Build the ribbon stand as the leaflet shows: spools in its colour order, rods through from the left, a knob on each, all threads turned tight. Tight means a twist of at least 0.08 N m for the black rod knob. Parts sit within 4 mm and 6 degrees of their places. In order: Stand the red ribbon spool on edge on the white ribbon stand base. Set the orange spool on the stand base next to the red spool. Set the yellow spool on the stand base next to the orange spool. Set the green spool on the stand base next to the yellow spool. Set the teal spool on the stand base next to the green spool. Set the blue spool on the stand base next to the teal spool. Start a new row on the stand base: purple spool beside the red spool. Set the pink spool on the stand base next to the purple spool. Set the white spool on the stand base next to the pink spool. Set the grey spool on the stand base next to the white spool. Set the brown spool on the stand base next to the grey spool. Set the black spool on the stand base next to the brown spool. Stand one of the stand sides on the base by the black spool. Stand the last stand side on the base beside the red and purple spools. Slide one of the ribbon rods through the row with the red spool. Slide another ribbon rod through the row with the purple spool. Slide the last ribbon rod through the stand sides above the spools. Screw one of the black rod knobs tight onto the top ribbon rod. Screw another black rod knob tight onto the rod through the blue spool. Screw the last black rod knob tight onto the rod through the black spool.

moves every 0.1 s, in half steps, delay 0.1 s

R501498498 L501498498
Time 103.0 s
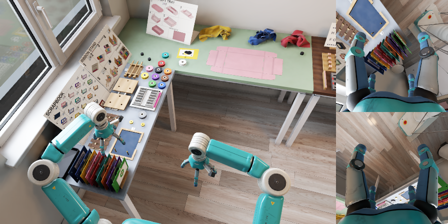C552 R512764373500600499403501523126t500427623i572500623m500572623r428500623e575722340 L409752407500600499597500477126t500573623i573500623m500427623r427500623e367711350

R511500491
R527504481
R547510468
R567518458 L499496498
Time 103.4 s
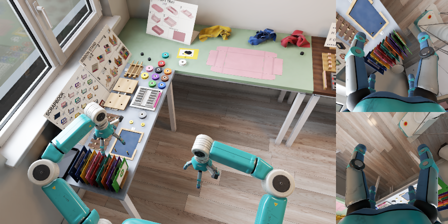C552 R518765370500600499403501523126t500427623i572500623m500572623r428500623e582724338 L409752407500600499597500477126t500573623i573500623m500427623r427500623e367711350

R580522449
R588524443500500500500e589512441
R593524441
R593524441
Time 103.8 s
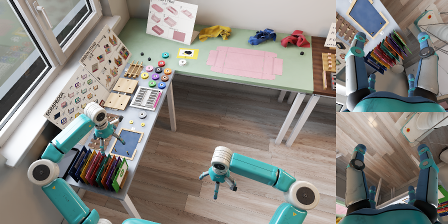C552 R538771358500600500403500524126t500427623i572500623m500572623r428500623e601727325 L409752407500600499597500477126t500573623i573500623m500427623r427500623e367711350

R585522447
R575520452
R558514461501498498500
R542508473
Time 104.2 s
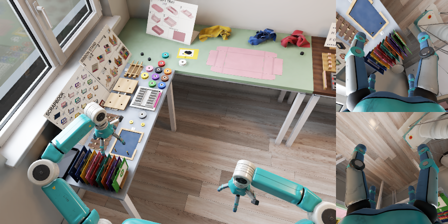C552 R553776349500600500403500523126t500427623i572500623m500572623r428500623e613730313 L409752407500600499597500477126t500573623i573500623m500427623r427500623e367711350

R523504486500500500500
R508502494
R501498498
hold
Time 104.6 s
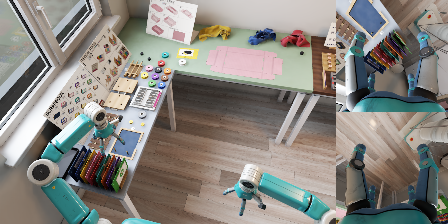C552 R557777346500600500403500523126t500427623i572500623m500572623r428500623e617731306 L409752407500600499597500477126t500573623i573500623m500427623r427500623e367711350

hold
hold
hold
R501494498
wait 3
L501498498
R499498498 L506504495
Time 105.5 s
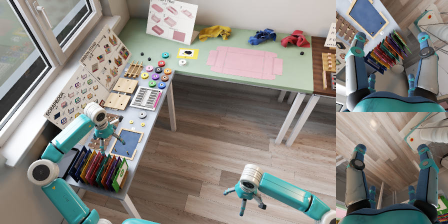C552 R558776346500600500403500523126t500427623i572500623m500572623r428500623e617731306 L409752407500600499597500477126t500573623i573500623m500427623r427500623e367711350

L514512490498502501500e500512508
L522520482e496520511
L528528477496502501500e496522513
L535534469496504501500e495528517
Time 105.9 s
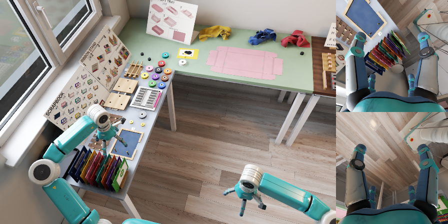C552 R557777346500600500403500523126t500427623i572500623m500572623r428500623e617731306 L412756405499600498597500476126t500573623i573500623m500427623r427500623e366715352

L536538463496504501500e494534519
L534540458496502501500e493538517
Re499494498 L531538453498502501500e490540514
L528536450e488542513
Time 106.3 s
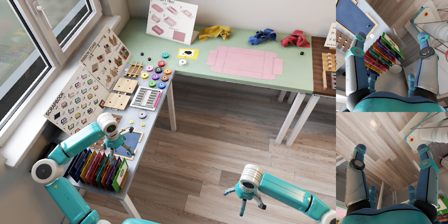C552 R557777346500600500403500523126t500427623i572500623m500572623r428500623e617730305 L420765397498600495597501474126t500573623i573500623m500427623r427500623e365723356

L524534449501500498500e486544510
L518532449e484544505
L512526454503498497500e485540502
L508520459505496497500e487534500
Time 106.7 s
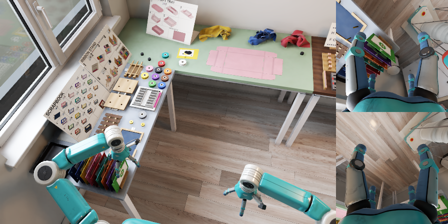C552 R557777346500600500403500523126t500427623i572500623m500572623r428500623e617730305 L425773386498600496596501474126t500573623i573500623m500427623r427500623e361732358

L505516462505496497500e488530498
L501514469e490528499
L501510477502498499500e492518498
L500504485e494512498
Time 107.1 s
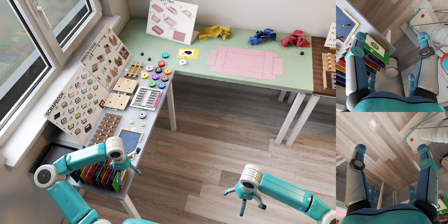C552 R557777346500600500403500523126t500427623i572500623m500572623r428500623e617730305 L426777379500600499597500476126t500573623i573500623m500427623r427500623e359738357

L500500492
hold
hold
hold
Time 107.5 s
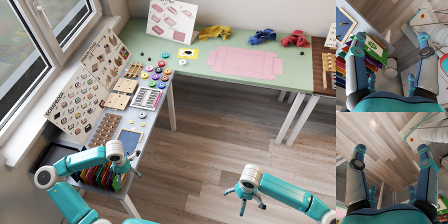C552 R557777346500600500403500523126t500427623i572500623m500572623r428500623e617730305 L426777377500600500597500477126t500573623i573500623m500427623r427500623e359738357

hold
hold
L499494498
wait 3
B501500499
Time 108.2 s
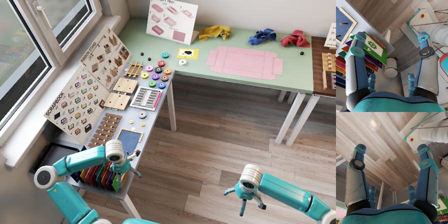C552 R557777346500600500403500523126t500427623i572500623m500572623r428500623e617730305 L426777377500600500597500476126t500573623i573500623m500427623r427500623e359738357

B506500498
B512500495
B517500490
B523499487
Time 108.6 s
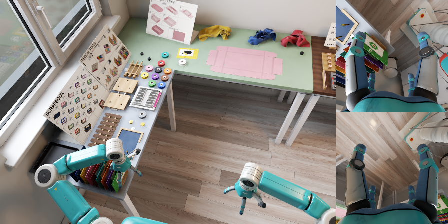C552 R559777349500600500403500524126t500427623i572500623m500572623r428500623e618730308 L427777381500600500597500476126t500573623i573500623m500427623r427500623e361738363

B529499486
B535498486
B541498484
B545497484
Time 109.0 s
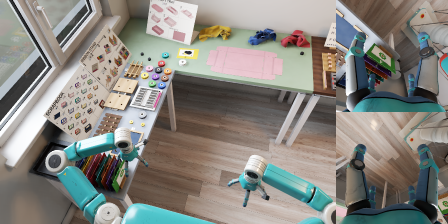C552 R565776358500600500404500529126t500427623i572500623m500572623r428500623e623730315 L436777397500600500596500471126t500573623i573500623m500427623r427500623e369738385

B550497483
B555496484
B558496483
B561495483
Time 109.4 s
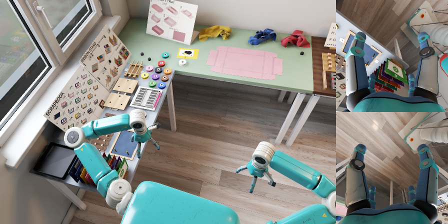C552 R575776371500600500406500535126t500427623i572500623m500572623r428500623e629730323 L449777419500600500593500464126t500573623i573500623m500427623r427500623e380738408

B564495485
B567494486
B569494486
B570494487
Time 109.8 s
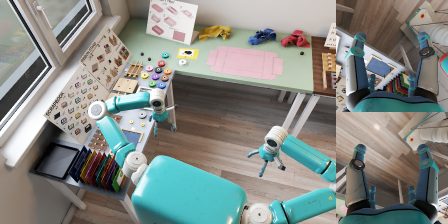C552 R594776391500600500411500546126t500427623i572500623m500572623r428500623e643730339 L474777453500600500589500454126t500573623i573500623m500427623r427500623e407738454

B571494487
B573494487
B573494488
B572494487
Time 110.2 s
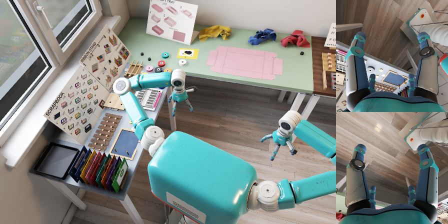C552 R613776410500600500416500554126t500427623i572500623m500572623r428500623e658730354 L500777483500600500584500446126t500573623i573500623m500427623r427500623e433738491

B571494488
B569494490
B567493491
B564493492
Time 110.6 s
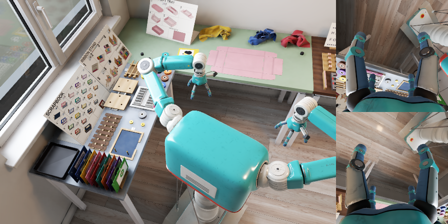C552 R634777426500600500421500562126t500427623i572500623m500572623r428500623e672730366 L528777510500600500578500438126t500573623i573500623m500427623r427500623e462738524

B562493495
B558493497
B554493499
B551493501
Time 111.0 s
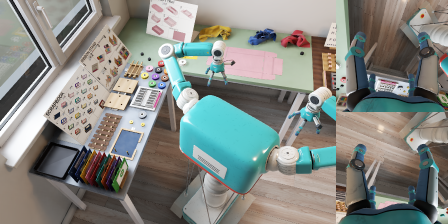C552 R650777437500600500426500567126t500427623i572500623m500572623r428500623e682730373 L551777529500600500573500432126t500573623i573500623m500427623r427500623e482738544

B546493503
B541493505
B535492507
B530492510
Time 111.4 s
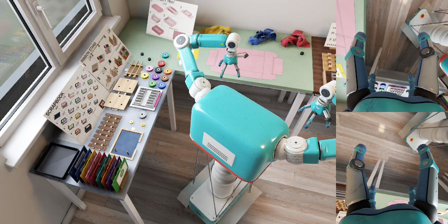C552 R664777446500600500430500572126t500427623i572500623m500572623r428500623e692730379 L571777543500600500569500428126t500573623i573500623m500427623r427500623e503738562

B525492513
B519492515
B513492516
hold
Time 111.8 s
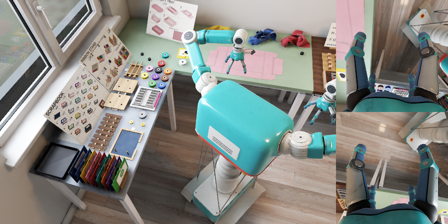C552 R672777451500600500432500573126t500427623i572500623m500572623r428500623e698730384 L580777550500600500568500426126t500573623i573500623m500427623r427500623e512738570

B504492515
B504493514
B506494520
L498498499500498500500 B507494528
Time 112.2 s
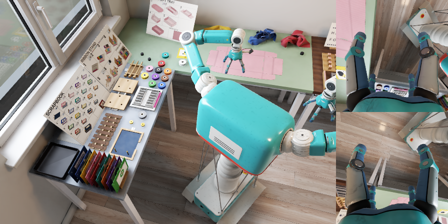C552 R672777455500600500429500570126t500427623i572500623m500572623r428500623e702730391 L576777550500600500571500429126t500573623i573500623m500427623r427500623e508738568

B508495538
R498498501 B509496545
B510497552
R501498502 B511498560
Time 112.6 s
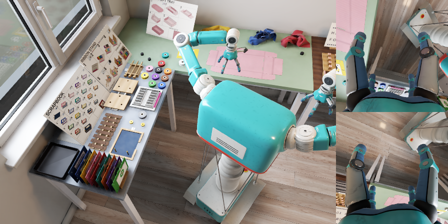C552 R672777467500600500422500563126t500427623i572500623m500572623r428500623e709730408 L567777552500600500578500438126t500573623i573500623m500427623r427500623e496738561

L498498499 B513500565
B513502569
R499498502 B513504574
L498498499 B514506575
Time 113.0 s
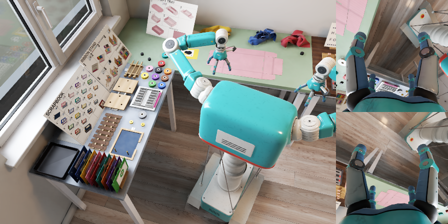C552 R669777489500600500411500546126t500427623i572500623m500572623r428500623e717730440 L549777552500600500589500454126t500573623i573500623m500427623r427500623e476738546

B515509573
B515511572
B515513567
B515516560
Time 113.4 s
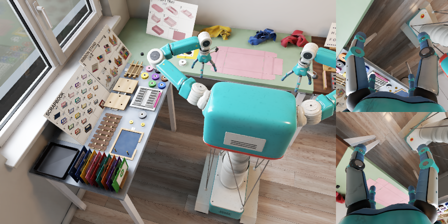C552 R659776514500600500403500524126t500427623i572500623m500572623r428500623e718730473 L528777547500600500597500476126t500573623i573500623m500427623r427500623e460738528

B515519560
B514521560
R498498499 B514524558
B515526557
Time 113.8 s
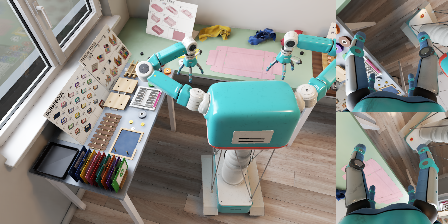C552 R640776541500600500400500497126t500427623i572500623m500572623r428500623e706730522 L505777537500600500600500504126t500573623i573500623m500427623r427500623e445738496

B515529555
B516531552
B517533547
L499498502 B516535543
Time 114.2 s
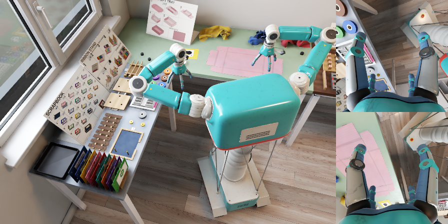C552 R620776558500600500403500474126t500427623i572500623m500572623r428500623e689730555 L490777524500600500597500526126t500573623i573500623m500427623r427500623e440738472

B515536540
B514538533
B512540527
B511541521
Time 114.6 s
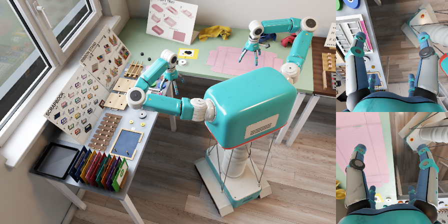C552 R602776570500600500409500458126t500427623i572500623m500572623r428500623e671730577 L480777513500600500591500543126t500573623i573500623m500427623r427500623e440738453

B509543514
B507544507
B506545500
R503496497 B504546492
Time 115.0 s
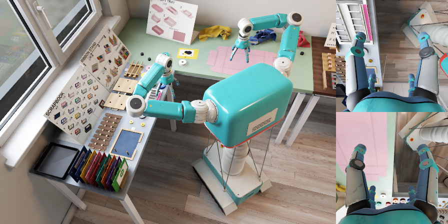C552 R591777575500600500414500449126t500427623i572500623m500572623r428500623e662730587 L475777507500600500586500551126t500573623i573500623m500427623r427500623e440738445

B502547485
hold
L501496498
hold
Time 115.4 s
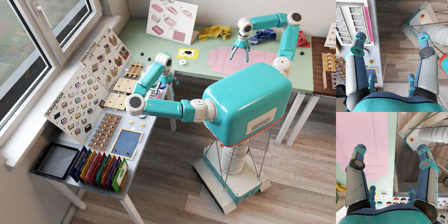C552 R593776576500600500413500451126t500427623i572500623m500572623r428500623e664730586 L475777510500600500587500549126t500573623i573500623m500427623r427500623e439738449

R501498498
hold
hold
hold
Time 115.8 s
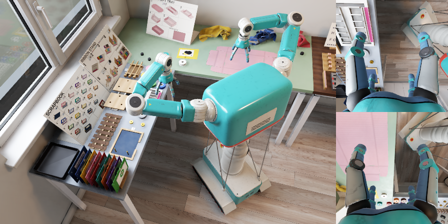C552 R592777576500600500413500451126t500427623i572500623m500572623r428500623e663730586 L475777509500600500587500549126t500573623i573500623m500427623r427500623e439738449

hold
hold
B500500500
B502500506
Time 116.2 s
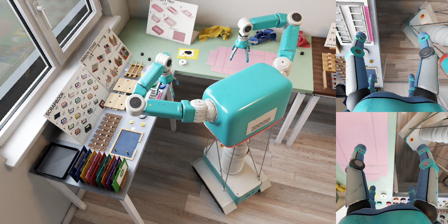C552 R592776575500600500413500450126t500427623i572500623m500572623r428500623e663730587 L475777509500600500587500550126t500573623i573500623m500427623r427500623e439738448

B507500520
R498498499 B512501533
L498500499 B516502541
B519503549
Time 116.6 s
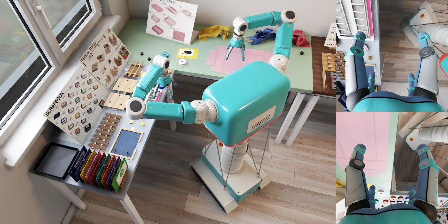C552 R583776579500600500417500444126t500427623i572500623m500572623r428500623e653730595 L471777503500600500583500556126t500573623i573500623m500427623r427500623e440738440

B521505552
R498498499 B521507550
B520509544
B518511535
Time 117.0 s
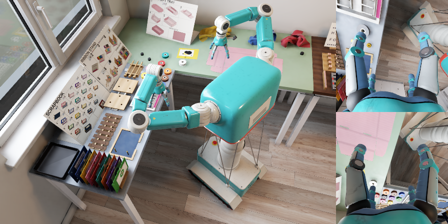C552 R557777585500600500430500428126t500427623i572500623m500572623r428500623e622730616 L463777488500600500569500572126t500573623i573500623m500427623r427500623e446738420

B514512523
B509514508
R506496500 L502496501 B503515495
B505516496
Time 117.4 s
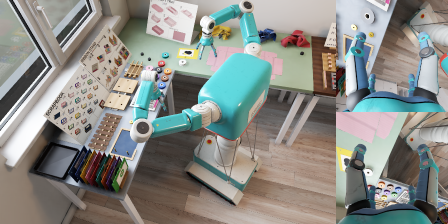C552 R539777588501600500440500420126t500427623i572500623m500572623r428500623e600730626 L457777480500600500560500580126t500573623i573500623m500427623r427500623e450738410

R505496497 B515515513
B529516521
R491502501 B541515527
L501498502 B550514535
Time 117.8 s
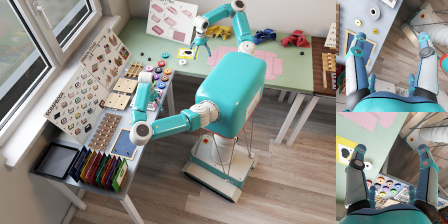C552 R526776589500600500446500416126t500427623i572500623m500572623r428500623e584730632 L452777476500600500554500584126t500573623i573500623m500427623r427500623e448738407

L501498498 B554516538
B553516538
B548517532
B539518520
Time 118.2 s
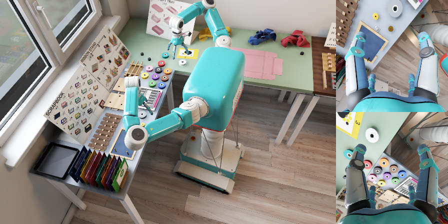C552 R488777594500600500461500408126t500427623i572500623m500572623r428500623e538730646 L435777470500600500539500592126t500573623i573500623m500427623r427500623e444738400

B527519507
B513520492
R509494499 L506494500
hold
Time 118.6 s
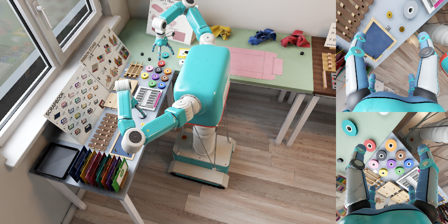C552 R469777596501600500467500405126t500427623i572500623m500572623r428500623e517730651 L425777468501600500532500595126t500573623i573500623m500427623r427500623e438738401

hold
L499500498
hold
hold
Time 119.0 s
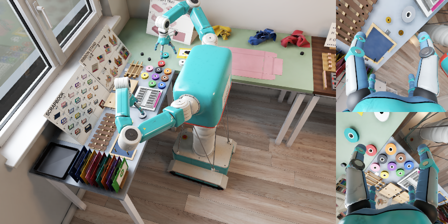C552 R471777597500600500466500406126t500427623i572500623m500572623r428500623e519730651 L425777470500600500534500594126t500573623i573500623m500427623r427500623e437738401

hold
hold
hold
Rt500502500i498500500m500498500r502500500 B500500500
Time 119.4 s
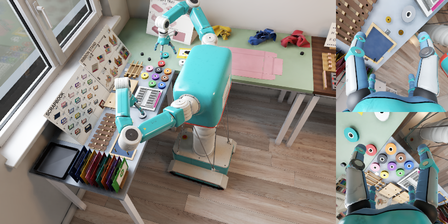C552 R471777596500600500466500406126t500427623i572500623m500572623r428500623e518730651 L425777470500600500534500594126t500573623i573500623m500427623r427500623e438738400

Ri496500501m500496501r504500501
Rt500512504i485500504m500486504r515500504
Rt500513504i485500504m500486504r515500504
Rt500511503i485500503m500488503r515500503
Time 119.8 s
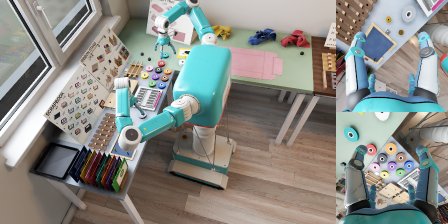C552 R471777596500600500466500406122t500432624i567500625m500567625r433500625e518730651 L425777470500600500534500594126t500573623i573500623m500427623r427500623e438738401

Rt500506501i485500502m500492501r515500502
Rt500505500i485500501m500494500r515500501
Rt500504499i485500500m500495499r515500500
Rt500505499i485500499m500495499r515500499
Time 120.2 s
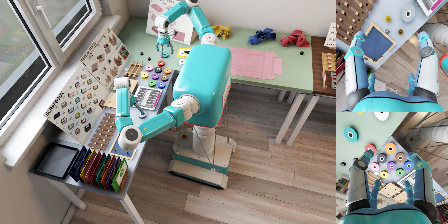C552 R471777596500600500466500406095t500445627i546500628m500553627r454500628e518730651 L425777470500600500534500594126t500573623i573500623m500427623r427500623e438738401

Rt500507499i486500498m500495499r515500498
Rt500509499i489500498m500495499r515500498
Rt500510498i491500498m500495499r514500497
R502500501t500510497i493500498m500495499r514500496
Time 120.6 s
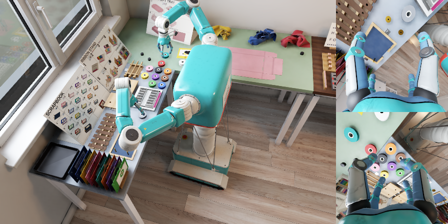C552 R471777596500600500466500406082t500452626i531500626m500548626r470500627e518730651 L425777470500600500534500594126t500573623i573500623m500427623r427500623e438738400

R497510510495506494500i495500498m500495499r514500496
R492522519490510486500t500503499i497500498m500495499r513500495
R485536529486516479500m500495499r513500494
R480548538481522473500i499500499m500496498r513500493
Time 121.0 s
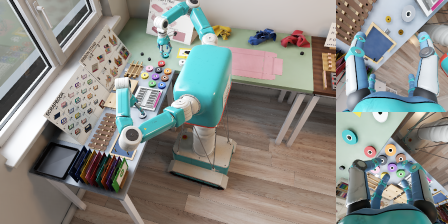C552 R470780599507600495461498408066t500462623i524500624m500541625r488500621e518734652 L425777470500600500534500594126t500573623i573500623m500427623r427500623e438738400

R478556545478524470500r512500493 L500498500
R477562549474526467500m500499499r511500492
R477564549475526465500r511500491
R477564549475526465500r510500491
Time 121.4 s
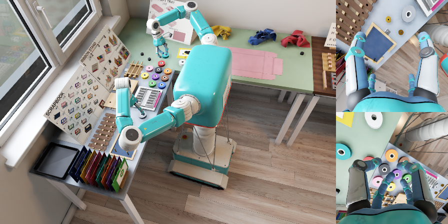C552 R466791607525594477445494417063t500462623i523500623m500538623r501500614e516741653 L425777470500600500534500594126t500573623i573500623m500427623r427500623e438738401

R477564547475526465500r510500490
R477562547477528466500r509500490
R480556544480524471500r508500490
R484550537482520476500r505500492e466542481
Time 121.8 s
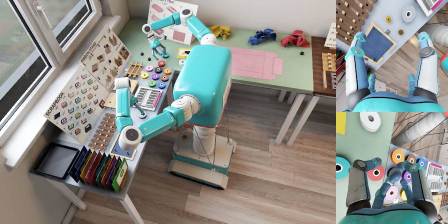C552 R460805618542578453428497431063t500462623i523500623m500538623r513500602e509754652 L425777470500600500534500594126t500573623i573500623m500427623r427500623e438738401

R491542522488512484500r503500493
R497532510496506493500r501500495
R499518502r501500495
Rr500500495
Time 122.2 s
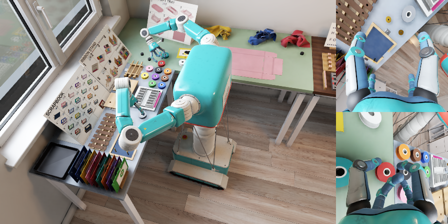C552 R458816623546567441421500439063t500462623i523500623m500538623r518500592e503762648 L425777470500600500534500594126t500573623i573500623m500427623r427500623e438738401

Rr500500495
Rr500500495
Rr500500495
R501496498r500500495
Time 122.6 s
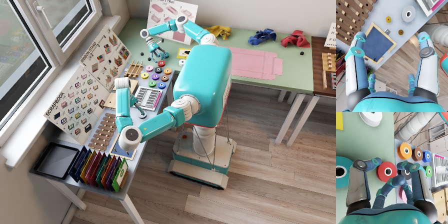C552 R458816623546567441421500439063t500462623i523500623m500538623r518500586e503762648 L425777470500600500534500594126t500573623i573500623m500427623r427500623e438738401

Rr500500495
Rr499500496
Rr499500497
hold
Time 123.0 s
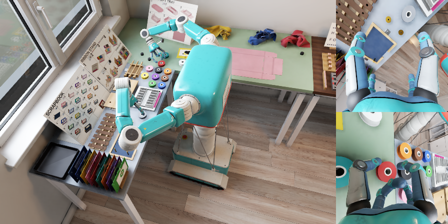C552 R458816623546567442421500439063t500462623i523500623m500538623r518500580e503762648 L425777470500600500534500594126t500573623i573500623m500427623r427500623e438738401

R502500501
R501516498
R499532498
R501534498
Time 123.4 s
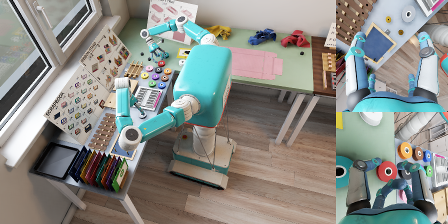C552 R457819622546567441421500439063t500462623i523500623m500538623r517500579e502764647 L425777470500600500534500594126t500573623i573500623m500427623r427500623e438738401

R502528499
R502516499
hold
hold
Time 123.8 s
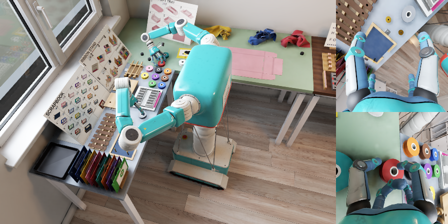C552 R458824622546567441421500439063t500462623i523500623m500538623r517500579e502767647 L425777470500600500534500594126t500573623i573500623m500427623r427500623e438738401

R500496500
hold
Rt500507500m500491500
Rm500492501
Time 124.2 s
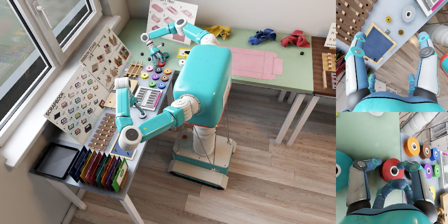C552 R457824622546567442421500439062t500462623i523500623m500538623r517500579e502767647 L425777470500600500534500594126t500573623i573500623m500427623r427500623e438738401

Rt500505500m500492501
Rm500492500
Rt500504499m500490499
Rt500506498m500490499
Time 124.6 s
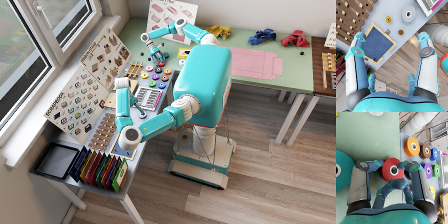C552 R457824622546567441421500439052t500466624i523500623m500531625r517500579e502767647 L425777470500600500534500594126t500573623i573500623m500427623r427500623e438738401

Rt500508497
Rt500510496
Rt500511496
hold
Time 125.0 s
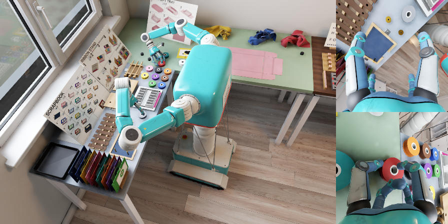C552 R457824622546567441421500439050t500468623i523500623m500532626r517500579e502767647 L425777470500600500534500594126t500573623i573500623m500427623r427500623e438738401

hold
R502474499
R502450494499498504500
R497438474497488516500
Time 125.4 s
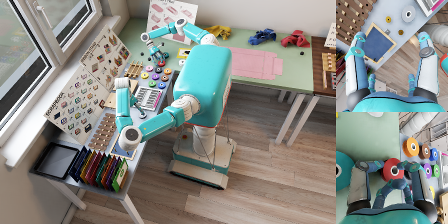C552 R457821622545567442421500439050t500470622i523500623m500533626r517500579e503764648 L425777470500600500534500594126t500573623i573500623m500427623r427500623e438738401

R493440448495478530500e513462512
R489456432492472539500e510470509
R490476424491468543500e509486505
R490486422492466546500e505494504
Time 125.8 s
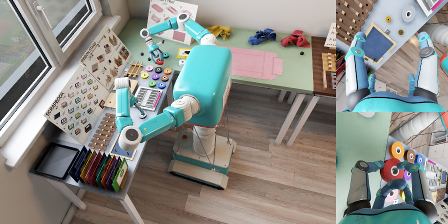C552 R456811613540574445433483428050t500470622i523500623m500533626r517500579e505759650 L425777470500600500534500594126t500573623i573500623m500427623r427500623e438739401

R491486420492464548500e500498500
R491486420490466547500e500502500
R491486420490466545500
R490488422492466546500
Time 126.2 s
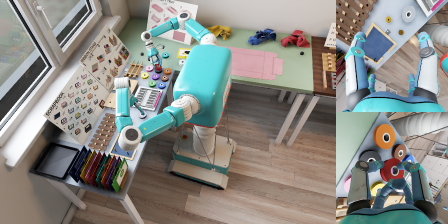C552 R453809593524583449469457415050t500470622i523500623m500533626r517500579e505758650 L425777470500600500534500594126t500573623i573500623m500427623r427500623e438738401

R489486421492466548500
R491488420490466547500
R491486420490466545500
R491486420492466546500e481508488
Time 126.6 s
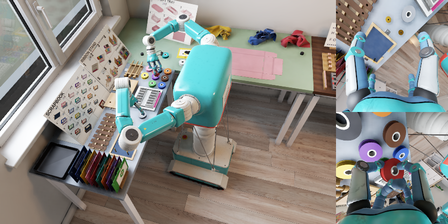C552 R450807575508585448509447416050t500470622i523500623m500533626r517500579e502761648 L425777470500600500534500594126t500573623i573500623m500427623r427500623e438738401

R491488420492466548500e479512485 L502498499
R491488420492466548500e476516482
R490488422490466547500e475520480
R490488424490466545500
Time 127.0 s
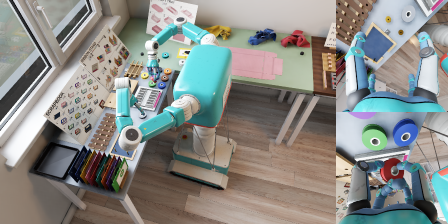C552 R447805557492581442549453427050t500470622i523500623m500533626r517500579e497764643 L425777470500600500534500594126t500573623i573500623m500427623r427500623e438738401

R492488422492466546500
R492488422492466548500
R490488422492466548500
R490488424492468546500
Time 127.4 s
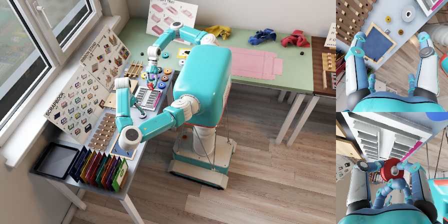C552 R445803542482574435577469444050t500470622i523500623m500533626r517500579e492768639 L425777470500600500534500594126t500573623i573500623m500427623r427500623e438738401

R491492428492470541500
R493504435493474536500
R494518446495480530500
R494528465497488518500
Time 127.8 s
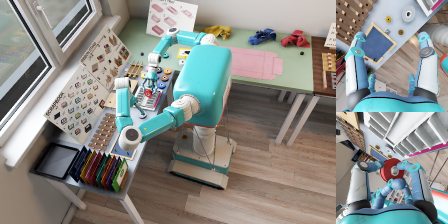C552 R442802525477562425594496467050t500470622i523500623m500533626r517500579e485776629 L425777470500600500534500594126t500573623i573500623m500427623r427500623e438738401

R497530482
R500518494
hold
hold
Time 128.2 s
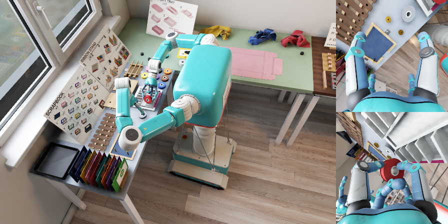C552 R442808521476560424596500471050t500470622i523500623m500533626r517500579e485779627 L425777470500600500534500594126t500573623i573500623m500427623r427500623e438738401

hold
hold
hold
hold
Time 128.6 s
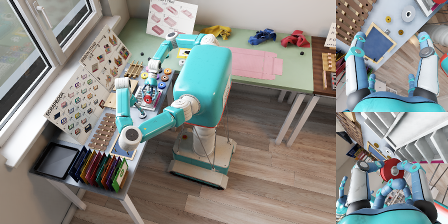C552 R442808521476560424596500471050t500470622i523500623m500533626r517500579e485779627 L425777470500600500534500594126t500573623i573500623m500427623r427500623e438738401

R501500502498498499500
R504502507495494503500
R503502509493494504500
R502504507493496502500
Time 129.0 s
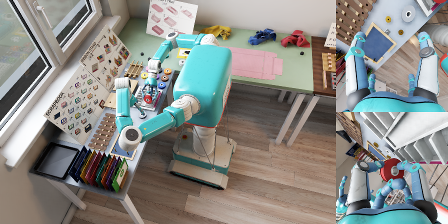C552 R442808522478558422596500473050t500470622i523500623m500533626r517500579e486781629 L425777470500600500534500594126t500573623i573500623m500427623r427500623e438738401

R501508502
R502508501498498501500
R502504499
R502502501502500501500
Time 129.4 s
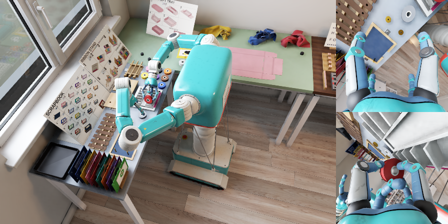C552 R442810523479555419597500475050t500470622i523500623m500533626r517500579e488783629 L425777470500600500534500594126t500573623i573500623m500427623r427500623e438738401

R503500503504500499500
R503500503511500497500
R501500496521500494500
R499500489528500492500
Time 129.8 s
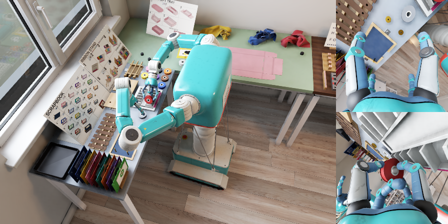C552 R442811523480561423597501475050t500470622i523500623m500533626r517500579e485779628 L425777470500600500534500594126t500573623i573500623m500427623r427500623e438738401

R497502489530500490500
R499504491530500490500
R500504494526500491500
R499502496523500494500
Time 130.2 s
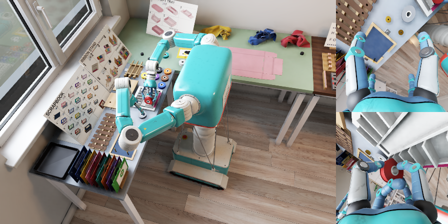C552 R442813521485577438597499475050t500470622i523500623m500533626r517500579e477771620 L425777470500600500534500594126t500573623i573500623m500427623r427500623e438738401

R501502496520500496500
R501502496519502493500
R501502496519500493500
R499502498518500495500
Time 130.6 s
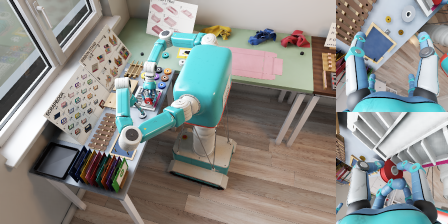C552 R442814521488585449597499474050t500470622i523500623m500533626r517500579e474767616 L425777470500600500534500594126t500573623i573500623m500427623r427500623e438738401

R501502496518500495500
R501502496518500495500e484474470
R501500498511500497500
hold
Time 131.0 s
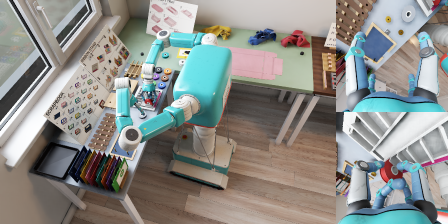C552 R441815521491592463597499474050t500470622i523500623m500533626r517500579e470761608 L425777470500600500534500594126t500573623i573500623m500427623r427500623e438738401

hold
hold
Rt500494500m500505500
Rt500489500m500508500
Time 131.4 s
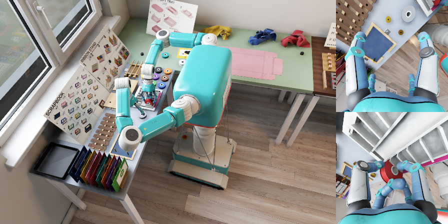C552 R441815521492593463597498474052t500469622i523500623m500534626r517500579e470761608 L425777470500600500534500594126t500573623i573500623m500427623r427500623e438738401

Rt500486500m500510500
Rt500495501m500504500
Rt500503500m500499499
Rt500506500m500496500
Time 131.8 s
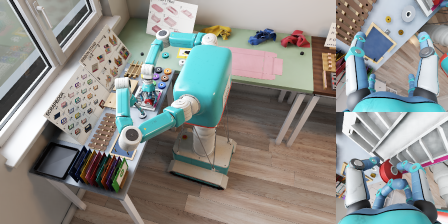C552 R441815521492593463597498474069t500459622i523500623m500541626r517500579e470761608 L425777470500600500534500594126t500573623i573500623m500427623r427500623e438738401

hold
Rt500502500
Rm500499499
Rt500499501
Rm500500498
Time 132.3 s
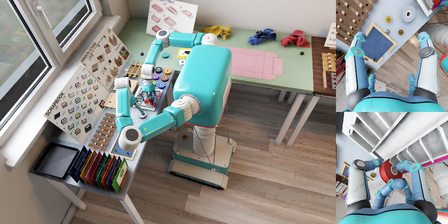C552 R441815521492593463597499474060t500464622i523500623m500538626r517500579e470761608 L425777470500600500534500594126t500573623i573500623m500427623r427500623e438738401

Rm500501498
R502494501t500499500
R503478505t500499500
R506460514502500499500
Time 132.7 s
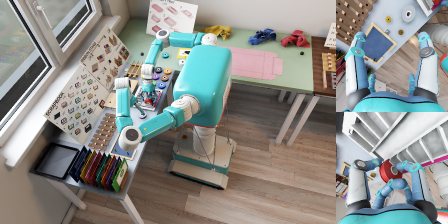C552 R442814521492593463597498474062t500463623i523500623m500538624r517500579e470760609 L425777470500600500534500594126t500573623i573500623m500427623r427500623e438738401

R517456539515494500500
R529466563529488502500
R536482582539484502500
R541500592546482501500
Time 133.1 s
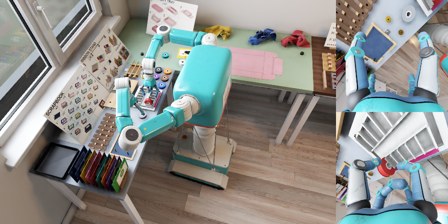C552 R445807529492596473598502479063t500462623i523500623m500538623r517500579e471753612 L425777470500600500534500594126t500573623i573500623m500427623r427500623e438738401

R542508594550480501500
R542508594550480501500e510454509
R544508595550480501500
R544508595550480501500
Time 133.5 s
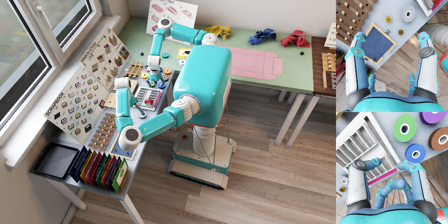C552 R454808551493599508600508495063t500462623i523500623m500538623r517500579e474743616 L425777470500600500534500594126t500573623i573500623m500427623r427500623e438738401

R542508596549480503500
R542508594549480503500
R545510593549480503500e504482501
R543510591547480502500e501466484
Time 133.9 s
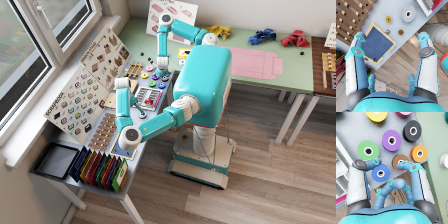C552 R463810574487589543599507514063t500462623i523500623m500538623r517500579e476738618 L425777470500600500534500594126t500573623i573500623m500427623r427500623e438738401

R539508585544482501500e498454472
R532510573537486501500e494474473
R521518546525492501500e488504478
R513524521513496500500e486524490
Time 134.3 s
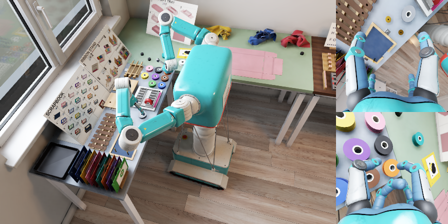C552 R472813595478569569596501529063t500462623i523500623m500538623r517500579e475731613 L425777470500600500534500594126t500573623i573500623m500427623r427500623e438738401

R505516506e492518493
hold
hold
hold
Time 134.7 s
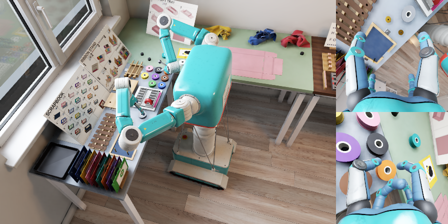C552 R472816596477567571595500530063t500462623i523500623m500538623r517500579e474734613 L425777470500600500534500594126t500573623i573500623m500427623r427500623e438738401

hold
hold
hold
R499516502
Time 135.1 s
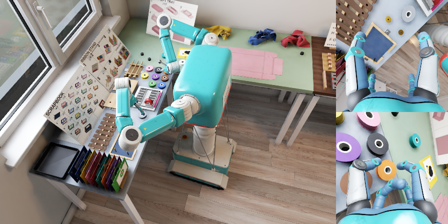C552 R472816596477567571595500530063t500462623i523500623m500538623r517500579e474734612 L425777470500600500534500594126t500573623i573500623m500427623r427500623e438738401

R499534504
R499536504
R499530502
R502516499
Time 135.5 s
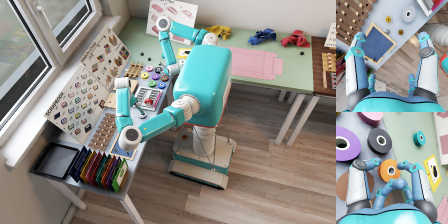C552 R471823597478567571595500530063t500462623i523500623m500538623r517500579e472740612 L425777470500600500534500594126t500573623i573500623m500427623r427500623e438738401

hold
hold
Rt500506500m500492500
Rm500491500
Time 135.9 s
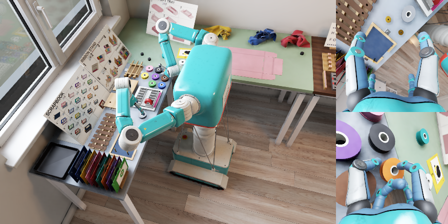C552 R472824597477567571595500530062t500462623i523500623m500538623r517500579e472741612 L425777470500600500534500594126t500573623i573500623m500427623r427500623e438738401

Rt500505500m500491500
Rm500491500
R500498500t500504500m500491500
Rt500507499m500491499
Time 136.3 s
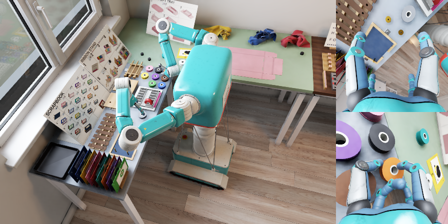C552 R472824597477567571595500530051t500466623i523500623m500531624r517500579e472741612 L425777470500600500534500594126t500573623i573500623m500427623r427500623e438738401

Rt500510499m500490499
Rt500512498
Rt500513496m500490498
Rt500513495
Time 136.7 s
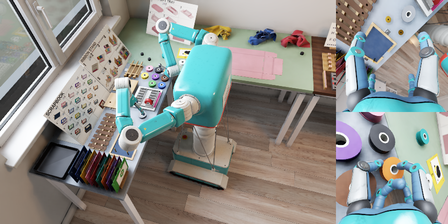C552 R472824597477567571595500530050t500468624i523500623m500531626r517500579e472740612 L425777470500600500534500594126t500573623i573500623m500427623r427500623e438738401

hold
hold
R502474501
R501450496496500501500
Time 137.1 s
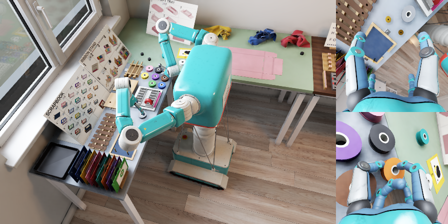C552 R472824597478567571595500530049t500471623i523500623m500533626r517500579e473739612 L425777470500600500534500594126t500573623i573500623m500427623r427500623e438738401

R492436479483504501500
R482436457466508500500
R476454442454512499500
R472472435448514499500
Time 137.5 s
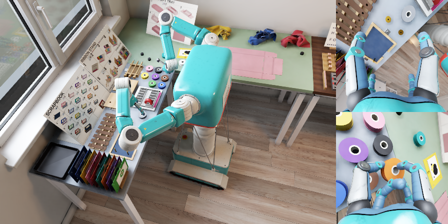C552 R469811590480579558596505526049t500471623i523500623m500534626r517500579e480727619 L425777470500600500534500594126t500573623i573500623m500427623r427500623e438738401

R470480432446514500500
R470482432443514501500
R470482432443514501500
R472482433444512500500
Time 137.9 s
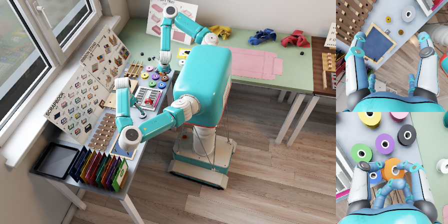C552 R462808574485596523599513511049t500471623i523500623m500534626r517500579e485729628 L425777470500600500534500594126t500573623i573500623m500427623r427500623e438738401

R473482431444512500500
R472482433444514500500
R472484433444514500500
R472486433444514500500e506546521
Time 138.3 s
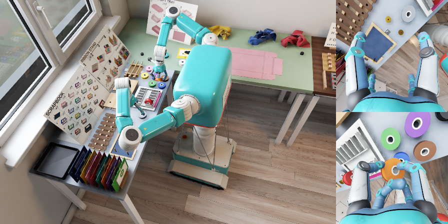C552 R457805560486598487599514497049t500471623i523500623m500534626r517500579e488735633 L425777470500600500534500594126t500573623i573500623m500427623r427500623e438738401

R473486431443514501500e504548516
R473484431443514501500e502554513
R474486434444514500500
R476488436448512501500
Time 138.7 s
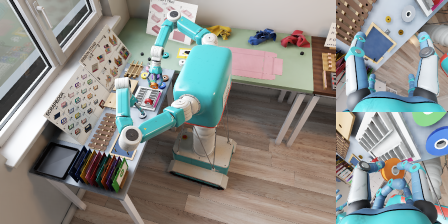C552 R450802543482584448598509481049t500471623i523500623m500534626r517500579e488746636 L425777470500600500534500594126t500573623i573500623m500427623r427500623e438738401

R478500441456510501500
R484516451466508500500
R488528469481506500500
R496530484
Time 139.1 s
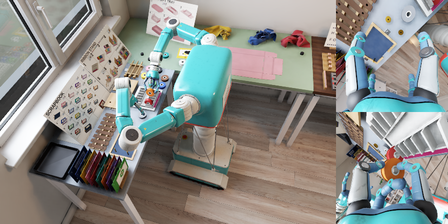C552 R445803529477561424596500471049t500471623i523500623m500534626r517500579e486762635 L425777470500600500534500594126t500573623i573500623m500427623r427500623e438738401

R500518494
hold
hold
hold
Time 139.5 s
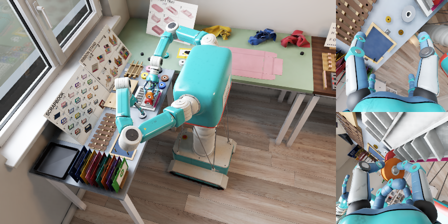C552 R444807528476560424595500470049t500471623i523500623m500534626r517500579e486764634 L425777470500600500534500594126t500573623i573500623m500427623r427500623e438738401

hold
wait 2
R501500498498498501500
R499504498498494501500
R499508498498492501500
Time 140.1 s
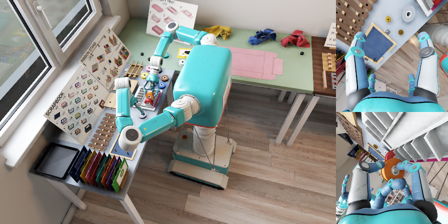C552 R444807528477560423596500471049t500471623i523500623m500534626r517500579e486765634 L425777470500600500534500594126t500573623i573500623m500427623r427500623e438738401

R498508499
R501510498498498501500
R502508499
R501504502
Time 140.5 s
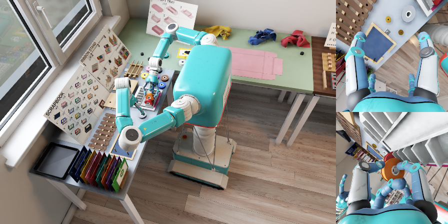C552 R444810528479558421597501475049t500471623i523500623m500534626r517500579e486767634 L425777470500600500534500594126t500573623i573500623m500427623r427500623e438738401

R501500504504502499500
R503498505509502497500
R501498496516500495500e480466483
R499500489526500491500
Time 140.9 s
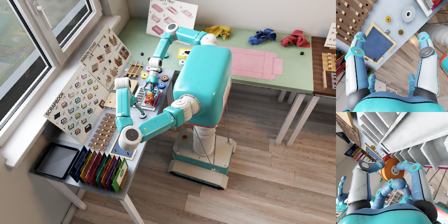C552 R444811529479562424596500474049t500471623i523500623m500534626r517500579e484763632 L425777470500600500534500594126t500573623i573500623m500427623r427500623e438738401

R497502489530500490500
R499504491530500492500
R499506491530500492500
R499506491532500491500
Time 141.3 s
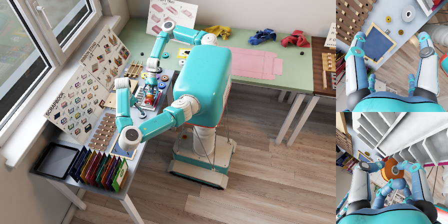C552 R443812527484578440596500474049t500471623i523500623m500534626r517500579e477755623 L425777470500600500534500594126t500573623i573500623m500427623r427500623e438738401

R500506494533500489500
R500506494533500489500
R501504496526500491500
R501500498514500496500
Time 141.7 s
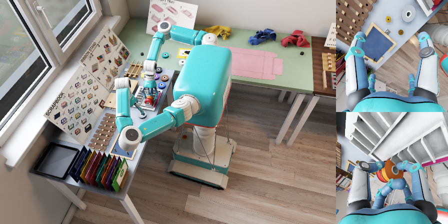C552 R443814526491591460596498474049t500471622i523500623m500534626r517500579e471749612 L425777470500600500534500594126t500573623i573500623m500427623r427500623e438738401

hold
R502500499
hold
Rt500487500m500503500
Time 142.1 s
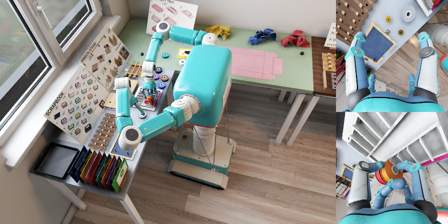C552 R443814526492593464596498473049t500471622i523500623m500534626r517500579e471748611 L425777470500600500534500594126t500573623i573500623m500427623r427500623e438738401

Rt500485499m500505500
Rt500484499m500506500
Rt500494500m500503499
Rt500503501m500501498
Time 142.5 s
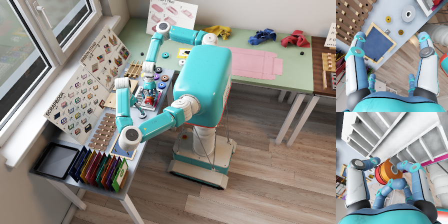C552 R443815526492593464596498474067t500457622i523500623m500537626r517500579e471748611 L425777470500600500534500594126t500573623i573500623m500427623r427500623e438738401

Rt500506501
Rt500505501m500500498
hold
hold
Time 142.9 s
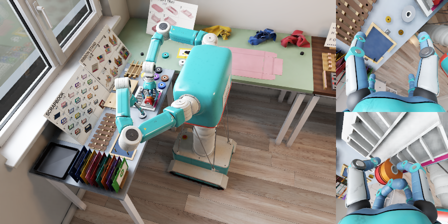C552 R443815526492593464596498474063t500461623i523500623m500538624r517500579e471748611 L425777470500600500534500594126t500573623i573500623m500427623r427500623e438738401

hold
R502474507
R503452518504496501500
R498456541517486505500
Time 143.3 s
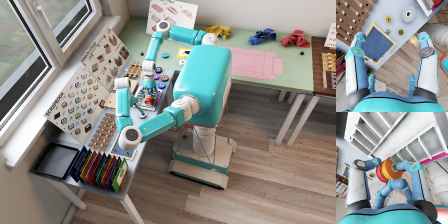C552 R443810528492593465597499475063t500462623i523500623m500538623r517500579e472745613 L425777470500600500534500594126t500573623i573500623m500427623r427500623e438738401

R491472562533476510500e510452503
R489488572543470511500e506452494
R485500575546468512500e502462486
R485506575548466513500
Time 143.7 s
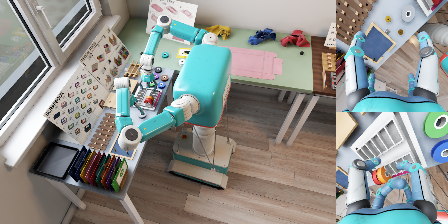C552 R441807541490599487599509494063t500462623i523500623m500538623r517500579e473738613 L425777470500600500534500594126t500573623i573500623m500427623r427500623e438738401

R485508575546466512500
R485508575546466512500
R485508575548468513500
R485510575548468513500
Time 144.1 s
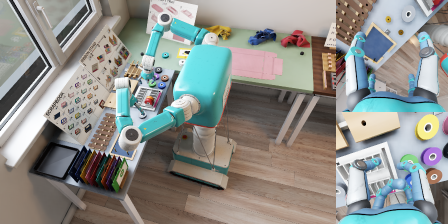C552 R436809561478595522595515528063t500462623i523500623m500538623r517500579e474731611 L425777470500600500534500594126t500573623i573500623m500427623r427500623e438738401

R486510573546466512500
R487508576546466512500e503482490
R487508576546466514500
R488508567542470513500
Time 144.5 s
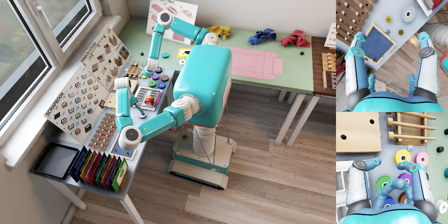C552 R433811577463582544584510553063t500462623i523500623m500538623r517500579e475728610 L425777470500600500534500594126t500573623i573500623m500427623r427500623e438738401

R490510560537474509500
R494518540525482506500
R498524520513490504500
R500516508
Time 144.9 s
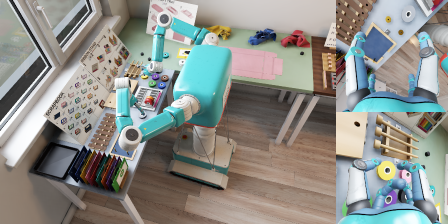C552 R430815588450567554573500568063t500462623i523500623m500538623r517500579e474729609 L425777470500600500534500594126t500573623i573500623m500427623r427500623e438738401

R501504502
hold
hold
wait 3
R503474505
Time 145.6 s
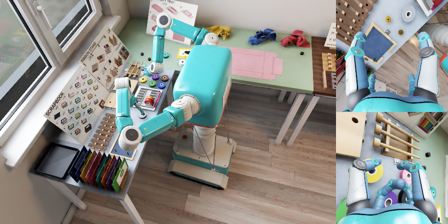C552 R430816589449567554573500568063t500462623i523500623m500538623r517500579e474730609 L425777470500600500534500594126t500573623i573500623m500427623r427500623e438738401

R501454502501498498500
R494464471494492494500
R486490442489486488500
R488514450491488489500
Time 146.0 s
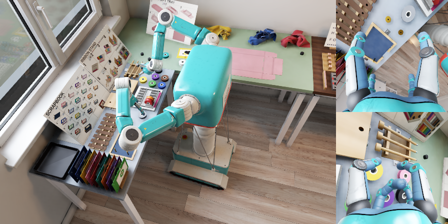C552 R429810585450571550570500571063t500462623i523500623m500538623r517500579e476725610 L425777470500600500534500594126t500573623i573500623m500427623r427500623e438738401

R494528473494494494500
R499518491
hold
R502498499
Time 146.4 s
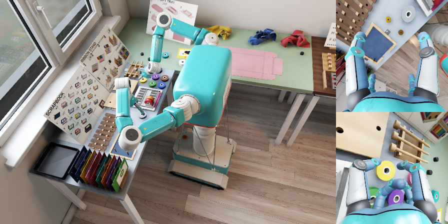C552 R428814579451574545567500574063t500462623i523500623m500538623r517500579e474728607 L425777470500600500534500594126t500573623i573500623m500427623r427500623e438738401

hold
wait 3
R502512501
R502526499
R501532498
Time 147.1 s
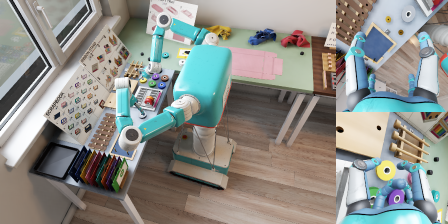C552 R428817580451575545567500574063t500462623i523500623m500538623r517500579e473731607 L425777470500600500534500594126t500573623i573500623m500427623r427500623e438738401

R501530498
R502528499
R502520501
R502510501
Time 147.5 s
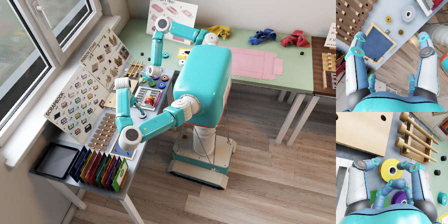C552 R428823579451574545567500574063t500462623i523500623m500538623r517500579e471735606 L425777470500600500534500594126t500573623i573500623m500427623r427500623e438738401

hold
hold
Rt500507500m500491500
hold
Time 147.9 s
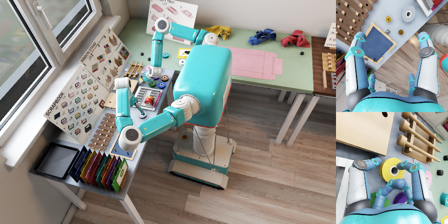C552 R428825579451574545567500574062t500462623i523500623m500538623r517500579e471736606 L425777470500600500534500594126t500573623i573500623m500427623r427500623e438738401

Rm500491500
Rm500491500
Rt500504499m500491500
Rt500506499m500490499
Rt500509498
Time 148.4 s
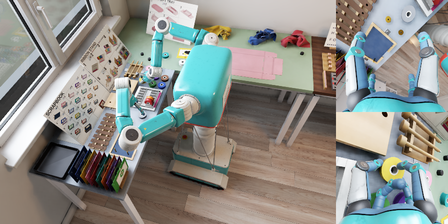C552 R428824579451574545567500574050t500466624i523500623m500530625r517500579e471736606 L425777470500600500534500594126t500573623i573500623m500427623r427500623e438738401

Rt500511497
Rt500512496
Rt500513495
hold
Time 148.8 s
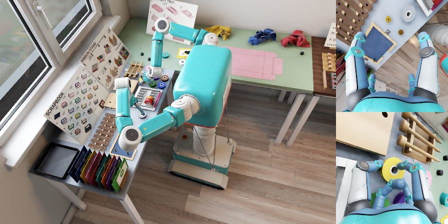C552 R428824579451574545567500574049t500469623i523500623m500531626r517500579e471736606 L425777470500600500534500594126t500573623i573500623m500427623r427500623e438738401

hold
R500476500
R501452496498500499500
R507438485484506497500
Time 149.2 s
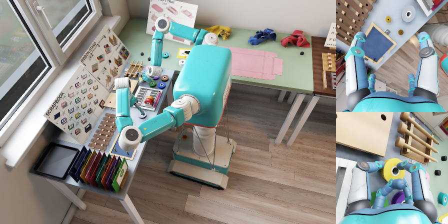C552 R428820579451575545567500574049t500471622i523500623m500533626r517500579e472732607 L425777470500600500534500594126t500573623i573500623m500427623r427500623e438738401

R512438474469514493500
R514454469458520487500
R516472463452522485500
R518480462450522487500
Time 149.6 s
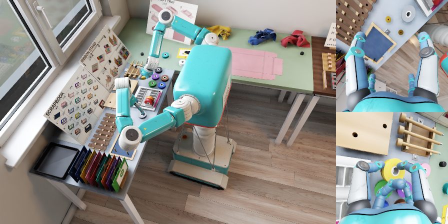C552 R431811573461587529576513564049t500471622i523500623m500533626r517500579e476727613 L425777470500600500534500594126t500573623i573500623m500427623r427500623e438738401

R518482462452522487500
R518484462452522485500
R516484461450522485500
R516484461450524487500
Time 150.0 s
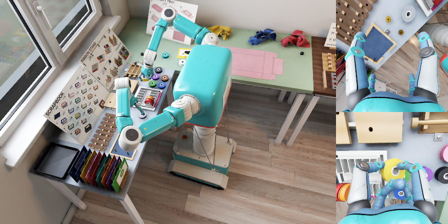C552 R435807562475597496588525540049t500471622i523500623m500533626r517500579e482731624 L425777470500600500534500594126t500573623i573500623m500427623r427500623e438738401

R518486462452524487500e519522535
R520486462452522487500
R518486462450522487500
R518486462450522487500
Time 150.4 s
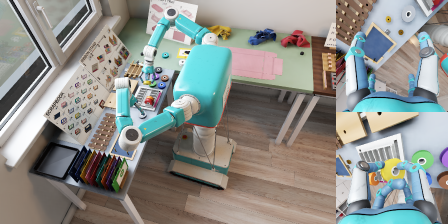C552 R439805554480592468595526516049t500471622i523500623m500533626r517500579e485735630 L425777470500600500534500594126t500573623i573500623m500427623r427500623e438738401

R518486462450522487500
R520486460450522487500
R520486460450522487500e521542527
R520488460452522487500
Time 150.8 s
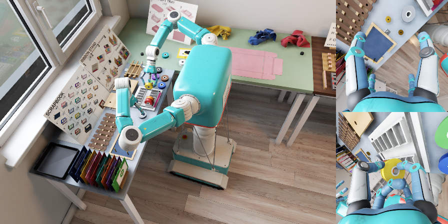C552 R443802543480573435598516488049t500471622i523500623m500533626r517500579e490747638 L425777470500600500534500594126t500573623i573500623m500427623r427500623e438738401

R518490462454520488500
R516504463461516490500
R512518468469512491500
R507526477483506495500
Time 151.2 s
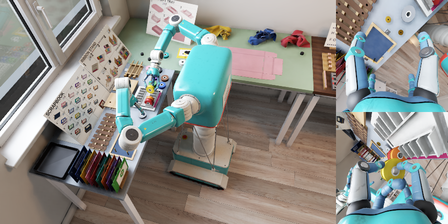C552 R446802536476555420596503473049t500471622i523500623m500533626r517500579e492755640 L425777470500600500534500594126t500573623i573500623m500427623r427500623e438738401

R502528488e490516491
R500518494
R501504498500500500500
hold
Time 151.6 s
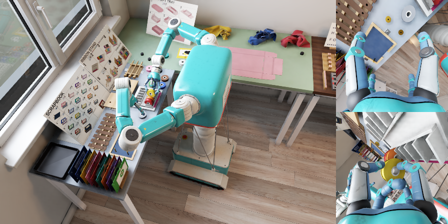C552 R446807533475552418596500471049t500471622i523500623m500533626r517500579e491760639 L425777470500600500534500594126t500573623i573500623m500427623r427500623e438738401

hold
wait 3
R500500500
R496506499498496501500
R494508498495492503500e502528499
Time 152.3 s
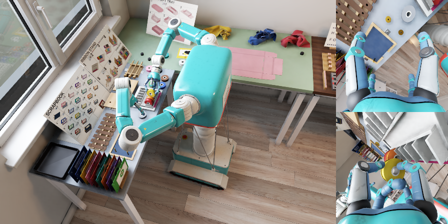C552 R446807533476551418596500472049t500471622i523500623m500533626r517500579e491760639 L425777470500600500534500594126t500573623i573500623m500427623r427500623e438738401

R496508499495494503500e504528499
R501508498495498503500e502518499
R501508498e502514501
R500506500e502510501
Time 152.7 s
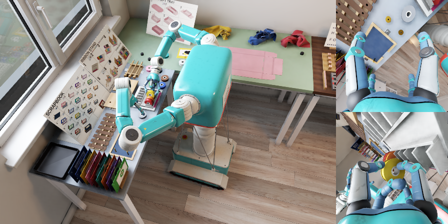C552 R445810533478547415597501475049t500471622i523500623m500533626r517500579e492766639 L425777470500600500534500594126t500573623i573500623m500427623r427500623e438738401

R501504502
R503500505504500499500
R503498503509500497500
R501498496519498493500
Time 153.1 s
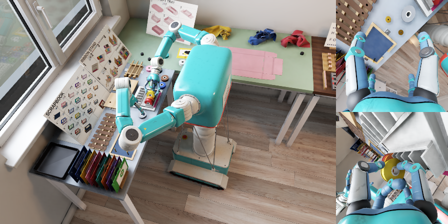C552 R445811534478551416597500475049t500471622i523500623m500533626r517500579e491764639 L425777470500600500534500594126t500573623i573500623m500427623r427500623e438738401

R501502490525498493500
R499502491525500493500e464430466
R500500494523500492500e472444468
R499500496523500494500
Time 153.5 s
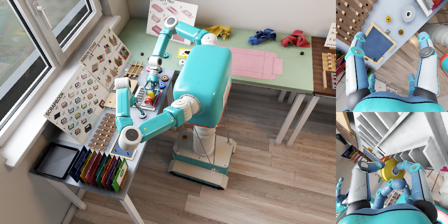C552 R444812533482564426597500476049t500471622i523500623m500533626r517500579e485754634 L425777470500600500534500594126t500573623i573500623m500427623r427500623e438738401

R499502496521500494500
R499502496521502492500
R502502494523500492500
R501502496525500495500
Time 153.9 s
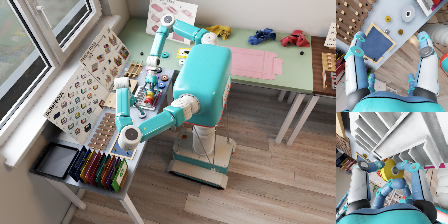C552 R444813532486578439597499475049t500471622i523500623m500533626r517500579e479744625 L425777470500600500534500594126t500573623i573500623m500427623r427500623e438738401

R501502496525500493500
R501502496523500492500
R499502496523500492500e483474461
R499500496523500492500
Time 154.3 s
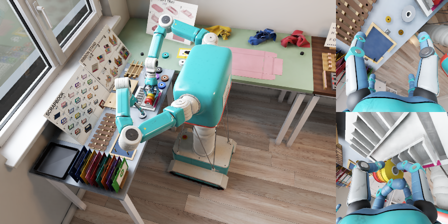C552 R444814531490588454597498475049t500471622i523500623m500533626r517500579e475738617 L425777470500600500534500594126t500573623i573500623m500427623r427500623e438738401

R501500496521500494500
R502500499511500497500
hold
hold
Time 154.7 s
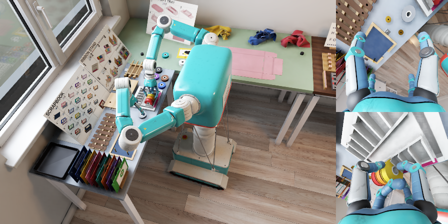C552 R444815531493593463597498475049t500471622i523500623m500534626r517500579e473736612 L425777470500600500534500594126t500573623i573500623m500427623r427500623e438738401

hold
Rt500491500m500503500
Rt500485500m500504500
Rt500484500m500505500
Rt500494500m500503500
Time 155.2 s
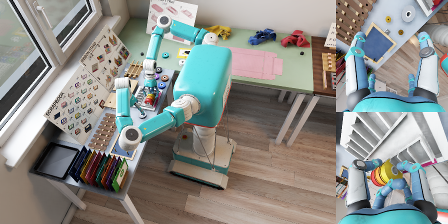C552 R444815531493593463597497475065t500458622i523500623m500537626r517500579e473736612 L425777470500600500534500594126t500573623i573500623m500427623r427500623e438738401

Rt500504500m500500499
Rt500507500
Rm500498500
Rt500503500
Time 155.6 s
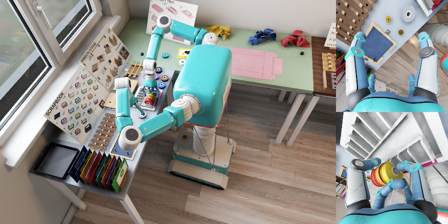C552 R444815531493593463597497475061t500463622i523500623m500537625r517500579e473736612 L425777470500600500534500594126t500573623i573500623m500427623r427500623e438738401

hold
Rt500500501m500501499
Rt500499501m500501498
Rm500502498
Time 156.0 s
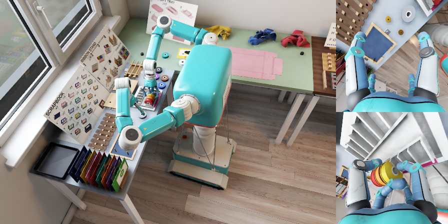C552 R444815531493593463597497475060t500463622i523500623m500536625r517500579e473736612 L425777470500600500534500594126t500573623i573500623m500427623r427500623e438738401

Rt500499501
R500494500
R503476505
R505458512501504498500
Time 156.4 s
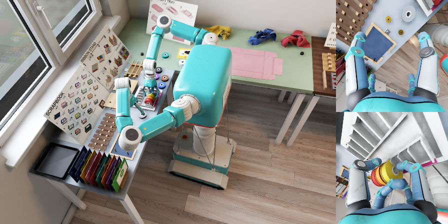C552 R444814531493593463597497475062t500462623i523500623m500538624r517500579e473736612 L425777470500600500534500594126t500573623i573500623m500427623r427500623e438738401

R504456520502516488500
R502466528503532478500e513480512
R499482529502542471500e510486509
R498496529502546467500e505496506
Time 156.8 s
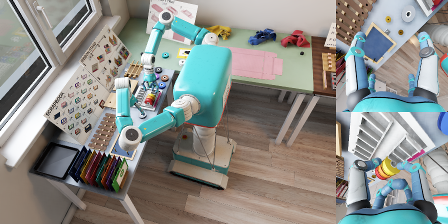C552 R445806537499594465588484454063t500462623i523500623m500538624r517500579e477731616 L425777470500600500534500594126t500573623i573500623m500427623r427500623e438738401

R498502529502546467500
R498504529504546468500
R498504529504546468500
R499504529504546468500
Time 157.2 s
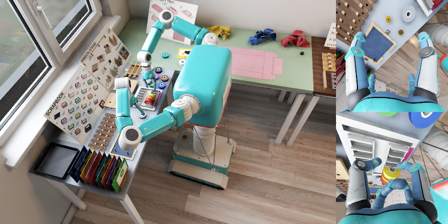C552 R444807543509594466564468430063t500462623i523500623m500538624r517500579e477732617 L425777470500600500534500594126t500573623i573500623m500427623r427500623e438738401

R499504529504546468500e503506509
R499504529504546468500e504502507
R498504529502546467500
R498504529502546467500
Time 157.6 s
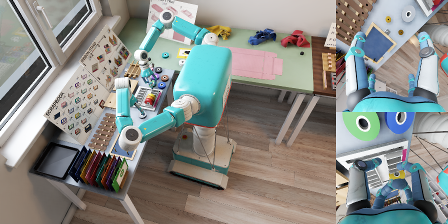C552 R444808550521590462521458412063t500462623i523500623m500538624r517500579e478734620 L425777470500600500534500594126t500573623i573500623m500427623r427500623e438738401

R499504529504546468500
R500504527503544470500
R500504527503544470500e507506512
R499504529504546468500e509512517
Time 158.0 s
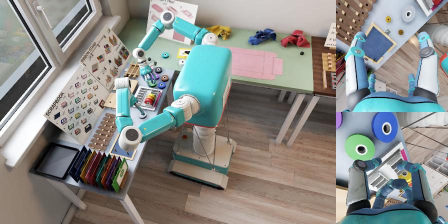C552 R444810556528585455478460411063t500462623i523500623m500538624r517500579e480736623 L425777470500600500534500594126t500573623i573500623m500427623r427500623e438738401

R498502529504546468500e511526524
R499504529502546467500e515536532
R499504529501546469500e516530530
R499504529503546470500e518530529
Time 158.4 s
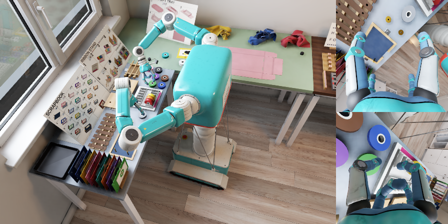C552 R443811562531578446440472425063t500462623i523500623m500538624r517500579e482742629 L425777470500600500534500594126t500573623i573500623m500427623r427500623e438738401

R502504528504546468500e520530529
R500504527503544470500e521528527
R501502525502540471500e518522522
R501504523501536475500e520526523
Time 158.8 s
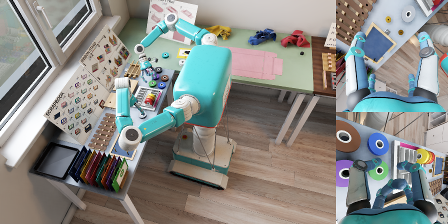C552 R443812568529574439416489446063t500462623i523500623m500538624r517500579e486747634 L425777470500600500534500594126t500573623i573500623m500427623r427500623e438738401

R501514517501526482500e516530517
R501522509501514490500e505522506
R501516502501506496500
hold
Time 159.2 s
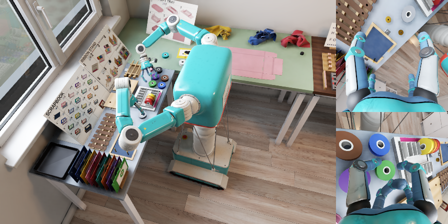C552 R443816571527571435408500462063t500462623i523500623m500538624r517500579e488753637 L425777470500600500534500594126t500573623i573500623m500427623r427500623e438738401

R501498498
hold
hold
hold
hold
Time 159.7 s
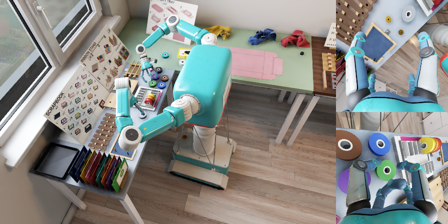C552 R443816571527571435408500462063t500462623i523500623m500538624r517500579e488753637 L425777470500600500534500594126t500573623i573500623m500427623r427500623e438738401

R504516499
R504534499
R502536501
R502530501
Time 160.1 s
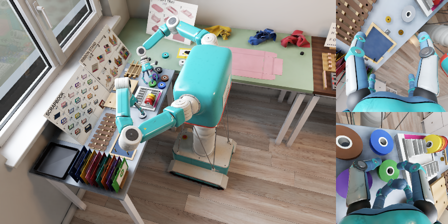C552 R443822571527571435408500462063t500462623i523500623m500538624r517500579e488757636 L425777470500600500534500594126t500573623i573500623m500427623r427500623e438738401

R502516499
hold
hold
Rt500506500m500492500
Rm500491500
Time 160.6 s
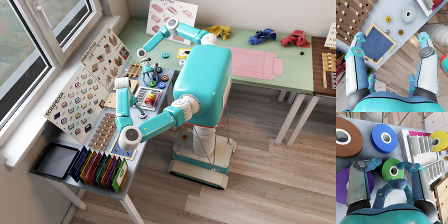C552 R443824571527571435408500462060t500464623i523500623m500537624r517500579e488758636 L425777470500600500534500594126t500573623i573500623m500427623r427500623e438738401

Rm500491500
Rt500503499m500491499
Rt500504499m500490499
R502498501t500507498m500490499
Rt500509498
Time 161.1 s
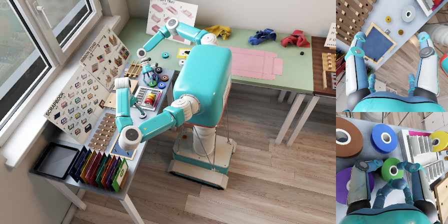C552 R443824571527571435408500462051t500466624i523500623m500530625r517500579e488758636 L425777470500600500534500594126t500573623i573500623m500427623r427500623e438738401

Rt500512497
Rt500513496
Rt500514496
hold
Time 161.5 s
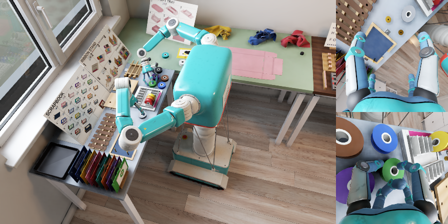C552 R443824571527571435408500462050t500469623i523500623m500532626r517500579e488758636 L425777470500600500534500594126t500573623i573500623m500427623r427500623e438738401

hold
R501476498
R501452498499498502500e501468502
R502438492499488516500
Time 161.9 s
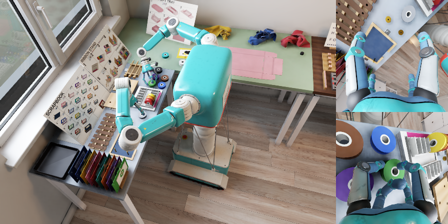C552 R443821571527571435408500461050t500471623i523500623m500534626r517500579e488757636 L425777470500600500534500594126t500573623i573500623m500427623r427500623e438738401

R505440485499476531500
R505456478498470539500
R505474476497466543500
R505484476497466543500
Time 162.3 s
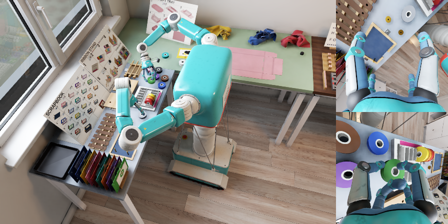C552 R444811567520577439422475443050t500471623i523500623m500534626r517500579e490749638 L425777470500600500534500594126t500573623i573500623m500427623r427500623e438738401

R505486478499466544500
R507488477499464546500e508490507
R507486477497464545500e508492507
R507488477497466545500e508496507
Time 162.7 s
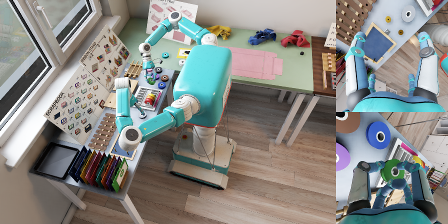C552 R444809562511581442448454428050t500471623i523500623m500534626r517500579e491748639 L425777470500600500534500594126t500573623i573500623m500427623r427500623e438738401

R505486478499466546500
R505488476499466546500
R505488476497466545500
R506488479497466543500
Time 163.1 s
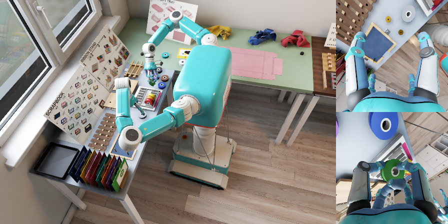C552 R445806557496581441493441420050t500471623i523500623m500534626r517500579e494748641 L425777470500600500534500594126t500573623i573500623m500427623r427500623e438739401

R506488479499466544500
R507488477499466546500e508500507
R507488477497466545500
R506488479497466543500
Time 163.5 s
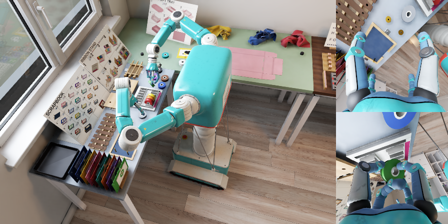C552 R446804552485576437534444424050t500471623i523500623m500534626r517500579e495749643 L425777470500600500534500594126t500573623i573500623m500427623r427500623e438738401

R506490479499466544500
R505488478499466546500
R506488479497466545500
R506488479497466545500
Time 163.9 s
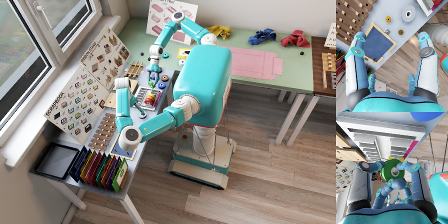C552 R446803548478570432565459437050t500471623i523500623m500534626r517500579e496752644 L425777470500600500534500594126t500573623i573500623m500427623r427500623e438738401

R505490478499466544500e500514500
R505490478499466544500
R505492478497468543500
R504504480497472537500
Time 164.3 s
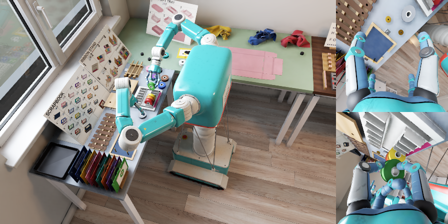C552 R447801542475560424591487460050t500471623i523500623m500534626r517500579e497757644 L425777470500600500534500594126t500573623i573500623m500427623r427500623e438738401

R502518480499478529500
R499528483499488516500
R499528489
R501518496
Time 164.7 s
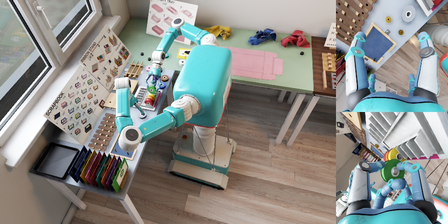C552 R447805539476556421596500471050t500471623i523500623m500534626r517500579e496763643 L425777470500600500534500594126t500573623i573500623m500427623r427500623e438738401

hold
R501498498
hold
hold
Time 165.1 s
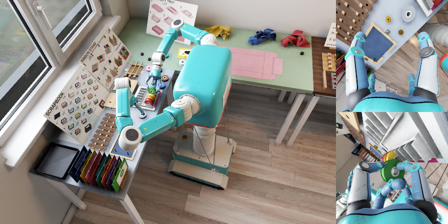C552 R447807539475556421595500470050t500471623i523500623m500534626r517500579e496765643 L425777470500600500534500594126t500573623i573500623m500427623r427500623e438738401

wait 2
R500500500499498502500
R498504499498496501500
R498508501496494501500
R498508501495494503500e502512499
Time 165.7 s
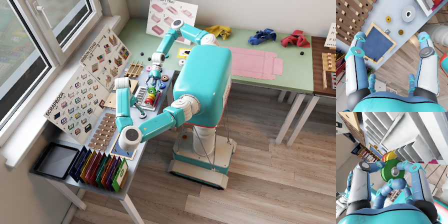C552 R447808538477554419596500472050t500471623i523500623m500534626r517500579e496767642 L425777470500600500534500594126t500573623i573500623m500427623r427500623e438738401

R498508499e501508498
R501508498
R502506499
R501504502
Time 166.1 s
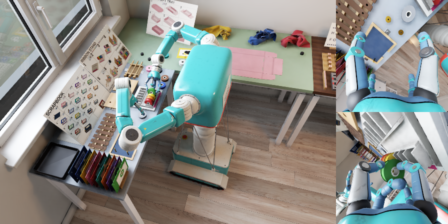C552 R446810538478553418597500474050t500471623i523500623m500534626r517500579e496769642 L425777470500600500534500594126t500573623i573500623m500427623r427500623e438738401

R503502505502500499500
R503498503509500499500
R501498496518500495500
R499500491526500491500
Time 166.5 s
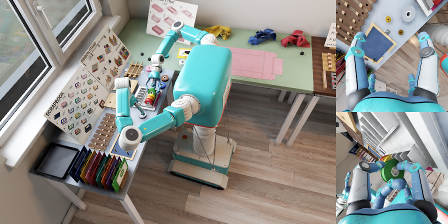C552 R446811539479557420597501474050t500471623i523500623m500534626r517500579e494765641 L425777470500600500534500594126t500573623i573500623m500427623r427500623e438738401

R499502491525500493500
R500500494521500494500
R499500496519500493500
R499502496521500494500
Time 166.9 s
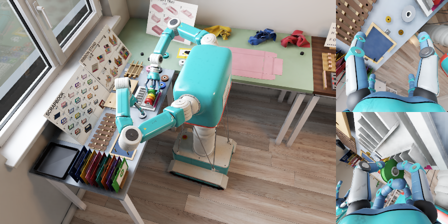C552 R446812538482571432597499474050t500471623i523500623m500534626r517500579e488758636 L425777470500600500534500594126t500573623i573500623m500427623r427500623e438738401

R500502494521500494500
R502502494521500494500e473466471
R501502496521500494500
R499502498521500494500
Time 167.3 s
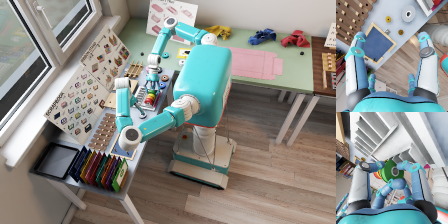C552 R446813537485580442597499474050t500471623i523500623m500534626r517500579e483753632 L425777470500600500534500594126t500573623i573500623m500427623r427500623e438738401

R501502496521500494500
R501502496521500494500
R499500496521500494500
R501500496518500495500
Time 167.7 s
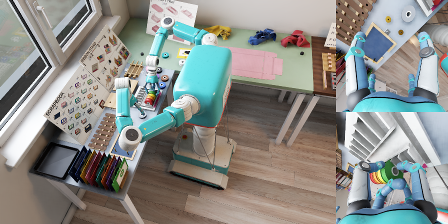C552 R446815537490590457597498474050t500471623i523500623m500535626r517500579e477747623 L425777470500600500534500594126t500573623i573500623m500427623r427500623e438738401

R502500499511502497500
hold
hold
hold
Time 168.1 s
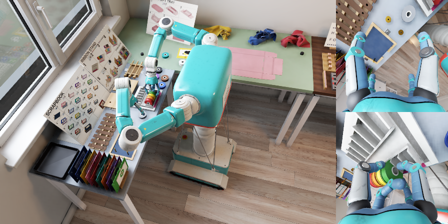C552 R446815537491593464596498473050t500472623i523500623m500535626r517500579e476745621 L425777470500600500534500594126t500573623i573500623m500427623r427500623e438738401

Rt500490500m500503500
Rt500484500m500504500
Rt500484499m500505500
Rt500493500m500503500
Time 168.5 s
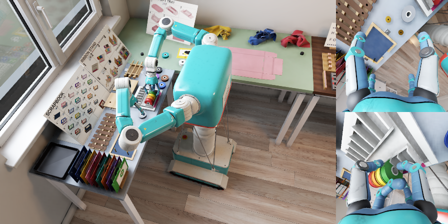C552 R446815537492593464596498473059t500464623i523500623m500536626r517500579e476746621 L425777470500600500534500594126t500573623i573500623m500427623r427500623e438738401

Rt500503500m500499500
Rt500507500i501500500
Rt500506500
hold
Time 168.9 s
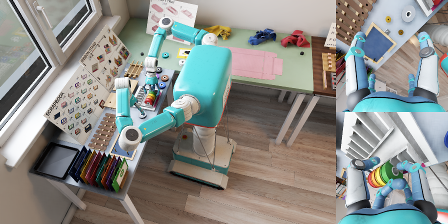C552 R446815537492593464596498473063t500461623i523500623m500537626r517500579e476746621 L425777470500600500534500594126t500573623i573500623m500427623r427500623e438738401

Rm500499500
hold
hold
R502476507
R505454518502498499500
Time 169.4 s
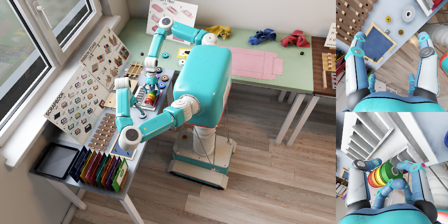C552 R446813537492593464596498473060t500463623i523500623m500537626r517500579e477745621 L425777470500600500534500594126t500573623i573500623m500427623r427500623e438738401

R513454548512500495500m500500499
R518468579525500495500t500499501m500501498
R521486603534500492500m500502498e532458531
R523498616539500489500e532462526
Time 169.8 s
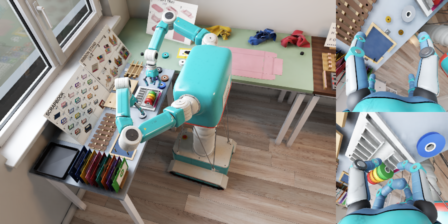C552 R449807554496598479596498473061t500462623i524500623m500537625r517500579e483736627 L425777470500600500534500594126t500573623i573500623m500427623r427500623e438738401

R523504618541500489500m500501499e530468524
R523508616541500489500e527476521
R523506616541502489500e525482520
R525506618541502489500e525486520
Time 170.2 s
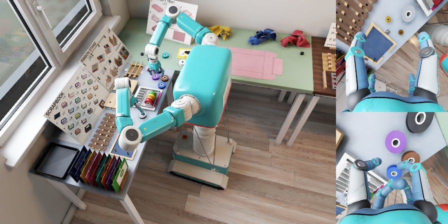C552 R454808577503600506596499473062t500462624i524500623m500538624r517500579e488732631 L425777470500600500534500594126t500573623i573500623m500427623r427500623e438738401

R525506618541500489500e523486515
R525508618541500488500
R523508618541500488500
R523508618541500489500
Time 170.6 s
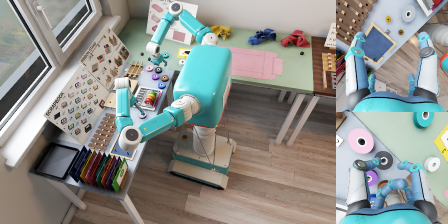C552 R460810608513591539596499472063t500462624i524500623m500538624r517500579e494729637 L425777470500600500534500594126t500573623i573500623m500427623r427500623e438738401

R525508618541500489500
R524506614541500489500e513502512
R522506605536500490500e510504509
R518508591531500493500e509510511
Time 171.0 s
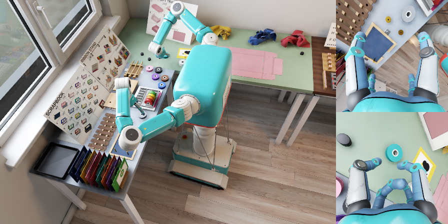C552 R465812634520575564596499471063t500462624i524500623m500538624r517500579e497730640 L425777470500600500534500594126t500573623i573500623m500427623r427500623e438738401

R513518560520500496500e500518506
R508524530511500497500e490520499
R502514507
hold
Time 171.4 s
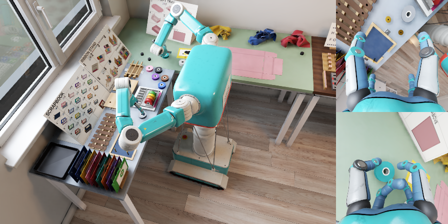C552 R466816643522567571596500471063t500462624i524500623m500538624r517500579e497733641 L425777470500600500534500594126t500573623i573500623m500427623r427500623e438738401

R502498499
hold
hold
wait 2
R499516498
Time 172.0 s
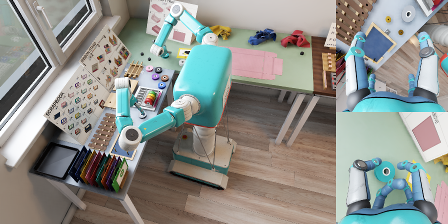C552 R466816643521567571596500471063t500462624i524500623m500538624r517500579e497733641 L425777470500600500534500594126t500573623i573500623m500427623r427500623e438738401

R497536497
R497538497
R500530500
R502516501
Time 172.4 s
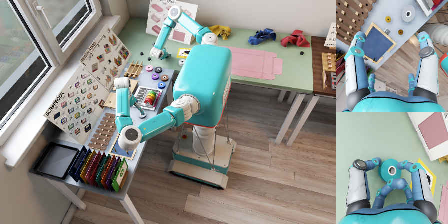C552 R466824642521567571596500471063t500462624i524500623m500538624r517500579e494739640 L425777470500600500534500594126t500573623i573500623m500427623r427500623e438738401

R502504499
R501498498
hold
Rt500506500m500491500
hold
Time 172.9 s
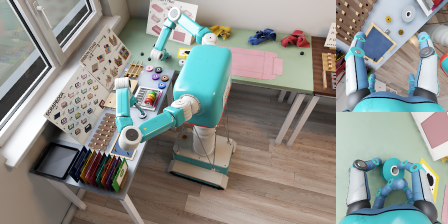C552 R466825642521567571596500471062t500462624i524500623m500538624r517500579e493740640 L425777470500600500534500594126t500573623i573500623m500427623r427500623e438738401

Rm500491500
Rt500503499m500491499
Rt500505499m500490499
Rt500507498m500490499
Rt500509497
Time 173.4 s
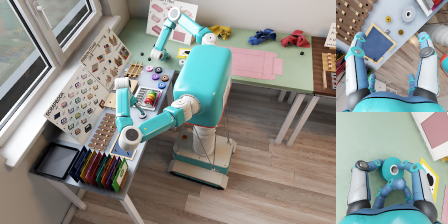C552 R466825642521567571596500471050t500466624i524500623m500530624r517500579e493739640 L425777470500600500534500594126t500573623i573500623m500427623r427500623e438738401

Rt500512496
Rt500513496
Rt500513496
hold
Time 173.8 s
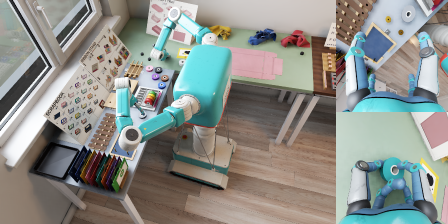C552 R466825642521567571596500471049t500468623i524500623m500531626r517500579e493739640 L425777470500600500534500594126t500573623i573500623m500427623r427500623e438738401

hold
R502474501
R501450496498500501500
R496436472486500506500
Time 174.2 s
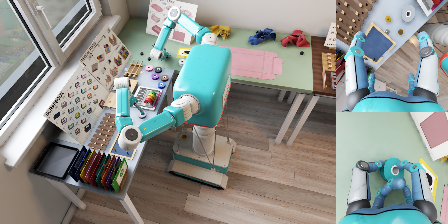C552 R466821642521567571596500471049t500471622i524500623m500533626r517500579e495736640 L425777470500600500534500594126t500573623i573500623m500427623r427500623e438738401

R492436443472500508500
R487452419459500512500
R484470403449500516500e525476508
R483478397445500515500e520486508
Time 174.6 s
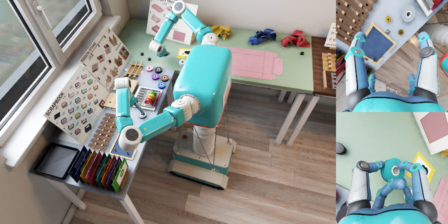C552 R463811628515584552596501471049t500471622i524500623m500533626r517500579e502729642 L425777470500600500534500594126t500573623i573500623m500427623r427500623e438738401

R483480397445500515500e518494510
R485482397445500517500e517504512
R485482397445500517500e517508513
R485484399445500517500e513514512
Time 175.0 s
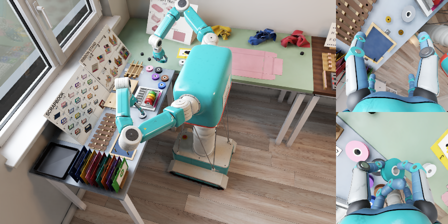C552 R459807604504599513596500471049t500471622i524500623m500534626r517500579e505729644 L425777470500600500534500594126t500573623i573500623m500427623r427500623e438738401

R483482397445500517500e507520511
R485482397445500517500e505528512
R485484399445500517500e501530511
R485486399447500517500
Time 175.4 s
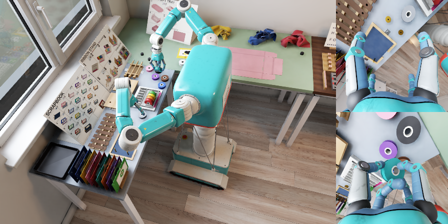C552 R455804580491595472596500471049t500471622i524500623m500534626r517500579e506734647 L425777470500600500534500594126t500573623i573500623m500427623r427500623e438738401

R483486397447500517500
R485486397445500515500
R487488404447500515500e476552495
R489502419459500512500
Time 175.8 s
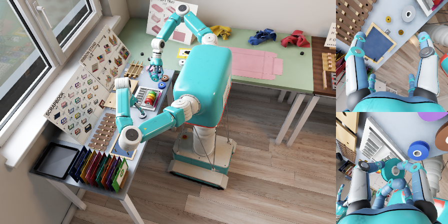C552 R451801559482578440596500471049t500471622i524500623m500534626r517500579e503742647 L425777470500600500534500594126t500573623i573500623m500427623r427500623e438738401

R490516436470500510500
R493526460484500505500
R497530482495500503500
R500518494
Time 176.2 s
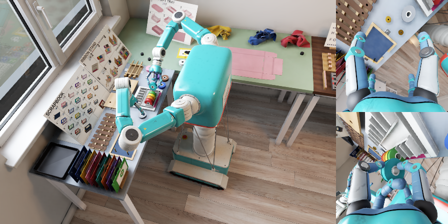C552 R449805544477560424596500471049t500471622i524500623m500534626r517500579e497753644 L425777470500600500534500594126t500573623i573500623m500427623r427500623e438738401

hold
hold
hold
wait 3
R500500500498498501500
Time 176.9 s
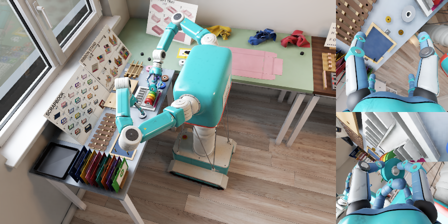C552 R449807544477560424596500471049t500471622i524500623m500534626r517500579e497753644 L425777470500600500534500594126t500573623i573500623m500427623r427500623e438738401

R498506499496494501500
R498508499495492503500
R499508498
R501508498498498501500
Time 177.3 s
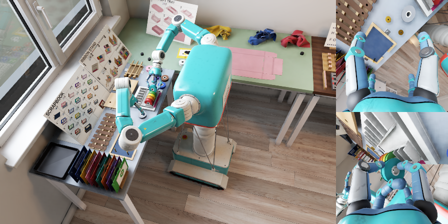C552 R448808544479558421597501475049t500471622i524500623m500534626r517500579e497759644 L425777470500600500534500594126t500573623i573500623m500427623r427500623e438738401

R502508499
R502506501e497500497
R501502502502502501500e498490499
R503498505506502500500e498486499
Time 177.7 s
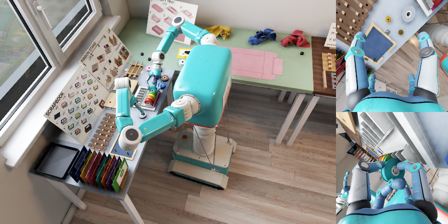C552 R448810544480557420597501475049t500471622i524500623m500534626r517500579e497760644 L425777470500600500534500594126t500573623i573500623m500427623r427500623e438738401

R502498501514500494500e483466488
R500500492524498491500
R499502489530500490500
R499504491530500490500
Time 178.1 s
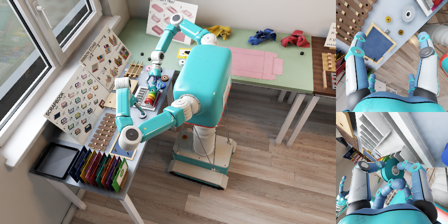C552 R448811544482566427597500476049t500471622i524500623m500534626r517500579e493753641 L425777470500600500534500594126t500573623i573500623m500427623r427500623e438738401

R499504491530500492500
R499506491532500491500
R498506493535500490500e462454447
R500508494536500490500
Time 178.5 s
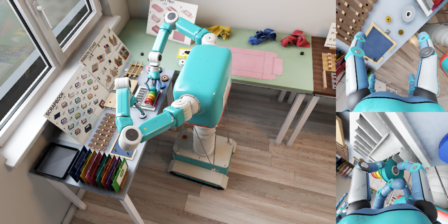C552 R448813542488584447597499475049t500471622i524500623m500534626r517500579e483741629 L425777470500600500534500594126t500573623i573500623m500427623r427500623e438739401

R502506494532500491500
R501500498518500495500
hold
hold
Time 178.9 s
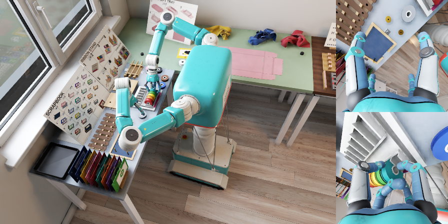C552 R447814542492593464597498475049t500471622i524500623m500534626r517500579e479736622 L425777470500600500534500594126t500573623i573500623m500427623r427500623e438739401

hold
R502498499t500491500m500503500
Rt500485500m500504500
Rt500484499m500505500
Rt500494500m500503499
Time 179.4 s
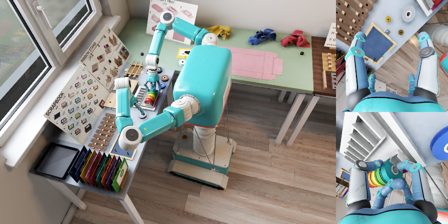C552 R448814542492593464597498475058t500464622i524500623m500535626r517500579e479736622 L425777470500600500534500594126t500573623i573500623m500427623r427500623e438739401

Rt500503501m500501498
hold
Rt500504501m500500498
hold
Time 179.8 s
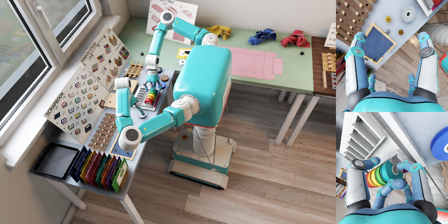C552 R448815542492593464597498475064t500461623i524500623m500537624r517500579e479736622 L425777470500600500534500594126t500573623i573500623m500427623r427500623e438739401

hold
R503474505
R505454512499506496500
R509454519500520485500
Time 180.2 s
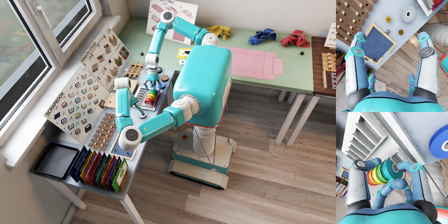C552 R448810543493593463596497473062t500462623i524500623m500537623r517500579e480734623 L425777470500600500534500594126t500573623i573500623m500427623r427500623e438739401

R510468522501534475500
R509484519501544471500e509482505
R507498517501546469500
R508502515502548467500
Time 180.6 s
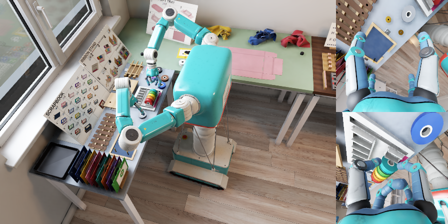C552 R450806547500594465584481449062t500462623i524500623m500538623r517500579e482731625 L425777470500600500534500594126t500573623i573500623m500427623r427500623e438738401

R510506516502548465500
R509504517502548467500
R509504517502546467500e505498506
R509504517502546467500
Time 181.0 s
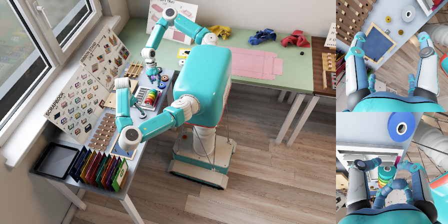C552 R452807550511593464553464423062t500462623i524500623m500538623r517500579e483732626 L425777470500600500534500594126t500573623i573500623m500427623r427500623e438738401

R510504516502548467500
R510504516502548467500
R509504517502546467500
R509504517502546467500e509506513
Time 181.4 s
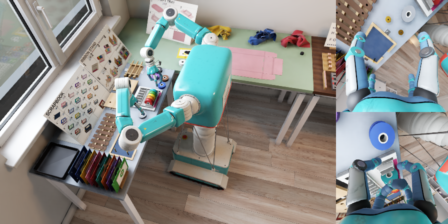C552 R454809555522588459506457410062t500462623i524500623m500538623r517500579e484733628 L425777470500600500534500594126t500573623i573500623m500427623r427500623e438738401

R510504516501548469500e509502511
R510504516501548469500e510504514
R509504517502546467500e510504514
R509504517502546467500e514504517
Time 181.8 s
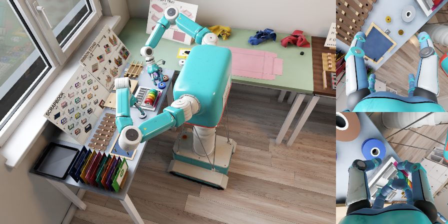C552 R456810558526583451463462415062t500462623i524500623m500538623r517500579e487734631 L425777470500600500534500594126t500573623i573500623m500427623r427500623e438738401

R512504516502548467500e515510519
R512504516502548467500e518518524
R512502516499546468500e522528530
R511504518501546469500e524530530
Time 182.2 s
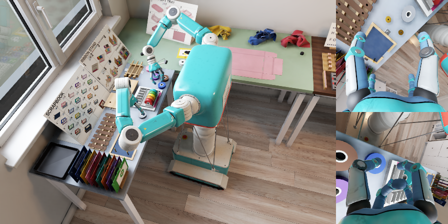C552 R458811562527577442427476436062t500462623i524500623m500538623r517500579e491738637 L425777470500600500534500594126t500573623i573500623m500427623r427500623e438738401

R509504517501546469500e527522529
R509502513501542471500e524518524
R509506511502538473500e523516522
R506514508501526484500e516524517
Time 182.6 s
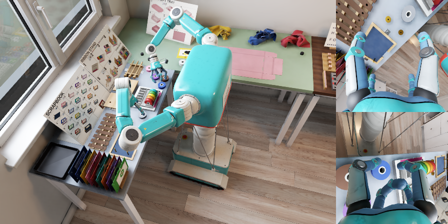C552 R460813565523572434407496463062t500462623i524500623m500538623r517500579e496742642 L425777470500600500534500594126t500573623i573500623m500427623r427500623e438739401

R505520506500514492500e505526510
R503516503e505520506
Re501510502
hold
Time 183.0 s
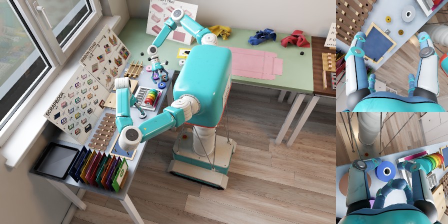C552 R460816566522571433405500469062t500462623i524500623m500538623r517500579e497746644 L425777470500600500534500594126t500573623i573500623m500427623r427500623e438738401

hold
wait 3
R502516501
R501534502
R501538502
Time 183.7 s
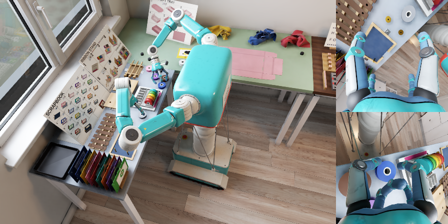C552 R460817566522571433405500469062t500462623i524500623m500538623r517500579e497747644 L425777470500600500534500594126t500573623i573500623m500427623r427500623e438738401

R502530501
R502516499
hold
R500498500500500500500
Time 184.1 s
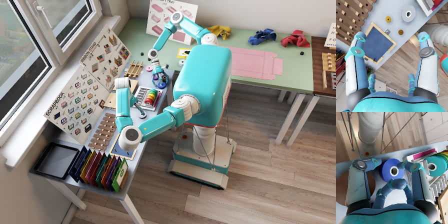C552 R460825566522571433405500469062t500462623i524500623m500538623r517500579e496752643 L425777470500600500534500594126t500573623i573500623m500427623r427500623e438738401

hold
Rt500507500m500491500
hold
Rt500505500m500491500
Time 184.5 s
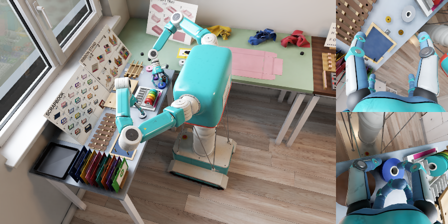C552 R460825566522571433405500469055t500465623i524500623m500534623r517500579e496752643 L425777470500600500534500594126t500573623i573500623m500427623r427500623e438738401

Rt500503500m500491500
Rt500505499
Rt500508498m500490499
Rt500510497
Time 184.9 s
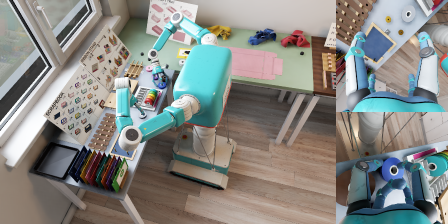C552 R460824566522571433405500469051t500466624i524500623m500531625r517500579e496752643 L425777470500600500534500594126t500573623i573500623m500427623r427500623e438738401

Rt500512496
R502498499t500513496
hold
hold
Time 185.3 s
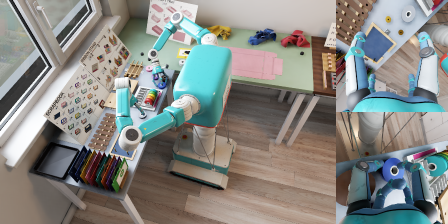C552 R460824566522571433405500469050t500469623i524500623m500532626r517500579e496752643 L425777470500600500534500594126t500573623i573500623m500427623r427500623e438738401

hold
R500474500e502482501
R501450498499498502500e506468502
R499440496500488515500e510462503
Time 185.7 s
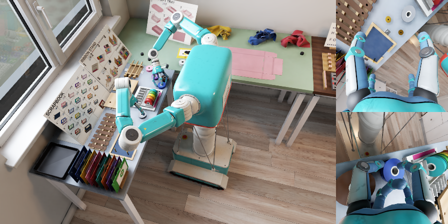C552 R460821566522571433405499468050t500470623i524500623m500534626r517500579e497748644 L425777470500600500534500594126t500573623i573500623m500427623r427500623e438739401

R498442493499476531500
R495458490500468540500
R495476488499466544500
R495484488499464546500
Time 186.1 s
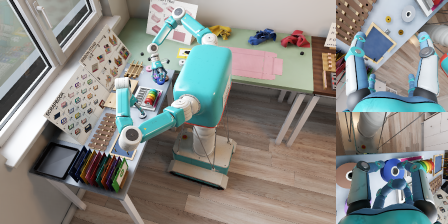C552 R459811564517575437416478451050t500470623i524500623m500534626r517500579e499743644 L425777470500600500534500594126t500573623i573500623m500427623r427500623e438738401

R495488488499464546500
R495488488501464546500e504490501
R497486489501466544500
R497486489499466544500
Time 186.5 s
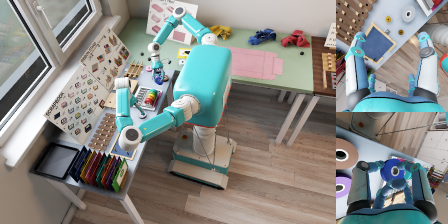C552 R457809562507579440445452432050t500470623i524500623m500534626r517500579e500741645 L425777470500600500534500594126t500573623i573500623m500427623r427500623e438738401

R497488489499464544500
R495488488499464546500
R495488488499466546500
R497488489501466546500e510500507
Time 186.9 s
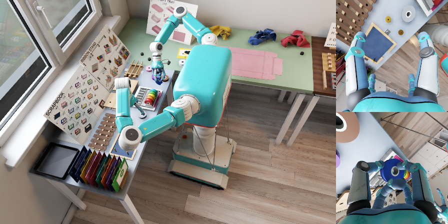C552 R456807560497579439479440423050t500470623i524500623m500534626r517500579e501743646 L425777470500600500534500594126t500573623i573500623m500427623r427500623e438738401

R495488490501464546500e508502507
R495488490499464546500e507508504
R497488489499466544500e510512509
R497488489499466544500e508518509
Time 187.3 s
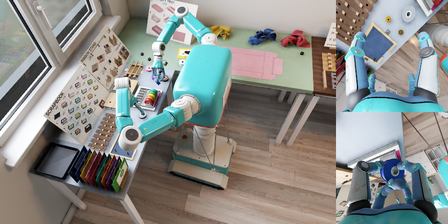C552 R455805557485575436527441424050t500470623i524500623m500534626r517500579e503745648 L425777470500600500534500594126t500573623i573500623m500427623r427500623e438738401

R495488490499466546500e509514505
R497490491501464546500e507518504
R495488490501464546500
R495488490499466546500
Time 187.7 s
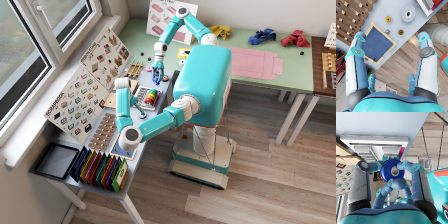C552 R453802555478569431564457437050t500470623i524500623m500534626r517500579e505749649 L425777470500600500534500594126t500573623i573500623m500427623r427500623e438738401

R495490490499466546500
R495490490501466544500
R495492488501466544500
R495504488499470537500
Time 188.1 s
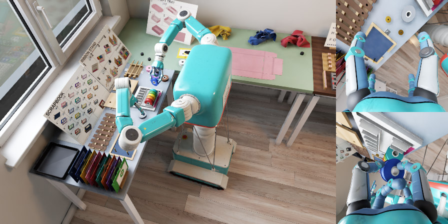C552 R452801553476562425587479455050t500470623i524500623m500534626r517500579e506754650 L425777470500600500534500594126t500573623i573500623m500427623r427500623e438738401

R495516488499478529500
R498526487499488516500
R497530489500496506500e488518492
R500518494
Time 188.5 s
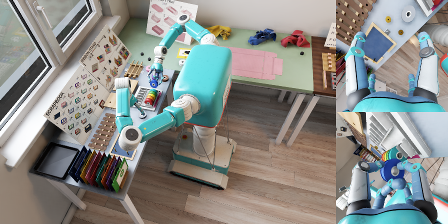C552 R451804550476556421596499471050t500470623i524500623m500534626r517500579e506762649 L425777470500600500534500594126t500573623i573500623m500427623r427500623e438738401

hold
hold
hold
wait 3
R500500500500498500500
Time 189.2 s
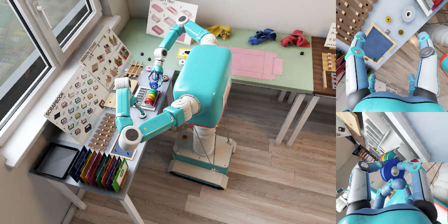C552 R450807549476556421596500471050t500470623i524500623m500534626r517500579e505763649 L425777470500600500534500594126t500573623i573500623m500427623r427500623e438738401

R498506499498494501500
R499508498495492503500
R499508498495492503500
R501508498
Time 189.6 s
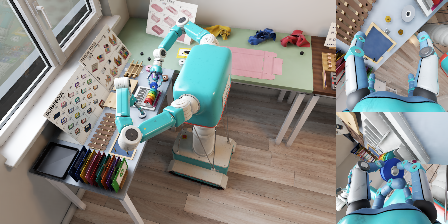C552 R450808549478554419597500475050t500470623i524500623m500534626r517500579e505766649 L425777470500600500534500594126t500573623i573500623m500427623r427500623e438738401

R501508498498500501500
R502508499
R502506501
R503502503502500499500
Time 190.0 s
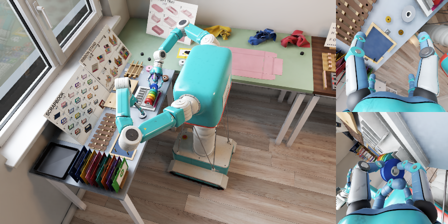C552 R450810549479552417597501476050t500470623i524500623m500534626r517500579e506770648 L425777470500600500534500594126t500573623i573500623m500427623r427500623e438738401

R503498505507500498500
R501498498518498495500
R499500491525498493500e459444483
R499500491525500493500
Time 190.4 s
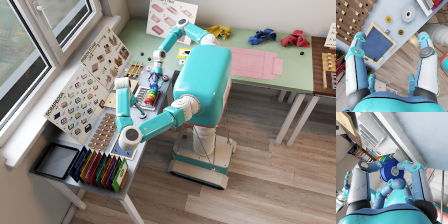C552 R450811549482560422597500477050t500470623i524500623m500534626r517500579e501763646 L425777470500600500534500594126t500573623i573500623m500427623r427500623e438738401

R500500494521502494500
R502500494521500494500
R500500494521500494500
R499502496521500494500
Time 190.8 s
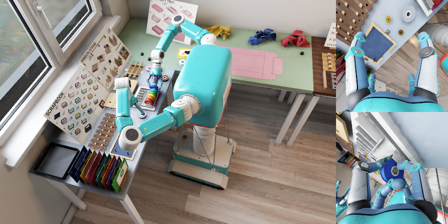C552 R450812548485573434597499477050t500470623i524500623m500534626r517500579e494755642 L425777470500600500534500594126t500573623i573500623m500427623r427500623e438738401

R501502496521500494500
R501502496521500494500
R499502496521500494500
R499502498521500494500
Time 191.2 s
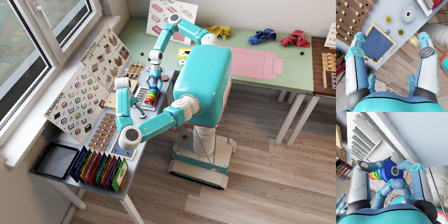C552 R450814547488583446597498476050t500470623i524500623m500534626r517500579e488750637 L425777470500600500534500594126t500573623i573500623m500427623r427500623e438738401

R501502496521500494500
R501502496521500494500
R499500496518500495500
R501500496511500497500
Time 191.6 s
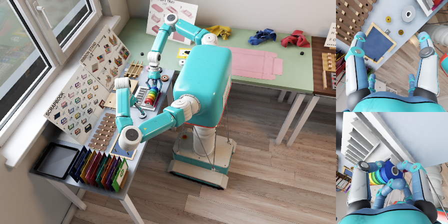C552 R449815547492591458597498476050t500470623i524500623m500534626r517500579e484747632 L425777470500600500534500594126t500573623i573500623m500427623r427500623e438738401

R502500499
hold
hold
Rt500492500m500502500
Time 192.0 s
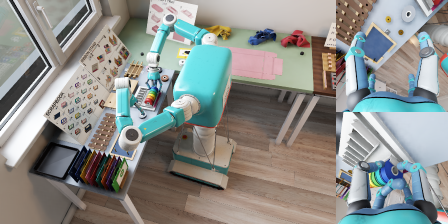C552 R449815547493593463597498476050t500470623i524500623m500534626r517500579e482746630 L425777470500600500534500594126t500573623i573500623m500427623r427500623e438738401

Rt500486500m500504500
Rt500484499m500505500
Rt500493500m500503499
Rt500502500m500501498
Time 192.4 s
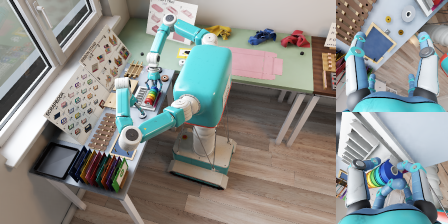C552 R449815547493593463597497476068t500456622i524500623m500537626r517500579e482746630 L425777470500600500534500594126t500573623i573500623m500427623r427500623e438738401

Rt500506501
Rt500505501
Rm500501499
hold
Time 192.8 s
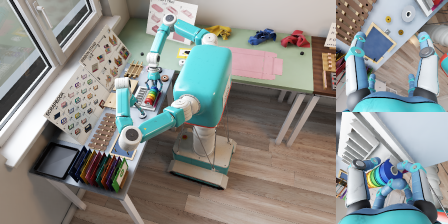C552 R449815547493593463597497476063t500461623i524500623m500537624r517500579e482746630 L425777470500600500534500594126t500573623i573500623m500427623r427500623e438738401

hold
R503476505e505480504
R504456516504500499500
R503456530519504491500
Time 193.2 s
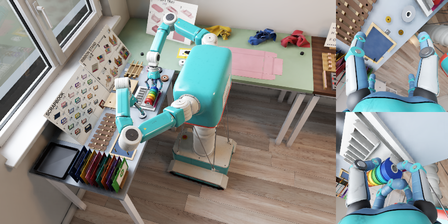C552 R449811549493593464597498475063t500462623i524500623m500538624r517500579e484742630 L425777470500600500534500594126t500573623i573500623m500427623r427500623e438738401

R502470542536508486500
R496488547545510482500
R496502549550510480500
R496508549553512478500e468474440
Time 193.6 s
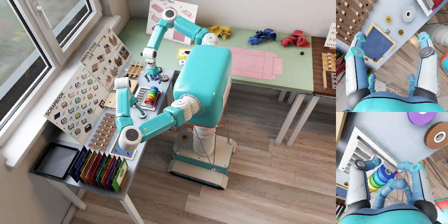C552 R449808560505600495594494467063t500462623i524500623m500538624r517500579e480734623 L425777470500600500534500594126t500573623i573500623m500427623r427500623e438738401

R496510549552512480500e469482438
R496510549552512480500e471490439
R496510549550510480500
R493510550550510480500
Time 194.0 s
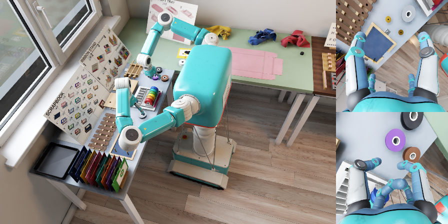C552 R448810572521592533590494457063t500462623i524500623m500538624r517500579e473731609 L425777470500600500534500594126t500573623i573500623m500427623r427500623e438738401

R496512549550512480500
R497510545547510483500
R497512539540508485500
R499520525526504489500
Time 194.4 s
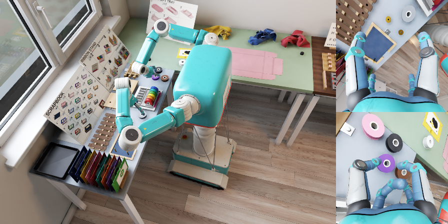C552 R447812581535574557586498449063t500462623i524500623m500538624r517500579e469736600 L425777470500600500534500594126t500573623i573500623m500427623r427500623e438738401

R500524513514502496500
R501516504
hold
R502498499500500500500
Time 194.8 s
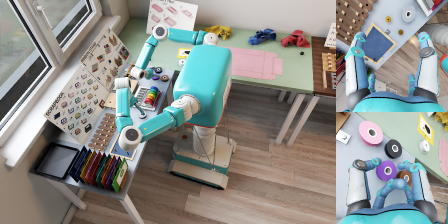C552 R447816584539567563585500447063t500462623i524500623m500538624r517500579e467742596 L425777470500600500534500594126t500573623i573500623m500427623r427500623e438738401

hold
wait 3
R502514501e499504496
R503532503
R503536503
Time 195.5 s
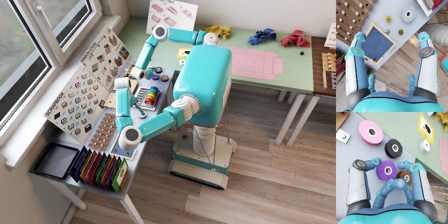C552 R447818584539567563585500447063t500462623i524500623m500538624r517500579e467742595 L425777470500600500534500594126t500573623i573500623m500427623r427500623e438738401

R502530501
R500516500
hold
hold
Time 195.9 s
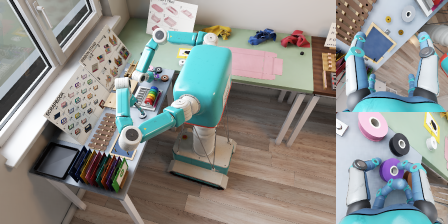C552 R447824585539567563585500447063t500462623i524500623m500538624r517500579e466747595 L425777470500600500534500594126t500573623i573500623m500427623r427500623e438738401

hold
R502496499t500507500m500491500
hold
Rm500491500
Rm500491500
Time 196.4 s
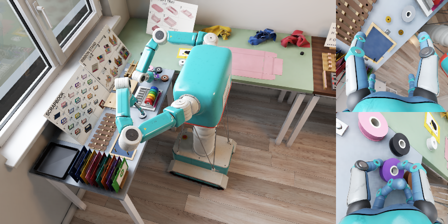C552 R447824585539567563585500447053t500467623i524500623m500533624r517500579e466747595 L425777470500600500534500594126t500573623i573500623m500427623r427500623e438738401

Rt500504499m500491499
Rt500506498m500490499
Rt500509497
Rt500510496
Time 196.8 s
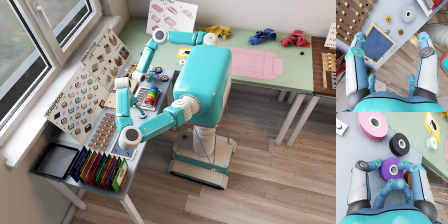C552 R447824585539567563585500447051t500467623i524500623m500530625r517500579e466747595 L425777470500600500534500594126t500573623i573500623m500427623r427500623e438738401

Rt500512496
Rt500512496
hold
hold
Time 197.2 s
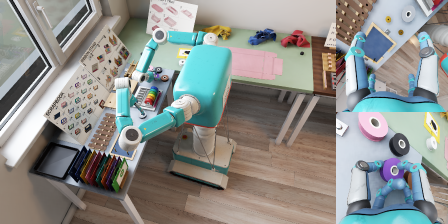C552 R447824585539567563585500447050t500470622i524500623m500533626r517500579e466747595 L425777470500600500534500594126t500573623i573500623m500427623r427500623e438738401

R502476501
R501452496498500501500
R493436481485498508500
R485436466471496514500e518440529
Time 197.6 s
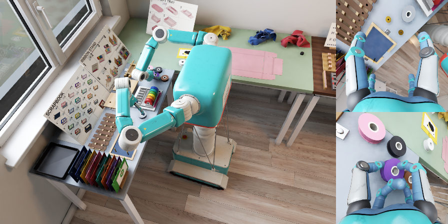C552 R447818584538569562585500448050t500471622i524500623m500534626r517500579e467740597 L425777470500600500534500594126t500573623i573500623m500427623r427500623e438738401

R480452454459496519500e521450536
R477470447452494521500e519474541
R477480445449494522500e520486546
R477480445449494524500e519494548
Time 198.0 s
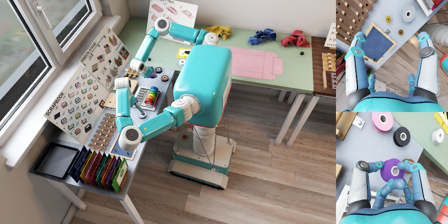C552 R442810572524590537588496452050t500471622i524500623m500534626r517500579e472733606 L425777470500600500534500594126t500573623i573500623m500427623r427500623e438739401

R477480445449494522500e519502548
R477482445447494522500e519508548
R477484447449494522500
R477484447449494524500
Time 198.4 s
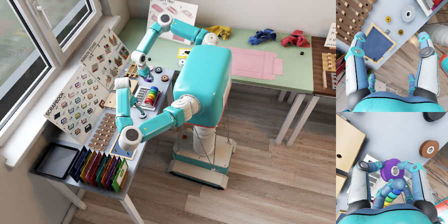C552 R437807561509599504590494458050t500471622i524500623m500534626r517500579e475733613 L425777470500600500534500594126t500573623i573500623m500427623r427500623e438738401

R477484445449494524500
R477484445449494522500
R477484445449494522500
R477484447449494522500e512552529
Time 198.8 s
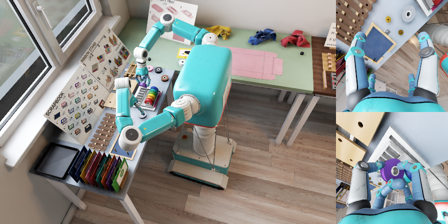C552 R430803546491592461594495465050t500471622i524500623m500534626r517500579e479744624 L425777470500600500534500594126t500573623i573500623m500427623r427500623e438738401

R477486447449494522500e510556522
R478490447451496523500
R481502452461496519500
R485518460471498514500
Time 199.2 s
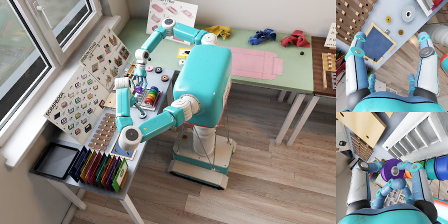C552 R425801535480572433595498470050t500471622i524500623m500534626r517500579e480754627 L425777470500600500534500594126t500573623i573500623m500427623r427500623e438738401

R489528474483498507500
R496530486
R500516494
R503504497
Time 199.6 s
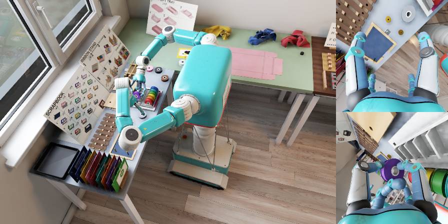C552 R422806529477560423596500472050t500471622i524500623m500534626r517500579e480766626 L425777470500600500534500594126t500573623i573500623m500427623r427500623e438738401

hold
hold
hold
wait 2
R499500502498498501500
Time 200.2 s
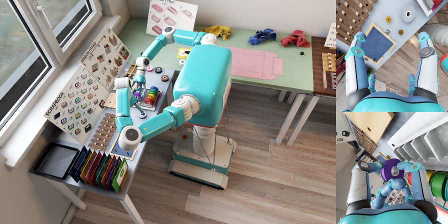C552 R423807528477560424596500472050t500471622i524500623m500534626r517500579e480766625 L425777470500600500534500594126t500573623i573500623m500427623r427500623e438738401

R497504503493494504500
R496506501491492503500
R498508499493494502500
R501508498
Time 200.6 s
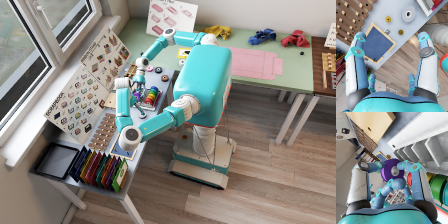C552 R422808529480556420597500476050t500471622i524500623m500534626r517500579e481773625 L425777470500600500534500594126t500573623i573500623m500427623r427500623e438738401

R502506499
R502506501
R501502502502500501500
R503498505506500500500
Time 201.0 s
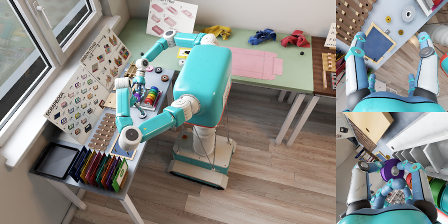C552 R422810529480555419597500476050t500471622i524500623m500534626r517500579e481774625 L425777470500600500534500594126t500573623i573500623m500427623r427500623e438738401

R502498501516500495500
R500500492526500491500e472446477
R497502489530500490500e469438470
R499504491532500491500
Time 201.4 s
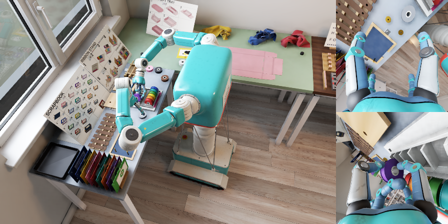C552 R422811528483567428597500476050t500471622i524500623m500534626r517500579e476764621 L425777470500600500534500594126t500573623i573500623m500427623r427500623e438738401

R500502492528500492500
R500502494523500494500
R499502496521500494500
R501502496521500494500
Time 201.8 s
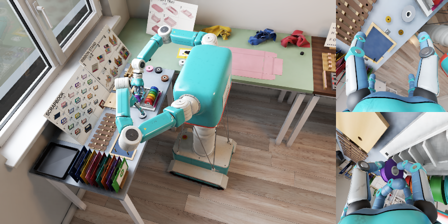C552 R421813527487581443597499476050t500471622i524500623m500534626r517500579e472756613 L425777470500600500534500594126t500573623i573500623m500427623r427500623e438738401

R501502496518500495500
R501502496518500495500
R501502498521500494500
R501502498521500494500
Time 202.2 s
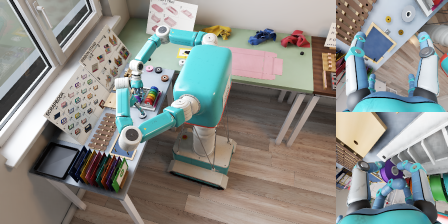C552 R421814527491589455597498476050t500471622i524500623m500534626r517500579e469752606 L425777470500600500534500594126t500573623i573500623m500427623r427500623e438738401

R501500498514500496500
hold
hold
Rt500492500m500502500
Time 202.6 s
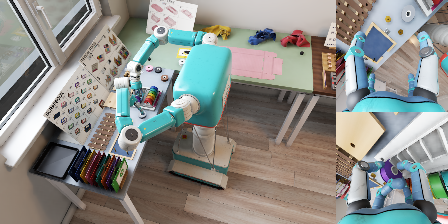C552 R421814527493593463597498476049t500471622i524500623m500534626r517500579e468751603 L425777470500600500534500594126t500573623i573500623m500427623r427500623e438738401

Rt500487500m500504500
Rt500484499m500505500
Rt500494500m500503500
R502498499t500502501m500501499
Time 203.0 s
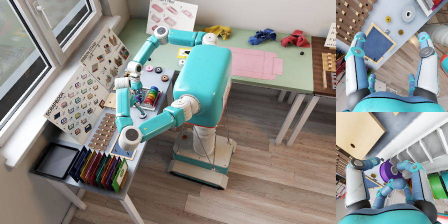C552 R421814527493593463597498476067t500457621i524500623m500538626r517500579e468751603 L425777470500600500534500594126t500573623i573500623m500427623r427500623e438738401

Rm500500498
Rm500501498
Rt500502501m500500498
hold
hold
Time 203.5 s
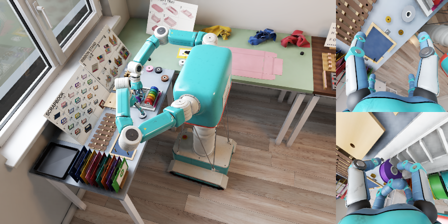C552 R421815527493593463597498476062t500462623i524500623m500537624r517500579e468751603 L425777470500600500534500594126t500573623i573500623m500427623r427500623e438738401

hold
R503476505e501480502
R505456516504498501500
R512454543516490503500
R518466570528482504500
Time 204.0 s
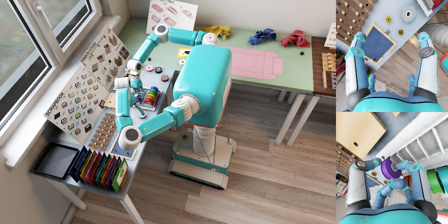C552 R422810529493593464597498476062t500462623i524500623m500537623r517500579e469747604 L425777470500600500534500594126t500573623i573500623m500427623r427500623e438738401

R521484590538476507500
R522500599545472510500m500501500e516458522
R523508601548470508500e518456518
R523508601548472508500
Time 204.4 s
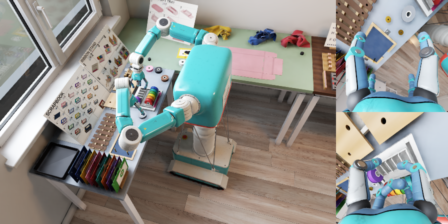C552 R426807551491599493600509497062t500462623i524500623m500538623r517500579e473735611 L425777470500600500534500594126t500573623i573500623m500427623r427500623e438738401

R523508601545472510500
R524508599546470508500
R524508599548472508500e518472516
R524508599547472510500e520470517
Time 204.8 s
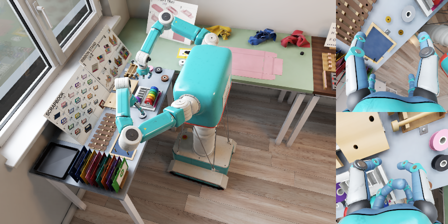C552 R431810574483595525597511523063t500462623i524500623m500538623r517500579e478729616 L425777470500600500534500594126t500573623i573500623m500427623r427500623e438738401

R525508602547472510500
R526510600546472508500
R523510591542474507500
R518508577536478507500
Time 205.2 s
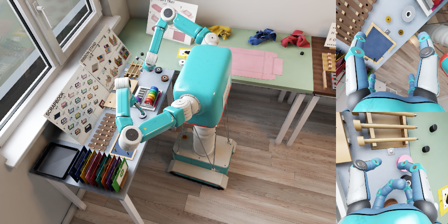C552 R436812597469580551588505546063t500462623i524500623m500538623r517500579e482726621 L425777470500600500534500594126t500573623i573500623m500427623r427500623e438738401

R512516550524486505500
R507524525512494502500
R504516507504498501500
R502504501
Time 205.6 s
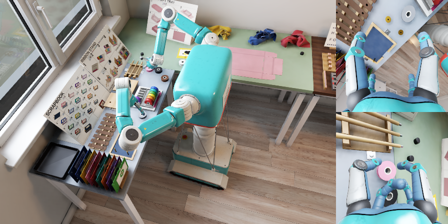C552 R438816607461571559584500555063t500462623i524500623m500538623r517500579e482728623 L425777470500600500534500594126t500573623i573500623m500427623r427500623e438738401

R502498499500500500500
hold
hold
hold
hold
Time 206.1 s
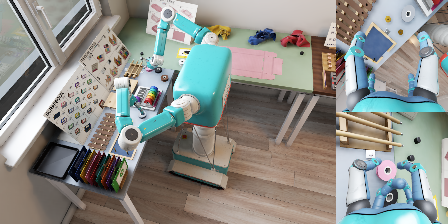C552 R438816607461571559584500555063t500462623i524500623m500538623r517500579e482729623 L425777470500600500534500594126t500573623i573500623m500427623r427500623e438738401

R500516500
R502534501
R502538501
R502530501
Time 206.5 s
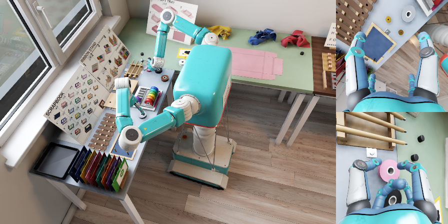C552 R438822607461571559584500555063t500462623i524500623m500538623r517500579e480733622 L425777470500600500534500594126t500573623i573500623m500427623r427500623e438738401

R502516501
hold
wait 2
Rt500506500m500491501
hold
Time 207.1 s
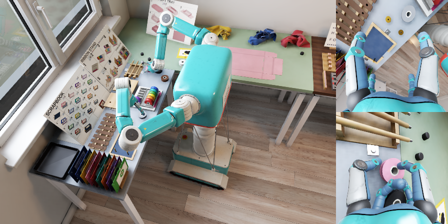C552 R438825607461571559584500555063t500462623i524500623m500538623r517500579e479735622 L425777470500600500534500594126t500573623i573500623m500427623r427500623e438738401

Rm500491500
Rt500502500m500489499
Rt500504499m500489498
Rt500506499
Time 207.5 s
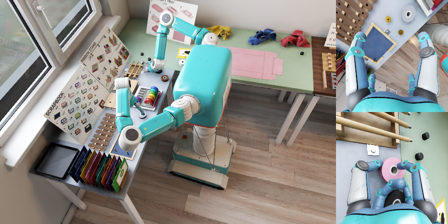C552 R438825607461571559584500555051t500466624i524500623m500530625r517500579e479735622 L425777470500600500534500594126t500573623i573500623m500427623r427500623e438738401

Rt500509498
Rt500511497
Rt500513496
Rt500514495
hold
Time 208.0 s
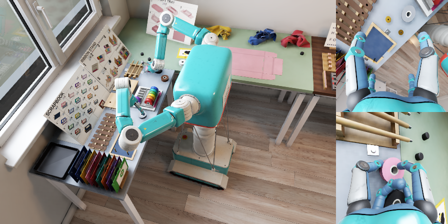C552 R438824607461571559584500555050t500469623i524500623m500532625r517500579e479735622 L425777470500600500534500594126t500573623i573500623m500427623r427500623e438738401

hold
R501472498
R499446496496502499500
R495436475482506499500
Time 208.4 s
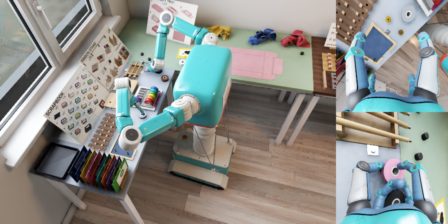C552 R438821607461571559584500555049t500472622i524500623m500534626r517500579e481731623 L425777470500600500534500594126t500573623i573500623m500427623r427500623e438738401

R491438453466512496500
R488452438454518492500
R486470429446520492500
R484480428444518493500
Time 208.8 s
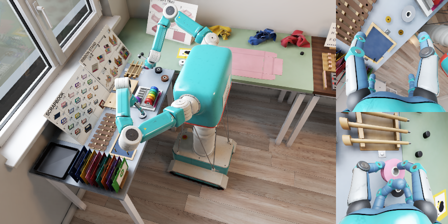C552 R436811598468584544588509546049t500472622i524500623m500534626r517500579e485725625 L425777470500600500534500594126t500573623i573500623m500427623r427500623e438738401

R484482428444518493500
R486482429444520491500e503516511
R487482427444520491500
R487482427444520491500
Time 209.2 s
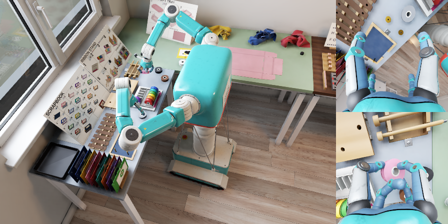C552 R432807579479598503595520523049t500472622i524500623m500534626r517500579e486729629 L425777470500600500534500594126t500573623i573500623m500427623r427500623e438738401

R488484429444520491500
R486484429445518494500
R486486429445518494500
R489486428444520493500e498548512
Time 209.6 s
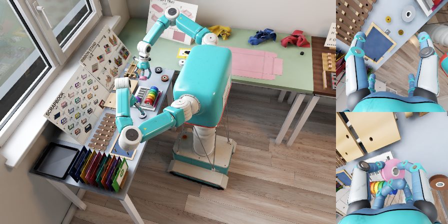C552 R429804561482592465598519501049t500472622i524500623m500534626r517500579e486739632 L425777470500600500534500594126t500573623i573500623m500427623r427500623e438738401

R489486428444520491500e496552507
R489484428446518492500e493558502
R488488429447518494500e494564500
R490500438454516494500e493566496
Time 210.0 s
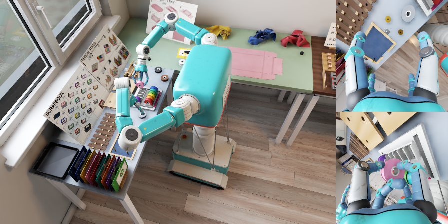C552 R426801545480572433598508480049t500472622i524500623m500534626r517500579e485751633 L425777470500600500534500594126t500573623i573500623m500427623r427500623e438738401

R492516450464512495500e492564491
R494526465480506498500
R498530480
R500518494
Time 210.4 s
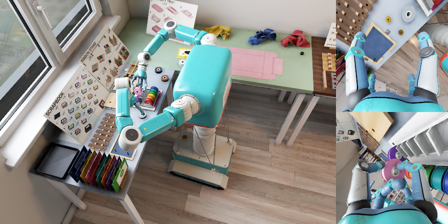C552 R424805535477556420596500472049t500472622i524500623m500534626r517500579e483762630 L425777470500600500534500594126t500573623i573500623m500427623r427500623e438738401

R502504499
hold
hold
hold
hold
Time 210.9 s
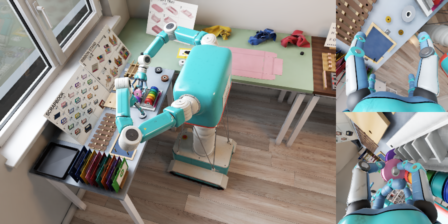C552 R424807534477556421596500472049t500472622i524500623m500534626r517500579e483763630 L425777470500600500534500594126t500573623i573500623m500427623r427500623e438738401

hold
R500500500498500501500
R498504499495498503500
R496508499495496503500
R496508499495496503500
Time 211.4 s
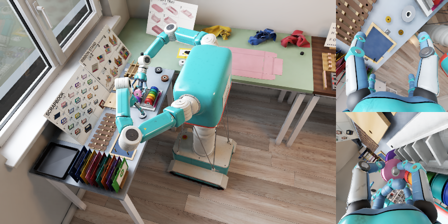C552 R424808534477554419596500473049t500472622i524500623m500534626r517500579e483765630 L425777470500600500534500594126t500573623i573500623m500427623r427500623e438738401

R499508498496498501500
R501508498
R502506499498500501500
R502504501500500500500
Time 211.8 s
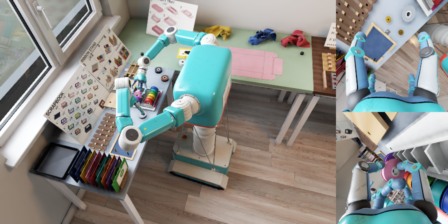C552 R423810534478551417597501474049t500472622i524500623m500534626r517500579e484771630 L425777470500600500534500594126t500573623i573500623m500427623r427500623e438738401

R503500505502500499500
R503498505507500498500
R503500497518498495500
R500500492527498494500e472436477
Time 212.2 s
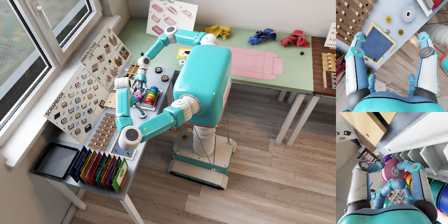C552 R423811535479555419597500474049t500472622i524500623m500534626r517500579e484770630 L425777470500600500534500594126t500573623i573500623m500427623r427500623e438738401

R499500491525500493500e473438473
R500500494521502494500
R500502494521500494500
R499502496521500494500
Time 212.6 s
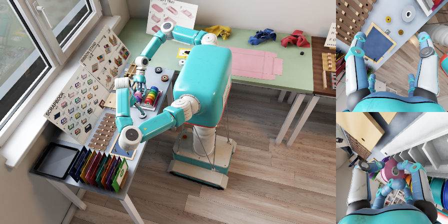C552 R423812533482571432597500475049t500472622i524500623m500534626r517500579e477755623 L425777470500600500534500594126t500573623i573500623m500427623r427500623e438738401

R499502496521500494500
R501500496521500494500
R501502496523500494500
R499502496523500494500
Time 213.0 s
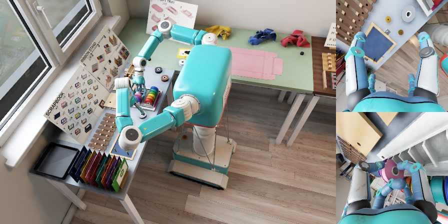C552 R423813533486582445597499474049t500472622i524500623m500534626r517500579e473749616 L425777470500600500534500594126t500573623i573500623m500427623r427500623e438738401

R501502496521500494500
R501502496521500492500e486474462
R501502496523500492500
R501502496520500496500
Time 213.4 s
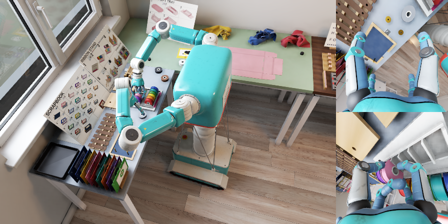C552 R423814532491591459597498474049t500472622i524500623m500534626r517500579e470743608 L425777470500600500534500594126t500573623i573500623m500427623r427500623e438739401

R501498498511500497500
hold
hold
Rt500490500m500502500
Rt500484500m500504500
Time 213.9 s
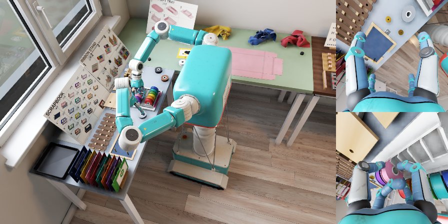C552 R422814532492593464597498474049t500472622i524500623m500535626r517500579e469742605 L425777470500600500534500594126t500573623i573500623m500427623r427500623e438738401

Rt500484499m500505500
Rt500493500m500503500
Rt500502501m500501499
Rt500505501m500500498
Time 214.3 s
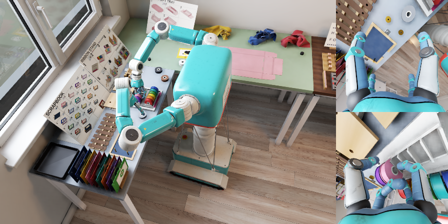C552 R422815532492593464597498474069t500456621i524500623m500538626r517500579e469742605 L425777470500600500534500594126t500573623i573500623m500427623r427500623e438738401

Rt500505501
hold
hold
hold
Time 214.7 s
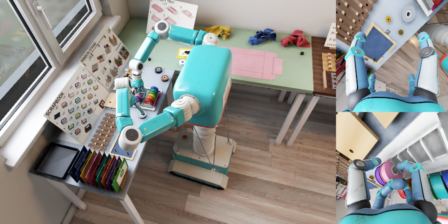C552 R422814532492593464597498474063t500462623i524500623m500538624r517500579e469742605 L425777470500600500534500594126t500573623i573500623m500427623r427500623e438738401

R503476505
R508456515
R528454538510504495500e520452525
R551462559520506489500e525440527
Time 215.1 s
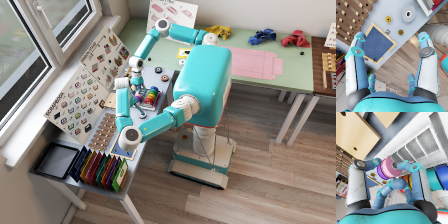C552 R424809535492593464596498474063t500462623i524500623m500538624r517500579e471740607 L425777470500600500534500594126t500573623i573500623m500427623r427500623e438738401

R566478572527510487500e529446530
R575494582530512484500e531454530
R579496585533512481500e530456526
R583498586535512481500e529460521
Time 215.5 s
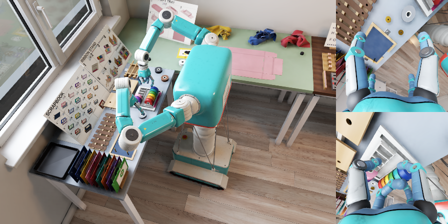C552 R441805554502599488593493464063t500462623i524500623m500538624r517500579e479725615 L425777470500600500534500594126t500573623i573500623m500427623r427500623e438738401

R581500585534510483500e528466519
R580500587535512481500e528468519
R578500587533512481500e526472516
R578500587533512481500e524478516
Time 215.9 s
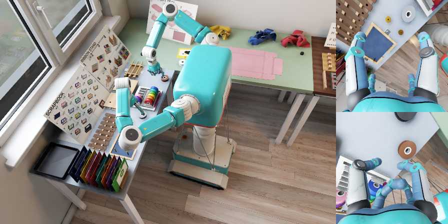C552 R457806572514599510589492455063t500462623i524500623m500538624r517500579e484719619 L425777470500600500534500594126t500573623i573500623m500427623r427500623e438738401

R580500587535512481500e523482515
R581500585535512481500e521486515
R581500585534512483500e520490517
R579502585532512483500e519494518
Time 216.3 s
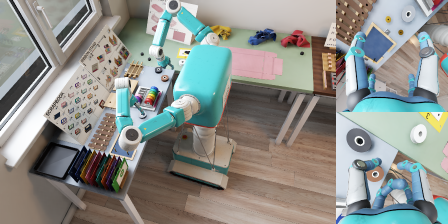C552 R475806592529590533583493445063t500462623i524500623m500538624r517500579e489715623 L425777470500600500534500594126t500573623i573500623m500427623r427500623e438738401

R578510587533512481500e512504516
R577518584532512483500e505514516
R569524575529510486500e503532526
R557528561525508487500e502556540
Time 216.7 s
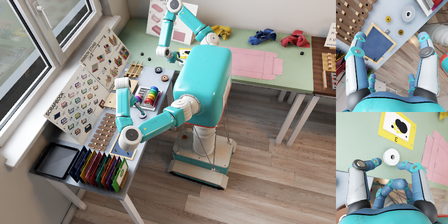C552 R492809611544575550577498436063t500462623i524500623m500538624r517500579e493716627 L425777470500600500534500594126t500573623i573500623m500427623r427500623e438738401

R536532538515506492500e500564535
R518532518507502496500e494544519
R505518504e491522503
hold
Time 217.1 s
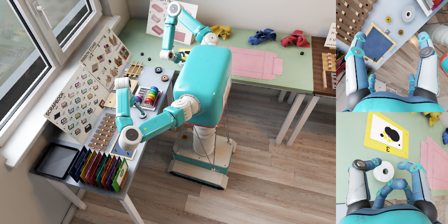C552 R499816619550567556575500434063t500462623i524500623m500538624r517500579e492727634 L425777470500600500534500594126t500573623i573500623m500427623r427500623e438738401

hold
hold
hold
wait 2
R498516501
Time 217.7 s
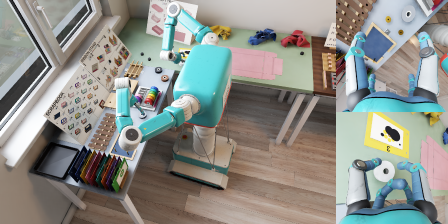C552 R499816619549567556575500434063t500462623i524500623m500538624r517500579e492727634 L425777470500600500534500594126t500573623i573500623m500427623r427500623e438738401

R494534500
R496536501
R498530499
R501516498
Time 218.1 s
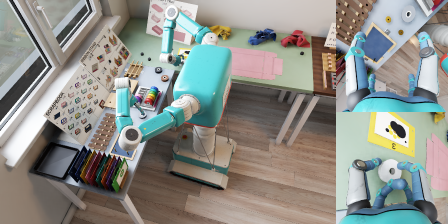C552 R497823619550567556575500434063t500462623i524500623m500538624r517500579e489732633 L425777470500600500534500594126t500573623i573500623m500427623r427500623e438738401

hold
R502498501
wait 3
Rt500506500m500491500
hold
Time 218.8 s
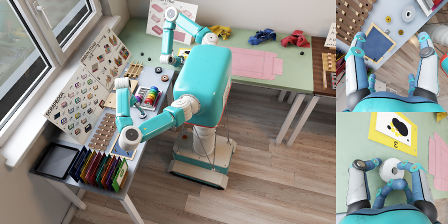C552 R498824619549567556575500434062t500463623i524500623m500538624r517500579e488734633 L425777470500600500534500594126t500573623i573500623m500427623r427500623e438738401

Rm500491500
Rt500502500m500491499
Rt500504500m500490499
Rt500506500
Rt500509499
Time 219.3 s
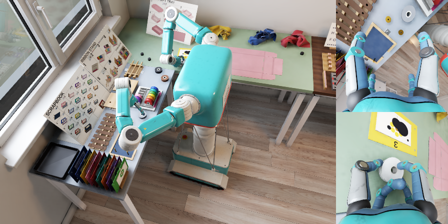C552 R498824619549567556575500434051t500466624i524500623m500530624r517500579e488734633 L425777470500600500534500594126t500573623i573500623m500427623r427500623e438738401

Rt500512497
Rt500513496m500491498
Rt500512495
hold
hold
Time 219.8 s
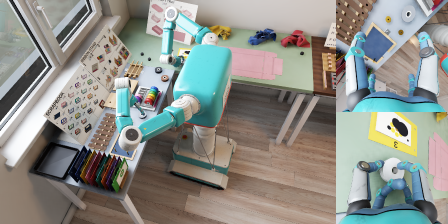C552 R498824619549567556575500434049t500470623i524500623m500532625r517500579e488734633 L425777470500600500534500594126t500573623i573500623m500427623r427500623e438738401

R502474501
R497450495498500501500
R480438475487498509500
R460436454474494515500
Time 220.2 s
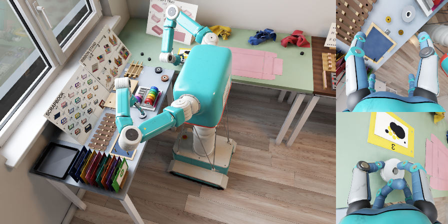C552 R497818618548569554575499434049t500471622i524500623m500534626r517500579e492727634 L425777470500600500534500594126t500573623i573500623m500427623r427500623e438738401

R440452436462492522500
R429472424454490526500e520474502
R425480418452490527500
R423480416450490527500
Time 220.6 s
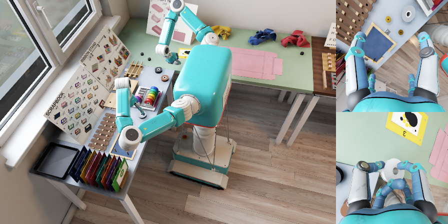C552 R482810602532589533580494440049t500471622i524500623m500534626r517500579e497721635 L425777470500600500534500594126t500573623i573500623m500427623r427500623e438738401

R425482418450490527500
R425482418449490528500e505514512
R426482419449490528500e500518508
R425482418449490528500e493528508
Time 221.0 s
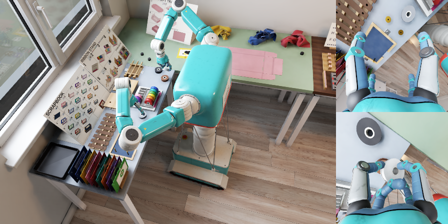C552 R467807585513599502585490449049t500471622i524500623m500534626r517500579e498723637 L425777470500600500534500594126t500573623i573500623m500427623r427500623e438738401

R425484418449490528500e489538509
R425486418450490527500e483546507
R425486418450490527500e478554504
R425486418449490528500
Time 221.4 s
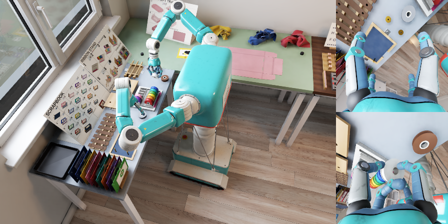C552 R447803564492592461592491461049t500471622i524500623m500534626r517500579e494733638 L425777470500600500534500594126t500573623i573500623m500427623r427500623e438738401

R426486419449492528500
R429490424454492526500
R443504434462492522500e470584482
R456520447472494517500e475574480
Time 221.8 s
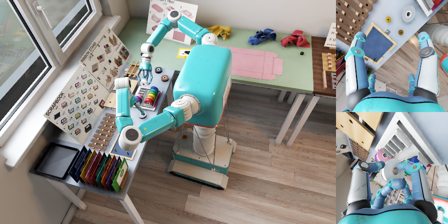C552 R430800546480569431595497470049t500471622i524500623m500534626r517500579e487751636 L425777470500600500534500594126t500573623i573500623m500427623r427500623e438738401

R475528465484498510500
R493528481
R502518494
R502506499
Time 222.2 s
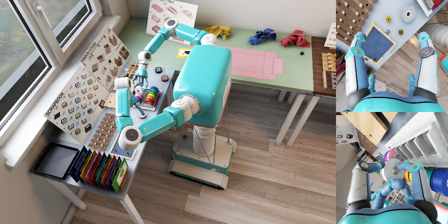C552 R425806539477560424596500472049t500471622i524500623m500534626r517500579e485759633 L425777470500600500534500594126t500573623i573500623m500427623r427500623e438738401

hold
hold
hold
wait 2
R500500500498498501500
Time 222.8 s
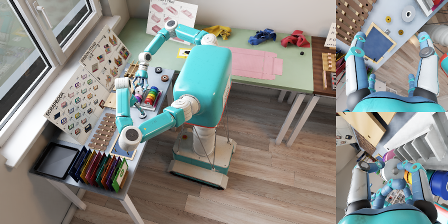C552 R425807539477560424596500471049t500471622i524500623m500534626r517500579e485759633 L425777470500600500534500594126t500573623i573500623m500427623r427500623e438738401

R499504498496494501500
R499508498495490503500
R499508498497492503500
R499508498498496501500
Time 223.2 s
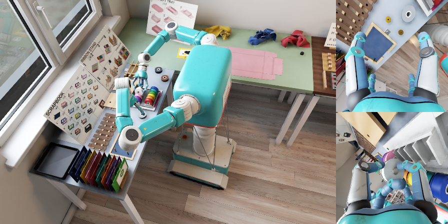C552 R425808539480558421597500476049t500471622i524500623m500534626r517500579e485764633 L425777470500600500534500594126t500573623i573500623m500427623r427500623e438738401

R501508498
R502508499
R502504501
R503500505504500499500
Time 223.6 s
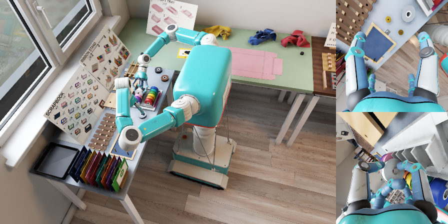C552 R425810539481557420597501477049t500471622i524500623m500534626r517500579e485767632 L425777470500600500534500594126t500573623i573500623m500427623r427500623e438738401

R503498503509500497500
R501498496518500495500
R499502489528500492500e469440470
R499502489532500491500e466436460
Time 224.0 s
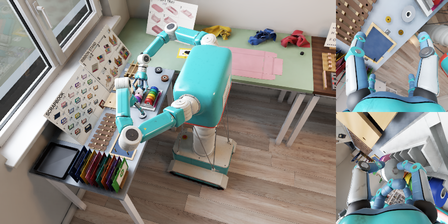C552 R425811539483565426597500477049t500471622i524500623m500534626r517500579e481759629 L425777470500600500534500594126t500573623i573500623m500427623r427500623e438738401

R499502491531500493500e471444460
R498506493530500490500e472454456
R498506493533500489500
R500506494535500490500
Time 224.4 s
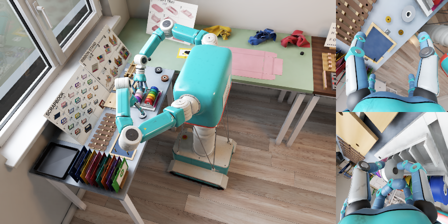C552 R424813537488582444597498477049t500471622i524500623m500534626r517500579e475748619 L425777470500600500534500594126t500573623i573500623m500427623r427500623e438738401

R500506494536500490500
R501504496525500493500
hold
hold
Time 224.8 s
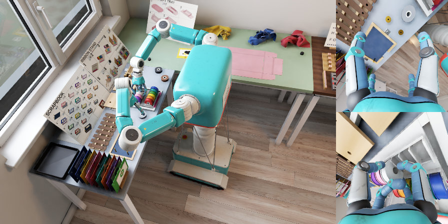C552 R424814537494593463597497477049t500472622i524500623m500534626r517500579e471743610 L425777470500600500534500594126t500573623i573500623m500427623r427500623e438738401

hold
Rt500495500m500496499
Rt500488500m500503500
Rt500484499m500505500
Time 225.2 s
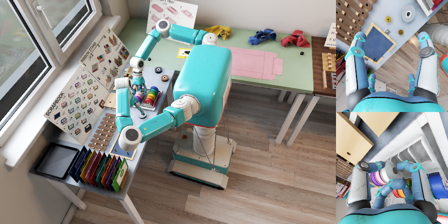C552 R424815537494593463597497477052t500468622i524500623m500533626r517500579e471743610 L425777470500600500534500594126t500573623i573500623m500427623r427500623e438738401

Rt500490500m500507501
Rt500502500i499500500m500502500
Rt500507501i499500501m500498500
Rt500507501
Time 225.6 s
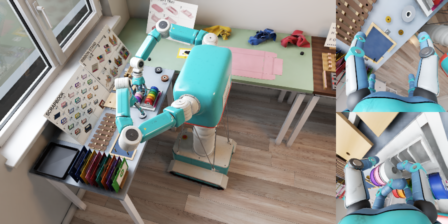C552 R424815537494593463597497477066t500460622i523500623m500538626r517500579e471744610 L425777470500600500534500594126t500573623i573500623m500427623r427500623e438738401

Rt500503501m500499499
hold
Rt500499500i501500500
Rm500501499
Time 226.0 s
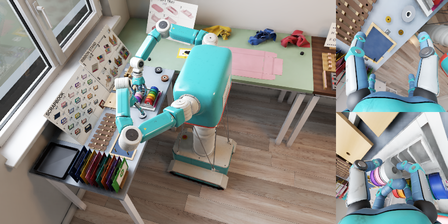C552 R424815537494593463597497477059t500464623i523500624m500536625r517500579e471744610 L425777470500600500534500594126t500573623i573500623m500427623r427500623e438738401

Rt500499500
Rm500501499
hold
hold
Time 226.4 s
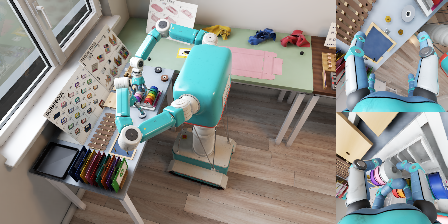C552 R424815537494592463597497477061t500463623i523500624m500537624r517500579e471744610 L425777470500600500534500594126t500573623i573500623m500427623r427500623e438738401

R503476503e503482503
R503454509e508468507
R505434510t500499500
R505428510m500501499
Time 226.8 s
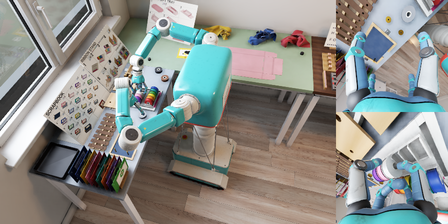C552 R425810538493592462597498477061t500463623i523500624m500537624r517500579e472740611 L425777470500600500534500594126t500573623i573500623m500427623r427500623e438738401

R503434505
R502456501
R500476500
hold
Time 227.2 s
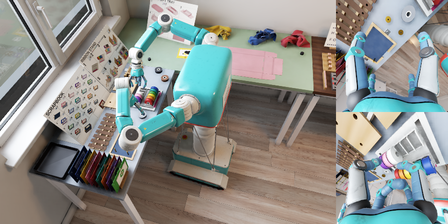C552 R425797539494592462597497477063t500462623i523500624m500538623r517500579e474734613 L425777470500600500534500594126t500573623i573500623m500427623r427500623e438738401

hold
hold
B500500502
B500500510
B500500522
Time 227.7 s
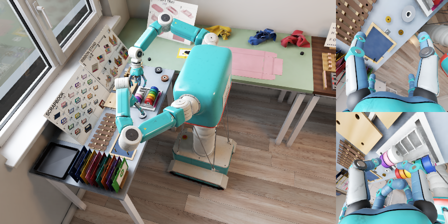C552 R425796539494592462597497477063t500462623i523500624m500538623r517500579e474734613 L425777470500600500534500594126t500573623i573500623m500427623r427500623e439738400

R503496497 L503496497 B499501534
B499502543
B499503551
B499505559
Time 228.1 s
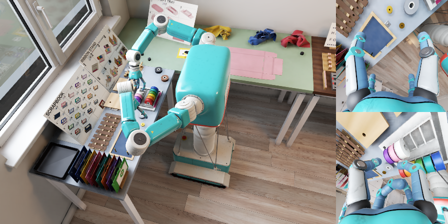C552 R424796528498592462599497488063t500462623i523500624m500538623r517500579e462734606 L431777459500600500523500597126t500573623i573500623m500427623r427500623e454738390

R501498498 L501498498 B499506566
R501498498 B499509570
B499511573
B499514575
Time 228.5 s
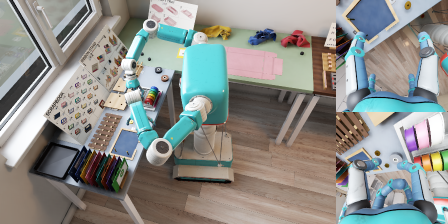C552 R423796510505592462600497505063t500462623i523500624m500538623r517500579e449734595 L442777444500600500506500600126t500573623i573500623m500427623r427500623e474738381

R501498498 B500516576
B501519575
B501522571
L500498500 B502524566
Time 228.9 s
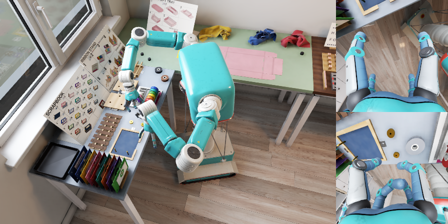C552 R427796487513592464596497528063t500462623i523500624m500538623r517500579e432734576 L461777427500600500483500598126t500573623i573500623m500427623r427500623e506738374

B503527560
B504529548
B503531534
R499498504 B502533524
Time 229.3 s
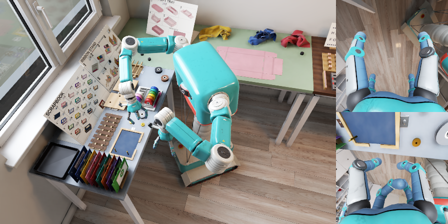C552 R434796466521593468588497548063t500462623i523500624m500538623r517500579e420734554 L480777415500600500462500592126t500573623i573500623m500427623r427500623e537738373

B502534522
B502535516
L500498500
hold
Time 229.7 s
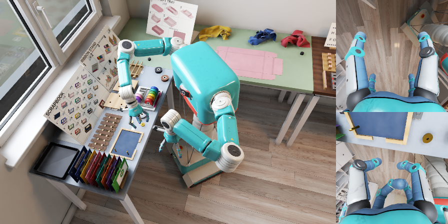C552 R435797462522593469585497553063t500462623i523500624m500538623r517500579e418734550 L484777413500600500457500590126t500573623i573500623m500427623r427500623e542738374

R501496502
hold
hold
hold
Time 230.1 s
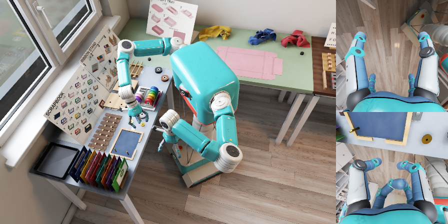C552 R435796463522592469585497552063t500462623i523500624m500538623r517500579e418734550 L484777413500600500458500591126t500573623i573500623m500427623r427500623e542738374

R500498500
hold
hold
R501502511506498506500 B500500500
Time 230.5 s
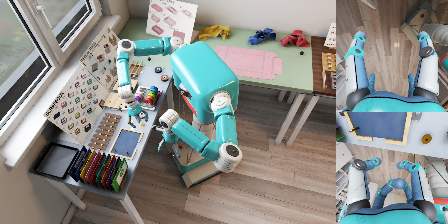C552 R435796463522592469585497552063t500462623i523500624m500538623r517500579e418734550 L484777413500600500458500591126t500573623i573500623m500427623r427500623e542738374

R500506521517496513500
R501510530525492522500
R498514539530492526500
R501518544535490529500e527464466
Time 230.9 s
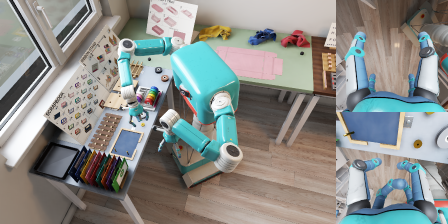C552 R434798467514597480584499555063t500462623i523500624m500538623r517500579e420731548 L484777413500600500458500591126t500573623i573500623m500427623r427500623e542738374

R500520548538490533500
R499520550539490535500
R499522552539488535500
R499522552540488533500
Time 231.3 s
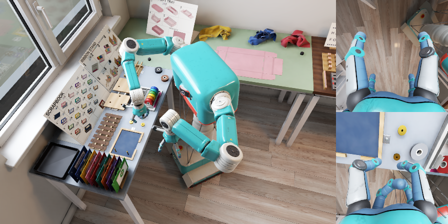C552 R433804480487598512578503562063t500462623i523500624m500538623r517500579e427723538 L484777413500600500458500591126t500573623i573500623m500427623r427500623e542738374

R499522550540490533500e539492449
R499524550539490535500e542498446
R499522550538490533500e539508447
R499520546535490529500e528522456
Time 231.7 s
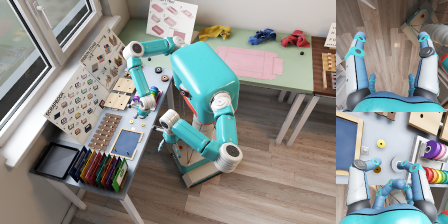C552 R432809492461584538572503569063t500462623i523500624m500538623r517500579e436723526 L484777413500600500458500591126t500573623i573500623m500427623r427500623e541738374

R498520539530492526500e512538468
R501526525520494517500e495546484
R502526513510498507500e493540489
R503516505503500503500
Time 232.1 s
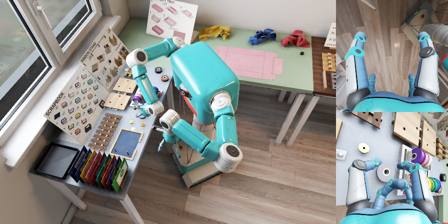C552 R431814499446568550568500574063t500462623i523500624m500538623r517500579e436731522 L484777413500600500458500591126t500573623i573500623m500427623r427500623e542738374

hold
hold
hold
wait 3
R502518499e494522498
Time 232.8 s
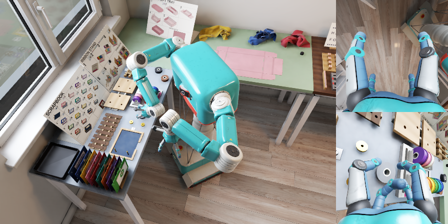C552 R431816499445567551568500573063t500462623i523500624m500538623r517500579e437732521 L484777413500600500458500591126t500573623i573500623m500427623r427500623e542738374

R505536497e493536496
R504538499
R502530499
R502516501
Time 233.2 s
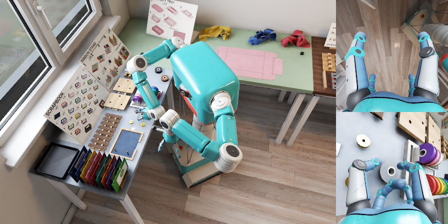C552 R431823499445567551568500573063t500462623i523500624m500538623r517500579e436740519 L484777413500600500458500591126t500573623i573500623m500427623r427500623e541738374

hold
hold
R502496501
Rt500506500m500492500
Rm500492501
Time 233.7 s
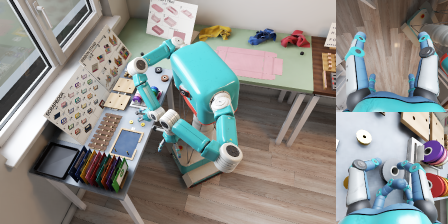C552 R431824499445567551568500573063t500462623i523500624m500538623r517500579e436740519 L484777413500600500458500591126t500573623i573500623m500427623r427500623e542738374

Rm500492501
Rm500491500
Rt500503500m500490499
Rt500505500m500490499
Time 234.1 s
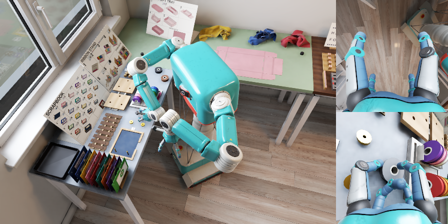C552 R431824499445567551568500573052t500467623i523500624m500531624r517500579e436740519 L484777413500600500458500591126t500573623i573500623m500427623r427500623e542738374

Rt500508499
Rt500511498
Rt500512497
Rt500513496
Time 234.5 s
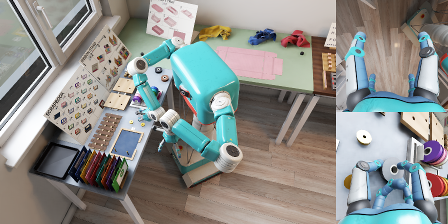C552 R431824499445567551568500573050t500467624i523500624m500530625r517500579e436740519 L484777413500600500458500591126t500573623i573500623m500427623r427500623e542738374

hold
hold
R502478501
R502454501
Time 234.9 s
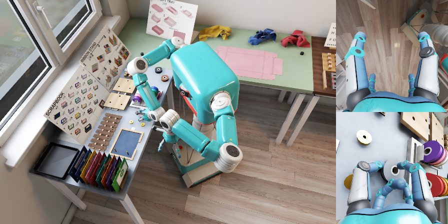C552 R431824499446567551568500573049t500471623i523500624m500533626r517500579e436739520 L484777413500600500458500591126t500573623i573500623m500427623r427500623e542738374

R500428500
R499412502
R499406502e505432525
R502412501
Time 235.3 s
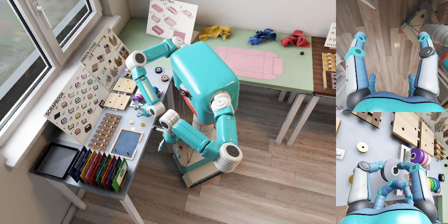C552 R431808499446567550568500574049t500471623i523500624m500534626r517500579e436726525 L484777413500600500458500591126t500573623i573500623m500427623r427500623e542738374

R502434501
R500454500
R500476500
hold
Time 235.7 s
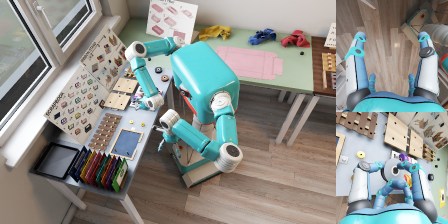C552 R431796499446567550568500574049t500471623i523500624m500534626r517500579e436720527 L484777413500600500458500591126t500573623i573500623m500427623r427500623e542738374

hold
hold
B500500498
B500500490
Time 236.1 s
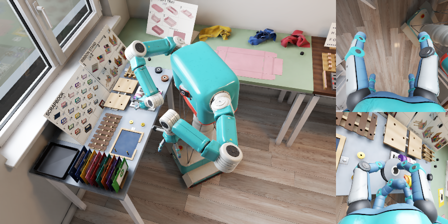C552 R431795499446567550568500573049t500471623i523500624m500534626r517500579e437720528 L484777413500600500458500591126t500573623i573500623m500427623r427500623e542738374

B499500478
B498500466
R503496503 L501496502 B498498457
B498497449
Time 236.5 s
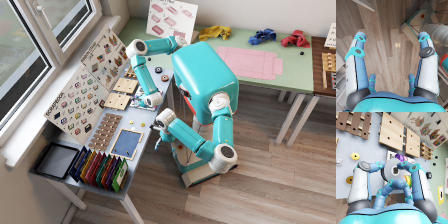C552 R431795504448567553572500570049t500471623i523500624m500534626r517500579e438720532 L479777416500600500463500593126t500573623i573500623m500427623r427500623e534738373

R498498501 B498496441
L499498502 B498494433
L499498502 B498492428
B498490424
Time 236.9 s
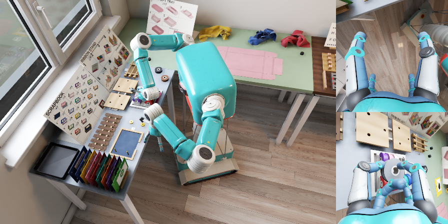C552 R432795523460567562584500554049t500471623i523500624m500534626r517500579e445720551 L461777427500600500482500598126t500573623i573500623m500427623r427500623e502738374

B498488423
R499498502 B496485423
L500498500 B495482426
B495479427
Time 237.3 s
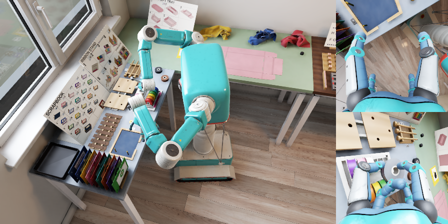C552 R435795544475567570594500533049t500471623i523500624m500534626r517500579e455720569 L441777443500600500505500600126t500573623i573500623m500427623r427500623e469738383

B495477432
B494475439
B494472447
R502498499 B494469453
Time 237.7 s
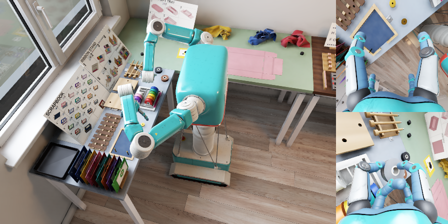C552 R442795560490567574599500514049t500471623i523500624m500534626r517500579e466720580 L428777461500600500525500597126t500573623i573500623m500427623r427500623e445738395

B495467460
R501498498 B496466467
B497464479
hold
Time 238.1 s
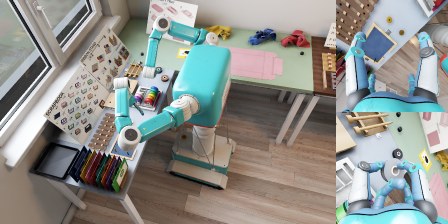C552 R447795568497567574600500504049t500471623i523500624m500534626r517500579e472720584 L423777471500600500534500594126t500573623i573500623m500427623r427500623e436738401

L505496497
R502496499
hold
hold
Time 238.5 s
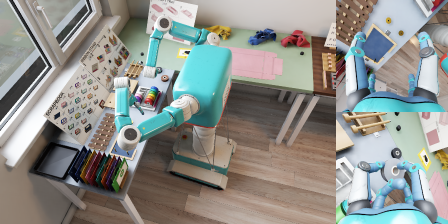C552 R449795568498567574600500503049t500471623i523500624m500534626r517500579e473720584 L424777471500600500535500594126t500573623i573500623m500427623r427500623e436738402

hold
hold
L502498499
hold
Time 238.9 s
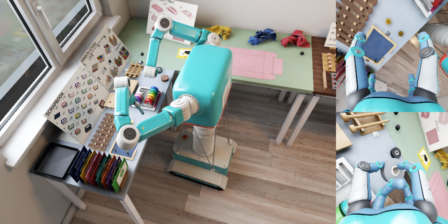C552 R449795568498567574600500502049t500471623i523500624m500534626r517500579e473720584 L424777471500600500536500593126t500573623i573500623m500427623r427500623e435738402

hold
R497496495489502503500 B500500500
R490498491474504504500
R486498490463506505500
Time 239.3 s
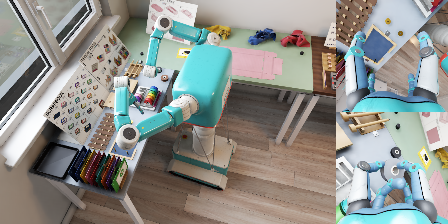C552 R450795568499571570600501500049t500471623i523500624m500534626r517500579e475719589 L424777472500600500537500593126t500573623i573500623m500427623r427500623e434738403

R477498478456504506500 L502498494500498500500
R474498475450504508500 L502498492
R479496479445506510500e517512574
R480500483443508510500e522516580 L503496503
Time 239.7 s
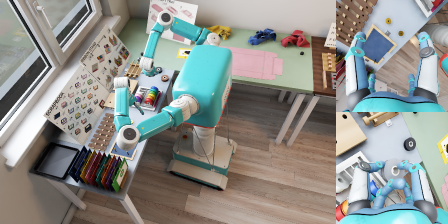C552 R444796563497589546600505497049t500471623i523500624m500534626r517500579e476720598 L424777471500600500535500594126t500573623i573500623m500427623r427500623e436738401

R478502483441510507500e522526578 L499498504
R478500483441508507500 L499498502500502500500
R478500483443508508500 L501498502
R478502483443508508500
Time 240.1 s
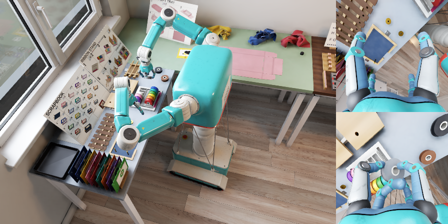C552 R438797558492600498599508487049t500471623i523500624m500534626r517500579e481729620 L424777471500600500536500593126t500573623i573500623m500427623r427500623e435738402

R477504480443508508500
R477502480443508510500e527560556
R479502481443508510500e525562549
R479504479443508510500
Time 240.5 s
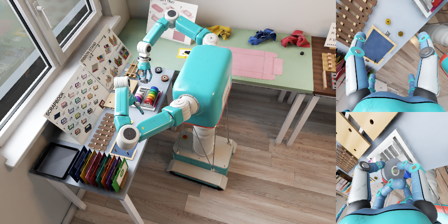C552 R433798552485589457597506477049t500471623i523500624m500534626r517500579e487742632 L424777471500600500536500593126t500573623i573500623m500427623r427500623e435738402

R479508479445506508500
R481518480452506506500
R483528480463506505500
R490532484480504504500
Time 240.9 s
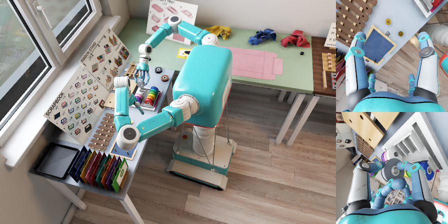C552 R428801547477565427596501471049t500471623i523500624m500534626r517500579e491761637 L424777471500600500536500593126t500573623i573500623m500427623r427500623e435738402

R495530488493500502500
R500518494
R503504497500500500500
R502498499
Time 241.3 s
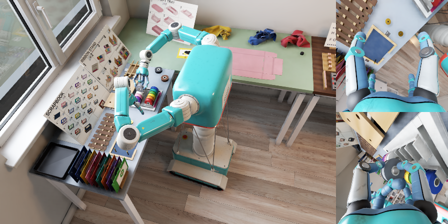C552 R426806545476560424596500470049t500471623i523500624m500534626r517500579e490766636 L424777471500600500536500593126t500573623i573500623m500427623r427500623e435738402

hold
hold
hold
hold
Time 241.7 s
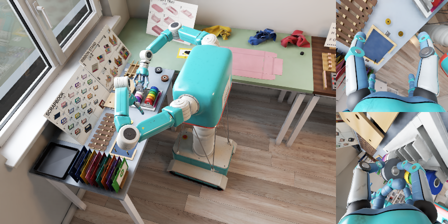C552 R426806545476560424595500470049t500471623i523500624m500534626r517500579e490766636 L424777471500600500536500593126t500573623i573500623m500427623r427500623e435738402

R502500499498500501500
R503506497493498502500
R503508497491498503500e506524500
R501508498493498504500e504518499
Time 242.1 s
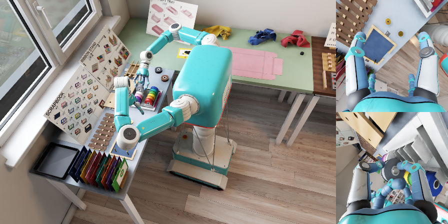C552 R427808544476557422596500471049t500471623i523500624m500534626r517500579e491768636 L424777471500600500536500593126t500573623i573500623m500427623r427500623e435738402

R500508500
R500508500498500499500
R502506501
R504502501502500501500
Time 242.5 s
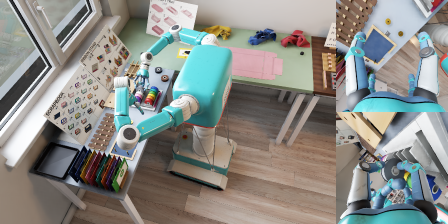C552 R426810544476555420596500472049t500471623i523500624m500534626r517500579e492771636 L424777471500600500536500593126t500573623i573500623m500427623r427500623e435738402

R503498503504500499500
R501498502511500497500
R499500496521500494500
R499500489528500490500
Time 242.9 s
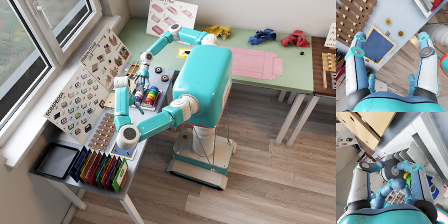C552 R427811545478562425596500472049t500471623i523500624m500534626r517500579e489766635 L424777471500600500536500593126t500573623i573500623m500427623r427500623e435738402

R497502489532500491500
R499504491530500490500
R500504494526500491500e472456468
R501504496523500492500
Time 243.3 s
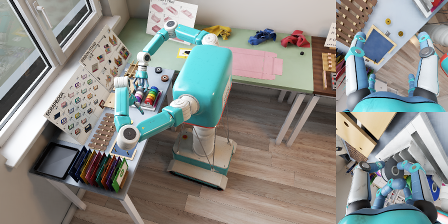C552 R426812543483578441596500472049t500471623i523500624m500534626r517500579e482755628 L424777471500600500536500593126t500573623i573500623m500427623r427500623e435738402

R501502496521500494500
R501502496518500495500
R499502496518500495500
R501502496521500494500
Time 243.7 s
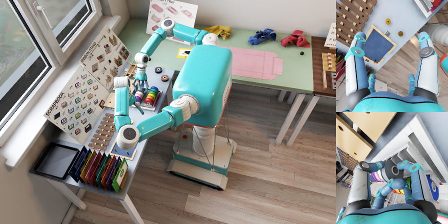C552 R426813543486587453596500472049t500471623i523500624m500534626r517500579e478750622 L424777471500600500536500593126t500573623i573500623m500427623r427500623e435738402

R501502496521500494500
R501500498518502495500
R501500498
R500498500502500499500
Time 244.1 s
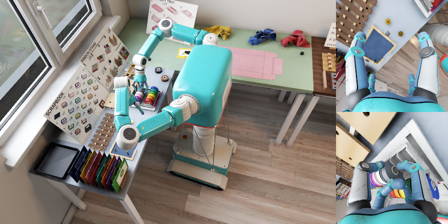C552 R426814542489593464596500471049t500472623i523500624m500534626r517500579e475747616 L424777471500600500536500593126t500573623i573500623m500427623r427500623e435738402

R502498501
hold
Rt500490500m500502500
Rt500484499m500504500
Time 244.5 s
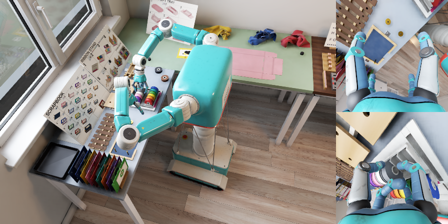C552 R426814542490593464596499471050t500471623i523500624m500534626r517500579e475747616 L424777471500600500536500593126t500573623i573500623m500427623r427500623e435738402

Rt500484499m500505500
Rt500493500m500503500
Rt500502501m500501499
Rt500506501m500501498
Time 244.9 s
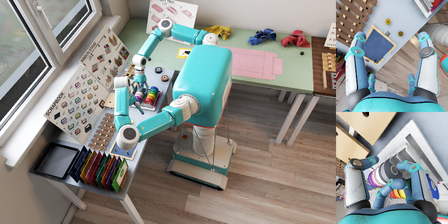C552 R426814543490593464596499471068t500457623i523500624m500538626r517500579e475747616 L424777471500600500536500593126t500573623i573500623m500427623r427500623e435738402

hold
Rm500500498
Rm500500499
Rm500500499
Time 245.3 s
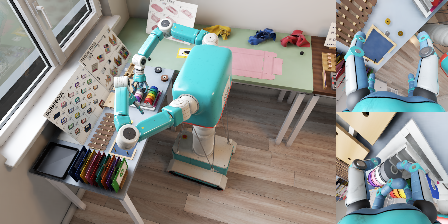C552 R426814542490593464596499471063t500462623i523500624m500538624r517500579e475747616 L424777471500600500536500593126t500573623i573500623m500427623r427500623e435738402

hold
hold
R505476506
R510454514504500499500e508464509
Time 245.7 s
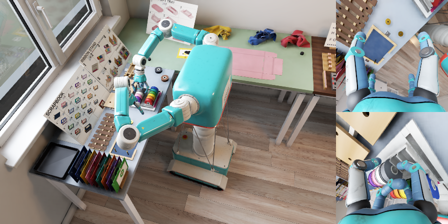C552 R426813543490593464596499471063t500462623i523500624m500538623r517500579e476746617 L424777471500600500536500593126t500573623i573500623m500427623r427500623e435738402

R525452528517504491500e510444501
R542464542534510483500
R552478547544512478500
R559494547547514475500
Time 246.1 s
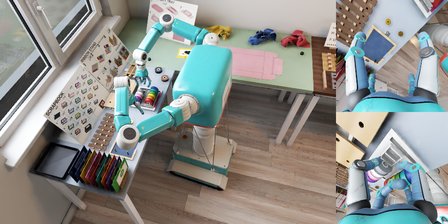C552 R434805552499599486594496465063t500462623i523500624m500538623r517500579e477734615 L424777471500600500536500593126t500573623i573500623m500427623r427500623e435738402

R559500547549514475500
R559502547551514476500e490470457
R559502547550514473500e489476455
R556502549550512473500
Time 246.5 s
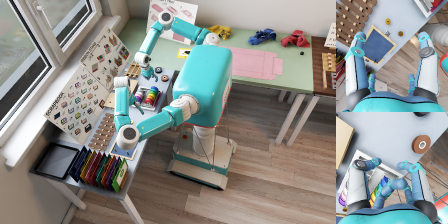C552 R448806564518596522588494453063t500462623i523500624m500538623r517500579e475727607 L424777471500600500536500593126t500573623i573500623m500427623r427500623e435738402

R558506549549512475500
R559512547549514475500
R554524544546512479500
R545534539539510481500e483528468
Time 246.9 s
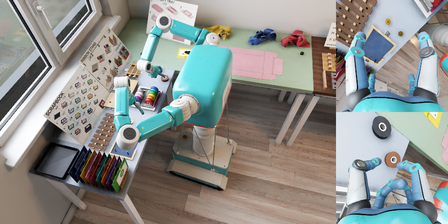C552 R460809575538577552582498443063t500462623i523500624m500538623r517500579e472729599 L424777471500600500536500593126t500573623i573500623m500427623r427500623e435738402

R530538526525506487500
R515536511512504493500
R507520504
hold
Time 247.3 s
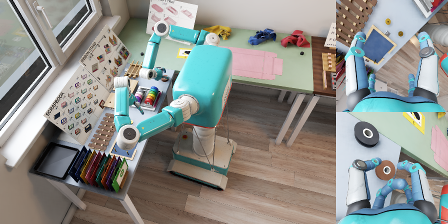C552 R465816579545566560580500440063t500462623i523500624m500538623r517500579e470735595 L424777471500600500536500593126t500573623i573500623m500427623r427500623e435738402

R501498498
hold
hold
hold
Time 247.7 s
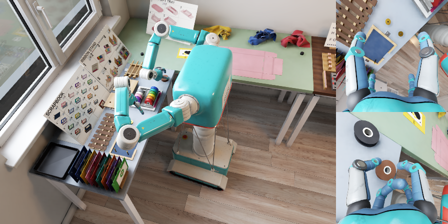C552 R464816579545567560580500440063t500462623i523500624m500538623r517500579e470735595 L424777471500600500536500593126t500573623i573500623m500427623r427500623e435738402

hold
R501516502
R501534504
R501538502
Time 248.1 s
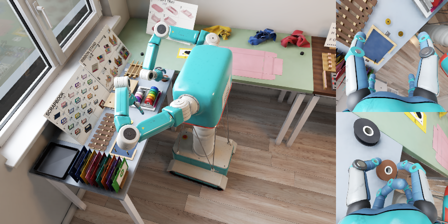C552 R464819579545567560580500440063t500462623i523500624m500538623r517500579e469736595 L424777471500600500536500593126t500573623i573500623m500427623r427500623e435738402

R502530501
R502516501
hold
R501498498
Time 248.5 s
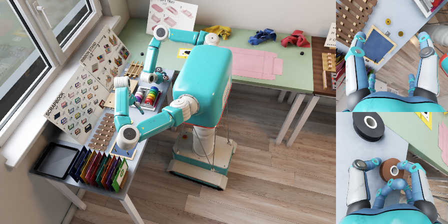C552 R464824580545567560580500440063t500462623i523500624m500538623r517500579e468742595 L424777471500600500536500593126t500573623i573500623m500427623r427500623e435738402

hold
Rt500507500m500491500
Rm500492501
Rm500492501
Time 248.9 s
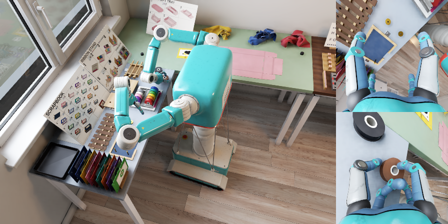C552 R464824579544567560580500440053t500467623i523500624m500533624r517500579e468742595 L424777471500600500536500593126t500573623i573500623m500427623r427500623e435738402

Rm500491500
Rt500503500m500490499
Rt500505499m500490499
Rt500507498
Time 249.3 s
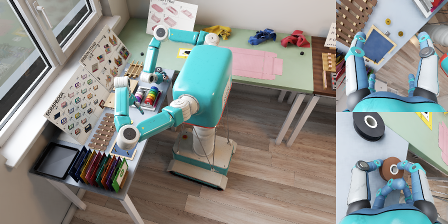C552 R464824579545567560580500440050t500466624i523500624m500529625r517500579e468742595 L424777471500600500536500593126t500573623i573500623m500427623r427500623e435738402

Rt500510497m500492498
Rt500512496
R502498501t500513495
hold
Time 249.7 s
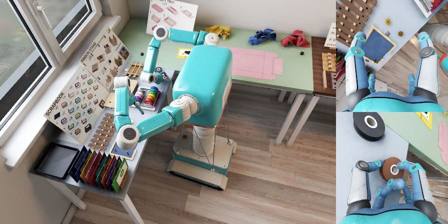C552 R464824579545567560580500440049t500469623i523500624m500531625r517500579e468742595 L424777471500600500536500593126t500573623i573500623m500427623r427500623e435738402

hold
R502476499e504480501
R499452498498500501500e510460509
R488438490484498510500e518446524
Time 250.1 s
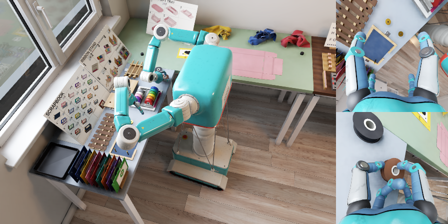C552 R464819579544568559580500440049t500471622i523500624m500533626r517500579e469737596 L424777471500600500536500593126t500573623i573500623m500427623r427500623e435738402

R478438483468494515500e525444541
R471450479458492521500e531452556
R468468476453492523500e532468560
R466478473451492525500
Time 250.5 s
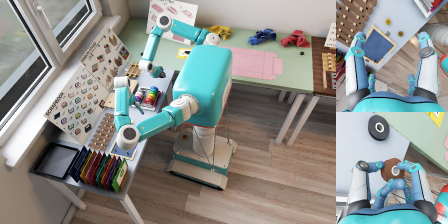C552 R459810575532585542583496444049t500471622i523500624m500533626r517500579e474729604 L424777471500600500536500593126t500573623i573500623m500427623r427500623e435738402

R465480472451494525500
R466482475451494525500
R466482475451492525500
R466482475451492525500e532520558
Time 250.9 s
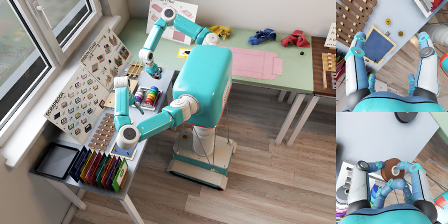C552 R450807568513599507587492452049t500471621i523500624m500533626r517500579e481727618 L424777471500600500536500593126t500573623i573500623m500427623r427500623e435738402

R466482475451492525500e534520554
R464482474451492525500e530534551
R465484472450492527500e530544551
R466486473450492527500
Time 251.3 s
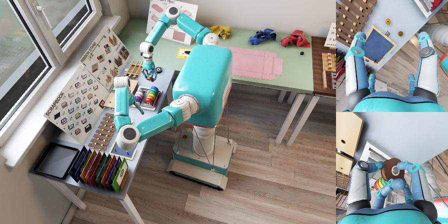C552 R441803561493594466592493461049t500471621i523500624m500533626r517500579e489735633 L424777471500600500536500593126t500573623i573500623m500427623r427500623e435738402

R466484473451492525500
R466486475451492523500
R468490476453494523500
R472502477460496521500
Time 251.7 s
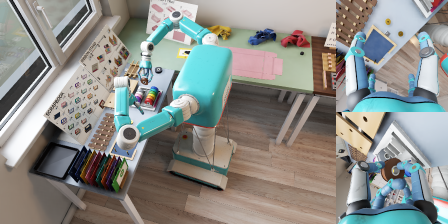C552 R432801554481572433595497469049t500471621i523500624m500533626r517500579e494751640 L424777471500600500536500593126t500573623i573500623m500427623r427500623e435738402

R478516477472496517500
R487526481484498510500e497548495
R495528488e495524494
R500518494e494510494
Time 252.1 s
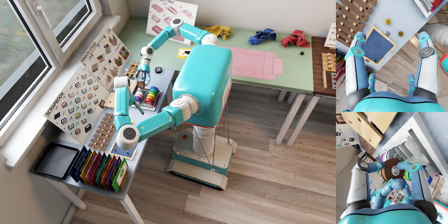C552 R429805550477560424596500471049t500471621i523500624m500533626r517500579e494761640 L424777471500600500536500593126t500573623i573500623m500427623r427500623e435738402

hold
hold
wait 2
R502498501
hold
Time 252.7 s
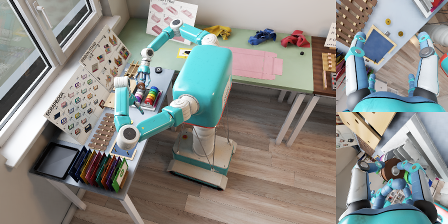C552 R429806550477561424596500471049t500471621i523500624m500533626r517500579e493762639 L424777471500600500536500593126t500573623i573500623m500427623r427500623e435738402

hold
hold
R501500498498496501500
R499504498495492503500
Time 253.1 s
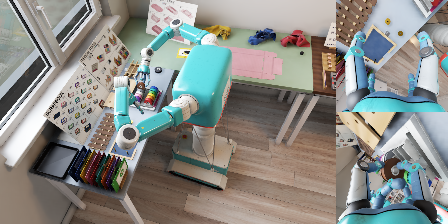C552 R429807550477560424596500471049t500471621i523500624m500533626r517500579e493763639 L424777471500600500536500593126t500573623i573500623m500427623r427500623e435738402

R497508497493492502500
R499508498493496502500
R501508498
R500506500
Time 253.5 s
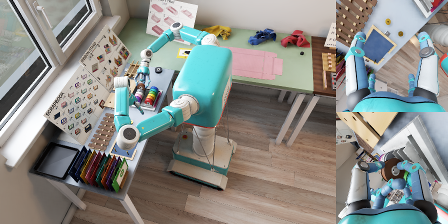C552 R428808549480557420597500476049t500471621i523500624m500533626r517500579e494768638 L424777471500600500536500593126t500573623i573500623m500427623r427500623e435738402

R500506500
R503502503502500501500
R503498505504500499500
R502498501514498496500
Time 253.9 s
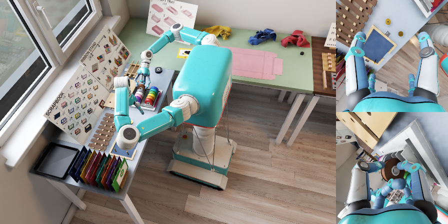C552 R428810550479557420597501476049t500471621i523500624m500533626r517500579e494770638 L424777471500600500536500593126t500573623i573500623m500427623r427500623e435738402

R500500492525498493500
R499502489530500490500e464436474
R499502489530502490500
R499502491528500492500
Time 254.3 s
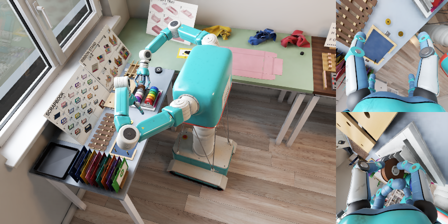C552 R428811549483569430597500476049t500471621i523500624m500533626r517500579e489760635 L424777471500600500536500593126t500573623i573500623m500427623r427500623e435738402

R499504496525500493500
R499504496521500494500
R501502496518500495500
R501502496518500495500
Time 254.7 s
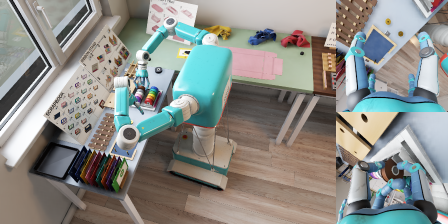C552 R428813548488583446597499476049t500471621i523500624m500533626r517500579e482751627 L424777471500600500536500593126t500573623i573500623m500427623r427500623e435738402

R501502496519500493500
R501502496521500494500
R501500498520500496500
R501500498516500496500e487480475
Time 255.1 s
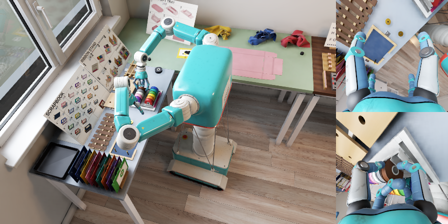C552 R428814547491590457597498476049t500471621i523500624m500533626r517500579e479747623 L424777471500600500536500593126t500573623i573500623m500427623r427500623e435738402

hold
hold
hold
hold
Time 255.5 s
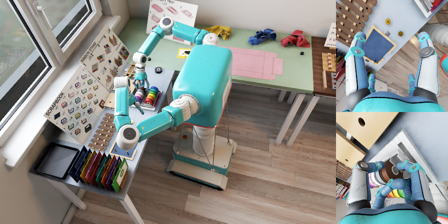C552 R428814547492593463597498475049t500471621i523500624m500533626r517500579e477745619 L424777471500600500536500593126t500573623i573500623m500427623r427500623e435738402

Rt500490500m500506500
Rt500484500m500509500
Rt500484500m500511500
Rt500495500m500504499
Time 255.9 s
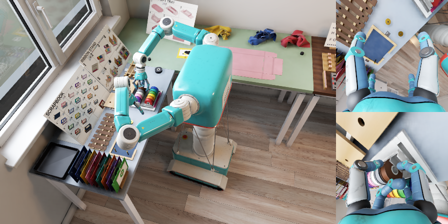C552 R428814548493593463597498475065t500460622i523500624m500539626r517500579e477745619 L424777471500600500536500593126t500573623i573500623m500427623r427500623e435738402

R501496498t500503501m500498498
Rt500506501
Rt500504501
Rt500502501m500499499
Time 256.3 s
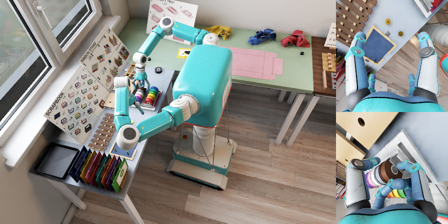C552 R428814547493593463597498475066t500460622i523500624m500539624r517500579e477745619 L424777471500600500536500593126t500573623i573500623m500427623r427500623e435738402

hold
hold
R503476505
R508456515502500499500
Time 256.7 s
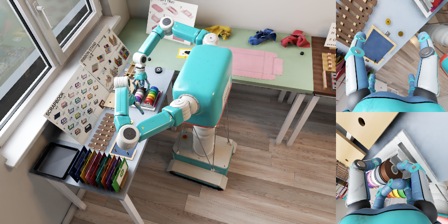C552 R427814547493593463597498475063t500462623i523500624m500538623r517500579e477745619 L424777471500600500536500593126t500573623i573500623m500427623r427500623e435738402

R518456537518500495500
R528470559536500490500e510442495
R535486571547500489500e507440485
R540502573552502487500e502454480
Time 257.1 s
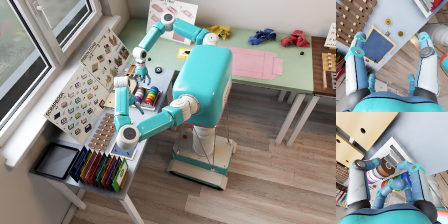C552 R432806558497598481597498475063t500462623i523500624m500538623r517500579e480733620 L424777471500600500536500593126t500573623i573500623m500427623r427500623e435738402

R539510577555502485500e496466474
R540510575555500485500e494474473
R540510575555500485500e492478470
R540512575554502487500e488488469
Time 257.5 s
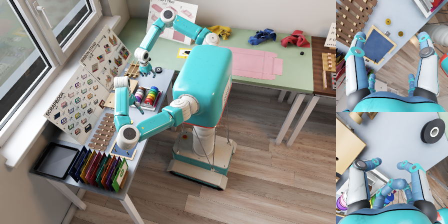C552 R440808574506598517596498474063t500462623i523500624m500538623r517500579e479728616 L424777471500600500536500593126t500573623i573500623m500427623r427500623e435738402

R538512574554502487500e487494469
R538512574553500485500e485500468
R535510569548500485500
R532512560543500490500
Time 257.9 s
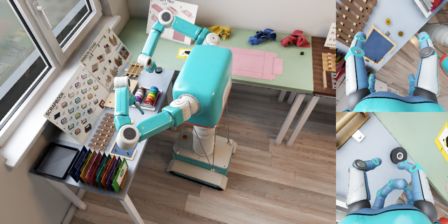C552 R448811591516582554596499472063t500462623i523500624m500538623r517500579e477726609 L424777471500600500536500593126t500573623i573500623m500427623r427500623e435738402

R524520539529500494500
R511524518514500496500
R505516506
hold
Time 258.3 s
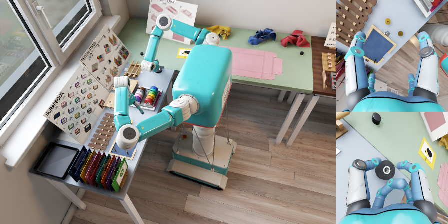C552 R453816601521567571596500472063t500462623i523500624m500538623r517500579e474731605 L424777471500600500536500593126t500573623i573500623m500427623r427500623e435738402

hold
hold
hold
hold
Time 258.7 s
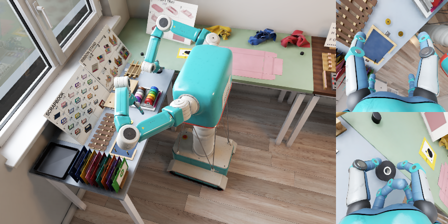C552 R453816601521567571596500472063t500462623i523500624m500538623r517500579e474731605 L424777471500600500536500593126t500573623i573500623m500427623r427500623e435738402

hold
R500516500
R499534502
R501538502
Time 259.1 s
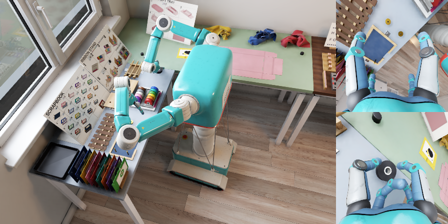C552 R453819601521567571596500472063t500462623i523500624m500538623r517500579e473734605 L424777471500600500536500593126t500573623i573500623m500427623r427500623e435738402

R502530501
R502516499
hold
hold
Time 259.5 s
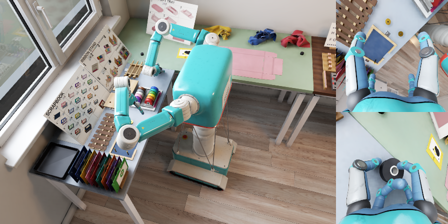C552 R453824602521567571596500472063t500462623i523500624m500538623r517500579e472737605 L424777471500600500536500593126t500573623i573500623m500427623r427500623e435738402

Rt500506500m500491500
hold
Rt500505500m500491501
Rm500491500
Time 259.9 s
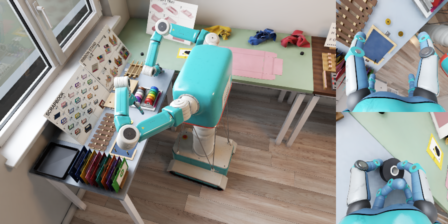C552 R453824602521567571596500472053t500466623i523500624m500532623r517500579e472737605 L424777471500600500536500593126t500573623i573500623m500427623r427500623e435738402

Rt500504500m500491500
Rt500506499m500490499
Rt500509498m500491498
Rt500511497
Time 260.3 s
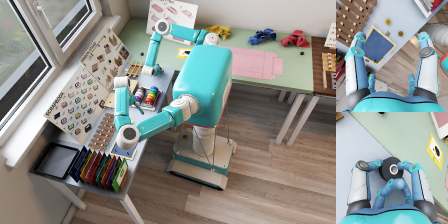C552 R453824602521567571596500472050t500466624i523500624m500529625r517500579e472737605 L424777471500600500536500593126t500573623i573500623m500427623r427500623e435738402

Rt500512495
Rt500513495
hold
hold
R501476498e503482497
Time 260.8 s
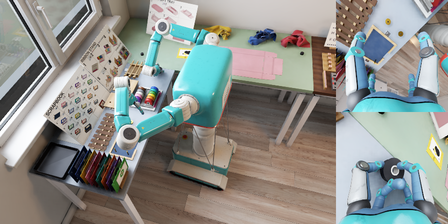C552 R453824602521567571596500472049t500470622i523500624m500532626r517500579e472737605 L424777471500600500536500593126t500573623i573500623m500427623r427500623e435738402

R499452498498500501500e511460504
R494436486484500505500e523446520
R488436471467500511500
R482450463456500514500
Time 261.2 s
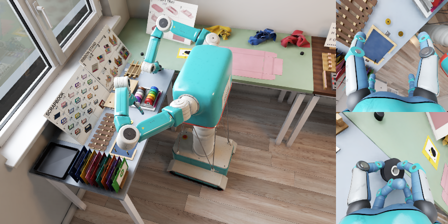C552 R452816600520571568596500472049t500471622i523500624m500533626r517500579e474730607 L424777471500600500536500593126t500573623i573500623m500427623r427500623e435738402

R479468458450500514500
R478478456447500515500
R478480456447500515500
R478480456447500515500e534506552
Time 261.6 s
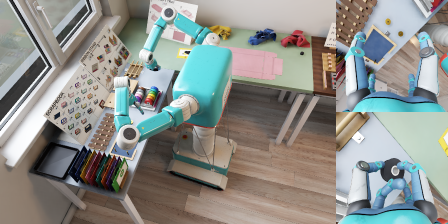C552 R447809589509594532596500472049t500471622i523500624m500533626r517500579e484725621 L424777471500600500536500593126t500573623i573500623m500427623r427500623e435738402

R478482456447502515500e533512550
R478484456447500515500e531524549
R480484456447500515500e530530547
R480484456447500517500e528536544
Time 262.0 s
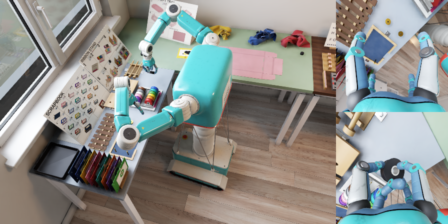C552 R442806579499600497596500472049t500471622i523500624m500533626r517500579e489727629 L424777471500600500536500593126t500573623i573500623m500427623r427500623e435738402

R480484456445500517500e527542542
R479484458447500515500
R477484458447500515500
R480486456447500515500
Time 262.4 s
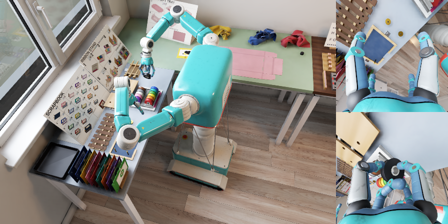C552 R436802567486587453596500472049t500471622i523500624m500533626r517500579e496740640 L424777471500600500536500593126t500573623i573500623m500427623r427500623e435738402

R482490457450500514500
R483502461459500512500
R485518466467500511500
R491526476e495544496
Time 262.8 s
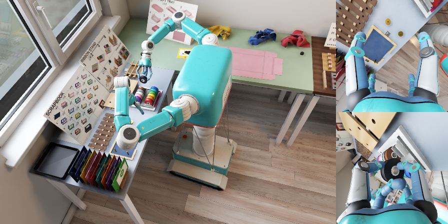C552 R431801558479565427596500472049t500471622i523500624m500533626r517500579e497757643 L424777471500600500536500593126t500573623i573500623m500427623r427500623e435738402

R498528485495500503500e494524494
R500516494e497510497
hold
hold
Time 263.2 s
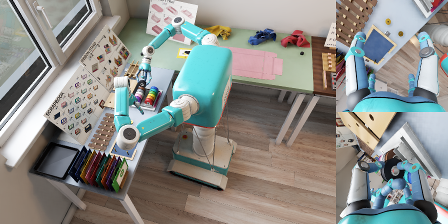C552 R430806555477560423596500472049t500471622i523500624m500533626r517500579e496760642 L424777471500600500536500593126t500573623i573500623m500427623r427500623e435738402

hold
R502498499
hold
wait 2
R501502498498496501500
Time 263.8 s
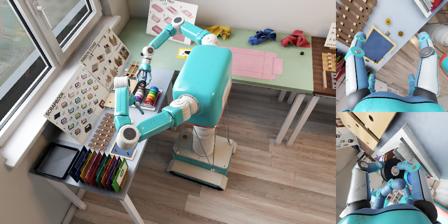C552 R430807555477560424596500472049t500471622i523500624m500533626r517500579e496759642 L424777471500600500536500593126t500573623i573500623m500427623r427500623e435738402

R499506498495494503500
R499508498495494503500
R499508498496496501500
R501508498
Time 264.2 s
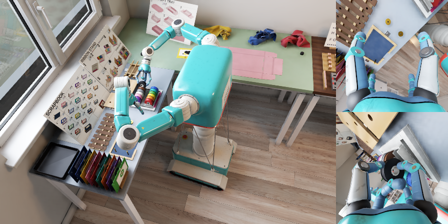C552 R430809554480557421597500476049t500471622i523500624m500533626r517500579e496765641 L424777471500600500536500593126t500573623i573500623m500427623r427500623e435738402

R500506500
R501504502
R503502503502500501500
R503498503509500499500
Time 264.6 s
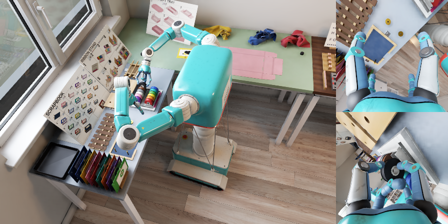C552 R430810555480557420597500476049t500471622i523500624m500533626r517500579e496766641 L424777471500600500536500593126t500573623i573500623m500427623r427500623e435738402

R501498498518500495500
R499500491526500491500
R499502489530500490500e463438470
R499504491531500493500e464436466
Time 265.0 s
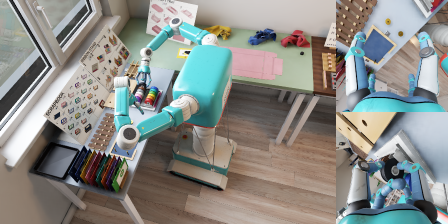C552 R430811554483569430597499476049t500471622i523500624m500533626r517500579e493759639 L424777471500600500536500593126t500573623i573500623m500427623r427500623e435738402

R499504491531500493500
R500506492532500491500
R500506494535500490500
R500506494535500490500
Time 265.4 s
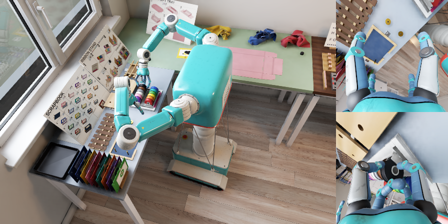C552 R429813553488585449597499476049t500471622i523500624m500533626r517500579e485747631 L424777471500600500536500593126t500573623i573500623m500427623r427500623e435738402

R499504496528500492500
R501500498514500496500
hold
hold
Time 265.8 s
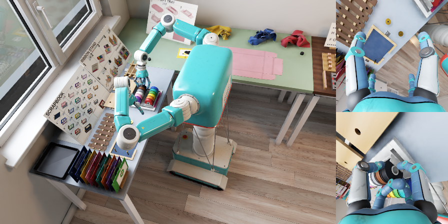C552 R429814553493593463597498476049t500471622i523500624m500533626r517500579e480741622 L424777471500600500536500593126t500573623i573500623m500427623r427500623e435738402

hold
Rt500489500m500506500
Rt500484500m500509500
Rt500484500m500511500
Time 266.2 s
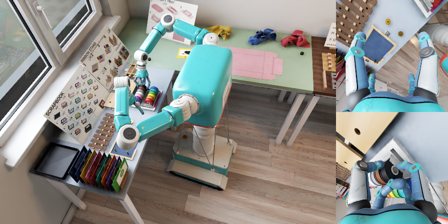C552 R429814553493593463597498476055t500466622i523500624m500535626r517500579e480741622 L424777471500600500536500593126t500573623i573500623m500427623r427500623e435738402

Rt500495500m500504499
Rt500504501m500499499
Rt500506501m500497498
Rm500497499
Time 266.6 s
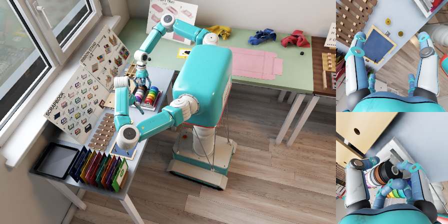C552 R429814553493593463597498476066t500460623i523500624m500540625r517500579e480741622 L424777471500600500536500593126t500573623i573500623m500427623r427500623e435738402

Rm500498499
hold
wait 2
Re501530509
Re506558521
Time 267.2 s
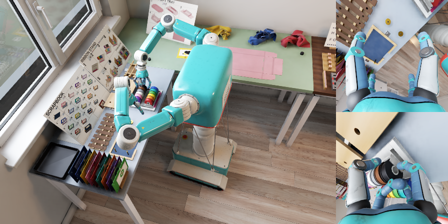C552 R429814552493593463597498476063t500462623i523500624m500538624r517500579e480743623 L424777471500600500536500593126t500573623i573500623m500427623r427500623e435738402

Re507566519
Re503562509
Re505562506
Re507566504
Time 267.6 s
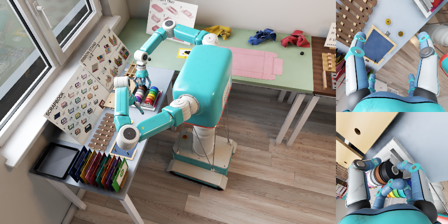C552 R429814552493593463597498476063t500462623i523500624m500538624r517500579e481758626 L424777471500600500536500593126t500573623i573500623m500427623r427500623e435738402

Re505566497
Re506556495
hold
hold
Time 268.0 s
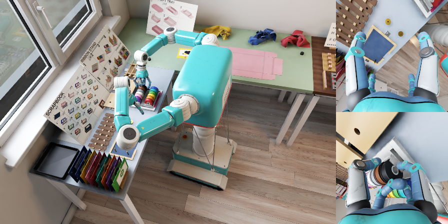C552 R429815553493593463597498476063t500462623i523500624m500538624r517500579e482768625 L424777471500600500536500593126t500573623i573500623m500427623r427500623e435738402

hold
Lm500498499r501500500
R500496500 Lr515500504
hold
Lr515500504
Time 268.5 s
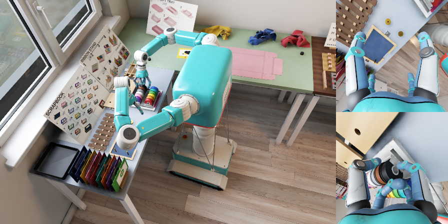C552 R429814553493593463597498476063t500462623i523500624m500538624r517500579e482768625 L424777471500600500536500593126t500573623i573500623m500426622r435500625e435738402

Lr515500502
Lr515500502
Lr515500501
Lr515500500
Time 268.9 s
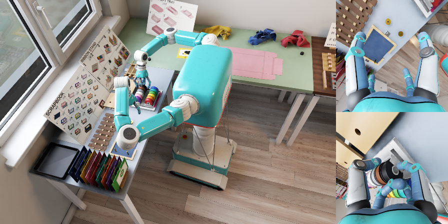C552 R429814553493593463597498476063t500462623i523500624m500538624r517500579e482768625 L424777471500600500536500593126t500573623i573500623m500425622r454500629e435738402

Lr515500499
Lr515500498
Lr515500497
Lr514500496
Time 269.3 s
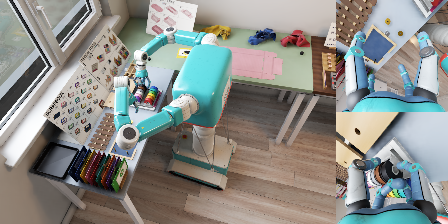C552 R429814553493593463597498476063t500462623i523500624m500538624r517500579e482768625 L424777471500600500536500593126t500573623i573500623m500425622r472500627e435738402

R502494501t500504500i504500499m500495499r491500519 L501498504r514500496
R505476506t500511501m500494500r455500544 L494504525501500502500r514500495
R507452511498504499500m500494500 L487512548502498507500r513500494
R523428515492514500500t500505500i502500500m500495500 L482522574501498509500r513500493
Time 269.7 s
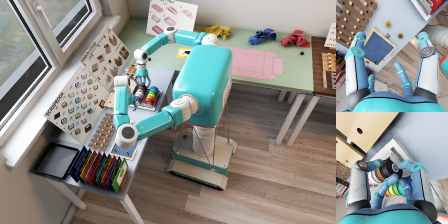C552 R430809554493593463597498475049t500470624i527500623m500533623r491500616e483766627 L422779477498600501535500594126t500573623i573500623m500425622r489500621e431740407

R541414515483526501500t500502499i499500500m500498499r483500507 L476528593503498509500r512500493
R555410517477538501500i501500501m500496500r493500502 L474530607505498510500r512500492
R564412515473546500500i501500500 L471532615505498512500r511500492
R567414512471548499500r498500500 L468534618504498514500r511500491
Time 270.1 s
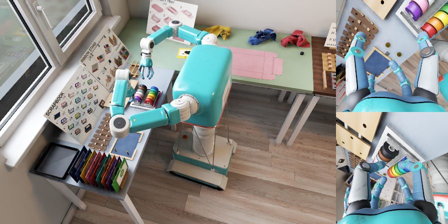C552 R441791557480586452587493451043t500472623i527500623m500529623r473500623e493760639 L416786500491600503534500594126t500573623i573500623m500425622r503500612e420746428

R568414510471548499500m500499500 L468536618504498514500t500501500r510500490
R567416512471548499500 L471534617504498514500r509500490
R567416512469548499500 L470534618506498514500r508500490
R562424510471544498500e567456533 L468534618507498512500t500501500r506500491
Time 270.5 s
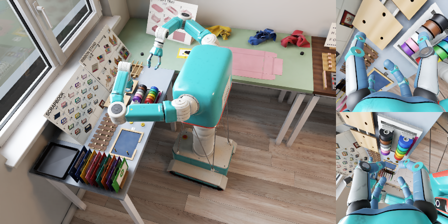C552 R453774559463576446567481428042t500472623i528500623m500528623r472500623e505756647 L409793523483598505533501595126t500574623i573500623m500425622r513500602e416750446

R555432506476538497500 L466534617505498512500r504500493
R541448504482528499500 L467534615506498514500r502500494
R526466504487518500500 L469534614506500514500r501500495
R514482502 L471532608505500512500r500500495
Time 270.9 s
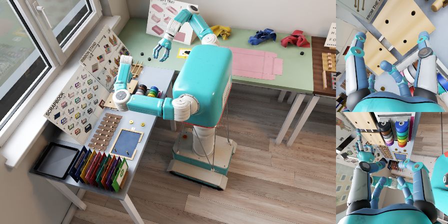C552 R463761561448567446545467417042t500472623i528500623m500528623r472500623e519746653 L400803552473596508531501595126t500575623i573500623m500425622r518500592e420754476

R504494499498502499500 L473528594505498510500r500500495
L482530559504498507500r500500495
L492530527503500505500r500500495
L496518507r500500495
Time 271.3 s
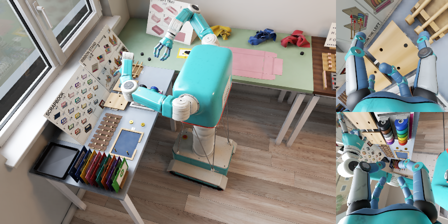C552 R464760561448566446544467417042t500472623i528500623m500528623r472500623e519746654 L396809566468594510530501595126t500575623i573500623m500425622r518500587e426757490

Lr500500495
Lr499500496
Lr499500496
L501498498
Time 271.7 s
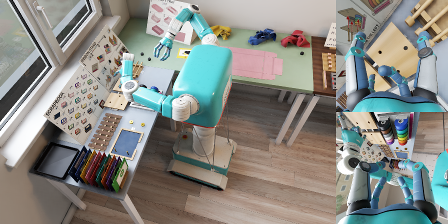C552 R464760561448566446544467417042t500472623i528500623m500528623r472500623e519746654 L396811567467594510530500595126t500575623i573500623m500425622r517500580e427758491

hold
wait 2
L502518494500498500500
L503540490500496500500
L501544490499496502500
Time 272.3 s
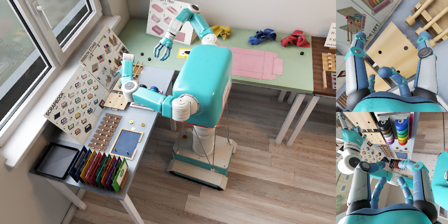C552 R464760561448566446544467417042t500472623i528500623m500528623r472500623e519746654 L396814566467594510529500596126t500575623i573500623m500425622r517500579e426761490

L502536494499498502500
L503530497
L501522498
L501510498
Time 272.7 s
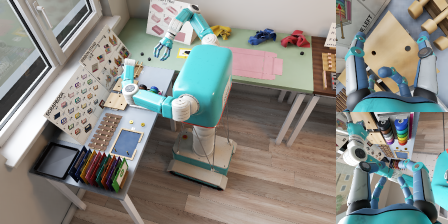C552 R464760561448566446544467417042t500472623i528500623m500528623r472500623e519746654 L396822565466594509528501596126t500575623i573500623m500425622r517500579e427764490

hold
hold
Lt500498499m500503501
Lm500511504
Lt500496500m500511504
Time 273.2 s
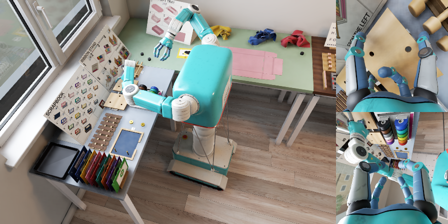C552 R464760561448566446544467417042t500472623i528500623m500528623r472500623e519746654 L396823565466594509528501596126t500573623i573500623m500427623r517500579e427765490

Lt500491501m500510503
L502498501t500489501m500509502
Lt500488500m500510502
Lt500487500
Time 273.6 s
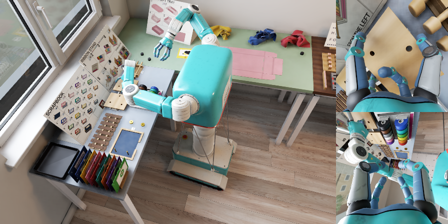C552 R464760561448566446544467417042t500472623i528500623m500528623r472500623e519746654 L396823565466594509528501596122t500568622i573500623m500432625r517500579e427765490

Lt500483500
Lt500479500
Lt500477502
Lt500481503
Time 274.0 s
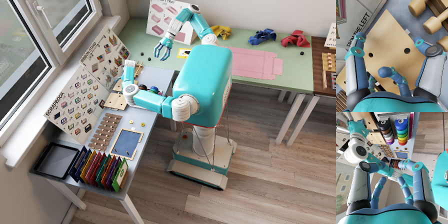C552 R464760561448566446544467417042t500472623i528500623m500528623r472500623e519746654 L396824565466594509528501596120t500560621i573500623m500427622r517500579e427765490

hold
L502494499t500501501
R494496492 L501488498t500505501
R486494485 L500480500t500506500
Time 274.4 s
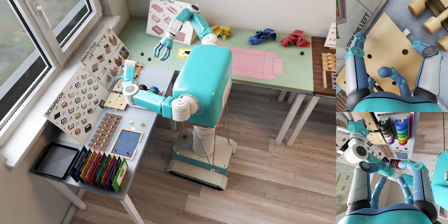C552 R464760561448566446544467417042t500472623i528500623m500528623r472500623e518746653 L396823565467594509528501596121t500562623i573500623m500427622r517500579e427764490

R481492482 L500468500
R477490480 L503454497t500493502
R474490475 L512436489507500498500t500485502
R469490470 L521426479514500494500
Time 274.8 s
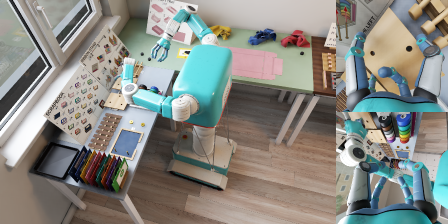C552 R458759557448566446544467417042t500472623i528500623m500528623r472500623e509745649 L396816564467594510528500596121t500568622i573500623m500433625r517500579e425760487

R469490472 L534422462526500491500
R470490474 L547420448537500488500t500489500
R474490475 L555422437542500486500t500487501
R476492476 L557420436544500486500t500486501
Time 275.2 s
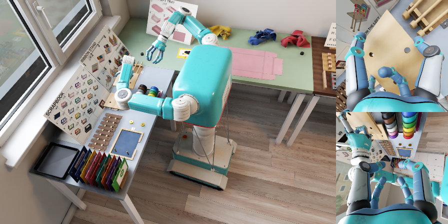C552 R451758551448566446544467417042t500472623i528500623m500528623r472500623e500745644 L405799556473591531527476593120t500563622i573500623m500429623r517500579e417756464

R481494482 L559420436546500487500t500485502
R485494487 L559422436545502484500t500484503
R490494491 L553428443540502485500t500485504
R496496493 L546438451535500488500
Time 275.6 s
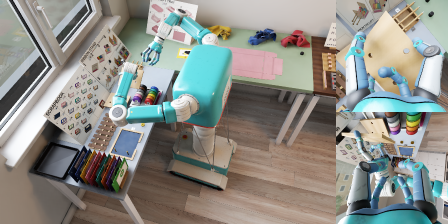C552 R447757547448566446544467417042t500472623i528500623m500528623r472500623e496744641 L417782543482578560524445580120t500560623i573500623m500426622r517500579e417758440

L534452464526500491500
L522468475516502495500
L512482487509502497500
hold
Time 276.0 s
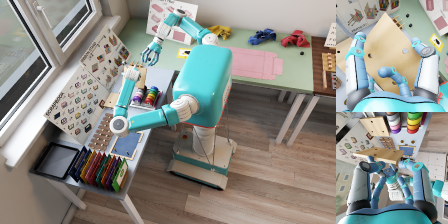C552 R446757547448566446544467417042t500472623i528500623m500528623r472500623e496744641 L424773536486567573521430568120t500559625i573500623m500425622r517500579e419759430

hold
hold
hold
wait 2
R493512489499502498500
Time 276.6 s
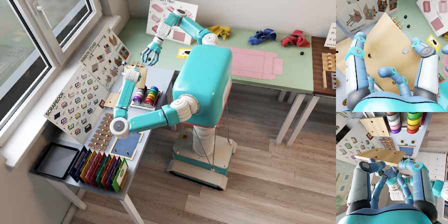C552 R446757547448566446544467417042t500472623i528500623m500528623r472500623e496744641 L424773536487567573521430568120t500559625i573500623m500425622r517500579e419760430

R483526480497504495500
R480530475497502495500
R482528478499502498500
R485524481
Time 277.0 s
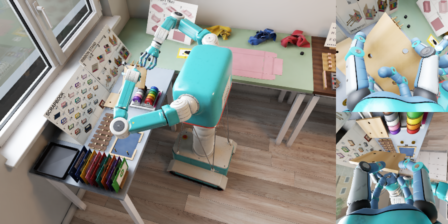C552 R443762543449567446542464416042t500472623i528500623m500528623r472500623e492747638 L424773536487567573521430568120t500559625i573500623m500425622r517500579e419760430

R487518481500500500500
R493508489
R499500496
hold
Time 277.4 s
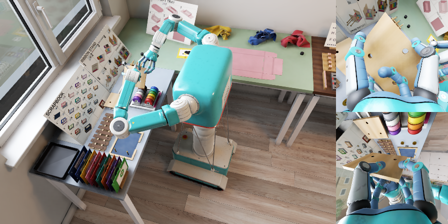C552 R440766540449567446541464416042t500472623i528500623m500528623r472500623e489750635 L424773536487567573521430568120t500559625i573500623m500425622r517500579e419760430

hold
Rt500503500i496500500m500495500r504500500
Rt500511500i489500500m500487500r512500500
Rt500511500i489500500
Rt500511500i488500500m500487499r512500500
Rt500504500i495500500m500493499r506500500
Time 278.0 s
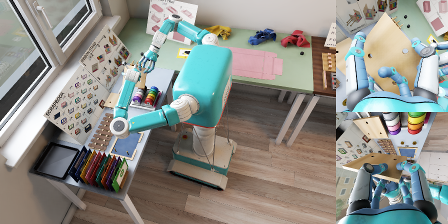C552 R440766540449567446541464416025t500481623i520500623m500519624r480500623e489750635 L424773536487567573521430568120t500559625i573500623m500425622r517500579e419760430

Rt500504501i495500500m500495500r506500500
Rt500504498i494500497m500494497r506500497
Rt500513493i481500489m500481489r518500489
Rt500519487i472500480m500472479r527500480
Rt500517489i475500483m500475482r524500483
Ri476500484m500476483r523500484
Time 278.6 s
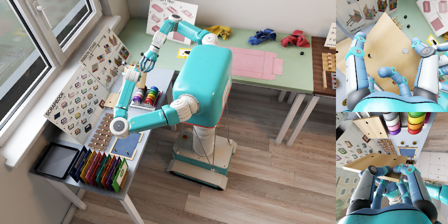C552 R440766540449567446541464416010t500488622i513500622m500511622r488500622e489750635 L424773536487567573521430568120t500559625i573500623m500425622r517500579e419760430

Ri475500483m500475482r524500483
Rt500517489m500474481
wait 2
Lt500507499m500498499
Lt500502501m500497499
Lt500499502m500497498
Lt500500501m500498499
Lt500505499m500501500
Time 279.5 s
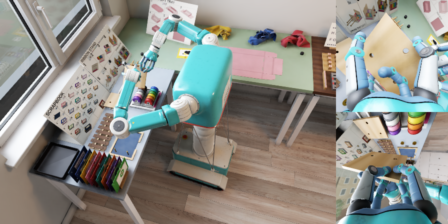C552 R440766540449567446541464416010t500488622i513500622m500511622r489500622e489750635 L424773536487567573521430568125t500561626i573500623m500423620r517500579e419760430

Lt500509498
hold
Lt500507498m500501501
Lt500507498
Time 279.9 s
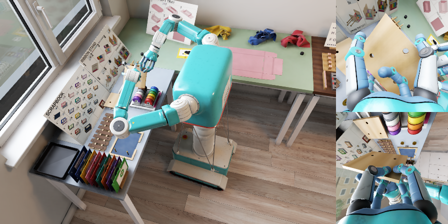C552 R440766540449567446541464416010t500488622i513500622m500511622r489500622e489750635 L424773536487567573521430568126t500570624i573500623m500424621r517500579e419760430

hold
hold
L504498489
L501496475t500499500
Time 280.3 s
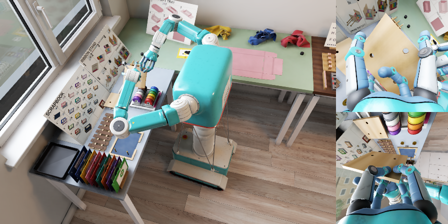C552 R440766540449567446541464416010t500488622i513500622m500511622r489500622e489750635 L424773536487567573521430568126t500576622i573500623m500424621r517500579e419760429

L493484460495500503500
L482482455486500504500t500499500
L456518474472500510500
R503498503502500501500 L427558499460500513500
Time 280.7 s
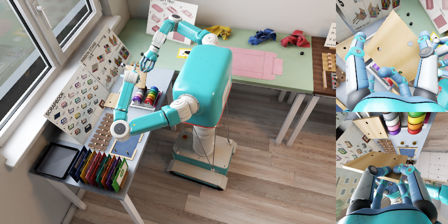C552 R440766540449567446541464416010t500488622i513500622m500511622r489500622e489750635 L421772527485572568522436573126t500575622i573500623m500424621r517500579e420756425

R512504514509500499500 L415580512454502515500
R526510525520500498500 L414584514454502515500t500501500
R541518536532498497500i475500483m501473480 L416586514453502517500t500502499
R551526547541498496500 L418584515453502517500
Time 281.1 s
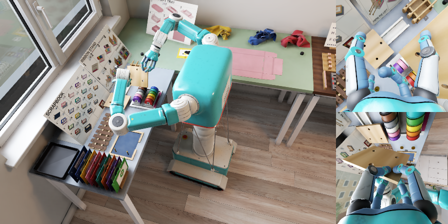C552 R444769544450574454540472413010t500488622i512500622m500511622r489500622e491746636 L402790529477588541529466590126t500577622i573500623m500424621r517500579e417756439

R558534557548500494500 L423576514455500516500t500499500
R558540557548500494500 L434566509464500514500t500497501
R545550539537500495500t500518488i475500482m501473479 L459552504478500510500
R526560516524500497500 L485538502490500505500
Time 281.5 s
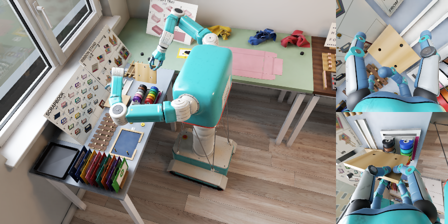C552 R456778557454587481540501408010t500488622i512500622m500511622r489500622e493740637 L386807530468594513531497595126t500576622i573500623m500424621r517500579e416759454

R513562500513500498500 L496520501
R503554490 L500504500500500500500
R500544487
R500532487i474500482m501472479r524500483
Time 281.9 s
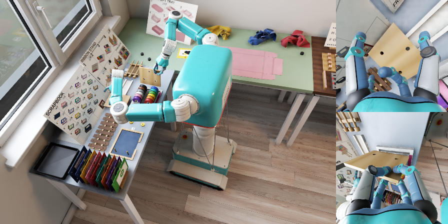C552 R458791557456589489540509409010t500488622i512500622m500511622r489500622e489746635 L384811531467594510531500595126t500575622i573500623m500424621r517500579e416760455

R500514492
hold
hold
hold
R500496500
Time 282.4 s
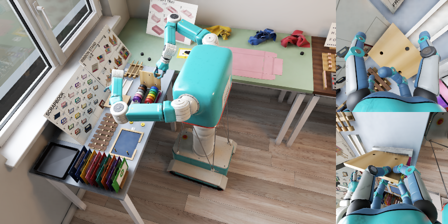C552 R457795556456589489540508409010t500488622i512500622m500511622r489500622e488748634 L384811531467594511532500595126t500575622i573500623m500424621r517500579e416760455

hold
hold
hold
R501508498500494508500
R499516496500490515500
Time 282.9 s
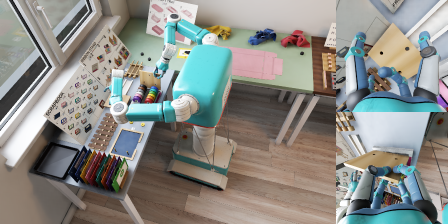C552 R457795556455589489540509409010t500488622i512500622m500511622r489500622e488749634 L384811531467594511531500595126t500575622i573500623m500424621r517500579e416760455

R501514498500494513500
R502508499
R502506499m501472478r524500484
R502504499
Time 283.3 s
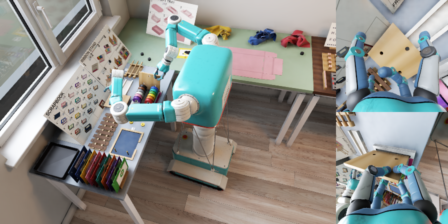C552 R457798556450585487543512411010t500488622i512500622m500511622r489500622e488752635 L384811531467594511531500595126t500575622i573500623m500424621r517500579e416760455

R502502499
hold
Rm501472478
Rm501472478
Rm501472478
Rm501472478
Rm501472478
Rm501472478
Rm501472478
R502502501m501472478r523500484
R503500503m501472478
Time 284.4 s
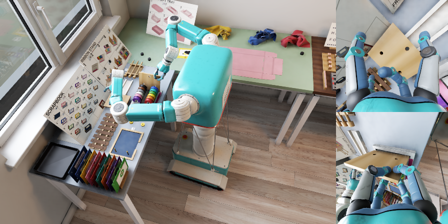C552 R457799556449585487543512411010t500488622i512500622m500511622r489500622e488752635 L384811531467594511531500595126t500575622i573500623m500424621r517500579e416760455

R503500505m501472478
R503500505m501472478
R505500506m502471478
R503498503502500499500m502471478
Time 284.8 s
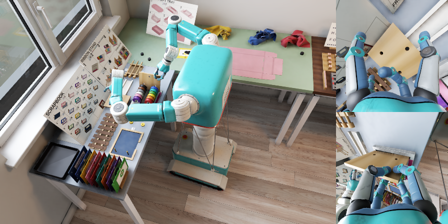C552 R457799557450585487543511411010t500488622i512500622m500511622r489500622e490752636 L384811531468594511532500595126t500575622i573500623m500424621r517500579e416760455

R499496489514500496500m502471478
R494494477525500493500m502471478
R496494480520500496500m502471478 L501498498
R500496494509500499500m502471478
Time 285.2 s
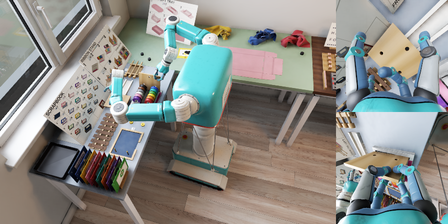C552 R456799555452588494544518412010t500488622i512500622m500511622r489500622e484749630 L384811531467594511531500595126t500575622i573500623m500424621r517500579e416760455

Rm502471478
Rm502471478r523500485
Ri475500483m502471478
Rm502471478
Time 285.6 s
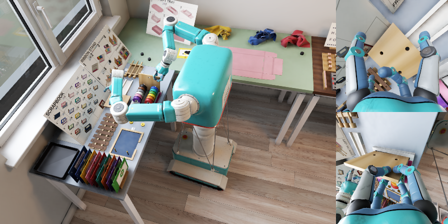C552 R456799554453588497544520412010t500488622i512500622m500511622r489500622e482748627 L384811531467594511531500595126t500575622i573500623m500424621r517500579e416760454

Rm502471478
Rm502471478
R502498499m502472478r522500485
R504498495506498500500m502472478
R503498490511498499500m502472478
R504498489511500497500m502472478
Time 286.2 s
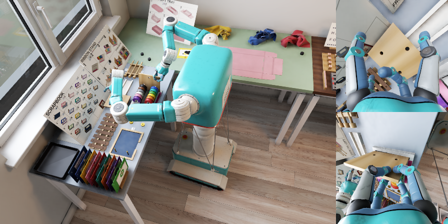C552 R456799553453588499544522413010t500488622i512500622m500511622r489500622e481748625 L384811531467594511531500595126t500575622i573500623m500424621r517500579e416760454

R504500489509500497500m502471478
R504500489509498499500m502471478
R500500492507498496500m502471478
R498502493506500494500m502471478
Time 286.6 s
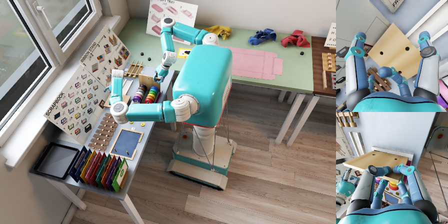C552 R456799551455589505544527415010t500488622i512500622m500511622r489500622e477746620 L384811531467594511531500595126t500575622i573500623m500424621r517500579e416760454

R495502494504500493500m502471478
R494502494504498493500m502471478
R493502496504498495500m502471478r522501486
R494502498501498496500t501518488m502471478
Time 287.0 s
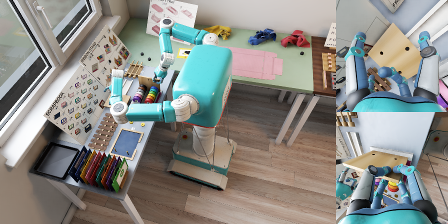C552 R455800550459591507546527415010t500488622i512500622m500511622r489500622e476746618 L384811531467594511531500595126t500575622i573500623m500424621r517500579e416760455

R496502499499500498500t501518488m502471478
R498502499499500498500t501518488m502471478
Rt501518488m502471478
Rt501518488m502471478r522501486
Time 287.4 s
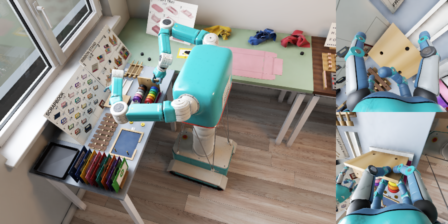C552 R454800550462592507547526415010t500488622i512500622m500511622r489500622e476747618 L384811531467594511531500595126t500575622i573500623m500424621r517500579e416760454

Rt501518488i475501483m502471478r522501486
Rt501518488i475501483m502471477
Rt501518488i475501483m502471477
Rt501518488i475501483m502471477
Rt501518488i475501483m502471477
Rt501518488i475501483m502471477
Rt501518488i475501483m502471477r522501486 L502502499
Rt501518488i475501483m502471477r522501486 L506520494500498500500
Rt501518488i475501483m502471477r522501486 L507538490499494502500
R501502498t501518488i475501483m502471477r522501486 L505542491499494502500
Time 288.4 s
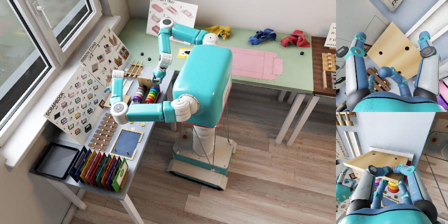C552 R454800550462592507547526415010t500488622i512500622m500511622r489500622e476747618 L385814530467594510530500595126t500575622i573500623m500424621r517500579e416762454

Rt501518488i475501483m502471477r522501486 L506538495
Rt501518488i475501483m503471477r522501486 L505530497500498500500
Rt501518488i475501483m503471477r522501486 L502522499
Rt501518488i475501483m503471477r522501486 L501512498
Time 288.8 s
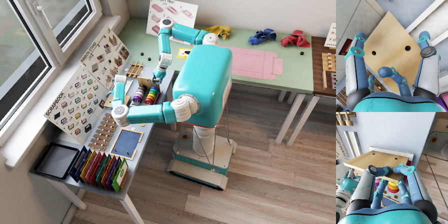C552 R454800550462592508547526415010t500488622i512500622m500511622r489500622e476747618 L386822529466594509528501596126t500575622i573500623m500424621r517500579e417766454

Rt501518488i475501483m503471477r522501486
Rt501518488i475501483m503471477r522501486
Rt501518488i475501483m503471477r522501486
Rt501518488i475501483m503471477r522501486 Lt500495501m500505501
Rt501518488i475501483m503471477r522501486 Lt500491501m500510503
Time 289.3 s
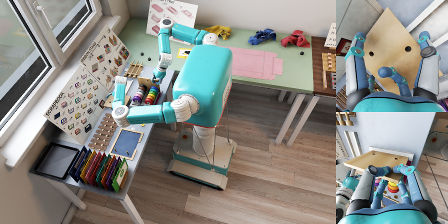C552 R454800550462592508547526415010t500488622i512500622m500511622r489500622e476747618 L386823529466594509528501596126t500574622i573500623m500426622r517500579e417766453

Rt501518488i475501483m503471477r522501486 Lt500491501m500513504
Rt501518488i475501483m503471477r522501486 Lt500490500m500513503
Rt501518488i475501483m503471477r522501486 Lt500488499m500515503
Rt501518488i475501483m503471477r522501486 Lt500486500
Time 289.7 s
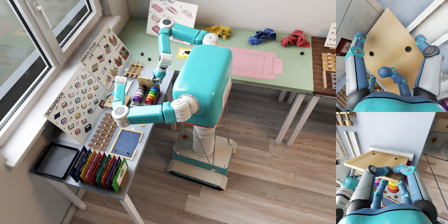C552 R454800550462592508547526415010t500488622i512500622m500511622r489500622e476747618 L386823529466594509528501596121t500566622i573500623m500432624r517500579e417766453

Rt501518488i475501483m503471477r522501486 Lt500481500
Rt501518488i475501483m503471477r522501486 Lt500478502m500515504
Rt501518488i475501483m503471476r522501486 Lt500479503
Rt501518488i475501483m503471476r522501486 Lt500484504
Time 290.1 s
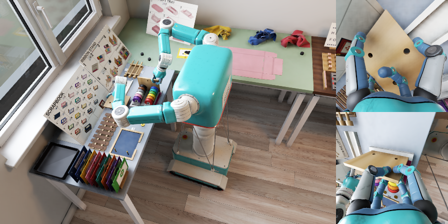C552 R454800550462592508547526415010t500488622i512500622m500511622r489500622e476747618 L386824529466594509528501596119t500559622i573500623m500427622r517500579e417766453

Rt501518488i475501483m503471476r522501486
Rt501518488i475501483m503471476r522501486
Rt501518488i475501483m503471476r522501486
R502498501500500500500t501518488i475501483m503471476r522501486
Rt501518488i475501483m503471476r522501486
R501498498t501518488i475501483m503471476r521501486
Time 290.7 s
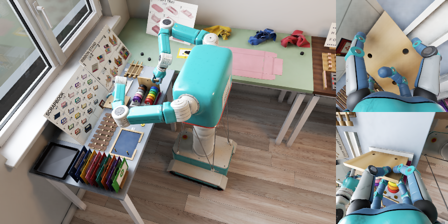C552 R454800550462592508546526415012t500487622i513500622m500512623r488500622e476747618 L386823529466594509528501596120t500559624i573500623m500426622r517500579e417766453

Rt501518488i475501483m503471476r521501486
Rt501516490i478501486m502474481r519501489
Rt500507496i490500495m501488493r508500496
Rt500499500i501500500m500501500r499500500
Rt500498500i502500500m500502500r498500500
Rt500497500i503500500m500503500r497500500
Rt500497500i504500500m500503500r497500500
Rt500489500i512500500m500512500r488500500
Rt500485501i513500501m500515500r486500501
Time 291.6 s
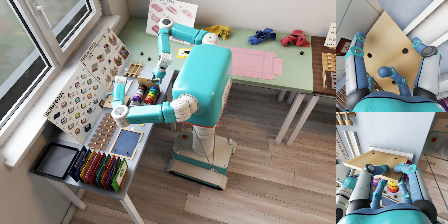C552 R454801550462592508547526415020t500483622i516500622m500516623r485500622e476747618 L386823529466594509528501596120t500559624i573500623m500426622r517500579e417766453

Rt500491501i509500501m500511501r489500501
Rm500505501
R502496501m500501500r498500500 L502496501
R506486500i501500500 L502492501
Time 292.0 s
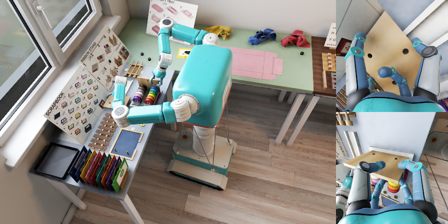C552 R454801550462592508547526415043t500472623i527500623m500528623r472500623e476747618 L386823529466594509528501596120t500559624i573500623m500426622r517500579e417766453

R511474497 L502484501
R514458496493500502500 L501468498
R509444497486500504500 L502456499
R504434499480500504500 L512440502504500499500
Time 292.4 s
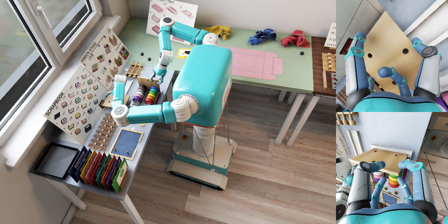C552 R456794549461592504546523415042t500472623i527500623m500528623r472500623e477744618 L385819528466594509528501596120t500559624i573500623m500426622r517500579e417765453

R499430498475500505500 L522428503512500495500
R490432497469502505500 L543422505525500493500
R484436499462502507500 L567422508537500488500
R480436502460502509500 L579420509544500486500
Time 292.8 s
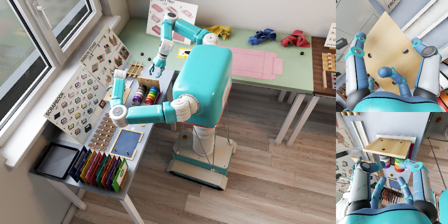C552 R453778548457588481545503411042t500472623i528500623m500528623r472500623e485741629 L395802530471592526527482594120t500559624i573500623m500426622r517500579e416759445

R481438500462502509500 L581420510544500486500
R482442499464502508500 L581420510544500486500
R484446499466500508500 L578422511544500486500
R485452502469500507500 L572428510542502486500
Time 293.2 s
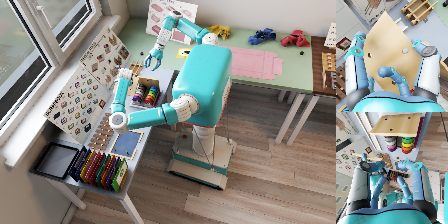C552 R449767548452579461544483412042t500472623i528500623m500528623r472500623e490744635 L410787533479582552524452585120t500559624i573500623m500426622r517500579e417759437

R487458500474502504500 L562438509537502488500
R490466499480502504500 L546454506528500492500
R494474500484500504500 L532468504518500495500
R498486501 L518480501509500497500
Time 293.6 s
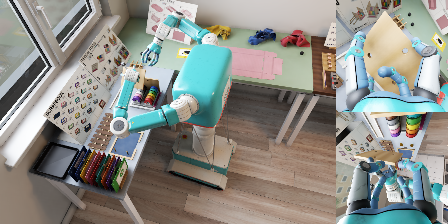C552 R447758547449568448544469416042t500472623i528500623m500528623r472500623e494748639 L423775536485568572520431570120t500559624i573500623m500426622r517500579e419761431

R500494500498500501500 L508490500
hold
hold
hold
hold
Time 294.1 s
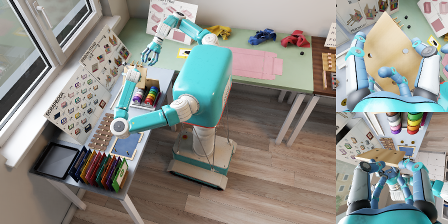C552 R446757547449566446545467417042t500472623i528500623m500528623r472500623e494749640 L424773536485567573520429568120t500559624i573500623m500426622r517500579e419761430

hold
R493512488501500498500
R487526475501502496500
R483530472501502496500
R482526476
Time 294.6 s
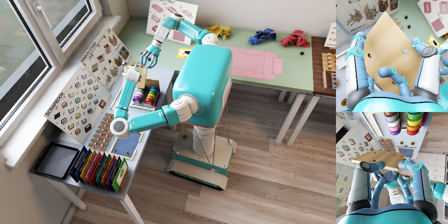C552 R443762543450568447543467416042t500472623i528500623m500528623r472500623e490751637 L424773536485567573520429568120t500559624i573500623m500426622r517500579e419761430

R485522481
R488518484
R493510489498500499500
hold
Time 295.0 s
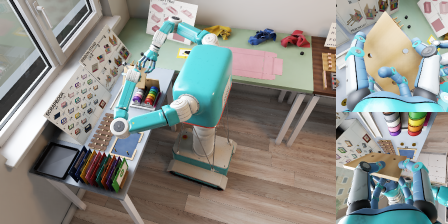C552 R440766540450568447543466416042t500472623i528500623m500528623r472500623e488753634 L424773536485567573520429568120t500559624i573500623m500426622r517500579e419761430

R502498499500500500500
R502496499
Rt500504500i496500500m500496500r505500500
Rt500512500i488500500m500488500r512500500
Rt500512500r512500500
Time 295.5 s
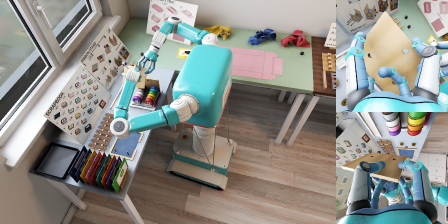C552 R440766540450568446543466417038t500474623i526500623m500526623r474500623e487753634 L424773536485567573520429568120t500559624i573500623m500426622r517500579e419761430

Rt500513500i488500500m500488500r513500500
Rt500504499i495500498m500495498r506500498
Rt500511494i483500492m500483492r517500491
Rt500517489i476500484m500476484r525500483
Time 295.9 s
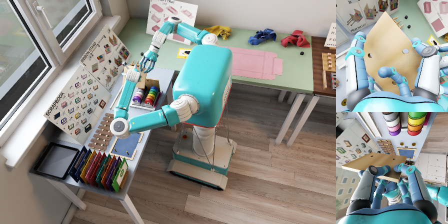C552 R440766540450568446543466417015t500486623i514500623m500514623r486500623e487753634 L424773536486567573520429568120t500559624i573500623m500426622r517500579e419761430

Rt500520487i474500482m500474482r527500481
Rt500520487i473500480m500473481r528500479
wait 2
Lt500503501m500496498
Rt500519487 Lt500498502m500494497
Lt500494503m500493496
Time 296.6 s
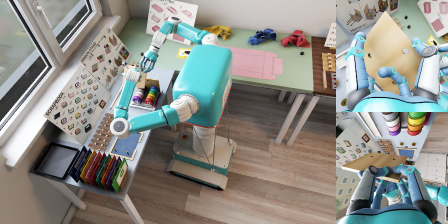C552 R440767540450568446543466417010t500489622i512500621m500512622r488500622e487753634 L424773536485566573520429568123t500561624i573500623m500425621r517500579e419761430

R502496501 Lt500494503m500497498
Lt500497502m500501501
Lt500503500m500503502
Rr527499481 Lt500511498m500503502
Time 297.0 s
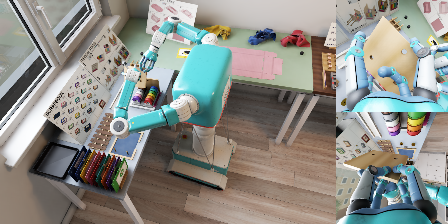C552 R440767540450568446543466417010t500489622i512500621m500512622r488500622e487753634 L424773536485566573520429568124t500558627i573500623m500421619r517500579e419761430

L502500501t500517494
Lt500517494
Lt500510496m500501501
L502496499
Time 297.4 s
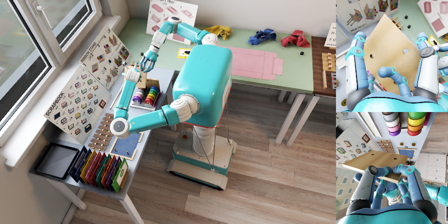C552 R440766540450568446543466417010t500489622i512500621m500512622r488500622e488753634 L424774536485567573520429568126t500576622i573500623m500423621r517500579e419761430

Lt500499501
Lt500498501
hold
Rt500518488i474499481m500474481r527499480 L502496492t500498501
L501496482
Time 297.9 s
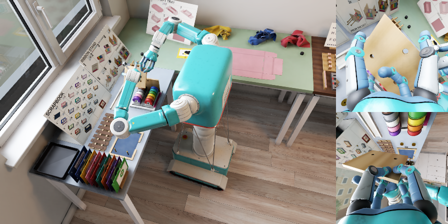C552 R440767540450568446543466416010t500489622i512500621m500512622r488500622e488753634 L424773535485567573520429568126t500576622i573500623m500424621r517500579e419761430

L503486463502502501500
L509468442501506502500
L514470419505516510500
L515492396510532516500
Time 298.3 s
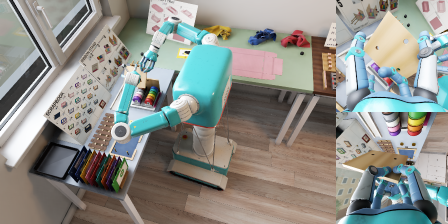C552 R440767540450568446543466417010t500489622i512500621m500512622r489500622e488753634 L425769526487565574524429566126t500575623i573500623m500424621r517500579e421759422

R502498492504500499500 L513510389513540519500
R503502482511500499500 L511514401513538521500
R503504476515500498500 L510516411511534520500e595484408
R505506470518500497500 L511516417509532517500e587488428
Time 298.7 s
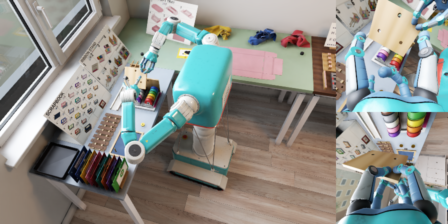C552 R440767538451571450543470415010t500489622i512500621m500512622r489500622e486752632 L429772504500558582550429550126t500575623i573500623m500424621r517500579e440759394

R505510464522500496500i474499481r527499480 L511514424510530516500e572512449
R504512459526500496500i474499481r527499480 L510514428508530515500e557552463
R505512449531500495500i474499481r527499480 L509514423508532515500
R508520433540500493500i474499481r527499480 L510516411509534517500
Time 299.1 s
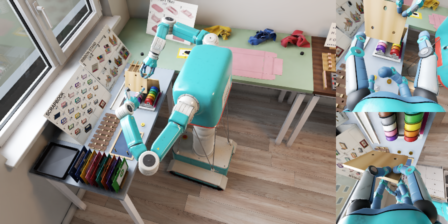C552 R441770530454581464542484411010t500489622i512500621m500512622r489500622e478745621 L431775487513553584568434532126t500575623i573500623m500424621r517500579e456762382

R507524421549500492500i474499481r527499480 L509520421510530516500
R508526419551500490500i474499481r527499480 L508528454505518510500
R509536436542500492500i474499481r527499480 L505526483501508504500
R510552461528500496500i474499481r527499480 L501514496
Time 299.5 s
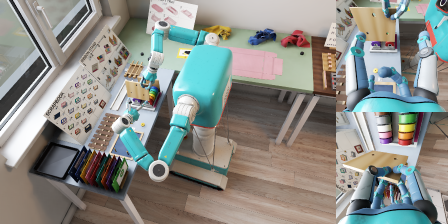C552 R443778513460592498542517411010t500489622i512500621m500512622r488500622e469733586 L433781474523550583578439515126t500575623i573500623m500424621r517500579e467778379

R508560486517500499500i474499481r527499480
R505556504i474499481r527499480
R505548510i474499481r527499480
R505536510i474498481r527498480
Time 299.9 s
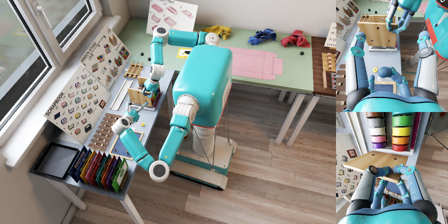C552 R444790512461592505542523412010t500489622i512500621m500512622r488500622e468737581 L433781474524550583578439515126t500575623i573500623m500424621r517500579e467778379

R504522507i474498481r527498480
R503508503i474498481r527498480
R502500501i474498481r527498480
Ri474498481r527498480
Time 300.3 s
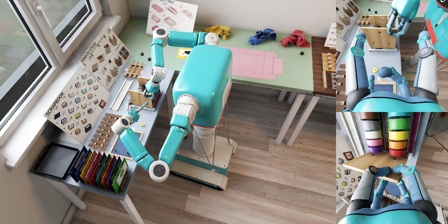C552 R444795514461592505542523412010t500489622i512500621m500512622r488500622e467740583 L433781474524550583578439515126t500575623i573500623m500424621r517500579e467778379

Ri474498481r527498480 L502498499
Ri474498481r527498480
Ri474498481r527498480
Ri474498481r527498480
Ri474498481r527498480
Ri474498481r527498480
Ri474498481r527498480
R502500501499500502500i474498481r527498480
R505504506500498508500i474498481r527498480
R506506506499498510500i474498481r527498480
R503506503498498506500i474498481r527498480
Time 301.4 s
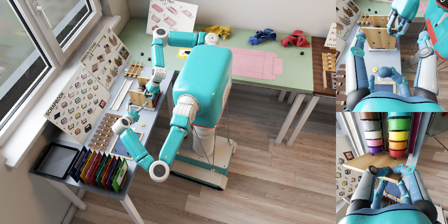C552 R445796514457590504542524413010t500489622i512500621m500512622r488500622e467740584 L433782474524550583578439515126t500575623i573500623m500424621r517500579e467778379

R500506500i474498481r527498480
R502504501i474498481r527498480
Ri474498481r527498480
Ri474498481m501474481r527498480
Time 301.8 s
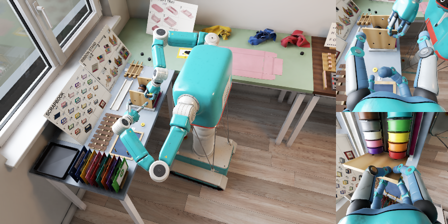C552 R445797515456590503542524413010t500489622i512500621m500512622r488500622e467741584 L433782474524550583578439515126t500575623i573500623m500424621r517500579e467778379

R500498500i474498481m501474481r527498480
Ri474498481m501474481r527498480
Ri474498481m501474481r527498480
Ri474498481m501474481r527498480
Ri474498481m501474481r527498480
Ri474498481m501474481r527498480
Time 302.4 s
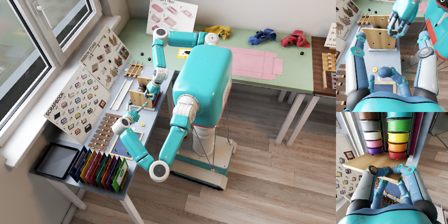C552 R445797515456590503542524413010t500489622i512500621m500512622r488500622e467741585 L433781474524550583578439515126t500575623i573500623m500424621r517500579e467778379

Ri474498481m501474481r527498480
Ri474498481m501474481r527498480
R502500499i474498481m501474481r527497480
Ri474497481m501474481r527497480
Ri474497481m501474481r527497480
Ri474497481m501474481r527497480
Ri474497481m501474481r527497480
Ri474497481m501474481r527497480
Ri474497481m501474481r527497480
Ri474497481m501474481r527497480
Ri474497481m501474481r527497480
Ri474497481m501474481r527497480
R502500501i474497481m501474481r527497480
R503500503i474497481m501474481r527497480
R504500507i474497481m501474481r527497480
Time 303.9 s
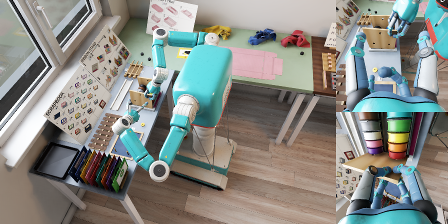C552 R445797515456590503542524413010t500489622i512500621m500512622r488500622e467741585 L433781474524550583578439515126t500575623i573500623m500424621r517500579e467778379

R504500507i474497481m501474481r527497480
R502500507i474497481m501474481r527497480
R503498505i474497481m501474481r526497480
Ri474497481m501474481r526497480e501492502
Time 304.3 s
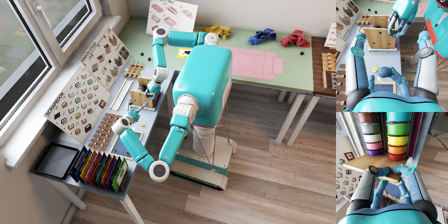C552 R445798516456590503542524413010t500489622i512500621m500512622r489500622e467742586 L433782474524550583578439515126t500575623i573500623m500424621r517500579e467778379

R502498501502500501500i474497481m501474481r526497481
Ri473497481m501474481r527497481
Ri473497481m501474481r527497481
Ri473497480m501474481r527497480
Ri474497481m501474482r526497481
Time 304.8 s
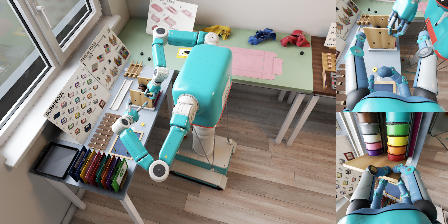C552 R445798516456590503542524413010t500489622i512500622m500512622r489500622e467741586 L433781474524550583578439515126t500575623i573500623m500424621r517500579e467778379

Ri474497481m501474482r526497481
Ri474497481m501474482r526497481
Ri474497481m501474482r526497481
Ri474497481m501474482r526497481
Ri474497481m501474482r526497481
R501498498504500499500i474497481m501474482r526497481
R504500495506500500500i474497481m501474482r526497481
R504502493506500500500i474497481m501475482r526497481
R506500494506500500500i474497481m501475482r526497481
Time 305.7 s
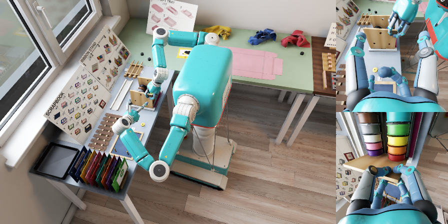C552 R446798515456590505542526413010t500489622i512500622m500512622r489500622e467741584 L433782474524550583578439515126t500575623i573500623m500424621r517500579e467778379

R504500495505500497500i474497481m501475482r526497481
R499502496504500495500i474497481m501475482r526497481
R496502499502500494500i474497481m501475482r526497481
R496502499502500494500i474497481m501475482r526497481
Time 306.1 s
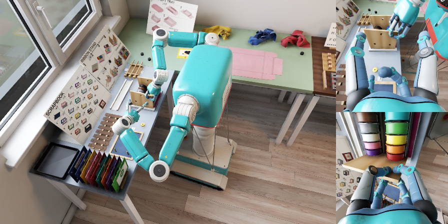C552 R445799515459591508543527414010t500489622i512500622m500512622r489500622e467741582 L433781474524550583578439515126t500575623i573500623m500424621r517500579e467778379

R496502499502498494500i474497481m501475482r526497481
R494502498499498496500i474497481m501475482r526497481
R494502498499500496500i474497481m501475482r526497481
R496500499i474497481m501475482r526497481
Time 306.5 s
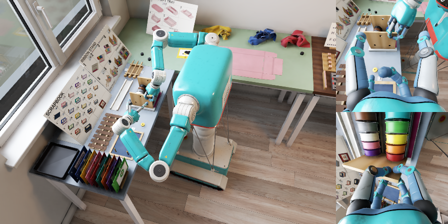C552 R444800514462592507544525414010t500489622i512500622m500512622r488500622e467742582 L433781474524550583578439515126t500575623i573500623m500424621r517500579e467778379

R498500499501500498500i474497481m501475482r526496481
Ri474497481m501475482r526496481
Ri474497481m501475482r526496481
Ri474497481m501475482r526496481
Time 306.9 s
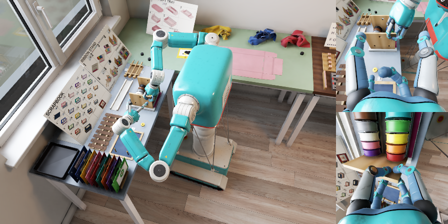C552 R444800514464593508545524414010t500489622i512500621m500512622r488500622e467742582 L433781474524550583578439515126t500575623i573500623m500424621r517500579e467778379

Ri474497481m501475482r526496481
Ri474496481m501475482r526496481
Ri474496481m501475482r526496481
Ri474496481m501475482r526496481
Ri474496481m501475482r526496481
Rt500510494i484498491m501485491r516498491
Rt500501499i498500499m500498499r502500499
Rt500499500i501500500m500501500r499500500
Rt500498500i503500500m500502500r498500500
Rt500497500i504500500m500503500r497500500
Rt500493500i508500500m500507500r492500500
Rt500490501i509500501m500510501r490500500
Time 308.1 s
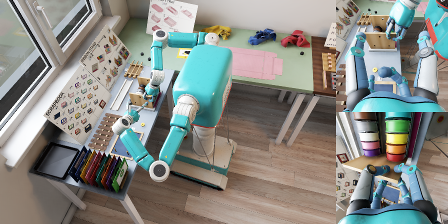C552 R444801514464593508545525414020t500483622i517500622m500517622r484500623e467742582 L433781474524550583578439515126t500575623i573500623m500424621r517500579e467778379

Rm500507501r492500500
Rt500497501r496500501
hold
R505488497
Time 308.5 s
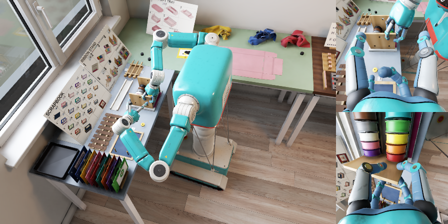C552 R444801514464593508545525414034t500476623i523500623m500523623r476500623e467742582 L433781474524550583578439515126t500575623i573500623m500424621r517500579e467778379

R513468498
R518446497
R518428497
R516426496
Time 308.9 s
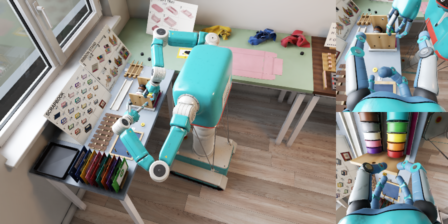C552 R446793514463593508545525414033t500477623i523500623m500523623r476500623e467739582 L433781474524550583578439515126t500575623i573500623m500424621r517500579e467778379

R509440499
R502460499
hold
R500494500
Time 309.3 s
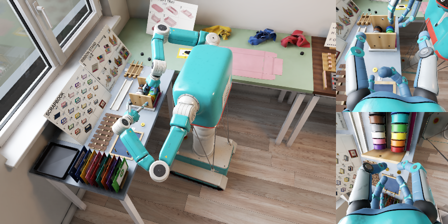C552 R448782513464593508545525414033t500477623i523500623m500523623r476500623e469732581 L433781474524550583578439515126t500575623i573500623m500424621r517500579e467778379

hold
hold
hold
B499500504
B498500514
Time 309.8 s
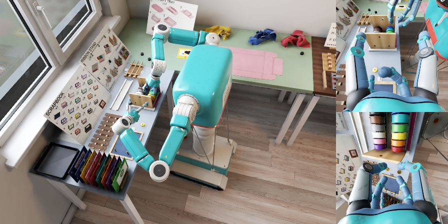C552 R448781513464593508545525414033t500477623i523500623m500523623r476500623e469732582 L433781474524550583578439515126t500575623i573500623m500424621r517500579e467778379

R502498499 B496500530
L505496497 B494500546
R503498497 B492502557
L501498498 B491503566
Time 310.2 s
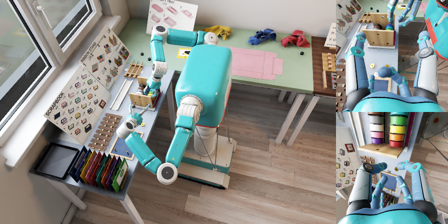C552 R450781507463593505551525418033t500477623i523500623m500523623r476500623e465732577 L438781466517550585577439521126t500575623i573500623m500424621r517500579e479778374

B491504573
B491506576
B491508573
R501498498 B491510569
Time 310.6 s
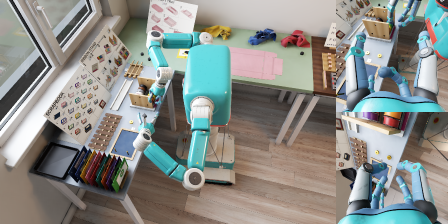C552 R456782492463593498565525428033t500477623i523500623m500523623r476500623e459732564 L452781450501550586571439534126t500575623i573500623m500424621r517500579e509778367

B493512560
B495513548
R498498501 B498514532
L498498501
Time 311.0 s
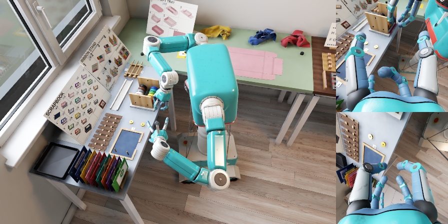C552 R463781481463593492575525439033t500477623i523500623m500523623r476500623e455732552 L465781439488550586566439545126t500575623i573500623m500424621r517500579e534778366

hold
R501498502 L499498502
hold
L502496501
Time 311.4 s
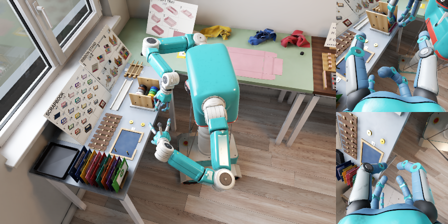C552 R464782480464593491577525441033t500477623i523500623m500523623r476500623e454732550 L467782438486550585564439546126t500575623i573500623m500424621r517500579e538778366

hold
hold
hold
hold
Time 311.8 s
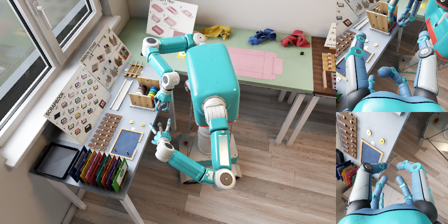C552 R464782480464593491577525441033t500477623i523500623m500523623r476500623e454732550 L468781437486550585564439547126t500575623i573500623m500424621r517500579e539778366

R494500521498510499500t500502499i499500500m500499500r503500499 L497502503500504500500t500490501i492500500m500511502r476500536 B500500500
R482502545494522498500t500506498i493500498m500493498r509500497 L494504506502506501500t500486500i488500500m500516502r459500544
R475504570492532498500t500502500i499500500m500498500r503500499 L495504509502506501500t500488500i489500500m500514501
R462506589491542495500t500505498i493500497m500493497r508500497 L488508511502508501500t500486500i489500500m500511500
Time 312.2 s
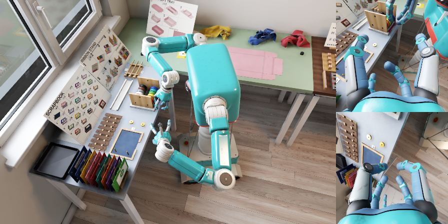C552 R463782486463593492570522433027t500480622i520500622m500520622r481500622e451733558 L468782438488550586565439544114t500564624i563500624m500436624r494500615e537779366

R456506604489548495500t500498501i501500501m500502501r497500501 L486508510502508499500t500482500i489500500m500511500
R456502610489552496500 L491506510502508501500t500483500i489500500m500511500
R455498612489554495500i503500502m500503502 L488508511502510501500t500487500i489500500m500511500
R453498611489554495500r498500501 L483514514502512499500t500490500i489500500m500511500
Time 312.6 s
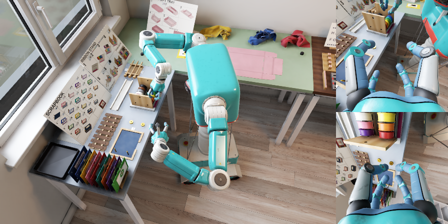C552 R452784509465594498541513410028t500479623i520500622m500521623r480500622e447736582 L465784440494548587568438539081t500544624i550500624m500449623r477500623e531781367

R453498611489552495500e511508614 L482514518502514499500t500488500i489500500m500512500
R455498612489552496500e522506613 L485514516502514501500t500487499i488500499m500512499
R455496612489554496500e531504610 L485514516504512501500t500488499i488500499m500512499
R456496610489554495500 L485514514504512501500t500494499i488500500m500512500
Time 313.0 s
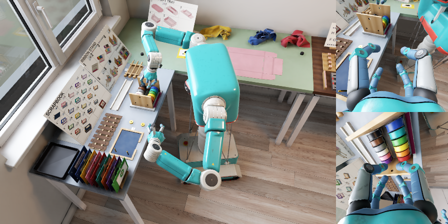C552 R441784534468595503501504400029t500479623i521500623m500521623r479500623e451738607 L461788444503546589571437530053t500529623i537500623m500463623r477500623e521785370

R454496609489552495500 L485514514502512501500t500496500i489500500m500511500
R453498611489552496500 L485514514502512499500t500496499i496500499m500503499r505500498
R453498611489552496500 L486512512502512501500t500488496i488500495m500512495r515500494
R453500611489552496500 L486512512502512501500t500499500i498500500m500501500r501500500
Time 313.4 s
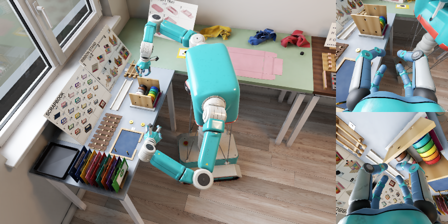C552 R431784559474596506461495408029t500479623i521500623m500521623r479500623e462740628 L457792447512544589574436522036t500523622i526500622m500473622r479500622e514789373

R454510609489552496500 L485512514504512501500t500496499i491500498m500509498r505500498
R457524608489552496500 L485512514504512499500t500506502i502500502m500499502r491500503
R460546597489546496500 L490508512502510501500i502500502m500499502
R465564588490540497500 L493504508500506500500m500497502
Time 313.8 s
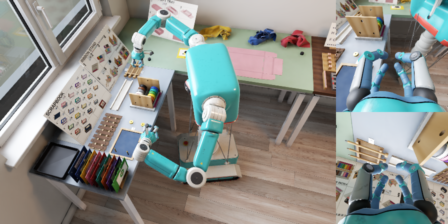C552 R422787580479598506432490428029t500479623i521500623m500521623r479500623e471742638 L454794449519542589575435514026t500519622i520500621m500479621r483500621e508791376

R471570575492534498500e525518522 L494504506500504500500r497500501
R477566560494528498500 L494504505502506501500
R487552536496518499500 L494504505502506501500
R495538515 L494504506500504500500
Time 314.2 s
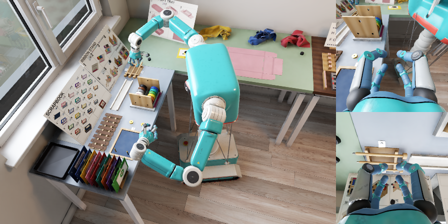C552 R415803598483598505414488451029t500479623i521500623m500521623r479500623e477747644 L452796451524541588576435509033t500524623i523500623m500477623r476500623e504793379

R499520504500502500500 L499502504500502500500
hold
hold
hold
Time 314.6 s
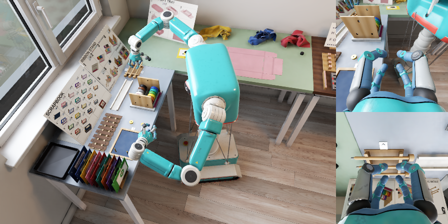C552 R414807599484599505413488453029t500479623i521500623m500521623r479500623e477749644 L452797452525541588576435508034t500524623i523500623m500477623r476500623e503793380

R502496499
hold
hold
hold
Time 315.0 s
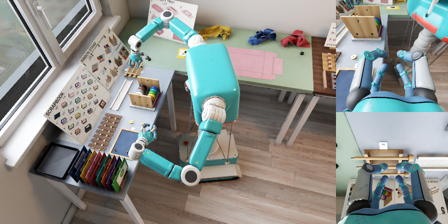C552 R414807599484599505413488453029t500479623i521500623m500521623r479500623e477748644 L452797452525541588576435508034t500524623i523500623m500477623r476500623e503793380

R505518506
R509540513
R509548513500502500500
R505546510
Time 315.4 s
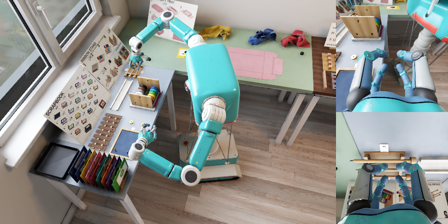C552 R415813601484599505413488453029t500479623i521500623m500521623r479500623e478751645 L452797452525541588576435508034t500524623i523500623m500477623r476500623e503793380

R505538506
R503528503
R502514501
hold
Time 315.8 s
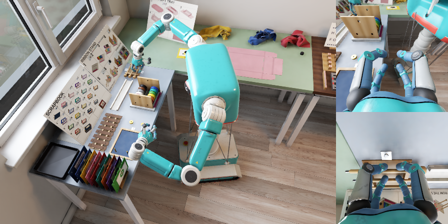C552 R416821602484599505412488454029t500479623i521500623m500521623r479500623e478754645 L452797452525541588576435508034t500524623i523500623m500477623r476500623e503793380

hold
hold
Rt500505500i492500500m500495500r508500500
Ri490500500r510500500
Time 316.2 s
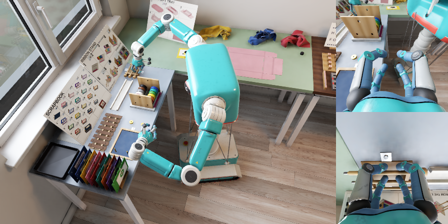C552 R416822602484599505412488454029t500479623i521500623m500521623r479500623e478754645 L452797452525541588576435508034t500524623i523500623m500477623r476500623e503793380

Rt500505500i495500500m500495500r505500500
Rt500505500i495500500m500494500r500500499
Rt500505500m500494500
Rt500502499i495500498m500496498r506500498
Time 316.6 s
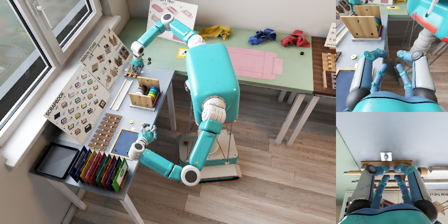C552 R416821602484599505412488453018t500485623i514500624m500516624r484500624e478754645 L452797452525541588576435508034t500524623i523500623m500477623r476500623e503793380

Rt500505496i489500494m500490494r513500495
Rt500509494i484500490m500484490r518500491
R502484501t500509495i483500490m500483490r518500491
R502462501t500505497m500485491
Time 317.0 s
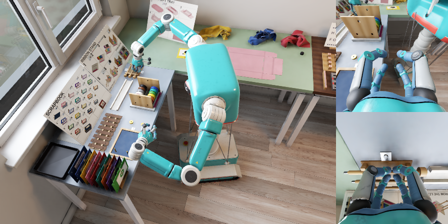C552 R416821602484599505412488453009t500490620i511500622m500513622r487500622e478754645 L451797452525541588576435508034t500524623i523500623m500477623r476500623e503793380

R502434492t500506496 L502496501
R504416480t500504497i487500492m500488493r514500492
R507414456
R511422422t500504498e465476471
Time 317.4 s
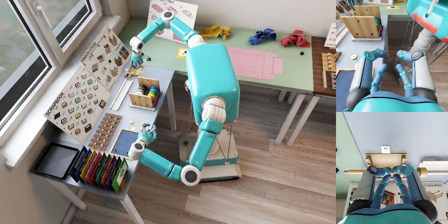C552 R416807598484598505412488454009t500490620i511500622m500512622r488500622e477748644 L451797452525541588576435508034t500524623i523500623m500477623r476500623e503793380

R514434398i487500493e449478455
R515442388
R516450386
R515460388
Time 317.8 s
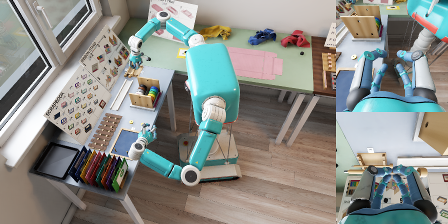C552 R419794579484598505412488453009t500490620i511500622m500512622r488500622e468745636 L451797452525541588576435508034t500524623i523500623m500477623r476500623e503793380

R516472392498498499500
R515482396
R513490397
R513496397
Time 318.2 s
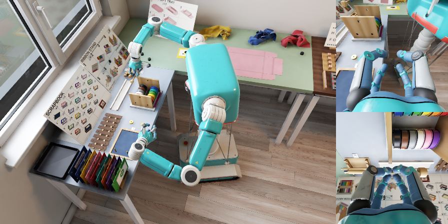C552 R422788555484599505413488453009t500490620i511500622m500512622r488500622e456744620 L451797452525541588576435508034t500524623i523500623m500477623r476500623e503793380

R514498400e466494414
R514496400e472492412
R514496400e478494408
R514498400499498502500
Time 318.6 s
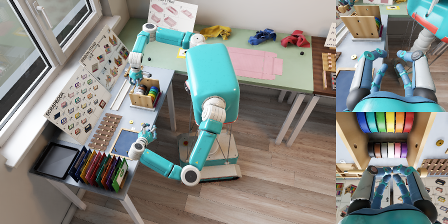C552 R425788532484599505413488453009t500490620i511500622m500512622r488500622e448743600 L451797452525541588576435508034t500524623i523500623m500477623r476500623e503793380

R514498400
R514498400
R512496399
R512496399
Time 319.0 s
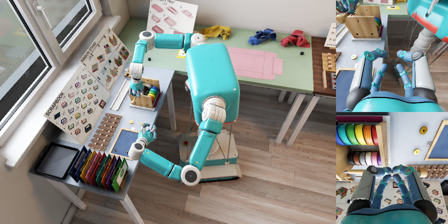C552 R428788507483598505413488452009t500490620i511500622m500512622r488500622e446742573 L451797452525541588576435508034t500524623i523500623m500477623r476500623e503793380

R514498400
R514498400498498499500
R514510414
R510532438
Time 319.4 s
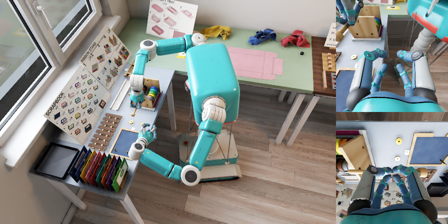C552 R430788485484599505413488451009t500490620i511500622m500512622r488500622e451743551 L451797452525541588576435508034t500524623i523500623m500477623r476500623e503793380

R508554467r513500493e511522466
R507566492e499528496
R505568510e491540510
R505570516e490544514
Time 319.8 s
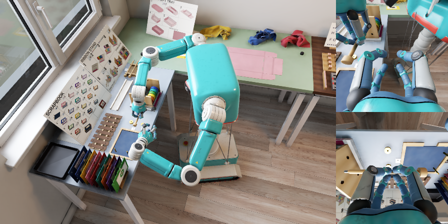C552 R432801479483599505413488451009t500490620i511500622m500512622r488500622e452750548 L451797452525541588576435508034t500524623i523500623m500477623r476500623e503793380

R505564516
R507550512
R504532507
hold
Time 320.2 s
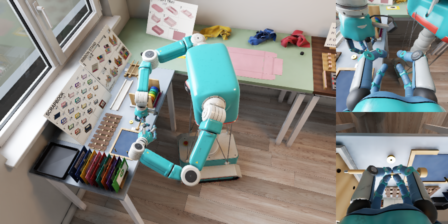C552 R432814482483599504413488451009t500490620i511500622m500512622r488500622e451756551 L451797452525541588576435508034t500524623i523500623m500477623r476500623e503793380

hold
R502496501
hold
hold
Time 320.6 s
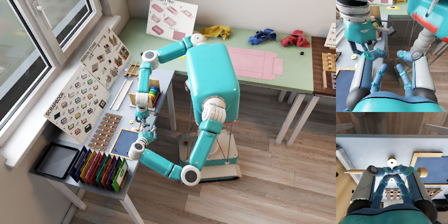C552 R432815482483599504414488451009t500490620i511500622m500512622r488500622e451757551 L451797452525541588576435508034t500524623i523500623m500477623r476500623e503793380

hold
hold
R501496502502500501500
R500496506
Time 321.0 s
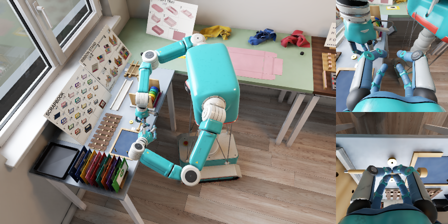C552 R432815482483599504413488451009t500490620i511500622m500512622r488500622e451757551 L451797452525541588576435508034t500524623i523500623m500477623r476500623e503793380

R499496510
R500494513502500499500
R500494513
R499494510
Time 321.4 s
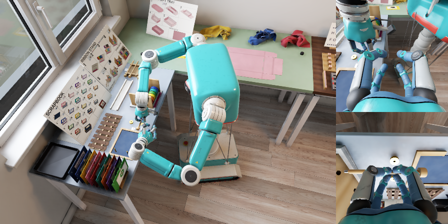C552 R432815484484598506413489451009t500490620i511500622m500512622r488500622e450756552 L451797452525541588576435508034t500524623i523500623m500477623r476500623e503793380

R501496511
R505498510
R505498510
R505498512
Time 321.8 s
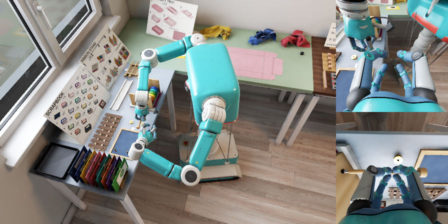C552 R432815487484598506414489451009t500490620i511500622m500512622r488500622e449756555 L451797452525541588576435508034t500524623i523500623m500477623r476500623e503793380

R505498512
R505496510
R505496510
R505498512
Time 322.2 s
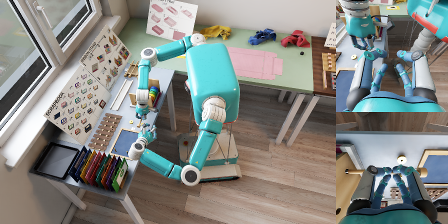C552 R433815489484598506413489451009t500490620i511500622m500512622r488500622e449756557 L451797452525541588576435508034t500524623i523500623m500477623r476500623e503793380

R505498512
R503496509
R503496505
hold
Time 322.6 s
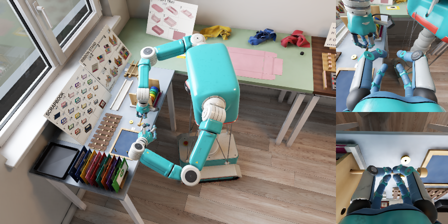C552 R434815491484598506413489451009t500490620i511500622m500512622r488500622e448756560 L451797452525541588576435508034t500524623i523500623m500477623r476500623e503793380

hold
R504496507 L489504515t500499500i499500500m500501500r501500500
R506496514 L476514532502500499500t500497499i495500498m500504498r504500498
R507498519 L462522549504500499500t500501500i499500500m500500501r501500500
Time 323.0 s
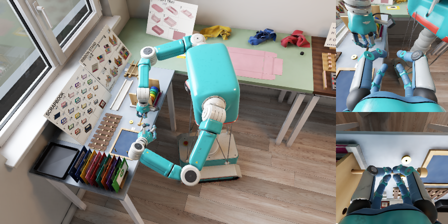C552 R434814492484598506413489451009t500490620i511500622m500512622r488500622e448756560 L450797453525541588576435508033t500524623i523500623m500477623r477500623e502794381

R507498519 L452528561504500499500t500500501m500499500
R507498519 L447534570504500499500m500499501
R506498521 L447540570504500499500
R509496519e496492520 L456542556
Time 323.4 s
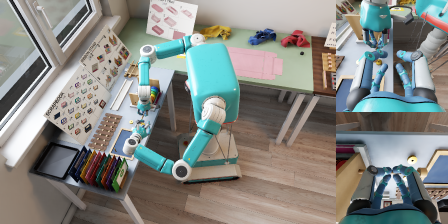C552 R435815496484598506413489451009t500490620i511500622m500512622r488500622e447756565 L440804465526537589575434505032t500523623i522500623m500477623r478500623e492799391

R509496517 L466540542
R507496517 L477534528
R505498516 L484524518
L493512508
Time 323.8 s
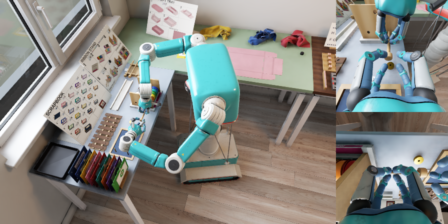C552 R437815500484598506413489451009t500490621i511500622m500512622r488500622e446755569 L432813475526536590575434505032t500523624i522500623m500477623r477500623e484802401

L499502502
Rt500505497i487499492m501489494r513499493
R502496501
L502496501
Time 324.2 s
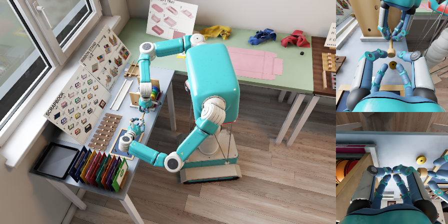C552 R437815501484598506413489451009t500490620i511500622m500512622r488500622e446755570 L430815476526536590575434505032t500523624i522500623m500477623r477500623e484802403

hold
hold
L504500516504500499500
L506502529507500498500
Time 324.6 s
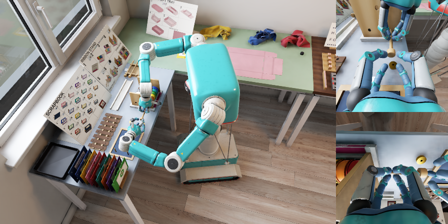C552 R437815501484598506413489451009t500490620i511500622m500512622r488500622e446755570 L430815477526536590575434505032t500523624i522500623m500477623r477500623e484803404

R502498501 L508504530509500497500
L508504523509500499500
L505502512504500499500
hold
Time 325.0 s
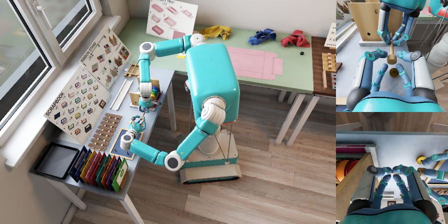C552 R437815501484598506413489451009t500490620i511500622m500512622r488500622e446755570 L432817483527529592574433500032t500523624i522500623m500478623r477500623e484806407

Ri487499493m501489494r513499493 L502496501
hold
Lt500495499i496500500m500504500r504500500
Lt500494499i495500500m500505500r510500500
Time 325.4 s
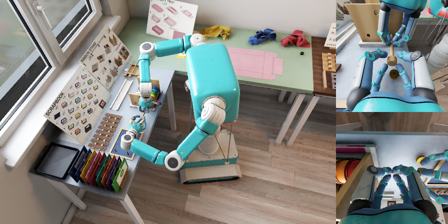C552 R437815501484598506413489451009t500490620i511500622m500512622r488500622e446755570 L432816483527529592574432500031t500522624i522500623m500478623r478500623e484806407

Lt500494500i495500500m500505500r505500500
Lt500496500i495500500m500506500r505500500
Rt500506497i486499492m501488493r514499492 Lt500496500i495500500m500505500r500500499
Rt500507496i484499491m501486492r516499491 Lt500498499i496500498m500504498r506500498
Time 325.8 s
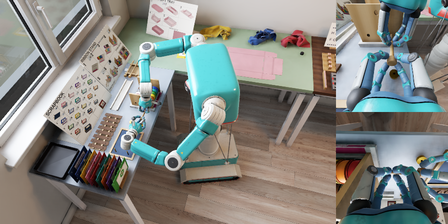C552 R437815501484598506413489451009t500490620i511500622m500512622r488500622e446755570 L432816483527529592574432500020t500516623i517500624m500483624r483500624e484805407

Rt500505497i487499493m501489494r513499493 Lt500494497i491500495m500509495r511500495
Rt500504498 L502498501t500493496i490500494m500510494r513500494
Li491500495r511500495
hold
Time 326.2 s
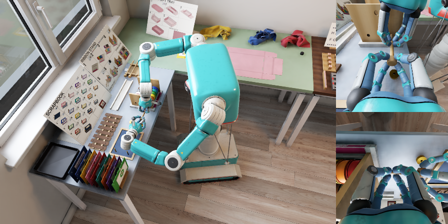C552 R437815501484598506413489451009t500490620i511500622m500512622r488500622e446755570 L432816483527529592574432500018t500515623i516500623m500484623r484500623e484806407

hold
Rt500502499i493500497m500494497r507500497
R502496501t500500499i499500500m500499500r501500500
Rt500498500i502500500m500502500r498500500
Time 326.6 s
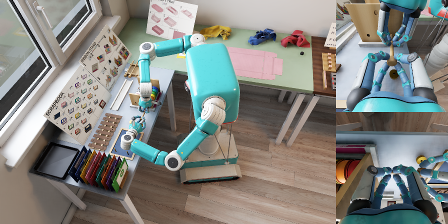C552 R437815501484598506413489451009t500490621i511500622m500512622r488500622e446755570 L432817483527529592574432500018t500515623i516500622m500484623r484500623e484806407

Rt500497500i503500500m500503500r497500500
Rt500496501i504500500m500504500r496500500
Rt500491501i511500500m500509500r490500500
Rt500482502i518500500m500517501r483500500
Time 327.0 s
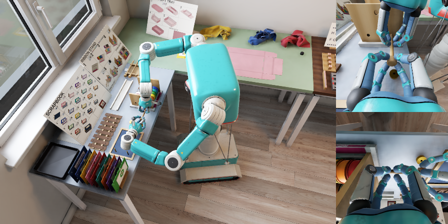C552 R437814501484598506413489451015t500487621i514500623m500515622r485500623e446755570 L432817483527529592574432500018t500515623i516500622m500484623r484500623e484806407

Rt500475502i524500500m500523501r477500500
Rt500472502i527500501m500527501r473500501
Rt500475500i527500500m500526500r473500500
hold
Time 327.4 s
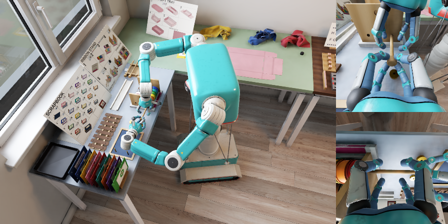C552 R437815501484598506413489451072t500456624i542500624m500542624r458500624e446755570 L432817483527529592574432500018t500515623i516500622m500484623r484500623e484806407

hold
Rt500497500
hold
Rm500501500
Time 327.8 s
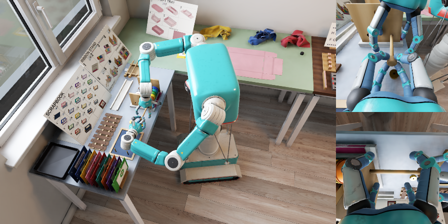C552 R437815501484598506413489451096t500445623i555500623m500555623r445500623e446755570 L432817483527529592574432500018t500515623i516500622m500484623r484500623e484806407

hold
hold
hold
hold
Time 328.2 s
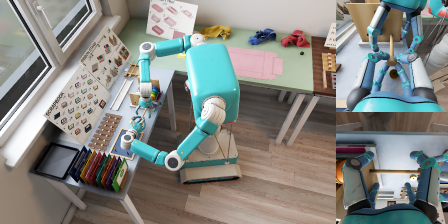C552 R437815501484598506413489451098t500444623i556500623m500555623r444500623e446755570 L432817483527529592574432500018t500515623i516500622m500484623r484500623e484806407

hold
R502490501 Li492500497m499509496
R502480501
R500466500
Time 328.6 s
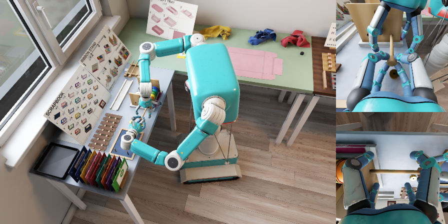C552 R437813501484598506413489451098t500444623i556500623m500555623r444500623e446754570 L432817483527529592574432500018t500515623i516500623m500484623r484500623e484806407

R501452498
R502438499 L503498505m499509496
R503430503 L506498514m499509496
R503426511499502498500 L508496523m499509496
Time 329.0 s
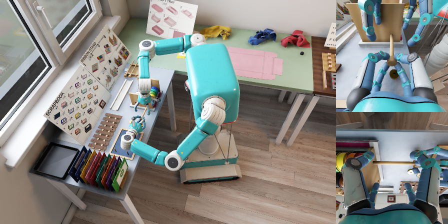C552 R437802501484598506414489451098t500444623i556500623m500555623r444500623e446748570 L432817483527529592574432500018t500515623i516500623m500484623r484500623e484806407

R506424521499502496500 L509496524m499509496
R512438541498500493500 L509498524m499509496
R521466569497500491500e498488575 L509498524m499509496
R524490587495500488500e501498592 L508496523m499509496
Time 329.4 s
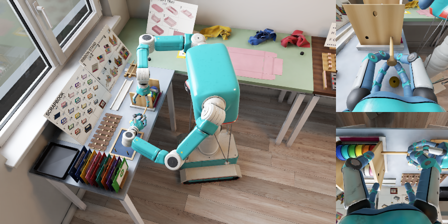C552 R439789508488599505413492452098t500444623i556500623m500555623r444500623e446742580 L433817489527529592574432500018t500515623i516500623m500484623r484500623e484807409

R526498587495500488500e506508596 L508496523m499509496
R524504578495502488500 L508498523m499509496
R521516567497502489500 L509498524500502500500m498509496
R515530548498500493500 L510498522m498509496
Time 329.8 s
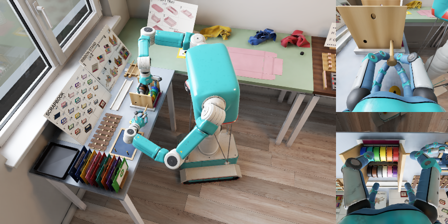C552 R443789525496600501412497452098t500444623i556500623m500555623r444500623e447744596 L435817493527529592574432500018t500515623i516500623m500484623r484500623e484808410

R510542530499500496500 L508496523m498509496
R506550514 L508496523m498509496
R503552505 L508496523m498509496
R502546501 L508498521m498509496
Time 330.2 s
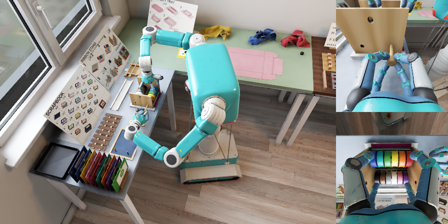C552 R446800532500600500412500453098t500444623i556500623m500555623r444500623e448752604 L436817499527529592574432500018t500515623i516500623m500484623r484500623e483809413

R502538501 L509498519m498509496
R502532499498500499500 L506496514m498509496
R502526499 Lm498509496
R502524501 Lm498509496
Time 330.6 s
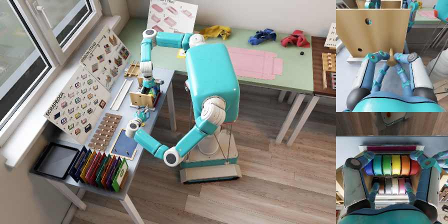C552 R446808532500600500412500453098t500444623i556500623m500555623r444500623e449757605 L437817503527529592574432500018t500515623i516500623m500484623r484500623e483809415

R502520501 L502498501m498509496
R500518500 Lm498509496
R500518500 Lm498509496r511500495
R502514501 Lm498509496
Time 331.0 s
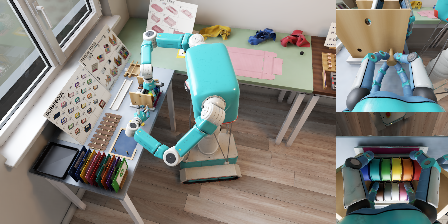C552 R445814532500600500412500453098t500444623i556500623m500555623r444500623e449760605 L437817503527529592574432500018t500515623i516500623m500484623r484500623e483809415

Lm498509496
Lm498509496
Lm498509496
Lm498509496
Lm498509496
Lm498509496
Lm498509496
Lm498509496
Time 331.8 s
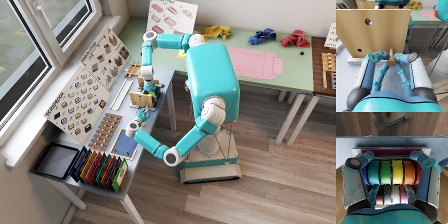C552 R446815532500600500412500453098t500444623i556500623m500555623r444500623e449760605 L437817503527529592574432500018t500515623i516500623m500484623r484500623e483809415

Rt500509500i491500500m500492500r509500500 Lt500497498i496500498m499505498r506500497
Rt500513500i487500500m500488500r513500500 Lt500499500i499500500m500501500r501500500
R500498500m500489500 Lt500501500i501500500m500498500r499500500
Rt500499500i496500500m500497500r504500500 Lt500503500i503500500m500497500r497500500
Rt500501500i494500500m500494500r507500500
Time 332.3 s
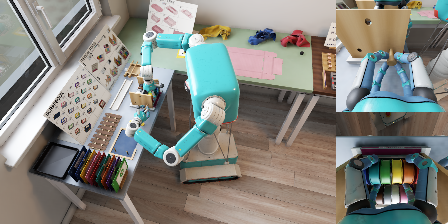C552 R445815532500600500412500453080t500454623i546500623m500547623r453500623e449760605 L437817503527529592574432500022t500517623i517500623m500482623r482500623e483809415

Rm500495500r506500500
Ri495500500 Lr499500500
Li501500500r499500500
Lt500501500
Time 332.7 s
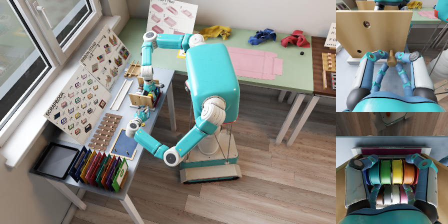C552 R445815532500600500412500453080t500453623i546500623m500546623r454500623e449760605 L437817503527529592574432500025t500519623i519500623m500480623r481500623e483809415

Li501500500
hold
Ri495499500r505499500
Ri495499500r505499500 L501498496
Ri495499500r505499500 L499498489
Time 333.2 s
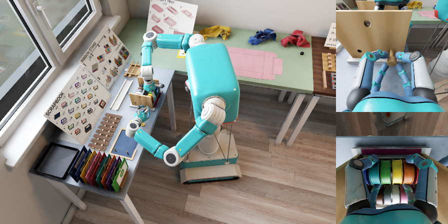C552 R445815532500600500412500453080t500453623i546500623m500546623r454500623e449760605 L437817502527529592574432500026t500520623i520500623m500480623r480500623e483809415

Ri495499500r505499500 L496498484
Ri495499500r505499500 L496498484
Ri495499500r505499500 L496498484
R502496501i495499500r505499500 L497498482
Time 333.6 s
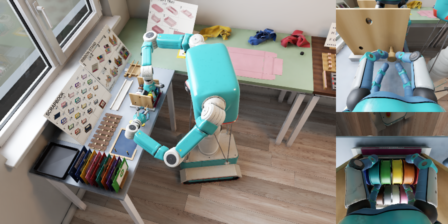C552 R445815532500600500412500453079t500454623i546500623m500546623r454500623e449760605 L436817499527529592574432500026t500520623i520500623m500480623r480500623e483809413

Ri495499500r505499500 L498498487
Ri495499500r505499500
Ri496499500r505499500
Ri495498500r505498500
Ri495498500r505498500
R502496499i495498500r505498500 Lt500496500i495500500m500505500r505500500
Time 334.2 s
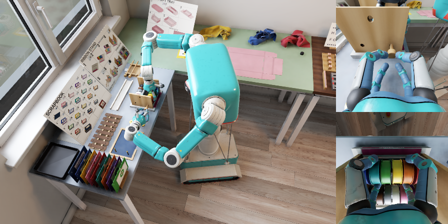C552 R445815532500600500412500453079t500454623i546500623m500546623r454500623e449760605 L436817497527529592574432500026t500520623i520500623m500480623r480500623e483808412

R502494499i495498500r505498500
Ri496498500r505498500 Lt500496500i495500500m500505500r505500500
Ri496498500r505498500 Lt500496500i495500500m500505500r506500500
Ri496498500r505498500 Lt500496500i495500500m500505500r505500500
Ri496498500r505498500 Lt500496501i495500500m500505500r506500500
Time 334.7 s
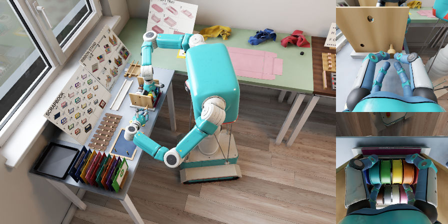C552 R445815532500600500412500453079t500454623i546500623m500546623r454500624e449760605 L436817497527529592574432500014t500514623i514500623m500486623r486500624e483808412

Ri495498500r505498500 Lt500496501i495500500m500505500
Ri495498500r505498500 Lt500499500i497500499m500503499r503500499
Ri495498500m500496500r505498500 Lt500495497i492500496m500509496r509500496
R500496500i496498499r505498499 L500498500t500498500i499500500m500501500r501500500
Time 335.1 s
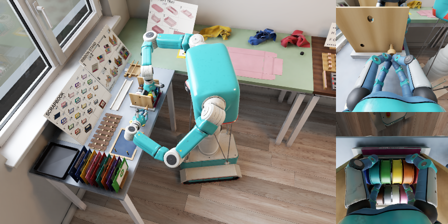C552 R445815532500600500412500453079t500454623i545500624m500546623r454500624e449760605 L436817497527529592574432500004t500510623i508500622m500492623r492500623e483808412

R499494502i496498499r505498499 L499502504
R499494502i496498500r505498500 L500504506
Ri496498500r504498500 L502500507
Ri496498500r504498500 L504498507
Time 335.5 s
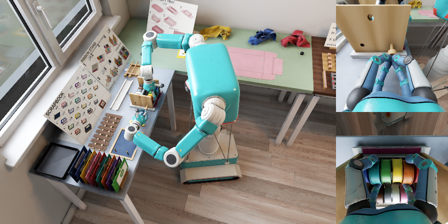C552 R445814533500600500412500453080t500453623i546500623m500546623r455500623e449760605 L435818498527529592574432500005t500509624i509500623m500491624r491500624e483808413

Ri496498500r504498500 L505498510
Ri496498500r504498500 L505498510
Ri496497500r504497500 L505496510
Ri495497500r504497500 L505496512
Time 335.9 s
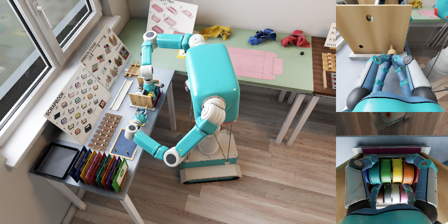C552 R445814533500600500412500453080t500453623i546500623m500546623r455500624e449760605 L436818500527529592574432500005t500509624i509500623m500491624r491500624e483809414

Ri495497500r504497500 L505496512
Rt500503500i496497500r504497500 L505496510
Ri496497500m500497500r504497500 L504498507
Ri496497500r504497500 L504498507
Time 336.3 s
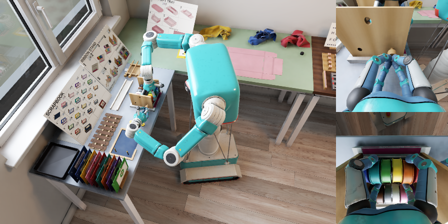C552 R445814533500600500412500453080t500454623i546500623m500546623r454500624e449760605 L437818503527529592574432499005t500509624i509500623m500491624r491500624e482809415

Ri495497499r504497499 L504498507
Ri495497499r504497499 L503496509t500499499
Ri496497500r504497500 L503496509
Ri496497500r504497500 L502498499
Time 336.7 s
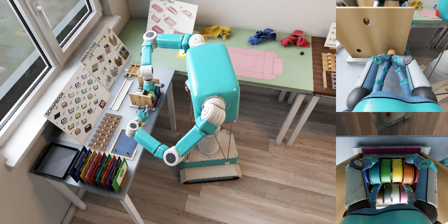C552 R445814532500600500412500453080t500454623i545500623m500547624r454500623e449760605 L437818504527529592574432500003t500508623i509500623m500491624r491500624e482809415

Ri496497500r504497500 L502498499
Ri496497500r505497500
Ri496497500r505497500
Ri496497500r504497500
Ri496497500r504497500
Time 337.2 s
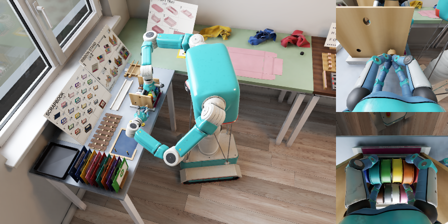C552 R445814533500600500412500453080t500454623i545500623m500547624r454500623e449760605 L437818503527529592574432500004t500509623i509500623m500491624r491500624e482809415

Ri496497500r504497500 L501496498
Ri496497500r504497500 L501496496
Ri496497500r504497500 L500496494
Ri496497500r504497500 L500498494
Ri496497500r505497500 L500498494
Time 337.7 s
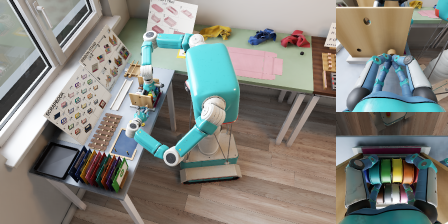C552 R445814533500600500412500453080t500454623i545500623m500547624r454500624e449760605 L437818503527529592574432500004t500509623i509500623m500491624r491500624e482809415

Ri496497500r505497500 L499498496
Ri496497499r504497499 L499496496
Ri496497499r504497499 L501496498
Ri496497500r504497500
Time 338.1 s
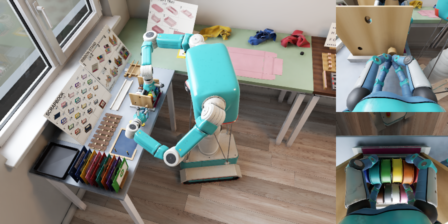C552 R445814533500600500412500453080t500454623i545500623m500547624r454500623e449760605 L436818501527529592574432500004t500509623i509500623m500491624r491500624e482809414

Ri496497500r504497500
Ri496497500r504497500
Ri496497500r504497500
Ri496497500r504497500
Ri496497500r504497500
Ri496497500r504497500
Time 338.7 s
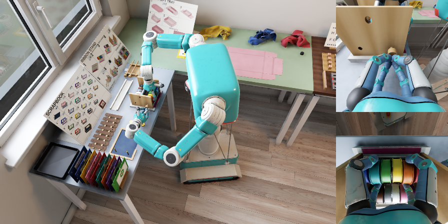C552 R445814533500600500412500453080t500454623i545500623m500547624r454500623e449760605 L436818501527529592574432500004t500509623i509500623m500491624r491500624e482809415

Ri496497500r504497500
Ri496497500r504497500 L504496501
R500496500i496497500r504497500 L503496505
Ri496497500r505497500 L504498507
Ri496497500r505497500 L505498510
Ri496497500r504497500 L505498510
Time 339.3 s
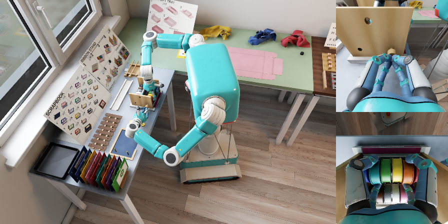C552 R445814533500600500412500453080t500454623i545500623m500547624r454500623e449760605 L437818502527529592574432500004t500509623i509500623m500491624r491500624e482809415

Ri496497500r504497500 L504498507
Ri496497500r504497500 L502498507
Ri496497499r504497499 L502498501
Ri496497499r505497499
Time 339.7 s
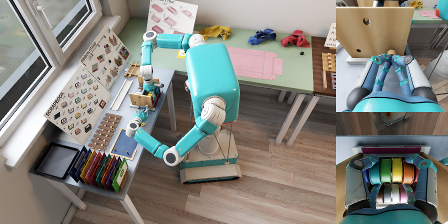C552 R445814532500600500412500453080t500454623i545500624m500547624r454500624e449760605 L437818504527529592574432500004t500508623i508500623m500491624r491500624e482809415

Ri496497500r504497500
Ri496497500r504497500
Ri496497500r504497500
Ri496497500r505497500
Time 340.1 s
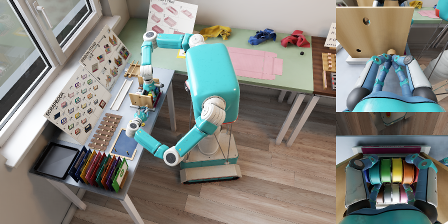C552 R445814532500600500412500453080t500454623i545500623m500547624r454500623e449760605 L437818503527529592574432500004t500508623i509500623m500491624r491500624e482809415

Ri496497500r505497500
Ri496497500r504497500 L500496500
Ri496497500r504497500 L499496496
Ri496497500r504497500 L500496494
Ri496497500r504497500 L500498494
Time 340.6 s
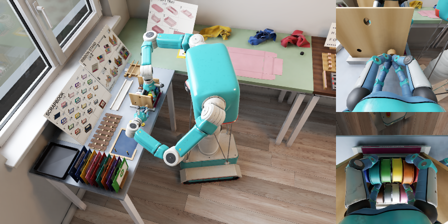C552 R445814533500600500412500453080t500454623i545500623m500547624r454500623e449760605 L437818503527529592574432500004t500509623i509500623m500491624r491500624e482809415

Ri496497500r505497500 L500498494
Ri496497500r505497500 L500498494
Ri496497500r504497500
Ri496497500r504497500
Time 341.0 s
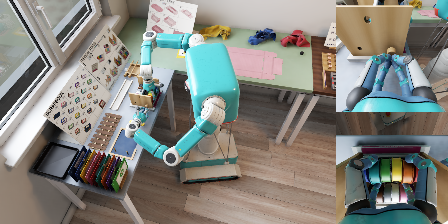C552 R445814533500600500412500453080t500454623i545500623m500547624r454500624e449760605 L436818502527529592574432500004t500509623i509500623m500491624r491500624e483809415

Ri496497499r504497499 L502496501
Ri496497499r505497499
Ri496497500r504497500
Ri496497500r504497500
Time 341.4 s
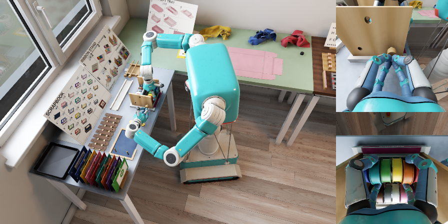C552 R445814533500600500412500453080t500454623i545500623m500547624r454500623e449760605 L437818502527529592574432500004t500509623i509500623m500491624r491500624e483809415

Ri496497500r504497500
Ri496497500r505497500
Ri496497500r505497500
R502498501i496497500r504497500
Ri496497500r504497500 L501498502
R500500500i496497500r504497500 L503498505
Ri496497500r504497500 L503496509
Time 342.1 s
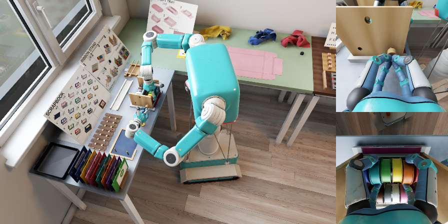C552 R445814533500600500412500453080t500454623i545500623m500547624r454500623e449760605 L437818502527529592574432500004t500509623i509500623m500491624r491500624e482809415

Ri496497500r505497500 L505496510
R502496501i496497500r505497500 L506498508
Ri496497500r505497500 L504498507
Ri496497500r505497500 L503498509
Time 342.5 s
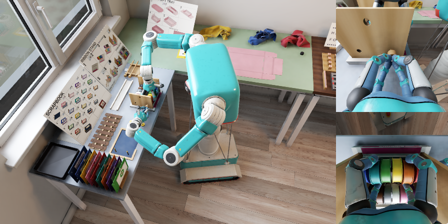C552 R445814533500600500412500453080t500454623i545500623m500547624r454500624e449760605 L437818503527529592574432500004t500508623i509500623m500491624r491500624e482809415

Ri496497499r505497499 L502498501
Ri496497499r505497499
Ri496497500r504497500
Ri496497500r504497500
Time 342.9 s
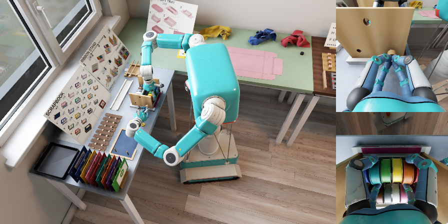C552 R445814533500600500412500453080t500454623i545500623m500547624r455500623e449760605 L437818503527529592574432500004t500508623i509500623m500491624r491500624e482809415

Ri496497500r504497500
Ri496497500r505497500
Ri496497500r505497500
Ri496497500r504497500 L501498498i499500500
Ri496497500r504497500 L501498496
Ri496497500r504497500 L500498494
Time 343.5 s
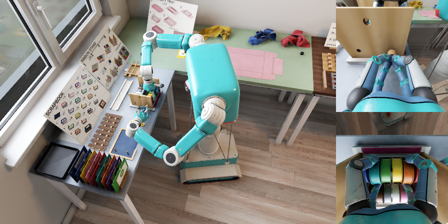C552 R445814533500600500412500453080t500454623i545500623m500547624r454500623e449760605 L437818503527529592574432499004t500509623i509500623m500491624r491500624e482809415

Ri496497500r504497500 L500498494
Ri496497500r505497500 L500496494
Ri496497500r505497500 L500496494
Ri496497500r504497500
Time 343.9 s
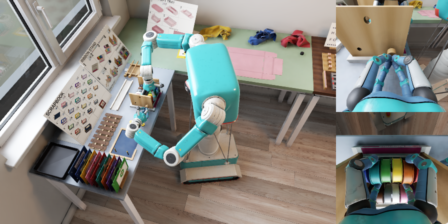C552 R445814533500600500412500453080t500454623i545500623m500547624r454500624e449760605 L437818502527529592574432500004t500509623i509500624m500491624r491500624e483809415

Ri496497500r504497500
Ri496497499r504497499
Ri496497499r505497499
Ri496497500r504497500
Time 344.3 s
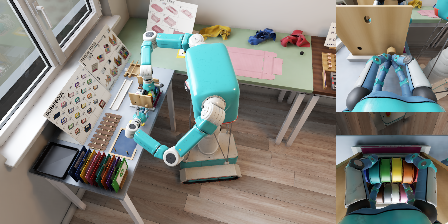C552 R445814533500600500412500453080t500454623i545500623m500547624r454500623e449760605 L437818502527529592574432500004t500509623i509500624m500491624r491500624e483809414

Ri496497500r504497500
Ri496497500r504497500
Ri496497500r504497500
Ri496497500r504497500
R504498499i496497500r505497500
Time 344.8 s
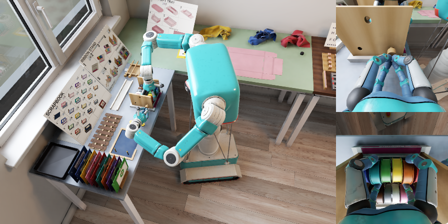C552 R445814533500600500412500453080t500454623i545500623m500547624r454500623e449760605 L437818502527529592574432500004t500509623i509500624m500491624r491500624e483809415

R507498498i496497500r505497500 L503498503
Ri496497500r504497500 L504498507
R504496499i496497500r504497500 L503498509
Ri496497500r505497500 L504496507
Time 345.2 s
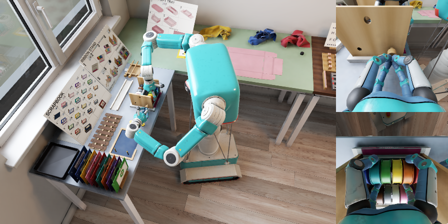C552 R445814532500600500412500453080t500454623i545500623m500547624r454500623e449760605 L437818503527529592574432499004t500509623i509500624m500491624r491500624e482809415

Ri496497500r505497500 L504496507
Ri496497500r505497500 L504498507
Ri496497500r505497500 L504498507
Ri496497499r505497499 L505498506
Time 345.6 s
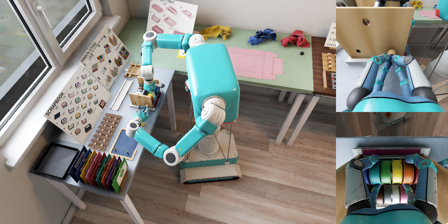C552 R446814532500600500412500453080t500454623i545500623m500547624r454500624e449760605 L437818504527529592574432500004t500509623i509500624m500491624r491500624e482809416

Ri496497499r505497499 L505498506
Ri496497500r504497500 L503496505
Ri496497500r504497500 L503496505
Ri496497500r504497500 L503496505
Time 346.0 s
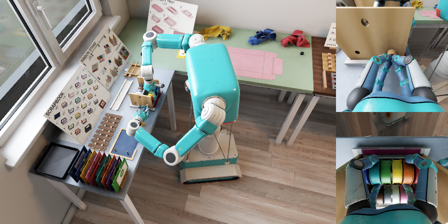C552 R446814532500600500412500453080t500454623i545500623m500547624r454500623e449760605 L438818505527529592574432500004t500509623i508500624m500491624r491500624e482810416

Ri496497500r505497500 L505498506
Ri496497500r505497500
Ri496497500r505497500 L502496501
Ri496497500r505497500
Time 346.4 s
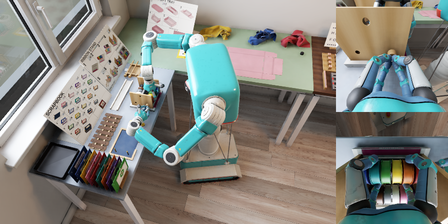C552 R446814532500600500412500453080t500454623i545500623m500547624r454500623e449760605 L438818506527529592574432500004t500508623i508500623m500491624r491500624e482810416

Ri496497500r505497500 L502498501
Ri496497500r505497500 L502498501
Ri496497500r505497500
Ri496497500r505497499
Rt500502500i497497500m500497500r504498500 Lt500503500i503500499m500497499r497500499
R502500501t500501500i499499500m500499500r501499500 Lt500512500i512500500m500489500r489500500
R502502501t500499500i501500500m500501500r499500500 Lt500518500i515500500m500486500r486500500
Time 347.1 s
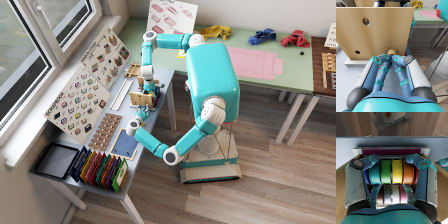C552 R446814532500600500412500453080t500454623i545500623m500547624r454500623e449760605 L438818506527529592574432500006t500510623i510500623m500490623r490500623e482810416

Rt500498500i502500500m500502500r498500500 Lt500518500
R500500500t500497500i503500500m500503500r497500500 Lt500506500
Rt500496500i504500500m500504500r496500500 Lt500499500
R502496501t500496500i504500500m500504500 Li501500500
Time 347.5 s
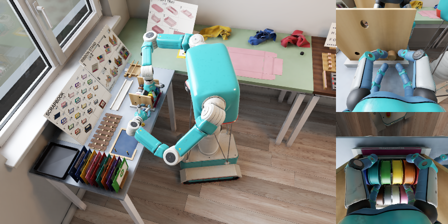C552 R445815532500600500412500453085t500451624i548500623m500549624r451500624e449760605 L438818506527529592574432500035t500526623i523500623m500477623r478500623e482810416

R502484501i504500500m500502500r497500500 Lt500498500
R502470501 L501498498
R502458501 L498494487
R502452501 L494490473
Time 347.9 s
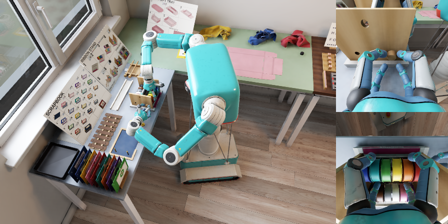C552 R445811532500600500412500453091t500448624i552500624m500552624r448500624e449757605 L438818505528529592574432499033t500523623i523500623m500477623r477500623e482809416

R502456499 L493490469
R502468501 L494490473
R502482501 L496492484
hold
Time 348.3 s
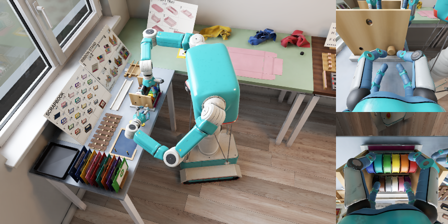C552 R446804532500600500412500453091t500448624i552500624m500552624r448500624e449754605 L436816500527529592574432500033t500523623i523500623m500477623r477500623e482808413

hold
hold
R502476501t500509500i493500500m500494500r506500500 L506492487r499500500
R499450502t500513500i489500500m500489500r511500500 L510488474
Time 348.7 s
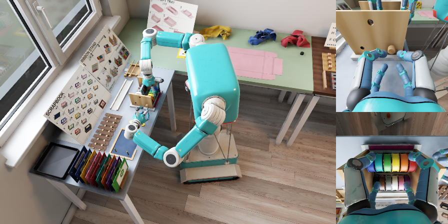C552 R446801532500600500412500453088t500450624i551500624m500551624r449500624e449753605 L436816498527529592574432500033t500523623i523500623m500477623r477500623e483808412

R491428516501500502500i489500500m500489500r511500500 L513484464498500501500
R481424536t500508500i489500500m500489500r511500500 L514480460
R464452569503500505500t500512500i488500500m500488500r512500500 L516478455498500501500
R448484595502500507500t500513500i488500500m500487500r513500500 L518476447496500501500
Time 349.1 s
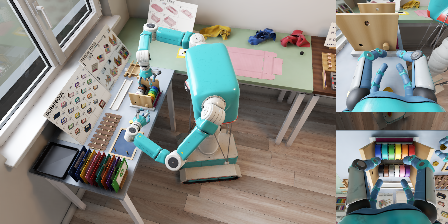C552 R442788538499600500412499452064t500462624i539500624m500539624r461500624e450746608 L439813490527531591574433501033t500523623i523500623m500477623r476500623e485807407

R443502606502500507500t500513499i487500499m500487499r513500499 L520472441495500503500
R443506606504500507500t500506499i488500499m500488499r512500499 L524470436495500503500
R443504604503500509500t500506500i494500500m500494500r506500500 L522472434496500501500
R443504606503500509500i495500500m500495500r505500500e549496559 L522472434496500501500
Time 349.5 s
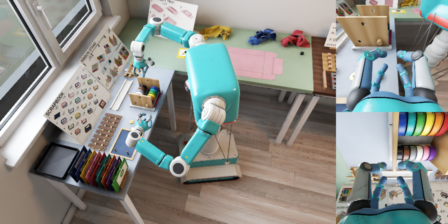C552 R429789561493600502412495452036t500476623i525500623m500524623r476500623e459746624 L443807477526535590575434504033t500523623i523500623m500477623r476500623e490804397

R442506608504500507500t500503499i496500498m500496498r504500498e545494551 L522470436496500501500
R443510606504500507500t500501500i498500500m500498500r502500500 L524470436496500501500
R444522602504500507500 L520474441
R447536597502500507500 L517478451498502501500
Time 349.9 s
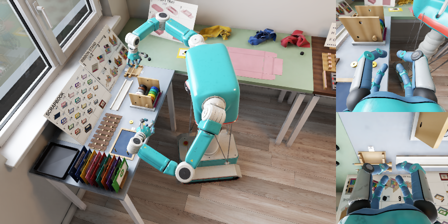C552 R414792587487599504413490452029t500479623i521500623m500521623r479500623e470746638 L448801461526538589575435506033t500523623i523500623m500477623r476500623e498798385

R457550581502500507500 L515480459498502501500
R467558561 L513482464498500501500
R483552535501500502500 L511486470498500501500
R494540513 L509488478
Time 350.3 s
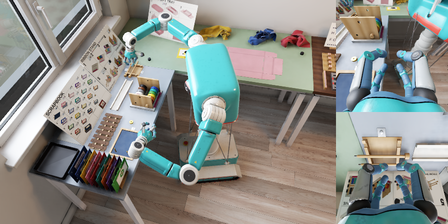C552 R406804601484599505413488452029t500479623i522500623m500521623r479500623e473751641 L451798453526540588576436507033t500523623i523500623m500477623r476500623e502794381

R499520502 L506492487
hold
hold
hold
hold
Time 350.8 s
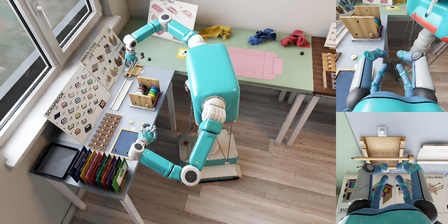C552 R406807601484599505413488452029t500479623i522500623m500521623r479500623e473753641 L452797452526540588576436507033t500523623i523500623m500477623r476500623e503794380

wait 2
R504518507500502500500
R506540514
R508548515500502500500
R505544510
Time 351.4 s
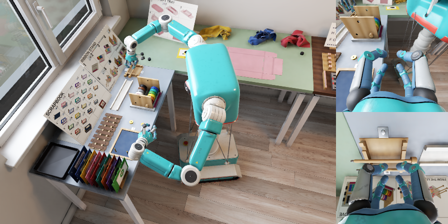C552 R407813603484599505412488453029t500479623i522500623m500521623r479500623e474755642 L452797452526540588576436507033t500523623i523500623m500477623r476500623e503794380

R503536503
R502528501e502506501
R502514501
hold
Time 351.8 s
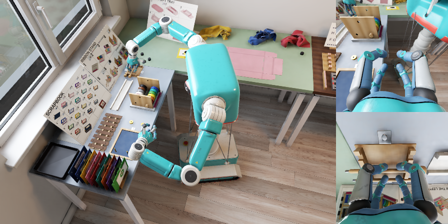C552 R407821604484599505412488454029t500479623i522500623m500521623r479500623e474757642 L451797452526540588576436507033t500523623i523500623m500477623r476500623e503793380

hold
hold
Rt500505500i496500500m500495500r504500500
Ri490500500r505500500
Rt500505500i495500500m500494500r505500500
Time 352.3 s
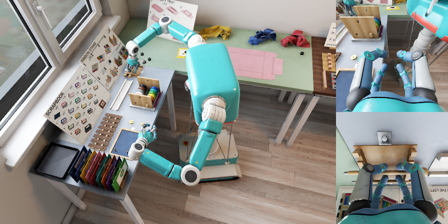C552 R407821604484599505412488454027t500480623i521500623m500520623r480500623e474757642 L452797452526540588576436507033t500523623i523500623m500477623r476500623e503794380

Rt500505500i494500500m500494500r506500500
Rt500505500i496500500m500494500r506500500
Rt500502499i496500498m500496498r504500498
Rt500505496i490500494m500490494r509500494
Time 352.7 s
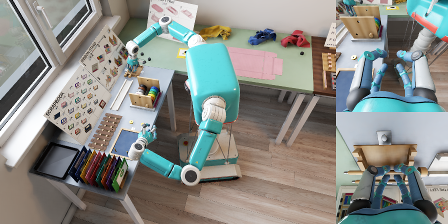C552 R407821604484599505412488454015t500487624i514500624m500515624r485500624e474757642 L452797452526540588576436507033t500523623i523500623m500477623r476500623e503793380

Rt500507495i488500493m500488492r511500493
R502494501i491500495m500490494r509500495
R502474501t500504498i490500495
R502450499i489500494m500490495r510500495
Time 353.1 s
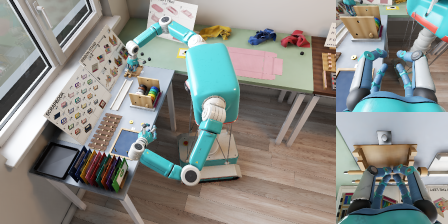C552 R407821604484599505412488454009t500490621i512500622m500512622r487500622e475756642 L451797452526540588576436507033t500523623i523500623m500477623r476500623e503794380

R501428490t500504498i488500493m500488494r511500494
R502416473i487500493r512500494
R502418444
R505428416t500505497m500488493
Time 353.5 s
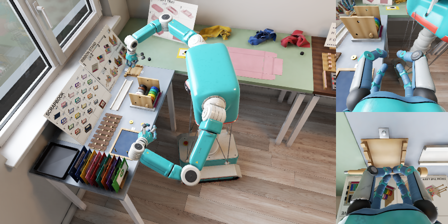C552 R407807601484599505412488454009t500490621i512500622m500512622r488500622e474752642 L452797452526540588576436507033t500523623i523500623m500477623r476500623e503793380

R504436399
R506444391e447480442
R506454391
R505464393
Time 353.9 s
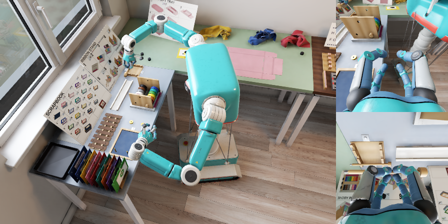C552 R408792577484599506412488453009t500490621i512500622m500512622r488500622e461747628 L452797452526540588576436507033t500523623i523500623m500477623r476500623e503793380

R504476397
R504484399
R503492401498498501500
R503496401
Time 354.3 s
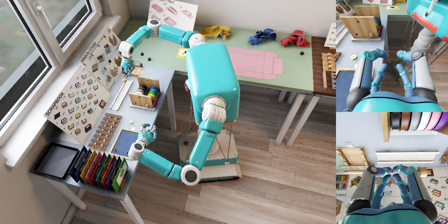C552 R409788557484599506412488453009t500490621i512500622m500512622r488500622e454747616 L452797452526540588576436507033t500523623i523500623m500477623r476500623e503793380

R504498403e471494418
R504498403
R504496403
R504498403
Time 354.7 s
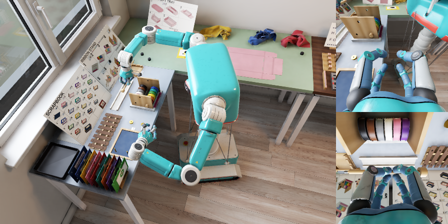C552 R409788535483598505413488453009t500490621i512500622m500512622r488500622e447746598 L452797452526540588576436507033t500523623i523500623m500477623r476500623e503793380

R503498403
R503498403
R504496405
R504496403
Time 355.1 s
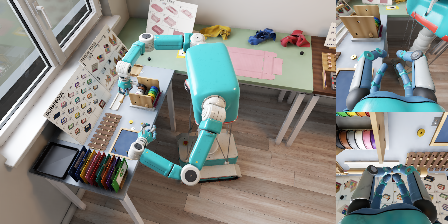C552 R410788511484599505413488453009t500490621i512500622m500512622r488500622e446746572 L452797452526540588576436507033t500523623i523500623m500477623r476500623e503793380

R504498403
R505502407500498500500
R505522430
R504546459
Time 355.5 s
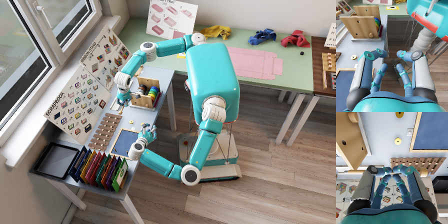C552 R410788492484599505413488452009t500490621i512500622m500512622r488500622e450745554 L452797452526540588576436507033t500523623i523500623m500477623r476500623e503793380

R504560489e500528492
R505566506
R504568514
R505564516
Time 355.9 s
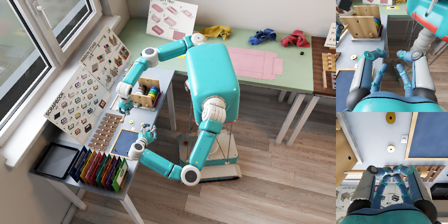C552 R411803488484599505413488452009t500490621i512500622m500512622r488500622e451753551 L452797452526540588576436507033t500523623i523500623m500477623r476500623e503794380

R507554512
R505538510
R503520505
R501504502
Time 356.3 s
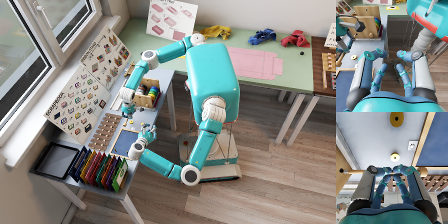C552 R412814491484599505413488452009t500490621i512500622m500512622r488500622e450759554 L452797452526540588576436507033t500523623i523500623m500477623r476500623e503793380

hold
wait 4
R502496501
R501496502502500501500
R503496505
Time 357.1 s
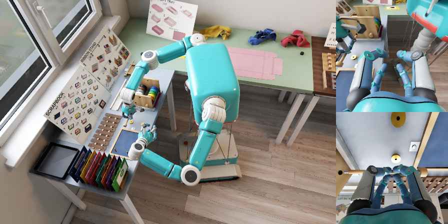C552 R412815491484599505413488452009t500490621i512500622m500512622r488500622e450759554 L452797452526540588576436507033t500523623i523500623m500477623r476500623e503794380

R503496509
R505496512
R505498512
R505498510
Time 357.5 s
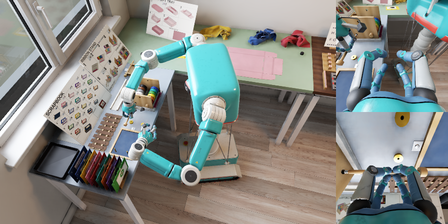C552 R412815493483598506413488452009t500490621i512500622m500512622r488500622e449759556 L452797452526540588576436507033t500523623i523500623m500477623r476500623e503794380

R505496510
R505496512
R505496512
R505496510
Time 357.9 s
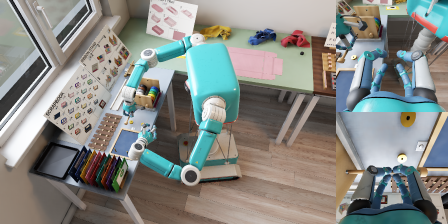C552 R413815495483598506413488452009t500490621i512500622m500512622r488500622e448759560 L452797452526540588576436507033t500523623i523500623m500477623r476500623e503794380

R505498510
R503498509
hold
hold
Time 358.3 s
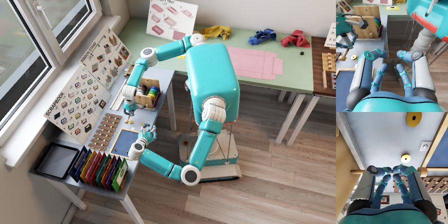C552 R413815497483598506413488452009t500490621i512500622m500512622r488500622e447759562 L452797452526540588576436507033t500523623i523500623m500477623r476500623e503794380

hold
R505496506 L483502514t500499500i499500500m500501500r501500500
R507496512 L462508528
R505498516e495494517 L438514544502500499500
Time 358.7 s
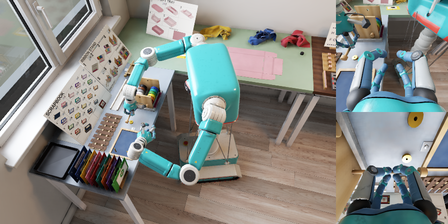C552 R414815499483598506413488452009t500490621i512500622m500512622r488500622e447760564 L447798454526540588576436507032t500523623i523500623m500477623r477500623e499794383

R505498516 L422518556
R505496516 L412522563502500499500
R507496517 L408522568504500499500
R508496515 L408524568
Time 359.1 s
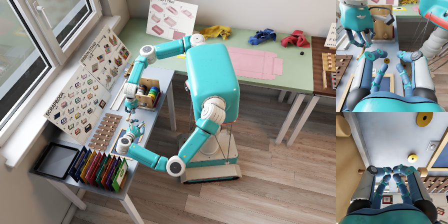C552 R415815502483598506413488452009t500490621i512500622m500512622r488500622e446759567 L431803466527538589575434505031t500522623i522500623m500478623r477500623e486796394

R505496516 L414528564502498501500
R505498516 L431534554
R506498514 L449540545
R506496514 L467538532
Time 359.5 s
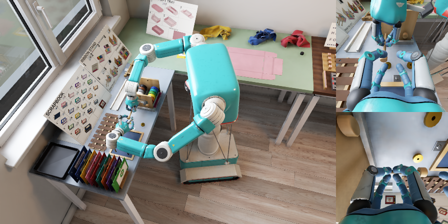C552 R416815506483598506413488452009t500490621i512500622m500512622r488500622e446759572 L412811480527536590575434504031t500522623i522500623m500478623r477500623e468792417

R507496512 L482528519
R504496507 L491514510
hold
L502498499
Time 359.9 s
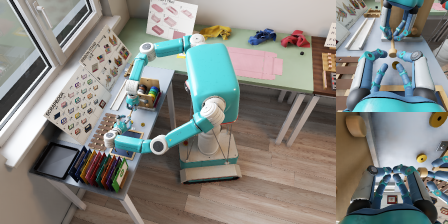C552 R417814507483598506413488452009t500490621i511500622m500512622r488500622e445759574 L409815483526536590575434504031t500522623i522500623m500478623r477500623e466790423

hold
hold
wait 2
L507498512504500499500
L513500527509500499500
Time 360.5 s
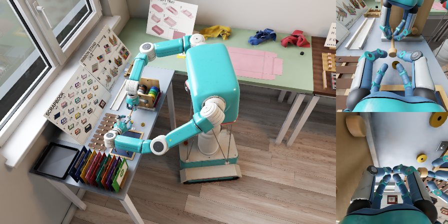C552 R417814507484598506413488452009t500490621i511500622m500512622r488500622e445759574 L409816482526536590575434505031t500522623i522500623m500478623r477500623e466791422

L512502529509500497500
L510502522507500496500
L507500512504500499500
hold
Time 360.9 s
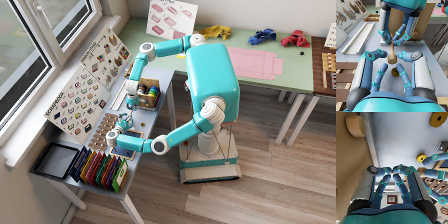C552 R417814507484598506413488452009t500490621i511500622m500512622r488500622e445759574 L411817488527529592574432500031t500522623i522500623m500478623r477500623e467794424

hold
hold
Lt500492500i495500500m500506500r506500500
Lt500490500
Lt500495500i495500500m500506500r506500500
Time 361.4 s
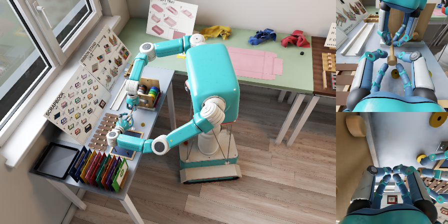C552 R417814507483598506413488452009t500490621i511500622m500512622r488500622e445759574 L411816488527529592574433500022t500517623i519500623m500481624r481500624e467794424

Lt500501500i495500500m500506500r506500500
Rt500507497i486500492m500486492r514500492 Li495500500m500501500r505500500
Rt500505497i488500493m500488493r512500493 Lt500495498i495500498m500506497r505500497
Lt500490496i490500494m500512493r511500493
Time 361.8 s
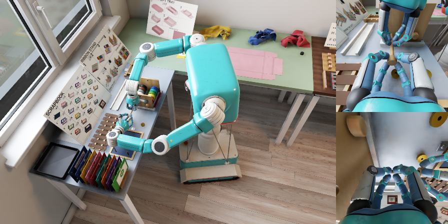C552 R417814507484598506413488452009t500490621i511500622m500512622r488500622e445759574 L411816488527529592574433500020t500517623i516500624m500484624r484500624e467794424

Lt500488495i485500492m500516491r516500491
Li486500492r515500492
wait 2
Rt500501499i492500495m500493495r507500495 Li487500493
Rt500483504i512500502m500512502r487500502
Rt500467505i536500503m500534503r466500503
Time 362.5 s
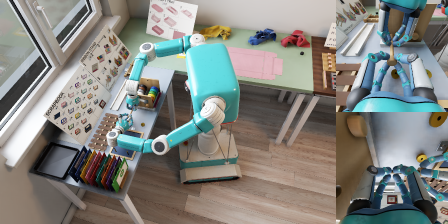C552 R417815507483598506413488452010t500489621i512500622m500512622r488500622e445759574 L411816488527529592574433500017t500515623i515500622m500485623r485500623e467794424

Rt500458502i542500502m500539503r459500502
Rt500471499i533500499m500533499r468500499
hold
hold
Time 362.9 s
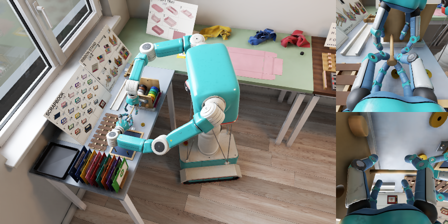C552 R417814507484598506413488452090t500447624i551500624m500550624r449500624e445759574 L411816488527529592574433500017t500515623i515500622m500485623r485500623e467794424

Rt500498499
hold
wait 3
R502490501 Lt500489494r514499493
R502480501
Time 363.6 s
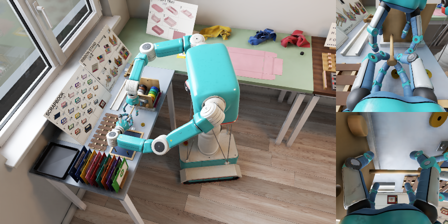C552 R417814507484598506413488452098t500444623i556500623m500556623r445500623e445759574 L411816488527529592574433500017t500515623i515500622m500485623r485500623e467794424

R500466500
R501452498
R502438499 L503498505i487499493r514499493
R503430503 L506498514i487499494r514499494
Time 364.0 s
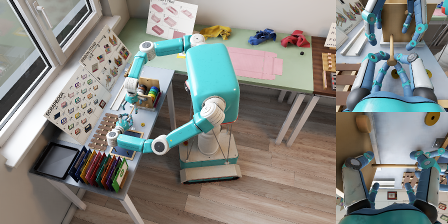C552 R417806507483598506413488452098t500444623i556500623m500556623r445500623e445754573 L411816488527529592574433500017t500515623i515500622m500485623r485500623e467794424

R503424511499500498500 L508498523i488499494r514499494
R506424521499500496500e501458517 L509498524i488499494r514499493
R512438541498500493500e500468540 L509498524i487499494r513499493
R521466567497502491500e501488571 L508496523i487499494r513499493
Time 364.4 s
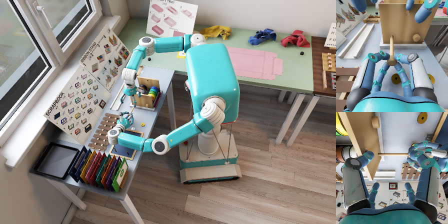C552 R417792509485599505413489452099t500444623i556500623m500556623r445500623e445747576 L412817492527529592574433500017t500515623i516500623m500484623r485500623e468795425

R524490587495502488500 L507498525i487499494r513499493
R525498589496500486500 L508498523i487499493r513499493
R524506578496500486500 L508498521t500489494i487498493r513498493
R520516565497500491500 L508498523i487498493r513498493
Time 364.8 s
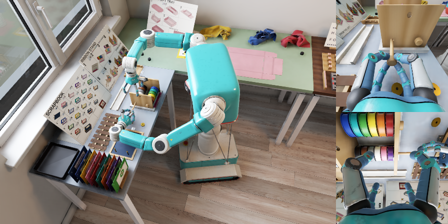C552 R422788526494600502412495453099t500444623i556500623m500556623r445500623e446747594 L414817497527529592574433500017t500515623i516500623m500485623r485500623e468796427

R515530548498500493500 L509498524i487498494r513498493
R510542528499500496500 L508498521i488498494r513498493
R506548514 L508498521i488498494r513498493
R503550505 L508498523i488498494r513498494
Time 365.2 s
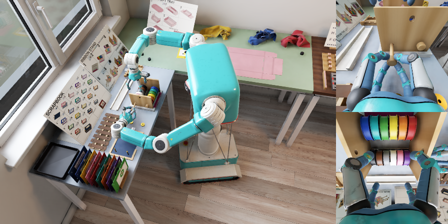C552 R425795537499600500412499453099t500444623i556500623m500556623r445500623e449752605 L415817502527529592574433500017t500515622i516500623m500484623r485500623e468797429

R502546501 L508498523i487498494r513498494
R502540499 L509498519i488498494r513498494
R502532501 L506496514t500488494i488498494r513498493
R502526501 Li488498494r513498493
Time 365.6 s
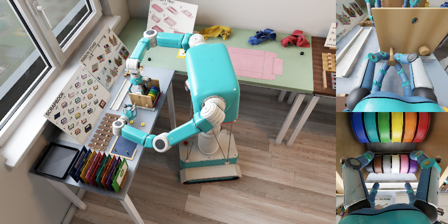C552 R426807538500600500412500453099t500444623i556500623m500556623r445500623e449759606 L417817508527529592574433500017t500515622i516500622m500484623r485500623e469798431

R502522501 Li488498494r513498493
R502520501 Li488498494r513498493
R502520499 Li488498494r513498493
R502518499 Li488498494r513498493
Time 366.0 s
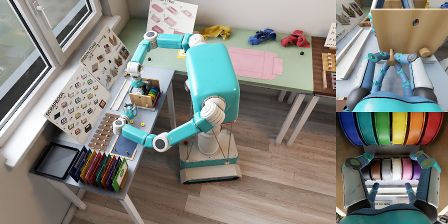C552 R426812538500600500412500453099t500444623i556500623m500556623r445500623e449761606 L417817508527529592574433500017t500515622i516500622m500484623r485500623e469798431

R502512501 Li488498494r513498493
R500504500 Li488498494r513498494
Li488498494r513497494
R502498501 Li488497494r513497494
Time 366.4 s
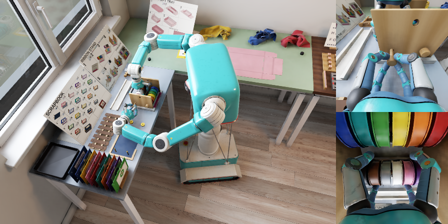C552 R426815538500600500412500453099t500444623i556500623m500556623r445500623e450763606 L417817508527529592574433500017t500515622i516500622m500484623r485500623e469798431

Li488497494r513497493
Li488497494r513497493
Li488497494r513497493
Li488497494r513497494
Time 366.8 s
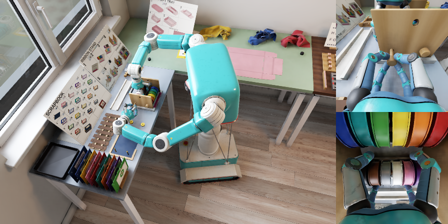C552 R426815538500600500412500453099t500444623i556500623m500556623r445500623e450763606 L417817508527529592574433500017t500515622i516500622m500484623r485500623e469798431

Li488497494r513497494
Rt500511500i492500500m500491500r509500500 L502498501t500494497i494499497m500508496r507499497
R498496499t500513500i488500500m500487500r513500500 Lt500499500i499500500m500501500r501500500
Ri489500500 Lt500502500i501500500m500499500r499500500
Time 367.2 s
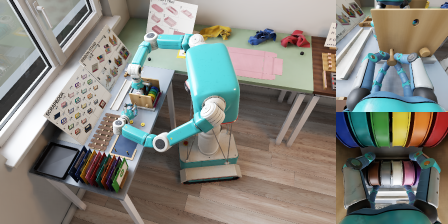C552 R425815538500600500412500453083t500453623i550500623m500549623r451500623e450763606 L417817508527529592574433500019t500516623i516500623m500484623r484500623e469798431

Rt500500501i497500500m500496500r504500500 Lt500503500i503500500m500498500r497500500
Rt500502500i495500500m500495500r506500500 Lm500498499
R502498501
Ri496500500m500496500r505500500 L501498496
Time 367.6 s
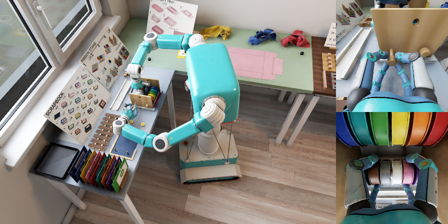C552 R425815538500600500412500453079t500454623i547500623m500546623r454500623e450763606 L417817508527529592574433500023t500518623i519500623m500482623r481500623e469798431

L499498489t500501500m500498500r499500500
L496496484
L495496482t500501500i501500500
Ri496499500r505499500 L496498484
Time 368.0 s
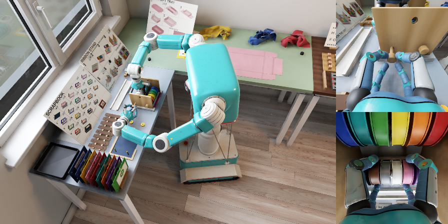C552 R425815538500600500412500453079t500454623i547500623m500546623r454500623e450763606 L416817505527529592574433500026t500519623i519500623m500480623r481500623e469798430

R502496501 L496498484
L498498487t500501500
hold
hold
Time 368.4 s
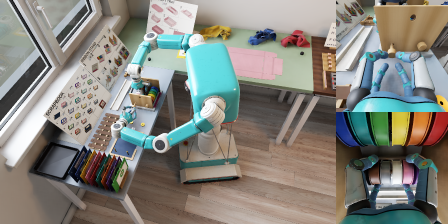C552 R425815538500600500412500453079t500454623i547500623m500546623r454500623e450763606 L415817503527529592574433500027t500520623i520500623m500480623r480500623e468797429

hold
R502494501 Lt500496500i496500500m500504500r506500499
Ri496499500m500496500r505499500
R500494500i496499500r505499500 Lt500496500i496500500m500504500r505500500
Ri496499500r505499500 Lt500496500i495500500m500505500r504500500
Ri496498500r504498500 Lt500496500r504500500
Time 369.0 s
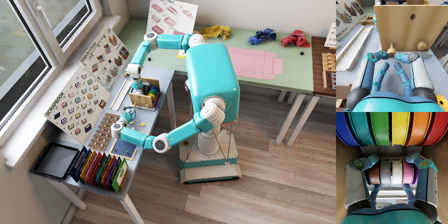C552 R425815538500600500412500453079t500454623i547500623m500546623r454500623e450763606 L415817503527529592574433500020t500517623i517500623m500483623r485500623e468797429

R502496501i496498500r504498500 Lt500496500i495500500m500505500r505500500
Ri496498500r505498500 Lt500496500i495500500m500505500r504500500
Ri496498500r505498500 Lt500496500i495500500m500505500r503500500
Ri496498500r505498500 Lt500498499i496500498m500504498r504500498
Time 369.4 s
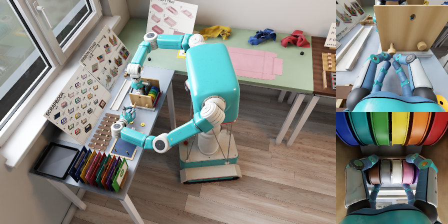C552 R425814538500600500412500453079t500454623i547500623m500546623r454500623e450763606 L415817503527529592574433500009t500511623i511500623m500489623r490500623e468797429

Ri496498500r505498500 Lt500495497i492500495m500508495r509500495
R502496501i496498500r505498500 L501498502t500499500i497500499m500503499r503500499
R502494501i496498500r505498500 L503498505t500496498i494500497m500506497r506500497
Ri496498500r505498500 L503498509t500498500i497500499m500504499r503500499
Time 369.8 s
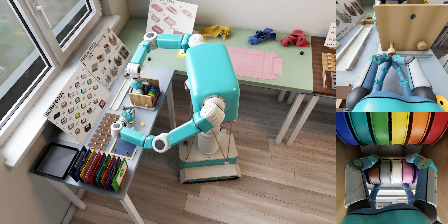C552 R425814538500600500412500453079t500454623i547500623m500546623r454500624e450763606 L415818503527529592574433500003t500509622i507500622m500492622r493500622e468797429

Ri496498500r504498500 L505498510t500498499
Ri496498500r504498499 L505496510
Ri496498500r505498499 L505496510t500501500i501500500m500499500r499500500
Ri496498500r505498500 L505498510t500498499i497500499m500504498r504500498
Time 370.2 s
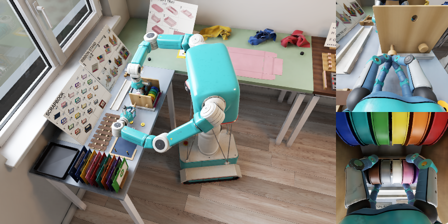C552 R425814538500600500412500453079t500454623i547500624m500546623r454500623e450762606 L416817505527529592574433500004t500509622i508500622m500492623r492500623e469798430

Ri496498500r504498500 L505498510
Rt500503500i496498500m500497500r504498500 L505496510t500495498i494500497m500507497r507500497
Ri496498500r504498500 L505496510t500498499i497500498m500504498r504500498
Ri496497500r504497500 L503496509t500498499
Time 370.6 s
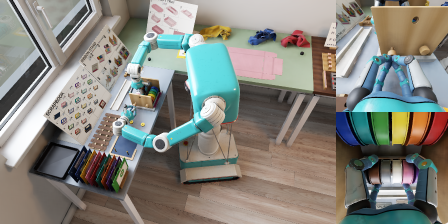C552 R425814538500600500412500453079t500454623i547500624m500546623r454500623e450762606 L416818507527529592574433500002t500508622i507500622m500492622r493500622e469798431

Ri496497500r505497500 L503496509
Ri496497500r505497500 L503496509
Ri496497500r505497500 L504498507
Ri496497500r504497500 L504498507
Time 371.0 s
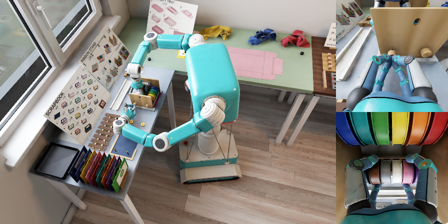C552 R425814538500600500412500453079t500454623i547500624m500546623r454500624e450762606 L417818509527529592574433500003t500508622i507500622m500492622r493500622e469798432

Ri496497500r504497500 L504496507
Ri496497500r505497500 L504496507
Ri496497500r505497500 L505498506
Ri496497500r505497500 L505498506
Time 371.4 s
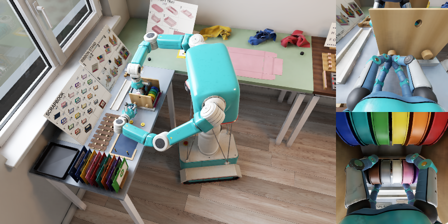C552 R425814538500600500412500453079t500454623i547500624m500546623r454500624e450762606 L417818511527529592574433500003t500508622i507500622m500492622r493500622e469799432

Ri496497500r505497500 L503498505
Ri496497499r505497499 L503496505
Ri496497499r505497499 L503496505
Ri496497500r504497500
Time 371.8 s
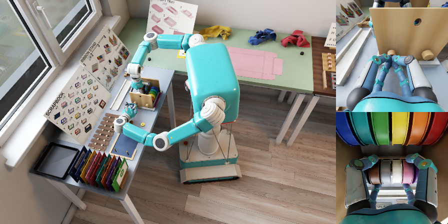C552 R425814538500600500412500453079t500454623i546500623m500546623r454500623e450762606 L417818512527529592574433500002t500508622i507500622m500492622r493500622e469799433

Rt500504500i496497500m500497500r504497500 Lt500496498i493500497m500507496r507500496
Ri496497500r504497500 L502496501
Ri496497500r505497500
Ri496497500r505497500 Li494500497
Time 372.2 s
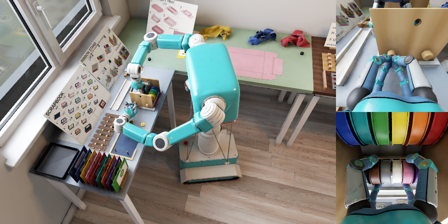C552 R425814538500600500412500453079t500454623i546500623m500546623r454500623e450762606 L417817512527529592574433500002t500508622i507500622m500492622r494500622e469799433

Ri496497500r505497500 L502498501
Ri496497500r505497500
Ri496497500r505497500
R502498501t500502500i498498500m500498500r503498500 Lt500497499i496500497m500505497r505500497
R502502501t500501500i499500500m500499500r501500500 Lt500504500i503500499m500498499r497500499
R502504501t500499500i501500500m500501500r499500500 Lt500512501i513500501m500488501r487500501
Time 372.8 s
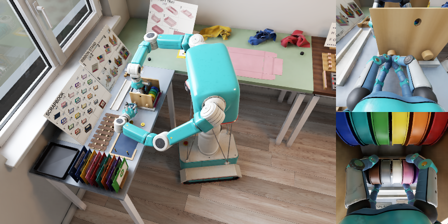C552 R425815538499600500412500453079t500454624i547500624m500546623r453500624e450763606 L417818512527529592574433500003t500508622i508500622m500492622r493500622e469799433

Rt500497500i503500500m500503500r497500500 Lt500515501i516500501m500485501r484500501
Rt500496500i504500500m500504500r496500500 Lt500514502i513500502
Rt500495500i505500500m500505500r495500500 Lt500507501
R502492501i503500500r497500500 Lt500502500
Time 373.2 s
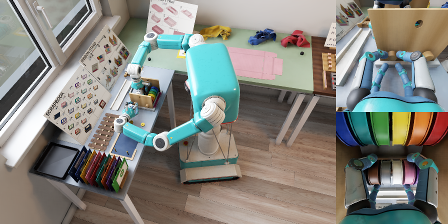C552 R425815538500600500412500453086t500451624i550500624m500549623r450500624e450763606 L418818512527529592574433500031t500523623i521500623m500479623r479500623e469799433

R502478501m500502500 Li501500500
R500462500 L500494494t500499500
R501452498 L496492480
R502452499 L492490470
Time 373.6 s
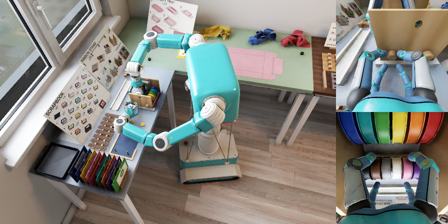C552 R425808538499600500412500453091t500448624i552500624m500552623r448500624e449760606 L417817510527529592574433500033t500523623i523500623m500477623r477500623e469798432

R502462501 L492488470
R502474501 L494490477
L499494489
hold
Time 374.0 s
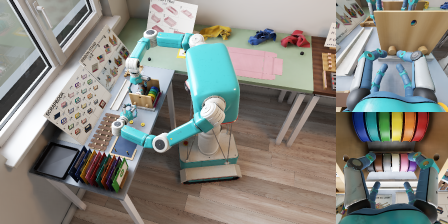C552 R425803538499600500412500453091t500448624i552500624m500552623r448500624e449757606 L415816505526529592574433500033t500523623i523500623m500477623r477500623e468797430

hold
R502474501t500504500i498500500m500497500r502500500 L513492485t500501500i501500500
R499446504t500513500i489500500m500489500r510500500 L522486469498500499500
R491426522m500489500r511500500 L532480451498500501500
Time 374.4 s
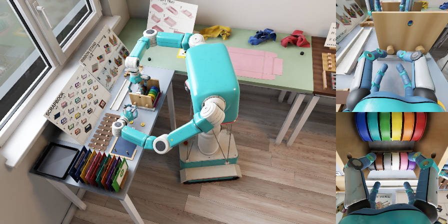C552 R425798538499600500412500453082t500453624i549500624m500548623r451500624e449754606 L418815502527530592574433501033t500524623i523500623m500477623r477500623e470799425

R483424549501500502500i489500500m500489500r511500500 L538478443498500501500
R469454582503500505500t500509500i488500500m500488500r512500500 L545474434496500501500
R457488606502500507500t500512500i488500500m500488500r512500500 L550470425496500501500
R453506620503500509500t500513499i487500499m500487499r513500499 L553470422496500501500
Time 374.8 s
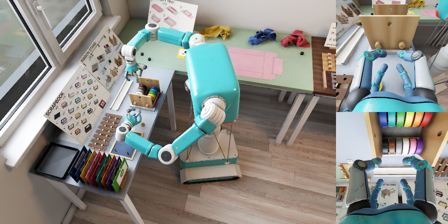C552 R419788552497600501412498453059t500464624i536500624m500536624r463500624e452749612 L426810489526533591574433503034t500524623i524500623m500477623r477500623e476800413

R453506620503500509500t500512499i487500499m500487499r513500499e540494567 L554468420496502501500
R454506618503500509500t500504499i494500499m500495499r506500499 L554468420496502501500
R454508618503500509500t500506498i491500497m500492497r509500497 L553468422496500501500
R454518616503500509500t500501500i499500500m500499500r502500500 L552470424496500501500
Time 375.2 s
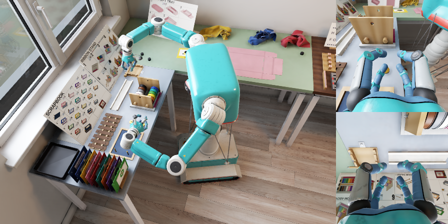C552 R407790581490599503412492453034t500477622i523500622m500524622r477500622e463749630 L439803470526537589575434506034t500524623i524500623m500477623r477500623e490799393

R456532610503500509500t500502499i496500499m500496499r504500499 L547472427496500501500
R463550593504500507500t500500501i500500501m500501501r500500501 L542476438498502501500
R474564572503500505500i499500500m500499500r501500500 L537478447498502501500
R485558541t500504499i494500498m500495498r506500498 L527482458
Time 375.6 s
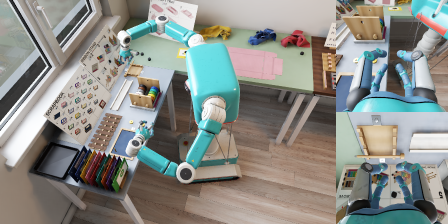C552 R398801602485599505413489453031t500478623i521500622m500522622r479500622e468753637 L449798456525540588576435507034t500524623i524500623m500477623r477500623e500795383

R495542517501500502500t500500501i500500501m500500501r501500500 L522486469
R499522502t500503499i496500499m500496499r505500499 L513492483500500500500
Rt500499500i502500501m500502501r498500501
Rt500499500i502500501m500501501r497500501
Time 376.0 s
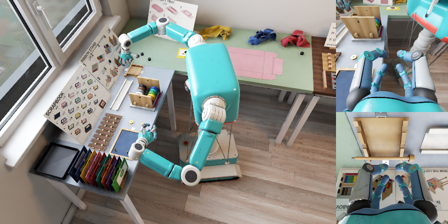C552 R397807604484599505413488453027t500480622i520500622m500520622r481500622e469756637 L452797452526540588576435508034t500524623i524500623m500477623r477500623e503793380

Rt500498501
Rm500501501r498500501
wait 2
R504518507
R507540512e506510506
R507548512500502500500
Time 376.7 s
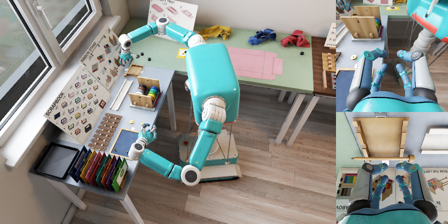C552 R397809604484598505413488453030t500479623i521500623m500521623r479500623e469757638 L452797452526540588576435508034t500524623i524500623m500477623r477500623e503793380

R506544508
R505538506
R501526502
R502512501
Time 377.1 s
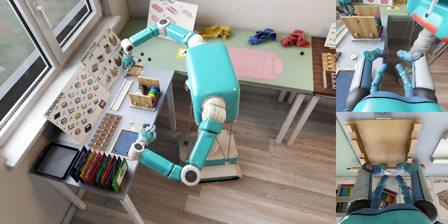C552 R398819607484599505412488453030t500479623i521500623m500521623r479500623e470760639 L452797452526540588576435508034t500524623i524500623m500477623r477500623e503793380

hold
hold
Rt500504500i496500500m500496500r504500500
Rt500509500i492500500m500492500r508500500
Rt500504499i494500498m500494498r506500498
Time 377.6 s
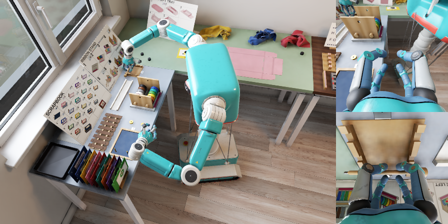C552 R398821607484599505412488453028t500479623i520500623m500521623r480500623e470761638 L452797452526540588576435508034t500524623i524500623m500477623r477500623e503793380

Rt500502500i497500500m500497500r503500500
Rt500504500i496500500m500496500r499500500
Rt500504501i497500501
Rt500501499i499500499m500498499r502500499
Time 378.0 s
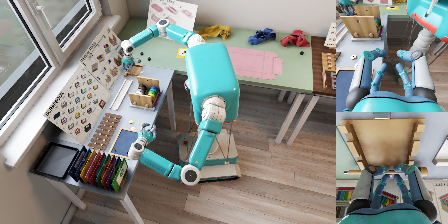C552 R398821607484599505412488453015t500486623i514500623m500515623r484500623e470761638 L452797452526540588576435508034t500524623i524500623m500477623r477500623e503793380

Rt500505497i491500495m500491495r510500496
Rt500510493i484500490m500483490r518500491
Ri486500492r515500492
R502494499t500507496i485500491r515500492
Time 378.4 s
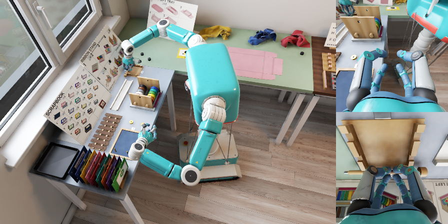C552 R398821607484598505412488453009t500490621i511500622m500512622r487500622e470761638 L452797452526540588576435508034t500524623i524500623m500477623r477500623e503793380

R502472499t500508496i484500491m500484491r516500491
R503446497t500508495i483500490m500483490r517500490
R504422487i483500489m500483489r517500489
R506412468
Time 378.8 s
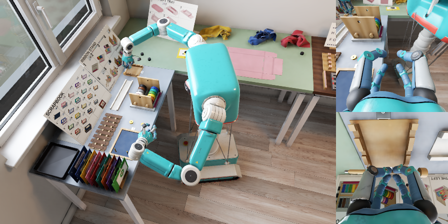C552 R399811605484598505412488453009t500490621i511500622m500512622r488500622e470757639 L452797452526540588576435508034t500524623i524500623m500477623r477500623e503793380

R512416435
R518430405e468472467
R521438389
R524446386
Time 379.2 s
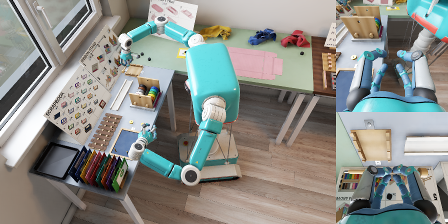C552 R402795587484598506412488453009t500490620i511500622m500512622r488500622e464751632 L452797452526540588576435508034t500524623i524500623m500477623r477500623e503793380

R524456386
R521466389498500499500
R519478391
R519488397
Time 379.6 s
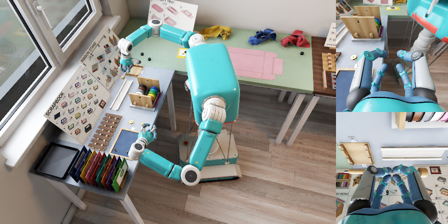C552 R407788562484599505412488453009t500490620i511500622m500512622r488500622e455749618 L452797452526540588576435508034t500524623i524500623m500477623r477500623e503793380

R519494397e467494429
R519496397e472492429
R518496399
R518498399
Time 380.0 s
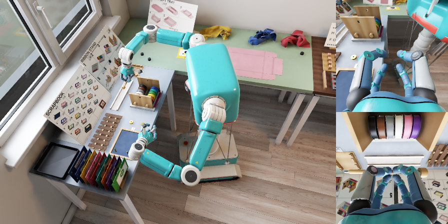C552 R411788539484599506412488453009t500490620i511500622m500512622r488500622e448748601 L452797452526540588575435508034t500524623i524500623m500477623r477500623e503794380

R518496399
R518498399
R518498399
R518498399
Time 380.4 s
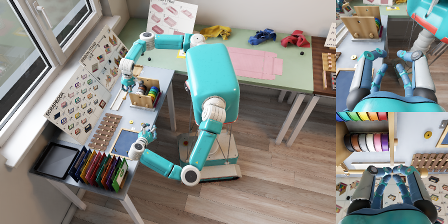C552 R414788517484599506412488453009t500490620i511500622m500512622r488500622e445748581 L452797452526540588576435508034t500524623i524500623m500477623r477500623e503794380

R518496399
R518496399
R518498399
R519502403e529492406
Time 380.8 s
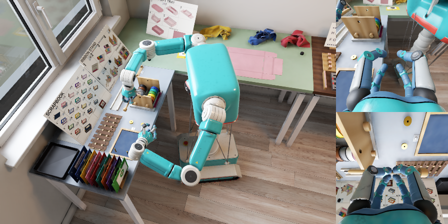C552 R418788494484599506412488453009t500490620i511500622m500512622r488500622e448747559 L452797452526540588576435508034t500524623i524500623m500477623r477500623e503794380

R517524432e522504434
R512544466e510522474
R510546501e495526509
R511532520
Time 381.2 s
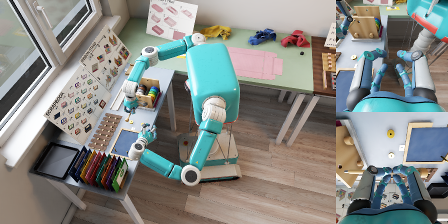C552 R421796485484599506412488453009t500490620i511500622m500512622r488500622e451750551 L452797452526540588575435508034t500524623i524500623m500477623r477500623e503794380

R507512517
hold
R502498501500498500500
hold
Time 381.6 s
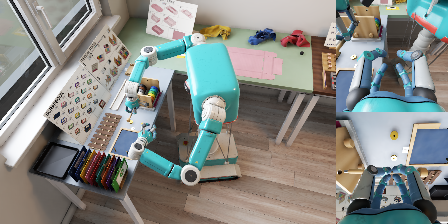C552 R421798487483598505413488453009t500490620i511500622m500512622r488500622e450751554 L452797452526540588576435508034t500524623i524500623m500477623r477500623e503793380

hold
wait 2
R501498502
R503498505502500499500
R503500509504498499500
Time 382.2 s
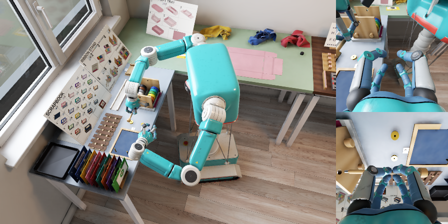C552 R421798488484599506413489453009t500490620i511500622m500512622r488500622e450751554 L452797452526540588576435508034t500524623i524500623m500477623r477500623e503793380

R505498510
R505498512
R505496510
R505496510
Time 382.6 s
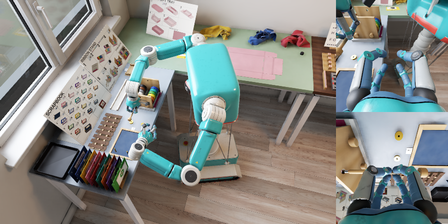C552 R422799490484598507413489452009t500490620i511500622m500512622r488500622e449751556 L452797452526540588576435508034t500524623i524500623m500477623r477500623e503793380

R505496510
R505498512
R505498512
R505496512
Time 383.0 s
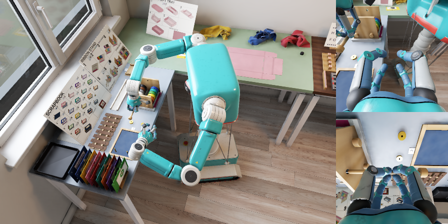C552 R423799493484598507413489452009t500490620i511500622m500512622r488500622e448751559 L452797452526540588576435508034t500524623i524500623m500477623r477500623e503793380

R505496510
R504498507
R503498505
hold
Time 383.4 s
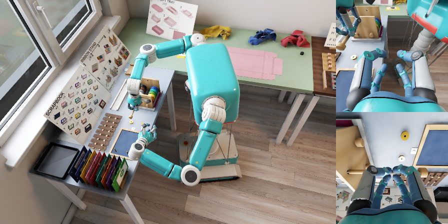C552 R423799494484598507413489452009t500490620i511500622m500512622r488500622e447752561 L452797452526540588576435508034t500524623i524500623m500477623r477500623e503793380

hold
hold
R504496507 L483494514502500499500t500499500i499500500
R506496514 L461488532507500498500
R506498521 L441484551513500498500
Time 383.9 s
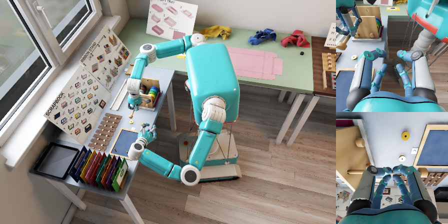C552 R424798496484598507413489452009t500490620i511500622m500512622r488500622e447752563 L449796454526538589575434507033t500524623i523500623m500477623r477500623e499794383

R507498519 L425482561518500495500
R507496519 L416480570521500494500
R507496519 L413484572518500495500
R507496519 L428504564514500496500
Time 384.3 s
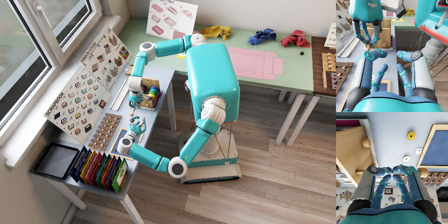C552 R425799499484598507413489452009t500490620i511500622m500512622r488500622e446752566 L434793466527526593573431498033t500523623i523500623m500477623r477500623e486796395

R507498517 L446524553509500499500
R507498517 L464530535
R507496517 L478528523500498500500
L490516512
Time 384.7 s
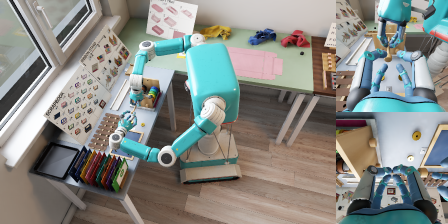C552 R426799504484598507413489452009t500490620i511500622m500512622r488500622e445753572 L420798478528519594571430493033t500523623i523500623m500477623r477500623e474796410

hold
hold
L502496499
hold
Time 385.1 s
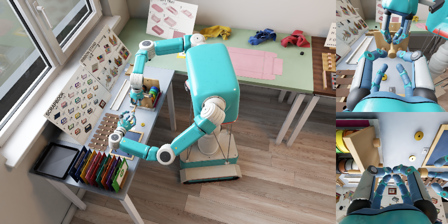C552 R426799504484598507413489452009t500490620i511500622m500512622r488500622e445753572 L419799479528519594571430493033t500523623i523500623m500477623r477500623e474796411

hold
hold
L506500514504500499500
L510502528507500498500
L511504533509500499500
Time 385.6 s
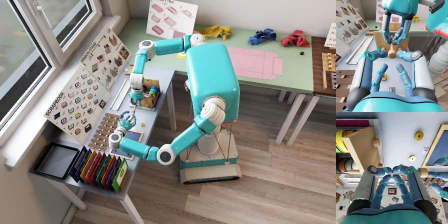C552 R426799504484598507413489452009t500490620i511500622m500512622r488500622e445753572 L419800481528517595571430492033t500523623i523500623m500477623r477500623e474798412

L509504526509500499500
L507502512505500497500
hold
L502498501
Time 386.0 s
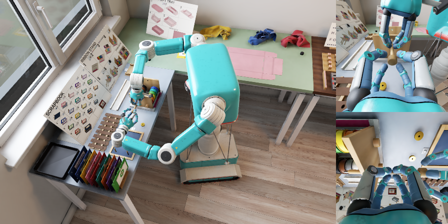C552 R426799504484598507413489452009t500490620i511500622m500512622r488500622e445753572 L421801485528512595570429488033t500523623i523500623m500477623r477500623e475800414

hold
Lt500495500i496500500m500504500r504500500
Li490500500m500510500r510500500
Lt500495500i495500500m500510500r510500500
Lt500495500i494500500m500505500r505500500
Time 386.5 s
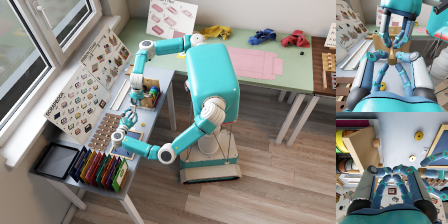C552 R426799504484598507413489452009t500490620i511500622m500512622r488500622e445753572 L421801485528512595570429488021t500518623i517500624m500484623r483500623e475800414

Lt500495500i498500500m500501500r500500499
R502498501 Lt500497498i494500497m500506497r506500497
L502496501t500494496i489500494m500512494r513500494
Li489500494m500513493
Lm500511495r511500495
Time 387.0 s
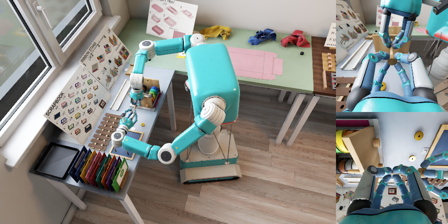C552 R426799504484598507413489452009t500490620i511500621m500512622r488500622e445753572 L421801485528512595570429488018t500516623i516500623m500485623r484500623e475800414

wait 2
Rt500507496i486500491m500486491r514500491
Rt500498500i497500497m500496497r504500497
R502496501t500488502i510500501m500509501r491500501
Rt500485503i514500502m500514502r486500502
Rt500486502i515500502m500515502r485500502
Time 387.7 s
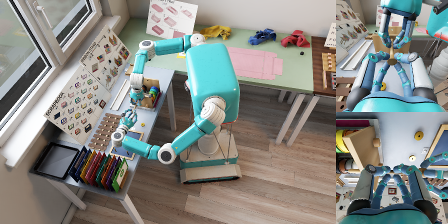C552 R426798504484598507413489452025t500480622i518500622m500518622r482500622e445753572 L421801485528512595570429488018t500516623i515500623m500485623r485500623e475800414

Rt500494501i509500501m500509501r492500501
Ri503500500m500503500
hold
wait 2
R502488501
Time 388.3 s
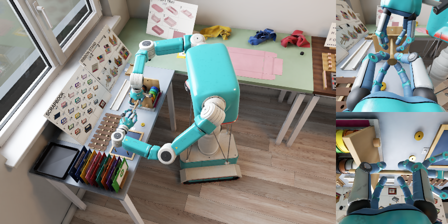C552 R426798504484598507413489452039t500474623i526500623m500526623r474500623e445753572 L421801485528512595570429488018t500516623i515500623m500485623r485500623e475800414

R502474499
R503458505498500499500
R505446516499500498500e500468519
R513450546498502493500e501452546 L505498510
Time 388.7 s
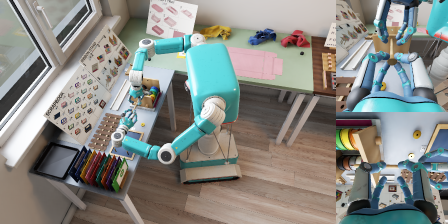C552 R427792505484599506413489452039t500474623i526500623m500526623r474500623e445750572 L421801485528512595570429488018t500516623i515500623m500485623r485500623e475800414

R525472583495502490500e501472592 L511498526
R532490608493500488500 L514496542
R534498615494500486500 L515498546i490499495m499511494r511499495
R532500606496500486500 L516496545i490499495m499511494r511499495
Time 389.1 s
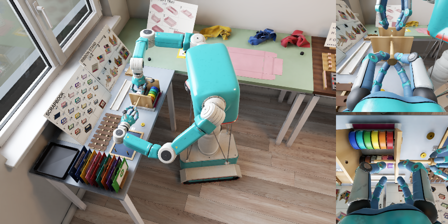C552 R433787527494600502412495452039t500474623i526500623m500526623r474500623e447746596 L423801493528512595570429488018t500516623i515500623m500485623r485500623e475802416

R528510592497500489500 L516496545i490499495m499511495r511499495
R520522565499502491500 L514496544i490499495m499511495r511499495
R511534533499502496500 L513498540i490499495m499511495r511499495
R503540509 L511498526i490499495m499511495r511499495
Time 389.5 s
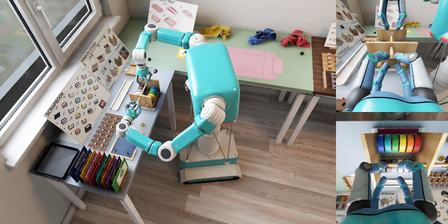C552 R437791541500600500412500453039t500474623i526500623m500526623r474500623e451749610 L426801501528512595570429488018t500516623i515500623m500485623r485500623e475803419

R501540502 L505498512i490499495m499511495r511499495
R502536499 Li490499495m499511495r511499495
R502534499 Li490499495m499511495r511499495
R502524501 Li490498495m499511495r511498495
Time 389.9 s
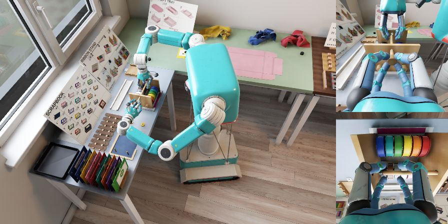C552 R437801542500600500412500453039t500474623i526500623m500526623r474500623e451755612 L426801504528512595570429488018t500516623i515500623m500485623r485500623e475804421

Li490498495m499511495r511498495
Li490498495m499511495r511498495
Li490498495m499511495r511498495
Li490498495m499511495r511498495
Li490498495m499511495r511498495
Li490498495m499511494r511498495
Li490498495m499511494r511498495
L502496501i490498495m499511495r511498495
Rt500509500i492500500m500492500r508500500 Li490498495m499511495r511498495
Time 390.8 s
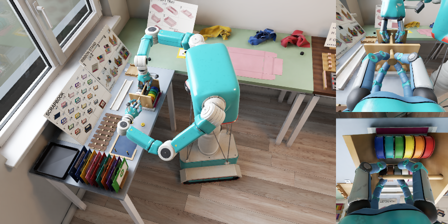C552 R438803542500600500412500453039t500474623i526500623m500526623r474500623e452756612 L426801504528512595570429488017t500516623i515500623m500485623r485500623e475804421

Rt500512500i489500500m500489500r512500500 Li490498495m499511495r511498495
Rt500511500i488500500m500488500r512500500 Li490498495m499511495r511498495
Rt500504498i494500498m500494498r506500498 Li490498495m499511495r511498495
Rt500502500i497500500m500497500r503500500 Li490498495m499511495r511498495
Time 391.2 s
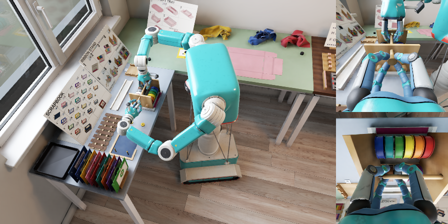C552 R437803542500600500412500453017t500486623i516500623m500516623r484500623e452756612 L426801504528512595570429488018t500516623i515500623m500485623r485500623e475804421

Rt500504499i495500498m500495498r505500498 Li490498495m499511495r511498495
R502498499t500509496i488500494m500488494r512500494 Li490498495m499511494r511498495
Rt500513493i482500490m500482490r519500489 Li490498495m499511494r511498495
R502496501t500507496i490500495m500490495r511500494 Li490498496m499511495r511498495
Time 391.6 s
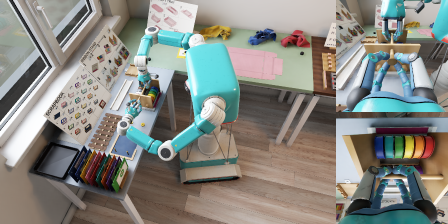C552 R438803542500600500412500453001t500493620i506500619m500507619r493500619e452756612 L426801504528512595570429488018t500516623i515500623m500485623r485500623e475804421

R502492501498498499500t500500501i500500501m500499500r501500500 L502498501i490498496m499511495r511498495
R500488500i501500501m500500501 L503498503i490498496m499512495r511498495
R500488500500500500500r501500500 L503498503i490498495m499512494r511498495
R502490501t500499500i501500501m500500501r500500501 L503498505i490498495m498512494r511498495
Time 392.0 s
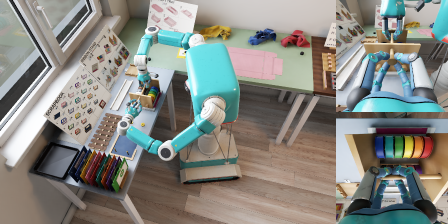C552 R437801542500600500412500453004t500491622i508500620m500508621r492500620e452755613 L426801504528512595570429488018t500516622i515500623m500485623r485500623e475804421

Ri502500501m500501501r499500501 L504498507i490498495m498512494r511498495
Rm500502501 L504496507i490498496m498512494r511498495
Ri502500501r499500500 Li490498496m498512494r511498495
Rt500500501i502500501r499500501 Li490498496m498512494r511498495
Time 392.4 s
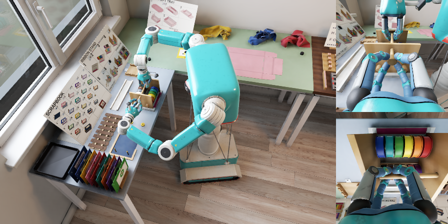C552 R437801542500600500412500453007t500490622i510500621m500510622r491500622e452755613 L427801505528512595570429488018t500516622i515500623m500485623r485500623e475804421

Rm500502501r499500501 Li490498495m498512494r511498495
Rt500500501 Li490498495m498512494r511498495
Rr499500500 Li490498495m498512494r511498495
Ri501500501 L503498503i490498496m498512494r512498495
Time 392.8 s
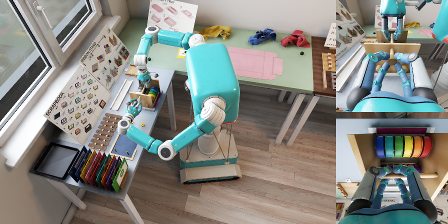C552 R437801542500600500412500453009t500490623i511500622m500512623r489500623e452755613 L427801505528512595570429488018t500516622i515500623m500485623r485500623e475804421

L503498505t500495498i490498496m498512494r512498495
L505498506i490498496m498512494r512498495
L504496507i490498495m498512494r511498494
L505496510i490498495m498512494r511498494
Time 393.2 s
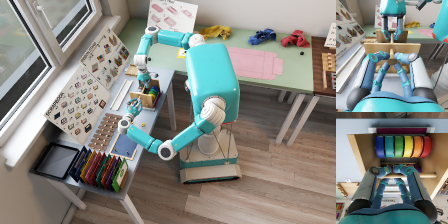C552 R437801542500600500412500453010t500489623i512500623m500512623r488500623e452755613 L427801506528512595570429488018t500516623i515500623m500485623r485500623e475804422

Rt500499500 L505496510i490498496m498512494r511498495
L505496510i490498496m498512494r511498495
L505496510i490498496m498512494r511498495
L505496510i490498495m498512494r512498495
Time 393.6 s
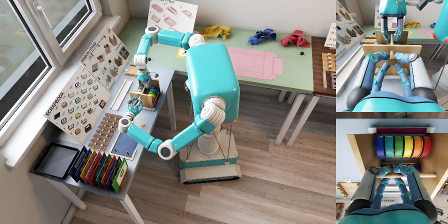C552 R437801542500600500412500453011t500488623i512500623m500512623r488500623e452755613 L428801508528512595570429488018t500516623i515500623m500485623r485500623e475804423

R502494501 L503498509i490498495m498512494r512498495
L503498509i490497496m498512494r512498495
L503496509i491497496m498512494r512498495
L506496508i490497496m498512494r512497495
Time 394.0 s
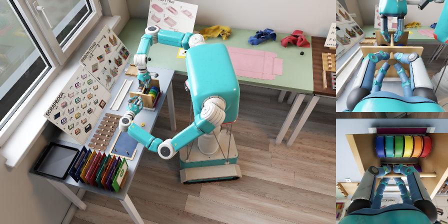C552 R437801542500600500412500453011t500488623i512500623m500512623r488500623e452755613 L428801510528512595570429488018t500516623i515500623m500485623r485500623e475805424

L504496507i490497495m498513494r512497494
L504496507i490497495m498513494r512497494
R500498500 L504496507i490497495m498512494r512497494
Li489497495m498514493r513497494
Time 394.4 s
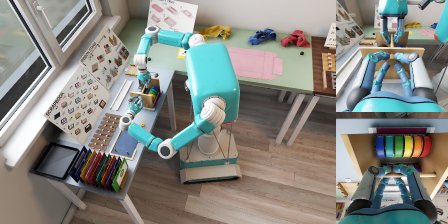C552 R437801542500600500412500453011t500488623i512500623m500512623r488500623e452755613 L428801511528512595570429488017t500516623i515500623m500485623r485500623e475805424

R502500499 L504498507t500493497i487497494m498515492r514497493
L504498507t500492496i486497493m498516491r516497492
Lt500494497i488497494m498514492r514497493
R502498501 L503496503t500496498i491497496m498512494r511497495
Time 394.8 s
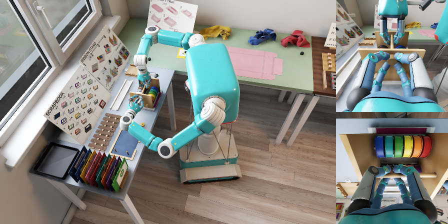C552 R437801542500600500412500453011t500488623i512500623m500512623r488500623e452755613 L429801513528512595570429488017t500516623i515500623m500485623r485500623e475805425

Li491497495m498512494r511497494
Li491497495m498512494r512497494
R502498501 Li491497496m498512494r512497494
Li491497496m498512494r512497495
Li491497496m498512494r512497495
Rt500498500i501500500m500501500r499500500 Li490497496m498512494r512497495
Rt500494500i506500500m500506500r494500500 Li490497496m498512494r512497494
Rt500489500i511500500m500511500r489500500 Li490497496m498512494r512497494
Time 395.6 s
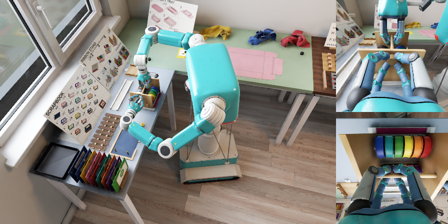C552 R437802542500600500412500453015t500486623i514500623m500514623r487500623e452755613 L429801513528512595570429488018t500516623i516500623m500485623r485500623e475805425

Rt500490500i511500500m500511500r489500501 Li490497496m498512494r512497494
Li490497495m498512494r512497494
Rt500497500r496500500 Li490497495m498512494r512497494
Rr498500500 Li490497495m498512494r512497494
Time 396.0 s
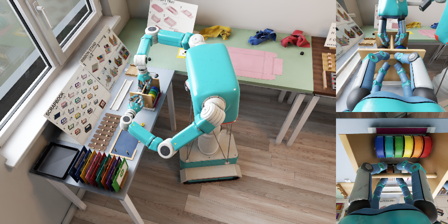C552 R437801542500600500412500453036t500475623i524500623m500524623r476500623e452755613 L429801513528512595570429488018t500516623i515500623m500485623r485500623e475805425

Li491497496m498512494r512497494
Li491497496m498512494r512497494
Li491497496m498512494r512497494
R502486501 Li491497496m498512494r512497494
R502468501 L502498501i491497496m498512494r512497494
R502450501 Li491497496m498512494r512497494
R502436501 L502500501i491497496m498512494r512497494
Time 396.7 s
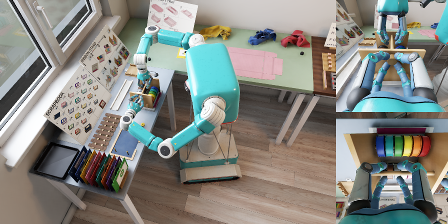C552 R437799542500600500412500453036t500475623i524500623m500524623r476500623e452754612 L429801513528512595570429488018t500516623i516500623m500485623r485500623e475805425

R502436501 L501500498i490497496m498512494r512497494
R502450501 Li490497495m498512494r512497494
R479470494493498510500 L501498496i490497495m498512494r512497494
R436484485476494530500e510500522 L499498496i490497495m498512494r512497494
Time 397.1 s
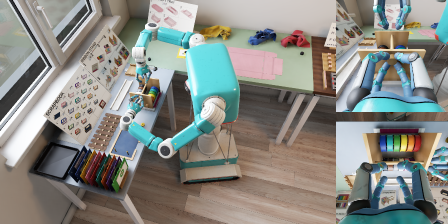C552 R437786542499600499412499452036t500475623i524500623m500524623r476500623e452747612 L429801513528512595570430488018t500516623i516500623m500485623r485500623e475805425

R403488481467492546500 L499498496i490497496m498512494r512497494
R385478486466488557500 L501498496i490497496m498512494r512497494
R383464493470482564500 Li490497496m498512494r512497494
R386450503476480570500 L502494499i490497495m498512494r512497494
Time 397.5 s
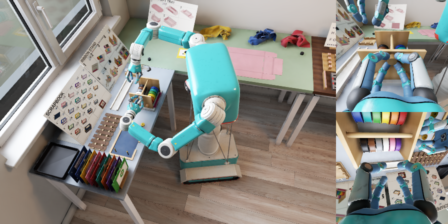C552 R414782538466591475424458451036t500475623i524500623m500525623r476500623e455750619 L428802512528512595570429488018t500517623i516500623m500485623r485500623e475805425

R393436513485478577500 L502494501i490497495m498512494r512497494
R403422523494476582500 Li490497495m498512494r512497494
R418412527503472587500e529506542 Li490497495m498512494r512497494
R436408531511470587500 Li490497496m498512494r512497494
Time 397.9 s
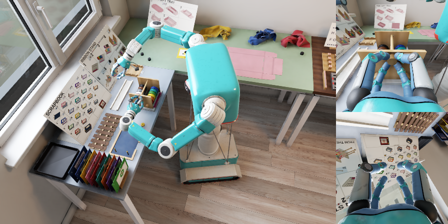C552 R390766541428555458471421446036t500475623i524500623m500525623r476500623e460753627 L428801512528512595570429488018t500517623i516500623m500485623r485500623e475805424

R459412531519470587500 Li490497496m498512494r512497494
R480416532528472588500 Li490497496m498512494r512497494
R500428527537472584500 Li490497495m498512494r512497494
R514440521542472582500 Li490497495m498512494r512497494
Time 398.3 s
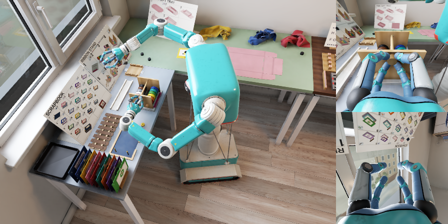C552 R381749546417516446528429435036t500475623i524500623m500525623r476500623e465754634 L428801512528512595570429488018t500517623i516500623m500485623r485500623e475805424

R528458517547470579500 Li490497495m498512494r512497494
R540476512553470575500 Li490497495m498512494r512497494
R549496511556470569500 Li490497495m498512494r512497494
R553514510561470567500 Li490497496m498512494r512497494
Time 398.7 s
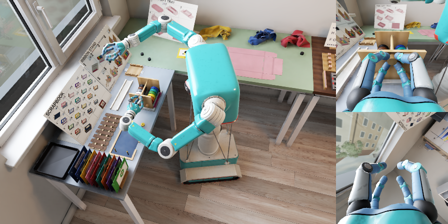C552 R388739550432491427574494433036t500475623i524500623m500525623r476500623e474752642 L428801512528512595570429488018t500517623i516500623m500485623r485500623e475805424

R556534515564468564500 Li490497496m498512494r512497494
R557552519567466560500 Li490497496m498512494r512497494
R556570530570466553500 Li490497495m498512494r512497494
R555582540571464547500 Li490497495m498512494r512497494
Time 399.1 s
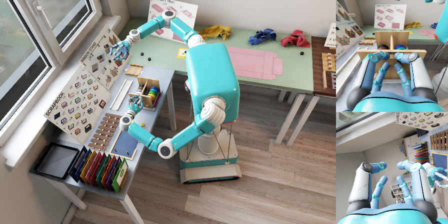C552 R400749554455505411574558466036t500475623i524500623m500525623r476500623e482747647 L428801512528512595570429488018t500517623i516500623m500485623r485500623e475805424

R553592552573464543500 Li490497495m498512494r512497494
R548594563571464534500 Li490497495m498512494r512497494
R543590572569466527500 Li490497495m498512494r512497494
R540584581567468520500 Li490497495m498512494r512497494
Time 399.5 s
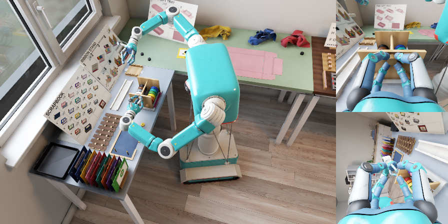C552 R410768564471538412556581516036t500475623i524500623m500525623r476500623e487743650 L428801512528512595570429488018t500517623i516500623m500485623r485500623e475805424

R538578589564470515500 Li490497496m498512494r512497494
R535572597562470510500 Li490497496m498512494r512497494
R536564601559472505500 Li490497496m498512494r512497494
R535554605556474500500 Li490497495m498512494r512497494
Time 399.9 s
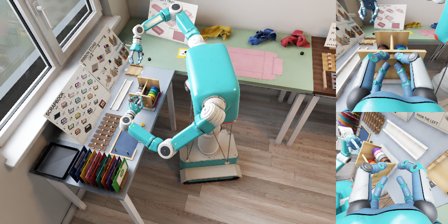C552 R420789587484577438534563570036t500475623i524500623m500525623r476500623e494739652 L428801512528512595570429488018t500517623i516500623m500485623r485500623e475805424

R536546609556476496500 Li490497495m498512494r512497494
R537540612556478494500 Li490497495m498512494r512497494
R539536612553480491500 Li490497495m498511494r512497494
R541532613552480487500 Li490497495m498511494r512498494
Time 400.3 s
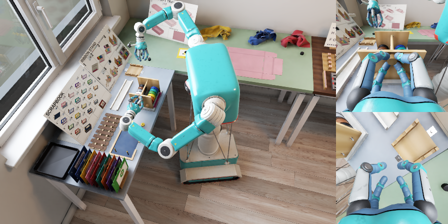C552 R427799609493595469522532592036t500475623i524500623m500525623r476500623e497738653 L428801512528512595570429488018t500517623i516500623m500485623r485500623e475805424

R537540599544484486500 Li490497495m498512494r512497494
R528556567530490490500e501506502 Li490497495m498512494r512497494
R518552537518494495500e494502498 Li490497496m498512495r512497494
R507522512507498498500e494502498 Li490497496m498512495r512497494
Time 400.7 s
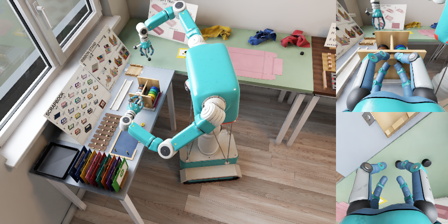C552 R435810631504600500511500599036t500475623i524500623m500525623r476500623e499739654 L428801512528512595570429488018t500516623i516500623m500485623r485500623e475805424

R502502501 Li490497496m498512494r512497494
Li490497495m498512494r512498494
Li490497495m498512494r512498494
Li490497495m498512494r512498494
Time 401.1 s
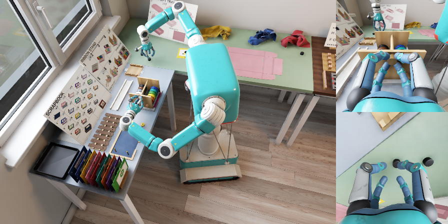C552 R435813632505600503511497599036t500475623i524500623m500525623r476500623e498739654 L428801512528512595570429488018t500517623i516500623m500485623r485500623e475805424

Li490497495m498512494r512498494
Li490497495m498512494r512498494
Li490497495m498512494r512498494
Li490497496m498512494r512498494
Li490497496m498512494r512498494
R501504504t500501500i499500500m500499500r501500500 Li490497495m498512494r512498494
R498518514 Li490497495m498512494r512498494
R495530517 Li490497495m498512494r512498494
R495536515 Li490498495m498512494r512498494
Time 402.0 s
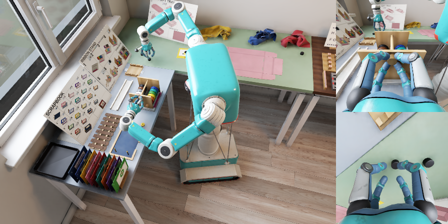C552 R435817635505600503511497599034t500476623i524500623m500524623r476500623e497740654 L428801512528512595570429488018t500517623i516500623m500486623r485500623e475805424

R497532510 L502498501i490498495m498512494r512498494
R501528504 Li490498496m498512494r512498494
R502520501 Li490498496m498512494r512498494
R502514501 Li490498496m498512494r512498494
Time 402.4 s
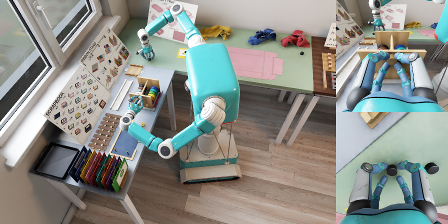C552 R434824636505600503511497599034t500476623i524500623m500524623r476500623e496742654 L428801512528512595570429488018t500517623i516500623m500486623r485500623e475805424

R500508500 Li490498495m498512494r512498494
Li490498495m498512494r512498494
R502500501 Li490498495m498512494r512498494
Rt500499500 Li490498495m498512494r512498494
Li490498495m498512494r512498494
R502498501t500505500i492500500m500492500r505500500 Li490498495m498512494r512498494
R502496501t500509500i491500500m500490500 Li490498496m498512494r512498494
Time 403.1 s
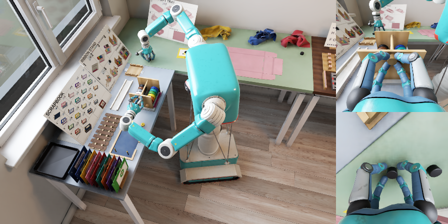C552 R434825636504600503511497599033t500477623i523500623m500523623r477500623e495743654 L429801512528512595570429488018t500517623i516500623m500486623r485500623e475805424

R502494501t500505500i495500500m500495500r505500500 Li490498496m498512494r512498494
Rt500505500i495500500m500495500r505500500 Li490498496m498512494r512498494
Rt500499500i499500500m500499500r505500500 Li490498495m498512494r512498494
Rt500503499i496500498m500495498r504500498 Li490498495m498512494r512498494
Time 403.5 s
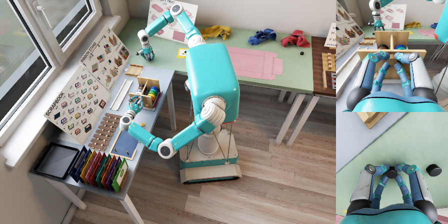C552 R434825636505600503511497599022t500483624i517500623m500518624r481500624e496743654 L429801512528512595570429488018t500517623i516500623m500486623r485500623e475805424

Rt500507497i491500496m500490495r508500496 Li490498495m498512494r512498494
Rt500510495i486500493m500486492r512500493 Li490498495m498512494r512498494
R500484500t500508496i488500494m500488494r510500495 Li490498495m498512494r512498494
R501462498 Li490498496m498512494r512498494
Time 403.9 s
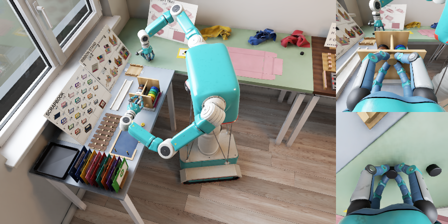C552 R434825636505600503511497599019t500484623i516500623m500516623r483500623e496743654 L429801512528512595570429488018t500517623i516500623m500486623r485500623e475805424

R505444485489504501500i489500495m500489495 Li490498496m498512494r512498494
R509438463473510500500 Li490498496m498512494r512498494
R514446446458514500500 Li490498495m498512494r512498494
R516464434449516501500 Li490498495m498512494r512498494
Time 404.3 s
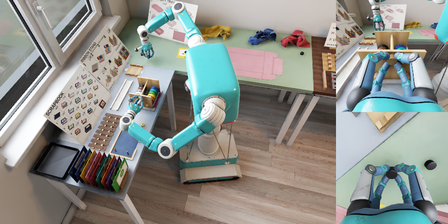C552 R435815632504600493514506599019t500484623i515500623m500516623r483500623e499740654 L429801512528512595570429488018t500517623i516500623m500486623r485500623e475805424

R516478426446518500500t500509496i488500494m500488494r511500495 Li490498495m498512494r512498494
R517482424446518500500m500487494 Li490498495m498512494r512498494
R516480426446518500500i487500494 Li490498495m498512493r512498494
R519480424444518500500 Li490498495m498512493r512498494
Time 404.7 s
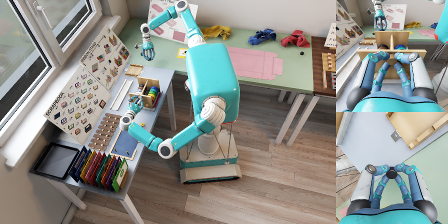C552 R438809615500589455526544586019t500484623i515500623m500516623r483500623e505738655 L428801512528512595570429488018t500517623i516500623m500486623r485500623e475805424

R519480424443520501500 Li490498495m498512494r512498494
R517480424443520501500 Li490498495m498512494r512498494
R518480422444518500500 Li490498496m498512494r512498494
R518480422444518500500 Li490498496m498512494r512498494
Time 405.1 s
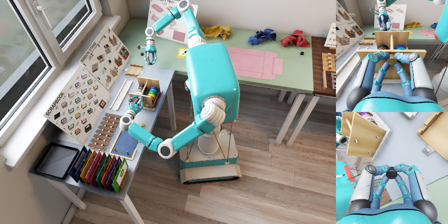C552 R442803595489558420538577551019t500484623i515500623m500516623r483500623e509738656 L429801512528512595570429488018t500517623i516500623m500486623r485500623e475805424

R518480422443518501500 Li490498496m498512494r512498494
R518480422443518501500 Li490498495m498512494r512498494
R513484424450518499500e477532501 Li490498495m498512494r512498494
R506492426460516500500 Li490498495m498512494r512498494
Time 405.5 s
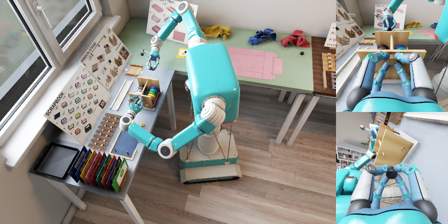C552 R445800580479526406542590515019t500484623i515500623m500516623r483500623e507742657 L429801512528512595570429488018t500517623i516500623m500486623r485500623e475805424

R499500435472510502500 Li490498495m498512494r512498494
R496508451 Li490498495m498512494r512498494
R495506469 Li490498495m498512494r512498494
R498500487500500500500 Li490498496m498512494r512498494
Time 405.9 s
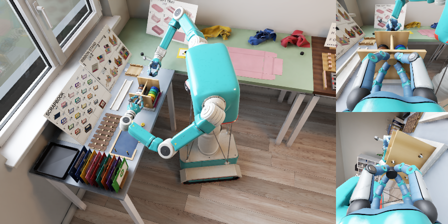C552 R445800566471506404542590493019t500484623i515500623m500516623r483500623e501752656 L428801512528512595570429488018t500517623i516500623m500486623r485500623e475805425

R501498498 Li490498496m498512494r512498494
Li490498496m498512494r512498494
Li490498495m498512494r512498494
Li490498495m498511494r512498494
Rt500509495i487499493m501488494r511499495 Li490498495m498511494r512498494
Li490498495m498511494r512498494
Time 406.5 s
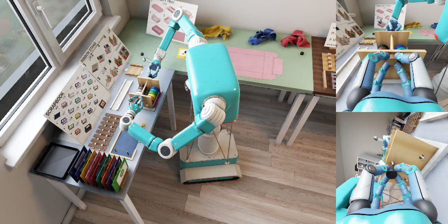C552 R444800564472506404542590493019t500484623i515500623m500516623r483500623e500753656 L429801512528512595570429488018t500517623i516500623m500485623r485500623e475805425

Li490498495m497512494r512498494
Li490498495m497512494r512498494
Li490498495m497511494r512498494
Li490498496m497511495r512498494
Rt500509496i487499494m501488495r511499495e509516505 Li490498496m497511495r512498494
Ri487499494m501488495r511499495e519528508 Li490498496m497511495r512498494e498502499
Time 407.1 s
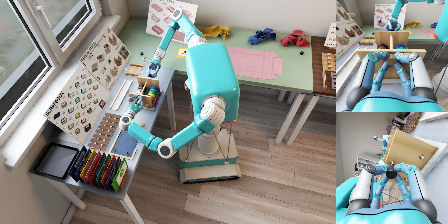C552 R444800564472506404542590493019t500484622i515500623m500516623r483500623e500754656 L429801512528512595570429488018t500517623i516500623m500485623r485500623e475805424

Ri487499494m501488495r511499495e521530506 Li490498495m497512494r512498494e500498500
Ri487499493m501487494r511499495e521528506 L502496501i490498495m497512494r512498494
Ri487499493m501487494r511499495e518530503 Li490498495m497512494r512498494
Ri487499493m501487494r511499495e520530504 Li490498495m497512494r512498494
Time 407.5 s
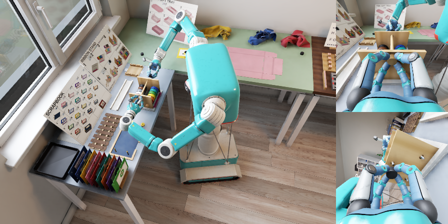C552 R444801564472506404542590493019t500484623i515500623m500516623r483500623e505760658 L429801512528512595570429488018t500516623i516500623m500485623r485500623e475805424

Ri487499493m501487494r511499495e522530505 Li490498495m497512494r512498494
Rm501487494r511499495e522536503 Li490498496m497512494r512498494
Rm501487494r511499495e521538500 Li490498496m497512494r512498494
Ri487499494m501487494r511499495e521536500 Li490498495m497512494r512498494
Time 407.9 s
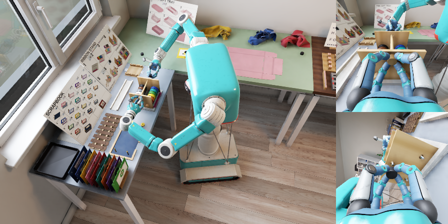C552 R444800564472506404542590493019t500484623i515500623m500516623r483500623e510768658 L429801512528512595570429488018t500516623i516500623m500485623r485500623e475805425

R502498501i487499494m501487494r511499495e521538498 Li490498495m497512494r512498494
R500498500i487499494m501487494r511499495e520542496 Li490498495m497512494r512498494
R500498500500502500500i487499493m501487494r511499495e518532497 Li490498495m497512494r512498494
R502498501i487499493m501487494r511499495e511514499 Li490498495m497512494r512498494
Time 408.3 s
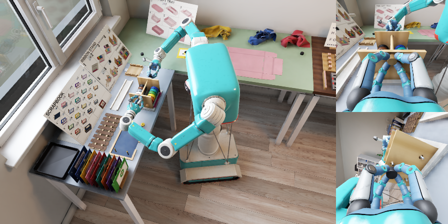C552 R444800564472505404542590493019t500484623i515500623m500516623r483500623e513774658 L429801512528512595570430488018t500516623i516500623m500485623r485500623e475805424

Ri487499493m502487494r511499495e504506499 Li490498496m497512494r512498494
Ri487499493m502487494r511499495 Li490498496m497512494r512498494
Ri487499493m502487494r511499495 Li490498495m497512494r512498494
Ri487499494m502487494r511499495 Li490498495m497512494r512498494
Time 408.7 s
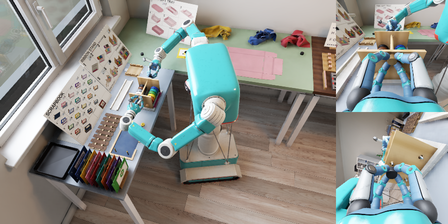C552 R444800564471506404542590492019t500484623i515500623m500516623r483500623e515776658 L429801512528512595570429488018t500516623i516500623m500485623r485500623e475805424

R502496501502500507500i487499494m502487494r511499495 Li490498495m497512494r512498494
R502498501504498516500i487499494m502487494r511499495 Li490498495m497512494r512498494
R500498500507498525500i487499493m502487494r511499495 Li490498495m497512494r512498494
R500498500510498535500i487499493m502487494r511499495 Li490498496m497512494r512498494
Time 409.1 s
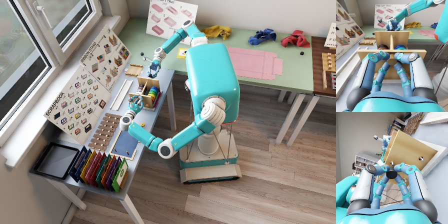C552 R444800564471505404532595496019t500484623i515500623m500516623r483500623e515778657 L429801512528512595570429488018t500516623i516500623m500485623r485500623e475805424

R502498501514498544500i487499493m502487494r511499495 Li490498496m497512494r512498494
R502498501515498548500i487499493m502487494r511499495 Li490498495m497512494r512498494
R500496500514498550500i487499493m502487494r511499495 Li490498495m497512494r512498494
R500496500514496550500i487499493m502487494r511499495 Li490498495m497512494r512498494
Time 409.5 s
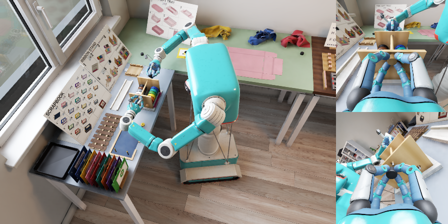C552 R444800564471505404502600505019t500484623i515500623m500516623r483500623e517781657 L429801512528512595570429488018t500516623i516500623m500485623r485500623e475805424

R502498501513496546500i487499493m502487494r511499495 Li490498495m497512494r512498494
R502498501513498540500i487499493m502487494r511499495e506512495 Li490498495m497512494r512498494
R500498500509500532500i487499493m502487494r511499495 Li490498496m497512494r512498494
R500498500508500523500i487499493m502487494r511499495 Li490498496m497512494r512498494
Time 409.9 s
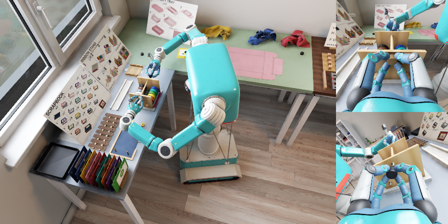C552 R444800564472505404469594514019t500484623i515500623m500516623r483500623e519785656 L429801512528512595570430488018t500516623i516500623m500485623r485500623e475805424

R502498501504500514500i487499493m502487494r511499495 Li490498495m497512494r512498494
Ri487499493m502487494r511499495 Li490498495m497512494r512498494
Ri487499493m502487494r511499495 Li490498495m497512494r512498494
Ri487499493m502487494r511499495 Li490498495m497512494r512498494
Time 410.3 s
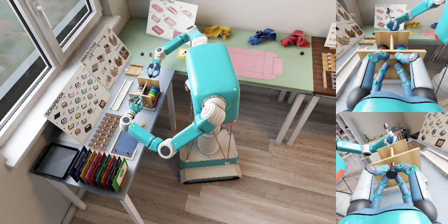C552 R444800564471505404461591516019t500484623i515500622m500516623r483500623e520787655 L429801512528512595570429488018t500516623i516500623m500485623r485500623e475805424

Ri487499493m502487494r511499495 Li490498495m497512494r512498494
Ri487499493m502487494r511499495 Li490498496m497512494r512498494
Ri487499493m502487494r511499495 Li490498496m497512494r512498494
Ri487499493m502487494r511499495 Li490498496m497512495r512498494
Ri487499493m502487494r511499495 Li490498495m497511494r512498494
R497498497498500501500i487499493m502487494r511499495 Li490498495m497511494r512498494
R492498491495500503500i487499493m502487494r511499495 Li490498495m497511494r512498494
R491500487495500503500i487499493m502487494r511499495 Li490498496m497511495r512498494
R495498484i487499493m502487494r511499495 Li490498496m497511495r512498494
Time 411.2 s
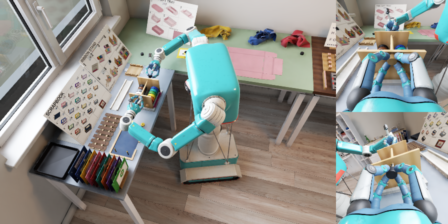C552 R443800563471502404460590514019t500484623i515500622m500516623r483500623e518790653 L429801512528512595570429488018t500516623i516500623m500485623r485500623e475805425

R498496485i487499494m502487494r511499496 Li490498496m497511495r512498494
R500496487i487499494m502487494r511499496 Li490498495m497512494r512498494
R499498491i487499494m502487494r511499495 Li490498495m497512494r512498494
R499498491i487499494m502487494r511499495 Li490498495m497512494r512498494
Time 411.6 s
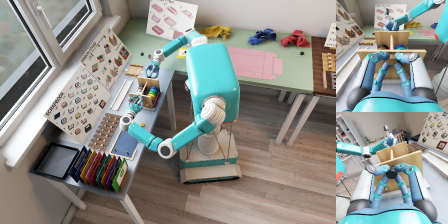C552 R442800560471502404460590514019t500484623i515500623m500516623r483500623e517791653 L429801512528512595570429488018t500516623i516500623m500485623r485500623e475805424

R499498491i487499494m502487494r511499495 Li490498495m497511494r512498494
R500496494i487499493m502487494r511499495 Li490498495m497511494r512498494
R499496496i487499493m502487494r511499495 Li490498495m497511494r512498494
Ri487499493m502487494r511499495 Li490498496m497511495r512498494
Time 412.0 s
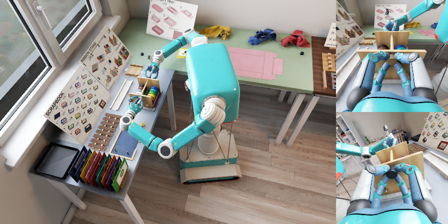C552 R441800558471502404460590514019t500484623i515500623m500516623r483500623e515792652 L429801512528512595570429488018t500516623i516500623m500485623r485500623e475805425

R501498498i487499493m502487494r511499495 Li490498496m497511495r512498494
Ri487499493m502487494r511499495 Li490498496m497511495r512498494
Ri487499493m502487494r511499495 Li490498495m497512494r512498494
Ri487499493m502487494r511499495 Li490498495m497512494r512498494
Ri487499493m502487494r511499495 Li490498495m497511494r512498494
R501496498495500488500i487499493m502487494r511499495 Li490498495m497511494r512498494
R501496498489500467500i487499493m502487494r511499495 Li490498496m497511495r512498494
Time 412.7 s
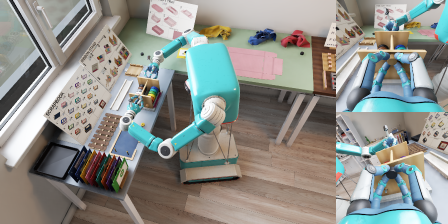C552 R441800558471502404461591513019t500484623i515500623m500516623r483500623e514791652 L428801512528512595570429488018t500516623i516500623m500485623r485500623e475805424

R501498498485500447500i487499493m502487494r511499495 Lt500495498i489498495m497512494r513498494
R501498498481502433500i487499493m502487494r511499495e486468512 Lt499493497i488498494m497513493r514498493
R501498498476502422500i487499493m502487494r511499495 Li486498493m497515493r515498492
R502498499472502412500i487499493m502487494r511499495 Lt499492496i486498492m497515492r516498491
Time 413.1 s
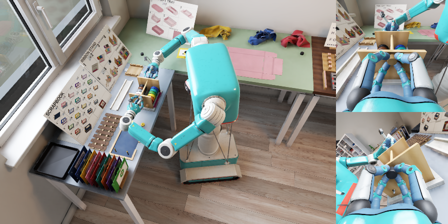C552 R441801558471502404495600503019t500484623i515500623m500516623r483500623e512787654 L428801512528512595570429488017t500516623i516500623m500485623r485500623e475805424

R501498498472502408500i487499493m502487494r511499495 Li486497493m497515492r515498492
R501498498472500408500i487499493m502487494r510499495 Lt499494497i488498494m497513493r512498494
R501496498472500408500i487499493m502487494r510499495 Lt500495498i490498496m497511495r511498495
R502496499472502406500i487499493m502487494r510499495 Lt499494497i488498494m497513493r513498493
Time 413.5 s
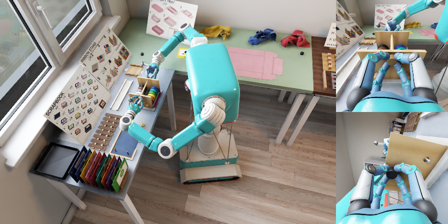C552 R441801558472501404567572481019t500484623i515500623m500516623r483500623e508779656 L428801512528512595570429488017t500516622i515500622m500486623r485500623e475805424

R503496497472502406500i487499493m502487494r510499495e480464504 Lt500495498i490498495m497512494r513498494
R503496497472502406500i487499493m502487494r510499495 Lt499494497i488498494m497513493r514498493
R501496498472500408500i487499494m502488494r510499496 Lt500495498i490498495m497512494r513498494
R502496499472500412500i487499494m502488494r510499496 Lt499494497i488498494m497513493r514498493
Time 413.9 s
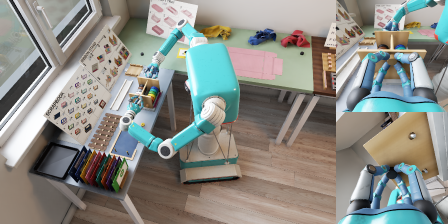C552 R441801558471502404596505471019t500484623i515500622m500516623r483500622e504772656 L428801512528512595570429488017t500516622i516500622m500486623r485500623e475805424

R502496499482500436500i487499493m502488494r510499496 Lt499493497i486497494m497515493r515498492
R503496497492500472500i486499493m502488494r510499495 Lt499492496i486497493m497515492r516498491
Ri486499493m502488495r510499496 Lt499493497i487498494m497514493r514498493
Ri487499493m502488495r510499496 Lt499492497i486497493m497515492r514497493
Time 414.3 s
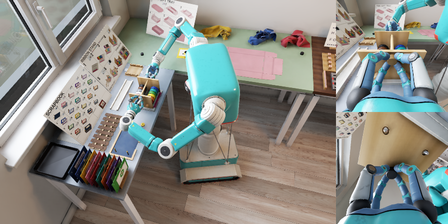C552 R441801558471502404590465472019t500484623i515500623m500516623r483500622e502769656 L428801512528512595570429488017t500516622i515500623m500486623r485500623e475805424

R501496498i487499494m502488495r510499496 Li486497493m497515492r514497493
Ri486499493m502488494r510499495 Li486497493m497515492r514497493
Ri486499493m502488494r510499495 Li486497493m497515492r515497492
Ri486499493m502488495r510499496 Li486497493m497515492r515497492
R502498501i487499493m502488495r510499496 Li486497493m497515492r514497493
R505498506i487499493m503488495r510499496 Li486497493m497515492r514497493
R504496507i486499493m503488495r510499496 Lt499494497i488497495m497513494r513497494
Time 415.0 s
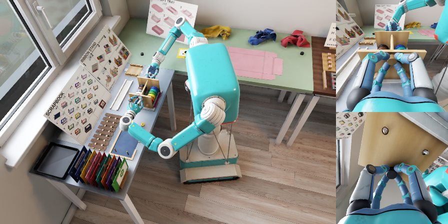C552 R442801558471501404590465473019t500484623i515500623m500516623r483500622e503769656 L429801512528512595570429488017t500516623i515500623m500486623r485500623e475805424

Ri486499493m503488494r510499496 Lt500495498i491498496m497511495r511498495
Ri486499493m503488494r510499496 Lt499494497i489497495m497513493r513498493
Ri486499493m503488494r510499495 Lt499493496i487497493m497514492r515497492
Ri486499493m503488494r510499495 Lt499494497i489497495m497513493r514497493
Ri486499492m503488494r510499495 Lt499493497i487497494m497514493r515497493
Ri486499493m503488495r510499496 Lt499492497i486497493m497515492r516497492
Ri486499493m503488494r510499496 Li486497493m497515492r516497492
Ri487499494m503489495r509499496 Li487497493m498515492r515498492
R503496503504500501500t500504498i494499497m501494498r505499498 L501498498505500497500t500496498i493499497m499507497r507499497
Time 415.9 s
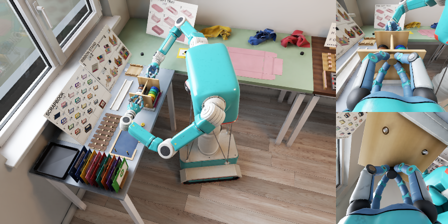C552 R442801559471501404590466473019t500484623i515500623m500516623r483500623e503769656 L429801512528512595570429488017t500516623i516500623m500486623r485500623e475805425

R503496503508500502500t500499500i500500499m500500499r500500499 L499498496511498493500t500501500i501500500m500499500r499500500
R503496505512500516500t500498500i501500500m500501500r498500500 L499498496506496481500t500502500i502500500m500498500r498500500
R503496505513498533500t500498500i502500500m500503500r497500500 L499498496497498470500t500503500i503500500m500498500r498500500
R501496502518498558500t500497500i503500500m500504500r496500500 L501498496487498448500t500503500i503500500m500497500r498500500
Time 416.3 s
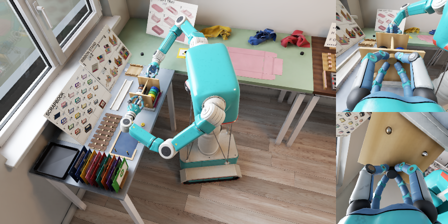C552 R442800560471505404594480471023t500481623i518500623m500518623r481500623e504767657 L428801511528505596559421487021t500518623i518500623m500483623r483500623e476806425

R501498498525496583500r498500500 L502498499477496424500t500502500m500496500r497500500
R501498496529496597500e513526500 L502496501474496413500i502500500r497500500
R501498498530496601500 L501496502474496408500
R501496498531494604500i501500500m500501500 L501498502472496408500
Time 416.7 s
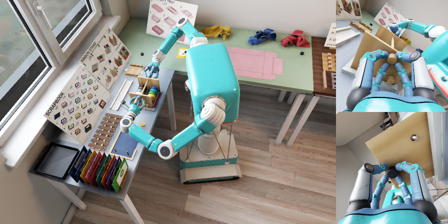C552 R442800559471505404584550477029t500479623i520500623m500521623r479500623e507773657 L428801512528505596501400505027t500520623i520500623m500480623r480500623e474803422

R502498501532494602500 L502498501472496408500
R502498501530496601500t500499500i501500500m500501500r499500500 L501496498474494408500
R502498501530496601500i501500500 L502498499474494408500
R502498501530494601500i501500500 L502496501474496408500
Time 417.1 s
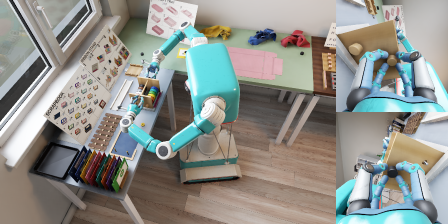C552 R442801559471505404523597498030t500478623i521500623m500522623r479500623e511781656 L428801511527505596436426522027t500520623i520500623m500480623r480500623e473800419

R500498500530494601500e516536490 L502496501474496408500
R500498500530496601500 L500498500472496408500
R502498499530496599500 L502498501474496408500
R502498499527496583500 L502498501477496424500
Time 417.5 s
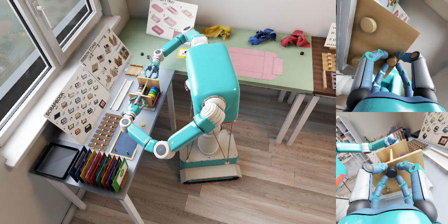C552 R442801559471505404449584520031t500478623i522500623m500522623r478500623e515790653 L428801512527505596404491528027t500520623i520500623m500480623r480500623e471794416

R501496498518496558500 L501496502484498449500
R501498498510498530500 L501496502492498472500
R500498500503500509500 L502498501
L502498501499500498500
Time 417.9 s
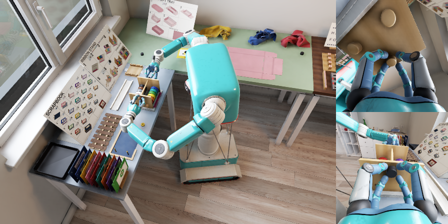C552 R442801559471505404428564526031t500478623i522500623m500522623r478500623e516793652 L428801512527505596405517526027t500520623i520500623m500480623r479500623e470793416

hold
hold
R501498496499500498500t500502500i498500500m500498500 L502496499501500504500t500498500i499500500m500502500r502500500
R500498494496500493500t500505500i495500500m500495500r504500501 L502496499503500509500t500495500i495500500m500505500r506500500
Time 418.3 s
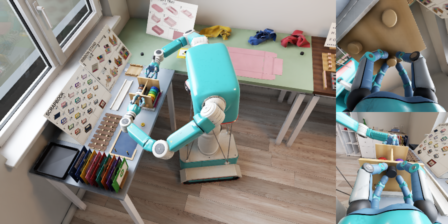C552 R442801558471505404428565525030t500478623i522500623m500522623r478500623e516793652 L429801512527505596405517526027t500520623i520500623m500480623r479500623e470792416

R501496496492500477500t500505500i495500500 L500498500508502523500t500495500m500505500
R500498500488502459500t500505500i495500500m500495500r504500500 L502498501512502541500t500495500i495500500m500505500r506500500
R502498501479504433500t500501500i495500500m500499500r506500500e486466512 L502498501521504569500t500499499i499500499m500502499r502500499
R502496499473504410500t500504498i495500497m500494497r506500497 L502498501526504592500t500496498i494500497m500507497r507500497
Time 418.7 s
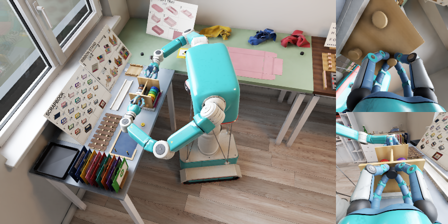C552 R441800558471505404453587518023t500482624i517500624m500518624r481500624e514789653 L429801512528505596406482528019t500516624i517500623m500483624r484500624e471795417

R501496498470504401500t500508496i490500494m500488494r511500494 L501496502528504599500t500492496i488500494m500513493r513500493
R501496498468506398500t500510495i486500492m500484492r515500492 L502498501529504603500t500490495i485500493m500516492r515500492
R502498501470506399500m500486493r514500493 L502498501529506603500i486500493m500515492
R502498501470504399500r513500494 L502498501530506601500
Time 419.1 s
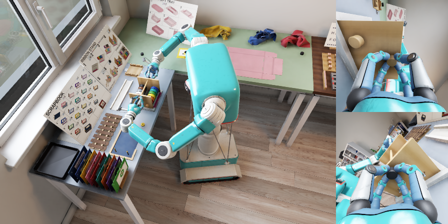C552 R441801558471505404528596496019t500484623i516500622m500516622r484500622e510781655 L429801512527505596447417520017t500515623i515500622m500484623r485500623e473801420

R502496501470504399500 L500498500529506603500
R502496501470504399500 L501498498530504601500
R502496501470506399500e480460504 L502498499532504602500
R502496501470506399500 L502496501529506603500
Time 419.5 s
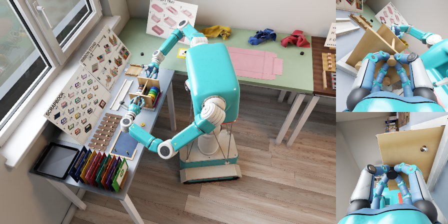C552 R441801558472505404581554479019t500484622i516500622m500516622r484500622e507776656 L429801512527505596512401501017t500515622i515500622m500484623r485500623e475804423

R502496501470504399500 L500496500529504603500
R502496501471504403500 L502496501528504599500
R502498501479504427500 L502498499521504575500
R502496501487502454500 L502496499513504548500
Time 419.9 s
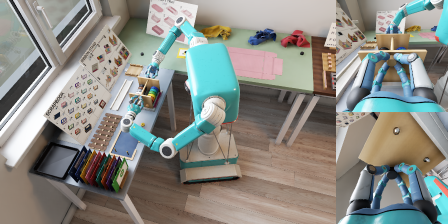C552 R441801558471505404593476471018t500484623i516500622m500516622r484500622e502768656 L429801512527505596578441481017t500515622i515500622m500484623r485500623e477808427

R502496501494500477500 L500496500506502523500
L500498500502500507500
R502498501500500500500
hold
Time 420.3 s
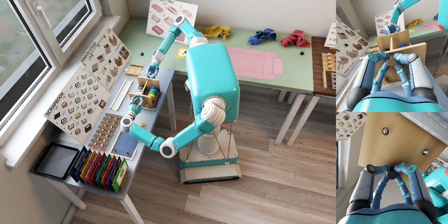C552 R441800558471505404589466472018t500484623i516500622m500516622r484500622e502767656 L428801512527505596584450479017t500515622i515500622m500484623r485500623e477808428

Rt500507497i490500496m500490496r509500496 L502496499t500493497i491500496m500511495r511500495
R502498501501500504500t500502499i497500499m500497499r503500499 L502496499499500498500t500498499i497500499m500504498r504500498
R504498501503500509500t500499500i501500500m500501500r499500500 L501496498497500491500t500501500i501500500m500499500r499500500
R503496503508500523500t500498500i502500500m500502500r498500500 L501498498492500477500t500502500i502500500m500498500r498500500
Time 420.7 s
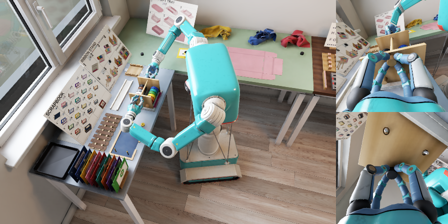C552 R441801558471505404591469471021t500483623i517500623m500517623r483500623e502767656 L428801512527505596582447479019t500516623i516500623m500483623r484500623e477808428

R501496502512498541500t500497500i503500500m500503500r497500500 L501498496488498459500t500503500i503500500m500497500r497500500
R501498502521496569500t500497500m500503500r497500500 L501498496479496431500
R501498502526496592500i502500499m500502500 L501496498473496410500t500502500r497500500
R502498501528496599500e516524501 L502496501472496401500t500502500i501500500
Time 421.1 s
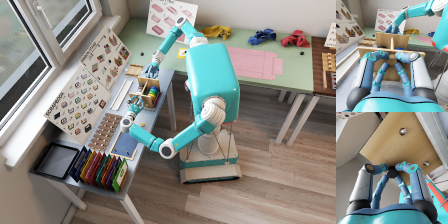C552 R441801558471505404594520473027t500480623i520500623m500520623r480500623e505771657 L428801511528505596547412491025t500519623i519500623m500481623r481500623e476806425

R502496501530496601500 L502498501471494397500i501500500m500499500
R502496501532494602500 L500498500471494397500
R502498501532494602500 L500498500470496399500i501500501
R500498500530496601500 L502498501470496399500
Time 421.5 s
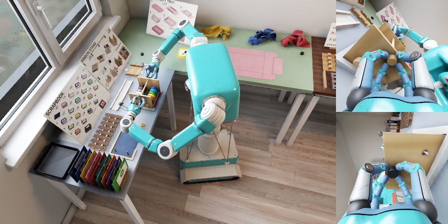C552 R442800558472505404552585489028t500479623i521500622m500520623r479500623e508777656 L428801512528505596471405513027t500520623i520500623m500480623r480500623e474802421

R500498500530496601500 L502496501470494399500
R502498501530494601500t500499500 L502496499470496399500e487472479
R502498501532494602500 L501498498471496397500
R502498501530496601500e516536488 L500498500470494399500
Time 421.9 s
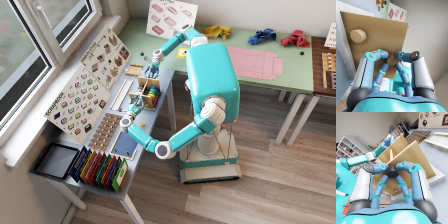C552 R441800558471505404477596512029t500479623i521500622m500520623r479500623e513786654 L428801511527505596414457527027t500520623i520500623m500480623r479500623e472797417

R502498499527496596500i501500501m500501500r499500500 L502496501471496403500
R501498498522496572500 L502496501479498427500
R499498498515498546500 L501498502485498454500
R501498498508498523500t500499500m500501500r499500500 L501498502492498479500
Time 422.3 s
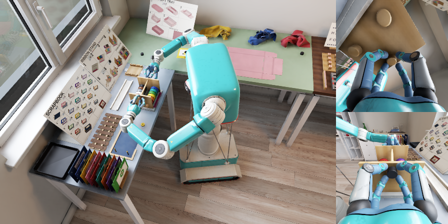C552 R441800558471505404432569524029t500479623i522500623m500521623r479500623e515791652 L428801512528505596404511527027t500520623i520500623m500480623r479500623e470793416

hold
L502498501500500500500
hold
Rt500504500i496500500m500497500r503500500 Lt500497501i495500500m500505500r505500500
R502496501499500496500t500505500i495500500m500496500r504500500 L502496501501500502500t500496501i494500500r506500500
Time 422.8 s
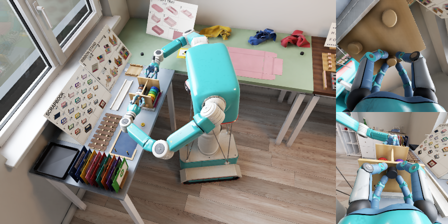C552 R441801558471505404427564525030t500478623i521500623m500521623r478500623e515793652 L428801512527505596405518526026t500519623i519500624m500480623r480500624e470792416

R500496500497502491500t500505500i495500500r504500500 L504496501503500509500t500495500i494500500m500506500r506500500
R501498498492502477500t500505500i494500500m500496500r504500500 L504496501507502525500t500498499i497500499m500503499r503500499
R502498499488502459500t500504500i496500500m500496500r504500500 L502498501512504541500t500495497i492500496m500508496r508500496
R502496499479504433500t500501500i499500499m500499500 L500498500519504567500t500491495i486500492m500513492r513500492
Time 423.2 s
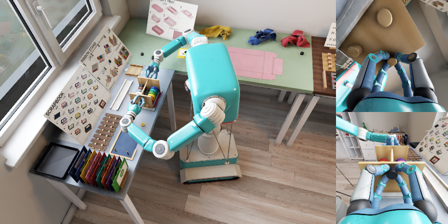C552 R441800558471505404441577522021t500484624i517500624m500518623r482500623e514790653 L429801512528505596404499528019t500516623i516500624m500484623r484500624e470794416

R501496498473504410500t500504497i493500496m500494497r506500497 L500498500526504592500t500490495i485500492m500514492r515500492
R502498499470504401500t500508495i487500493m500489494r511500494 L502496501530504601500
R500498500468506398500i488500495r510500495e480460511 L502496501530504601500r514500493
R502496501468506398500t500506497i489500495 L502498501529506603500
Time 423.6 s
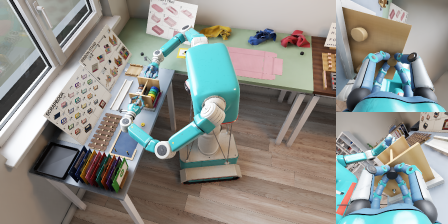C552 R441801558471505404499600505019t500485622i516500623m500517623r483500623e512785654 L429801512527505596425438524017t500515623i515500623m500485622r485500623e472798418

R502496501470504399500m500491496r509500496 L502498499531506604500
R502498501470504399500 L502496499532506602500
R502496501470506399500 L502498501530504601500
R502496499470506399500 L500498500529504603500
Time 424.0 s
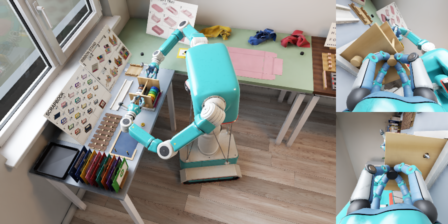C552 R441801558471505404576562480019t500485622i515500623m500517622r484500622e507775656 L429801512527505596503400504017t500515622i515500623m500485622r485500623e475804423

R502496499470504399500 L502498499529506603500
R502496501470504401500 L502496499530506601500
R502496501471504403500e483468501 L502496501528504599500
R502496501479504427500 L500498500521502575500
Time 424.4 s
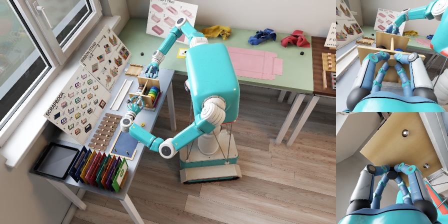C552 R441801558471505404595488471019t500485622i516500623m500517622r484500622e503768656 L429801512527505596571432483017t500515622i515500623m500485622r485500623e477808427

R500496500487502454500 L501498498513502546500
R502498501494500479500 L502496501506502523500
R502498501
R502498501500500500500
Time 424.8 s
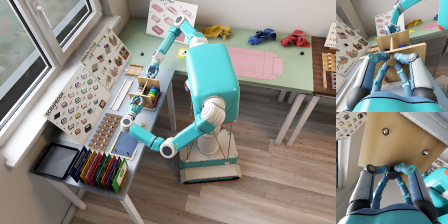C552 R441801558472505404590466472019t500485622i516500623m500517622r484500622e501767656 L429801512528505596584450479017t500515622i515500623m500485622r484500623e477808428

L502498499500500500500
R502496499
Rt500505498i492500496m500493497r506500497 Lt500494497i490500495m500510495r511500494
R502496501501500502500t500502499i497500499m500498499r502500499 L501496498499500498500t500498499i496500498m500504498r504500498
R501498502503500509500t500499500i501500500m500501500r499500500 L501496498496500493500t500501500i501500500m500499500r499500500
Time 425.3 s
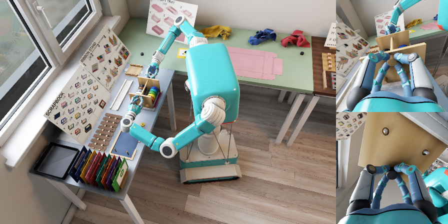C552 R441800557472505404590466472019t500484623i516500623m500517622r483500622e502767656 L429801512528505596584450479017t500515622i515500623m500485622r484500623e477808428

R503498503508500523500t500498500i502500500m500502500r498500500 L501498498492498477500t500502500i502500500m500498500r498500500
R503496503512498541500t500497500i503500500m500503500r497500500 L501498498488498459500t500503500i503500500m500497500r497500500
R501496502521496569500t500497500m500503500r497500500 L501498498481498433500
R501498502527496590500i502500499m500501500 L501496498473496410500i502500500r498500500
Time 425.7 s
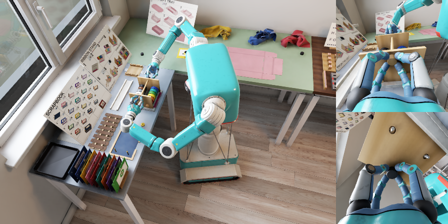C552 R442800558471505404594485471024t500482623i519500624m500519622r481500622e503768657 L429801512528505596573434482022t500518623i517500623m500482623r482500623e477808427

R502498501528496599500e516526501 L502498501470494399500t500501500i502500500m500498500
R502498501530496601500 L502496501470494399500i502500500r499500500
R500498500531496604500 L500496500471496397500t500501500
R502498501530494601500i502500500 L500498500470496399500
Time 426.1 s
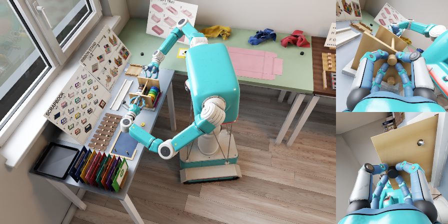C552 R442800558471505404580557479027t500480623i520500623m500520622r479500623e506773657 L428801512527505596510401502026t500520623i520500623m500480623r480500623e475804423

R502498501530494601500t500499500m500501500 L502498499470494399500
R502498501530496601500r499500500 L502496499470494399500
R502498501530496601500t500499500m500502500e517532493 L502498501470496399500
R500498500532494602500t500499500 L500498500471496397500
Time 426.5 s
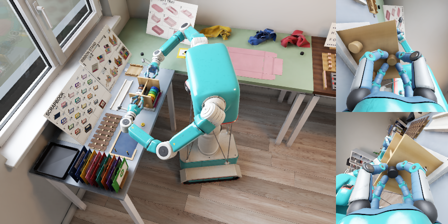C552 R442800558471505404506600503029t500479623i522500623m500521622r479500623e512783655 L428801511527505596431432523027t500520623i520500623m500480623r480500623e472799419

R500498500532494602500 L500498500471494397500
R502498501529496597500 L502498501471496403500
R501496498521496573500 L504496501477498426500
R501498496513498546500 L501496502485498454500
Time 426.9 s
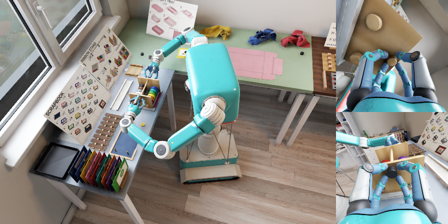C552 R442801558471505404438575523031t500478623i522500623m500522623r478500623e515791652 L428801512528505596404502528027t500520623i520500623m500480623r480500623e470794416

R501498498506500521500 L501498502494498477500
R502498501503500505500
hold
hold
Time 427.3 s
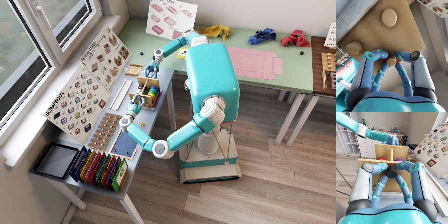C552 R441801558471505404427564526031t500478623i522500623m500522623r478500623e515793652 L428801512527505596405518526027t500520623i520500623m500480623r480500623e470793416

R500496500499500498500t500505500i496500500m500496500r504500500 L502496501501500504500t500496500i496500500m500504500r505500500
R502496499496500493500 L502496501501500509500
R502498499492500477500t500505500i496500500 L502498501506502523500t500496500i496500500m500504500r505500499
R502498501488502459500t500505500i496500500m500496500r504500500 L502498501512502543500t500496500i495500500m500504500r505500499
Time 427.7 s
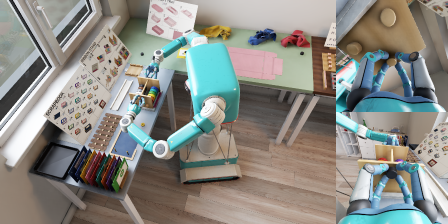C552 R442800558471505404431568524024t500482623i519500623m500519623r481500623e515792652 L429801512527505596404512526021t500517623i518500623m500482623r483500623e470794416

R500496500479504431500t500499500i496500500m500501500r504500500 L502498501521504569500t500499500i499500500m500501500r502500499
R501496498473504410500t500499500i495500500r502500500e479458514 L502498501527506590500t500497498i494500497m500507497r507500497
R501498498470504401500t500505498i496500498m500494498r505500498 L502496501528504599500t500493496i489500494m500512494r513500494
R501496498468506398500t500509497i491500495m500489496r510500495 L502496501529504603500t500491495i486500492m500515492r515500492
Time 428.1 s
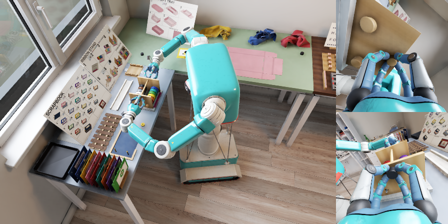C552 R441801558472505404480597511024t500483623i517500624m500520623r482500623e511784655 L429801512528505596415455527018t500516623i516500623m500484623r484500623e472799419

R502496499470506399500t500509496i490500494m500489495r511500494 L502498501531506604500
R502496501470504399500t500507497i491500495m500491496r510500495 L500498500530506601500t500495498i491500496m500509496r510500496
R502498501470504399500m500491496r509500496 L501496498530504601500
R502498501470506399500e480460504 L502498499531504604500
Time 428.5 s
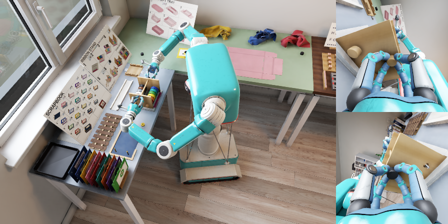C552 R441800557472505404546588491019t500485623i516500622m500517622r484500622e508779656 L429801512528505596464408515017t500515622i516500622m500484623r485500623e474802422

R502496499470506399500i491500496 L502498501529504603500r510500495
R502496499470504399500 L500498500529504603500
R502498499470504399500 L500496500529506603500
R502498501471506403500 L502496501528506599500
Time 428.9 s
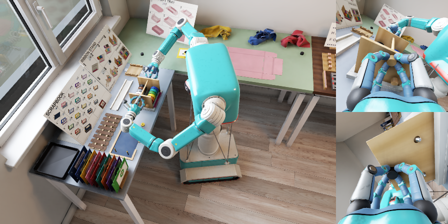C552 R441800557472505404595517473019t500485623i516500623m500517622r484500622e503769656 L428801512527505596550414491018t500515622i516500623m500484623r485500623e476807426

R502496501479504427500 L502498499521504573500
R502496501487502454500 L502498499513502546500
R500496500494500479500 L502496501508502523500
R502496501498500493500 L502496501
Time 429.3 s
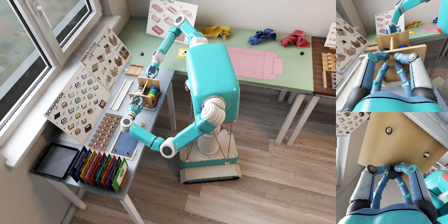C552 R441801557471505404590467471019t500485623i516500623m500517622r484500622e501767656 L429801512527505596583449479018t500515622i516500622m500484623r485500623e477809428

hold
hold
R502498501501500504500t500505497i493500497m500493497r506500497 L501496498499498498500t500496498i494500497m500507496r508500496
R502498501503500509500t500502499i498500499m500498499r502500499 L501496498496498493500t500499499i498500499m500503499r503500499
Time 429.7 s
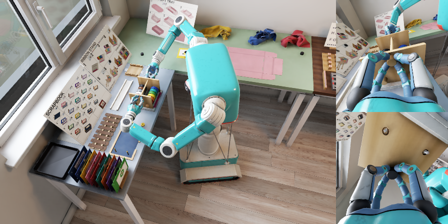C552 R441800557471505404589465471019t500485623i516500623m500517622r484500622e501766656 L429801512528505596584450478018t500515622i516500622m500484623r485500623e477809428

R503496503507498525500t500499500i501500500m500501500r499500500 L501498496492500477500t500501500i501500500m500499500r499500500
R503496503512498543500t500498500i502500500m500502500r498500500 L501498496488498459500t500502500i502500500m500498500r498500500
R501498502521496569500t500497500i503500500m500503500r497500500 L501498498479496431500t500503500i503500500m500497500r497500500
R503498503529496590500t500497500i503500500m500504500r497500500 L501496498474496408500
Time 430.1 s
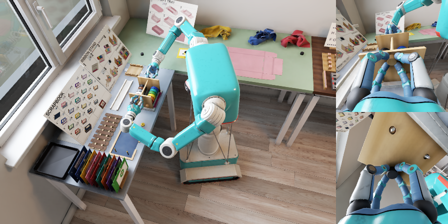C552 R441800558471505404594484471023t500483623i518500623m500519622r483500623e503768656 L428801512527505596574434483021t500517623i517500623m500482623r483500624e477808427

R501498502530496599500m500501500e516522501 L500496500472496399500i501500500
R502498501530494601500 L502498501470496399500r498500500
R500498500530494601500t500499500 L502498501468496398500t500501500i501500500m500499500
R502498501530496601500t500498499m500500501r499500500 L500498500470494399500
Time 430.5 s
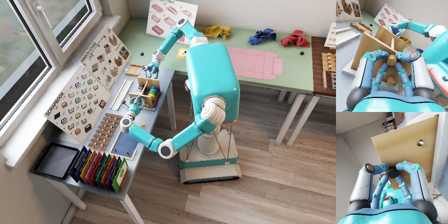C552 R441800558472505404574565482027t500480623i521500623m500521622r480500623e507775656 L428801512528505596501400505025t500519622i519500623m500480623r480500623e475803423

R502498501529496603500t500498500m500501501 L502496501471494397500t500501501e488478478
R502498501530496601500i501500500r499500500 L502496499471496397500
R500498500532496602500m500501500e516530495 L501498498470496399500
R502498501532494602500r499500501 L502498501470496399500
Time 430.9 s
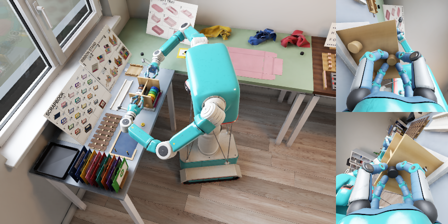C552 R441800558471505404506600503030t500478623i522500623m500521623r479500623e511783655 L428801511528505596430432523027t500520623i520500623m500480623r480500624e472798419

R502498499530494601500 L502498501468494398500
R500498500530494595500 L502498501471494403500
R500498500521496573500 L502496501479496427500
R501498498513498546500 L501496502487498454500
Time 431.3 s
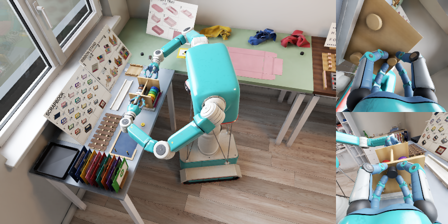C552 R441800558471505404438575523031t500478623i522500623m500522623r478500623e515791652 L428801512527505596404502527027t500520623i520500623m500480623r480500624e470794416

R501498498506500521500 L501498502494500477500
R501496498502500507500 L502498501498500493500
hold
hold
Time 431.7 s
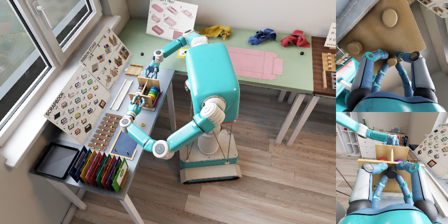C552 R441800558471505404427564525031t500478623i522500623m500522623r478500624e515793652 L428801512527505596405518526027t500520623i520500623m500480623r480500624e470793416

R502498499499500496500t500505500i496500500m500496500r505500500 L502496501501500504500t500495500i497500501m500504500r505500500
R502498499497500491500i495500500m500495500r506500500 L502496501503500509500i496500501m500505500r506500500
R502498499492500477500t500505500i495500500m500495500r506500500 L502498501508502523500t500494500i495500500m500505500r506500500
R501498498488502459500t500505500i494500500m500495500r505500500 L502498501512504541500t500497499r503500499
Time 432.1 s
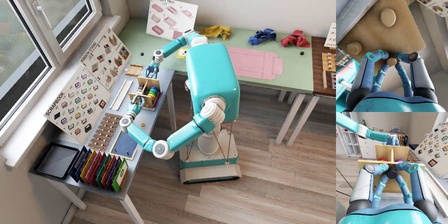C552 R441800557471505404431568524024t500482623i519500623m500519623r482500624e515792652 L429801512527505596404512526020t500516624i518500624m500483623r484500624e470794416

R501496498479504431500t500503498i496500498m500496498r505500497e484466512 L501498502519504568500t500496498i494500497m500506497r506500497
R502496499473504410500t500506496i491500495m500490495r511500494 L503498503526504592500t500492495i489500494m500512493r512500493
R501496498470506401500t500507496i490500494m500489494r512500494 L504498501530504601500t500490494i485500492m500516491r515500491
R501498498468506398500r511500495 L502498501530504601500t500491495i486500493m500515492r514500492
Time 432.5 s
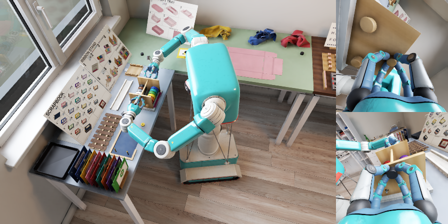C552 R441800557471505404480597511021t500483623i517500623m500517623r483500623e511784655 L429801512528505596415455527017t500514623i516500623m500484623r485500623e472798419

R502496501470504399500 L500498500530506601500m500514493r514500493
R502496501470504399500m500491496e479458508 L500498500529506603500
R500498500470506399500 L501498498529504603500
R500496500470506399500 L502498499530504601500
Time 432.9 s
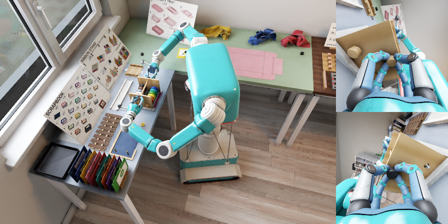C552 R441801557472505404555583488020t500484623i517500623m500517623r484500623e507776656 L428801512528505596474404513017t500514622i515500623m500484623r485500623e474803422

R502496501470506399500 L502498501530504601500
R502498501470504399500 L502498501529506603500
R502498499470504401500 L501496498529506603500
R502496501471506403500 L500496500529506597500
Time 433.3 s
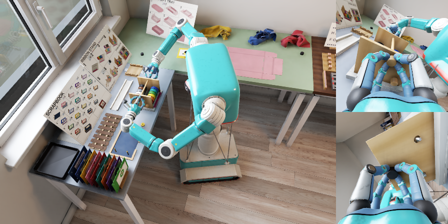C552 R441801557472505404595517473020t500484623i517500623m500517623r484500623e503770656 L429801512527505596549414491017t500514622i515500622m500484623r485500623e476807426

R502496501479504427500 L502496501523504574500
R502496501487502454500 L502496501513502548500
R500498500494500479500 L501498498505500525500
R502498499497500495500
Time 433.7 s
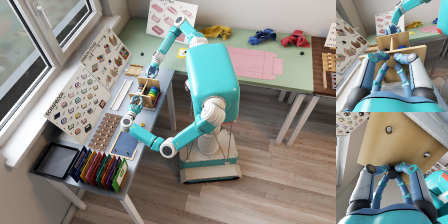C552 R441800557471505404590469471020t500484623i518500623m500517623r484500623e501767656 L429801512527505596582447479017t500514622i515500622m500484623r485500623e477808428

R502496501500500500500
R502496501 L502496501i488499494m499515492
hold
Rt500505498i491500497m500492497r507500497 Lt500494497i491499496m499511495r511499495
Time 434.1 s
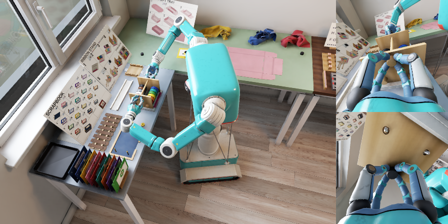C552 R441801557471505404590466471020t500483623i518500623m500517622r484500623e501767656 L429801512527505596584450479017t500514622i515500622m500484623r485500623e477809428

R502496501501500502500t500502499i497500499m500497499r503500499 L501498498499500498500t500498499i497500499m500504498r504500498
R501496502503500509500t500499500i501500500m500501500r499500500 L501498498499500491500t500501500i501500500m500499500r499500500
R503498503508498523500t500498500i502500500m500502500r498500500e502498501 L501496498492500477500t500502500i502500500m500498500r498500500
R503498503512498541500t500497500i503500499m500503500r497500500 L501496498488498459500t500503500i503500500m500497500r497500500
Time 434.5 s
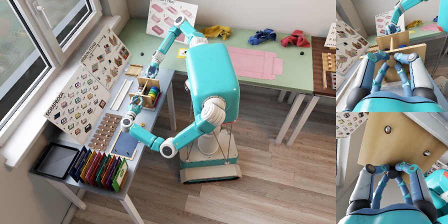C552 R441800557472505404592475471024t500482623i520500624m500519623r483500623e501767656 L428801512528505596579442480021t500516623i517500623m500482623r483500623e477808427

R503498503521498569500r497500500 L501498498479496431500
R501498502527496590500 L502498499473496410500
R502498501530494599500t500499500r497500500 L502496501472496401500t500502500r498500500
R500498500529496603500t500499500m500501500e516528501 L500498500471494397500i501500500
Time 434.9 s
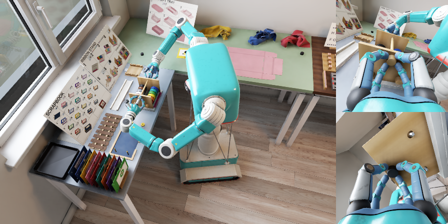C552 R441800558472505404589539476028t500479623i522500623m500521623r480500623e505772656 L428801512528505596530405496025t500519623i519500623m500480623r481500623e476805424

R500498500529496603500t500499500m500501500 L500498500471494397500
R502498501532494602500t500499500 L502498499470496399500t500501501r499500500
R502498501532494602500m500501500 L502498499470496399500i501500501m500499500
R502498501530496601500 L500496500469496396500
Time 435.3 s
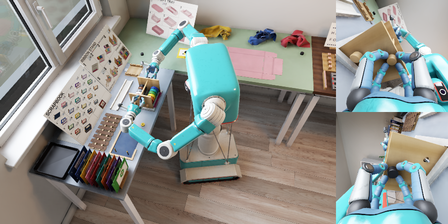C552 R441801558472505404534594495030t500478623i522500623m500522623r478500623e508778656 L428801511527505596454413518027t500520623i520500623m500480623r480500623e474802421

R500498500530496601500 L502496501471496397500i501500500
R502498501530494601500 L502498501470494399500
R502496501530494601500 L502498501470494399500
R502498501529496597500e516536488 L502496501472496401500
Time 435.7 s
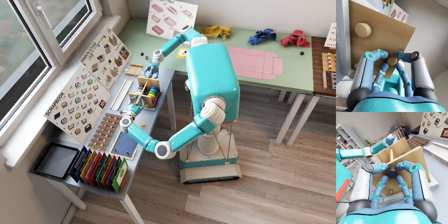C552 R441800558471505404468594514031t500478623i522500623m500522623r478500623e512785654 L428801512527505596410466527028t500520624i521500623m500479623r479500623e472798418

R501498498521496573500 L502496501479498427500
R501498496513496546500 L502498501485498454500
R501498498508500521500 L501498502492498477500
hold
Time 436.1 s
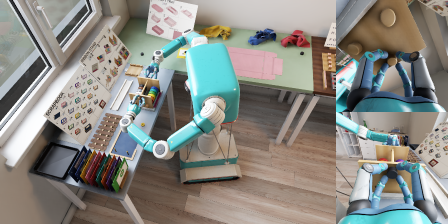C552 R441801557471505404428564525031t500478623i522500623m500522623r478500623e514792652 L428801512527505596405518526028t500520624i521500623m500479623r479500623e470794416

R500496500500500500500
hold
Rt500504500i497500500m500496500r504500500 Lt500495500i496500500m500504500r504500500
R502498499499500498500t500505500m500495500 L502498501501500504500t500494500m500505500r505500500
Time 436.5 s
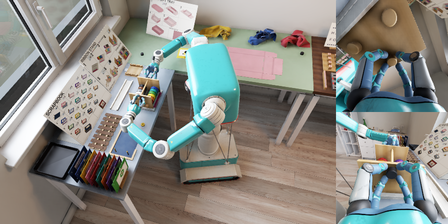C552 R441800557471505404428564525031t500478623i522500623m500522623r478500623e514792652 L428801512527505596405518526027t500520624i521500623m500479623r479500623e470794416

R502498499496500493500t500505500i496500501r505500500 L502498501503500509500t500494500i496500500m500505500r501500500
R502498501492500477500t500505500i496500501m500495500r505500500 L502498501508502523500i495500500m500505500
R502496501488502459500i496500500m500495500r505500500 L502496501512502541500t500499499i495500500m500500499
R501496498481504432500t500502499i498500499m500497499r503500499 L504496501519504568500t500495498i497500498m500506497r506500498
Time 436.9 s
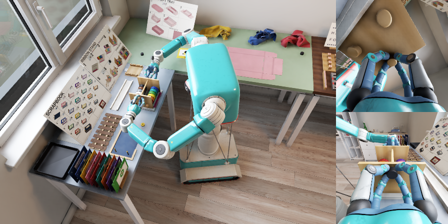C552 R441800557472505404437574523021t500483624i518500624m500518624r482500624e514791652 L428801512527505596404504527019t500515624i516500623m500483624r481500623e470795416

R501498498473504410500t500505497i493500496m500492496r508500496 L504496501526506592500t500491495i493500495m500511494r512500495
R501496498470506401500t500509495i488500494m500487493r513500493e480460511 L501496502530506601500i492500495m500512495r512500495
R502496499468506398500t500507497i491500496m500489495r510500495 L502498501530504601500r510500496
R502496499470506399500t500507497m500490495 L502498499530504601500r509500496
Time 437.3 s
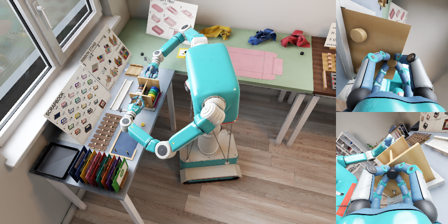C552 R441800557471505404509600502019t500484623i517500623m500517623r484500623e510782655 L429801512527505596432430523017t500514623i515500622m500483623r484500623e473800420

R502498499472504401500 L502498501528504599500
R502498501475504417500 L500498500524504585500
R500496500479504433500 L502498501520504571500
R500496500481504438500e487476502 L500498500519502562500
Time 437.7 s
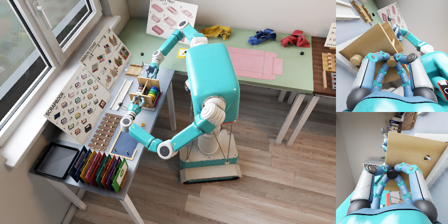C552 R441800557471505404567572483019t500484623i517500623m500517623r484500623e506776656 L429801512527505596491401508017t500514623i515500622m500483623r484500623e475804423

R502498501482502442500t500508496i490500495m500488494r511500495 L502498501516502557500t500491496i492500496m500513494r511500495
R502498501504500514500i489500495 L500496500495500488500i491500496m500514493r512500495
R500496500
hold
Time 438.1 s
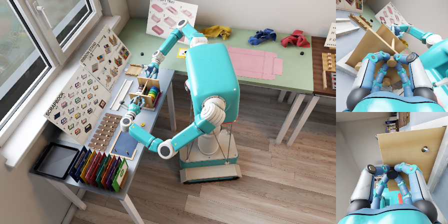C552 R441801557471505404572567481019t500484623i516500623m500516623r484500623e506775656 L428801512528505596498400506017t500514623i515500622m500483623r484500623e475805424

L502498499
hold
R502498501499500498500t500511494i486500493m500485492r514500492 L502498501501500502500t500489494i487500493m501518490r515500492
R502498501493500481500t500513493i483500491m500482490r517500490 L502498501507500519500t500487493i484500492m501521489r517500491
R502498501490500470500m500481490 L502498501510502530500t500486492m501521488r518500490
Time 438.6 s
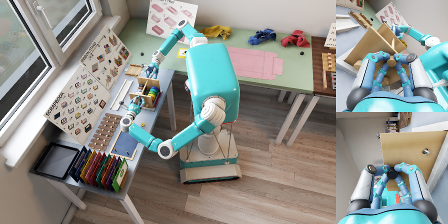C552 R441800557471505404572567481019t500485623i516500623m500516623r484500622e506775656 L429801512527505596498400506017t500514623i515500622m500484623r484500623e475804423

R502496501494500479500t500511495i486500493m500484492r514500493 L500498500506502521500t500488494i487500493m501518490r515500492
Rt500512494i484500492m500482491r516500492 Lt500487493i485500492m501520489r517500491
Rt500513493i483500491m500481490r517500491 L502498501499500502500m501521488r518500490
hold
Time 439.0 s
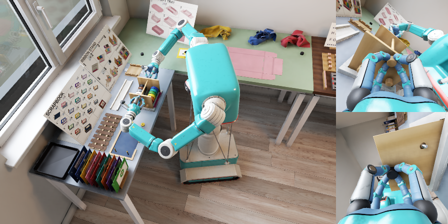C552 R441800557472505404581555479018t500485623i516500622m500516623r484500622e505774656 L429801512528505596512401501016t500513623i514500622m500484623r484500623e475805424

Rt500509495i488500494m500486493r513500494 Lt500490495i489500494m501515492r513500493
Rt500503499i496500499m500496499r504500499 Lt500497499i497500499m500505499r504500499
Rt500499500i501500500m500501500r499500500 Lt500501500i501500500m500499500r499500500
Rt500498500i502500500m500502500r498500500 Lt500502500i502500500m500498500r498500500
Rt500497500i503500500m500503500r497500500 Lt500503500i503500500m500497500r497500500
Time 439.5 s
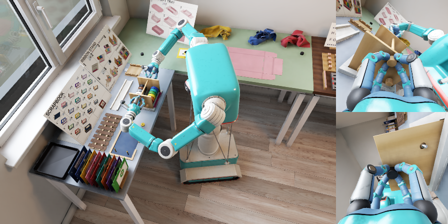C552 R441800557472505404581555479022t500483623i518500623m500518623r483500623e505774656 L428801512528505596512401502019t500515623i516500622m500482624r482500623e475805424

Rt500495500i504500500m500504500r496500500 L502496501t500505500i504500500m500496500r496500500
Rt500494500i506500500m500506500r494500500 Lt500507500i506500501m500496500r495500500
Rt500495500m500504500 Li504500501r497500500
Rm500503500 Li503500501
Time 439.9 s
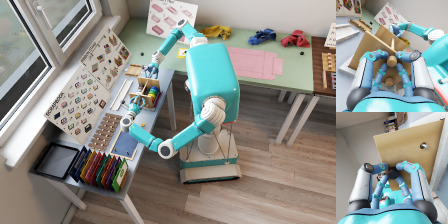C552 R441800557472505404581555479033t500477623i523500623m500523623r478500623e505774656 L429801512528505596513401502031t500522623i521500623m500478623r478500623e475805424

Rr498500500
Rt500499500
hold
R503498505502500501500 L501498498t500499500
R504500526506500500500 L499498489
R503502551513496500500 L498500479499500502500
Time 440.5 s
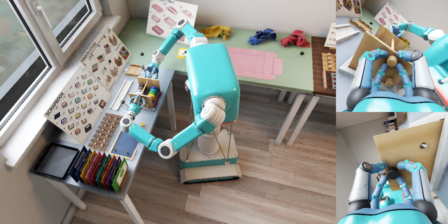C552 R441800558472506404581555479036t500475623i525500623m500525623r476500623e506771657 L428801512528505596513401502032t500523623i522500623m500477624r478500623e475805424

R492504573527488500500 L497502476501500504500
R481508590542484500500 L498504479500500506500
R472510604552482501500 L505510483500502515500
R471510608556480500500 L512516487500502521500
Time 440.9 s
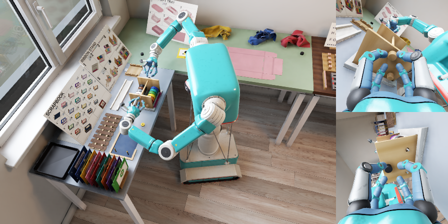C552 R439803576480529406582558500036t500475623i525500623m500525623r476500623e506754658 L428802507528506596517401502031t500522623i522500623m500477624r478500623e476805421

R471510610556480500500 L514520488499502523500
R471510608556480500500 L516522490499502525500
R471510608556480500500 L518522495499504525500
R471510608556480500500 L520524498498504527500
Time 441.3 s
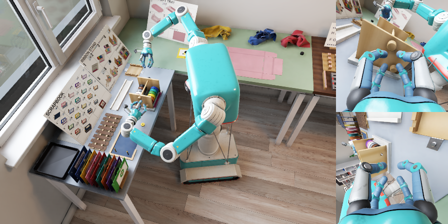C552 R433806597491561421579552532036t500475623i525500623m500525623r476500623e503748657 L430807505528511595532405502031t500522623i522500623m500477624r478500623e478807419

R472512606556480500500 L518522497499504525500
R472512606556480500500 L516518496499504523500
R472512606556480500500 L516518496500502521500
R473512601554480500500 L515516498500502519500
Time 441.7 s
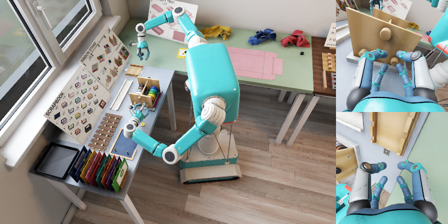C552 R426810625502591458571529565036t500475623i525500623m500525623r476500623e495749654 L434813504528518594551414501031t500522623i522500623m500477624r478500623e482810417

R477510589550480501500 L511512497499502516500
R480508578542482500500 L509510499498502512500
R486506560533488502500 L509506499500502508500
R488504545525492501500 L506504500500500508500
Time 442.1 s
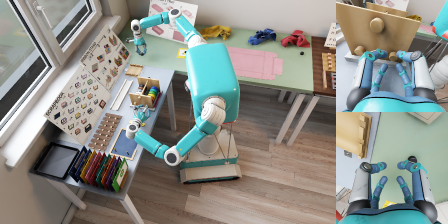C552 R421812643505599488562506578036t500475623i525500623m500525623r476500623e490751652 L436816504527521594560420501031t500522623i522500623m500477624r478500623e483811416

R495502524515494500500 L504502499
hold
hold
hold
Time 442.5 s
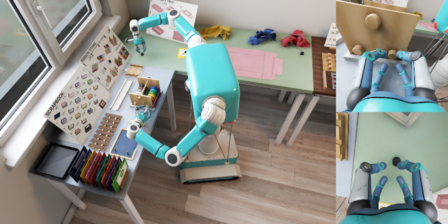C552 R419813650505600501558496581036t500475623i525500623m500525623r476500623e489751651 L437817503526522594563422501031t500522623i522500623m500477624r478500623e484811416

hold
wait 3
Le488480484
Le478460468
Le475454465
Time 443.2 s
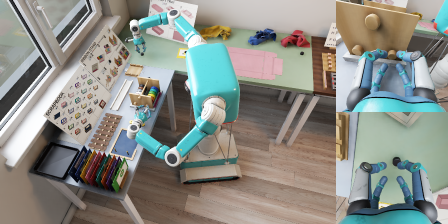C552 R420813649505600501558496581036t500475623i525500623m500525623r476500623e489751651 L437817504526522594562422501031t500522623i522500623m500477624r478500623e483809414

Le475454472
Le476454476
Le477452480
L502498501e476452484
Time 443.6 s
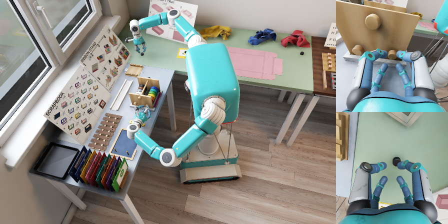C552 R420813649505600501558496581036t500475623i525500623m500525623r476500623e489751651 L437817504526522594562422501031t500522623i522500623m500477624r478500623e477796406

Le476452489
hold
Le494488498
hold
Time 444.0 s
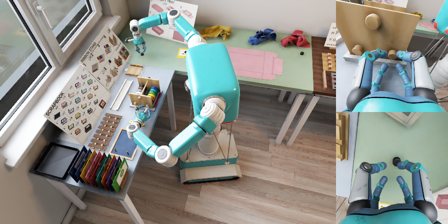C552 R419813649505600501558496581036t500475623i525500623m500525623r476500623e489751651 L437817504526522594562422501031t500522623i522500623m500477624r478500623e474790405

hold
hold
R499504504t500502499i497500499m500497499r502500499 L502498501497498491500t500497499i497500499m500504499r503500499
R498512508t500505498i492500497m500492497r507500497 L501498502490494478500t500494498i492500497m500509497r508500497
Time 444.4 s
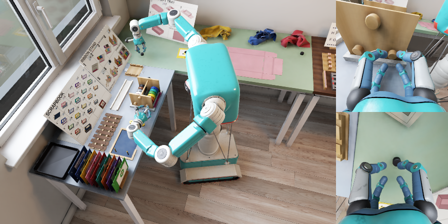C552 R419813650505600501558497581036t500475623i525500623m500525623r476500623e489751651 L437817504526522594562421501031t500522623i522500623m500478623r478500623e474789405

R500516508t500501500i498500500m500497500r502500500 L501498504485490468500t500498499i497500499m500504499r503500499
R500514508t500503499i495500498m500495498r505500499 L503498505481488459500t500501501i501500501m500498501r499500501
R500514508t500498502i504500502m500504502r497500502 L503498503479488452500
R500516506t500498501 L503498505480486448500m500497501
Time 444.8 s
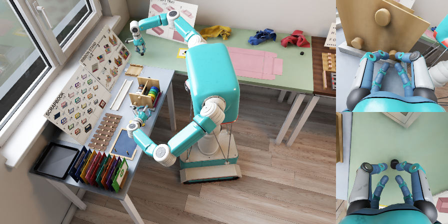C552 R419817651505600501558497581027t500479622i519500621m500519621r480500621e488753651 L437817504526526593537408515025t500520623i519500622m500481623r481500622e471784404

R500516506 L505500506483486447500
R501516504 L505498506485488445500i501500500
R501514502m500501500 L503498505490488445500e489486509
R499512502r499500500 L503500505492488443500
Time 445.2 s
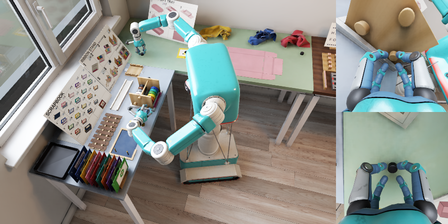C552 R418821653505600501558496581034t500476623i524500623m500523623r477500623e487755651 L438818506528526592496404529028t500520623i520500623m500479623r480500623e469781406

R500510500 L503498505494488444500
R502508499 L503498505494488444500
R502506501 L503500503494488450500
R502504501 L503498503496490457500
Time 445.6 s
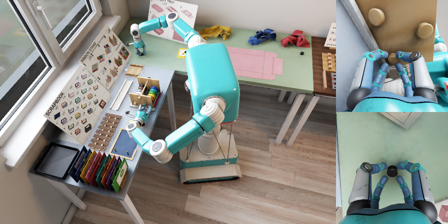C552 R418824653505600501558496581035t500476623i524500623m500524623r476500623e487756651 L438818507528519594453417531028t500521623i521500623m500479623r480500623e468781407

R502504501 L504498507497492468500
R502502501 L505498510498496480500
L504498507499498491500
hold
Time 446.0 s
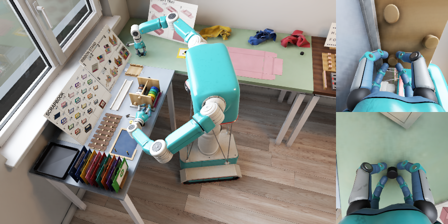C552 R418825653505600501558497581035t500476623i523500623m500524623r476500623e487757651 L439818508527514595436429529028t500521623i521500623m500479623r480500623e468782408

L502498501500500500500
hold
Rt500504500i496500500m500495500r504500500 Lt500495500i496500500m500505500r504500500
R502498501t500510500i495500500r510500500 Li495500500r505500500
R502496499t500505500i495500500m500494500r505500500 L502496501t500494500i495500500m500506500r505500500
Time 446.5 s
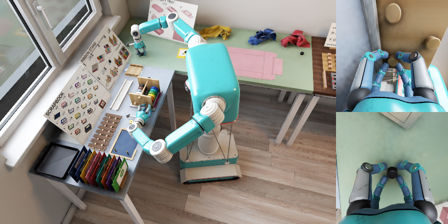C552 R418825653505600501558497581027t500480623i521500623m500521623r480500623e487757651 L439818508527514595435430529022t500517624i518500623m500482624r482500623e468782408

Rt500505500i495500500m500494500r505500500 Lt500500499i495500500m500505500r501500500
R500496500t500503500i495500500m500494500r504500500 Lt500496498i497500498m500504498r505500498
Rt500501499i498500499m500497498r503500499 Lt500493496i493500496m500509495r510500495
Rt500504497i493500496m500492495r508500496 Lt500492497i493500496r511500495
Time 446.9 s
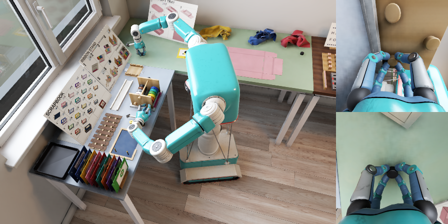C552 R418825653505600501558496581021t500483624i518500624m500518624r483500624e487757651 L439818508527514595435430529018t500516623i515500622m500485623r483500623e468782408

Rt500508495i489500494m500488493r512500493
R502492501t500509496i487500494m500487494r513500494
R502474501r512500494
R504454495498500501500
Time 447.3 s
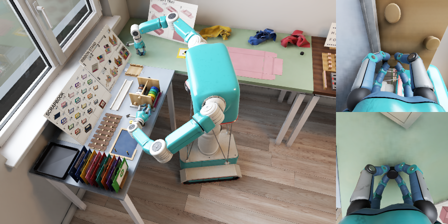C552 R418824653505600501558496581019t500484622i517500622m500517622r485500623e487757651 L439818508527514595435430529018t500516623i515500622m500485623r483500623e468782408

R515446471486502504500
R528452444472502508500
R539470420459504511500e552466520
R546490403450504514500e557468519
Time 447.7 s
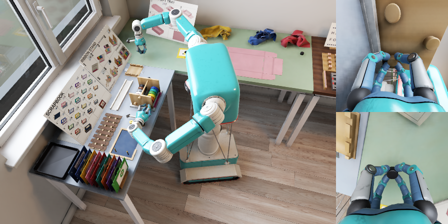C552 R423814641499598482559515579019t500485622i517500622m500517623r485500623e495749654 L439818508527514595435430529018t500516623i515500622m500485623r483500623e468782408

R550500396447504515500e560470516
R551502394447504515500
R551500394446504513500
R552500392445504515500
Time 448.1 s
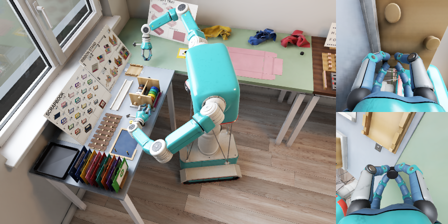C552 R434814617488583446558550564019t500485622i517500623m500517623r485500623e507743657 L439818508527514595435430529018t500516623i515500622m500485623r483500623e468782408

R550502392445504515500
R550502392445504515500
R549502394447504515500
R549500396447504515500
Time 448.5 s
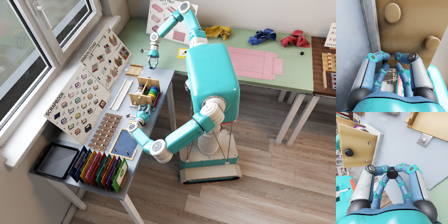C552 R445814593478553418552577536019t500485622i517500623m500517623r485500623e511744658 L439818508527514595435430529018t500516623i515500622m500485623r483500623e468782408

R547500395447504515500
R544502398450504514500e500584508
R532504409461504511500
R515508423475502507500 L500498500
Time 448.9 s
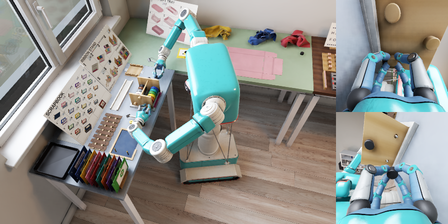C552 R454815570472520406545589505019t500485622i517500623m500517623r485500623e511760659 L439818508527514595435430529018t500516623i515500622m500485623r483500623e468782408

R502512444488502505500
R495510463
R496504480 Li494501497m499508496r510501495
hold
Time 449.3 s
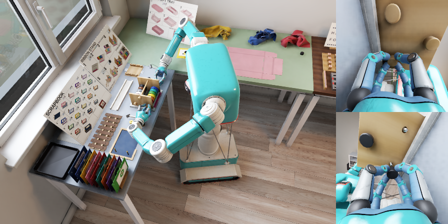C552 R453817561471514405543590500019t500485622i517500623m500517623r485500623e510771658 L439818508527514595435430529018t500516623i515500622m500485623r483500623e468782408

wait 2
Li494501498r509501496
hold
R502498501 Lt500493496i494501497m499508496r510501495
Li494501497m499508496r510501495
Li494501497m499508496r510501495
Li495501498m499508497r510501496
Li495501498m499508497r510501496
Ri488499494m500488495r512499494e510510501 Li495501498m499508497r510501496
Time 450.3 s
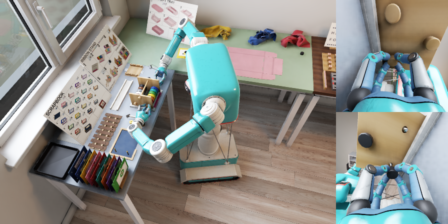C552 R453817561471514405544590500019t500485622i517500623m500517623r485500623e509771658 L439818508527514595435430529018t500516623i515500622m500485623r483500623e468782408

Ri488499494r512499494e519522500 Lt500493497i494501497m499508496r510501495
Ri488499494r512499494e521528498 Li494501497m499508496r510501495
Ri488499494r512499494e521526498 Li494501498m499508496r510501496
Ri488499495r512499494e520528496 Li495501498m499507496r510501496
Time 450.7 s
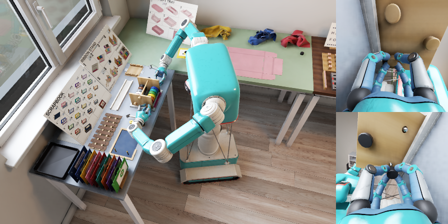C552 R453817561471514405544590500019t500485622i517500622m500517623r485500623e513775658 L439818508527514595435430529017t500516623i515500622m500485623r483500623e468782408

Ri488499495r512499494e520526496 Li495501498m499508496r510501496
R502498501i488499494r512499494 Li494502497m499508496r510501495
Ri488499494r512499494 Li494502497m499508496r510502495
Ri488499494r512499494 Li494502498m499508497r510502496
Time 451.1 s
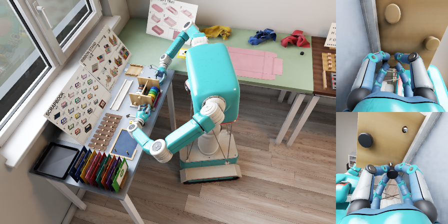C552 R453817561471514405544590500019t500485622i517500623m500517623r485500623e517780657 L439818508527514595435430529018t500516623i515500622m500485623r483500623e468782408

Ri488498494r512498494 Li495502498m499508497r510502496
Ri488498494r512498494 Li495502498m499508497r510502496
R500498500501498504500i488498494r512498494 Li494502497m499508496r510502495
R500498500504498514500i488498494r512498494 Li494502497m499508496r510502495
R502498501507498525500i488498494r512498494 Li495502497m499508496r510502495
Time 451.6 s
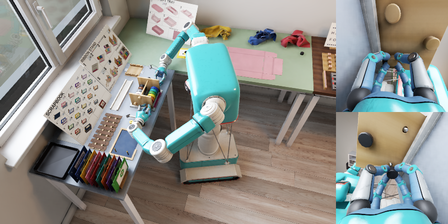C552 R453817561472514405541591501019t500485622i517500623m500517623r485500623e516780657 L439818508527514595435430529018t500516623i515500622m500485623r483500623e468782408

R502498501510496535500i488498494r512498494 Li495502498m499507497r510502496
R502496501512494541500i488498494r512498494 Li495502498m499507497r510502496
R500496500513492546500i488498494r512498494 Li495502498m499507497r510502496
R500498500515492548500i488498494r512498494 Li494502498m499507496r510502495
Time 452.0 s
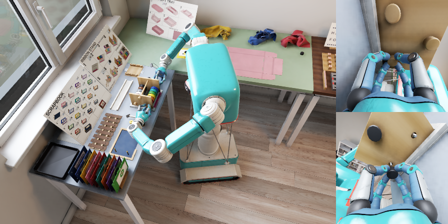C552 R453817561471514405514598510019t500485622i517500623m500517623r485500623e519782657 L439818508527514595435430529018t500516623i515500622m500485623r483500623e468782408

R502500501516494549500i488498494r512498494 Li494502498m499507496r510502495
R502498501513494546500i488498494r512498494 Li495502497m499507496r510502495
R502496501512494541500i488498494r512498494 Li495502498m499507497r510502496
R500498500511496533500i488498494r512498494 Li495502498m499507497r510502496
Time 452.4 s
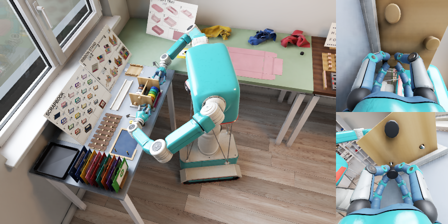C552 R453817561471514405474594521019t500485622i517500623m500517623r485500623e522787655 L439818508527514595435430529018t500516623i515500622m500485622r484500623e468782408

R500498500508496523500i488498494r512498494 Li495502498m499507497r510502496
R502498501502498513500i488498494r512498494 Li494502498m499508497r510502496
R502496501501500504500i488498494r512498494 Li494502498m499507497r510502496
Ri488498494r512498494 Li495502498m499507497r510502495
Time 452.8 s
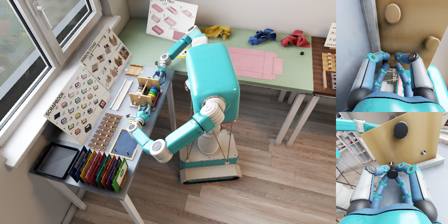C552 R453817561471514405463590524019t500485622i517500623m500517623r485500623e523788655 L439818508527514595435430529018t500516623i515500623m500485623r483500623e468782408

Ri488498494r512498494 Li495502497m499507496r510502495
Ri488498494r512498494 Li495502497m499507496r510502495
Ri488498494m500489495r512498494 Li495502497m499507496r510502495
Ri488498494r512498494 Lt500492497i495502498m499507497r510502495
Ri488498494r512498494 Li495502498m499507497r510502495
Rt500509496i488498494r512498494 Li495502498m499507497r510502496
R501498496495500503500i488498494r512498494 Li494502498m499507497r510502496
R500500492488502505500i488498494r512498494 Li494502498m499507497r510502496
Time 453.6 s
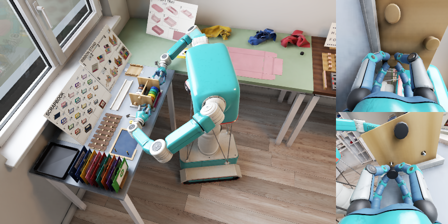C552 R453817561471514405463590524019t500485622i517500623m500517623r485500623e523788655 L439818508527514595435430529018t500516623i515500622m500485622r484500623e468782408

R500500487489502503500i488498494r512498494 Li494502498m499507497r510502495
R498496485i488498494r512498494 Li495502497m499507497r511502495
R498496487i488498494r512498494 Li495502497m499507497r510502495
R497498489i488498494r512498494 Li495502497m499507497r510502495
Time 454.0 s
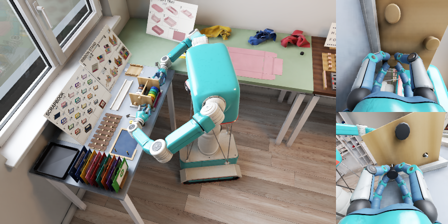C552 R453817558470507405462591519019t500485623i517500623m500517623r485500623e524794652 L439818508527514595435430529018t500516623i515500622m500485623r483500623e468782408

R499498489i488498494r512498494 Li495502498m499507497r510502495
R499498491i488498494r512498494 Li495502498m499507497r510502495
R499496491i488498494r512498494 Li495502498m499507497r510502495
R498496493i488498494r512498494 Li494502498m499507497r510502495
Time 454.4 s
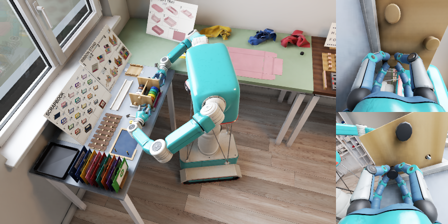C552 R452817556470507405462591519019t500485623i517500623m500517623r485500623e522795652 L439818508527514595435430529018t500516623i515500622m500485623r484500623e468782408

R499498496i488498494r512498494 Li494502498m499507497r510502495
R501498496i488498494r512498494 Li495502498m499507497r510502496
Ri488498494r512498494 Li495502497m499507497r510502495
Ri488498494r512498494 Li495502497m499507497r510502495
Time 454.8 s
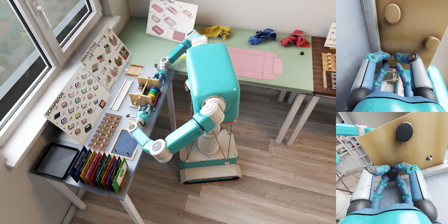C552 R452817555470507405462591519019t500485623i517500623m500517623r485500623e521795651 L439818508527514595435430529018t500516623i515500622m500485623r483500623e468782408

Ri488498494r512498494 Li495502498m499507497r510502495
R500498500i488498494r512498494 Lt500492496i495502498m499507497r510502495
Ri488498494r512498494 Li495502498m499507497r510502496
Ri488498494r512498494 L502498501503502509500i495502498m499507497r510502496
R501496498i488498494r512498494 L502498501508504523500i495502498m499507497r510502496
R501496496i488498494r512498494 L502498501509506538500i495502498m499507497r511502495
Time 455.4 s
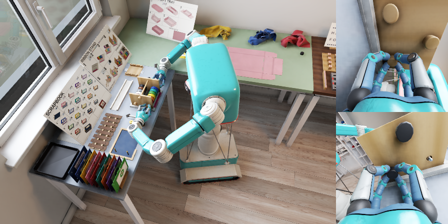C552 R452817555470507405462591519019t500485623i517500623m500517623r485500623e521795651 L439818508527514595441424528018t500516623i515500622m500485623r483500623e469783408

R501498498i488498494r512498494 L500496500511508552500i494502497m499508496r511502494
Ri488498494r512498494 L500496500513510560500i495502498m499508497r511502495e503506497
Ri488498494r512498494 L502498501514512569500t500493497i495502498m499508497r511502495
Ri488498494r512498494 L502498501516512572500i495502498m499508496r510502495
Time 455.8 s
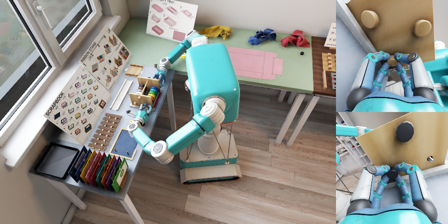C552 R452817555470507405462591519019t500485623i517500623m500517623r485500623e521795651 L439818509527517595476406524018t500515623i515500622m500484623r483500623e469785408

Ri488498494r512498494 L502498501520512571500i494502498m499509496r511502495
Ri488498494r512498494 L502498501522514572500t500492496i493502497m499510495r513502494
Ri488498494r512498494 L502500501524514572500t500491495i492502496m499512494r514502493
Ri488498494r512498494 L502500501526512573500i492502496m499513493r514502492e515528507
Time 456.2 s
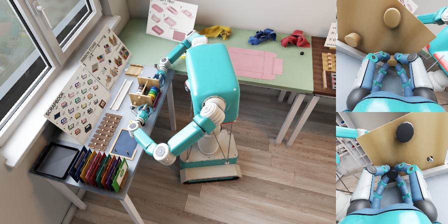C552 R452817555470507405462591519019t500485623i517500623m500517623r485500623e521795651 L439818509527517595538408505017t500515623i514500622m500485623r484500623e473792408

Rt500509495i488498494r512498494 L501500498526512571500i492502497m499512494r514502493
Ri488498494r512498494 L501500498523512570500i492502497m499512494r514502493
Ri488498494r512498494 L502500501518510570500t500492497i494502498m499510496r512502494
Ri488498494r512498494 L502498501513508554500t500491496i493502497m499511495r514502493
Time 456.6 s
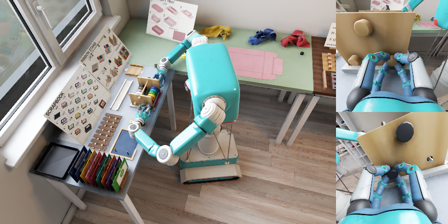C552 R452817555470507405462591519019t500485622i517500623m500517623r485500623e521795651 L439818508527515595580441487017t500516623i515500622m500485622r484500623e476797409

Ri488498494r512498494 L502500501507504525500i492502497m498511495r514502493
Rt500508496i488498494r512498494 Lt500490495i492502496m498511494r514502493
Ri488498494r512498494 Li492502496m498511494r514502493
Rt500509496i488498494r512498494 Li492502496m498511494r514502493
Ri488498494r512498494 Li492502497m498511495r514502493
Ri488498494r512498494 Li492502497m498511495r514502493
Ri488498494r512498494 Li492502497m498511495r514502493
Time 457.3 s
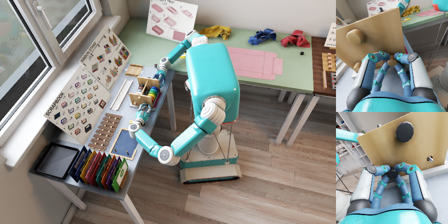C552 R452817555470507405462591519019t500485622i517500623m500517623r485500623e521795651 L439818509527514595586451483017t500516623i515500622m500485622r484500623e477798409

R503498505i488498494r512498494 Li492502497m498511495r514502493
Ri488498494r512498494e501496502 Li492502497m498511495r514502493
Ri488498494r512498494 Li492502497m499511495r514502493
Ri488498494r512498494 Li492502497m499511495r514502493
R502496501i488498494r512498494 Li492502497m499511495r514502493
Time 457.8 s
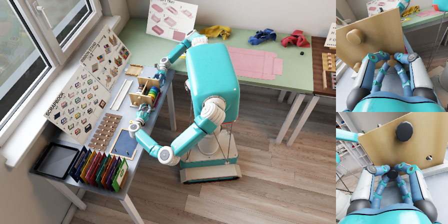C552 R452817555470507405462591519019t500485622i517500623m500517623r485500623e521795652 L439818509527514595586451483017t500516623i515500622m500485622r484500623e476798409

Ri488498494r512498494 Li492502497m499511495r514502493
Ri488498494r512498494 Li492502497m499511495r514502493
Ri488498494r512498494 Li492502497m499511495r514502493
Ri488498494r512498494 Li492502496m499511495r514502493
Ri488498494r512498494 Li492502496m499511495r514502493
R501498498i488498494r512498494 L500500500495498484500i492503497m499511495r514502493
R498498493i488498494r512498494 L500500500488494457500i492503497m499511495r514502493
R498498493i488498494r512498494 L502500501483492440500i492503497m499511495r514502493e487478494
Ri488498494r512498494 L502498501478490435500i492503497m499511495r514502493
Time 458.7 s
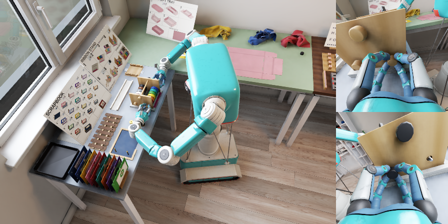C552 R452817554470507405462590519019t500485622i517500623m500517623r485500623e520795651 L439818509527514595574434489017t500516623i515500622m500485623r484500623e475796409

Rt500508496i488498494r512498494 L502498499477490432500i492503497m499511495r514502493
Ri488498494r512498494 L502498501477490432500i491503496m499511494r513502493
Ri488498494r512498494 L500498500476490436500i490502495m499512494r512502493
R500498500499500502500i488498494r512498494 L500498500476488436500i487502494m499512494r510502495
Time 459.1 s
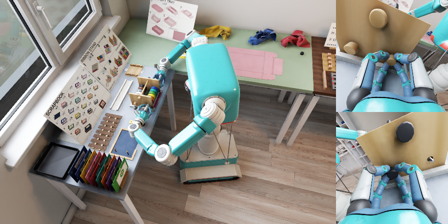C552 R452817554470507405462591519019t500485622i517500622m500517623r484500623e520795651 L439818509527516595534406506017t500515622i517500623m500485623r487500621e472790408

Ri488498494r512498494 L500498500478488435500i487502493r509502495
Ri488498494r512498494 L500498500481488433500i487502494r509502496e487474500
Ri488498494r512498494 L500500500483488434500i486502493r508502496
Ri488498494r512498494 L500500500484488435500i487502494r508502496
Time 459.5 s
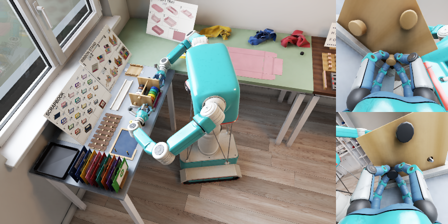C552 R452817554470506405462591518019t500485622i517500622m500517623r484500623e521796651 L439818509527517595484404522017t500515622i517500623m500485623r487500621e470785407

Ri488498494r512498494 L500500500484488435500t500491496i486502493r508502496
Ri488498494r512498494 L500500500484490435500i486502493r508502496
Ri488498494r512498494 Li486502493m501512494r508502496
Ri488498494r512498494 L500500500504502516500i487502493m501512494r509502496
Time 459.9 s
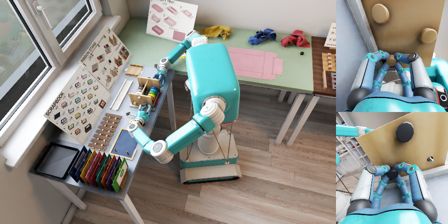C552 R452817554470507405462591518019t500485622i517500622m500517623r484500623e521796651 L439818509527514595441424528017t500516623i516500623m500485623r486500622e469783408

Ri488498494r512498494 L502500499511508553500i488502494m501512494r509502496e505508497
Ri488498494r512498494 L502498499513510567500i488502494m501512494r509502496
Ri489498494r512498494 L500498500515512567500i488502494m501512494r509502496
Ri489498494r512498494 L500498500517512568500i488502494m501512494r509502496
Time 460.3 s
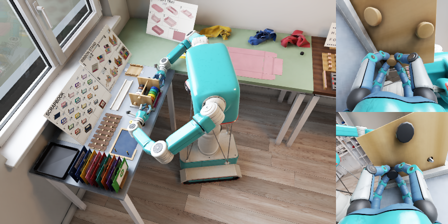C552 R452817554470507405461590518019t500485622i516500622m500517623r484500623e521796651 L439818508527517595475406524017t500515623i516500623m500485623r485500622e470785407

Ri489498494r512498494 L500498500517512568500t500492496i489502495m501510495r507502497
Rt500509496i489498495r512498495 L502498501518512564500t500491496i488502495m502511495r509502496e508518500
Ri489498495r512498494 L502500501521512563500t500492496i490502495m502510495r508502496
Ri489498495r512498494 L502500501522512563500t500493497i491502496m502509496r506502497
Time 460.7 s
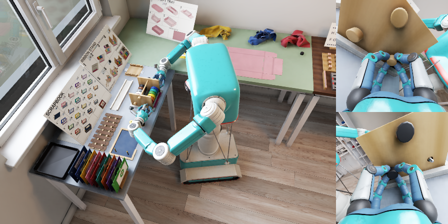C552 R452817554470507405461590518019t500485622i517500622m500517623r484500623e521796651 L439818508527517595525404511017t500515623i516500622m500485623r485500622e472790408

Rt500508496i489498495r512498494 L500498500524510564500t500492496i490502495m502510495r508502496
Ri489498495r512498494 L500498500522510563500t500490495i489502494m502511494r509502495
Ri489498495r512498494 L502498501520510565500i488502494m502512493r510502495e508518507
Ri489498495m500488494r512498494 L502498501517510566500t500493497i492502497m502508497r506502498
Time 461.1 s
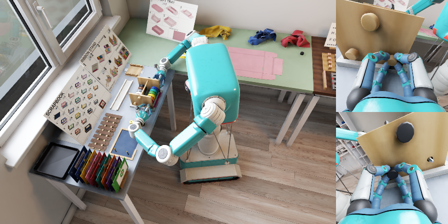C552 R452817554470507405461590518019t500485622i517500622m500517623r485500623e521796651 L439818509527514595563423494017t500516623i515500622m500485623r485500622e475796409

Ri489498495r512498494 L502498501512508550500i493502498m502507497r506502498
Ri489498495r512498494 L502498501505504525500t500492496i492502497m502507496r506502497
Ri489498495r512498494 Li492502497m502508496r506502497
Ri489498495r512498494 Li491502496m502508496r507502496
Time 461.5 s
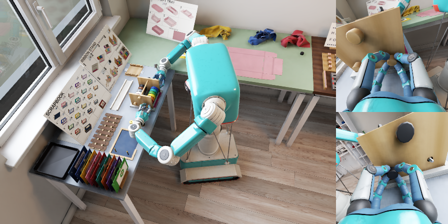C552 R452817554470507405461590518019t500485622i517500622m500517623r485500623e521796651 L439818509527515595585451484018t500516623i516500622m500485623r484500623e476798409

Ri489498495r512498494 L500498500t500491496i490502496m502510496r508502496
Ri489498495r512498494 Li488502495m502511495r510502496
Ri489498495r512498494 Lt500490495i488502494m502512494r510502495
Ri489498495r512498494 Li488502494m502512494r510502495
R503498505i489498495r512498494 Lt500491496i491502496m502509496r508502496
Ri489498495r512498494 Li490502496m502511495r509502496
Ri489498495r512498494 Lt500490495i488502494m502512494r510502495
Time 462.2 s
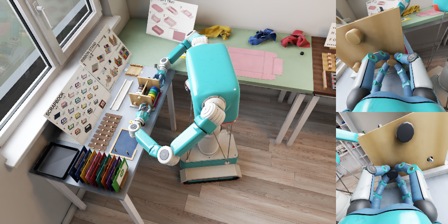C552 R452817555470506405461590518019t500485622i517500622m500517623r485500623e521796651 L439818509527515595585451484017t500515623i515500622m500485623r485500623e476798409

Ri489498495r512498494 Li488502494m502512494r510502495
Ri489498495r512498494 Li488502494m503512494r510502495
Ri489498495r512498494 Li488502495m503512494r510502495
Ri489498495r512498494 Li489502495m503512494r510502495
Ri489498495r512498494 Li488502495m503512494r510502495
Ri489498495r512498494 Li488502494m503512494r510502495
Ri489498495r512498494 Li488502494m503512494r510502495
R501496504505500497500t500504498i494499498m500494497r506499497 Lt500495498i494501498m501506498r505501498
R501496504514500496500t500501500i499500500m500499500r501500500 L501498496501500498500t500499500i500500501m500501500r501500500
R501496504517500499500t500499500i501500500m500501500r499500500 L499498496496498486500t500502500i501500500m500499500r499500500
R501498504511498505500t500497500i503500500m500502500r498500500 L499498496491496468500t500503499i502500499m500497499r497500499
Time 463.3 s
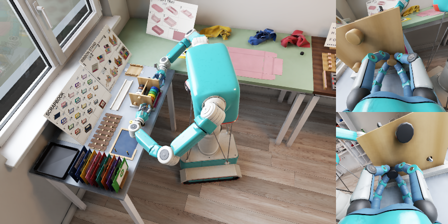C552 R452817555471513405463590524021t500484623i518500623m500518624r483500623e518790654 L439818508527515595584449484019t500517624i517500623m500484623r484500623e476798409

R503498505507498512500t500496499i504500499m500503499r497500499 L501498496481492444500t500503499i502500499m500497499r497500499
R503498505507498519500 L502496499470486422500r497500500
R503498505508496523500t500498500i501500500 L502494499458482410500e473440486
R501498502505496525500r498500500 L500494500453478406500i501500500
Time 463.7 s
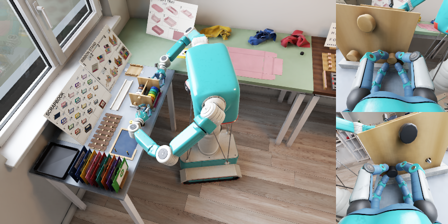C552 R452817556471515406453583528028t500480622i521500622m500521623r480500623e519790654 L439818508527519594551414503025t500520623i519500622m500481622r481500623e472789407

R501498502505496525500t500498501i500500501 L500496500460476404500m500499500r499500500
R502498501505496525500i501500501r498500501 L502498501474476400500i501500501m500499501
R502496499506496523500 L501500502483476397500m500499501e491490508
R501498498508496523500 L503500505488478396500
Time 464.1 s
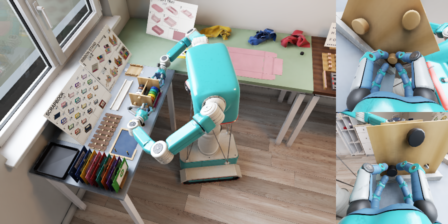C552 R452817556471514405437572530030t500478623i522500623m500522623r479500623e522793652 L439818508527522594477407529027t500520623i520500623m500480623r480500623e469782407

R501498498507498519500 L503498505491486420500t500501501
L503498503497494461500
hold
L502498501500500500500
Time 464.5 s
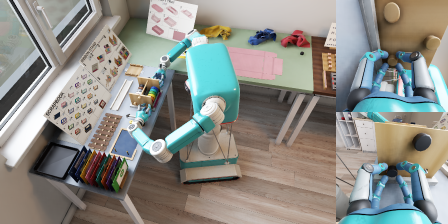C552 R452817556471514405430564531030t500478623i522500623m500522623r478500623e522794652 L439818509527514595435430529028t500521623i520500623m500480623r480500623e468783408

hold
R501498498t500505500i495500500m500496500r506500500 Lt500494500i494500500m500505500r504500501
R499496496499500498500 L502498501501500504500
R499496496496502486500t500505500i494500500m500495500r506500500e489492503 L502498501504502516500t500494500i494500500m500506500r505500500
R501498498491504468500t500504500i495500499m500495500r505500499 L502498501509506532500t500498499i498500499m500502499r502500499
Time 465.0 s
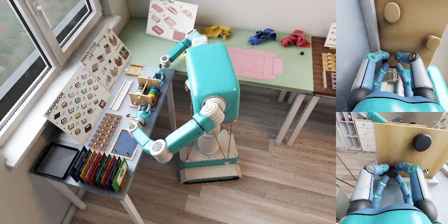C552 R452817555471514405433568531023t500483623i518500624m500519623r482500624e521793652 L439818509527514595439426528020t500517624i516500624m500484624r482500624e469783408

R501498498483508445500t500502499i496500498m500497499r505500498 L502498501514510557500t500494497i493500496m500506496r508500496
R501496498479514418500t500505497i490500495m500491496r510500495 L502496501517514582500t500491495i488500494m500512494r514500493e507512496
R502496501481514419500t500509495i485500492m500486492r516500492 L504496501517514582500t500489494i486500493m500514493r516500492
R502496501486510443500t500510495i484500492m500485492r516500492 L502498501514510558500i487500493
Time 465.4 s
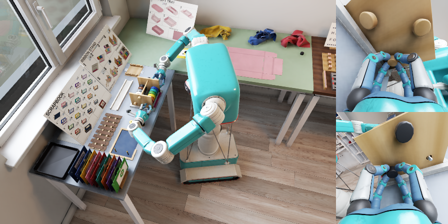C552 R452817555471517406479595523020t500484622i517500623m500518623r484500623e516786655 L439818509527518595487403522017t500515623i514500622m500485623r483500623e470786408

R502496501489508461500r515500492 L502498501511506539500t500491496i489500495m500512494r514500493
R502496501490506465500t500509496m500486493r514500493 L502498499510506535500t500490495i488500494m500513493r516500492
R502498501491506468500 L502500499511506533500
R501498502491506468500 L502500501509506532500
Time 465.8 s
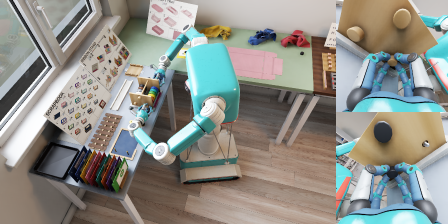C552 R452817555471517406505598517020t500484622i517500623m500517623r484500623e514784655 L439818509527518595513402514017t500515623i514500622m500485623r483500623e471788407

R500496500483508453500e487484502 L502500501515510548500e505514504
R500498500472512427500 L502500499525514575500
R500498500467516408500 L502500499532516593500
R502498501467516402500 L502500501530516599500
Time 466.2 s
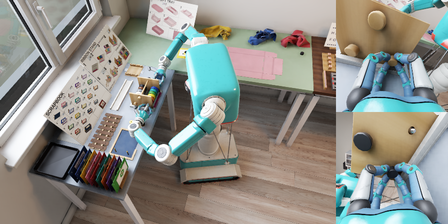C552 R452817555471515405557582496020t500484622i517500623m500517623r485500623e511781656 L439818509527515595564423494017t500515623i513500622m500485622r483500623e475795409

R500498500475512423500 L502500501520512577500e508520507
R500498500488506463500 L502500501509506538500
hold
Li489500495m499512494
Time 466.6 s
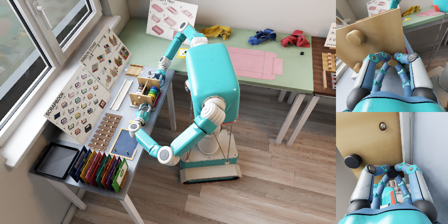C552 R452817555471514405581556484020t500484623i517500624m500517622r485500622e509779656 L439817509527515595586451484017t500516623i513500622m500486622r483500623e476798409

hold
Ri483500491m501487493r512500494 L500498500500500500500m499512494r517500491
Lm499512494
Rm501487494 Lm499512494
Lm498512494
Rt500505497i490500495m501492496r507500497 Lt500494497i493500497m499507497r510500495
R501498502501500502500t500501500i498500500m500498500r501500500 L501500498497500497500t500499500i499500500m500501500r502500500
R501498502505500512500t500499500i501500500m500501500r499500500 L501500498495500488500t500501500i501500500m500499500r499500500
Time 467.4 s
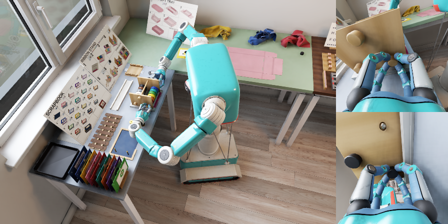C552 R452817555471514405581557484020t500484623i517500624m500517622r484500622e509779656 L439817509527515595586451484017t500516623i514500622m500485622r483500623e476798409

R501498502508498528500t500498500i502500500m500502500r498500500 L501500498492498470500t500502500i502500500m500497500r498500500
R503498503519492548500t500497499i503500499m500503499r497500499 L501500498484492449500t500503499i503500499m500497499r497500499
R503496505534486573500t500497500r497500500 L501498496470486426500
R503496505544482589500t500498500m500502500 L501494496460482411500m500499500r498500500
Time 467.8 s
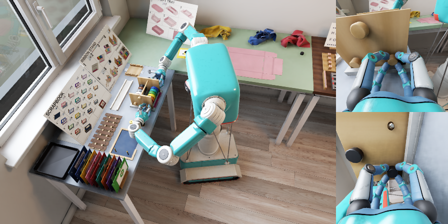C552 R452817556471517406561579495026t500481622i520500624m500520622r482500622e511779656 L439818508527516595568427493024t500520623i517500622m500483622r480500623e474794408

R503496503547478592500i502500500m500501501r498500501 L501494496455478407500e469430486
R502496501540476596500t500499501r498500501 L501496498458476404500i502500501m500499501
R501498498524476599500m500501501 L500498500470476401500m500498501
R501500498515478603500t500499500e545578482 L503498503482478396500i502500501
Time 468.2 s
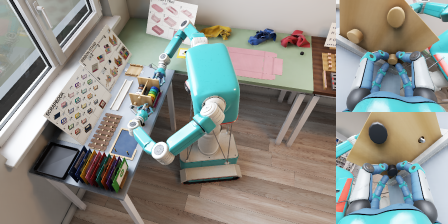C552 R452817556471526408502597526029t500479623i522500623m500521623r480500623e511777657 L438818508526525593511403523025t500520623i518500622m500482622r479500623e470784406

R499500498515480603500r499500500 L503498505488480396500
R499500496515484588500 L501500504491482412500i501500500
R501498498509492547500r499500500 L503498503496492453500m500499500
L502498501i501500500
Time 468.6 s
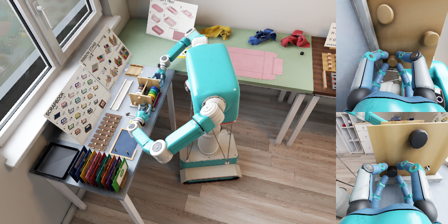C552 R452817555471514405431565531031t500478623i523500624m500522623r478500623e521794652 L439818509527514595436429529027t500520623i520500623m500480623r479500623e468783408

hold
hold
hold
hold
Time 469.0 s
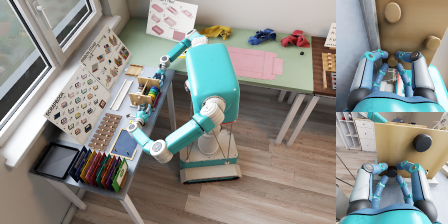C552 R452817555471514405430564531031t500478623i523500624m500522623r478500623e521794652 L439818509528514595435430529027t500520623i521500623m500480623r479500623e468783408

R501498498t500505500i494500500m500495500r505500500 L502496501499500502500t500496500i496500500m500504500r505500500
R501498498498502493500 L502496501502500507500
R501498498492504477500t500505500i494500500m500494500r505500500 L500498500506502523500t500496500i496500500m500504500r505500500
R501496498488506459500t500505500i495500499m500495500r505500500 L500498500510506543500t500496500i495500500m500505500r505500499
R501496498481510432500t500503499i495500498m500495498r505500498 L502498501516512572500t500501500i497500500m500503500r502500499e507510498
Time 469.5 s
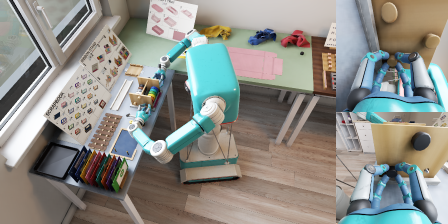C552 R452817555471514405436570530023t500482623i518500624m500518624r481500624e520794652 L439818509527514595441424528021t500517623i517500623m500483623r483500624e469784408

R502496499478514408500t500505497i490500495m500490495r510500495 L504498501519516594500t500497498i495500497m500506497r507500497
R502496501474516400500t500508495i486500493m500486492r514500493e466450515 L502498501524518599500t500493496i490500494m500511494r513500494
R502498501472518401500i487500493r513500493 L502498501530518599500i491500495m500509495r511500495
R502498501467518402500i487500493 L502498501534516600500r511500495
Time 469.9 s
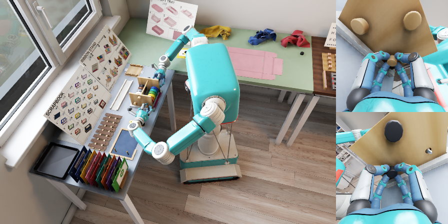C552 R452817555471517406493598520020t500484623i516500623m500517623r483500623e514785655 L439818509527518594502402518018t500517623i515500622m500485623r484500623e471788408

R502498501465518402500t500507497i489500494m500488494r511500495 L502498501535516598500r510500495e519540508
R501498502465516402500t500505497i490500495m500490495r509500496 L502498501532518600500r511500495
R501496502469514409500r508500496 L502498501526516594500i492500497r510500495
R502496501481508444500 L502498499516508557500m500507496
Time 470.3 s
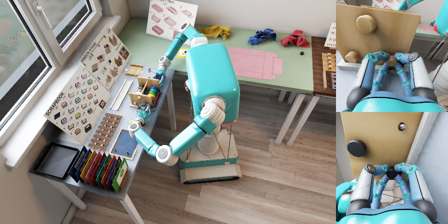C552 R452817555471514405571570489020t500484622i517500623m500517623r484500622e510780656 L439818509527515595576436488018t500516622i515500622m500485622r484500623e476798410

R502496501493504481500 Li492501496m500508496r511501495
R502498501 Lt500492496i490501495m500510495r512501494
Lt500491496i488501495m500511495r514501493
Rt500505498i491500496m500492497r506500498 Lt500493497i491501496m500509496r511501495
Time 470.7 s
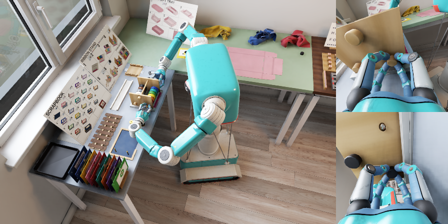C552 R452817555471514405581557483020t500483622i517500623m500517622r484500622e510780656 L439818509527515595585450484017t500516622i515500622m500485622r485500623e476799410

R501496502501500502500t500502499i497500499m500497499r502500499 L501498498t500498499i497500499m500503499r504500499
R501496502502498507500t500499500i501500500m500501500r499500500 L501498498497500495500t500501500i501500500m500499500r499500500
R501496502508496523500t500498500i502500500m500502500r498500500 L501498498494498477500t500502500i502500500m500498500r498500500
R501498502514494542500t500497500i503500500m500503500r497500500 L499498496488494457500t500502500i502500500m500498500r497500500
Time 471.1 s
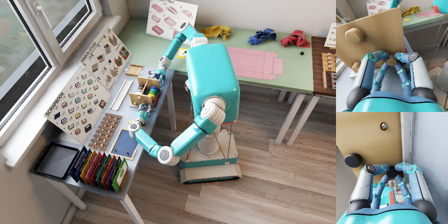C552 R452817555471514405578560485023t500482623i518500624m500518623r482500622e510779656 L439818509527515595583447485020t500518623i517500622m500484623r484500624e476799410

R503498503528488565500 L499496496475488432500r498500500e485466487
R503496503543482584500t500499500r499500500 L501494498462484413500
R501494502547478594500t500499500i502500499m500501500r499500500 L501494498455480407500m500499500r498500500
R501496502542476596500t500499500m500501500r499500500e499486504 L501496496455476407500t500501500i501500500m500498500
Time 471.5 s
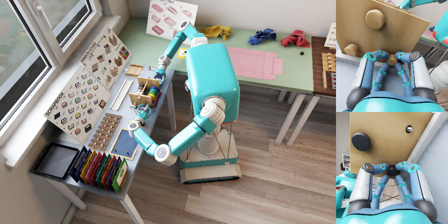C552 R452817556472522407535593512028t500480623i521500624m500521623r480500622e511778657 L439818508527521594542410508023t500519623i518500622m500482623r482500623e473792408

R502498501528478599500m500501500r498500501 L501496498467476404500i502500500m500497500
R501500498517478603500t500499501i501500500m500501500 L501498502479476397500i502500501r499500500e488480507
R499502498515480603500 L505500506486478395500
R499500498517484595500 L503500505490482403500
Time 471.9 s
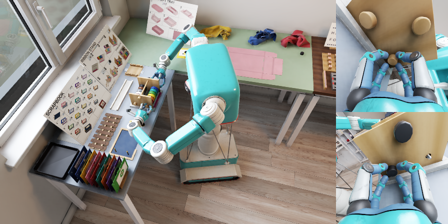C552 R452817556471517406451581531030t500478623i522500623m500522623r478500623e518788654 L439818508527519594458414530027t500520623i520500623m500480623r480500624e469783407

R501498496511490560500 L501498502493488439500
R501498498504496520500 L502498501498496480500
L502496501
R502498501
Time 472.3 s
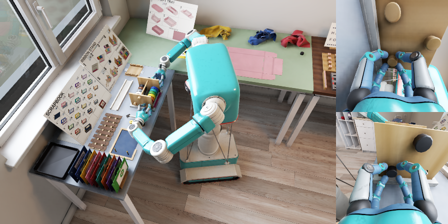C552 R452817555471514405429563532030t500478623i522500623m500522623r478500623e521794652 L439818509527514595435430529027t500520623i521500623m500480623r480500623e469783408

Rt500505500i496500500m500496500r504500500 Lt500497501i495500500m500503501r505500500
R501496498499500498500t500506500m500495500r505500500 L502498501501500502500t500496501m500504501r506500500
R499496496496502493500t500506500i495500500m500495500r505500500 L500498500502502507500t500495500i494500500m500504500r506500500
R501498498492504477500t500504500i495500500m500495500r505500500 L500498500506504523500t500498500i495500500m500506500r501500500
R502498499488506457500t500500499i495500500m500500499r500500499 L502498501509506545500t500496498i495500498m500504498r506500497
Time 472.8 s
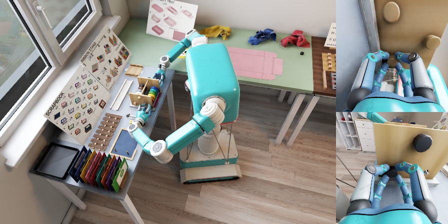C552 R451817555471514405431565531023t500483624i519500623m500519623r482500623e521794652 L439818509527514595437428529021t500517624i517500624m500482623r483500624e469784408

R501496498481510432500t500505497i495500498m500494497r506500497 L504498501516510570500t500493496i490500494m500509495r512500493e505508497
R501496498476514409500t500509496i491500495m500488495r511500495 L501496502520516592500t500489494i486500491m500514492r518500490
R502496501474516400500i491500495m500488495r512500495 L501498502524518599500t500491495i488500493m500512494r515500492
R502496501472518399500i491500495 L504498501530518601500t500494498i491500496m500509496r512500495
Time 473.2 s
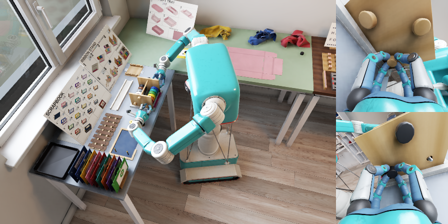C552 R452817555471516406483596522021t500484623i517500623m500518623r483500623e515786655 L439818509527518595492403521017t500515622i514500622m500485623r484500623e471788408

R502498501468518400500r510500496e479472506 L502498501534516600500t500493497i491500496r513500494
R502498501463518401500i490500495 L503500503534518600500t500492497i489500495m500511495r514500493
R502498501465516402500r509500496 L503500503532518600500t500491495i488500494m500512493r516500491
R502498501469514409500 L504500501526514592500t500490495i487500494m499513493r517500491e514526508
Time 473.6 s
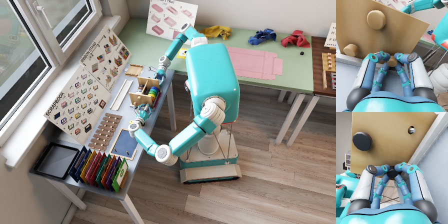C552 R452817555471515406549587499020t500484623i517500623m500518623r484500623e512782656 L439818509527515595556417497017t500516623i514500622m500485623r484500623e474795409

R500498500481508444500 L502500501515508559500m499512494
R500496500495504482500 Lm499512494
hold
hold
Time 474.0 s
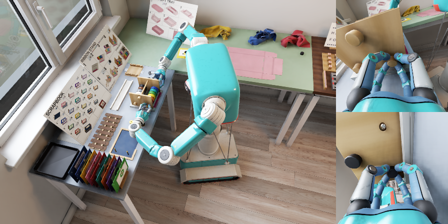C552 R452817555471514405581556483020t500484624i517500623m500518623r484500622e509779656 L439818509527515595586451484017t500515623i514500622m500485622r484500623e476799410

R502498501501500502500t500506497i492500496m500492496r506500497 L502500501499500498500t500493497i491500496m499509496r513500494
R501498502502498507500t500502499i497500499m500497499r502500499 L502500501498500493500t500497499i497500499m500503499r504500498
R501498502506496523500t500499500i501500500m500501500r499500500 L501500498493498475500t500501500i501500500m500499500r499500500
R501498502514494544500t500498500i502500500m500502500r498500500 L501500496486494456500t500502500i502500500m500498500r498500500
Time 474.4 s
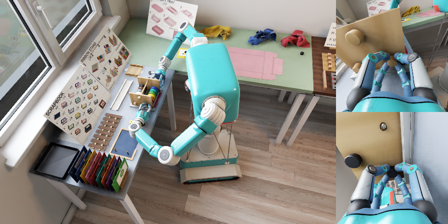C552 R452817555471514405578560485022t500483624i518500623m500518623r483500622e510780656 L439818509527514595584447484018t500516623i515500622m500485623r484500624e476798410

R503496505530488568500t500497500i503500500m500503500r497500500 L501498496473488431500t500503500i502500500m500497500r497500500
R503496503543484584500t500496500i504500500m500504500r496500500 L499496496462484411500r497500500
R501496502547480592500t500496500m500503500r498500500 L499494496455480407500i500500499e469434484
R502496501544476595500i501500500m500501500r498500501 L501494496454476404500
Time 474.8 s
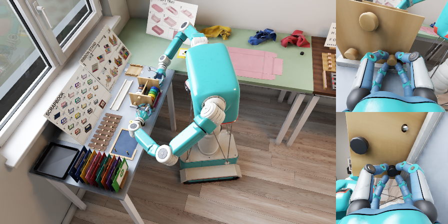C552 R452817556471522407536593511029t500479624i521500623m500522623r480500622e511777657 L439818508527520594543410507024t500519623i518500623m500482623r481500624e472789407

R501496498528476599500e518530495 L501496498465476402500i501500500r498500500
R501500498515476603500 L501498502481476398500i502500501m500499500
R501502498514480605500t500500499 L503500505488478396500t500501500r499500500
R499500498517484595500e539566476 L503500505490482403500m500498501e495500511
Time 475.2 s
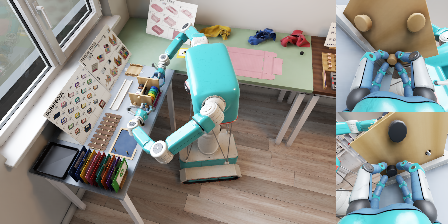C552 R452817555471520406468590529031t500478624i522500623m500522623r478500623e515785655 L439818508527522594477407529025t500520623i519500622m500481623r479500624e469783407

R499498498512490558500 L501498502493490439500i501500500m500499500
R500498500504496520500 L499498502498496480500m500499500
R502498499
hold
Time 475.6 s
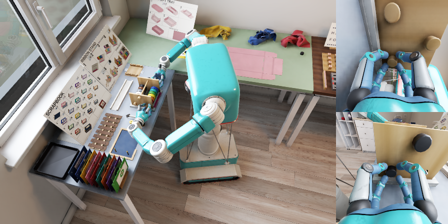C552 R451817555471514405429563531031t500478623i522500623m500522623r478500623e521794652 L439818509527514595435430529027t500520623i520500623m500480623r479500624e468783408

Rt500504500i495500500m500496500r505500500 Lt500496500i496500500m500504500r505500500
R501498498499500498500i494500500m500495500 Lt500495500r506500500
R501498496496502493500t500504500i494500500m500495500r506500500 L502496499502502507500t500495500i496500500m500504500r506500499
R501496498492504477500t500504500i495500500m500495500r505500500 L502498499505504525500t500499500i495500500m500505500r502500499
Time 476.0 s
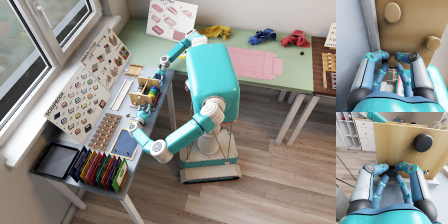C552 R451817555471514405431566531024t500481623i518500624m500519623r482500624e520794652 L439818509527514595436428529021t500517624i517500623m500483623r483500624e469783408

R502496499488506459500t500504500i499500499m500499500r501500499 L502498501509506545500t500498499i498500499m500502499r504500498
R502496501481510432500t500502499i495500497m500496498r505500497 L502498501516512570500t500494497i493500497m500507497r510500496
R502496501478514408500t500505497i489500495m500490495r511500495 L501496502520516592500t500491496i491500495m500509495r513500495
R500496500474516400500t500508495i483500492m500484492r516500492 L501498502524516599500r512500495
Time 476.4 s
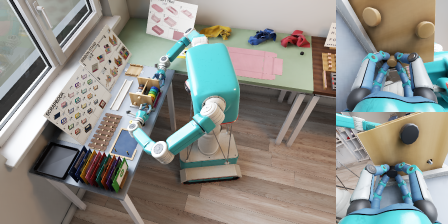C552 R452817555471515405464590525022t500483623i517500623m500518624r482500623e518791653 L439818509528516595472407524018t500516623i515500623m500484623r484500623e470786408

R501498502470518399500t500509496i483500492m500484492r517500492e474460511 L502498501530518601500r511500495e514530502
R501498502468518400500t500508496 L502500501534518600500
R501498502465518402500 L502500501534516600500t500492496i490500495m500510495r513500494
R501496502465516402500 L502500501532516600500t500491496i489500495m500512494r514500493
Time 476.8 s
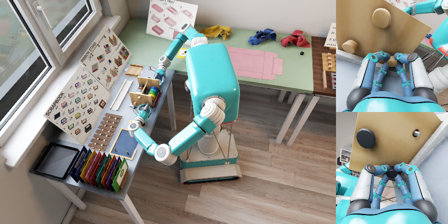C552 R452817555471515406549587499020t500484622i516500624m500517623r484500623e511781656 L439818509527515595556417497018t500516623i515500622m500485622r484500624e474795409

R501496502469514409500r515500493 L502500501526516594500t500490495i488500494m500513493r516500492
R501496502481510444500 L502500501516510557500
L502500501506504521500m500512494
R502498501
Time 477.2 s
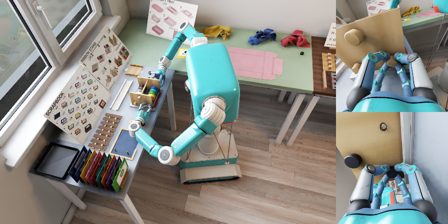C552 R452817555471514406581557483020t500484622i517500624m500517623r484500623e510779656 L439818510527514595586451483017t500516623i515500622m500485622r485500624e477800411

L502500501498500499500
R502498501500500500500
hold
L500498500500500500500
Ri483500491
L502498501
hold
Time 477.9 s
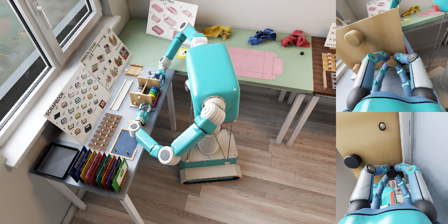C552 R452817555471514405581557484020t500484622i517500624m500517623r484500623e509779656 L439818510527514595586451483017t500516623i515500622m500485622r485500624e477800411

L500498500500500500500
hold
Lt500489495i489501495r516501492
Li489501495r516501491
Rm501487494r513500494 Lt500490495i489501495m500511494r515501492
R501496502499500502500t500504498i492500496m500493497r506500497 L502498499498500499500t500495498i495501498m500506498r507501497
R501496502501500504500t500499500i501500500m500500501r500500501 L502498499497500497500t500501500i500500501m500500501r499500500
R501498502505498516500t500498500i502500500m500501500r499500500 L501500498495498484500t500502500i501500500m500499500r498500500
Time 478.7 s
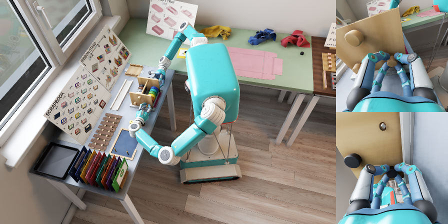C552 R452817555471514405580557484021t500483623i517500624m500517623r484500623e510779656 L439818509527514595585451483018t500516623i515500622m500485623r484500624e477800410

R501498502511496533500t500497500i502500500m500503500r497500500 L501500498490496465500t500503500i502500500m500498500r497500500
R501498502522490557500t500497499i503500499m500503499r497500499 L501498496480490442500t500503500i502500499m500497499r497500500
R503496503539484579500t500498500 L499496496468486419500
R501494502546480589500 L499494496459482408500m500499500
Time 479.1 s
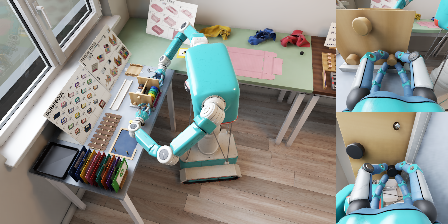C552 R452817556471519406550587502028t500479622i521500623m500520623r480500623e511779656 L439818509527517595557418499025t500520624i518500622m500482622r481500624e475795409

R500496500545478593500i502500500r498500500 L499494496453478406500m500499500r498500500e470428482
R500498500535478598500t500499500m500501500 L501496496460476404500i501500501m500499501
R502498499520476600500 L502498499474476400500i502500501m500498501
R501500498515478603500m500501501e546578480 L503500503484478395500
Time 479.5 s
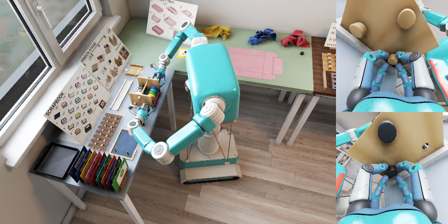C552 R452817556471522407476593529030t500478623i522500623m500521623r479500623e515783656 L439818508527524593484405528026t500520624i519500623m500481623r479500624e470784406

R499500496517482603500t500499501 L502500507488480396500r500500499
R499500496515488576500 L503498505492486424500
R501500498507494533500 L501498502495494467500
hold
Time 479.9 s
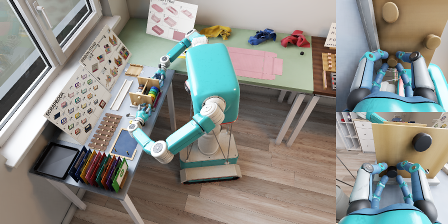C552 R452817555471514405430564531032t500477623i523500623m500522623r479500623e521795652 L439818509528515595435430530027t500520624i520500623m500480623r479500623e469785408

L500496500500500500500
Rt500502500i498500500m500498500 Lt500498500m500501500
Rt500506500i494500500m500494500r504500501 L502496499501500502500t500494500i496500500m500505500r504500500
R501496498499500498500
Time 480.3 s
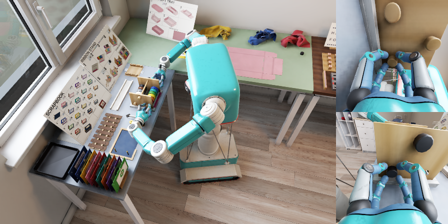C552 R452817555471514405429564531030t500479623i522500623m500521624r479500623e521795652 L439818509528514595435430529026t500519624i520500623m500480623r479500623e469785408

R501496498495502484500t500506500i494500500m500494500r505500500 L500498500505502516500t500495500i496500500m500505500r505500500
R501498498490506465500t500502499i498500499m500498499r502500499 L502498501510504536500t500500499i495500500m500504500r505500500
R502498501485510441500t500505497i493500496m500492496r507500496 L504498501513510560500t500497498i499500499m500504498r502500499e504510499
R502496501480514416500t500508496i488500494m500486493r513500494 L504498501518514585500t500493496i494500496m500509495r507500496
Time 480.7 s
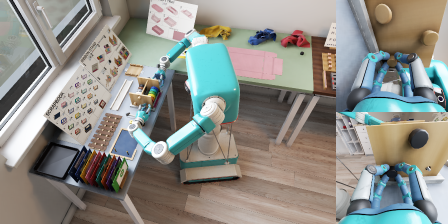C552 R451817555471514405444578529022t500483624i517500624m500518624r482500623e520793652 L439818509527515595451417527020t500517624i516500623m500484624r483500624e470786408

R502496501475516403500t500511495i485500493m500484492r515500493 L501498502523516597500t500488495i488500494m500513493r512500494
R501496502472518399500t500510495m500484492 L502498501528518601500t500490496i491500496m500510495r510500495
R501496502468518400500i486500493e479468508 L502498501532518600500e515534507
R504498501463516401500 L501500502535516598500t500490496i491500496m500512494r511500495
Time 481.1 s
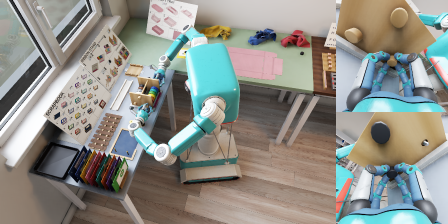C552 R451817555471517406524597510020t500484622i516500623m500517623r483500622e513783656 L439818509527516595532405507018t500516623i515500622m500485623r484500623e473793408

R501498502463516401500r513500494 L501500502532516600500t500489495i490500495m500513493r512500494
R501498502467516402500 L504500501530516601500t500488494i488500494m500515492r514500493
R501498502478512428500 L502500501519512575500m500514493
R501496502490506470500 L502500501507506533500i489501495
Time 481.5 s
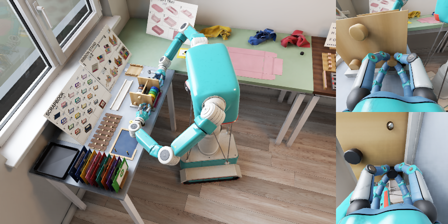C552 R452817555471514405579559485020t500484623i517500623m500517623r484500622e510780656 L439818509527515595584448484017t500515623i514500622m500485623r484500623e477800410

R501496502498502493500 Li489501495r513501493
L502500501500500500500
hold
L502498501500500500500
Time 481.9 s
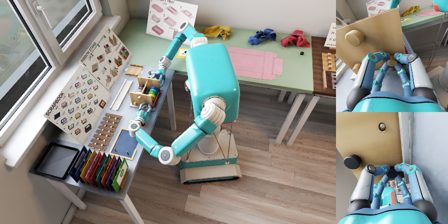C552 R452817555471514406581556483020t500484623i517500623m500517623r484500622e510779656 L439817510527515595586452483017t500515623i514500622m500485623r484500623e477801411

Ri485501492r511501495
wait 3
L502498501500500500500i489501495r514501493
Li489501496r514501493
Li490501496r514501493
Rt500509496i485501492m501484492r511501495 Li489501495r514501493
Rt500506497i490501495m501489495r507501497 Lt500492497i493501497m500509496r509501496
R501498502501498504500t500501499i497500499m500497499r502500499 L500498500497500497500t500498499i498500499m500502499r502500499
R501498502503498511500t500499500i501500500m500501500r499500500 L501500498495500490500t500501500i501500500m500499500r499500500
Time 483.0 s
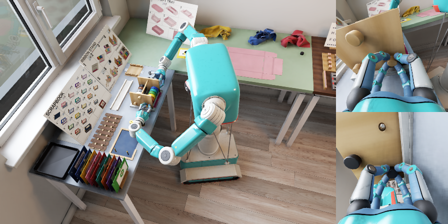C552 R452817555471514405581556483020t500484623i517500623m500517623r484500622e510779656 L439818509527514595586451483017t500515624i515500622m500485623r484500623e477801411

R501498502508496528500t500498500i502500500m500502500r498500500 L501500498492496472500t500502500i502500500m500498500r498500500
R503496503516492549500t500497500i503500500m500503500r497500500 L501500498485492452500t500503500i503500500m500497500r497500500
R503496503532488573500i503500500m500503500r497500500 L499498496472488429500m500497500
R501496502545484587500r498500500 L499494496462484413500t500502500
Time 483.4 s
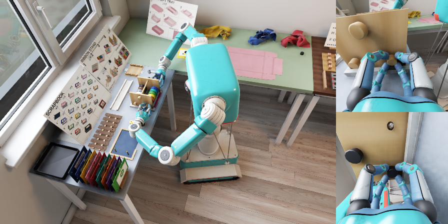C552 R452817556471516405563578494026t500481623i520500624m500520623r481500622e512780656 L439818509527515595569428492023t500519624i519500623m500482623r481500623e475797409

R500496500547478592500t500499500i502500500 L500494494455478407500i501500500
R501496498540476596500t500499500r499500500 L500496494456476405500t500501499m500499500e473434486
R501498498526476600500t500498500 L501496498470476401500m500499500
R501500498517478603500e545574484 L501498502481476398500
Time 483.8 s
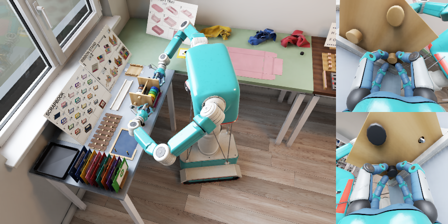C552 R452817555471525407494596527030t500479623i522500624m500522624r479500623e513782656 L438818508527526593503403526027t500520623i519500622m500480623r480500623e470785406

R501500496515480603500 L503500505488478396500m500499500r499500500
R499500496515484588500r499500500 L503498505490484409500i501500501
R501500498510492551500 L503498503495492448500
hold
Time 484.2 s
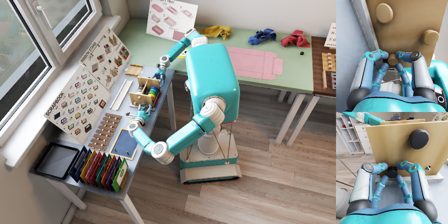C552 R451817555471514405431566531031t500478623i522500624m500522624r478500623e521795652 L439818509528515595437428529028t500521623i520500623m500479623r479500623e470786408

hold
R500498500499500498500t500501500i497500499m500497499 L501498502t500499500i498500500m500502500r502500500
R501496498498500493500t500505500i494500499m500494499r504500500 L501498504502500507500t500495500i494500500m500505500r505500500
R501496498492504477500 L501498502505504525500m500505500
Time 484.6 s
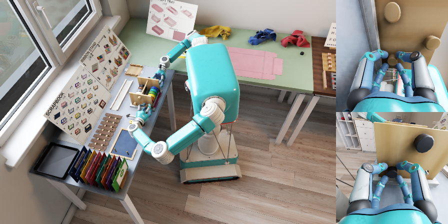C552 R451817555471514405430564531030t500478623i522500624m500521623r478500623e521796652 L439818509527514595435430529027t500520623i520500623m500480623r480500623e470786408

R502496499488506457500t500505500i495500500m500495500 L502498501511506545500t500495500i494500500m500505500r505500500e502506501
R502496501481510432500t500501500i496500500m500498500r504500500 L504498501516512570500t500499499i497500499m500502499r502500499
R502496501477516409500t500502499i498500499m500497499r502500499 L504496501520516592500t500496497i493500496m500506496r507500496
R502496501474516400500t500506497i492500496m500491495r508500496e466450515 L503498503524516599500t500492496i488500493m500511494r513500493
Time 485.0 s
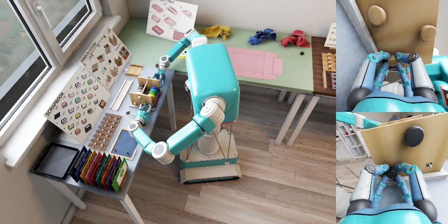C552 R451817555471515406456586527022t500482623i517500623m500518624r481500623e518791653 L439818509527516595464410525020t500517624i515500624m500484624r482500624e470788408

R502498501472516399500t500509496i487500493m500485493r513500494 L502498501528518599500t500493497i491500495m500509496r511500495
R502498501467518402500t500510495i486500492m500484492r513500494 L502498501532518600500t500493497i491500495
R502496501463518401500m500485492 L504498501536516601500t500492496i489500495m500510495r512500494
R502496501465516402500r511500495 L504498501532516600500t500491496i488500494m500511494r514500493e517534512
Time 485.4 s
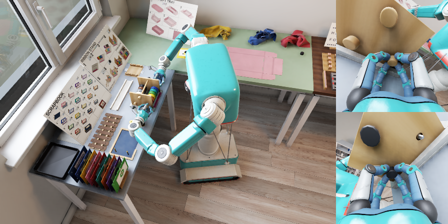C552 R451817555471517406531595507020t500483623i516500623m500516623r483500622e513783655 L439818510527516595539408505018t500517622i514500622m500485622r483500623e474795409

R502496501469514409500 L502498501526516594500t500490496m500512494r514500493
R502498501481510444500 L502498499515510559500
R502498501495504482500 Lr515500492
hold
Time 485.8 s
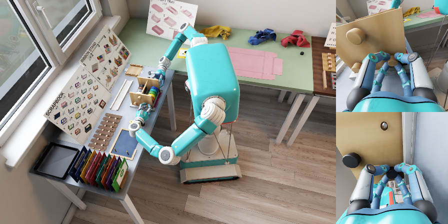C552 R451817554471514405581557483019t500484622i516500623m500516622r484500621e510780656 L439818510527515595585451484017t500516623i514500622m500486622r484500623e478801411

R501496502 L502500501
Rt500507497i489500494m500490495r507500497 Lt500493496i491500496m500508496r511500494
R501498502501500502500t500502499i496500498m500496498r503500499 Lt500497499i497500499m500503499r504500499
R501498502502498507500t500499500i501500500m500501500r499500500 L502500499498500493500t500501500i501500500m500499500r499500500
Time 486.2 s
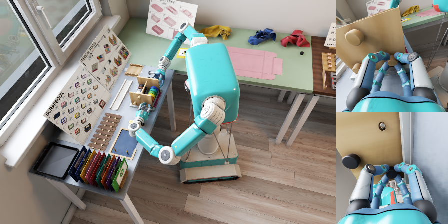C552 R451817555471514405581557484020t500483623i516500623m500516622r483500621e510780656 L439818510527515595585451483018t500517623i515500622m500485622r483500623e477801411

R503498503508496523500t500498500i502500500m500502500r498500500 L503500497493496475500t500502500i502500500m500498500r498500500
R503496505514494544500t500497500i503500500m500503500r497500500 L501498496486494456500t500503500i502500500m500497500r497500500
R503496503530488568500 L499496496474488434500r497500500
R501496502543484584500r499500500 L499496496462484413500t500501500i500500499e475450480
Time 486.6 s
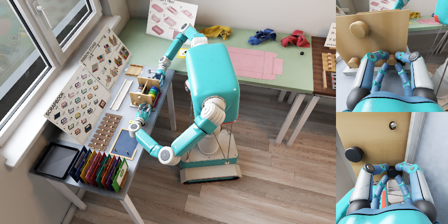C552 R452817555471517406559581496026t500480623i520500623m500520623r481500622e512781656 L439818509527516595566425494024t500520623i518500623m500483622r481500623e476798409

R500494500547478592500r501500500 L499494496456478405500
R500496500542476594500i501500500m500501500r501500500e493486502 L499494496456476405500
R501498498528478599500t500499500i502500500r499500501 L501496498467478402500i501500500
R501500496517478601500m500501500 L502500501479476397500i502500501m500499500
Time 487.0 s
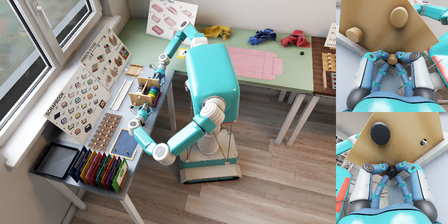C552 R452817555471524407488595528028t500479623i521500623m500521623r481500622e512780656 L438818508527525593497404527025t500520623i518500622m500482622r480500623e471786407

R501502498515478603500m500501500r498500501 L503500505486478395500t500501500i502500501m500498500e494494506
R501500498517482595500t500499500 L503498505489482405500
R501500498511490560500m500501500 L501498504493490441500
R501498498r499500500 L502498501498496480500
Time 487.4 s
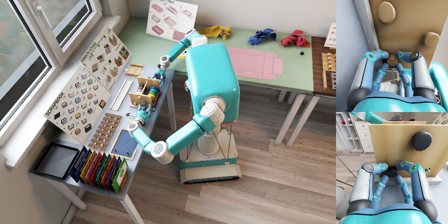C552 R451817555471515405430564531030t500478623i522500623m500521623r479500623e521795652 L439818509527515595436429529027t500521623i519500623m500480622r480500623e469786408

L502498501
hold
Rt500503500i496500500m500497500r503500500 Lt500496500i497500500m500503501r504500500
Rt500504500i495500500m500496500r504500500 L500498500501500502500t500495500i496500500r505500500
R501498498497502495500t500504500i495500500m500496500 L500498500502502507500t500495500i496500500m500504500r505500500
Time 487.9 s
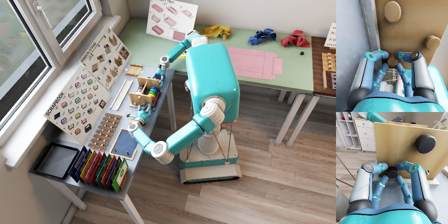C552 R451817554471514405430564531028t500480623i520500623m500521623r480500623e521795652 L439818509527514595435430529024t500519623i518500623m500481623r481500623e470786408

R501498498492504477500t500504500i495500500m500496500r504500500 L502498501506504523500t500500499i495500500m500505500r501500500
R501496498486506456500t500504500i496500500m500495500r502500500 L502498501510506543500t500497499i497500499m500504499r505500498
R502496501481510432500t500501500i497500499m500497499r502500499e474462515 L504498501516512570500t500493497i492500496m500508496r510500495
R502496501477514409500t500504498i492500496m500492496r508500496 L503496503521516594500t500492496i491500495m500508495r512500494
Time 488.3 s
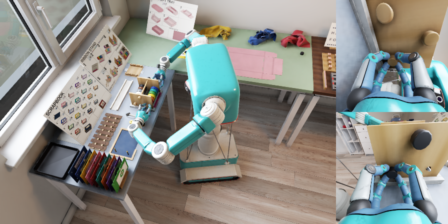C552 R451817554471514405443577529022t500483623i517500624m500518624r482500623e520794652 L439818509527515595449418527020t500518623i515500623m500484623r483500624e470787408

R502496501474516400500t500508495i486500492m500486492r514500493 L501496502525516602500t500493497
R502496501470518399500t500509495i485500492m500485492r514500493 L502498501528518601500t500493497m500509496e515528505
R502498501468518400500t500508496i486500493 L502498501532518600500m500508496
R501498502465516402500 L504498501535518598500i491500495m500510495r512500494
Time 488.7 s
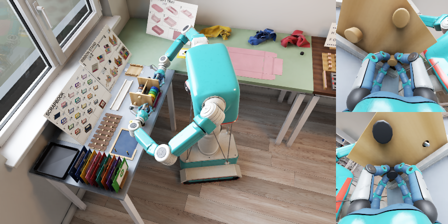C552 R451817554471517406522597510019t500485622i516500623m500517623r484500622e513783655 L439818509527517595530405509018t500516623i514500622m500485623r484500623e474795409

R501498502465516402500r511500495 L504500501532516600500t500494497i493500496m500508496r511500495
R501498502469514409500t500504498i490500495m500491496r507500498 L502500501528514594500t500493497i491500496m500510495r512500494e512524508
R501496502481510444500 L502500501515510559500t500491496i490500495m500511495r513500493
R501496502495504482500t500505497i488500494m500489495r508500497 L502500501504504520500i488500495m500512494r514500493
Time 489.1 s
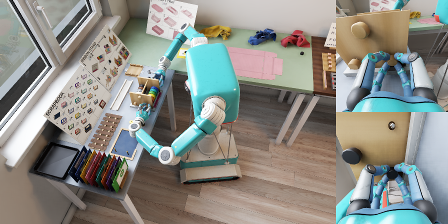C552 R451817555471514405579560485019t500484622i516500623m500517622r484500622e510781656 L439818510527515595584448484018t500516623i515500622m500485622r484500623e477801411

R502498501500500500500t500507497i487500493m500488494r510500496 L502498501500500500500
Lt500490495
hold
Ri486500493
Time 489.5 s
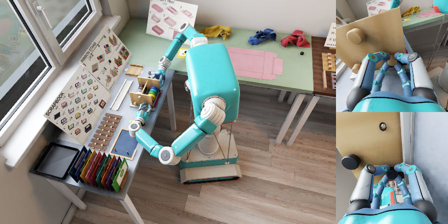C552 R451817554471514405580558484019t500484622i516500623m500516622r484500622e510781656 L439818510527515595585450484017t500516623i515500622m500486622r484500623e477801411

Rr509500496
hold
R500496500499500496500t500510494i481500489m501484491r514500493 L501498498501500504500t500487494i485501492m500515492r518501490
R499496496497502489500t500511494m501483491r515500493 L501498496503502511500t500487493i484501491r519501489
R499498496497502491500i480500488m501483491 L499498496503502511500i484501491r519501489
Rm501483491 Li485501492r519501489
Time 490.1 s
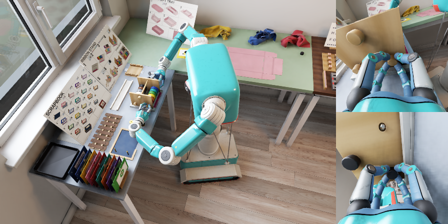C552 R451817554471514405582554482018t500485622i516500623m500516622r484500621e509781655 L439818509527514595587454482017t500516623i514500621m500486622r484500623e478801411

Rm501483491 Li485501492r519501489
Rm501483491 Li485501492r519501489
Li485501492r519501489
R502496501499502491500 L502498501501502509500i485502492r519502489
R502496501495504482500 L502498501505502518500i485502492m499515491r519502489
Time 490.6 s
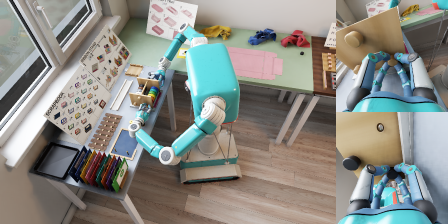C552 R451817554471513405583553482018t500485622i516500623m500516622r484500621e509781655 L439818509527514595587455482017t500516623i514500621m500486622r484500623e478801411

R502498501496502484500 L502498499505502516500i485502493m499515492r519502489
R502498501499500491500 L502498499501502509500i485502493m499515492r519502489
Lt500487493i485502493m499515492r519502489
Li485502492m499515492r520502489
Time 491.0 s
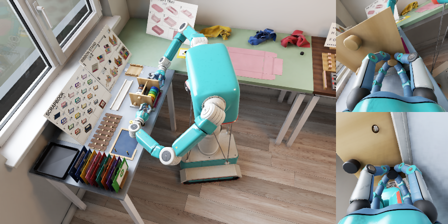C552 R451817554471514405587544480018t500485622i516500623m500516622r484500621e509780656 L439818509527515595591463480017t500516623i514500622m500486622r484500623e478802411

Rm501483491 Li485502492m499515492r520502489
Rt500510495m501484491r513500494 Li486502492m499514492r519502489
Rt500505497i490500495m501492496r507500497 Lt500494497i493501497m500507497r509501496
Rt500499500i501500500m500500501r500500501 Lt500501500i500500501m500500501r499500500
Rt500498500i502500500m500502500r499500500 Lt500502500i501500500m500498500r498500500
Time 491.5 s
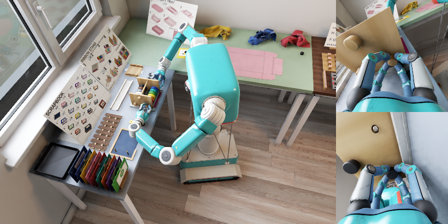C552 R451817554471514405587545480019t500484622i516500623m500516622r484500621e509780656 L439818509527515595591463480017t500516623i514500622m500486622r484500623e478802411

Rt500498500i502500500m500503500r497500500 Lt500502500i502500500m500497500r497500500
Rt500497500i503500500m500503500r496500500 Lt500503500i503500499m500496499r496500500
Rt500495500i507500499m500505500r494500500 Lt500503500
Rt500495501i506500500r495500501 Li502500500
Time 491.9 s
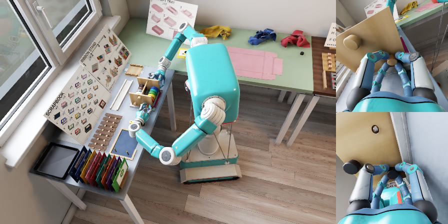C552 R451817554471514405587544480025t500481622i519500623m500519623r482500622e509780656 L439818509527515595591464480023t500519623i518500622m500483622r481500623e478802411

Rt500496501i504500500m500504500r496500501 L500496500r497500500
Ri503500501 Li501500500
Ri503500501 Lr497500500
Rt500499500i504500500
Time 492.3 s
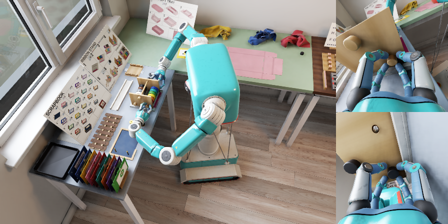C552 R451817554471514405587544480034t500476623i522500623m500524623r477500623e509780656 L439818509527515595591464480027t500521623i519500622m500481622r480500622e478802411

Ri504500501 Lr497500501
R502496507i505500501 L500492487
R507492519 L495484467
R508478521i502500500r499500500 L502456465i501500501m500498501r500500501
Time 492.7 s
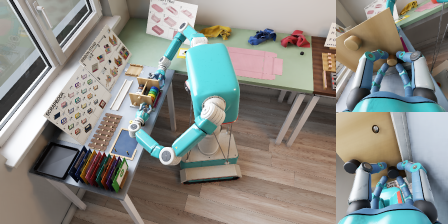C552 R451817555471514405587544480036t500475623i525500623m500524623r476500623e509779656 L439817508527515595591464480027t500521623i520500622m500481622r478500623e478802410

R508462515i499500500 L519416479t500501500i502500501
R506460508i498500500 L531388493i502500501m500498501r501500500
R503468503 L538378499e491444460
R502478501 L539374502i502500500m500498500e488438463
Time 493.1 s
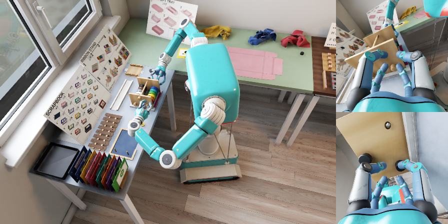C552 R453810558471514405587544480036t500475623i526500623m500524623r476500623e512772658 L443798503527515595591464480030t500522623i521500623m500479623r477500623e478792400

L539376502i501500500e488438471
L537382501i501500500m500499500e490440478
L535390502e491444483
L529412501e491454489
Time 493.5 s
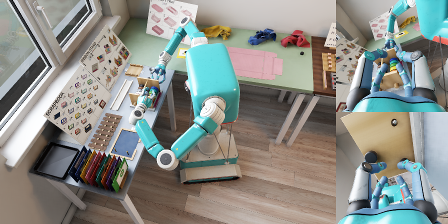C552 R453808558471514405587544480036t500475623i525500623m500524623r475500623e512771658 L450774503527515595591464480031t500522623i522500623m500477623r478500623e476781395

R500498500 L519438500e494466494
L510464501
hold
L502496501
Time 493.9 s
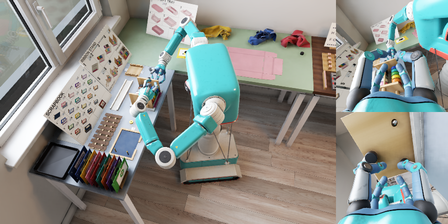C552 R453808558471514405587544480036t500475623i525500623m500524623r475500623e512771658 L454760503527515595591464480032t500522623i523500623m500477623r478500623e475773393

hold
hold
B499500498
B497500492
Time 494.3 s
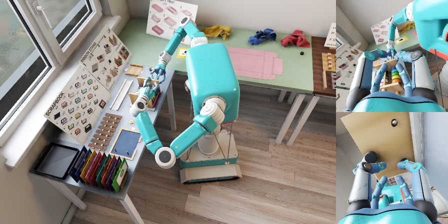C552 R453808558471514405587544480036t500475623i525500623m500524623r475500623e512771658 L454760503527515595591464480032t500522623i523500623m500477623r478500623e475773393

B495500482
B493500473
L504496501 B490499465
R502498501 B487498457
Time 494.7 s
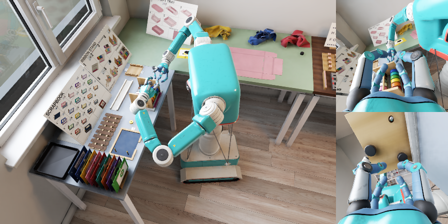C552 R459808563465514407586544474036t500475623i525500623m500524623r475500623e525771659 L457760509533515593589464474032t500522623i523500623m500477623r478500623e470773398

B485497449
B484496439
R501498502500502500500 L499498502 B482495429
B480495419
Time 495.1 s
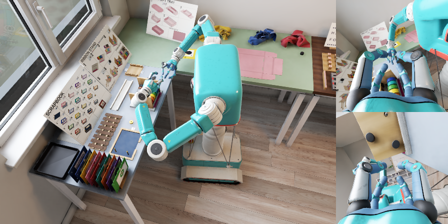C552 R474808573452514413581544462036t500475623i525500623m500524623r475500623e552771659 L465760519546515588585464462032t500522623i523500623m500477623r478500623e462773407

B478493410
B477492403
L502498501 B476491396
R502498501 L502498501500502500500 B475489391
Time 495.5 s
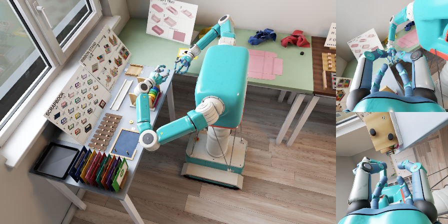C552 R497808583435514425572544446036t500475623i525500623m500524623r475500623e591771652 L477760533563515577576464445032t500522623i523500623m500477623r478500623e452773423

B475487391
L499498502 B474486390
B475484391
B476481392
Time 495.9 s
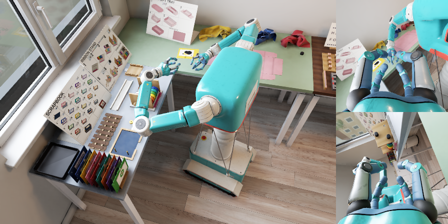C552 R526808590419514443557544431036t500475623i525500623m500524623r475500623e633771633 L494760545580515559560464428032t500522623i523500623m500477623r478500623e443773446

B478479395
B480478396
B483476402
B485475407
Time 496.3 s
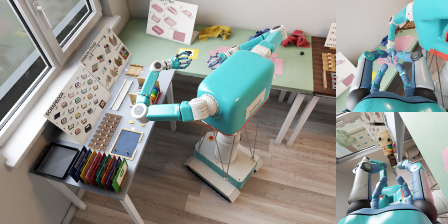C552 R552808590409514461540544420036t500475623i525500623m500524623r475500623e667771609 L512760553590515540543464417032t500522623i523500623m500477623r478500623e440773467

B486474411
B488472419
B490471426
L498498499 B492470433
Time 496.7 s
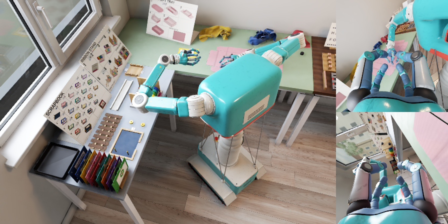C552 R569808588404514475528544415036t500475623i525500623m500524623r475500623e683771593 L523760557595515527531464412032t500522623i523500623m500477623r478500623e440773480

B494469443
R498498501 B496467454
L500498500500498500500 B498466470
hold
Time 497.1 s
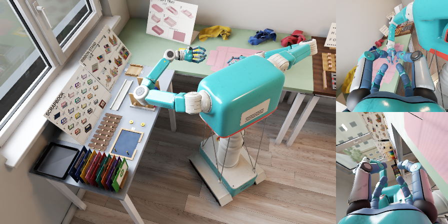C552 R581808586402514487517544412036t500475623i525500623m500524623r475500623e697771574 L532760561598515515520464409032t500522623i523500623m500477623r478500623e441773497

hold
hold
R499496498
hold
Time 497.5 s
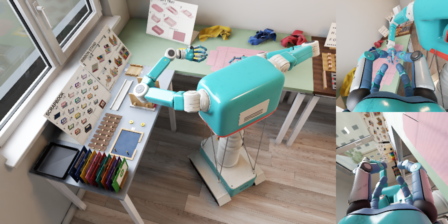C552 R582808586402514489516544412036t500475623i525500623m500524623r475500623e698771572 L533760562598515514518464409032t500522623i523500623m500477623r478500623e441773499

R501498498500498500500
L501496496
hold
hold
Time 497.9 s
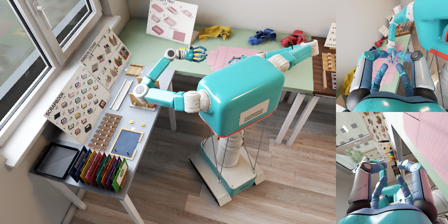C552 R582808586402514487518544412036t500475623i525500623m500524623r475500623e697771573 L533760561598515515519464409032t500522623i523500623m500477623r478500623e441773498

R529498509506494494500 B500500500
R560498516512486487500
R579500522516482482500
R587500522517480478500
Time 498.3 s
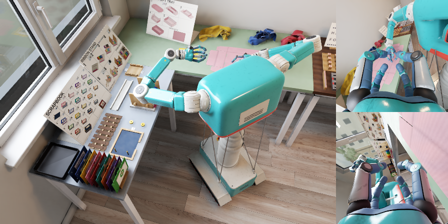C552 R593809589405523481529549418036t500475623i525500623m500524623r475500623e699758573 L533760562598515515519464409032t500522623i523500623m500477623r478500623e441773498

R600500528520478475500
R610500531523476473500
R615500533525474474500
R619500534525472472500
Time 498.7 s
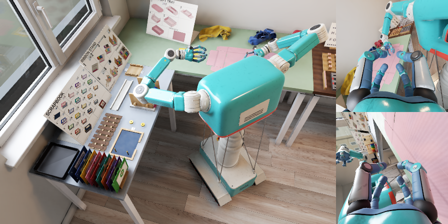C552 R616810596416545471552554434036t500475623i525500623m500524623r475500623e698738570 L533760562598515515519464409032t500522623i523500623m500477623r478500623e441773498

R619500534523472472500
R618500532523474472500
R620500532525474472500
R617500534525474472500
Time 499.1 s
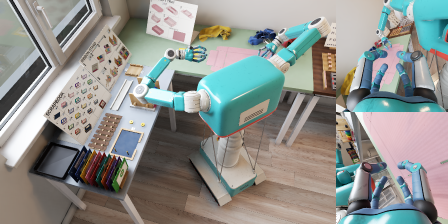C552 R643810604435568466575551457036t500475623i525500623m500524623r475500623e695728568 L533760562598515515519464409032t500522623i523500623m500477623r478500623e441773498

R617502534523474472500
R615502533523474472500
R618500532526472470500
R618500532526472470500
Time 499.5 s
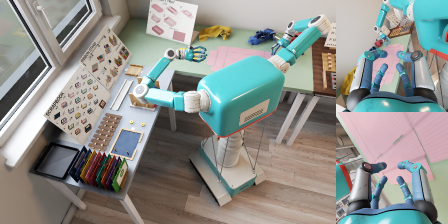C552 R670811612459586470591538483036t500475623i525500623m500524623r475500623e694725567 L533760562598515515519464409032t500522623i523500623m500477623r478500623e441773498

R616502531523474472500
R616502531523474472500
R614502531525474472500
R610500529525474474500
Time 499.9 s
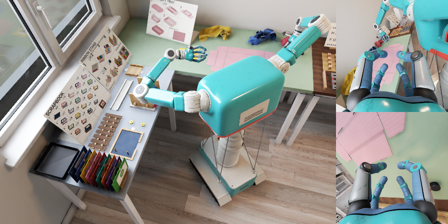C552 R696813619483597482598518508036t500475623i525500623m500524623r475500623e694725567 L533760562598515515519464409032t500522623i523500623m500477623r478500623e441773498

R595500525520478477500
R579502522517482480500
R566502518515484484500
R556500515512488487500
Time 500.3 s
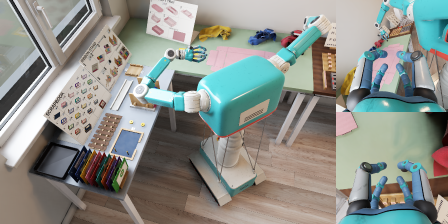C552 R715813625500600494597501524036t500475623i525500623m500524623r475500623e694727567 L533760562598515515519464409032t500522623i523500623m500477623r478500623e441773498

R533498508507494492500
hold
hold
hold
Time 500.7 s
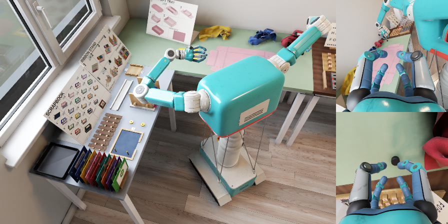C552 R719813626504600497596497526036t500475623i525500623m500524623r475500623e695727567 L533760562598515515519464409032t500522623i523500623m500477623r478500623e441773498

R501498498
hold
hold
R501496502500488500500
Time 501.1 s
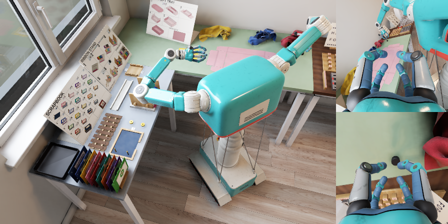C552 R720813626504600497596497526036t500475623i525500623m500524623r475500623e695727567 L533760562598515515519464409032t500522623i523500623m500477623r478500623e441773498

R500494506500476500500
R501492509500466500500
R501492509500460500500
R501494509499466502500
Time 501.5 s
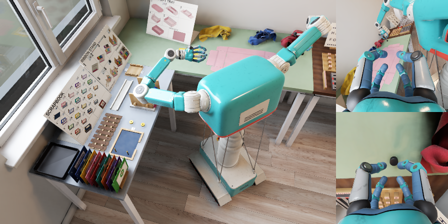C552 R720812628505600498587496549036t500475623i525500623m500524623r475500623e695728567 L533760562598515515519464409032t500522623i523500623m500477623r478500623e441773498

R500494506499478502500
R501496502500488500500
hold
hold
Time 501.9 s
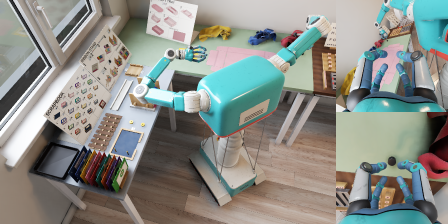C552 R720812629505600498581497558036t500475623i525500623m500524623r475500623e695729568 L533760562598515515519464409032t500522623i523500623m500477623r478500623e441773498

hold
hold
hold
hold
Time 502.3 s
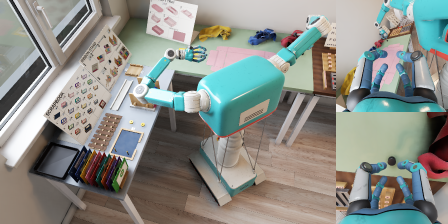C552 R720812629505600498581497558036t500475623i525500623m500524623r475500623e695729567 L533760562598515515519464409032t500522623i523500623m500477623r478500623e441773498

R501514498t500502499i496500498m500497499r503500499
R501532498t500506498i491500497m500492498r508500498
R499542498t500501500i497500500m500498500r502500500
R499540498t500503499i495500498m500495498r505500498
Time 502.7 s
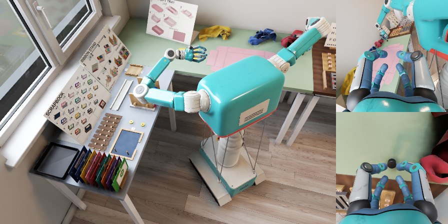C552 R720817629505600498581497558028t500479622i520500621m500520622r480500622e696731568 L533760562598515515519464409032t500522623i523500623m500477623r478500623e441773498

R500534500t500497501i504500501m500504501r496500501
R501528498i504500501
R501518498i505500502m500504502r496500502
R501510498
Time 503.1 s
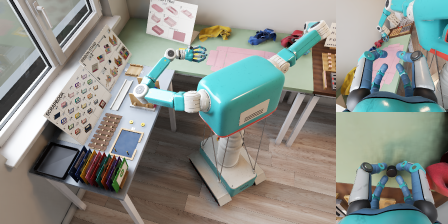C552 R720825629505600498581497558033t500476623i523500623m500523623r477500623e698737569 L533760562598515515519464409032t500522623i523500623m500477623r478500623e441773498

R502504501
hold
hold
hold
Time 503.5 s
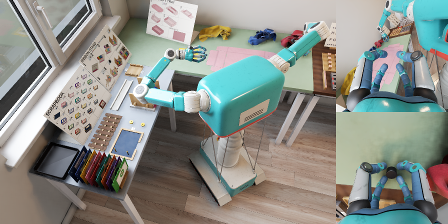C552 R720825629505600498581497558034t500476623i523500623m500524623r476500623e698737569 L533760562598515515519464409032t500522623i523500623m500477623r478500623e441773498

R501498498i502500501
R501496498
Ri502500501
Ri502500501
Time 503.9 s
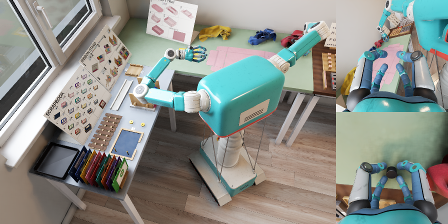C552 R720825629505600498581497558034t500476623i523500623m500524623r476500623e698737569 L533760562598515515519464409032t500522623i523500623m500477623r478500623e441773498

hold
hold
Rt500508500i495500500m500495500r505500500
Rt500510500
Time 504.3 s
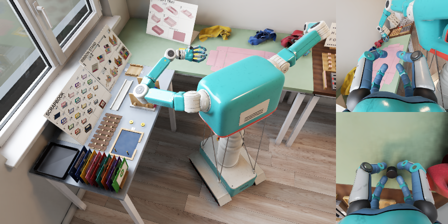C552 R720825629505600498581497558032t500478623i523500623m500523623r477500623e698737569 L533760562598515515519464409032t500522623i523500623m500477623r478500623e441773498

Rt500504500i494500500m500495500r505500500
Rt500504500i494500500m500495500r506500500
Rt500499500i494500500m500499500r506500500
Rt500503499i496500498m500496498r504500498
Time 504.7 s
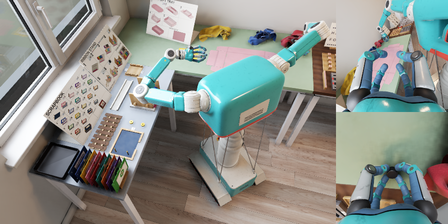C552 R720825629505600498581497558023t500483623i517500624m500519624r482500624e698737569 L533760562598515515519464409032t500522623i523500623m500477623r478500623e441773498

Rt500506497i492500495m500490495r509500495
Rt500508496i490500494m500488494r511500494
R501486498t500506497i492500496m500491496r509500496
R500464500r508500496
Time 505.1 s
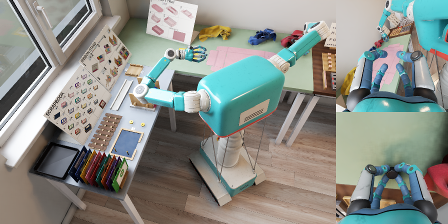C552 R720824629505600498581497558020t500485622i516500623m500518623r483500623e698736569 L533760562598515515519464409032t500522623i523500623m500477623r478500623e441773498

R499440498
R495420494
R486408485
R469402472
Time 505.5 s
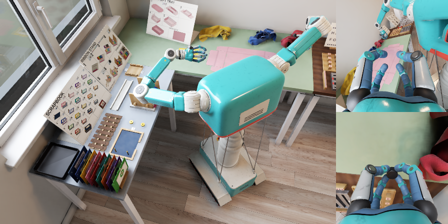C552 R719811628505600499581497558020t500485622i516500623m500518623r483500623e695728567 L533760562598515515519464409032t500522623i523500623m500477623r478500623e441773498

R458398460
R455394455
R453398454t500507497i491500496m500489496r510500496
R453398454t500506497i492500496m500491496r509500496e477444430
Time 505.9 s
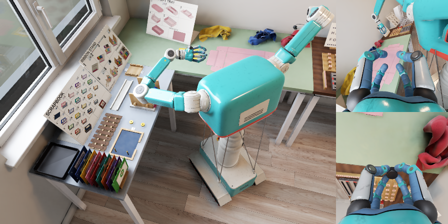C552 R708786618505600499581496558020t500485622i516500623m500518623r483500623e683704556 L533760562598515515519464409032t500522623i523500623m500477623r478500623e441773498

R453398454e500466416
R457402456t500507497i491500496m500489495r510500495e512486418
R460406459t500508496i489500494m500487494r512499494e527506425
R463414464500500500500e538524438
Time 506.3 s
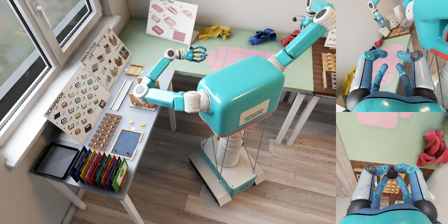C552 R700767609505600499581497558020t500485622i516500623m500518623r483500622e684699542 L533760562598515515519464409032t500522623i523500623m500477623r478500623e441773498

R469430470e534528458
R477448478500502500500i489499495e522522475
R485466487t500506497i491499496m500489495r510499495e512512489
R494484494t500505498i493499498m500491497r507499497e505504497
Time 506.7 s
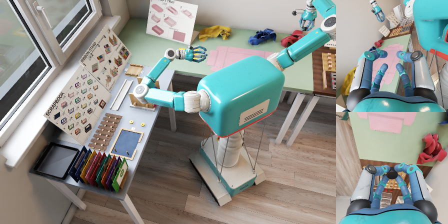C552 R693753603505600499582496557020t500485622i516500622m500518623r483500622e691704531 L533760562598515515519464409032t500522623i523500623m500477623r478500623e441773498

Ri493499497r507499497
Ri493499497
Rm500491496r508499497
hold
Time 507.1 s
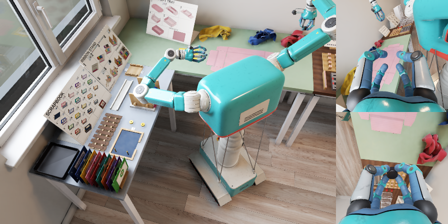C552 R693752603505600499582497558020t500485622i517500623m500518623r483500623e691704531 L533760562598515515519464409032t500522623i523500623m500477623r478500623e441773498

hold
B500500506
B500500518
B500500534
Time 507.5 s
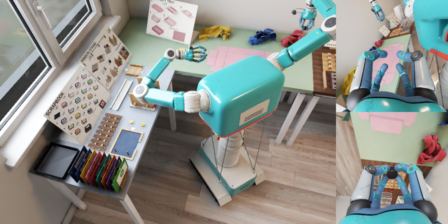C552 R692753604505600499581497558020t500484623i517500623m500518623r483500623e691704532 L532760561598515515520464409032t500522623i523500623m500477623r478500623e441773498

R498496499 B499501547
L498498499 B499502557
R498498501 B500503565
R498498501500498500500 B500505571
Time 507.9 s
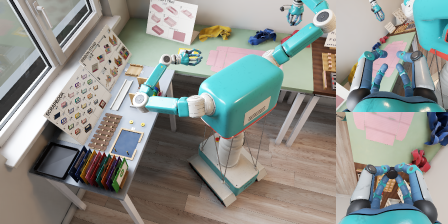C552 R672752622505600500570497571020t500484623i517500623m500518623r483500623e682704551 L521760553594515532535464414032t500522623i523500623m500477623r478500623e442773474

L498498499 B499506574
B499508573
Ri493499496r508499496 B500510571
Ri493499496r508499496 B500512565
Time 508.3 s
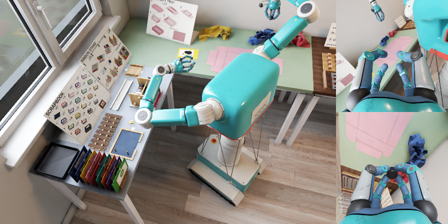C552 R640752641505600501552497585020t500484623i517500623m500518623r483500623e666704575 L509760540584515552553464423032t500522623i523500623m500477623r478500623e449773446

Ri493499497r508499497 B498513554
R504500499i493499497r507499497 B497515542
Ri493499497m501491496r507499497 B497517533
R501498498i493499497m501491496r508499496 B497519522
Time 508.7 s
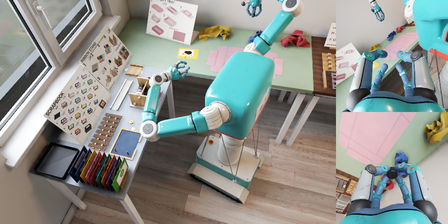C552 R618752649505600501540497592020t500484623i517500622m500518623r483500623e653704587 L502760531576515563563464432032t500522623i523500623m500477623r478500623e456773430

Ri493499497m501491496r508499496 B497519510
R504498499500502500500i493499497m501491496r508499497 B501520509
R505496497i493499497m501492496r507498497 B509521520
Rt500506497i493498497m501492496r507498497 B518521523
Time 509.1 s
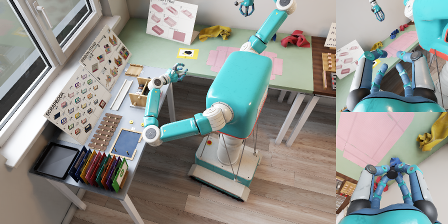C552 R607753652504600502535497594020t500484623i517500622m500518623r483500623e648704591 L499760527572515568568464436032t500522623i523500623m500477623r478500623e458773425

Ri493498497m501491496r508498497 B525520526
Ri493498497m501491496r508498496 B531520537
Ri493498497m501491496r508498496 B537522545
R494496498i493498497m501491496r508498496 B540522551
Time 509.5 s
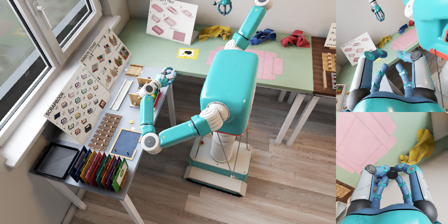C552 R562752662504600503518497598020t500485622i517500622m500518623r483500622e610704610 L477760519559515579578464449032t500522623i523500623m500477623r478500623e456773410

R498498501i493498497m501491496r507498497 B541523553
Ri493498497m501491496r507498497 B540524549
Ri493498497m501491496r507498497 B537526543
Ri493498497m501491496r507498497 B533527535
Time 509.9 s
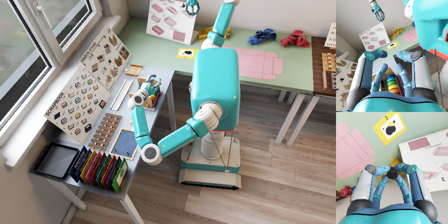C552 R514752664504600503499497600020t500485622i517500622m500518623r483500622e577704621 L458760508543515589586464464032t500522623i523500623m500477623r478500623e458773398

Ri493498497m501491496r507498497 B528529522
R504498499i493498497m501491496r507498497 B522530509
Ri493498497m501491496r507498497 B514531496
R508496500i493498497m501491496r507498497 L506496502
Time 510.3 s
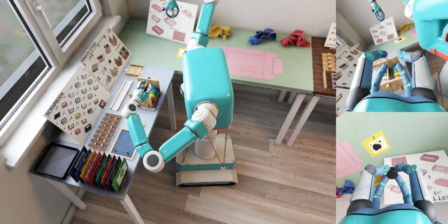C552 R484753661504600504487497599020t500485622i517500622m500518623r483500622e548704626 L446760500532515594590464475032t500522623i523500623m500477623r478500623e461773389

Ri493498497m501491496r507498497
R504498501i493498497m501491496r507498497
Rt500506497i493498497m501491496r507498497
Ri493498497m501491496r507498497
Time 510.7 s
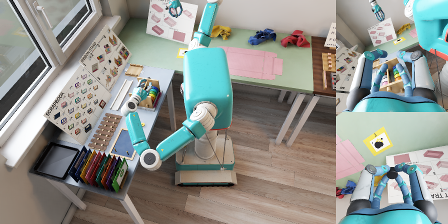C552 R490753662504600504490497599020t500485622i517500622m500518623r483500622e552704625 L447760503536515592589464472032t500522623i523500623m500477623r478500623e457773391

Ri493498497m501491496r507498497
Ri493498497m501491496r507498497
Ri493498497m501491496r507498497
Ri493498497m501491496r507498497
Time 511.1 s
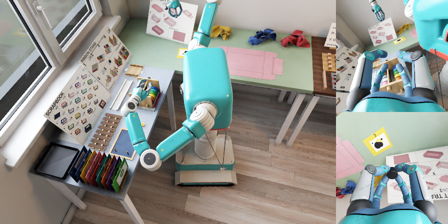C552 R490753662504600504490497599020t500485622i517500622m500518623r483500622e551704625 L447760502535515592589464472032t500522623i523500623m500477623r478500623e458773391

Ri493498497m501491496r507498497
R497504491496502501500i493498497m501491496r507498497e500508508 L500502500 B500500500
R483518474487504502500i493498497m501491496r507498497e500526527 L491514501497498495500
R475532457478504504500t500507497i492498497m501491496r508498497e496542541 L487526500496496493500
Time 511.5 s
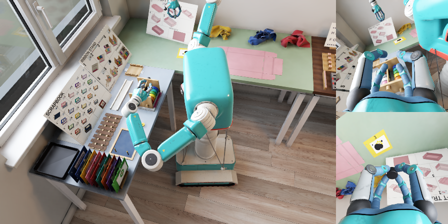C552 R487754659503600499490501599020t500485622i517500622m500518623r483500622e550707628 L447762501533515593589463474032t500522623i523500623m500477623r478500623e460773390

R468542446470508503500t500506497i493498497m501491496r507498497e494536534 L479534508497498491500
R464550434465510504500i493498497m501491496r507498497 L476540509495498490500
R458554425461510505500i493498497m501491496r507498497 L480544504495496490500
R445560419456510506500i493498497m501491496r507498497 L475552501493494488500
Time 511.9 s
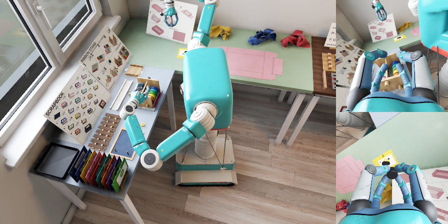C552 R481764647500597478496522597020t500485622i517500622m500518623r483500622e550712633 L442769504534516593586456476032t500522623i523500623m500477623r478500623e458776393

R436564414456510507500i493498497m501491496r507498497 L466560500492494485500
R439564412456510507500t500507497i492498497m501490496r508498497 L464562502492494485500
R445562414456510506500t500508496i490498496m501489495r510498496 L468560503492492485500
R445562414456510506500t500509496i489498495m501487494r511498495 L468560503492492485500
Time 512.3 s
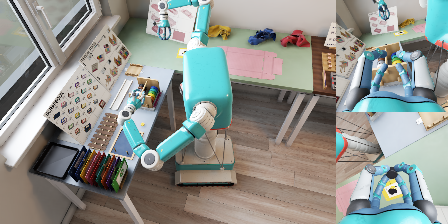C552 R466780625492582443503557582020t500485622i516500623m500518623r483500623e539720642 L433785504531517593581444484032t500522623i523500623m500477623r478500623e458783396

R443564414456510507500i489498495m501487494r511498495 L464562502492492485500
R445564414456510507500i489498495m501487494r511498495 L464562502490494484500e494514519
R447564415456510507500i489498495m501487494r511498495 L467562505491494483500e493514523
R447564413456510507500i490498495m501487494r511498495 L465560504492492485500e494518525
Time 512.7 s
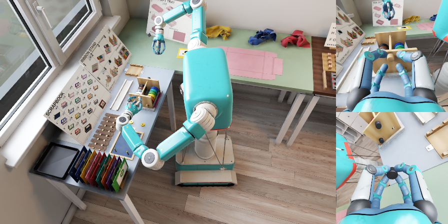C552 R453794605484558420505581558020t500485622i516500623m500518623r483500622e526730648 L425799504529520594574433491032t500522623i523500623m500477623r478500623e457787400

R445564412456512506500i490498495m501487494r511498495 L467560505492494485500e496518528
R447562415456512506500i490498495m501487494r511498495 L469556505492494485500
R448562417456510506500i490498495m501487494r511498495 L473550506493494488500
R451556420463510505500i490498495m501487494r511498495 L481542509495496490500
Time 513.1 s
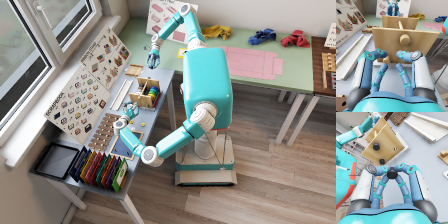C552 R440808585476528407505596527020t500485622i516500622m500518623r483500622e507747650 L418812506527522594566425499032t500522623i523500623m500477623r478500623e456791407

R460544427474508504500t500508496i491498496m501489495r509498496 L488528513496496493500
R473534437482504503500i490498495m501487494r511498495 L495516517
R483520453t500506497i493498497m501491496r507498497 L500508521499498498500
R490510470498502501500i493498497m501491496r507498497 L505500518
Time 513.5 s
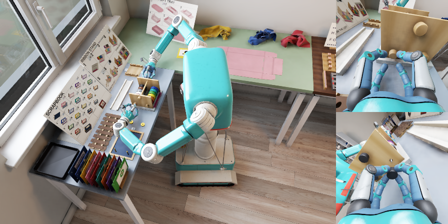C552 R433816572472514405504599513020t500485622i516500623m500518623r483500623e498762648 L416817509526522594563422501032t500522623i523500623m500477623r478500623e455793412

R498502485i493498497m501491496r507498497
Ri493498497m501491496r507498497
Ri493498497m501491496r507498497
Ri493498497m501491496r507498497
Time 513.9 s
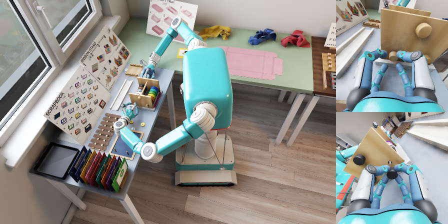C552 R433817570471513405504599513020t500485622i516500623m500518623r483500623e497764648 L417817510526522594563422501032t500522623i523500623m500477623r478500623e455793412

Ri493498497m501491496r507498497 L502498501
Ri493498497m501491496r507498497
Ri493498497m501491496r507498497
Ri493498497m501491496r507498497
Ri493498497m501491496r507498497
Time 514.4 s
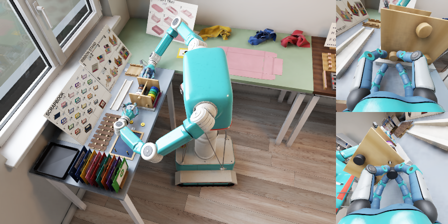C552 R433817570471513405504599513020t500485622i516500623m500518623r483500623e497763648 L417817510526522594563422502032t500522623i523500623m500477623r478500623e455793412

Ri493498497m501491496r507498497
Ri493498497m501491496r507498497 L500496500497500497500t500499499i498500499m500502499r503500499
Ri493498497m501491496r507498497 L500496500493498488500t500495498i492500497m500508497r509500496
Ri493498497m501491496r507498497 L502498499491494474500t500499500i498500500m500502500r503500499
Ri493498497m501491496r507498497 L502498499486490462500t500495499i493500498m500507498r507500498
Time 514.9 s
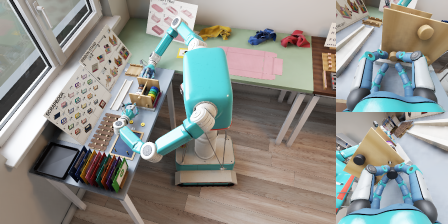C552 R433817570471513405504599513020t500485622i516500623m500518623r483500623e497763648 L416817510526524594557418505025t500520622i519500621m500481621r483500621e455792412

Ri493498497m501491496r507498497 L502496499480488454500t500491497i488500495m500512495r512500495
Ri493498497m501491496r507498497 L504496499478486449500t500502501i503500501m500497501r496500502
Ri493498497m501491496r507498497 L504496499480486448500t500505502i507500503m500493503
Ri493498497m501491496r507498497 L502496501483488447500e489476503
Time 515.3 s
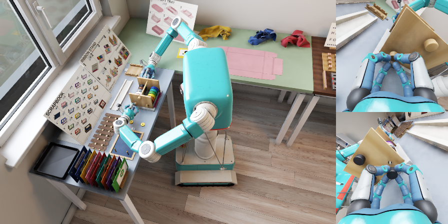C552 R433817570471513405504599513020t500485622i516500623m500518623r483500623e497763648 L417817510526528592518405523022t500519622i517500622m500483621r484500622e453787411

Ri493498497m501491496r507498497 L501498502487488446500
Ri493498497m501491496r507498497 L501498502492488445500
Ri493498497m501491497r507498497 L503498503494488444500
Ri493498497m501491497r507498497 L503498505495488442500
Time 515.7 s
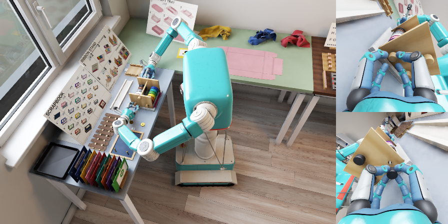C552 R433817570471513405504599513020t500485622i516500623m500518623r483500623e497763648 L417817511529523593475408530028t500521623i521500623m500479623r480500623e451786412

Ri493498497m501491496r507498497 L505500506494488446500
Ri493498497m501491496r507498497 L503500503494490452500
Ri493498497m501491496r507498497 L503498505498492460500
Ri493498497m501491496r507498497 L505498510498494472500
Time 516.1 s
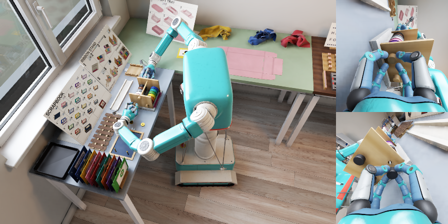C552 R433817570471513405504599513020t500485622i516500623m500518623r483500623e497763648 L417817512529516594443423530028t500521623i521500623m500479623r480500623e451786413

Ri493498497m501491496r507498497 L505498510498496485500
Ri493498497m501491496r507498497
Ri493498497m501491496r507498497
Ri493498497m501491496r507498497
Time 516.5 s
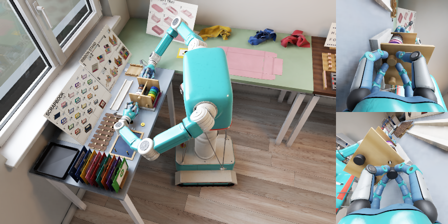C552 R433817570471513405504599513020t500485622i516500623m500518623r483500623e497763648 L418817513528514595435430529028t500521623i521500623m500479623r480500623e452787414

Ri493498497m501491496r507498497
Ri493498497m501491496r507498497 Lt500495500i495500500m500504500r505500500
Ri493498497m501491496r507498497
Ri493498497m501491496r507498497 Lt500495500i495500500m500505500r505500500
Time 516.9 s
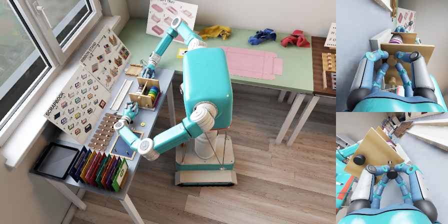C552 R433817570471513405504599513020t500485622i516500623m500518623r483500623e497763648 L418817513528514595435430529022t500517623i518500623m500482623r483500623e452787414

Ri493498497m501491496r507498497 Lt500496500i495500500m500505500r505500500
Ri493498497m501491496r507498497 Lt500499499i498500499m500501499r502500499
Ri493498497m502491496r507498497 Lt500496497i493500496m500506496r507500496
Ri493498497m502491496r507498497 Lt500493496i488500493m500511494r512500493
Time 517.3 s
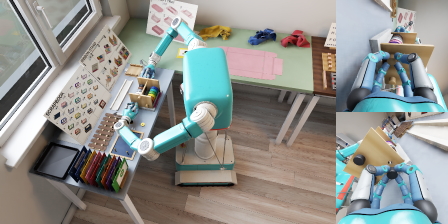C552 R433817570471513405504599513020t500485622i516500623m500518623r483500623e497763648 L418817513528514595435430529019t500516623i516500623m500483623r484500623e452787414

Ri493498497m502491496r507498497 Lt500492496i487500493m500513494r514500493
Ri493498497m502491496r506498497
Ri493498497m502491496r506498497 L503496503r513500494
Ri493498497m502491496r507498497 L503496505
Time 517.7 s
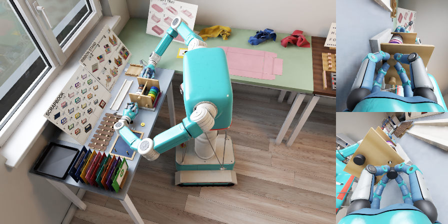C552 R433817570471513405504599513020t500485622i516500623m500518623r483500622e497763648 L418817513528514595435430529017t500515622i515500623m500484622r485500623e452787414

Ri493498497m502491496r507498498 L503498505
Ri493498497m502491496r507498498 L503498505
Ri493498497m501491496r507498497
Ri493498497m501491496r507498497
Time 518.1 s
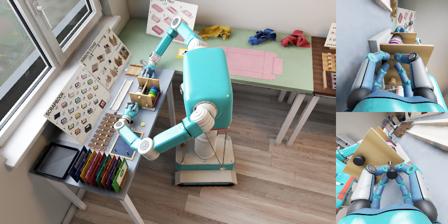C552 R433817570471513405504599513020t500485622i516500623m500518623r483500623e497763648 L418817514528514595435430529017t500515622i515500622m500484622r485500623e451788415

Ri493498497m502491496r507498497
Ri493498497m502491496r507498497
Ri493498497m502491496r507498497e506506502
Ri493498497m502491496r507498497e516520503
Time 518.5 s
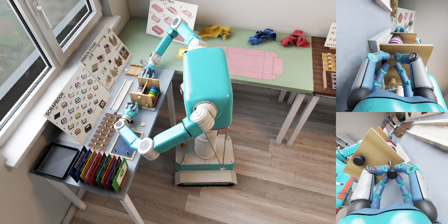C552 R433817570471513405504599513020t500485622i516500623m500518623r483500623e497763648 L418817514528514595435430529017t500515622i515500622m500484622r485500623e451788415

Ri493498497m502491496r507498497e522526505
Ri493498497m502491496r507498497e522530503
Ri493498497m502491496r507498497e522530503
Ri493498497m502491496r507498497e522528503
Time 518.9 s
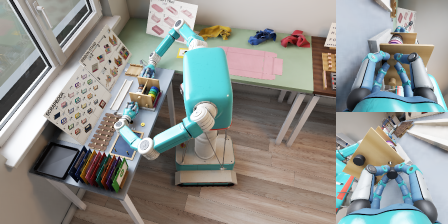C552 R433817570471513405504599513020t500485622i516500623m500518623r483500623e502770649 L418817514528514595435430529017t500515622i515500622m500484622r485500623e452787415

R502498501i493498497m502491496r507498497e523534501
Ri493498497m502491496r507498497e525534499
Ri493498497m502491496r507498497e524536497
Ri493498497m502491496r507498497e525538495
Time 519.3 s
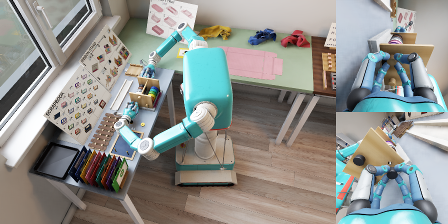C552 R433817570472513405504599513020t500485622i516500623m500518623r483500623e507777648 L418817514528514595435430529017t500515622i515500622m500484622r485500623e451788415

Ri493498497m502491496r507498497e523542492
R500498500502500501500i493498497m502491496r507498497e519534493
Ri493498497m502491496r507498497
R502498501500500500500i493498497m502491496r507498497
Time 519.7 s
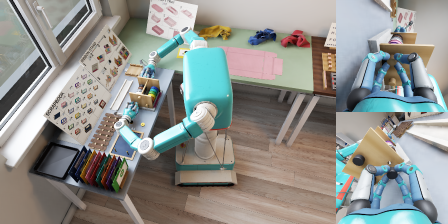C552 R433817570472514405504599514020t500485622i516500623m500518623r483500623e511784647 L418817514528514595435430529017t500515622i515500622m500484622r485500623e452788415

Ri493498497m502491496r507498497
Ri493498497m502491496r507498497
Ri493498497m502491496r507498497
R500496500502500507500i493498497m502491496r507498497
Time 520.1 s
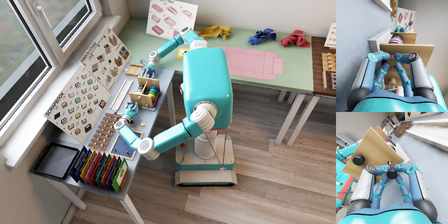C552 R433817570472514405504599513020t500485622i516500623m500518623r483500623e511784647 L418817514528514595435430529017t500515622i515500622m500484622r485500623e452788415

R501498498504498514500i493498497m502491496r507498497
R501498496507496525500i493498497m502491496r507498497
R501498496510496535500i493498497m502491496r507498497
R501498498510496535500i493498497m502491496r507498497
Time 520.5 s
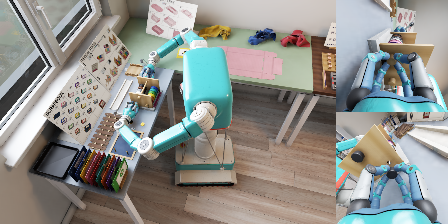C552 R433817569471514405486597519020t500485622i516500623m500518623r483500623e512786647 L418817514528514595435430529017t500515622i515500622m500484622r485500623e452788415

R499498498510496535500i493498497m502491496r507498497
R499498498510496530500i493498497m502491496r507498497
R501498498506496521500i493498497m502491496r507498497
R501496498503498511500i493498497m502491496r507498497
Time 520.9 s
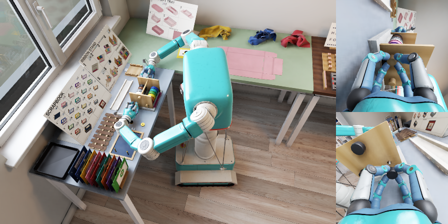C552 R432817569471514405465590524020t500485622i516500623m500518623r483500623e512789646 L418817514528514595435430529017t500515622i515500622m500484622r485500623e452788415

Ri493498497m502491496r507498497
Ri493498497m502491496r507498497
Ri493498497m502491496r507498497
R502498501i493498497m502491496r507498497
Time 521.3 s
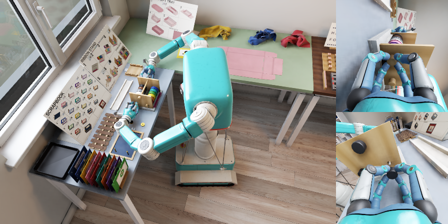C552 R432817569471514405463590524020t500485622i516500623m500518623r483500623e512789645 L418817514528514595435430529017t500515622i515500622m500484622r485500623e452788415

Ri493498497m502491496r507498497
Ri493498497m502491496r507498497
Ri493498497m502491496r507498497
Ri493498497m502491496r507498497
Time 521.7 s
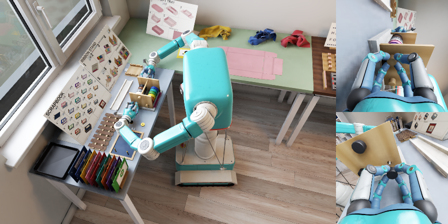C552 R432817569471514405463590524020t500485622i516500623m500518623r483500623e512789645 L418817514528514595435430529017t500515622i515500622m500484622r485500623e452788415

R503496490496500501500i493498497m502491496r507498497
R506494481489500503500i493498497m502491496r507498497
R504496480488500505500i494498497m502491496r507498497
R500496481i494498497m502491496r507498497
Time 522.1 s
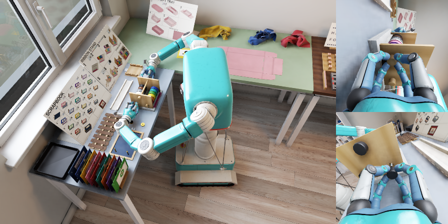C552 R433817566471507405461590519020t500485622i516500623m500518623r483500623e513793644 L418817514528514595435430529017t500515622i515500622m500484622r485500623e452788415

R496496484i493498497m502491496r507498497
R497496489i493498498m502491496r507498497
R499498491i493498498m502491496r507498497
R499498491i493498497m502491496r507498497
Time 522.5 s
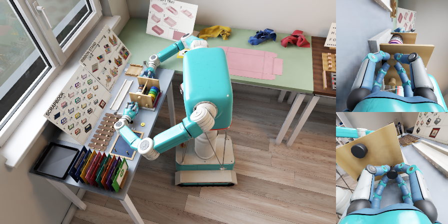C552 R432816563471507405461590518020t500485622i517500623m500518623r483500623e512795643 L418817514528514595435430529017t500515622i515500622m500484622r485500623e452788415

R499498491i493498497m502491496r507498497
R500496494i493498497m502491496r507498497 Li488501494r513501493
R501496496i493498497m502491496r507498497
R501496496i493498497m502491496r507498497
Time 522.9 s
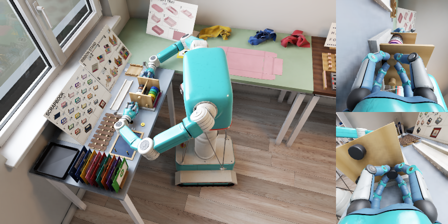C552 R432816562471507405461590518020t500485622i516500623m500518623r483500623e511795642 L418817514528514595435430529017t500515622i515500622m500484622r485500623e452788415

Ri493498497m502491496r507498497 Li488501494r513501494
Ri493498497m502491496r507498497 Li488501494r513501494
R500498500i493498497m502491496r507498497 Li488501494r513501494
Ri493498497m502491496r507498497 Li488501494r513501494
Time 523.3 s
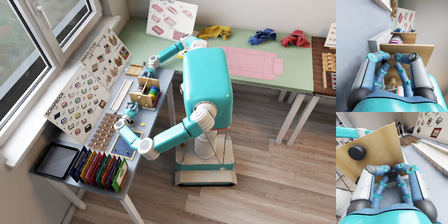C552 R431816561471507405461590518020t500485622i516500623m500518623r483500623e511795642 L418817514528514595435430529017t500515622i515500622m500484622r485500623e452788415

Ri493498497m502491496r507498497 Li488501494r513501493
Ri493498497m502491496r507498497 L502498499503502511500i488501494r513501493
R501498498i493498497m502491496r507498497 L502498499506504527500i488501494r513501493
R501498496i493498497m502491496r507498497 L502496501511506541500i488501494r513501494
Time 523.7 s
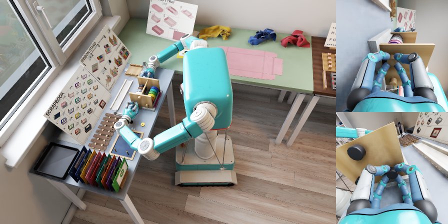C552 R431817561471507405461590518020t500485622i516500623m500518623r483500623e511795642 L418818514528514595443423528017t500515622i515500622m500484622r485500623e452788415

Ri493498497m502491496r507498497 L502496501513508554500i488501494r513501494e500502500
Ri493498497m502491496r507498497 L502496501514510563500i488501494r513501493
Ri493498497m502491496r507498497 L500496500514512569500i488501494r513501493
Ri493498497m502491496r507498497 L502498501518512572500i488501494r513501493
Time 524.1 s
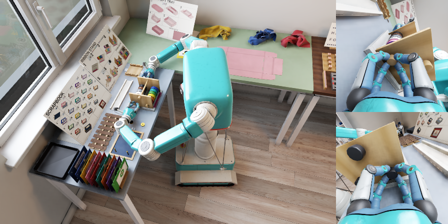C552 R431817561471507405461590518020t500485622i516500623m500518623r483500623e510795642 L418817514528517595486403522017t500515622i515500622m500484623r485500623e453789414

Ri493498497m502491496r507498497 L502498501520512573500t500493497i488501494r513501493
Ri493498497m502491496r507498497 L502498499522514572500i488501494r513501493
Ri493498497m502491496r507498497 L502498499526514571500i488501495r513501493
Ri493498497m502491496r507498497 L500498500526512571500i489501495r513501493
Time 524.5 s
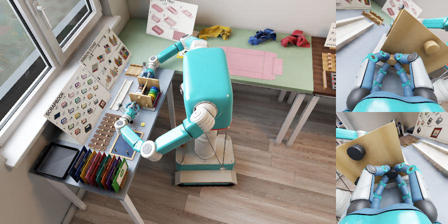C552 R431817561471507405461590518020t500485622i516500623m500518623r483500623e511795642 L418817514528516595540408504017t500515622i515500622m500484623r485500623e455795415

Ri493498497m502490496r507498497 L500498500526512573500i489501495r514501493
Ri493498497m502490496r507498497 L502496501522512572500i489501495r514501493
Ri493498497m502491496r507498497 L502496501519510568500i489501495r514501493e505508504
Ri493498497m502490496r507498497 L502496499513508548500i489501495r514501493
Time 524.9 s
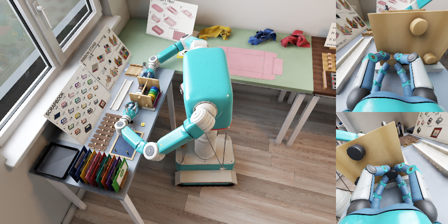C552 R431817561471507405461590518020t500485622i516500623m500518623r483500623e511795642 L418817514528514595577438487017t500515622i515500622m500484623r485500623e457799417

Ri493498497m502490496r507498497 L502498499504504520500i489501495r514501493
Ri493498497m502490496r507498497 Li489502495r514502492
Ri493498497m502490495r507498497 Li489502496r514502493
Ri493498497m502490495r507498497 Li489502496r514502493
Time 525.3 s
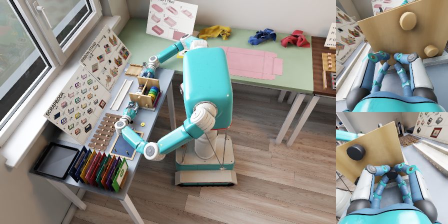C552 R431817561471507405461590518020t500485622i516500623m500518623r483500623e511795642 L418818514528515595585451483017t500515622i515500622m500484623r485500623e457799417

Ri493498497m502490496r507498497 Li489502496r514502493
Ri493498497m502491496r507498497 Li489502495r514502492
R501496502i493498497m502490496r507498497 Li489502495r514502492
R503496505i493498497m502490496r507498497 Li489502495r514502492
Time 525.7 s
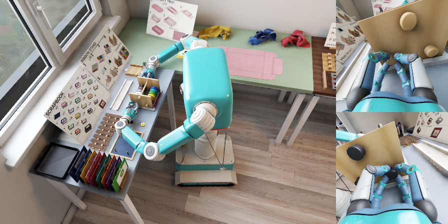C552 R431817561471507405461590518020t500485622i516500623m500518623r483500623e511795642 L418817514528515595585450483017t500515622i515500622m500484623r485500623e457799417

Ri493498497m502490496r507498497 Li489502495r514502492
R503498505i492498496m502489495r509498496 Li489502495r514502492
Rt500507497i491498496m502488494r510498496 Li489502495r514502493
Rt500508496i490498495m502486493r511498494 Li489502495r514502493
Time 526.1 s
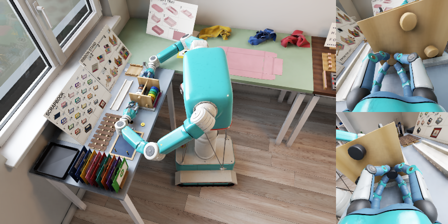C552 R431817561471507405461590518020t500485622i516500623m500518623r483500623e511795642 L418817514528515595585450483017t500515622i515500622m500484623r485500623e457799417

Ri490498495m502486493r512498494 Li489502495r514502493
Ri490498495m502486493r511498494 Li489502495r514502493
Ri490498495m502486493r511498495 Li489502495r514502493
Ri490498495m502486493r511498495 Li489502495r514502493
Ri491498496m502488494r510498495 Lt500493497i490502496m499511495r513502494
R501496502507500498500t500503498i496499498m501494497r505499498 Lt500497499i495501499m500505498r506501498
R501496502516500496500t500499500i501500500m500501500r499500500e488460519 L499498496499498498500t500501500i501500500m500499500r499500500
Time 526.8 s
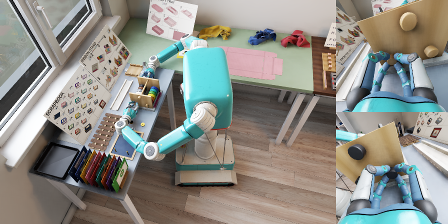C552 R431817561471507405461590519020t500485622i516500623m500518623r483500623e511794643 L418817514528515595585450483018t500515623i515500623m500484623r485500623e457799417

R503498505516500501500t500498500i502500500m500502500r498500500 L499496496495496482500t500502500i502500500m500498500r498500500
R503498505508498507500t500497500i503500500m500502500r497500500 L499496496490496464500t500503499i503500499m500497499r497500499
R503498505507496512500t500497500i503500500m500503500r497500500 L501496498480490442500m500497500
R501498502507496519500 L502498501466484419500t500502500i502500500r497500500
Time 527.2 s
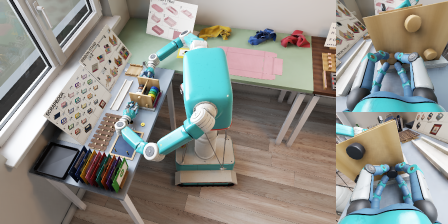C552 R432817562471515405459587526025t500482622i519500623m500521623r480500623e509790645 L418817513528515595574434489022t500518622i518500623m500482622r482500623e456797416

R502496501508496523500t500498500i502500500m500501500r499500500 L501496498457480407500t500502501i502500501
R502498501505498525500t500498501i502500500 L501494498453478406500m500499501e473438486
R502496501504496526500t500498501 L502496501461478402500
R502498499505496525500r499500500 L502498501477476399500i501500500m500499500r499500500
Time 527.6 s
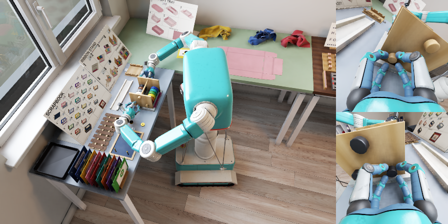C552 R432817562471515405446579529029t500480623i521500623m500522623r478500623e510791644 L418817513527525593523404519026t500520623i520500623m500480623r480500623e453789413

R501498498506496523500t500499500 L503500503486476395500
R501498496508496523500 L503500505488480396500
R501498498505498516500 L503500505491488428500
R500496500502500507500 L501498502496496472500
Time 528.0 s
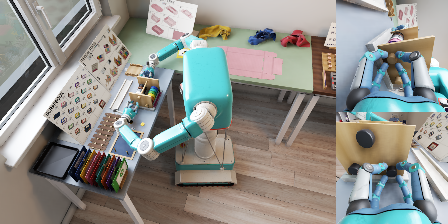C552 R432817562471514405431566531031t500478623i522500623m500522623r478500623e511794643 L418817514528516595445422529027t500520623i520500623m500480623r479500623e452787414

hold
L502496501500500500500
hold
Rt500502500i499500500m500498500r502500500 Lt500498500i498500500m500501500r501500500
R502498499t500505500i495500500m500495500r505500500 L502498501501500502500t500495500i495500500m500504500r505500500
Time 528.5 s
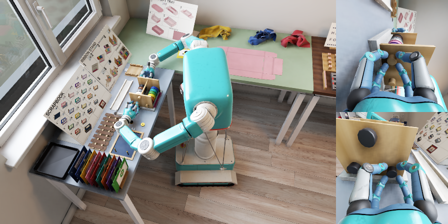C552 R432817562471514405429564531031t500478623i522500623m500522623r478500623e512794643 L418817514528514595435430530027t500520623i520500623m500479623r479500623e451788415

R501498498499500498500m500495500 L503498503503500505500t500495500i495500500
R501498498493502481500t500505500i495500500m500495500r505500500 L503496503505502518500t500495500i495500500m500504500r505500500
R501496498488506463500t500504500i495500500m500495500r505500500 L502496501508506536500t500499500i496500500m500505500r505500500e500500500
R501496498485510439500t500503499i496500498m500495498r505500498 L502498501515510561500t500498499i496500498m500504499r504500499
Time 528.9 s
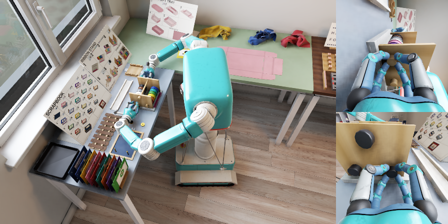C552 R431817562471514405440574529022t500483624i517500624m500518624r482500624e511793643 L418817515528515595446420528020t500515624i516500624m500482624r483500624e452788415

R501496498480514414500t500506497i491500496m500490495r510500495 L502496501519514587500t500494497i491500495m500510495r509500495
R502496499475516403500t500509495i487500493m500485492r514500492e476450516 L502496501524516599500t500490495i486500492m500514492r514500492
R502496499472518399500r513500493 L501498498528518601500t500490495i485500492m500514492r515500492
R500496500468518400500 L501498498532518600500i486500493
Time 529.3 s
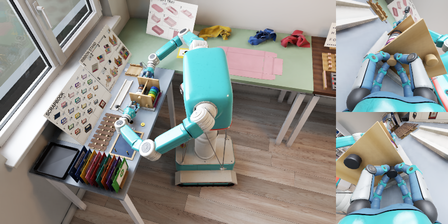C552 R432817561472517406497598519020t500484623i517500623m500517623r484500623e507786646 L418817515528518595505402517017t500515623i515500623m500484623r484500623e453791415

R501498498465518402500i486500493m500485492r513500494 L501498498537516599500e516530509
R502498499465516402500 L501498498535516598500
R502496501467516402500t500506497i489500495m500489495r509500496 L501498498530516599500i487500494
R500496500479512431500i490500495m500490495r508500497 L502498501520510573500
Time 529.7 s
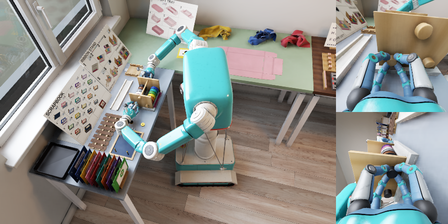C552 R431817561471514405573567488020t500484623i517500623m500517623r484500622e503779647 L418818515528514595578439486017t500515623i514500622m500484622r484500623e457799417

R500496500492504470500t500506497 L502496499507504531500
Rr507500497
hold
Rt500505497i491500495m501491496 Lt500491496i489500495m500512494r514500493
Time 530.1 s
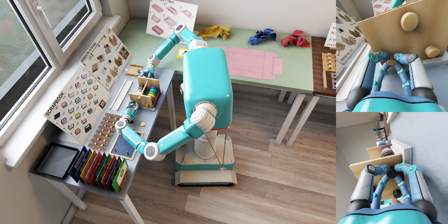C552 R431817561472514405581556484020t500484623i517500623m500517623r484500622e502778647 L418817515527515595586451483017t500515623i514500622m500484622r484500623e458799417

R502498501501500502500t500502499i496500498m500496498r503500499 L502498501499500498500t500496498i495500498m500506498r506500497
R501498502501500504500t500499500i501500500m500501500r499500500 L501498498499500496500t500501500i501500500m500499500r499500500
R503496503505498518500t500498500i502500500m500502500r498500500 L501498498495498482500t500502500i502500500m500498500r498500500
R503496503510496536500t500497500i503500500m500503500r497500500 L501498498490496464500t500503500i503500500m500497500r497500500
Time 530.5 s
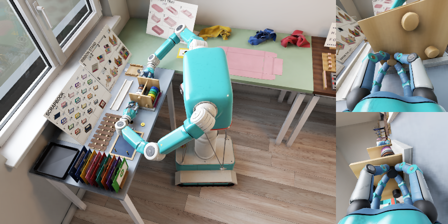C552 R431817561471514405577562486024t500482623i519500624m500519623r482500623e503779647 L418818514527514595582445485021t500516623i516500623m500482623r482500624e458799417

R503496503524490559500t500497500i503500500m500503500r497500500e506500502 L501496496478490441500t500503500i503500500m500497500r497500500
R503496505540484581500m500502500 L501496496464486418500m500498500
R501496502547480592500t500498500i502500500 L499494496457480407500t500502500
R503496503545476593500m500501500r498500500 L499494498453476406500i501500500e472440483
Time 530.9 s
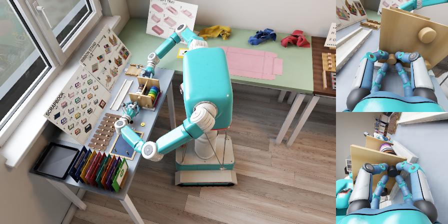C552 R432816562472521406540591508029t500479623i522500624m500521623r480500623e504778647 L418818514527520594548412504026t500519623i519500623m500480623r480500623e456795415

R502498501533476598500 L502496499463476403500i501500500
R501500498519476602500 L502498501477476399500i501500500
R499500496515478603500 L503500505485478397500
R499500496515480603500e524568476 L502498507488480396500
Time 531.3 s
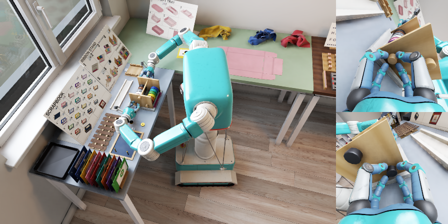C552 R432817562471519406456584530030t500478623i522500623m500522623r478500623e509789645 L418817514527520594463412529027t500520623i520500623m500480623r480500624e452787414

R501500498511488572500 L503498503491488426500
R501498498505496531500 L502498501497496470500i501500500
hold
hold
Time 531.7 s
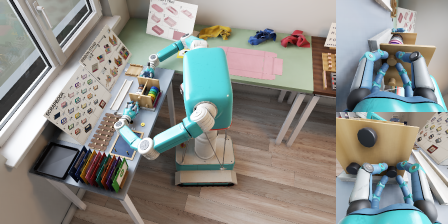C552 R431817561471514405429563531030t500478623i523500623m500522623r478500623e511794643 L418818514528514595435430529027t500520623i520500623m500480623r480500624e451788415

R500496500499500498500t500501500i498500499m500499500 L502496501501500502500t500498500i499500500m500501500r503500499
R501496498498500493500t500504500i494500499m500495500r504500500 L502496501502500507500t500495500i496500500m500504500r506500500
R501498498492504477500t500504500i495500500r504500501 L502498501505504525500t500495500
R502496499488506457500t500504500i496500500m500495500 L502498501511506545500t500495500i496500500m500505500r505500500
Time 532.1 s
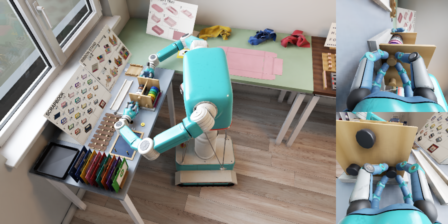C552 R431817561471514405433567530026t500481623i519500623m500520623r480500623e511794643 L418817514528514595438427529022t500517623i519500623m500482623r483500623e452788415

R502496499484510430500t500504500i496500500m500495500r505500500 L502496501516510570500t500499500i496500500m500505500r501500499
R502496499477516409500t500501499i499500499m500498499r502500499 L502496501520516592500t500499500i499500500m500501500r503500499e504508499
R502496501474518400500t500504498i493500497m500492496r507500496 L502496501526518600500t500495497i495500497m500507496r508500496
R502496501472518399500t500508496i488500494m500487493r513500494 L501496502530518601500t500491495i489500494m500512493r513500494
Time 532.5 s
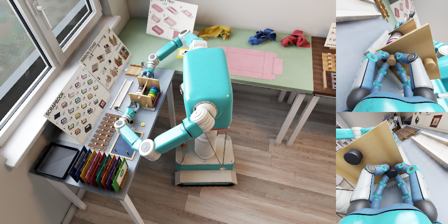C552 R431817561471517406493598520022t500483623i517500623m500518623r482500623e507785646 L418817515528517594502402518019t500516624i517500623m500483624r485500623e453791415

R501496498468518400500t500510496i485500493m500484492r514500493e479468506 L502498501532516600500i490500495m500512494
R501498498463518401500t500509496 L500498500535516598500t500493497r511500495
R502498501465516402500 L500498500535516598500
R502496501469514409500r512500495 L502498501528514594500e510518507
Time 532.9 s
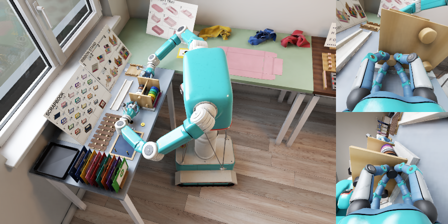C552 R431817561471515405557582495020t500484622i516500623m500517623r484500622e504781647 L418818515528515595563422494018t500515623i516500622m500484623r485500623e456797416

R502496501484508443500 L502496501515510559500t500491496i490500496m500512494r513500494
R502498501495504482500 L500496500506504521500t500492496i492500497m500510495r512500494
hold
hold
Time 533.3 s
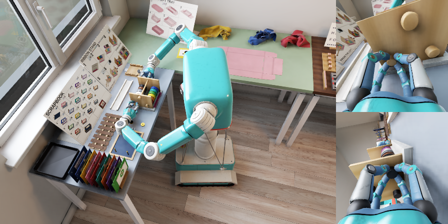C552 R431817561471514405581557483019t500484622i517500623m500516623r484500622e502778647 L418818515528515595585451483017t500515623i516500622m500484623r485500624e458800417

R502496501501498502500t500506497i489500495m500489495r508500497 L501496498499500498500t500494497i493500497m500508496r510500495
R501496502502498507500t500502499i496500498m500496498r503500499 L501496498498500493500t500498499i498500499m500503499r503500499
R501498502508498523500t500499500i501500500m500501500r499500500 L501496498494496477500t500501500i501500500m500499500r499500500
R501498502514494542500t500498500i502500500m500502500r498500500 L499498496488494457500t500502500i502500500m500498500r498500500
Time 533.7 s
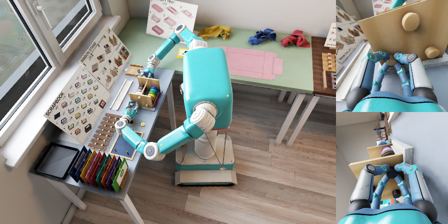C552 R431817561471514405576564486022t500483623i518500623m500518623r483500622e503779647 L418817515527514595581444485019t500516623i517500622m500483623r484500624e457799417

R503496505530488566500t500497500i503500500m500503500r497500500 L499496496474488434500t500503500i503500500m500497500r497500500
R503496505543482584500t500497500e505486506 L501496496461484415500t500503500i503500500m500497500r497500500
R503494503545478593500r498500500 L503496497455480407500i501500500m500499500
R501496502542476594500r499500500 L501496496454476404500t500502500m500499500r497500499
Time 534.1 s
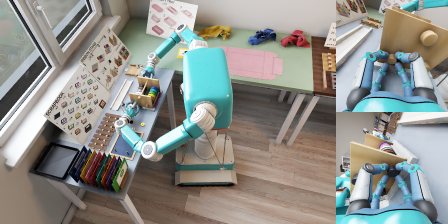C552 R432816562472524407527595516028t500479623i521500623m500520623r480500622e504778648 L418817514527522594535407512026t500519623i519500622m500480623r481500624e454792414

R502498501528476599500 L501496498465476402500i501500501r498500499e482460497
R501500496515476603500i501500500m500501500r499500500 L501498502481476398500
R499502496514480605500t500499500 L503500505488478396500
R499500496516484597500m500501500r499500500e521560479 L503500505488482402500
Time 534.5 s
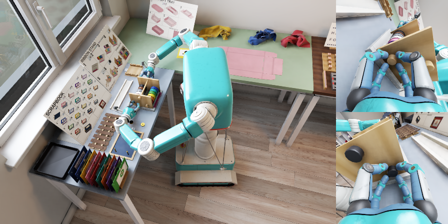C552 R432817562471519406459586530029t500479623i521500623m500521623r480500622e508786646 L418817514527520594467410529027t500520623i520500623m500480623r479500623e452787414

R501498498512490558500i501500500m500501500r499500501 L503498503493490441500
R500498500504496520500r499500501 L502498501498496480500r501500500
hold
hold
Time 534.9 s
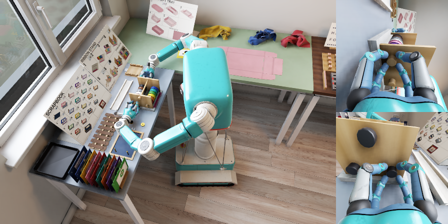C552 R431817561471515405429563531030t500478623i522500624m500522623r478500623e511794643 L418817514527514595435430529027t500520623i520500623m500480623r479500623e452788415

R502496499499500498500t500503501i495500500m500496500r505500500 L502496501501502502500t500495500i496500500m500504500r504500500
R501496498496502493500t500504501i494500500m500495500 L502496501502502507500t500494500i495500500r505500500
R501496498492504477500t500505500i494500500m500495500r506500500 L502498501506504523500t500494500i495500500m500505500r505500500
R502498499488506457500t500506500i495500500m500495500r505500500 L502498501512506543500t500496500i495500500m500505500r505500500
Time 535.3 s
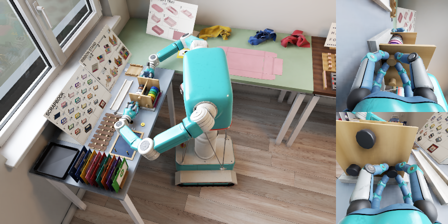C552 R431817561471514405435570530023t500482624i518500624m500518623r482500624e510793643 L418818514528514595441424529020t500516624i517500624m500482623r483500623e452789415

R502496499481510432500t500503499i496500498m500496499r504500498 L502496501516510570500t500496498i496500498m500504498r504500498e504506499
R501496498477514409500t500505497i491500495m500491496r509500495 L504496501520516592500t500493496i491500495m500510495r510500495
R500496500476516401500t500508495i487500493m500487493r514500493 L501496502526518600500t500490494i487500493m500515492r514500492
R502496501472518399500t500506497i489500495m500489495r511500495 L502498501530518601500i487500493m500515492
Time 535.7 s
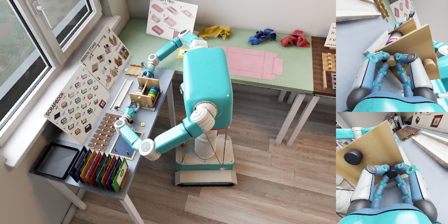C552 R431817561472517406483596522020t500484623i516500623m500517623r483500623e507788645 L418817515528517594491403520018t500514623i515500623m500483623r484500623e453790415

R502498501468518400500m500490495 L500498500534516600500r514500492
R502498501465518402500e484474505 L502498501536516601500m500515492
R502498501466518400500r509500496 L502498501532516600500
R500496500470516407500 L502498501528516594500e508516507
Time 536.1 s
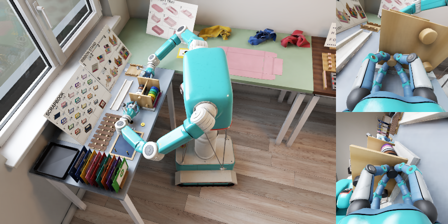C552 R431817561471515405564576492020t500484623i517500624m500517623r484500623e503779647 L418817515527515595570429491017t500514623i514500622m500484623r484500623e457799417

R500496500482508442500 L502498501517510560500
hold
Li489500495m499514493
hold
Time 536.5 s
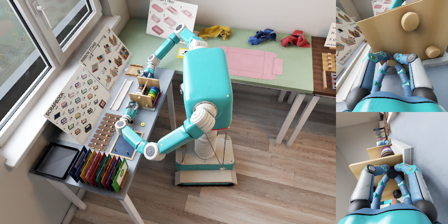C552 R431817561472514405581557484020t500484623i517500624m500517623r484500622e501777647 L418817515528514595585451483017t500514623i514500622m500484623r484500623e458800418

Rt500504498i491500496m500492497r506500498 Lt500493497i492500497m499511495r511500495
R502496501t500501499i497500499m500497499r502500499 L501498498498500499500t500498499i497500499m500504498r504500498
R503496503502500507500t500499500i501500500m500501500r499500500 L501496498497500495500t500501500i501500500m500499500r499500500
R503498503508498523500t500498500i502500500m500502500r498500500 L501496498494496477500t500502500i502500500m500498500r498500500
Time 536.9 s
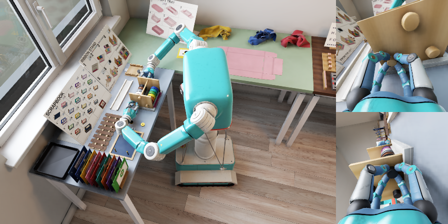C552 R431817561471514405580559485022t500483623i518500624m500518623r483500623e502777647 L418817515528515595584449483019t500515623i515500622m500483623r483500623e457799417

R503498503514494542500t500497500i503500500m500503500r497500500 L499498496488492457500t500503500i503500500m500497500r497500500
R503496503528488567500t500496500i503500500m500503500r497500500 L499496496474488434500
R501494502541482586500t500497500 L501496496461486415500t500503500
R501496502547478594500i503500499r498500500 L501494496455480407500
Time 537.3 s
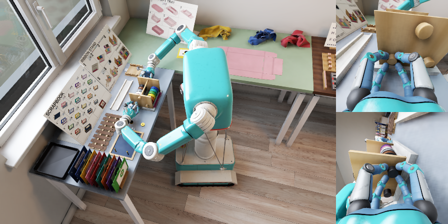C552 R432817562472520406544590506029t500479623i521500624m500521623r480500623e504778647 L418817514528519594551414502025t500519623i518500622m500480623r480500623e455795415

R501496502542476594500i502500499e506498502 L501494498454476404500i502500500r499500500e475442486
R502498501528478599500i501500499r498500500 L501498498465476402500t500501500i502500501
R501500498517478603500 L502500501481476398500
R499502496515478603500 L503500505488478396500
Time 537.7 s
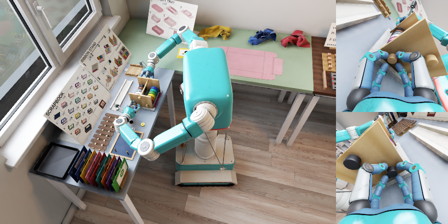C552 R432817562471522407478593529030t500478623i523500623m500522623r479500623e506781647 L418818513527524593487405528027t500520623i520500623m500480623r480500623e452787413

R499498496516482597500 L502498507488482402500
R501498498511490560500t500499500 L503498503493490441500m500499500
Re501508496 L502498501498496479500
hold
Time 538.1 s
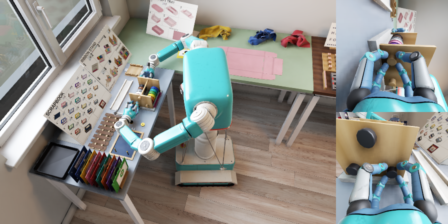C552 R431817561471515405429563531031t500478623i523500623m500522623r478500623e511794643 L418818514528514595435430529028t500520623i520500623m500479623r479500623e452789415

L502496501
hold
Rt500504500i496500500m500495499r503500500 L502496501499500502500t500495500i495500500m500504500r505500500
R500498500498500499500i495500500r504500500 L502498501501500504500
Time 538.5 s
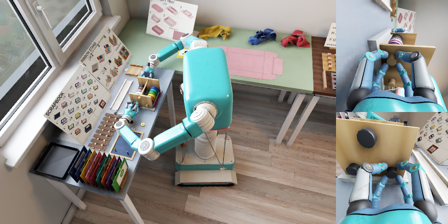C552 R431817561471515405430564531029t500478623i522500623m500521623r478500623e511794643 L418817515527514595435430529026t500519623i520500623m500480623r480500623e452788415

R500498500497500495500t500504500i495500500m500495500 L502498501502502507500t500495500i494500500m500505500r505500500
R502496499492504477500t500504500i495500500m500496500r504500500 L502498501506504523500t500496500i495500500m500505500r505500500
R502496499488508457500t500504500i495500500m500496500r504500500 L501496502510506543500t500498499i497500499m500502499r503500499e502502501
R502496499482510430500t500501500i499500500m500498500r501500500 L504496501516512570500t500495497i492500496m500507496r508500496
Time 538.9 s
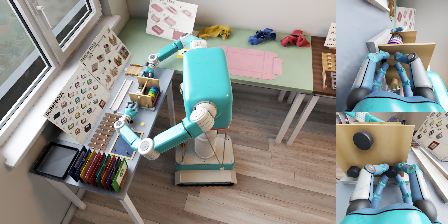C552 R431817561471515405443577529021t500483623i517500624m500517624r482500623e510792644 L418817515528515595449418527019t500515624i516500624m500483624r484500624e452789415

R501496498477514409500t500504498i494500497m500492496r506500497 L502496501522516592500t500492495i487500492m500513493r513500492
R501496498476516401500t500507496i488500494m500486493r512500494e477452514 L502498501526516600500t500490495i484500491m500515492r515500491
R502496501472518399500t500510495i485500492m500484491r514500493 L502498501530516601500i485500492r515500492
R502496501468518400500 L500498500532516600500
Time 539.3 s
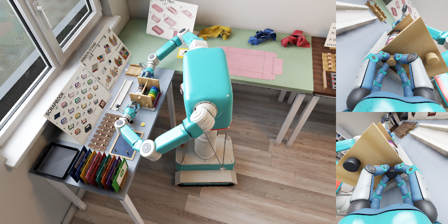C552 R431817561472517406513598514020t500484622i516500623m500516623r483500622e505783646 L418817515527517595521403511017t500514622i515500623m500483623r485500623e455794415

R502498499465518402500e482476503 L501498498535516598500t500492496e514528510
R500498500465518402500 L501498498532518600500i486500493
R500498500471514410500r511500495 L502498499528516594500
R502496501481508444500 L502498501515508559500
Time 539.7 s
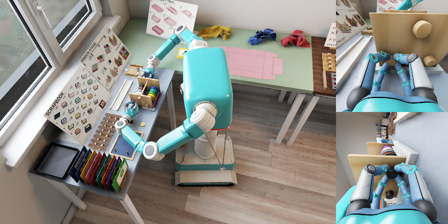C552 R431817560471514405576564487019t500484622i516500623m500516623r484500622e502778647 L418818515528515595581443485017t500514622i514500622m500484622r484500623e458799418

R502496501494504479500
L501496498501502502500
R500498500502500501500
hold
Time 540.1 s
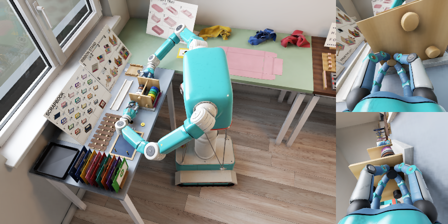C552 R431817560471514405581556484019t500484622i516500623m500516623r484500622e501778647 L418817515528515595585451483017t500514623i514500622m500484622r484500623e458800418

L502498501
Rt500506497i489500494m500489495r508500497 Lt500493497i490500496m500511495r512500494
R501496502501500502500t500502499i496500498m500496498r503500499 L501498498499500498500t500498499i497500499m500504499r504500498
R503496503502500507500t500499500i501500500m500501500r499500500 L501496498498498493500t500501500i501500500m500499500r499500500
R503498503508496523500t500498500i502500500m500502500r498500500 L501496498494496477500t500502500i502500500m500498500r498500500
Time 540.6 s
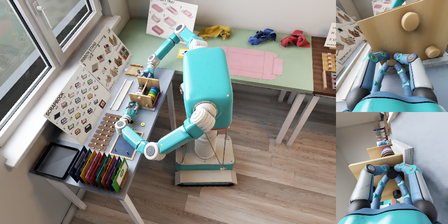C552 R431817561471514405580559484021t500483623i517500623m500517623r483500622e502778647 L418817515527514595584448484019t500516623i515500623m500483623r483500624e458800418

R503498503514492542500t500497500i503500500m500503500r497500500 L501498496488494459500t500503500i503500500m500497500r497500500
R503496503528488565500t500497500r497500500 L501498496474490434500
R503494505543484586500t500498500r498500500e506488506 L501494496462484413500
R501494502547478594500r501500500 L501494498455480407500t500501500i502500500m500500499r498500500e473444479
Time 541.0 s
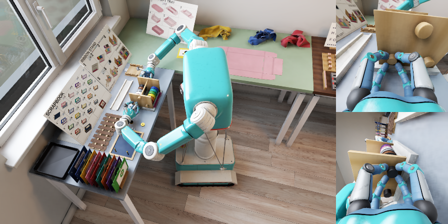C552 R432817562472521406544590506027t500479623i520500624m500520623r480500622e503778647 L418817514527519594551414502025t500518623i518500623m500480623r480500624e456795415

R502496501542476594500r501500500 L499496498453476406500t500502500m500499500
R500498500528476601500 L501496498465476402500i502500500
R501500498515476603500 L504498501479476397500
R501500498515480603500i501500500m500501500 L503500505486478395500
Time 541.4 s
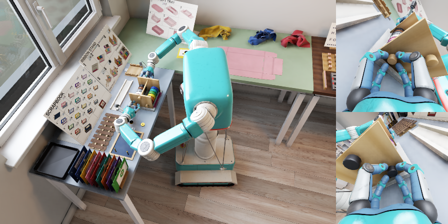C552 R431817561472522407478593529028t500479623i520500623m500520623r481500622e505781647 L418818514527524593487405528027t500520623i520500623m500480623r479500624e452787413

R499500496516484597500i502500500r499500501e523562478 L502498507490482403500
R501498496511490560500r498500501 L503498503493490439500
Rm500501500
Rt500499500
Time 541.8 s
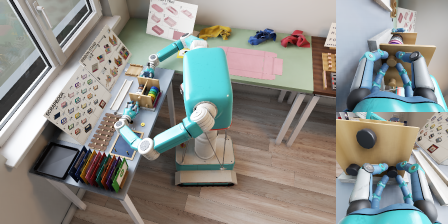C552 R431817561471515405429564531029t500479623i522500623m500521623r480500623e511794643 L418817515528514595435430529027t500520623i520500623m500480623r479500623e452788415

R500498500500500500500m500501500r499500500
R500498500r499500500
Rt500503501i495500500m500496500r503500501 Lt500496500i497500500m500503500r505500499
R502498499499500498500t500504501i494500500m500495500 L501498498501500502500t500495500i496500500m500504500
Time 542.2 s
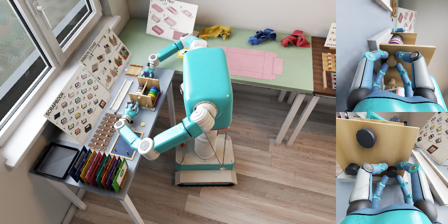C552 R431817561471515405429563532029t500479623i521500624m500521623r479500623e510794643 L418817515528514595435430529026t500519623i520500623m500480623r480500623e452788415

R502498499496500493500t500505500i494500500m500495500r505500500 L501498498502500507500t500495500i496500500m500504500r505500500
R501496498492504479500t500506500i495500500m500495500r506500500 L502498501506504523500t500496500i496500500m500504500r504500500
R501496498488506459500t500503499i495500498m500495498r505500498 L502496501512506543500t500501500i495500500m500499500r499500500
R502496499484510430500t500506496i489500494m500490494r511500494 L502496501516510570500t500496498i496500498m500505498r505500498
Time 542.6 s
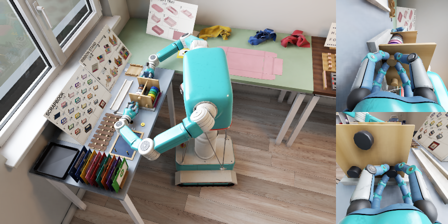C552 R431817561471514405439573530022t500483624i517500624m500518624r482500624e510793643 L418817514528514595445421528020t500516624i517500623m500482623r483500623e452789415

R500496500478516408500t500510494i484500491m500485491r516500491 L502496501520516592500t500492496i490500495m500511495r511500495
R502496501474518400500i485500492m500486493r515500492e477452514 L502496501526518600500i491500495m500511495e508514502
R502496501472518399500 L502498501530518601500
R502498501468516400500t500509496m500486493 L500498500532516600500t500494497i492500496r510500495
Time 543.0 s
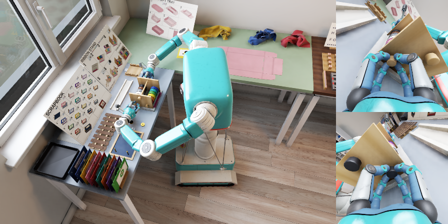C552 R431817561471517406503598517020t500484622i516500623m500517623r483500623e506785646 L418817515528517594511402515018t500514623i515500622m500483623r484500623e454792415

R502498501465518402500 L502498501537516599500
R502498501465518402500 L502498501534516600500
R502496501469514409500 L502498501528514594500
R502496501481508444500 L502498501515510559500
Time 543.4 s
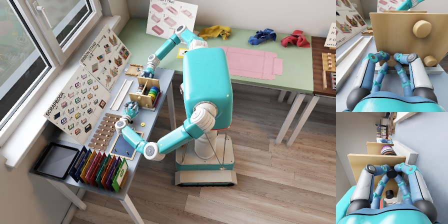C552 R431817561471514405576564487020t500484623i516500623m500517622r484500622e502779647 L418817515527515595581443486018t500515623i515500622m500484623r484500623e458800418

R502496501496504480500
hold
hold
R502498501501500502500t500507497i488500494m500489495r510500496 L501496498499500498500t500495498i495500498m499507497r508500496
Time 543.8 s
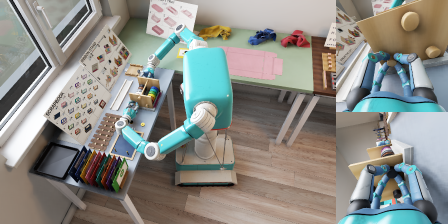C552 R431817561471515405581556484020t500484623i516500623m500517622r484500622e502778647 L418818515528515595585451483018t500515623i515500622m500484622r484500623e458800418

R501498502501498509500t500502499i496500498m500496499r504500499 L501496498498500493500t500498499i498500499m500502499r503500499
R501498502505496525500t500499500i501500500m500501500r499500500e502502501 L501498496494496477500t500501500i501500500m500499500r499500500
R501496504514494542500t500498500i502500500m500502500r498500500 L501498496488492457500t500502500i502500500m500498500r498500500
R503496505530488566500t500497500i503500500m500503500r497500500 L501496496474488434500t500503500i503500500m500497500r497500500e486472485
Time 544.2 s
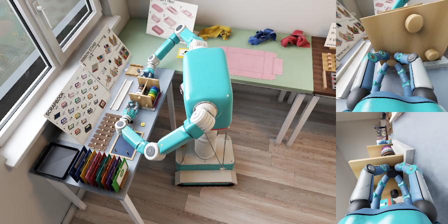C552 R431817561472515405570571490024t500482623i518500624m500519623r482500623e502778647 L418818514527514595575435488021t500516623i517500622m500482623r482500623e458800417

R503496503543484584500t500497500 L499496496463484416500r497500500
R501494502545480593500 L499494496455480407500t500502500m500499500
R502496501542476596500i503500500r499500500 L501496496454478404500t500502500i501500500
R502498499528476599500t500499500m500501500r499500500 L500496500465476402500i502500501
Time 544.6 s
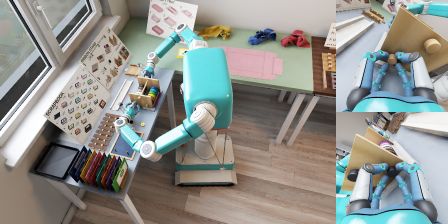C552 R432816562472526408508597524029t500479623i521500624m500521623r480500623e504778648 L418817513527525593517404522026t500519623i519500622m500480623r480500623e453789414

R501500498517476603500t500499500r498500500 L501498502479476397500m500499500e493486502
R499502498515478603500t500499500i500500499 L503500503485478397500t500501500
R499500496515482595500e522562477 L503498505490482403500
R501498498511490560500 L503498503493488439500
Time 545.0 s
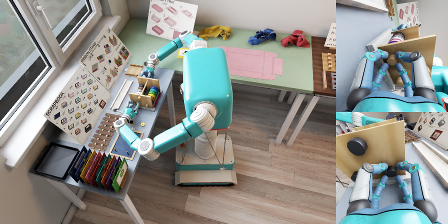C552 R431817561471515405436570531030t500478623i522500623m500522623r478500623e510792643 L418817514528515595442424530028t500520623i520500623m500479623r480500623e452788415

R500498500504498520500 L502498501498496480500
hold
hold
R502496499499500498500t500504500i497500500m500496500r504500500 L502498501501500502500t500496500i496500500m500503500r505500500
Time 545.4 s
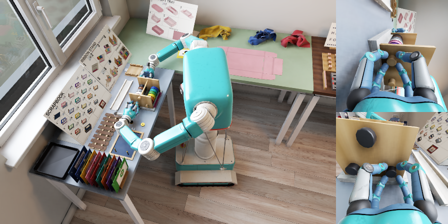C552 R431817561471515405430564532030t500478623i522500623m500522623r478500623e510794643 L418817514527514595435430529028t500521623i520500623m500479623r480500623e452788415

R503496497495500494500t500505500i496500500m500495500 L502498501502502507500t500495500i495500500m500504500r506500500
R501498498492504479500t500505500i496500500m500495500r505500500 L502496501505504525500t500495500i495500500m500504500r506500500
R501498498488506457500t500505500i496500500m500495500r505500500 L502496501511506545500t500495500i495500500m500504500r505500499
R502494499484510430500t500501500i496500500m500499500r499500500 L502498501516512570500t500498500i499500499m500505500r501500499
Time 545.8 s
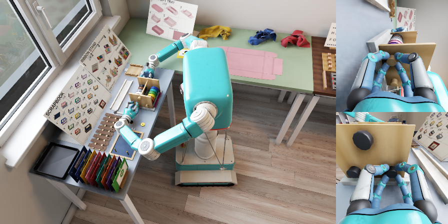C552 R431817561471514405443577529022t500483624i518500623m500518624r482500623e509792643 L418817514527515595450418527020t500516624i517500624m500482623r484500624e452789415

R502494501478516408500t500502499i498500499m500496498r503500499e478450516 L502496501520516592500t500497498i493500497m500505498r507500497
R502496501474518400500t500506497i493500496m500490495r509500496 L501496502526516600500t500493496i488500494m500511494r513500494
R502498499472518399500t500510495i488500494m500484492r515500493 L502498501530518601500t500490494i484500491m500515491r517500491e511524504
R502498499468518400500t500510495i487500494m500483492r515500493 L502500501534518600500i484500492
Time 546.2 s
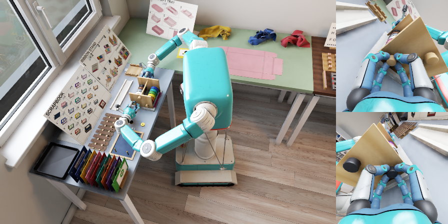C552 R431817561471517406503598517020t500484623i517500622m500517623r483500623e506785646 L418817515527517595511402515018t500515623i516500623m500483623r485500623e454792415

R500498500465516402500i487500493m500484492 L502498501537516599500
R502498501465516402500 L502498501534516600500t500491496i486500493m500514493
R502496501470516407500e482472503 L502496501528514594500
R502496501482510442500 L502496501515510559500
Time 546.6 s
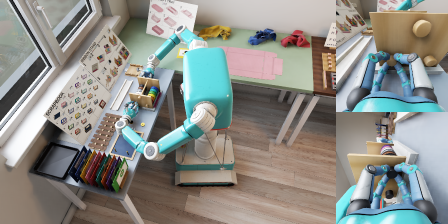C552 R431817560471515405570570490019t500484623i516500622m500517623r484500622e503780647 L418818515527514595576436488017t500515623i515500622m500484622r485500623e457799417

R500496500493504481500 L502496501504504520500
R502496501499500498500
L502498501500500500500
hold
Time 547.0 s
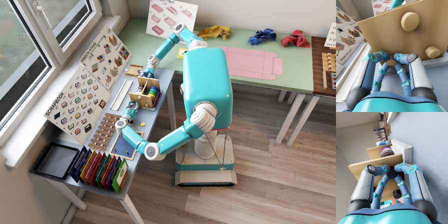C552 R431817561471514405581556484019t500484623i517500622m500517623r484500622e501777647 L418817515527515595585451483017t500515623i515500622m500484622r485500623e458801418

Rt500507497i490500495m500488495r509500496 Lt500493497i490500496m500510495r513500494
R502498501501500502500t500502499i496500499m500496499r503500499 L501496498t500498499i496500499m500504499r504500498
R501498502502500507500t500499500i501500500m500501500r499500500 L501496498498500493500t500501500i501500500m500499500r499500500
R501496502508498523500t500498500i502500500m500502500r498500500 L501496498492496477500t500502500i502500500m500498500r498500500
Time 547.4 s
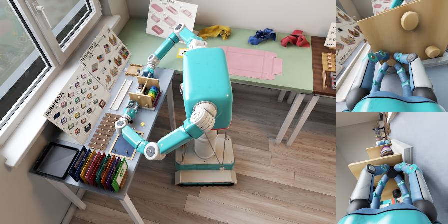C552 R431817561471514405580558485021t500484623i517500623m500517624r483500622e501777647 L418817515528515595585450483019t500515623i515500623m500483623r484500624e458801418

R501496502514494544500t500497500i503500500m500503500r497500500 L501498496488494457500t500503500i503500500m500497500r497500500e494484492
R503496503528486567500t500497500i503500500m500503500r497500500 L501496496474488434500t500503500i503500500m500497500
R503496503543482584500r498500500 L499496496461484415500r497500500
R501496502547480594500 L499496496455480407500t500502500m500499500r498500499
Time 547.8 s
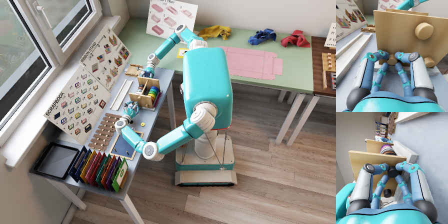C552 R431817561472519406551586502028t500480623i521500623m500521624r480500623e503778647 L418817514527518595559419498025t500519623i518500623m500480623r481500624e456797416

R501498502542476594500t500499500r499500500 L499496496456476405500i501500500
R502498499528476599500t500499500e516532495 L501496498465476402500i501500500
R501500496515476603500t500499500r498500501 L504498501479476397500i501500500
R499500498515478603500t500499500 L503500505486478395500
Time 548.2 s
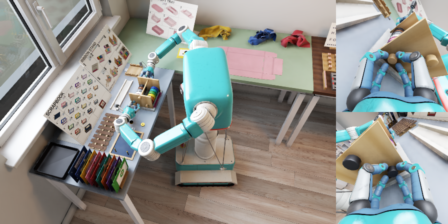C552 R432817561472522407478593529030t500479623i522500623m500522624r479500623e505780647 L418817514527524593487405528027t500520623i520500623m500480623r479500623e452788414

R499500496516484597500 L503500505490482403500
R501498496511490560500i501500500 L503498503493490439500
R502498501504496520500
hold
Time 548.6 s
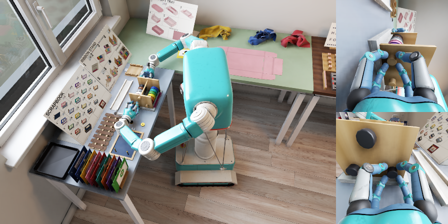C552 R431817561471515405429564531030t500478623i522500623m500522624r478500623e510794643 L418817514528514595435430529027t500520623i520500623m500480623r479500623e452789415

hold
R501496498499500498500t500504500i496500500m500495500r505500500 L502498501501500502500t500496500i496500500m500504500r504500500
R501496498496502493500t500505500i495500500m500494500r506500500 L501498502502500507500t500495500m500505500r505500500e498496501
R502498499492504477500t500505500i495500500m500494500r506500500 L501496502506504523500t500495500i495500500r505500500
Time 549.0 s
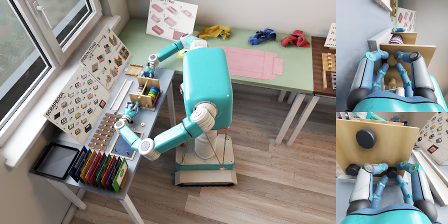C552 R431817561471514405431566531024t500481623i520500623m500519624r481500624e510794643 L418818515528514595436428529022t500517623i518500623m500482623r482500623e452789415

R502498499488506459500t500505500i495500500m500495499r506500499 L502496501512506543500t500496500i495500500m500505500r505500500
R500496500481510432500t500502499i497500499m500495498r504500498e483464514 L502496501516510570500t500498499i497500499m500504499r503500499
R501496498478516408500t500505497i492500496m500489495r509500495 L502496501520516592500t500494497i492500496m500510495r508500496
R501496498476518401500t500507496i490500494m500487493r511500494 L502496501525518602500t500491495i487500493m500515492r514500492
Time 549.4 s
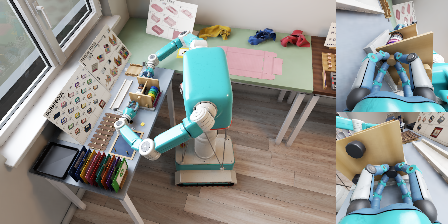C552 R431817560471516406474594524021t500483623i517500623m500517624r484500623e507787645 L418817515528517595482404523018t500515623i516500623m500483624r484500623e453791415

R502496501472518401500 L502498501530518601500t500490495i487500493m500516491r515500492
R502496501468516400500i491500496r509500496 L502498499533516598500t500491495
R502498501465516402500m500488494 L501498498535516598500t500494497i493500496m500511494r509500495
R502498499465518402500e482474503 L501498498534516600500e512524510
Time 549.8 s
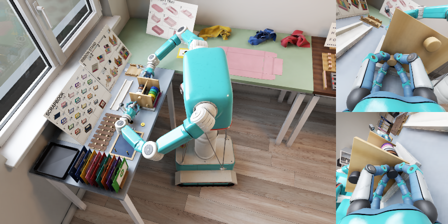C552 R431817560472516405540591503019t500484622i517500623m500516623r485500622e504782646 L418817515527516595547412501017t500515623i515500622m500484623r484500623e456796416

R502496501472516408500i489500495m500488494 L502498501528514592500i493500497m500510495
R500496500484508443500 L502496501515510559500
R502498501493502481500
R502498501
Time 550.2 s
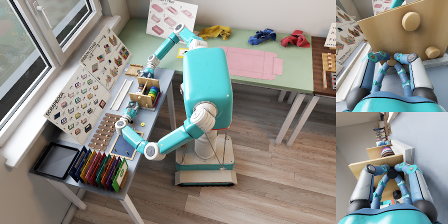C552 R431817560471514405581557484019t500484622i517500623m500516623r485500622e501777647 L418818515528515595585450483017t500515623i515500622m500484623r484500623e458800418

L502498499500500500500
Rm501489495r507500498 L501498498
hold
hold
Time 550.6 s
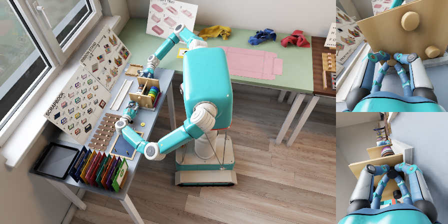C552 R431817560471514405581557484019t500484622i517500623m500516623r485500622e501777647 L418818515528515595585451483017t500515623i515500622m500484623r484500623e458800418

R502496501502500501500t500505498i492500496m501492496r506500498 Lt500495498i495500498m500508497r507500497
R501496502504500507500t500502499i497500499m500497499r502500499 L501496498498500493500t500498499i498500499m500503499r503500499
R503498503508498523500t500499500i501500500m500501500r499500500 L501496496494496477500t500501500i501500500m500499500r499500500
R503498503514494542500t500498500i502500500m500502500r498500500 L501498496488492459500t500502500i502500500m500498500r498500500
R503496505528488565500t500497500i503500500m500503500r497500500 L501498496474488434500t500503500i503500500m500497500r497500500
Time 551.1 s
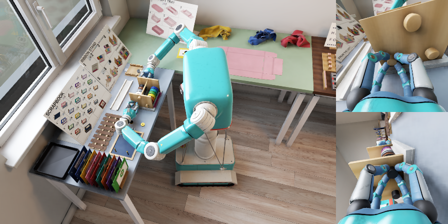C552 R431817561471514405576564486021t500483623i518500624m500517624r484500623e501778647 L418817515528514595581443485019t500516623i516500622m500483623r483500623e458800418

R503496505543482584500t500497500i503500500r497500500 L499494496462484413500
R503496503547478594500 L499494496455480407500
R502496501542476594500 L501496496456478405500t500502500
R501496498528476599500m500502499r498500500e516532495 L502498501467476402500i501500501m500499500e481462494
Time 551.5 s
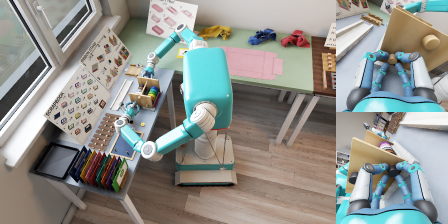C552 R431817561472524407526595517027t500480623i521500624m500520624r481500623e503777647 L418817514527523594535407512025t500519623i518500622m500480623r480500623e454793414

R501498498515476603500t500499500 L501498502479476397500i502500501r499500500
R501502498512478604500 L501498502486478395500
R499500496516482597500m500501500r499500500 L503498505488482402500
R499498498511492560500 L503498503493490439500
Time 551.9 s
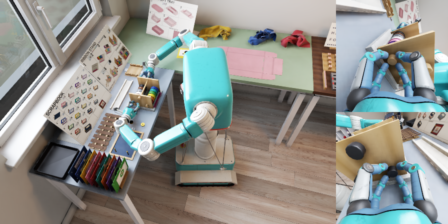C552 R431817561471516406443576530030t500479623i522500624m500522623r479500623e510793643 L418817514528517595449419529027t500520623i520500623m500480623r479500623e452788415

hold
hold
hold
hold
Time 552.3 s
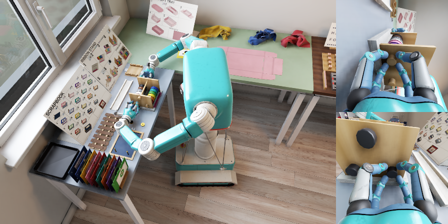C552 R431817561471514405429564531030t500478623i522500624m500522623r479500623e510794643 L418817514528514595435430529027t500520623i520500623m500480623r479500623e452789415

Rt500504500i494500499m500496500r504500500 L502498501t500495500i495500500m500505500r506500500
R502498499498500493500e495492503 L502498501502500507500
R502498499492502472500t500504500i494500499m500496500e492484506 L502498501506504527500t500495500i495500500m500506500r506500500
R501496498487506454500t500504500i495500500m500496500r504500500 L502496501511508547500m500503500
R501496498486510443500t500501500i499500500m500499500r501500500 L502496501514510558500t500496498i494500497m500507497r506500497
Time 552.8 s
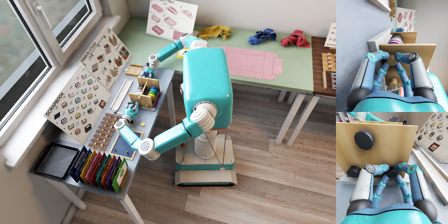C552 R431817560472514405440574529023t500482623i517500623m500519623r481500623e509792644 L418818515528515595446420528020t500516624i517500624m500483624r484500624e453790415

R502496501485510439500t500503498i494500497m500494497r506500497 L502496501514510563500t500493496i488500494m500512493r512500493
R502496501485510439500t500507496i488500494m500488494r512500494 L501496502514510563500t500490495i485500492m500516491r515500492
R502496501485510439500t500509495i485500492m500485492r515500492 L502498501515510561500t500491495
R502496501485512439500t500508496i486500493m500486493r514500493e485468508 L501498498515510559500
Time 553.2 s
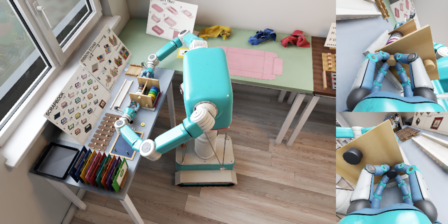C552 R431817560471517406482596523020t500484622i516500623m500518623r483500622e506786646 L418817515528517595490403521017t500515623i515500623m500484623r485500623e454792415

R502498501503498511500r513500494 L500496500497498491500i487500493
hold
R502498501
hold
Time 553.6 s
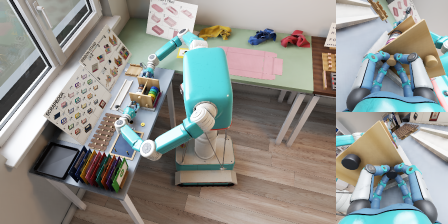C552 R431817560471517406483596522020t500484622i515500623m500517622r483500622e506786645 L418817515528518594492403521017t500515622i515500622m500484623r485500623e454792415

hold
R502498501496504484500t500509496i485500491m500485492r516500492 L502498499505502516500t500490495i484500492m500518490r516500491
R502496499492506470500t500510495i483500490m500483491r518500491 L502498499510506530500t500489495i483500491m500519489r518500490
R502496501494504479500 L501498498506504521500t500489494i482500490m500520488
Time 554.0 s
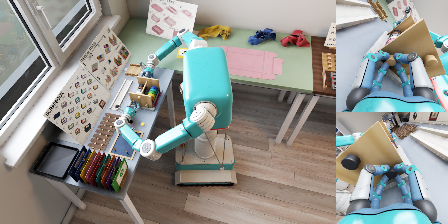C552 R431817560471517406491597521019t500485622i515500622m500517622r483500622e506785646 L418817515527517595500402518017t500514622i515500622m500484623r485500623e454793415

Rt500510495m500482491
hold
hold
R502498501498500493500 L502496499500502506500
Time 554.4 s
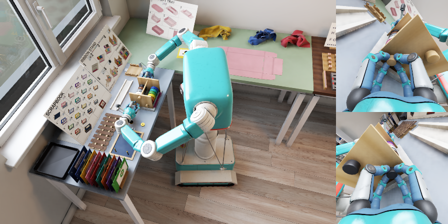C552 R431817560471517406497598519019t500485622i515500622m500517622r483500622e506785646 L418817515527517595506402516017t500514622i515500622m500484623r485500623e454794416

R502498501497502489500 L502496499503502511500
R502496501498502493500
hold
hold
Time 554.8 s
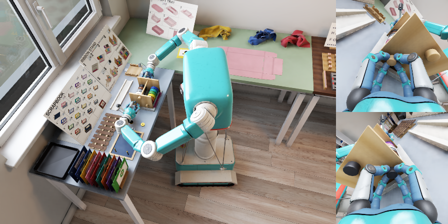C552 R431817560471517406502599517019t500485622i515500622m500517622r484500622e505784646 L418817515527517595511402515017t500514622i515500622m500484623r485500623e455794415

Rt500508496i487500493m500486493r513500493 Lt500492496i486500493m500515492r514500493
Rt500503499i495500498m500495498r505500498 Lt500497499i495500498m500505498r505500498
Rt500499500i501500500m500501500r499500500 Lt500501500i501500500m500499500r499500500
Rt500498500i502500500m500502500r498500500 Lt500502500i502500500m500498500r498500500
Rt500497500i503500500m500503500r497500500 Lt500503500i503500500m500497500r497500500
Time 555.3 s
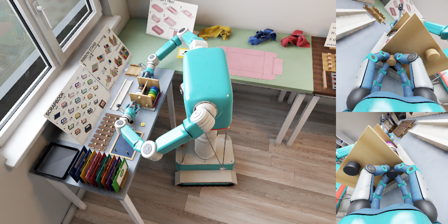C552 R431817560471517406502599517021t500484622i516500623m500518623r483500623e505784646 L418817515527517595511402515019t500515623i516500623m500483623r484500623e455794415

R500498500t500496500i504500500m500503500r496500500 Lt500504500i504500500m500497500r496500500
Rt500485501i513500500m500512500r488500500 Lt500510500i508500500m500492500r491500500
Rt500477501i521500500m500519500r480500500
Rt500468500i526500501m500531500r474500501 L500498500t500507501i506500500m500494500r494500500
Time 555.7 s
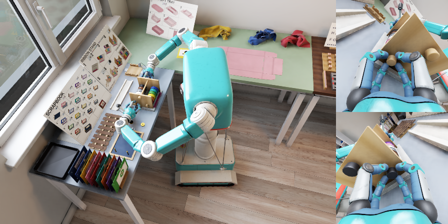C552 R431816560471517406502599517036t500473623i525500623m500523622r474500623e505784646 L418817515527517595511402515031t500523622i522500623m500479623r478500623e455794415

Rt500478500i521500500m500536499r479500500 Lm500494500
Rt500484499m500538498 Lt500501500m500494500
Rt500492499m500539497 Lm500493501
Rm500542496r498500500 Lm500493501
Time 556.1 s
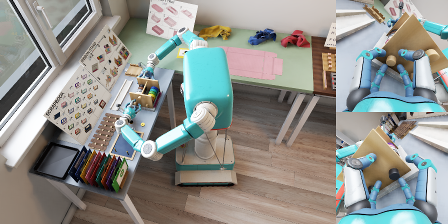C552 R431815560471516406501599517069t500448622i548500623m500531621r452500623e505784646 L418817515527517595511402515037t500527623i527500623m500476622r474500623e455794416

Rt500497500m500545495 Lm500493501
Rm500548494 L500502500m500492501
Rt500501501m500551492 Lm500492502
Rt500502501m500554490 Lm500492502
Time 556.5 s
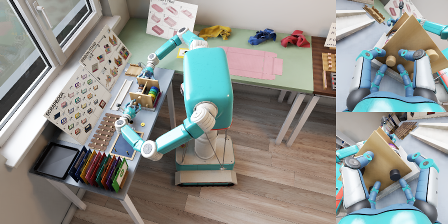C552 R431814560471516405501599516076t500444622i549500623m500534621r450500623e505784646 L419817515527517595511402515038t500527623i527500623m500475622r474500623e455794416

Rt500503501m500555489 Lm500491502
R501518502t500503501m500555489
R503520505t500503501m500555489 Lm500491502
R503520505t500503500 L499504498
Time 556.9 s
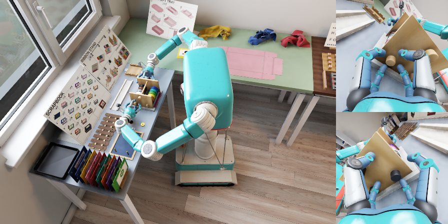C552 R431814560471515405501599516075t500448623i549500623m500536621r450500623e505783646 L419817515527517595511402515039t500527623i527500623m500475622r474500623e455794415

R503520509t500503500 L498504493m500490503
R506520514 L497502491
R509518526 L493498481
R510506528 L488492469
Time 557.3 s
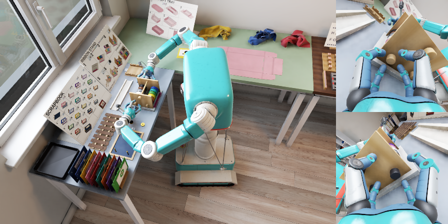C552 R432814562471516405501599516084t500450623i549500623m500548625r450500623e506783646 L418817513528518594511402515042t500527623i527500623m500471624r474500623e455793415

R510492535 L483480447500500500500
R509472532503500497500m500536485 L479470433m500500499
R509440519508494500500m500528487 L482470436m500506498
R507408504515486507500m500516491 L486476450m500507498
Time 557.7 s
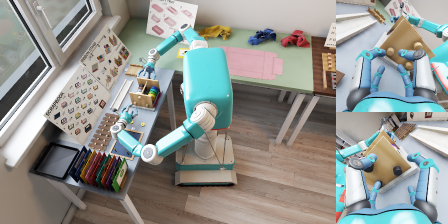C552 R433809567472518406502598518111t500451623i549500623m500575618r450500623e509778649 L414813501527518595511402515047t500527623i527500623m500467625r474500623e456791408

R505386489521480513500m500485505 L491484468
R505386478527476514500m500473508 L495490482
R505408470533472516500m500473507 L499494491
R506434466537466517500m500481504
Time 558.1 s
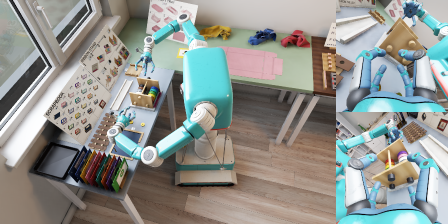C552 R435784563487536407486592537095t500451623i549500623m500559622r450500623e503757650 L412810494528518594511402515041t500527623i527500623m500473623r474500623e456789404

R506458466537464517500
R505474464538464520500
R505484464538466520500
R507490462538466520500
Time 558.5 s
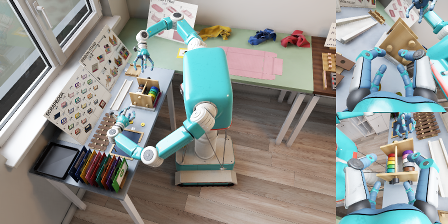C552 R436778555504560420461574554086t500451623i549500623m500550623r450500623e489753645 L412810494528518594511402515041t500527623i527500623m500473623r474500623e456789404

R507494462538464520500
R507494462538464520500e430478456 L502496501
R507496462538464520500e434472450 Le498494499
R510496461538464520500
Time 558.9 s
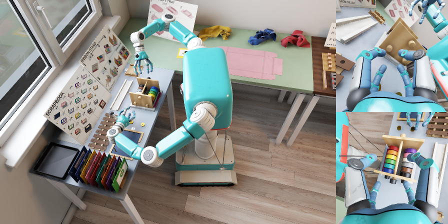C552 R438778548512582444435550558086t500451623i549500623m500550623r450500623e474749635 L412810494528518594511402515041t500527623i527500623m500473623r474500623e456788404

R510498461538466520500
R509500463538466520500
R509502463538464520500
R510508461538466520500
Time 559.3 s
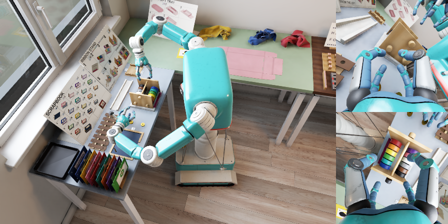C552 R440779541511595470417525550086t500451623i549500623m500550623r450500623e463744624 L412810494528518594511402515041t500527623i527500623m500473623r474500623e456788404

R509512463535470517500
R509514469529472515500
R506512479522478511500
R507508485514486508500
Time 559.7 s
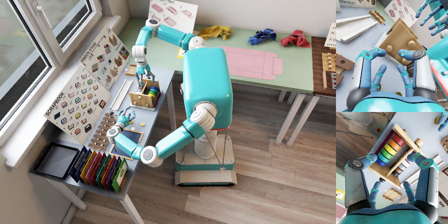C552 R441783534502600497405503532086t500451623i549500623m500550623r450500623e452739606 L412810494528518594511402515041t500527623i527500623m500473623r474500623e456788404

R504504493507494504500
hold
hold
hold
hold
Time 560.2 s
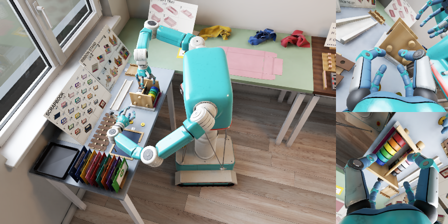C552 R441784533500600500404500529086t500451623i549500623m500550623r450500623e452739604 L412810494528518594511402515041t500527623i527500623m500473623r474500623e456788404

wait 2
R505518497
R507536496
R507544496500498500500
R505544497
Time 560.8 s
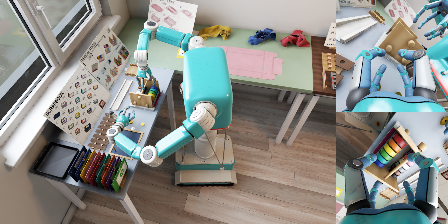C552 R442788533500600500404500529086t500451623i549500623m500550623r450500623e451741604 L412810494528518594511402515041t500527623i527500623m500473623r474500623e456788404

R505538497
R502528499
R502514499
R502502501
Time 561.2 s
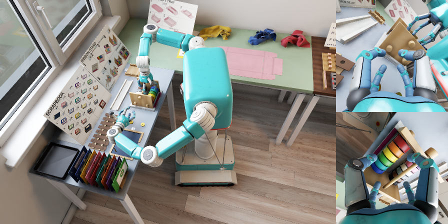C552 R442797532500600500404500528086t500451623i549500623m500550623r450500623e450747604 L412810494528518594511402515041t500527623i527500623m500473623r474500623e456788404

hold
hold
Rt500493500i507500500m500506500r494500500
Rt500486500i514500500m500513500r487500500
Ri512500500
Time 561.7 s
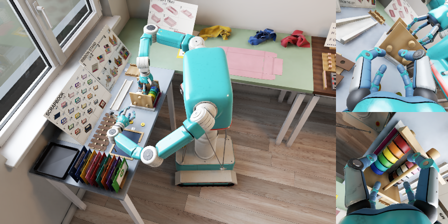C552 R442797532500600500404500528093t500447624i553500623m500553624r447500623e450747604 L412810494528518594511402515041t500527623i527500623m500473623r474500623e456788404

hold
hold
hold
hold
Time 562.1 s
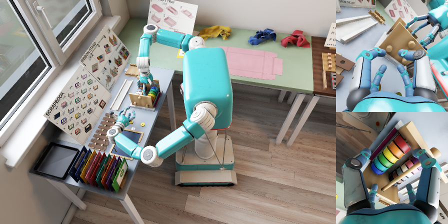C552 R442797533500600500404500528112t500437624i562500623m500563624r438500623e450747604 L412810494528518594511402515041t500527623i527500623m500473623r474500623e456788404

hold
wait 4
Rt500509500i492500500m500493500r508500500
Rt500513500i488500500m500489500r511500500
Ri489500500m500489500r511500500
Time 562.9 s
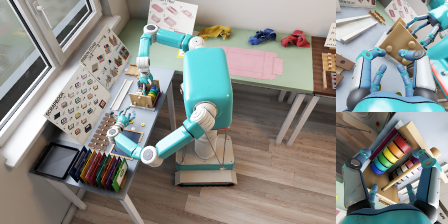C552 R442797533500600500404500528109t500439624i561500623m500561624r439500623e450747604 L412810494528518594511402515041t500527623i527500623m500473623r474500623e456788404

Rt500498500i498500500m500498500r502500500
Rt500502500i492500500m500492500r509500500
Rt500498500i498500500m500497500r502500500
Rt500502500
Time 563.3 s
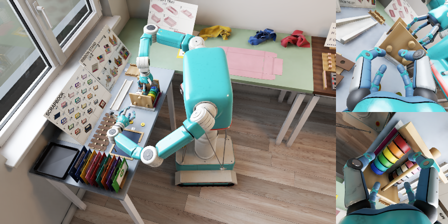C552 R442797533500600500404500528090t500447624i549500623m500550624r451500623e450747604 L412810494528518594511402515041t500527623i527500623m500473623r474500623e456788404

Ri498500500m500497500r502500500
Rt500507499i490500499m500489499r510500499
Rt500502500i498500500m500498500r502500500
R502488501t500501500i504500500m500504500r496500500
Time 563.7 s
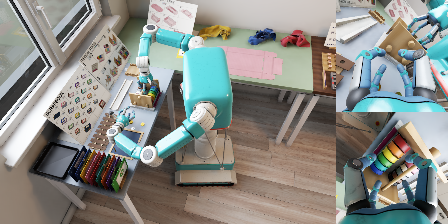C552 R442797533500600500404500528079t500451623i543500623m500543623r457500623e450747604 L412810494528518594511402515041t500527623i527500623m500473623r474500623e456788404

R502472501t500499500
R500456500
R502448499
R502450499
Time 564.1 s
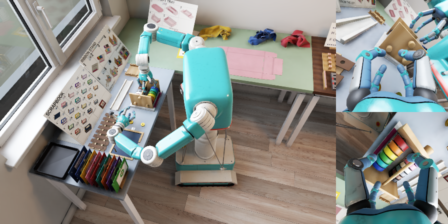C552 R442791533500600500404500528085t500450623i549500623m500549623r451500623e451744604 L412810494528518594511402515041t500527623i527500623m500473623r474500623e456788404

R502458501
R502472501
hold
hold
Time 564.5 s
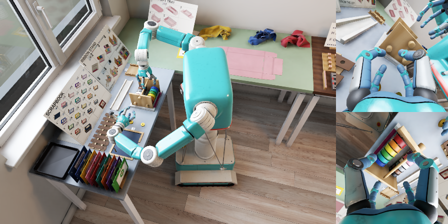C552 R442783532500600500404500528086t500450623i549500623m500549623r450500623e451739603 L412810494528518594511402515041t500527623i527500623m500473623r474500623e456788404

hold
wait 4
R502476501t500493500i507500500m500507500r493500500 L501482496t500509500i509500500m500491500r490500500
R502454501 L500464494t500515500i515500500m500486500r485500500
R502436501i506500500m500506500e507462496 L500448492
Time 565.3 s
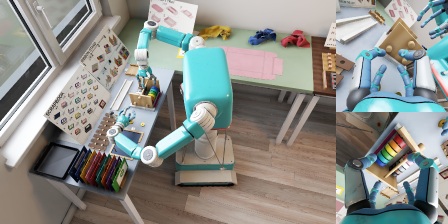C552 R442782532500600500404500528089t500449623i551500623m500551623r449500623e451738603 L412809494528518594511402515045t500529623i529500623m500471623r472500623e456787403

R500430500e508460494 L499444491
R500440500e506470494 L499452491
R502458499e504478493 L500466494
R502476501 L501480498m500499500r499500500
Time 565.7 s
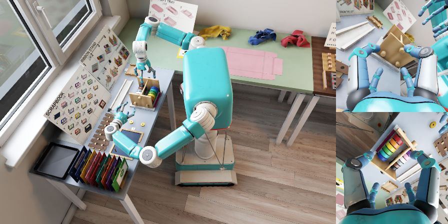C552 R442768532500600500404500528100t500444623i556500623m500556624r444500623e453730602 L412797492528518594511402515069t500542623i541500623m500459623r459500623e455781400

hold
hold
R502498499
hold
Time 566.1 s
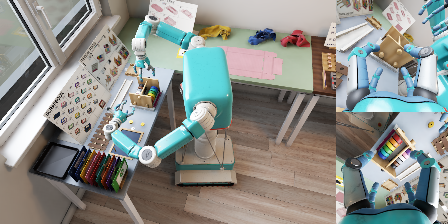C552 R442766533500600500404500528100t500444623i556500623m500556624r444500623e453729602 L412796492528518594511402515070t500542623i542500623m500459623r459500623e455781400

hold
hold
hold
hold
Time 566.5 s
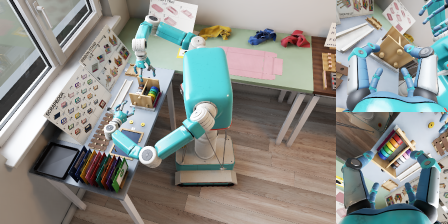C552 R442766532500600500404500528100t500444623i556500623m500556624r444500623e453729602 L412796492528518594511402515070t500542623i542500623m500459623r459500623e455781400

hold
hold
hold
hold
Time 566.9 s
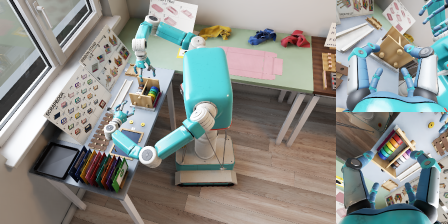C552 R442766532500600500404500528100t500444623i556500623m500556624r444500623e453729602 L412796492528518594511402515070t500542623i542500623m500459623r459500623e455781400

done
